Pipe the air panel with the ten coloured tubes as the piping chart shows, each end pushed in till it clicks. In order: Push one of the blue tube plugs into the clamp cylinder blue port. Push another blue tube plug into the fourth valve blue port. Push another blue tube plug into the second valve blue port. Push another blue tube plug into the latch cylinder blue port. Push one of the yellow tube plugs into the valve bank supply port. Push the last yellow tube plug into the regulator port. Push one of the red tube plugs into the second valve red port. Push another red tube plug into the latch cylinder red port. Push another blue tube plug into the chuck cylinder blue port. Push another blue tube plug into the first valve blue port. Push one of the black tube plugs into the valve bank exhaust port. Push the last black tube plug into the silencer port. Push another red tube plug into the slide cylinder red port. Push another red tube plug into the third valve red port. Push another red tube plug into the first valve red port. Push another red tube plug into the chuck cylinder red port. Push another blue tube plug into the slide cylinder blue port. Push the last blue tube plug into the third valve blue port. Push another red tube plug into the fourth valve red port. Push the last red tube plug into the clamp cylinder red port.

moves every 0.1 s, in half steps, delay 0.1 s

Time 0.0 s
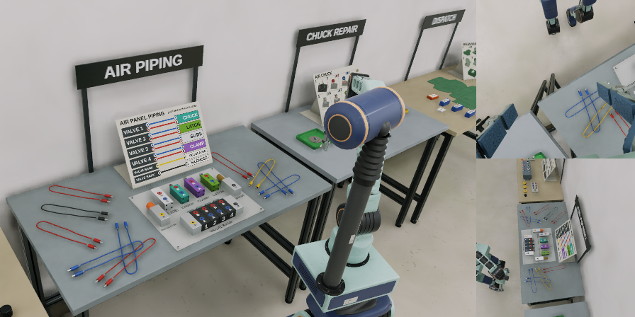C533 R628721630500600499407499463138e620633544

hold
B504501504
B514502513
B528505525
B541508537
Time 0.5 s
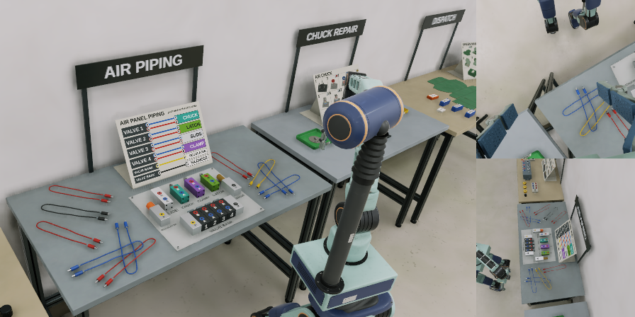C533 R621720634499600500409499459138e616633549

B551510546
B557512552
B559512553
B556512551
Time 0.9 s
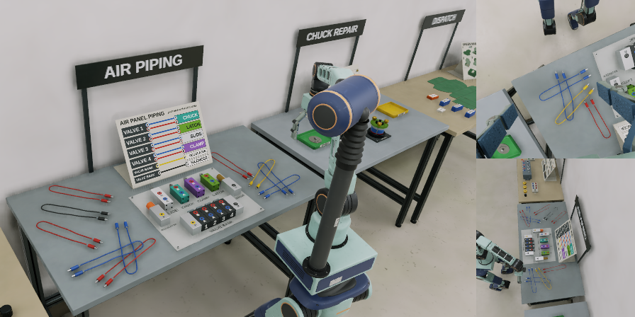C533 R589721653500600499416500446138e598633567

B551510547
B543508539
B530506528
B517504516
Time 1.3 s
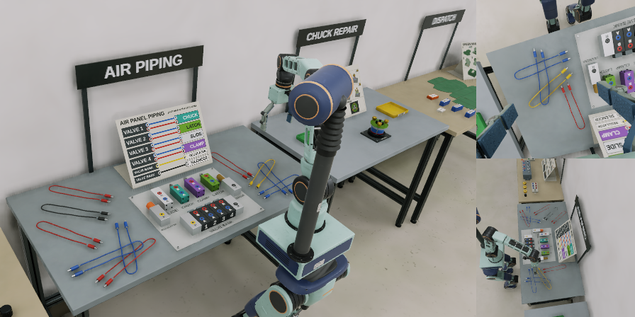C533 R562721664500600499423500436138e581633579

hold
hold
hold
hold
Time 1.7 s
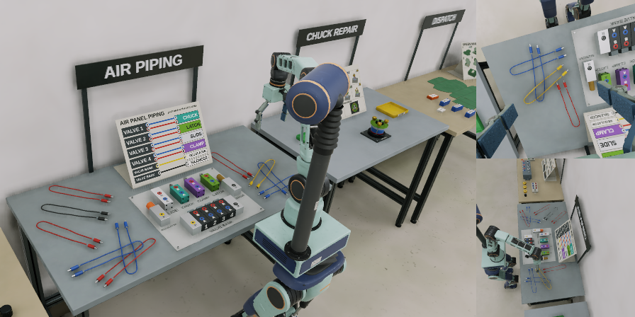C533 R561720664500600499424500436138e580633580

hold
hold
R504500499498518499460
R508502500495536497460
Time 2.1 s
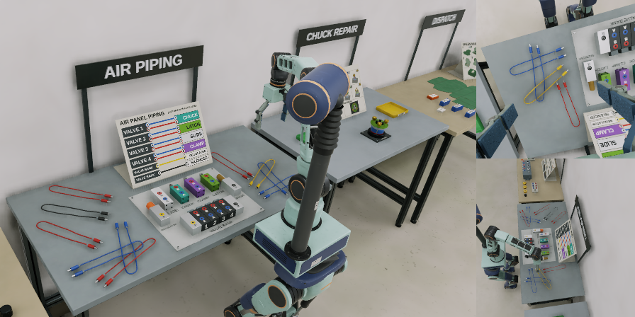C533 R561720664500600499422499437138e580633580

R514504498494552493460
R522508496493564492460
R525512495493568490460
R528516496493570490460
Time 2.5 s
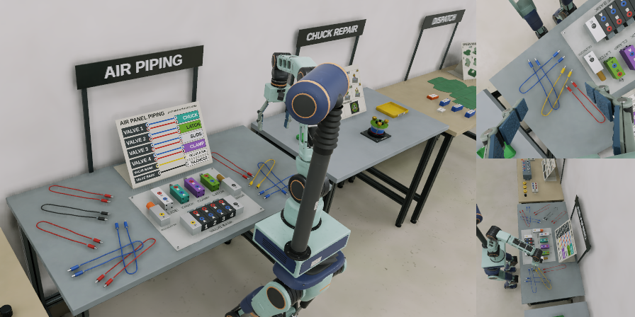C533 R565722663504600493402503481094e577634583

R525522495494568487460
R524526495496568487460
R520532496495568485461
R520534496497568484500
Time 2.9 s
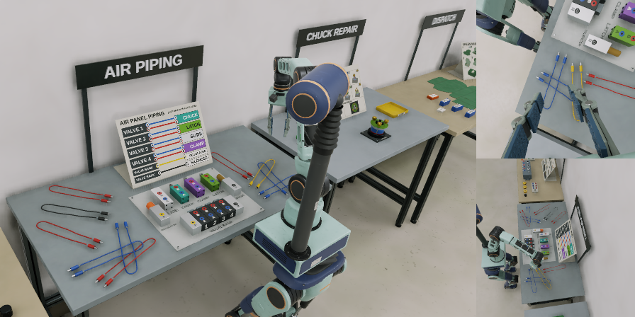C533 R571728662509598485406513532036e574636588

R518538497497568482500
R517540495499568482500
R518544497500568479500
R518544497500568479500
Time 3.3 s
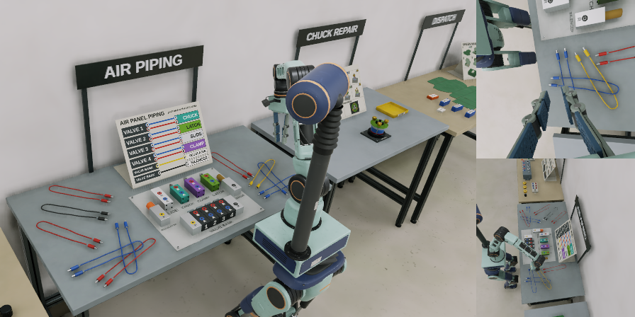C533 R574737661513597478437526574026e569639594

R518546497501568477500
R516546497501566477500
R516546497503566474500
R518548497503566474500e455532532
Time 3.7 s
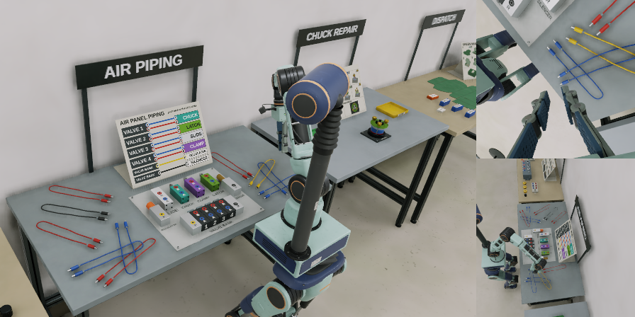C533 R578746661517594471480532593026e563643599

R520550496504566472500e454538535
R520550496506564471500
R522554496505562469500
R524558495505562469500
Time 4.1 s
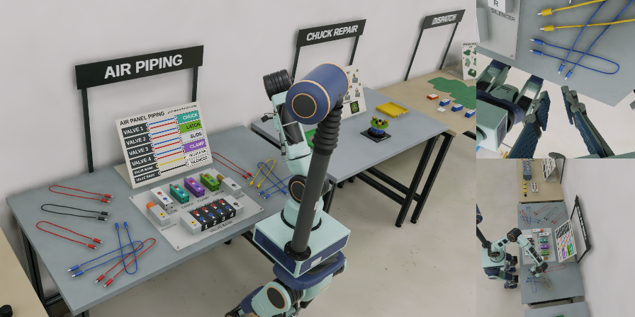C533 R582757660522591465534527590026e554651607

R526562496507562469500
R531568493509560466500
R533580492507552469500
R531590493507544473500
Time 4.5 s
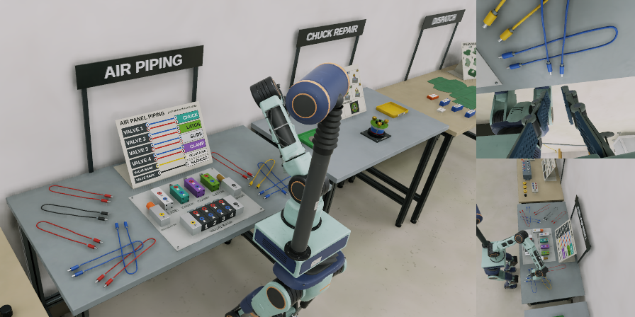C533 R589774658526587457578507562026e544667619

R524584495504526484500
R513568496503508495500
R506536498
R500512500
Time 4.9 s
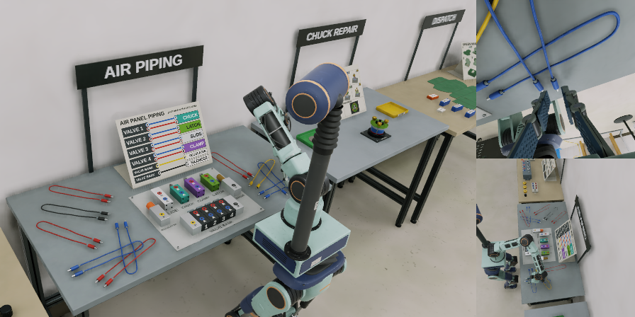C533 R593788657527585455585500552026e541677625

R498502501
hold
hold
hold
R500502500500500500494
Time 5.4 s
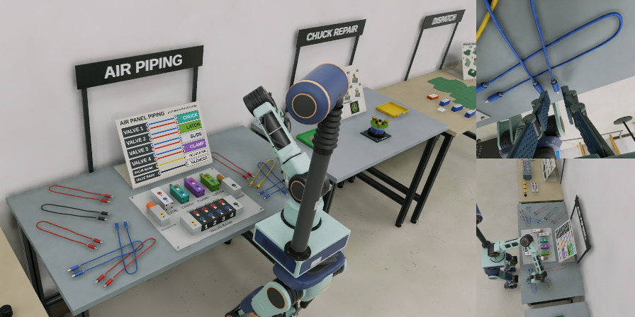C533 R593788657527586456585500553026e541677625

R500506500
R501510502
R502512501500502500500
R502512501
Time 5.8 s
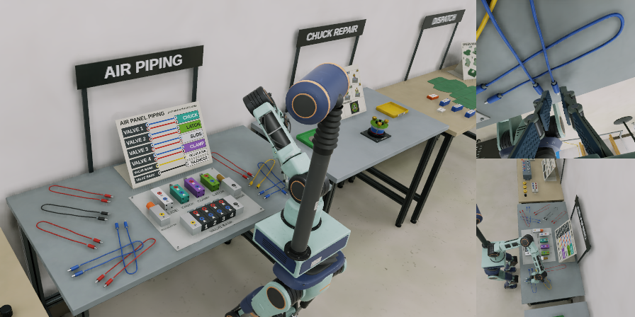C533 R593790658527585456585500553020e541678626

R501512502
R500510500
R500510500
R500512500
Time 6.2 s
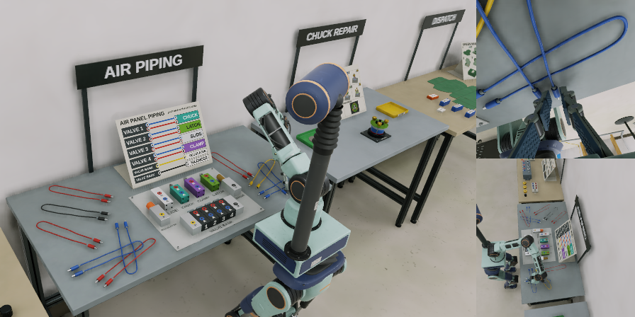C533 R593792658527585456585500552020e541680627

R500512500
R500512500
R500512500
R500500500
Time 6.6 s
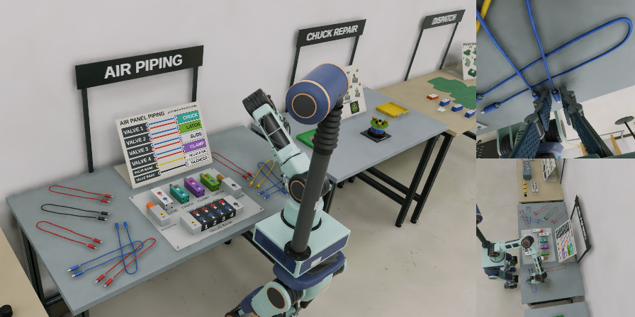C533 R593794658527585456585500552020e541681628

hold
hold
hold
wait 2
R501500498500500500481
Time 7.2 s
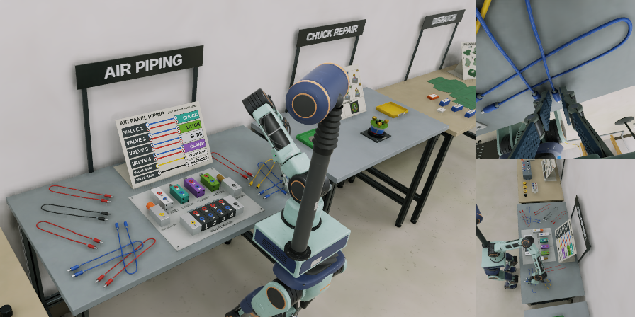C533 R593794658527586456585500552020e541681628

hold
R500500500
hold
hold
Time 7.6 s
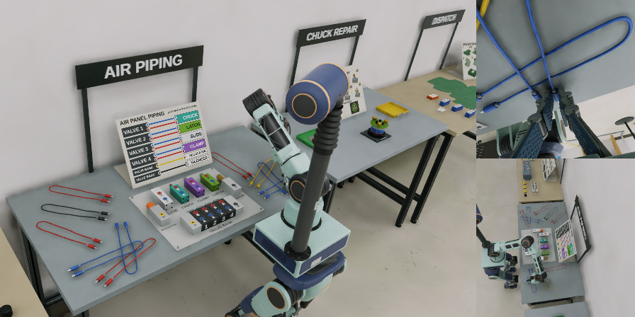C533 R593794658527586456585500552012e541680627

hold
hold
hold
hold
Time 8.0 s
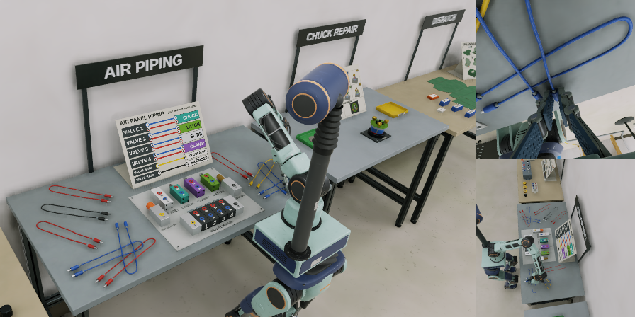C533 R593794658527586456585500552011e541680627

R498476501499486504500
R495450504499472511500
R489430505498458515500
R486424508496448516500
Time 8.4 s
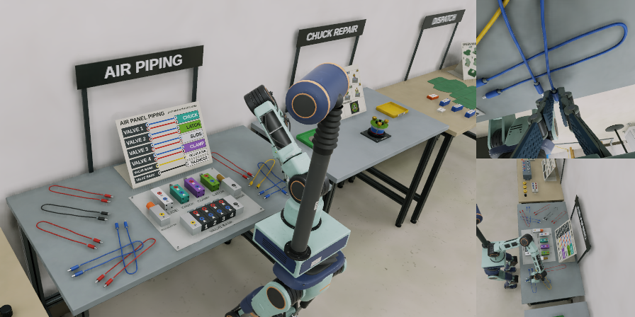C533 R592787658528587460577505564011e542675624

R483424511494442516500
R481426512492442515500
R481426514491440513500
R479426515491440511500
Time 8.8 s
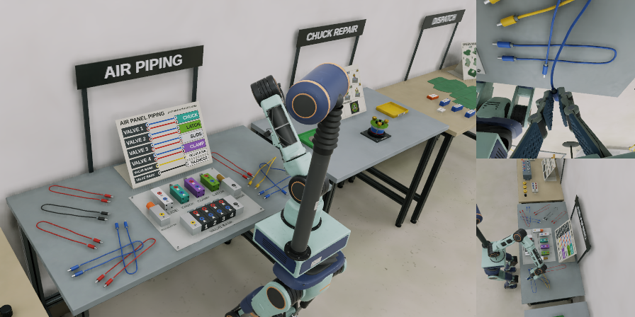C533 R588770661533589470541515590011e545660613

R479428513491440511500
R479428515490438509500
R479430515489440505500
R477430515489440505500
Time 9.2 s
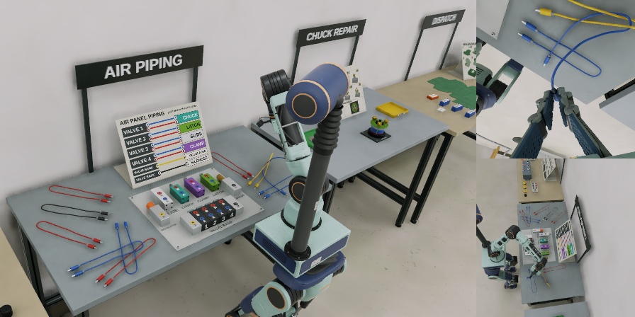C533 R583752664539590482489524596011e553647599

R479432513488440503500
R481430512488440502500
R479432513487440500500
R479432515487440498500
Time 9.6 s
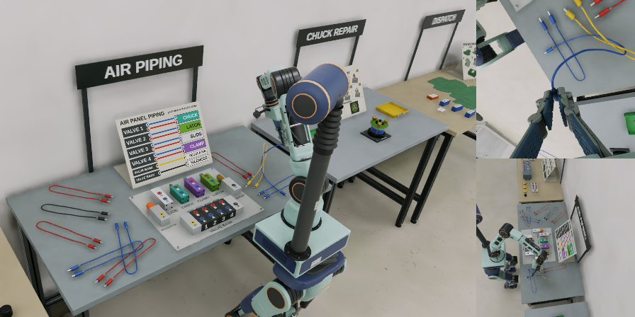C533 R578736667543590493446531578011e559641591

R481432514484442496500
R481430514484442494500
R481430512485444492500
R481430512485444490500
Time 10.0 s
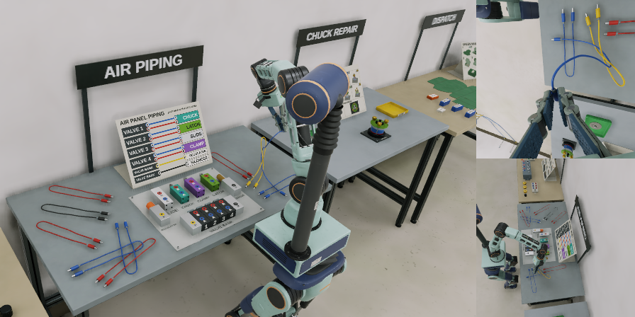C533 R574721670547588504420541544011e565637585

R481428512484444488500
R483428511484446488500
R483428511481446487500
R484426511481446485500
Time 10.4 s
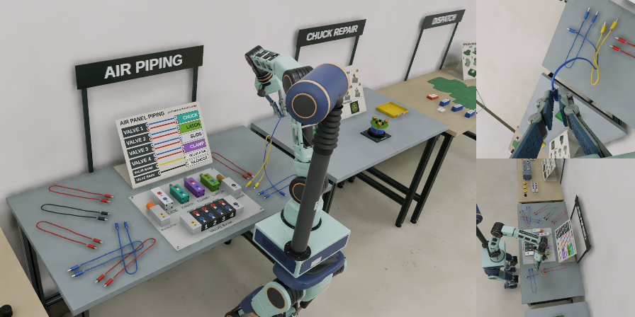C533 R570705672551585514414551502011e568636582

R484426511482446482500
R484426509482448482500
R486422508482450480500
R486426510482452480500
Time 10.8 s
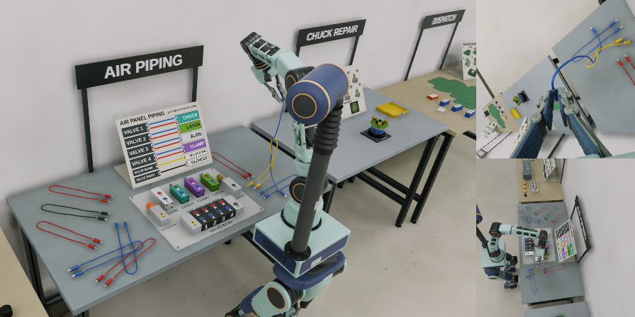C533 R566688674554581524429559462011e569635580

R488426510481454478500
R488424508481454477500
R490426507481456477500
R490424507481456477500
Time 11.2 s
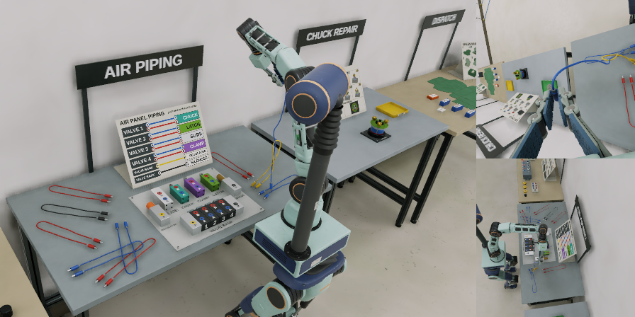C533 R564672676557576532457560433011e569635580

R490424507480456475500
R490426507479458473500
R490426507479460473500
R488426510479460471500
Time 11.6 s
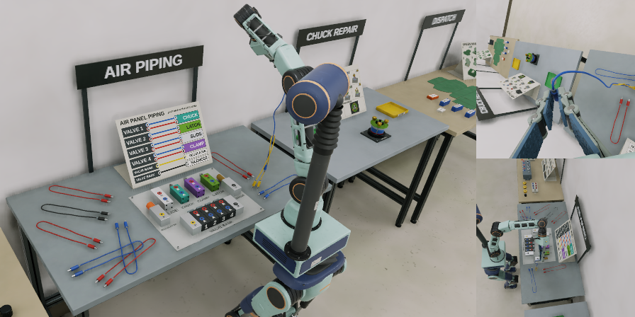C533 R561655678559570539493553416011e566636582

R490432509479460471500
R488436508480460468500
R488440510480460466500
R486448510478462467500
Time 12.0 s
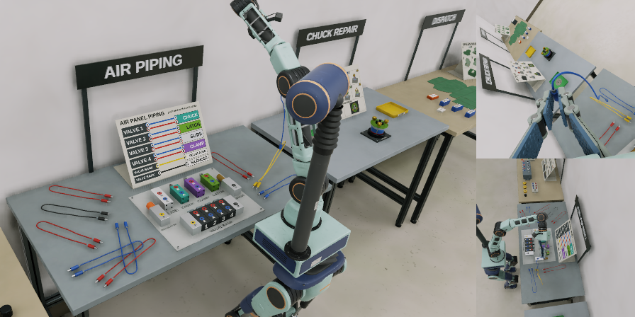C533 R559640679561563547531536412011e563638584

R487468512481468470500
R489484512487476477500
R493494506492486488500
hold
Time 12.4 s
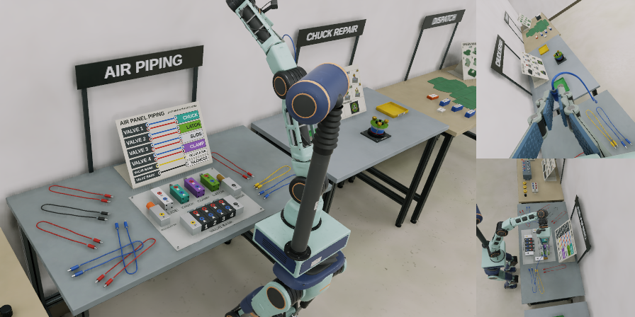C533 R556635681562558552551520417011e561639586

hold
hold
hold
hold
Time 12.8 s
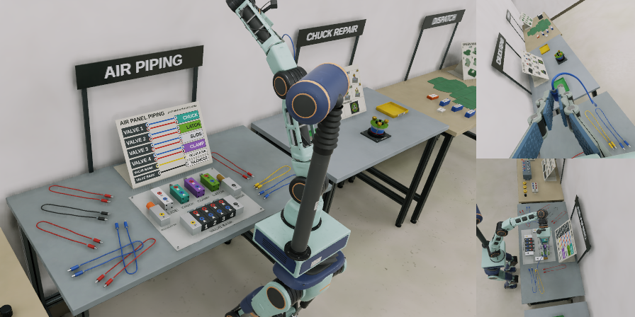C533 R556636681562558552552520417011e561639585

hold
hold
hold
hold
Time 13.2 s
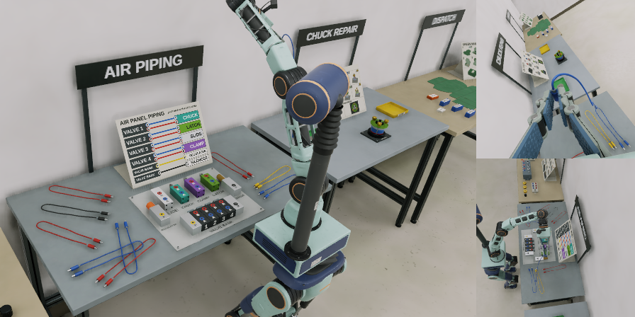C533 R556636681562559552552520417011e561639585

hold
hold
hold
hold
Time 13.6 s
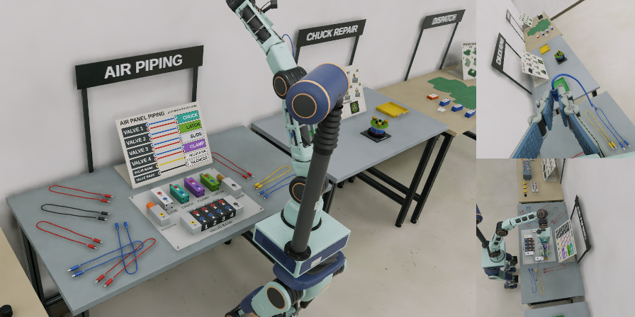C533 R556636681562559552552520417011e561639585

hold
hold
hold
hold
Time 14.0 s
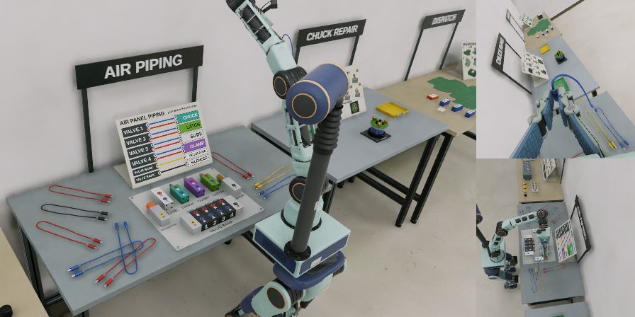C533 R556636681562559552552520417011e561639585

hold
hold
hold
hold
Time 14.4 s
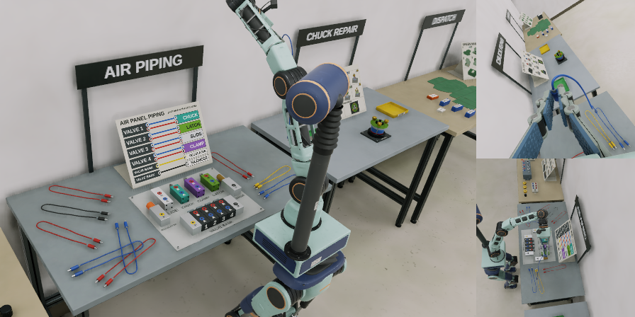C533 R556636681562559552552520417011e561639585

hold
hold
hold
hold
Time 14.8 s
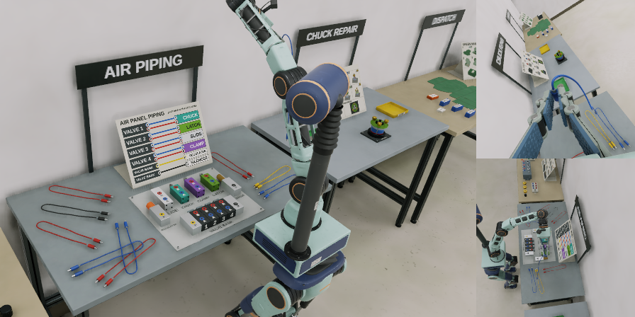C533 R556636681562559552552520417011e561639585

hold
hold
hold
hold
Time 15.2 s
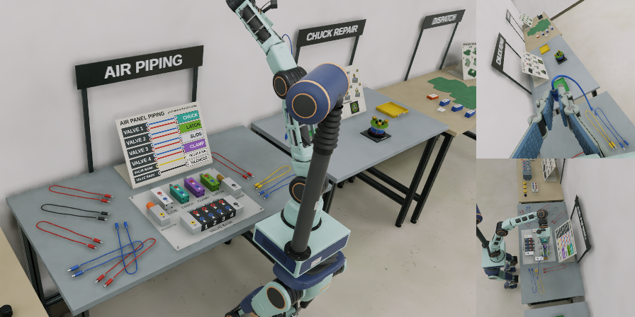C533 R556636681562559552552520417011e561639585

hold
hold
hold
R493522506
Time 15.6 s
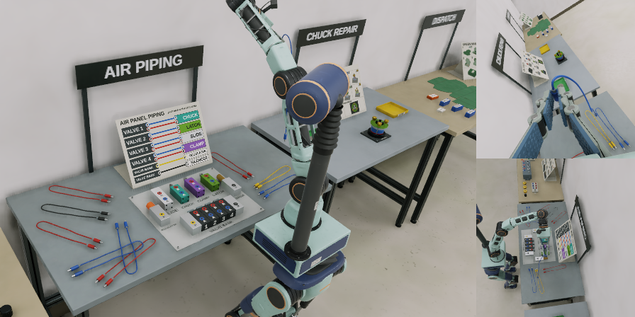C533 R556636681562559552552520417011e561639585

R489548512
R483572520499498498500
R479582521
R476590524
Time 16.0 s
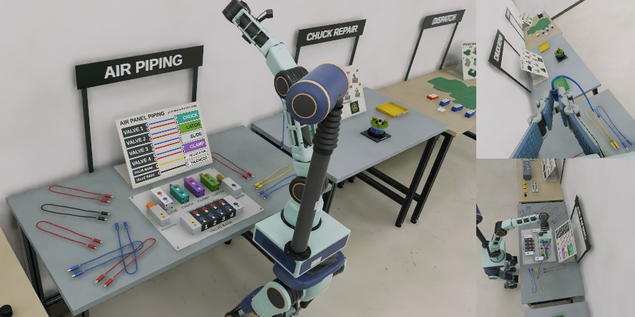C533 R553650685563558552552519417011e562638584

R474592524498498501500
R473590527498496501500
R469588530
R467582535501496502500
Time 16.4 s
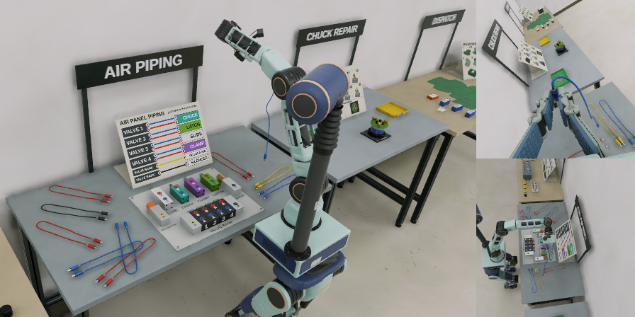C533 R547669691562558553553518417011e558639586

R462582541500496500500
R457574544498496501500
R450568550498494501500
R445556554500494500500
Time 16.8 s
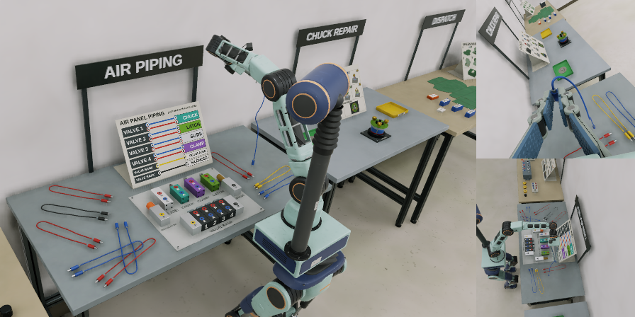C533 R538686700561559554555517419011e550646593

R442544557500494500500
R434534559500492500500
R432528558499490498500
R424526546499486498500
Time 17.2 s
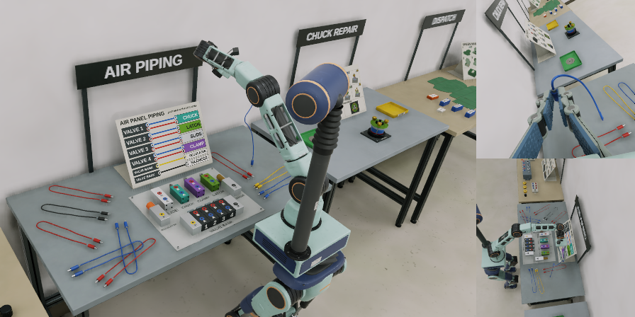C533 R524695713558559556559516421011e539660606

R421530530499484498500
R429538492499482496500
R436548454496480495500
R454548424497480497500
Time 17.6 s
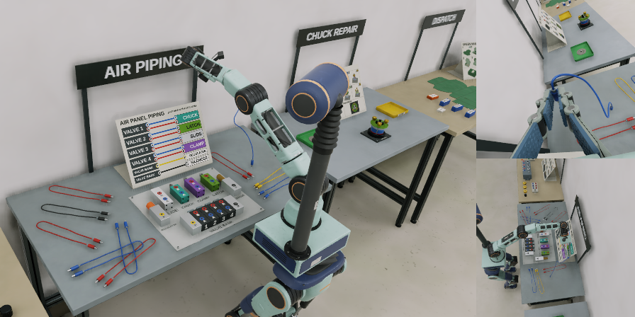C533 R508703712553558562569513429011e533665605

R465550410497482497500
R471546402497484497500e513448423
R474546397497484497500e512458428
R473546389496486495500
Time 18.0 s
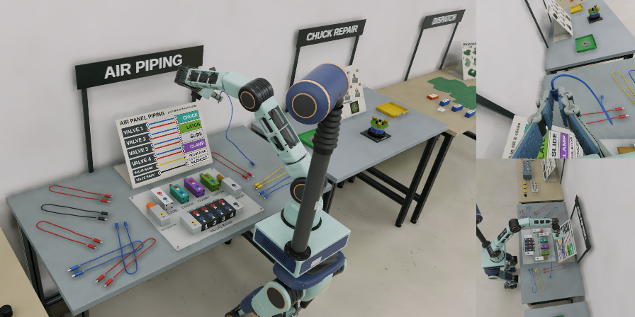C533 R502712694546557568578511438011e535655592

R473544389496486495500
R471546388496486495500
R471544390498488494500
R471546390498488494500
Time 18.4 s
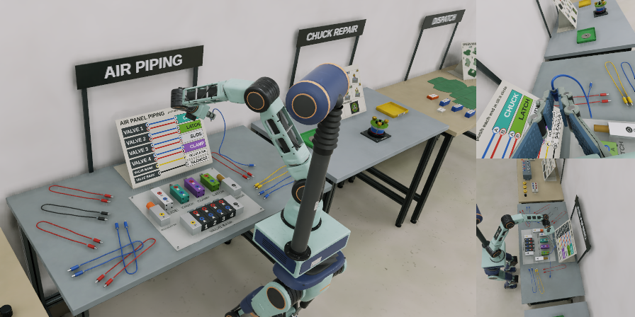C533 R496723666539556573586507449011e538648576

R471552390498488494500
R472558393498488494500
R472564400498488494500
R475574409500488494500
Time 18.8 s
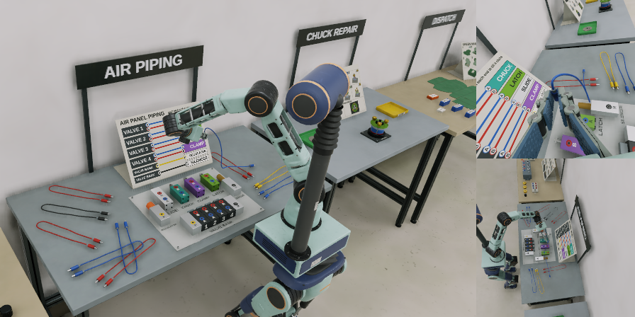C533 R490736643534555577591503458011e536648568

R477586415500490494500
R481596430499492496500
R487608450499494498500
R497614482499496498500
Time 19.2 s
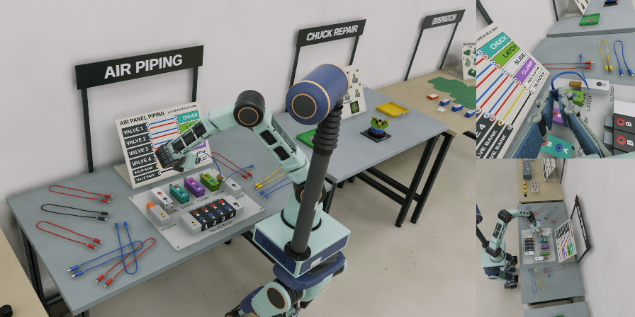C533 R486757627531552579593501464011e525657562

R505610511
R512590528498498501500
R514564531
R508532521
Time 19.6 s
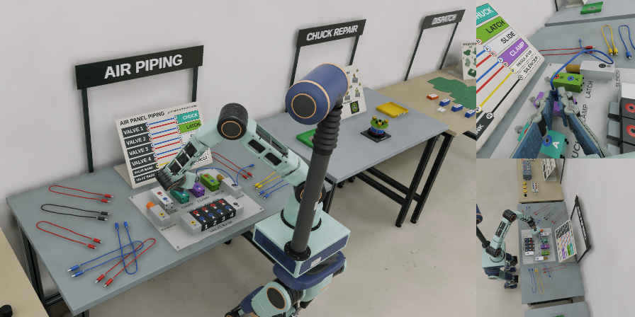C533 R488776632530552580594500465011e516668563

hold
R500498500
hold
R500500500
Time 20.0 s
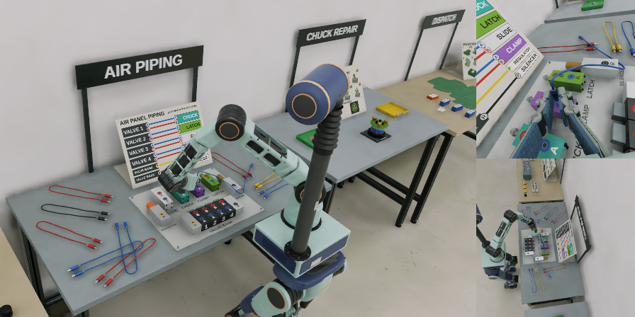C533 R489777633530553580594500465011e516668564

R502504499
R502508501
R503512503
R502512501
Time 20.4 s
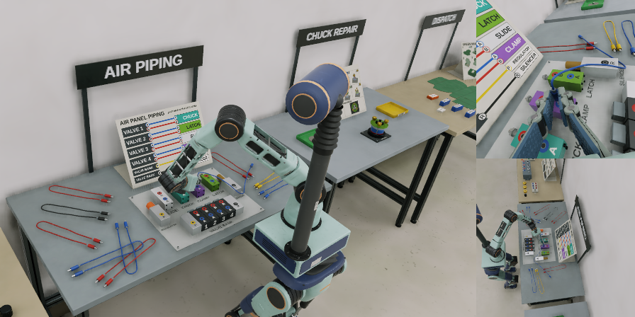C533 R489779633530553580594500465011e515669564

R502510499
R500510500
R500512500
R500512500
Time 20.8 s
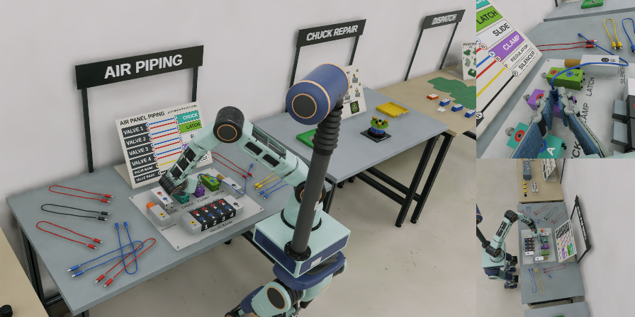C533 R489781633530553580594500465011e514671564

R500512500
R501514502
R501516502
R500518500
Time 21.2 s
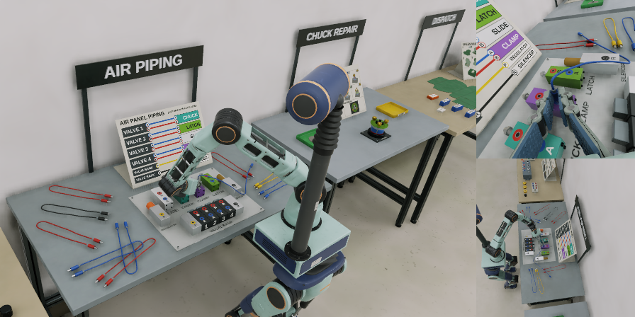C533 R489783633530552580594500465011e513672564

R500520500
R500520500
R500522500
R499502502498500501500
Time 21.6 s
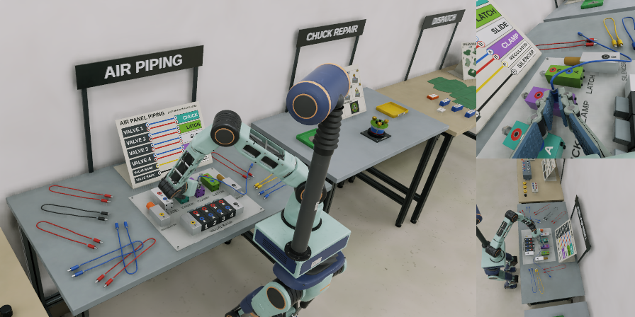C533 R489784633530551581594501465012e512674563

R501500502496500501500
hold
hold
R500500500
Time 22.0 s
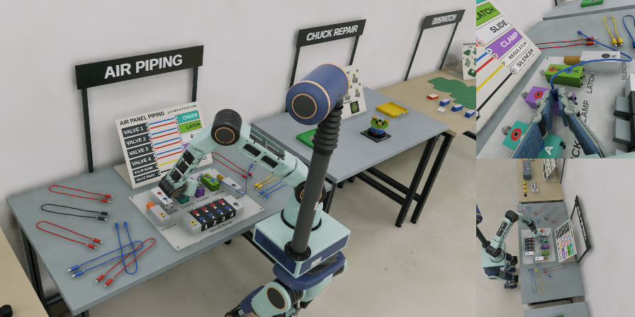C533 R489784633530552580594500465011e513673564

hold
R500500500498500501514
hold
hold
R500500500
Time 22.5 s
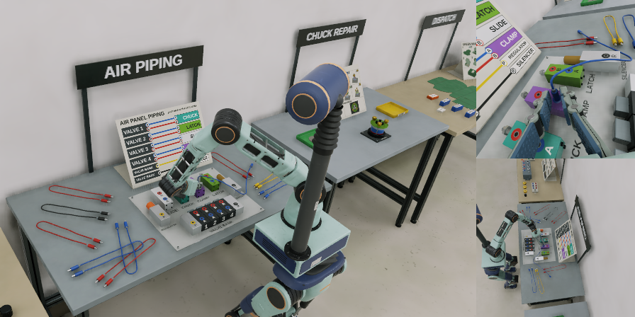C533 R489784633530553579594500465026e513672564

R498492494
R491472476
R486446458501500502500
R491412461501506510500
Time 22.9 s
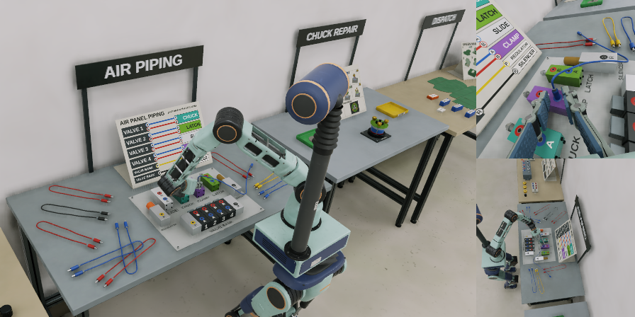C533 R488780630530553580594500465026e514670563

R503390476504514520500
R516382499505522532500
R525388520508530541500
R535398540510536547500
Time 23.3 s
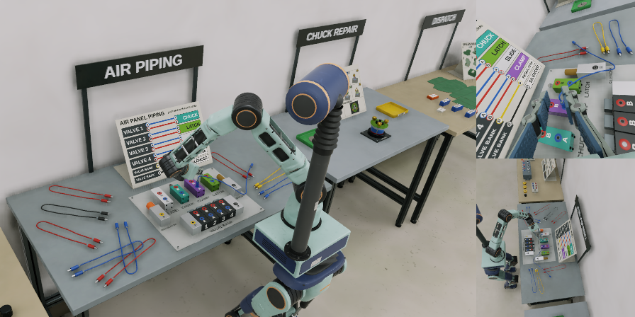C533 R489756626528556578587519455026e527655561

R542412550510538549500
R550428556511540551500
R553446559512542553500
R555462565510544553500
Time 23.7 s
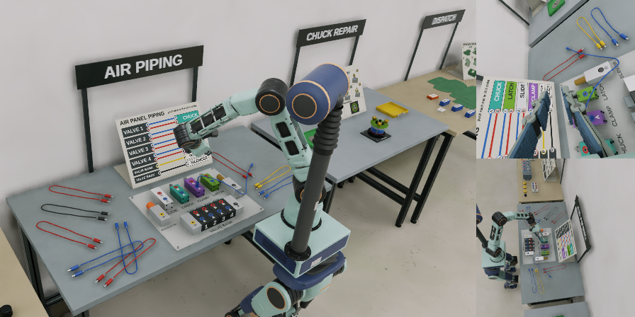C533 R500737639527563573551555434026e548641565

R556472569510546553500
R558482568509546552500
R558488570509548552500
R558494570509548552500
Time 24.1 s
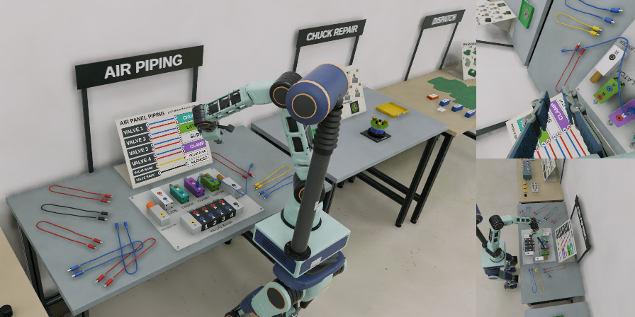C533 R513733654526569568500570429026e558637569

R558496570508548550500
R560498568508550548500
R560500570508550548500
R558504570508552548500
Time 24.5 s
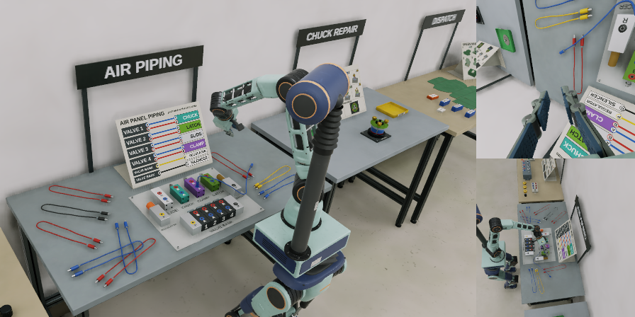C533 R526733670524575562449564443026e563636573

R555506565507550544500
R545508553506540534500
R532508538505528524500
R516504518504514513500
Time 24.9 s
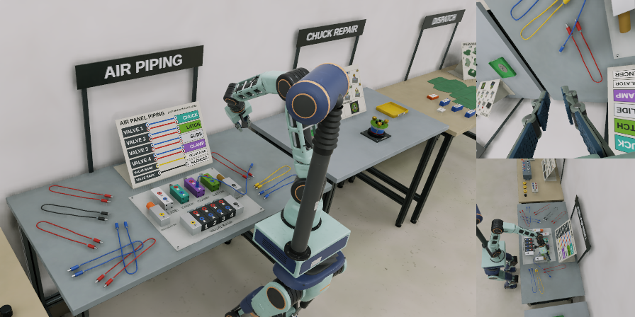C533 R535734682522578558419548466026e562636577

hold
hold
hold
R509504510495512512500
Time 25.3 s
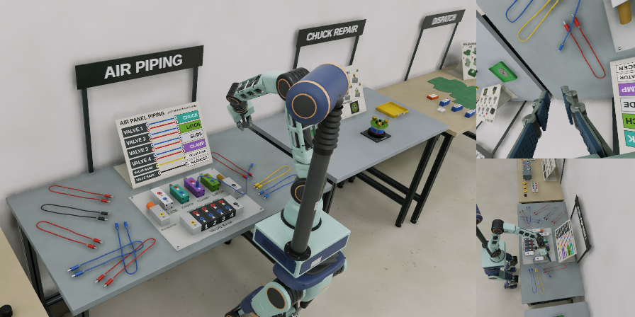C533 R536734683521578558418547468026e562636577

R521514521490526524500
R531540528487538533500
R532568530484544536500
R530586531483546534500
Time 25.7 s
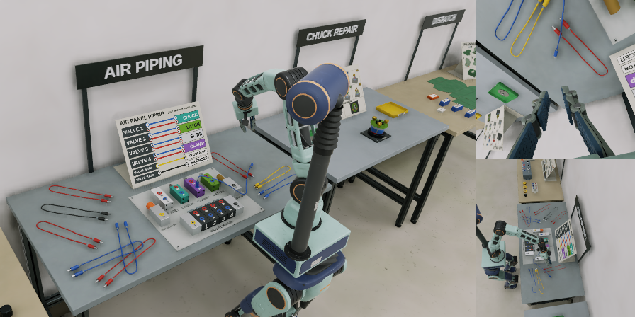C533 R541743688517588545404524488026e560639586

R529598529482546532500
R528606525484542530500
R528610525486536523500
R526614524490528515500
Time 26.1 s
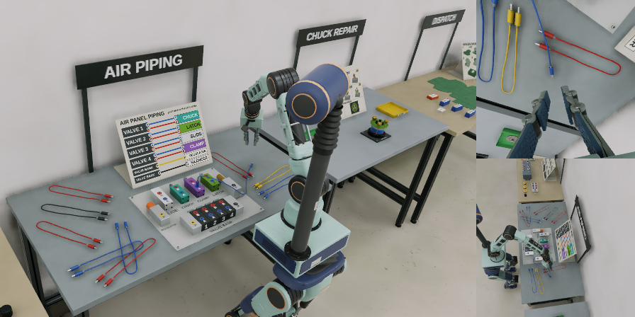C533 R547762693510595530401506516026e557645599

R523618520493520512500
R514598511498510507500
R507572504
R500540500
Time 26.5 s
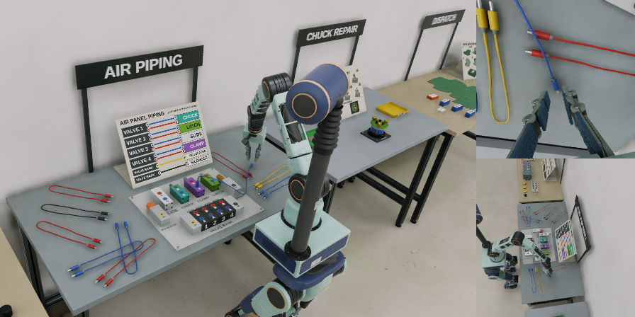C533 R551787697507597524404500529026e554659617

hold
R499500498
hold
R500500500
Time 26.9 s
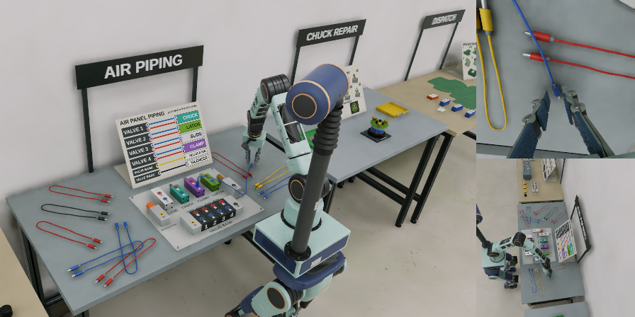C533 R551789697507597525404500528026e554659618

hold
R500500500504498499494
R498506499512498497500
R497508497517498495500
R499510496519498494500
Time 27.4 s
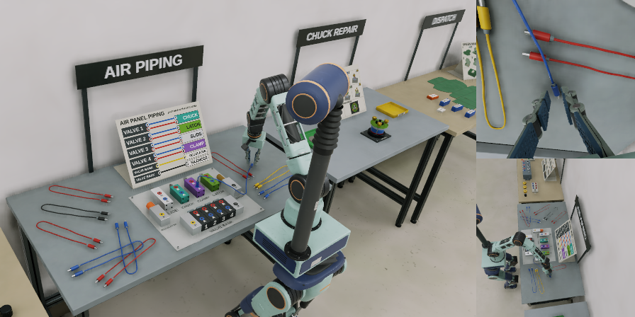C533 R551790697508595531404500527020e551659615

R499510498515500495500
R499510498
R499512498
R500512500
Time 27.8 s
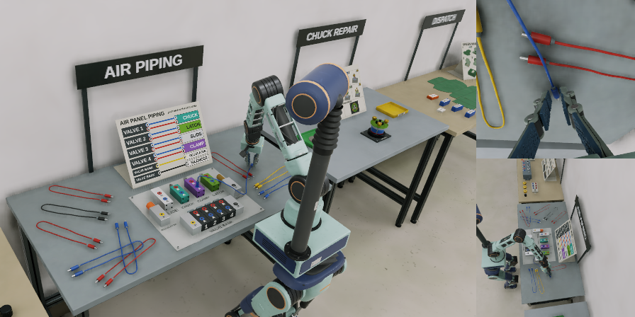C533 R551792696510592539404500527020e546660613

R500512500
R500510500
R500510500
R500512500
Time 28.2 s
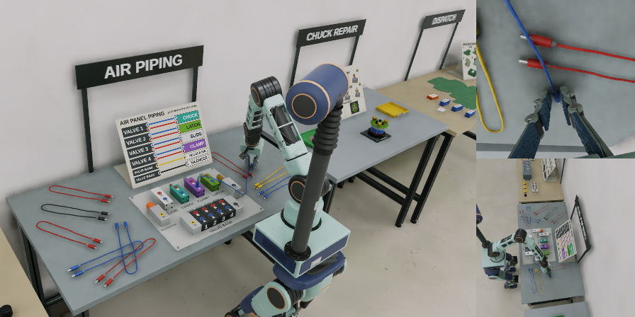C533 R551794696510592539404500527020e546662614

R500500500
hold
hold
hold
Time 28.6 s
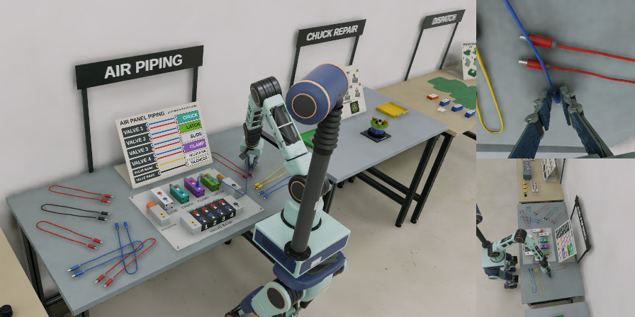C533 R551794696511592538404500527020e545661614

hold
hold
R500500500500500500481
hold
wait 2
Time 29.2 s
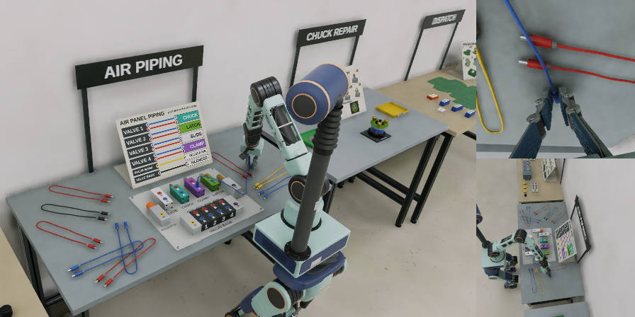C533 R551794696510592538404500527012e546661614

hold
hold
R499468496
R497434488498500501500
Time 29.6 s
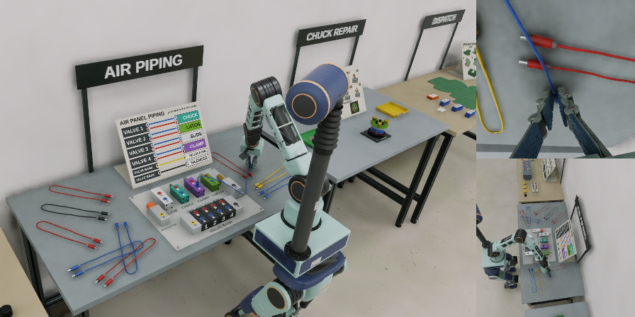C533 R551794696510592538404500527011e546661614

R493408471488504510500
R493402454479508521500
R491412436471512529500
R484426419465516536500
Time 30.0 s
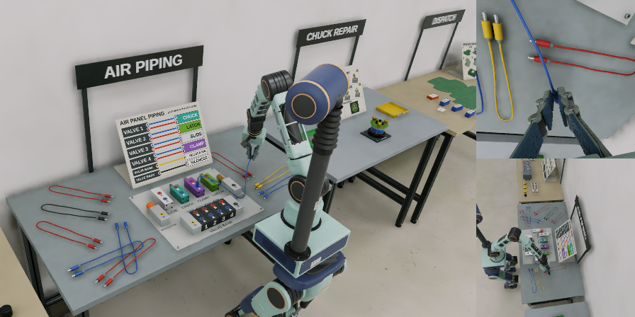C533 R549774689502596529405493531011e561646603

R480452410461516537500
R477470402456516536500
R478486398456516534500
R477496396454518535500
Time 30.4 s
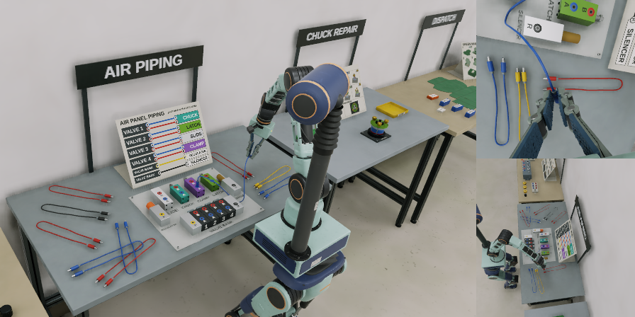C533 R545764668479598502414480546011e573641599

R476504392451518533500
R474506393451516533500
R474508391449514532500
R474508393448514530500
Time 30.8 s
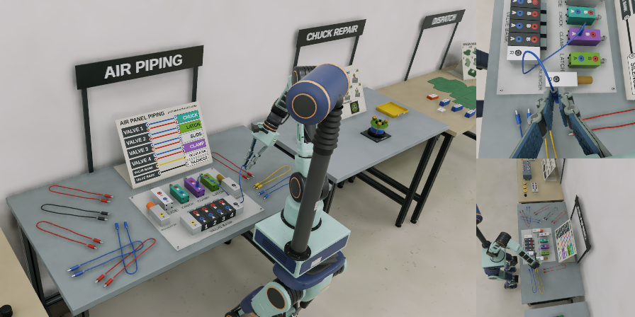C533 R540764646455586474425480564011e578642603

R474510393446514529500
R475514395447510526500
R466530400454508522500
R458548408463506517500
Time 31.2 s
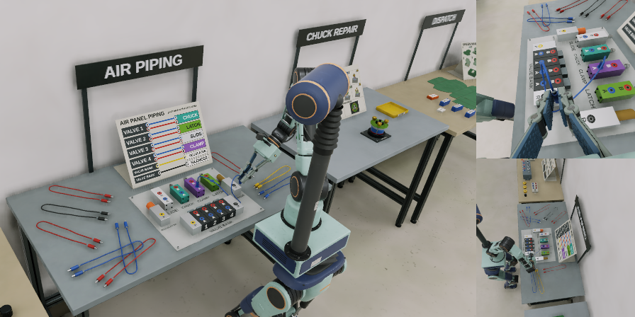C533 R535767622438560450434494575011e579649616

R461552430479504508500
R466548456
R481528478
hold
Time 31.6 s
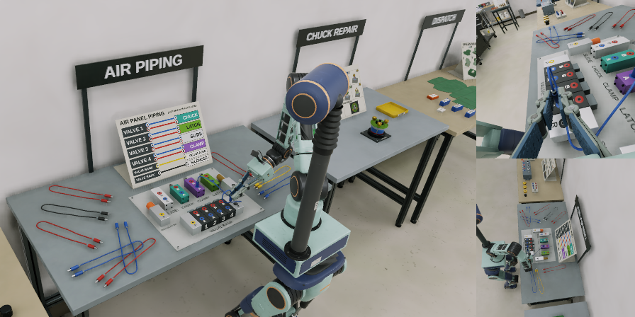C533 R527777609433550445436501577011e576657625

hold
hold
hold
R500500500500510500500
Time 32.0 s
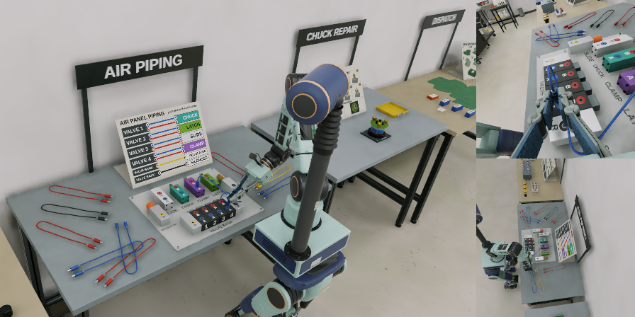C533 R527777609433550445437500577011e576657624

R501500498500522500500
R503500495500528500500
R503500495500528500500
R501500496500526500500
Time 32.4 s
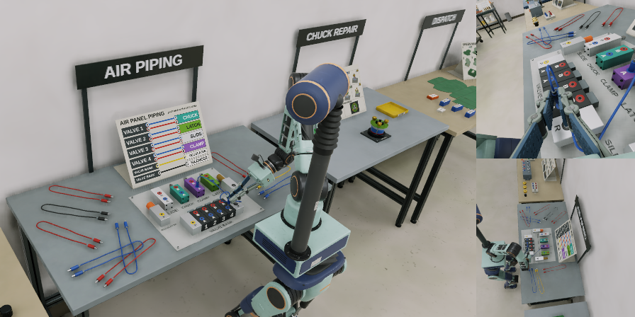C533 R527777608426550455448500585011e579656623

R501500496500524500500
R499500498500516500500
hold
R500500500
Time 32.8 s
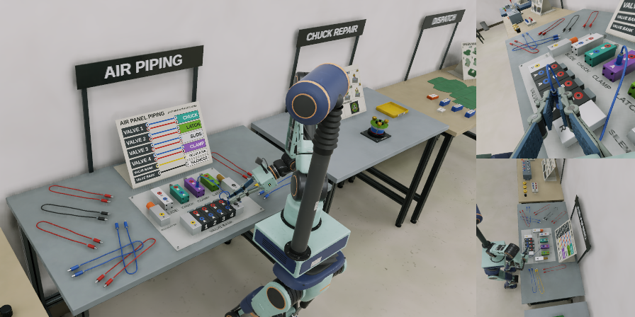C533 R527777608420550468463500593011e582654622

hold
R500502500
R498504501
R496508499
R496510499
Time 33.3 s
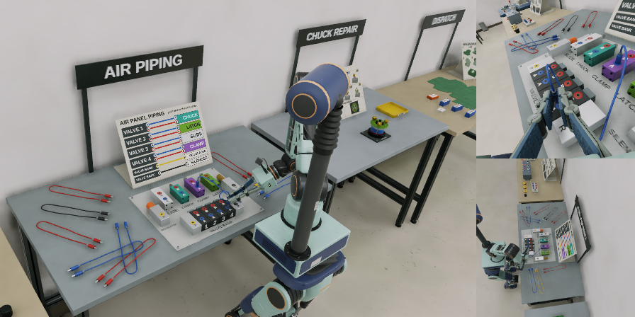C533 R527778608420550468463500593011e582655623

R498512501
R500512500
R500510500
R500514500
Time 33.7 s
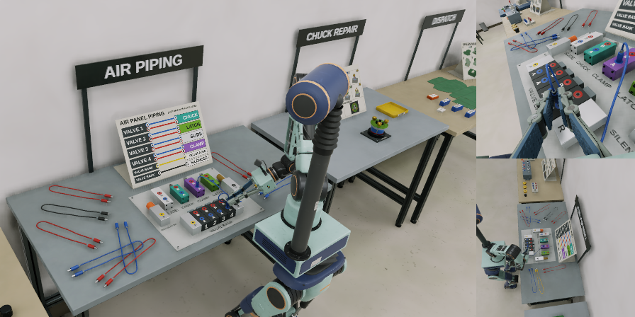C533 R527780608419550468463500593011e582657625

R500514500
R499514498
R499516498
R499518498
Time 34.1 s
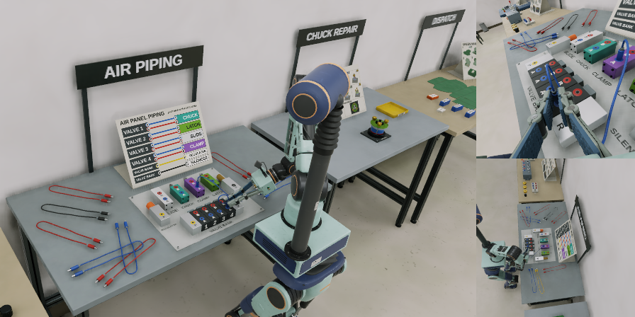C533 R527782608419549468463500593011e582660628

R499518498
R499520498
R500500500501500496500
R500496500501500496500
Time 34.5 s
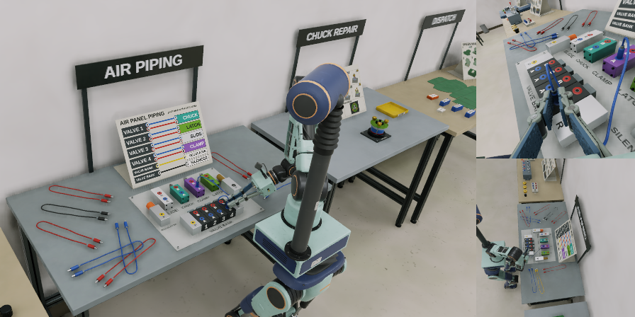C533 R527783608418548468463500593012e582661629

hold
hold
hold
hold
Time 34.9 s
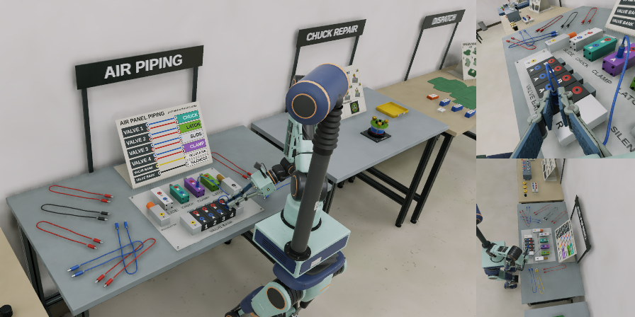C533 R527783608420550468463500593011e582660628

R499494498500500500500
hold
hold
hold
R499504498
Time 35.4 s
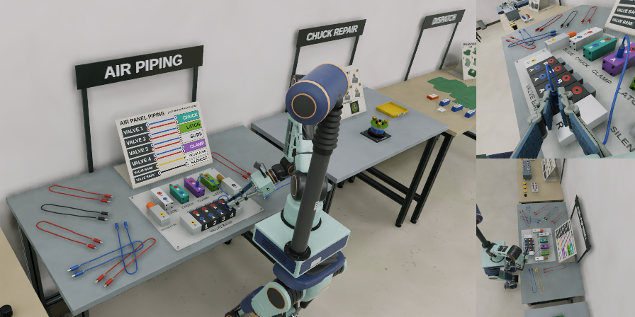C533 R527783608420551469463500593011e582659627

R499510498
R499512498
hold
R499506498
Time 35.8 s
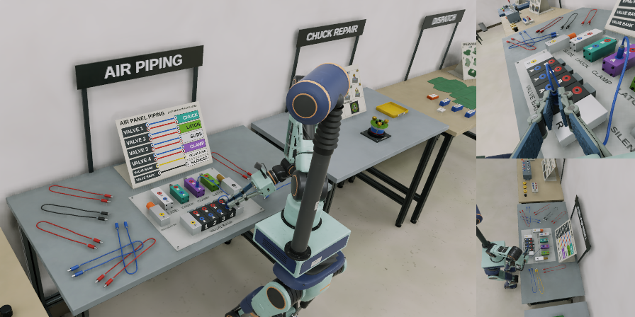C533 R527783608419549468463500593011e582661629

R499504498
hold
hold
R499504498499500498514
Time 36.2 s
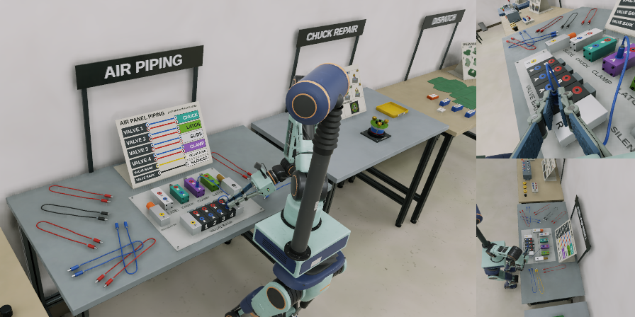C533 R527783608419550468463500593011e582660628

hold
hold
hold
R512490507
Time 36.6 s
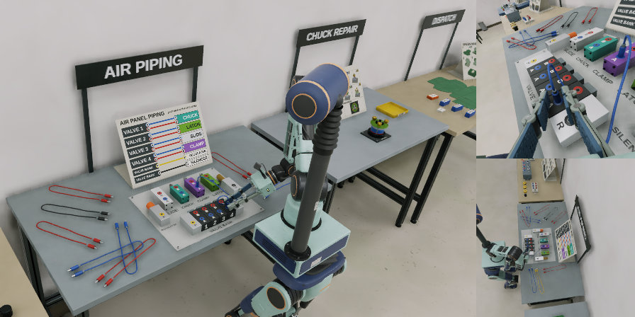C533 R527783607419550468463500593026e582660628

R532472518
R545446531502498501500
R545420541507494502500
R538406549515488502500
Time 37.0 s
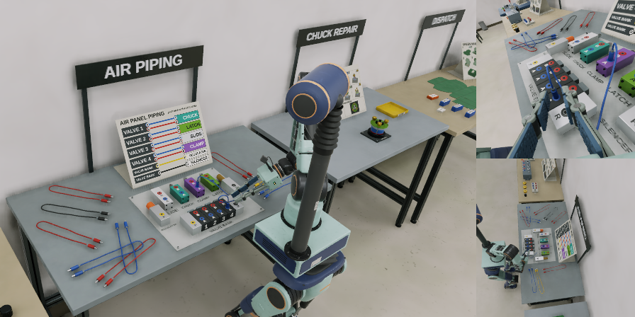C533 R535772614420551468462498592026e586651618

R524398553527480507500
R510400553536474510500
R501404558543468510500
R496414557545462512500
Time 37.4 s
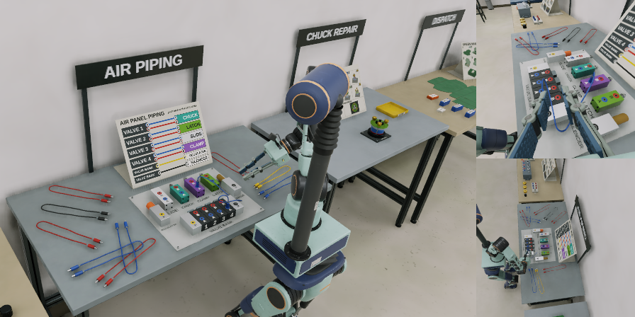C533 R538751625423555467447473580026e587639599

R492424557548458515500
R489440555551456516500
R491454553553456516500
R494466550553454516500
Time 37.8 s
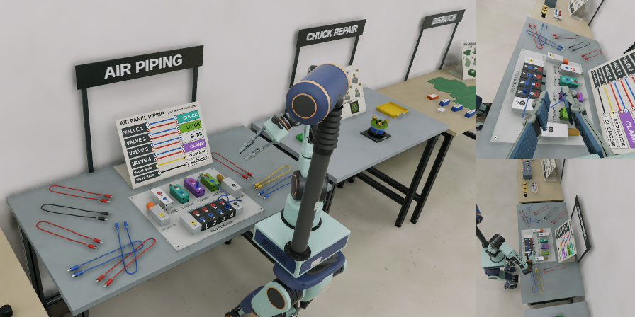C533 R536737637428560465431442543026e587638595

R495474545553452518500
R497484540551452516500
R500490535549450517500
R505496530546450515500
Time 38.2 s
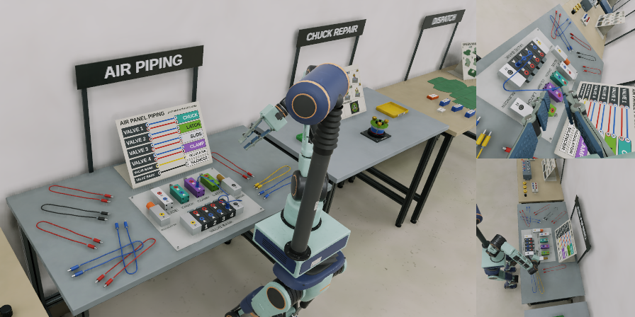C533 R536733646434565463433426491025e586639599

R508498527546450515500
R511498522545450518500
R513498517543450518500
R519502513541448517500
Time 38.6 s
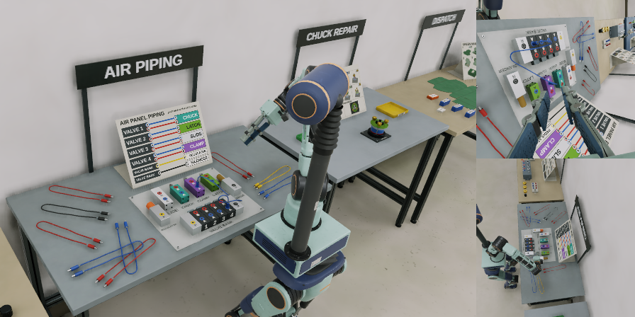C533 R538733651438569461452429449026e587640601

R521504508540448515500
R523508506541448517500
R528514502539446518500
R532522501537446518500
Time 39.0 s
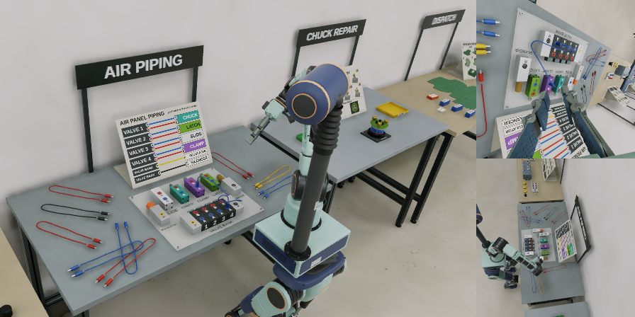C533 R543734652446573459494448415026e589641604

R533530499534448517500
R534542496534448517500
R536554495532448516500
R538570495530450516500
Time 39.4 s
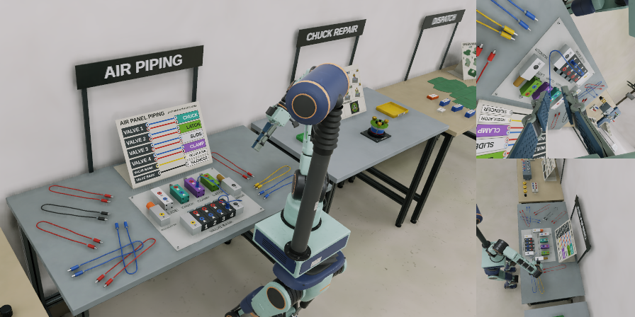C533 R551743652452577458535473410026e591643607

R538582493525452515500
R538592495523456514500
R536602495520460513500
R534608496517470509500
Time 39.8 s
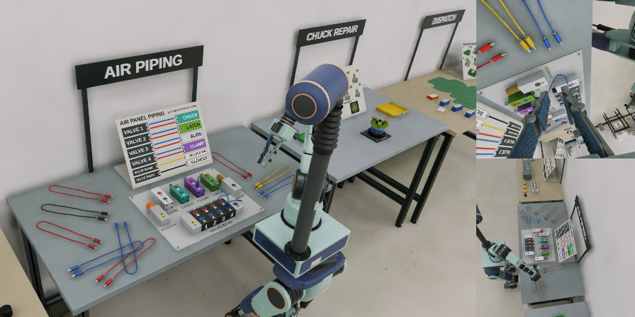C533 R559763651456579456565494424026e596650616

R532614497512480505500
R526604496507490502500
R516584497
R508552498
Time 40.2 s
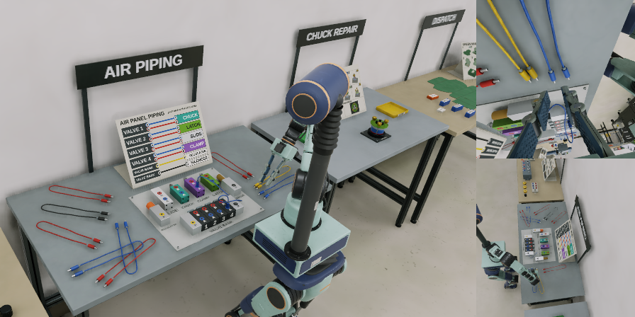C533 R564786650458579456572500431026e600660627

R502522499
R500504500
hold
hold
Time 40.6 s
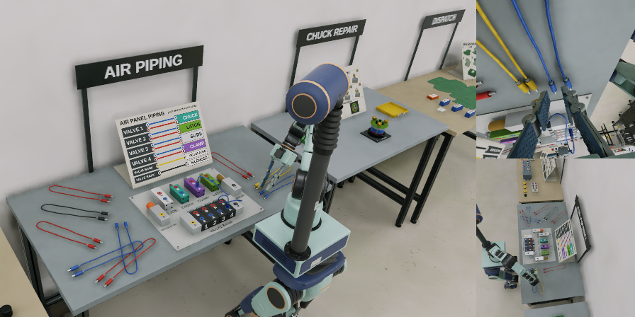C533 R565788650458580456572500431026e600662629

R500502500500500500494
R496506501
R494508500500502500500
R493510498
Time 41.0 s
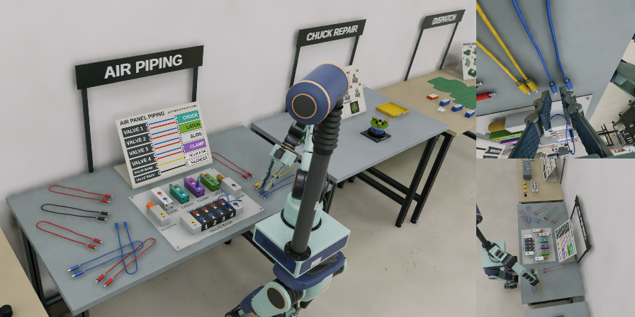C533 R564789650458580457572500431020e600662629

R495510497
R496510499
R496510501
R498510501
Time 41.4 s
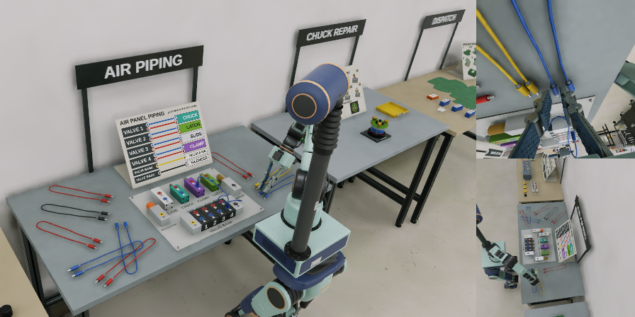C533 R563791650458580457571500430019e600663630

R500512500
R500512500
R500510500
R500500500
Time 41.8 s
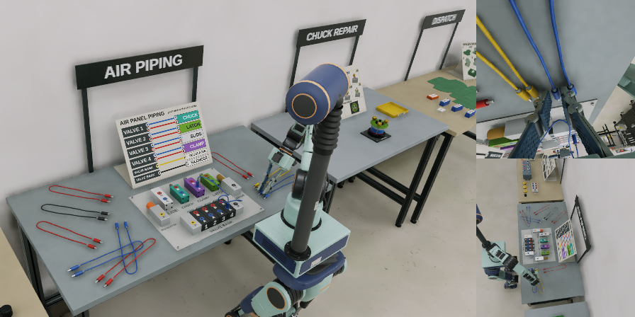C533 R563794650458580457571500430020e600665631

hold
hold
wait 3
R500500500500500500481
hold
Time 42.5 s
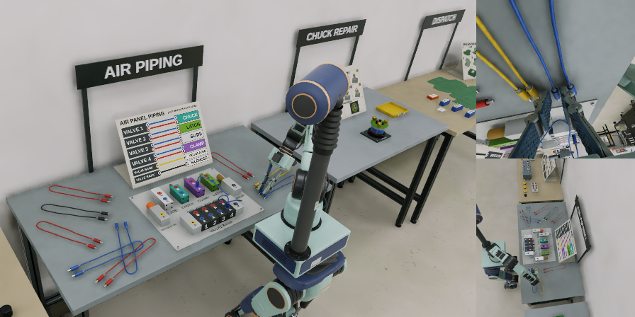C533 R563794650458580457571500430018e600665631

hold
hold
hold
hold
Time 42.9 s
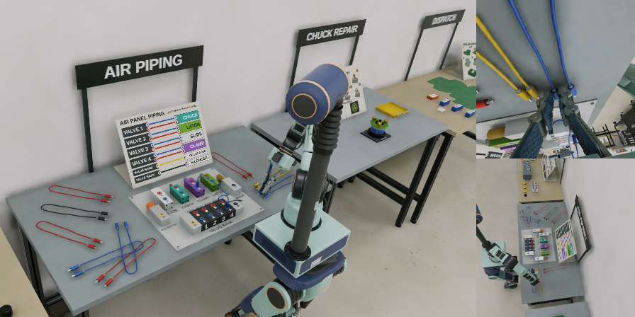C533 R563794650458580457571500430011e600665631

R497470497
R494436493502502499500
R485406486507502494500
R476392476509500487500
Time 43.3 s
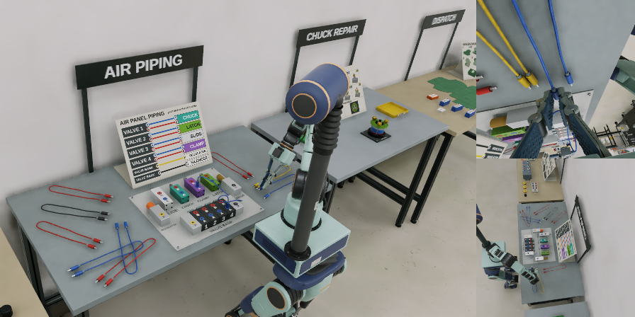C533 R562782648459582460571501429011e599655623

R466386468513500481500
R459394462518500476500
R450404452523500472500
R442420444524500470500
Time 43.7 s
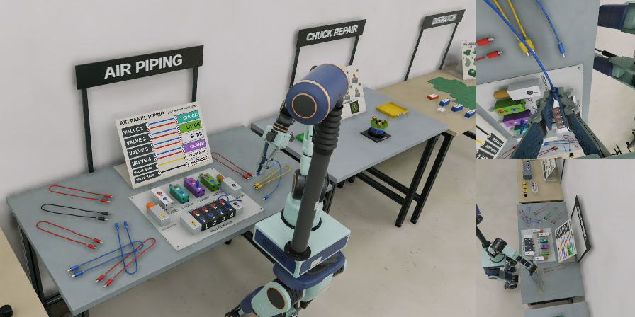C533 R555761642472591470570499429011e590640602

R437442442526502467500
R439464441526502467500
R440478445524502470500
R442488446523502472500
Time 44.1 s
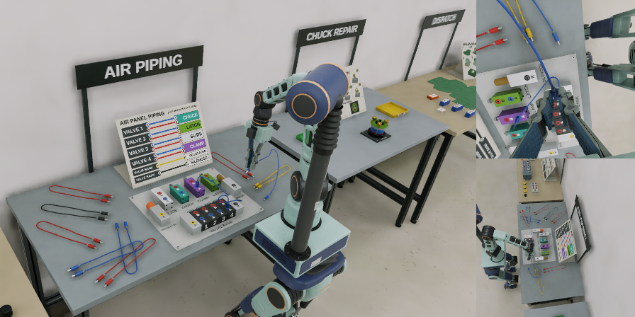C533 R540749627498600493569496427011e583632570

R445496448522502475500
R447500449522502475500
R445500449522502475500
R443502448524502474500
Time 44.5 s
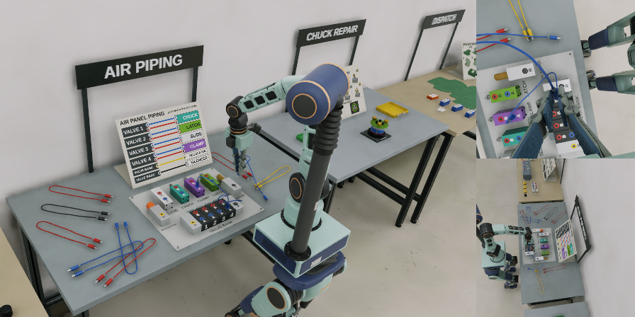C533 R530748617516598509568496426011e581632569

R440504445526504474500
R439508441527504471500
R433516436530502468500
R428526434532502466500
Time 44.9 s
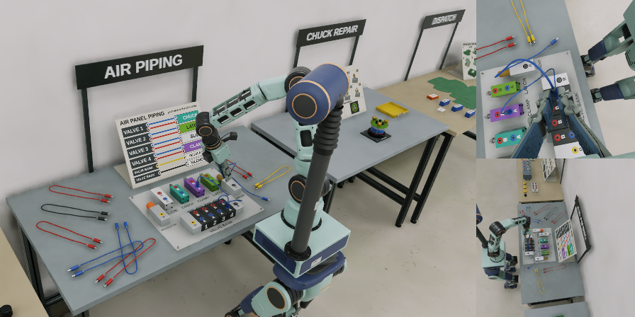C533 R515750602540586531566497425011e559639583

R427542430533502463500
R435560436533502465500
R457586454529502472500
R482600476522502481500
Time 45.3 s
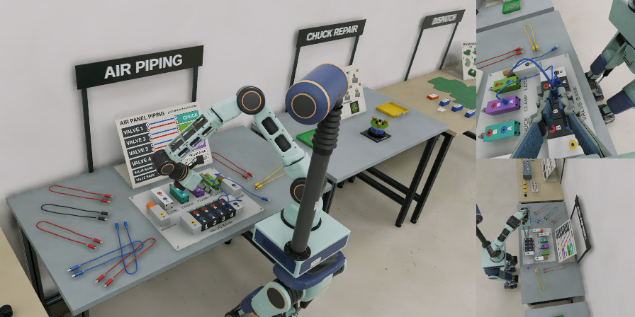C533 R501763589560563549564499423011e523663582

R506590498510500491500
R519568513501500498500
R517536514
hold
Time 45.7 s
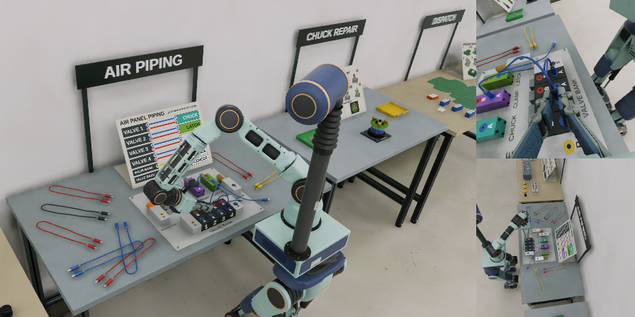C533 R503777590563558552564500423011e514674581

hold
hold
R502500499
R502502499
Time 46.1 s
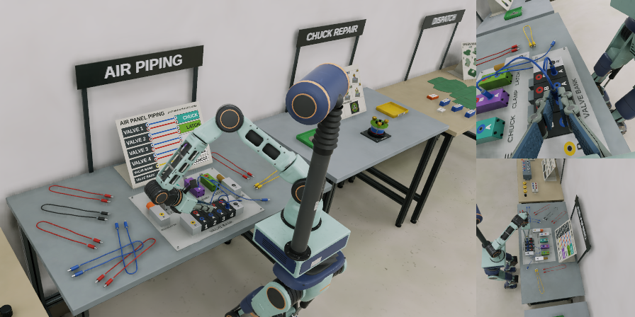C533 R503777590562559552564500423011e515673582

R504506499
R504510501
R504510501
R502510501
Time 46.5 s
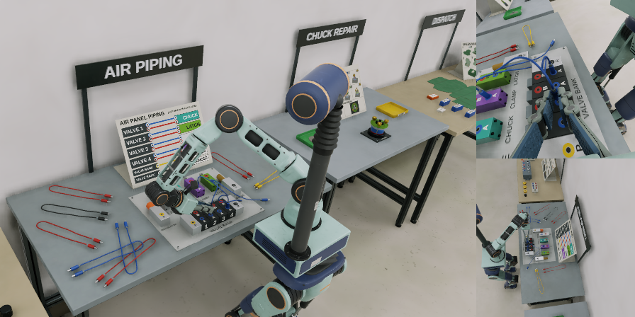C533 R504779590562558552564500423011e514674582

R500510500
R500512500
R500512500
R500512500
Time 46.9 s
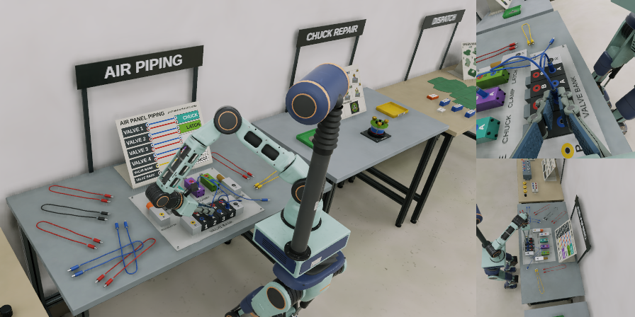C533 R504781590562558552564500423011e513676582

R500512500
R500514500
R500516500
R500518500
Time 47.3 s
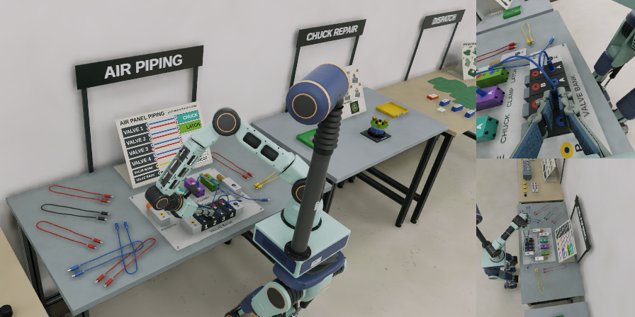C533 R504783590563558552564500423011e512677581

R500518500
R500518500
R500500500500500500500
R500500500497500503500
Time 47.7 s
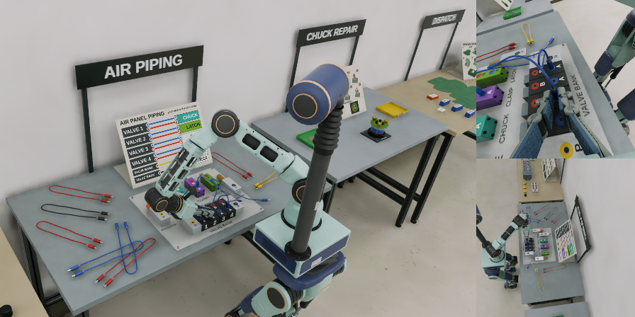C533 R504784590563557553564501423011e511678581

R500500500497500503500
hold
hold
hold
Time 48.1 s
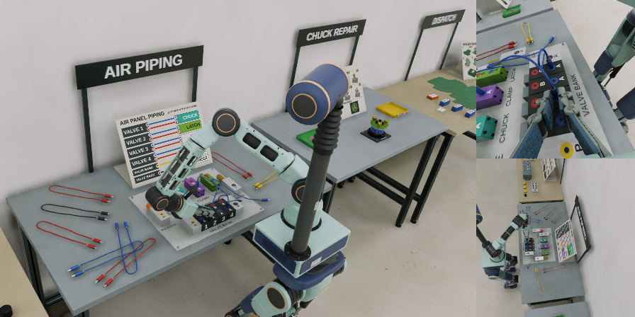C533 R504784590563558552564500423011e512677581

R500500500
R500498500
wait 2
R500498500500500500515
R500498500500500500514
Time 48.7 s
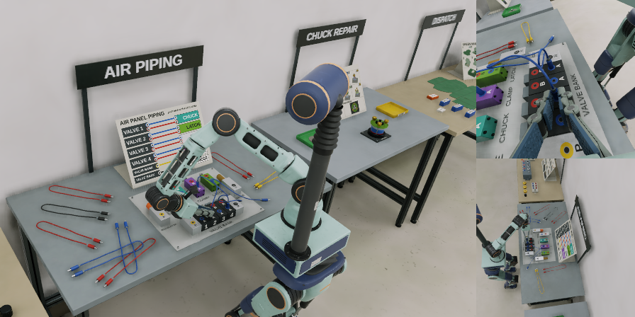C533 R504784590562558552564500423012e512677581

hold
hold
R491488492
R475464480
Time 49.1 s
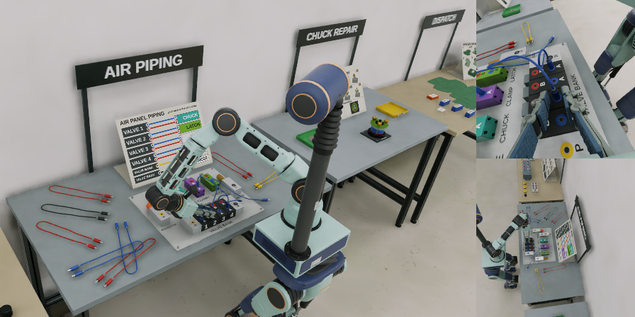C533 R504782589562558552564500423025e512677581

R469432474503504503500
R475402478509512510500
R491386490516522520500
R509386503525532528500
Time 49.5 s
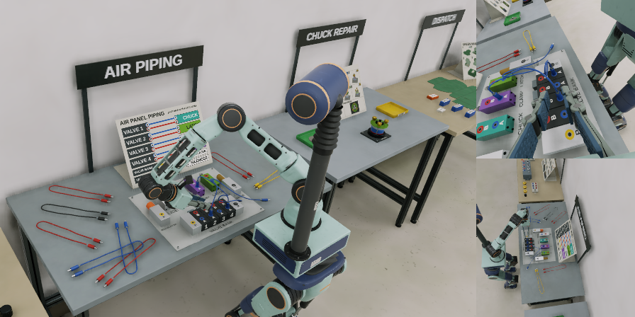C533 R499763585562560550557510418025e519666577

R524394518530540531500
R533406526532544532500
R538422530533548534500
R543438533536550535500
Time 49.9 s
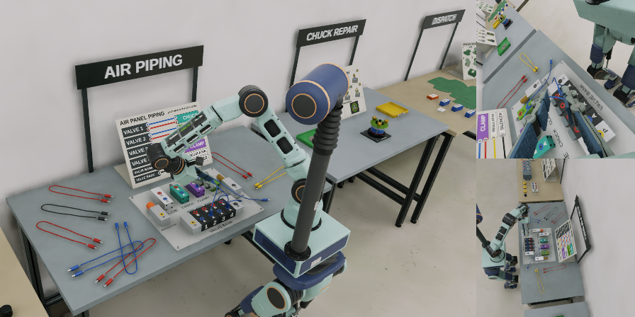C533 R505742590561565545521541411025e535650575

R546452536537552535500
R546464536537554535500
R546476534535554533500
R546484536535558533500
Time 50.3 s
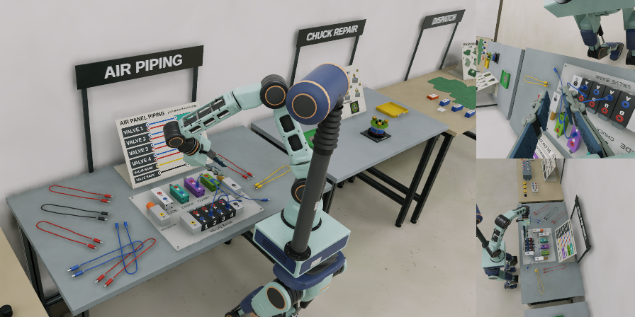C533 R515734598559570539473563427025e550641573

R549488538534558532500
R549492538536558529500
R549496538535558527500
R549498538535560527500
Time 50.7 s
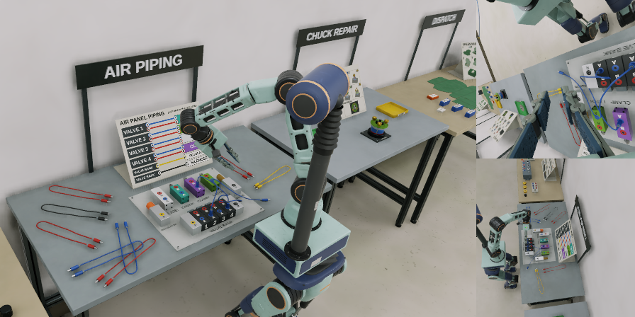C533 R526732606558575532433566466025e561636572

R549500538533560528500
R549502538533562528500
R546504536532562524500
R546508536533562521500
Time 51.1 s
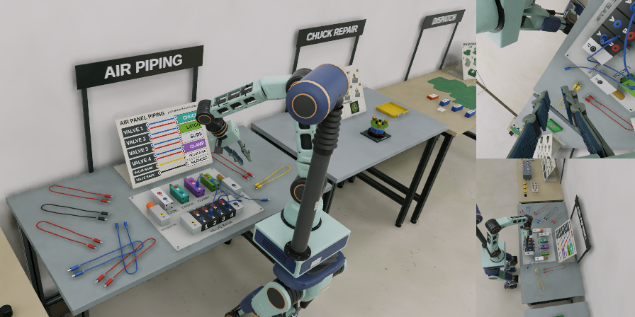C533 R536733614556579524417553518025e569634571

R549516538533564519500
R548524536530562518500
R546538536530564518500
R546552534532562516500
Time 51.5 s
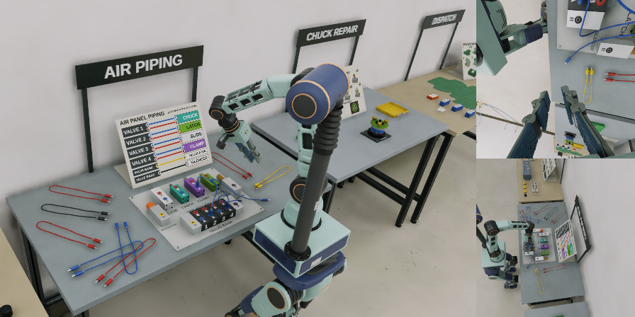C533 R547738623554582516432531566025e572633572

R543568533529558514500
R538582530527556513500
R536598529524552512500
R533608526521546508500
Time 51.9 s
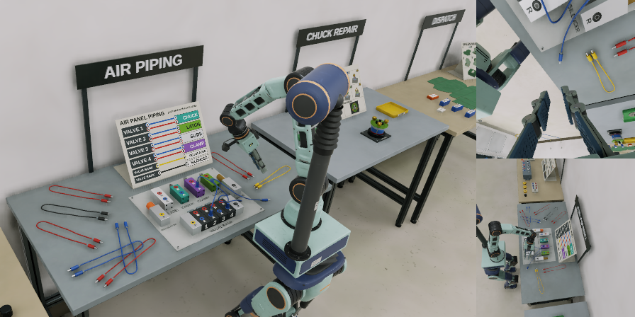C533 R555753629553584511461512591025e568635577

R527614521517536508500
R520618517512524505500e438542564
R516608512507512504500
R511590507
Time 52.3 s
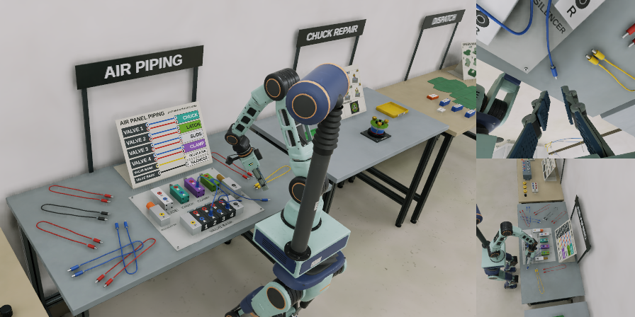C533 R560779633552585507485501599025e555643590

R502556501
R500524500
hold
hold
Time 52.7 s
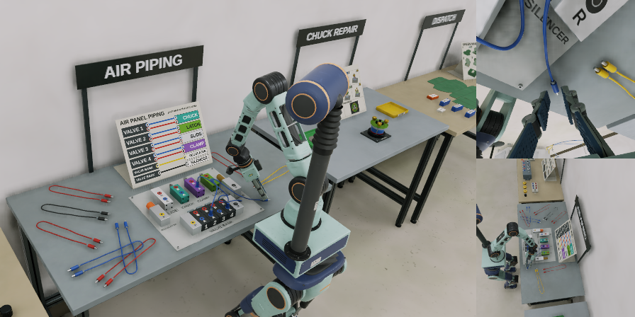C533 R561789634551586508485500599025e547649597

hold
R498502501500500500494
R500508500
R502510501
R502512501
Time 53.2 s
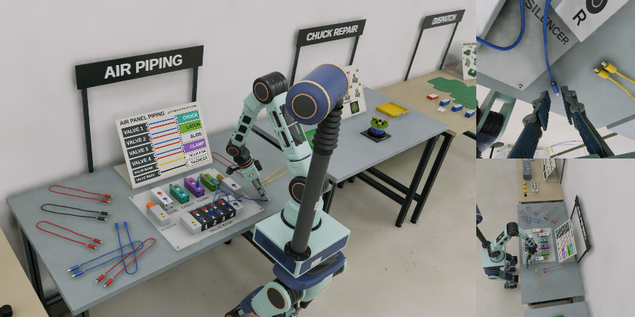C533 R561790634551586508485500599019e546650597

R502510499
R500510500
R500512500
R500512500
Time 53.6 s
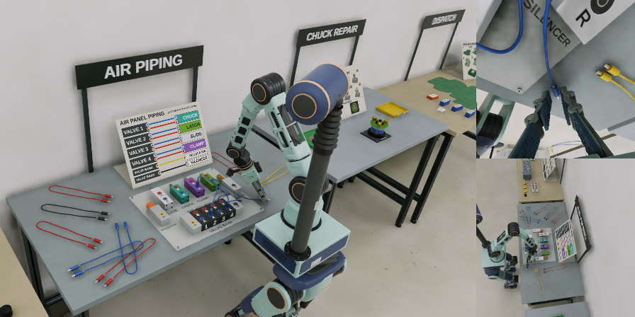C533 R562792634551586508485500599019e544652598

R500510500
R500510500
R500512500
R500500500
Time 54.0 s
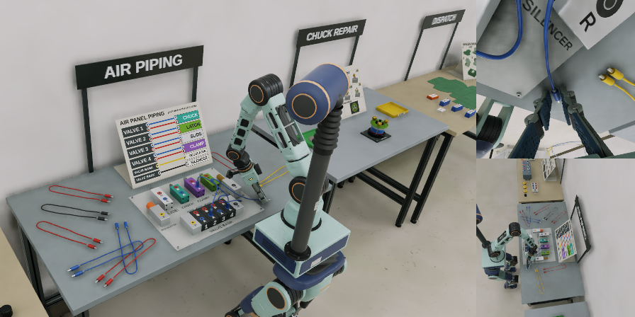C533 R562794634551586508485500599019e543653599

hold
hold
hold
hold
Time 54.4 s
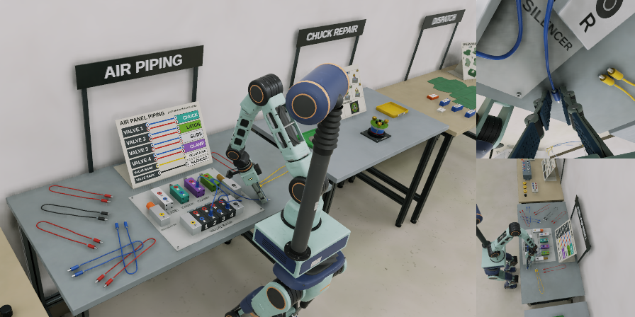C533 R561794634551586508485500599019e543653599

hold
R500500500500500500481
hold
hold
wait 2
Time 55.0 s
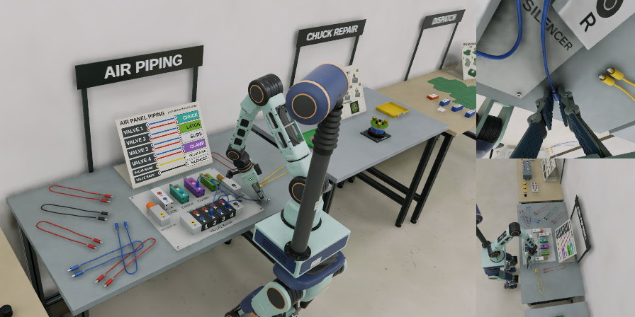C533 R562794634551586508485500599012e543653599

hold
R497470503
R489436505498500501500
R480414510488496510500
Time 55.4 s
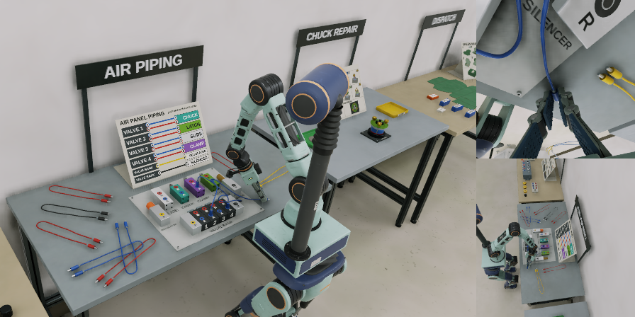C533 R561789634551586508485500599011e547649596

R470408517478492517500
R464414525470488526500
R458432527467486531500
R454450528465484536500
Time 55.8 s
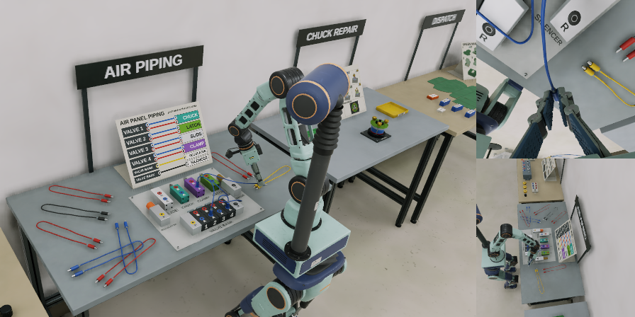C533 R554771638537593496477513596011e563641593

R453464531464482540500
R451480531463480544500
R449492532464478548500
R450500534465478552500
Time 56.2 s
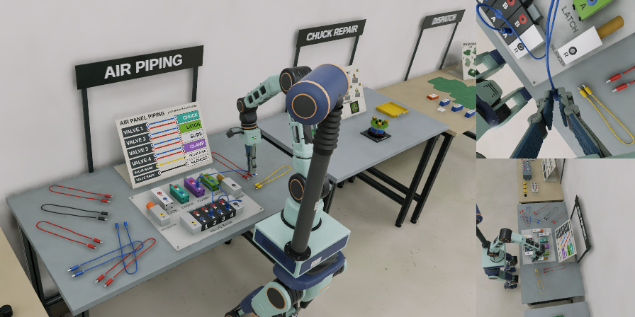C533 R543764645511596473458529586011e569644604

R448502534465480556500
R445506533466480560500e540564599
R441510534469480564500e545578601
R438512537471484565500
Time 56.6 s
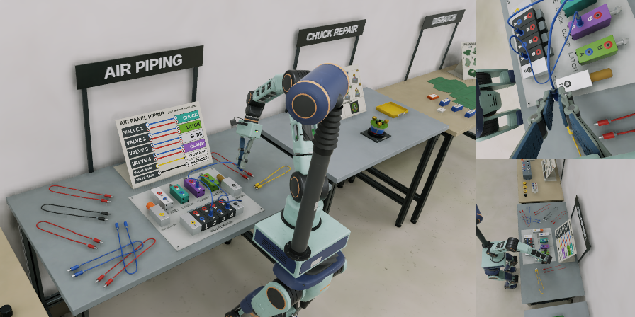C533 R531764652479583448433526569011e576658625

R433518535473486564500
R427534522480490558500
R425550506485494546500
R438556487492498528500
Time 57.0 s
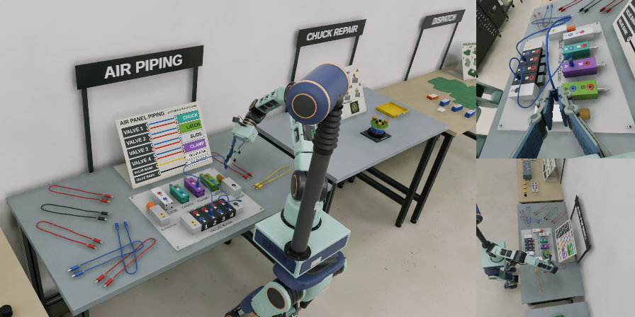C533 R516769657454557432419505558011e580681642

R458552477
R479532479501500502500
hold
hold
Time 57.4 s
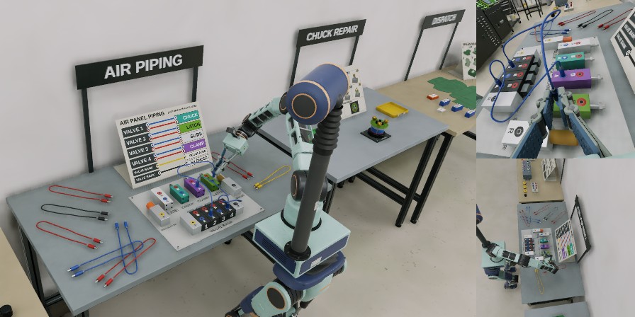C533 R509778654451551430418500558011e578686644

hold
hold
R498502499
R495506497
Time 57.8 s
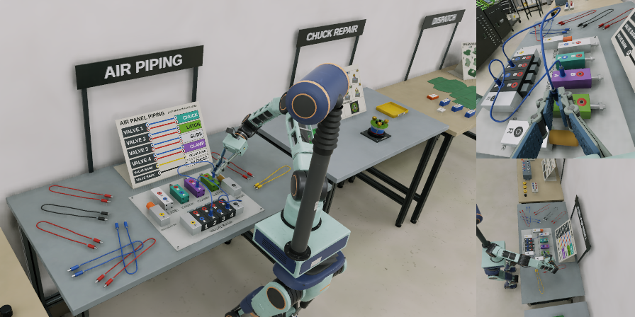C533 R509778654451551430418500558011e578686644

R493508496
R495510497
R498510499
R500510500
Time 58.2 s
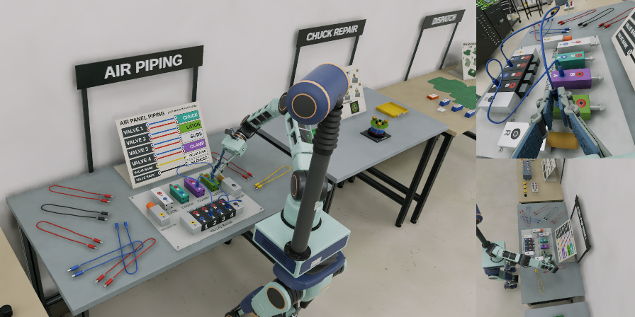C533 R508780653451551430418500558011e577687645

R500510500
R500514500
R500514500
R500514500
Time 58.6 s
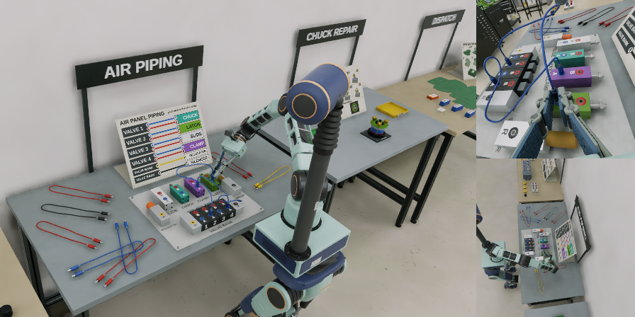C533 R508781653451551430418500558011e577688645

R500518500
R499520498
R499522498
R499522498
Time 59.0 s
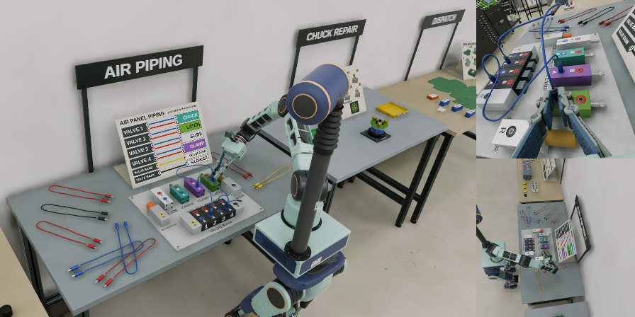C533 R508783653450550429418500558011e577690646

R498500501500500500500
R500500500501500498500
hold
hold
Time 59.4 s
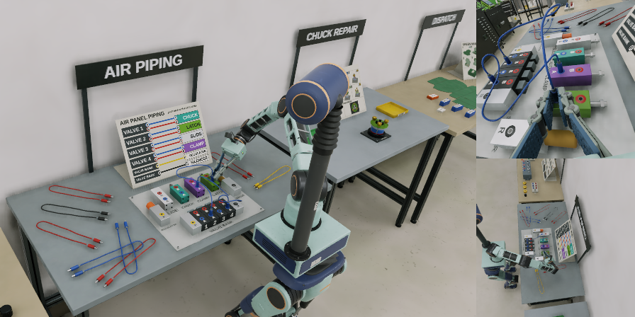C533 R508783653450550429418500558011e577690646

hold
hold
R500498500502500499500
hold
R500496500
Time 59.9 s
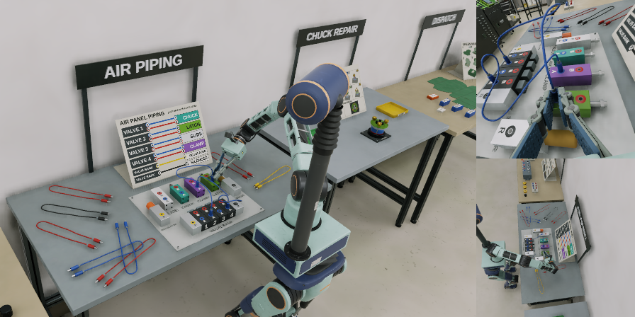C533 R508783653450551430418500558011e577689646

hold
hold
R500504500
R500510500
hold
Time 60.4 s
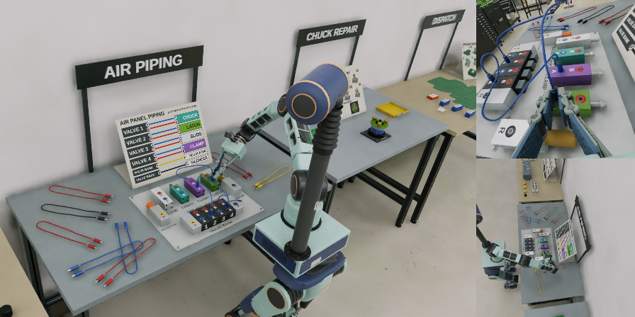C533 R508783653450551430418500558011e577690646

hold
R499508498
R499504498
hold
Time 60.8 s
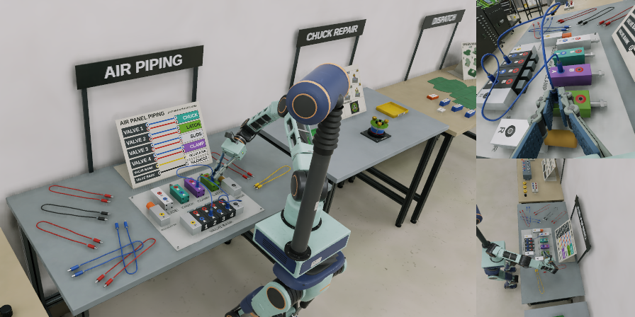C533 R508783653450551430418499558011e577690646

hold
R500504500499500498514
hold
hold
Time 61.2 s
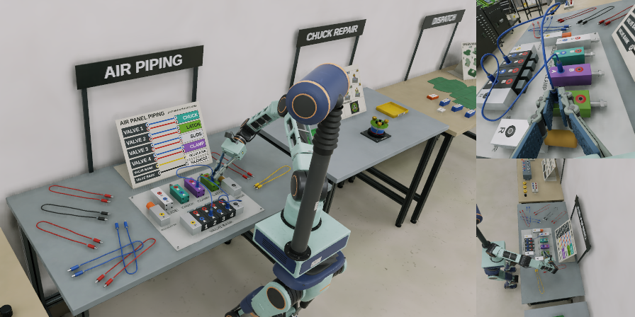C533 R508784653451551430418500558018e577690646

hold
R507490510
R522472531
R534448550506498505500
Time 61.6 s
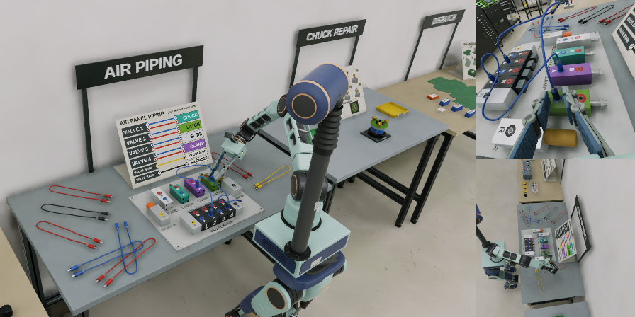C533 R509782655451551430418500558026e578689646

R538424564512490513500
R533412563521482523500
R525414555531472533500
R516424545537464541500
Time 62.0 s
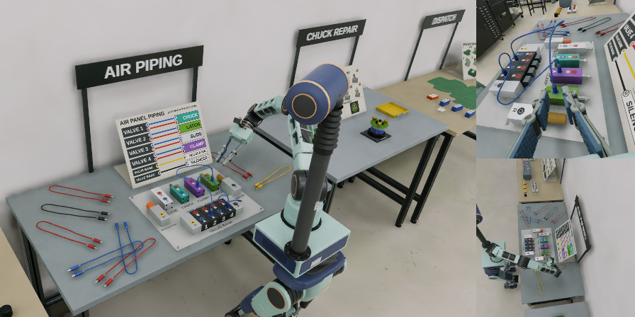C533 R516768667450553431415487551026e581687645

R509440539538462545500
R508454535541460546500
R507468531541458546500
R508480527542458544500
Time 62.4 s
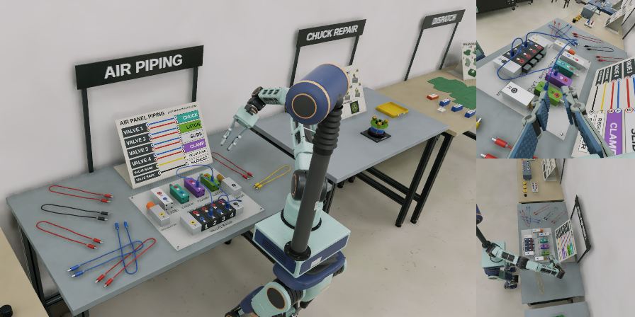C533 R519753677451557434418444512026e584686645

R510488520540458542500
R515492514540458542500
R518496511540458542500
R523496508542458542500
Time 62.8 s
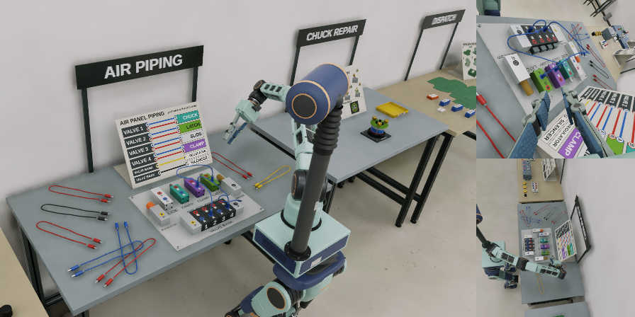C533 R521751681452561437444424469026e587687646

R525498501541458540500
R530500495538456537500
R535502490538456537500
R541504484539456539500
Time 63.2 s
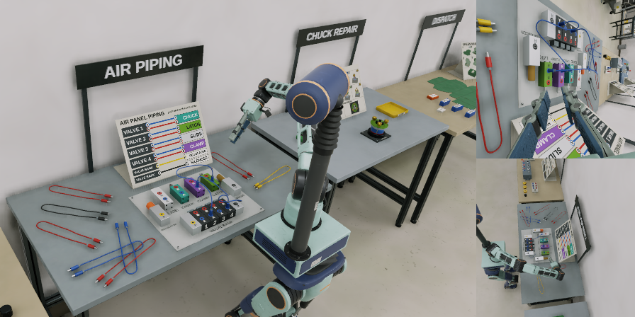C533 R527750681453565440484427434026e595682643

R546506478538456537500e557476481
R549514475537454535500e560480478
R554522471537454533500e560484478
R559532468537454533500
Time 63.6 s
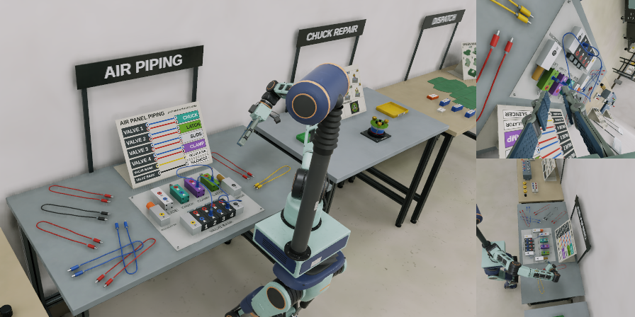C533 R536752677453568443521447418026e605679640

R561542465534456532500
R561558465532458530500
R562572463531458528500
R561584465526464524500
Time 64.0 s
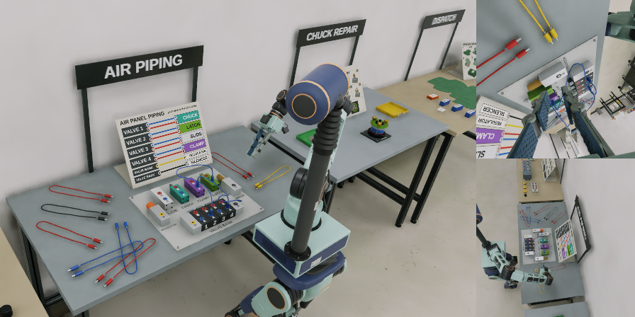C533 R551764668454571447562483423026e623678634

R557596466520474517500
R546596474513484509500
R528580483
R514556492502498499500
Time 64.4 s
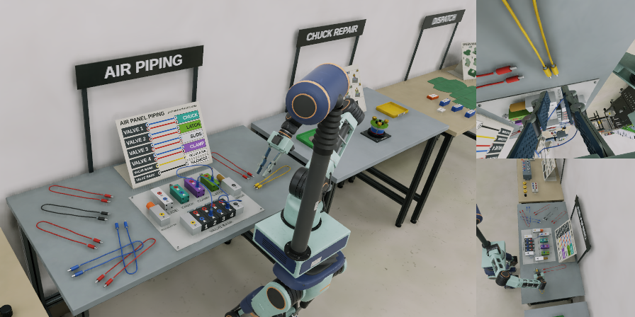C533 R562784662455573449575500434026e631687634

R506526498
hold
hold
hold
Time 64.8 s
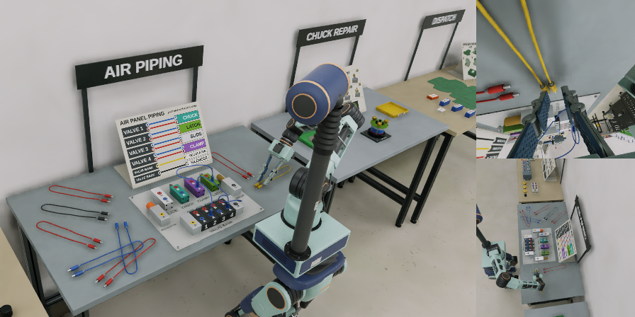C533 R563789661455573449575500434026e632688634

hold
R491498497488500487475
R481496493476498474500
R474496491471496467500
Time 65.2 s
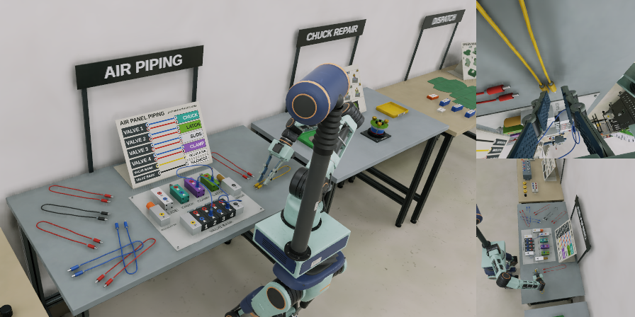C533 R563789661458573446575495434025e629688636

R478498488471496467500
R478498488471496467500
R478500490474496468500
R486508494484498482500
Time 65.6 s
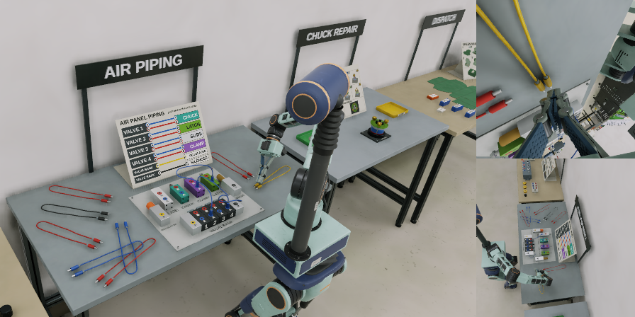C533 R557788659479567428571460442000e608694646

R497518497
R502518499500500500500
R498514501
R491510505
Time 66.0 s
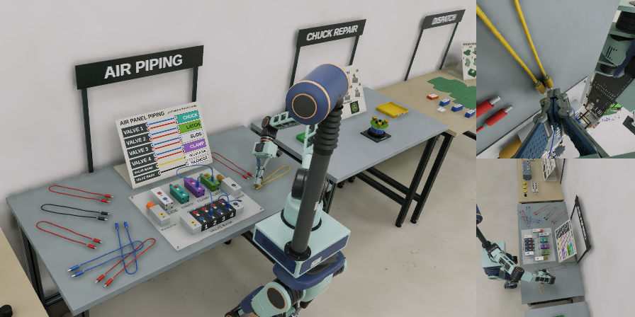C533 R556791658483564425569453444000e606698648

R486508508
R477508513
R466510518
R453512524
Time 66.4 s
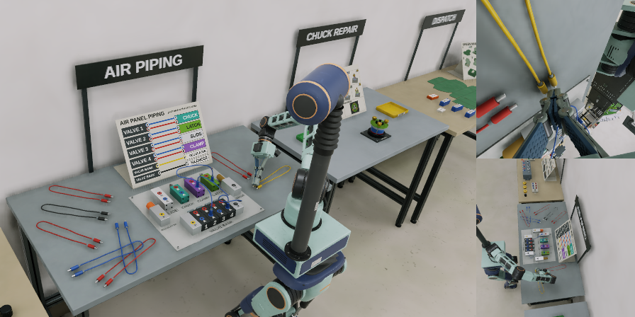C533 R552791660484564425569453445000e601700649

R449506526
R469488515
R498478501503500503525
R527482494512502513500
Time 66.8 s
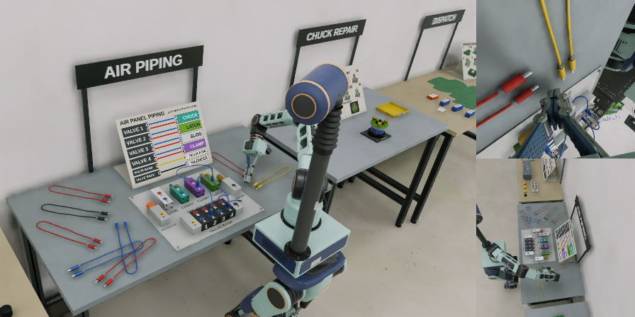C533 R544792664484564425569453445000e596704650

R546490493523504527500e597446469
R557496494528504531500e613452460
R557498494529504533500e609456451
R554498492529504533500e605466446
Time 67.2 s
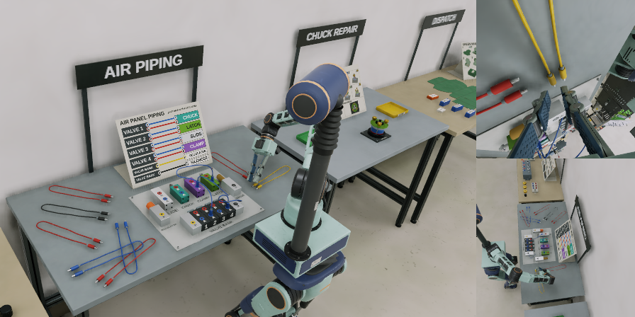C533 R554789663469571437574477437025e619691642

R550498493526502530500
R532498497516502518500
hold
hold
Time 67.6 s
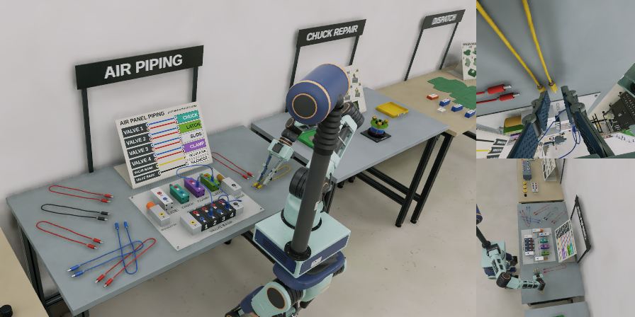C533 R563789661455573449575501434025e632688634

hold
R500502500500500500491
R497504497500498500500
R494506495
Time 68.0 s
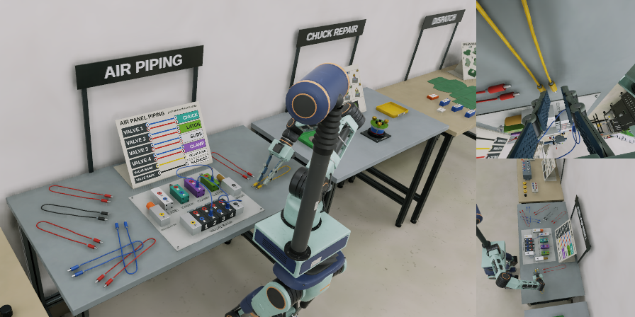C533 R563789661455573449575500434021e632688634

R494508495
R494508495
R494508495500498500500
R497510497
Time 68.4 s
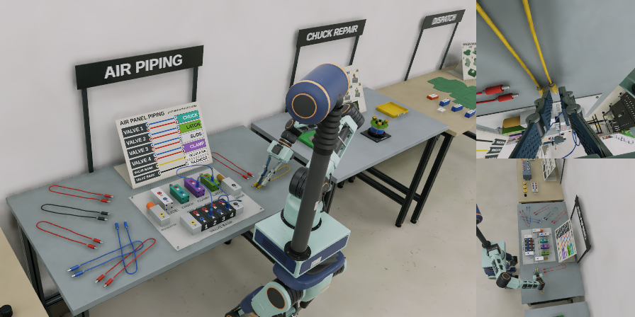C533 R562790661455573449576500434016e631689635

R499512498
R502512499
R500512500
R500512500
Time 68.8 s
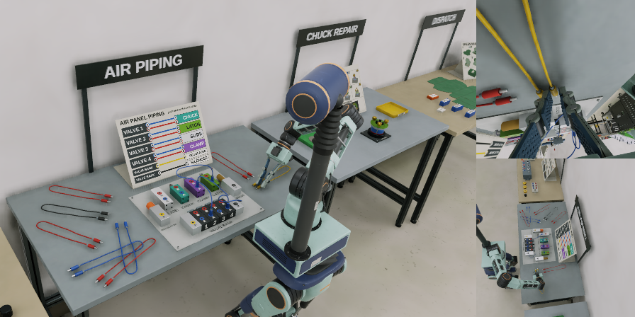C533 R561793660456573448576500435016e631690635

R500510500
R500500500
hold
hold
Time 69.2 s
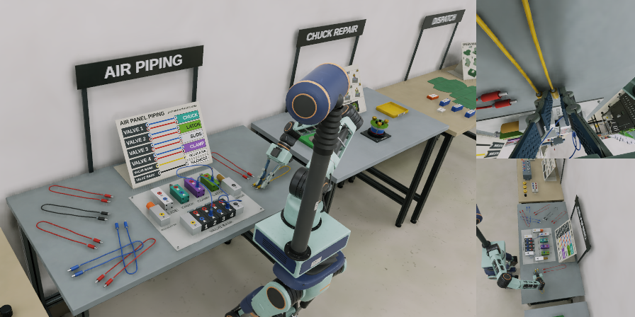C533 R561794660456573448576500435016e631691636

hold
hold
hold
R500500500500500500484
hold
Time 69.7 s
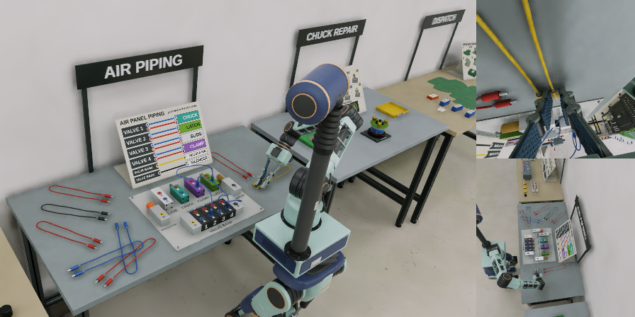C533 R561794660456573448576500435016e631691636

hold
hold
hold
hold
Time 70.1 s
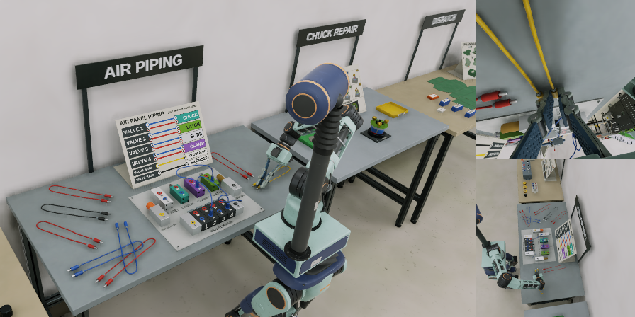C533 R561794660456573448576500435011e631691636

R497468497
R491434490501500498500
R475410472509502489500
R457404454518502478500
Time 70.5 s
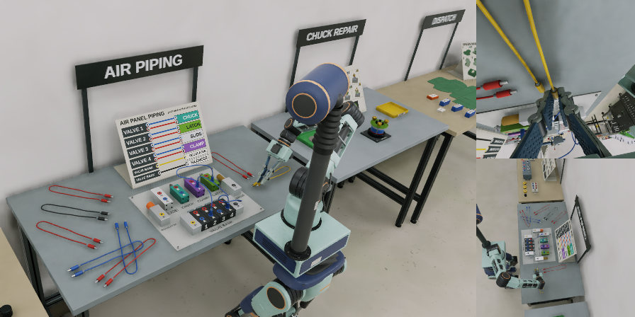C533 R560784658457575450576500435011e630679630

R439412437526502469500
R428430425528502467500
R424454418528502467500
R418468414530502466500
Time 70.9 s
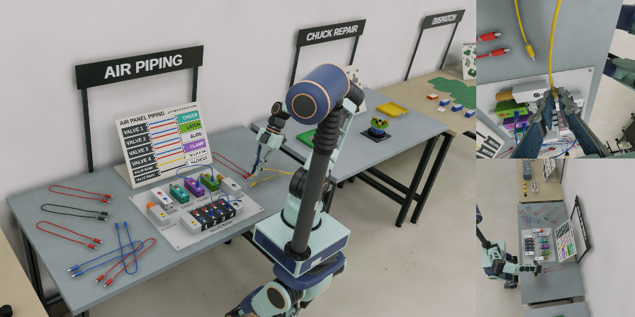C533 R546767644476591468574496433011e610649612

R417480412528502467500
R420488413528504469500
R427494422526504474500
R430496425524502476500
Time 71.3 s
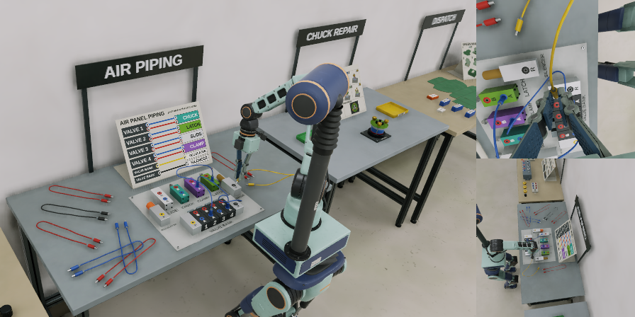C533 R529763624500600490571493430011e586637595

R430500427522502477500
R430500425522504477500e419518514
R430502425524504476500e406530528
R427502424526504476500e388542523
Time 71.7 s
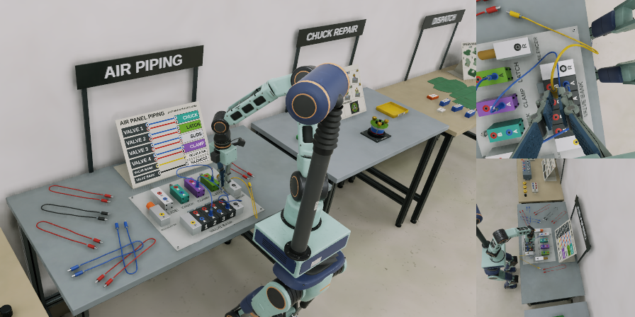C533 R515763608518598508568493427011e567640596

R424504420526502474500
R426504420527502473500
R423506416529502472500
R422508413533502471500
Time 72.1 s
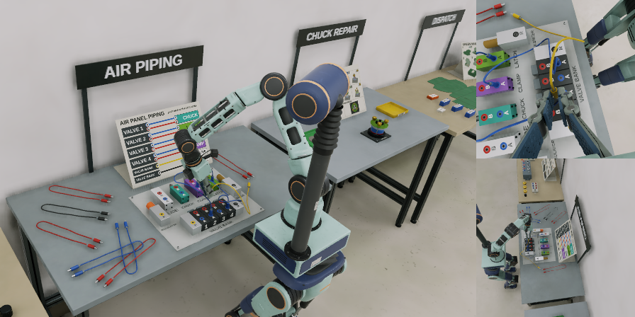C533 R499764591538588528566495425011e537655594

R430524419535502469500
R445544433531502472500
R477556465520500484500
R507560496508500493500
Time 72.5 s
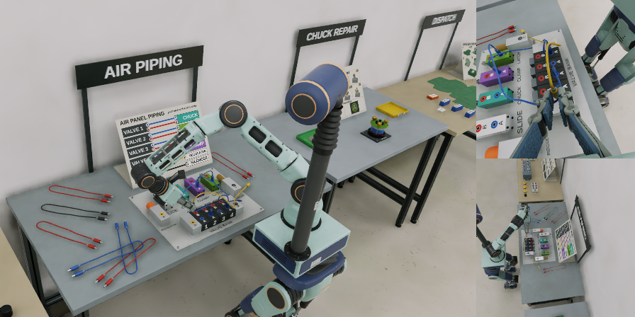C533 R486769576555570544564499423011e514674581

R516540512
R509518508
R500502500
hold
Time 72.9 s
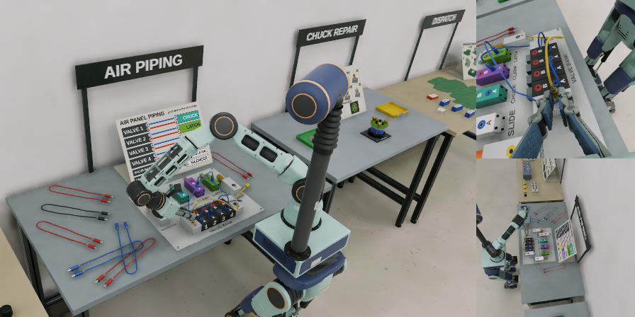C533 R487778576557567547564500423011e510680579

hold
hold
hold
R502504501
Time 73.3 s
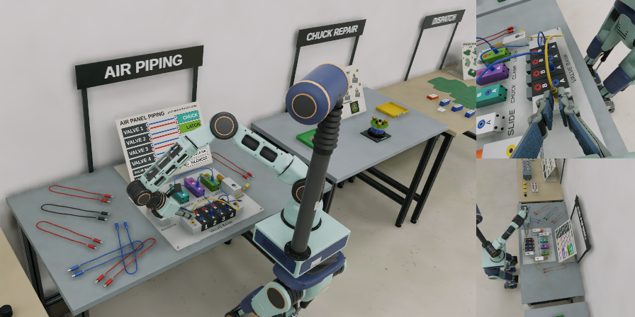C533 R487777576557567547564500423011e510680579

R502508501
R503512503
R502512501
R502512501e498508507
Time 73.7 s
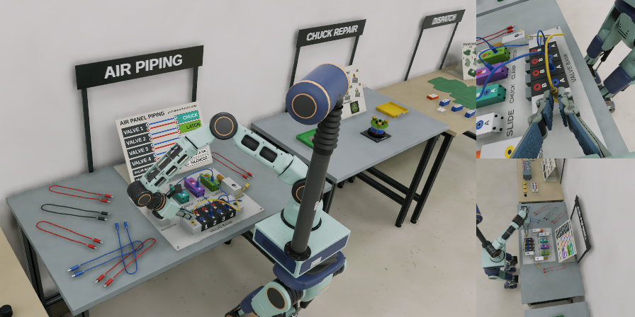C533 R488779576557567547564500423011e510681579

R502510499e498508507
R500510500
R500510500
R500512500
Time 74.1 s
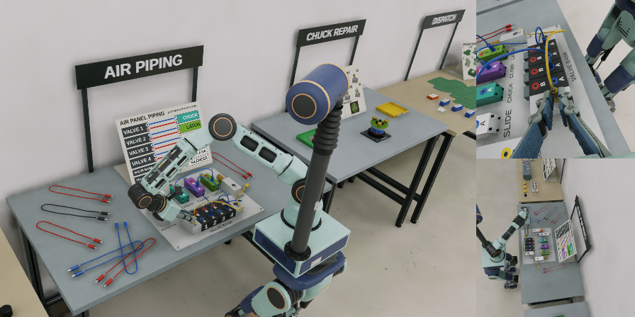C533 R488781576557567547563500423011e509682580

R500514500
R498514501
R498516501
R500520500
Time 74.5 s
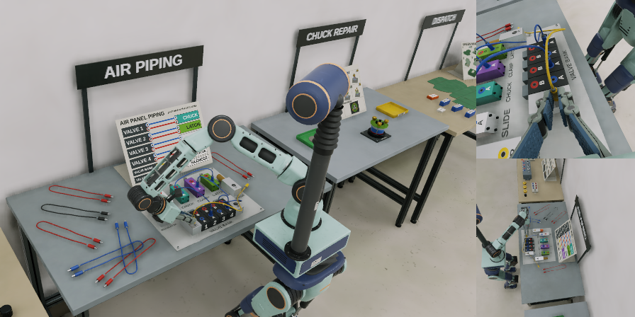C533 R488783576558566547563500423011e508684579

R500520500
R500500500500500500500
R500500500498500501500
hold
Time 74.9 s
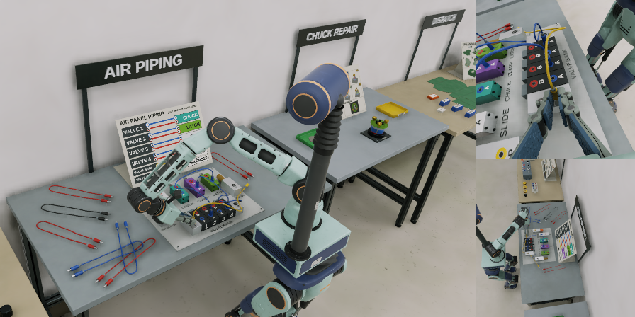C533 R488784576558566548564500423011e508684579

hold
hold
hold
R500500500499500502500
R500498500
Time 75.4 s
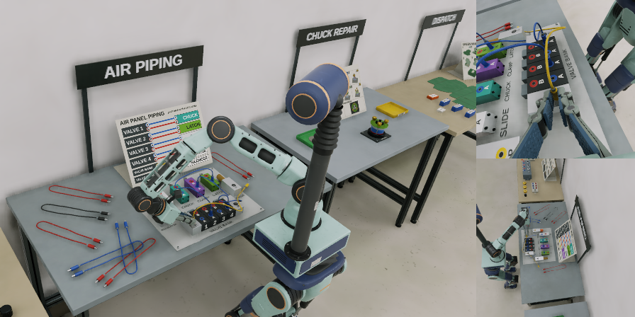C533 R488784576558566547564500423011e508684579

hold
hold
R498498501500500500514
hold
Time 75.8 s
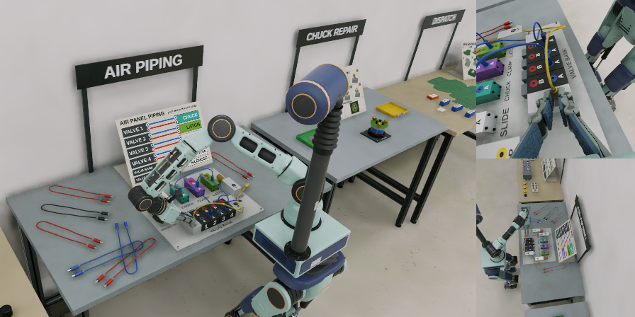C533 R488784576557567547564500423013e509683580

R500500500
hold
R492488494
R478462482
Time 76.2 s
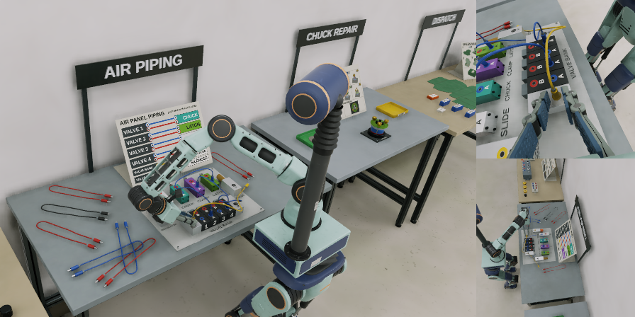C533 R487783576557567547564500423025e509683579

R470430478500498500500
R475400485498498501500
R490382501496496501500
R508378519497494503500e551426516
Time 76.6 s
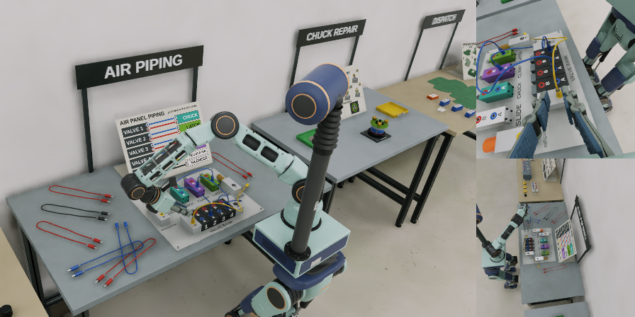C533 R482763573555569547565499424025e513674576

R525386536495492504500
R539396553494490502500
R553412566492488502500
R563432577493488504500
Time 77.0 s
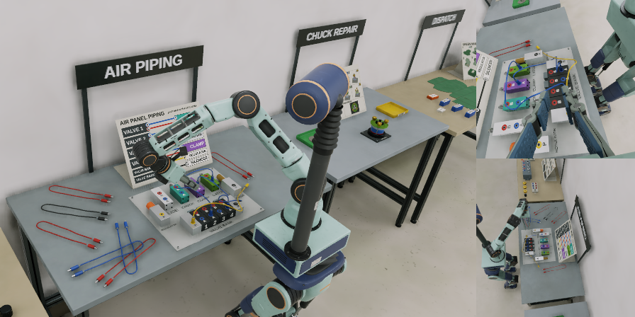C533 R490740584549573548571498430025e531655583

R570450590493488504500
R572470593492486502500
R575484599493484504500
R578492600493484504500
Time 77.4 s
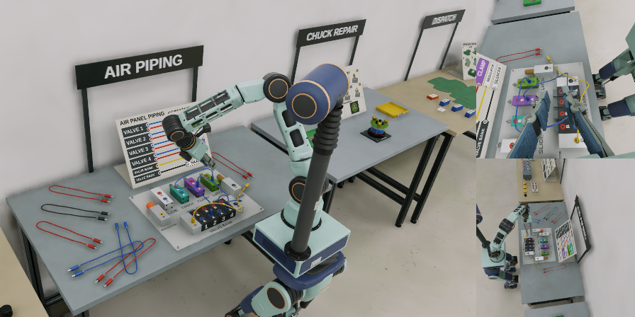C533 R506732605541578548578497438025e556640584

R576498594493486504500
R575502597493484504500
R574510595495484506500
R574522595495484506500
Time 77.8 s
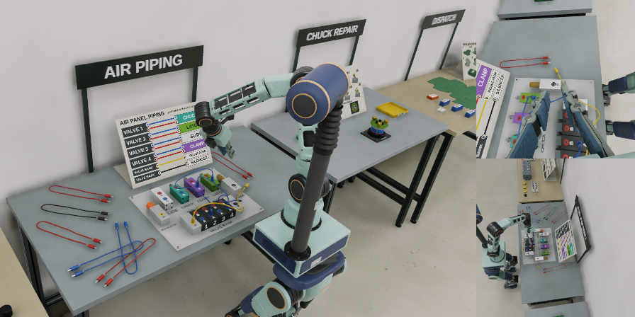C533 R522733626532582548585497448025e574633575

R568540588495484506500
R562560582495486506500
R554580569497488505500
R542596556499488502500
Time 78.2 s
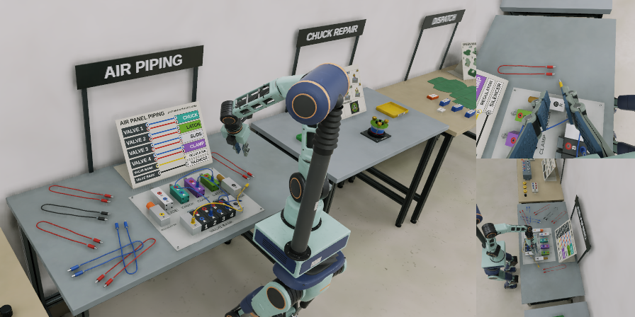C533 R536746644524585547590499457025e578633575

R535610546499490502500e485520584
R525612536499492504500
R521614527499494504500
R514614519
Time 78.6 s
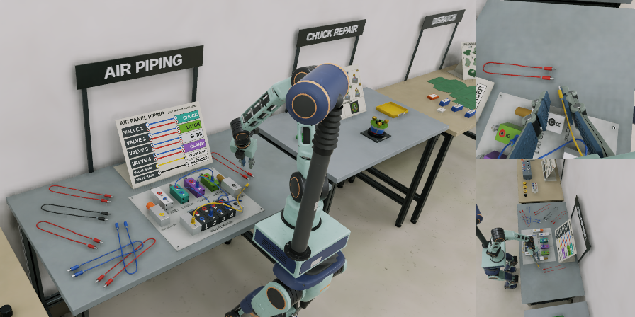C533 R542770653520586548593500462025e574638594

R508604514501498502500
R502584508
R501556502
R498524501
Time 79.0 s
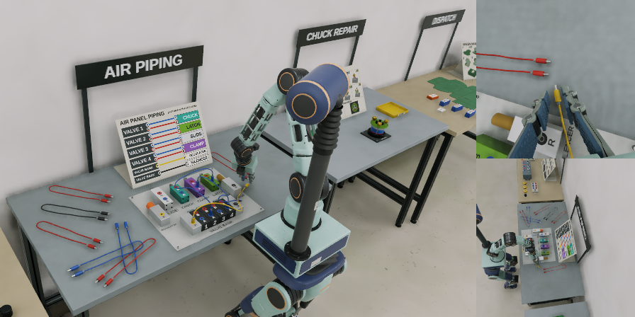C533 R544787655519586548593500463025e567646607

R498506501500500500500
hold
hold
R499502498502500499494
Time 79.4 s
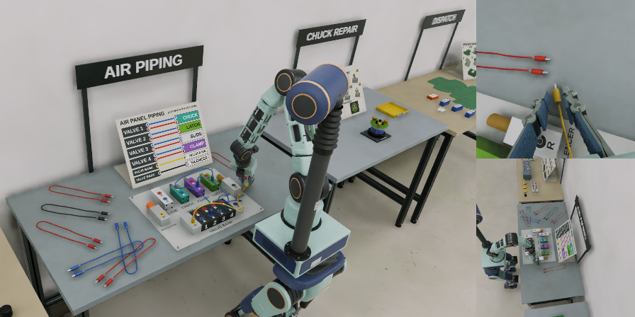C533 R544788655519586548593500463025e566648610

R499506498508502498500
R499510498511504495500
R499512498511504495500
R500510500508504498500
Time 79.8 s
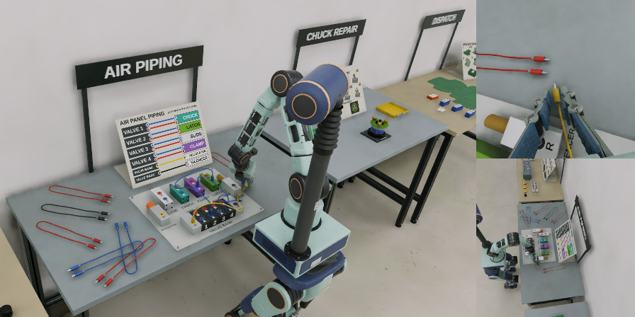C533 R544790654522582552592500461019e562650611

R500512500504502499500
R500512500
R500512500
R500510500
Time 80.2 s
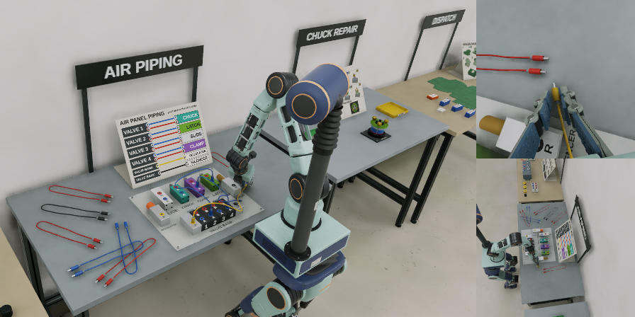C533 R544793654523581554592500460019e559654614

R500510500
R500512500
R500512500
R500500500
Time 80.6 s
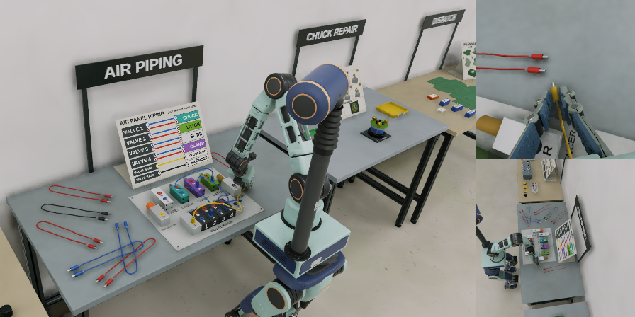C533 R544794654524580555592500460019e558655615

hold
hold
hold
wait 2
R500500500500500500481
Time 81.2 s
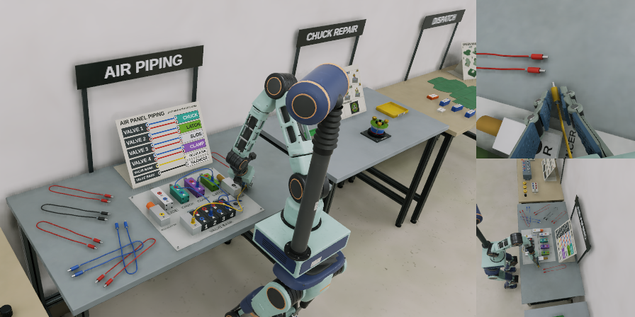C533 R544794654523581554592500460019e558655615

hold
hold
hold
hold
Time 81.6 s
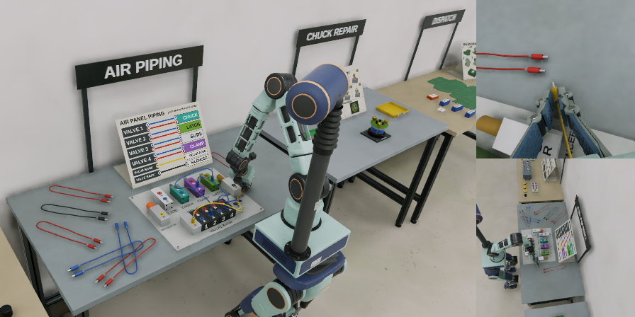C533 R544794654523581554592500460012e558655615

hold
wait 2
R498470499
R494436495
R489412493496498499500
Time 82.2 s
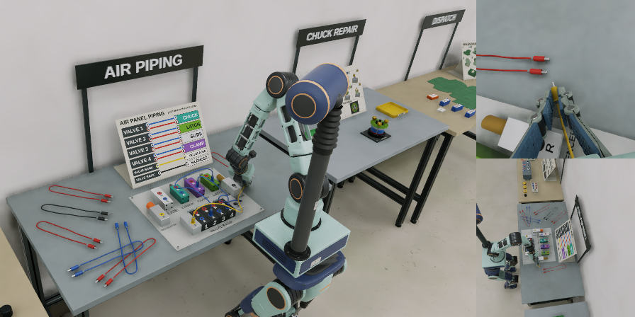C533 R543787654523581554592500461011e561649609

R485402492493498498500
R483400491490498495500
R480404487486496494500
R475404487484496494500
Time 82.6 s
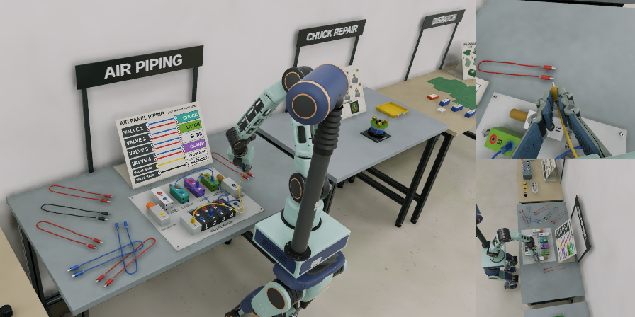C533 R540768652524583550593496463011e569640596

R470402484482494495500
R460404478477492492500
R452406471472490492500
R439416464467488493500
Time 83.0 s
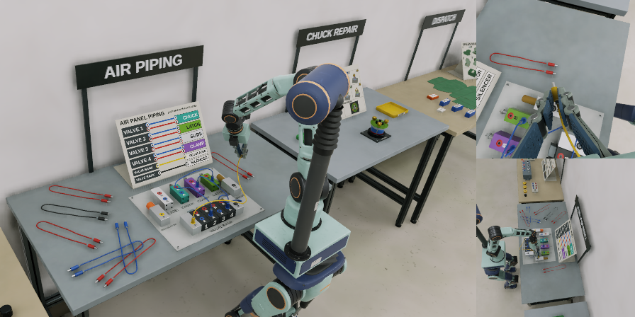C533 R531745646525590536594485471011e577634582

R429428457462488492500e489512539
R416448450458484492500
R411468445454484493500
R406484442455484495500
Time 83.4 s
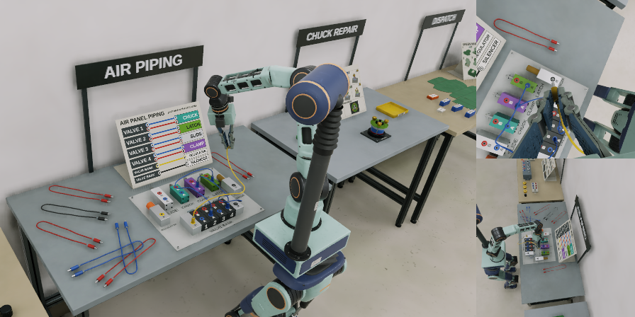C533 R514732635528595511596474488011e571639593

R403494441453482497500
R405500441454482499500
R402504437454482501500
R403510439455484503500
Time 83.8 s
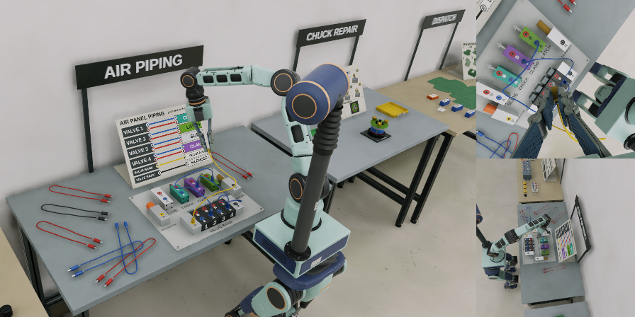C533 R496731624530594486595471508011e560648606

R405516441454484505500
R408528442454484505500
R410542441454486507500
R415562444457488509500
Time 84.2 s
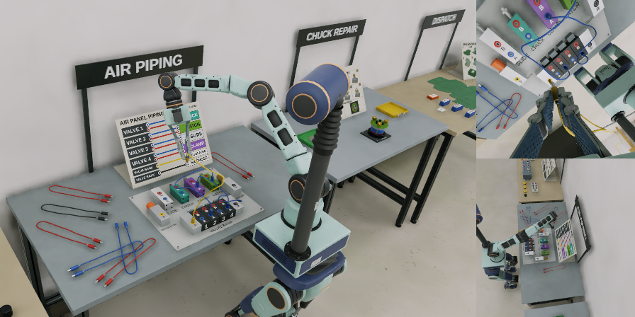C533 R473736609530584456594482530011e537672617

R423582450461488508500
R437598458465490508500
R453610460471492507500
R470618461481496506500
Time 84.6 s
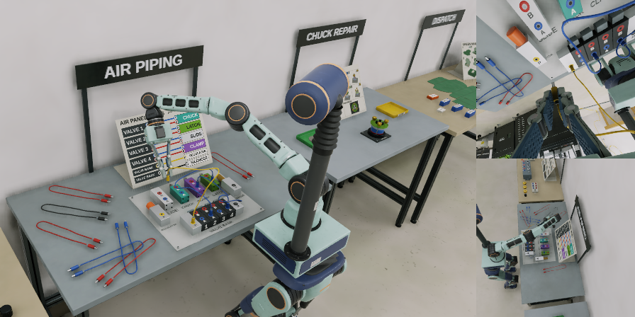C533 R461752600531573439591495540011e525691618

R484618461490498503500
R497596463497500503500
R504570470
R506536484
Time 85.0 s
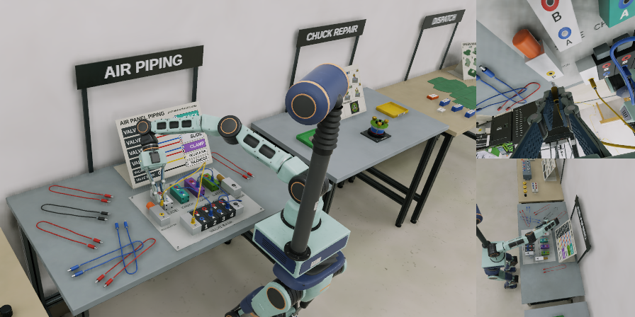C533 R458776591531569434591500542011e520706619

hold
hold
R500500500
hold
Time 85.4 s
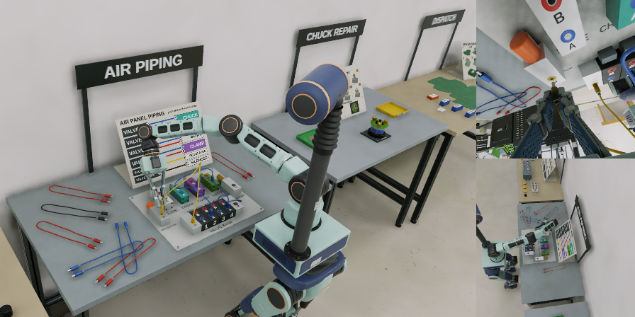C533 R458777591530569434591500542011e521705620

R499504498
R499506496
R500508494
R501510496
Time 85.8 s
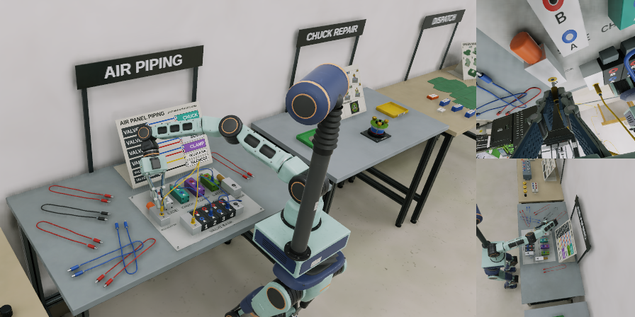C533 R458778590530569434591500542011e521706620

R500512500
R501512502
R500512500
R500500500500500500500
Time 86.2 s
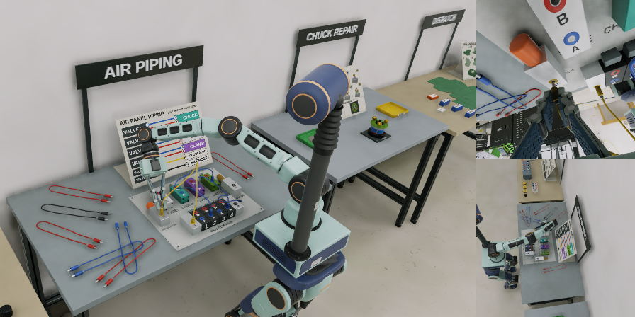C533 R458780590530568433591501542011e520707620

hold
hold
hold
hold
hold
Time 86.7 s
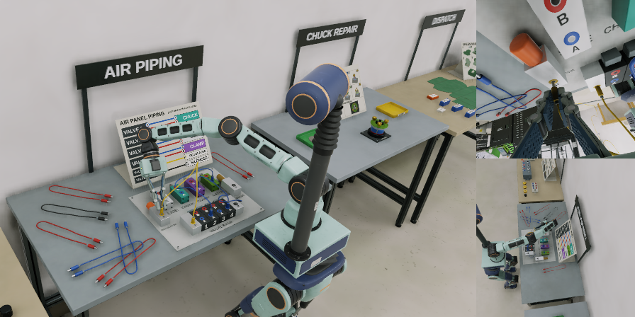C533 R458780590530569434591501542011e520707620

R500498500502500499500
hold
R500498500
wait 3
R500498500
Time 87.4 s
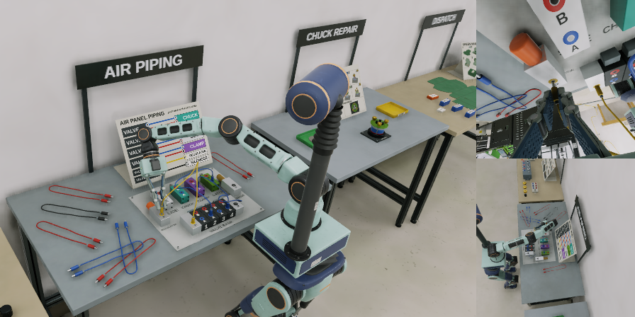C533 R458779590530569434591500542011e520706620

hold
R501498502
R499500504
R499504502
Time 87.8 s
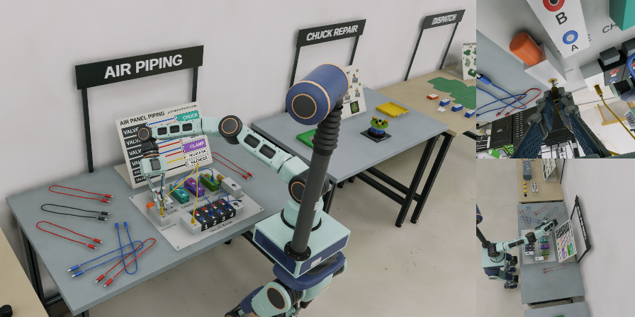C533 R458779590530569434591500542011e520706620

R500508500
R500510500
R500512500
R500512500
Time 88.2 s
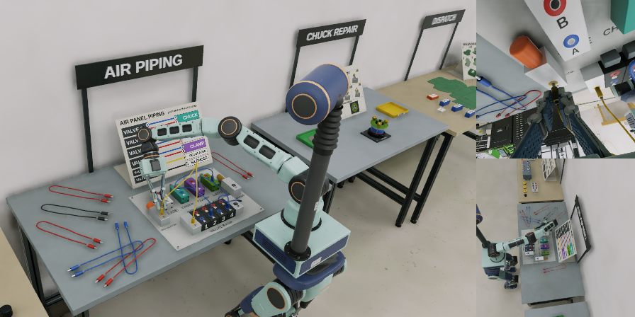C533 R458780590530569434591500542011e520707619

R500514500
R500514500
R500500500500500500500
hold
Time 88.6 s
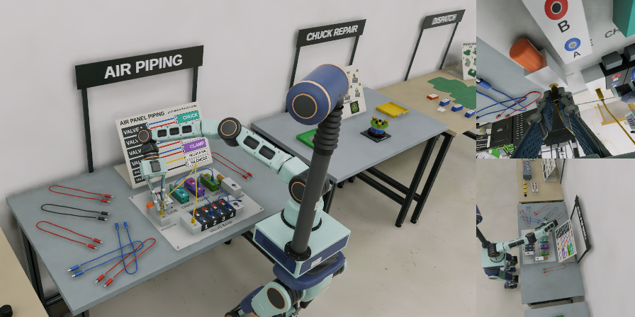C533 R458781590530569434591500542011e520708619

hold
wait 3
R500496500
R500494500
hold
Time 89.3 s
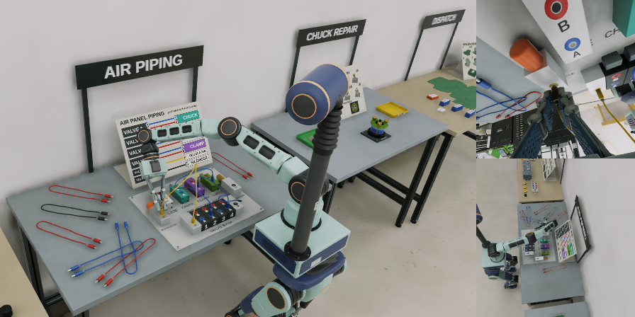C533 R458781590530569434591500542011e520708620

hold
hold
hold
R500500500
R500504500
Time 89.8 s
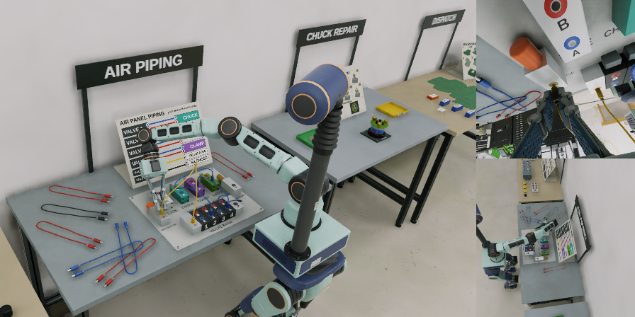C533 R458781590530569434591500542011e520707620

R500508500
R500512500
R500516500
R500518500
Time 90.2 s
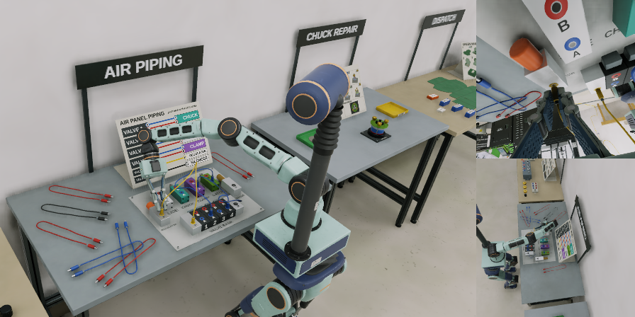C533 R458781590530568433591501542011e520709619

R500522500
R500524500
R500522500
hold
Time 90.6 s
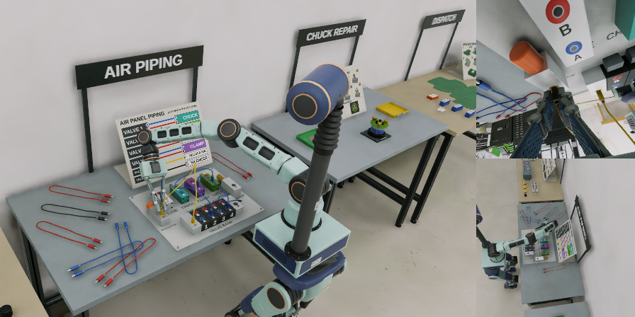C533 R458783590530568433591501542011e519710619

R498502501500500500500
R500502500502500499500
hold
hold
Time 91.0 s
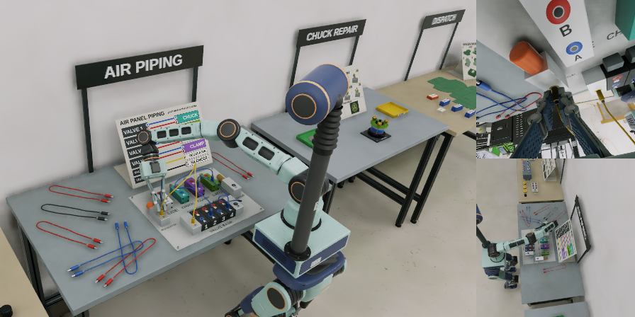C533 R458783590530568433591501542011e520710619

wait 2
R501506498502500499500
R501510498
hold
R500512500502500499500
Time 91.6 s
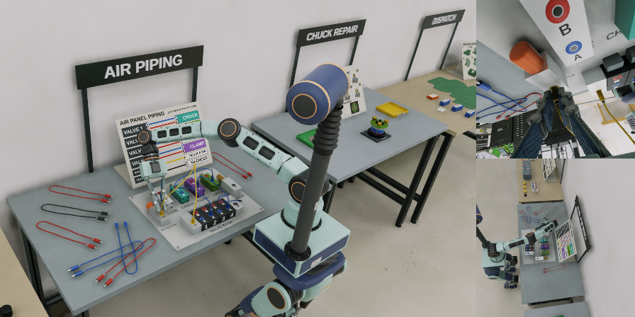C533 R458783590530568433591501542011e520709619

R499508498
R499506498
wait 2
R500500500500500500500
hold
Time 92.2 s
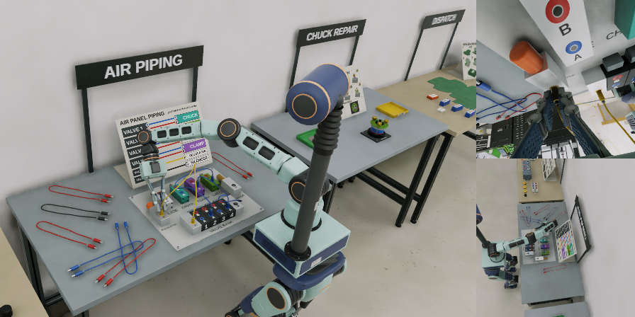C533 R458783590530568434591500542011e520709619

hold
hold
R500500500500500500515
R500500500500500500514
hold
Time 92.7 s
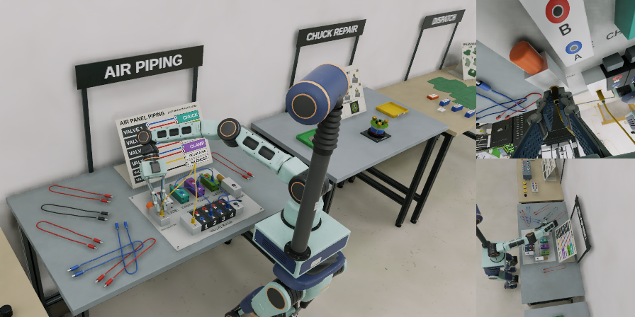C533 R458783590530568433591500542019e520709619

hold
R499490502
R498464513502500499500
R501436523503502497500
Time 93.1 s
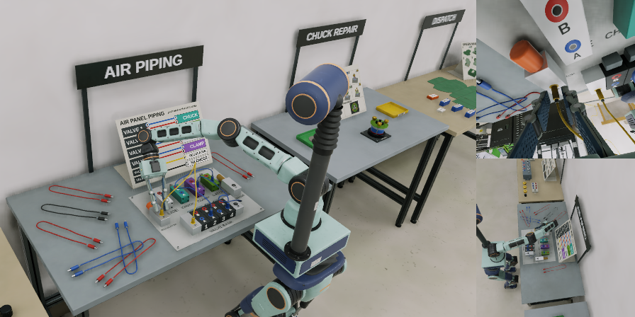C533 R458779591530569434591500542025e520708619

R510412535505508490500
R523406543511518482500
R540416549518530470500
R551432552522538462500
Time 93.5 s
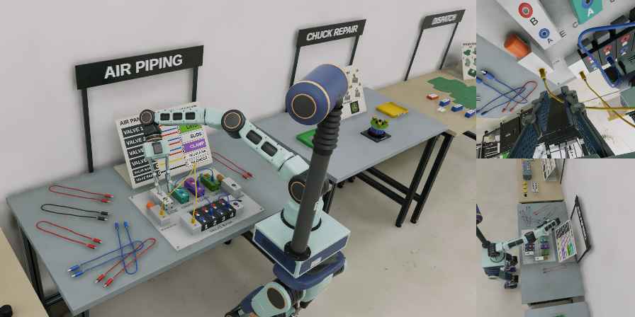C533 R463760600531570436595484528025e524696620

R556452556523540460500
R561464559525540457500
R567474564527542457500
R567482565527542458500
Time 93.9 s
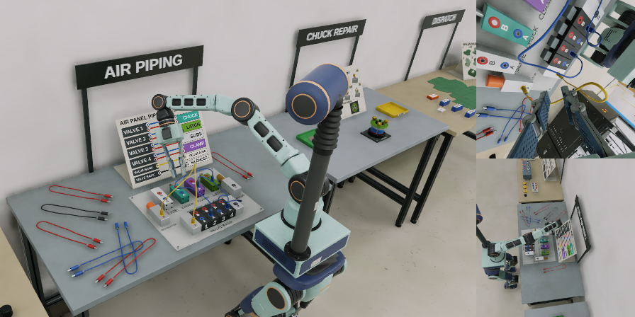C533 R476752614533573440588453492025e533685623

R569488565526542461500
R569494565526542461500
R570496567528542462500
R571498569528542462500
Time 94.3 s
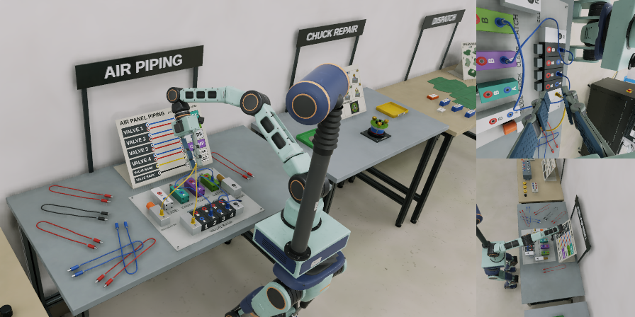C533 R491750628536575444563437455025e540677624

R571498569528542462500
R571500569529544464500
R571502569531544464500
R572502568531544464500
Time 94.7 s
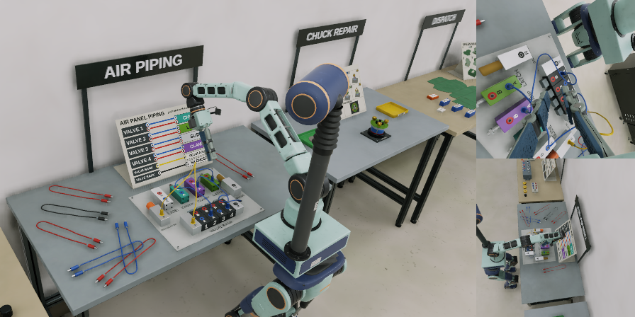C533 R504750642538577448530437428025e544675625

R567506565530542466500
R567512565530544468500
R567518565532544468500
R567526564532544468500
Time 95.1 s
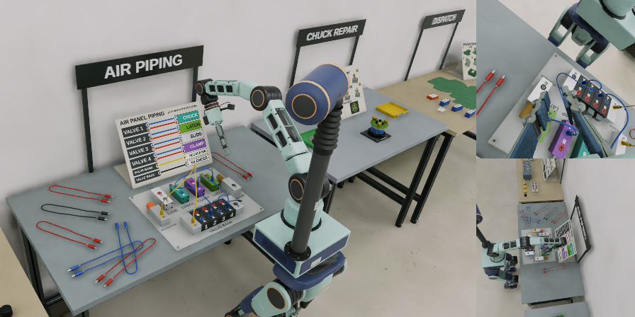C533 R519752657540578452487453413025e548674627

R562540561533544469500
R559556558531544472500
R553572551531542472500
R547586545528536475500
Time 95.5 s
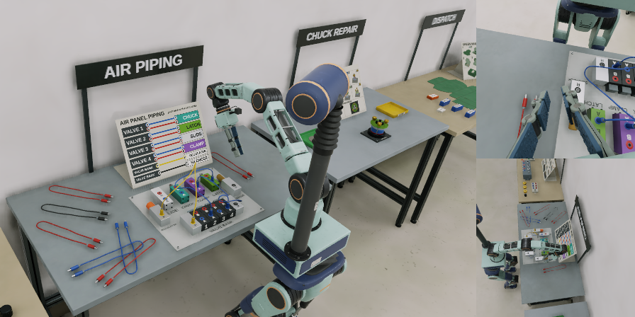C533 R533762670543579457450481416025e549677630

R536600535522526481500
R527600527516518489500
R515586516
R506560507
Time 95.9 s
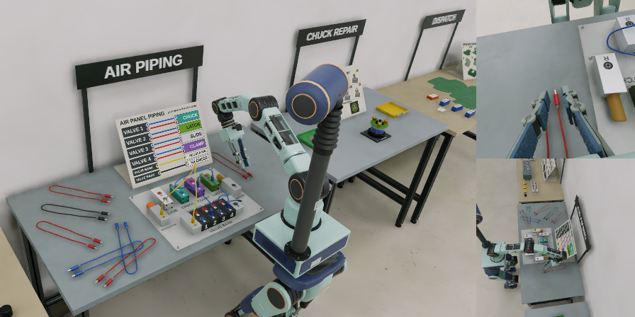C533 R540785677545580459433500426025e548690636

R502530501
hold
hold
R498500501
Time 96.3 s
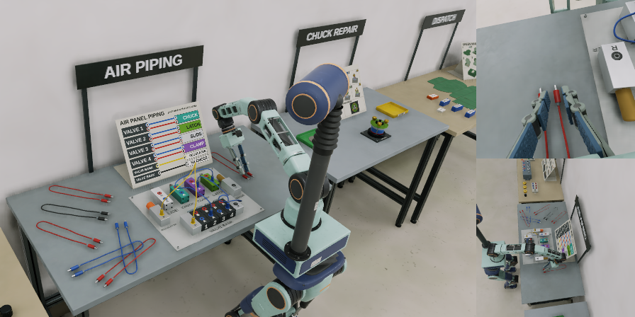C533 R541789677545580460434500425025e548692637

hold
R500502500500500500494
R500506500500504500500
R502510499500506500500
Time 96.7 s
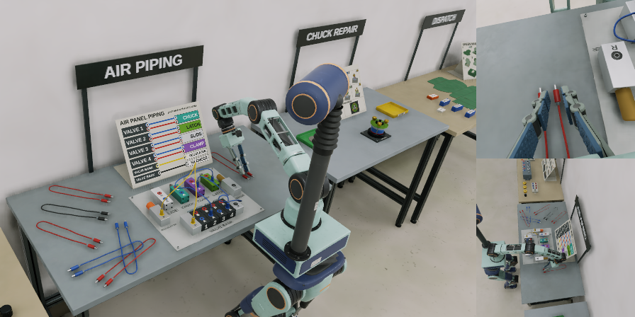C533 R540789677545580460433500425021e548692637

R502512501500506500500
R502510499500504500500
R500510500
R500512500500502500500
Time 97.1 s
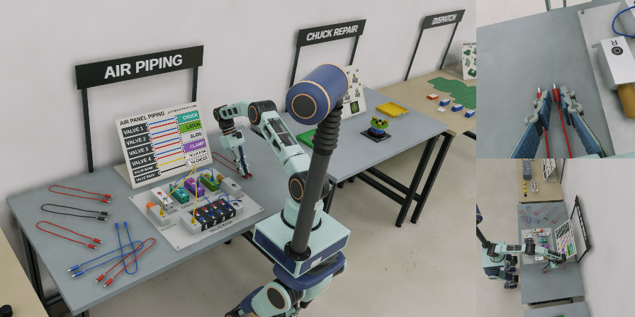C533 R541791677543580458431500428019e548694638

R500512500
R500512500
R500512500
R500512500
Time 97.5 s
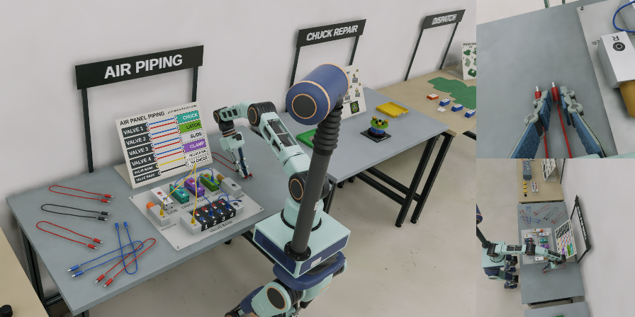C533 R541794677543580458430500428019e548696639

R500500500
hold
hold
hold
hold
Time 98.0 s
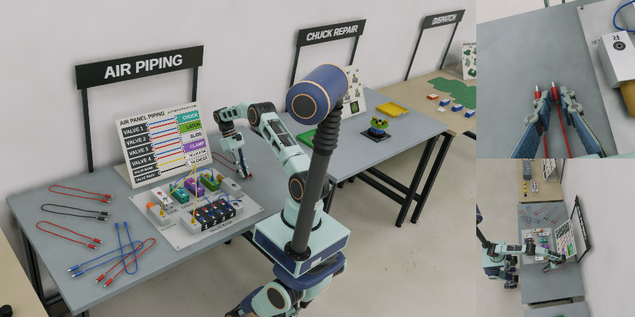C533 R541794677543580458430500428019e548696639

hold
R500500500500500500481
hold
hold
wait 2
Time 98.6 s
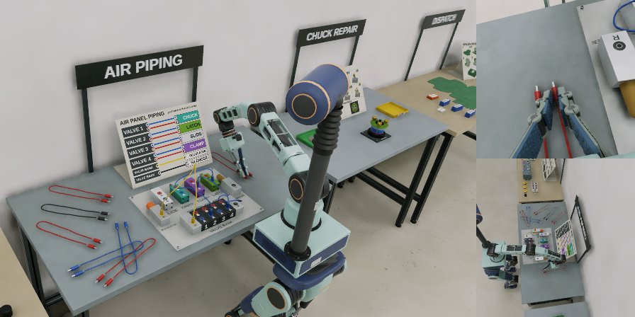C533 R541794677543580458430500428011e548696639

hold
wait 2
R497470497
R495438491499498502500
R489414476494490514500
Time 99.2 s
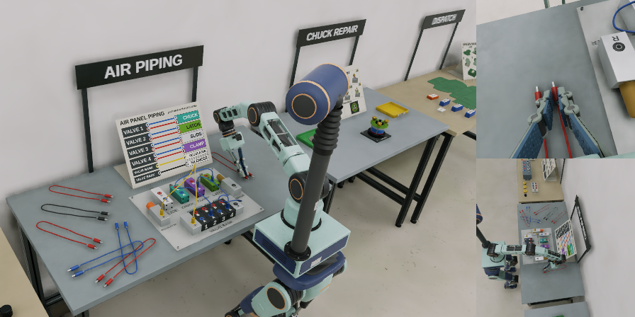C533 R540790677543580458430500428011e548691637

R483410463485482527500
R478418454480474537500
R473434445476470545500
R470450440477468549500
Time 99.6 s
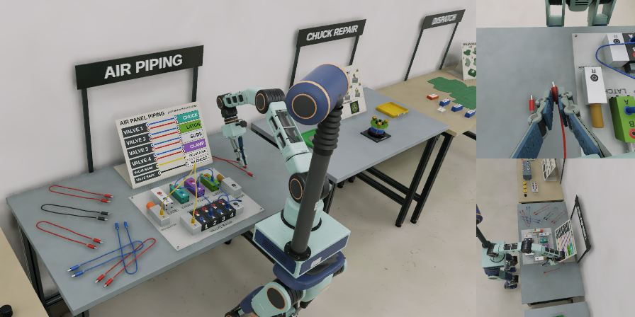C533 R537773670534583456442482421011e554677633

R469466436480466552500
R466478435481464554500
R467488437483466555500
R467496437487466556500
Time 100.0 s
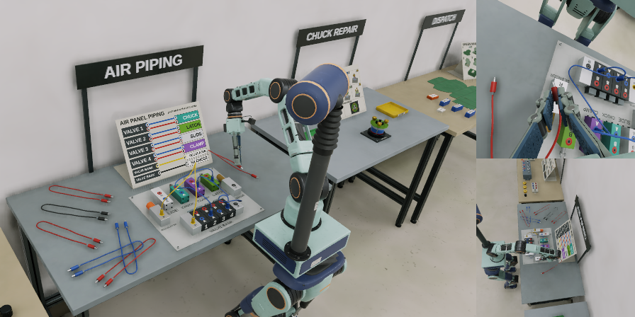C533 R530765656514585449476453415011e565664628

R469500436489466555500
R469500436493468554500
R467502439496468556500
R466502435498468557500
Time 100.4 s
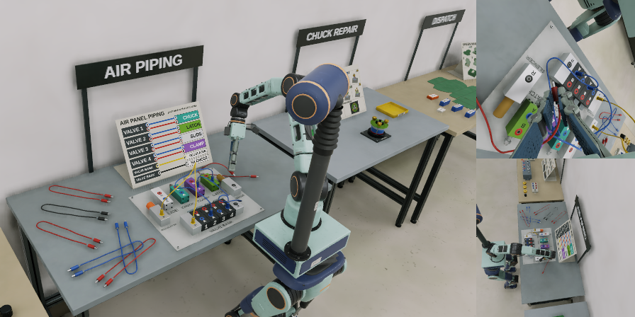C533 R524764642493582443519445419011e575658625

R467502437499470554500
R469504438501472554500
R469504438502472556500
R467506437504474557500
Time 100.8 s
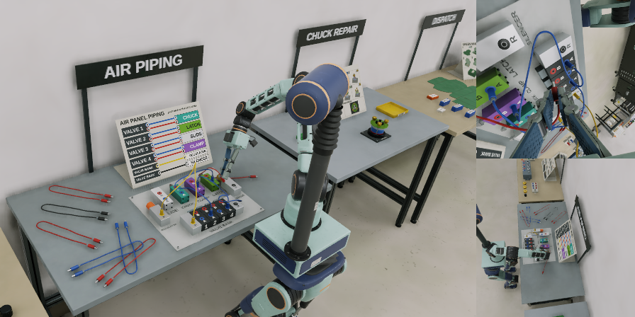C533 R516765626471573438562465430011e588657625

R466512435508476556500
R463530432508480548500
R459546433506486534500
R463552446503494518500
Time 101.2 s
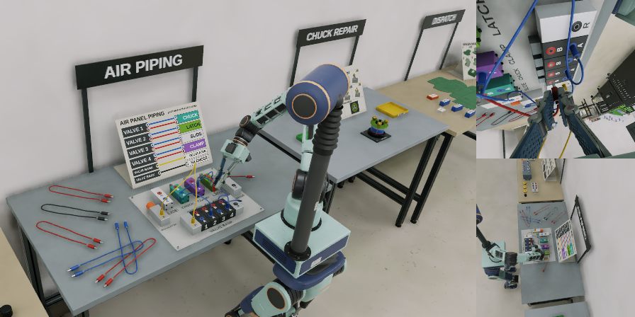C533 R509768613457564436580493440011e595662629

R473548460
R487528479
R496510495
hold
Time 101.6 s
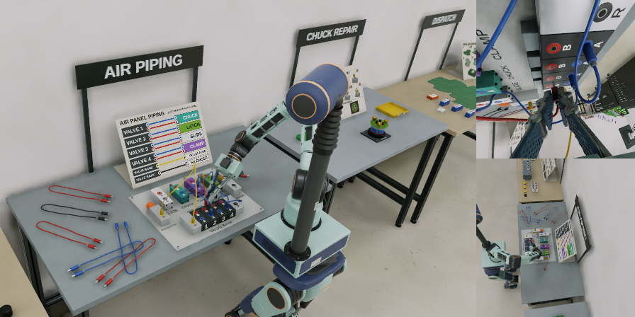C533 R503777604454561435581500442011e594670636

hold
hold
R496502499
R492506500
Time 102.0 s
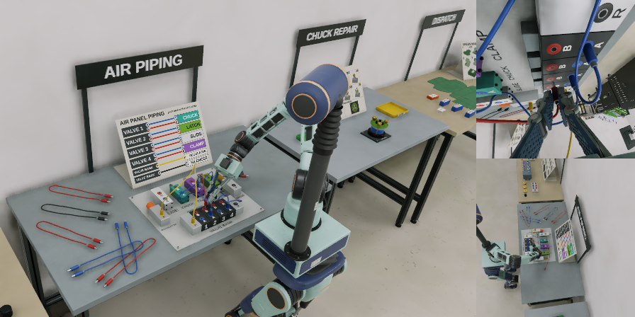C533 R504778604454561435581500442011e594670636

R492510500
R498510501
R500510500
R500510500
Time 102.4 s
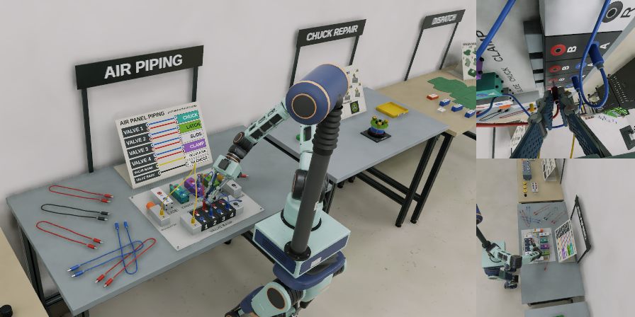C533 R502780604454561435581500442011e592672637

R500512500
R500514500
R500514500
R500500500500500500500
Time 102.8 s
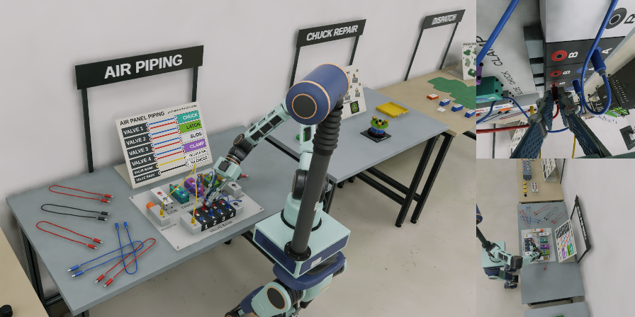C533 R502781604454560435581500442011e592674638

hold
hold
hold
hold
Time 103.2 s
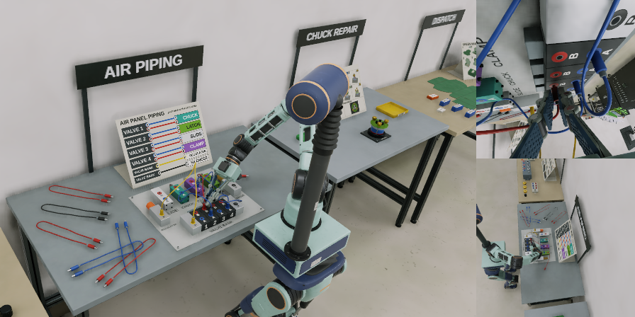C533 R502781604454561435581500442011e592673638

hold
R500496500
hold
R500496500
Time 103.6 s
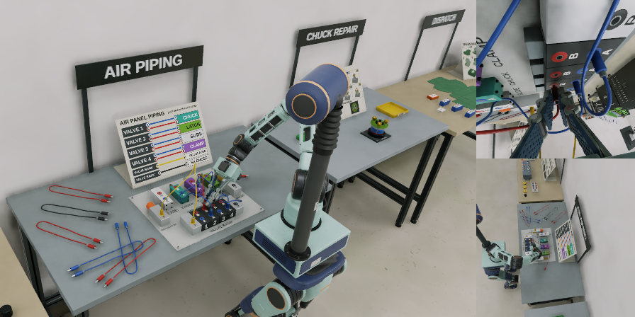C533 R502781604454561435581500442011e592673638

R500496500
R500496500500500500500
R500498500
hold
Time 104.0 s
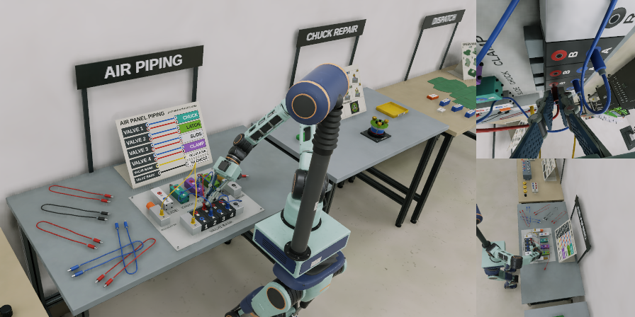C533 R502781604454561435581500442011e592672638

R500504500
R500508500
R500512500
R500514500
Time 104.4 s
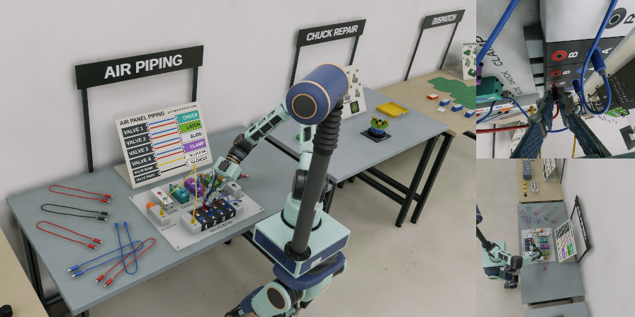C533 R502781604454561435581500442011e592673638

R500516500502500499500
R500520500
R500520500
R500500500500500500500
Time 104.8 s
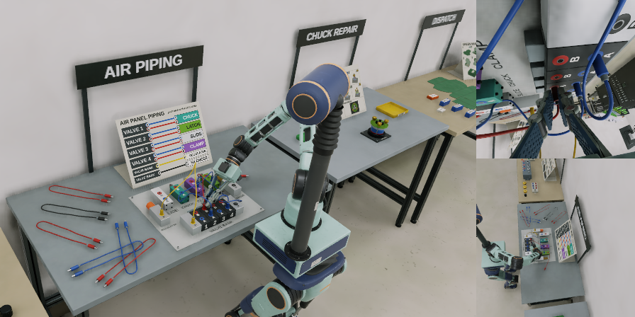C533 R502783604454560435582500442011e593675640

R498500501503500497500
R498500499
hold
hold
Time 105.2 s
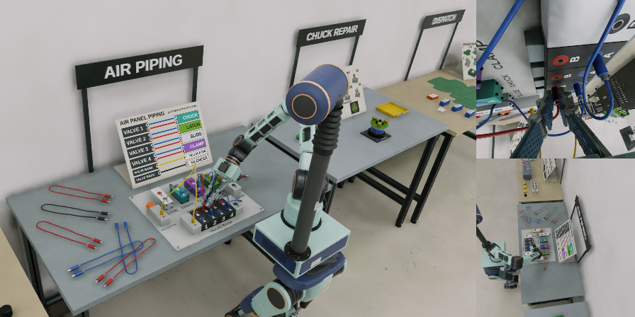C533 R502783604454561435582500442011e592674639

hold
hold
R499498498
hold
hold
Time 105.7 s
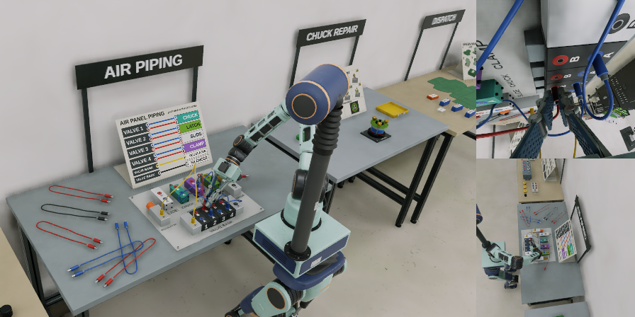C533 R502783604454561435582500442011e592674639

R500498500500500500514
hold
hold
R500502500
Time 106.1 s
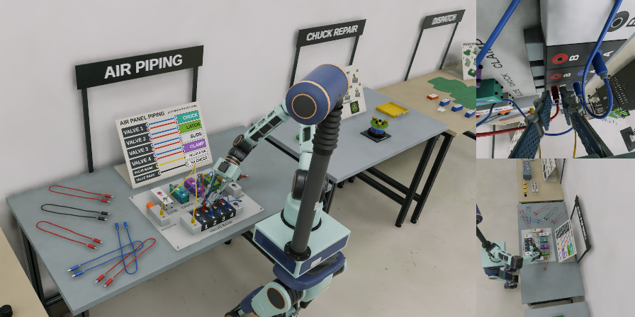C533 R502782604454561435582500442025e592673638

hold
hold
R507488510
R519468528
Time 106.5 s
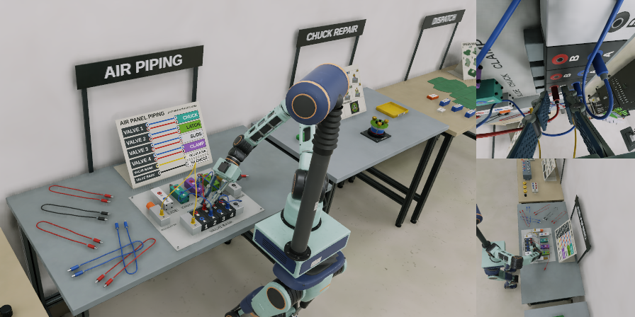C533 R502782604454561435582500442025e592674639

R530440543
R534416550
R532400553
R531392549
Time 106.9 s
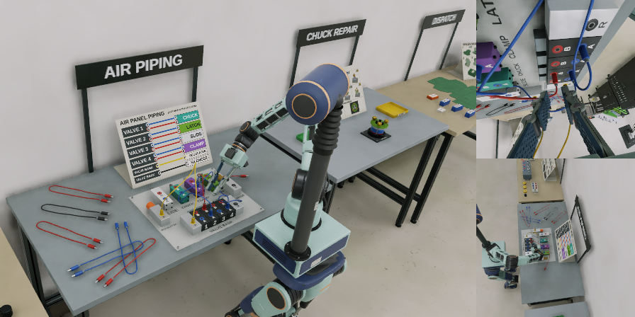C533 R510765616454562436581500442025e599662629

R526394546497502497500
R522396548494508487500
R519410544490518474500
R518432539487530458500
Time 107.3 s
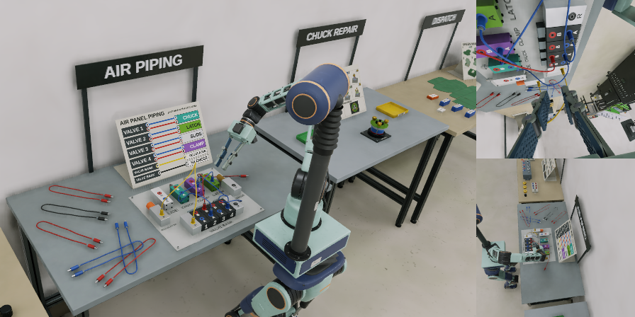C533 R515743626456565438576490436025e599651617

R515452535485536450500
R512466534487540450500
R514474533489542449500
R513480530491542448500
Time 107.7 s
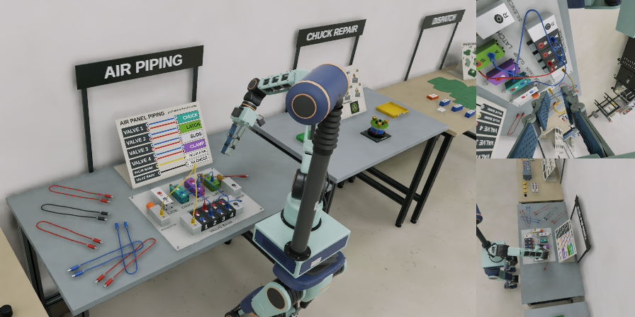C533 R518734633465575443545460420025e592645610

R511486530493544450500
R511492530496546451500
R512494528496548453500
R512494528499550454500
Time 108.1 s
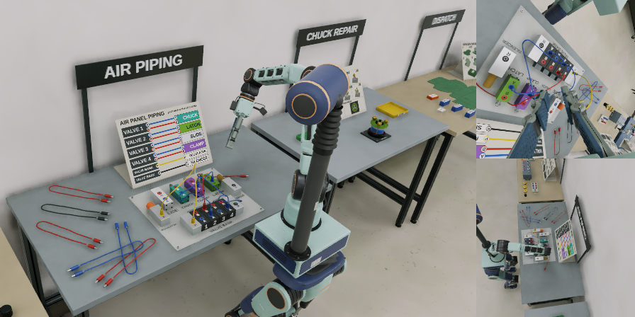C533 R521732640477584451497449414025e586644607

R512496528501550456500
R510498526502550458500
R510498526505552459500
R510498526507554460500
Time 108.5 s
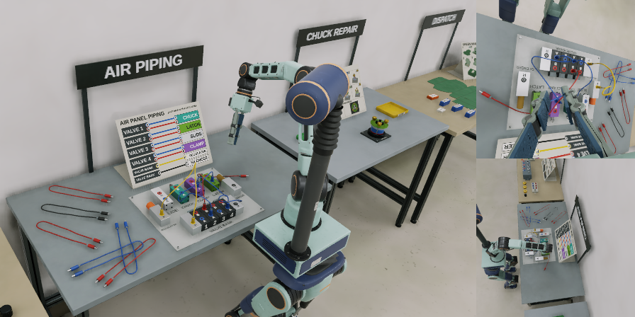C533 R523731646488591459449459424025e580643606

R511498524508554462500
R512500526509556462500
R510502526512556463500
R509504524514556462500
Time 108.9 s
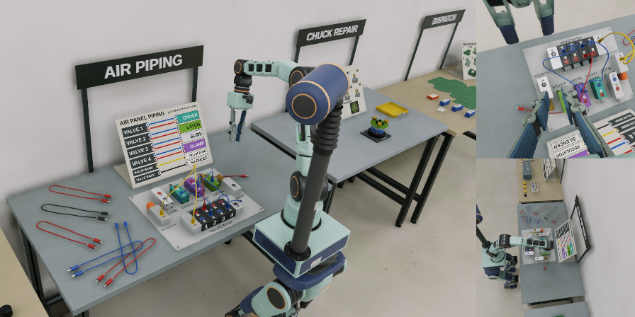C533 R525731652500595468414484451025e575643604

R509504524515556466500
R509506524518556468500
R509506522517552472500
R505508517515540479500
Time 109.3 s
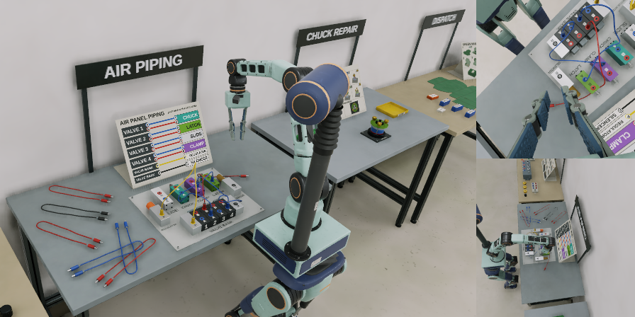C533 R527733657513597477401511490025e570644604

R505506511511526486500
hold
hold
hold
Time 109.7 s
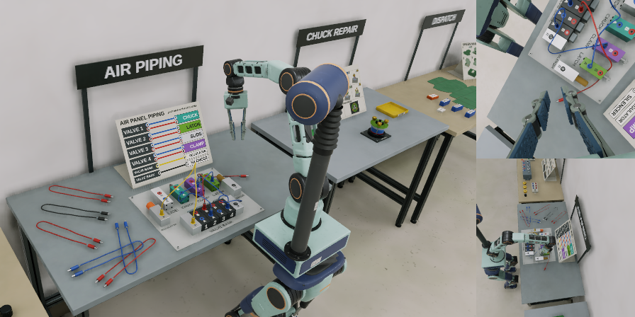C533 R528733658516597480401517503025e568644604

R502504506506514492500
R506510513514532483500
R506518519521546479500
R509524522524554476500
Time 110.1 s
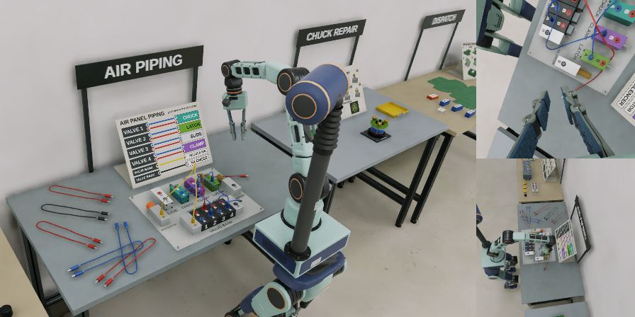C533 R529735661522596485407525525025e565645604

R509532524529556477500
R510538526531556478500
R511548524534556480500
R509556524534554482500
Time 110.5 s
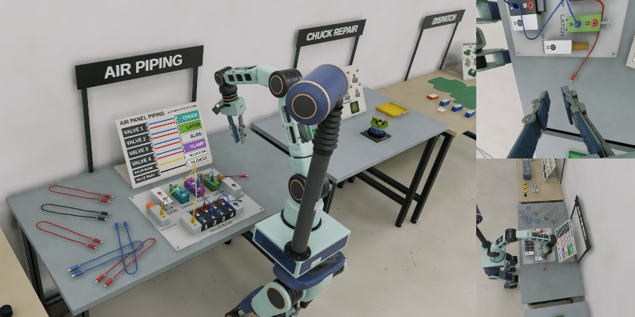C533 R531743666533594493428530563025e560647604

R509566524536552481500
R509576524537550483500e456532515
R509588522538548487500e453536518
R509596522536544489500e449544517
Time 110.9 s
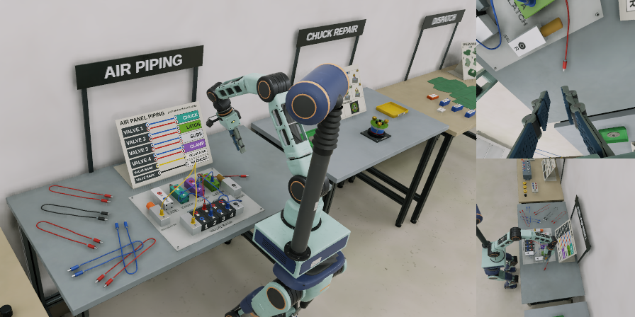C533 R533758671545589503462517591025e551653607

R506606521529532491500
R508612519517520495500
R506598515510510499500
R503574510
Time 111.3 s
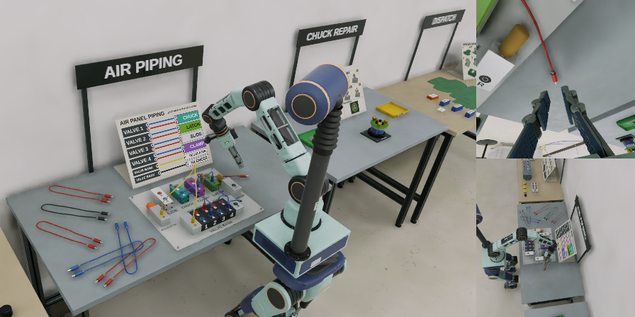C533 R535783675551585508484501599025e538668614

R501540504
hold
hold
hold
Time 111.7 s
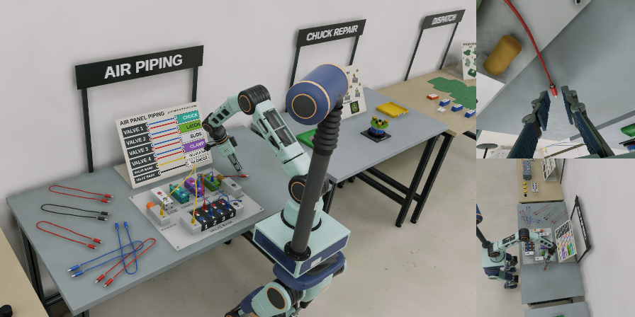C533 R535788676551586509484500599025e536670615

R500500500500500500494
R504504499
R508506498500502500500
R510508497
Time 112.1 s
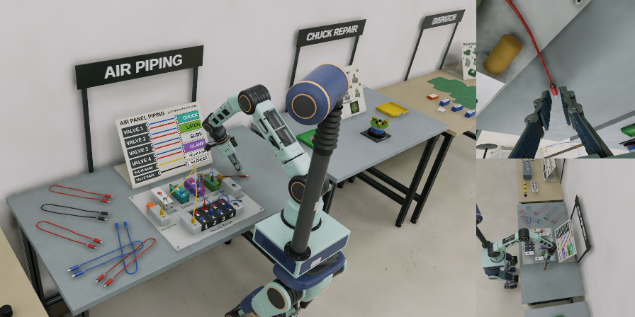C533 R536789676551586508484500599019e536670615

R508508498500502500500
R508508498500504500500
R506508498
R504510499
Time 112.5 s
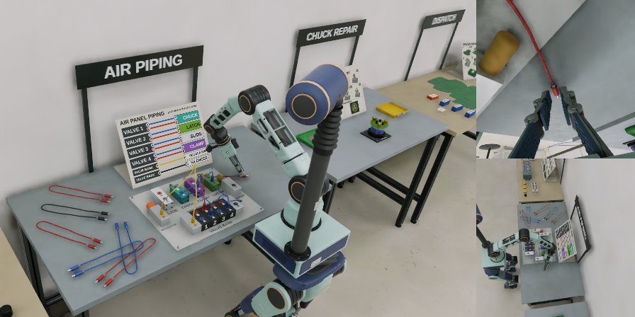C533 R538791675551586507486500599019e536671616

R500510500
R500510500
R500512500
R500512500
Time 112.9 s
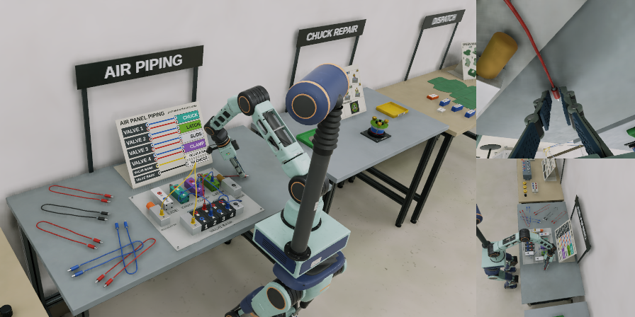C533 R538793675551586507486500599019e536672616

R500512500
R500512500
R500500500
hold
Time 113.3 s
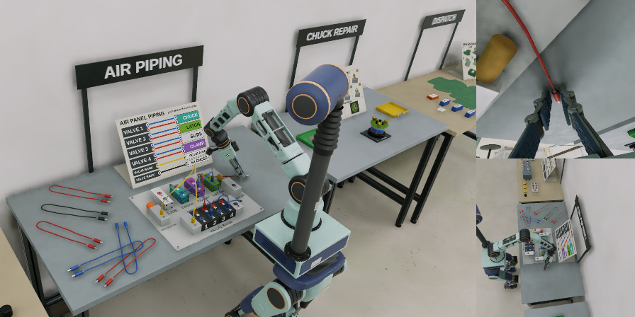C533 R538794675551586507486500599019e535673617

hold
hold
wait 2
R500500500500500500481
hold
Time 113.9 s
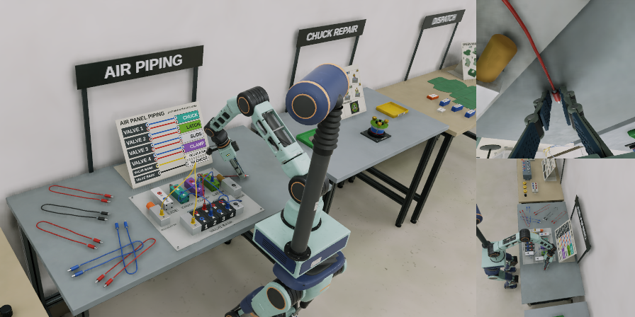C533 R538794675551586507486500599019e535673616

hold
hold
hold
hold
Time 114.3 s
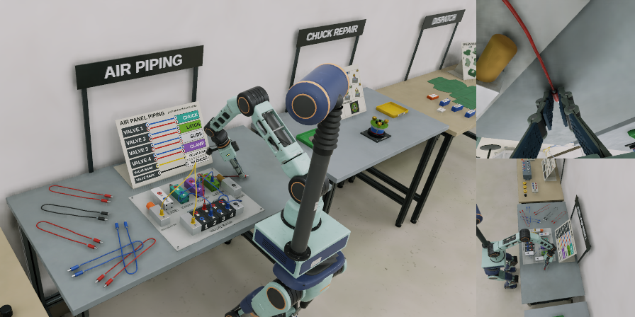C533 R538794675551586507486500599012e535673616

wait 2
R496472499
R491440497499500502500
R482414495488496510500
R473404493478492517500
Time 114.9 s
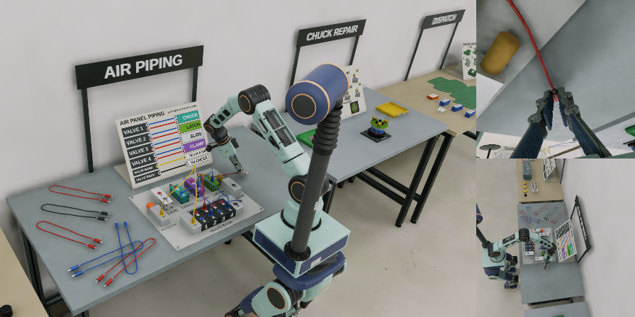C533 R536786675549587507486501599011e539666614

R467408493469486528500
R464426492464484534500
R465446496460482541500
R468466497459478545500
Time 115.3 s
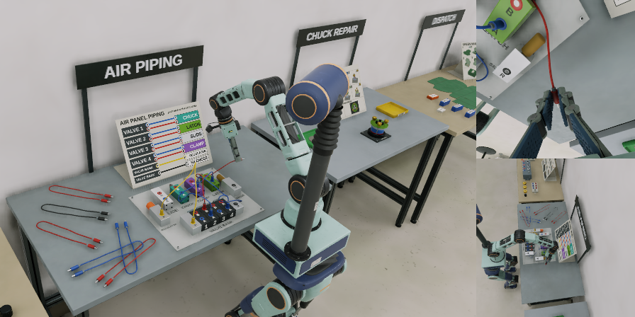C533 R529767673530595490473519594013e553659617

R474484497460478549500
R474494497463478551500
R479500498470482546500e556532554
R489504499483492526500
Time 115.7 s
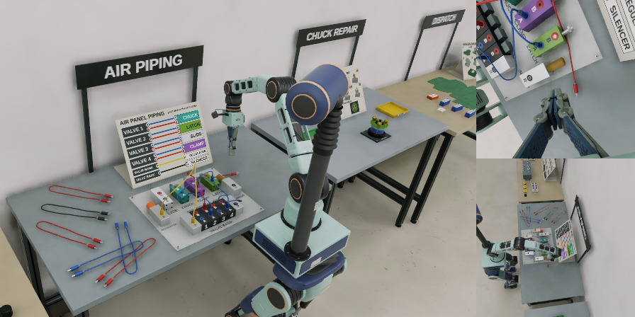C533 R523763672500594465449530581000e565664627

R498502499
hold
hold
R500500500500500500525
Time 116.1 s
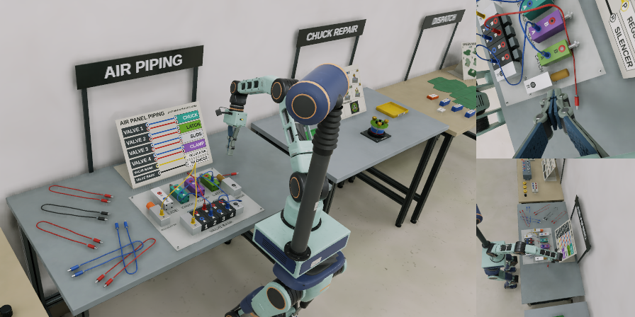C533 R522764672494592461445530578000e566665629

R500500500
hold
hold
hold
hold
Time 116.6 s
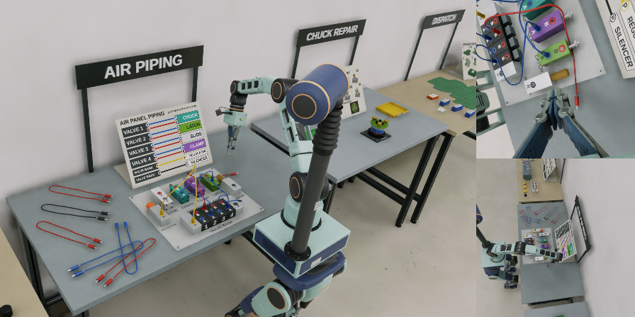C533 R522764672494592461445530578006e566665629

hold
hold
hold
R502500501507500494500
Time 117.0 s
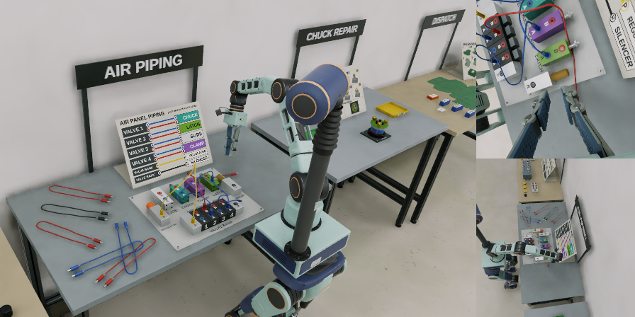C533 R522764672494592461445530578025e566665629

R504498505518502482500
R506496507531502472500
R509498508541502463500
R509498508546502459500
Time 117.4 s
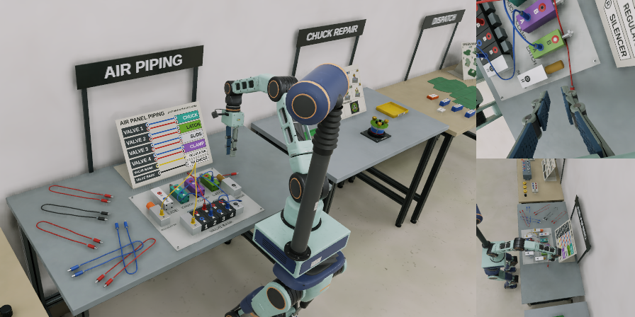C533 R524764673512597481452523585025e559659620

R506500507546502459500
R509518508545504462500
R509544510542504465500
R509570510533502471500
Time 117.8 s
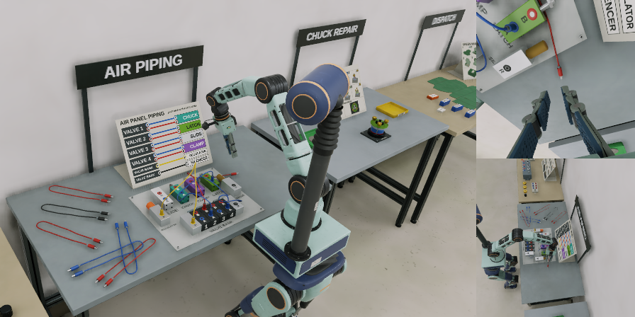C533 R525766675536593508458508590025e549656610

R509592510523500481500
R507588508512500490500e458548514
R506574505e475540520
R500548500e487524512
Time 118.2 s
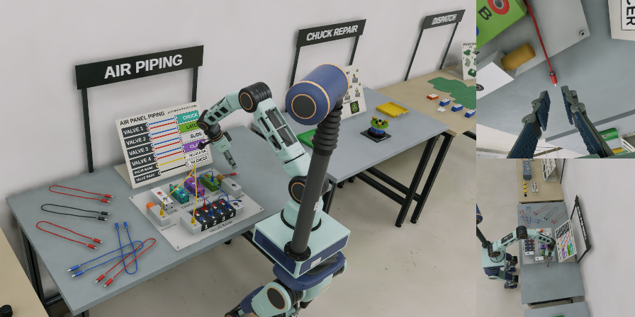C533 R527786677547586521459501591025e535668611

R499518498e495508504
hold
hold
R500500500500500500494
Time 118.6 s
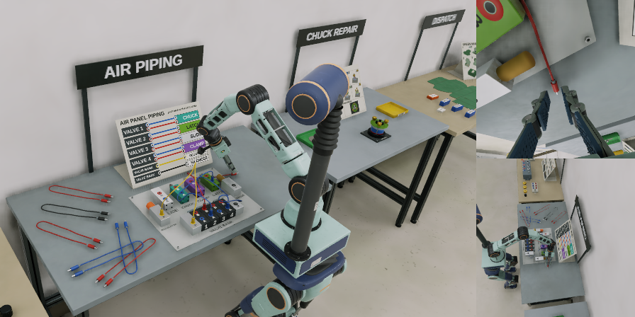C533 R527788677547586521459500591025e534669611

R500504500
R501508502500504500500
R501510502500506500500
R501512502500506500500
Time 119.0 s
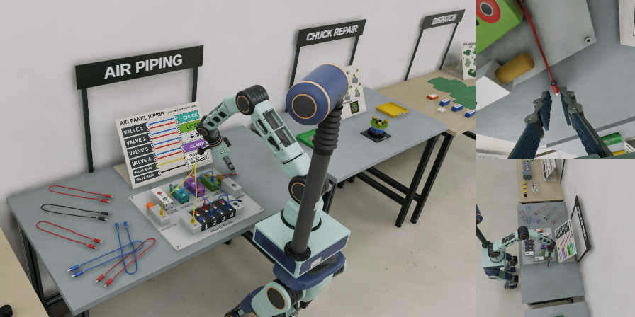C533 R527790677547586520461500592019e534670612

R500512500
R500512500
R500510500
R500512500
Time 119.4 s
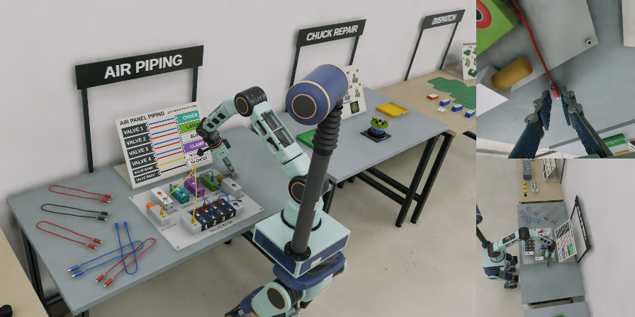C533 R527792677548586519462500593019e533672613

R500512500
R500512500
R500510500
R500500500
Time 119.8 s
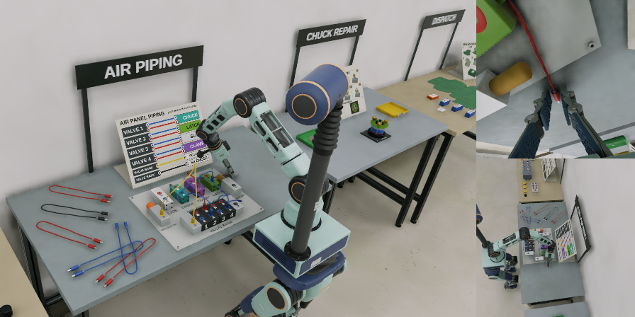C533 R527794677548586519462500593019e532673613

hold
hold
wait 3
R500500500500500500481
hold
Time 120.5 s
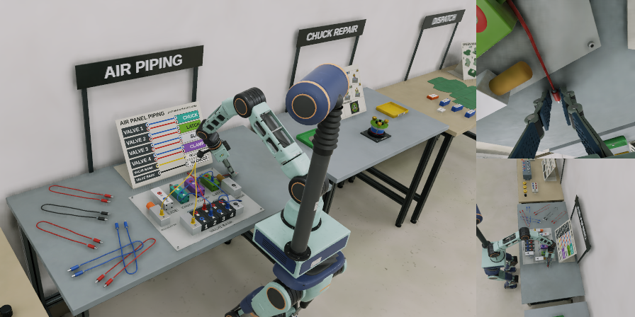C533 R527794677548586519462500593019e532673613

hold
hold
hold
hold
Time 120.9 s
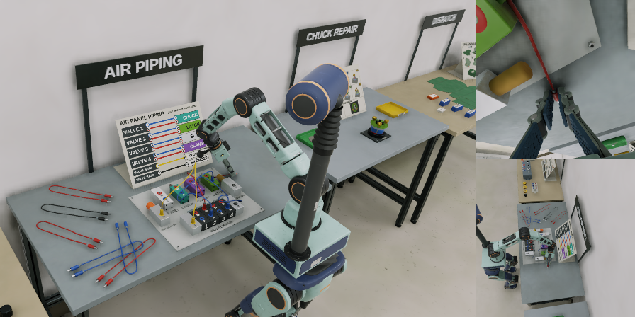C533 R527794677548586519462500593011e532673613

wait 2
R495470497
R493436496499500502500
R487408491488498510500
R481396491475494520500
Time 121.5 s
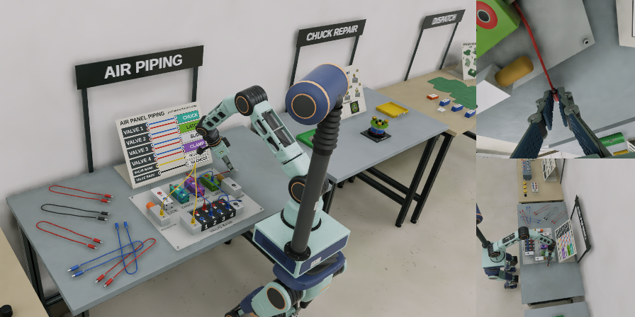C533 R526785676546587518462501592011e537665611

R477406492463490530500
R476424490455486538500
R477452492452484543500
R480474496452484548500
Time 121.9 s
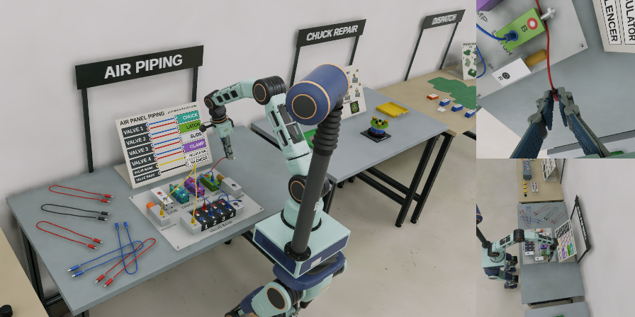C533 R520766674523597496452515586011e553658616

R482490497453482552500
R484498496454482555500e575546576
R482504495455484559500
R479508494456484561500
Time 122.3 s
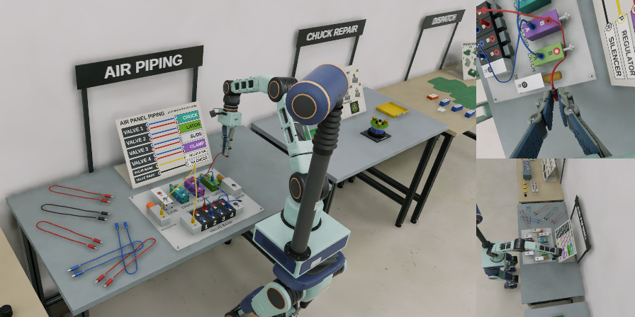C533 R516764673490593463434521572011e568667631

R476512490459486564500
R469516486462488563500
R458532473468492555500
R449550461473494543500
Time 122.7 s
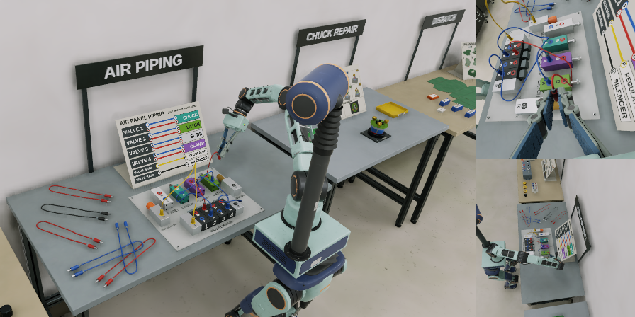C533 R510766670458565437420507560011e578687645

R454554457487496525500
R467548466
R483528478
R496510493
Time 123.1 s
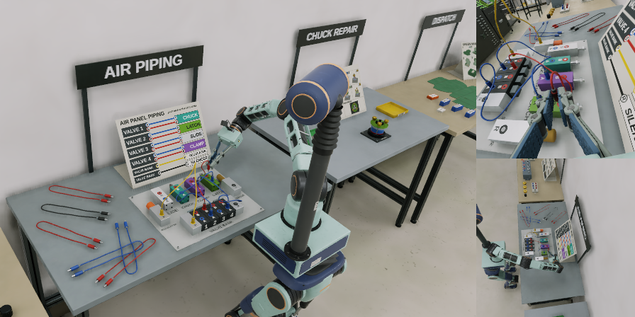C533 R502776662451552430418500557011e577695648

hold
hold
hold
R500506500
R498510501
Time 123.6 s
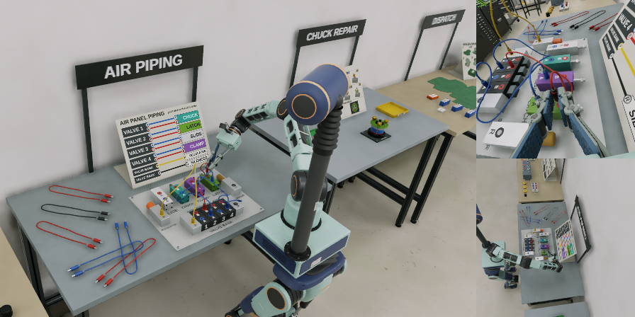C533 R501777662451552430418500558011e577695648

R496512501
R498512501
R500510500
R500510500
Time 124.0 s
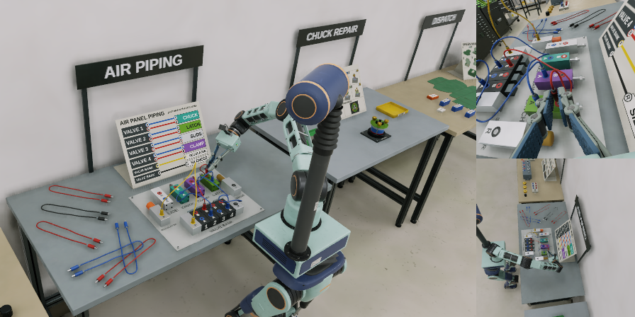C533 R501780662451552430418500558011e577696648

R500512500
R500512500
R500514500
R500516500
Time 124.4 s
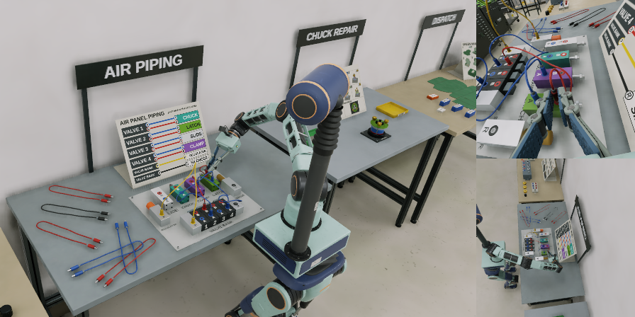C533 R501781662451552430418500558011e576698648

R500518500
R499520498
R499522498
R499522498
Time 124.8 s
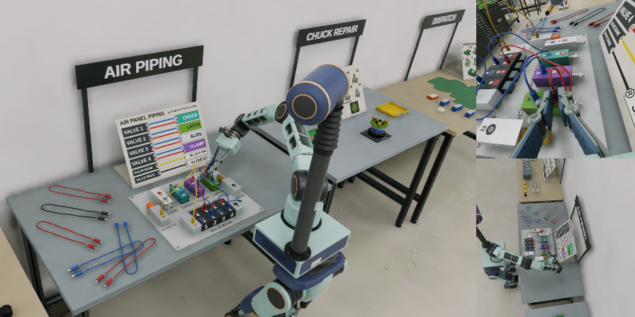C533 R501783662450551430418499558011e576700649

R498502501500500500500
R500502500501500498500
hold
hold
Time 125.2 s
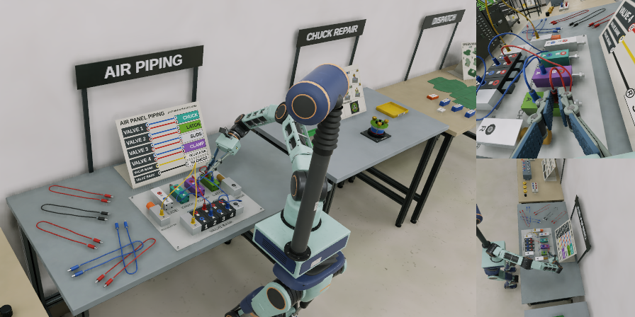C533 R501783662450551430418500558011e576700649

hold
hold
R499500498
hold
hold
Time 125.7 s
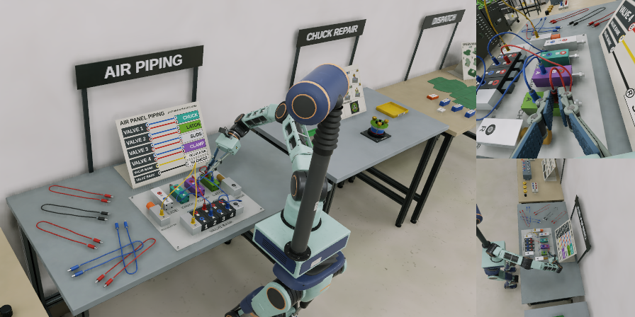C533 R501783662450552430418500558011e576699649

R500504500
R500508500
R500510500
hold
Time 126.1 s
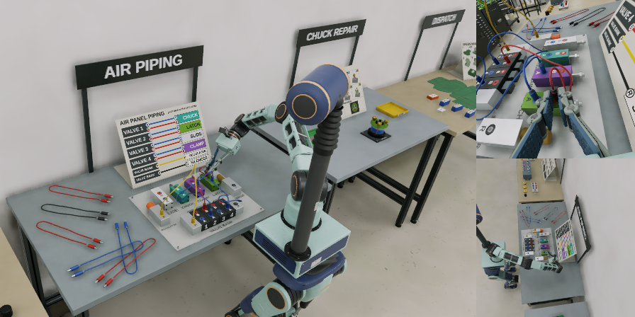C533 R501783662450551430418499558011e576700649

R499506498501500498500
R499504498
hold
hold
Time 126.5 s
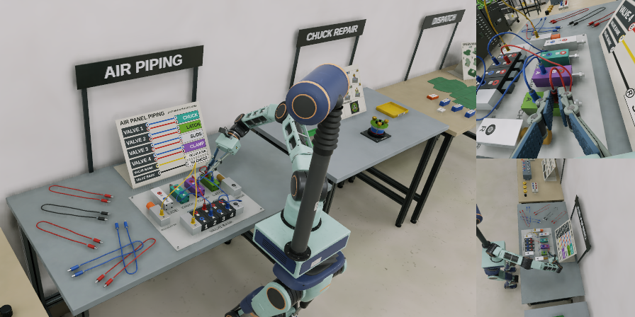C533 R501783662450551430418500558011e576699649

R500500500500500500500
hold
hold
hold
R500500500500500500514
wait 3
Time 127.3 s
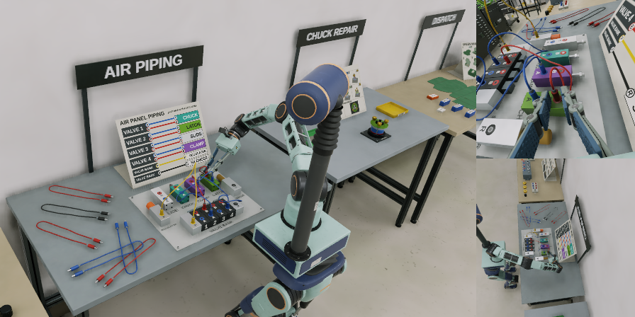C533 R501783662450551430418500558025e576699649

R504492507
R516474525
R520448538502500499500
R511416543508500500500
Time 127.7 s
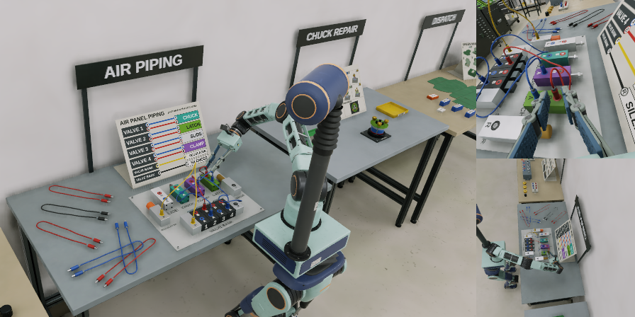C533 R504777666450552431418499558025e577698648

R492394536515498500500
R471386521521496502500
R453392504528494502500
R438396489534492502500
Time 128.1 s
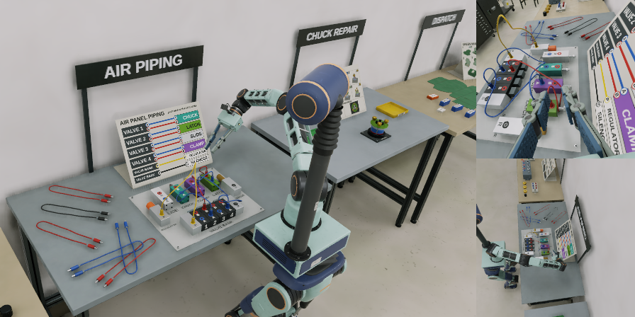C533 R498753672451562438417490555025e575683642

R425406479538492503500
R413422467540490503500
R408442458542488502500
R401454448546488501500
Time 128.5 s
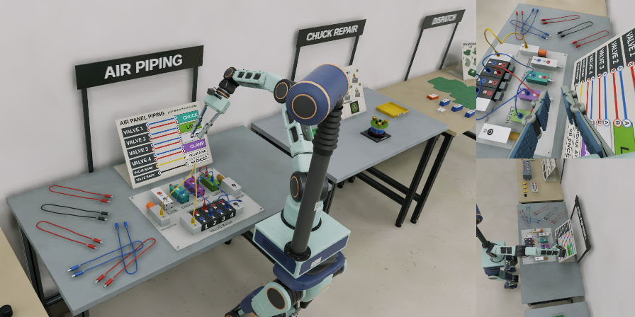C533 R483738666454575453414475545025e570668632

R402468437548488498500e465436425
R406480430548486498500
R409488425545486497500
R412492415544484495500
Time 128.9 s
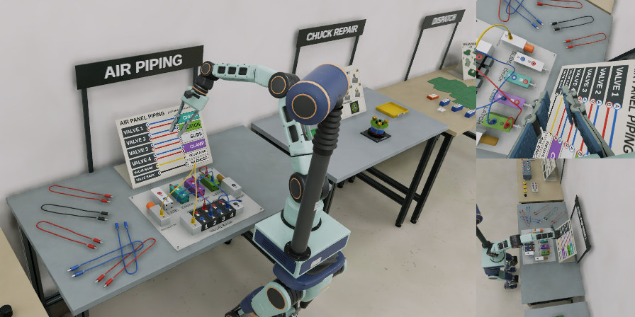C533 R459731649459589481410463521025e559653612

R421498411544484493500
R428500407544486493500
R433502401543486491500
R440508397543486489500
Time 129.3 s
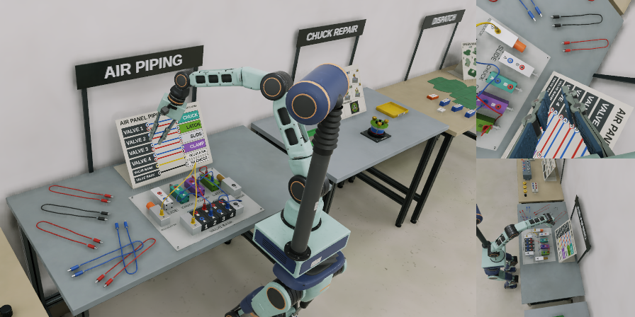C533 R443731628465593507406465498025e549647594

R446518397540486488500
R452530393538486489500
R457544396536486487500
R464558400534488488500e439530437
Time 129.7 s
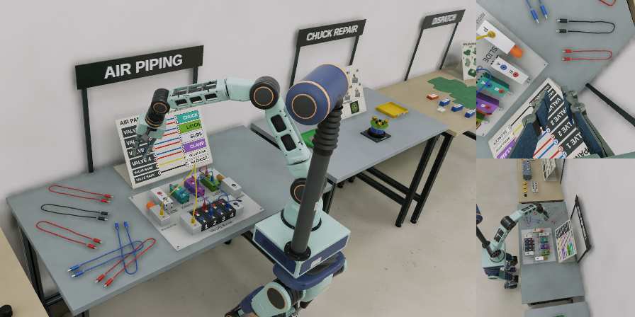C533 R434736608470591528405475481025e541647581

R471572409531490486500
R479586415530490487500
R484596425526490488500
R489604434522492489500
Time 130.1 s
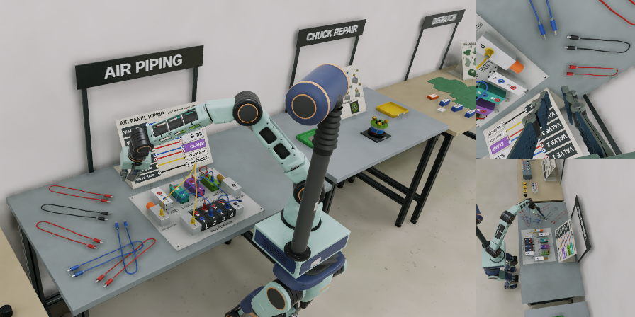C533 R428756587476584548406492468025e524659564

R492610444519494492500
R496614451513496494500
R499608463
R499586477502498499500
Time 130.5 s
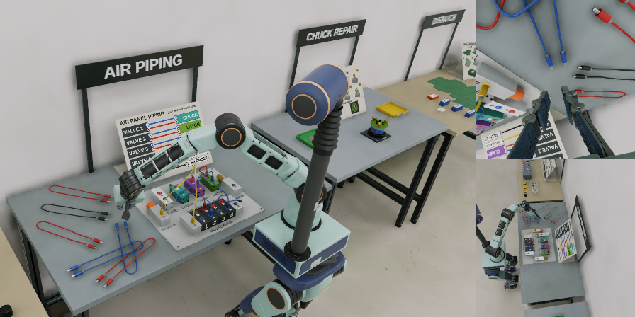C533 R427778577479580556406500465025e515670554

R501562489
R500530494
hold
hold
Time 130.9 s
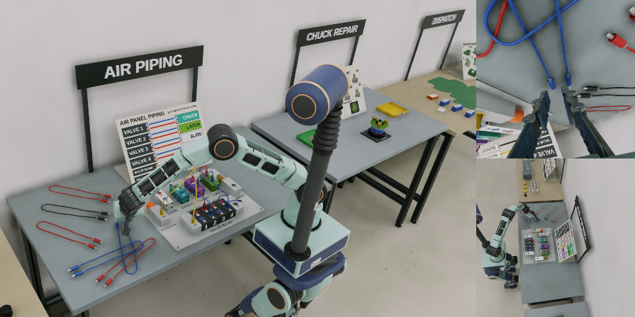C533 R427788574479580556407500464025e510679551

R501498502
hold
R500500500500500500494
R502504499
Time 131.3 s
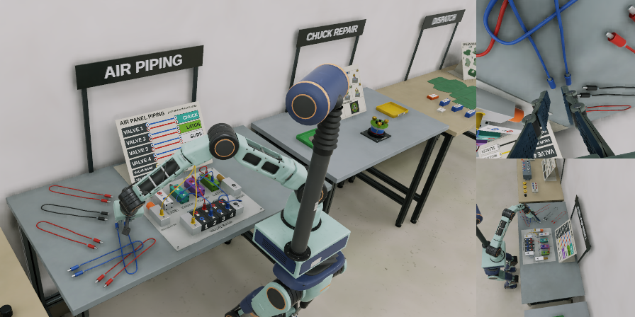C533 R427788575479580556407500464022e510678551

R503506497
R505508496
R507510496
R505510496
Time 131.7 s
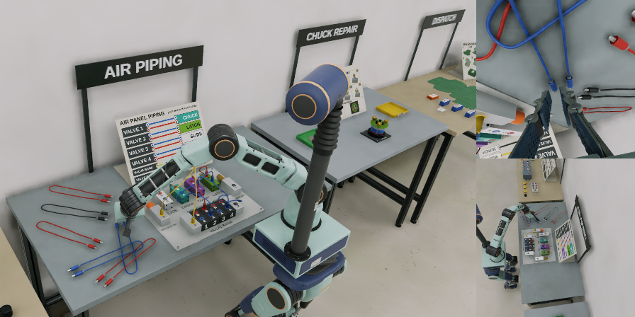C533 R429790574479580556407500464019e510679550

R503510497
R502510499
R500512500e495506506
R500512500
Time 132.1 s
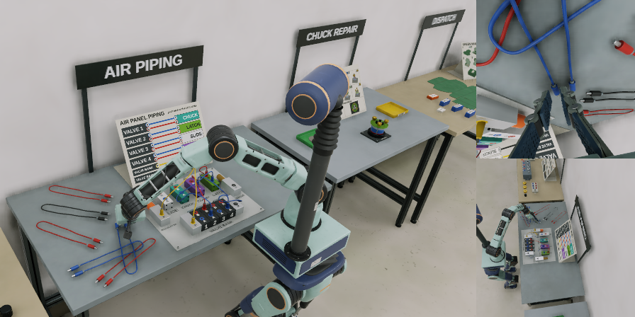C533 R429792574479580556407500464019e510680550

R500512500
R500512500
R500512500
R498510501
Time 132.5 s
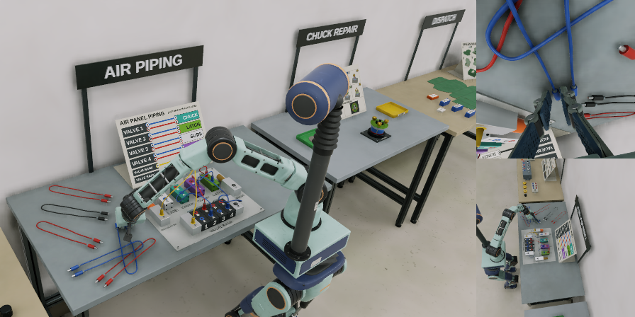C533 R429794574479580556407500464019e509681550

R500500500
hold
hold
hold
hold
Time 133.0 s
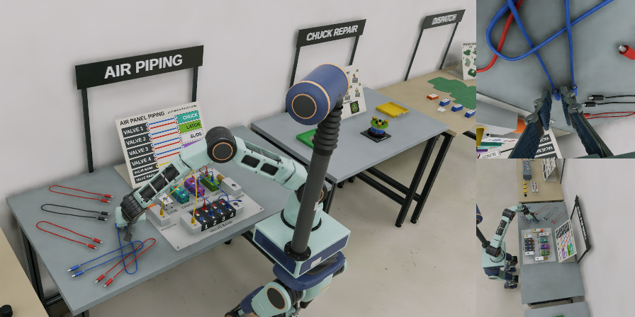C533 R429794574479580556407500464019e509681550

hold
R498500501500500500490
R498500501500500500490
R500500500500500500482
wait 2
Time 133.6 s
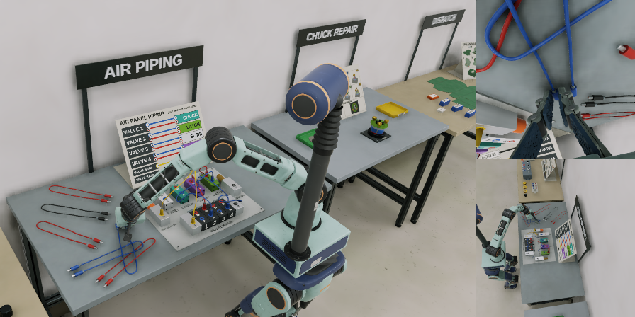C533 R429794574479580556407500464012e509681550

hold
hold
hold
R500472500495502506500
R502442499488506510500
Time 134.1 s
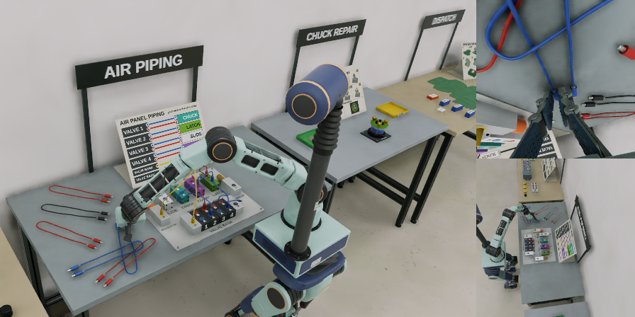C533 R429794574478580556407500464011e510679550

R503416497483510513500
R503402495478514519500
R504394493475516520500
R506394492473518521500
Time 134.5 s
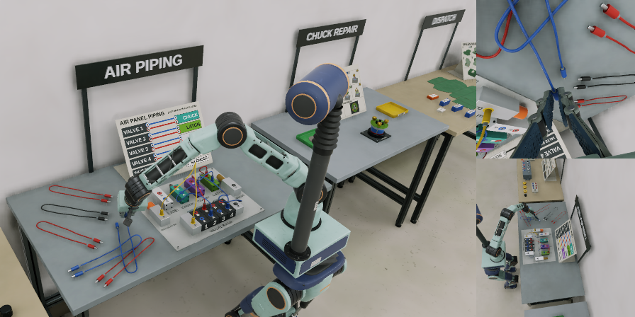C533 R429775573472584547405483473011e521662556

R504398493472518519500
R503396491472518519500
R504394493470518519500
R504398493470518517500
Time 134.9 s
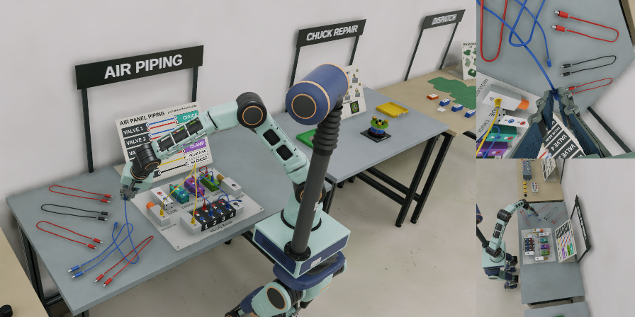C533 R430751571464588532407465492011e535649562

R504400493471518515500
R504400493471518515500
R503396491469516515500
R504396493469516515500
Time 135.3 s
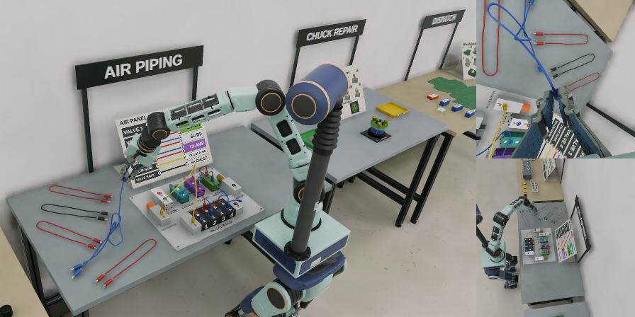C533 R431732569458588520411455511011e544643566

R503396495470518513500
R502396493470516511500
R502400493470516511500
R503398495470516511500
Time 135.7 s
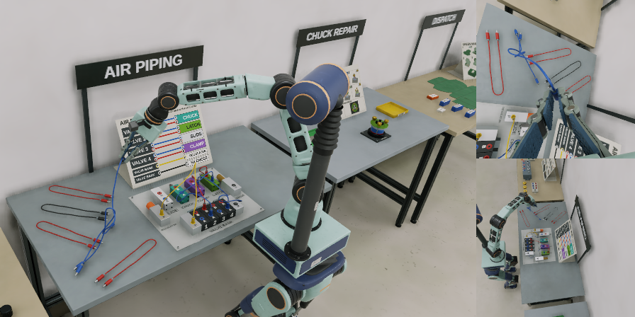C533 R432706567450586503420452535011e556638569

R503398495471514509500
R503396495471514509500
R503396497471514507500
R503396497471512507500
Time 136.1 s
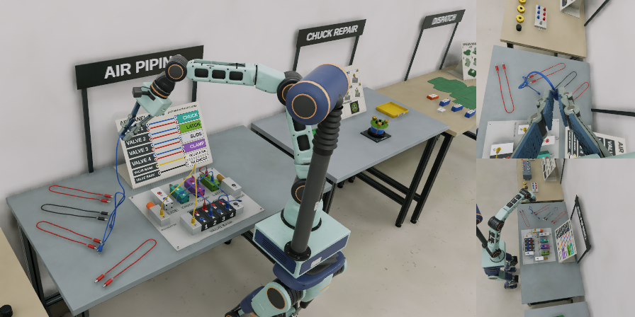C533 R433683566444582491428457554011e560636570

R501396498471512507500
R501398498473512506500
R502396499473512506500e485508519
R502400501472512504500
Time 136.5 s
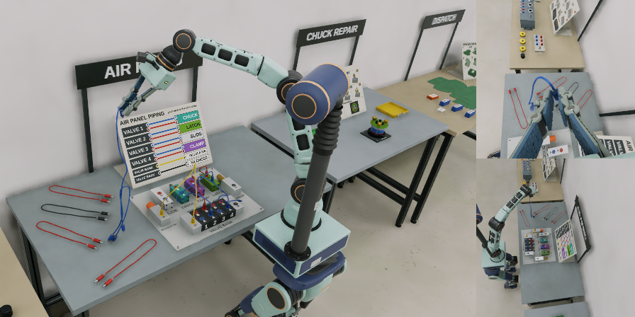C533 R433660565439577479435467569011e558637572

R504402505468512505500
R504408505468510503500
R506428507470510503500
R505456509473508502500
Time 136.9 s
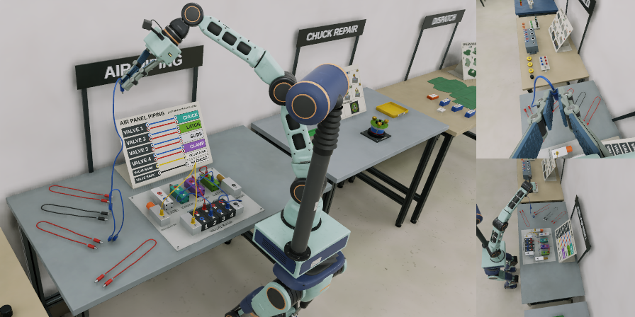C533 R435639567435569468443483580011e551641577

R504480507484504503500
hold
hold
R499500498
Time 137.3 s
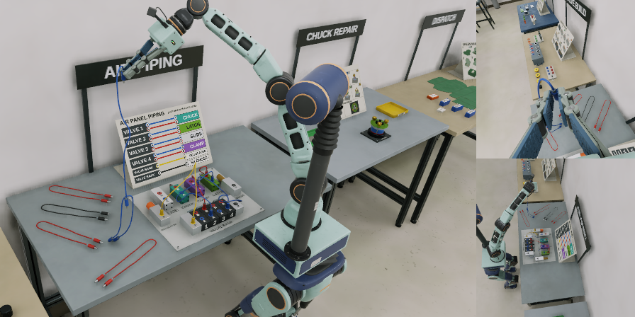C533 R435635568434565463445491583011e552641578

hold
hold
hold
hold
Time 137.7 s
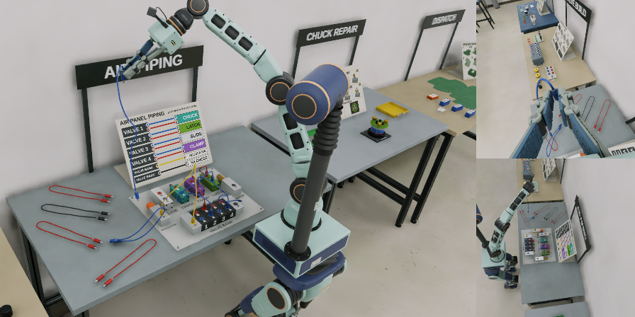C533 R435635568434565463445491583011e552641578

hold
hold
hold
hold
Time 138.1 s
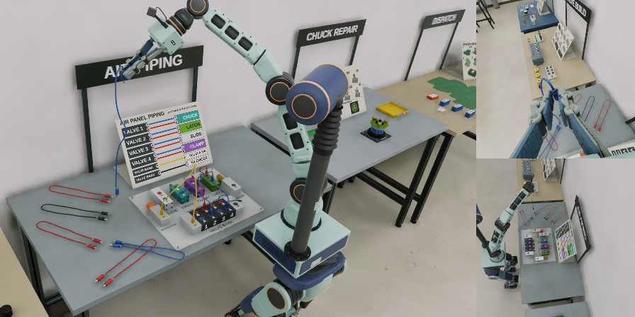C533 R435635568434565463445491583011e552641578

hold
hold
hold
hold
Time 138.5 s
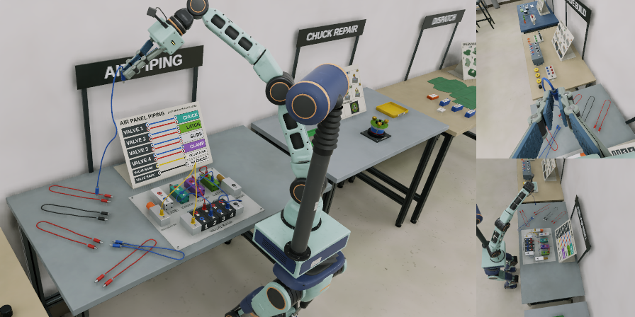C533 R435635568434565463445491583011e552641578

hold
hold
hold
hold
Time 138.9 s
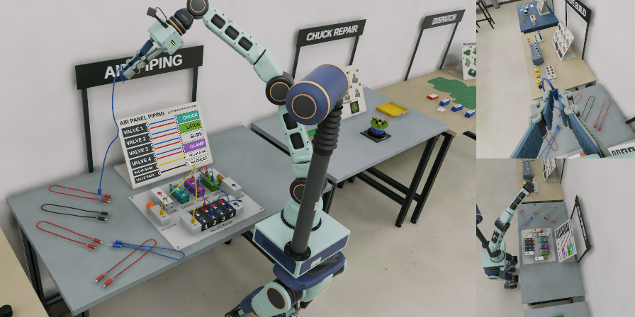C533 R435635568434565463445491583011e552641578

hold
hold
hold
hold
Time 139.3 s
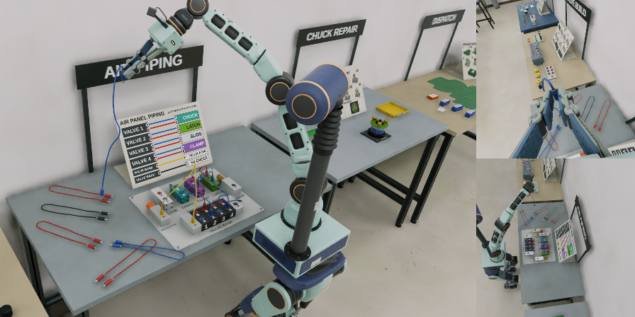C533 R435635568434565463445491583011e552641578

hold
hold
hold
hold
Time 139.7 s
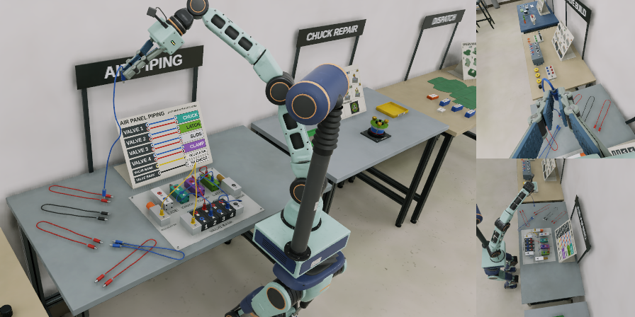C533 R435635568434565463445491583011e552641578

hold
hold
hold
hold
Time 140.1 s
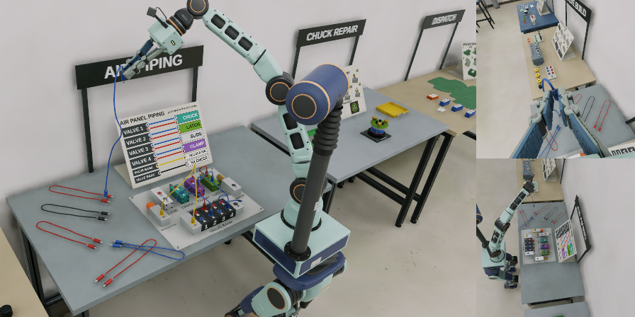C533 R435635568434565463445491583011e552641578

hold
hold
hold
hold
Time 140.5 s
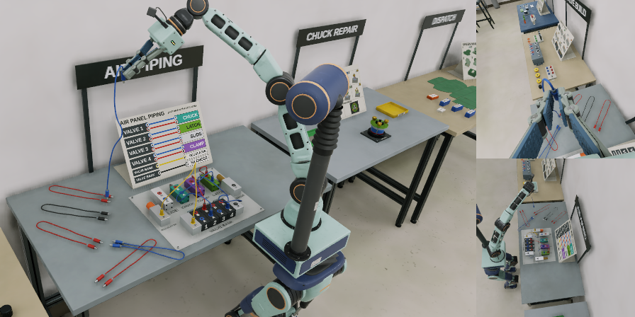C533 R435635568434565463445491583011e552641578

hold
hold
hold
hold
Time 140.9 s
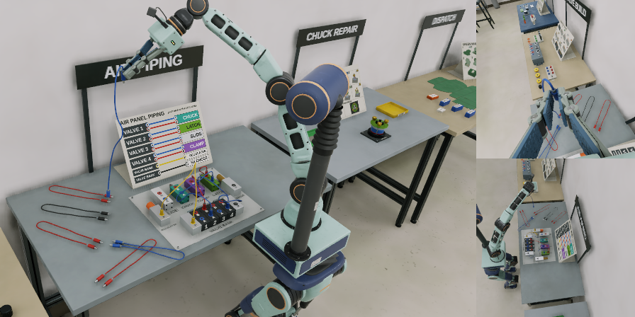C533 R435635568434565463445491583011e552641578

hold
hold
hold
hold
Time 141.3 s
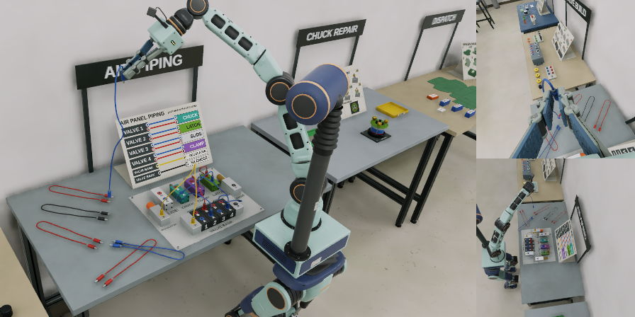C533 R435635568434565463445491583011e552641578

hold
hold
hold
hold
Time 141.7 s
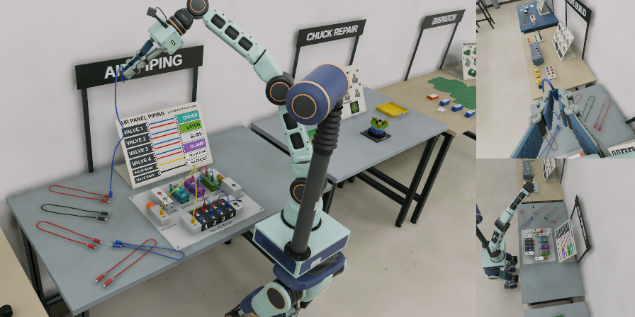C533 R435635568434565463445491583011e552641578

hold
hold
hold
hold
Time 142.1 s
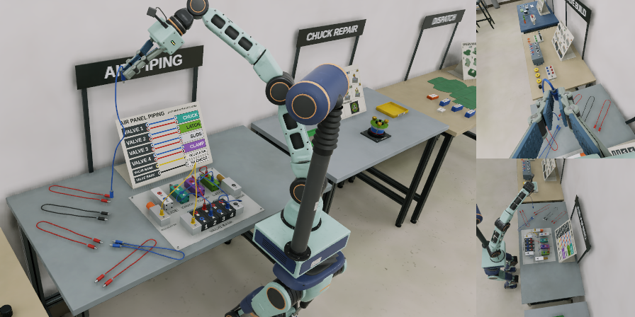C533 R435635568434565463445491583011e552641578

hold
hold
hold
hold
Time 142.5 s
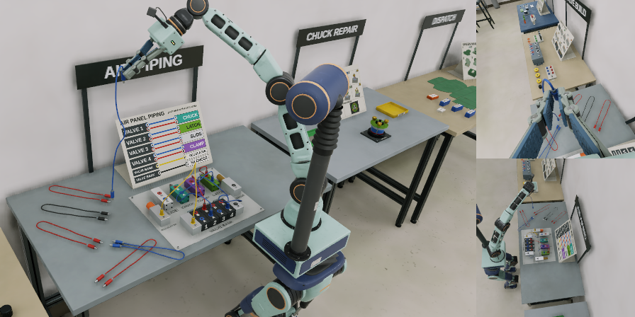C533 R435635568434565463445491583011e552641578

hold
hold
hold
hold
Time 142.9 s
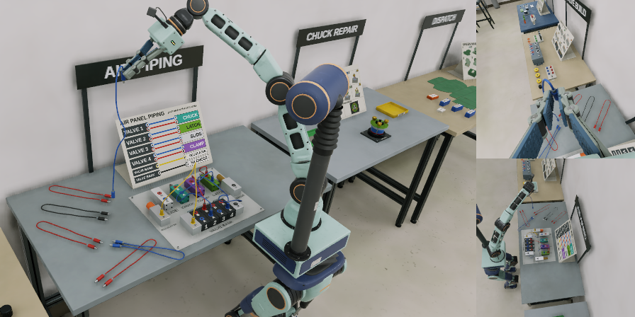C533 R435635568434565463445491583011e552641578

hold
hold
hold
hold
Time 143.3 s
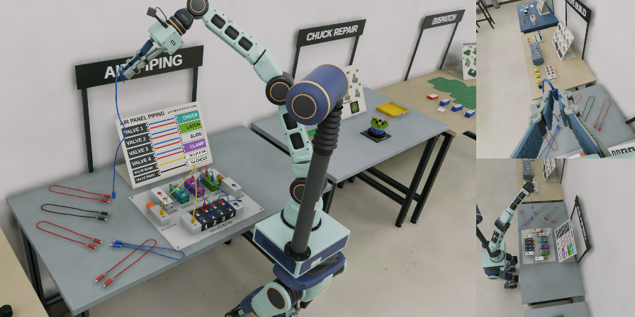C533 R435635568434565463445491583011e552641578

hold
hold
hold
R500520506
R502544514
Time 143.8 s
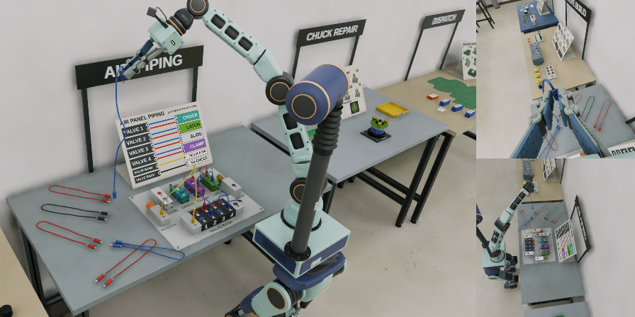C533 R435637568434565463445491583011e553640578

R506564521500498500500
R507580525
R507590529499498498500
R507590531501498498500
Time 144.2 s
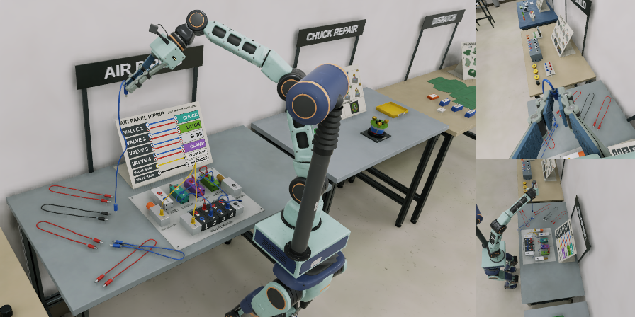C533 R436654573434565462444491582011e563637577

R508590535501498498500
R509590539501496498500
R511588545501496498500
R511584551501496498500
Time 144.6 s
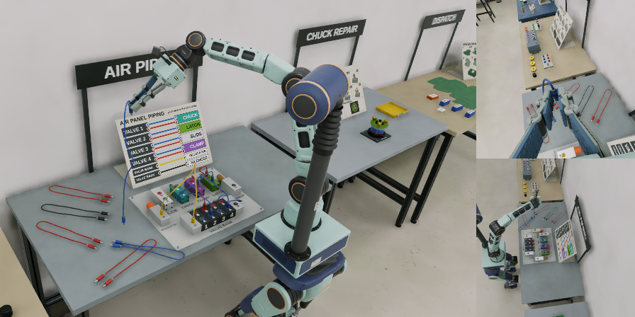C533 R438673582436566461442491581011e565636579

R513578559501496498500
R516572568501494498500
R520558580501492498500
R520546588501492496500
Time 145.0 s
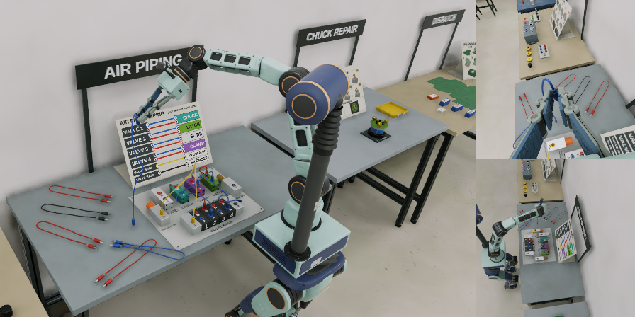C533 R441689597438567459438491578011e563638586

R524536593501490496500
R526532595501488496500
R532532599501484496500
R534540592500478494500
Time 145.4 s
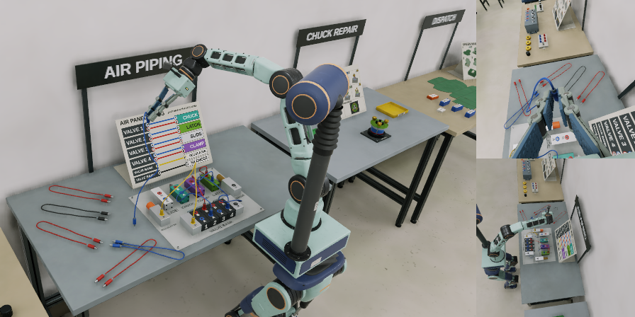C533 R447696618445569453431493572011e557645599

R541560573498468494500
R549580552498460494500
R556592535496456495500
R561596524493456496500
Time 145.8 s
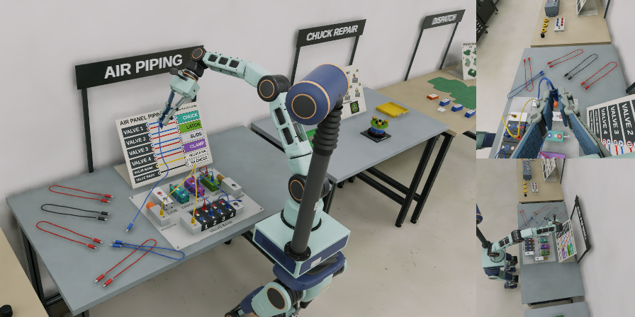C533 R458712631463570439413497549011e550660615

R564598519489456497500
R564602519487458498500
R555610515489464499500
R543616510490472501500
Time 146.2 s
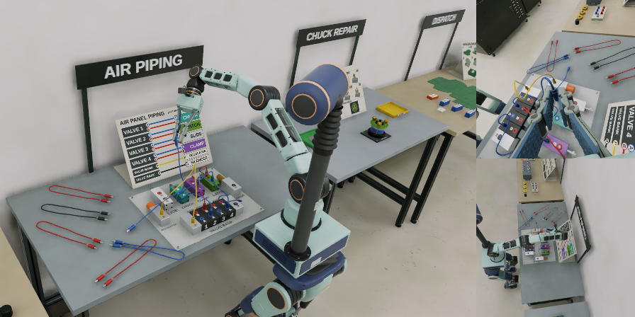C533 R469732635482565426403500524011e546672625

R531622507492480500500
R520624503494486502500
R511624486498492501500e494552521
R502616472
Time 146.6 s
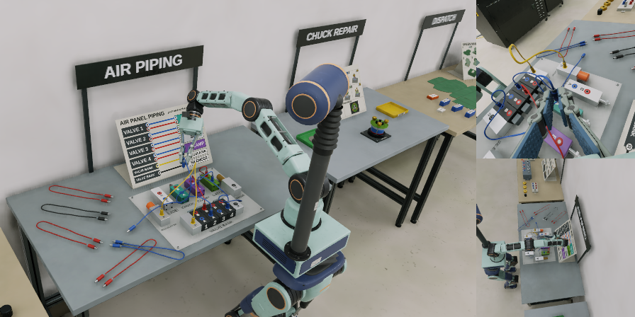C533 R475758635492560420401500510011e542689632

R499596467
R497566468502500499500
R498532480
hold
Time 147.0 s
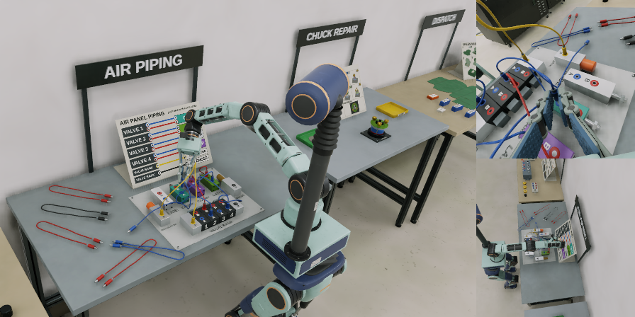C533 R475777628493560420400500509011e541695634

hold
hold
R498500501
hold
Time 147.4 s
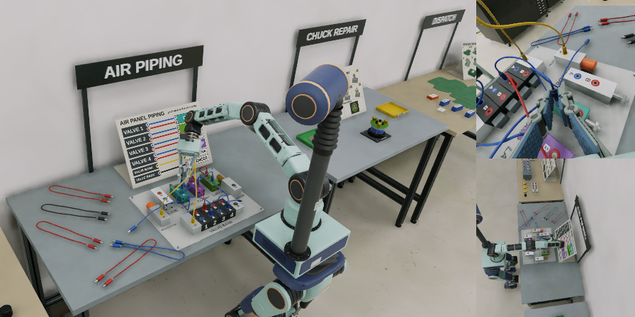C533 R475777628493560421400500510011e541694634

hold
hold
R500504500496500501500
R500510500490500503500
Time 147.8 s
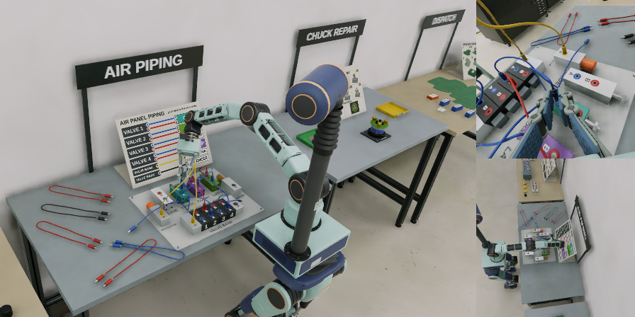C533 R475777628492560420400500510011e541695634

R500512500488500502500
R500510500
R500510500498500501500
R500512500
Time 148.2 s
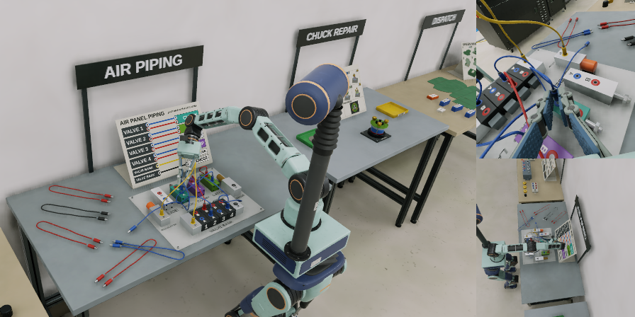C533 R475779628492555417400500510011e540701636

R500512500
R500512500
R500514500
R500514500
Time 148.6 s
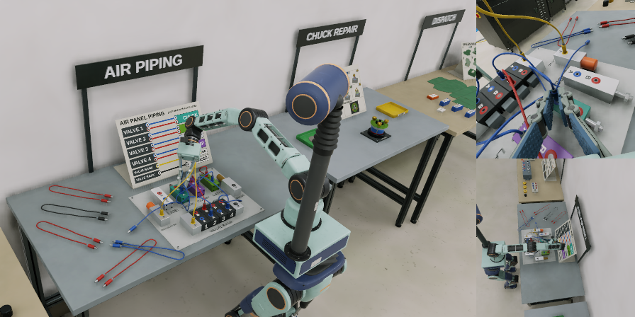C533 R475781628492555417400500509011e540702636

R500500500
hold
hold
hold
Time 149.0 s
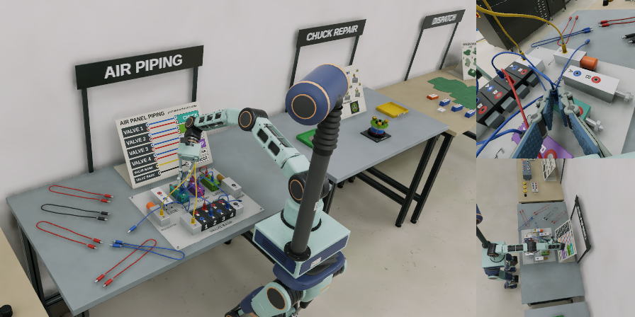C533 R475782628492555417400500510011e540702636

hold
hold
R500496500
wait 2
R500498500
R500502500
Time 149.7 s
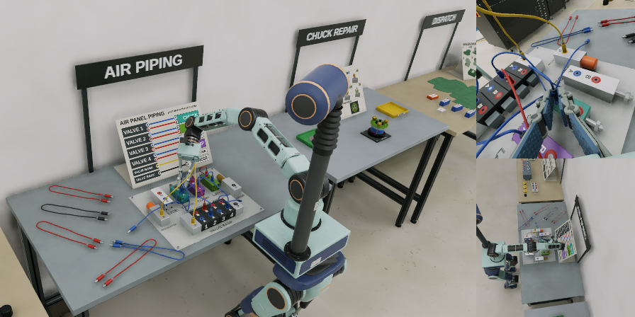C533 R475781628492555417400500510011e540702636

R500506500
R500512500
R500516500
R500520500
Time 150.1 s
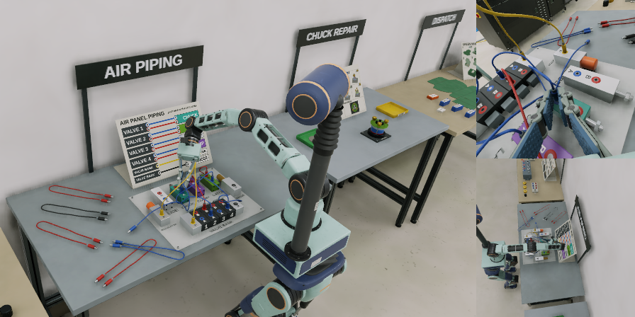C533 R475782628492554416400499509011e540703636

R500522500
R500522500
R500520500
hold
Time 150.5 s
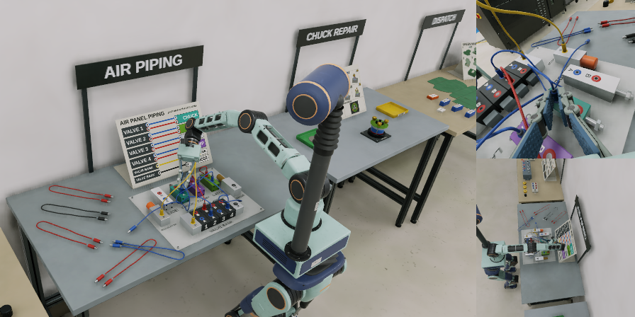C533 R475783629492554416400499509011e540704636

R498502501502500499500
hold
hold
hold
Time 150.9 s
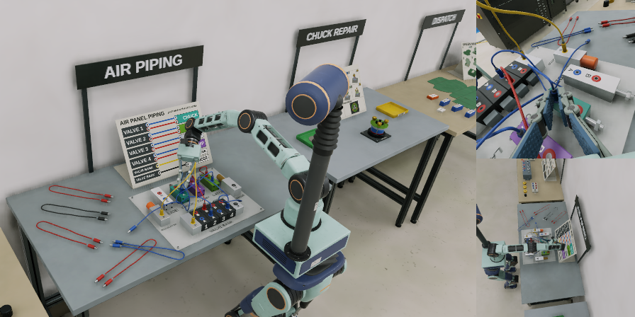C533 R475783629492554416400499509011e540704636

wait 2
R500506500504500499500
R500510500
R500512500
hold
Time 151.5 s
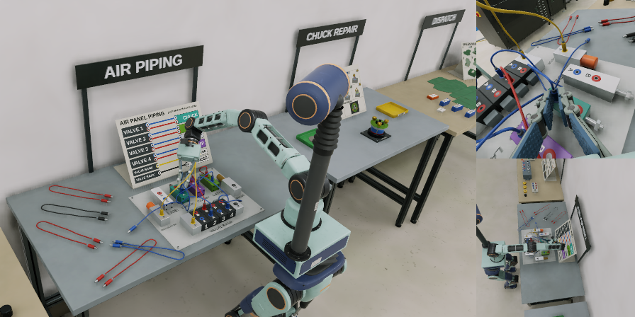C533 R475783629492555417400499509011e539704636

R500508500
R500506500
hold
hold
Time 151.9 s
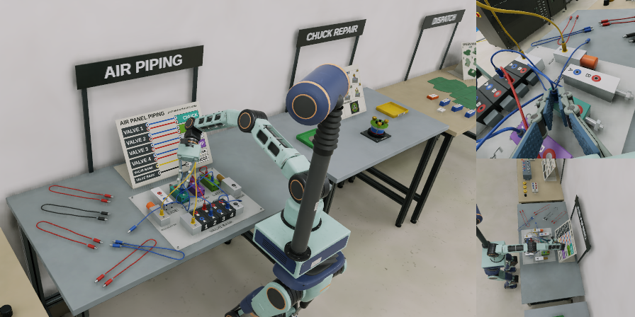C533 R475783629492555417400499509011e540704636

R500500500500500500500
hold
hold
hold
R500500500500500500514
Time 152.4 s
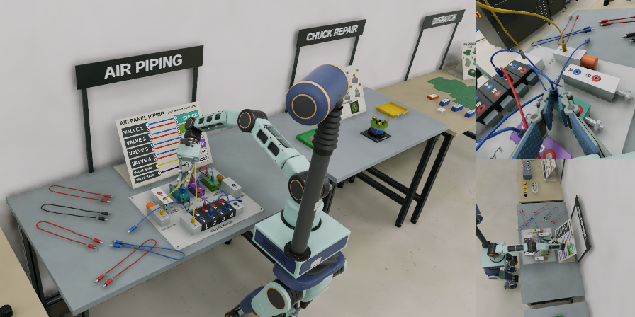C533 R475783629492555417400499509011e540703636

hold
hold
hold
R500492506
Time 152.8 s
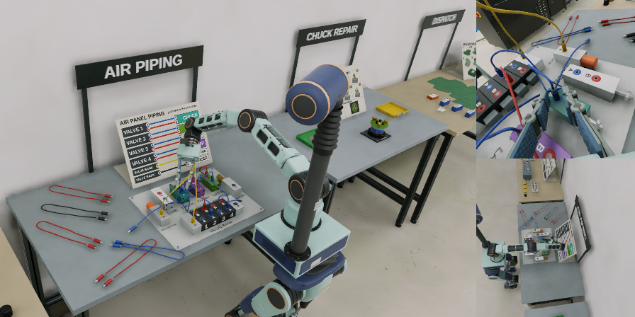C533 R475783629492555417400499509026e540703636

R500468521
R500438527502502499500
R496408522
R490388509503504497500
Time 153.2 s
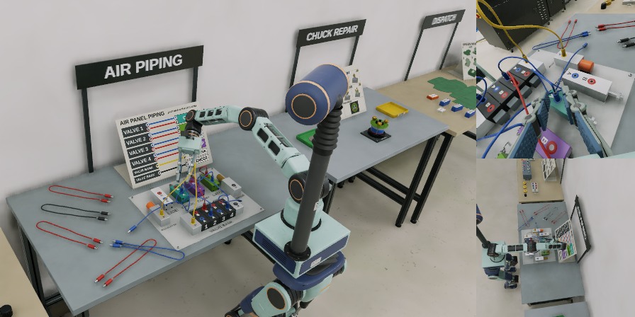C533 R475770633492556417401500510026e541699635

R481382493505506496500
R476382474507508496500
R470390457509512495500
R462404442512516492500
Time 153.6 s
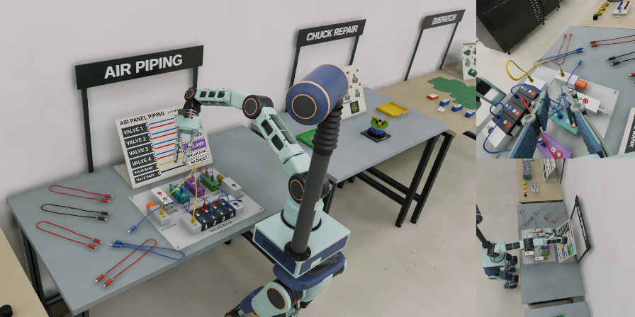C533 R470745628488561421401502517026e543680628

R451424427516520491500
R443448413519524492500
R439472406517526493500
R436490404517528493500
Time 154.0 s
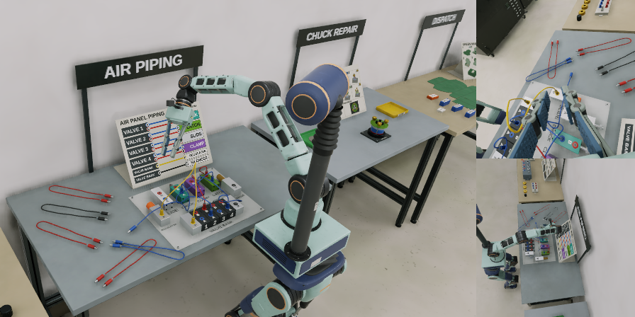C533 R458733610480571433406505534026e545661612

R435508402517530495500
R439526408518528497500
R448554422514524498500
R455580434510522499500
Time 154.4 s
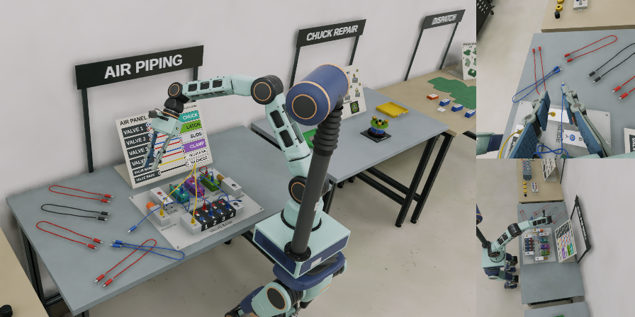C533 R445739589470580447415503553026e543652598

R466598450508518500500
R473608458506514500500
R478614467506512500500
R482620474504508501500
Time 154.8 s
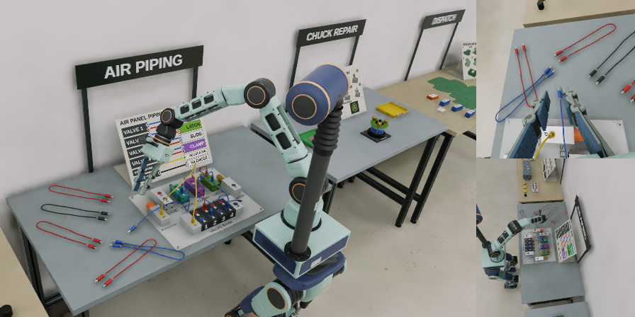C533 R439761580466582455422501562026e536656595

R485622479502504501500
R487614485502504501500
R491592492e468550526
R498564494
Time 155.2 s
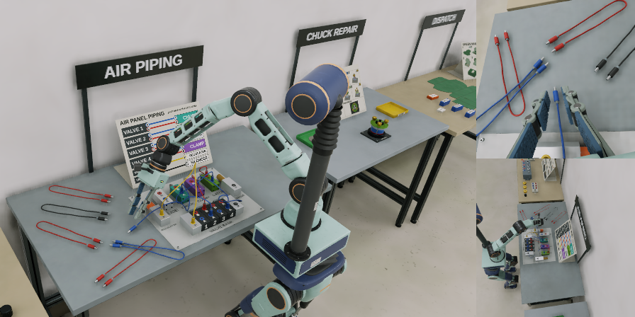C533 R436785575464583457423500564026e527667599

R500532500
R500508500
hold
hold
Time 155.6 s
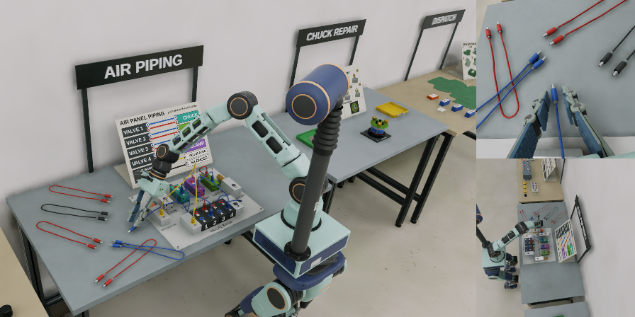C533 R436789576464583457424500564026e526670601

R500502500500500500494
R501506496
R502508493
R502510493500502500500
R503510495
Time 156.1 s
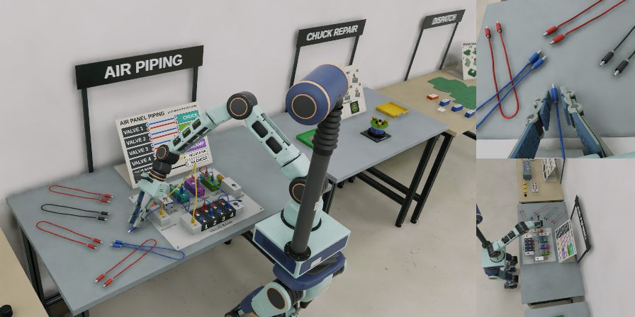C533 R437790575464583457424500564020e525670601

R503510497
R500510500
R500512500
R500512500
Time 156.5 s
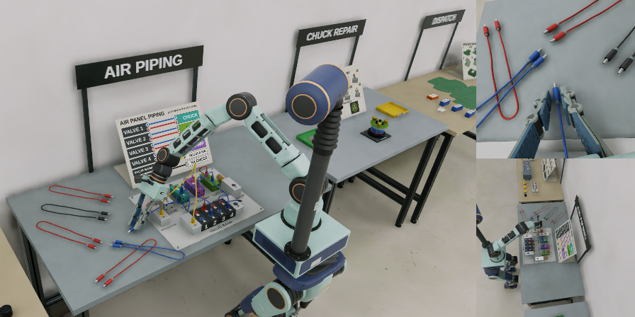C533 R437792574463583458424500565020e525671601

R500512500
R500510500
R500500500
hold
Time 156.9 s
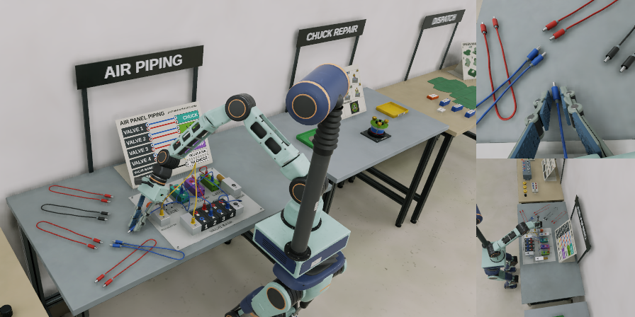C533 R437794574463583457424500565019e524673602

hold
hold
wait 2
R500500500500500500481
hold
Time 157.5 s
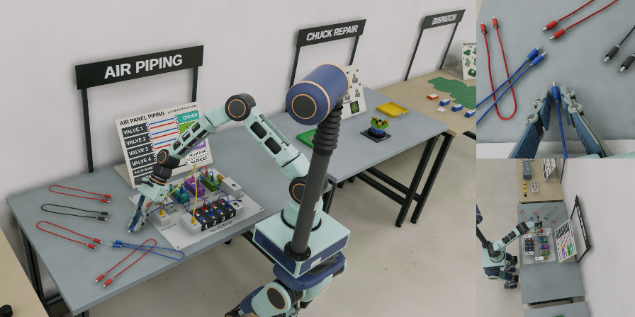C533 R437794574463583458424500565016e524673602

hold
hold
hold
hold
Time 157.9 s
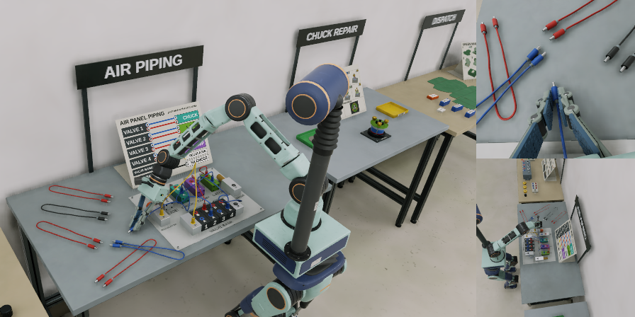C533 R437794574463583458424500565011e524673602

hold
Re505506517
Re511512530
Re512514534
Re512516532
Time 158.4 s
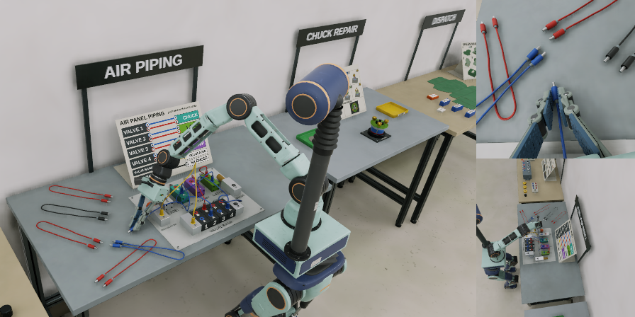C533 R437794574463583458424500565011e525674605

Re513514530
R502476499
R504446499e524468497
R510414499504500499500e534442480
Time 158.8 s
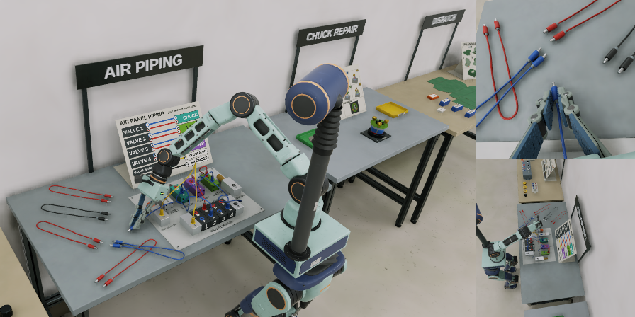C533 R437788574463583458424500565011e530673610

R517394501506498500500e544424464
R523386499510494499500e547418448
R525386499516492497500e551420439
R529384500520490498500
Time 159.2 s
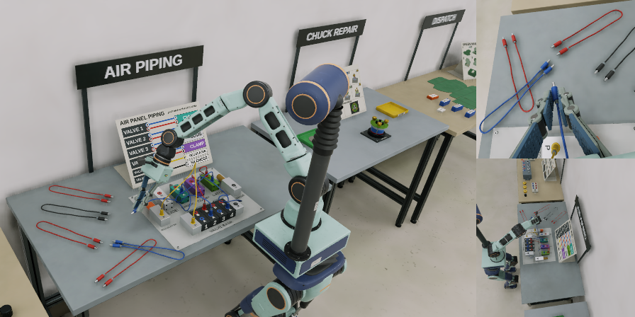C533 R442764574464586464422494563011e540655600

R534384500523490499500
R542392500527488498500
R549398498534484496500
R558418499542480494500
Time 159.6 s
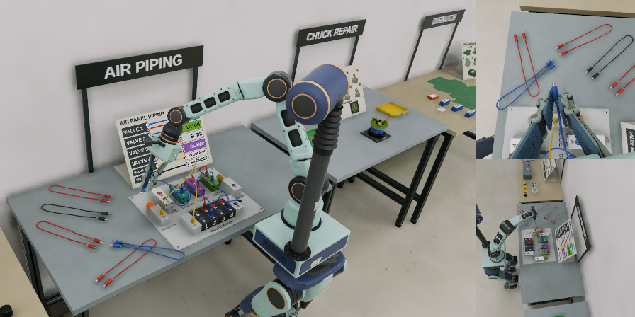C533 R451740575467592479417482553011e555641583

R568438498548478492500
R575464499551476489500
R577482498552474485500
R575498501553474482500
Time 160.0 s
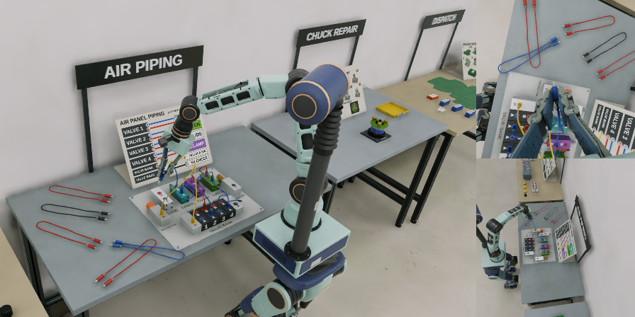C533 R467731574474596509408472528011e568634569

R577506500553474480500
R579518499552474478500
R579534499551474476500
R573558501547478476500
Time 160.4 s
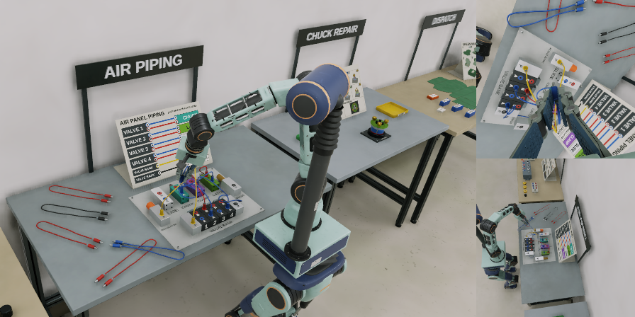C533 R484735575482589542402481499011e573633563

R565580502541482477500e444512508
R556598504534486480500
R542606508525490484500
R533612513516492489500
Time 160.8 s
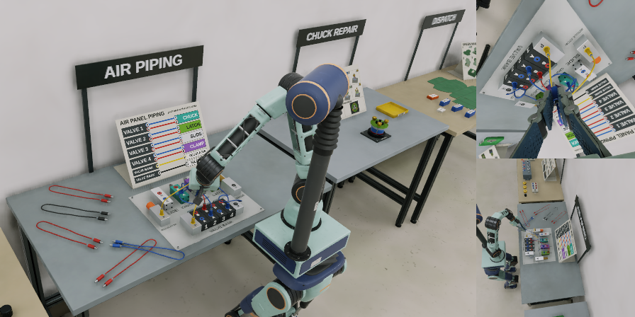C533 R495752576488578561401495486011e562635564

R523612520507496494500
R514594525
R505570525
R503538516
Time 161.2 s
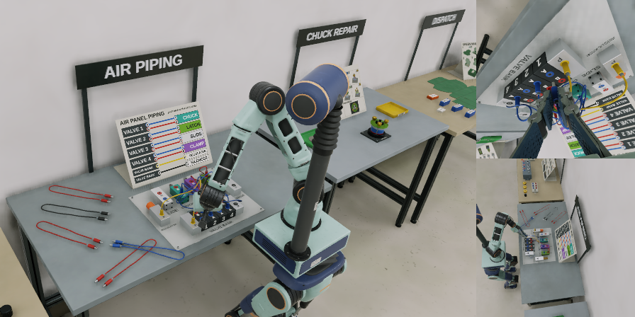C533 R499774581489575565401500484011e541645566

R502512506
hold
R500500500
hold
R501502502
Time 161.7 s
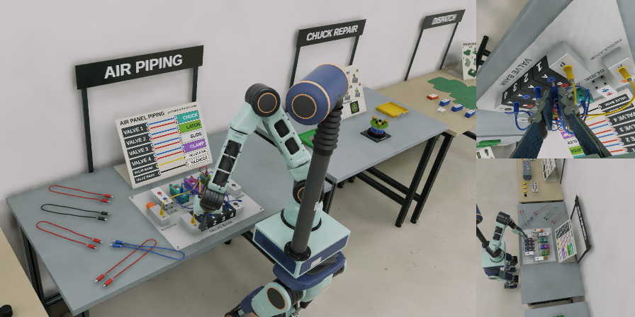C533 R499777582489575565401500484011e538647567

R503506503
R504510505
R504510505
R501510502
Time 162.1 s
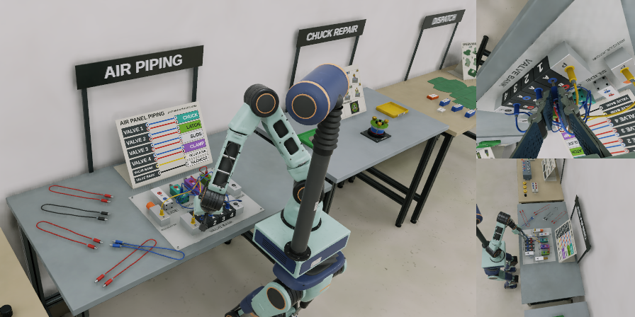C533 R500779583489575565401500484011e537648567

R500510500
R500510500
R500512500
R500514500
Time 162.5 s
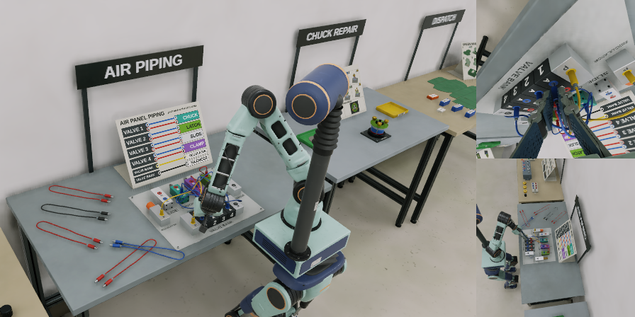C533 R500781583489575565401500484011e535649567

R500514500
R500500500
hold
hold
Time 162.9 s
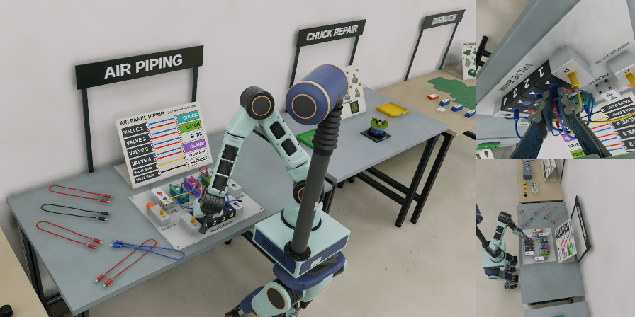C533 R500782583489576565401500484011e534650567

hold
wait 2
R500496500
R500494500
hold
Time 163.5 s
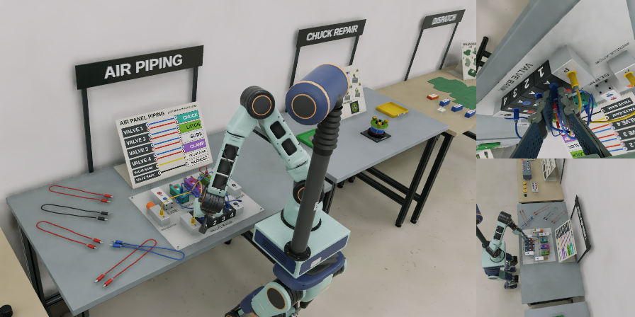C533 R500781583489576565401500484011e534650567

hold
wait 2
R500502500
R500508500
R500512500
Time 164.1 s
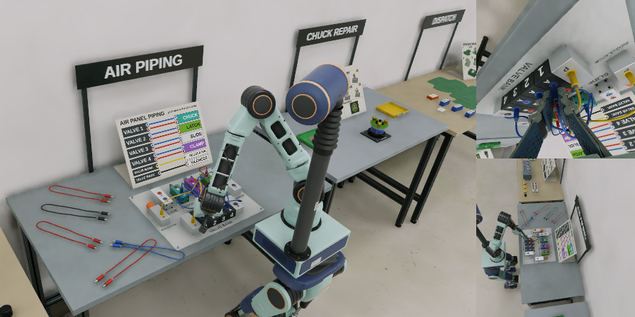C533 R500781583489575565401500484011e535649567

R500514500
R500516500
R500520500
R500520500
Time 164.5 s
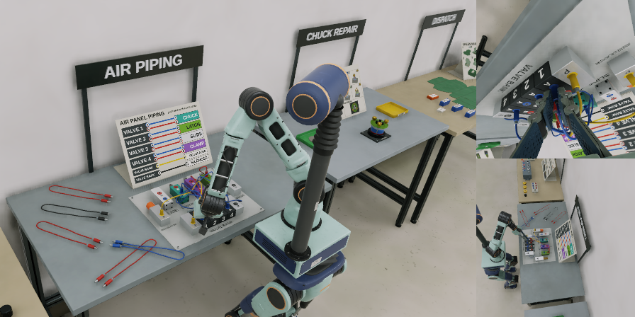C533 R500783583489575566401500484011e532651566

R500500500500500500500
R500500500498500499500
hold
hold
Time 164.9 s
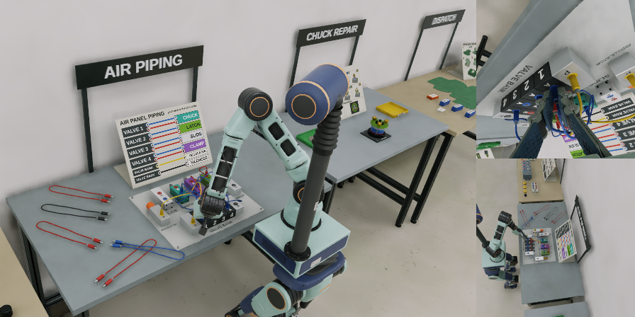C533 R500783583489575565401500484011e533651566

hold
hold
R500500500498500501514
hold
hold
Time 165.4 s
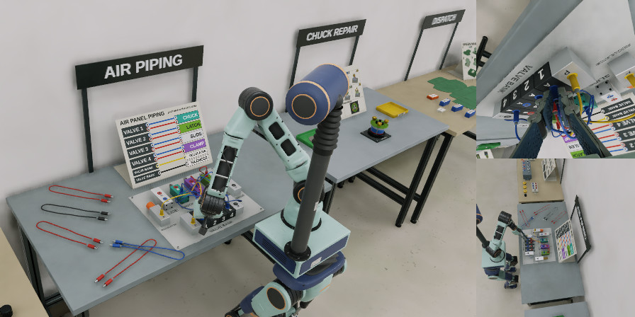C533 R500783583489575565401500484020e533651566

hold
hold
R502480487
R504452472
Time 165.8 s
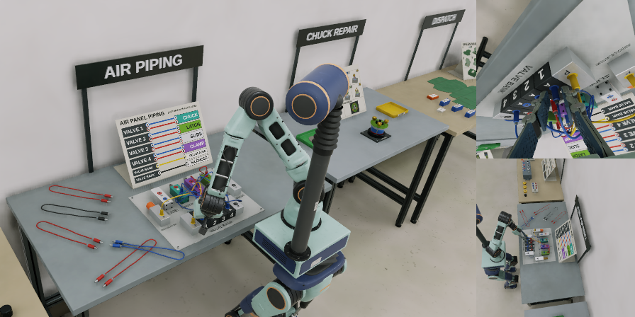C533 R500781582489575565401500484025e535649566

R504418470
R501394481
R498384499496508501500
R493384519491516505500
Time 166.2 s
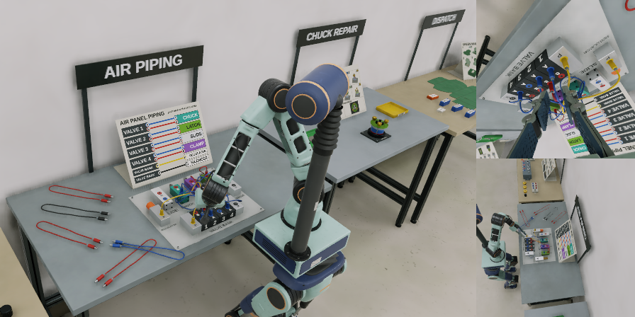C533 R500760578489576564401499485025e554638564

R485386542485526506500
R482396560484536509500
R477414576480546510500
R473436585478554511500
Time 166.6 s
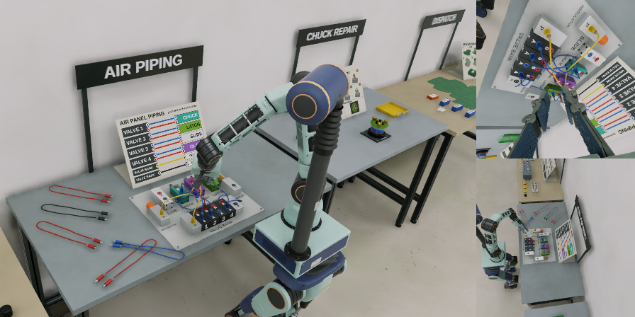C533 R496738589499584554401492511026e571633565

R472458594479560508500
R470478596481562508500
R475492585487554504500
R483498563492542502500
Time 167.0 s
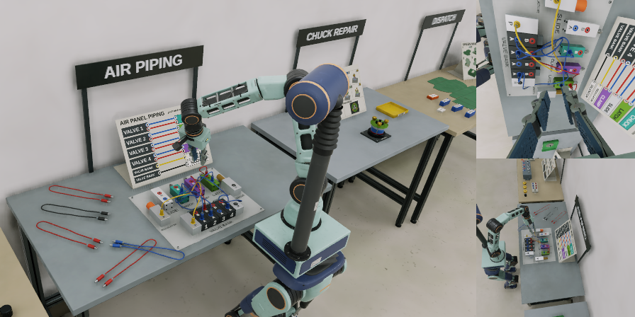C533 R490731608515591538416492553025e561636574

R490500536496524501500
hold
hold
hold
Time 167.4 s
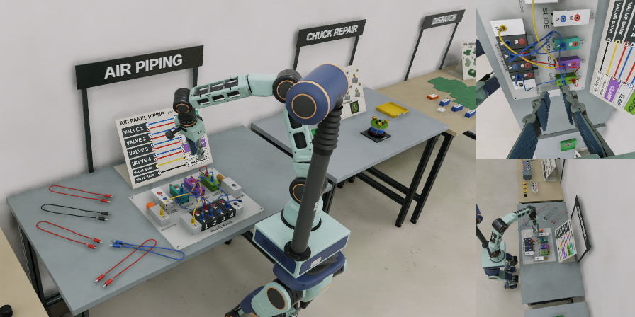C533 R489731613519592534422493562025e558638577

hold
hold
hold
B500502500
B500506500
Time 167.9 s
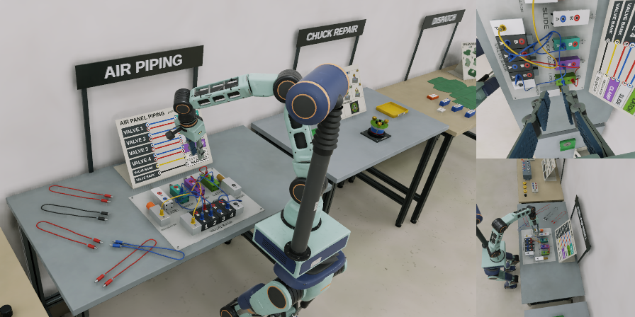C533 R489731613519592534422493562025e558638577

B500510500
B500513500
B500516500
B500519500
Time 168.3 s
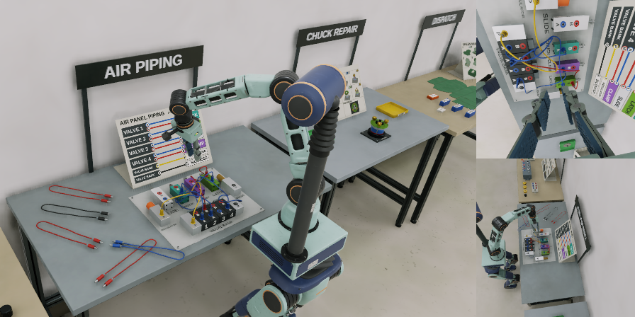C533 R484731609519592534422493562025e554638573

B501521500
B501524501
B500527501
B500530500
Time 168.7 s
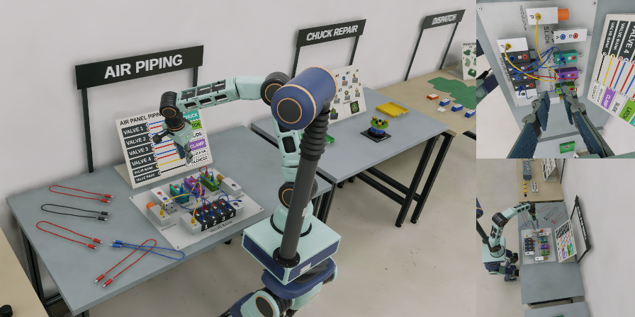C533 R476731603519592534422493562025e545638567

B501532500
B501533500
B500535500
B500536500
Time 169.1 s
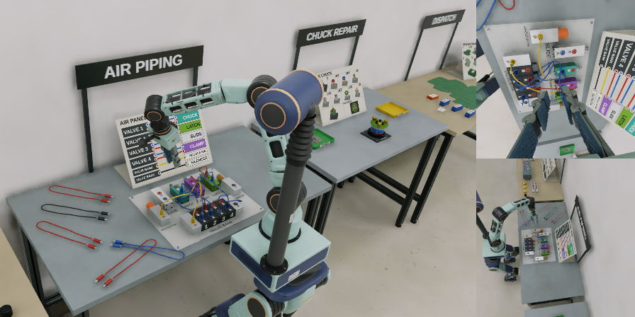C533 R465731594519592534422493562025e534638558

B501537501
B501537501
B501539500
B500539500
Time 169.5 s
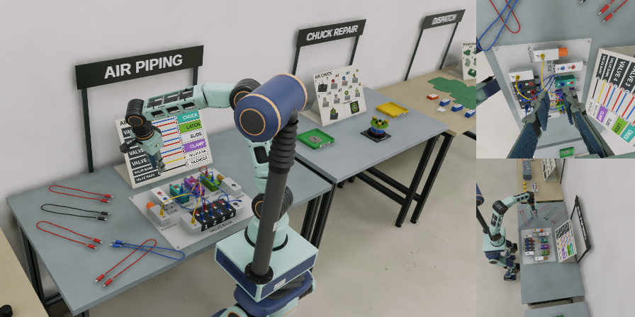C533 R452731583519592534422493562025e521638547

B500538501
B500538501
B501537500
B501537500
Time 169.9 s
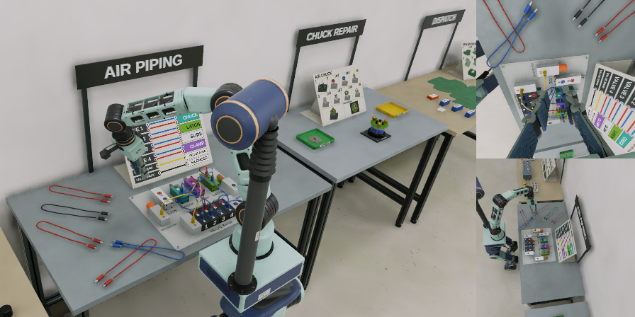C533 R439731572519592535422493562025e508638536

B501535500
B500534500
B500533500
B500530501
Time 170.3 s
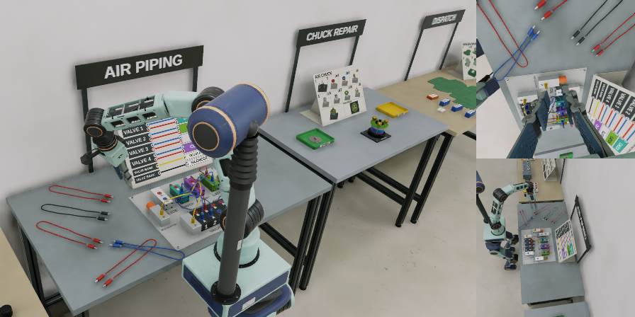C533 R428731564519592535422493562025e499638529

B501528501
B501525500
B501523500
B500520500
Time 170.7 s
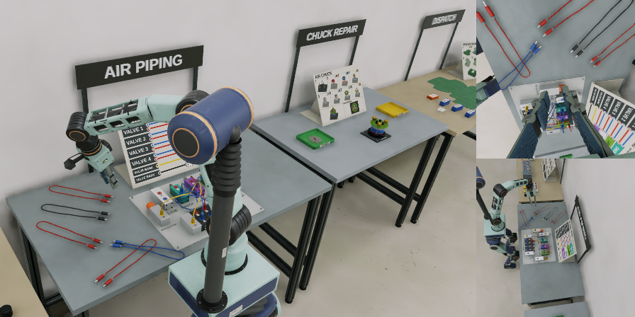C533 R418731555519592535422493562025e487638520

B500517500
B500513500
B500510500
B500507500
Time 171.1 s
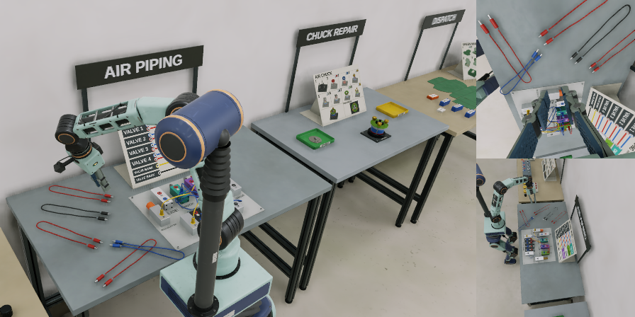C533 R413731551519592535422493562025e483638515

B500504500
hold
hold
hold
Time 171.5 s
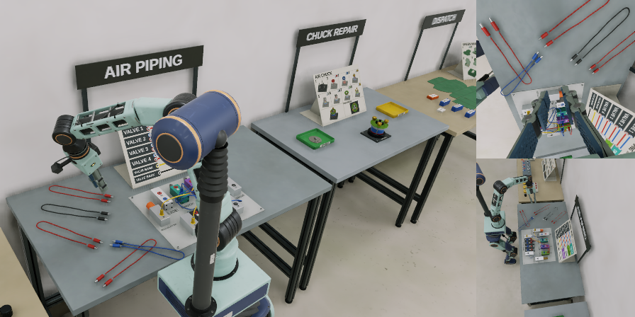C533 R413731551519592535422493562025e482638515

hold
R494500521498516499500
R486502546496532499500
R479508569493544498500
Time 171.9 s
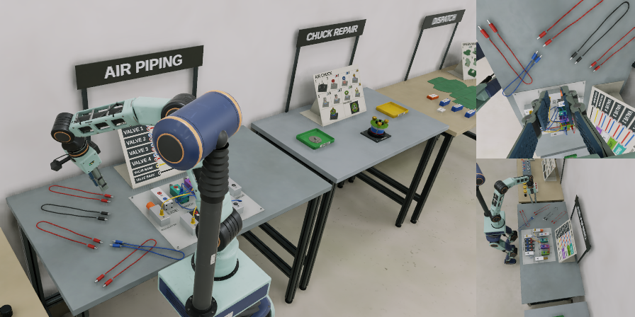C533 R412731553522592532427494568025e480639516

R476512580492554494500
R474524581493558492500
R475542576497554490500
R479560571501550489500
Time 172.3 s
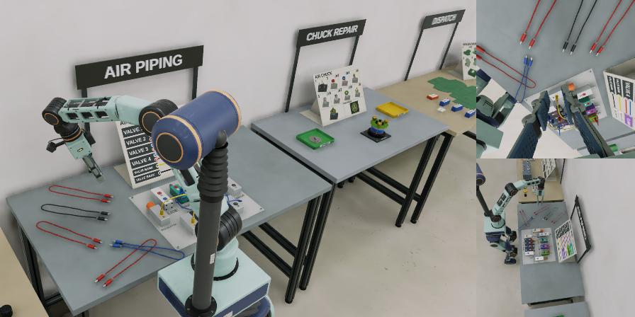C533 R406735570536592515459501591025e465651529

R481576564503544489500
R481592556503538491500
R485602546503532491500
R489606541503528491500
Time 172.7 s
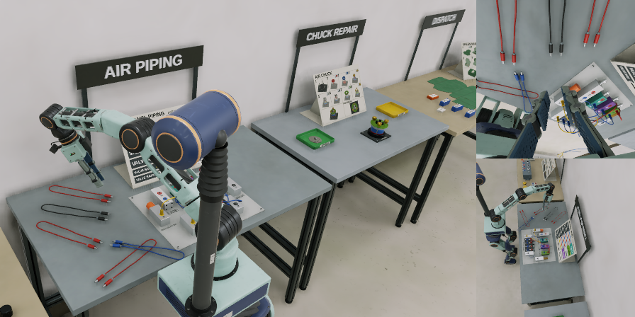C533 R401755584548588501493502600025e445680543

R489608533504522493500
R492610528505514494500
R492606523503506497500
R494592516
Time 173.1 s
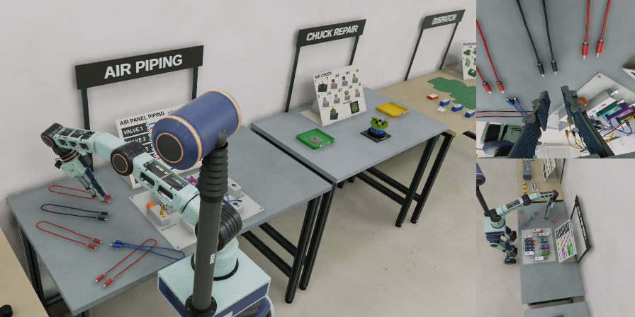C533 R400779590552585497506500600025e438706548

R496568507501500502500
R497536503
hold
hold
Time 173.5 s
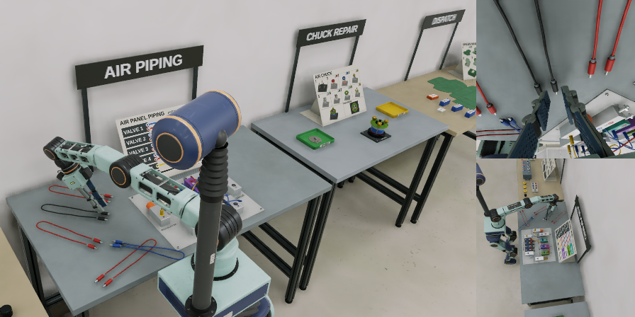C533 R399788591552586497506500600025e437713549

hold
R500502500500500500494
R502506499500504500500
R502510499500508500500
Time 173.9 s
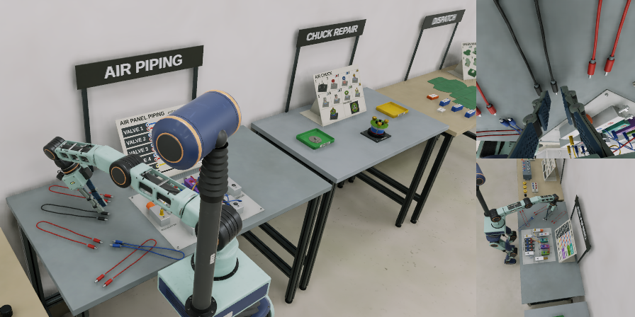C533 R399789591552586497506500600020e437713549

R502510501500508500500
R502510501500508500500
R502512499
R500512500
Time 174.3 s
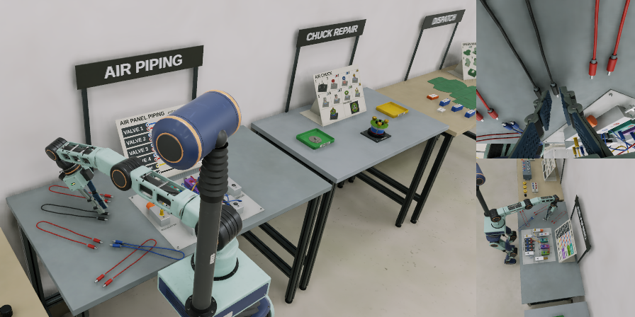C533 R400791592551586493512500599019e437717550

R498512501
R500512500
R500512500
R500510500
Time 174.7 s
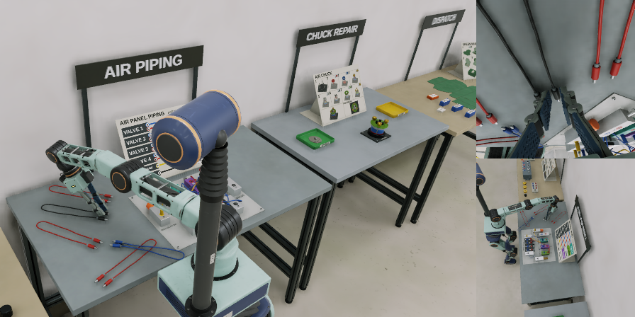C533 R400794592551586494512500599019e437719550

R500512500
R500500500
hold
hold
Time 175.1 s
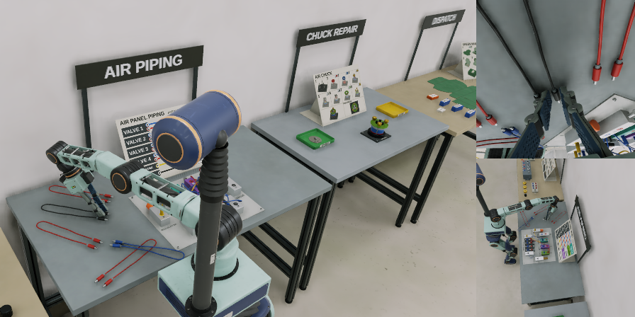C533 R400794592551586493512500599020e437719550

hold
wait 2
R500500500500500500481
hold
hold
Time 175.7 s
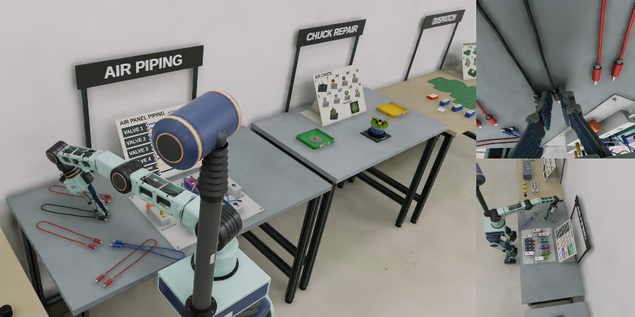C533 R400794592551586493512500599012e437719550

hold
hold
hold
R502470501
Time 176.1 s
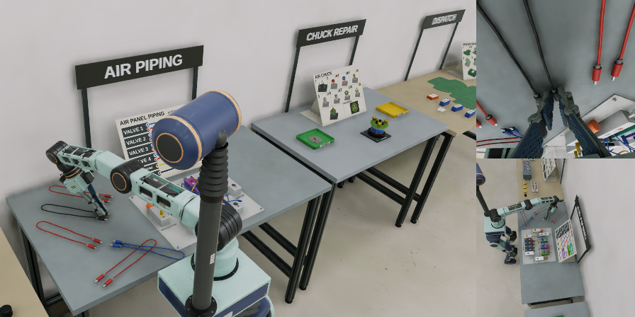C533 R400794592551586494512500599011e437719550

R507436502
R515408502499500504500
R523396501498500509500
R530388504498498513500
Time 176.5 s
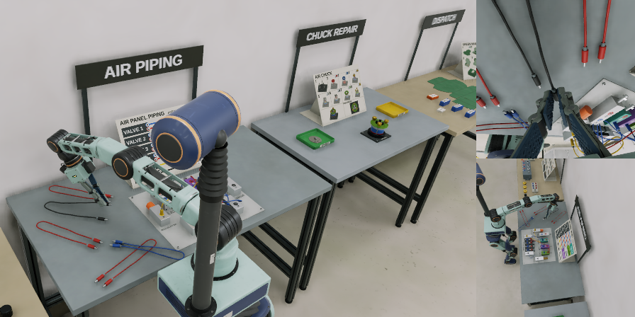C533 R402779592549587494512500599011e439705550

R540386507497498518500
R548388507497498520500
R557394508496498522500
R570400511495498525500e602388486
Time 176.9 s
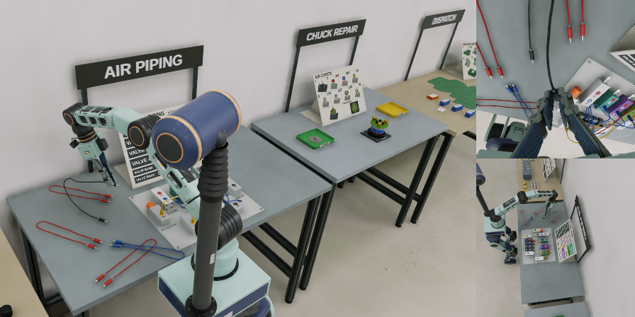C533 R413752594535594493509504599011e458668547

R581412512495498526500e611398482
R594426514496496528500
R605440515497496532500
R613456516495496533500
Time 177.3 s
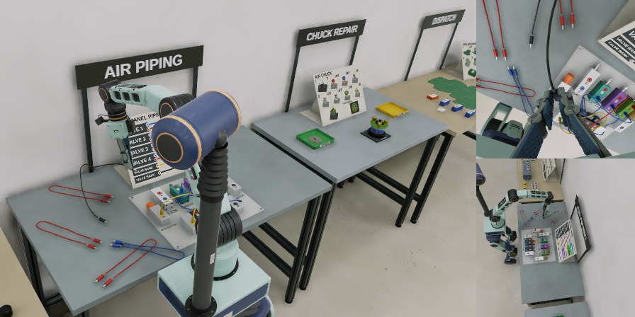C533 R432736597513599491505508600011e483647541

R616470518495496533500
R614484518497494532500
R613492516498494530500
R615496516498496530500
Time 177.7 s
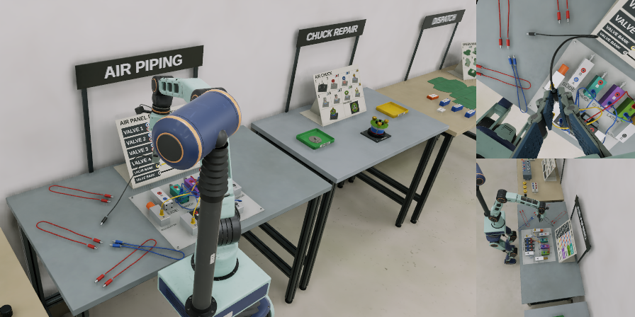C533 R455731601491599489500511599011e498639534

R613498516498496530500
R611500517498496530500
R613502516498496530500
R613506516500496529500
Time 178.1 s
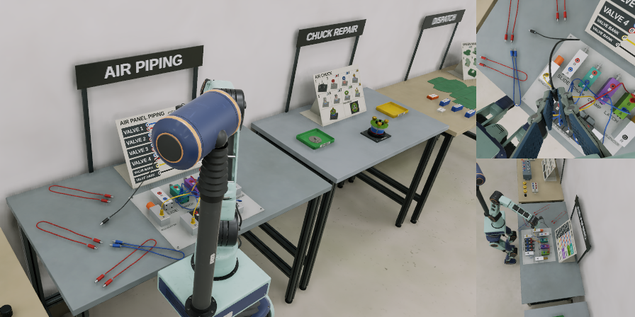C533 R479731604468594488495511599011e510636530

R616508518501494531500
R618512517501494531500
R620520517500496534500e572536558
R618530517500496535500e586548566
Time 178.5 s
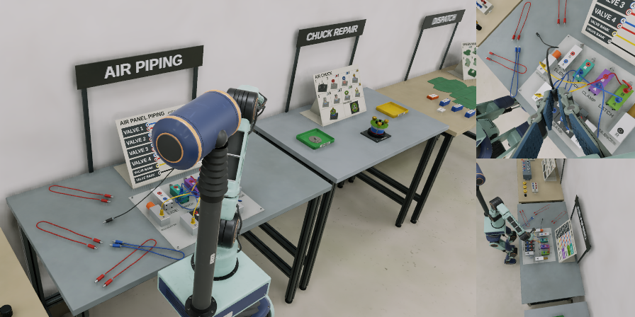C533 R508734609444582487489509599011e525642541

R613538516502496535500
R606556514501498533500
R598572515501498531500
R579588512503498530500
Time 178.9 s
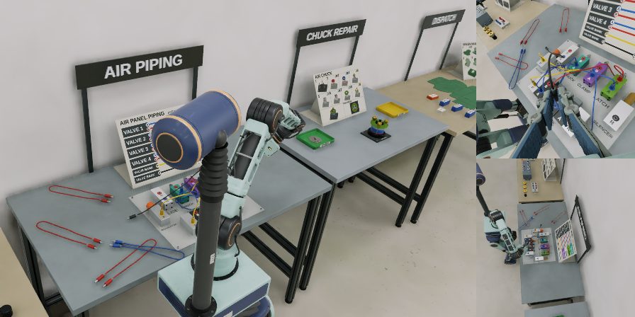C533 R532745613425564485485504599011e545658556

R559602510504498526500
R533612505501500518500
R511616501501500510500
R487596498
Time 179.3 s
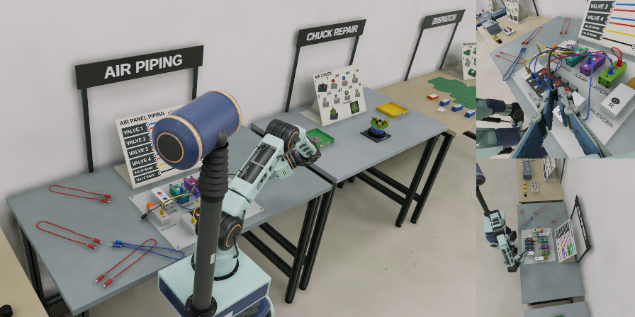C533 R540769614416551485483501599011e559681566

R476564497
R480534497
R494510500
R500500500500500500500
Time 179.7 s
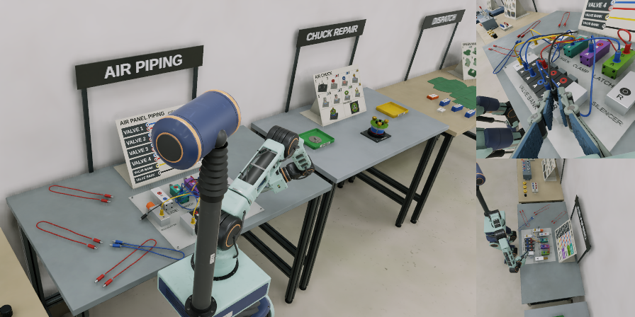C533 R537778614416552486483500599011e559684568

hold
hold
R496502501
R494504502
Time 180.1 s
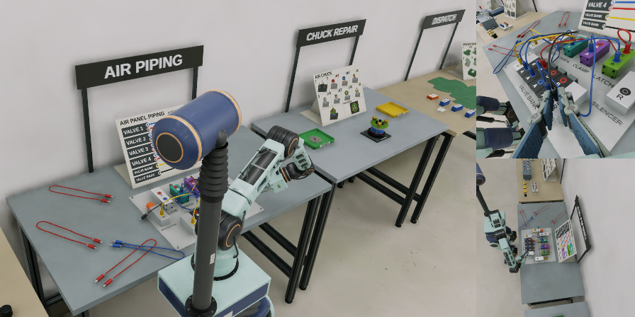C533 R537778614416552486483500599011e559684568

R492508502
R492508502
R494510502
R499510502
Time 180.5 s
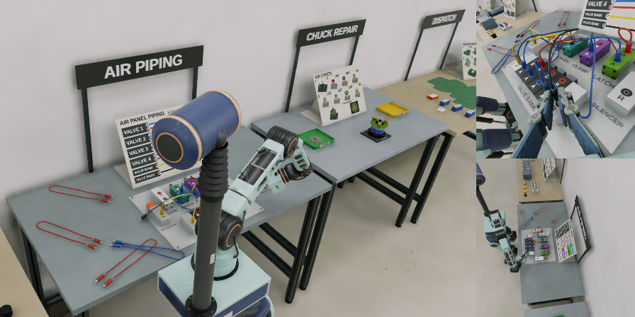C533 R535779614416552486483500599011e559685569

R501510502
R500510500
R499512498
R500514500
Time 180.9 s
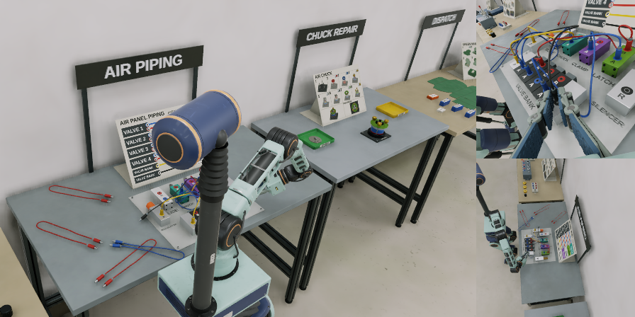C533 R535781615416552486483500599011e559686569

R500514500
R500516500
R499520498
R499522498
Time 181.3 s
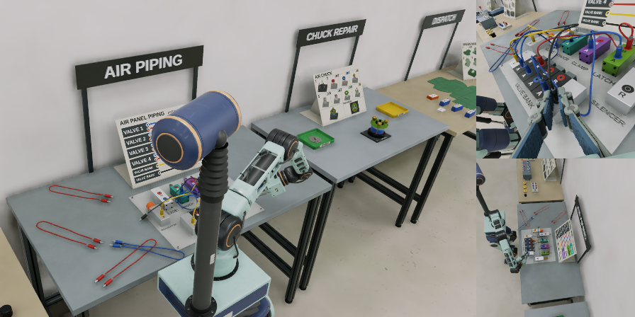C533 R535783615415551486483500599011e560688570

R499520498
R500500500499500498500
hold
hold
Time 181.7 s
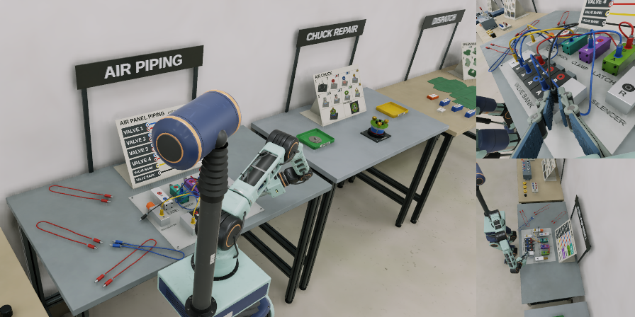C533 R535783615415551486483500599011e560688570

hold
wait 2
R499500498499500498500
hold
R499498498
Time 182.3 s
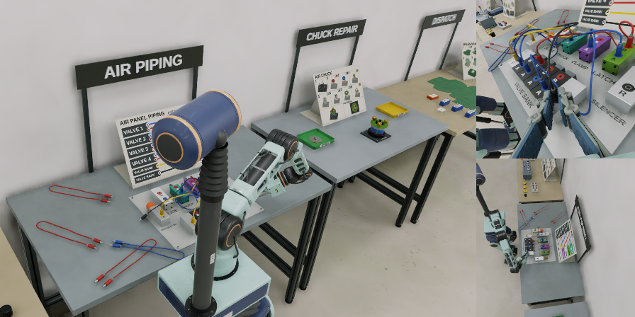C533 R535783615416552486484500599011e559687570

R500498500500500500500
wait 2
R500498500500500500515
R499498498500500500514
hold
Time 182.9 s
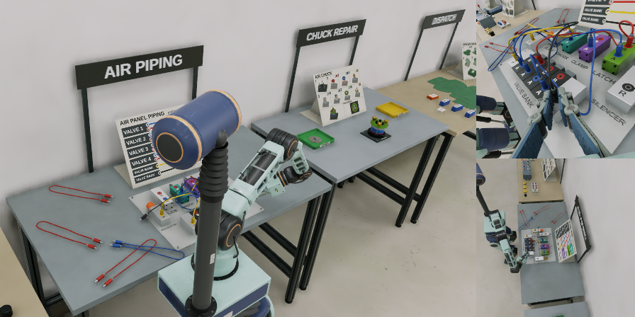C533 R535783615416552486484500599015e559687569

R500502500
hold
hold
R511488503
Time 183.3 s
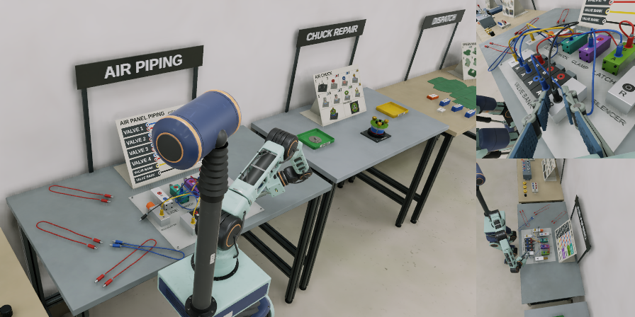C533 R535783614416552486484500599025e559687570

R533466505
R542436506504496499500
R535404504513490496500
R513386502523480493500
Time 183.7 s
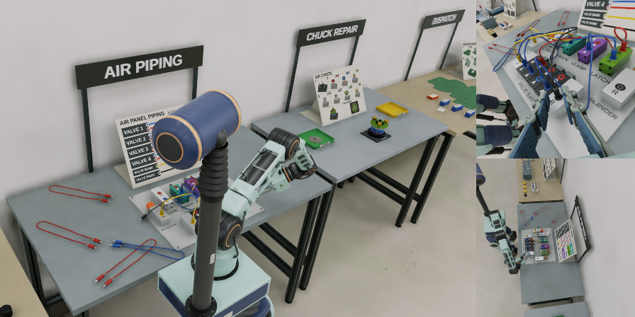C533 R542773616416553485481498598025e560681566

R484384496531472491500
R461392495538464489500
R447400491541458490500
R435416490541452490500
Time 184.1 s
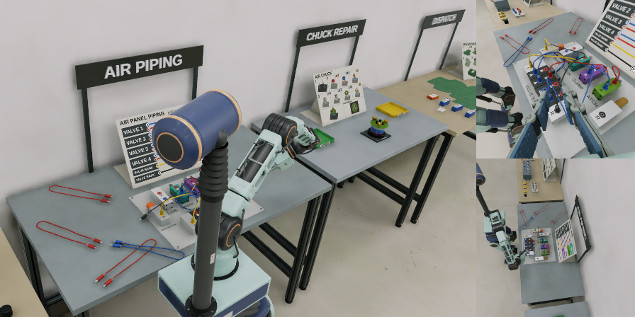C533 R539751615423562483463479591025e553667560

R428436490540448488500
R419450488541444490500
R417464487539442491500
R417476487535440492500
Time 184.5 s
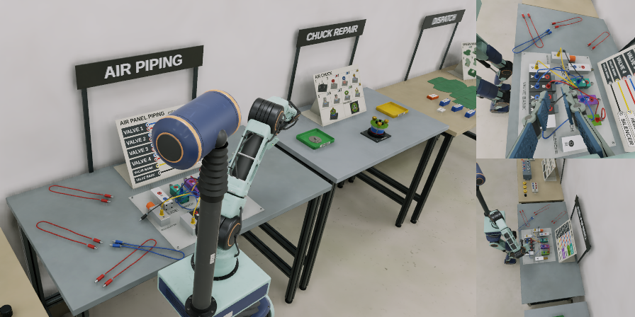C533 R521735612438575477428457554025e536649549

R412482486533438492500
R410490485529436493500
R410494485527434494500
R411496487524434495500
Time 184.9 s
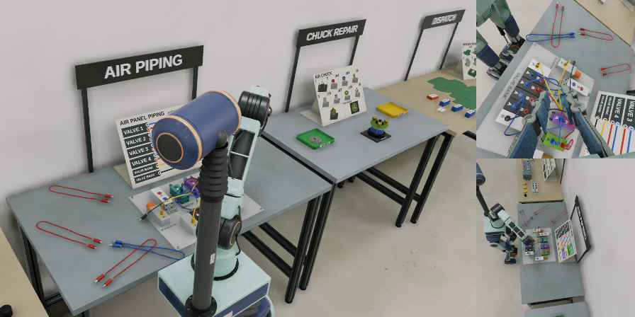C533 R502732608456585471411454502025e526644545

R412498486519434494500
R409500488518430497500
R408504486514430498500
R410510485508430500500e467516531
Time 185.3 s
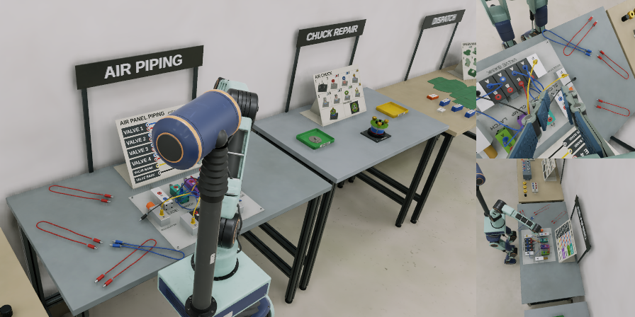C533 R482732605475591466423460450025e517644547

R411516487506432500500e466524539
R412528486502430501500
R414538486499432502500
R419556487496434501500
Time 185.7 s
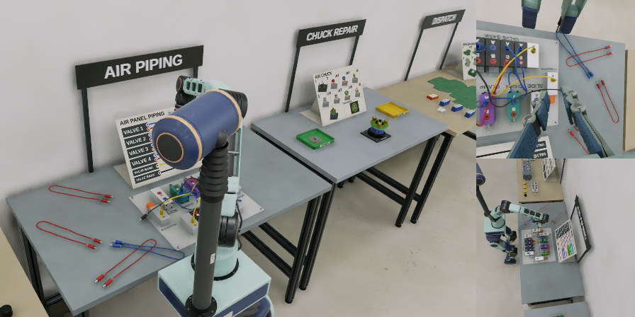C533 R463736601495592461459462417025e508651556

R426574489494436502500
R434588488491442505500
R445602489489448505500
R457610488493460504500
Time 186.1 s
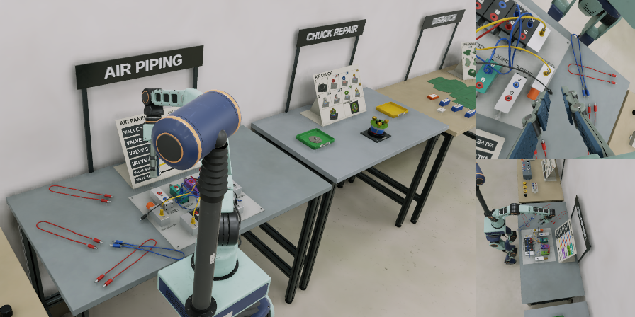C533 R447753599512589457502456410025e494666569

R464618484495470504500
R478604482497484503500
R492584481
R502552485
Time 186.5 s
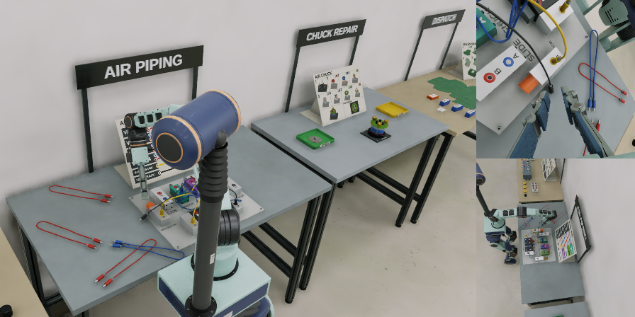C533 R440777595519587455520452415025e487678575

R502520493
hold
hold
R500500500502500499496
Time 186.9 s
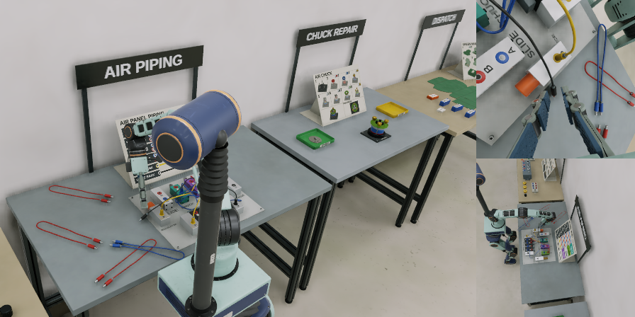C533 R441782593519588456519453414025e487678575

R499504498505502496500
R499508496508504493500
R499510496510504493500
R501510496510504493500
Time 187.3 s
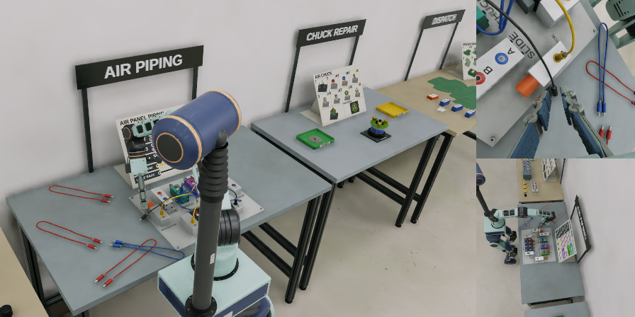C533 R441783593521589459516456412021e486676574

R501510496510506493500
R501510496508506493500
R501510496
R501510498502500499500e506502505
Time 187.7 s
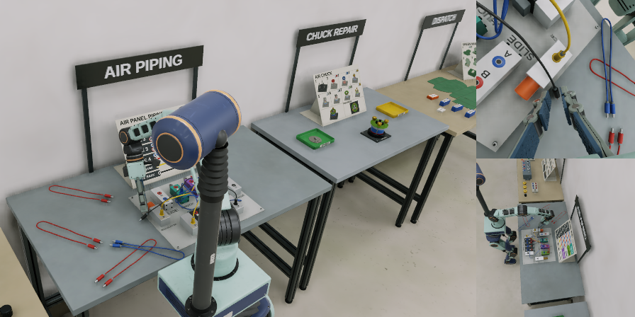C533 R441785592524590465511461408021e484675572

R501510498
R503508497
R503508495
R503508497
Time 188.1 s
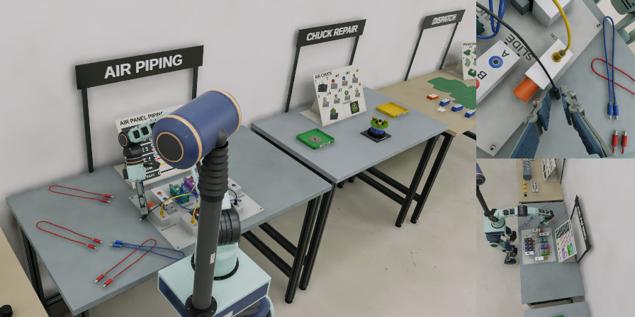C533 R441787591524591465511462408021e485675573

R501510498
R501510498
R503508495
R503506497
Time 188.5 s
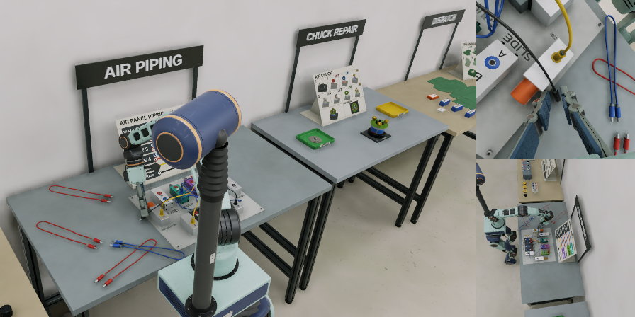C533 R442789591524591465511462408021e485676573

R502504499
R500502500
R500500500500500500479
hold
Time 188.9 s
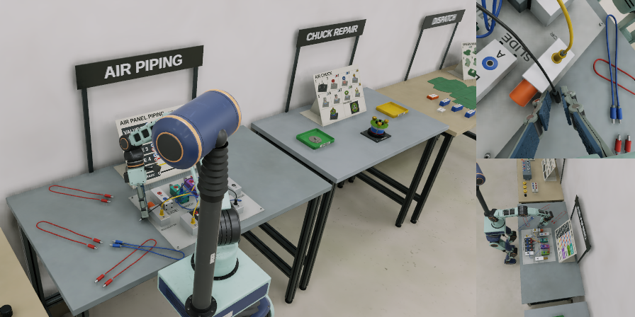C533 R442790590524591465511462408021e485676573

hold
hold
hold
hold
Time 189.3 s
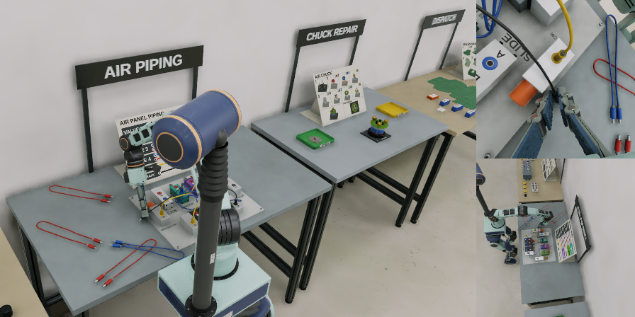C533 R442790590524591465511462408011e485676573

hold
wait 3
R502470501
R505436503500502500500
R512406507504510501500
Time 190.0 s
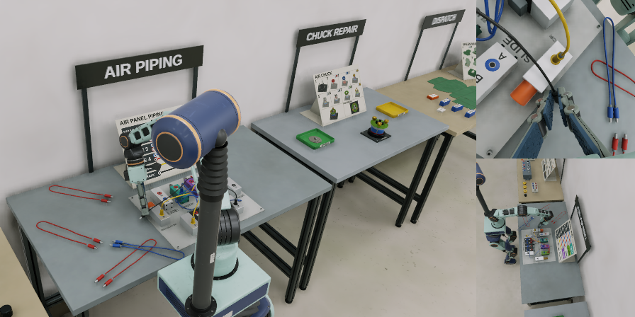C533 R443784591523591465511462408011e486672571

R522390510508522500500
R529386512512534498500
R534388515516544497500
R539394518516550499500
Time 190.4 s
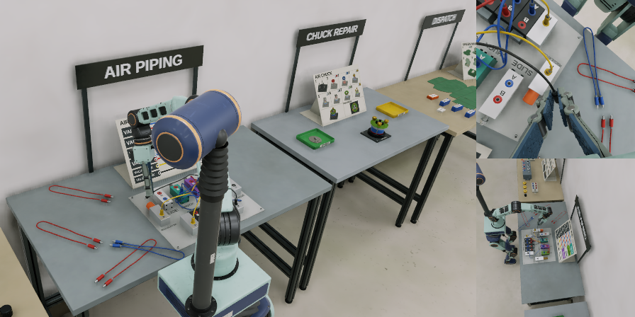C533 R447762593517594469492470405011e493660563

R544404520515554500500
R549416525515560502500
R554428528514562504500
R559442528512564505500
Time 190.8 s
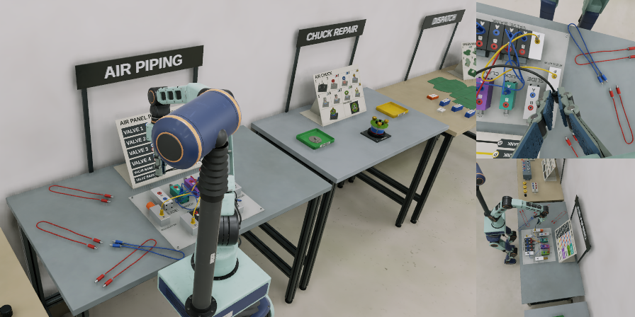C533 R459740599502597478448482417011e504644545

R564456531510568505500
R566468533509570508500
R566478533505568511500
R567486534503570512500
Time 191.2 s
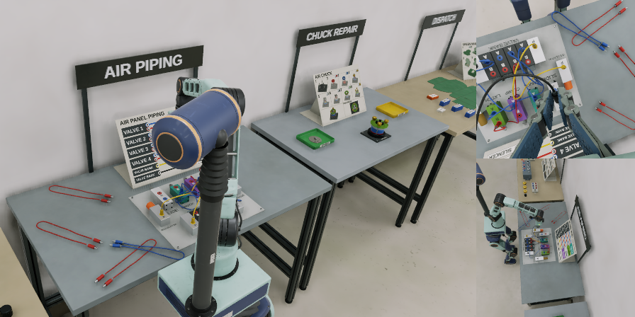C533 R473732606486598487414482453011e511638536

R567490534502570512500
R568494534498570515500
R570498533497566518500
R568502534493566519500
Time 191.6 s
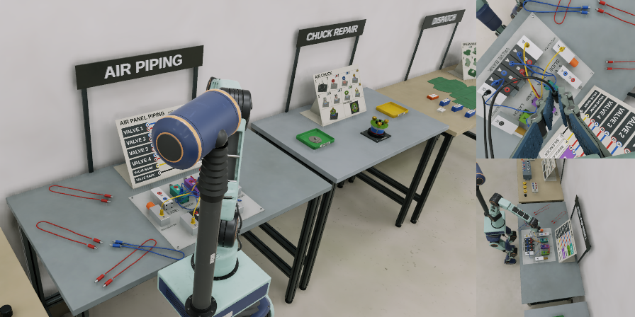C533 R488731614471596497404471503011e516637532

R568502534490568522500
R571502535488566522500e535510513
R569504536486564523500
R569508536483564526500
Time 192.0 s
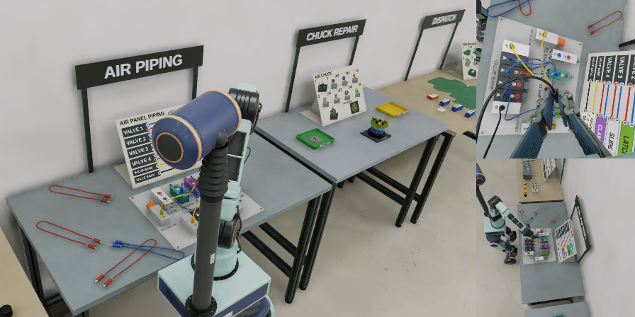C533 R503732622456590506425459552011e523639535

R567510534481562528500
R568516534479560529500
R565522531476558530500
R564530531474556533500
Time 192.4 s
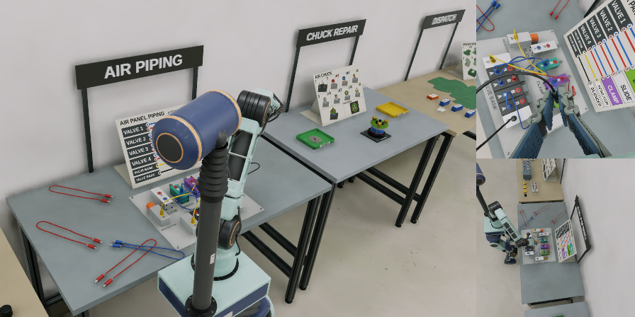C533 R517735629442580515466459585011e531644542

R564538531472554533500
R562552532470552534500
R555566530468550534500
R548582528468546534500
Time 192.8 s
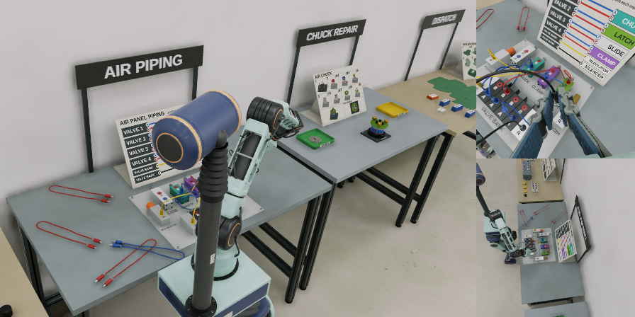C533 R530746636431568523511478597011e543655553

R537592527472540531500
R521606527480528523500
R505610525488516514500
R487594520495508506500
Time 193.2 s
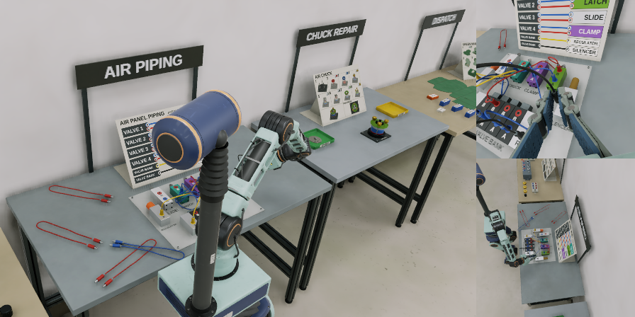C533 R536768642424559527533500594011e553672564

R477564515
R481532508
R492510502499500498500
R500500500
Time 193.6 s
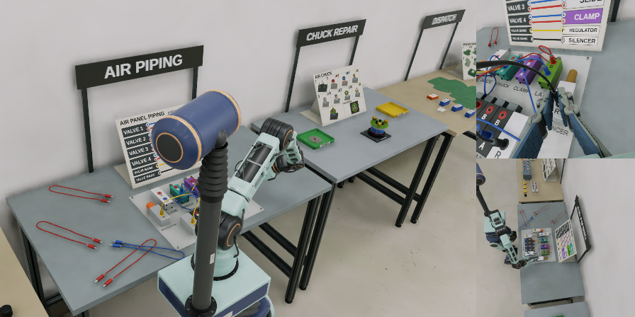C533 R532777644424559528535500594011e553677567

hold
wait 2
R498502501
R494506502
R493508504
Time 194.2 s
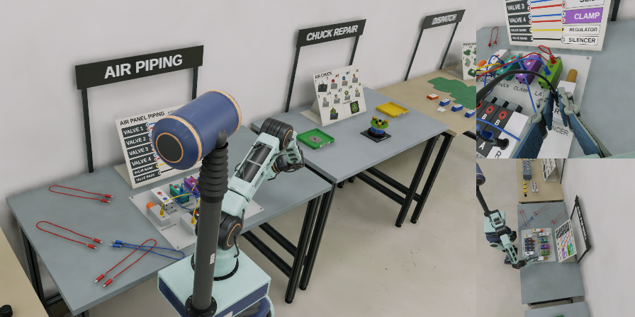C533 R532777644424559528535500594011e553677568

R497510503
R500512500
R502512499
R500510500
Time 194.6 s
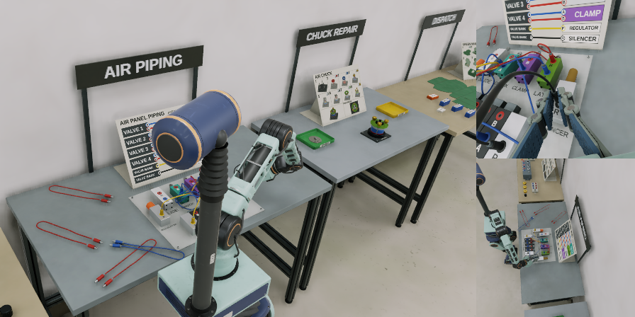C533 R531779645424559528535500594011e554679568

R500512500
R500514500
R500516500
R500500500500500500500
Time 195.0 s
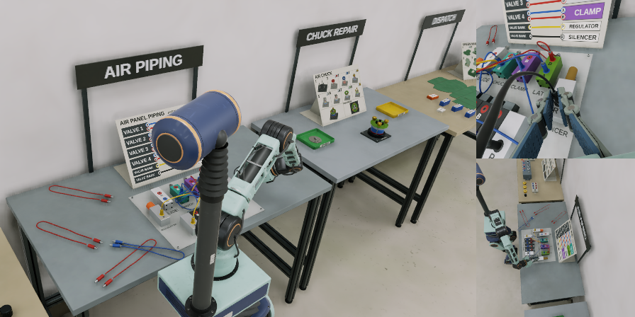C533 R532781645424558528535500594011e554680569

hold
hold
hold
hold
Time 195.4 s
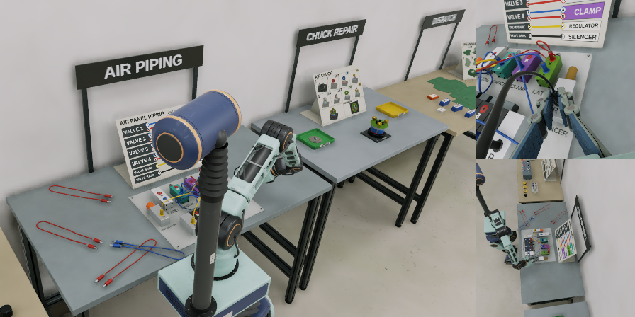C533 R532781645424559528535500594011e554679569

hold
R500496500
R500494500
hold
R500494500500502500500
hold
R500498500500500500500
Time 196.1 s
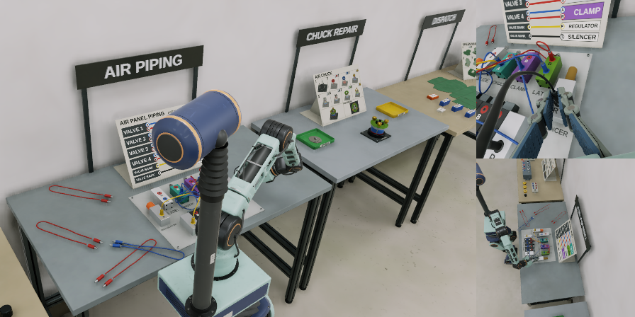C533 R531780645425559529535500594011e553679568

hold
R500502500
R500506500
R500512500
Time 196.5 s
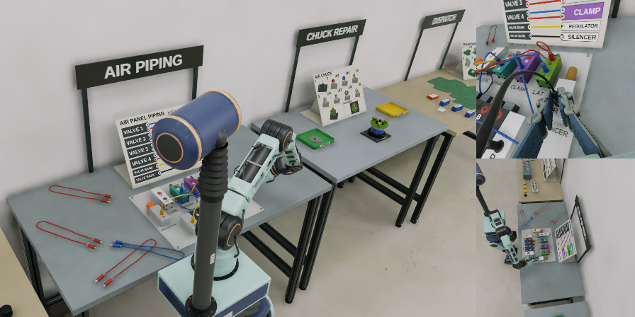C533 R531780645424559528535500594011e554679569

R500516500
R500518500
R500520500
R500524500
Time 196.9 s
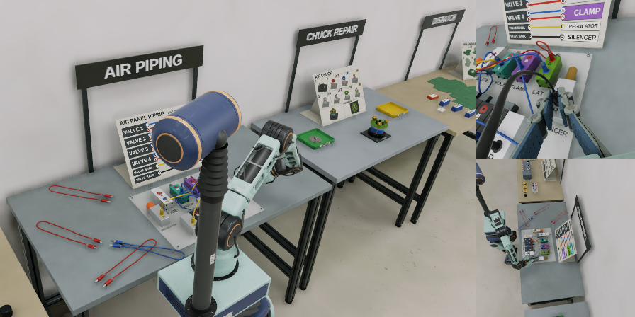C533 R532781645424558529535500594011e554680569

R500526500
hold
hold
R499518498
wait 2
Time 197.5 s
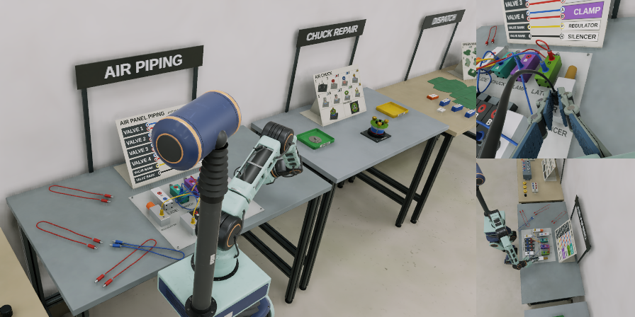C533 R532782645423557529535499594011e555681569

R499520498
R499522498
hold
hold
R500518500
R500516500
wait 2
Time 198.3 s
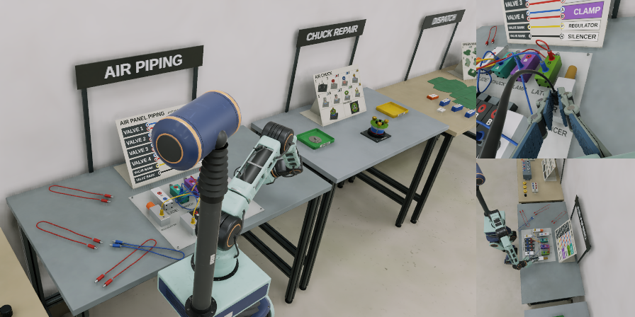C533 R532782645423558529535500594011e555681569

R501502502500500500500
hold
hold
hold
R500500500500500500500
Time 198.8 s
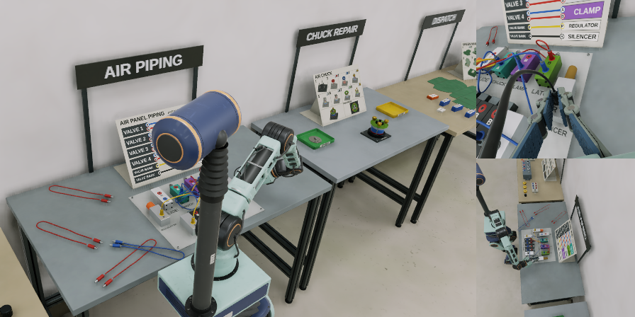C533 R532782645423557528535500594011e555681569

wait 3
R500500500500500500515
R500500500500500500514
hold
hold
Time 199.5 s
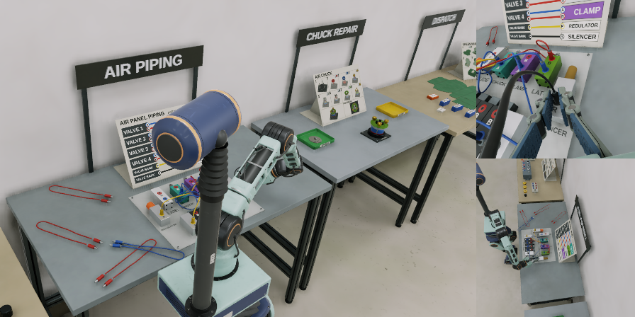C533 R532782645423557528535500594024e555681569

R506498498499500498500
R525484495499500496500
R548464492
R562434490
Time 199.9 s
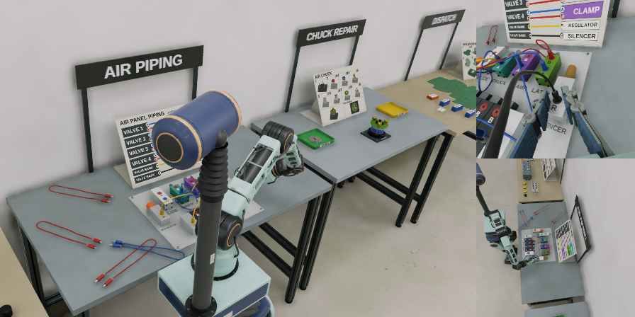C533 R535779644424559528535500594025e556679568

R562410490
R543390491
R517382493
R482384497500500500500
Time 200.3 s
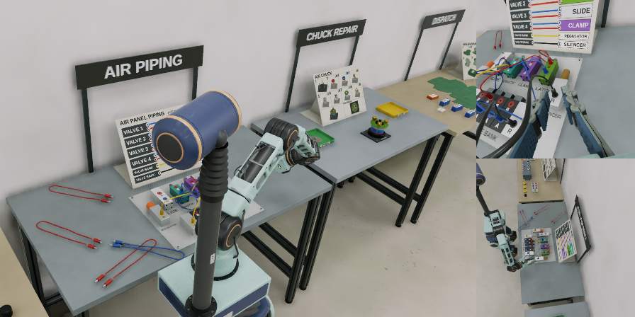C533 R547759643424559528535500594025e555670561

R453390497503498495500
R429404494511488486500
R414416490518478476500
R404432487520470469500
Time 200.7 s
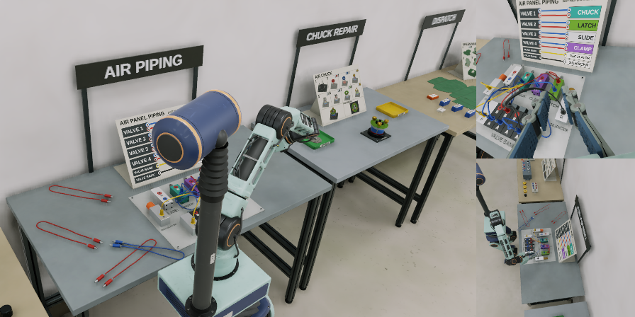C533 R535736641428563528529492595025e542653552

R396446481521466467500
R395460477521464467500
R394466473521462465500
R391474470521460465500
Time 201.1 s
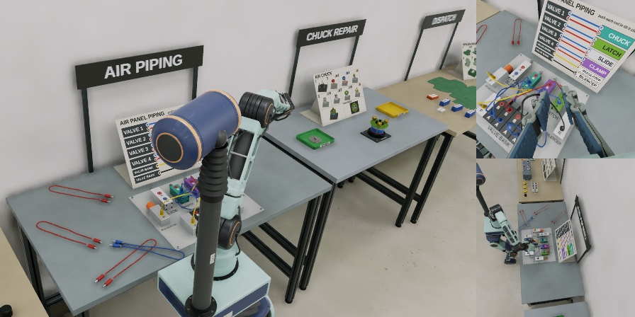C533 R512725636439576522499471596025e526642540

R392482467519458465500
R394486465517456466500
R397490462513454467500
R396494458511452466500
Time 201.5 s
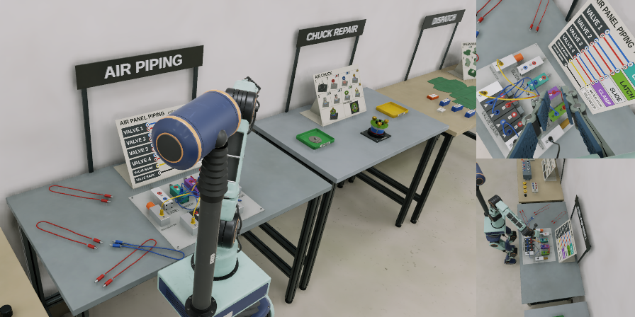C533 R489721628455587517461463584025e515637531

R398496457509452468500
R398498453507450469500
R402498452505448469500
R404498449504448470500
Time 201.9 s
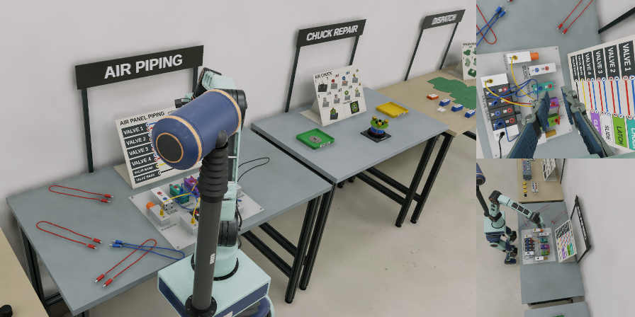C533 R467720618473596510425472560025e508636528

R407500446500448471500
R406502444496446472500
R410506443494444473500
R413510440492444473500e453524539
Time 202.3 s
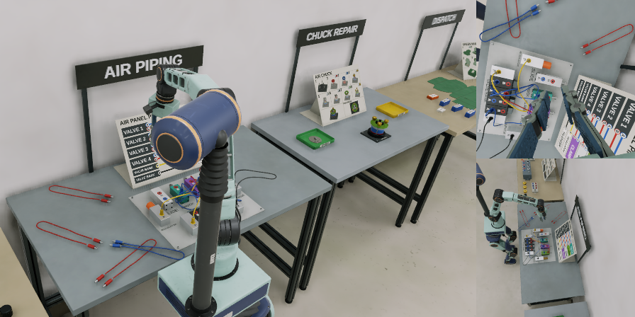C533 R449720607490599503405489529025e501638531

R414512436488444474500
R419518437484444475500
R422526434482444476500
R426534432481444477500
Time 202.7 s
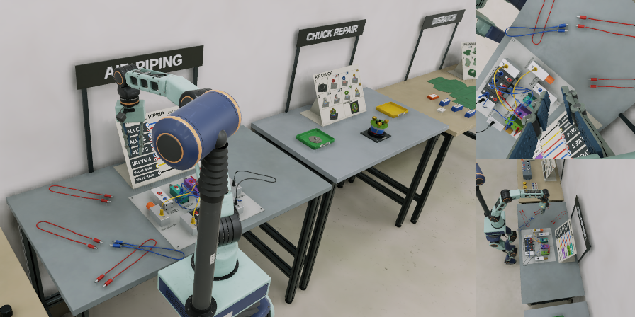C533 R428723592513599494403512480025e485646541

R428542434477444478500
R433554435473446481500
R442566438473450481500
R453578439472452483500
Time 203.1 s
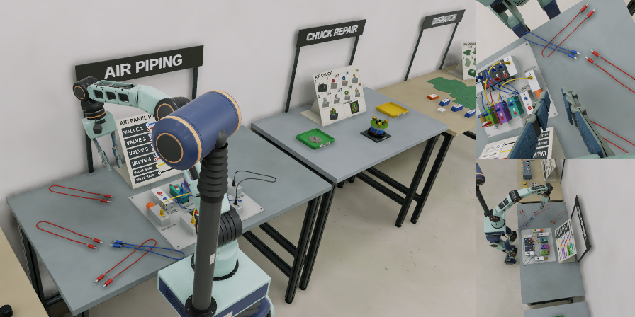C533 R413734577533593487423519440025e466661547

R458590444471456486500
R466600450471460488500
R471606452471464488500
R476612455472466490500
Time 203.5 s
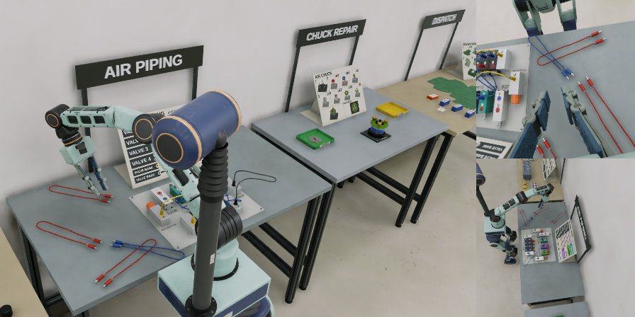C533 R406751566547586482446512417025e454674549

R483614463477472492500e454592507
R490616467486484496500
R494614473494494500500
R496596480498498501500
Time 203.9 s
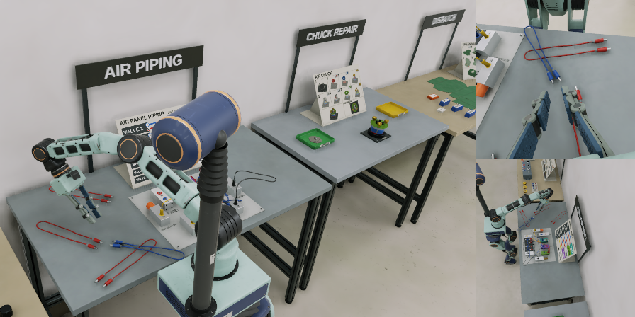C533 R402779557558578478465500406025e442697550

R497570490
R499534496
hold
hold
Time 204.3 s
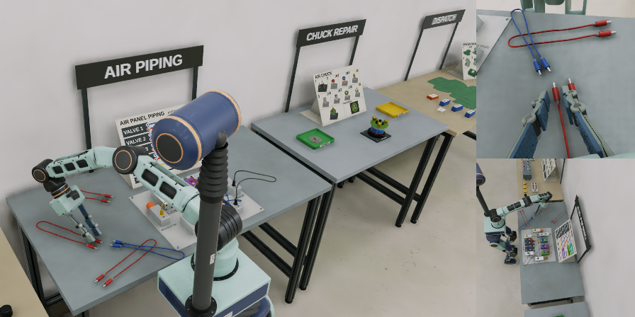C533 R402792554558578478465500406025e440702550

R500500500
hold
hold
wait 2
R500500500500500500494
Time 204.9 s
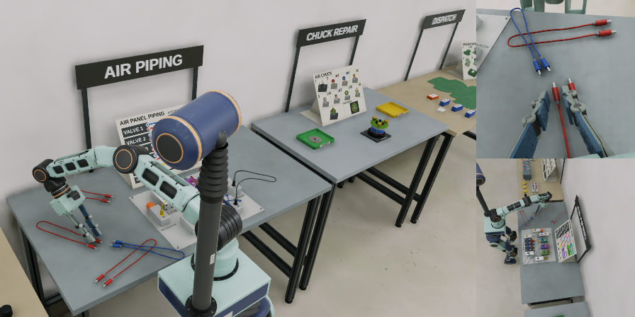C533 R402792554558579478465499406025e440702550

R502504499
R502510499
R502512499
R503512497
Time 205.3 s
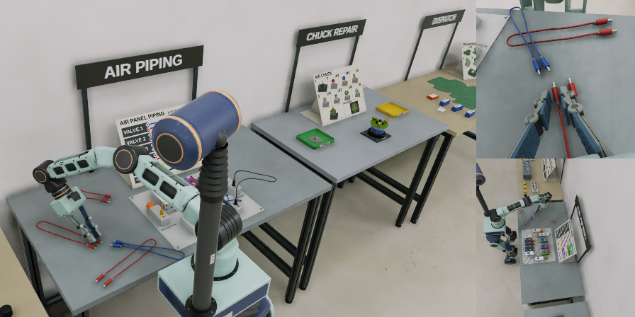C533 R402793554558579478465499406019e440703550

R503510497
R502510499
R500500500
hold
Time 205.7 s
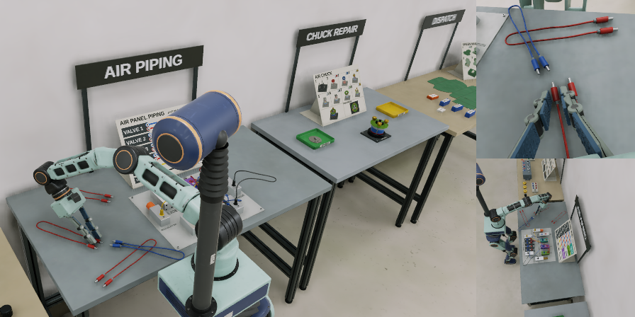C533 R402794554558579478465499406019e440703550

hold
hold
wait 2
R502500499500498500490
R502500499500498500490
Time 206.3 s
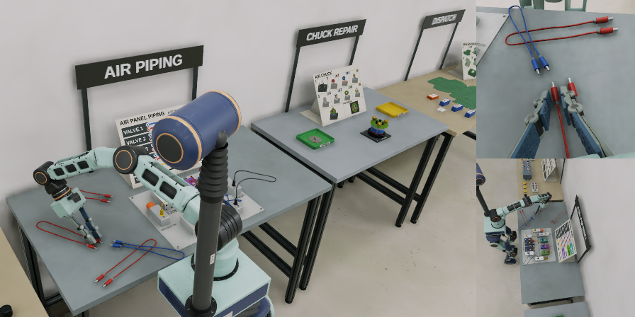C533 R402794554558579478466499406019e440702550

R500500500500500500481
hold
hold
hold
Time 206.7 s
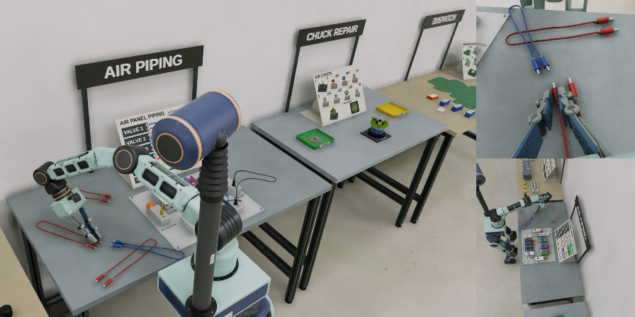C533 R402794554558579478466499406011e440702550

hold
hold
R501468504
R505436511504502499500
R515412523518514497500
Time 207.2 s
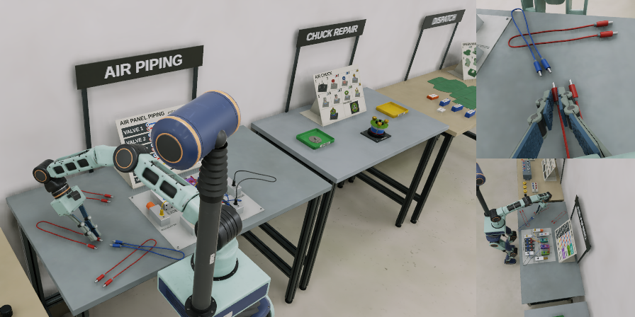C533 R403787555558579479465501406011e441698550

R523406535535526492500
R530418545545534491500
R534434550551538489500
R536454552555540490500
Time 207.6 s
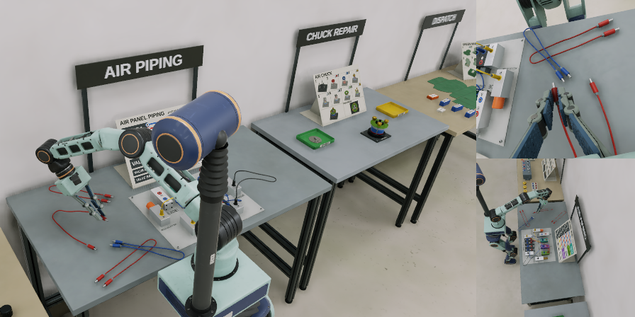C533 R409770564559581490445531422011e447682547

R535468554558540493500
R537480554557540496500
R537488556558540499500e512470486
R537494554559540501500
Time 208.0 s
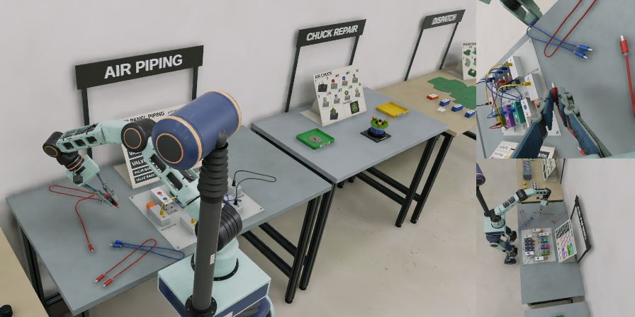C533 R417765576561579507428558462011e450673543

R537498554559540503500
R537500554558538506500
R537500556557536508500
R539500553557536510500
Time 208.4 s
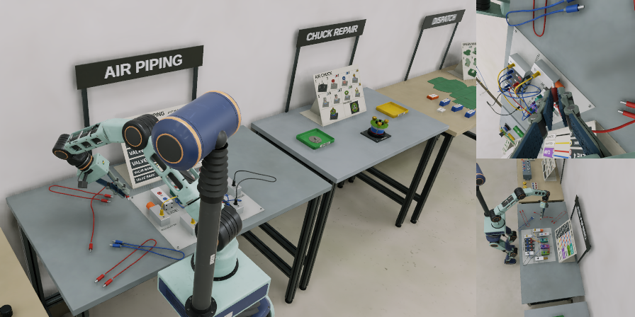C533 R425765588562575523422561512011e451669539

R537500554558536512500
R537502554556534515500
R537504554557534516500
R537504554558532518500
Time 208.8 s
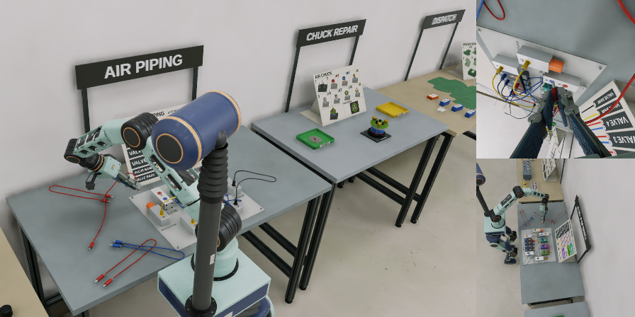C533 R433765601562569538426537556011e450667535

R539510553554528519500
R546526555545524518500e492508502
R551544558536518514500e490520515
R544554550519510509500
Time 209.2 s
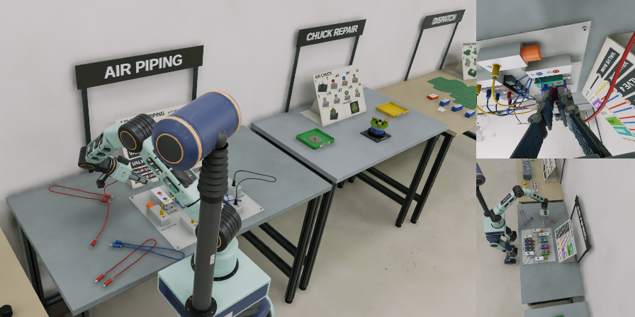C533 R443771613562562548435505576011e448669535

R535550533507502504500
R519530515
hold
R499500498
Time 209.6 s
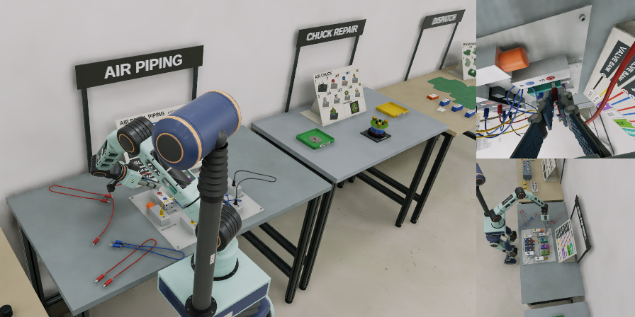C533 R448778618561561550436501577011e447672538

hold
hold
R502502499
R504506501
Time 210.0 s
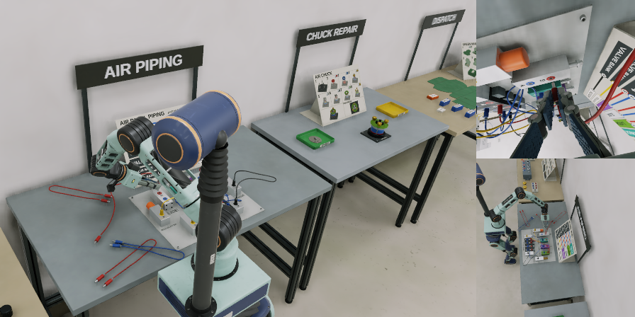C533 R448778617561561550436502577011e447672538

R508508500
R508510500
R504510499
R502510499
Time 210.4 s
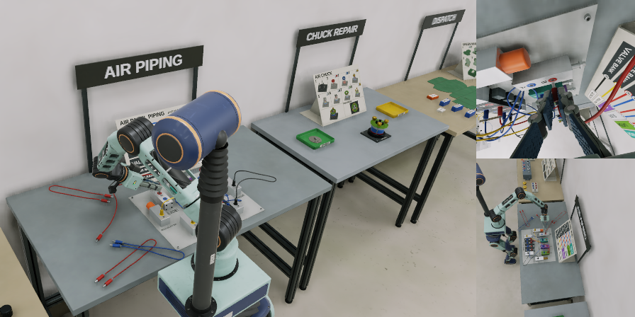C533 R449780617561561550436502577011e447673538

R500510500
R500510500
R500512500
R502514499
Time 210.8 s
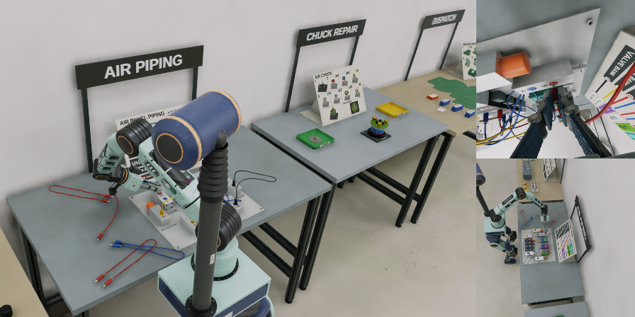C533 R449782618561561550436501577011e446674538

R502516499
R502516499
R500498500
hold
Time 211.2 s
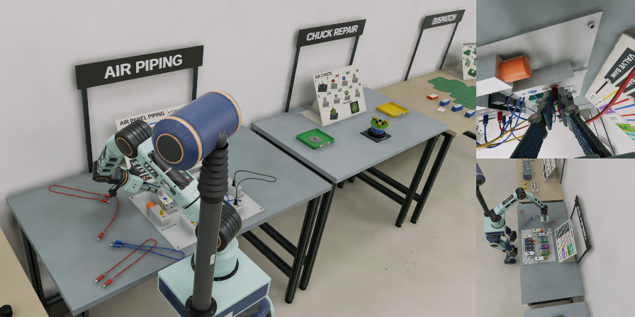C533 R449783617561561550436501577011e445675538

hold
hold
hold
hold
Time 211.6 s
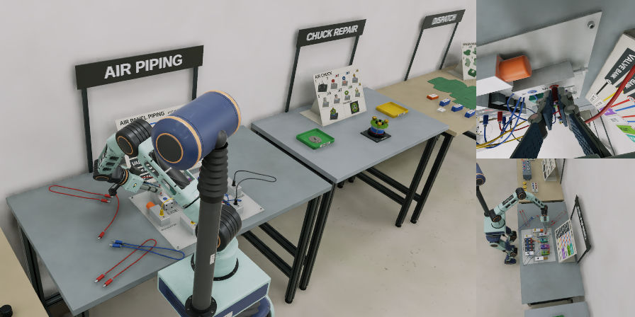C533 R449783618561562550436502577011e446675538

R502496499
R502494499
hold
hold
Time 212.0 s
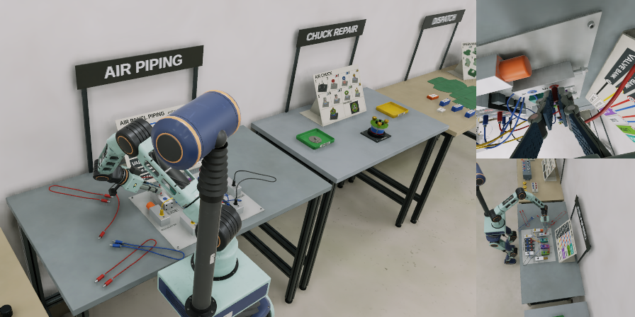C533 R449783618561562549436502577011e446674538

R502496499
R502500499
R502504499
R502508499
R502514499
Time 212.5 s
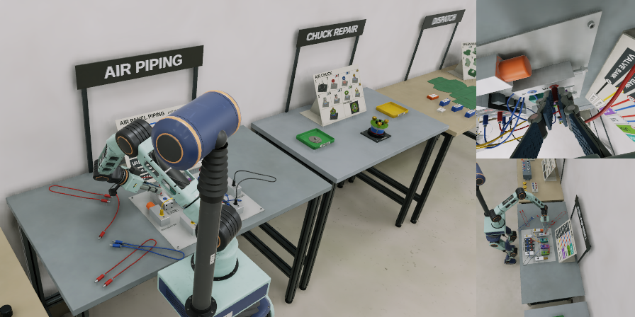C533 R449783618561561550436501577011e446675538

R502518499
R499522498
R501522498
R502520499
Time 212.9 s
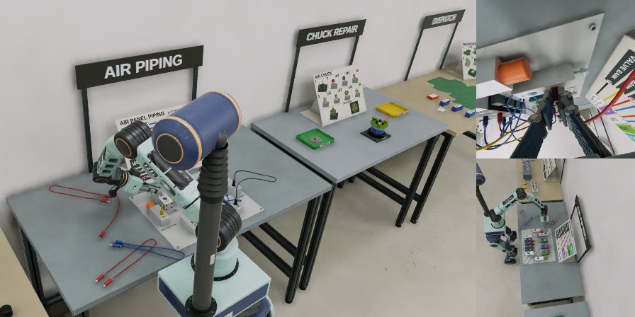C533 R449784618562560551436501577011e445676538

hold
R502518499
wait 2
R499502502500500500500
hold
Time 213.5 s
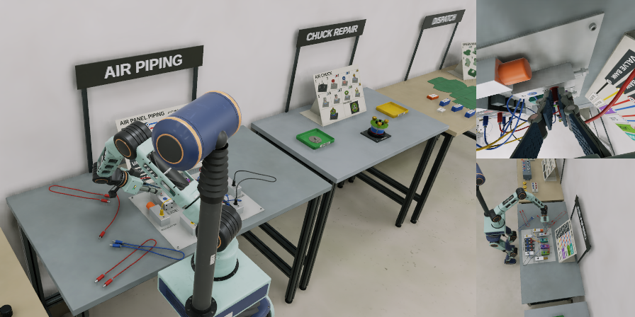C533 R449784618562560551436501577011e444677538

hold
hold
R500500500500500500500
hold
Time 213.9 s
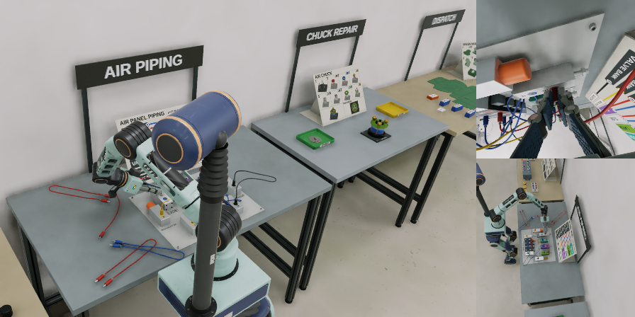C533 R449784618562560550436501577011e444677538

hold
hold
R500500500500500500514
hold
hold
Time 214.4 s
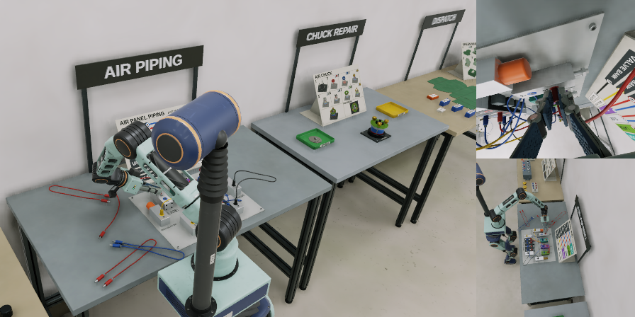C533 R449784618562560550436501577016e444677538

hold
R497498497
R482484482497500503500
R466462468
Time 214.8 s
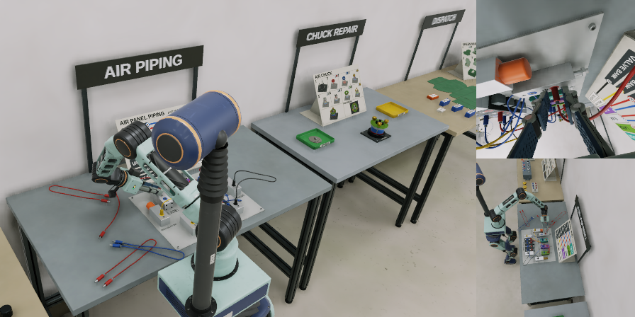C533 R448783616562561550436502577025e445675537

R455428461
R454406457
R461392459
R466390462498500499500
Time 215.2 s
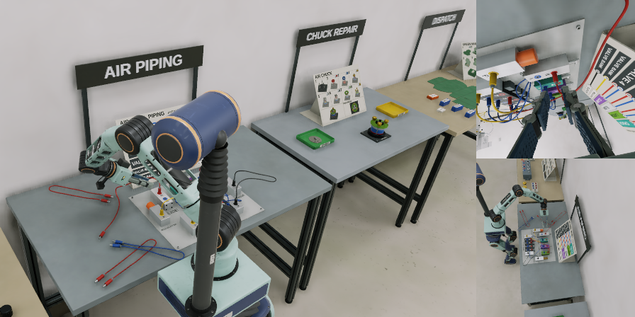C533 R438764607561562550436501577025e449665529

R471392465491494497500
R476404468479488494500
R479422471464478490500
R482444476452470487500
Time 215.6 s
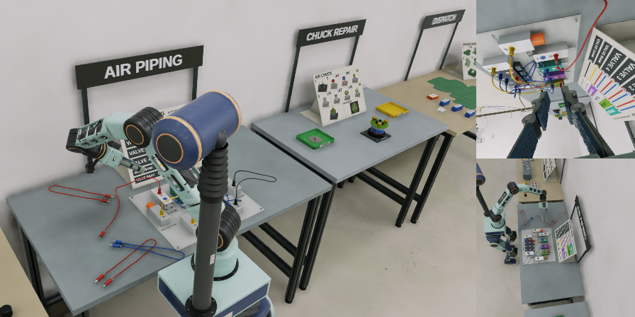C533 R433744600559566547430512571025e455657525

R485462479448464488500
R484470480447462491500
R485478479448460493500
R484484482448456495500
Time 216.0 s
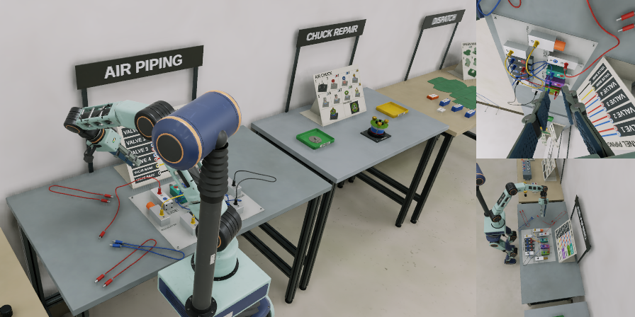C533 R429736595553577535417540539025e462652527

R487490483451456498500
R487492483451454498500e524496526
R489494483452452500500
R487496483453450504500
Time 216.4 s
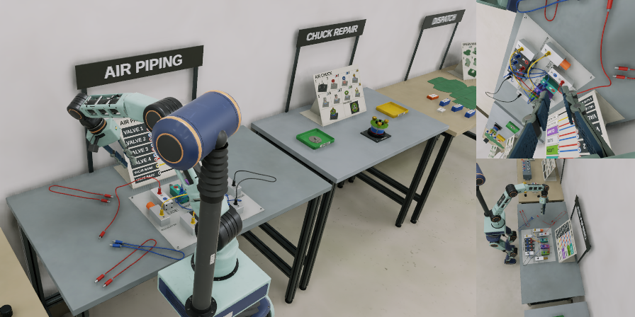C533 R426733591544588520413547486025e468651533

R489496483454448505500
R489498484456450507500
R487500485459448510500
R487500485460446512500
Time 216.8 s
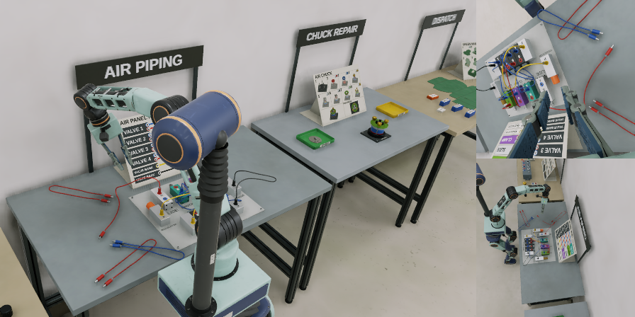C533 R423733587534594504426530440025e473650538

R489500484460446514500
R489502484461446518500
R489504484462444520500
R489504484465446521500
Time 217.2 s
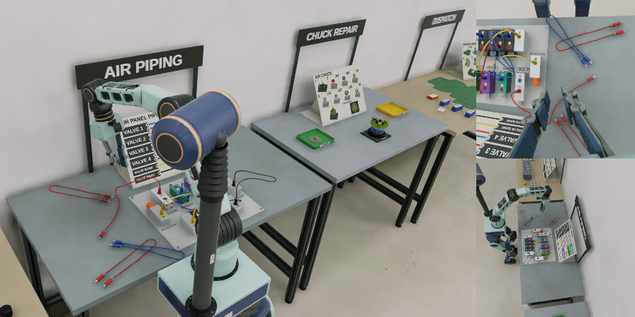C533 R421733584524596489456500410025e477651544

R487508485466444525500
R489510484468444526500
R489512484471446529500
R489516484472446531500
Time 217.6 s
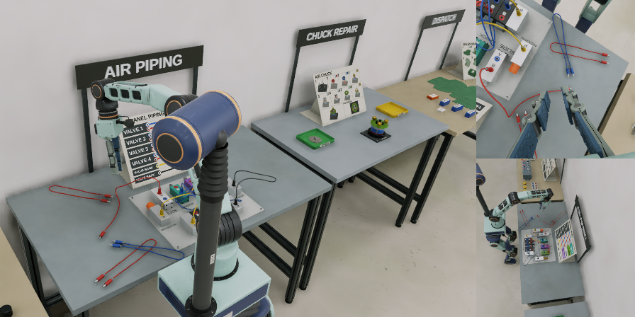C533 R419734581515596474494475403025e480653548

R489522484472446533500
R489526483475448535500e525524543
R489534483476448538500
R487540483477448542500
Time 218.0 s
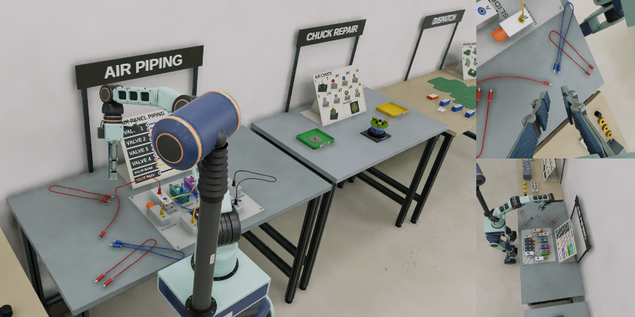C533 R416741576502590457546461420025e486659559

R487550483481450541500
R486558481483452542500
R488570481482454545500
R488580481485456546500
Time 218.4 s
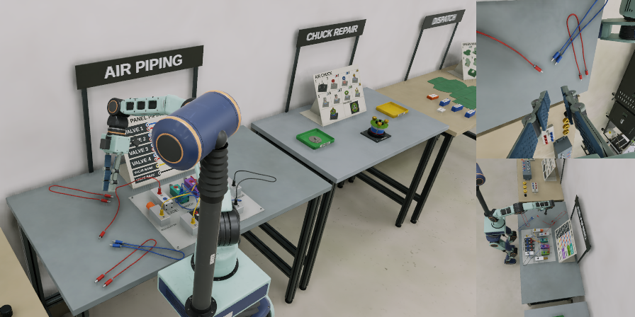C533 R413753572492582443582473450025e490669570

R486588481486460546500
R486598481490464545500
R487608483493476533500
R489606483497486518500
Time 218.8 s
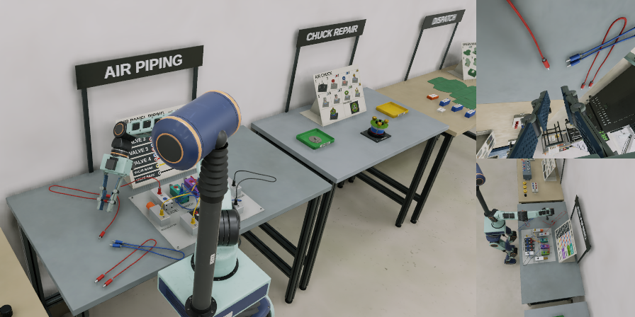C533 R410774568485573433597497475025e493686581

R492594486500494508500
R493570492
R499536498
hold
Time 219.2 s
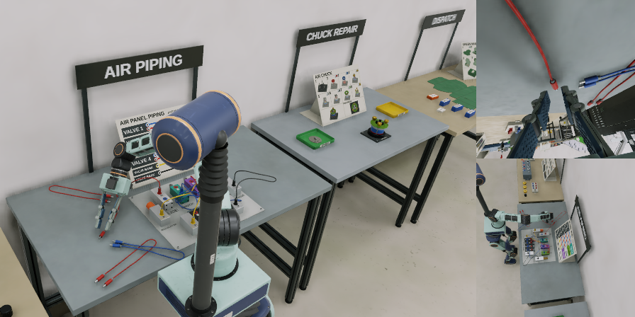C533 R409789566484572432597501477025e491694583

hold
R500500500500500500500
R500500500
hold
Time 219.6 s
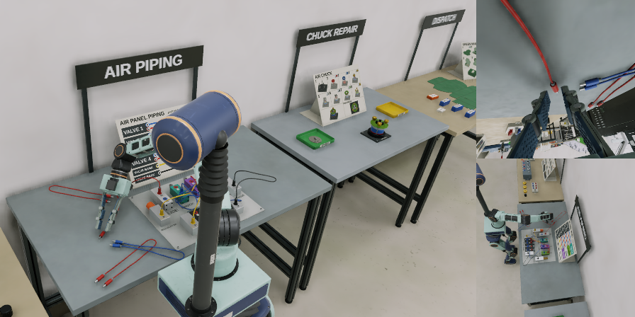C533 R409790566484572432597501477025e490695584

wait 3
R500500500500500500494
R499504496
R498508494
R498510492
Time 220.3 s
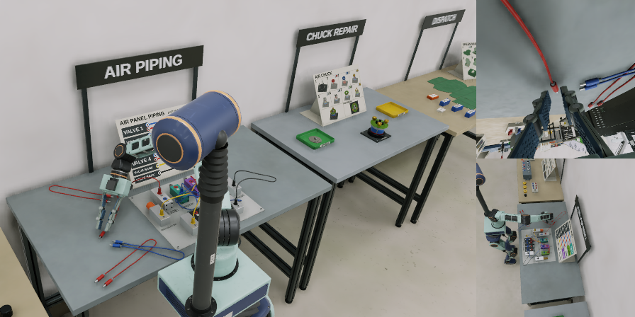C533 R409790566484572432597501477019e490695584

R498508492
R498508494
R499510496
R499512498
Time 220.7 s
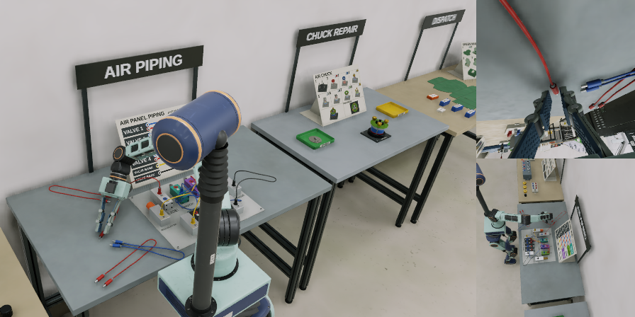C533 R408792564484572432597501477019e490696584

R500512500
R500510500
R500500500
hold
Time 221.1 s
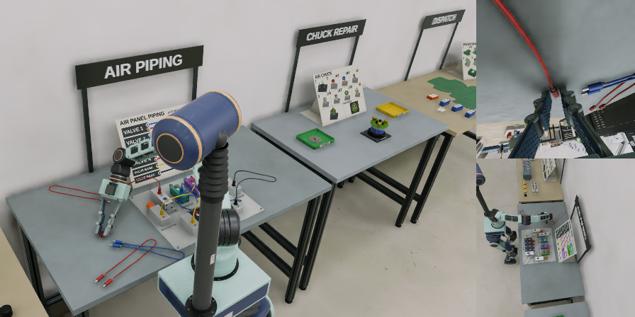C533 R408794564484572432597501477019e489697584

hold
hold
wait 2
R501500502500500500481
hold
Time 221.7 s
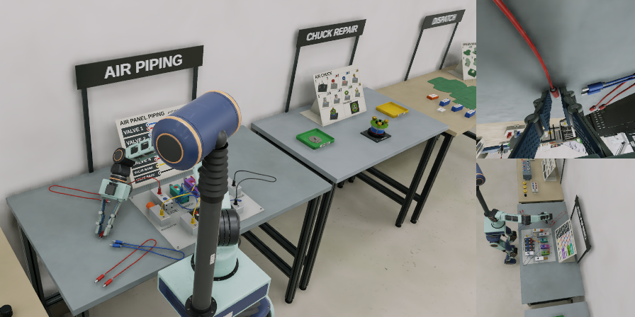C533 R408794564484572432597501477017e490697584

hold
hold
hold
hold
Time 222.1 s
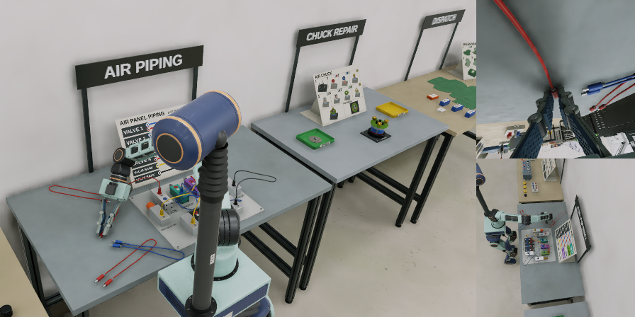C533 R408794564484572432597501477011e490697584

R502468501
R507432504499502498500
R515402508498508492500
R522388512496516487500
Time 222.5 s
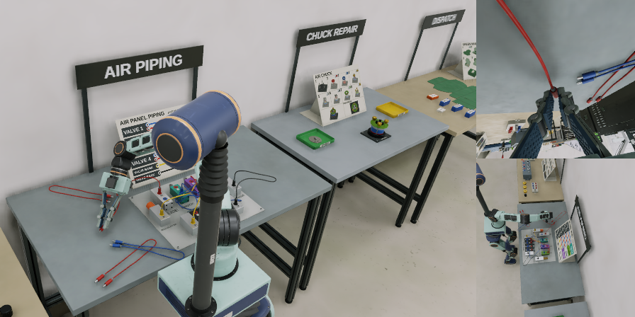C533 R410781565483572433597498474012e493688582

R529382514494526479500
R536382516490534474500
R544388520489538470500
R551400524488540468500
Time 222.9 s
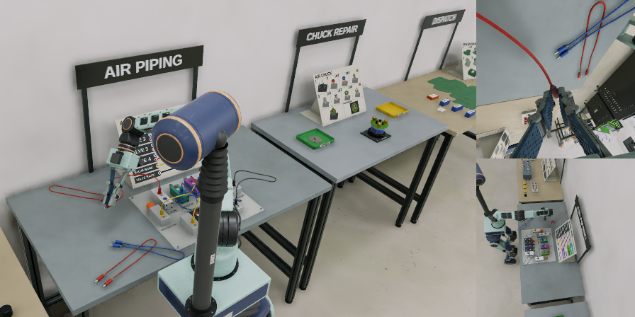C533 R416758569481572434588483456012e499674576

R559410528485546463500
R564426531484548461500
R572442537484552459500
R576456538482552460500
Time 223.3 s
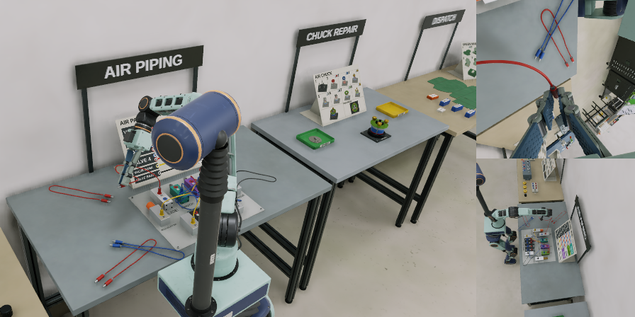C533 R431738576477572435553453429011e508659565

R578470537482552460500
R578480539481554458500
R583488540481554458500
R583496540480552460500
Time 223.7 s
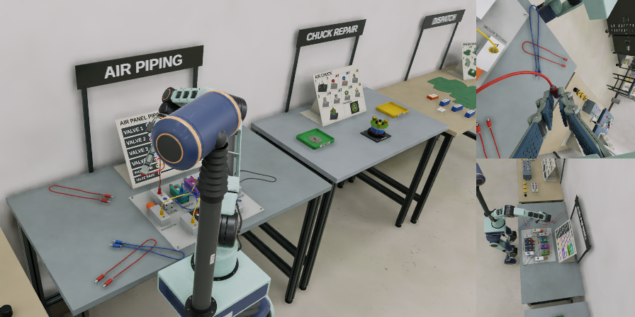C533 R446733584473571435511435424011e512655561

R583500540479552458500
R583502542479554458500
R583502540479552458500
R582502538478552461500
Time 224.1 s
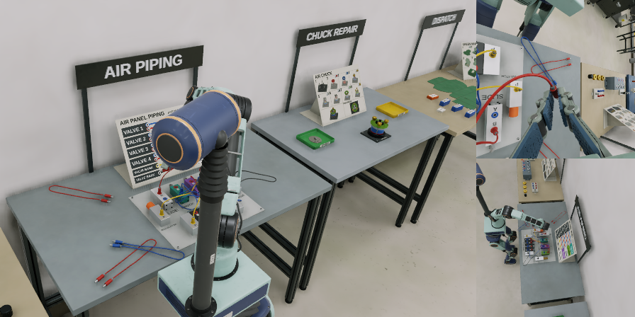C533 R467733594468570436456430444011e517655561

R583506540477552459500
R583508540476552461500
R578512539476550461500
R580518539475552459500
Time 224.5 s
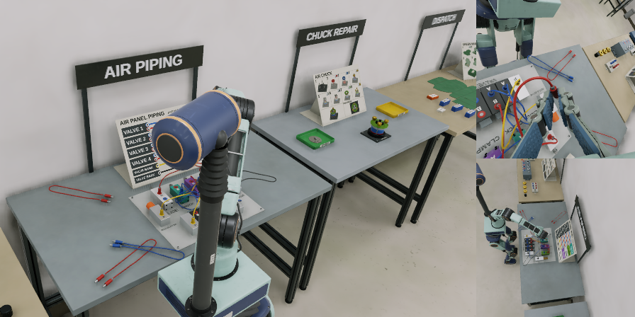C533 R485735603464569437420442482011e521659564

R577528535476552461500
R575536536474550462500
R571550535472550462500
R564566531475548464500
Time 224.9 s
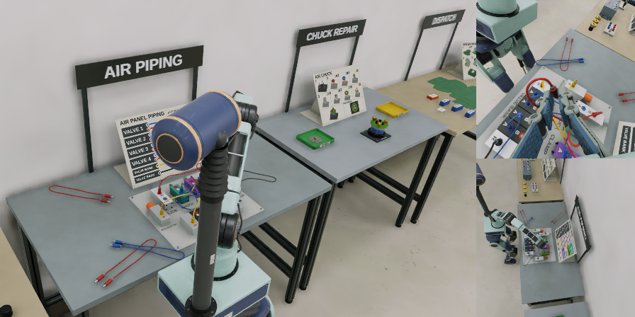C533 R500741611461568438408465520011e524665569

R557584525475546464500
R549600517478542467500
R531614505482530476500
R517618495492518486500
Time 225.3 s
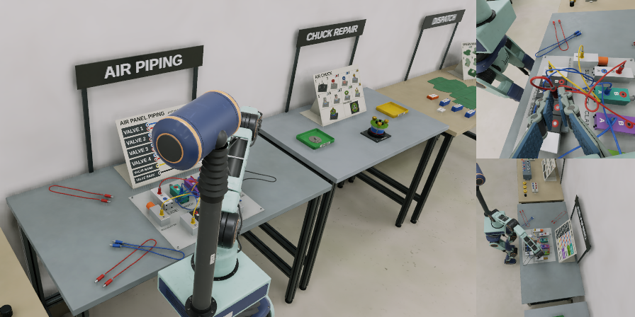C533 R511760616458567439415495553011e527677578

R502600485498508492500
R492572479e506512505
R490536486
R497510497
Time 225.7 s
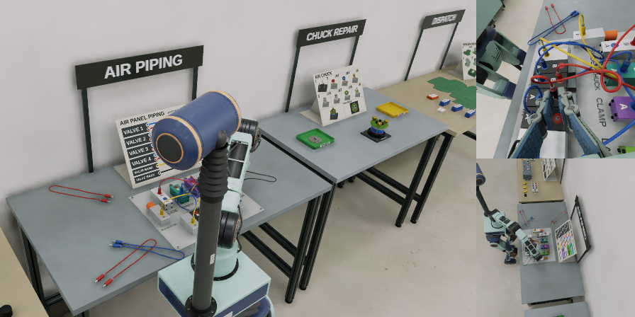C533 R511780612457567439418500558011e528686582

hold
hold
R500500500
hold
hold
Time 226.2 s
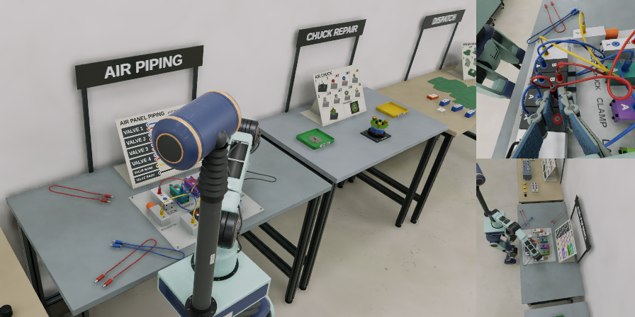C533 R511780612457567440418500558011e529685581

R500500500497500503500
R498500501490500507500
R498502501484500511500
R498502501483500513500
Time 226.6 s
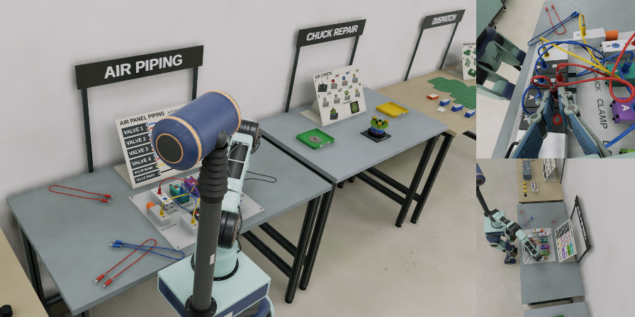C533 R511780612456564437418500558011e529688583

R498504499488502510500
R498508499
R498510499498500501500
R500512500
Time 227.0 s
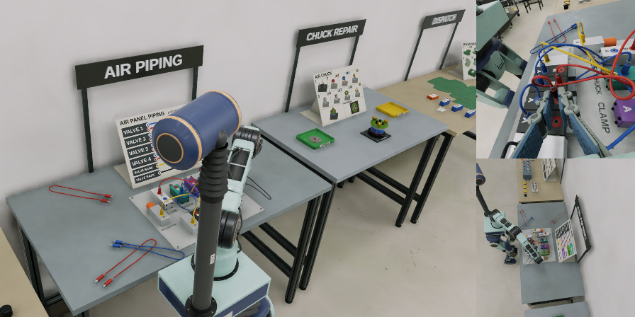C533 R510781612452556433419500558011e531697585

R500512500
R500512500
R500514500
R500516500
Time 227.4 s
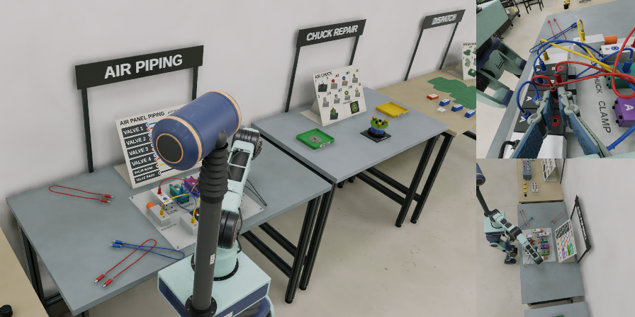C533 R510783612452555432419500558011e531699586

R500500500
hold
hold
hold
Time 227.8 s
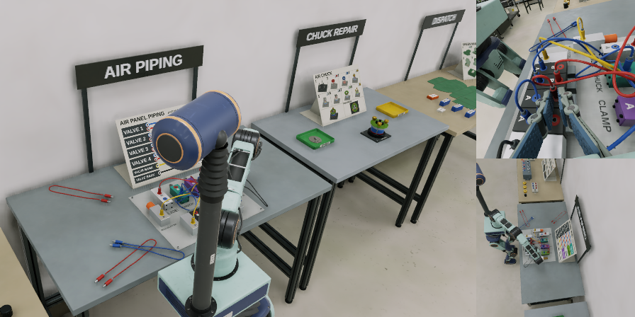C533 R510784612452556432419500558011e531699586

hold
hold
R500496500
R500494500
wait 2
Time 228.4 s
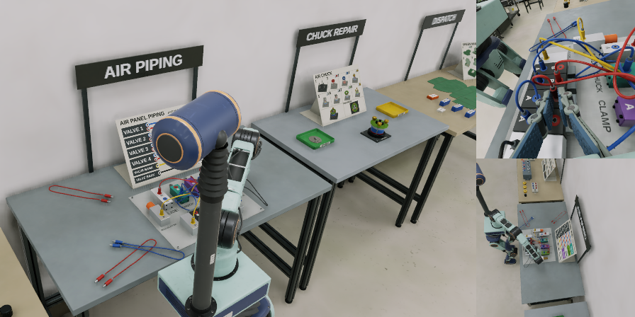C533 R510783612452556432419500558011e531698586

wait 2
R500500500
R500506500
R500510500
R500514500
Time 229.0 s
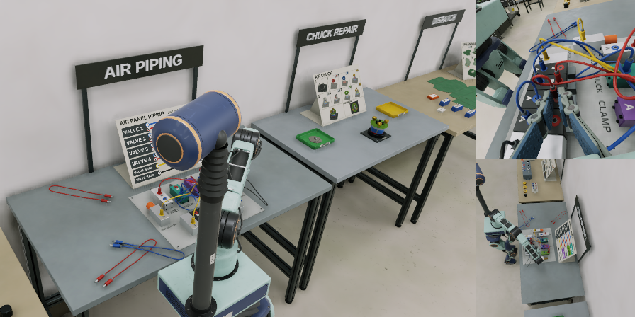C533 R510783612452555432419500558011e531699586

R500516500
R500518500
R499520498
R499520498
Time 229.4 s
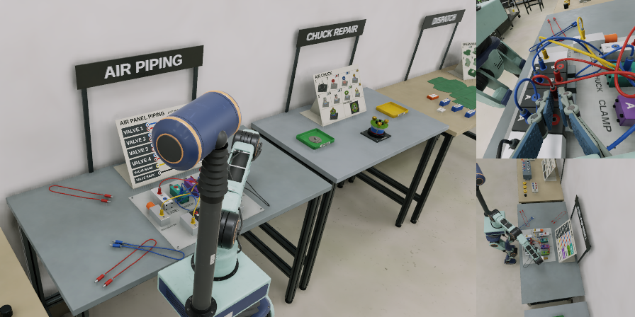C533 R510784612451555432419500558011e531700586

R501502502500500500500
R500502500
hold
hold
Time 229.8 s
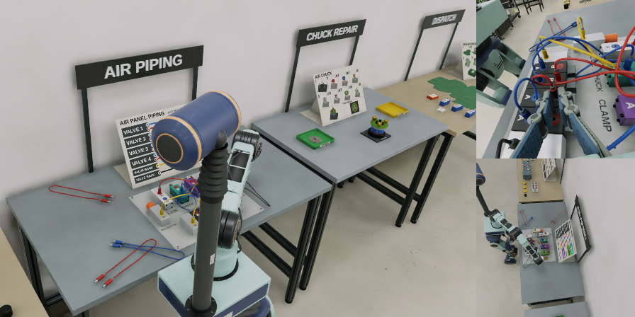C533 R510784612451555432419500558011e531700586

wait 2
R500502500500500500514
R500502500501500498500
hold
R499502498
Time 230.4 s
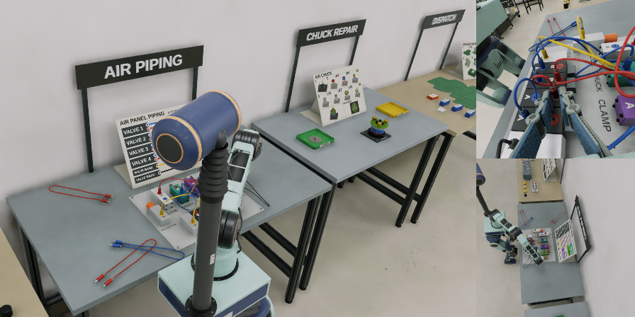C533 R510784612452556432419500558024e531699586

hold
R504486507499500498500
R512460519500500494500
R512428528503502489500
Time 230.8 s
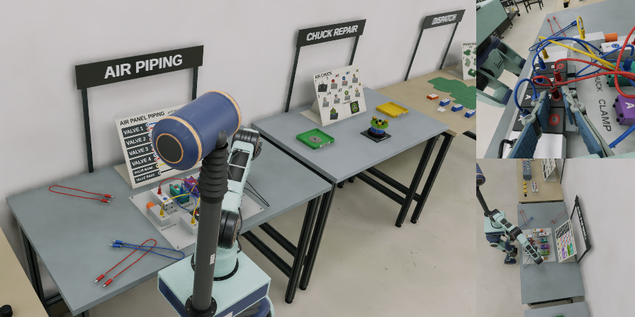C533 R511782614452556432419501558026e531698586

R505402525506504484500
R494386516508506479500
R482386503508506477500
R472388496508508472500
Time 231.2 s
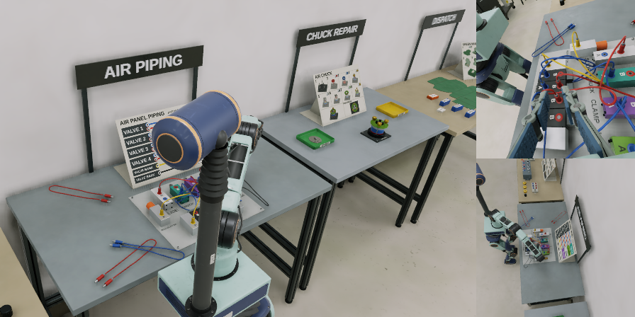C533 R512764618457564436421508561026e528686582

R461394489511510466500
R454412485517514458500
R446434481521518450500
R446464479524520449500
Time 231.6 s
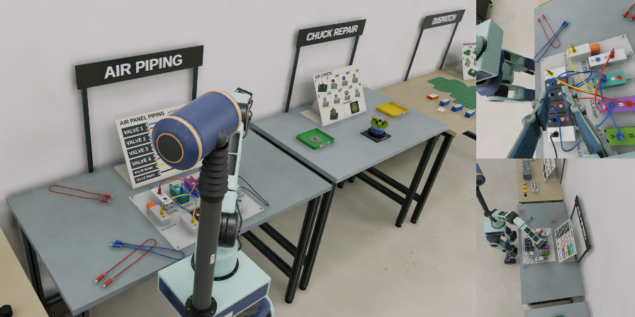C533 R504741616471579446430521568026e516663568

R444484481526522448500
R446492481527522450500
R444496479530522454500
R436498475530522460500
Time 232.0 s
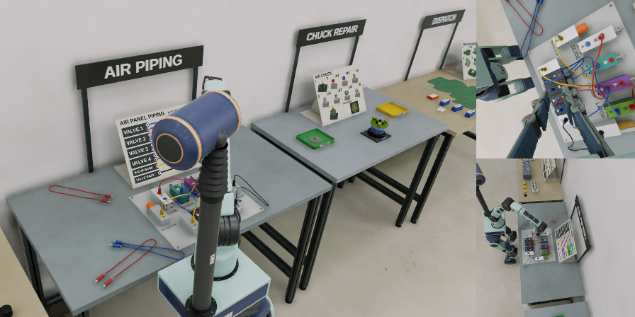C533 R490736610502595469456529585026e498645545

R426496470527520465500
R428498467520514475500
R436498467509508489500
R460500477
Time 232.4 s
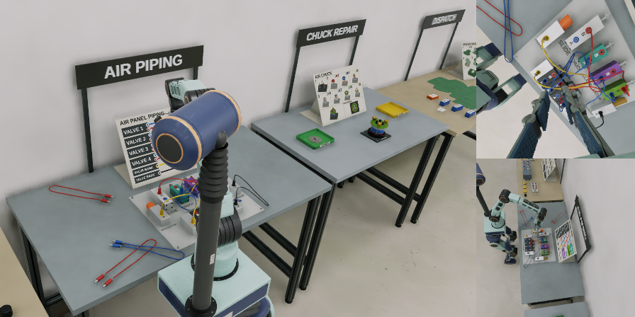C533 R475735603521597485473520594026e491642535

R485500490500500500500
hold
hold
hold
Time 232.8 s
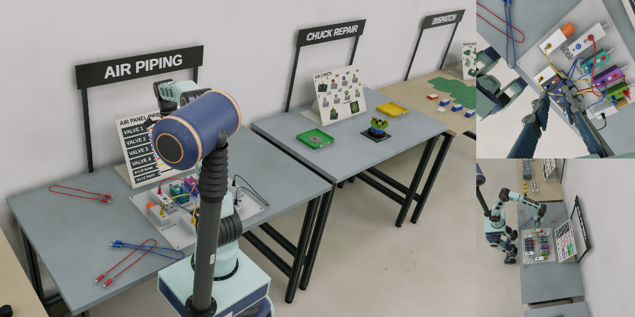C533 R472735601522597486473520594026e491641534

B501502500
B504508500
B508516500
B512523499
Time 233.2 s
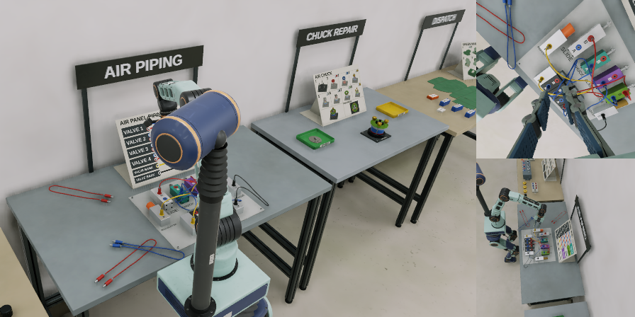C533 R471735601521597485473520594026e490641534

B515528499
B516531500
B516531500
B515530499
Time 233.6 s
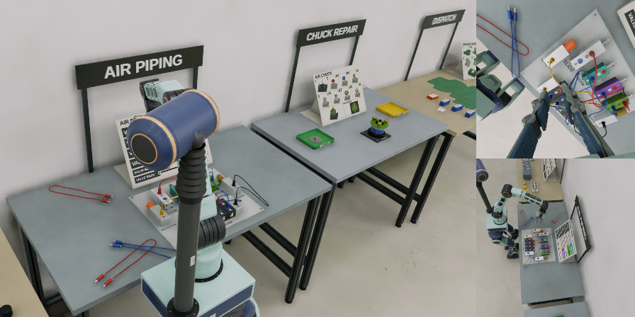C533 R456735597522597485473520594026e473641530

B514527499
B512522500
B508515500
B504508500
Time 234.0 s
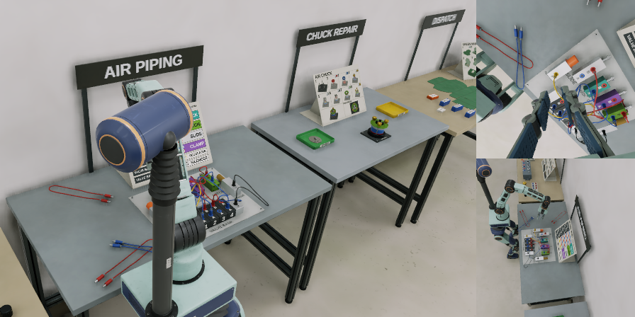C533 R444735595522597485474520594026e462641528

hold
hold
hold
hold
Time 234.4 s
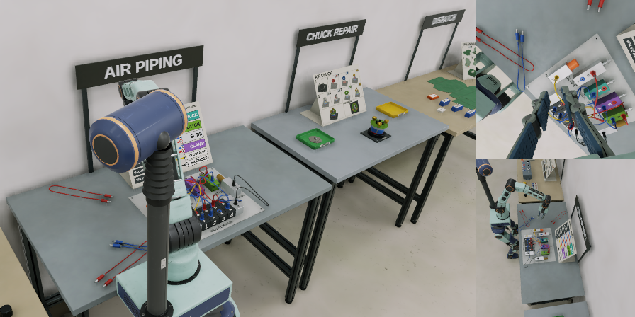C533 R443735595522597485474520594026e462641528

R496500501
R476504509502508493500
R449512519507516488500
R424532527509520483500
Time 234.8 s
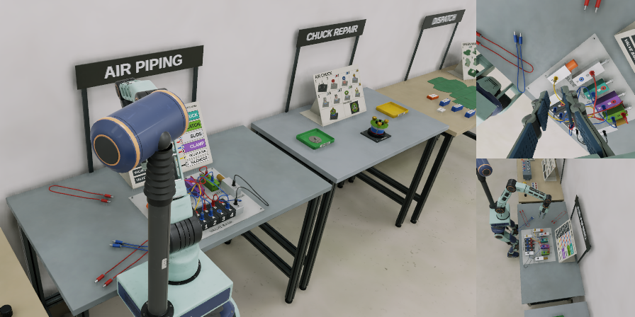C533 R437736597525596486480519596026e457644531

R412550533511522480500
R408566534513522480500
R414576532513520481500
R419580528514520483500
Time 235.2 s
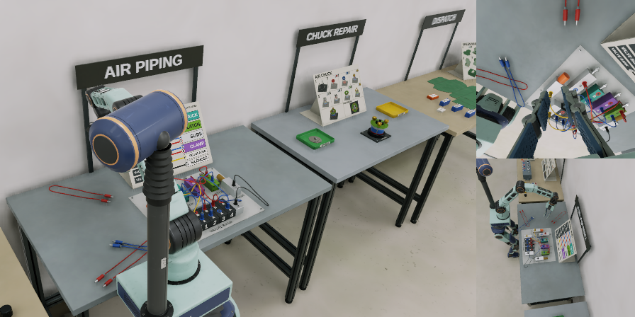C533 R418750603538592489499513599026e439659541

R421584530514518485500
R425586529513516488500
R430590525512512490500
R440596522508510493500
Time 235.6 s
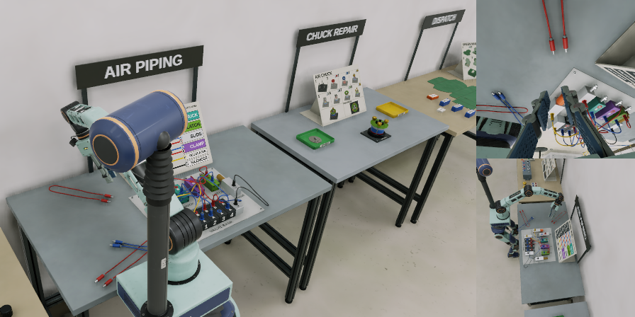C533 R402768609546588492512503599026e423683549

R451598519507506496500
R471586515504502499500
R484568509
R495536506501500502500
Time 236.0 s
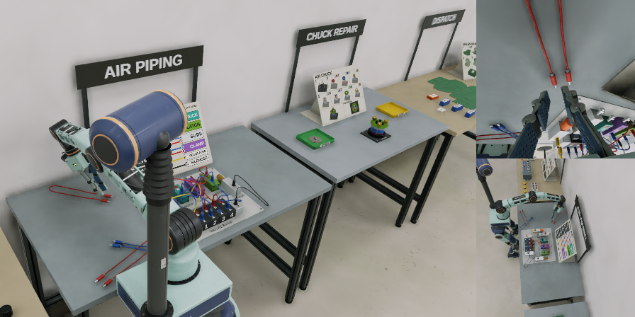C533 R394787611548587492515500599026e418705553

R499510502
R500500500
hold
hold
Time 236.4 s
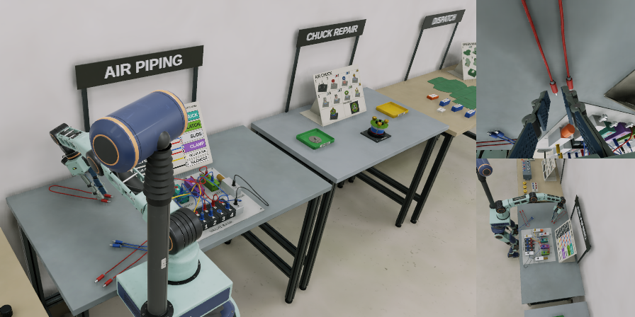C533 R394788612548587493515500599026e418705553

R498500501500500500494
R500504500500502500500
R500510500500504500500
R499512498500506500500
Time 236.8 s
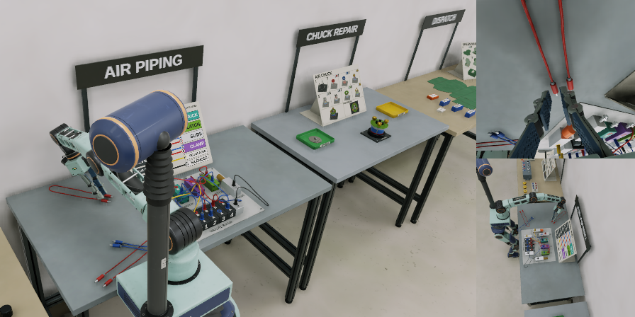C533 R394789612548587492517500599020e418707554

R499512498
R500510500500502500500
R500510500
R500512500
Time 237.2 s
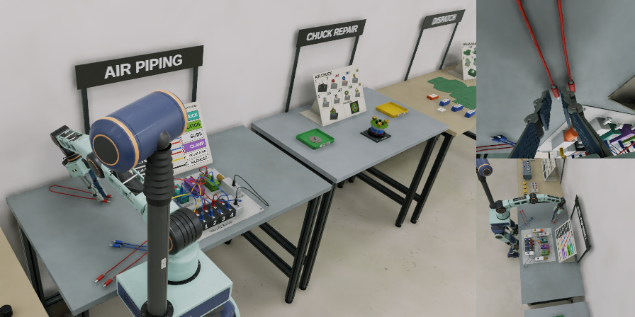C533 R394791611548587491519500598020e418708554

R500512500
R500512500
R500512500
R500512500
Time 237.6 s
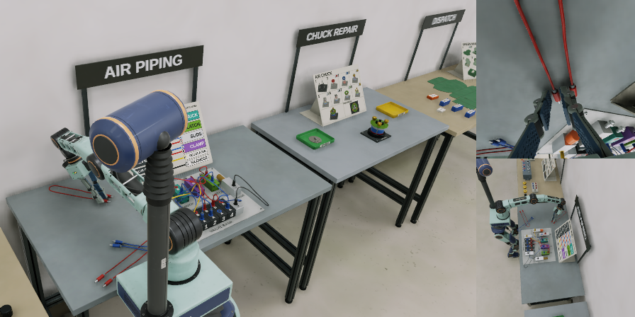C533 R394794611548587491519500598019e418711555

R500500500
hold
hold
hold
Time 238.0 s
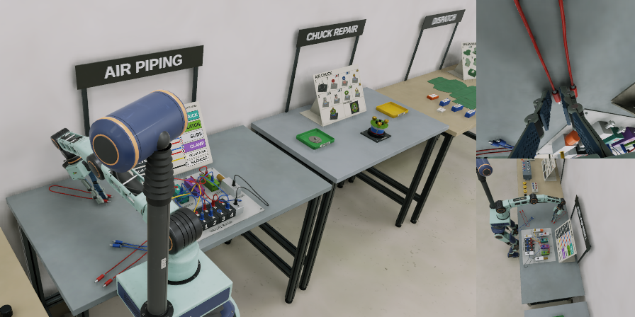C533 R394794611548587491519500598019e418710555

hold
hold
R500500500500500500481
hold
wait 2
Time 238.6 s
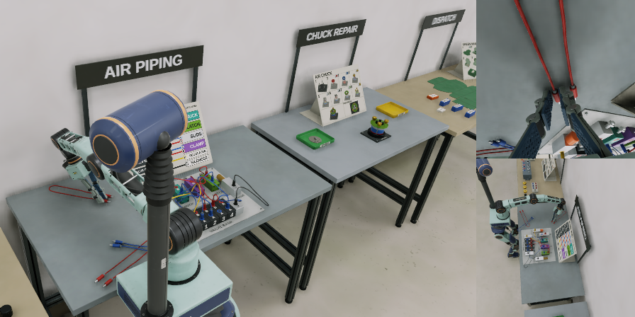C533 R394794611548587491519500598012e418710555

hold
hold
hold
hold
R503470497500498500500
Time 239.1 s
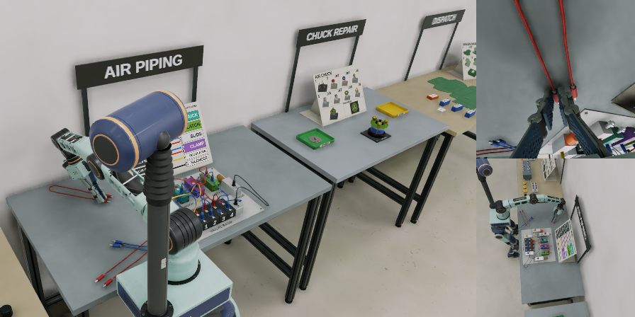C533 R394794611548587491519500598011e418710555

R508438493496490499500
R516422485489470499500
R525424478480450497500
R529430471475440495500
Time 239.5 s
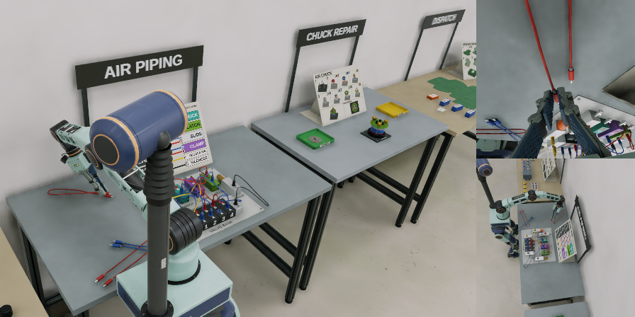C533 R397781609549587494503505600011e418698551

R532440468473436493500
R536454466472436492500
R536460466472438490500
R535466464469438488500
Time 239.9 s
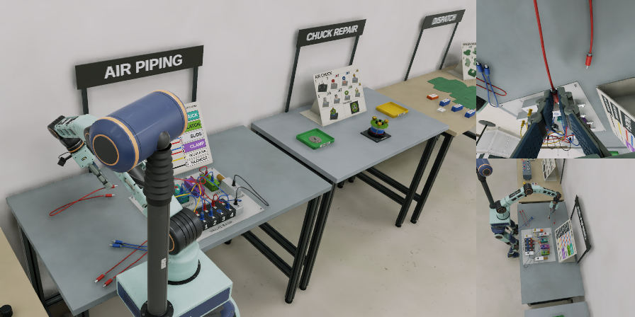C533 R404769602554584502456526586011e421678542

R537472464469438486500
R537478464468438484500
R539482463466436483500
R539486463463438482500e530460483
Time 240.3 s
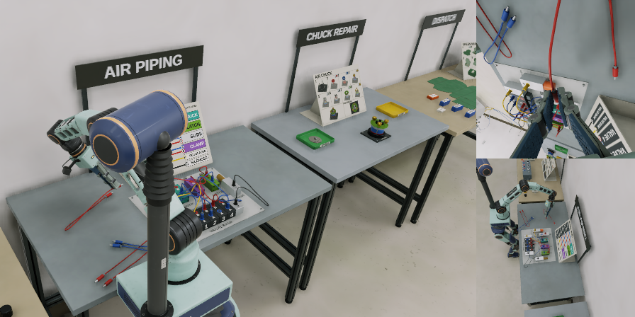C533 R414763593560579512425551542011e428663534

R540488465463440482500
R540490465463442480500
R542494465462442478500
R540496467463442475500
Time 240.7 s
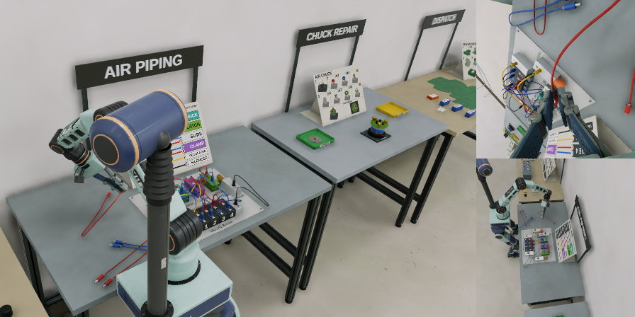C533 R422761586564575519425566496011e433657531

R541496469462444476500
R545498468461446474500
R547500469460446472500
R548504471460448470500
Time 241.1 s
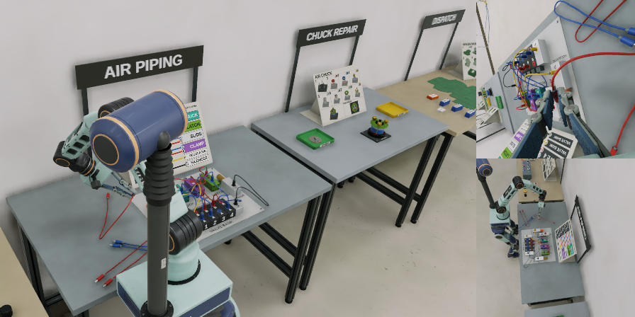C533 R433760579568568528455569443011e438651527

R549504475459450468500
R553506480457450467500
R558508483457452467500
R562512490456454465500
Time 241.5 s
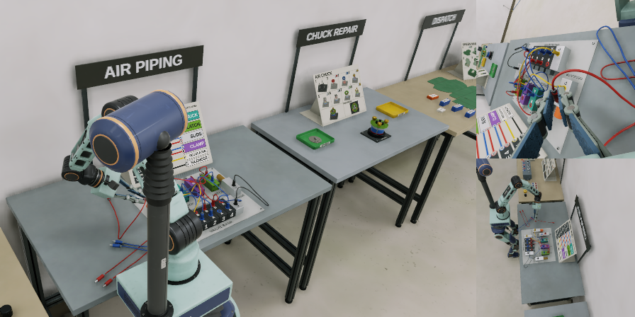C533 R445762574572560535499551414011e441649526

R563516496456456465500
R568520505456458465500
R574522516458460464500
R583526527464466469500e511514536
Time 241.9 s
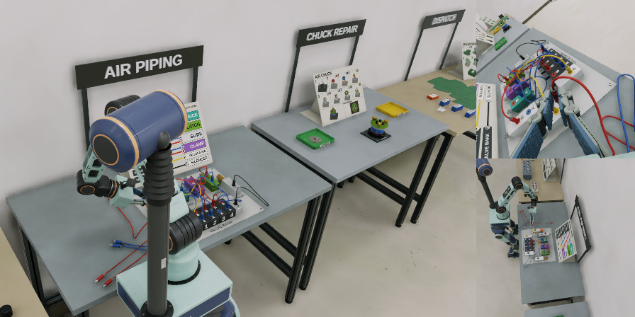C533 R460766576575552540538516409011e442650530

R591530540472474477500
R595536553486486488500
R590538559
R577536554
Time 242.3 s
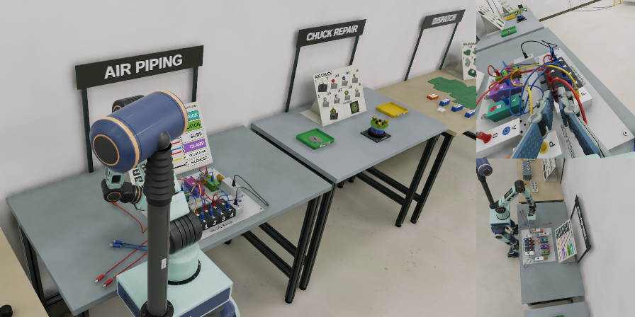C533 R477772585576549543549499413011e444653537

R556528542
R528514523
hold
hold
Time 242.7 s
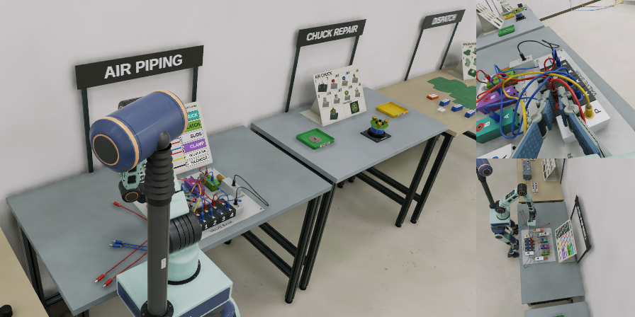C533 R487777592576549543549500413011e446658545

hold
hold
hold
hold
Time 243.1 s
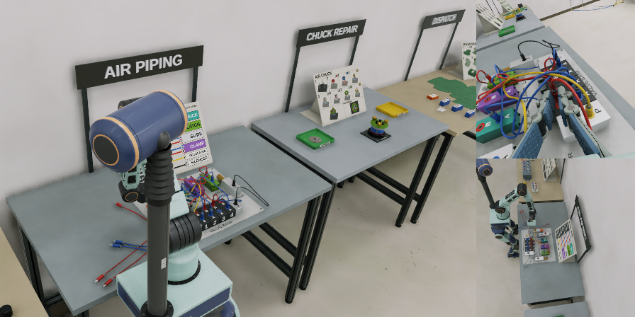C533 R487777592576549543549500413011e446657544

hold
hold
hold
hold
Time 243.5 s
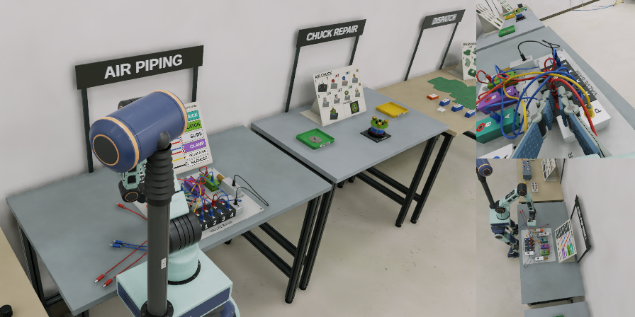C533 R487777592576549543549500413011e446657544

hold
hold
hold
hold
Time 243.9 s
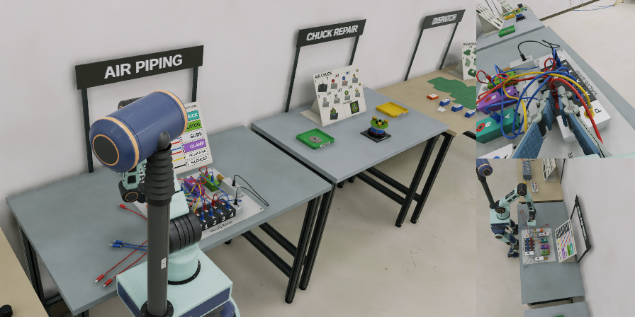C533 R487777592576549543549500413011e446657544

hold
hold
hold
hold
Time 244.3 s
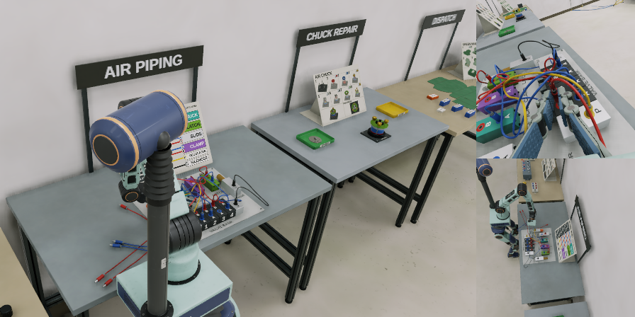C533 R487777592576549543549500413011e446657544

hold
hold
hold
hold
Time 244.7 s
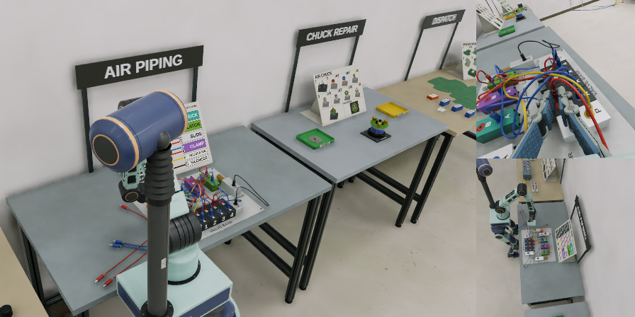C533 R487777592576549543549500413011e446657544

hold
hold
hold
hold
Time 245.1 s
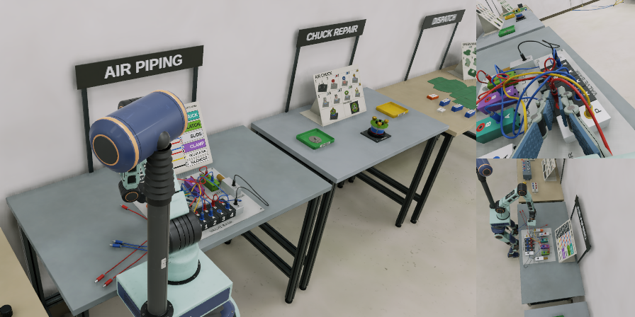C533 R487777592576549543549500413011e446657544

hold
hold
hold
hold
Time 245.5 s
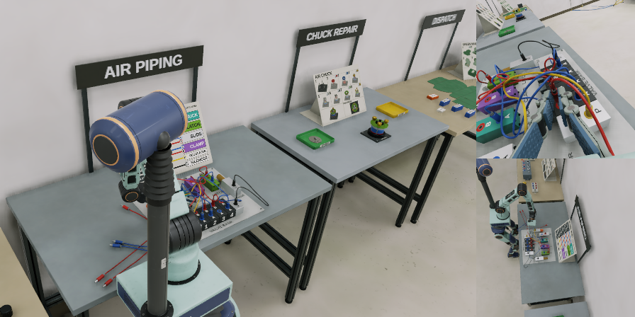C533 R487777592576549543549500413011e446657544

hold
hold
hold
hold
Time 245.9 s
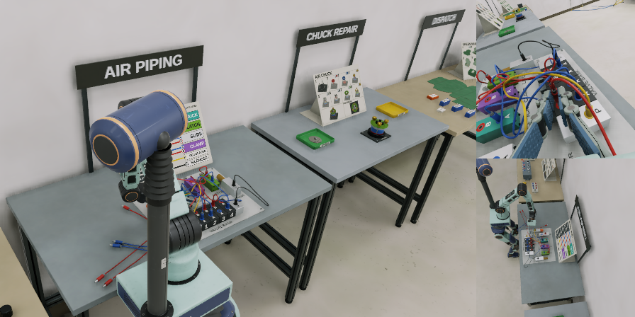C533 R487777592576549543549500413011e446657544

hold
R502504501
R503508503
R503510503
R502512501
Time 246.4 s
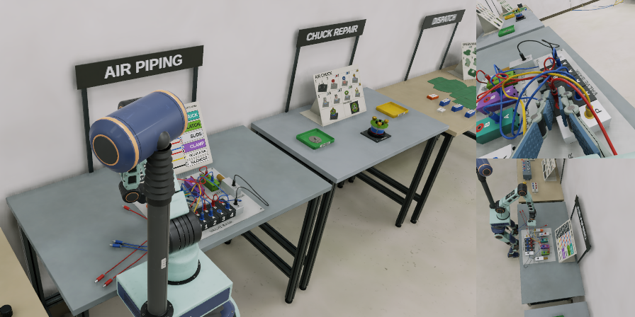C533 R488778593576549543549500413011e445659546

R502512499
R500510500
R500510500
R501514502
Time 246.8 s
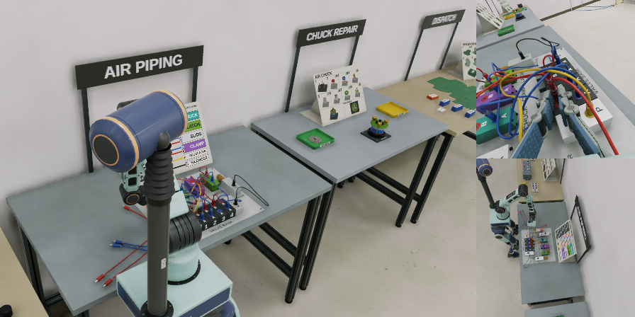C533 R488781593576549543549500413011e444661547

R501514502
R500514500
R500518500
R500520500
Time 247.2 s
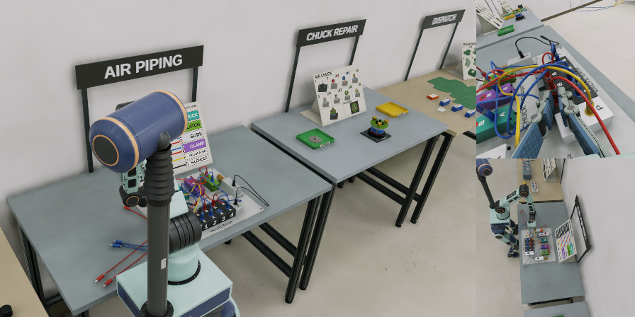C533 R488782593576548544549501413011e443663548

R500518500
R501500502500500500500
R501500502497500503500
hold
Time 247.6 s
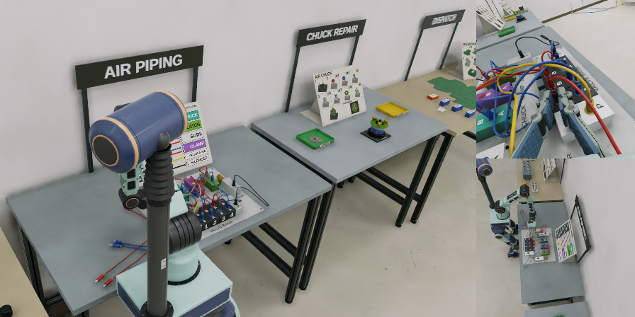C533 R488783593577547544549500413011e443663548

hold
hold
hold
hold
R500500500499500502500
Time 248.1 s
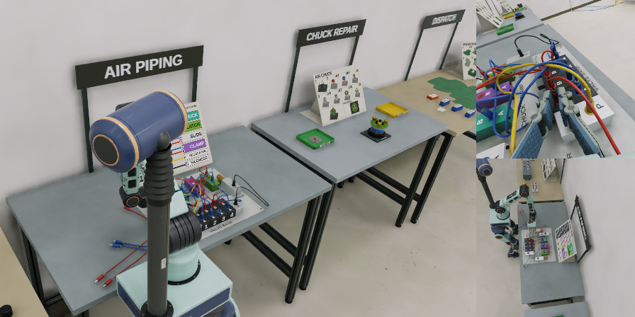C533 R488783593576548543549500413011e443663548

hold
hold
R500500500500500500514
hold
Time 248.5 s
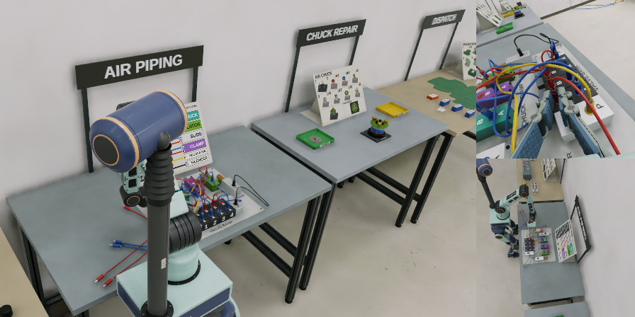C533 R488783593576549543549500413012e444662548

hold
hold
R495496497
R478484488
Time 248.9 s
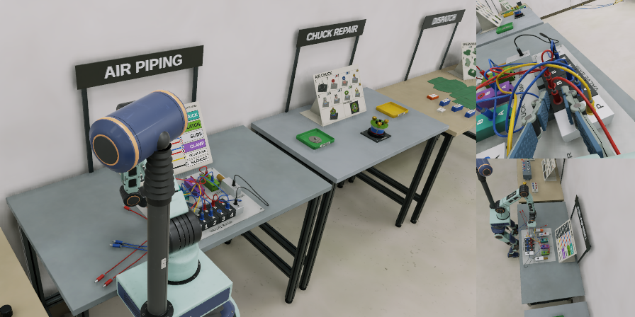C533 R488783593576550543549500413025e444662548

R455468476
R436450467
R424434462
R422424463
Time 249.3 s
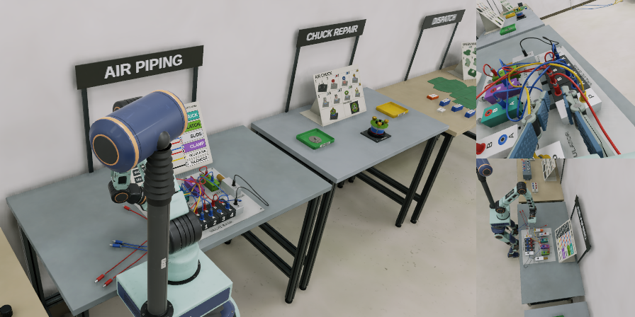C533 R475772586575550543550500413025e444654538

R425418466
R427410472502502506500
R433406478505504515500
R433406485507506525500
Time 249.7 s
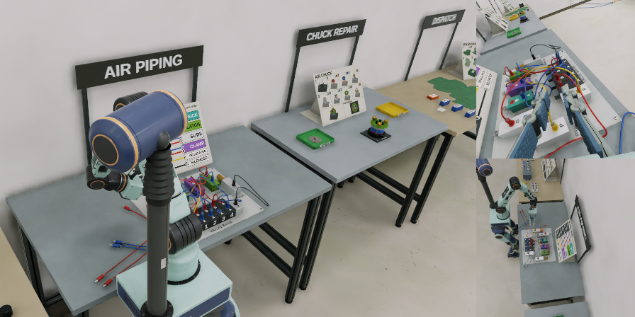C533 R459753579573553543549504413025e451643523

R430410488509508531500
R422424490509510537500
R411438489511514545500
R405456489510516547500
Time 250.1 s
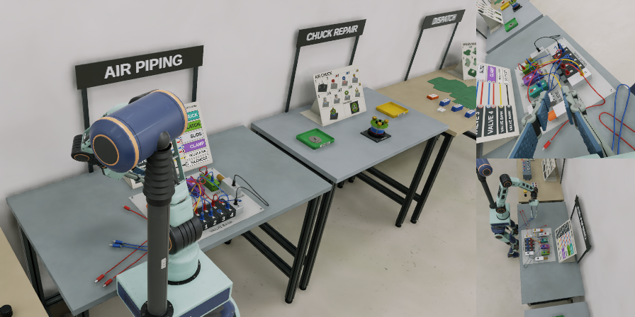C533 R442736576558569543538523410025e463636511

R401470490508516548500
R401482490508516548500
R402490487506516548500
R418494491504514541500
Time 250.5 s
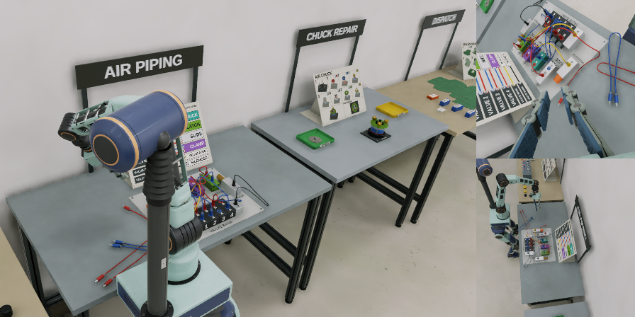C533 R420732573535584541515537409025e466635507

R440496495501510531500
R468500497501506516500
hold
hold
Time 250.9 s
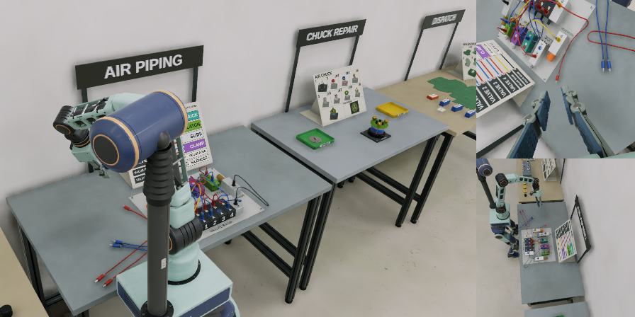C533 R412731572525588540505540408025e466634507

hold
hold
R500500500
B500499500
B499496500
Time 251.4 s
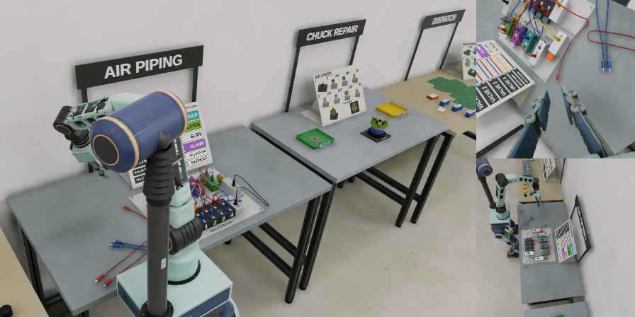C533 R412731572525588540505540408025e466634507

B498492500
B498487500
B497483500
B496480500
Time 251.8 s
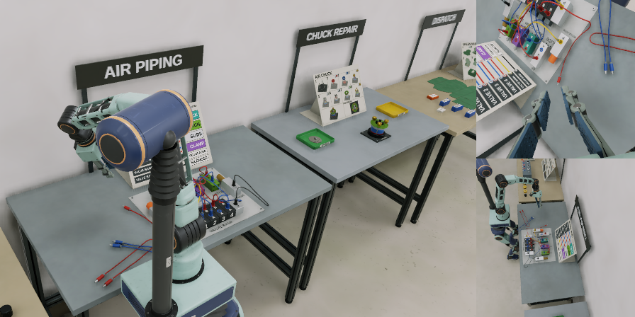C533 R417731575525588540505540408025e471634509

B495476500
B495473501
B495470501
B494468500
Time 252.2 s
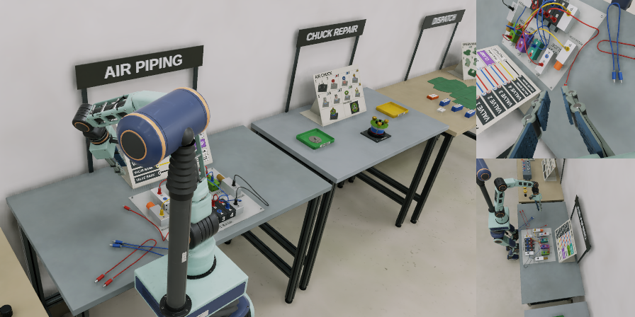C533 R427731580525588540505540408025e481634515

B494466500
B493464500
B493462501
B493463501
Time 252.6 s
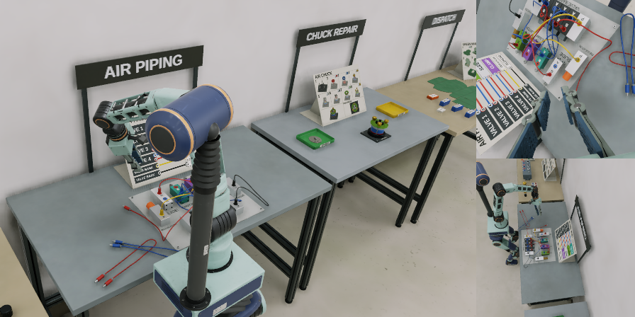C533 R441731588525588540505540408025e495634523

B493463500
B493463500
B494464500
B494465501
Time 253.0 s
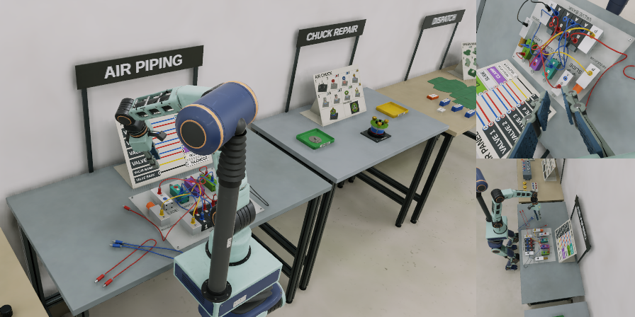C533 R453731595525588540505540408025e506634529

B494467501
B494469500
B495472500
B495476500
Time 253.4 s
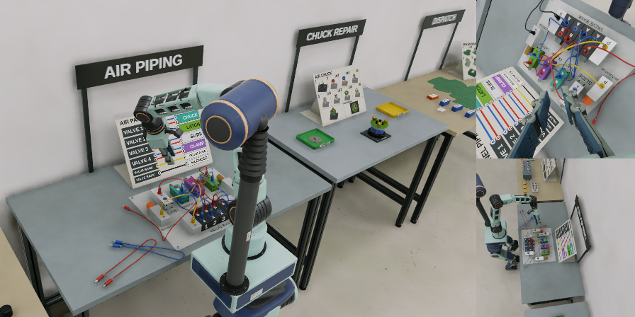C533 R467731603525588540505540408025e521634538

B496479500
B497483500
B498486500
B498491500
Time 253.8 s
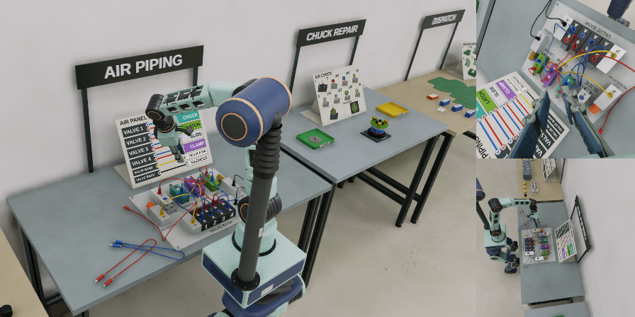C533 R474731607525588540505540408025e528634542

B499495500
hold
hold
hold
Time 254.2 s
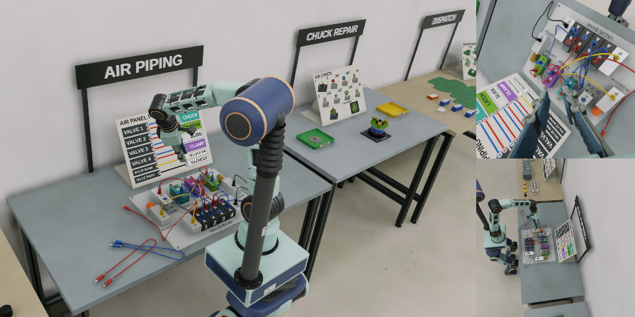C533 R475731608525588540506540408025e529634543

hold
hold
R474500497500506513500
R444500494500512527500
R419504488499516540500
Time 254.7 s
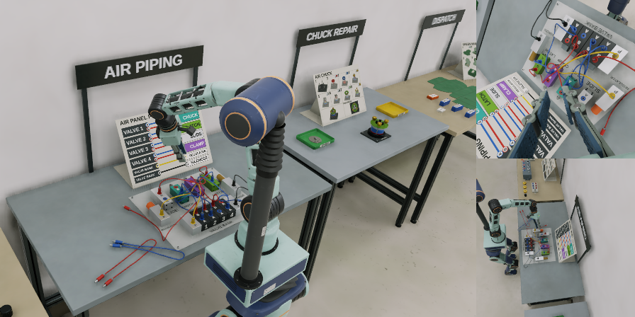C533 R471731607521590539500540408025e529634543

R402508487496520549500
R400518488495522552500
R401532490493522552500
R411552489491518548500
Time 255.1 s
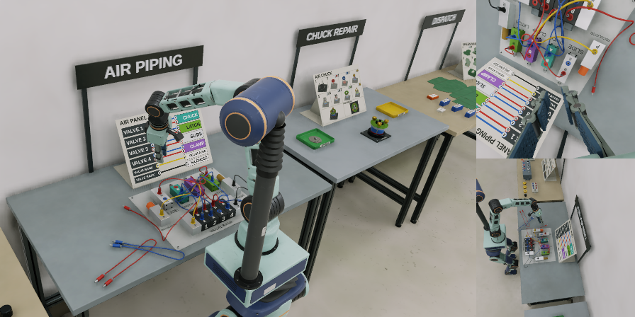C533 R451734604494594535473532409025e527635544

R420570490490518545500
R433586493491516538500
R443600492490514536500
R454608493490510530500
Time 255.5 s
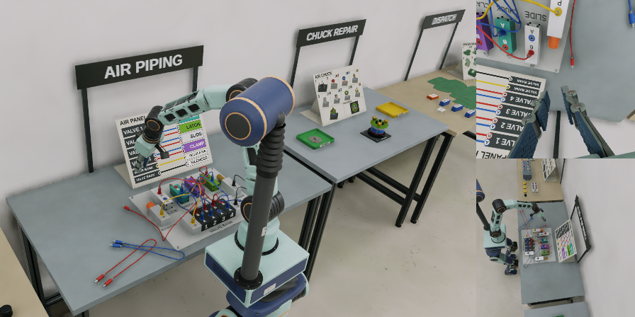C533 R434751602470590531453514413025e519638550

R465612494491508526500
R472616496495506518500
R478616496497504511500
R486600496
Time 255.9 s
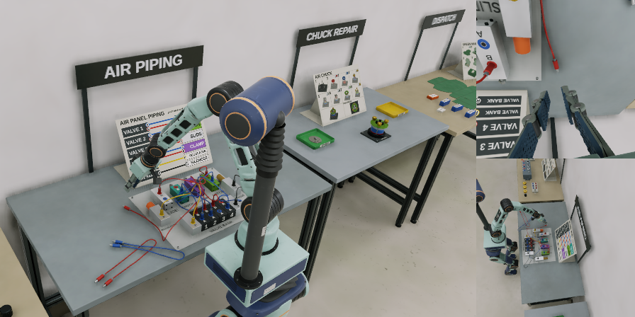C533 R426775601458586528447501415025e501648554

R496574499
R500538500
R500514500
R502502499
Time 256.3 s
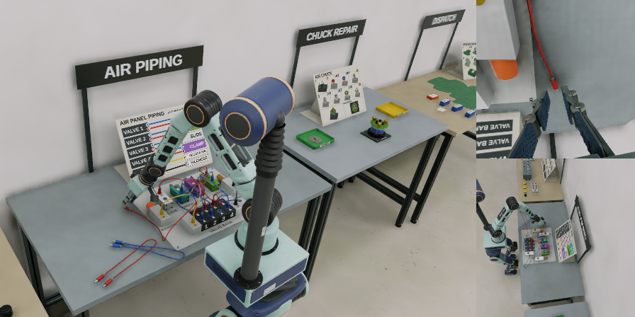C533 R425788601457586528446500416025e493654554

hold
hold
hold
R501502498500500500494
R503506497
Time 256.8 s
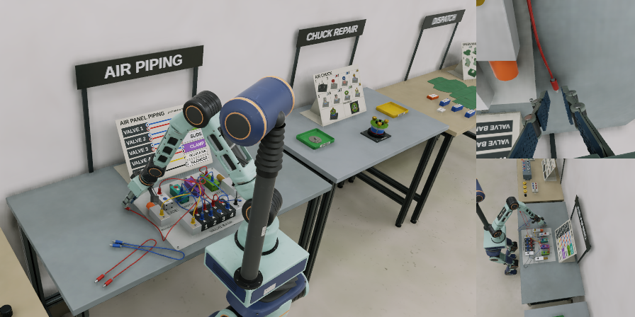C533 R425788601457586528446500416025e493654554

R505510496
R505510496
R503508497
R501510498
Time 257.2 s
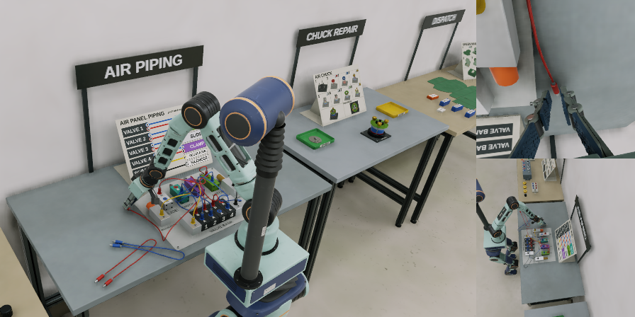C533 R426790600457586528446500416019e492654553

R502512499
R500512500
R500510500
R500510500
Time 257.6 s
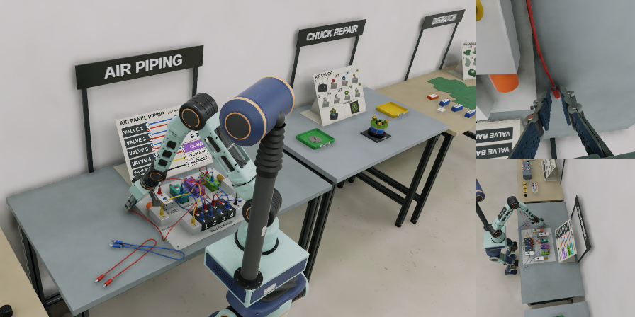C533 R426793600457586528446500416019e489656553

R500510500
R500512500
R500512500
R500500500
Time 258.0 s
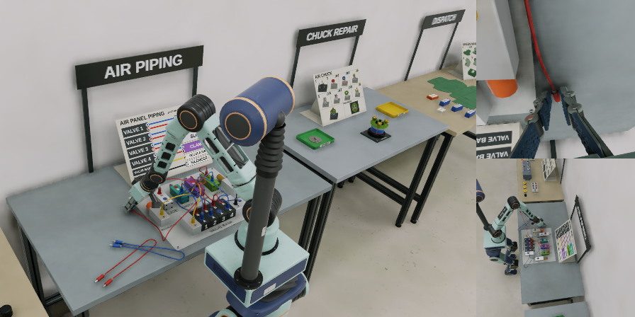C533 R426794600456585528446500416019e488657553

hold
hold
hold
hold
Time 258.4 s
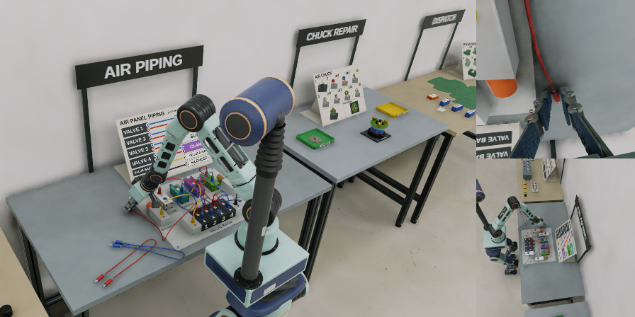C533 R426794600457586528446500416019e489657553

hold
R500500500500500500481
hold
hold
hold
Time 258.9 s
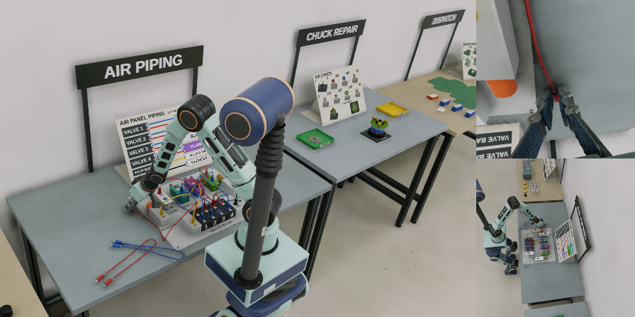C533 R426794600457586528446500416012e489657553

hold
hold
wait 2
R501470502
R504436505
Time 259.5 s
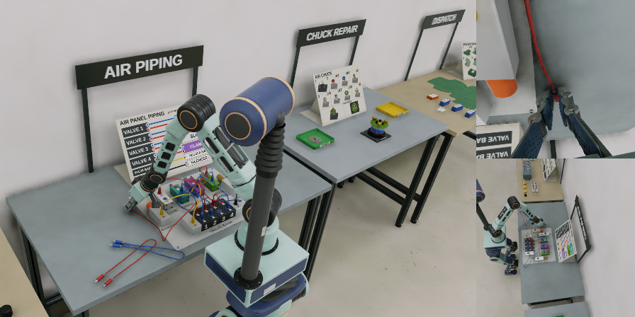C533 R426794600457586528446500416011e489657553

R511410507494502502500
R514402511490506503500
R515402514487508504500
R517406514484508503500e606468540
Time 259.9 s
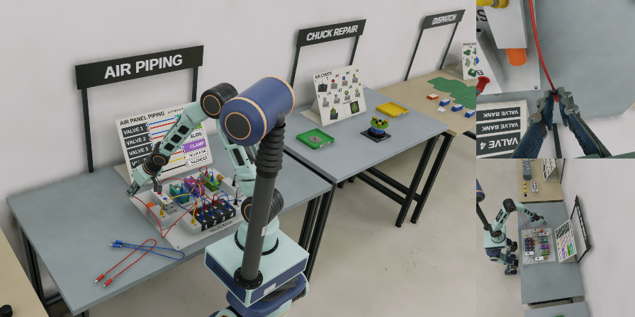C533 R429772602456586525443494418011e511644559

R518404520480510504500e596476528
R520404519475514507500
R525402522471518507500
R531400528464522506500
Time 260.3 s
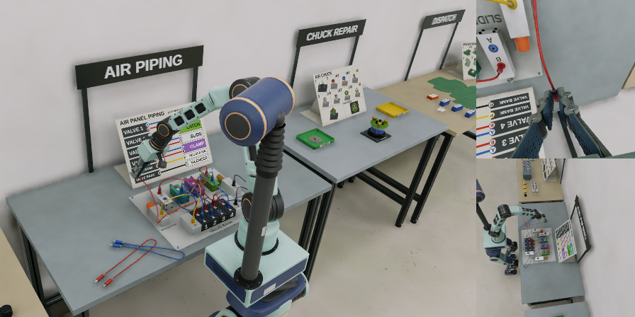C533 R433753606455588516436481425011e526640562

R537412533456526507500
R543424539448532507500
R547448545442536507500
R547470546438536504500
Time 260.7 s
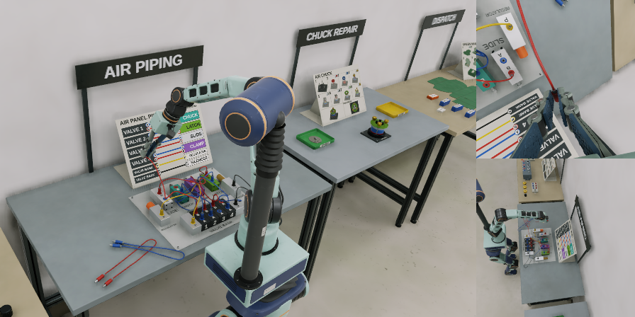C533 R443734615453588493422455457011e539640566

R550488548437536500500
R552498547436536496500
R552506547435538490500
R552512547436536488500
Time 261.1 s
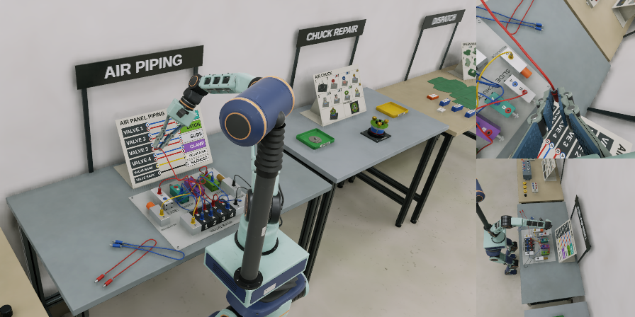C533 R453731624450581470415447497011e541646578

R551522545437532485500
R550534543439530483500
R548556542440528480500e503598587
R545576541444524481500
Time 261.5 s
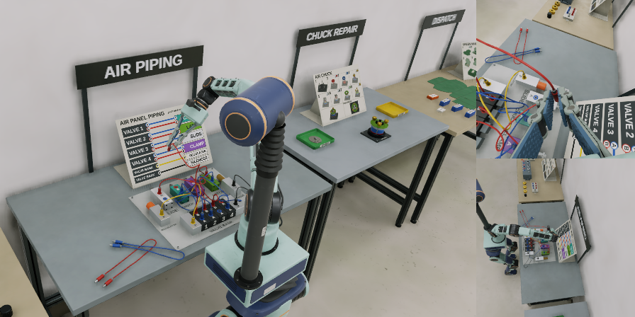C533 R465739635450566444414471542011e541667601

R542598536453520481500
R533610526461514482500
R517616509473510487500
R505616494486506494500
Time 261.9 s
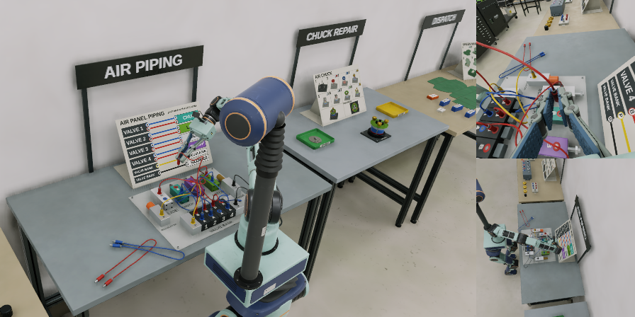C533 R472762641451553431418498557011e540691614

R493596483495502497500
R487566479
R491534484
hold
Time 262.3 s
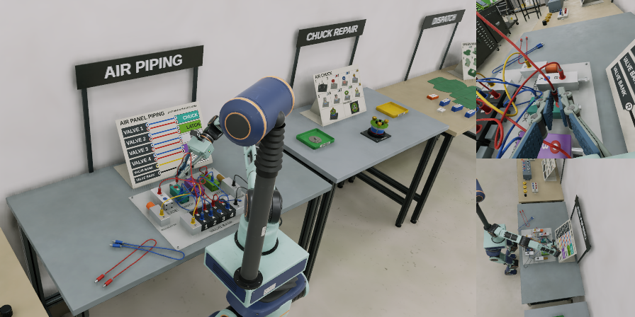C533 R470777637451552430418500558011e538698616

R501500502
hold
hold
R499502498
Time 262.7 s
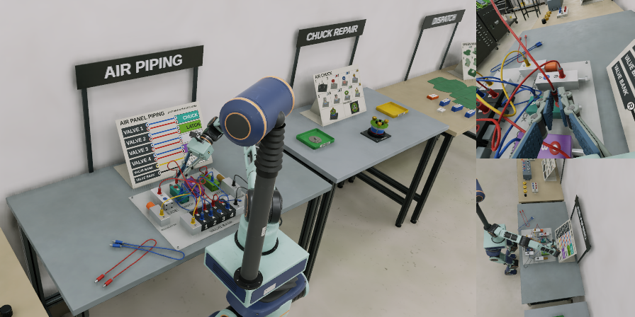C533 R470777637451552430418500558011e538698616

R497506497
R496508495
R497510497
R499510498
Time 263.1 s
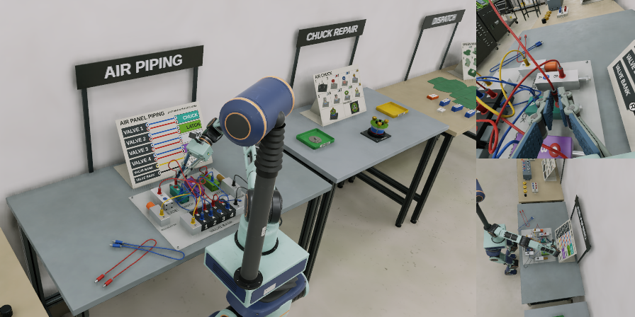C533 R470779636451552430418500558011e538698617

R500512500
R500512500
R500516500
R500514500
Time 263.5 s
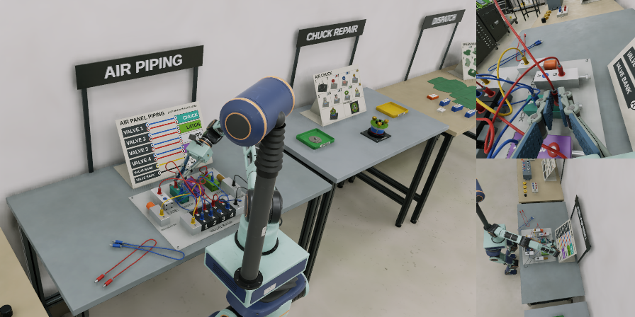C533 R470781636450552430418500558011e538700617

R500516500
R500518500
R500522500
R500522500
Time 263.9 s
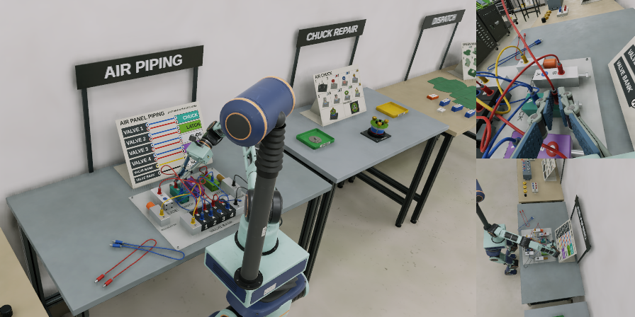C533 R470782636450551430418499558011e538702617

R500522500
R498502501501500498500
hold
hold
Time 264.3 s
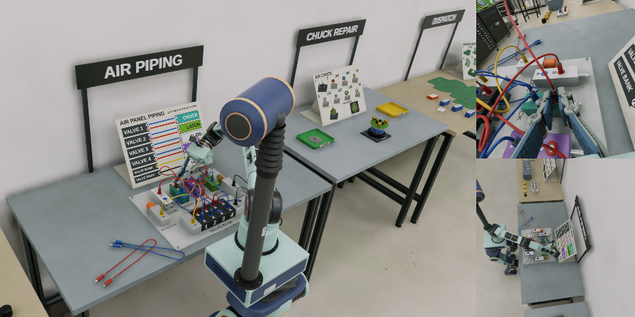C533 R470782636450551430418500558011e538702617

hold
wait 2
R499500498501500498500
hold
hold
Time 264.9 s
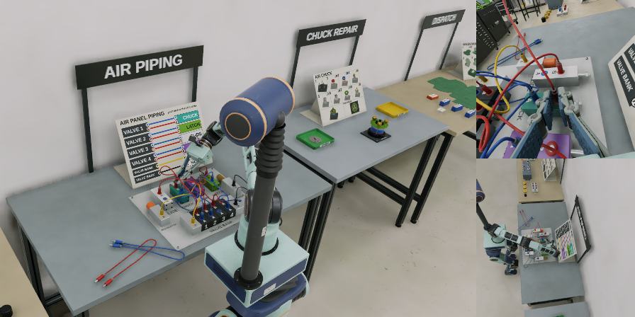C533 R470782636450552430418500558011e538701617

R500500500
hold
R500500500500500500514
hold
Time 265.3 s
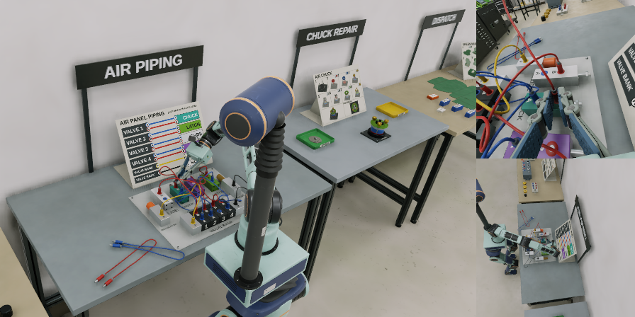C533 R470782636451552430418500558011e537701617

hold
hold
hold
hold
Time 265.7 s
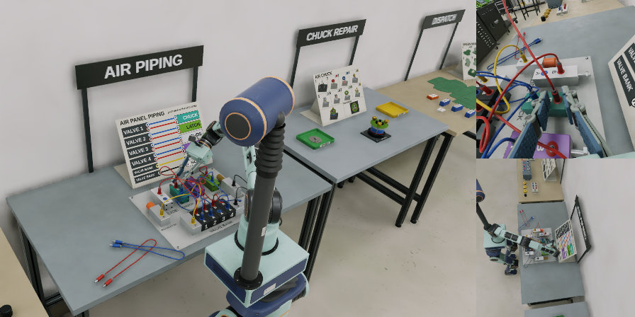C533 R470782636451552430418500558026e537701617

R507488508
R519466523
R526436532502500501500
R523406529503498503500
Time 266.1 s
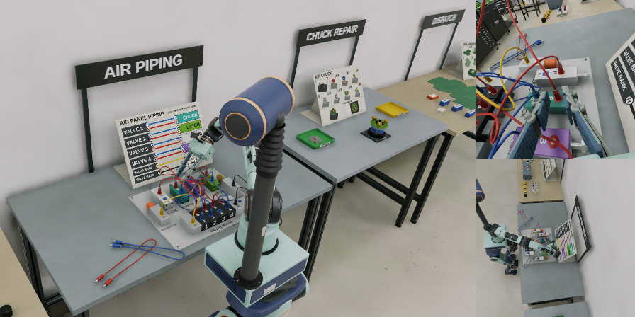C533 R473775641451552431418499558025e539698617

R512388513508496506500
R501380498518492511500
R491382478524486516500
R483388463527484519500
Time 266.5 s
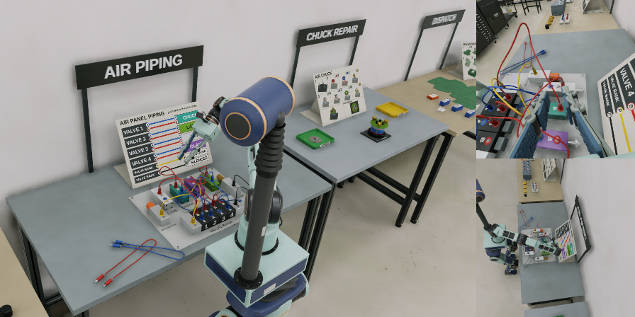C533 R474753641450556434416489554025e541686613

R476396453532482522500
R470408442536478523500
R465422431540474523500
R458440423545472524500e514414414
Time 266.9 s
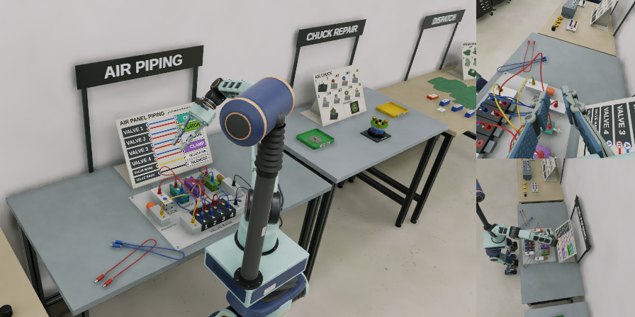C533 R468729628449565443414459531025e545659594

R457458419545470524500
R457470417547468524500
R453482414546468522500
R453490412546466520500
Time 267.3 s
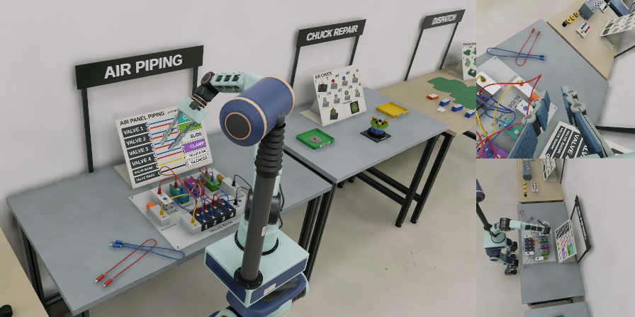C533 R458723609448574456421440492025e546643574

R453494412547466517500
R453496412549464517500
R454500409548462515500
R452506410548462513500
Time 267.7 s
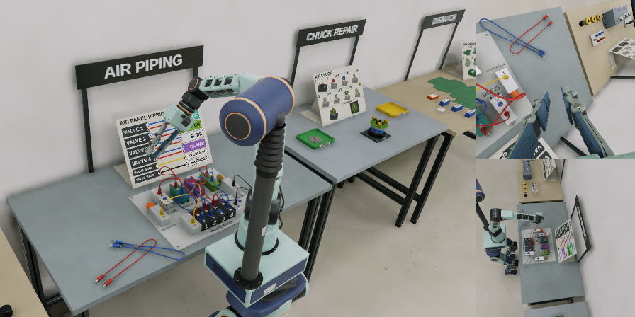C533 R449722592448579469434439455025e544636558

R453514412547464511500
R455524413547464509500
R457540417546462507500
R459558425543464504500
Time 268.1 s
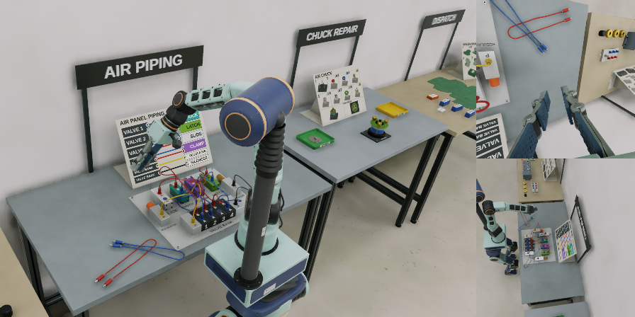C533 R439726572448584484456458420025e540632536

R467572437536470502500
R472582448532474501500
R478578461526480503500
R480574468520484503500
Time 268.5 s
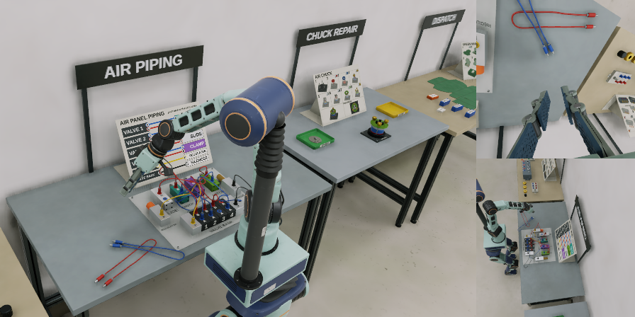C533 R433743559449586496477481404025e538633538

R484570474515486500500
R487566477512488498500
R490560482511490501500
R493560483511492501500
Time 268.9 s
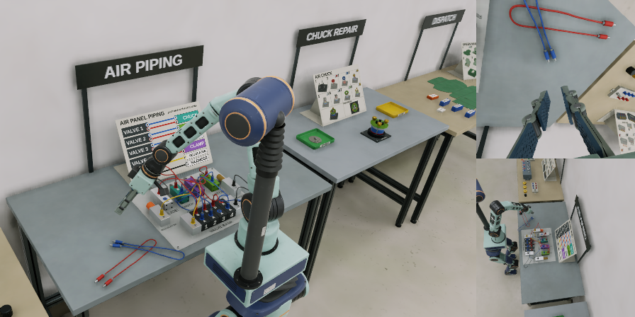C533 R429759553448586500489493401025e527636548

R494558487510494499500
R494568485508494498500
R494588485506496498500
R495596489
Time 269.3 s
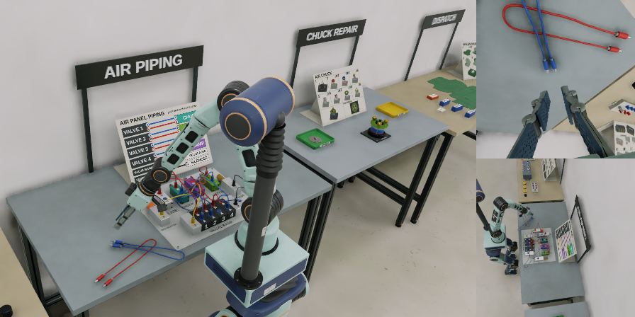C533 R428775550449586503493499400025e511640544

R495586491
R499558496
R500528500
hold
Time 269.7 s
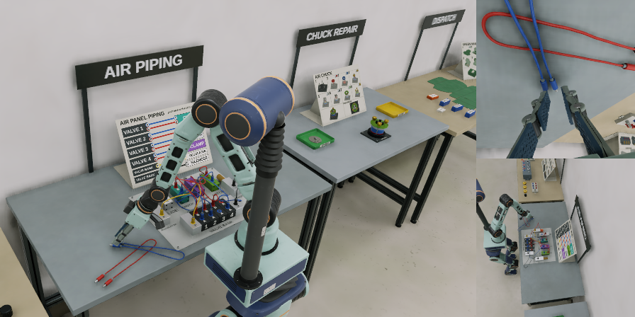C533 R427788549449586503493500400025e499647543

hold
R498500501490498501475e507504538
R495500504478498502500
R495500510471498502500
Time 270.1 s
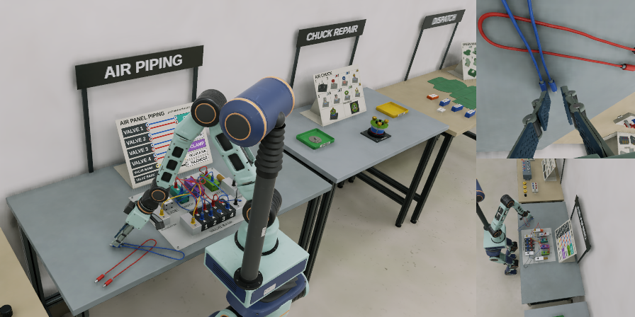C533 R427789549448586497494492401014e499648551

R494500508471498502500
R493498506472498504500
R493498506470496505500
R492500509466496504500
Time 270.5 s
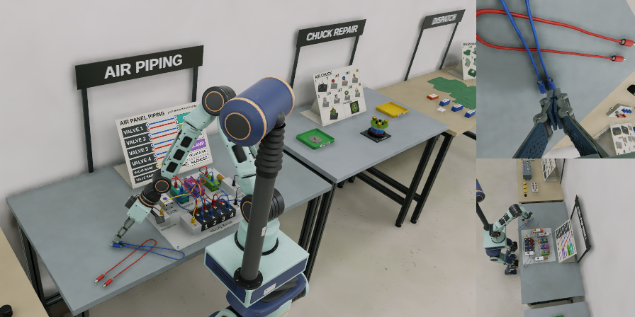C533 R426788550447582478495472404000e509657580

R488500510462498505500
R488502510471498507500
R494510508
R499518498496500501500
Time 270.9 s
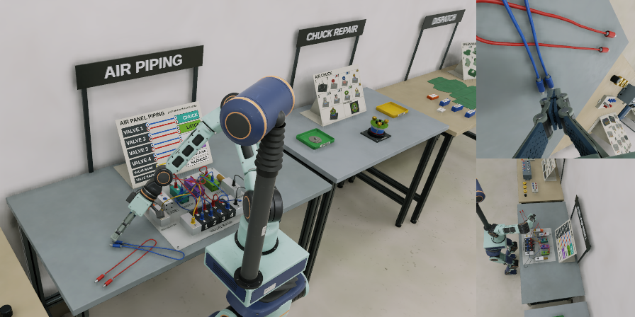C533 R424789552446575462498454411000e521677604

R499518498498500501500
R500510506
R500506515
R500504521
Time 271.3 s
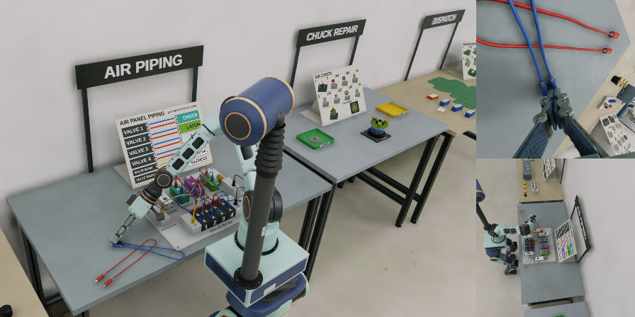C533 R423792553445574462498453412000e522680606

R498504530
R496502543
R494502556
R494494543
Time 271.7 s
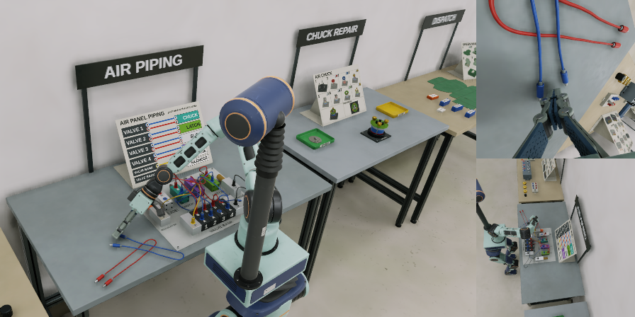C533 R422792562445574462498453412000e528687611

R496482516500500500525
R502482485510502497500
R509490468524502497500
R511496461532502497500
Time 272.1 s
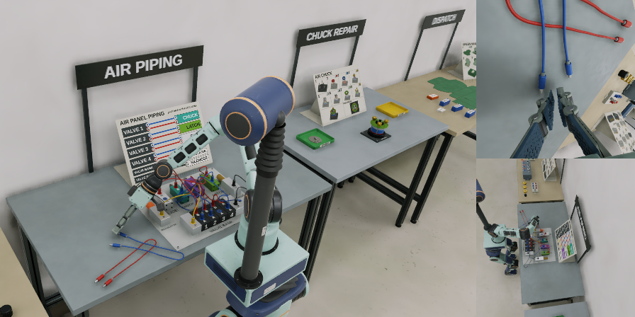C533 R423790561446578468497460408022e523675603

R511496466530502495500
R508494471528502496500
R508494472529504498500
R507494473527504498500e445446349
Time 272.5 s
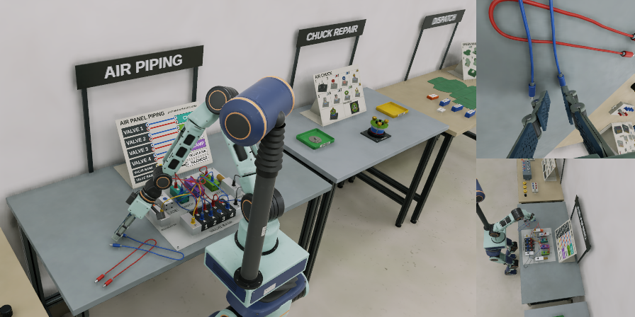C533 R426789554447584487495481402025e504653569

R507496475526502496500e462468373
R510500476525502495500
R506498477520502496500
R503500489512502498500
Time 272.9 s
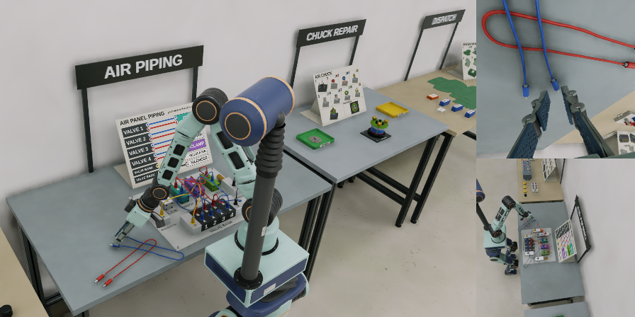C533 R427788549448586502493498400025e498647544

R502502499
hold
hold
hold
R500500500500500500494
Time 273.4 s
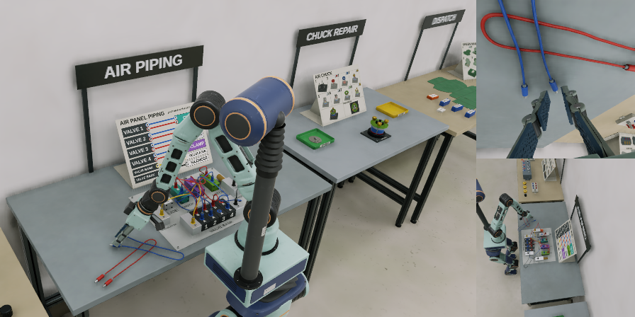C533 R427788549449586504493500400025e497647541

R502504501500496500500
R504508501500494500500
R505512503500494500500
R502512501500494500500
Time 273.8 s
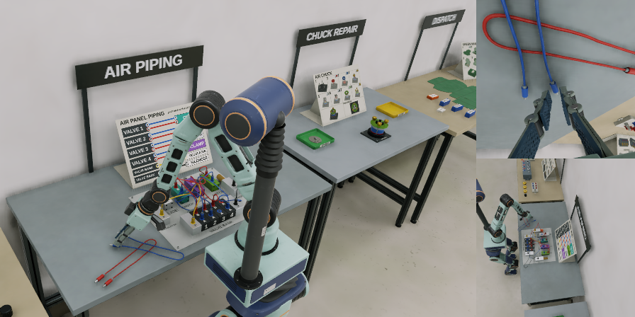C533 R428789549448586503495500400019e497648543

R502512501
R501512502
R500510500
R499510498
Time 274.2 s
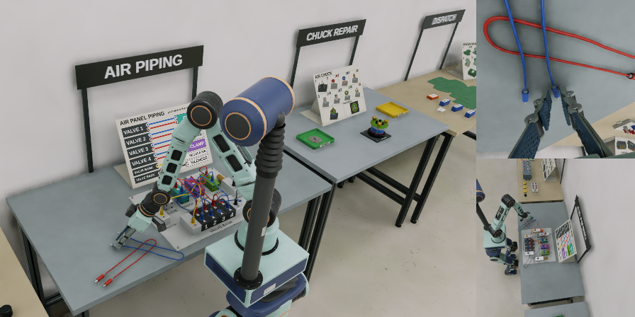C533 R428792549448586501498500400019e495649545

R500512500
R500512500
R500510500
R500500500
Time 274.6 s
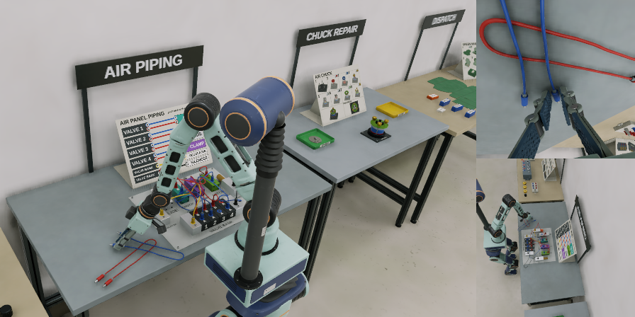C533 R428794549448585501498500400019e493651545

hold
hold
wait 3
R500500500500500500481
hold
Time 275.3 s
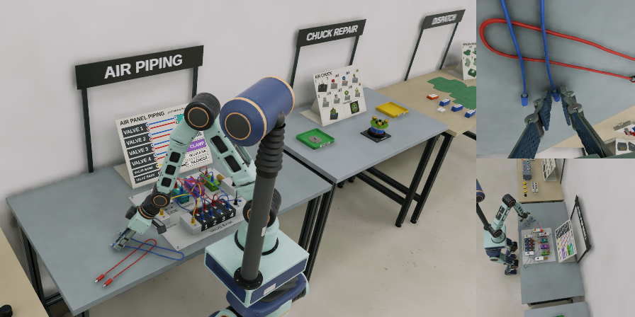C533 R428794549448586501498500400019e493651545

hold
hold
hold
hold
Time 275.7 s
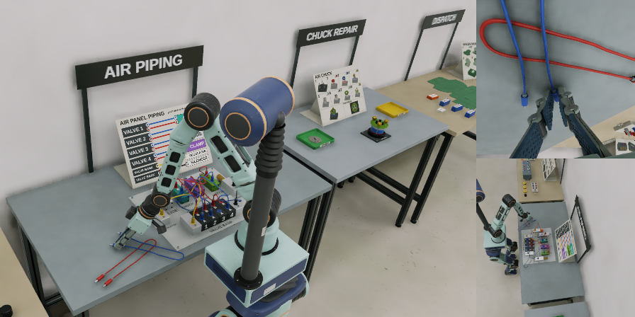C533 R428794549448586501498500400011e493651545

R501470504
R505436511501500498500
R510416520507496488500
R512412532514492477500
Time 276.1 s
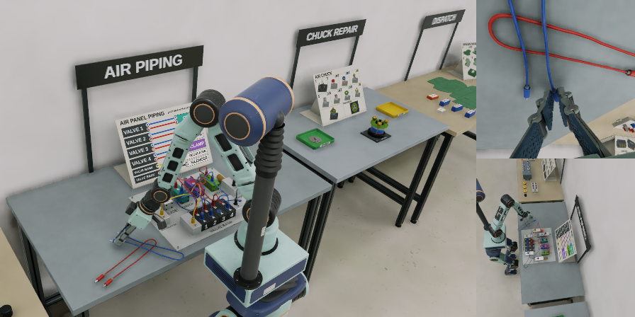C533 R429787550449586502497501400011e500646545

R515416544520490469500
R519428549522488462500
R520446554524486455500
R522464558527484450500
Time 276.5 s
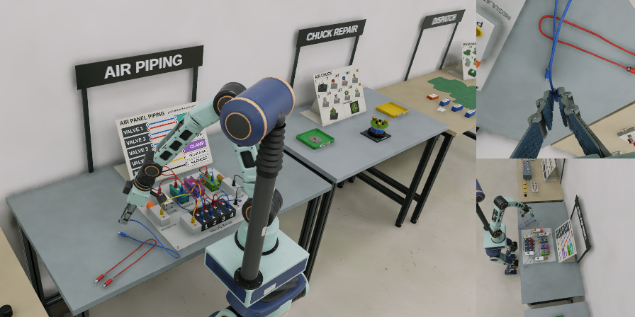C533 R432769558468594511507514401011e514639543

R523478564528482446500
R524490566527480442500
R524500568525480438500
R524504568523480437500
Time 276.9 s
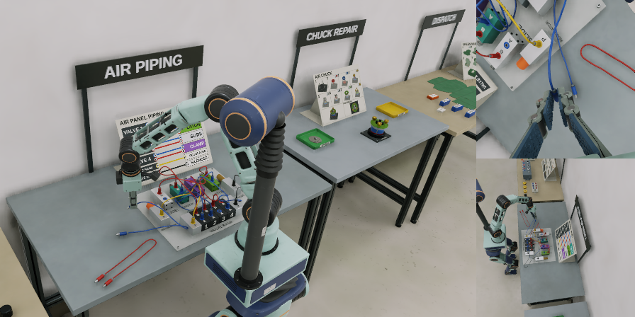C533 R437763572502596527528525407011e505643544

R524506568521482437500
R527510569519482436500
R530512574515482433500
R533518576514484433500
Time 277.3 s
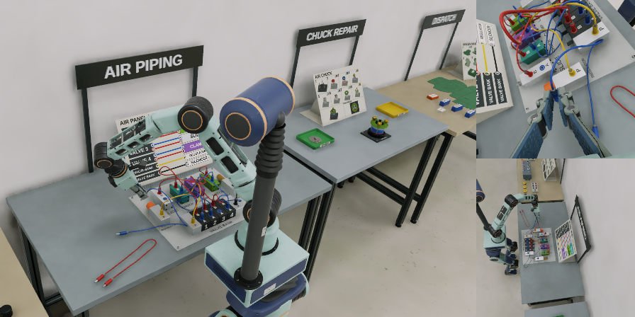C533 R443764589544578545554517418011e482662548

R542532579510490443500
R548548578508492458500
R545554562505494475500
R537550539
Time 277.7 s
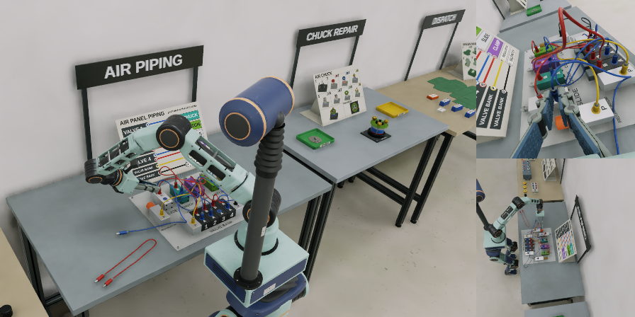C533 R451770603565555553563501422011e472676552

R522530518
R508510506
hold
hold
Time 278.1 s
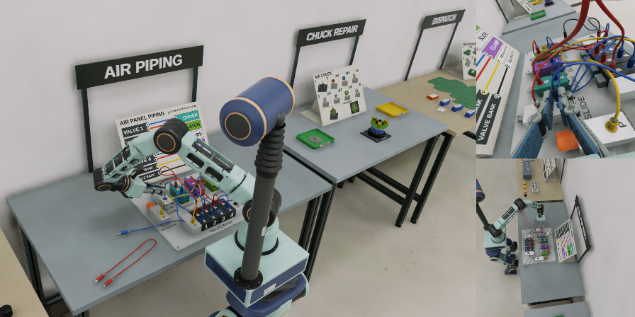C533 R456777609566552555564500423011e471680554

R499502498
R502506499
R502510499
R502512499
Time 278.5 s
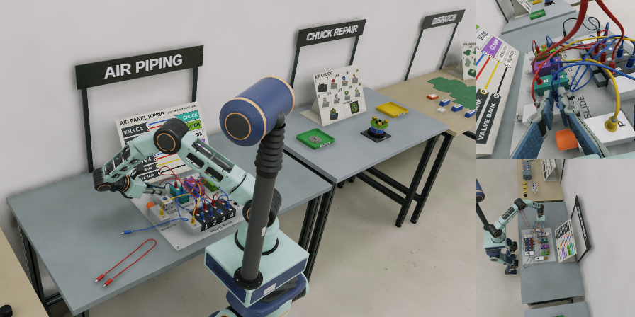C533 R456778609566552555564500423011e470680554

R502510499
R502510499
R500510500
R500512500
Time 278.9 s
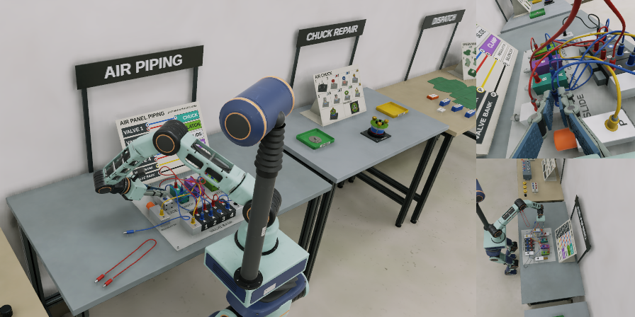C533 R456781609566552554564500423011e470682554

R500512500
R500514500
R500514500
R500516500
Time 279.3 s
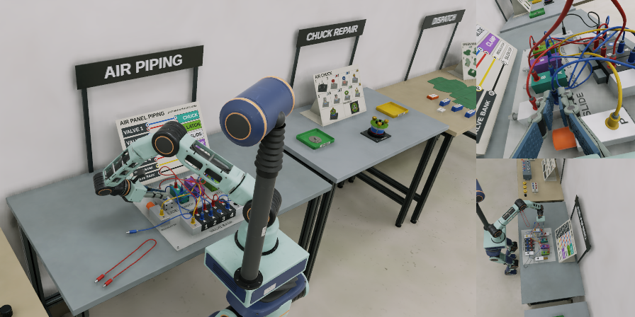C533 R456782609566551555564500423011e469683554

R500520500
R500522500
R500520500
R500500500498500501500
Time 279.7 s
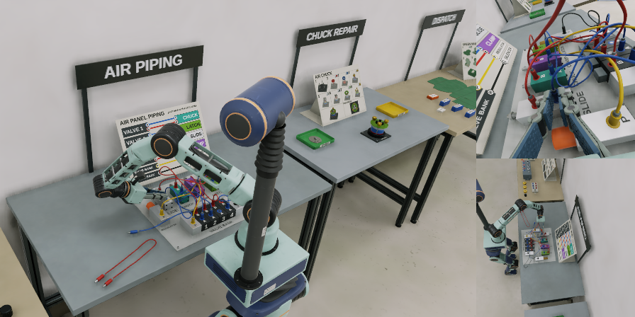C533 R456783609566550555564501423011e468685554

hold
R500500500
R500500500499500502500
hold
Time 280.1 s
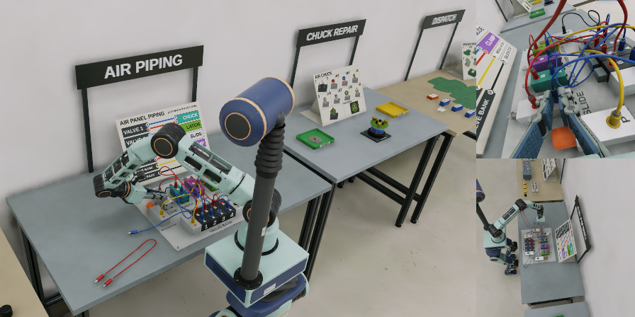C533 R456783609566551555564500423011e468684554

hold
R500500500498500501500
hold
hold
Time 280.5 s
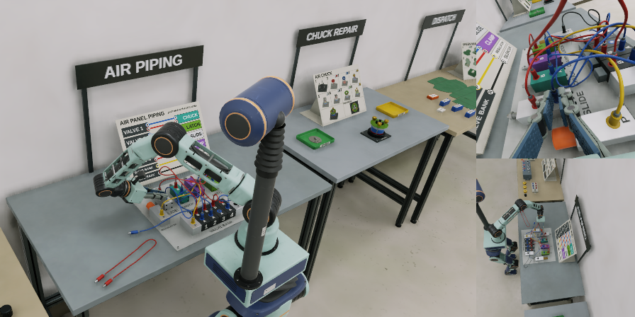C533 R456783609566552555564500423011e469683554

hold
hold
hold
hold
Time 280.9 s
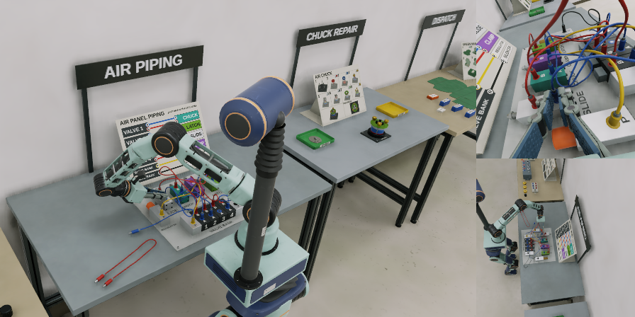C533 R456783609566552554564500423011e469683555

R499500498500500500514
hold
hold
hold
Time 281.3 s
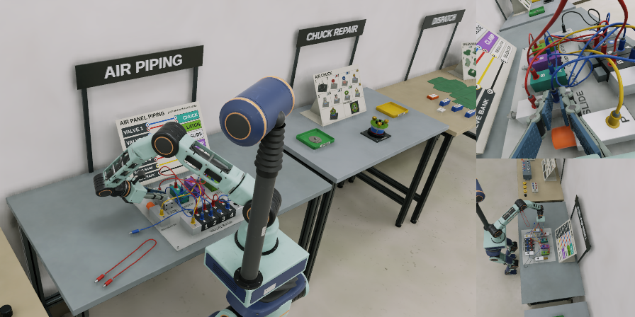C533 R456783609566552555564500423019e469683554

R498498499
R481484485
R459468466
R437450448
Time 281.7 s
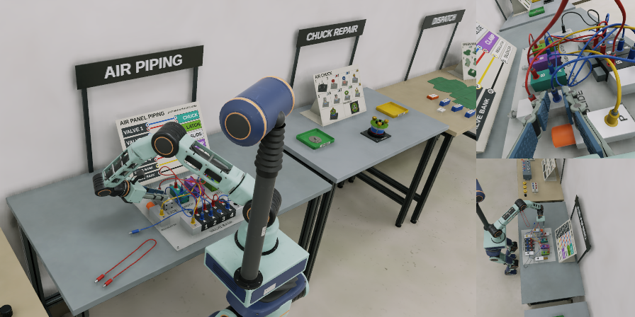C533 R455782607566552554564500423025e469683554

R426440434499500502500
R430440425493502512500
R442446425487504527500
R469460438478506546500
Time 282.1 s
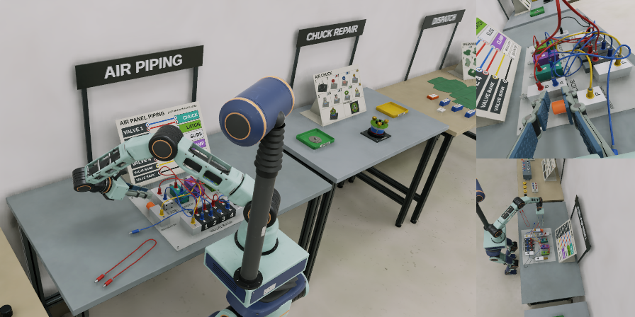C533 R440770593564556553563501423025e468681547

R493478456470508559500
R507488469466510562500
R507494475464512561500
R507498475461514559500
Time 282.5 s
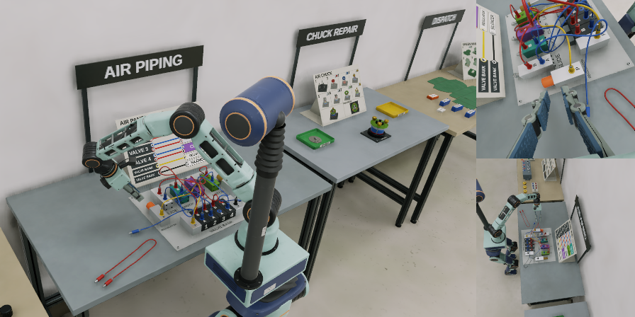C533 R437764582533589532556509418025e492654551

R510502476461514559500
R508520472461512558500
R505542469460512556500
R504570470466510546500
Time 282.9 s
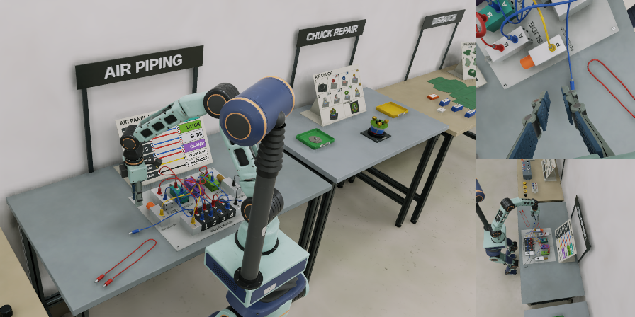C533 R438767575492600503544506410025e513643556

R504592472474508533500
R502594479485506519500
R501576489
R502546493
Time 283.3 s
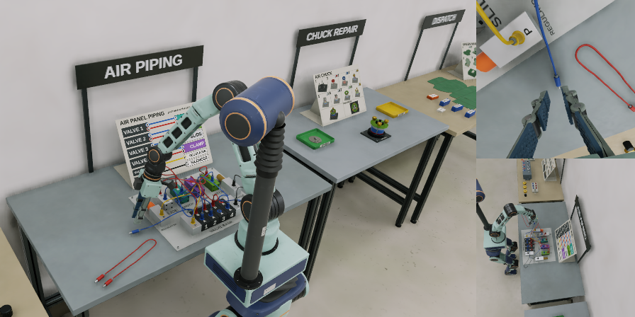C533 R439783571472595489538501408025e513647567

hold
R502502499
hold
R500502500500500500494
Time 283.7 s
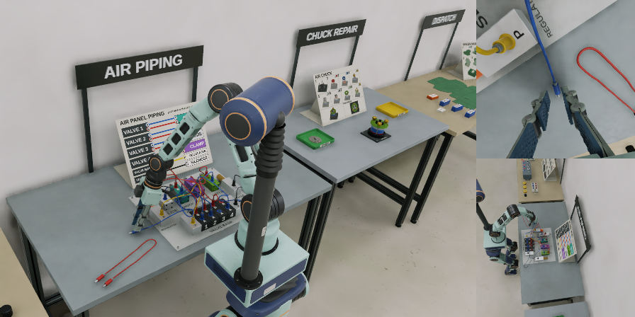C533 R439788570471595488538500407025e510650570

R502504499
R504508499499502502500
R506510498497504505500
R504510499497504505500
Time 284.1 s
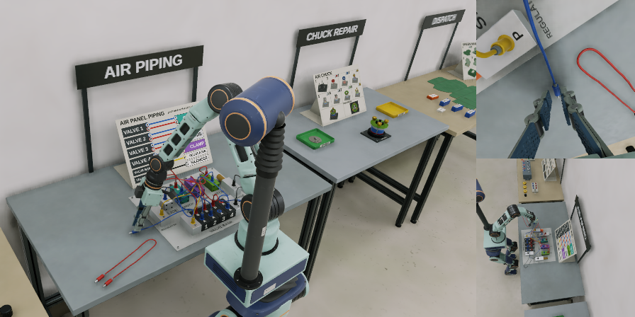C533 R440790570470595488537500407019e511651572

R504512499
R502512499
R500512500
R498510501
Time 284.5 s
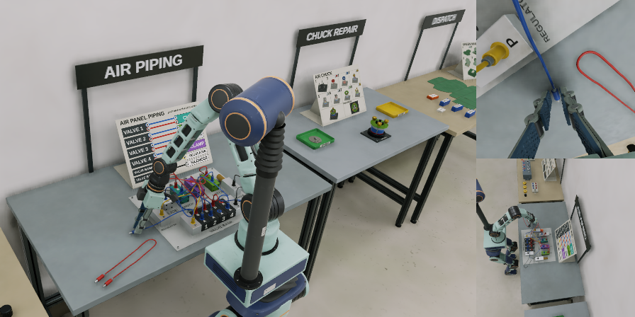C533 R440792569468594488536500407019e510652574

R500510500
R500512500
R500512500
R500500500
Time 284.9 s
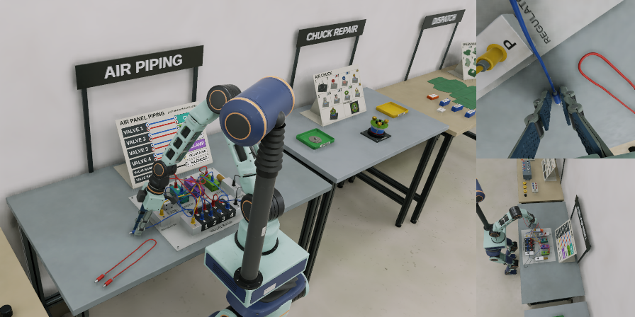C533 R440794570468594488536500407019e509654575

hold
hold
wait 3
R500500500500500500481
hold
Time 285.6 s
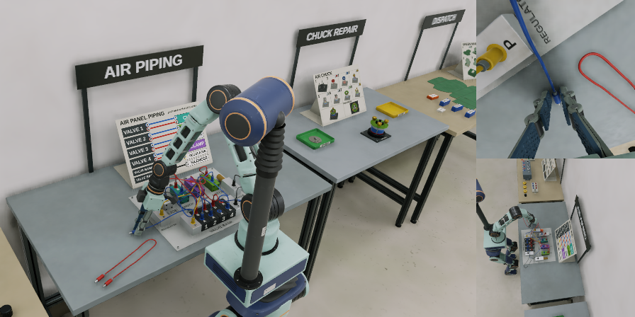C533 R440794570468594488536500407019e509653575

hold
hold
hold
hold
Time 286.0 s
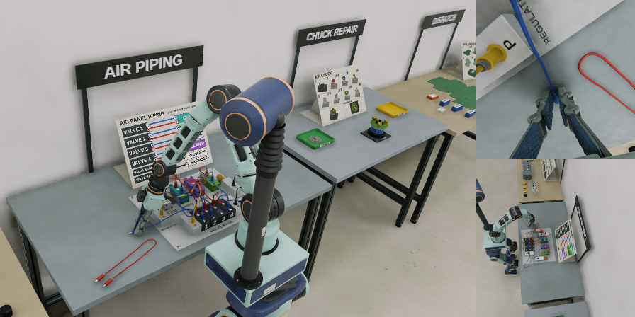C533 R440794570468594488536500407011e509653575

hold
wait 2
Re505502509
Re508506514
R500500500e511506516
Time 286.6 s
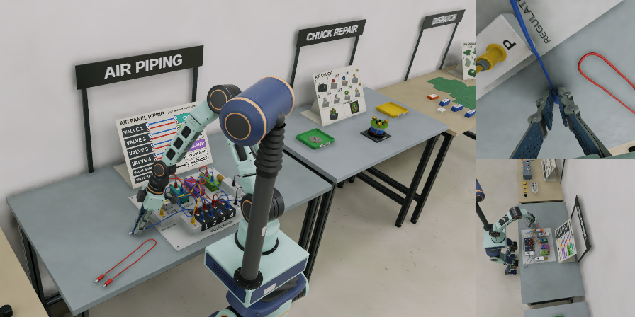C533 R440794570468594488536500407011e510654576

Re511506516
R500496500e512502513
R501472498502500501500e524486497
R502444493507496502500e535464471
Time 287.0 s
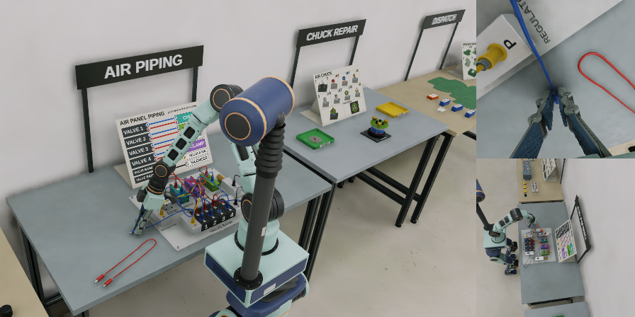C533 R440791569468594488536501407011e514653578

R507426488523482501500e527440421
R508422479539466499500e518432380
R508432477546462499500e515440368
R510442478545464497500
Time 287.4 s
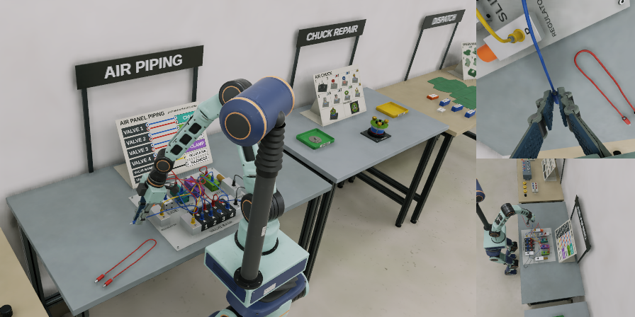C533 R442776566468594506554523419011e519640556

R509454481540468494500
R508460479538470493500
R510462478537470491500
R512462478541468490500
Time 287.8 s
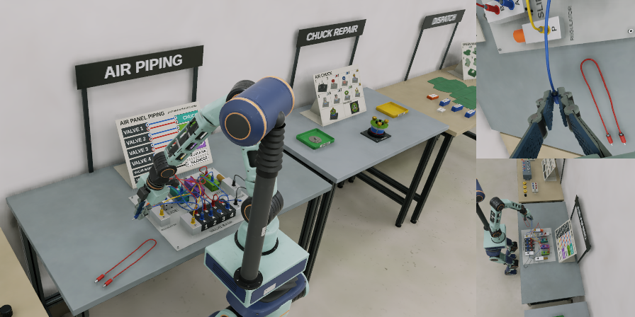C533 R444766561468591525572541444011e524635538

R513460475548466486500
R514458471551462481500
R517458466554462478500
R521460465555464473500
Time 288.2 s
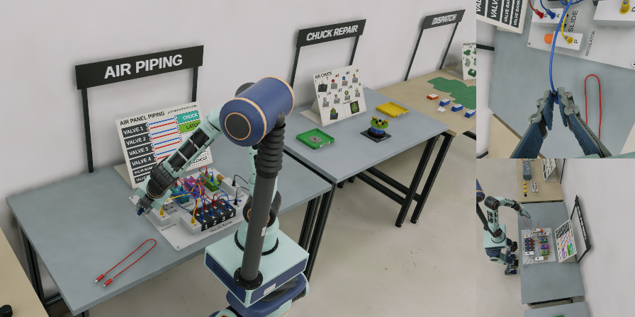C533 R448757555468581550588544484011e527634531

R522462462552468472500
R525464459551468468500e466510489
R530464454552470464500e456512484
R534466452550476464500e450516473
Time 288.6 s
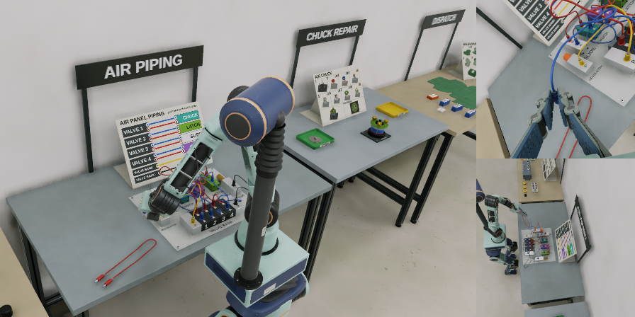C533 R453749547469566569595526517011e524635529

R534472452541482471500
R530480462529488477500
R518492478514496485500
R507500494505500494500
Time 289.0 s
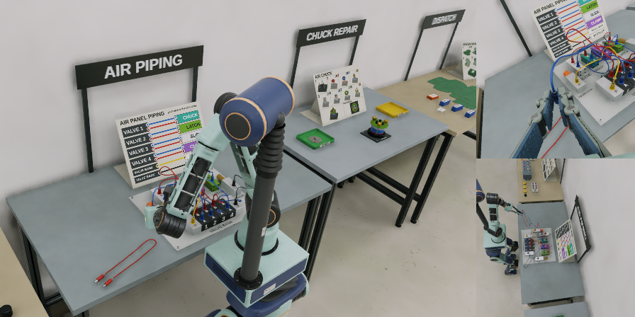C533 R460743538471551581594500534011e515638523

hold
hold
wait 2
B500499500
B500497500
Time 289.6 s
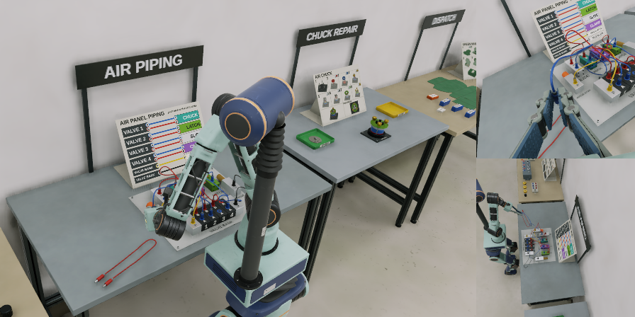C533 R460743538471551581594500533011e515638523

B500493500
B500489500
B500485500
B499481500
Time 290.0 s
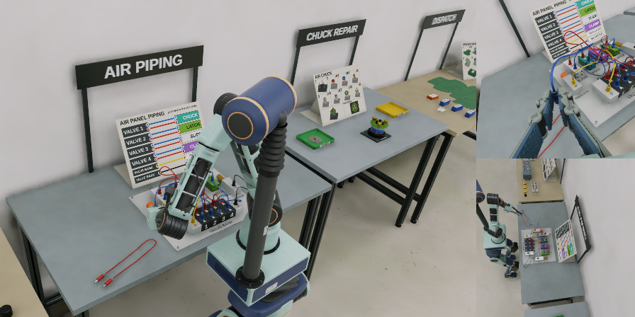C533 R462743541471551581594500533011e518638526

B499478500
B499475500
B500473500
B500470499
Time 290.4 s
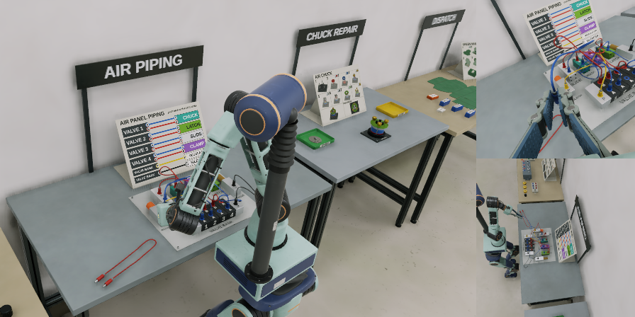C533 R470743547471551581594500533011e526638532

B499468499
B499466500
B499464500
B499463500
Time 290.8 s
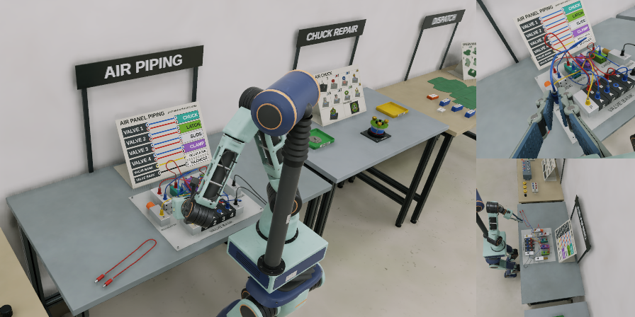C533 R481743556471551581594500533011e538638542

B499463500
R499500498 B500461500
B500462500
B499462500
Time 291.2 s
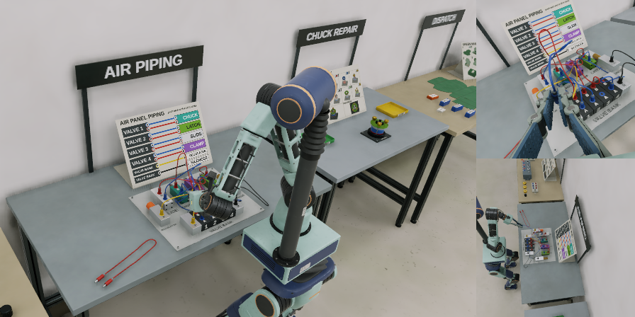C533 R493743565471551581594500533011e548638550

B499462499
B499463499
B499466500
B499468500
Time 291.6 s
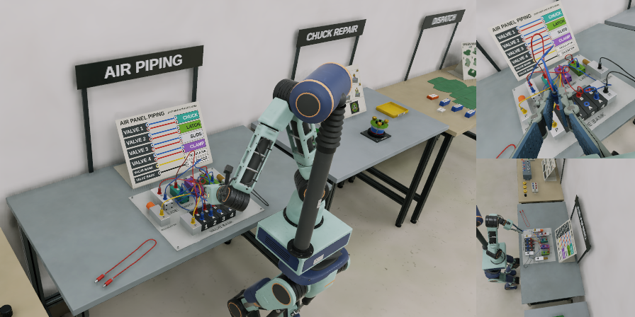C533 R506743576472551581594500533011e560638560

B499469500
B500472500
B500475500
B500478500
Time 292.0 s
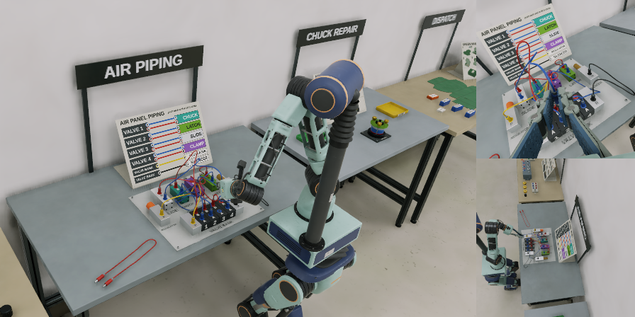C533 R516743584471551581594500533011e571638569

B499481500
B499484500
B500488500
B500492500
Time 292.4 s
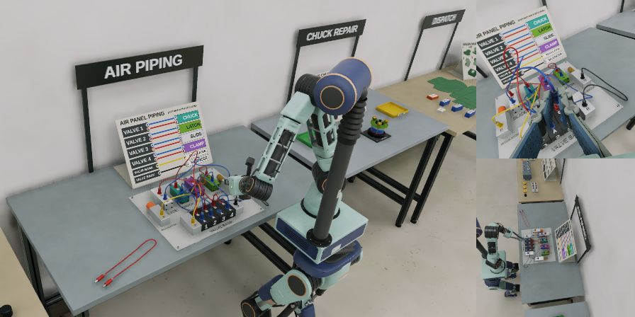C533 R524743590471551581594500533011e579638575

B500496500
hold
hold
R495526497
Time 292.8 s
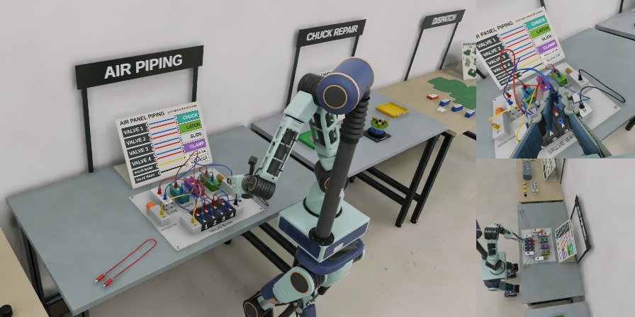C533 R525743591471551581594500533011e580638575

R488554495
R480582496
R477594501
R476600511
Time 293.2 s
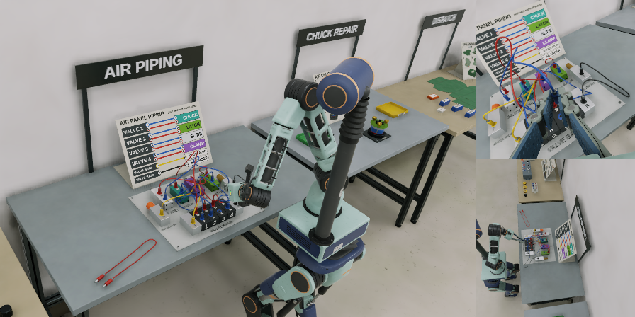C533 R522757590472550582595500533011e561648572

R475596522498498501500
R481578527
R487554525
R494528514
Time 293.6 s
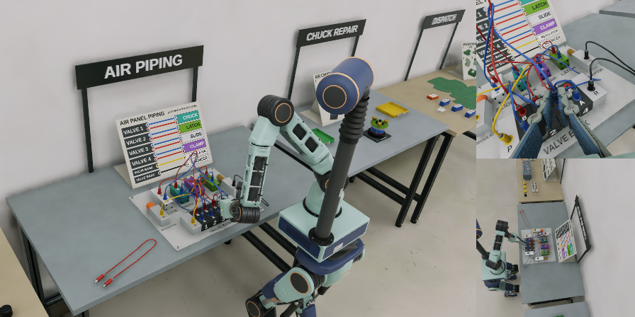C533 R517776595472550582594500533011e547660571

hold
R501500502
hold
hold
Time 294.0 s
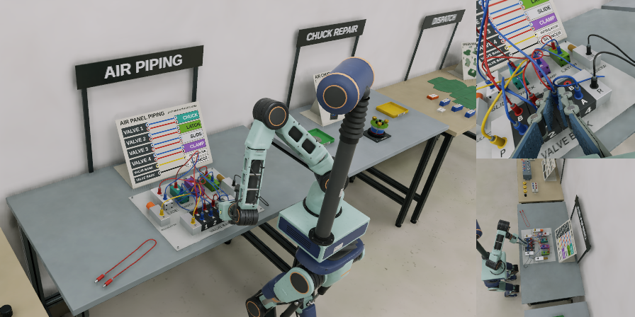C533 R516778596471551581594500533011e547661571

R502504501
R503508503
R503510503
R502510501
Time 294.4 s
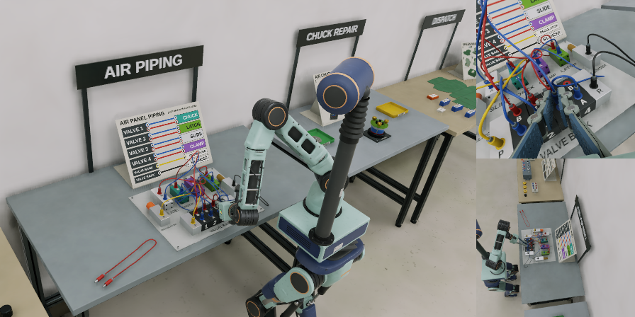C533 R517779597471551581594500533011e546662571

R500510500
R500512500
R500512500
R500518500
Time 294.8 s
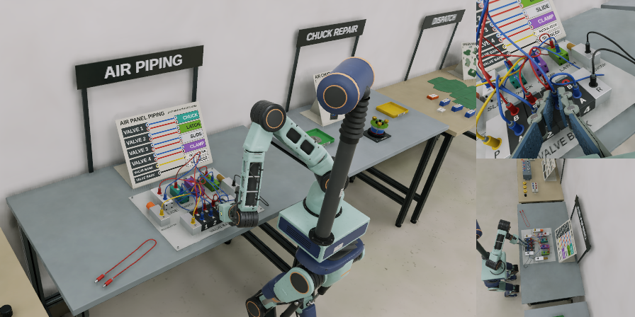C533 R517780597471550582594501533011e544663570

R498522501
R498500501498500499500
hold
hold
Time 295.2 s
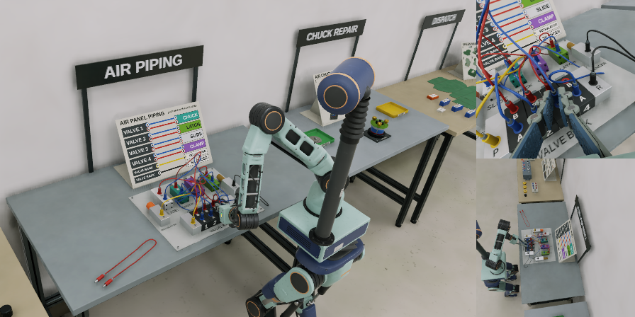C533 R517781597471550582594500533011e544664570

hold
hold
hold
R502500499499500498500
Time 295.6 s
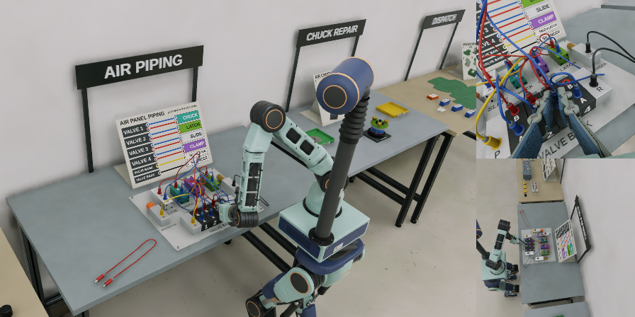C533 R517780597471550582594501533011e545663570

R502498499
hold
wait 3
R500498500
R500498500502500501500
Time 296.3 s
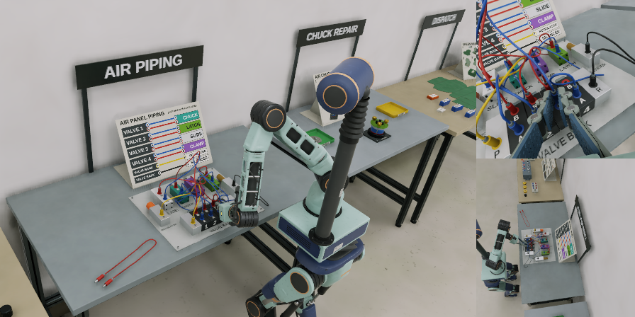C533 R517780597472551581594500533011e545662571

R499500498509500503500
R498504499512500505500
R498508499
R500510500
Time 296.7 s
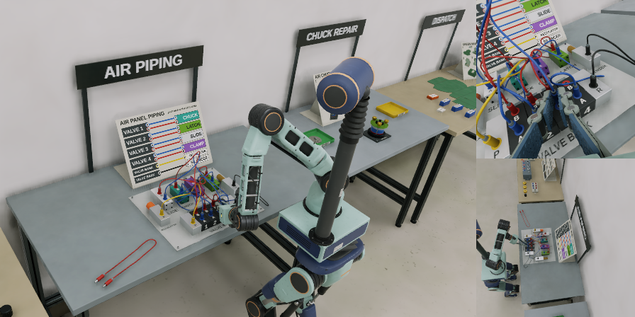C533 R517780597471546584594500533011e543665568

R502510499
R500514500
R500500500
hold
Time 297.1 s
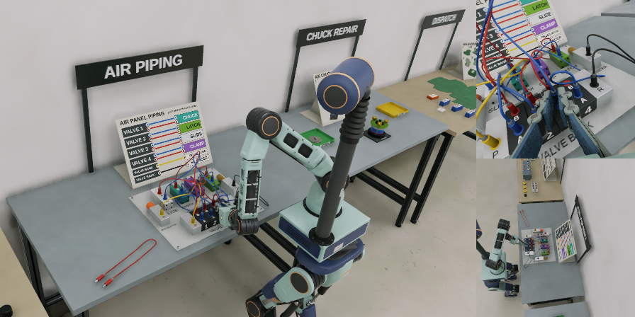C533 R517781597470543585594501533011e542667567

hold
hold
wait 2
R500498500
hold
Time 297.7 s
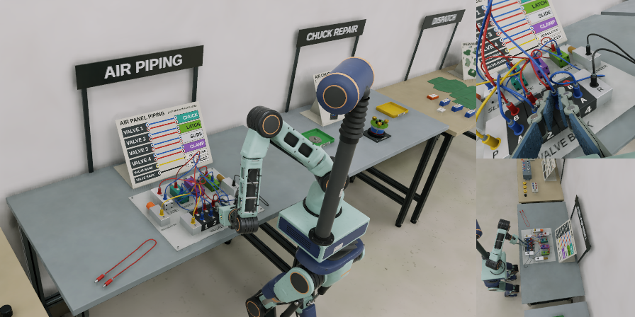C533 R517781597470545584594500533011e542666567

hold
hold
R500502500
R500504500
R500508500
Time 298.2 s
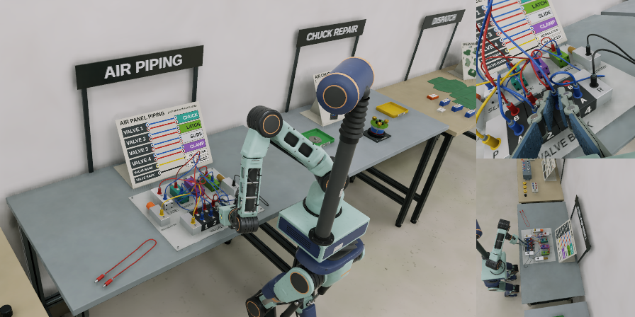C533 R517781597470545584594500533011e542666567

R500510500
R500514500
R498500501
R498500501498500499500
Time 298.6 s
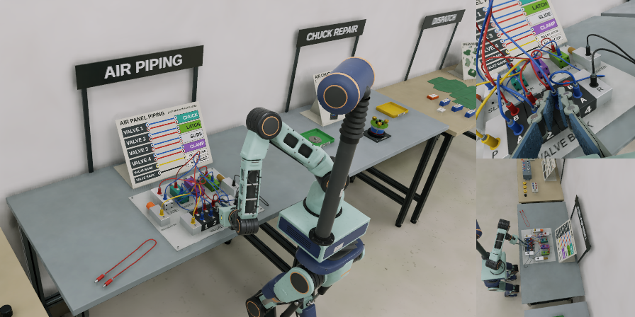C533 R517781597470544585594501533011e542667566

hold
hold
hold
R501500502
R500498500
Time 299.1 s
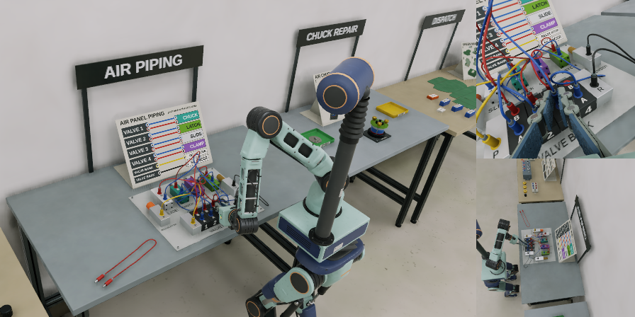C533 R517781597470545584594501533011e542667567

hold
R500498500
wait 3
R500498500
hold
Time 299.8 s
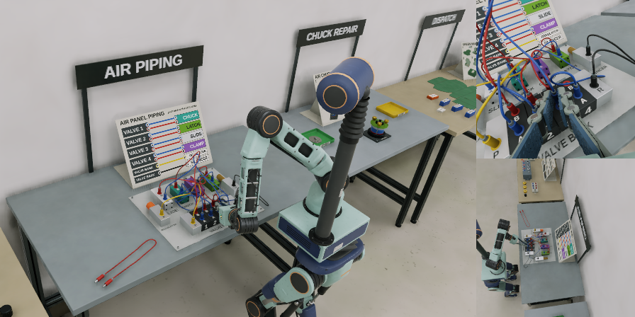C533 R517781597470545584594500533011e542666567

R501498502
R501500502
R501504502
R502508499
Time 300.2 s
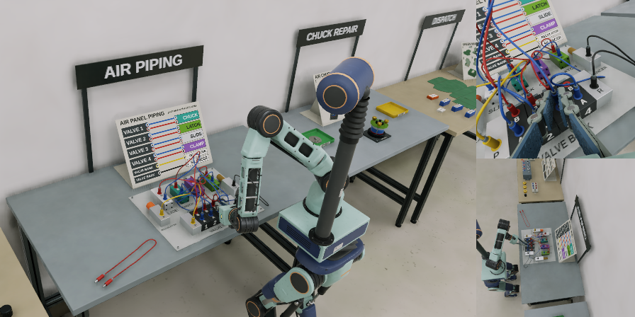C533 R517780597470545584594500533011e542666567

R500510500
R500512500
R500500500500500500500
hold
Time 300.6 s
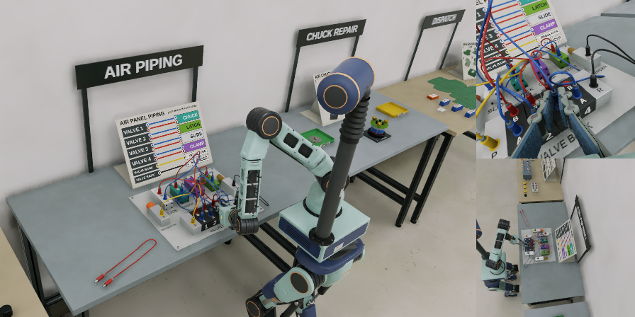C533 R517781597470543585594501533011e542667566

R500500500498500499500
hold
hold
hold
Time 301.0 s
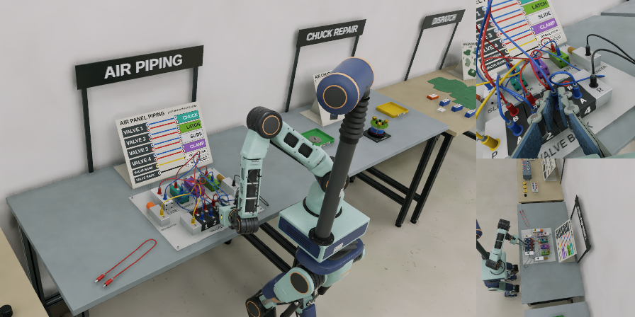C533 R517781597470544584594500533011e542667567

R500498500
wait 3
R500498500
R500496500
R500496500
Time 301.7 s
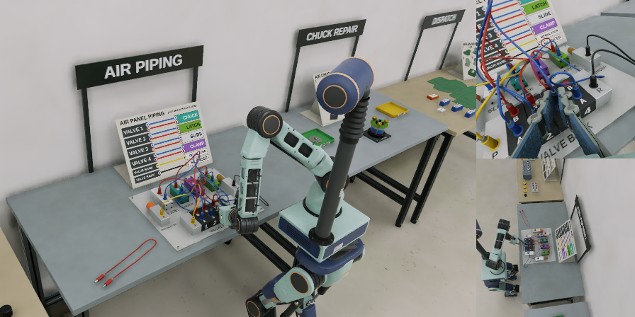C533 R517780597470544584594500533011e543666567

hold
R502502499
R502506499
R500510500
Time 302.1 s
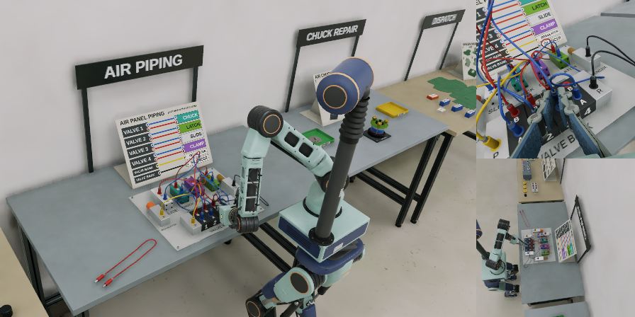C533 R517780597470545584594500533011e542666567

R499510498
R499512498
R500500500
hold
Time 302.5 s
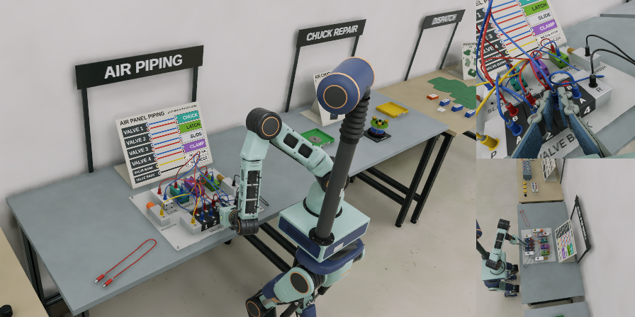C533 R517781597470543585594500533011e542667566

hold
hold
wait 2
R500498500
hold
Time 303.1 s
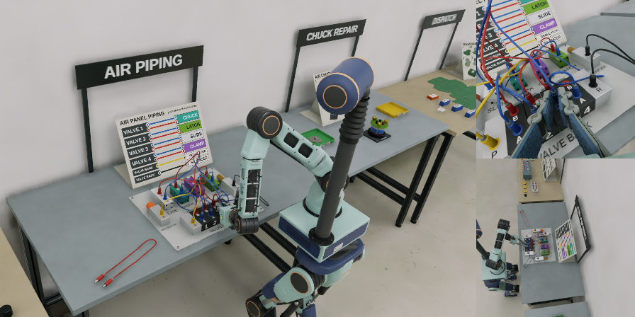C533 R517781597470544584594500533011e542667567

hold
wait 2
R500504500
R500508500
R498510501
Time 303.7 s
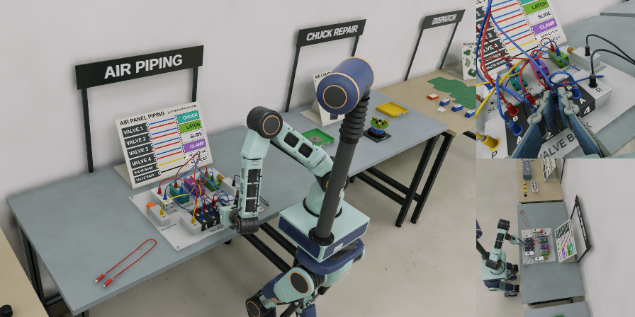C533 R517781597470544585594500533011e542667567

R498514501
R500500500500500500500
hold
hold
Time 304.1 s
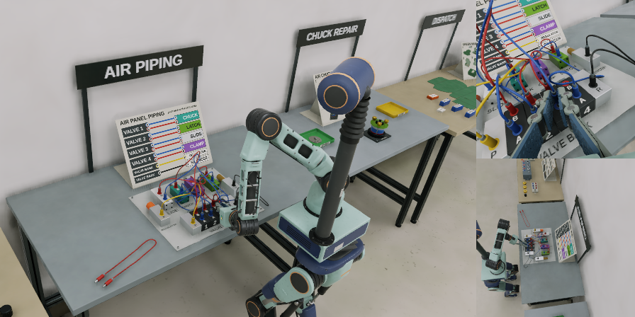C533 R517781597470543585594500533011e542667566

hold
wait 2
R500498500
hold
hold
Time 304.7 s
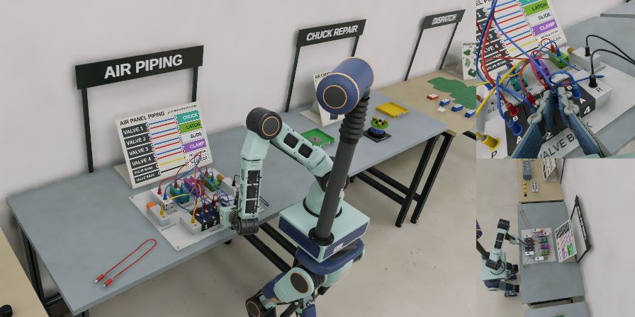C533 R517781597470544585594500533011e542667566

hold
R500498500
R500496500
R499496498
R499500496
R499502496
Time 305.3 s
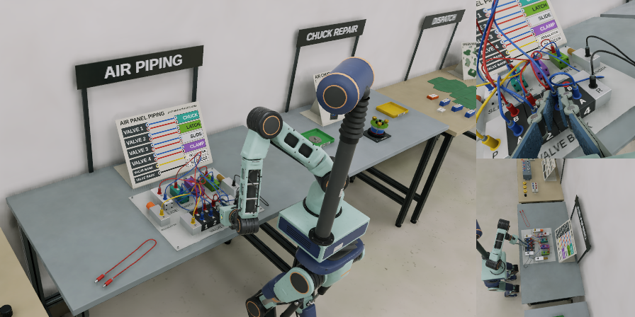C533 R517780597470544585594500533011e542667566

R499504498
hold
hold
hold
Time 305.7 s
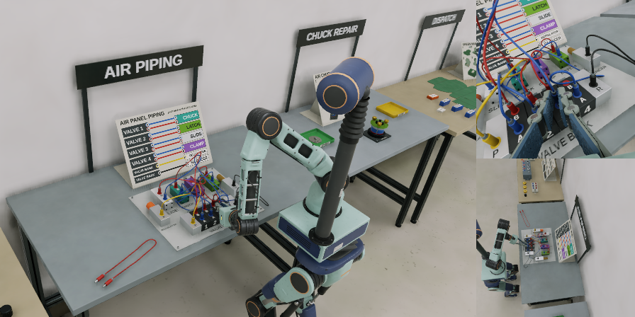C533 R517781596470544585594500533011e542667566

hold
R500504500
R500506500
R500506500
R500506500
hold
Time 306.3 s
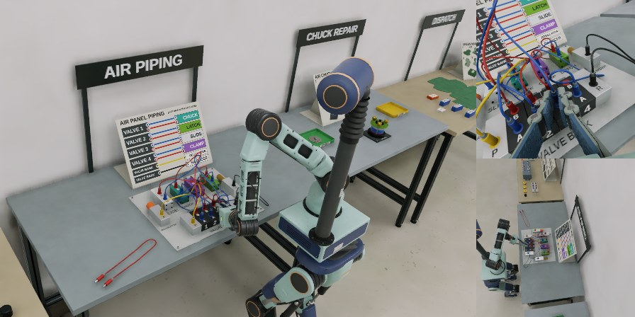C533 R517782596470543585594500533011e541668565

hold
R498504501
hold
R500504500
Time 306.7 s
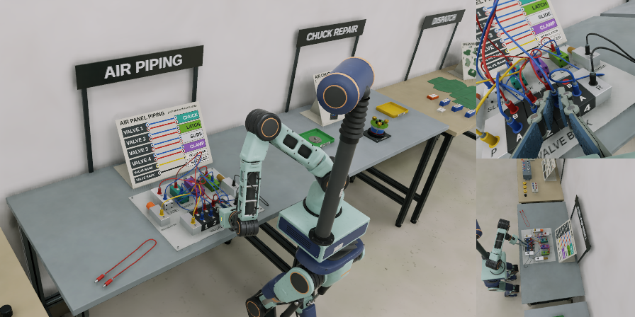C533 R517782596470543585594500533011e541668565

hold
R498504501
R501504502
hold
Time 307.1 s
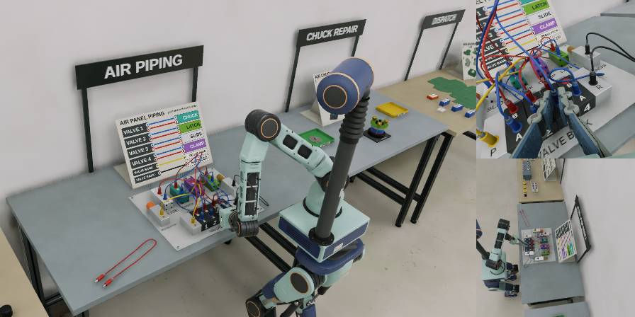C533 R517782596470543585594500533011e541669565

R500504500
R500506500
hold
R500506500
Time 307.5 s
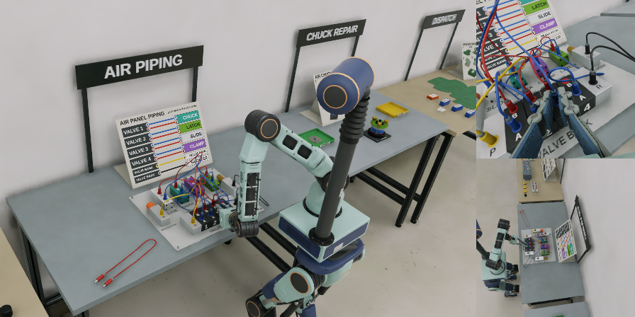C533 R517782596470543585594501533011e541669565

R500508500
hold
R500508500
R500510500500500500500
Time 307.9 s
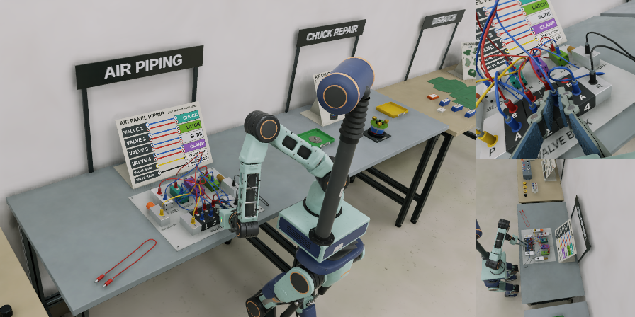C533 R517783596470543585594501533011e540669565

hold
R501510502
R501510502500498500500
R501508502
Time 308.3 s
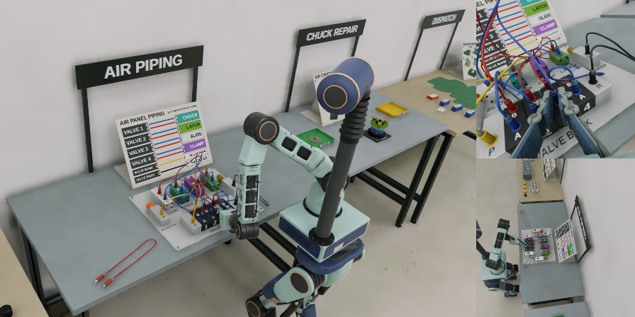C533 R517783596469541586594501533011e540671564

hold
R499508502499502498500
R498508501500500500500
R501506502500500500500
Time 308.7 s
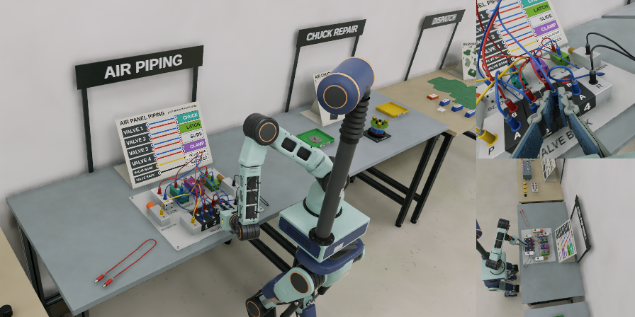C533 R517783596469540586594501533011e539672563

R501506504
R501506502
R498506501
R498504501
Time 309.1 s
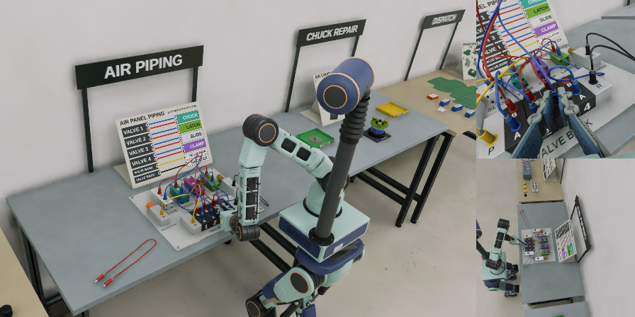C533 R518783596469539586594501534011e539672563

R499504502
R497506503
hold
R497506505
R500504506
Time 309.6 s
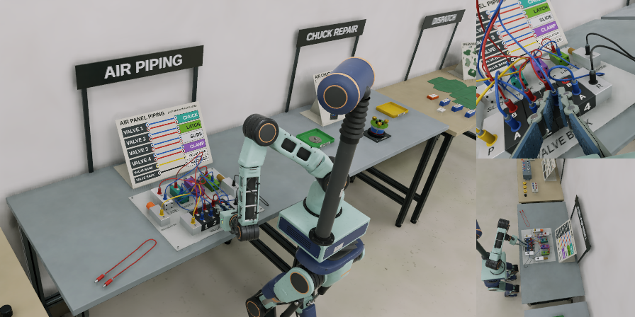C533 R517783596469540586594501533011e539672563

hold
hold
R502506506
R503506503
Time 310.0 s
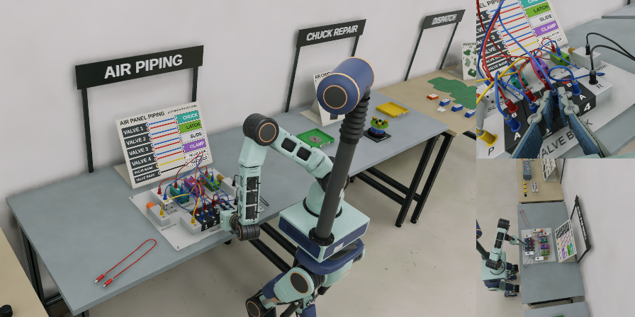C533 R518783596469540586594501534011e540671563

hold
R505506503
R504506501
R504506499
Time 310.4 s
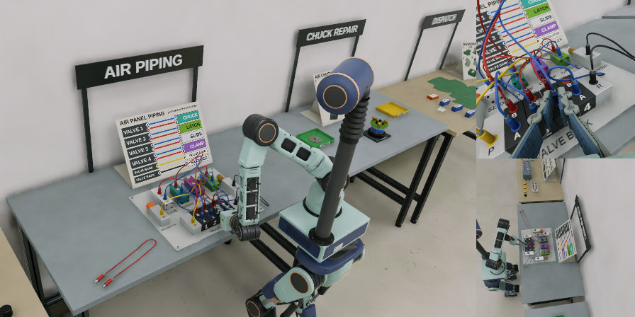C533 R518783596468539586594502534011e539672563

R503506497
hold
R501506496
hold
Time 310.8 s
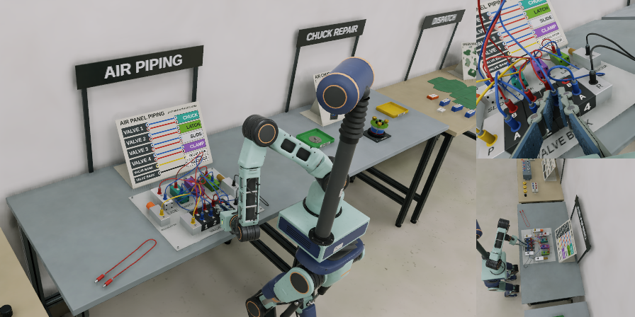C533 R518783596468539587594502534011e539672562

R498506494
hold
R497506497
R495506497
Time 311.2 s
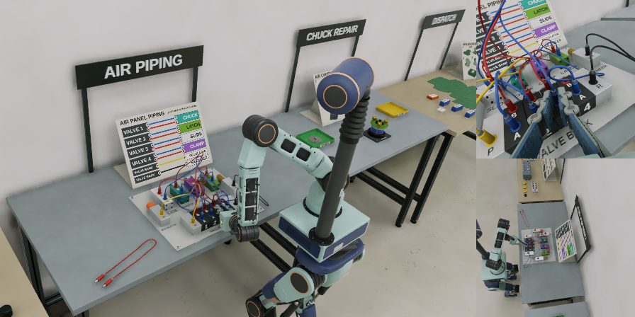C533 R517783596469539587594501533011e539672562

hold
hold
R494506500
R494506502
R495506504
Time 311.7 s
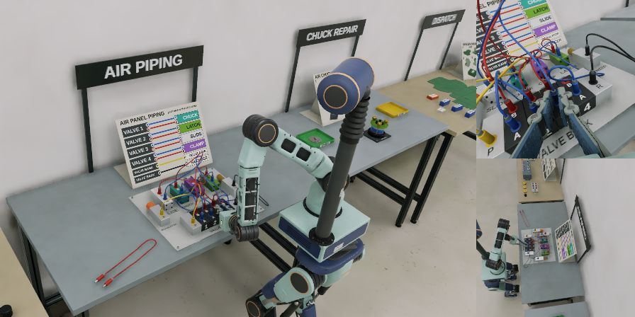C533 R517783596470539587594500533011e539672563

R497506503
R497506505
R498506507
R500506506
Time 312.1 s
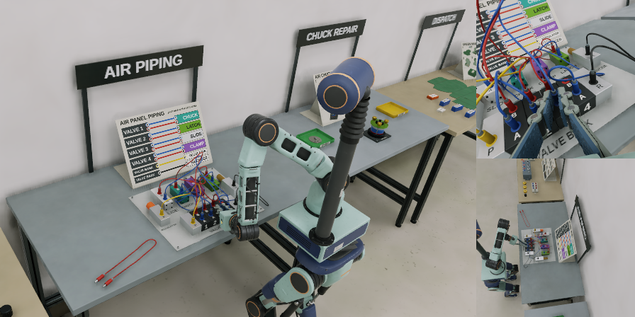C533 R517783596469540586594501533011e539671563

R502504506
R504504507
R506506505
hold
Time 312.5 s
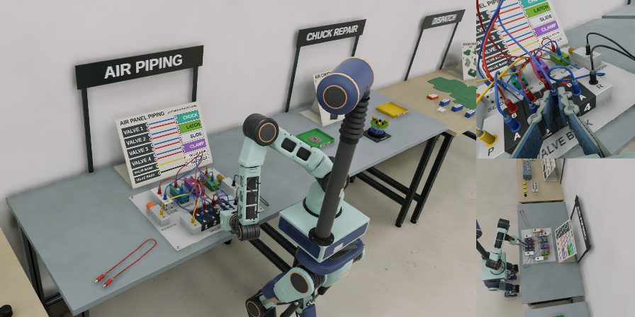C533 R518783596468540586594502534011e540671563

R507504504
R511506501
hold
R510506499
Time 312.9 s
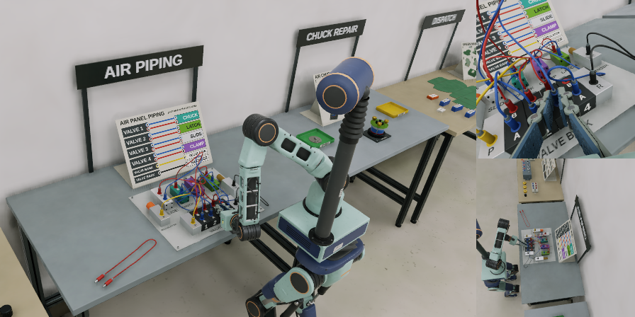C533 R518783596467539586594502534011e540671563

R510506497
R507506496499500496500
R503506497499496496500
R501506498
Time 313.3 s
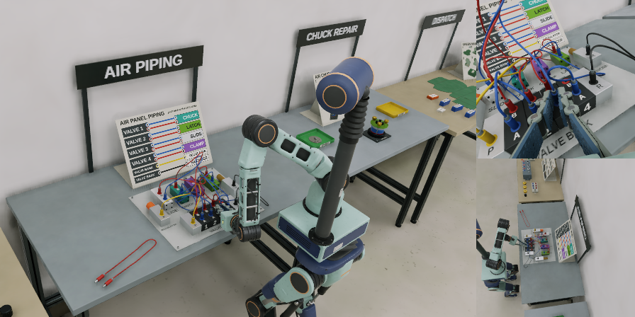C533 R518783596467538586594502535011e539672562

R498506499497496497500
R496506499497496497500
R496506501498496499500
hold
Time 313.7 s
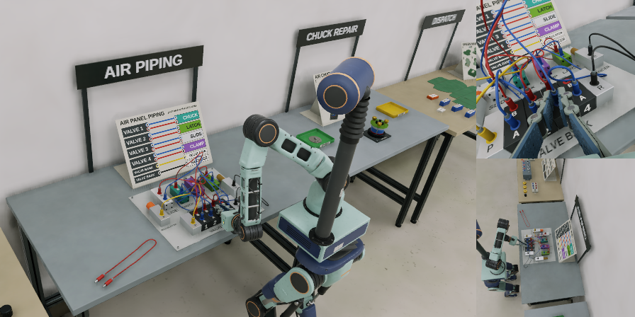C533 R518783596465539585593501538011e540671562

hold
hold
R495506497
R493506498
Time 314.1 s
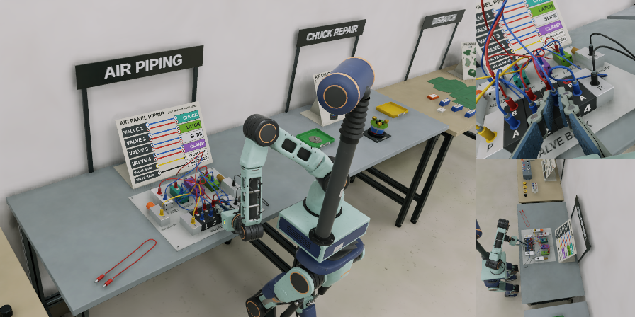C533 R518783596465539585592501538011e540672562

hold
R491504497
R488506495
hold
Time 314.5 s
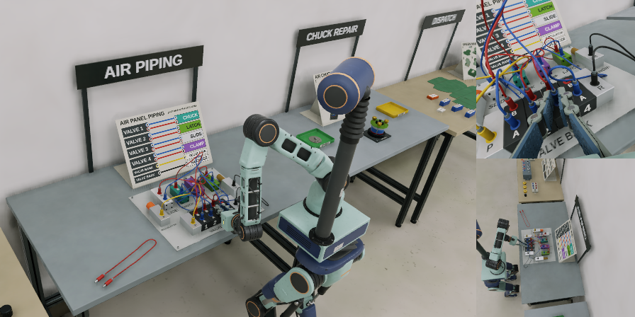C533 R517783596466539585593500537011e540672562

R486504496
R489506497498498501500
R493506498
R498502501500500500500
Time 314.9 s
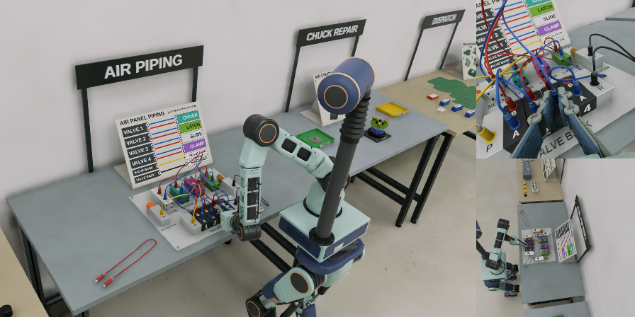C533 R517783596466539586593499537011e539672562

hold
hold
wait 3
R498506501
R498510501
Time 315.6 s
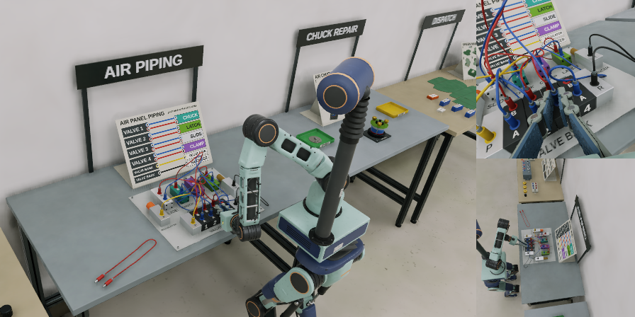C533 R517783596467539586593498537011e540672562

R498514501
R498518501
R498518501
R498500501500500500500
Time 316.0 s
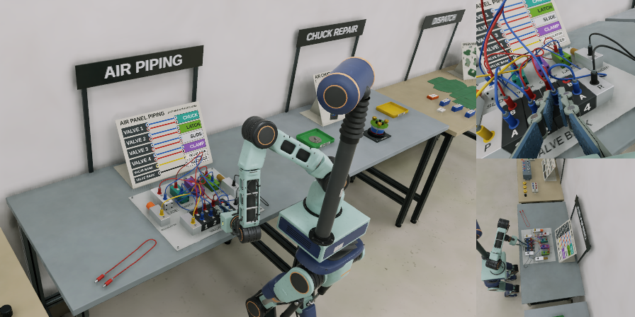C533 R517784596466538586593499537011e539673561

hold
hold
hold
hold
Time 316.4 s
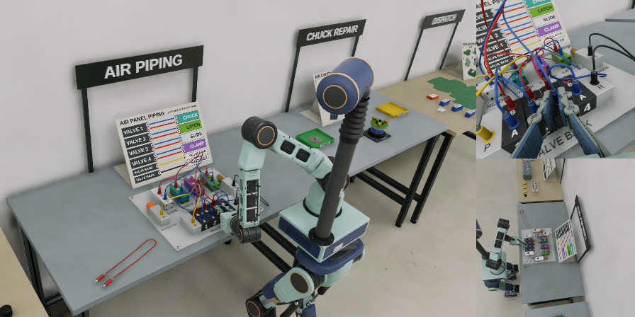C533 R517784596467538586593499537011e539673561

R500500500500500500514
hold
hold
hold
R501498496
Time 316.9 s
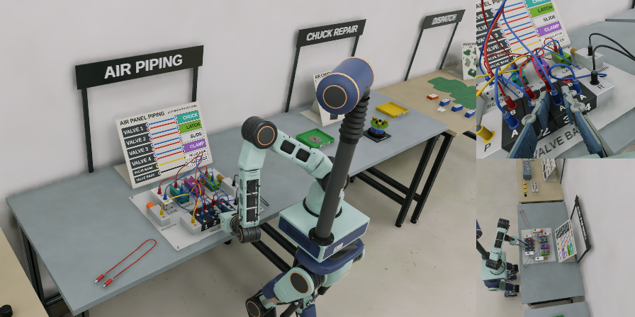C533 R517784596467538586593499537025e539673561

R507486475
R512466448498500501500
R509440431490500503500
R497420428483500505500
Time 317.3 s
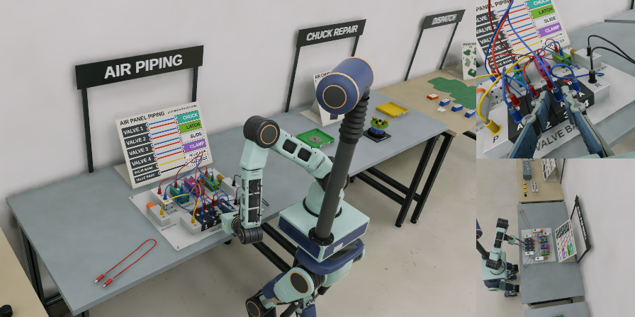C533 R519779588466539586593500537025e545666560

R479410435471502509500
R458410442459504510500
R440422445453506512500
R427436444452506512500
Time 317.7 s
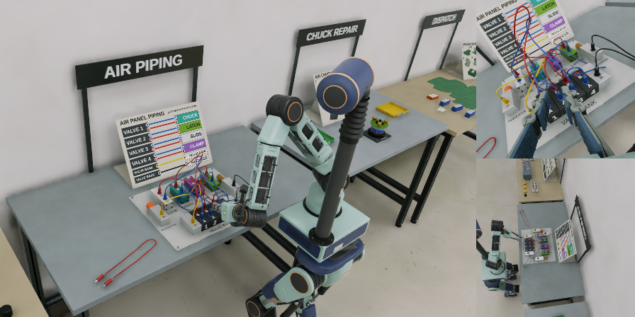C533 R513760574465557574593514533025e564647570

R418452441449506511500
R415466440447508512500
R412478434447508510500
R412488434448508509500
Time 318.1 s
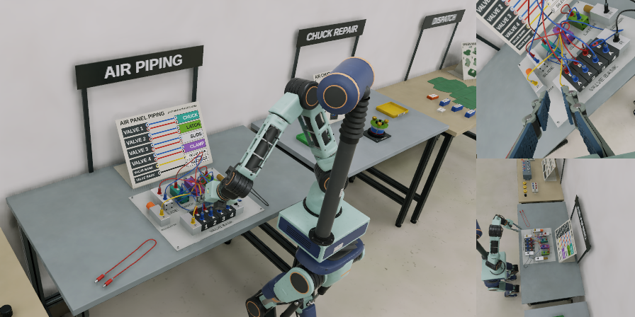C533 R496750561463579549593532518025e570642577

R412494434450510507500
R410496435447510505500
R410500437449510505500
R412502436449510503500e446536537
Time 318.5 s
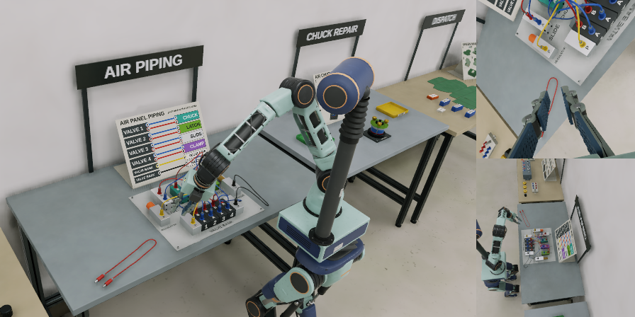C533 R479749547463590523593538500025e565645581

R410508435448512501500e437546542
R410512437448512501500
R412520434448510499500
R414528436447510497500
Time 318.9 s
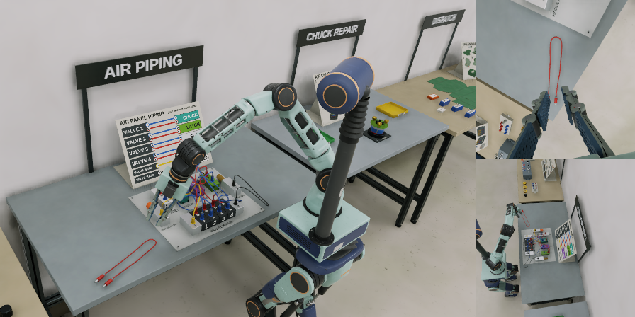C533 R457749531464592487591532475025e548658590

R418544441448512495500
R423560444448510493500
R430580448452510491500
R441594457457508494500
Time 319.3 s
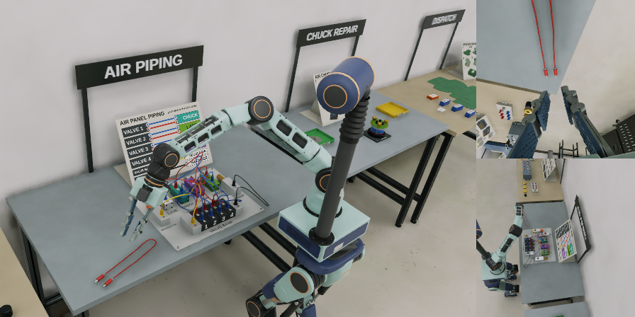C533 R442757519466585460590517460025e536674595

R456610463465506496500
R465616473475504495500
R482602480487502498500
R494582487
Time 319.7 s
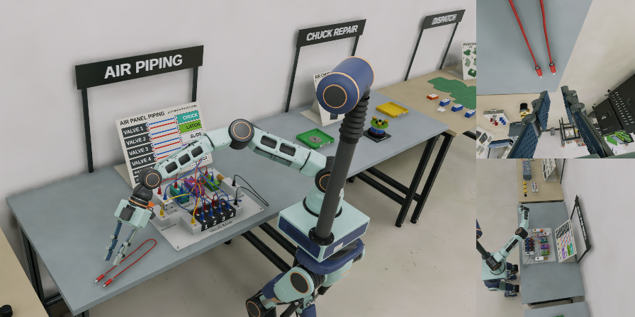C533 R430780511468574440588500453025e524705597

R500544494
R501518498
hold
hold
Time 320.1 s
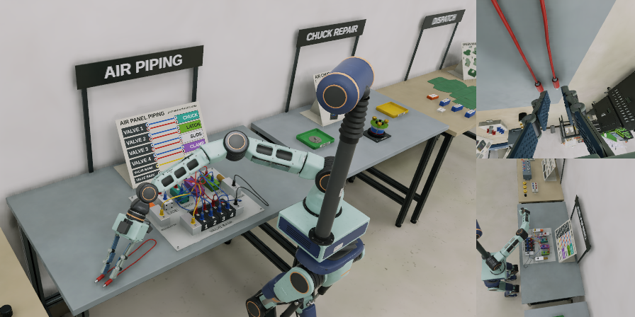C533 R429788510468573440588500453025e523709596

hold
hold
R502504499500502500494
R501506498500506500500
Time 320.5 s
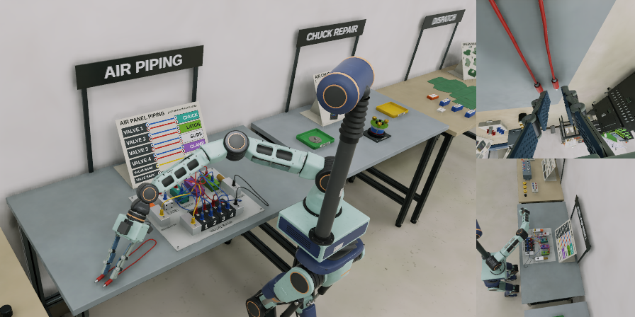C533 R429788510468573440588500453025e523709596

R503508495500508500500
R504508493500508500500
R502508493500508500500
R501510496
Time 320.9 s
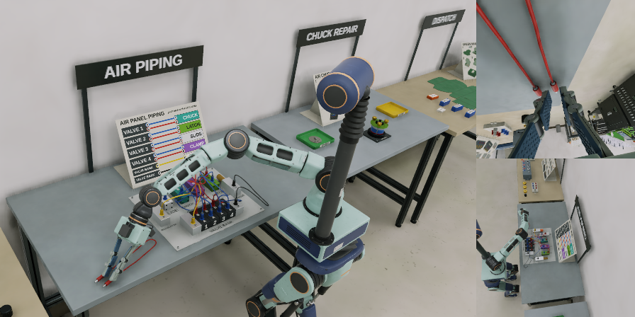C533 R430790509464573442585500447019e524706595

R501512498500502500500
R500512500
R500510500
R500512500
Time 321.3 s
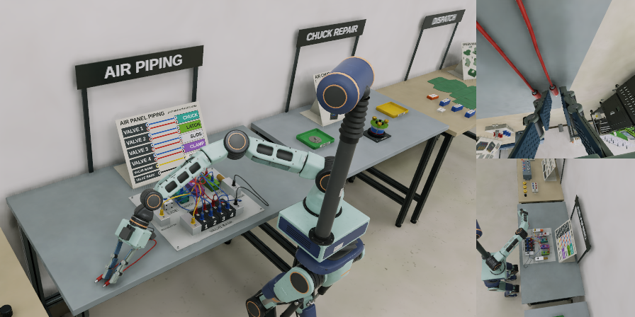C533 R430793509463573442584500446019e523707594

R500512500
R500510500
R500500500
hold
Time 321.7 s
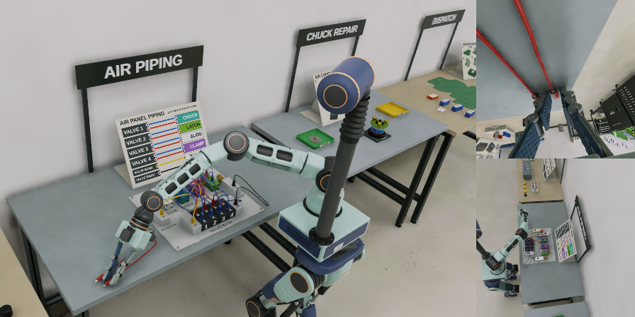C533 R430794509463573442584500446019e523708594

hold
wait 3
R500500500500500500481
hold
hold
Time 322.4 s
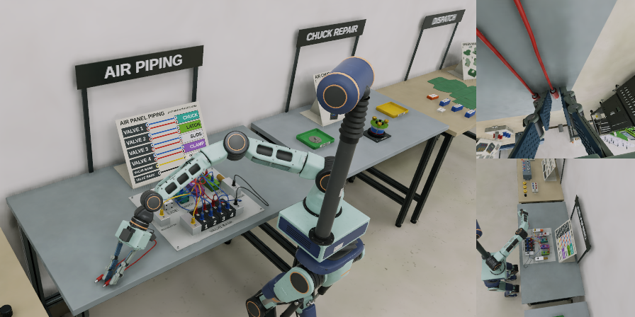C533 R430794509463573442584500446018e523708594

hold
hold
hold
R503470503
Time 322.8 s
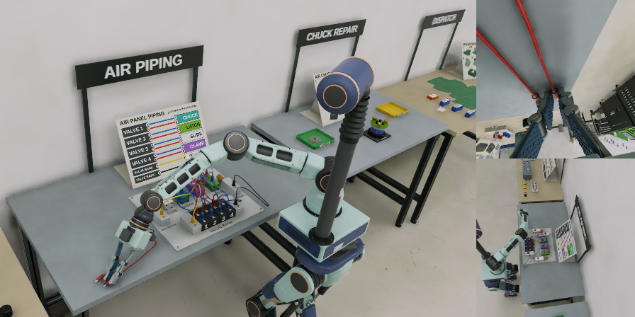C533 R430794509463573442584500446011e523708594

R507436508499502498500
R518408518495510491500
R529402527488518481500
R537404539481528472500
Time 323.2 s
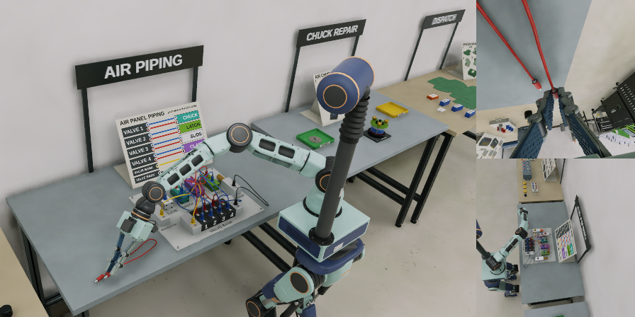C533 R432782510463573443582497443011e526698597

R545414545477536465500
R550428550476538461500
R553438553475540459500
R556450556475542457500
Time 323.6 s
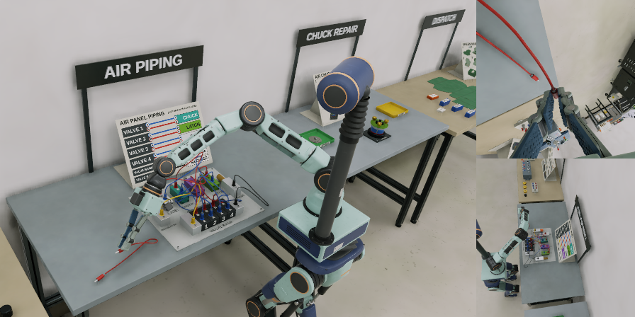C533 R443761522466573441558466426011e538677609

R558458556474544455500
R556466556474544455500
R557472558474546454500
R559478558474546454500
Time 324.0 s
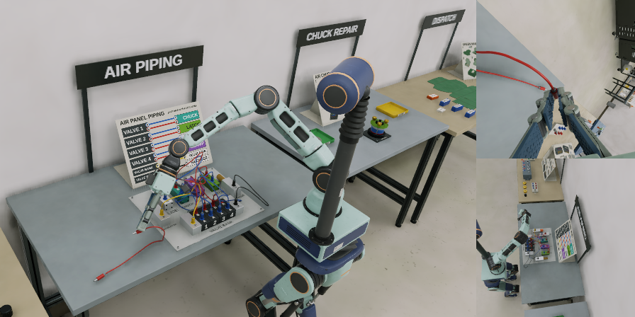C533 R455753534468572438515440422011e550666617

R558480556476544453500
R559482558476544453500
R557486558476544453500
R557488558478544452500
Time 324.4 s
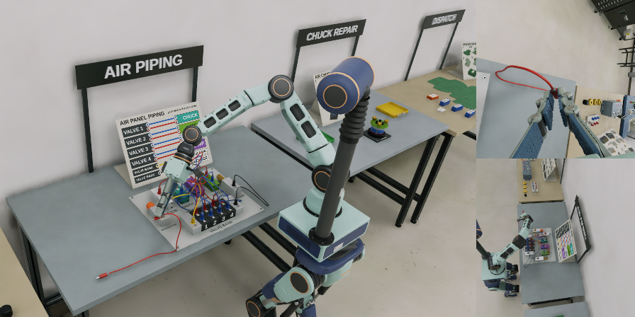C533 R468748547472571436467430437011e562658622

R559490558478544452500
R561492559479544452500e549474510
R560494561479542452500e547478509
R561496565479544450500
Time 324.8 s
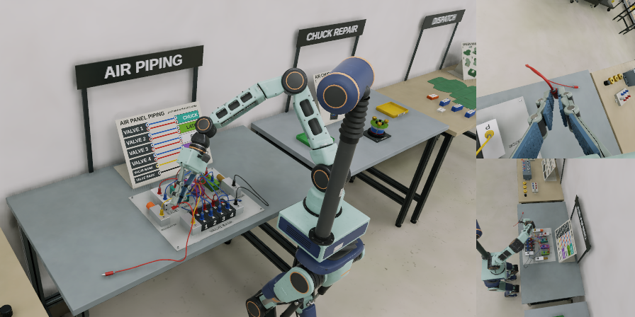C533 R480746560475570434427441466011e574651624

R564498567479542452500
R566498568482540453500
R568500574482540453500
R569500578482538455500
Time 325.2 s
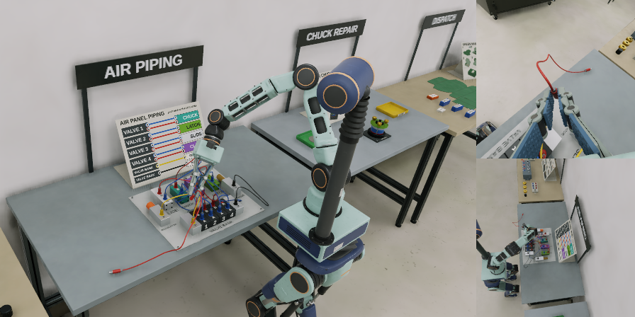C533 R494745575478569431405470500011e584646623

R569502584486534458500
R569504592490526467500
R566508597494516479500
R559518601
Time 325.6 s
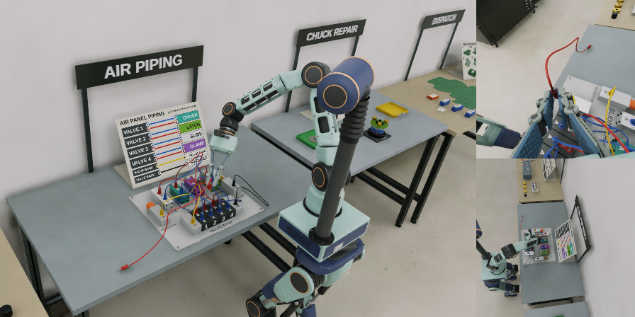C533 R509746594480568430403497525011e591644623

R550530604499500496500e515526552
R536554600
R524576587
R511598559
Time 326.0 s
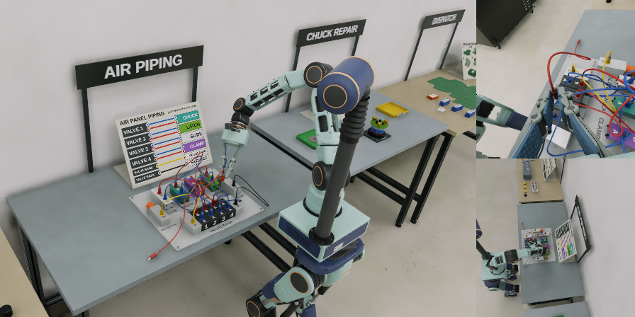C533 R518754616481568429404500527011e592652637

R500608529
R494596502
R492568488
R497536488
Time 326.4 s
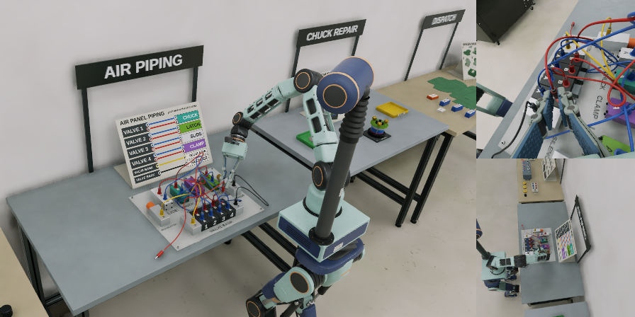C533 R518775621481567429403501526011e587664647

hold
R500500500
hold
hold
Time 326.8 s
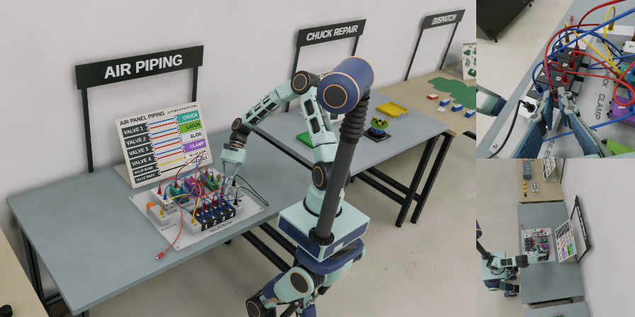C533 R518778620481568430404500527011e586664647

hold
R499502498
R499504496
R498506492
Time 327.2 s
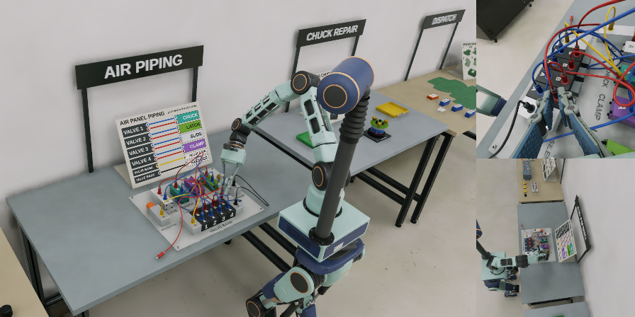C533 R518778619481568430404500526011e586664647

R498508492
R499510496
R500512500
R500512500
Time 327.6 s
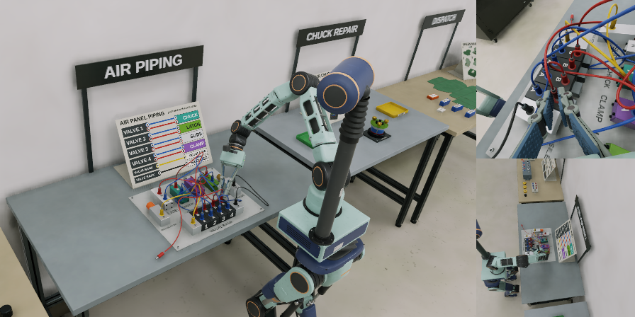C533 R518780618481568429404500526011e585665648

R500514500
R500514500
R500514500
R500516500
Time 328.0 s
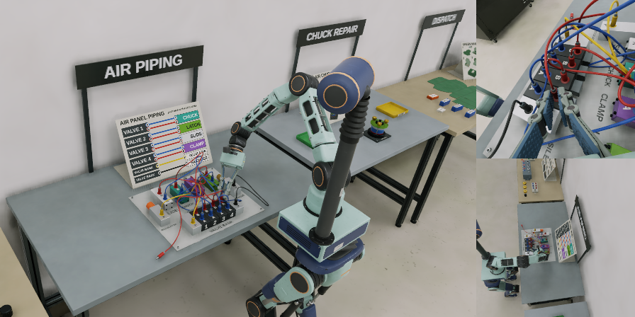C533 R518782618481568429404500526011e585667649

R500518500
R500518500
R500520500
R500500500502500499500
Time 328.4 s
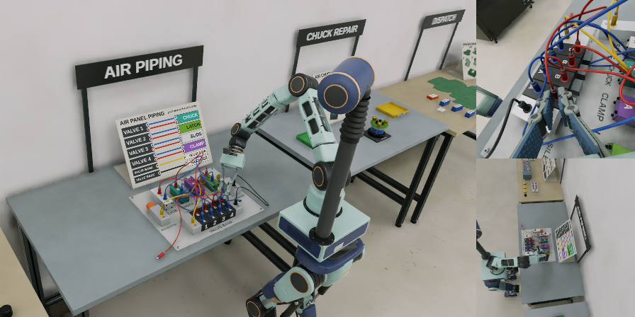C533 R518783618480567428404500526011e585668650

hold
hold
hold
hold
hold
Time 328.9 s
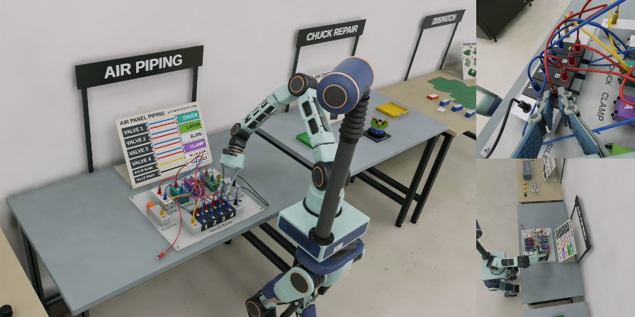C533 R518783618481568429404500526011e584668649

R500496500500500500500
hold
hold
R500502500
R500508500
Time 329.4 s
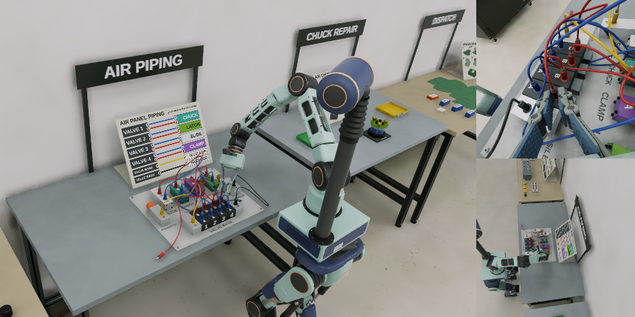C533 R518783618481568430403500526011e584667649

R500510500
hold
R500508500
R500504500
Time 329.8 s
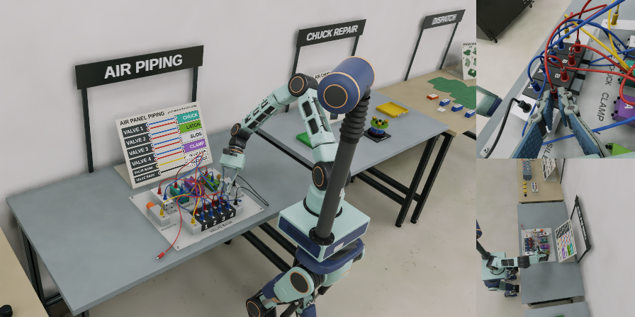C533 R518783618481567429403500526011e584668650

hold
hold
R500504500502500499514
hold
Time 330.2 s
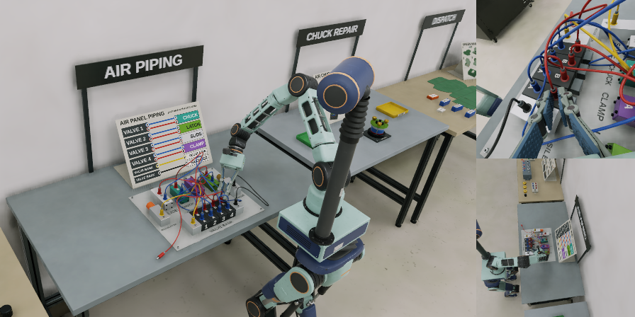C533 R518783618481568429403500526011e584668650

hold
hold
hold
hold
R504490507
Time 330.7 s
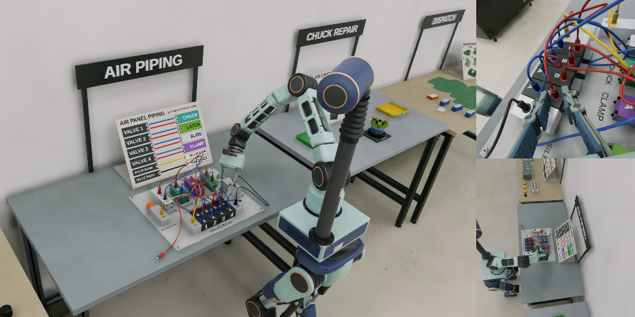C533 R518784618481568429403500526025e584668649

R509468522
R510440533
R509416531
R510400518
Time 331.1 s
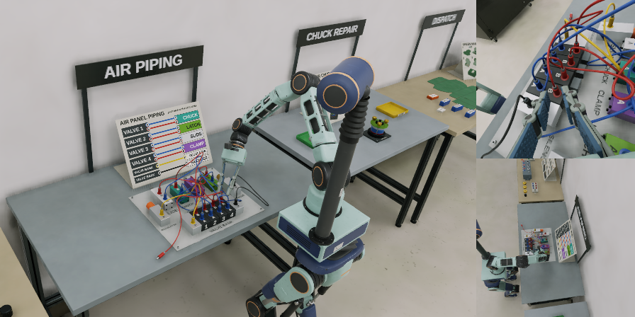C533 R519774623481568430404500526025e588661645

R507396502500502500500
R502394487500504500500
R501396475498504499500
R499400463498508499500
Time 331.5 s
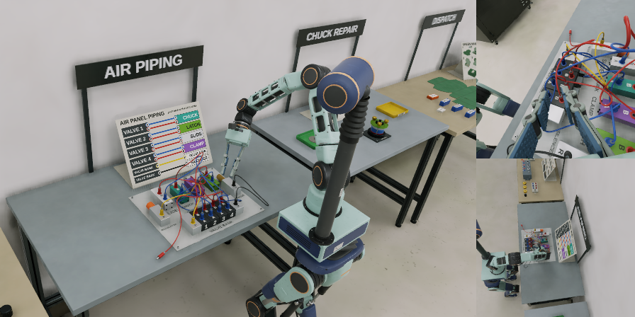C533 R521751623479569431404500529025e594648631

R496404451500510500500
R497426442500512500500
R498460444500516500500
R498484459498512501500
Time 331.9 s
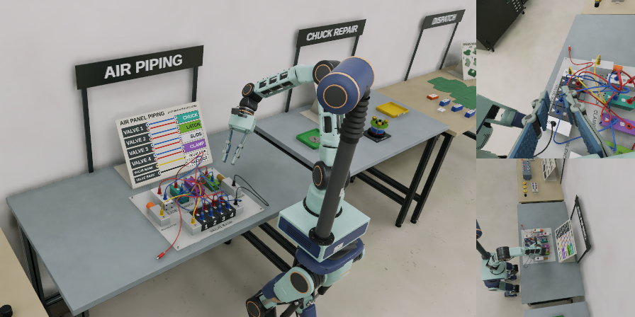C533 R521734613473570434407500537025e600637612

R500494479498506499500
hold
hold
hold
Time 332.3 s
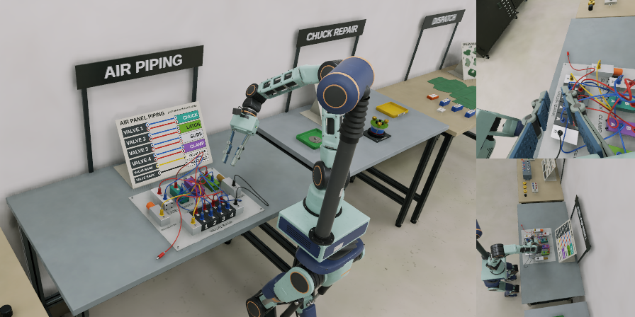C533 R520732609471570435409500541025e601636610

B500501500
B500504500
B500508500
B500513500
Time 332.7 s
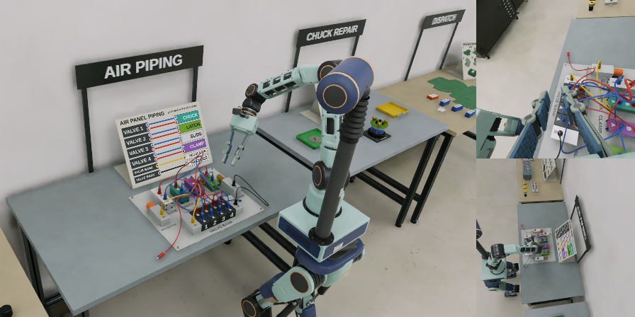C533 R520732608471570434409501541025e600637609

B500518500
B500522500
B501525500
B501528500
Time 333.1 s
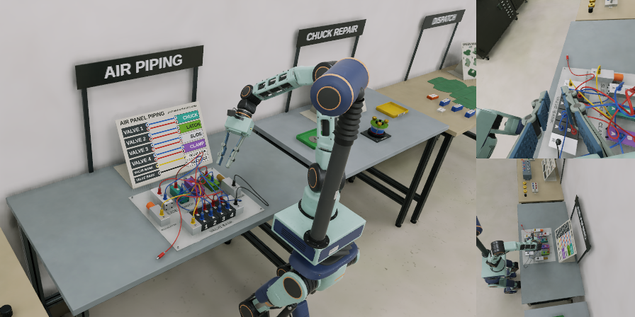C533 R514732604471570434409501541025e595637605

B500530501
B500533501
B500535500
B501537500
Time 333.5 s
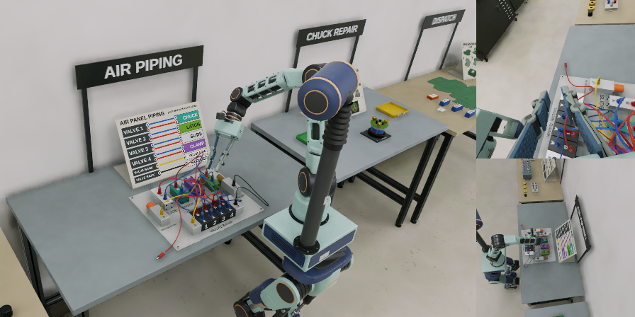C533 R503732594471570434409500541025e581637594

B501537500
B500538500
B500537500
B500536501
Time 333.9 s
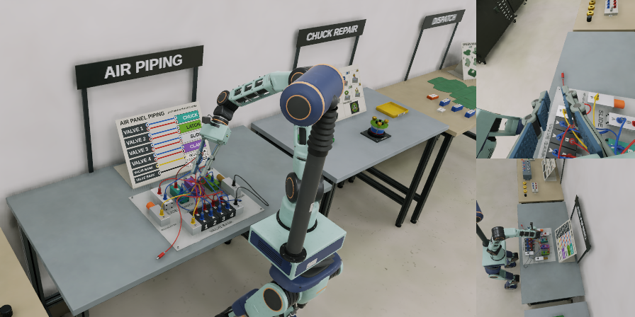C533 R490732583471570434409501541025e569637583

B501535501
B501533500
B500530500
B500528500
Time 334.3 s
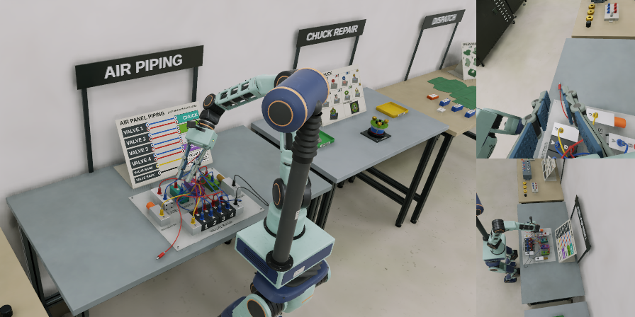C533 R478732574471570434409501541025e557637574

R500500500 B500524500
B500520500
B500516500
B501512500
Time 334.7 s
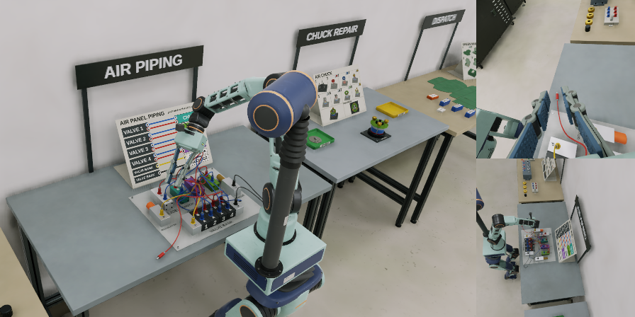C533 R471732567471570434409501541025e550637568

B501508500
hold
hold
hold
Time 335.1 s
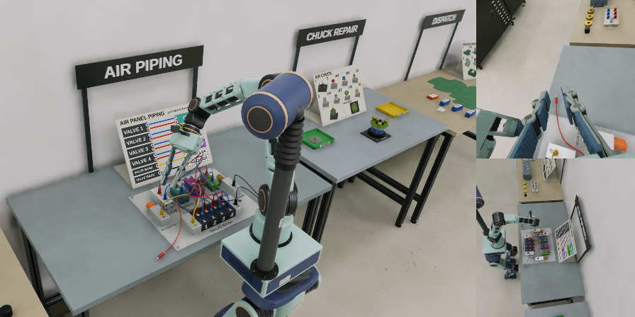C533 R468732566471570434409501541025e549637567

hold
hold
R499510475500508500500
R497524449500516500500
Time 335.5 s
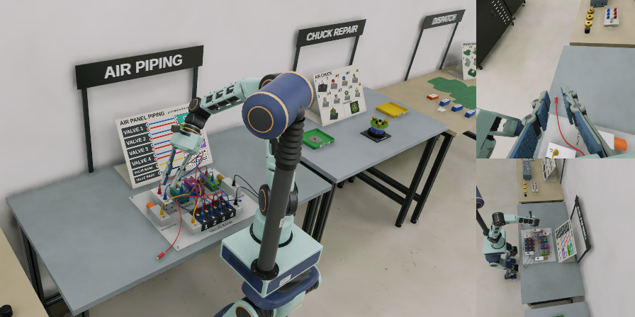C533 R468733566470570435409501542025e549637567

R498554438501516502500
R499586446501514502500
R498604459500510500500
R499608467500508500500
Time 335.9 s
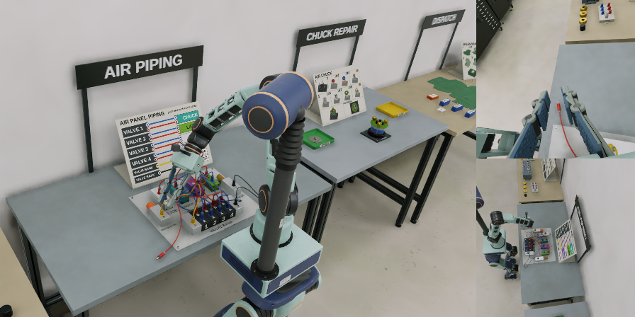C533 R468750552463569438415500552025e547637567

R498608473
R499610475502504499500
R500610479502504499500
R501608481e467582606
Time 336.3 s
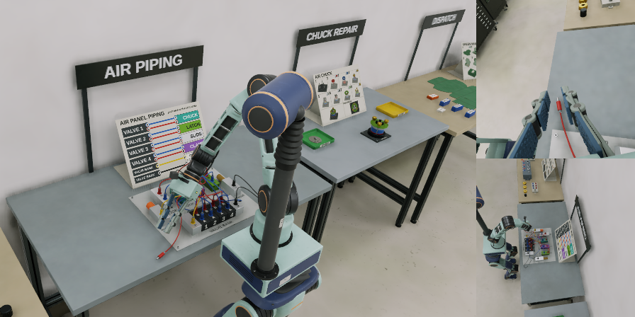C533 R468774546461569439416500555025e538649588

R501588489
R500564494
R499534498
hold
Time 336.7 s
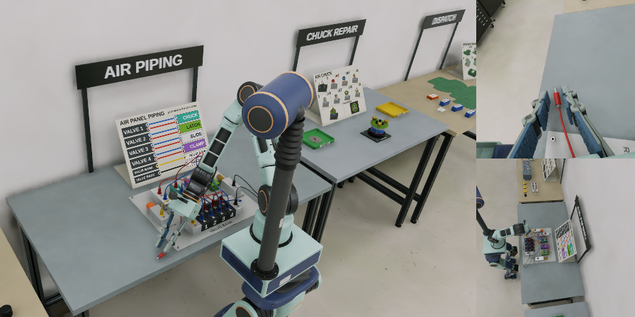C533 R468788544461569439416500555025e534661602

R500500500
hold
R500500500500500500494
R499504498500502500500
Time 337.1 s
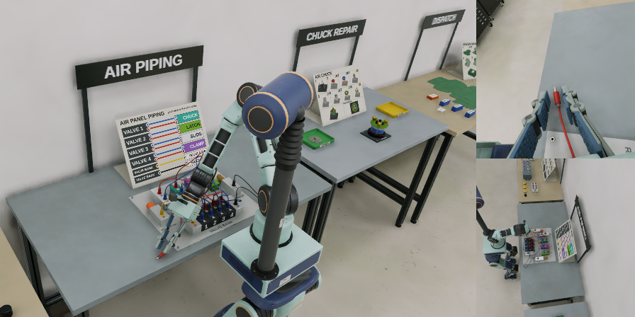C533 R468789545460569440416500555024e534663603

R501508496
R501510496
R501510496
R499510498
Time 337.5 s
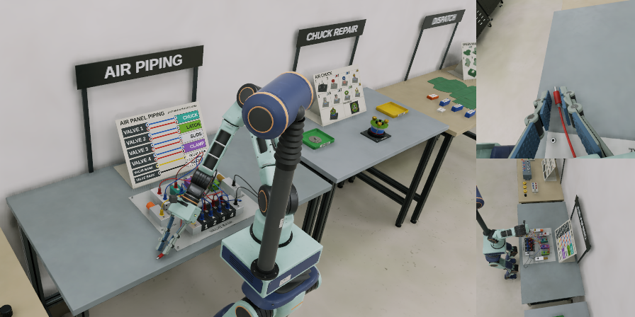C533 R468790544460569440417500556019e534665605

R500512500
R501512502
R500512500
R500512500
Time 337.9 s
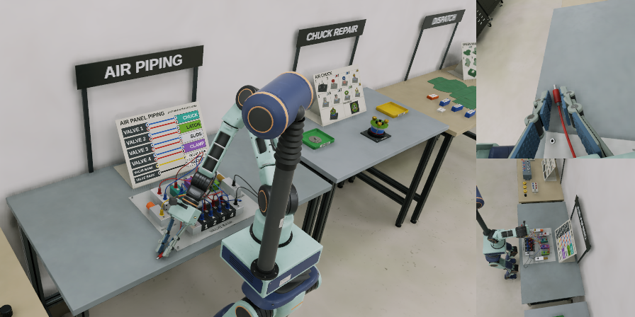C533 R468793544460569440417500556019e534668608

R500510500
R500500500
hold
hold
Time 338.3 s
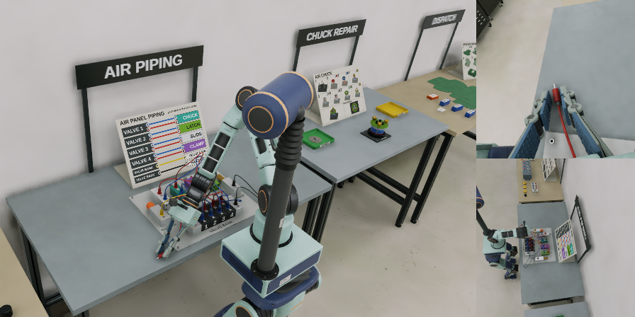C533 R468794544460569440417500556019e534669608

hold
hold
hold
R501500502500500500481
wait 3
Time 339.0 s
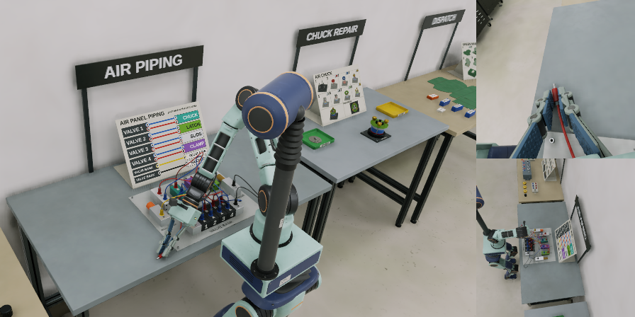C533 R468794544460569440417500556012e534669608

hold
hold
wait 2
R502472501
R503440503500502500500
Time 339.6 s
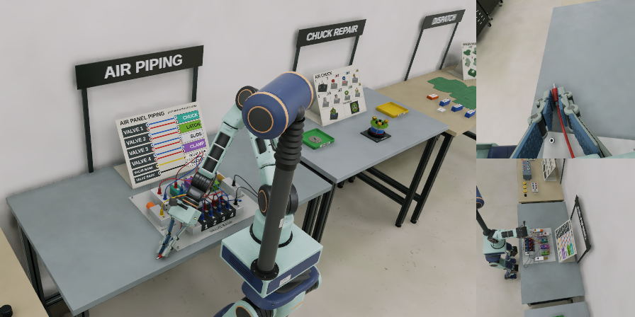C533 R468793544460569440417500556011e535666606

R507416504502502493500
R511408507504504484500
R512410511506506477500
R514414512507506473500
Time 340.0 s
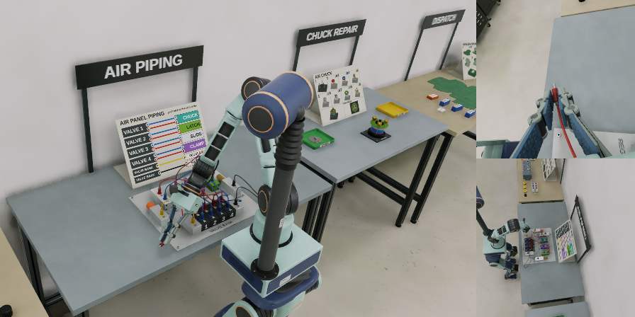C533 R470775546463574443419505558011e538644579

R517418516505508469500
R520420519507508467500
R527422527509510462500
R532426532513512459500
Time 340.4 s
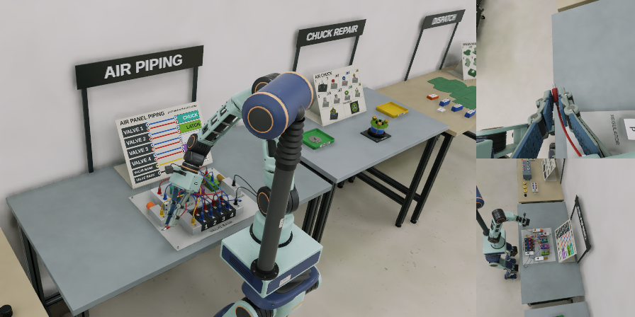C533 R473759549476583449424517563011e544636560

R536430537517514458500
R540434544518516455500
R546442551520518454500
R551452558522518454500
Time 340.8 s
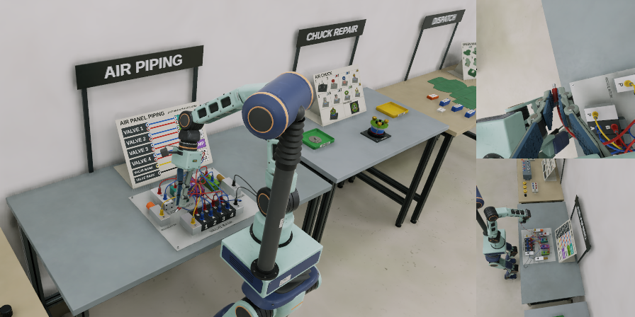C533 R481743557499592461439530574011e549633549

R554460563525520451500
R556466569529520450500
R555474573530518454500
R557480579532518455500
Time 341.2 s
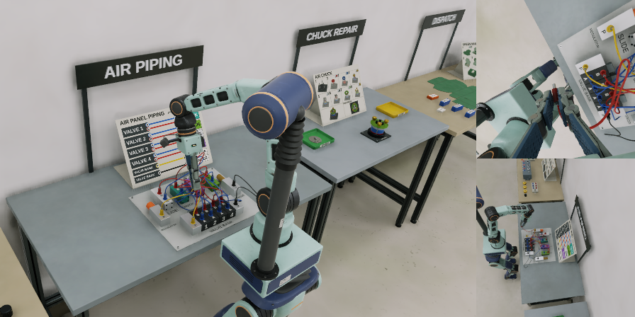C533 R494733572530593479465531588011e545634552

R556486583533518457500
R552492589534516459500
R546496597533514463500
R537498604530512468500e462524553
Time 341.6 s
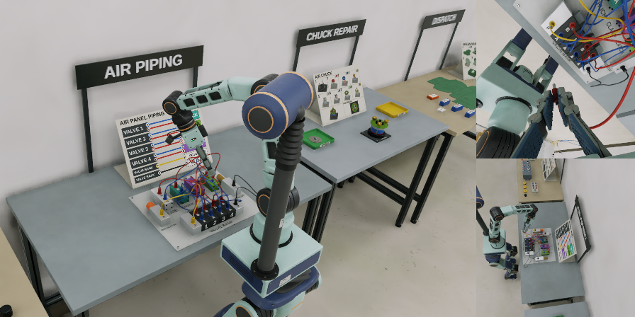C533 R505730591555583495485516598011e538637561

R524500610526508474500e461530559
R509504616521504479500e458534563
R489508618513502488500
R468514610
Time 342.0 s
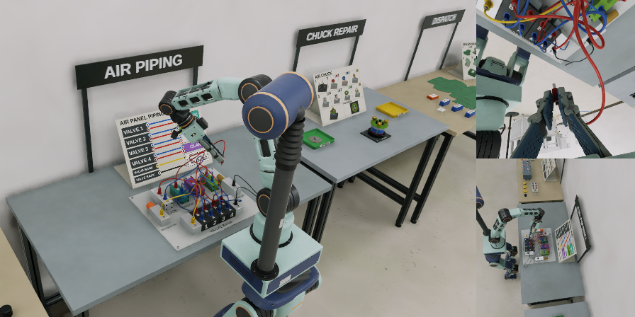C533 R509730612568573504492502600011e531642571

R451520600
R434526593
R425540577
R419554564e431592554
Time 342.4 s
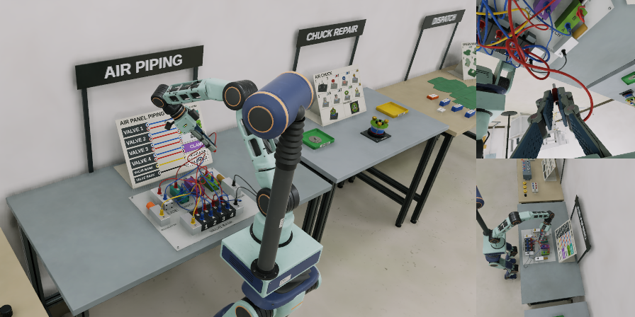C533 R497735635569572504493501600011e516659588

R419572545e432596543
R426588530e434598532
R437600519e442594522
R455602509e456578513
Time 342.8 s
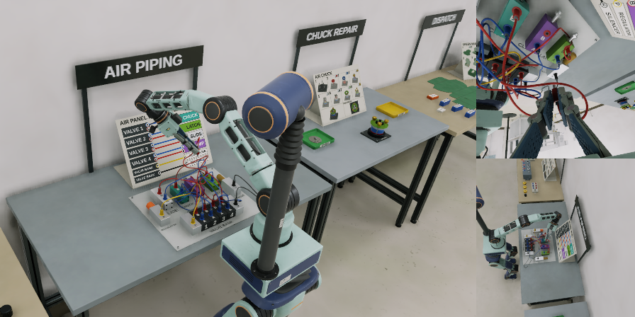C533 R480751644570572504493501600011e502681595

R471604502502498501500e470566511
R485602498
R493582498
R498558499
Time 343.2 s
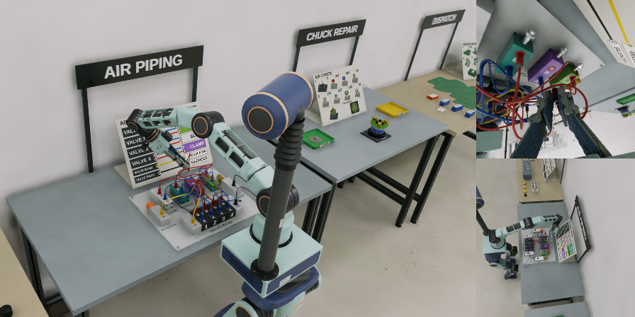C533 R475773644570571506492500600011e496693597

R500530500
hold
hold
hold
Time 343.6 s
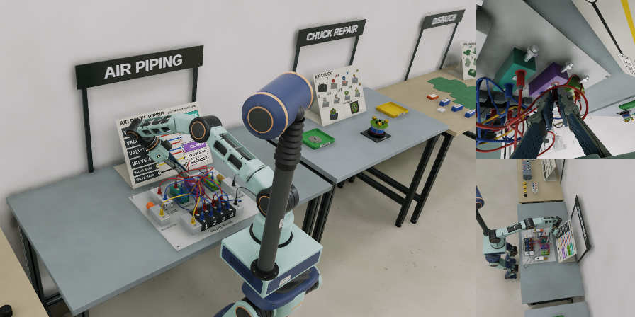C533 R475778644569572506492500600011e496695598

R506504500
R511508501
R515508502
R515504502
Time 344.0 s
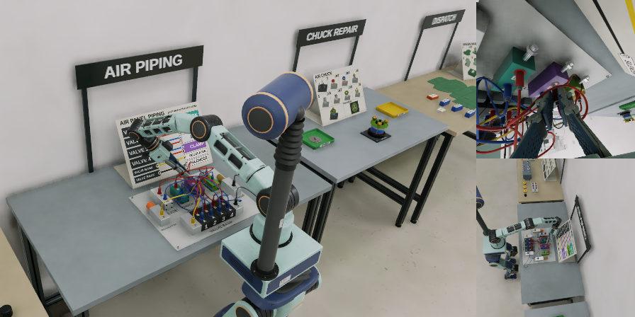C533 R476779644569572506492500600011e497694598

R513502502
R509502502
hold
R502500499
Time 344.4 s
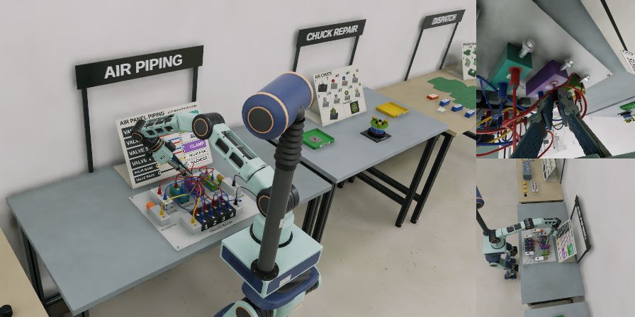C533 R479780645569572506492500600011e498692599

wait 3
R501500502
hold
R501504502
R500508500
R500510500
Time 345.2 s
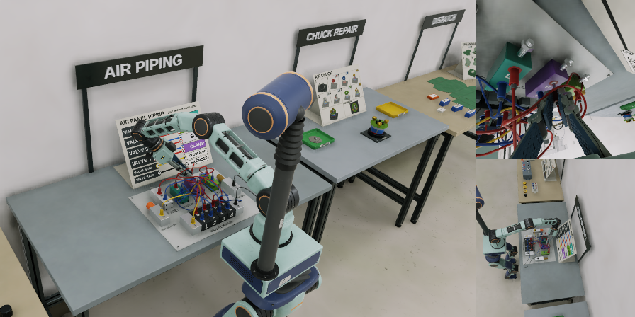C533 R479780645569572506492500600011e498692599

R500512500
R500512500
R500514500
R500514500
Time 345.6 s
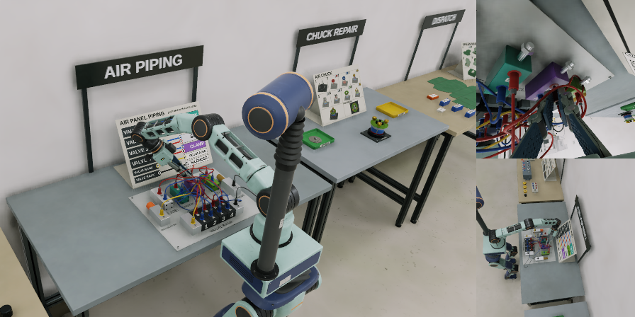C533 R479782645570572506492500600011e497694599

R500500500
hold
hold
hold
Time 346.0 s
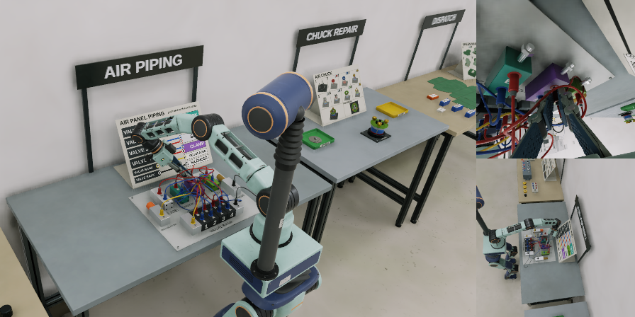C533 R479782645569572506492500600011e498693599

hold
hold
R500496500
R500494500
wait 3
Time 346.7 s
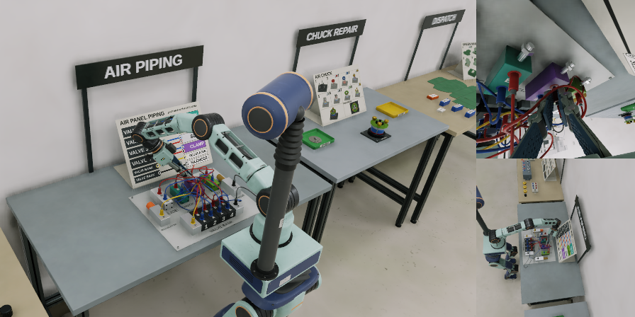C533 R479782645569572506492500600011e498693599

hold
R500500500
R500504500
R500508500
R500512500
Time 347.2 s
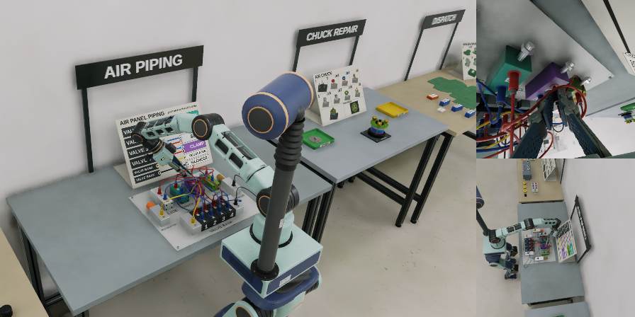C533 R479782645569572506492500600011e498694599

R500516500
R500518500
R500520500
R500522500
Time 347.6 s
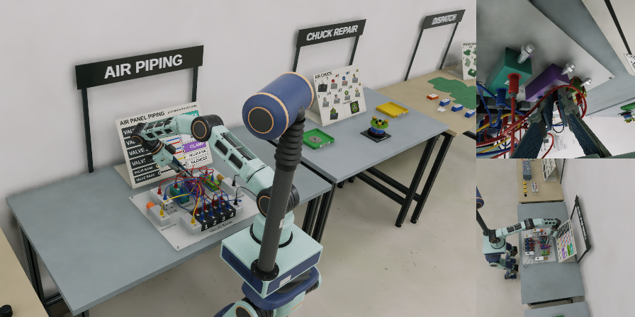C533 R479783645570571506492500600011e497695599

R500520500
hold
R499502502500500500500
R500502500499500502500
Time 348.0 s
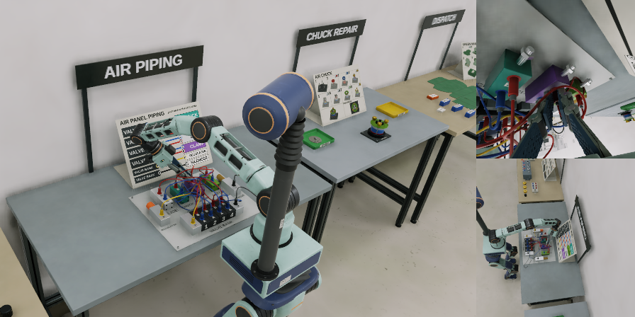C533 R479783645571571506492499600011e496696599

hold
hold
hold
hold
R498502501500500500514
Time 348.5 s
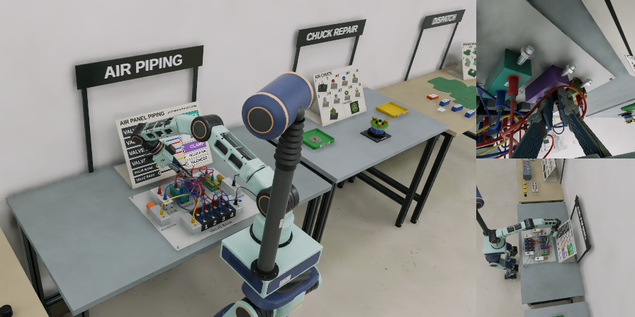C533 R479783645570572506492500600011e497695599

hold
R500502500
hold
R500498500
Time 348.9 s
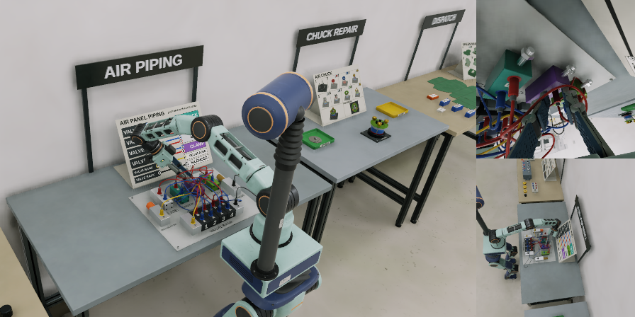C533 R479784645570571506492500600025e497695599

R487488500
R472472498
R459454495
R453440495
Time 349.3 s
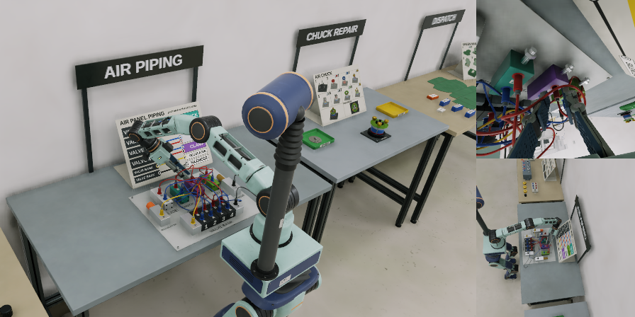C533 R474778645570572506492500600026e495696597

R457430494496496501500
R465422494491490505500
R483418491479478508500
R496416487467464514500
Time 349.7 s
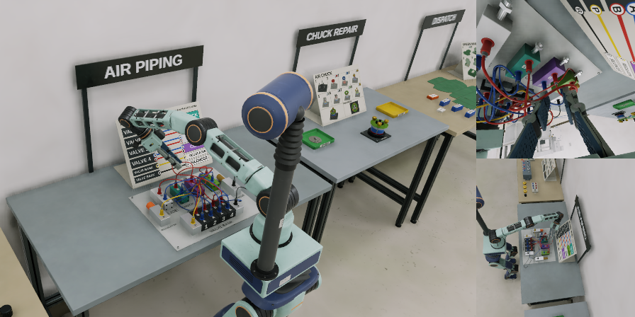C533 R466761643566575506483507598026e494693594

R513424481460454518500e563396502
R524432474458446521500e578388502
R532444468460444520500e588394495
R535456464462444520500e591406490
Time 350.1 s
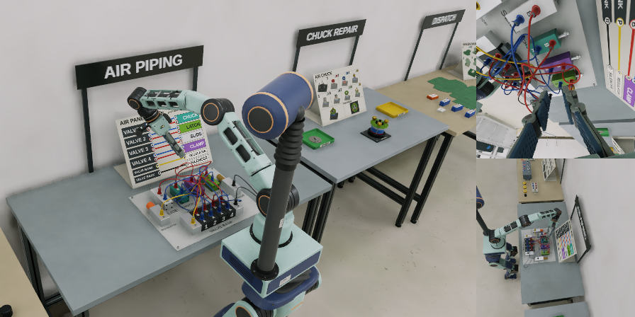C533 R471746638553585505445529578026e510669593

R539466463465442521500e592418485
R542472465466442520500e594426478
R545476462471440521500e590434471
R544480464475442520500e586440466
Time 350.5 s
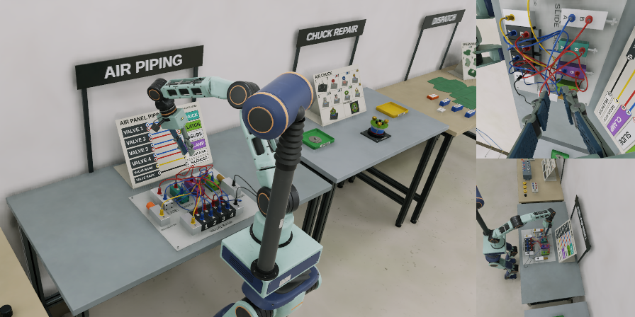C533 R480740630536593504413532537026e530652588

R545486464477442519500
R544490464478442519500
R544496464482442518500
R545500464485444519500
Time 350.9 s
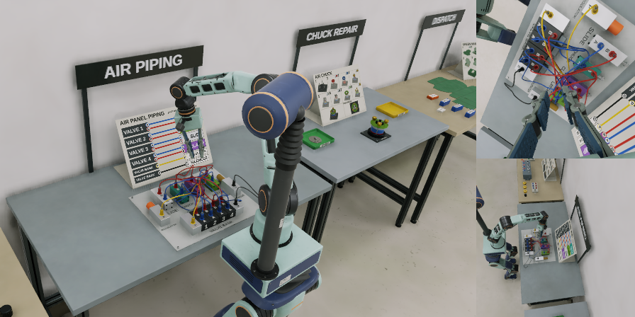C533 R489738623522597503403522496026e543643580

R548504465489446518500
R546510465490448515500
R544518466494452514500
R547528467494454514500
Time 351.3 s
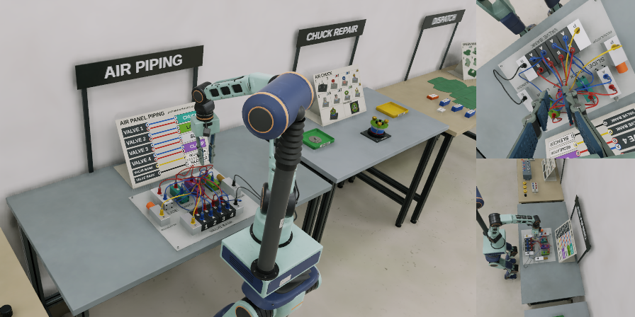C533 R499739615508600501410508456026e554635564

R545552468495464512500
R540578472498476507500
R525582480499488502500
R510570491
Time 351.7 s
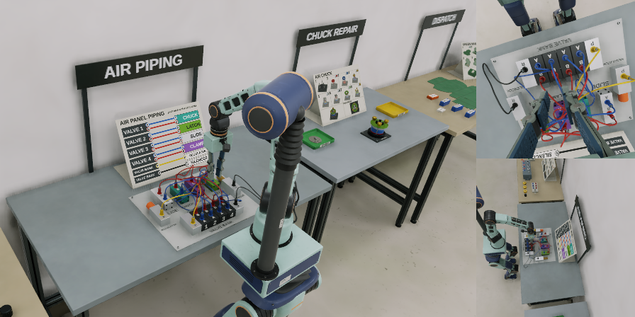C533 R508755608500600500423500436026e556633556

R501544498
R500516500
hold
hold
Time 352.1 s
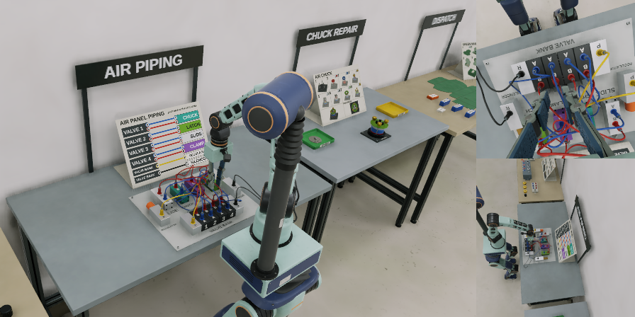C533 R508761608500600500423500436025e557634561

R500500500
hold
R500506500501500502496
R500524500e507508525
R500540500500500500500
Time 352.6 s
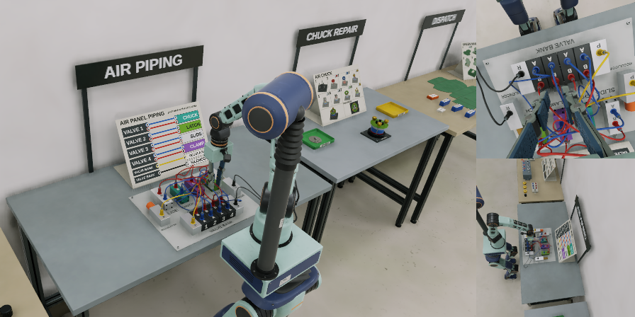C533 R509762608500600500423500436023e557635563

R500546500
R498544499
R499544498
R500538500
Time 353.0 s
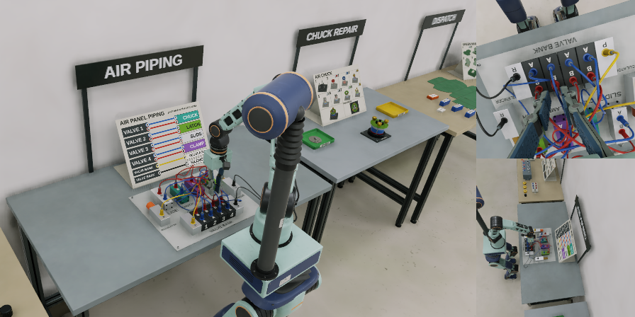C533 R508771608500600500423500436022e557638573

R500520500
R500504500
hold
R500500500500500500479
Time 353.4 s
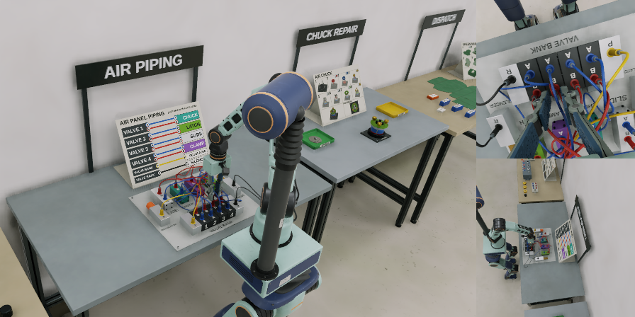C533 R508775608500600500423500436021e556639575

hold
hold
hold
hold
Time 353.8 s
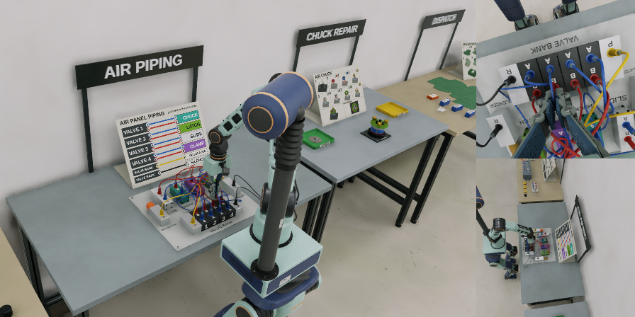C533 R508775608500600500423500436003e556639575

hold
hold
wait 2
R501504502
R501508502
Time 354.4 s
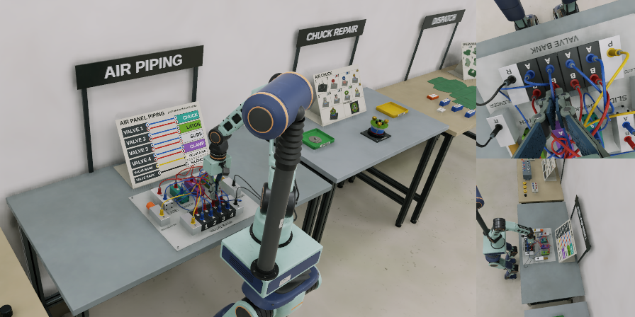C533 R508776608500600500423500436003e556639575

R500510500
R500512500
R500514500
R500516500
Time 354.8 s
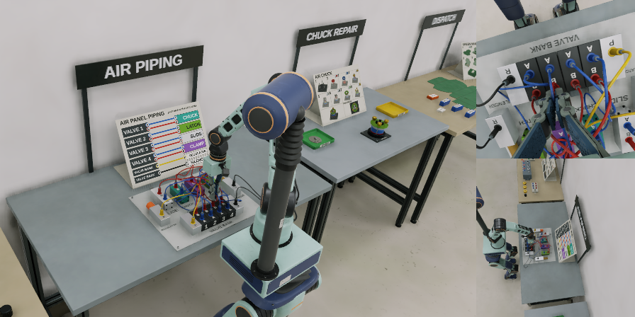C533 R508777608500600500423500436003e556639576

R499516498
R501518498
R500500500
hold
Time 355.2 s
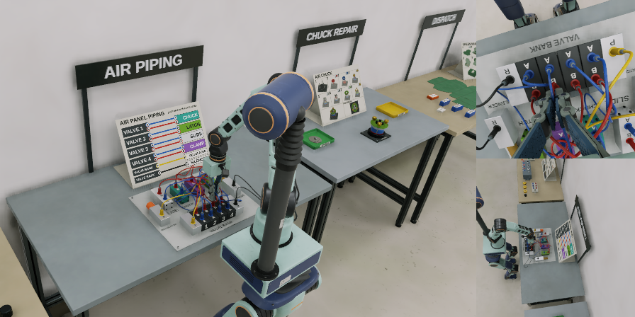C533 R508776608500600500423500436003e556639576

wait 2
R500506500
hold
R502506499500500500522
R501504498
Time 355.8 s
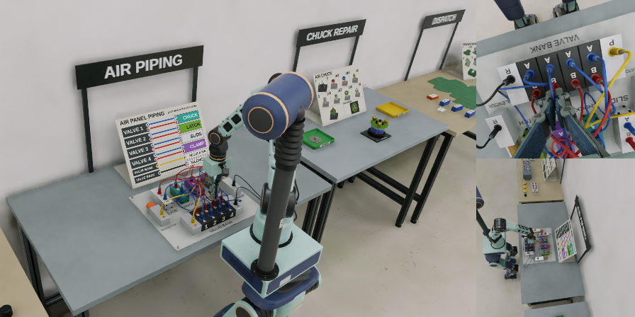C533 R508776608500600500423500436003e556640576

R499496498
R500466500
R501438502500498500511
R503418503498492501500
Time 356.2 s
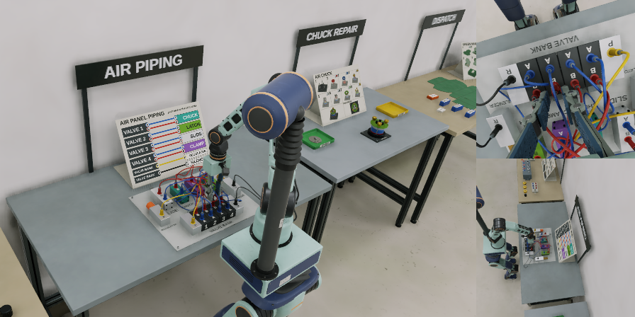C533 R508772608500600500423500436027e557637570

R506416505497482503514
R506434507493468506500
R509456508490456509500
R512470513491448511500
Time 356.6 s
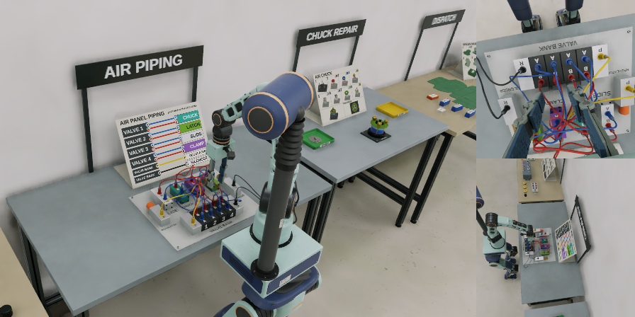C533 R509756609497600497436495424045e559634558

R515474516491446511500
R518482518491446513500e529506527
R521488521492442517500
R524492524493442519500
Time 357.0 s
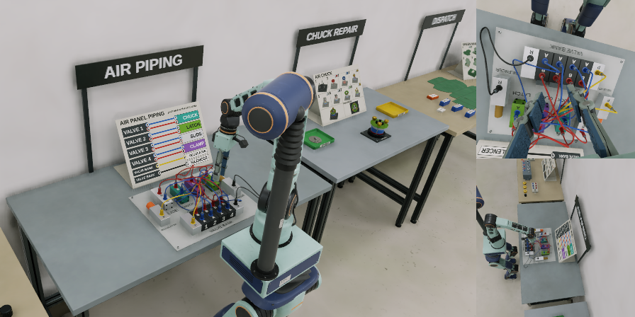C533 R513751613490599487473485405045e564635562

R521494523495442518500
R524498526498440521500
R526500526499438523500
R526502526499438525500e567534555
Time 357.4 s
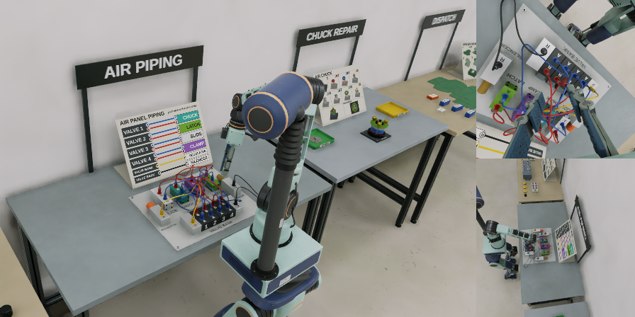C533 R518750618482596478519481404045e574639572

R526502530500440527500
R528504531500440529500
R530504531502444529500
R528506529504454526500
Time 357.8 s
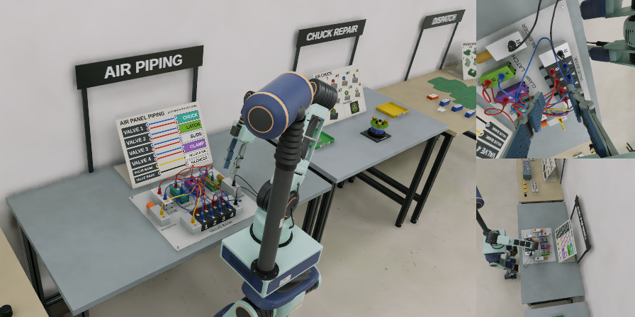C533 R524750625474591467564490424045e589649584

R524506524503468518500
R512504513503482510500
hold
hold
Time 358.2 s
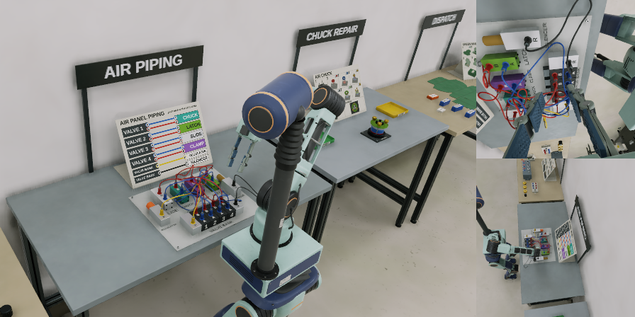C533 R528751629471588463579500438045e595654588

R500500500
hold
hold
hold
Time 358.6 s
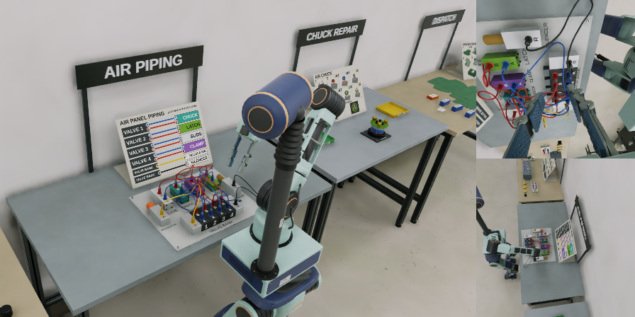C533 R528751629471588464578500438045e594654588

hold
hold
hold
hold
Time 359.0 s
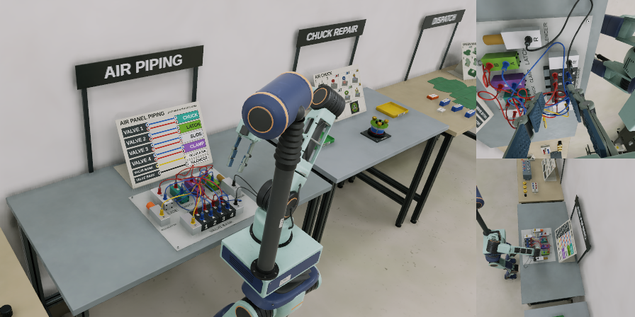C533 R528751629471588464578500438045e594654588

hold
hold
hold
hold
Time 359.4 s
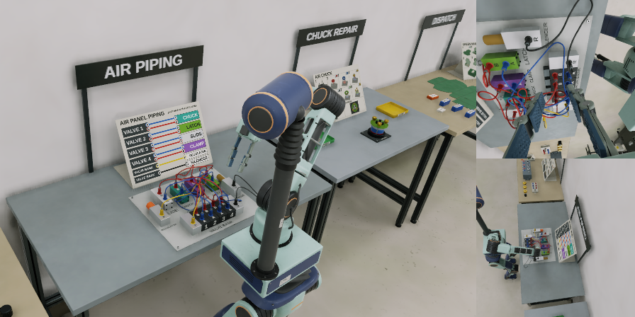C533 R528751629471588464578500438045e594654588

done
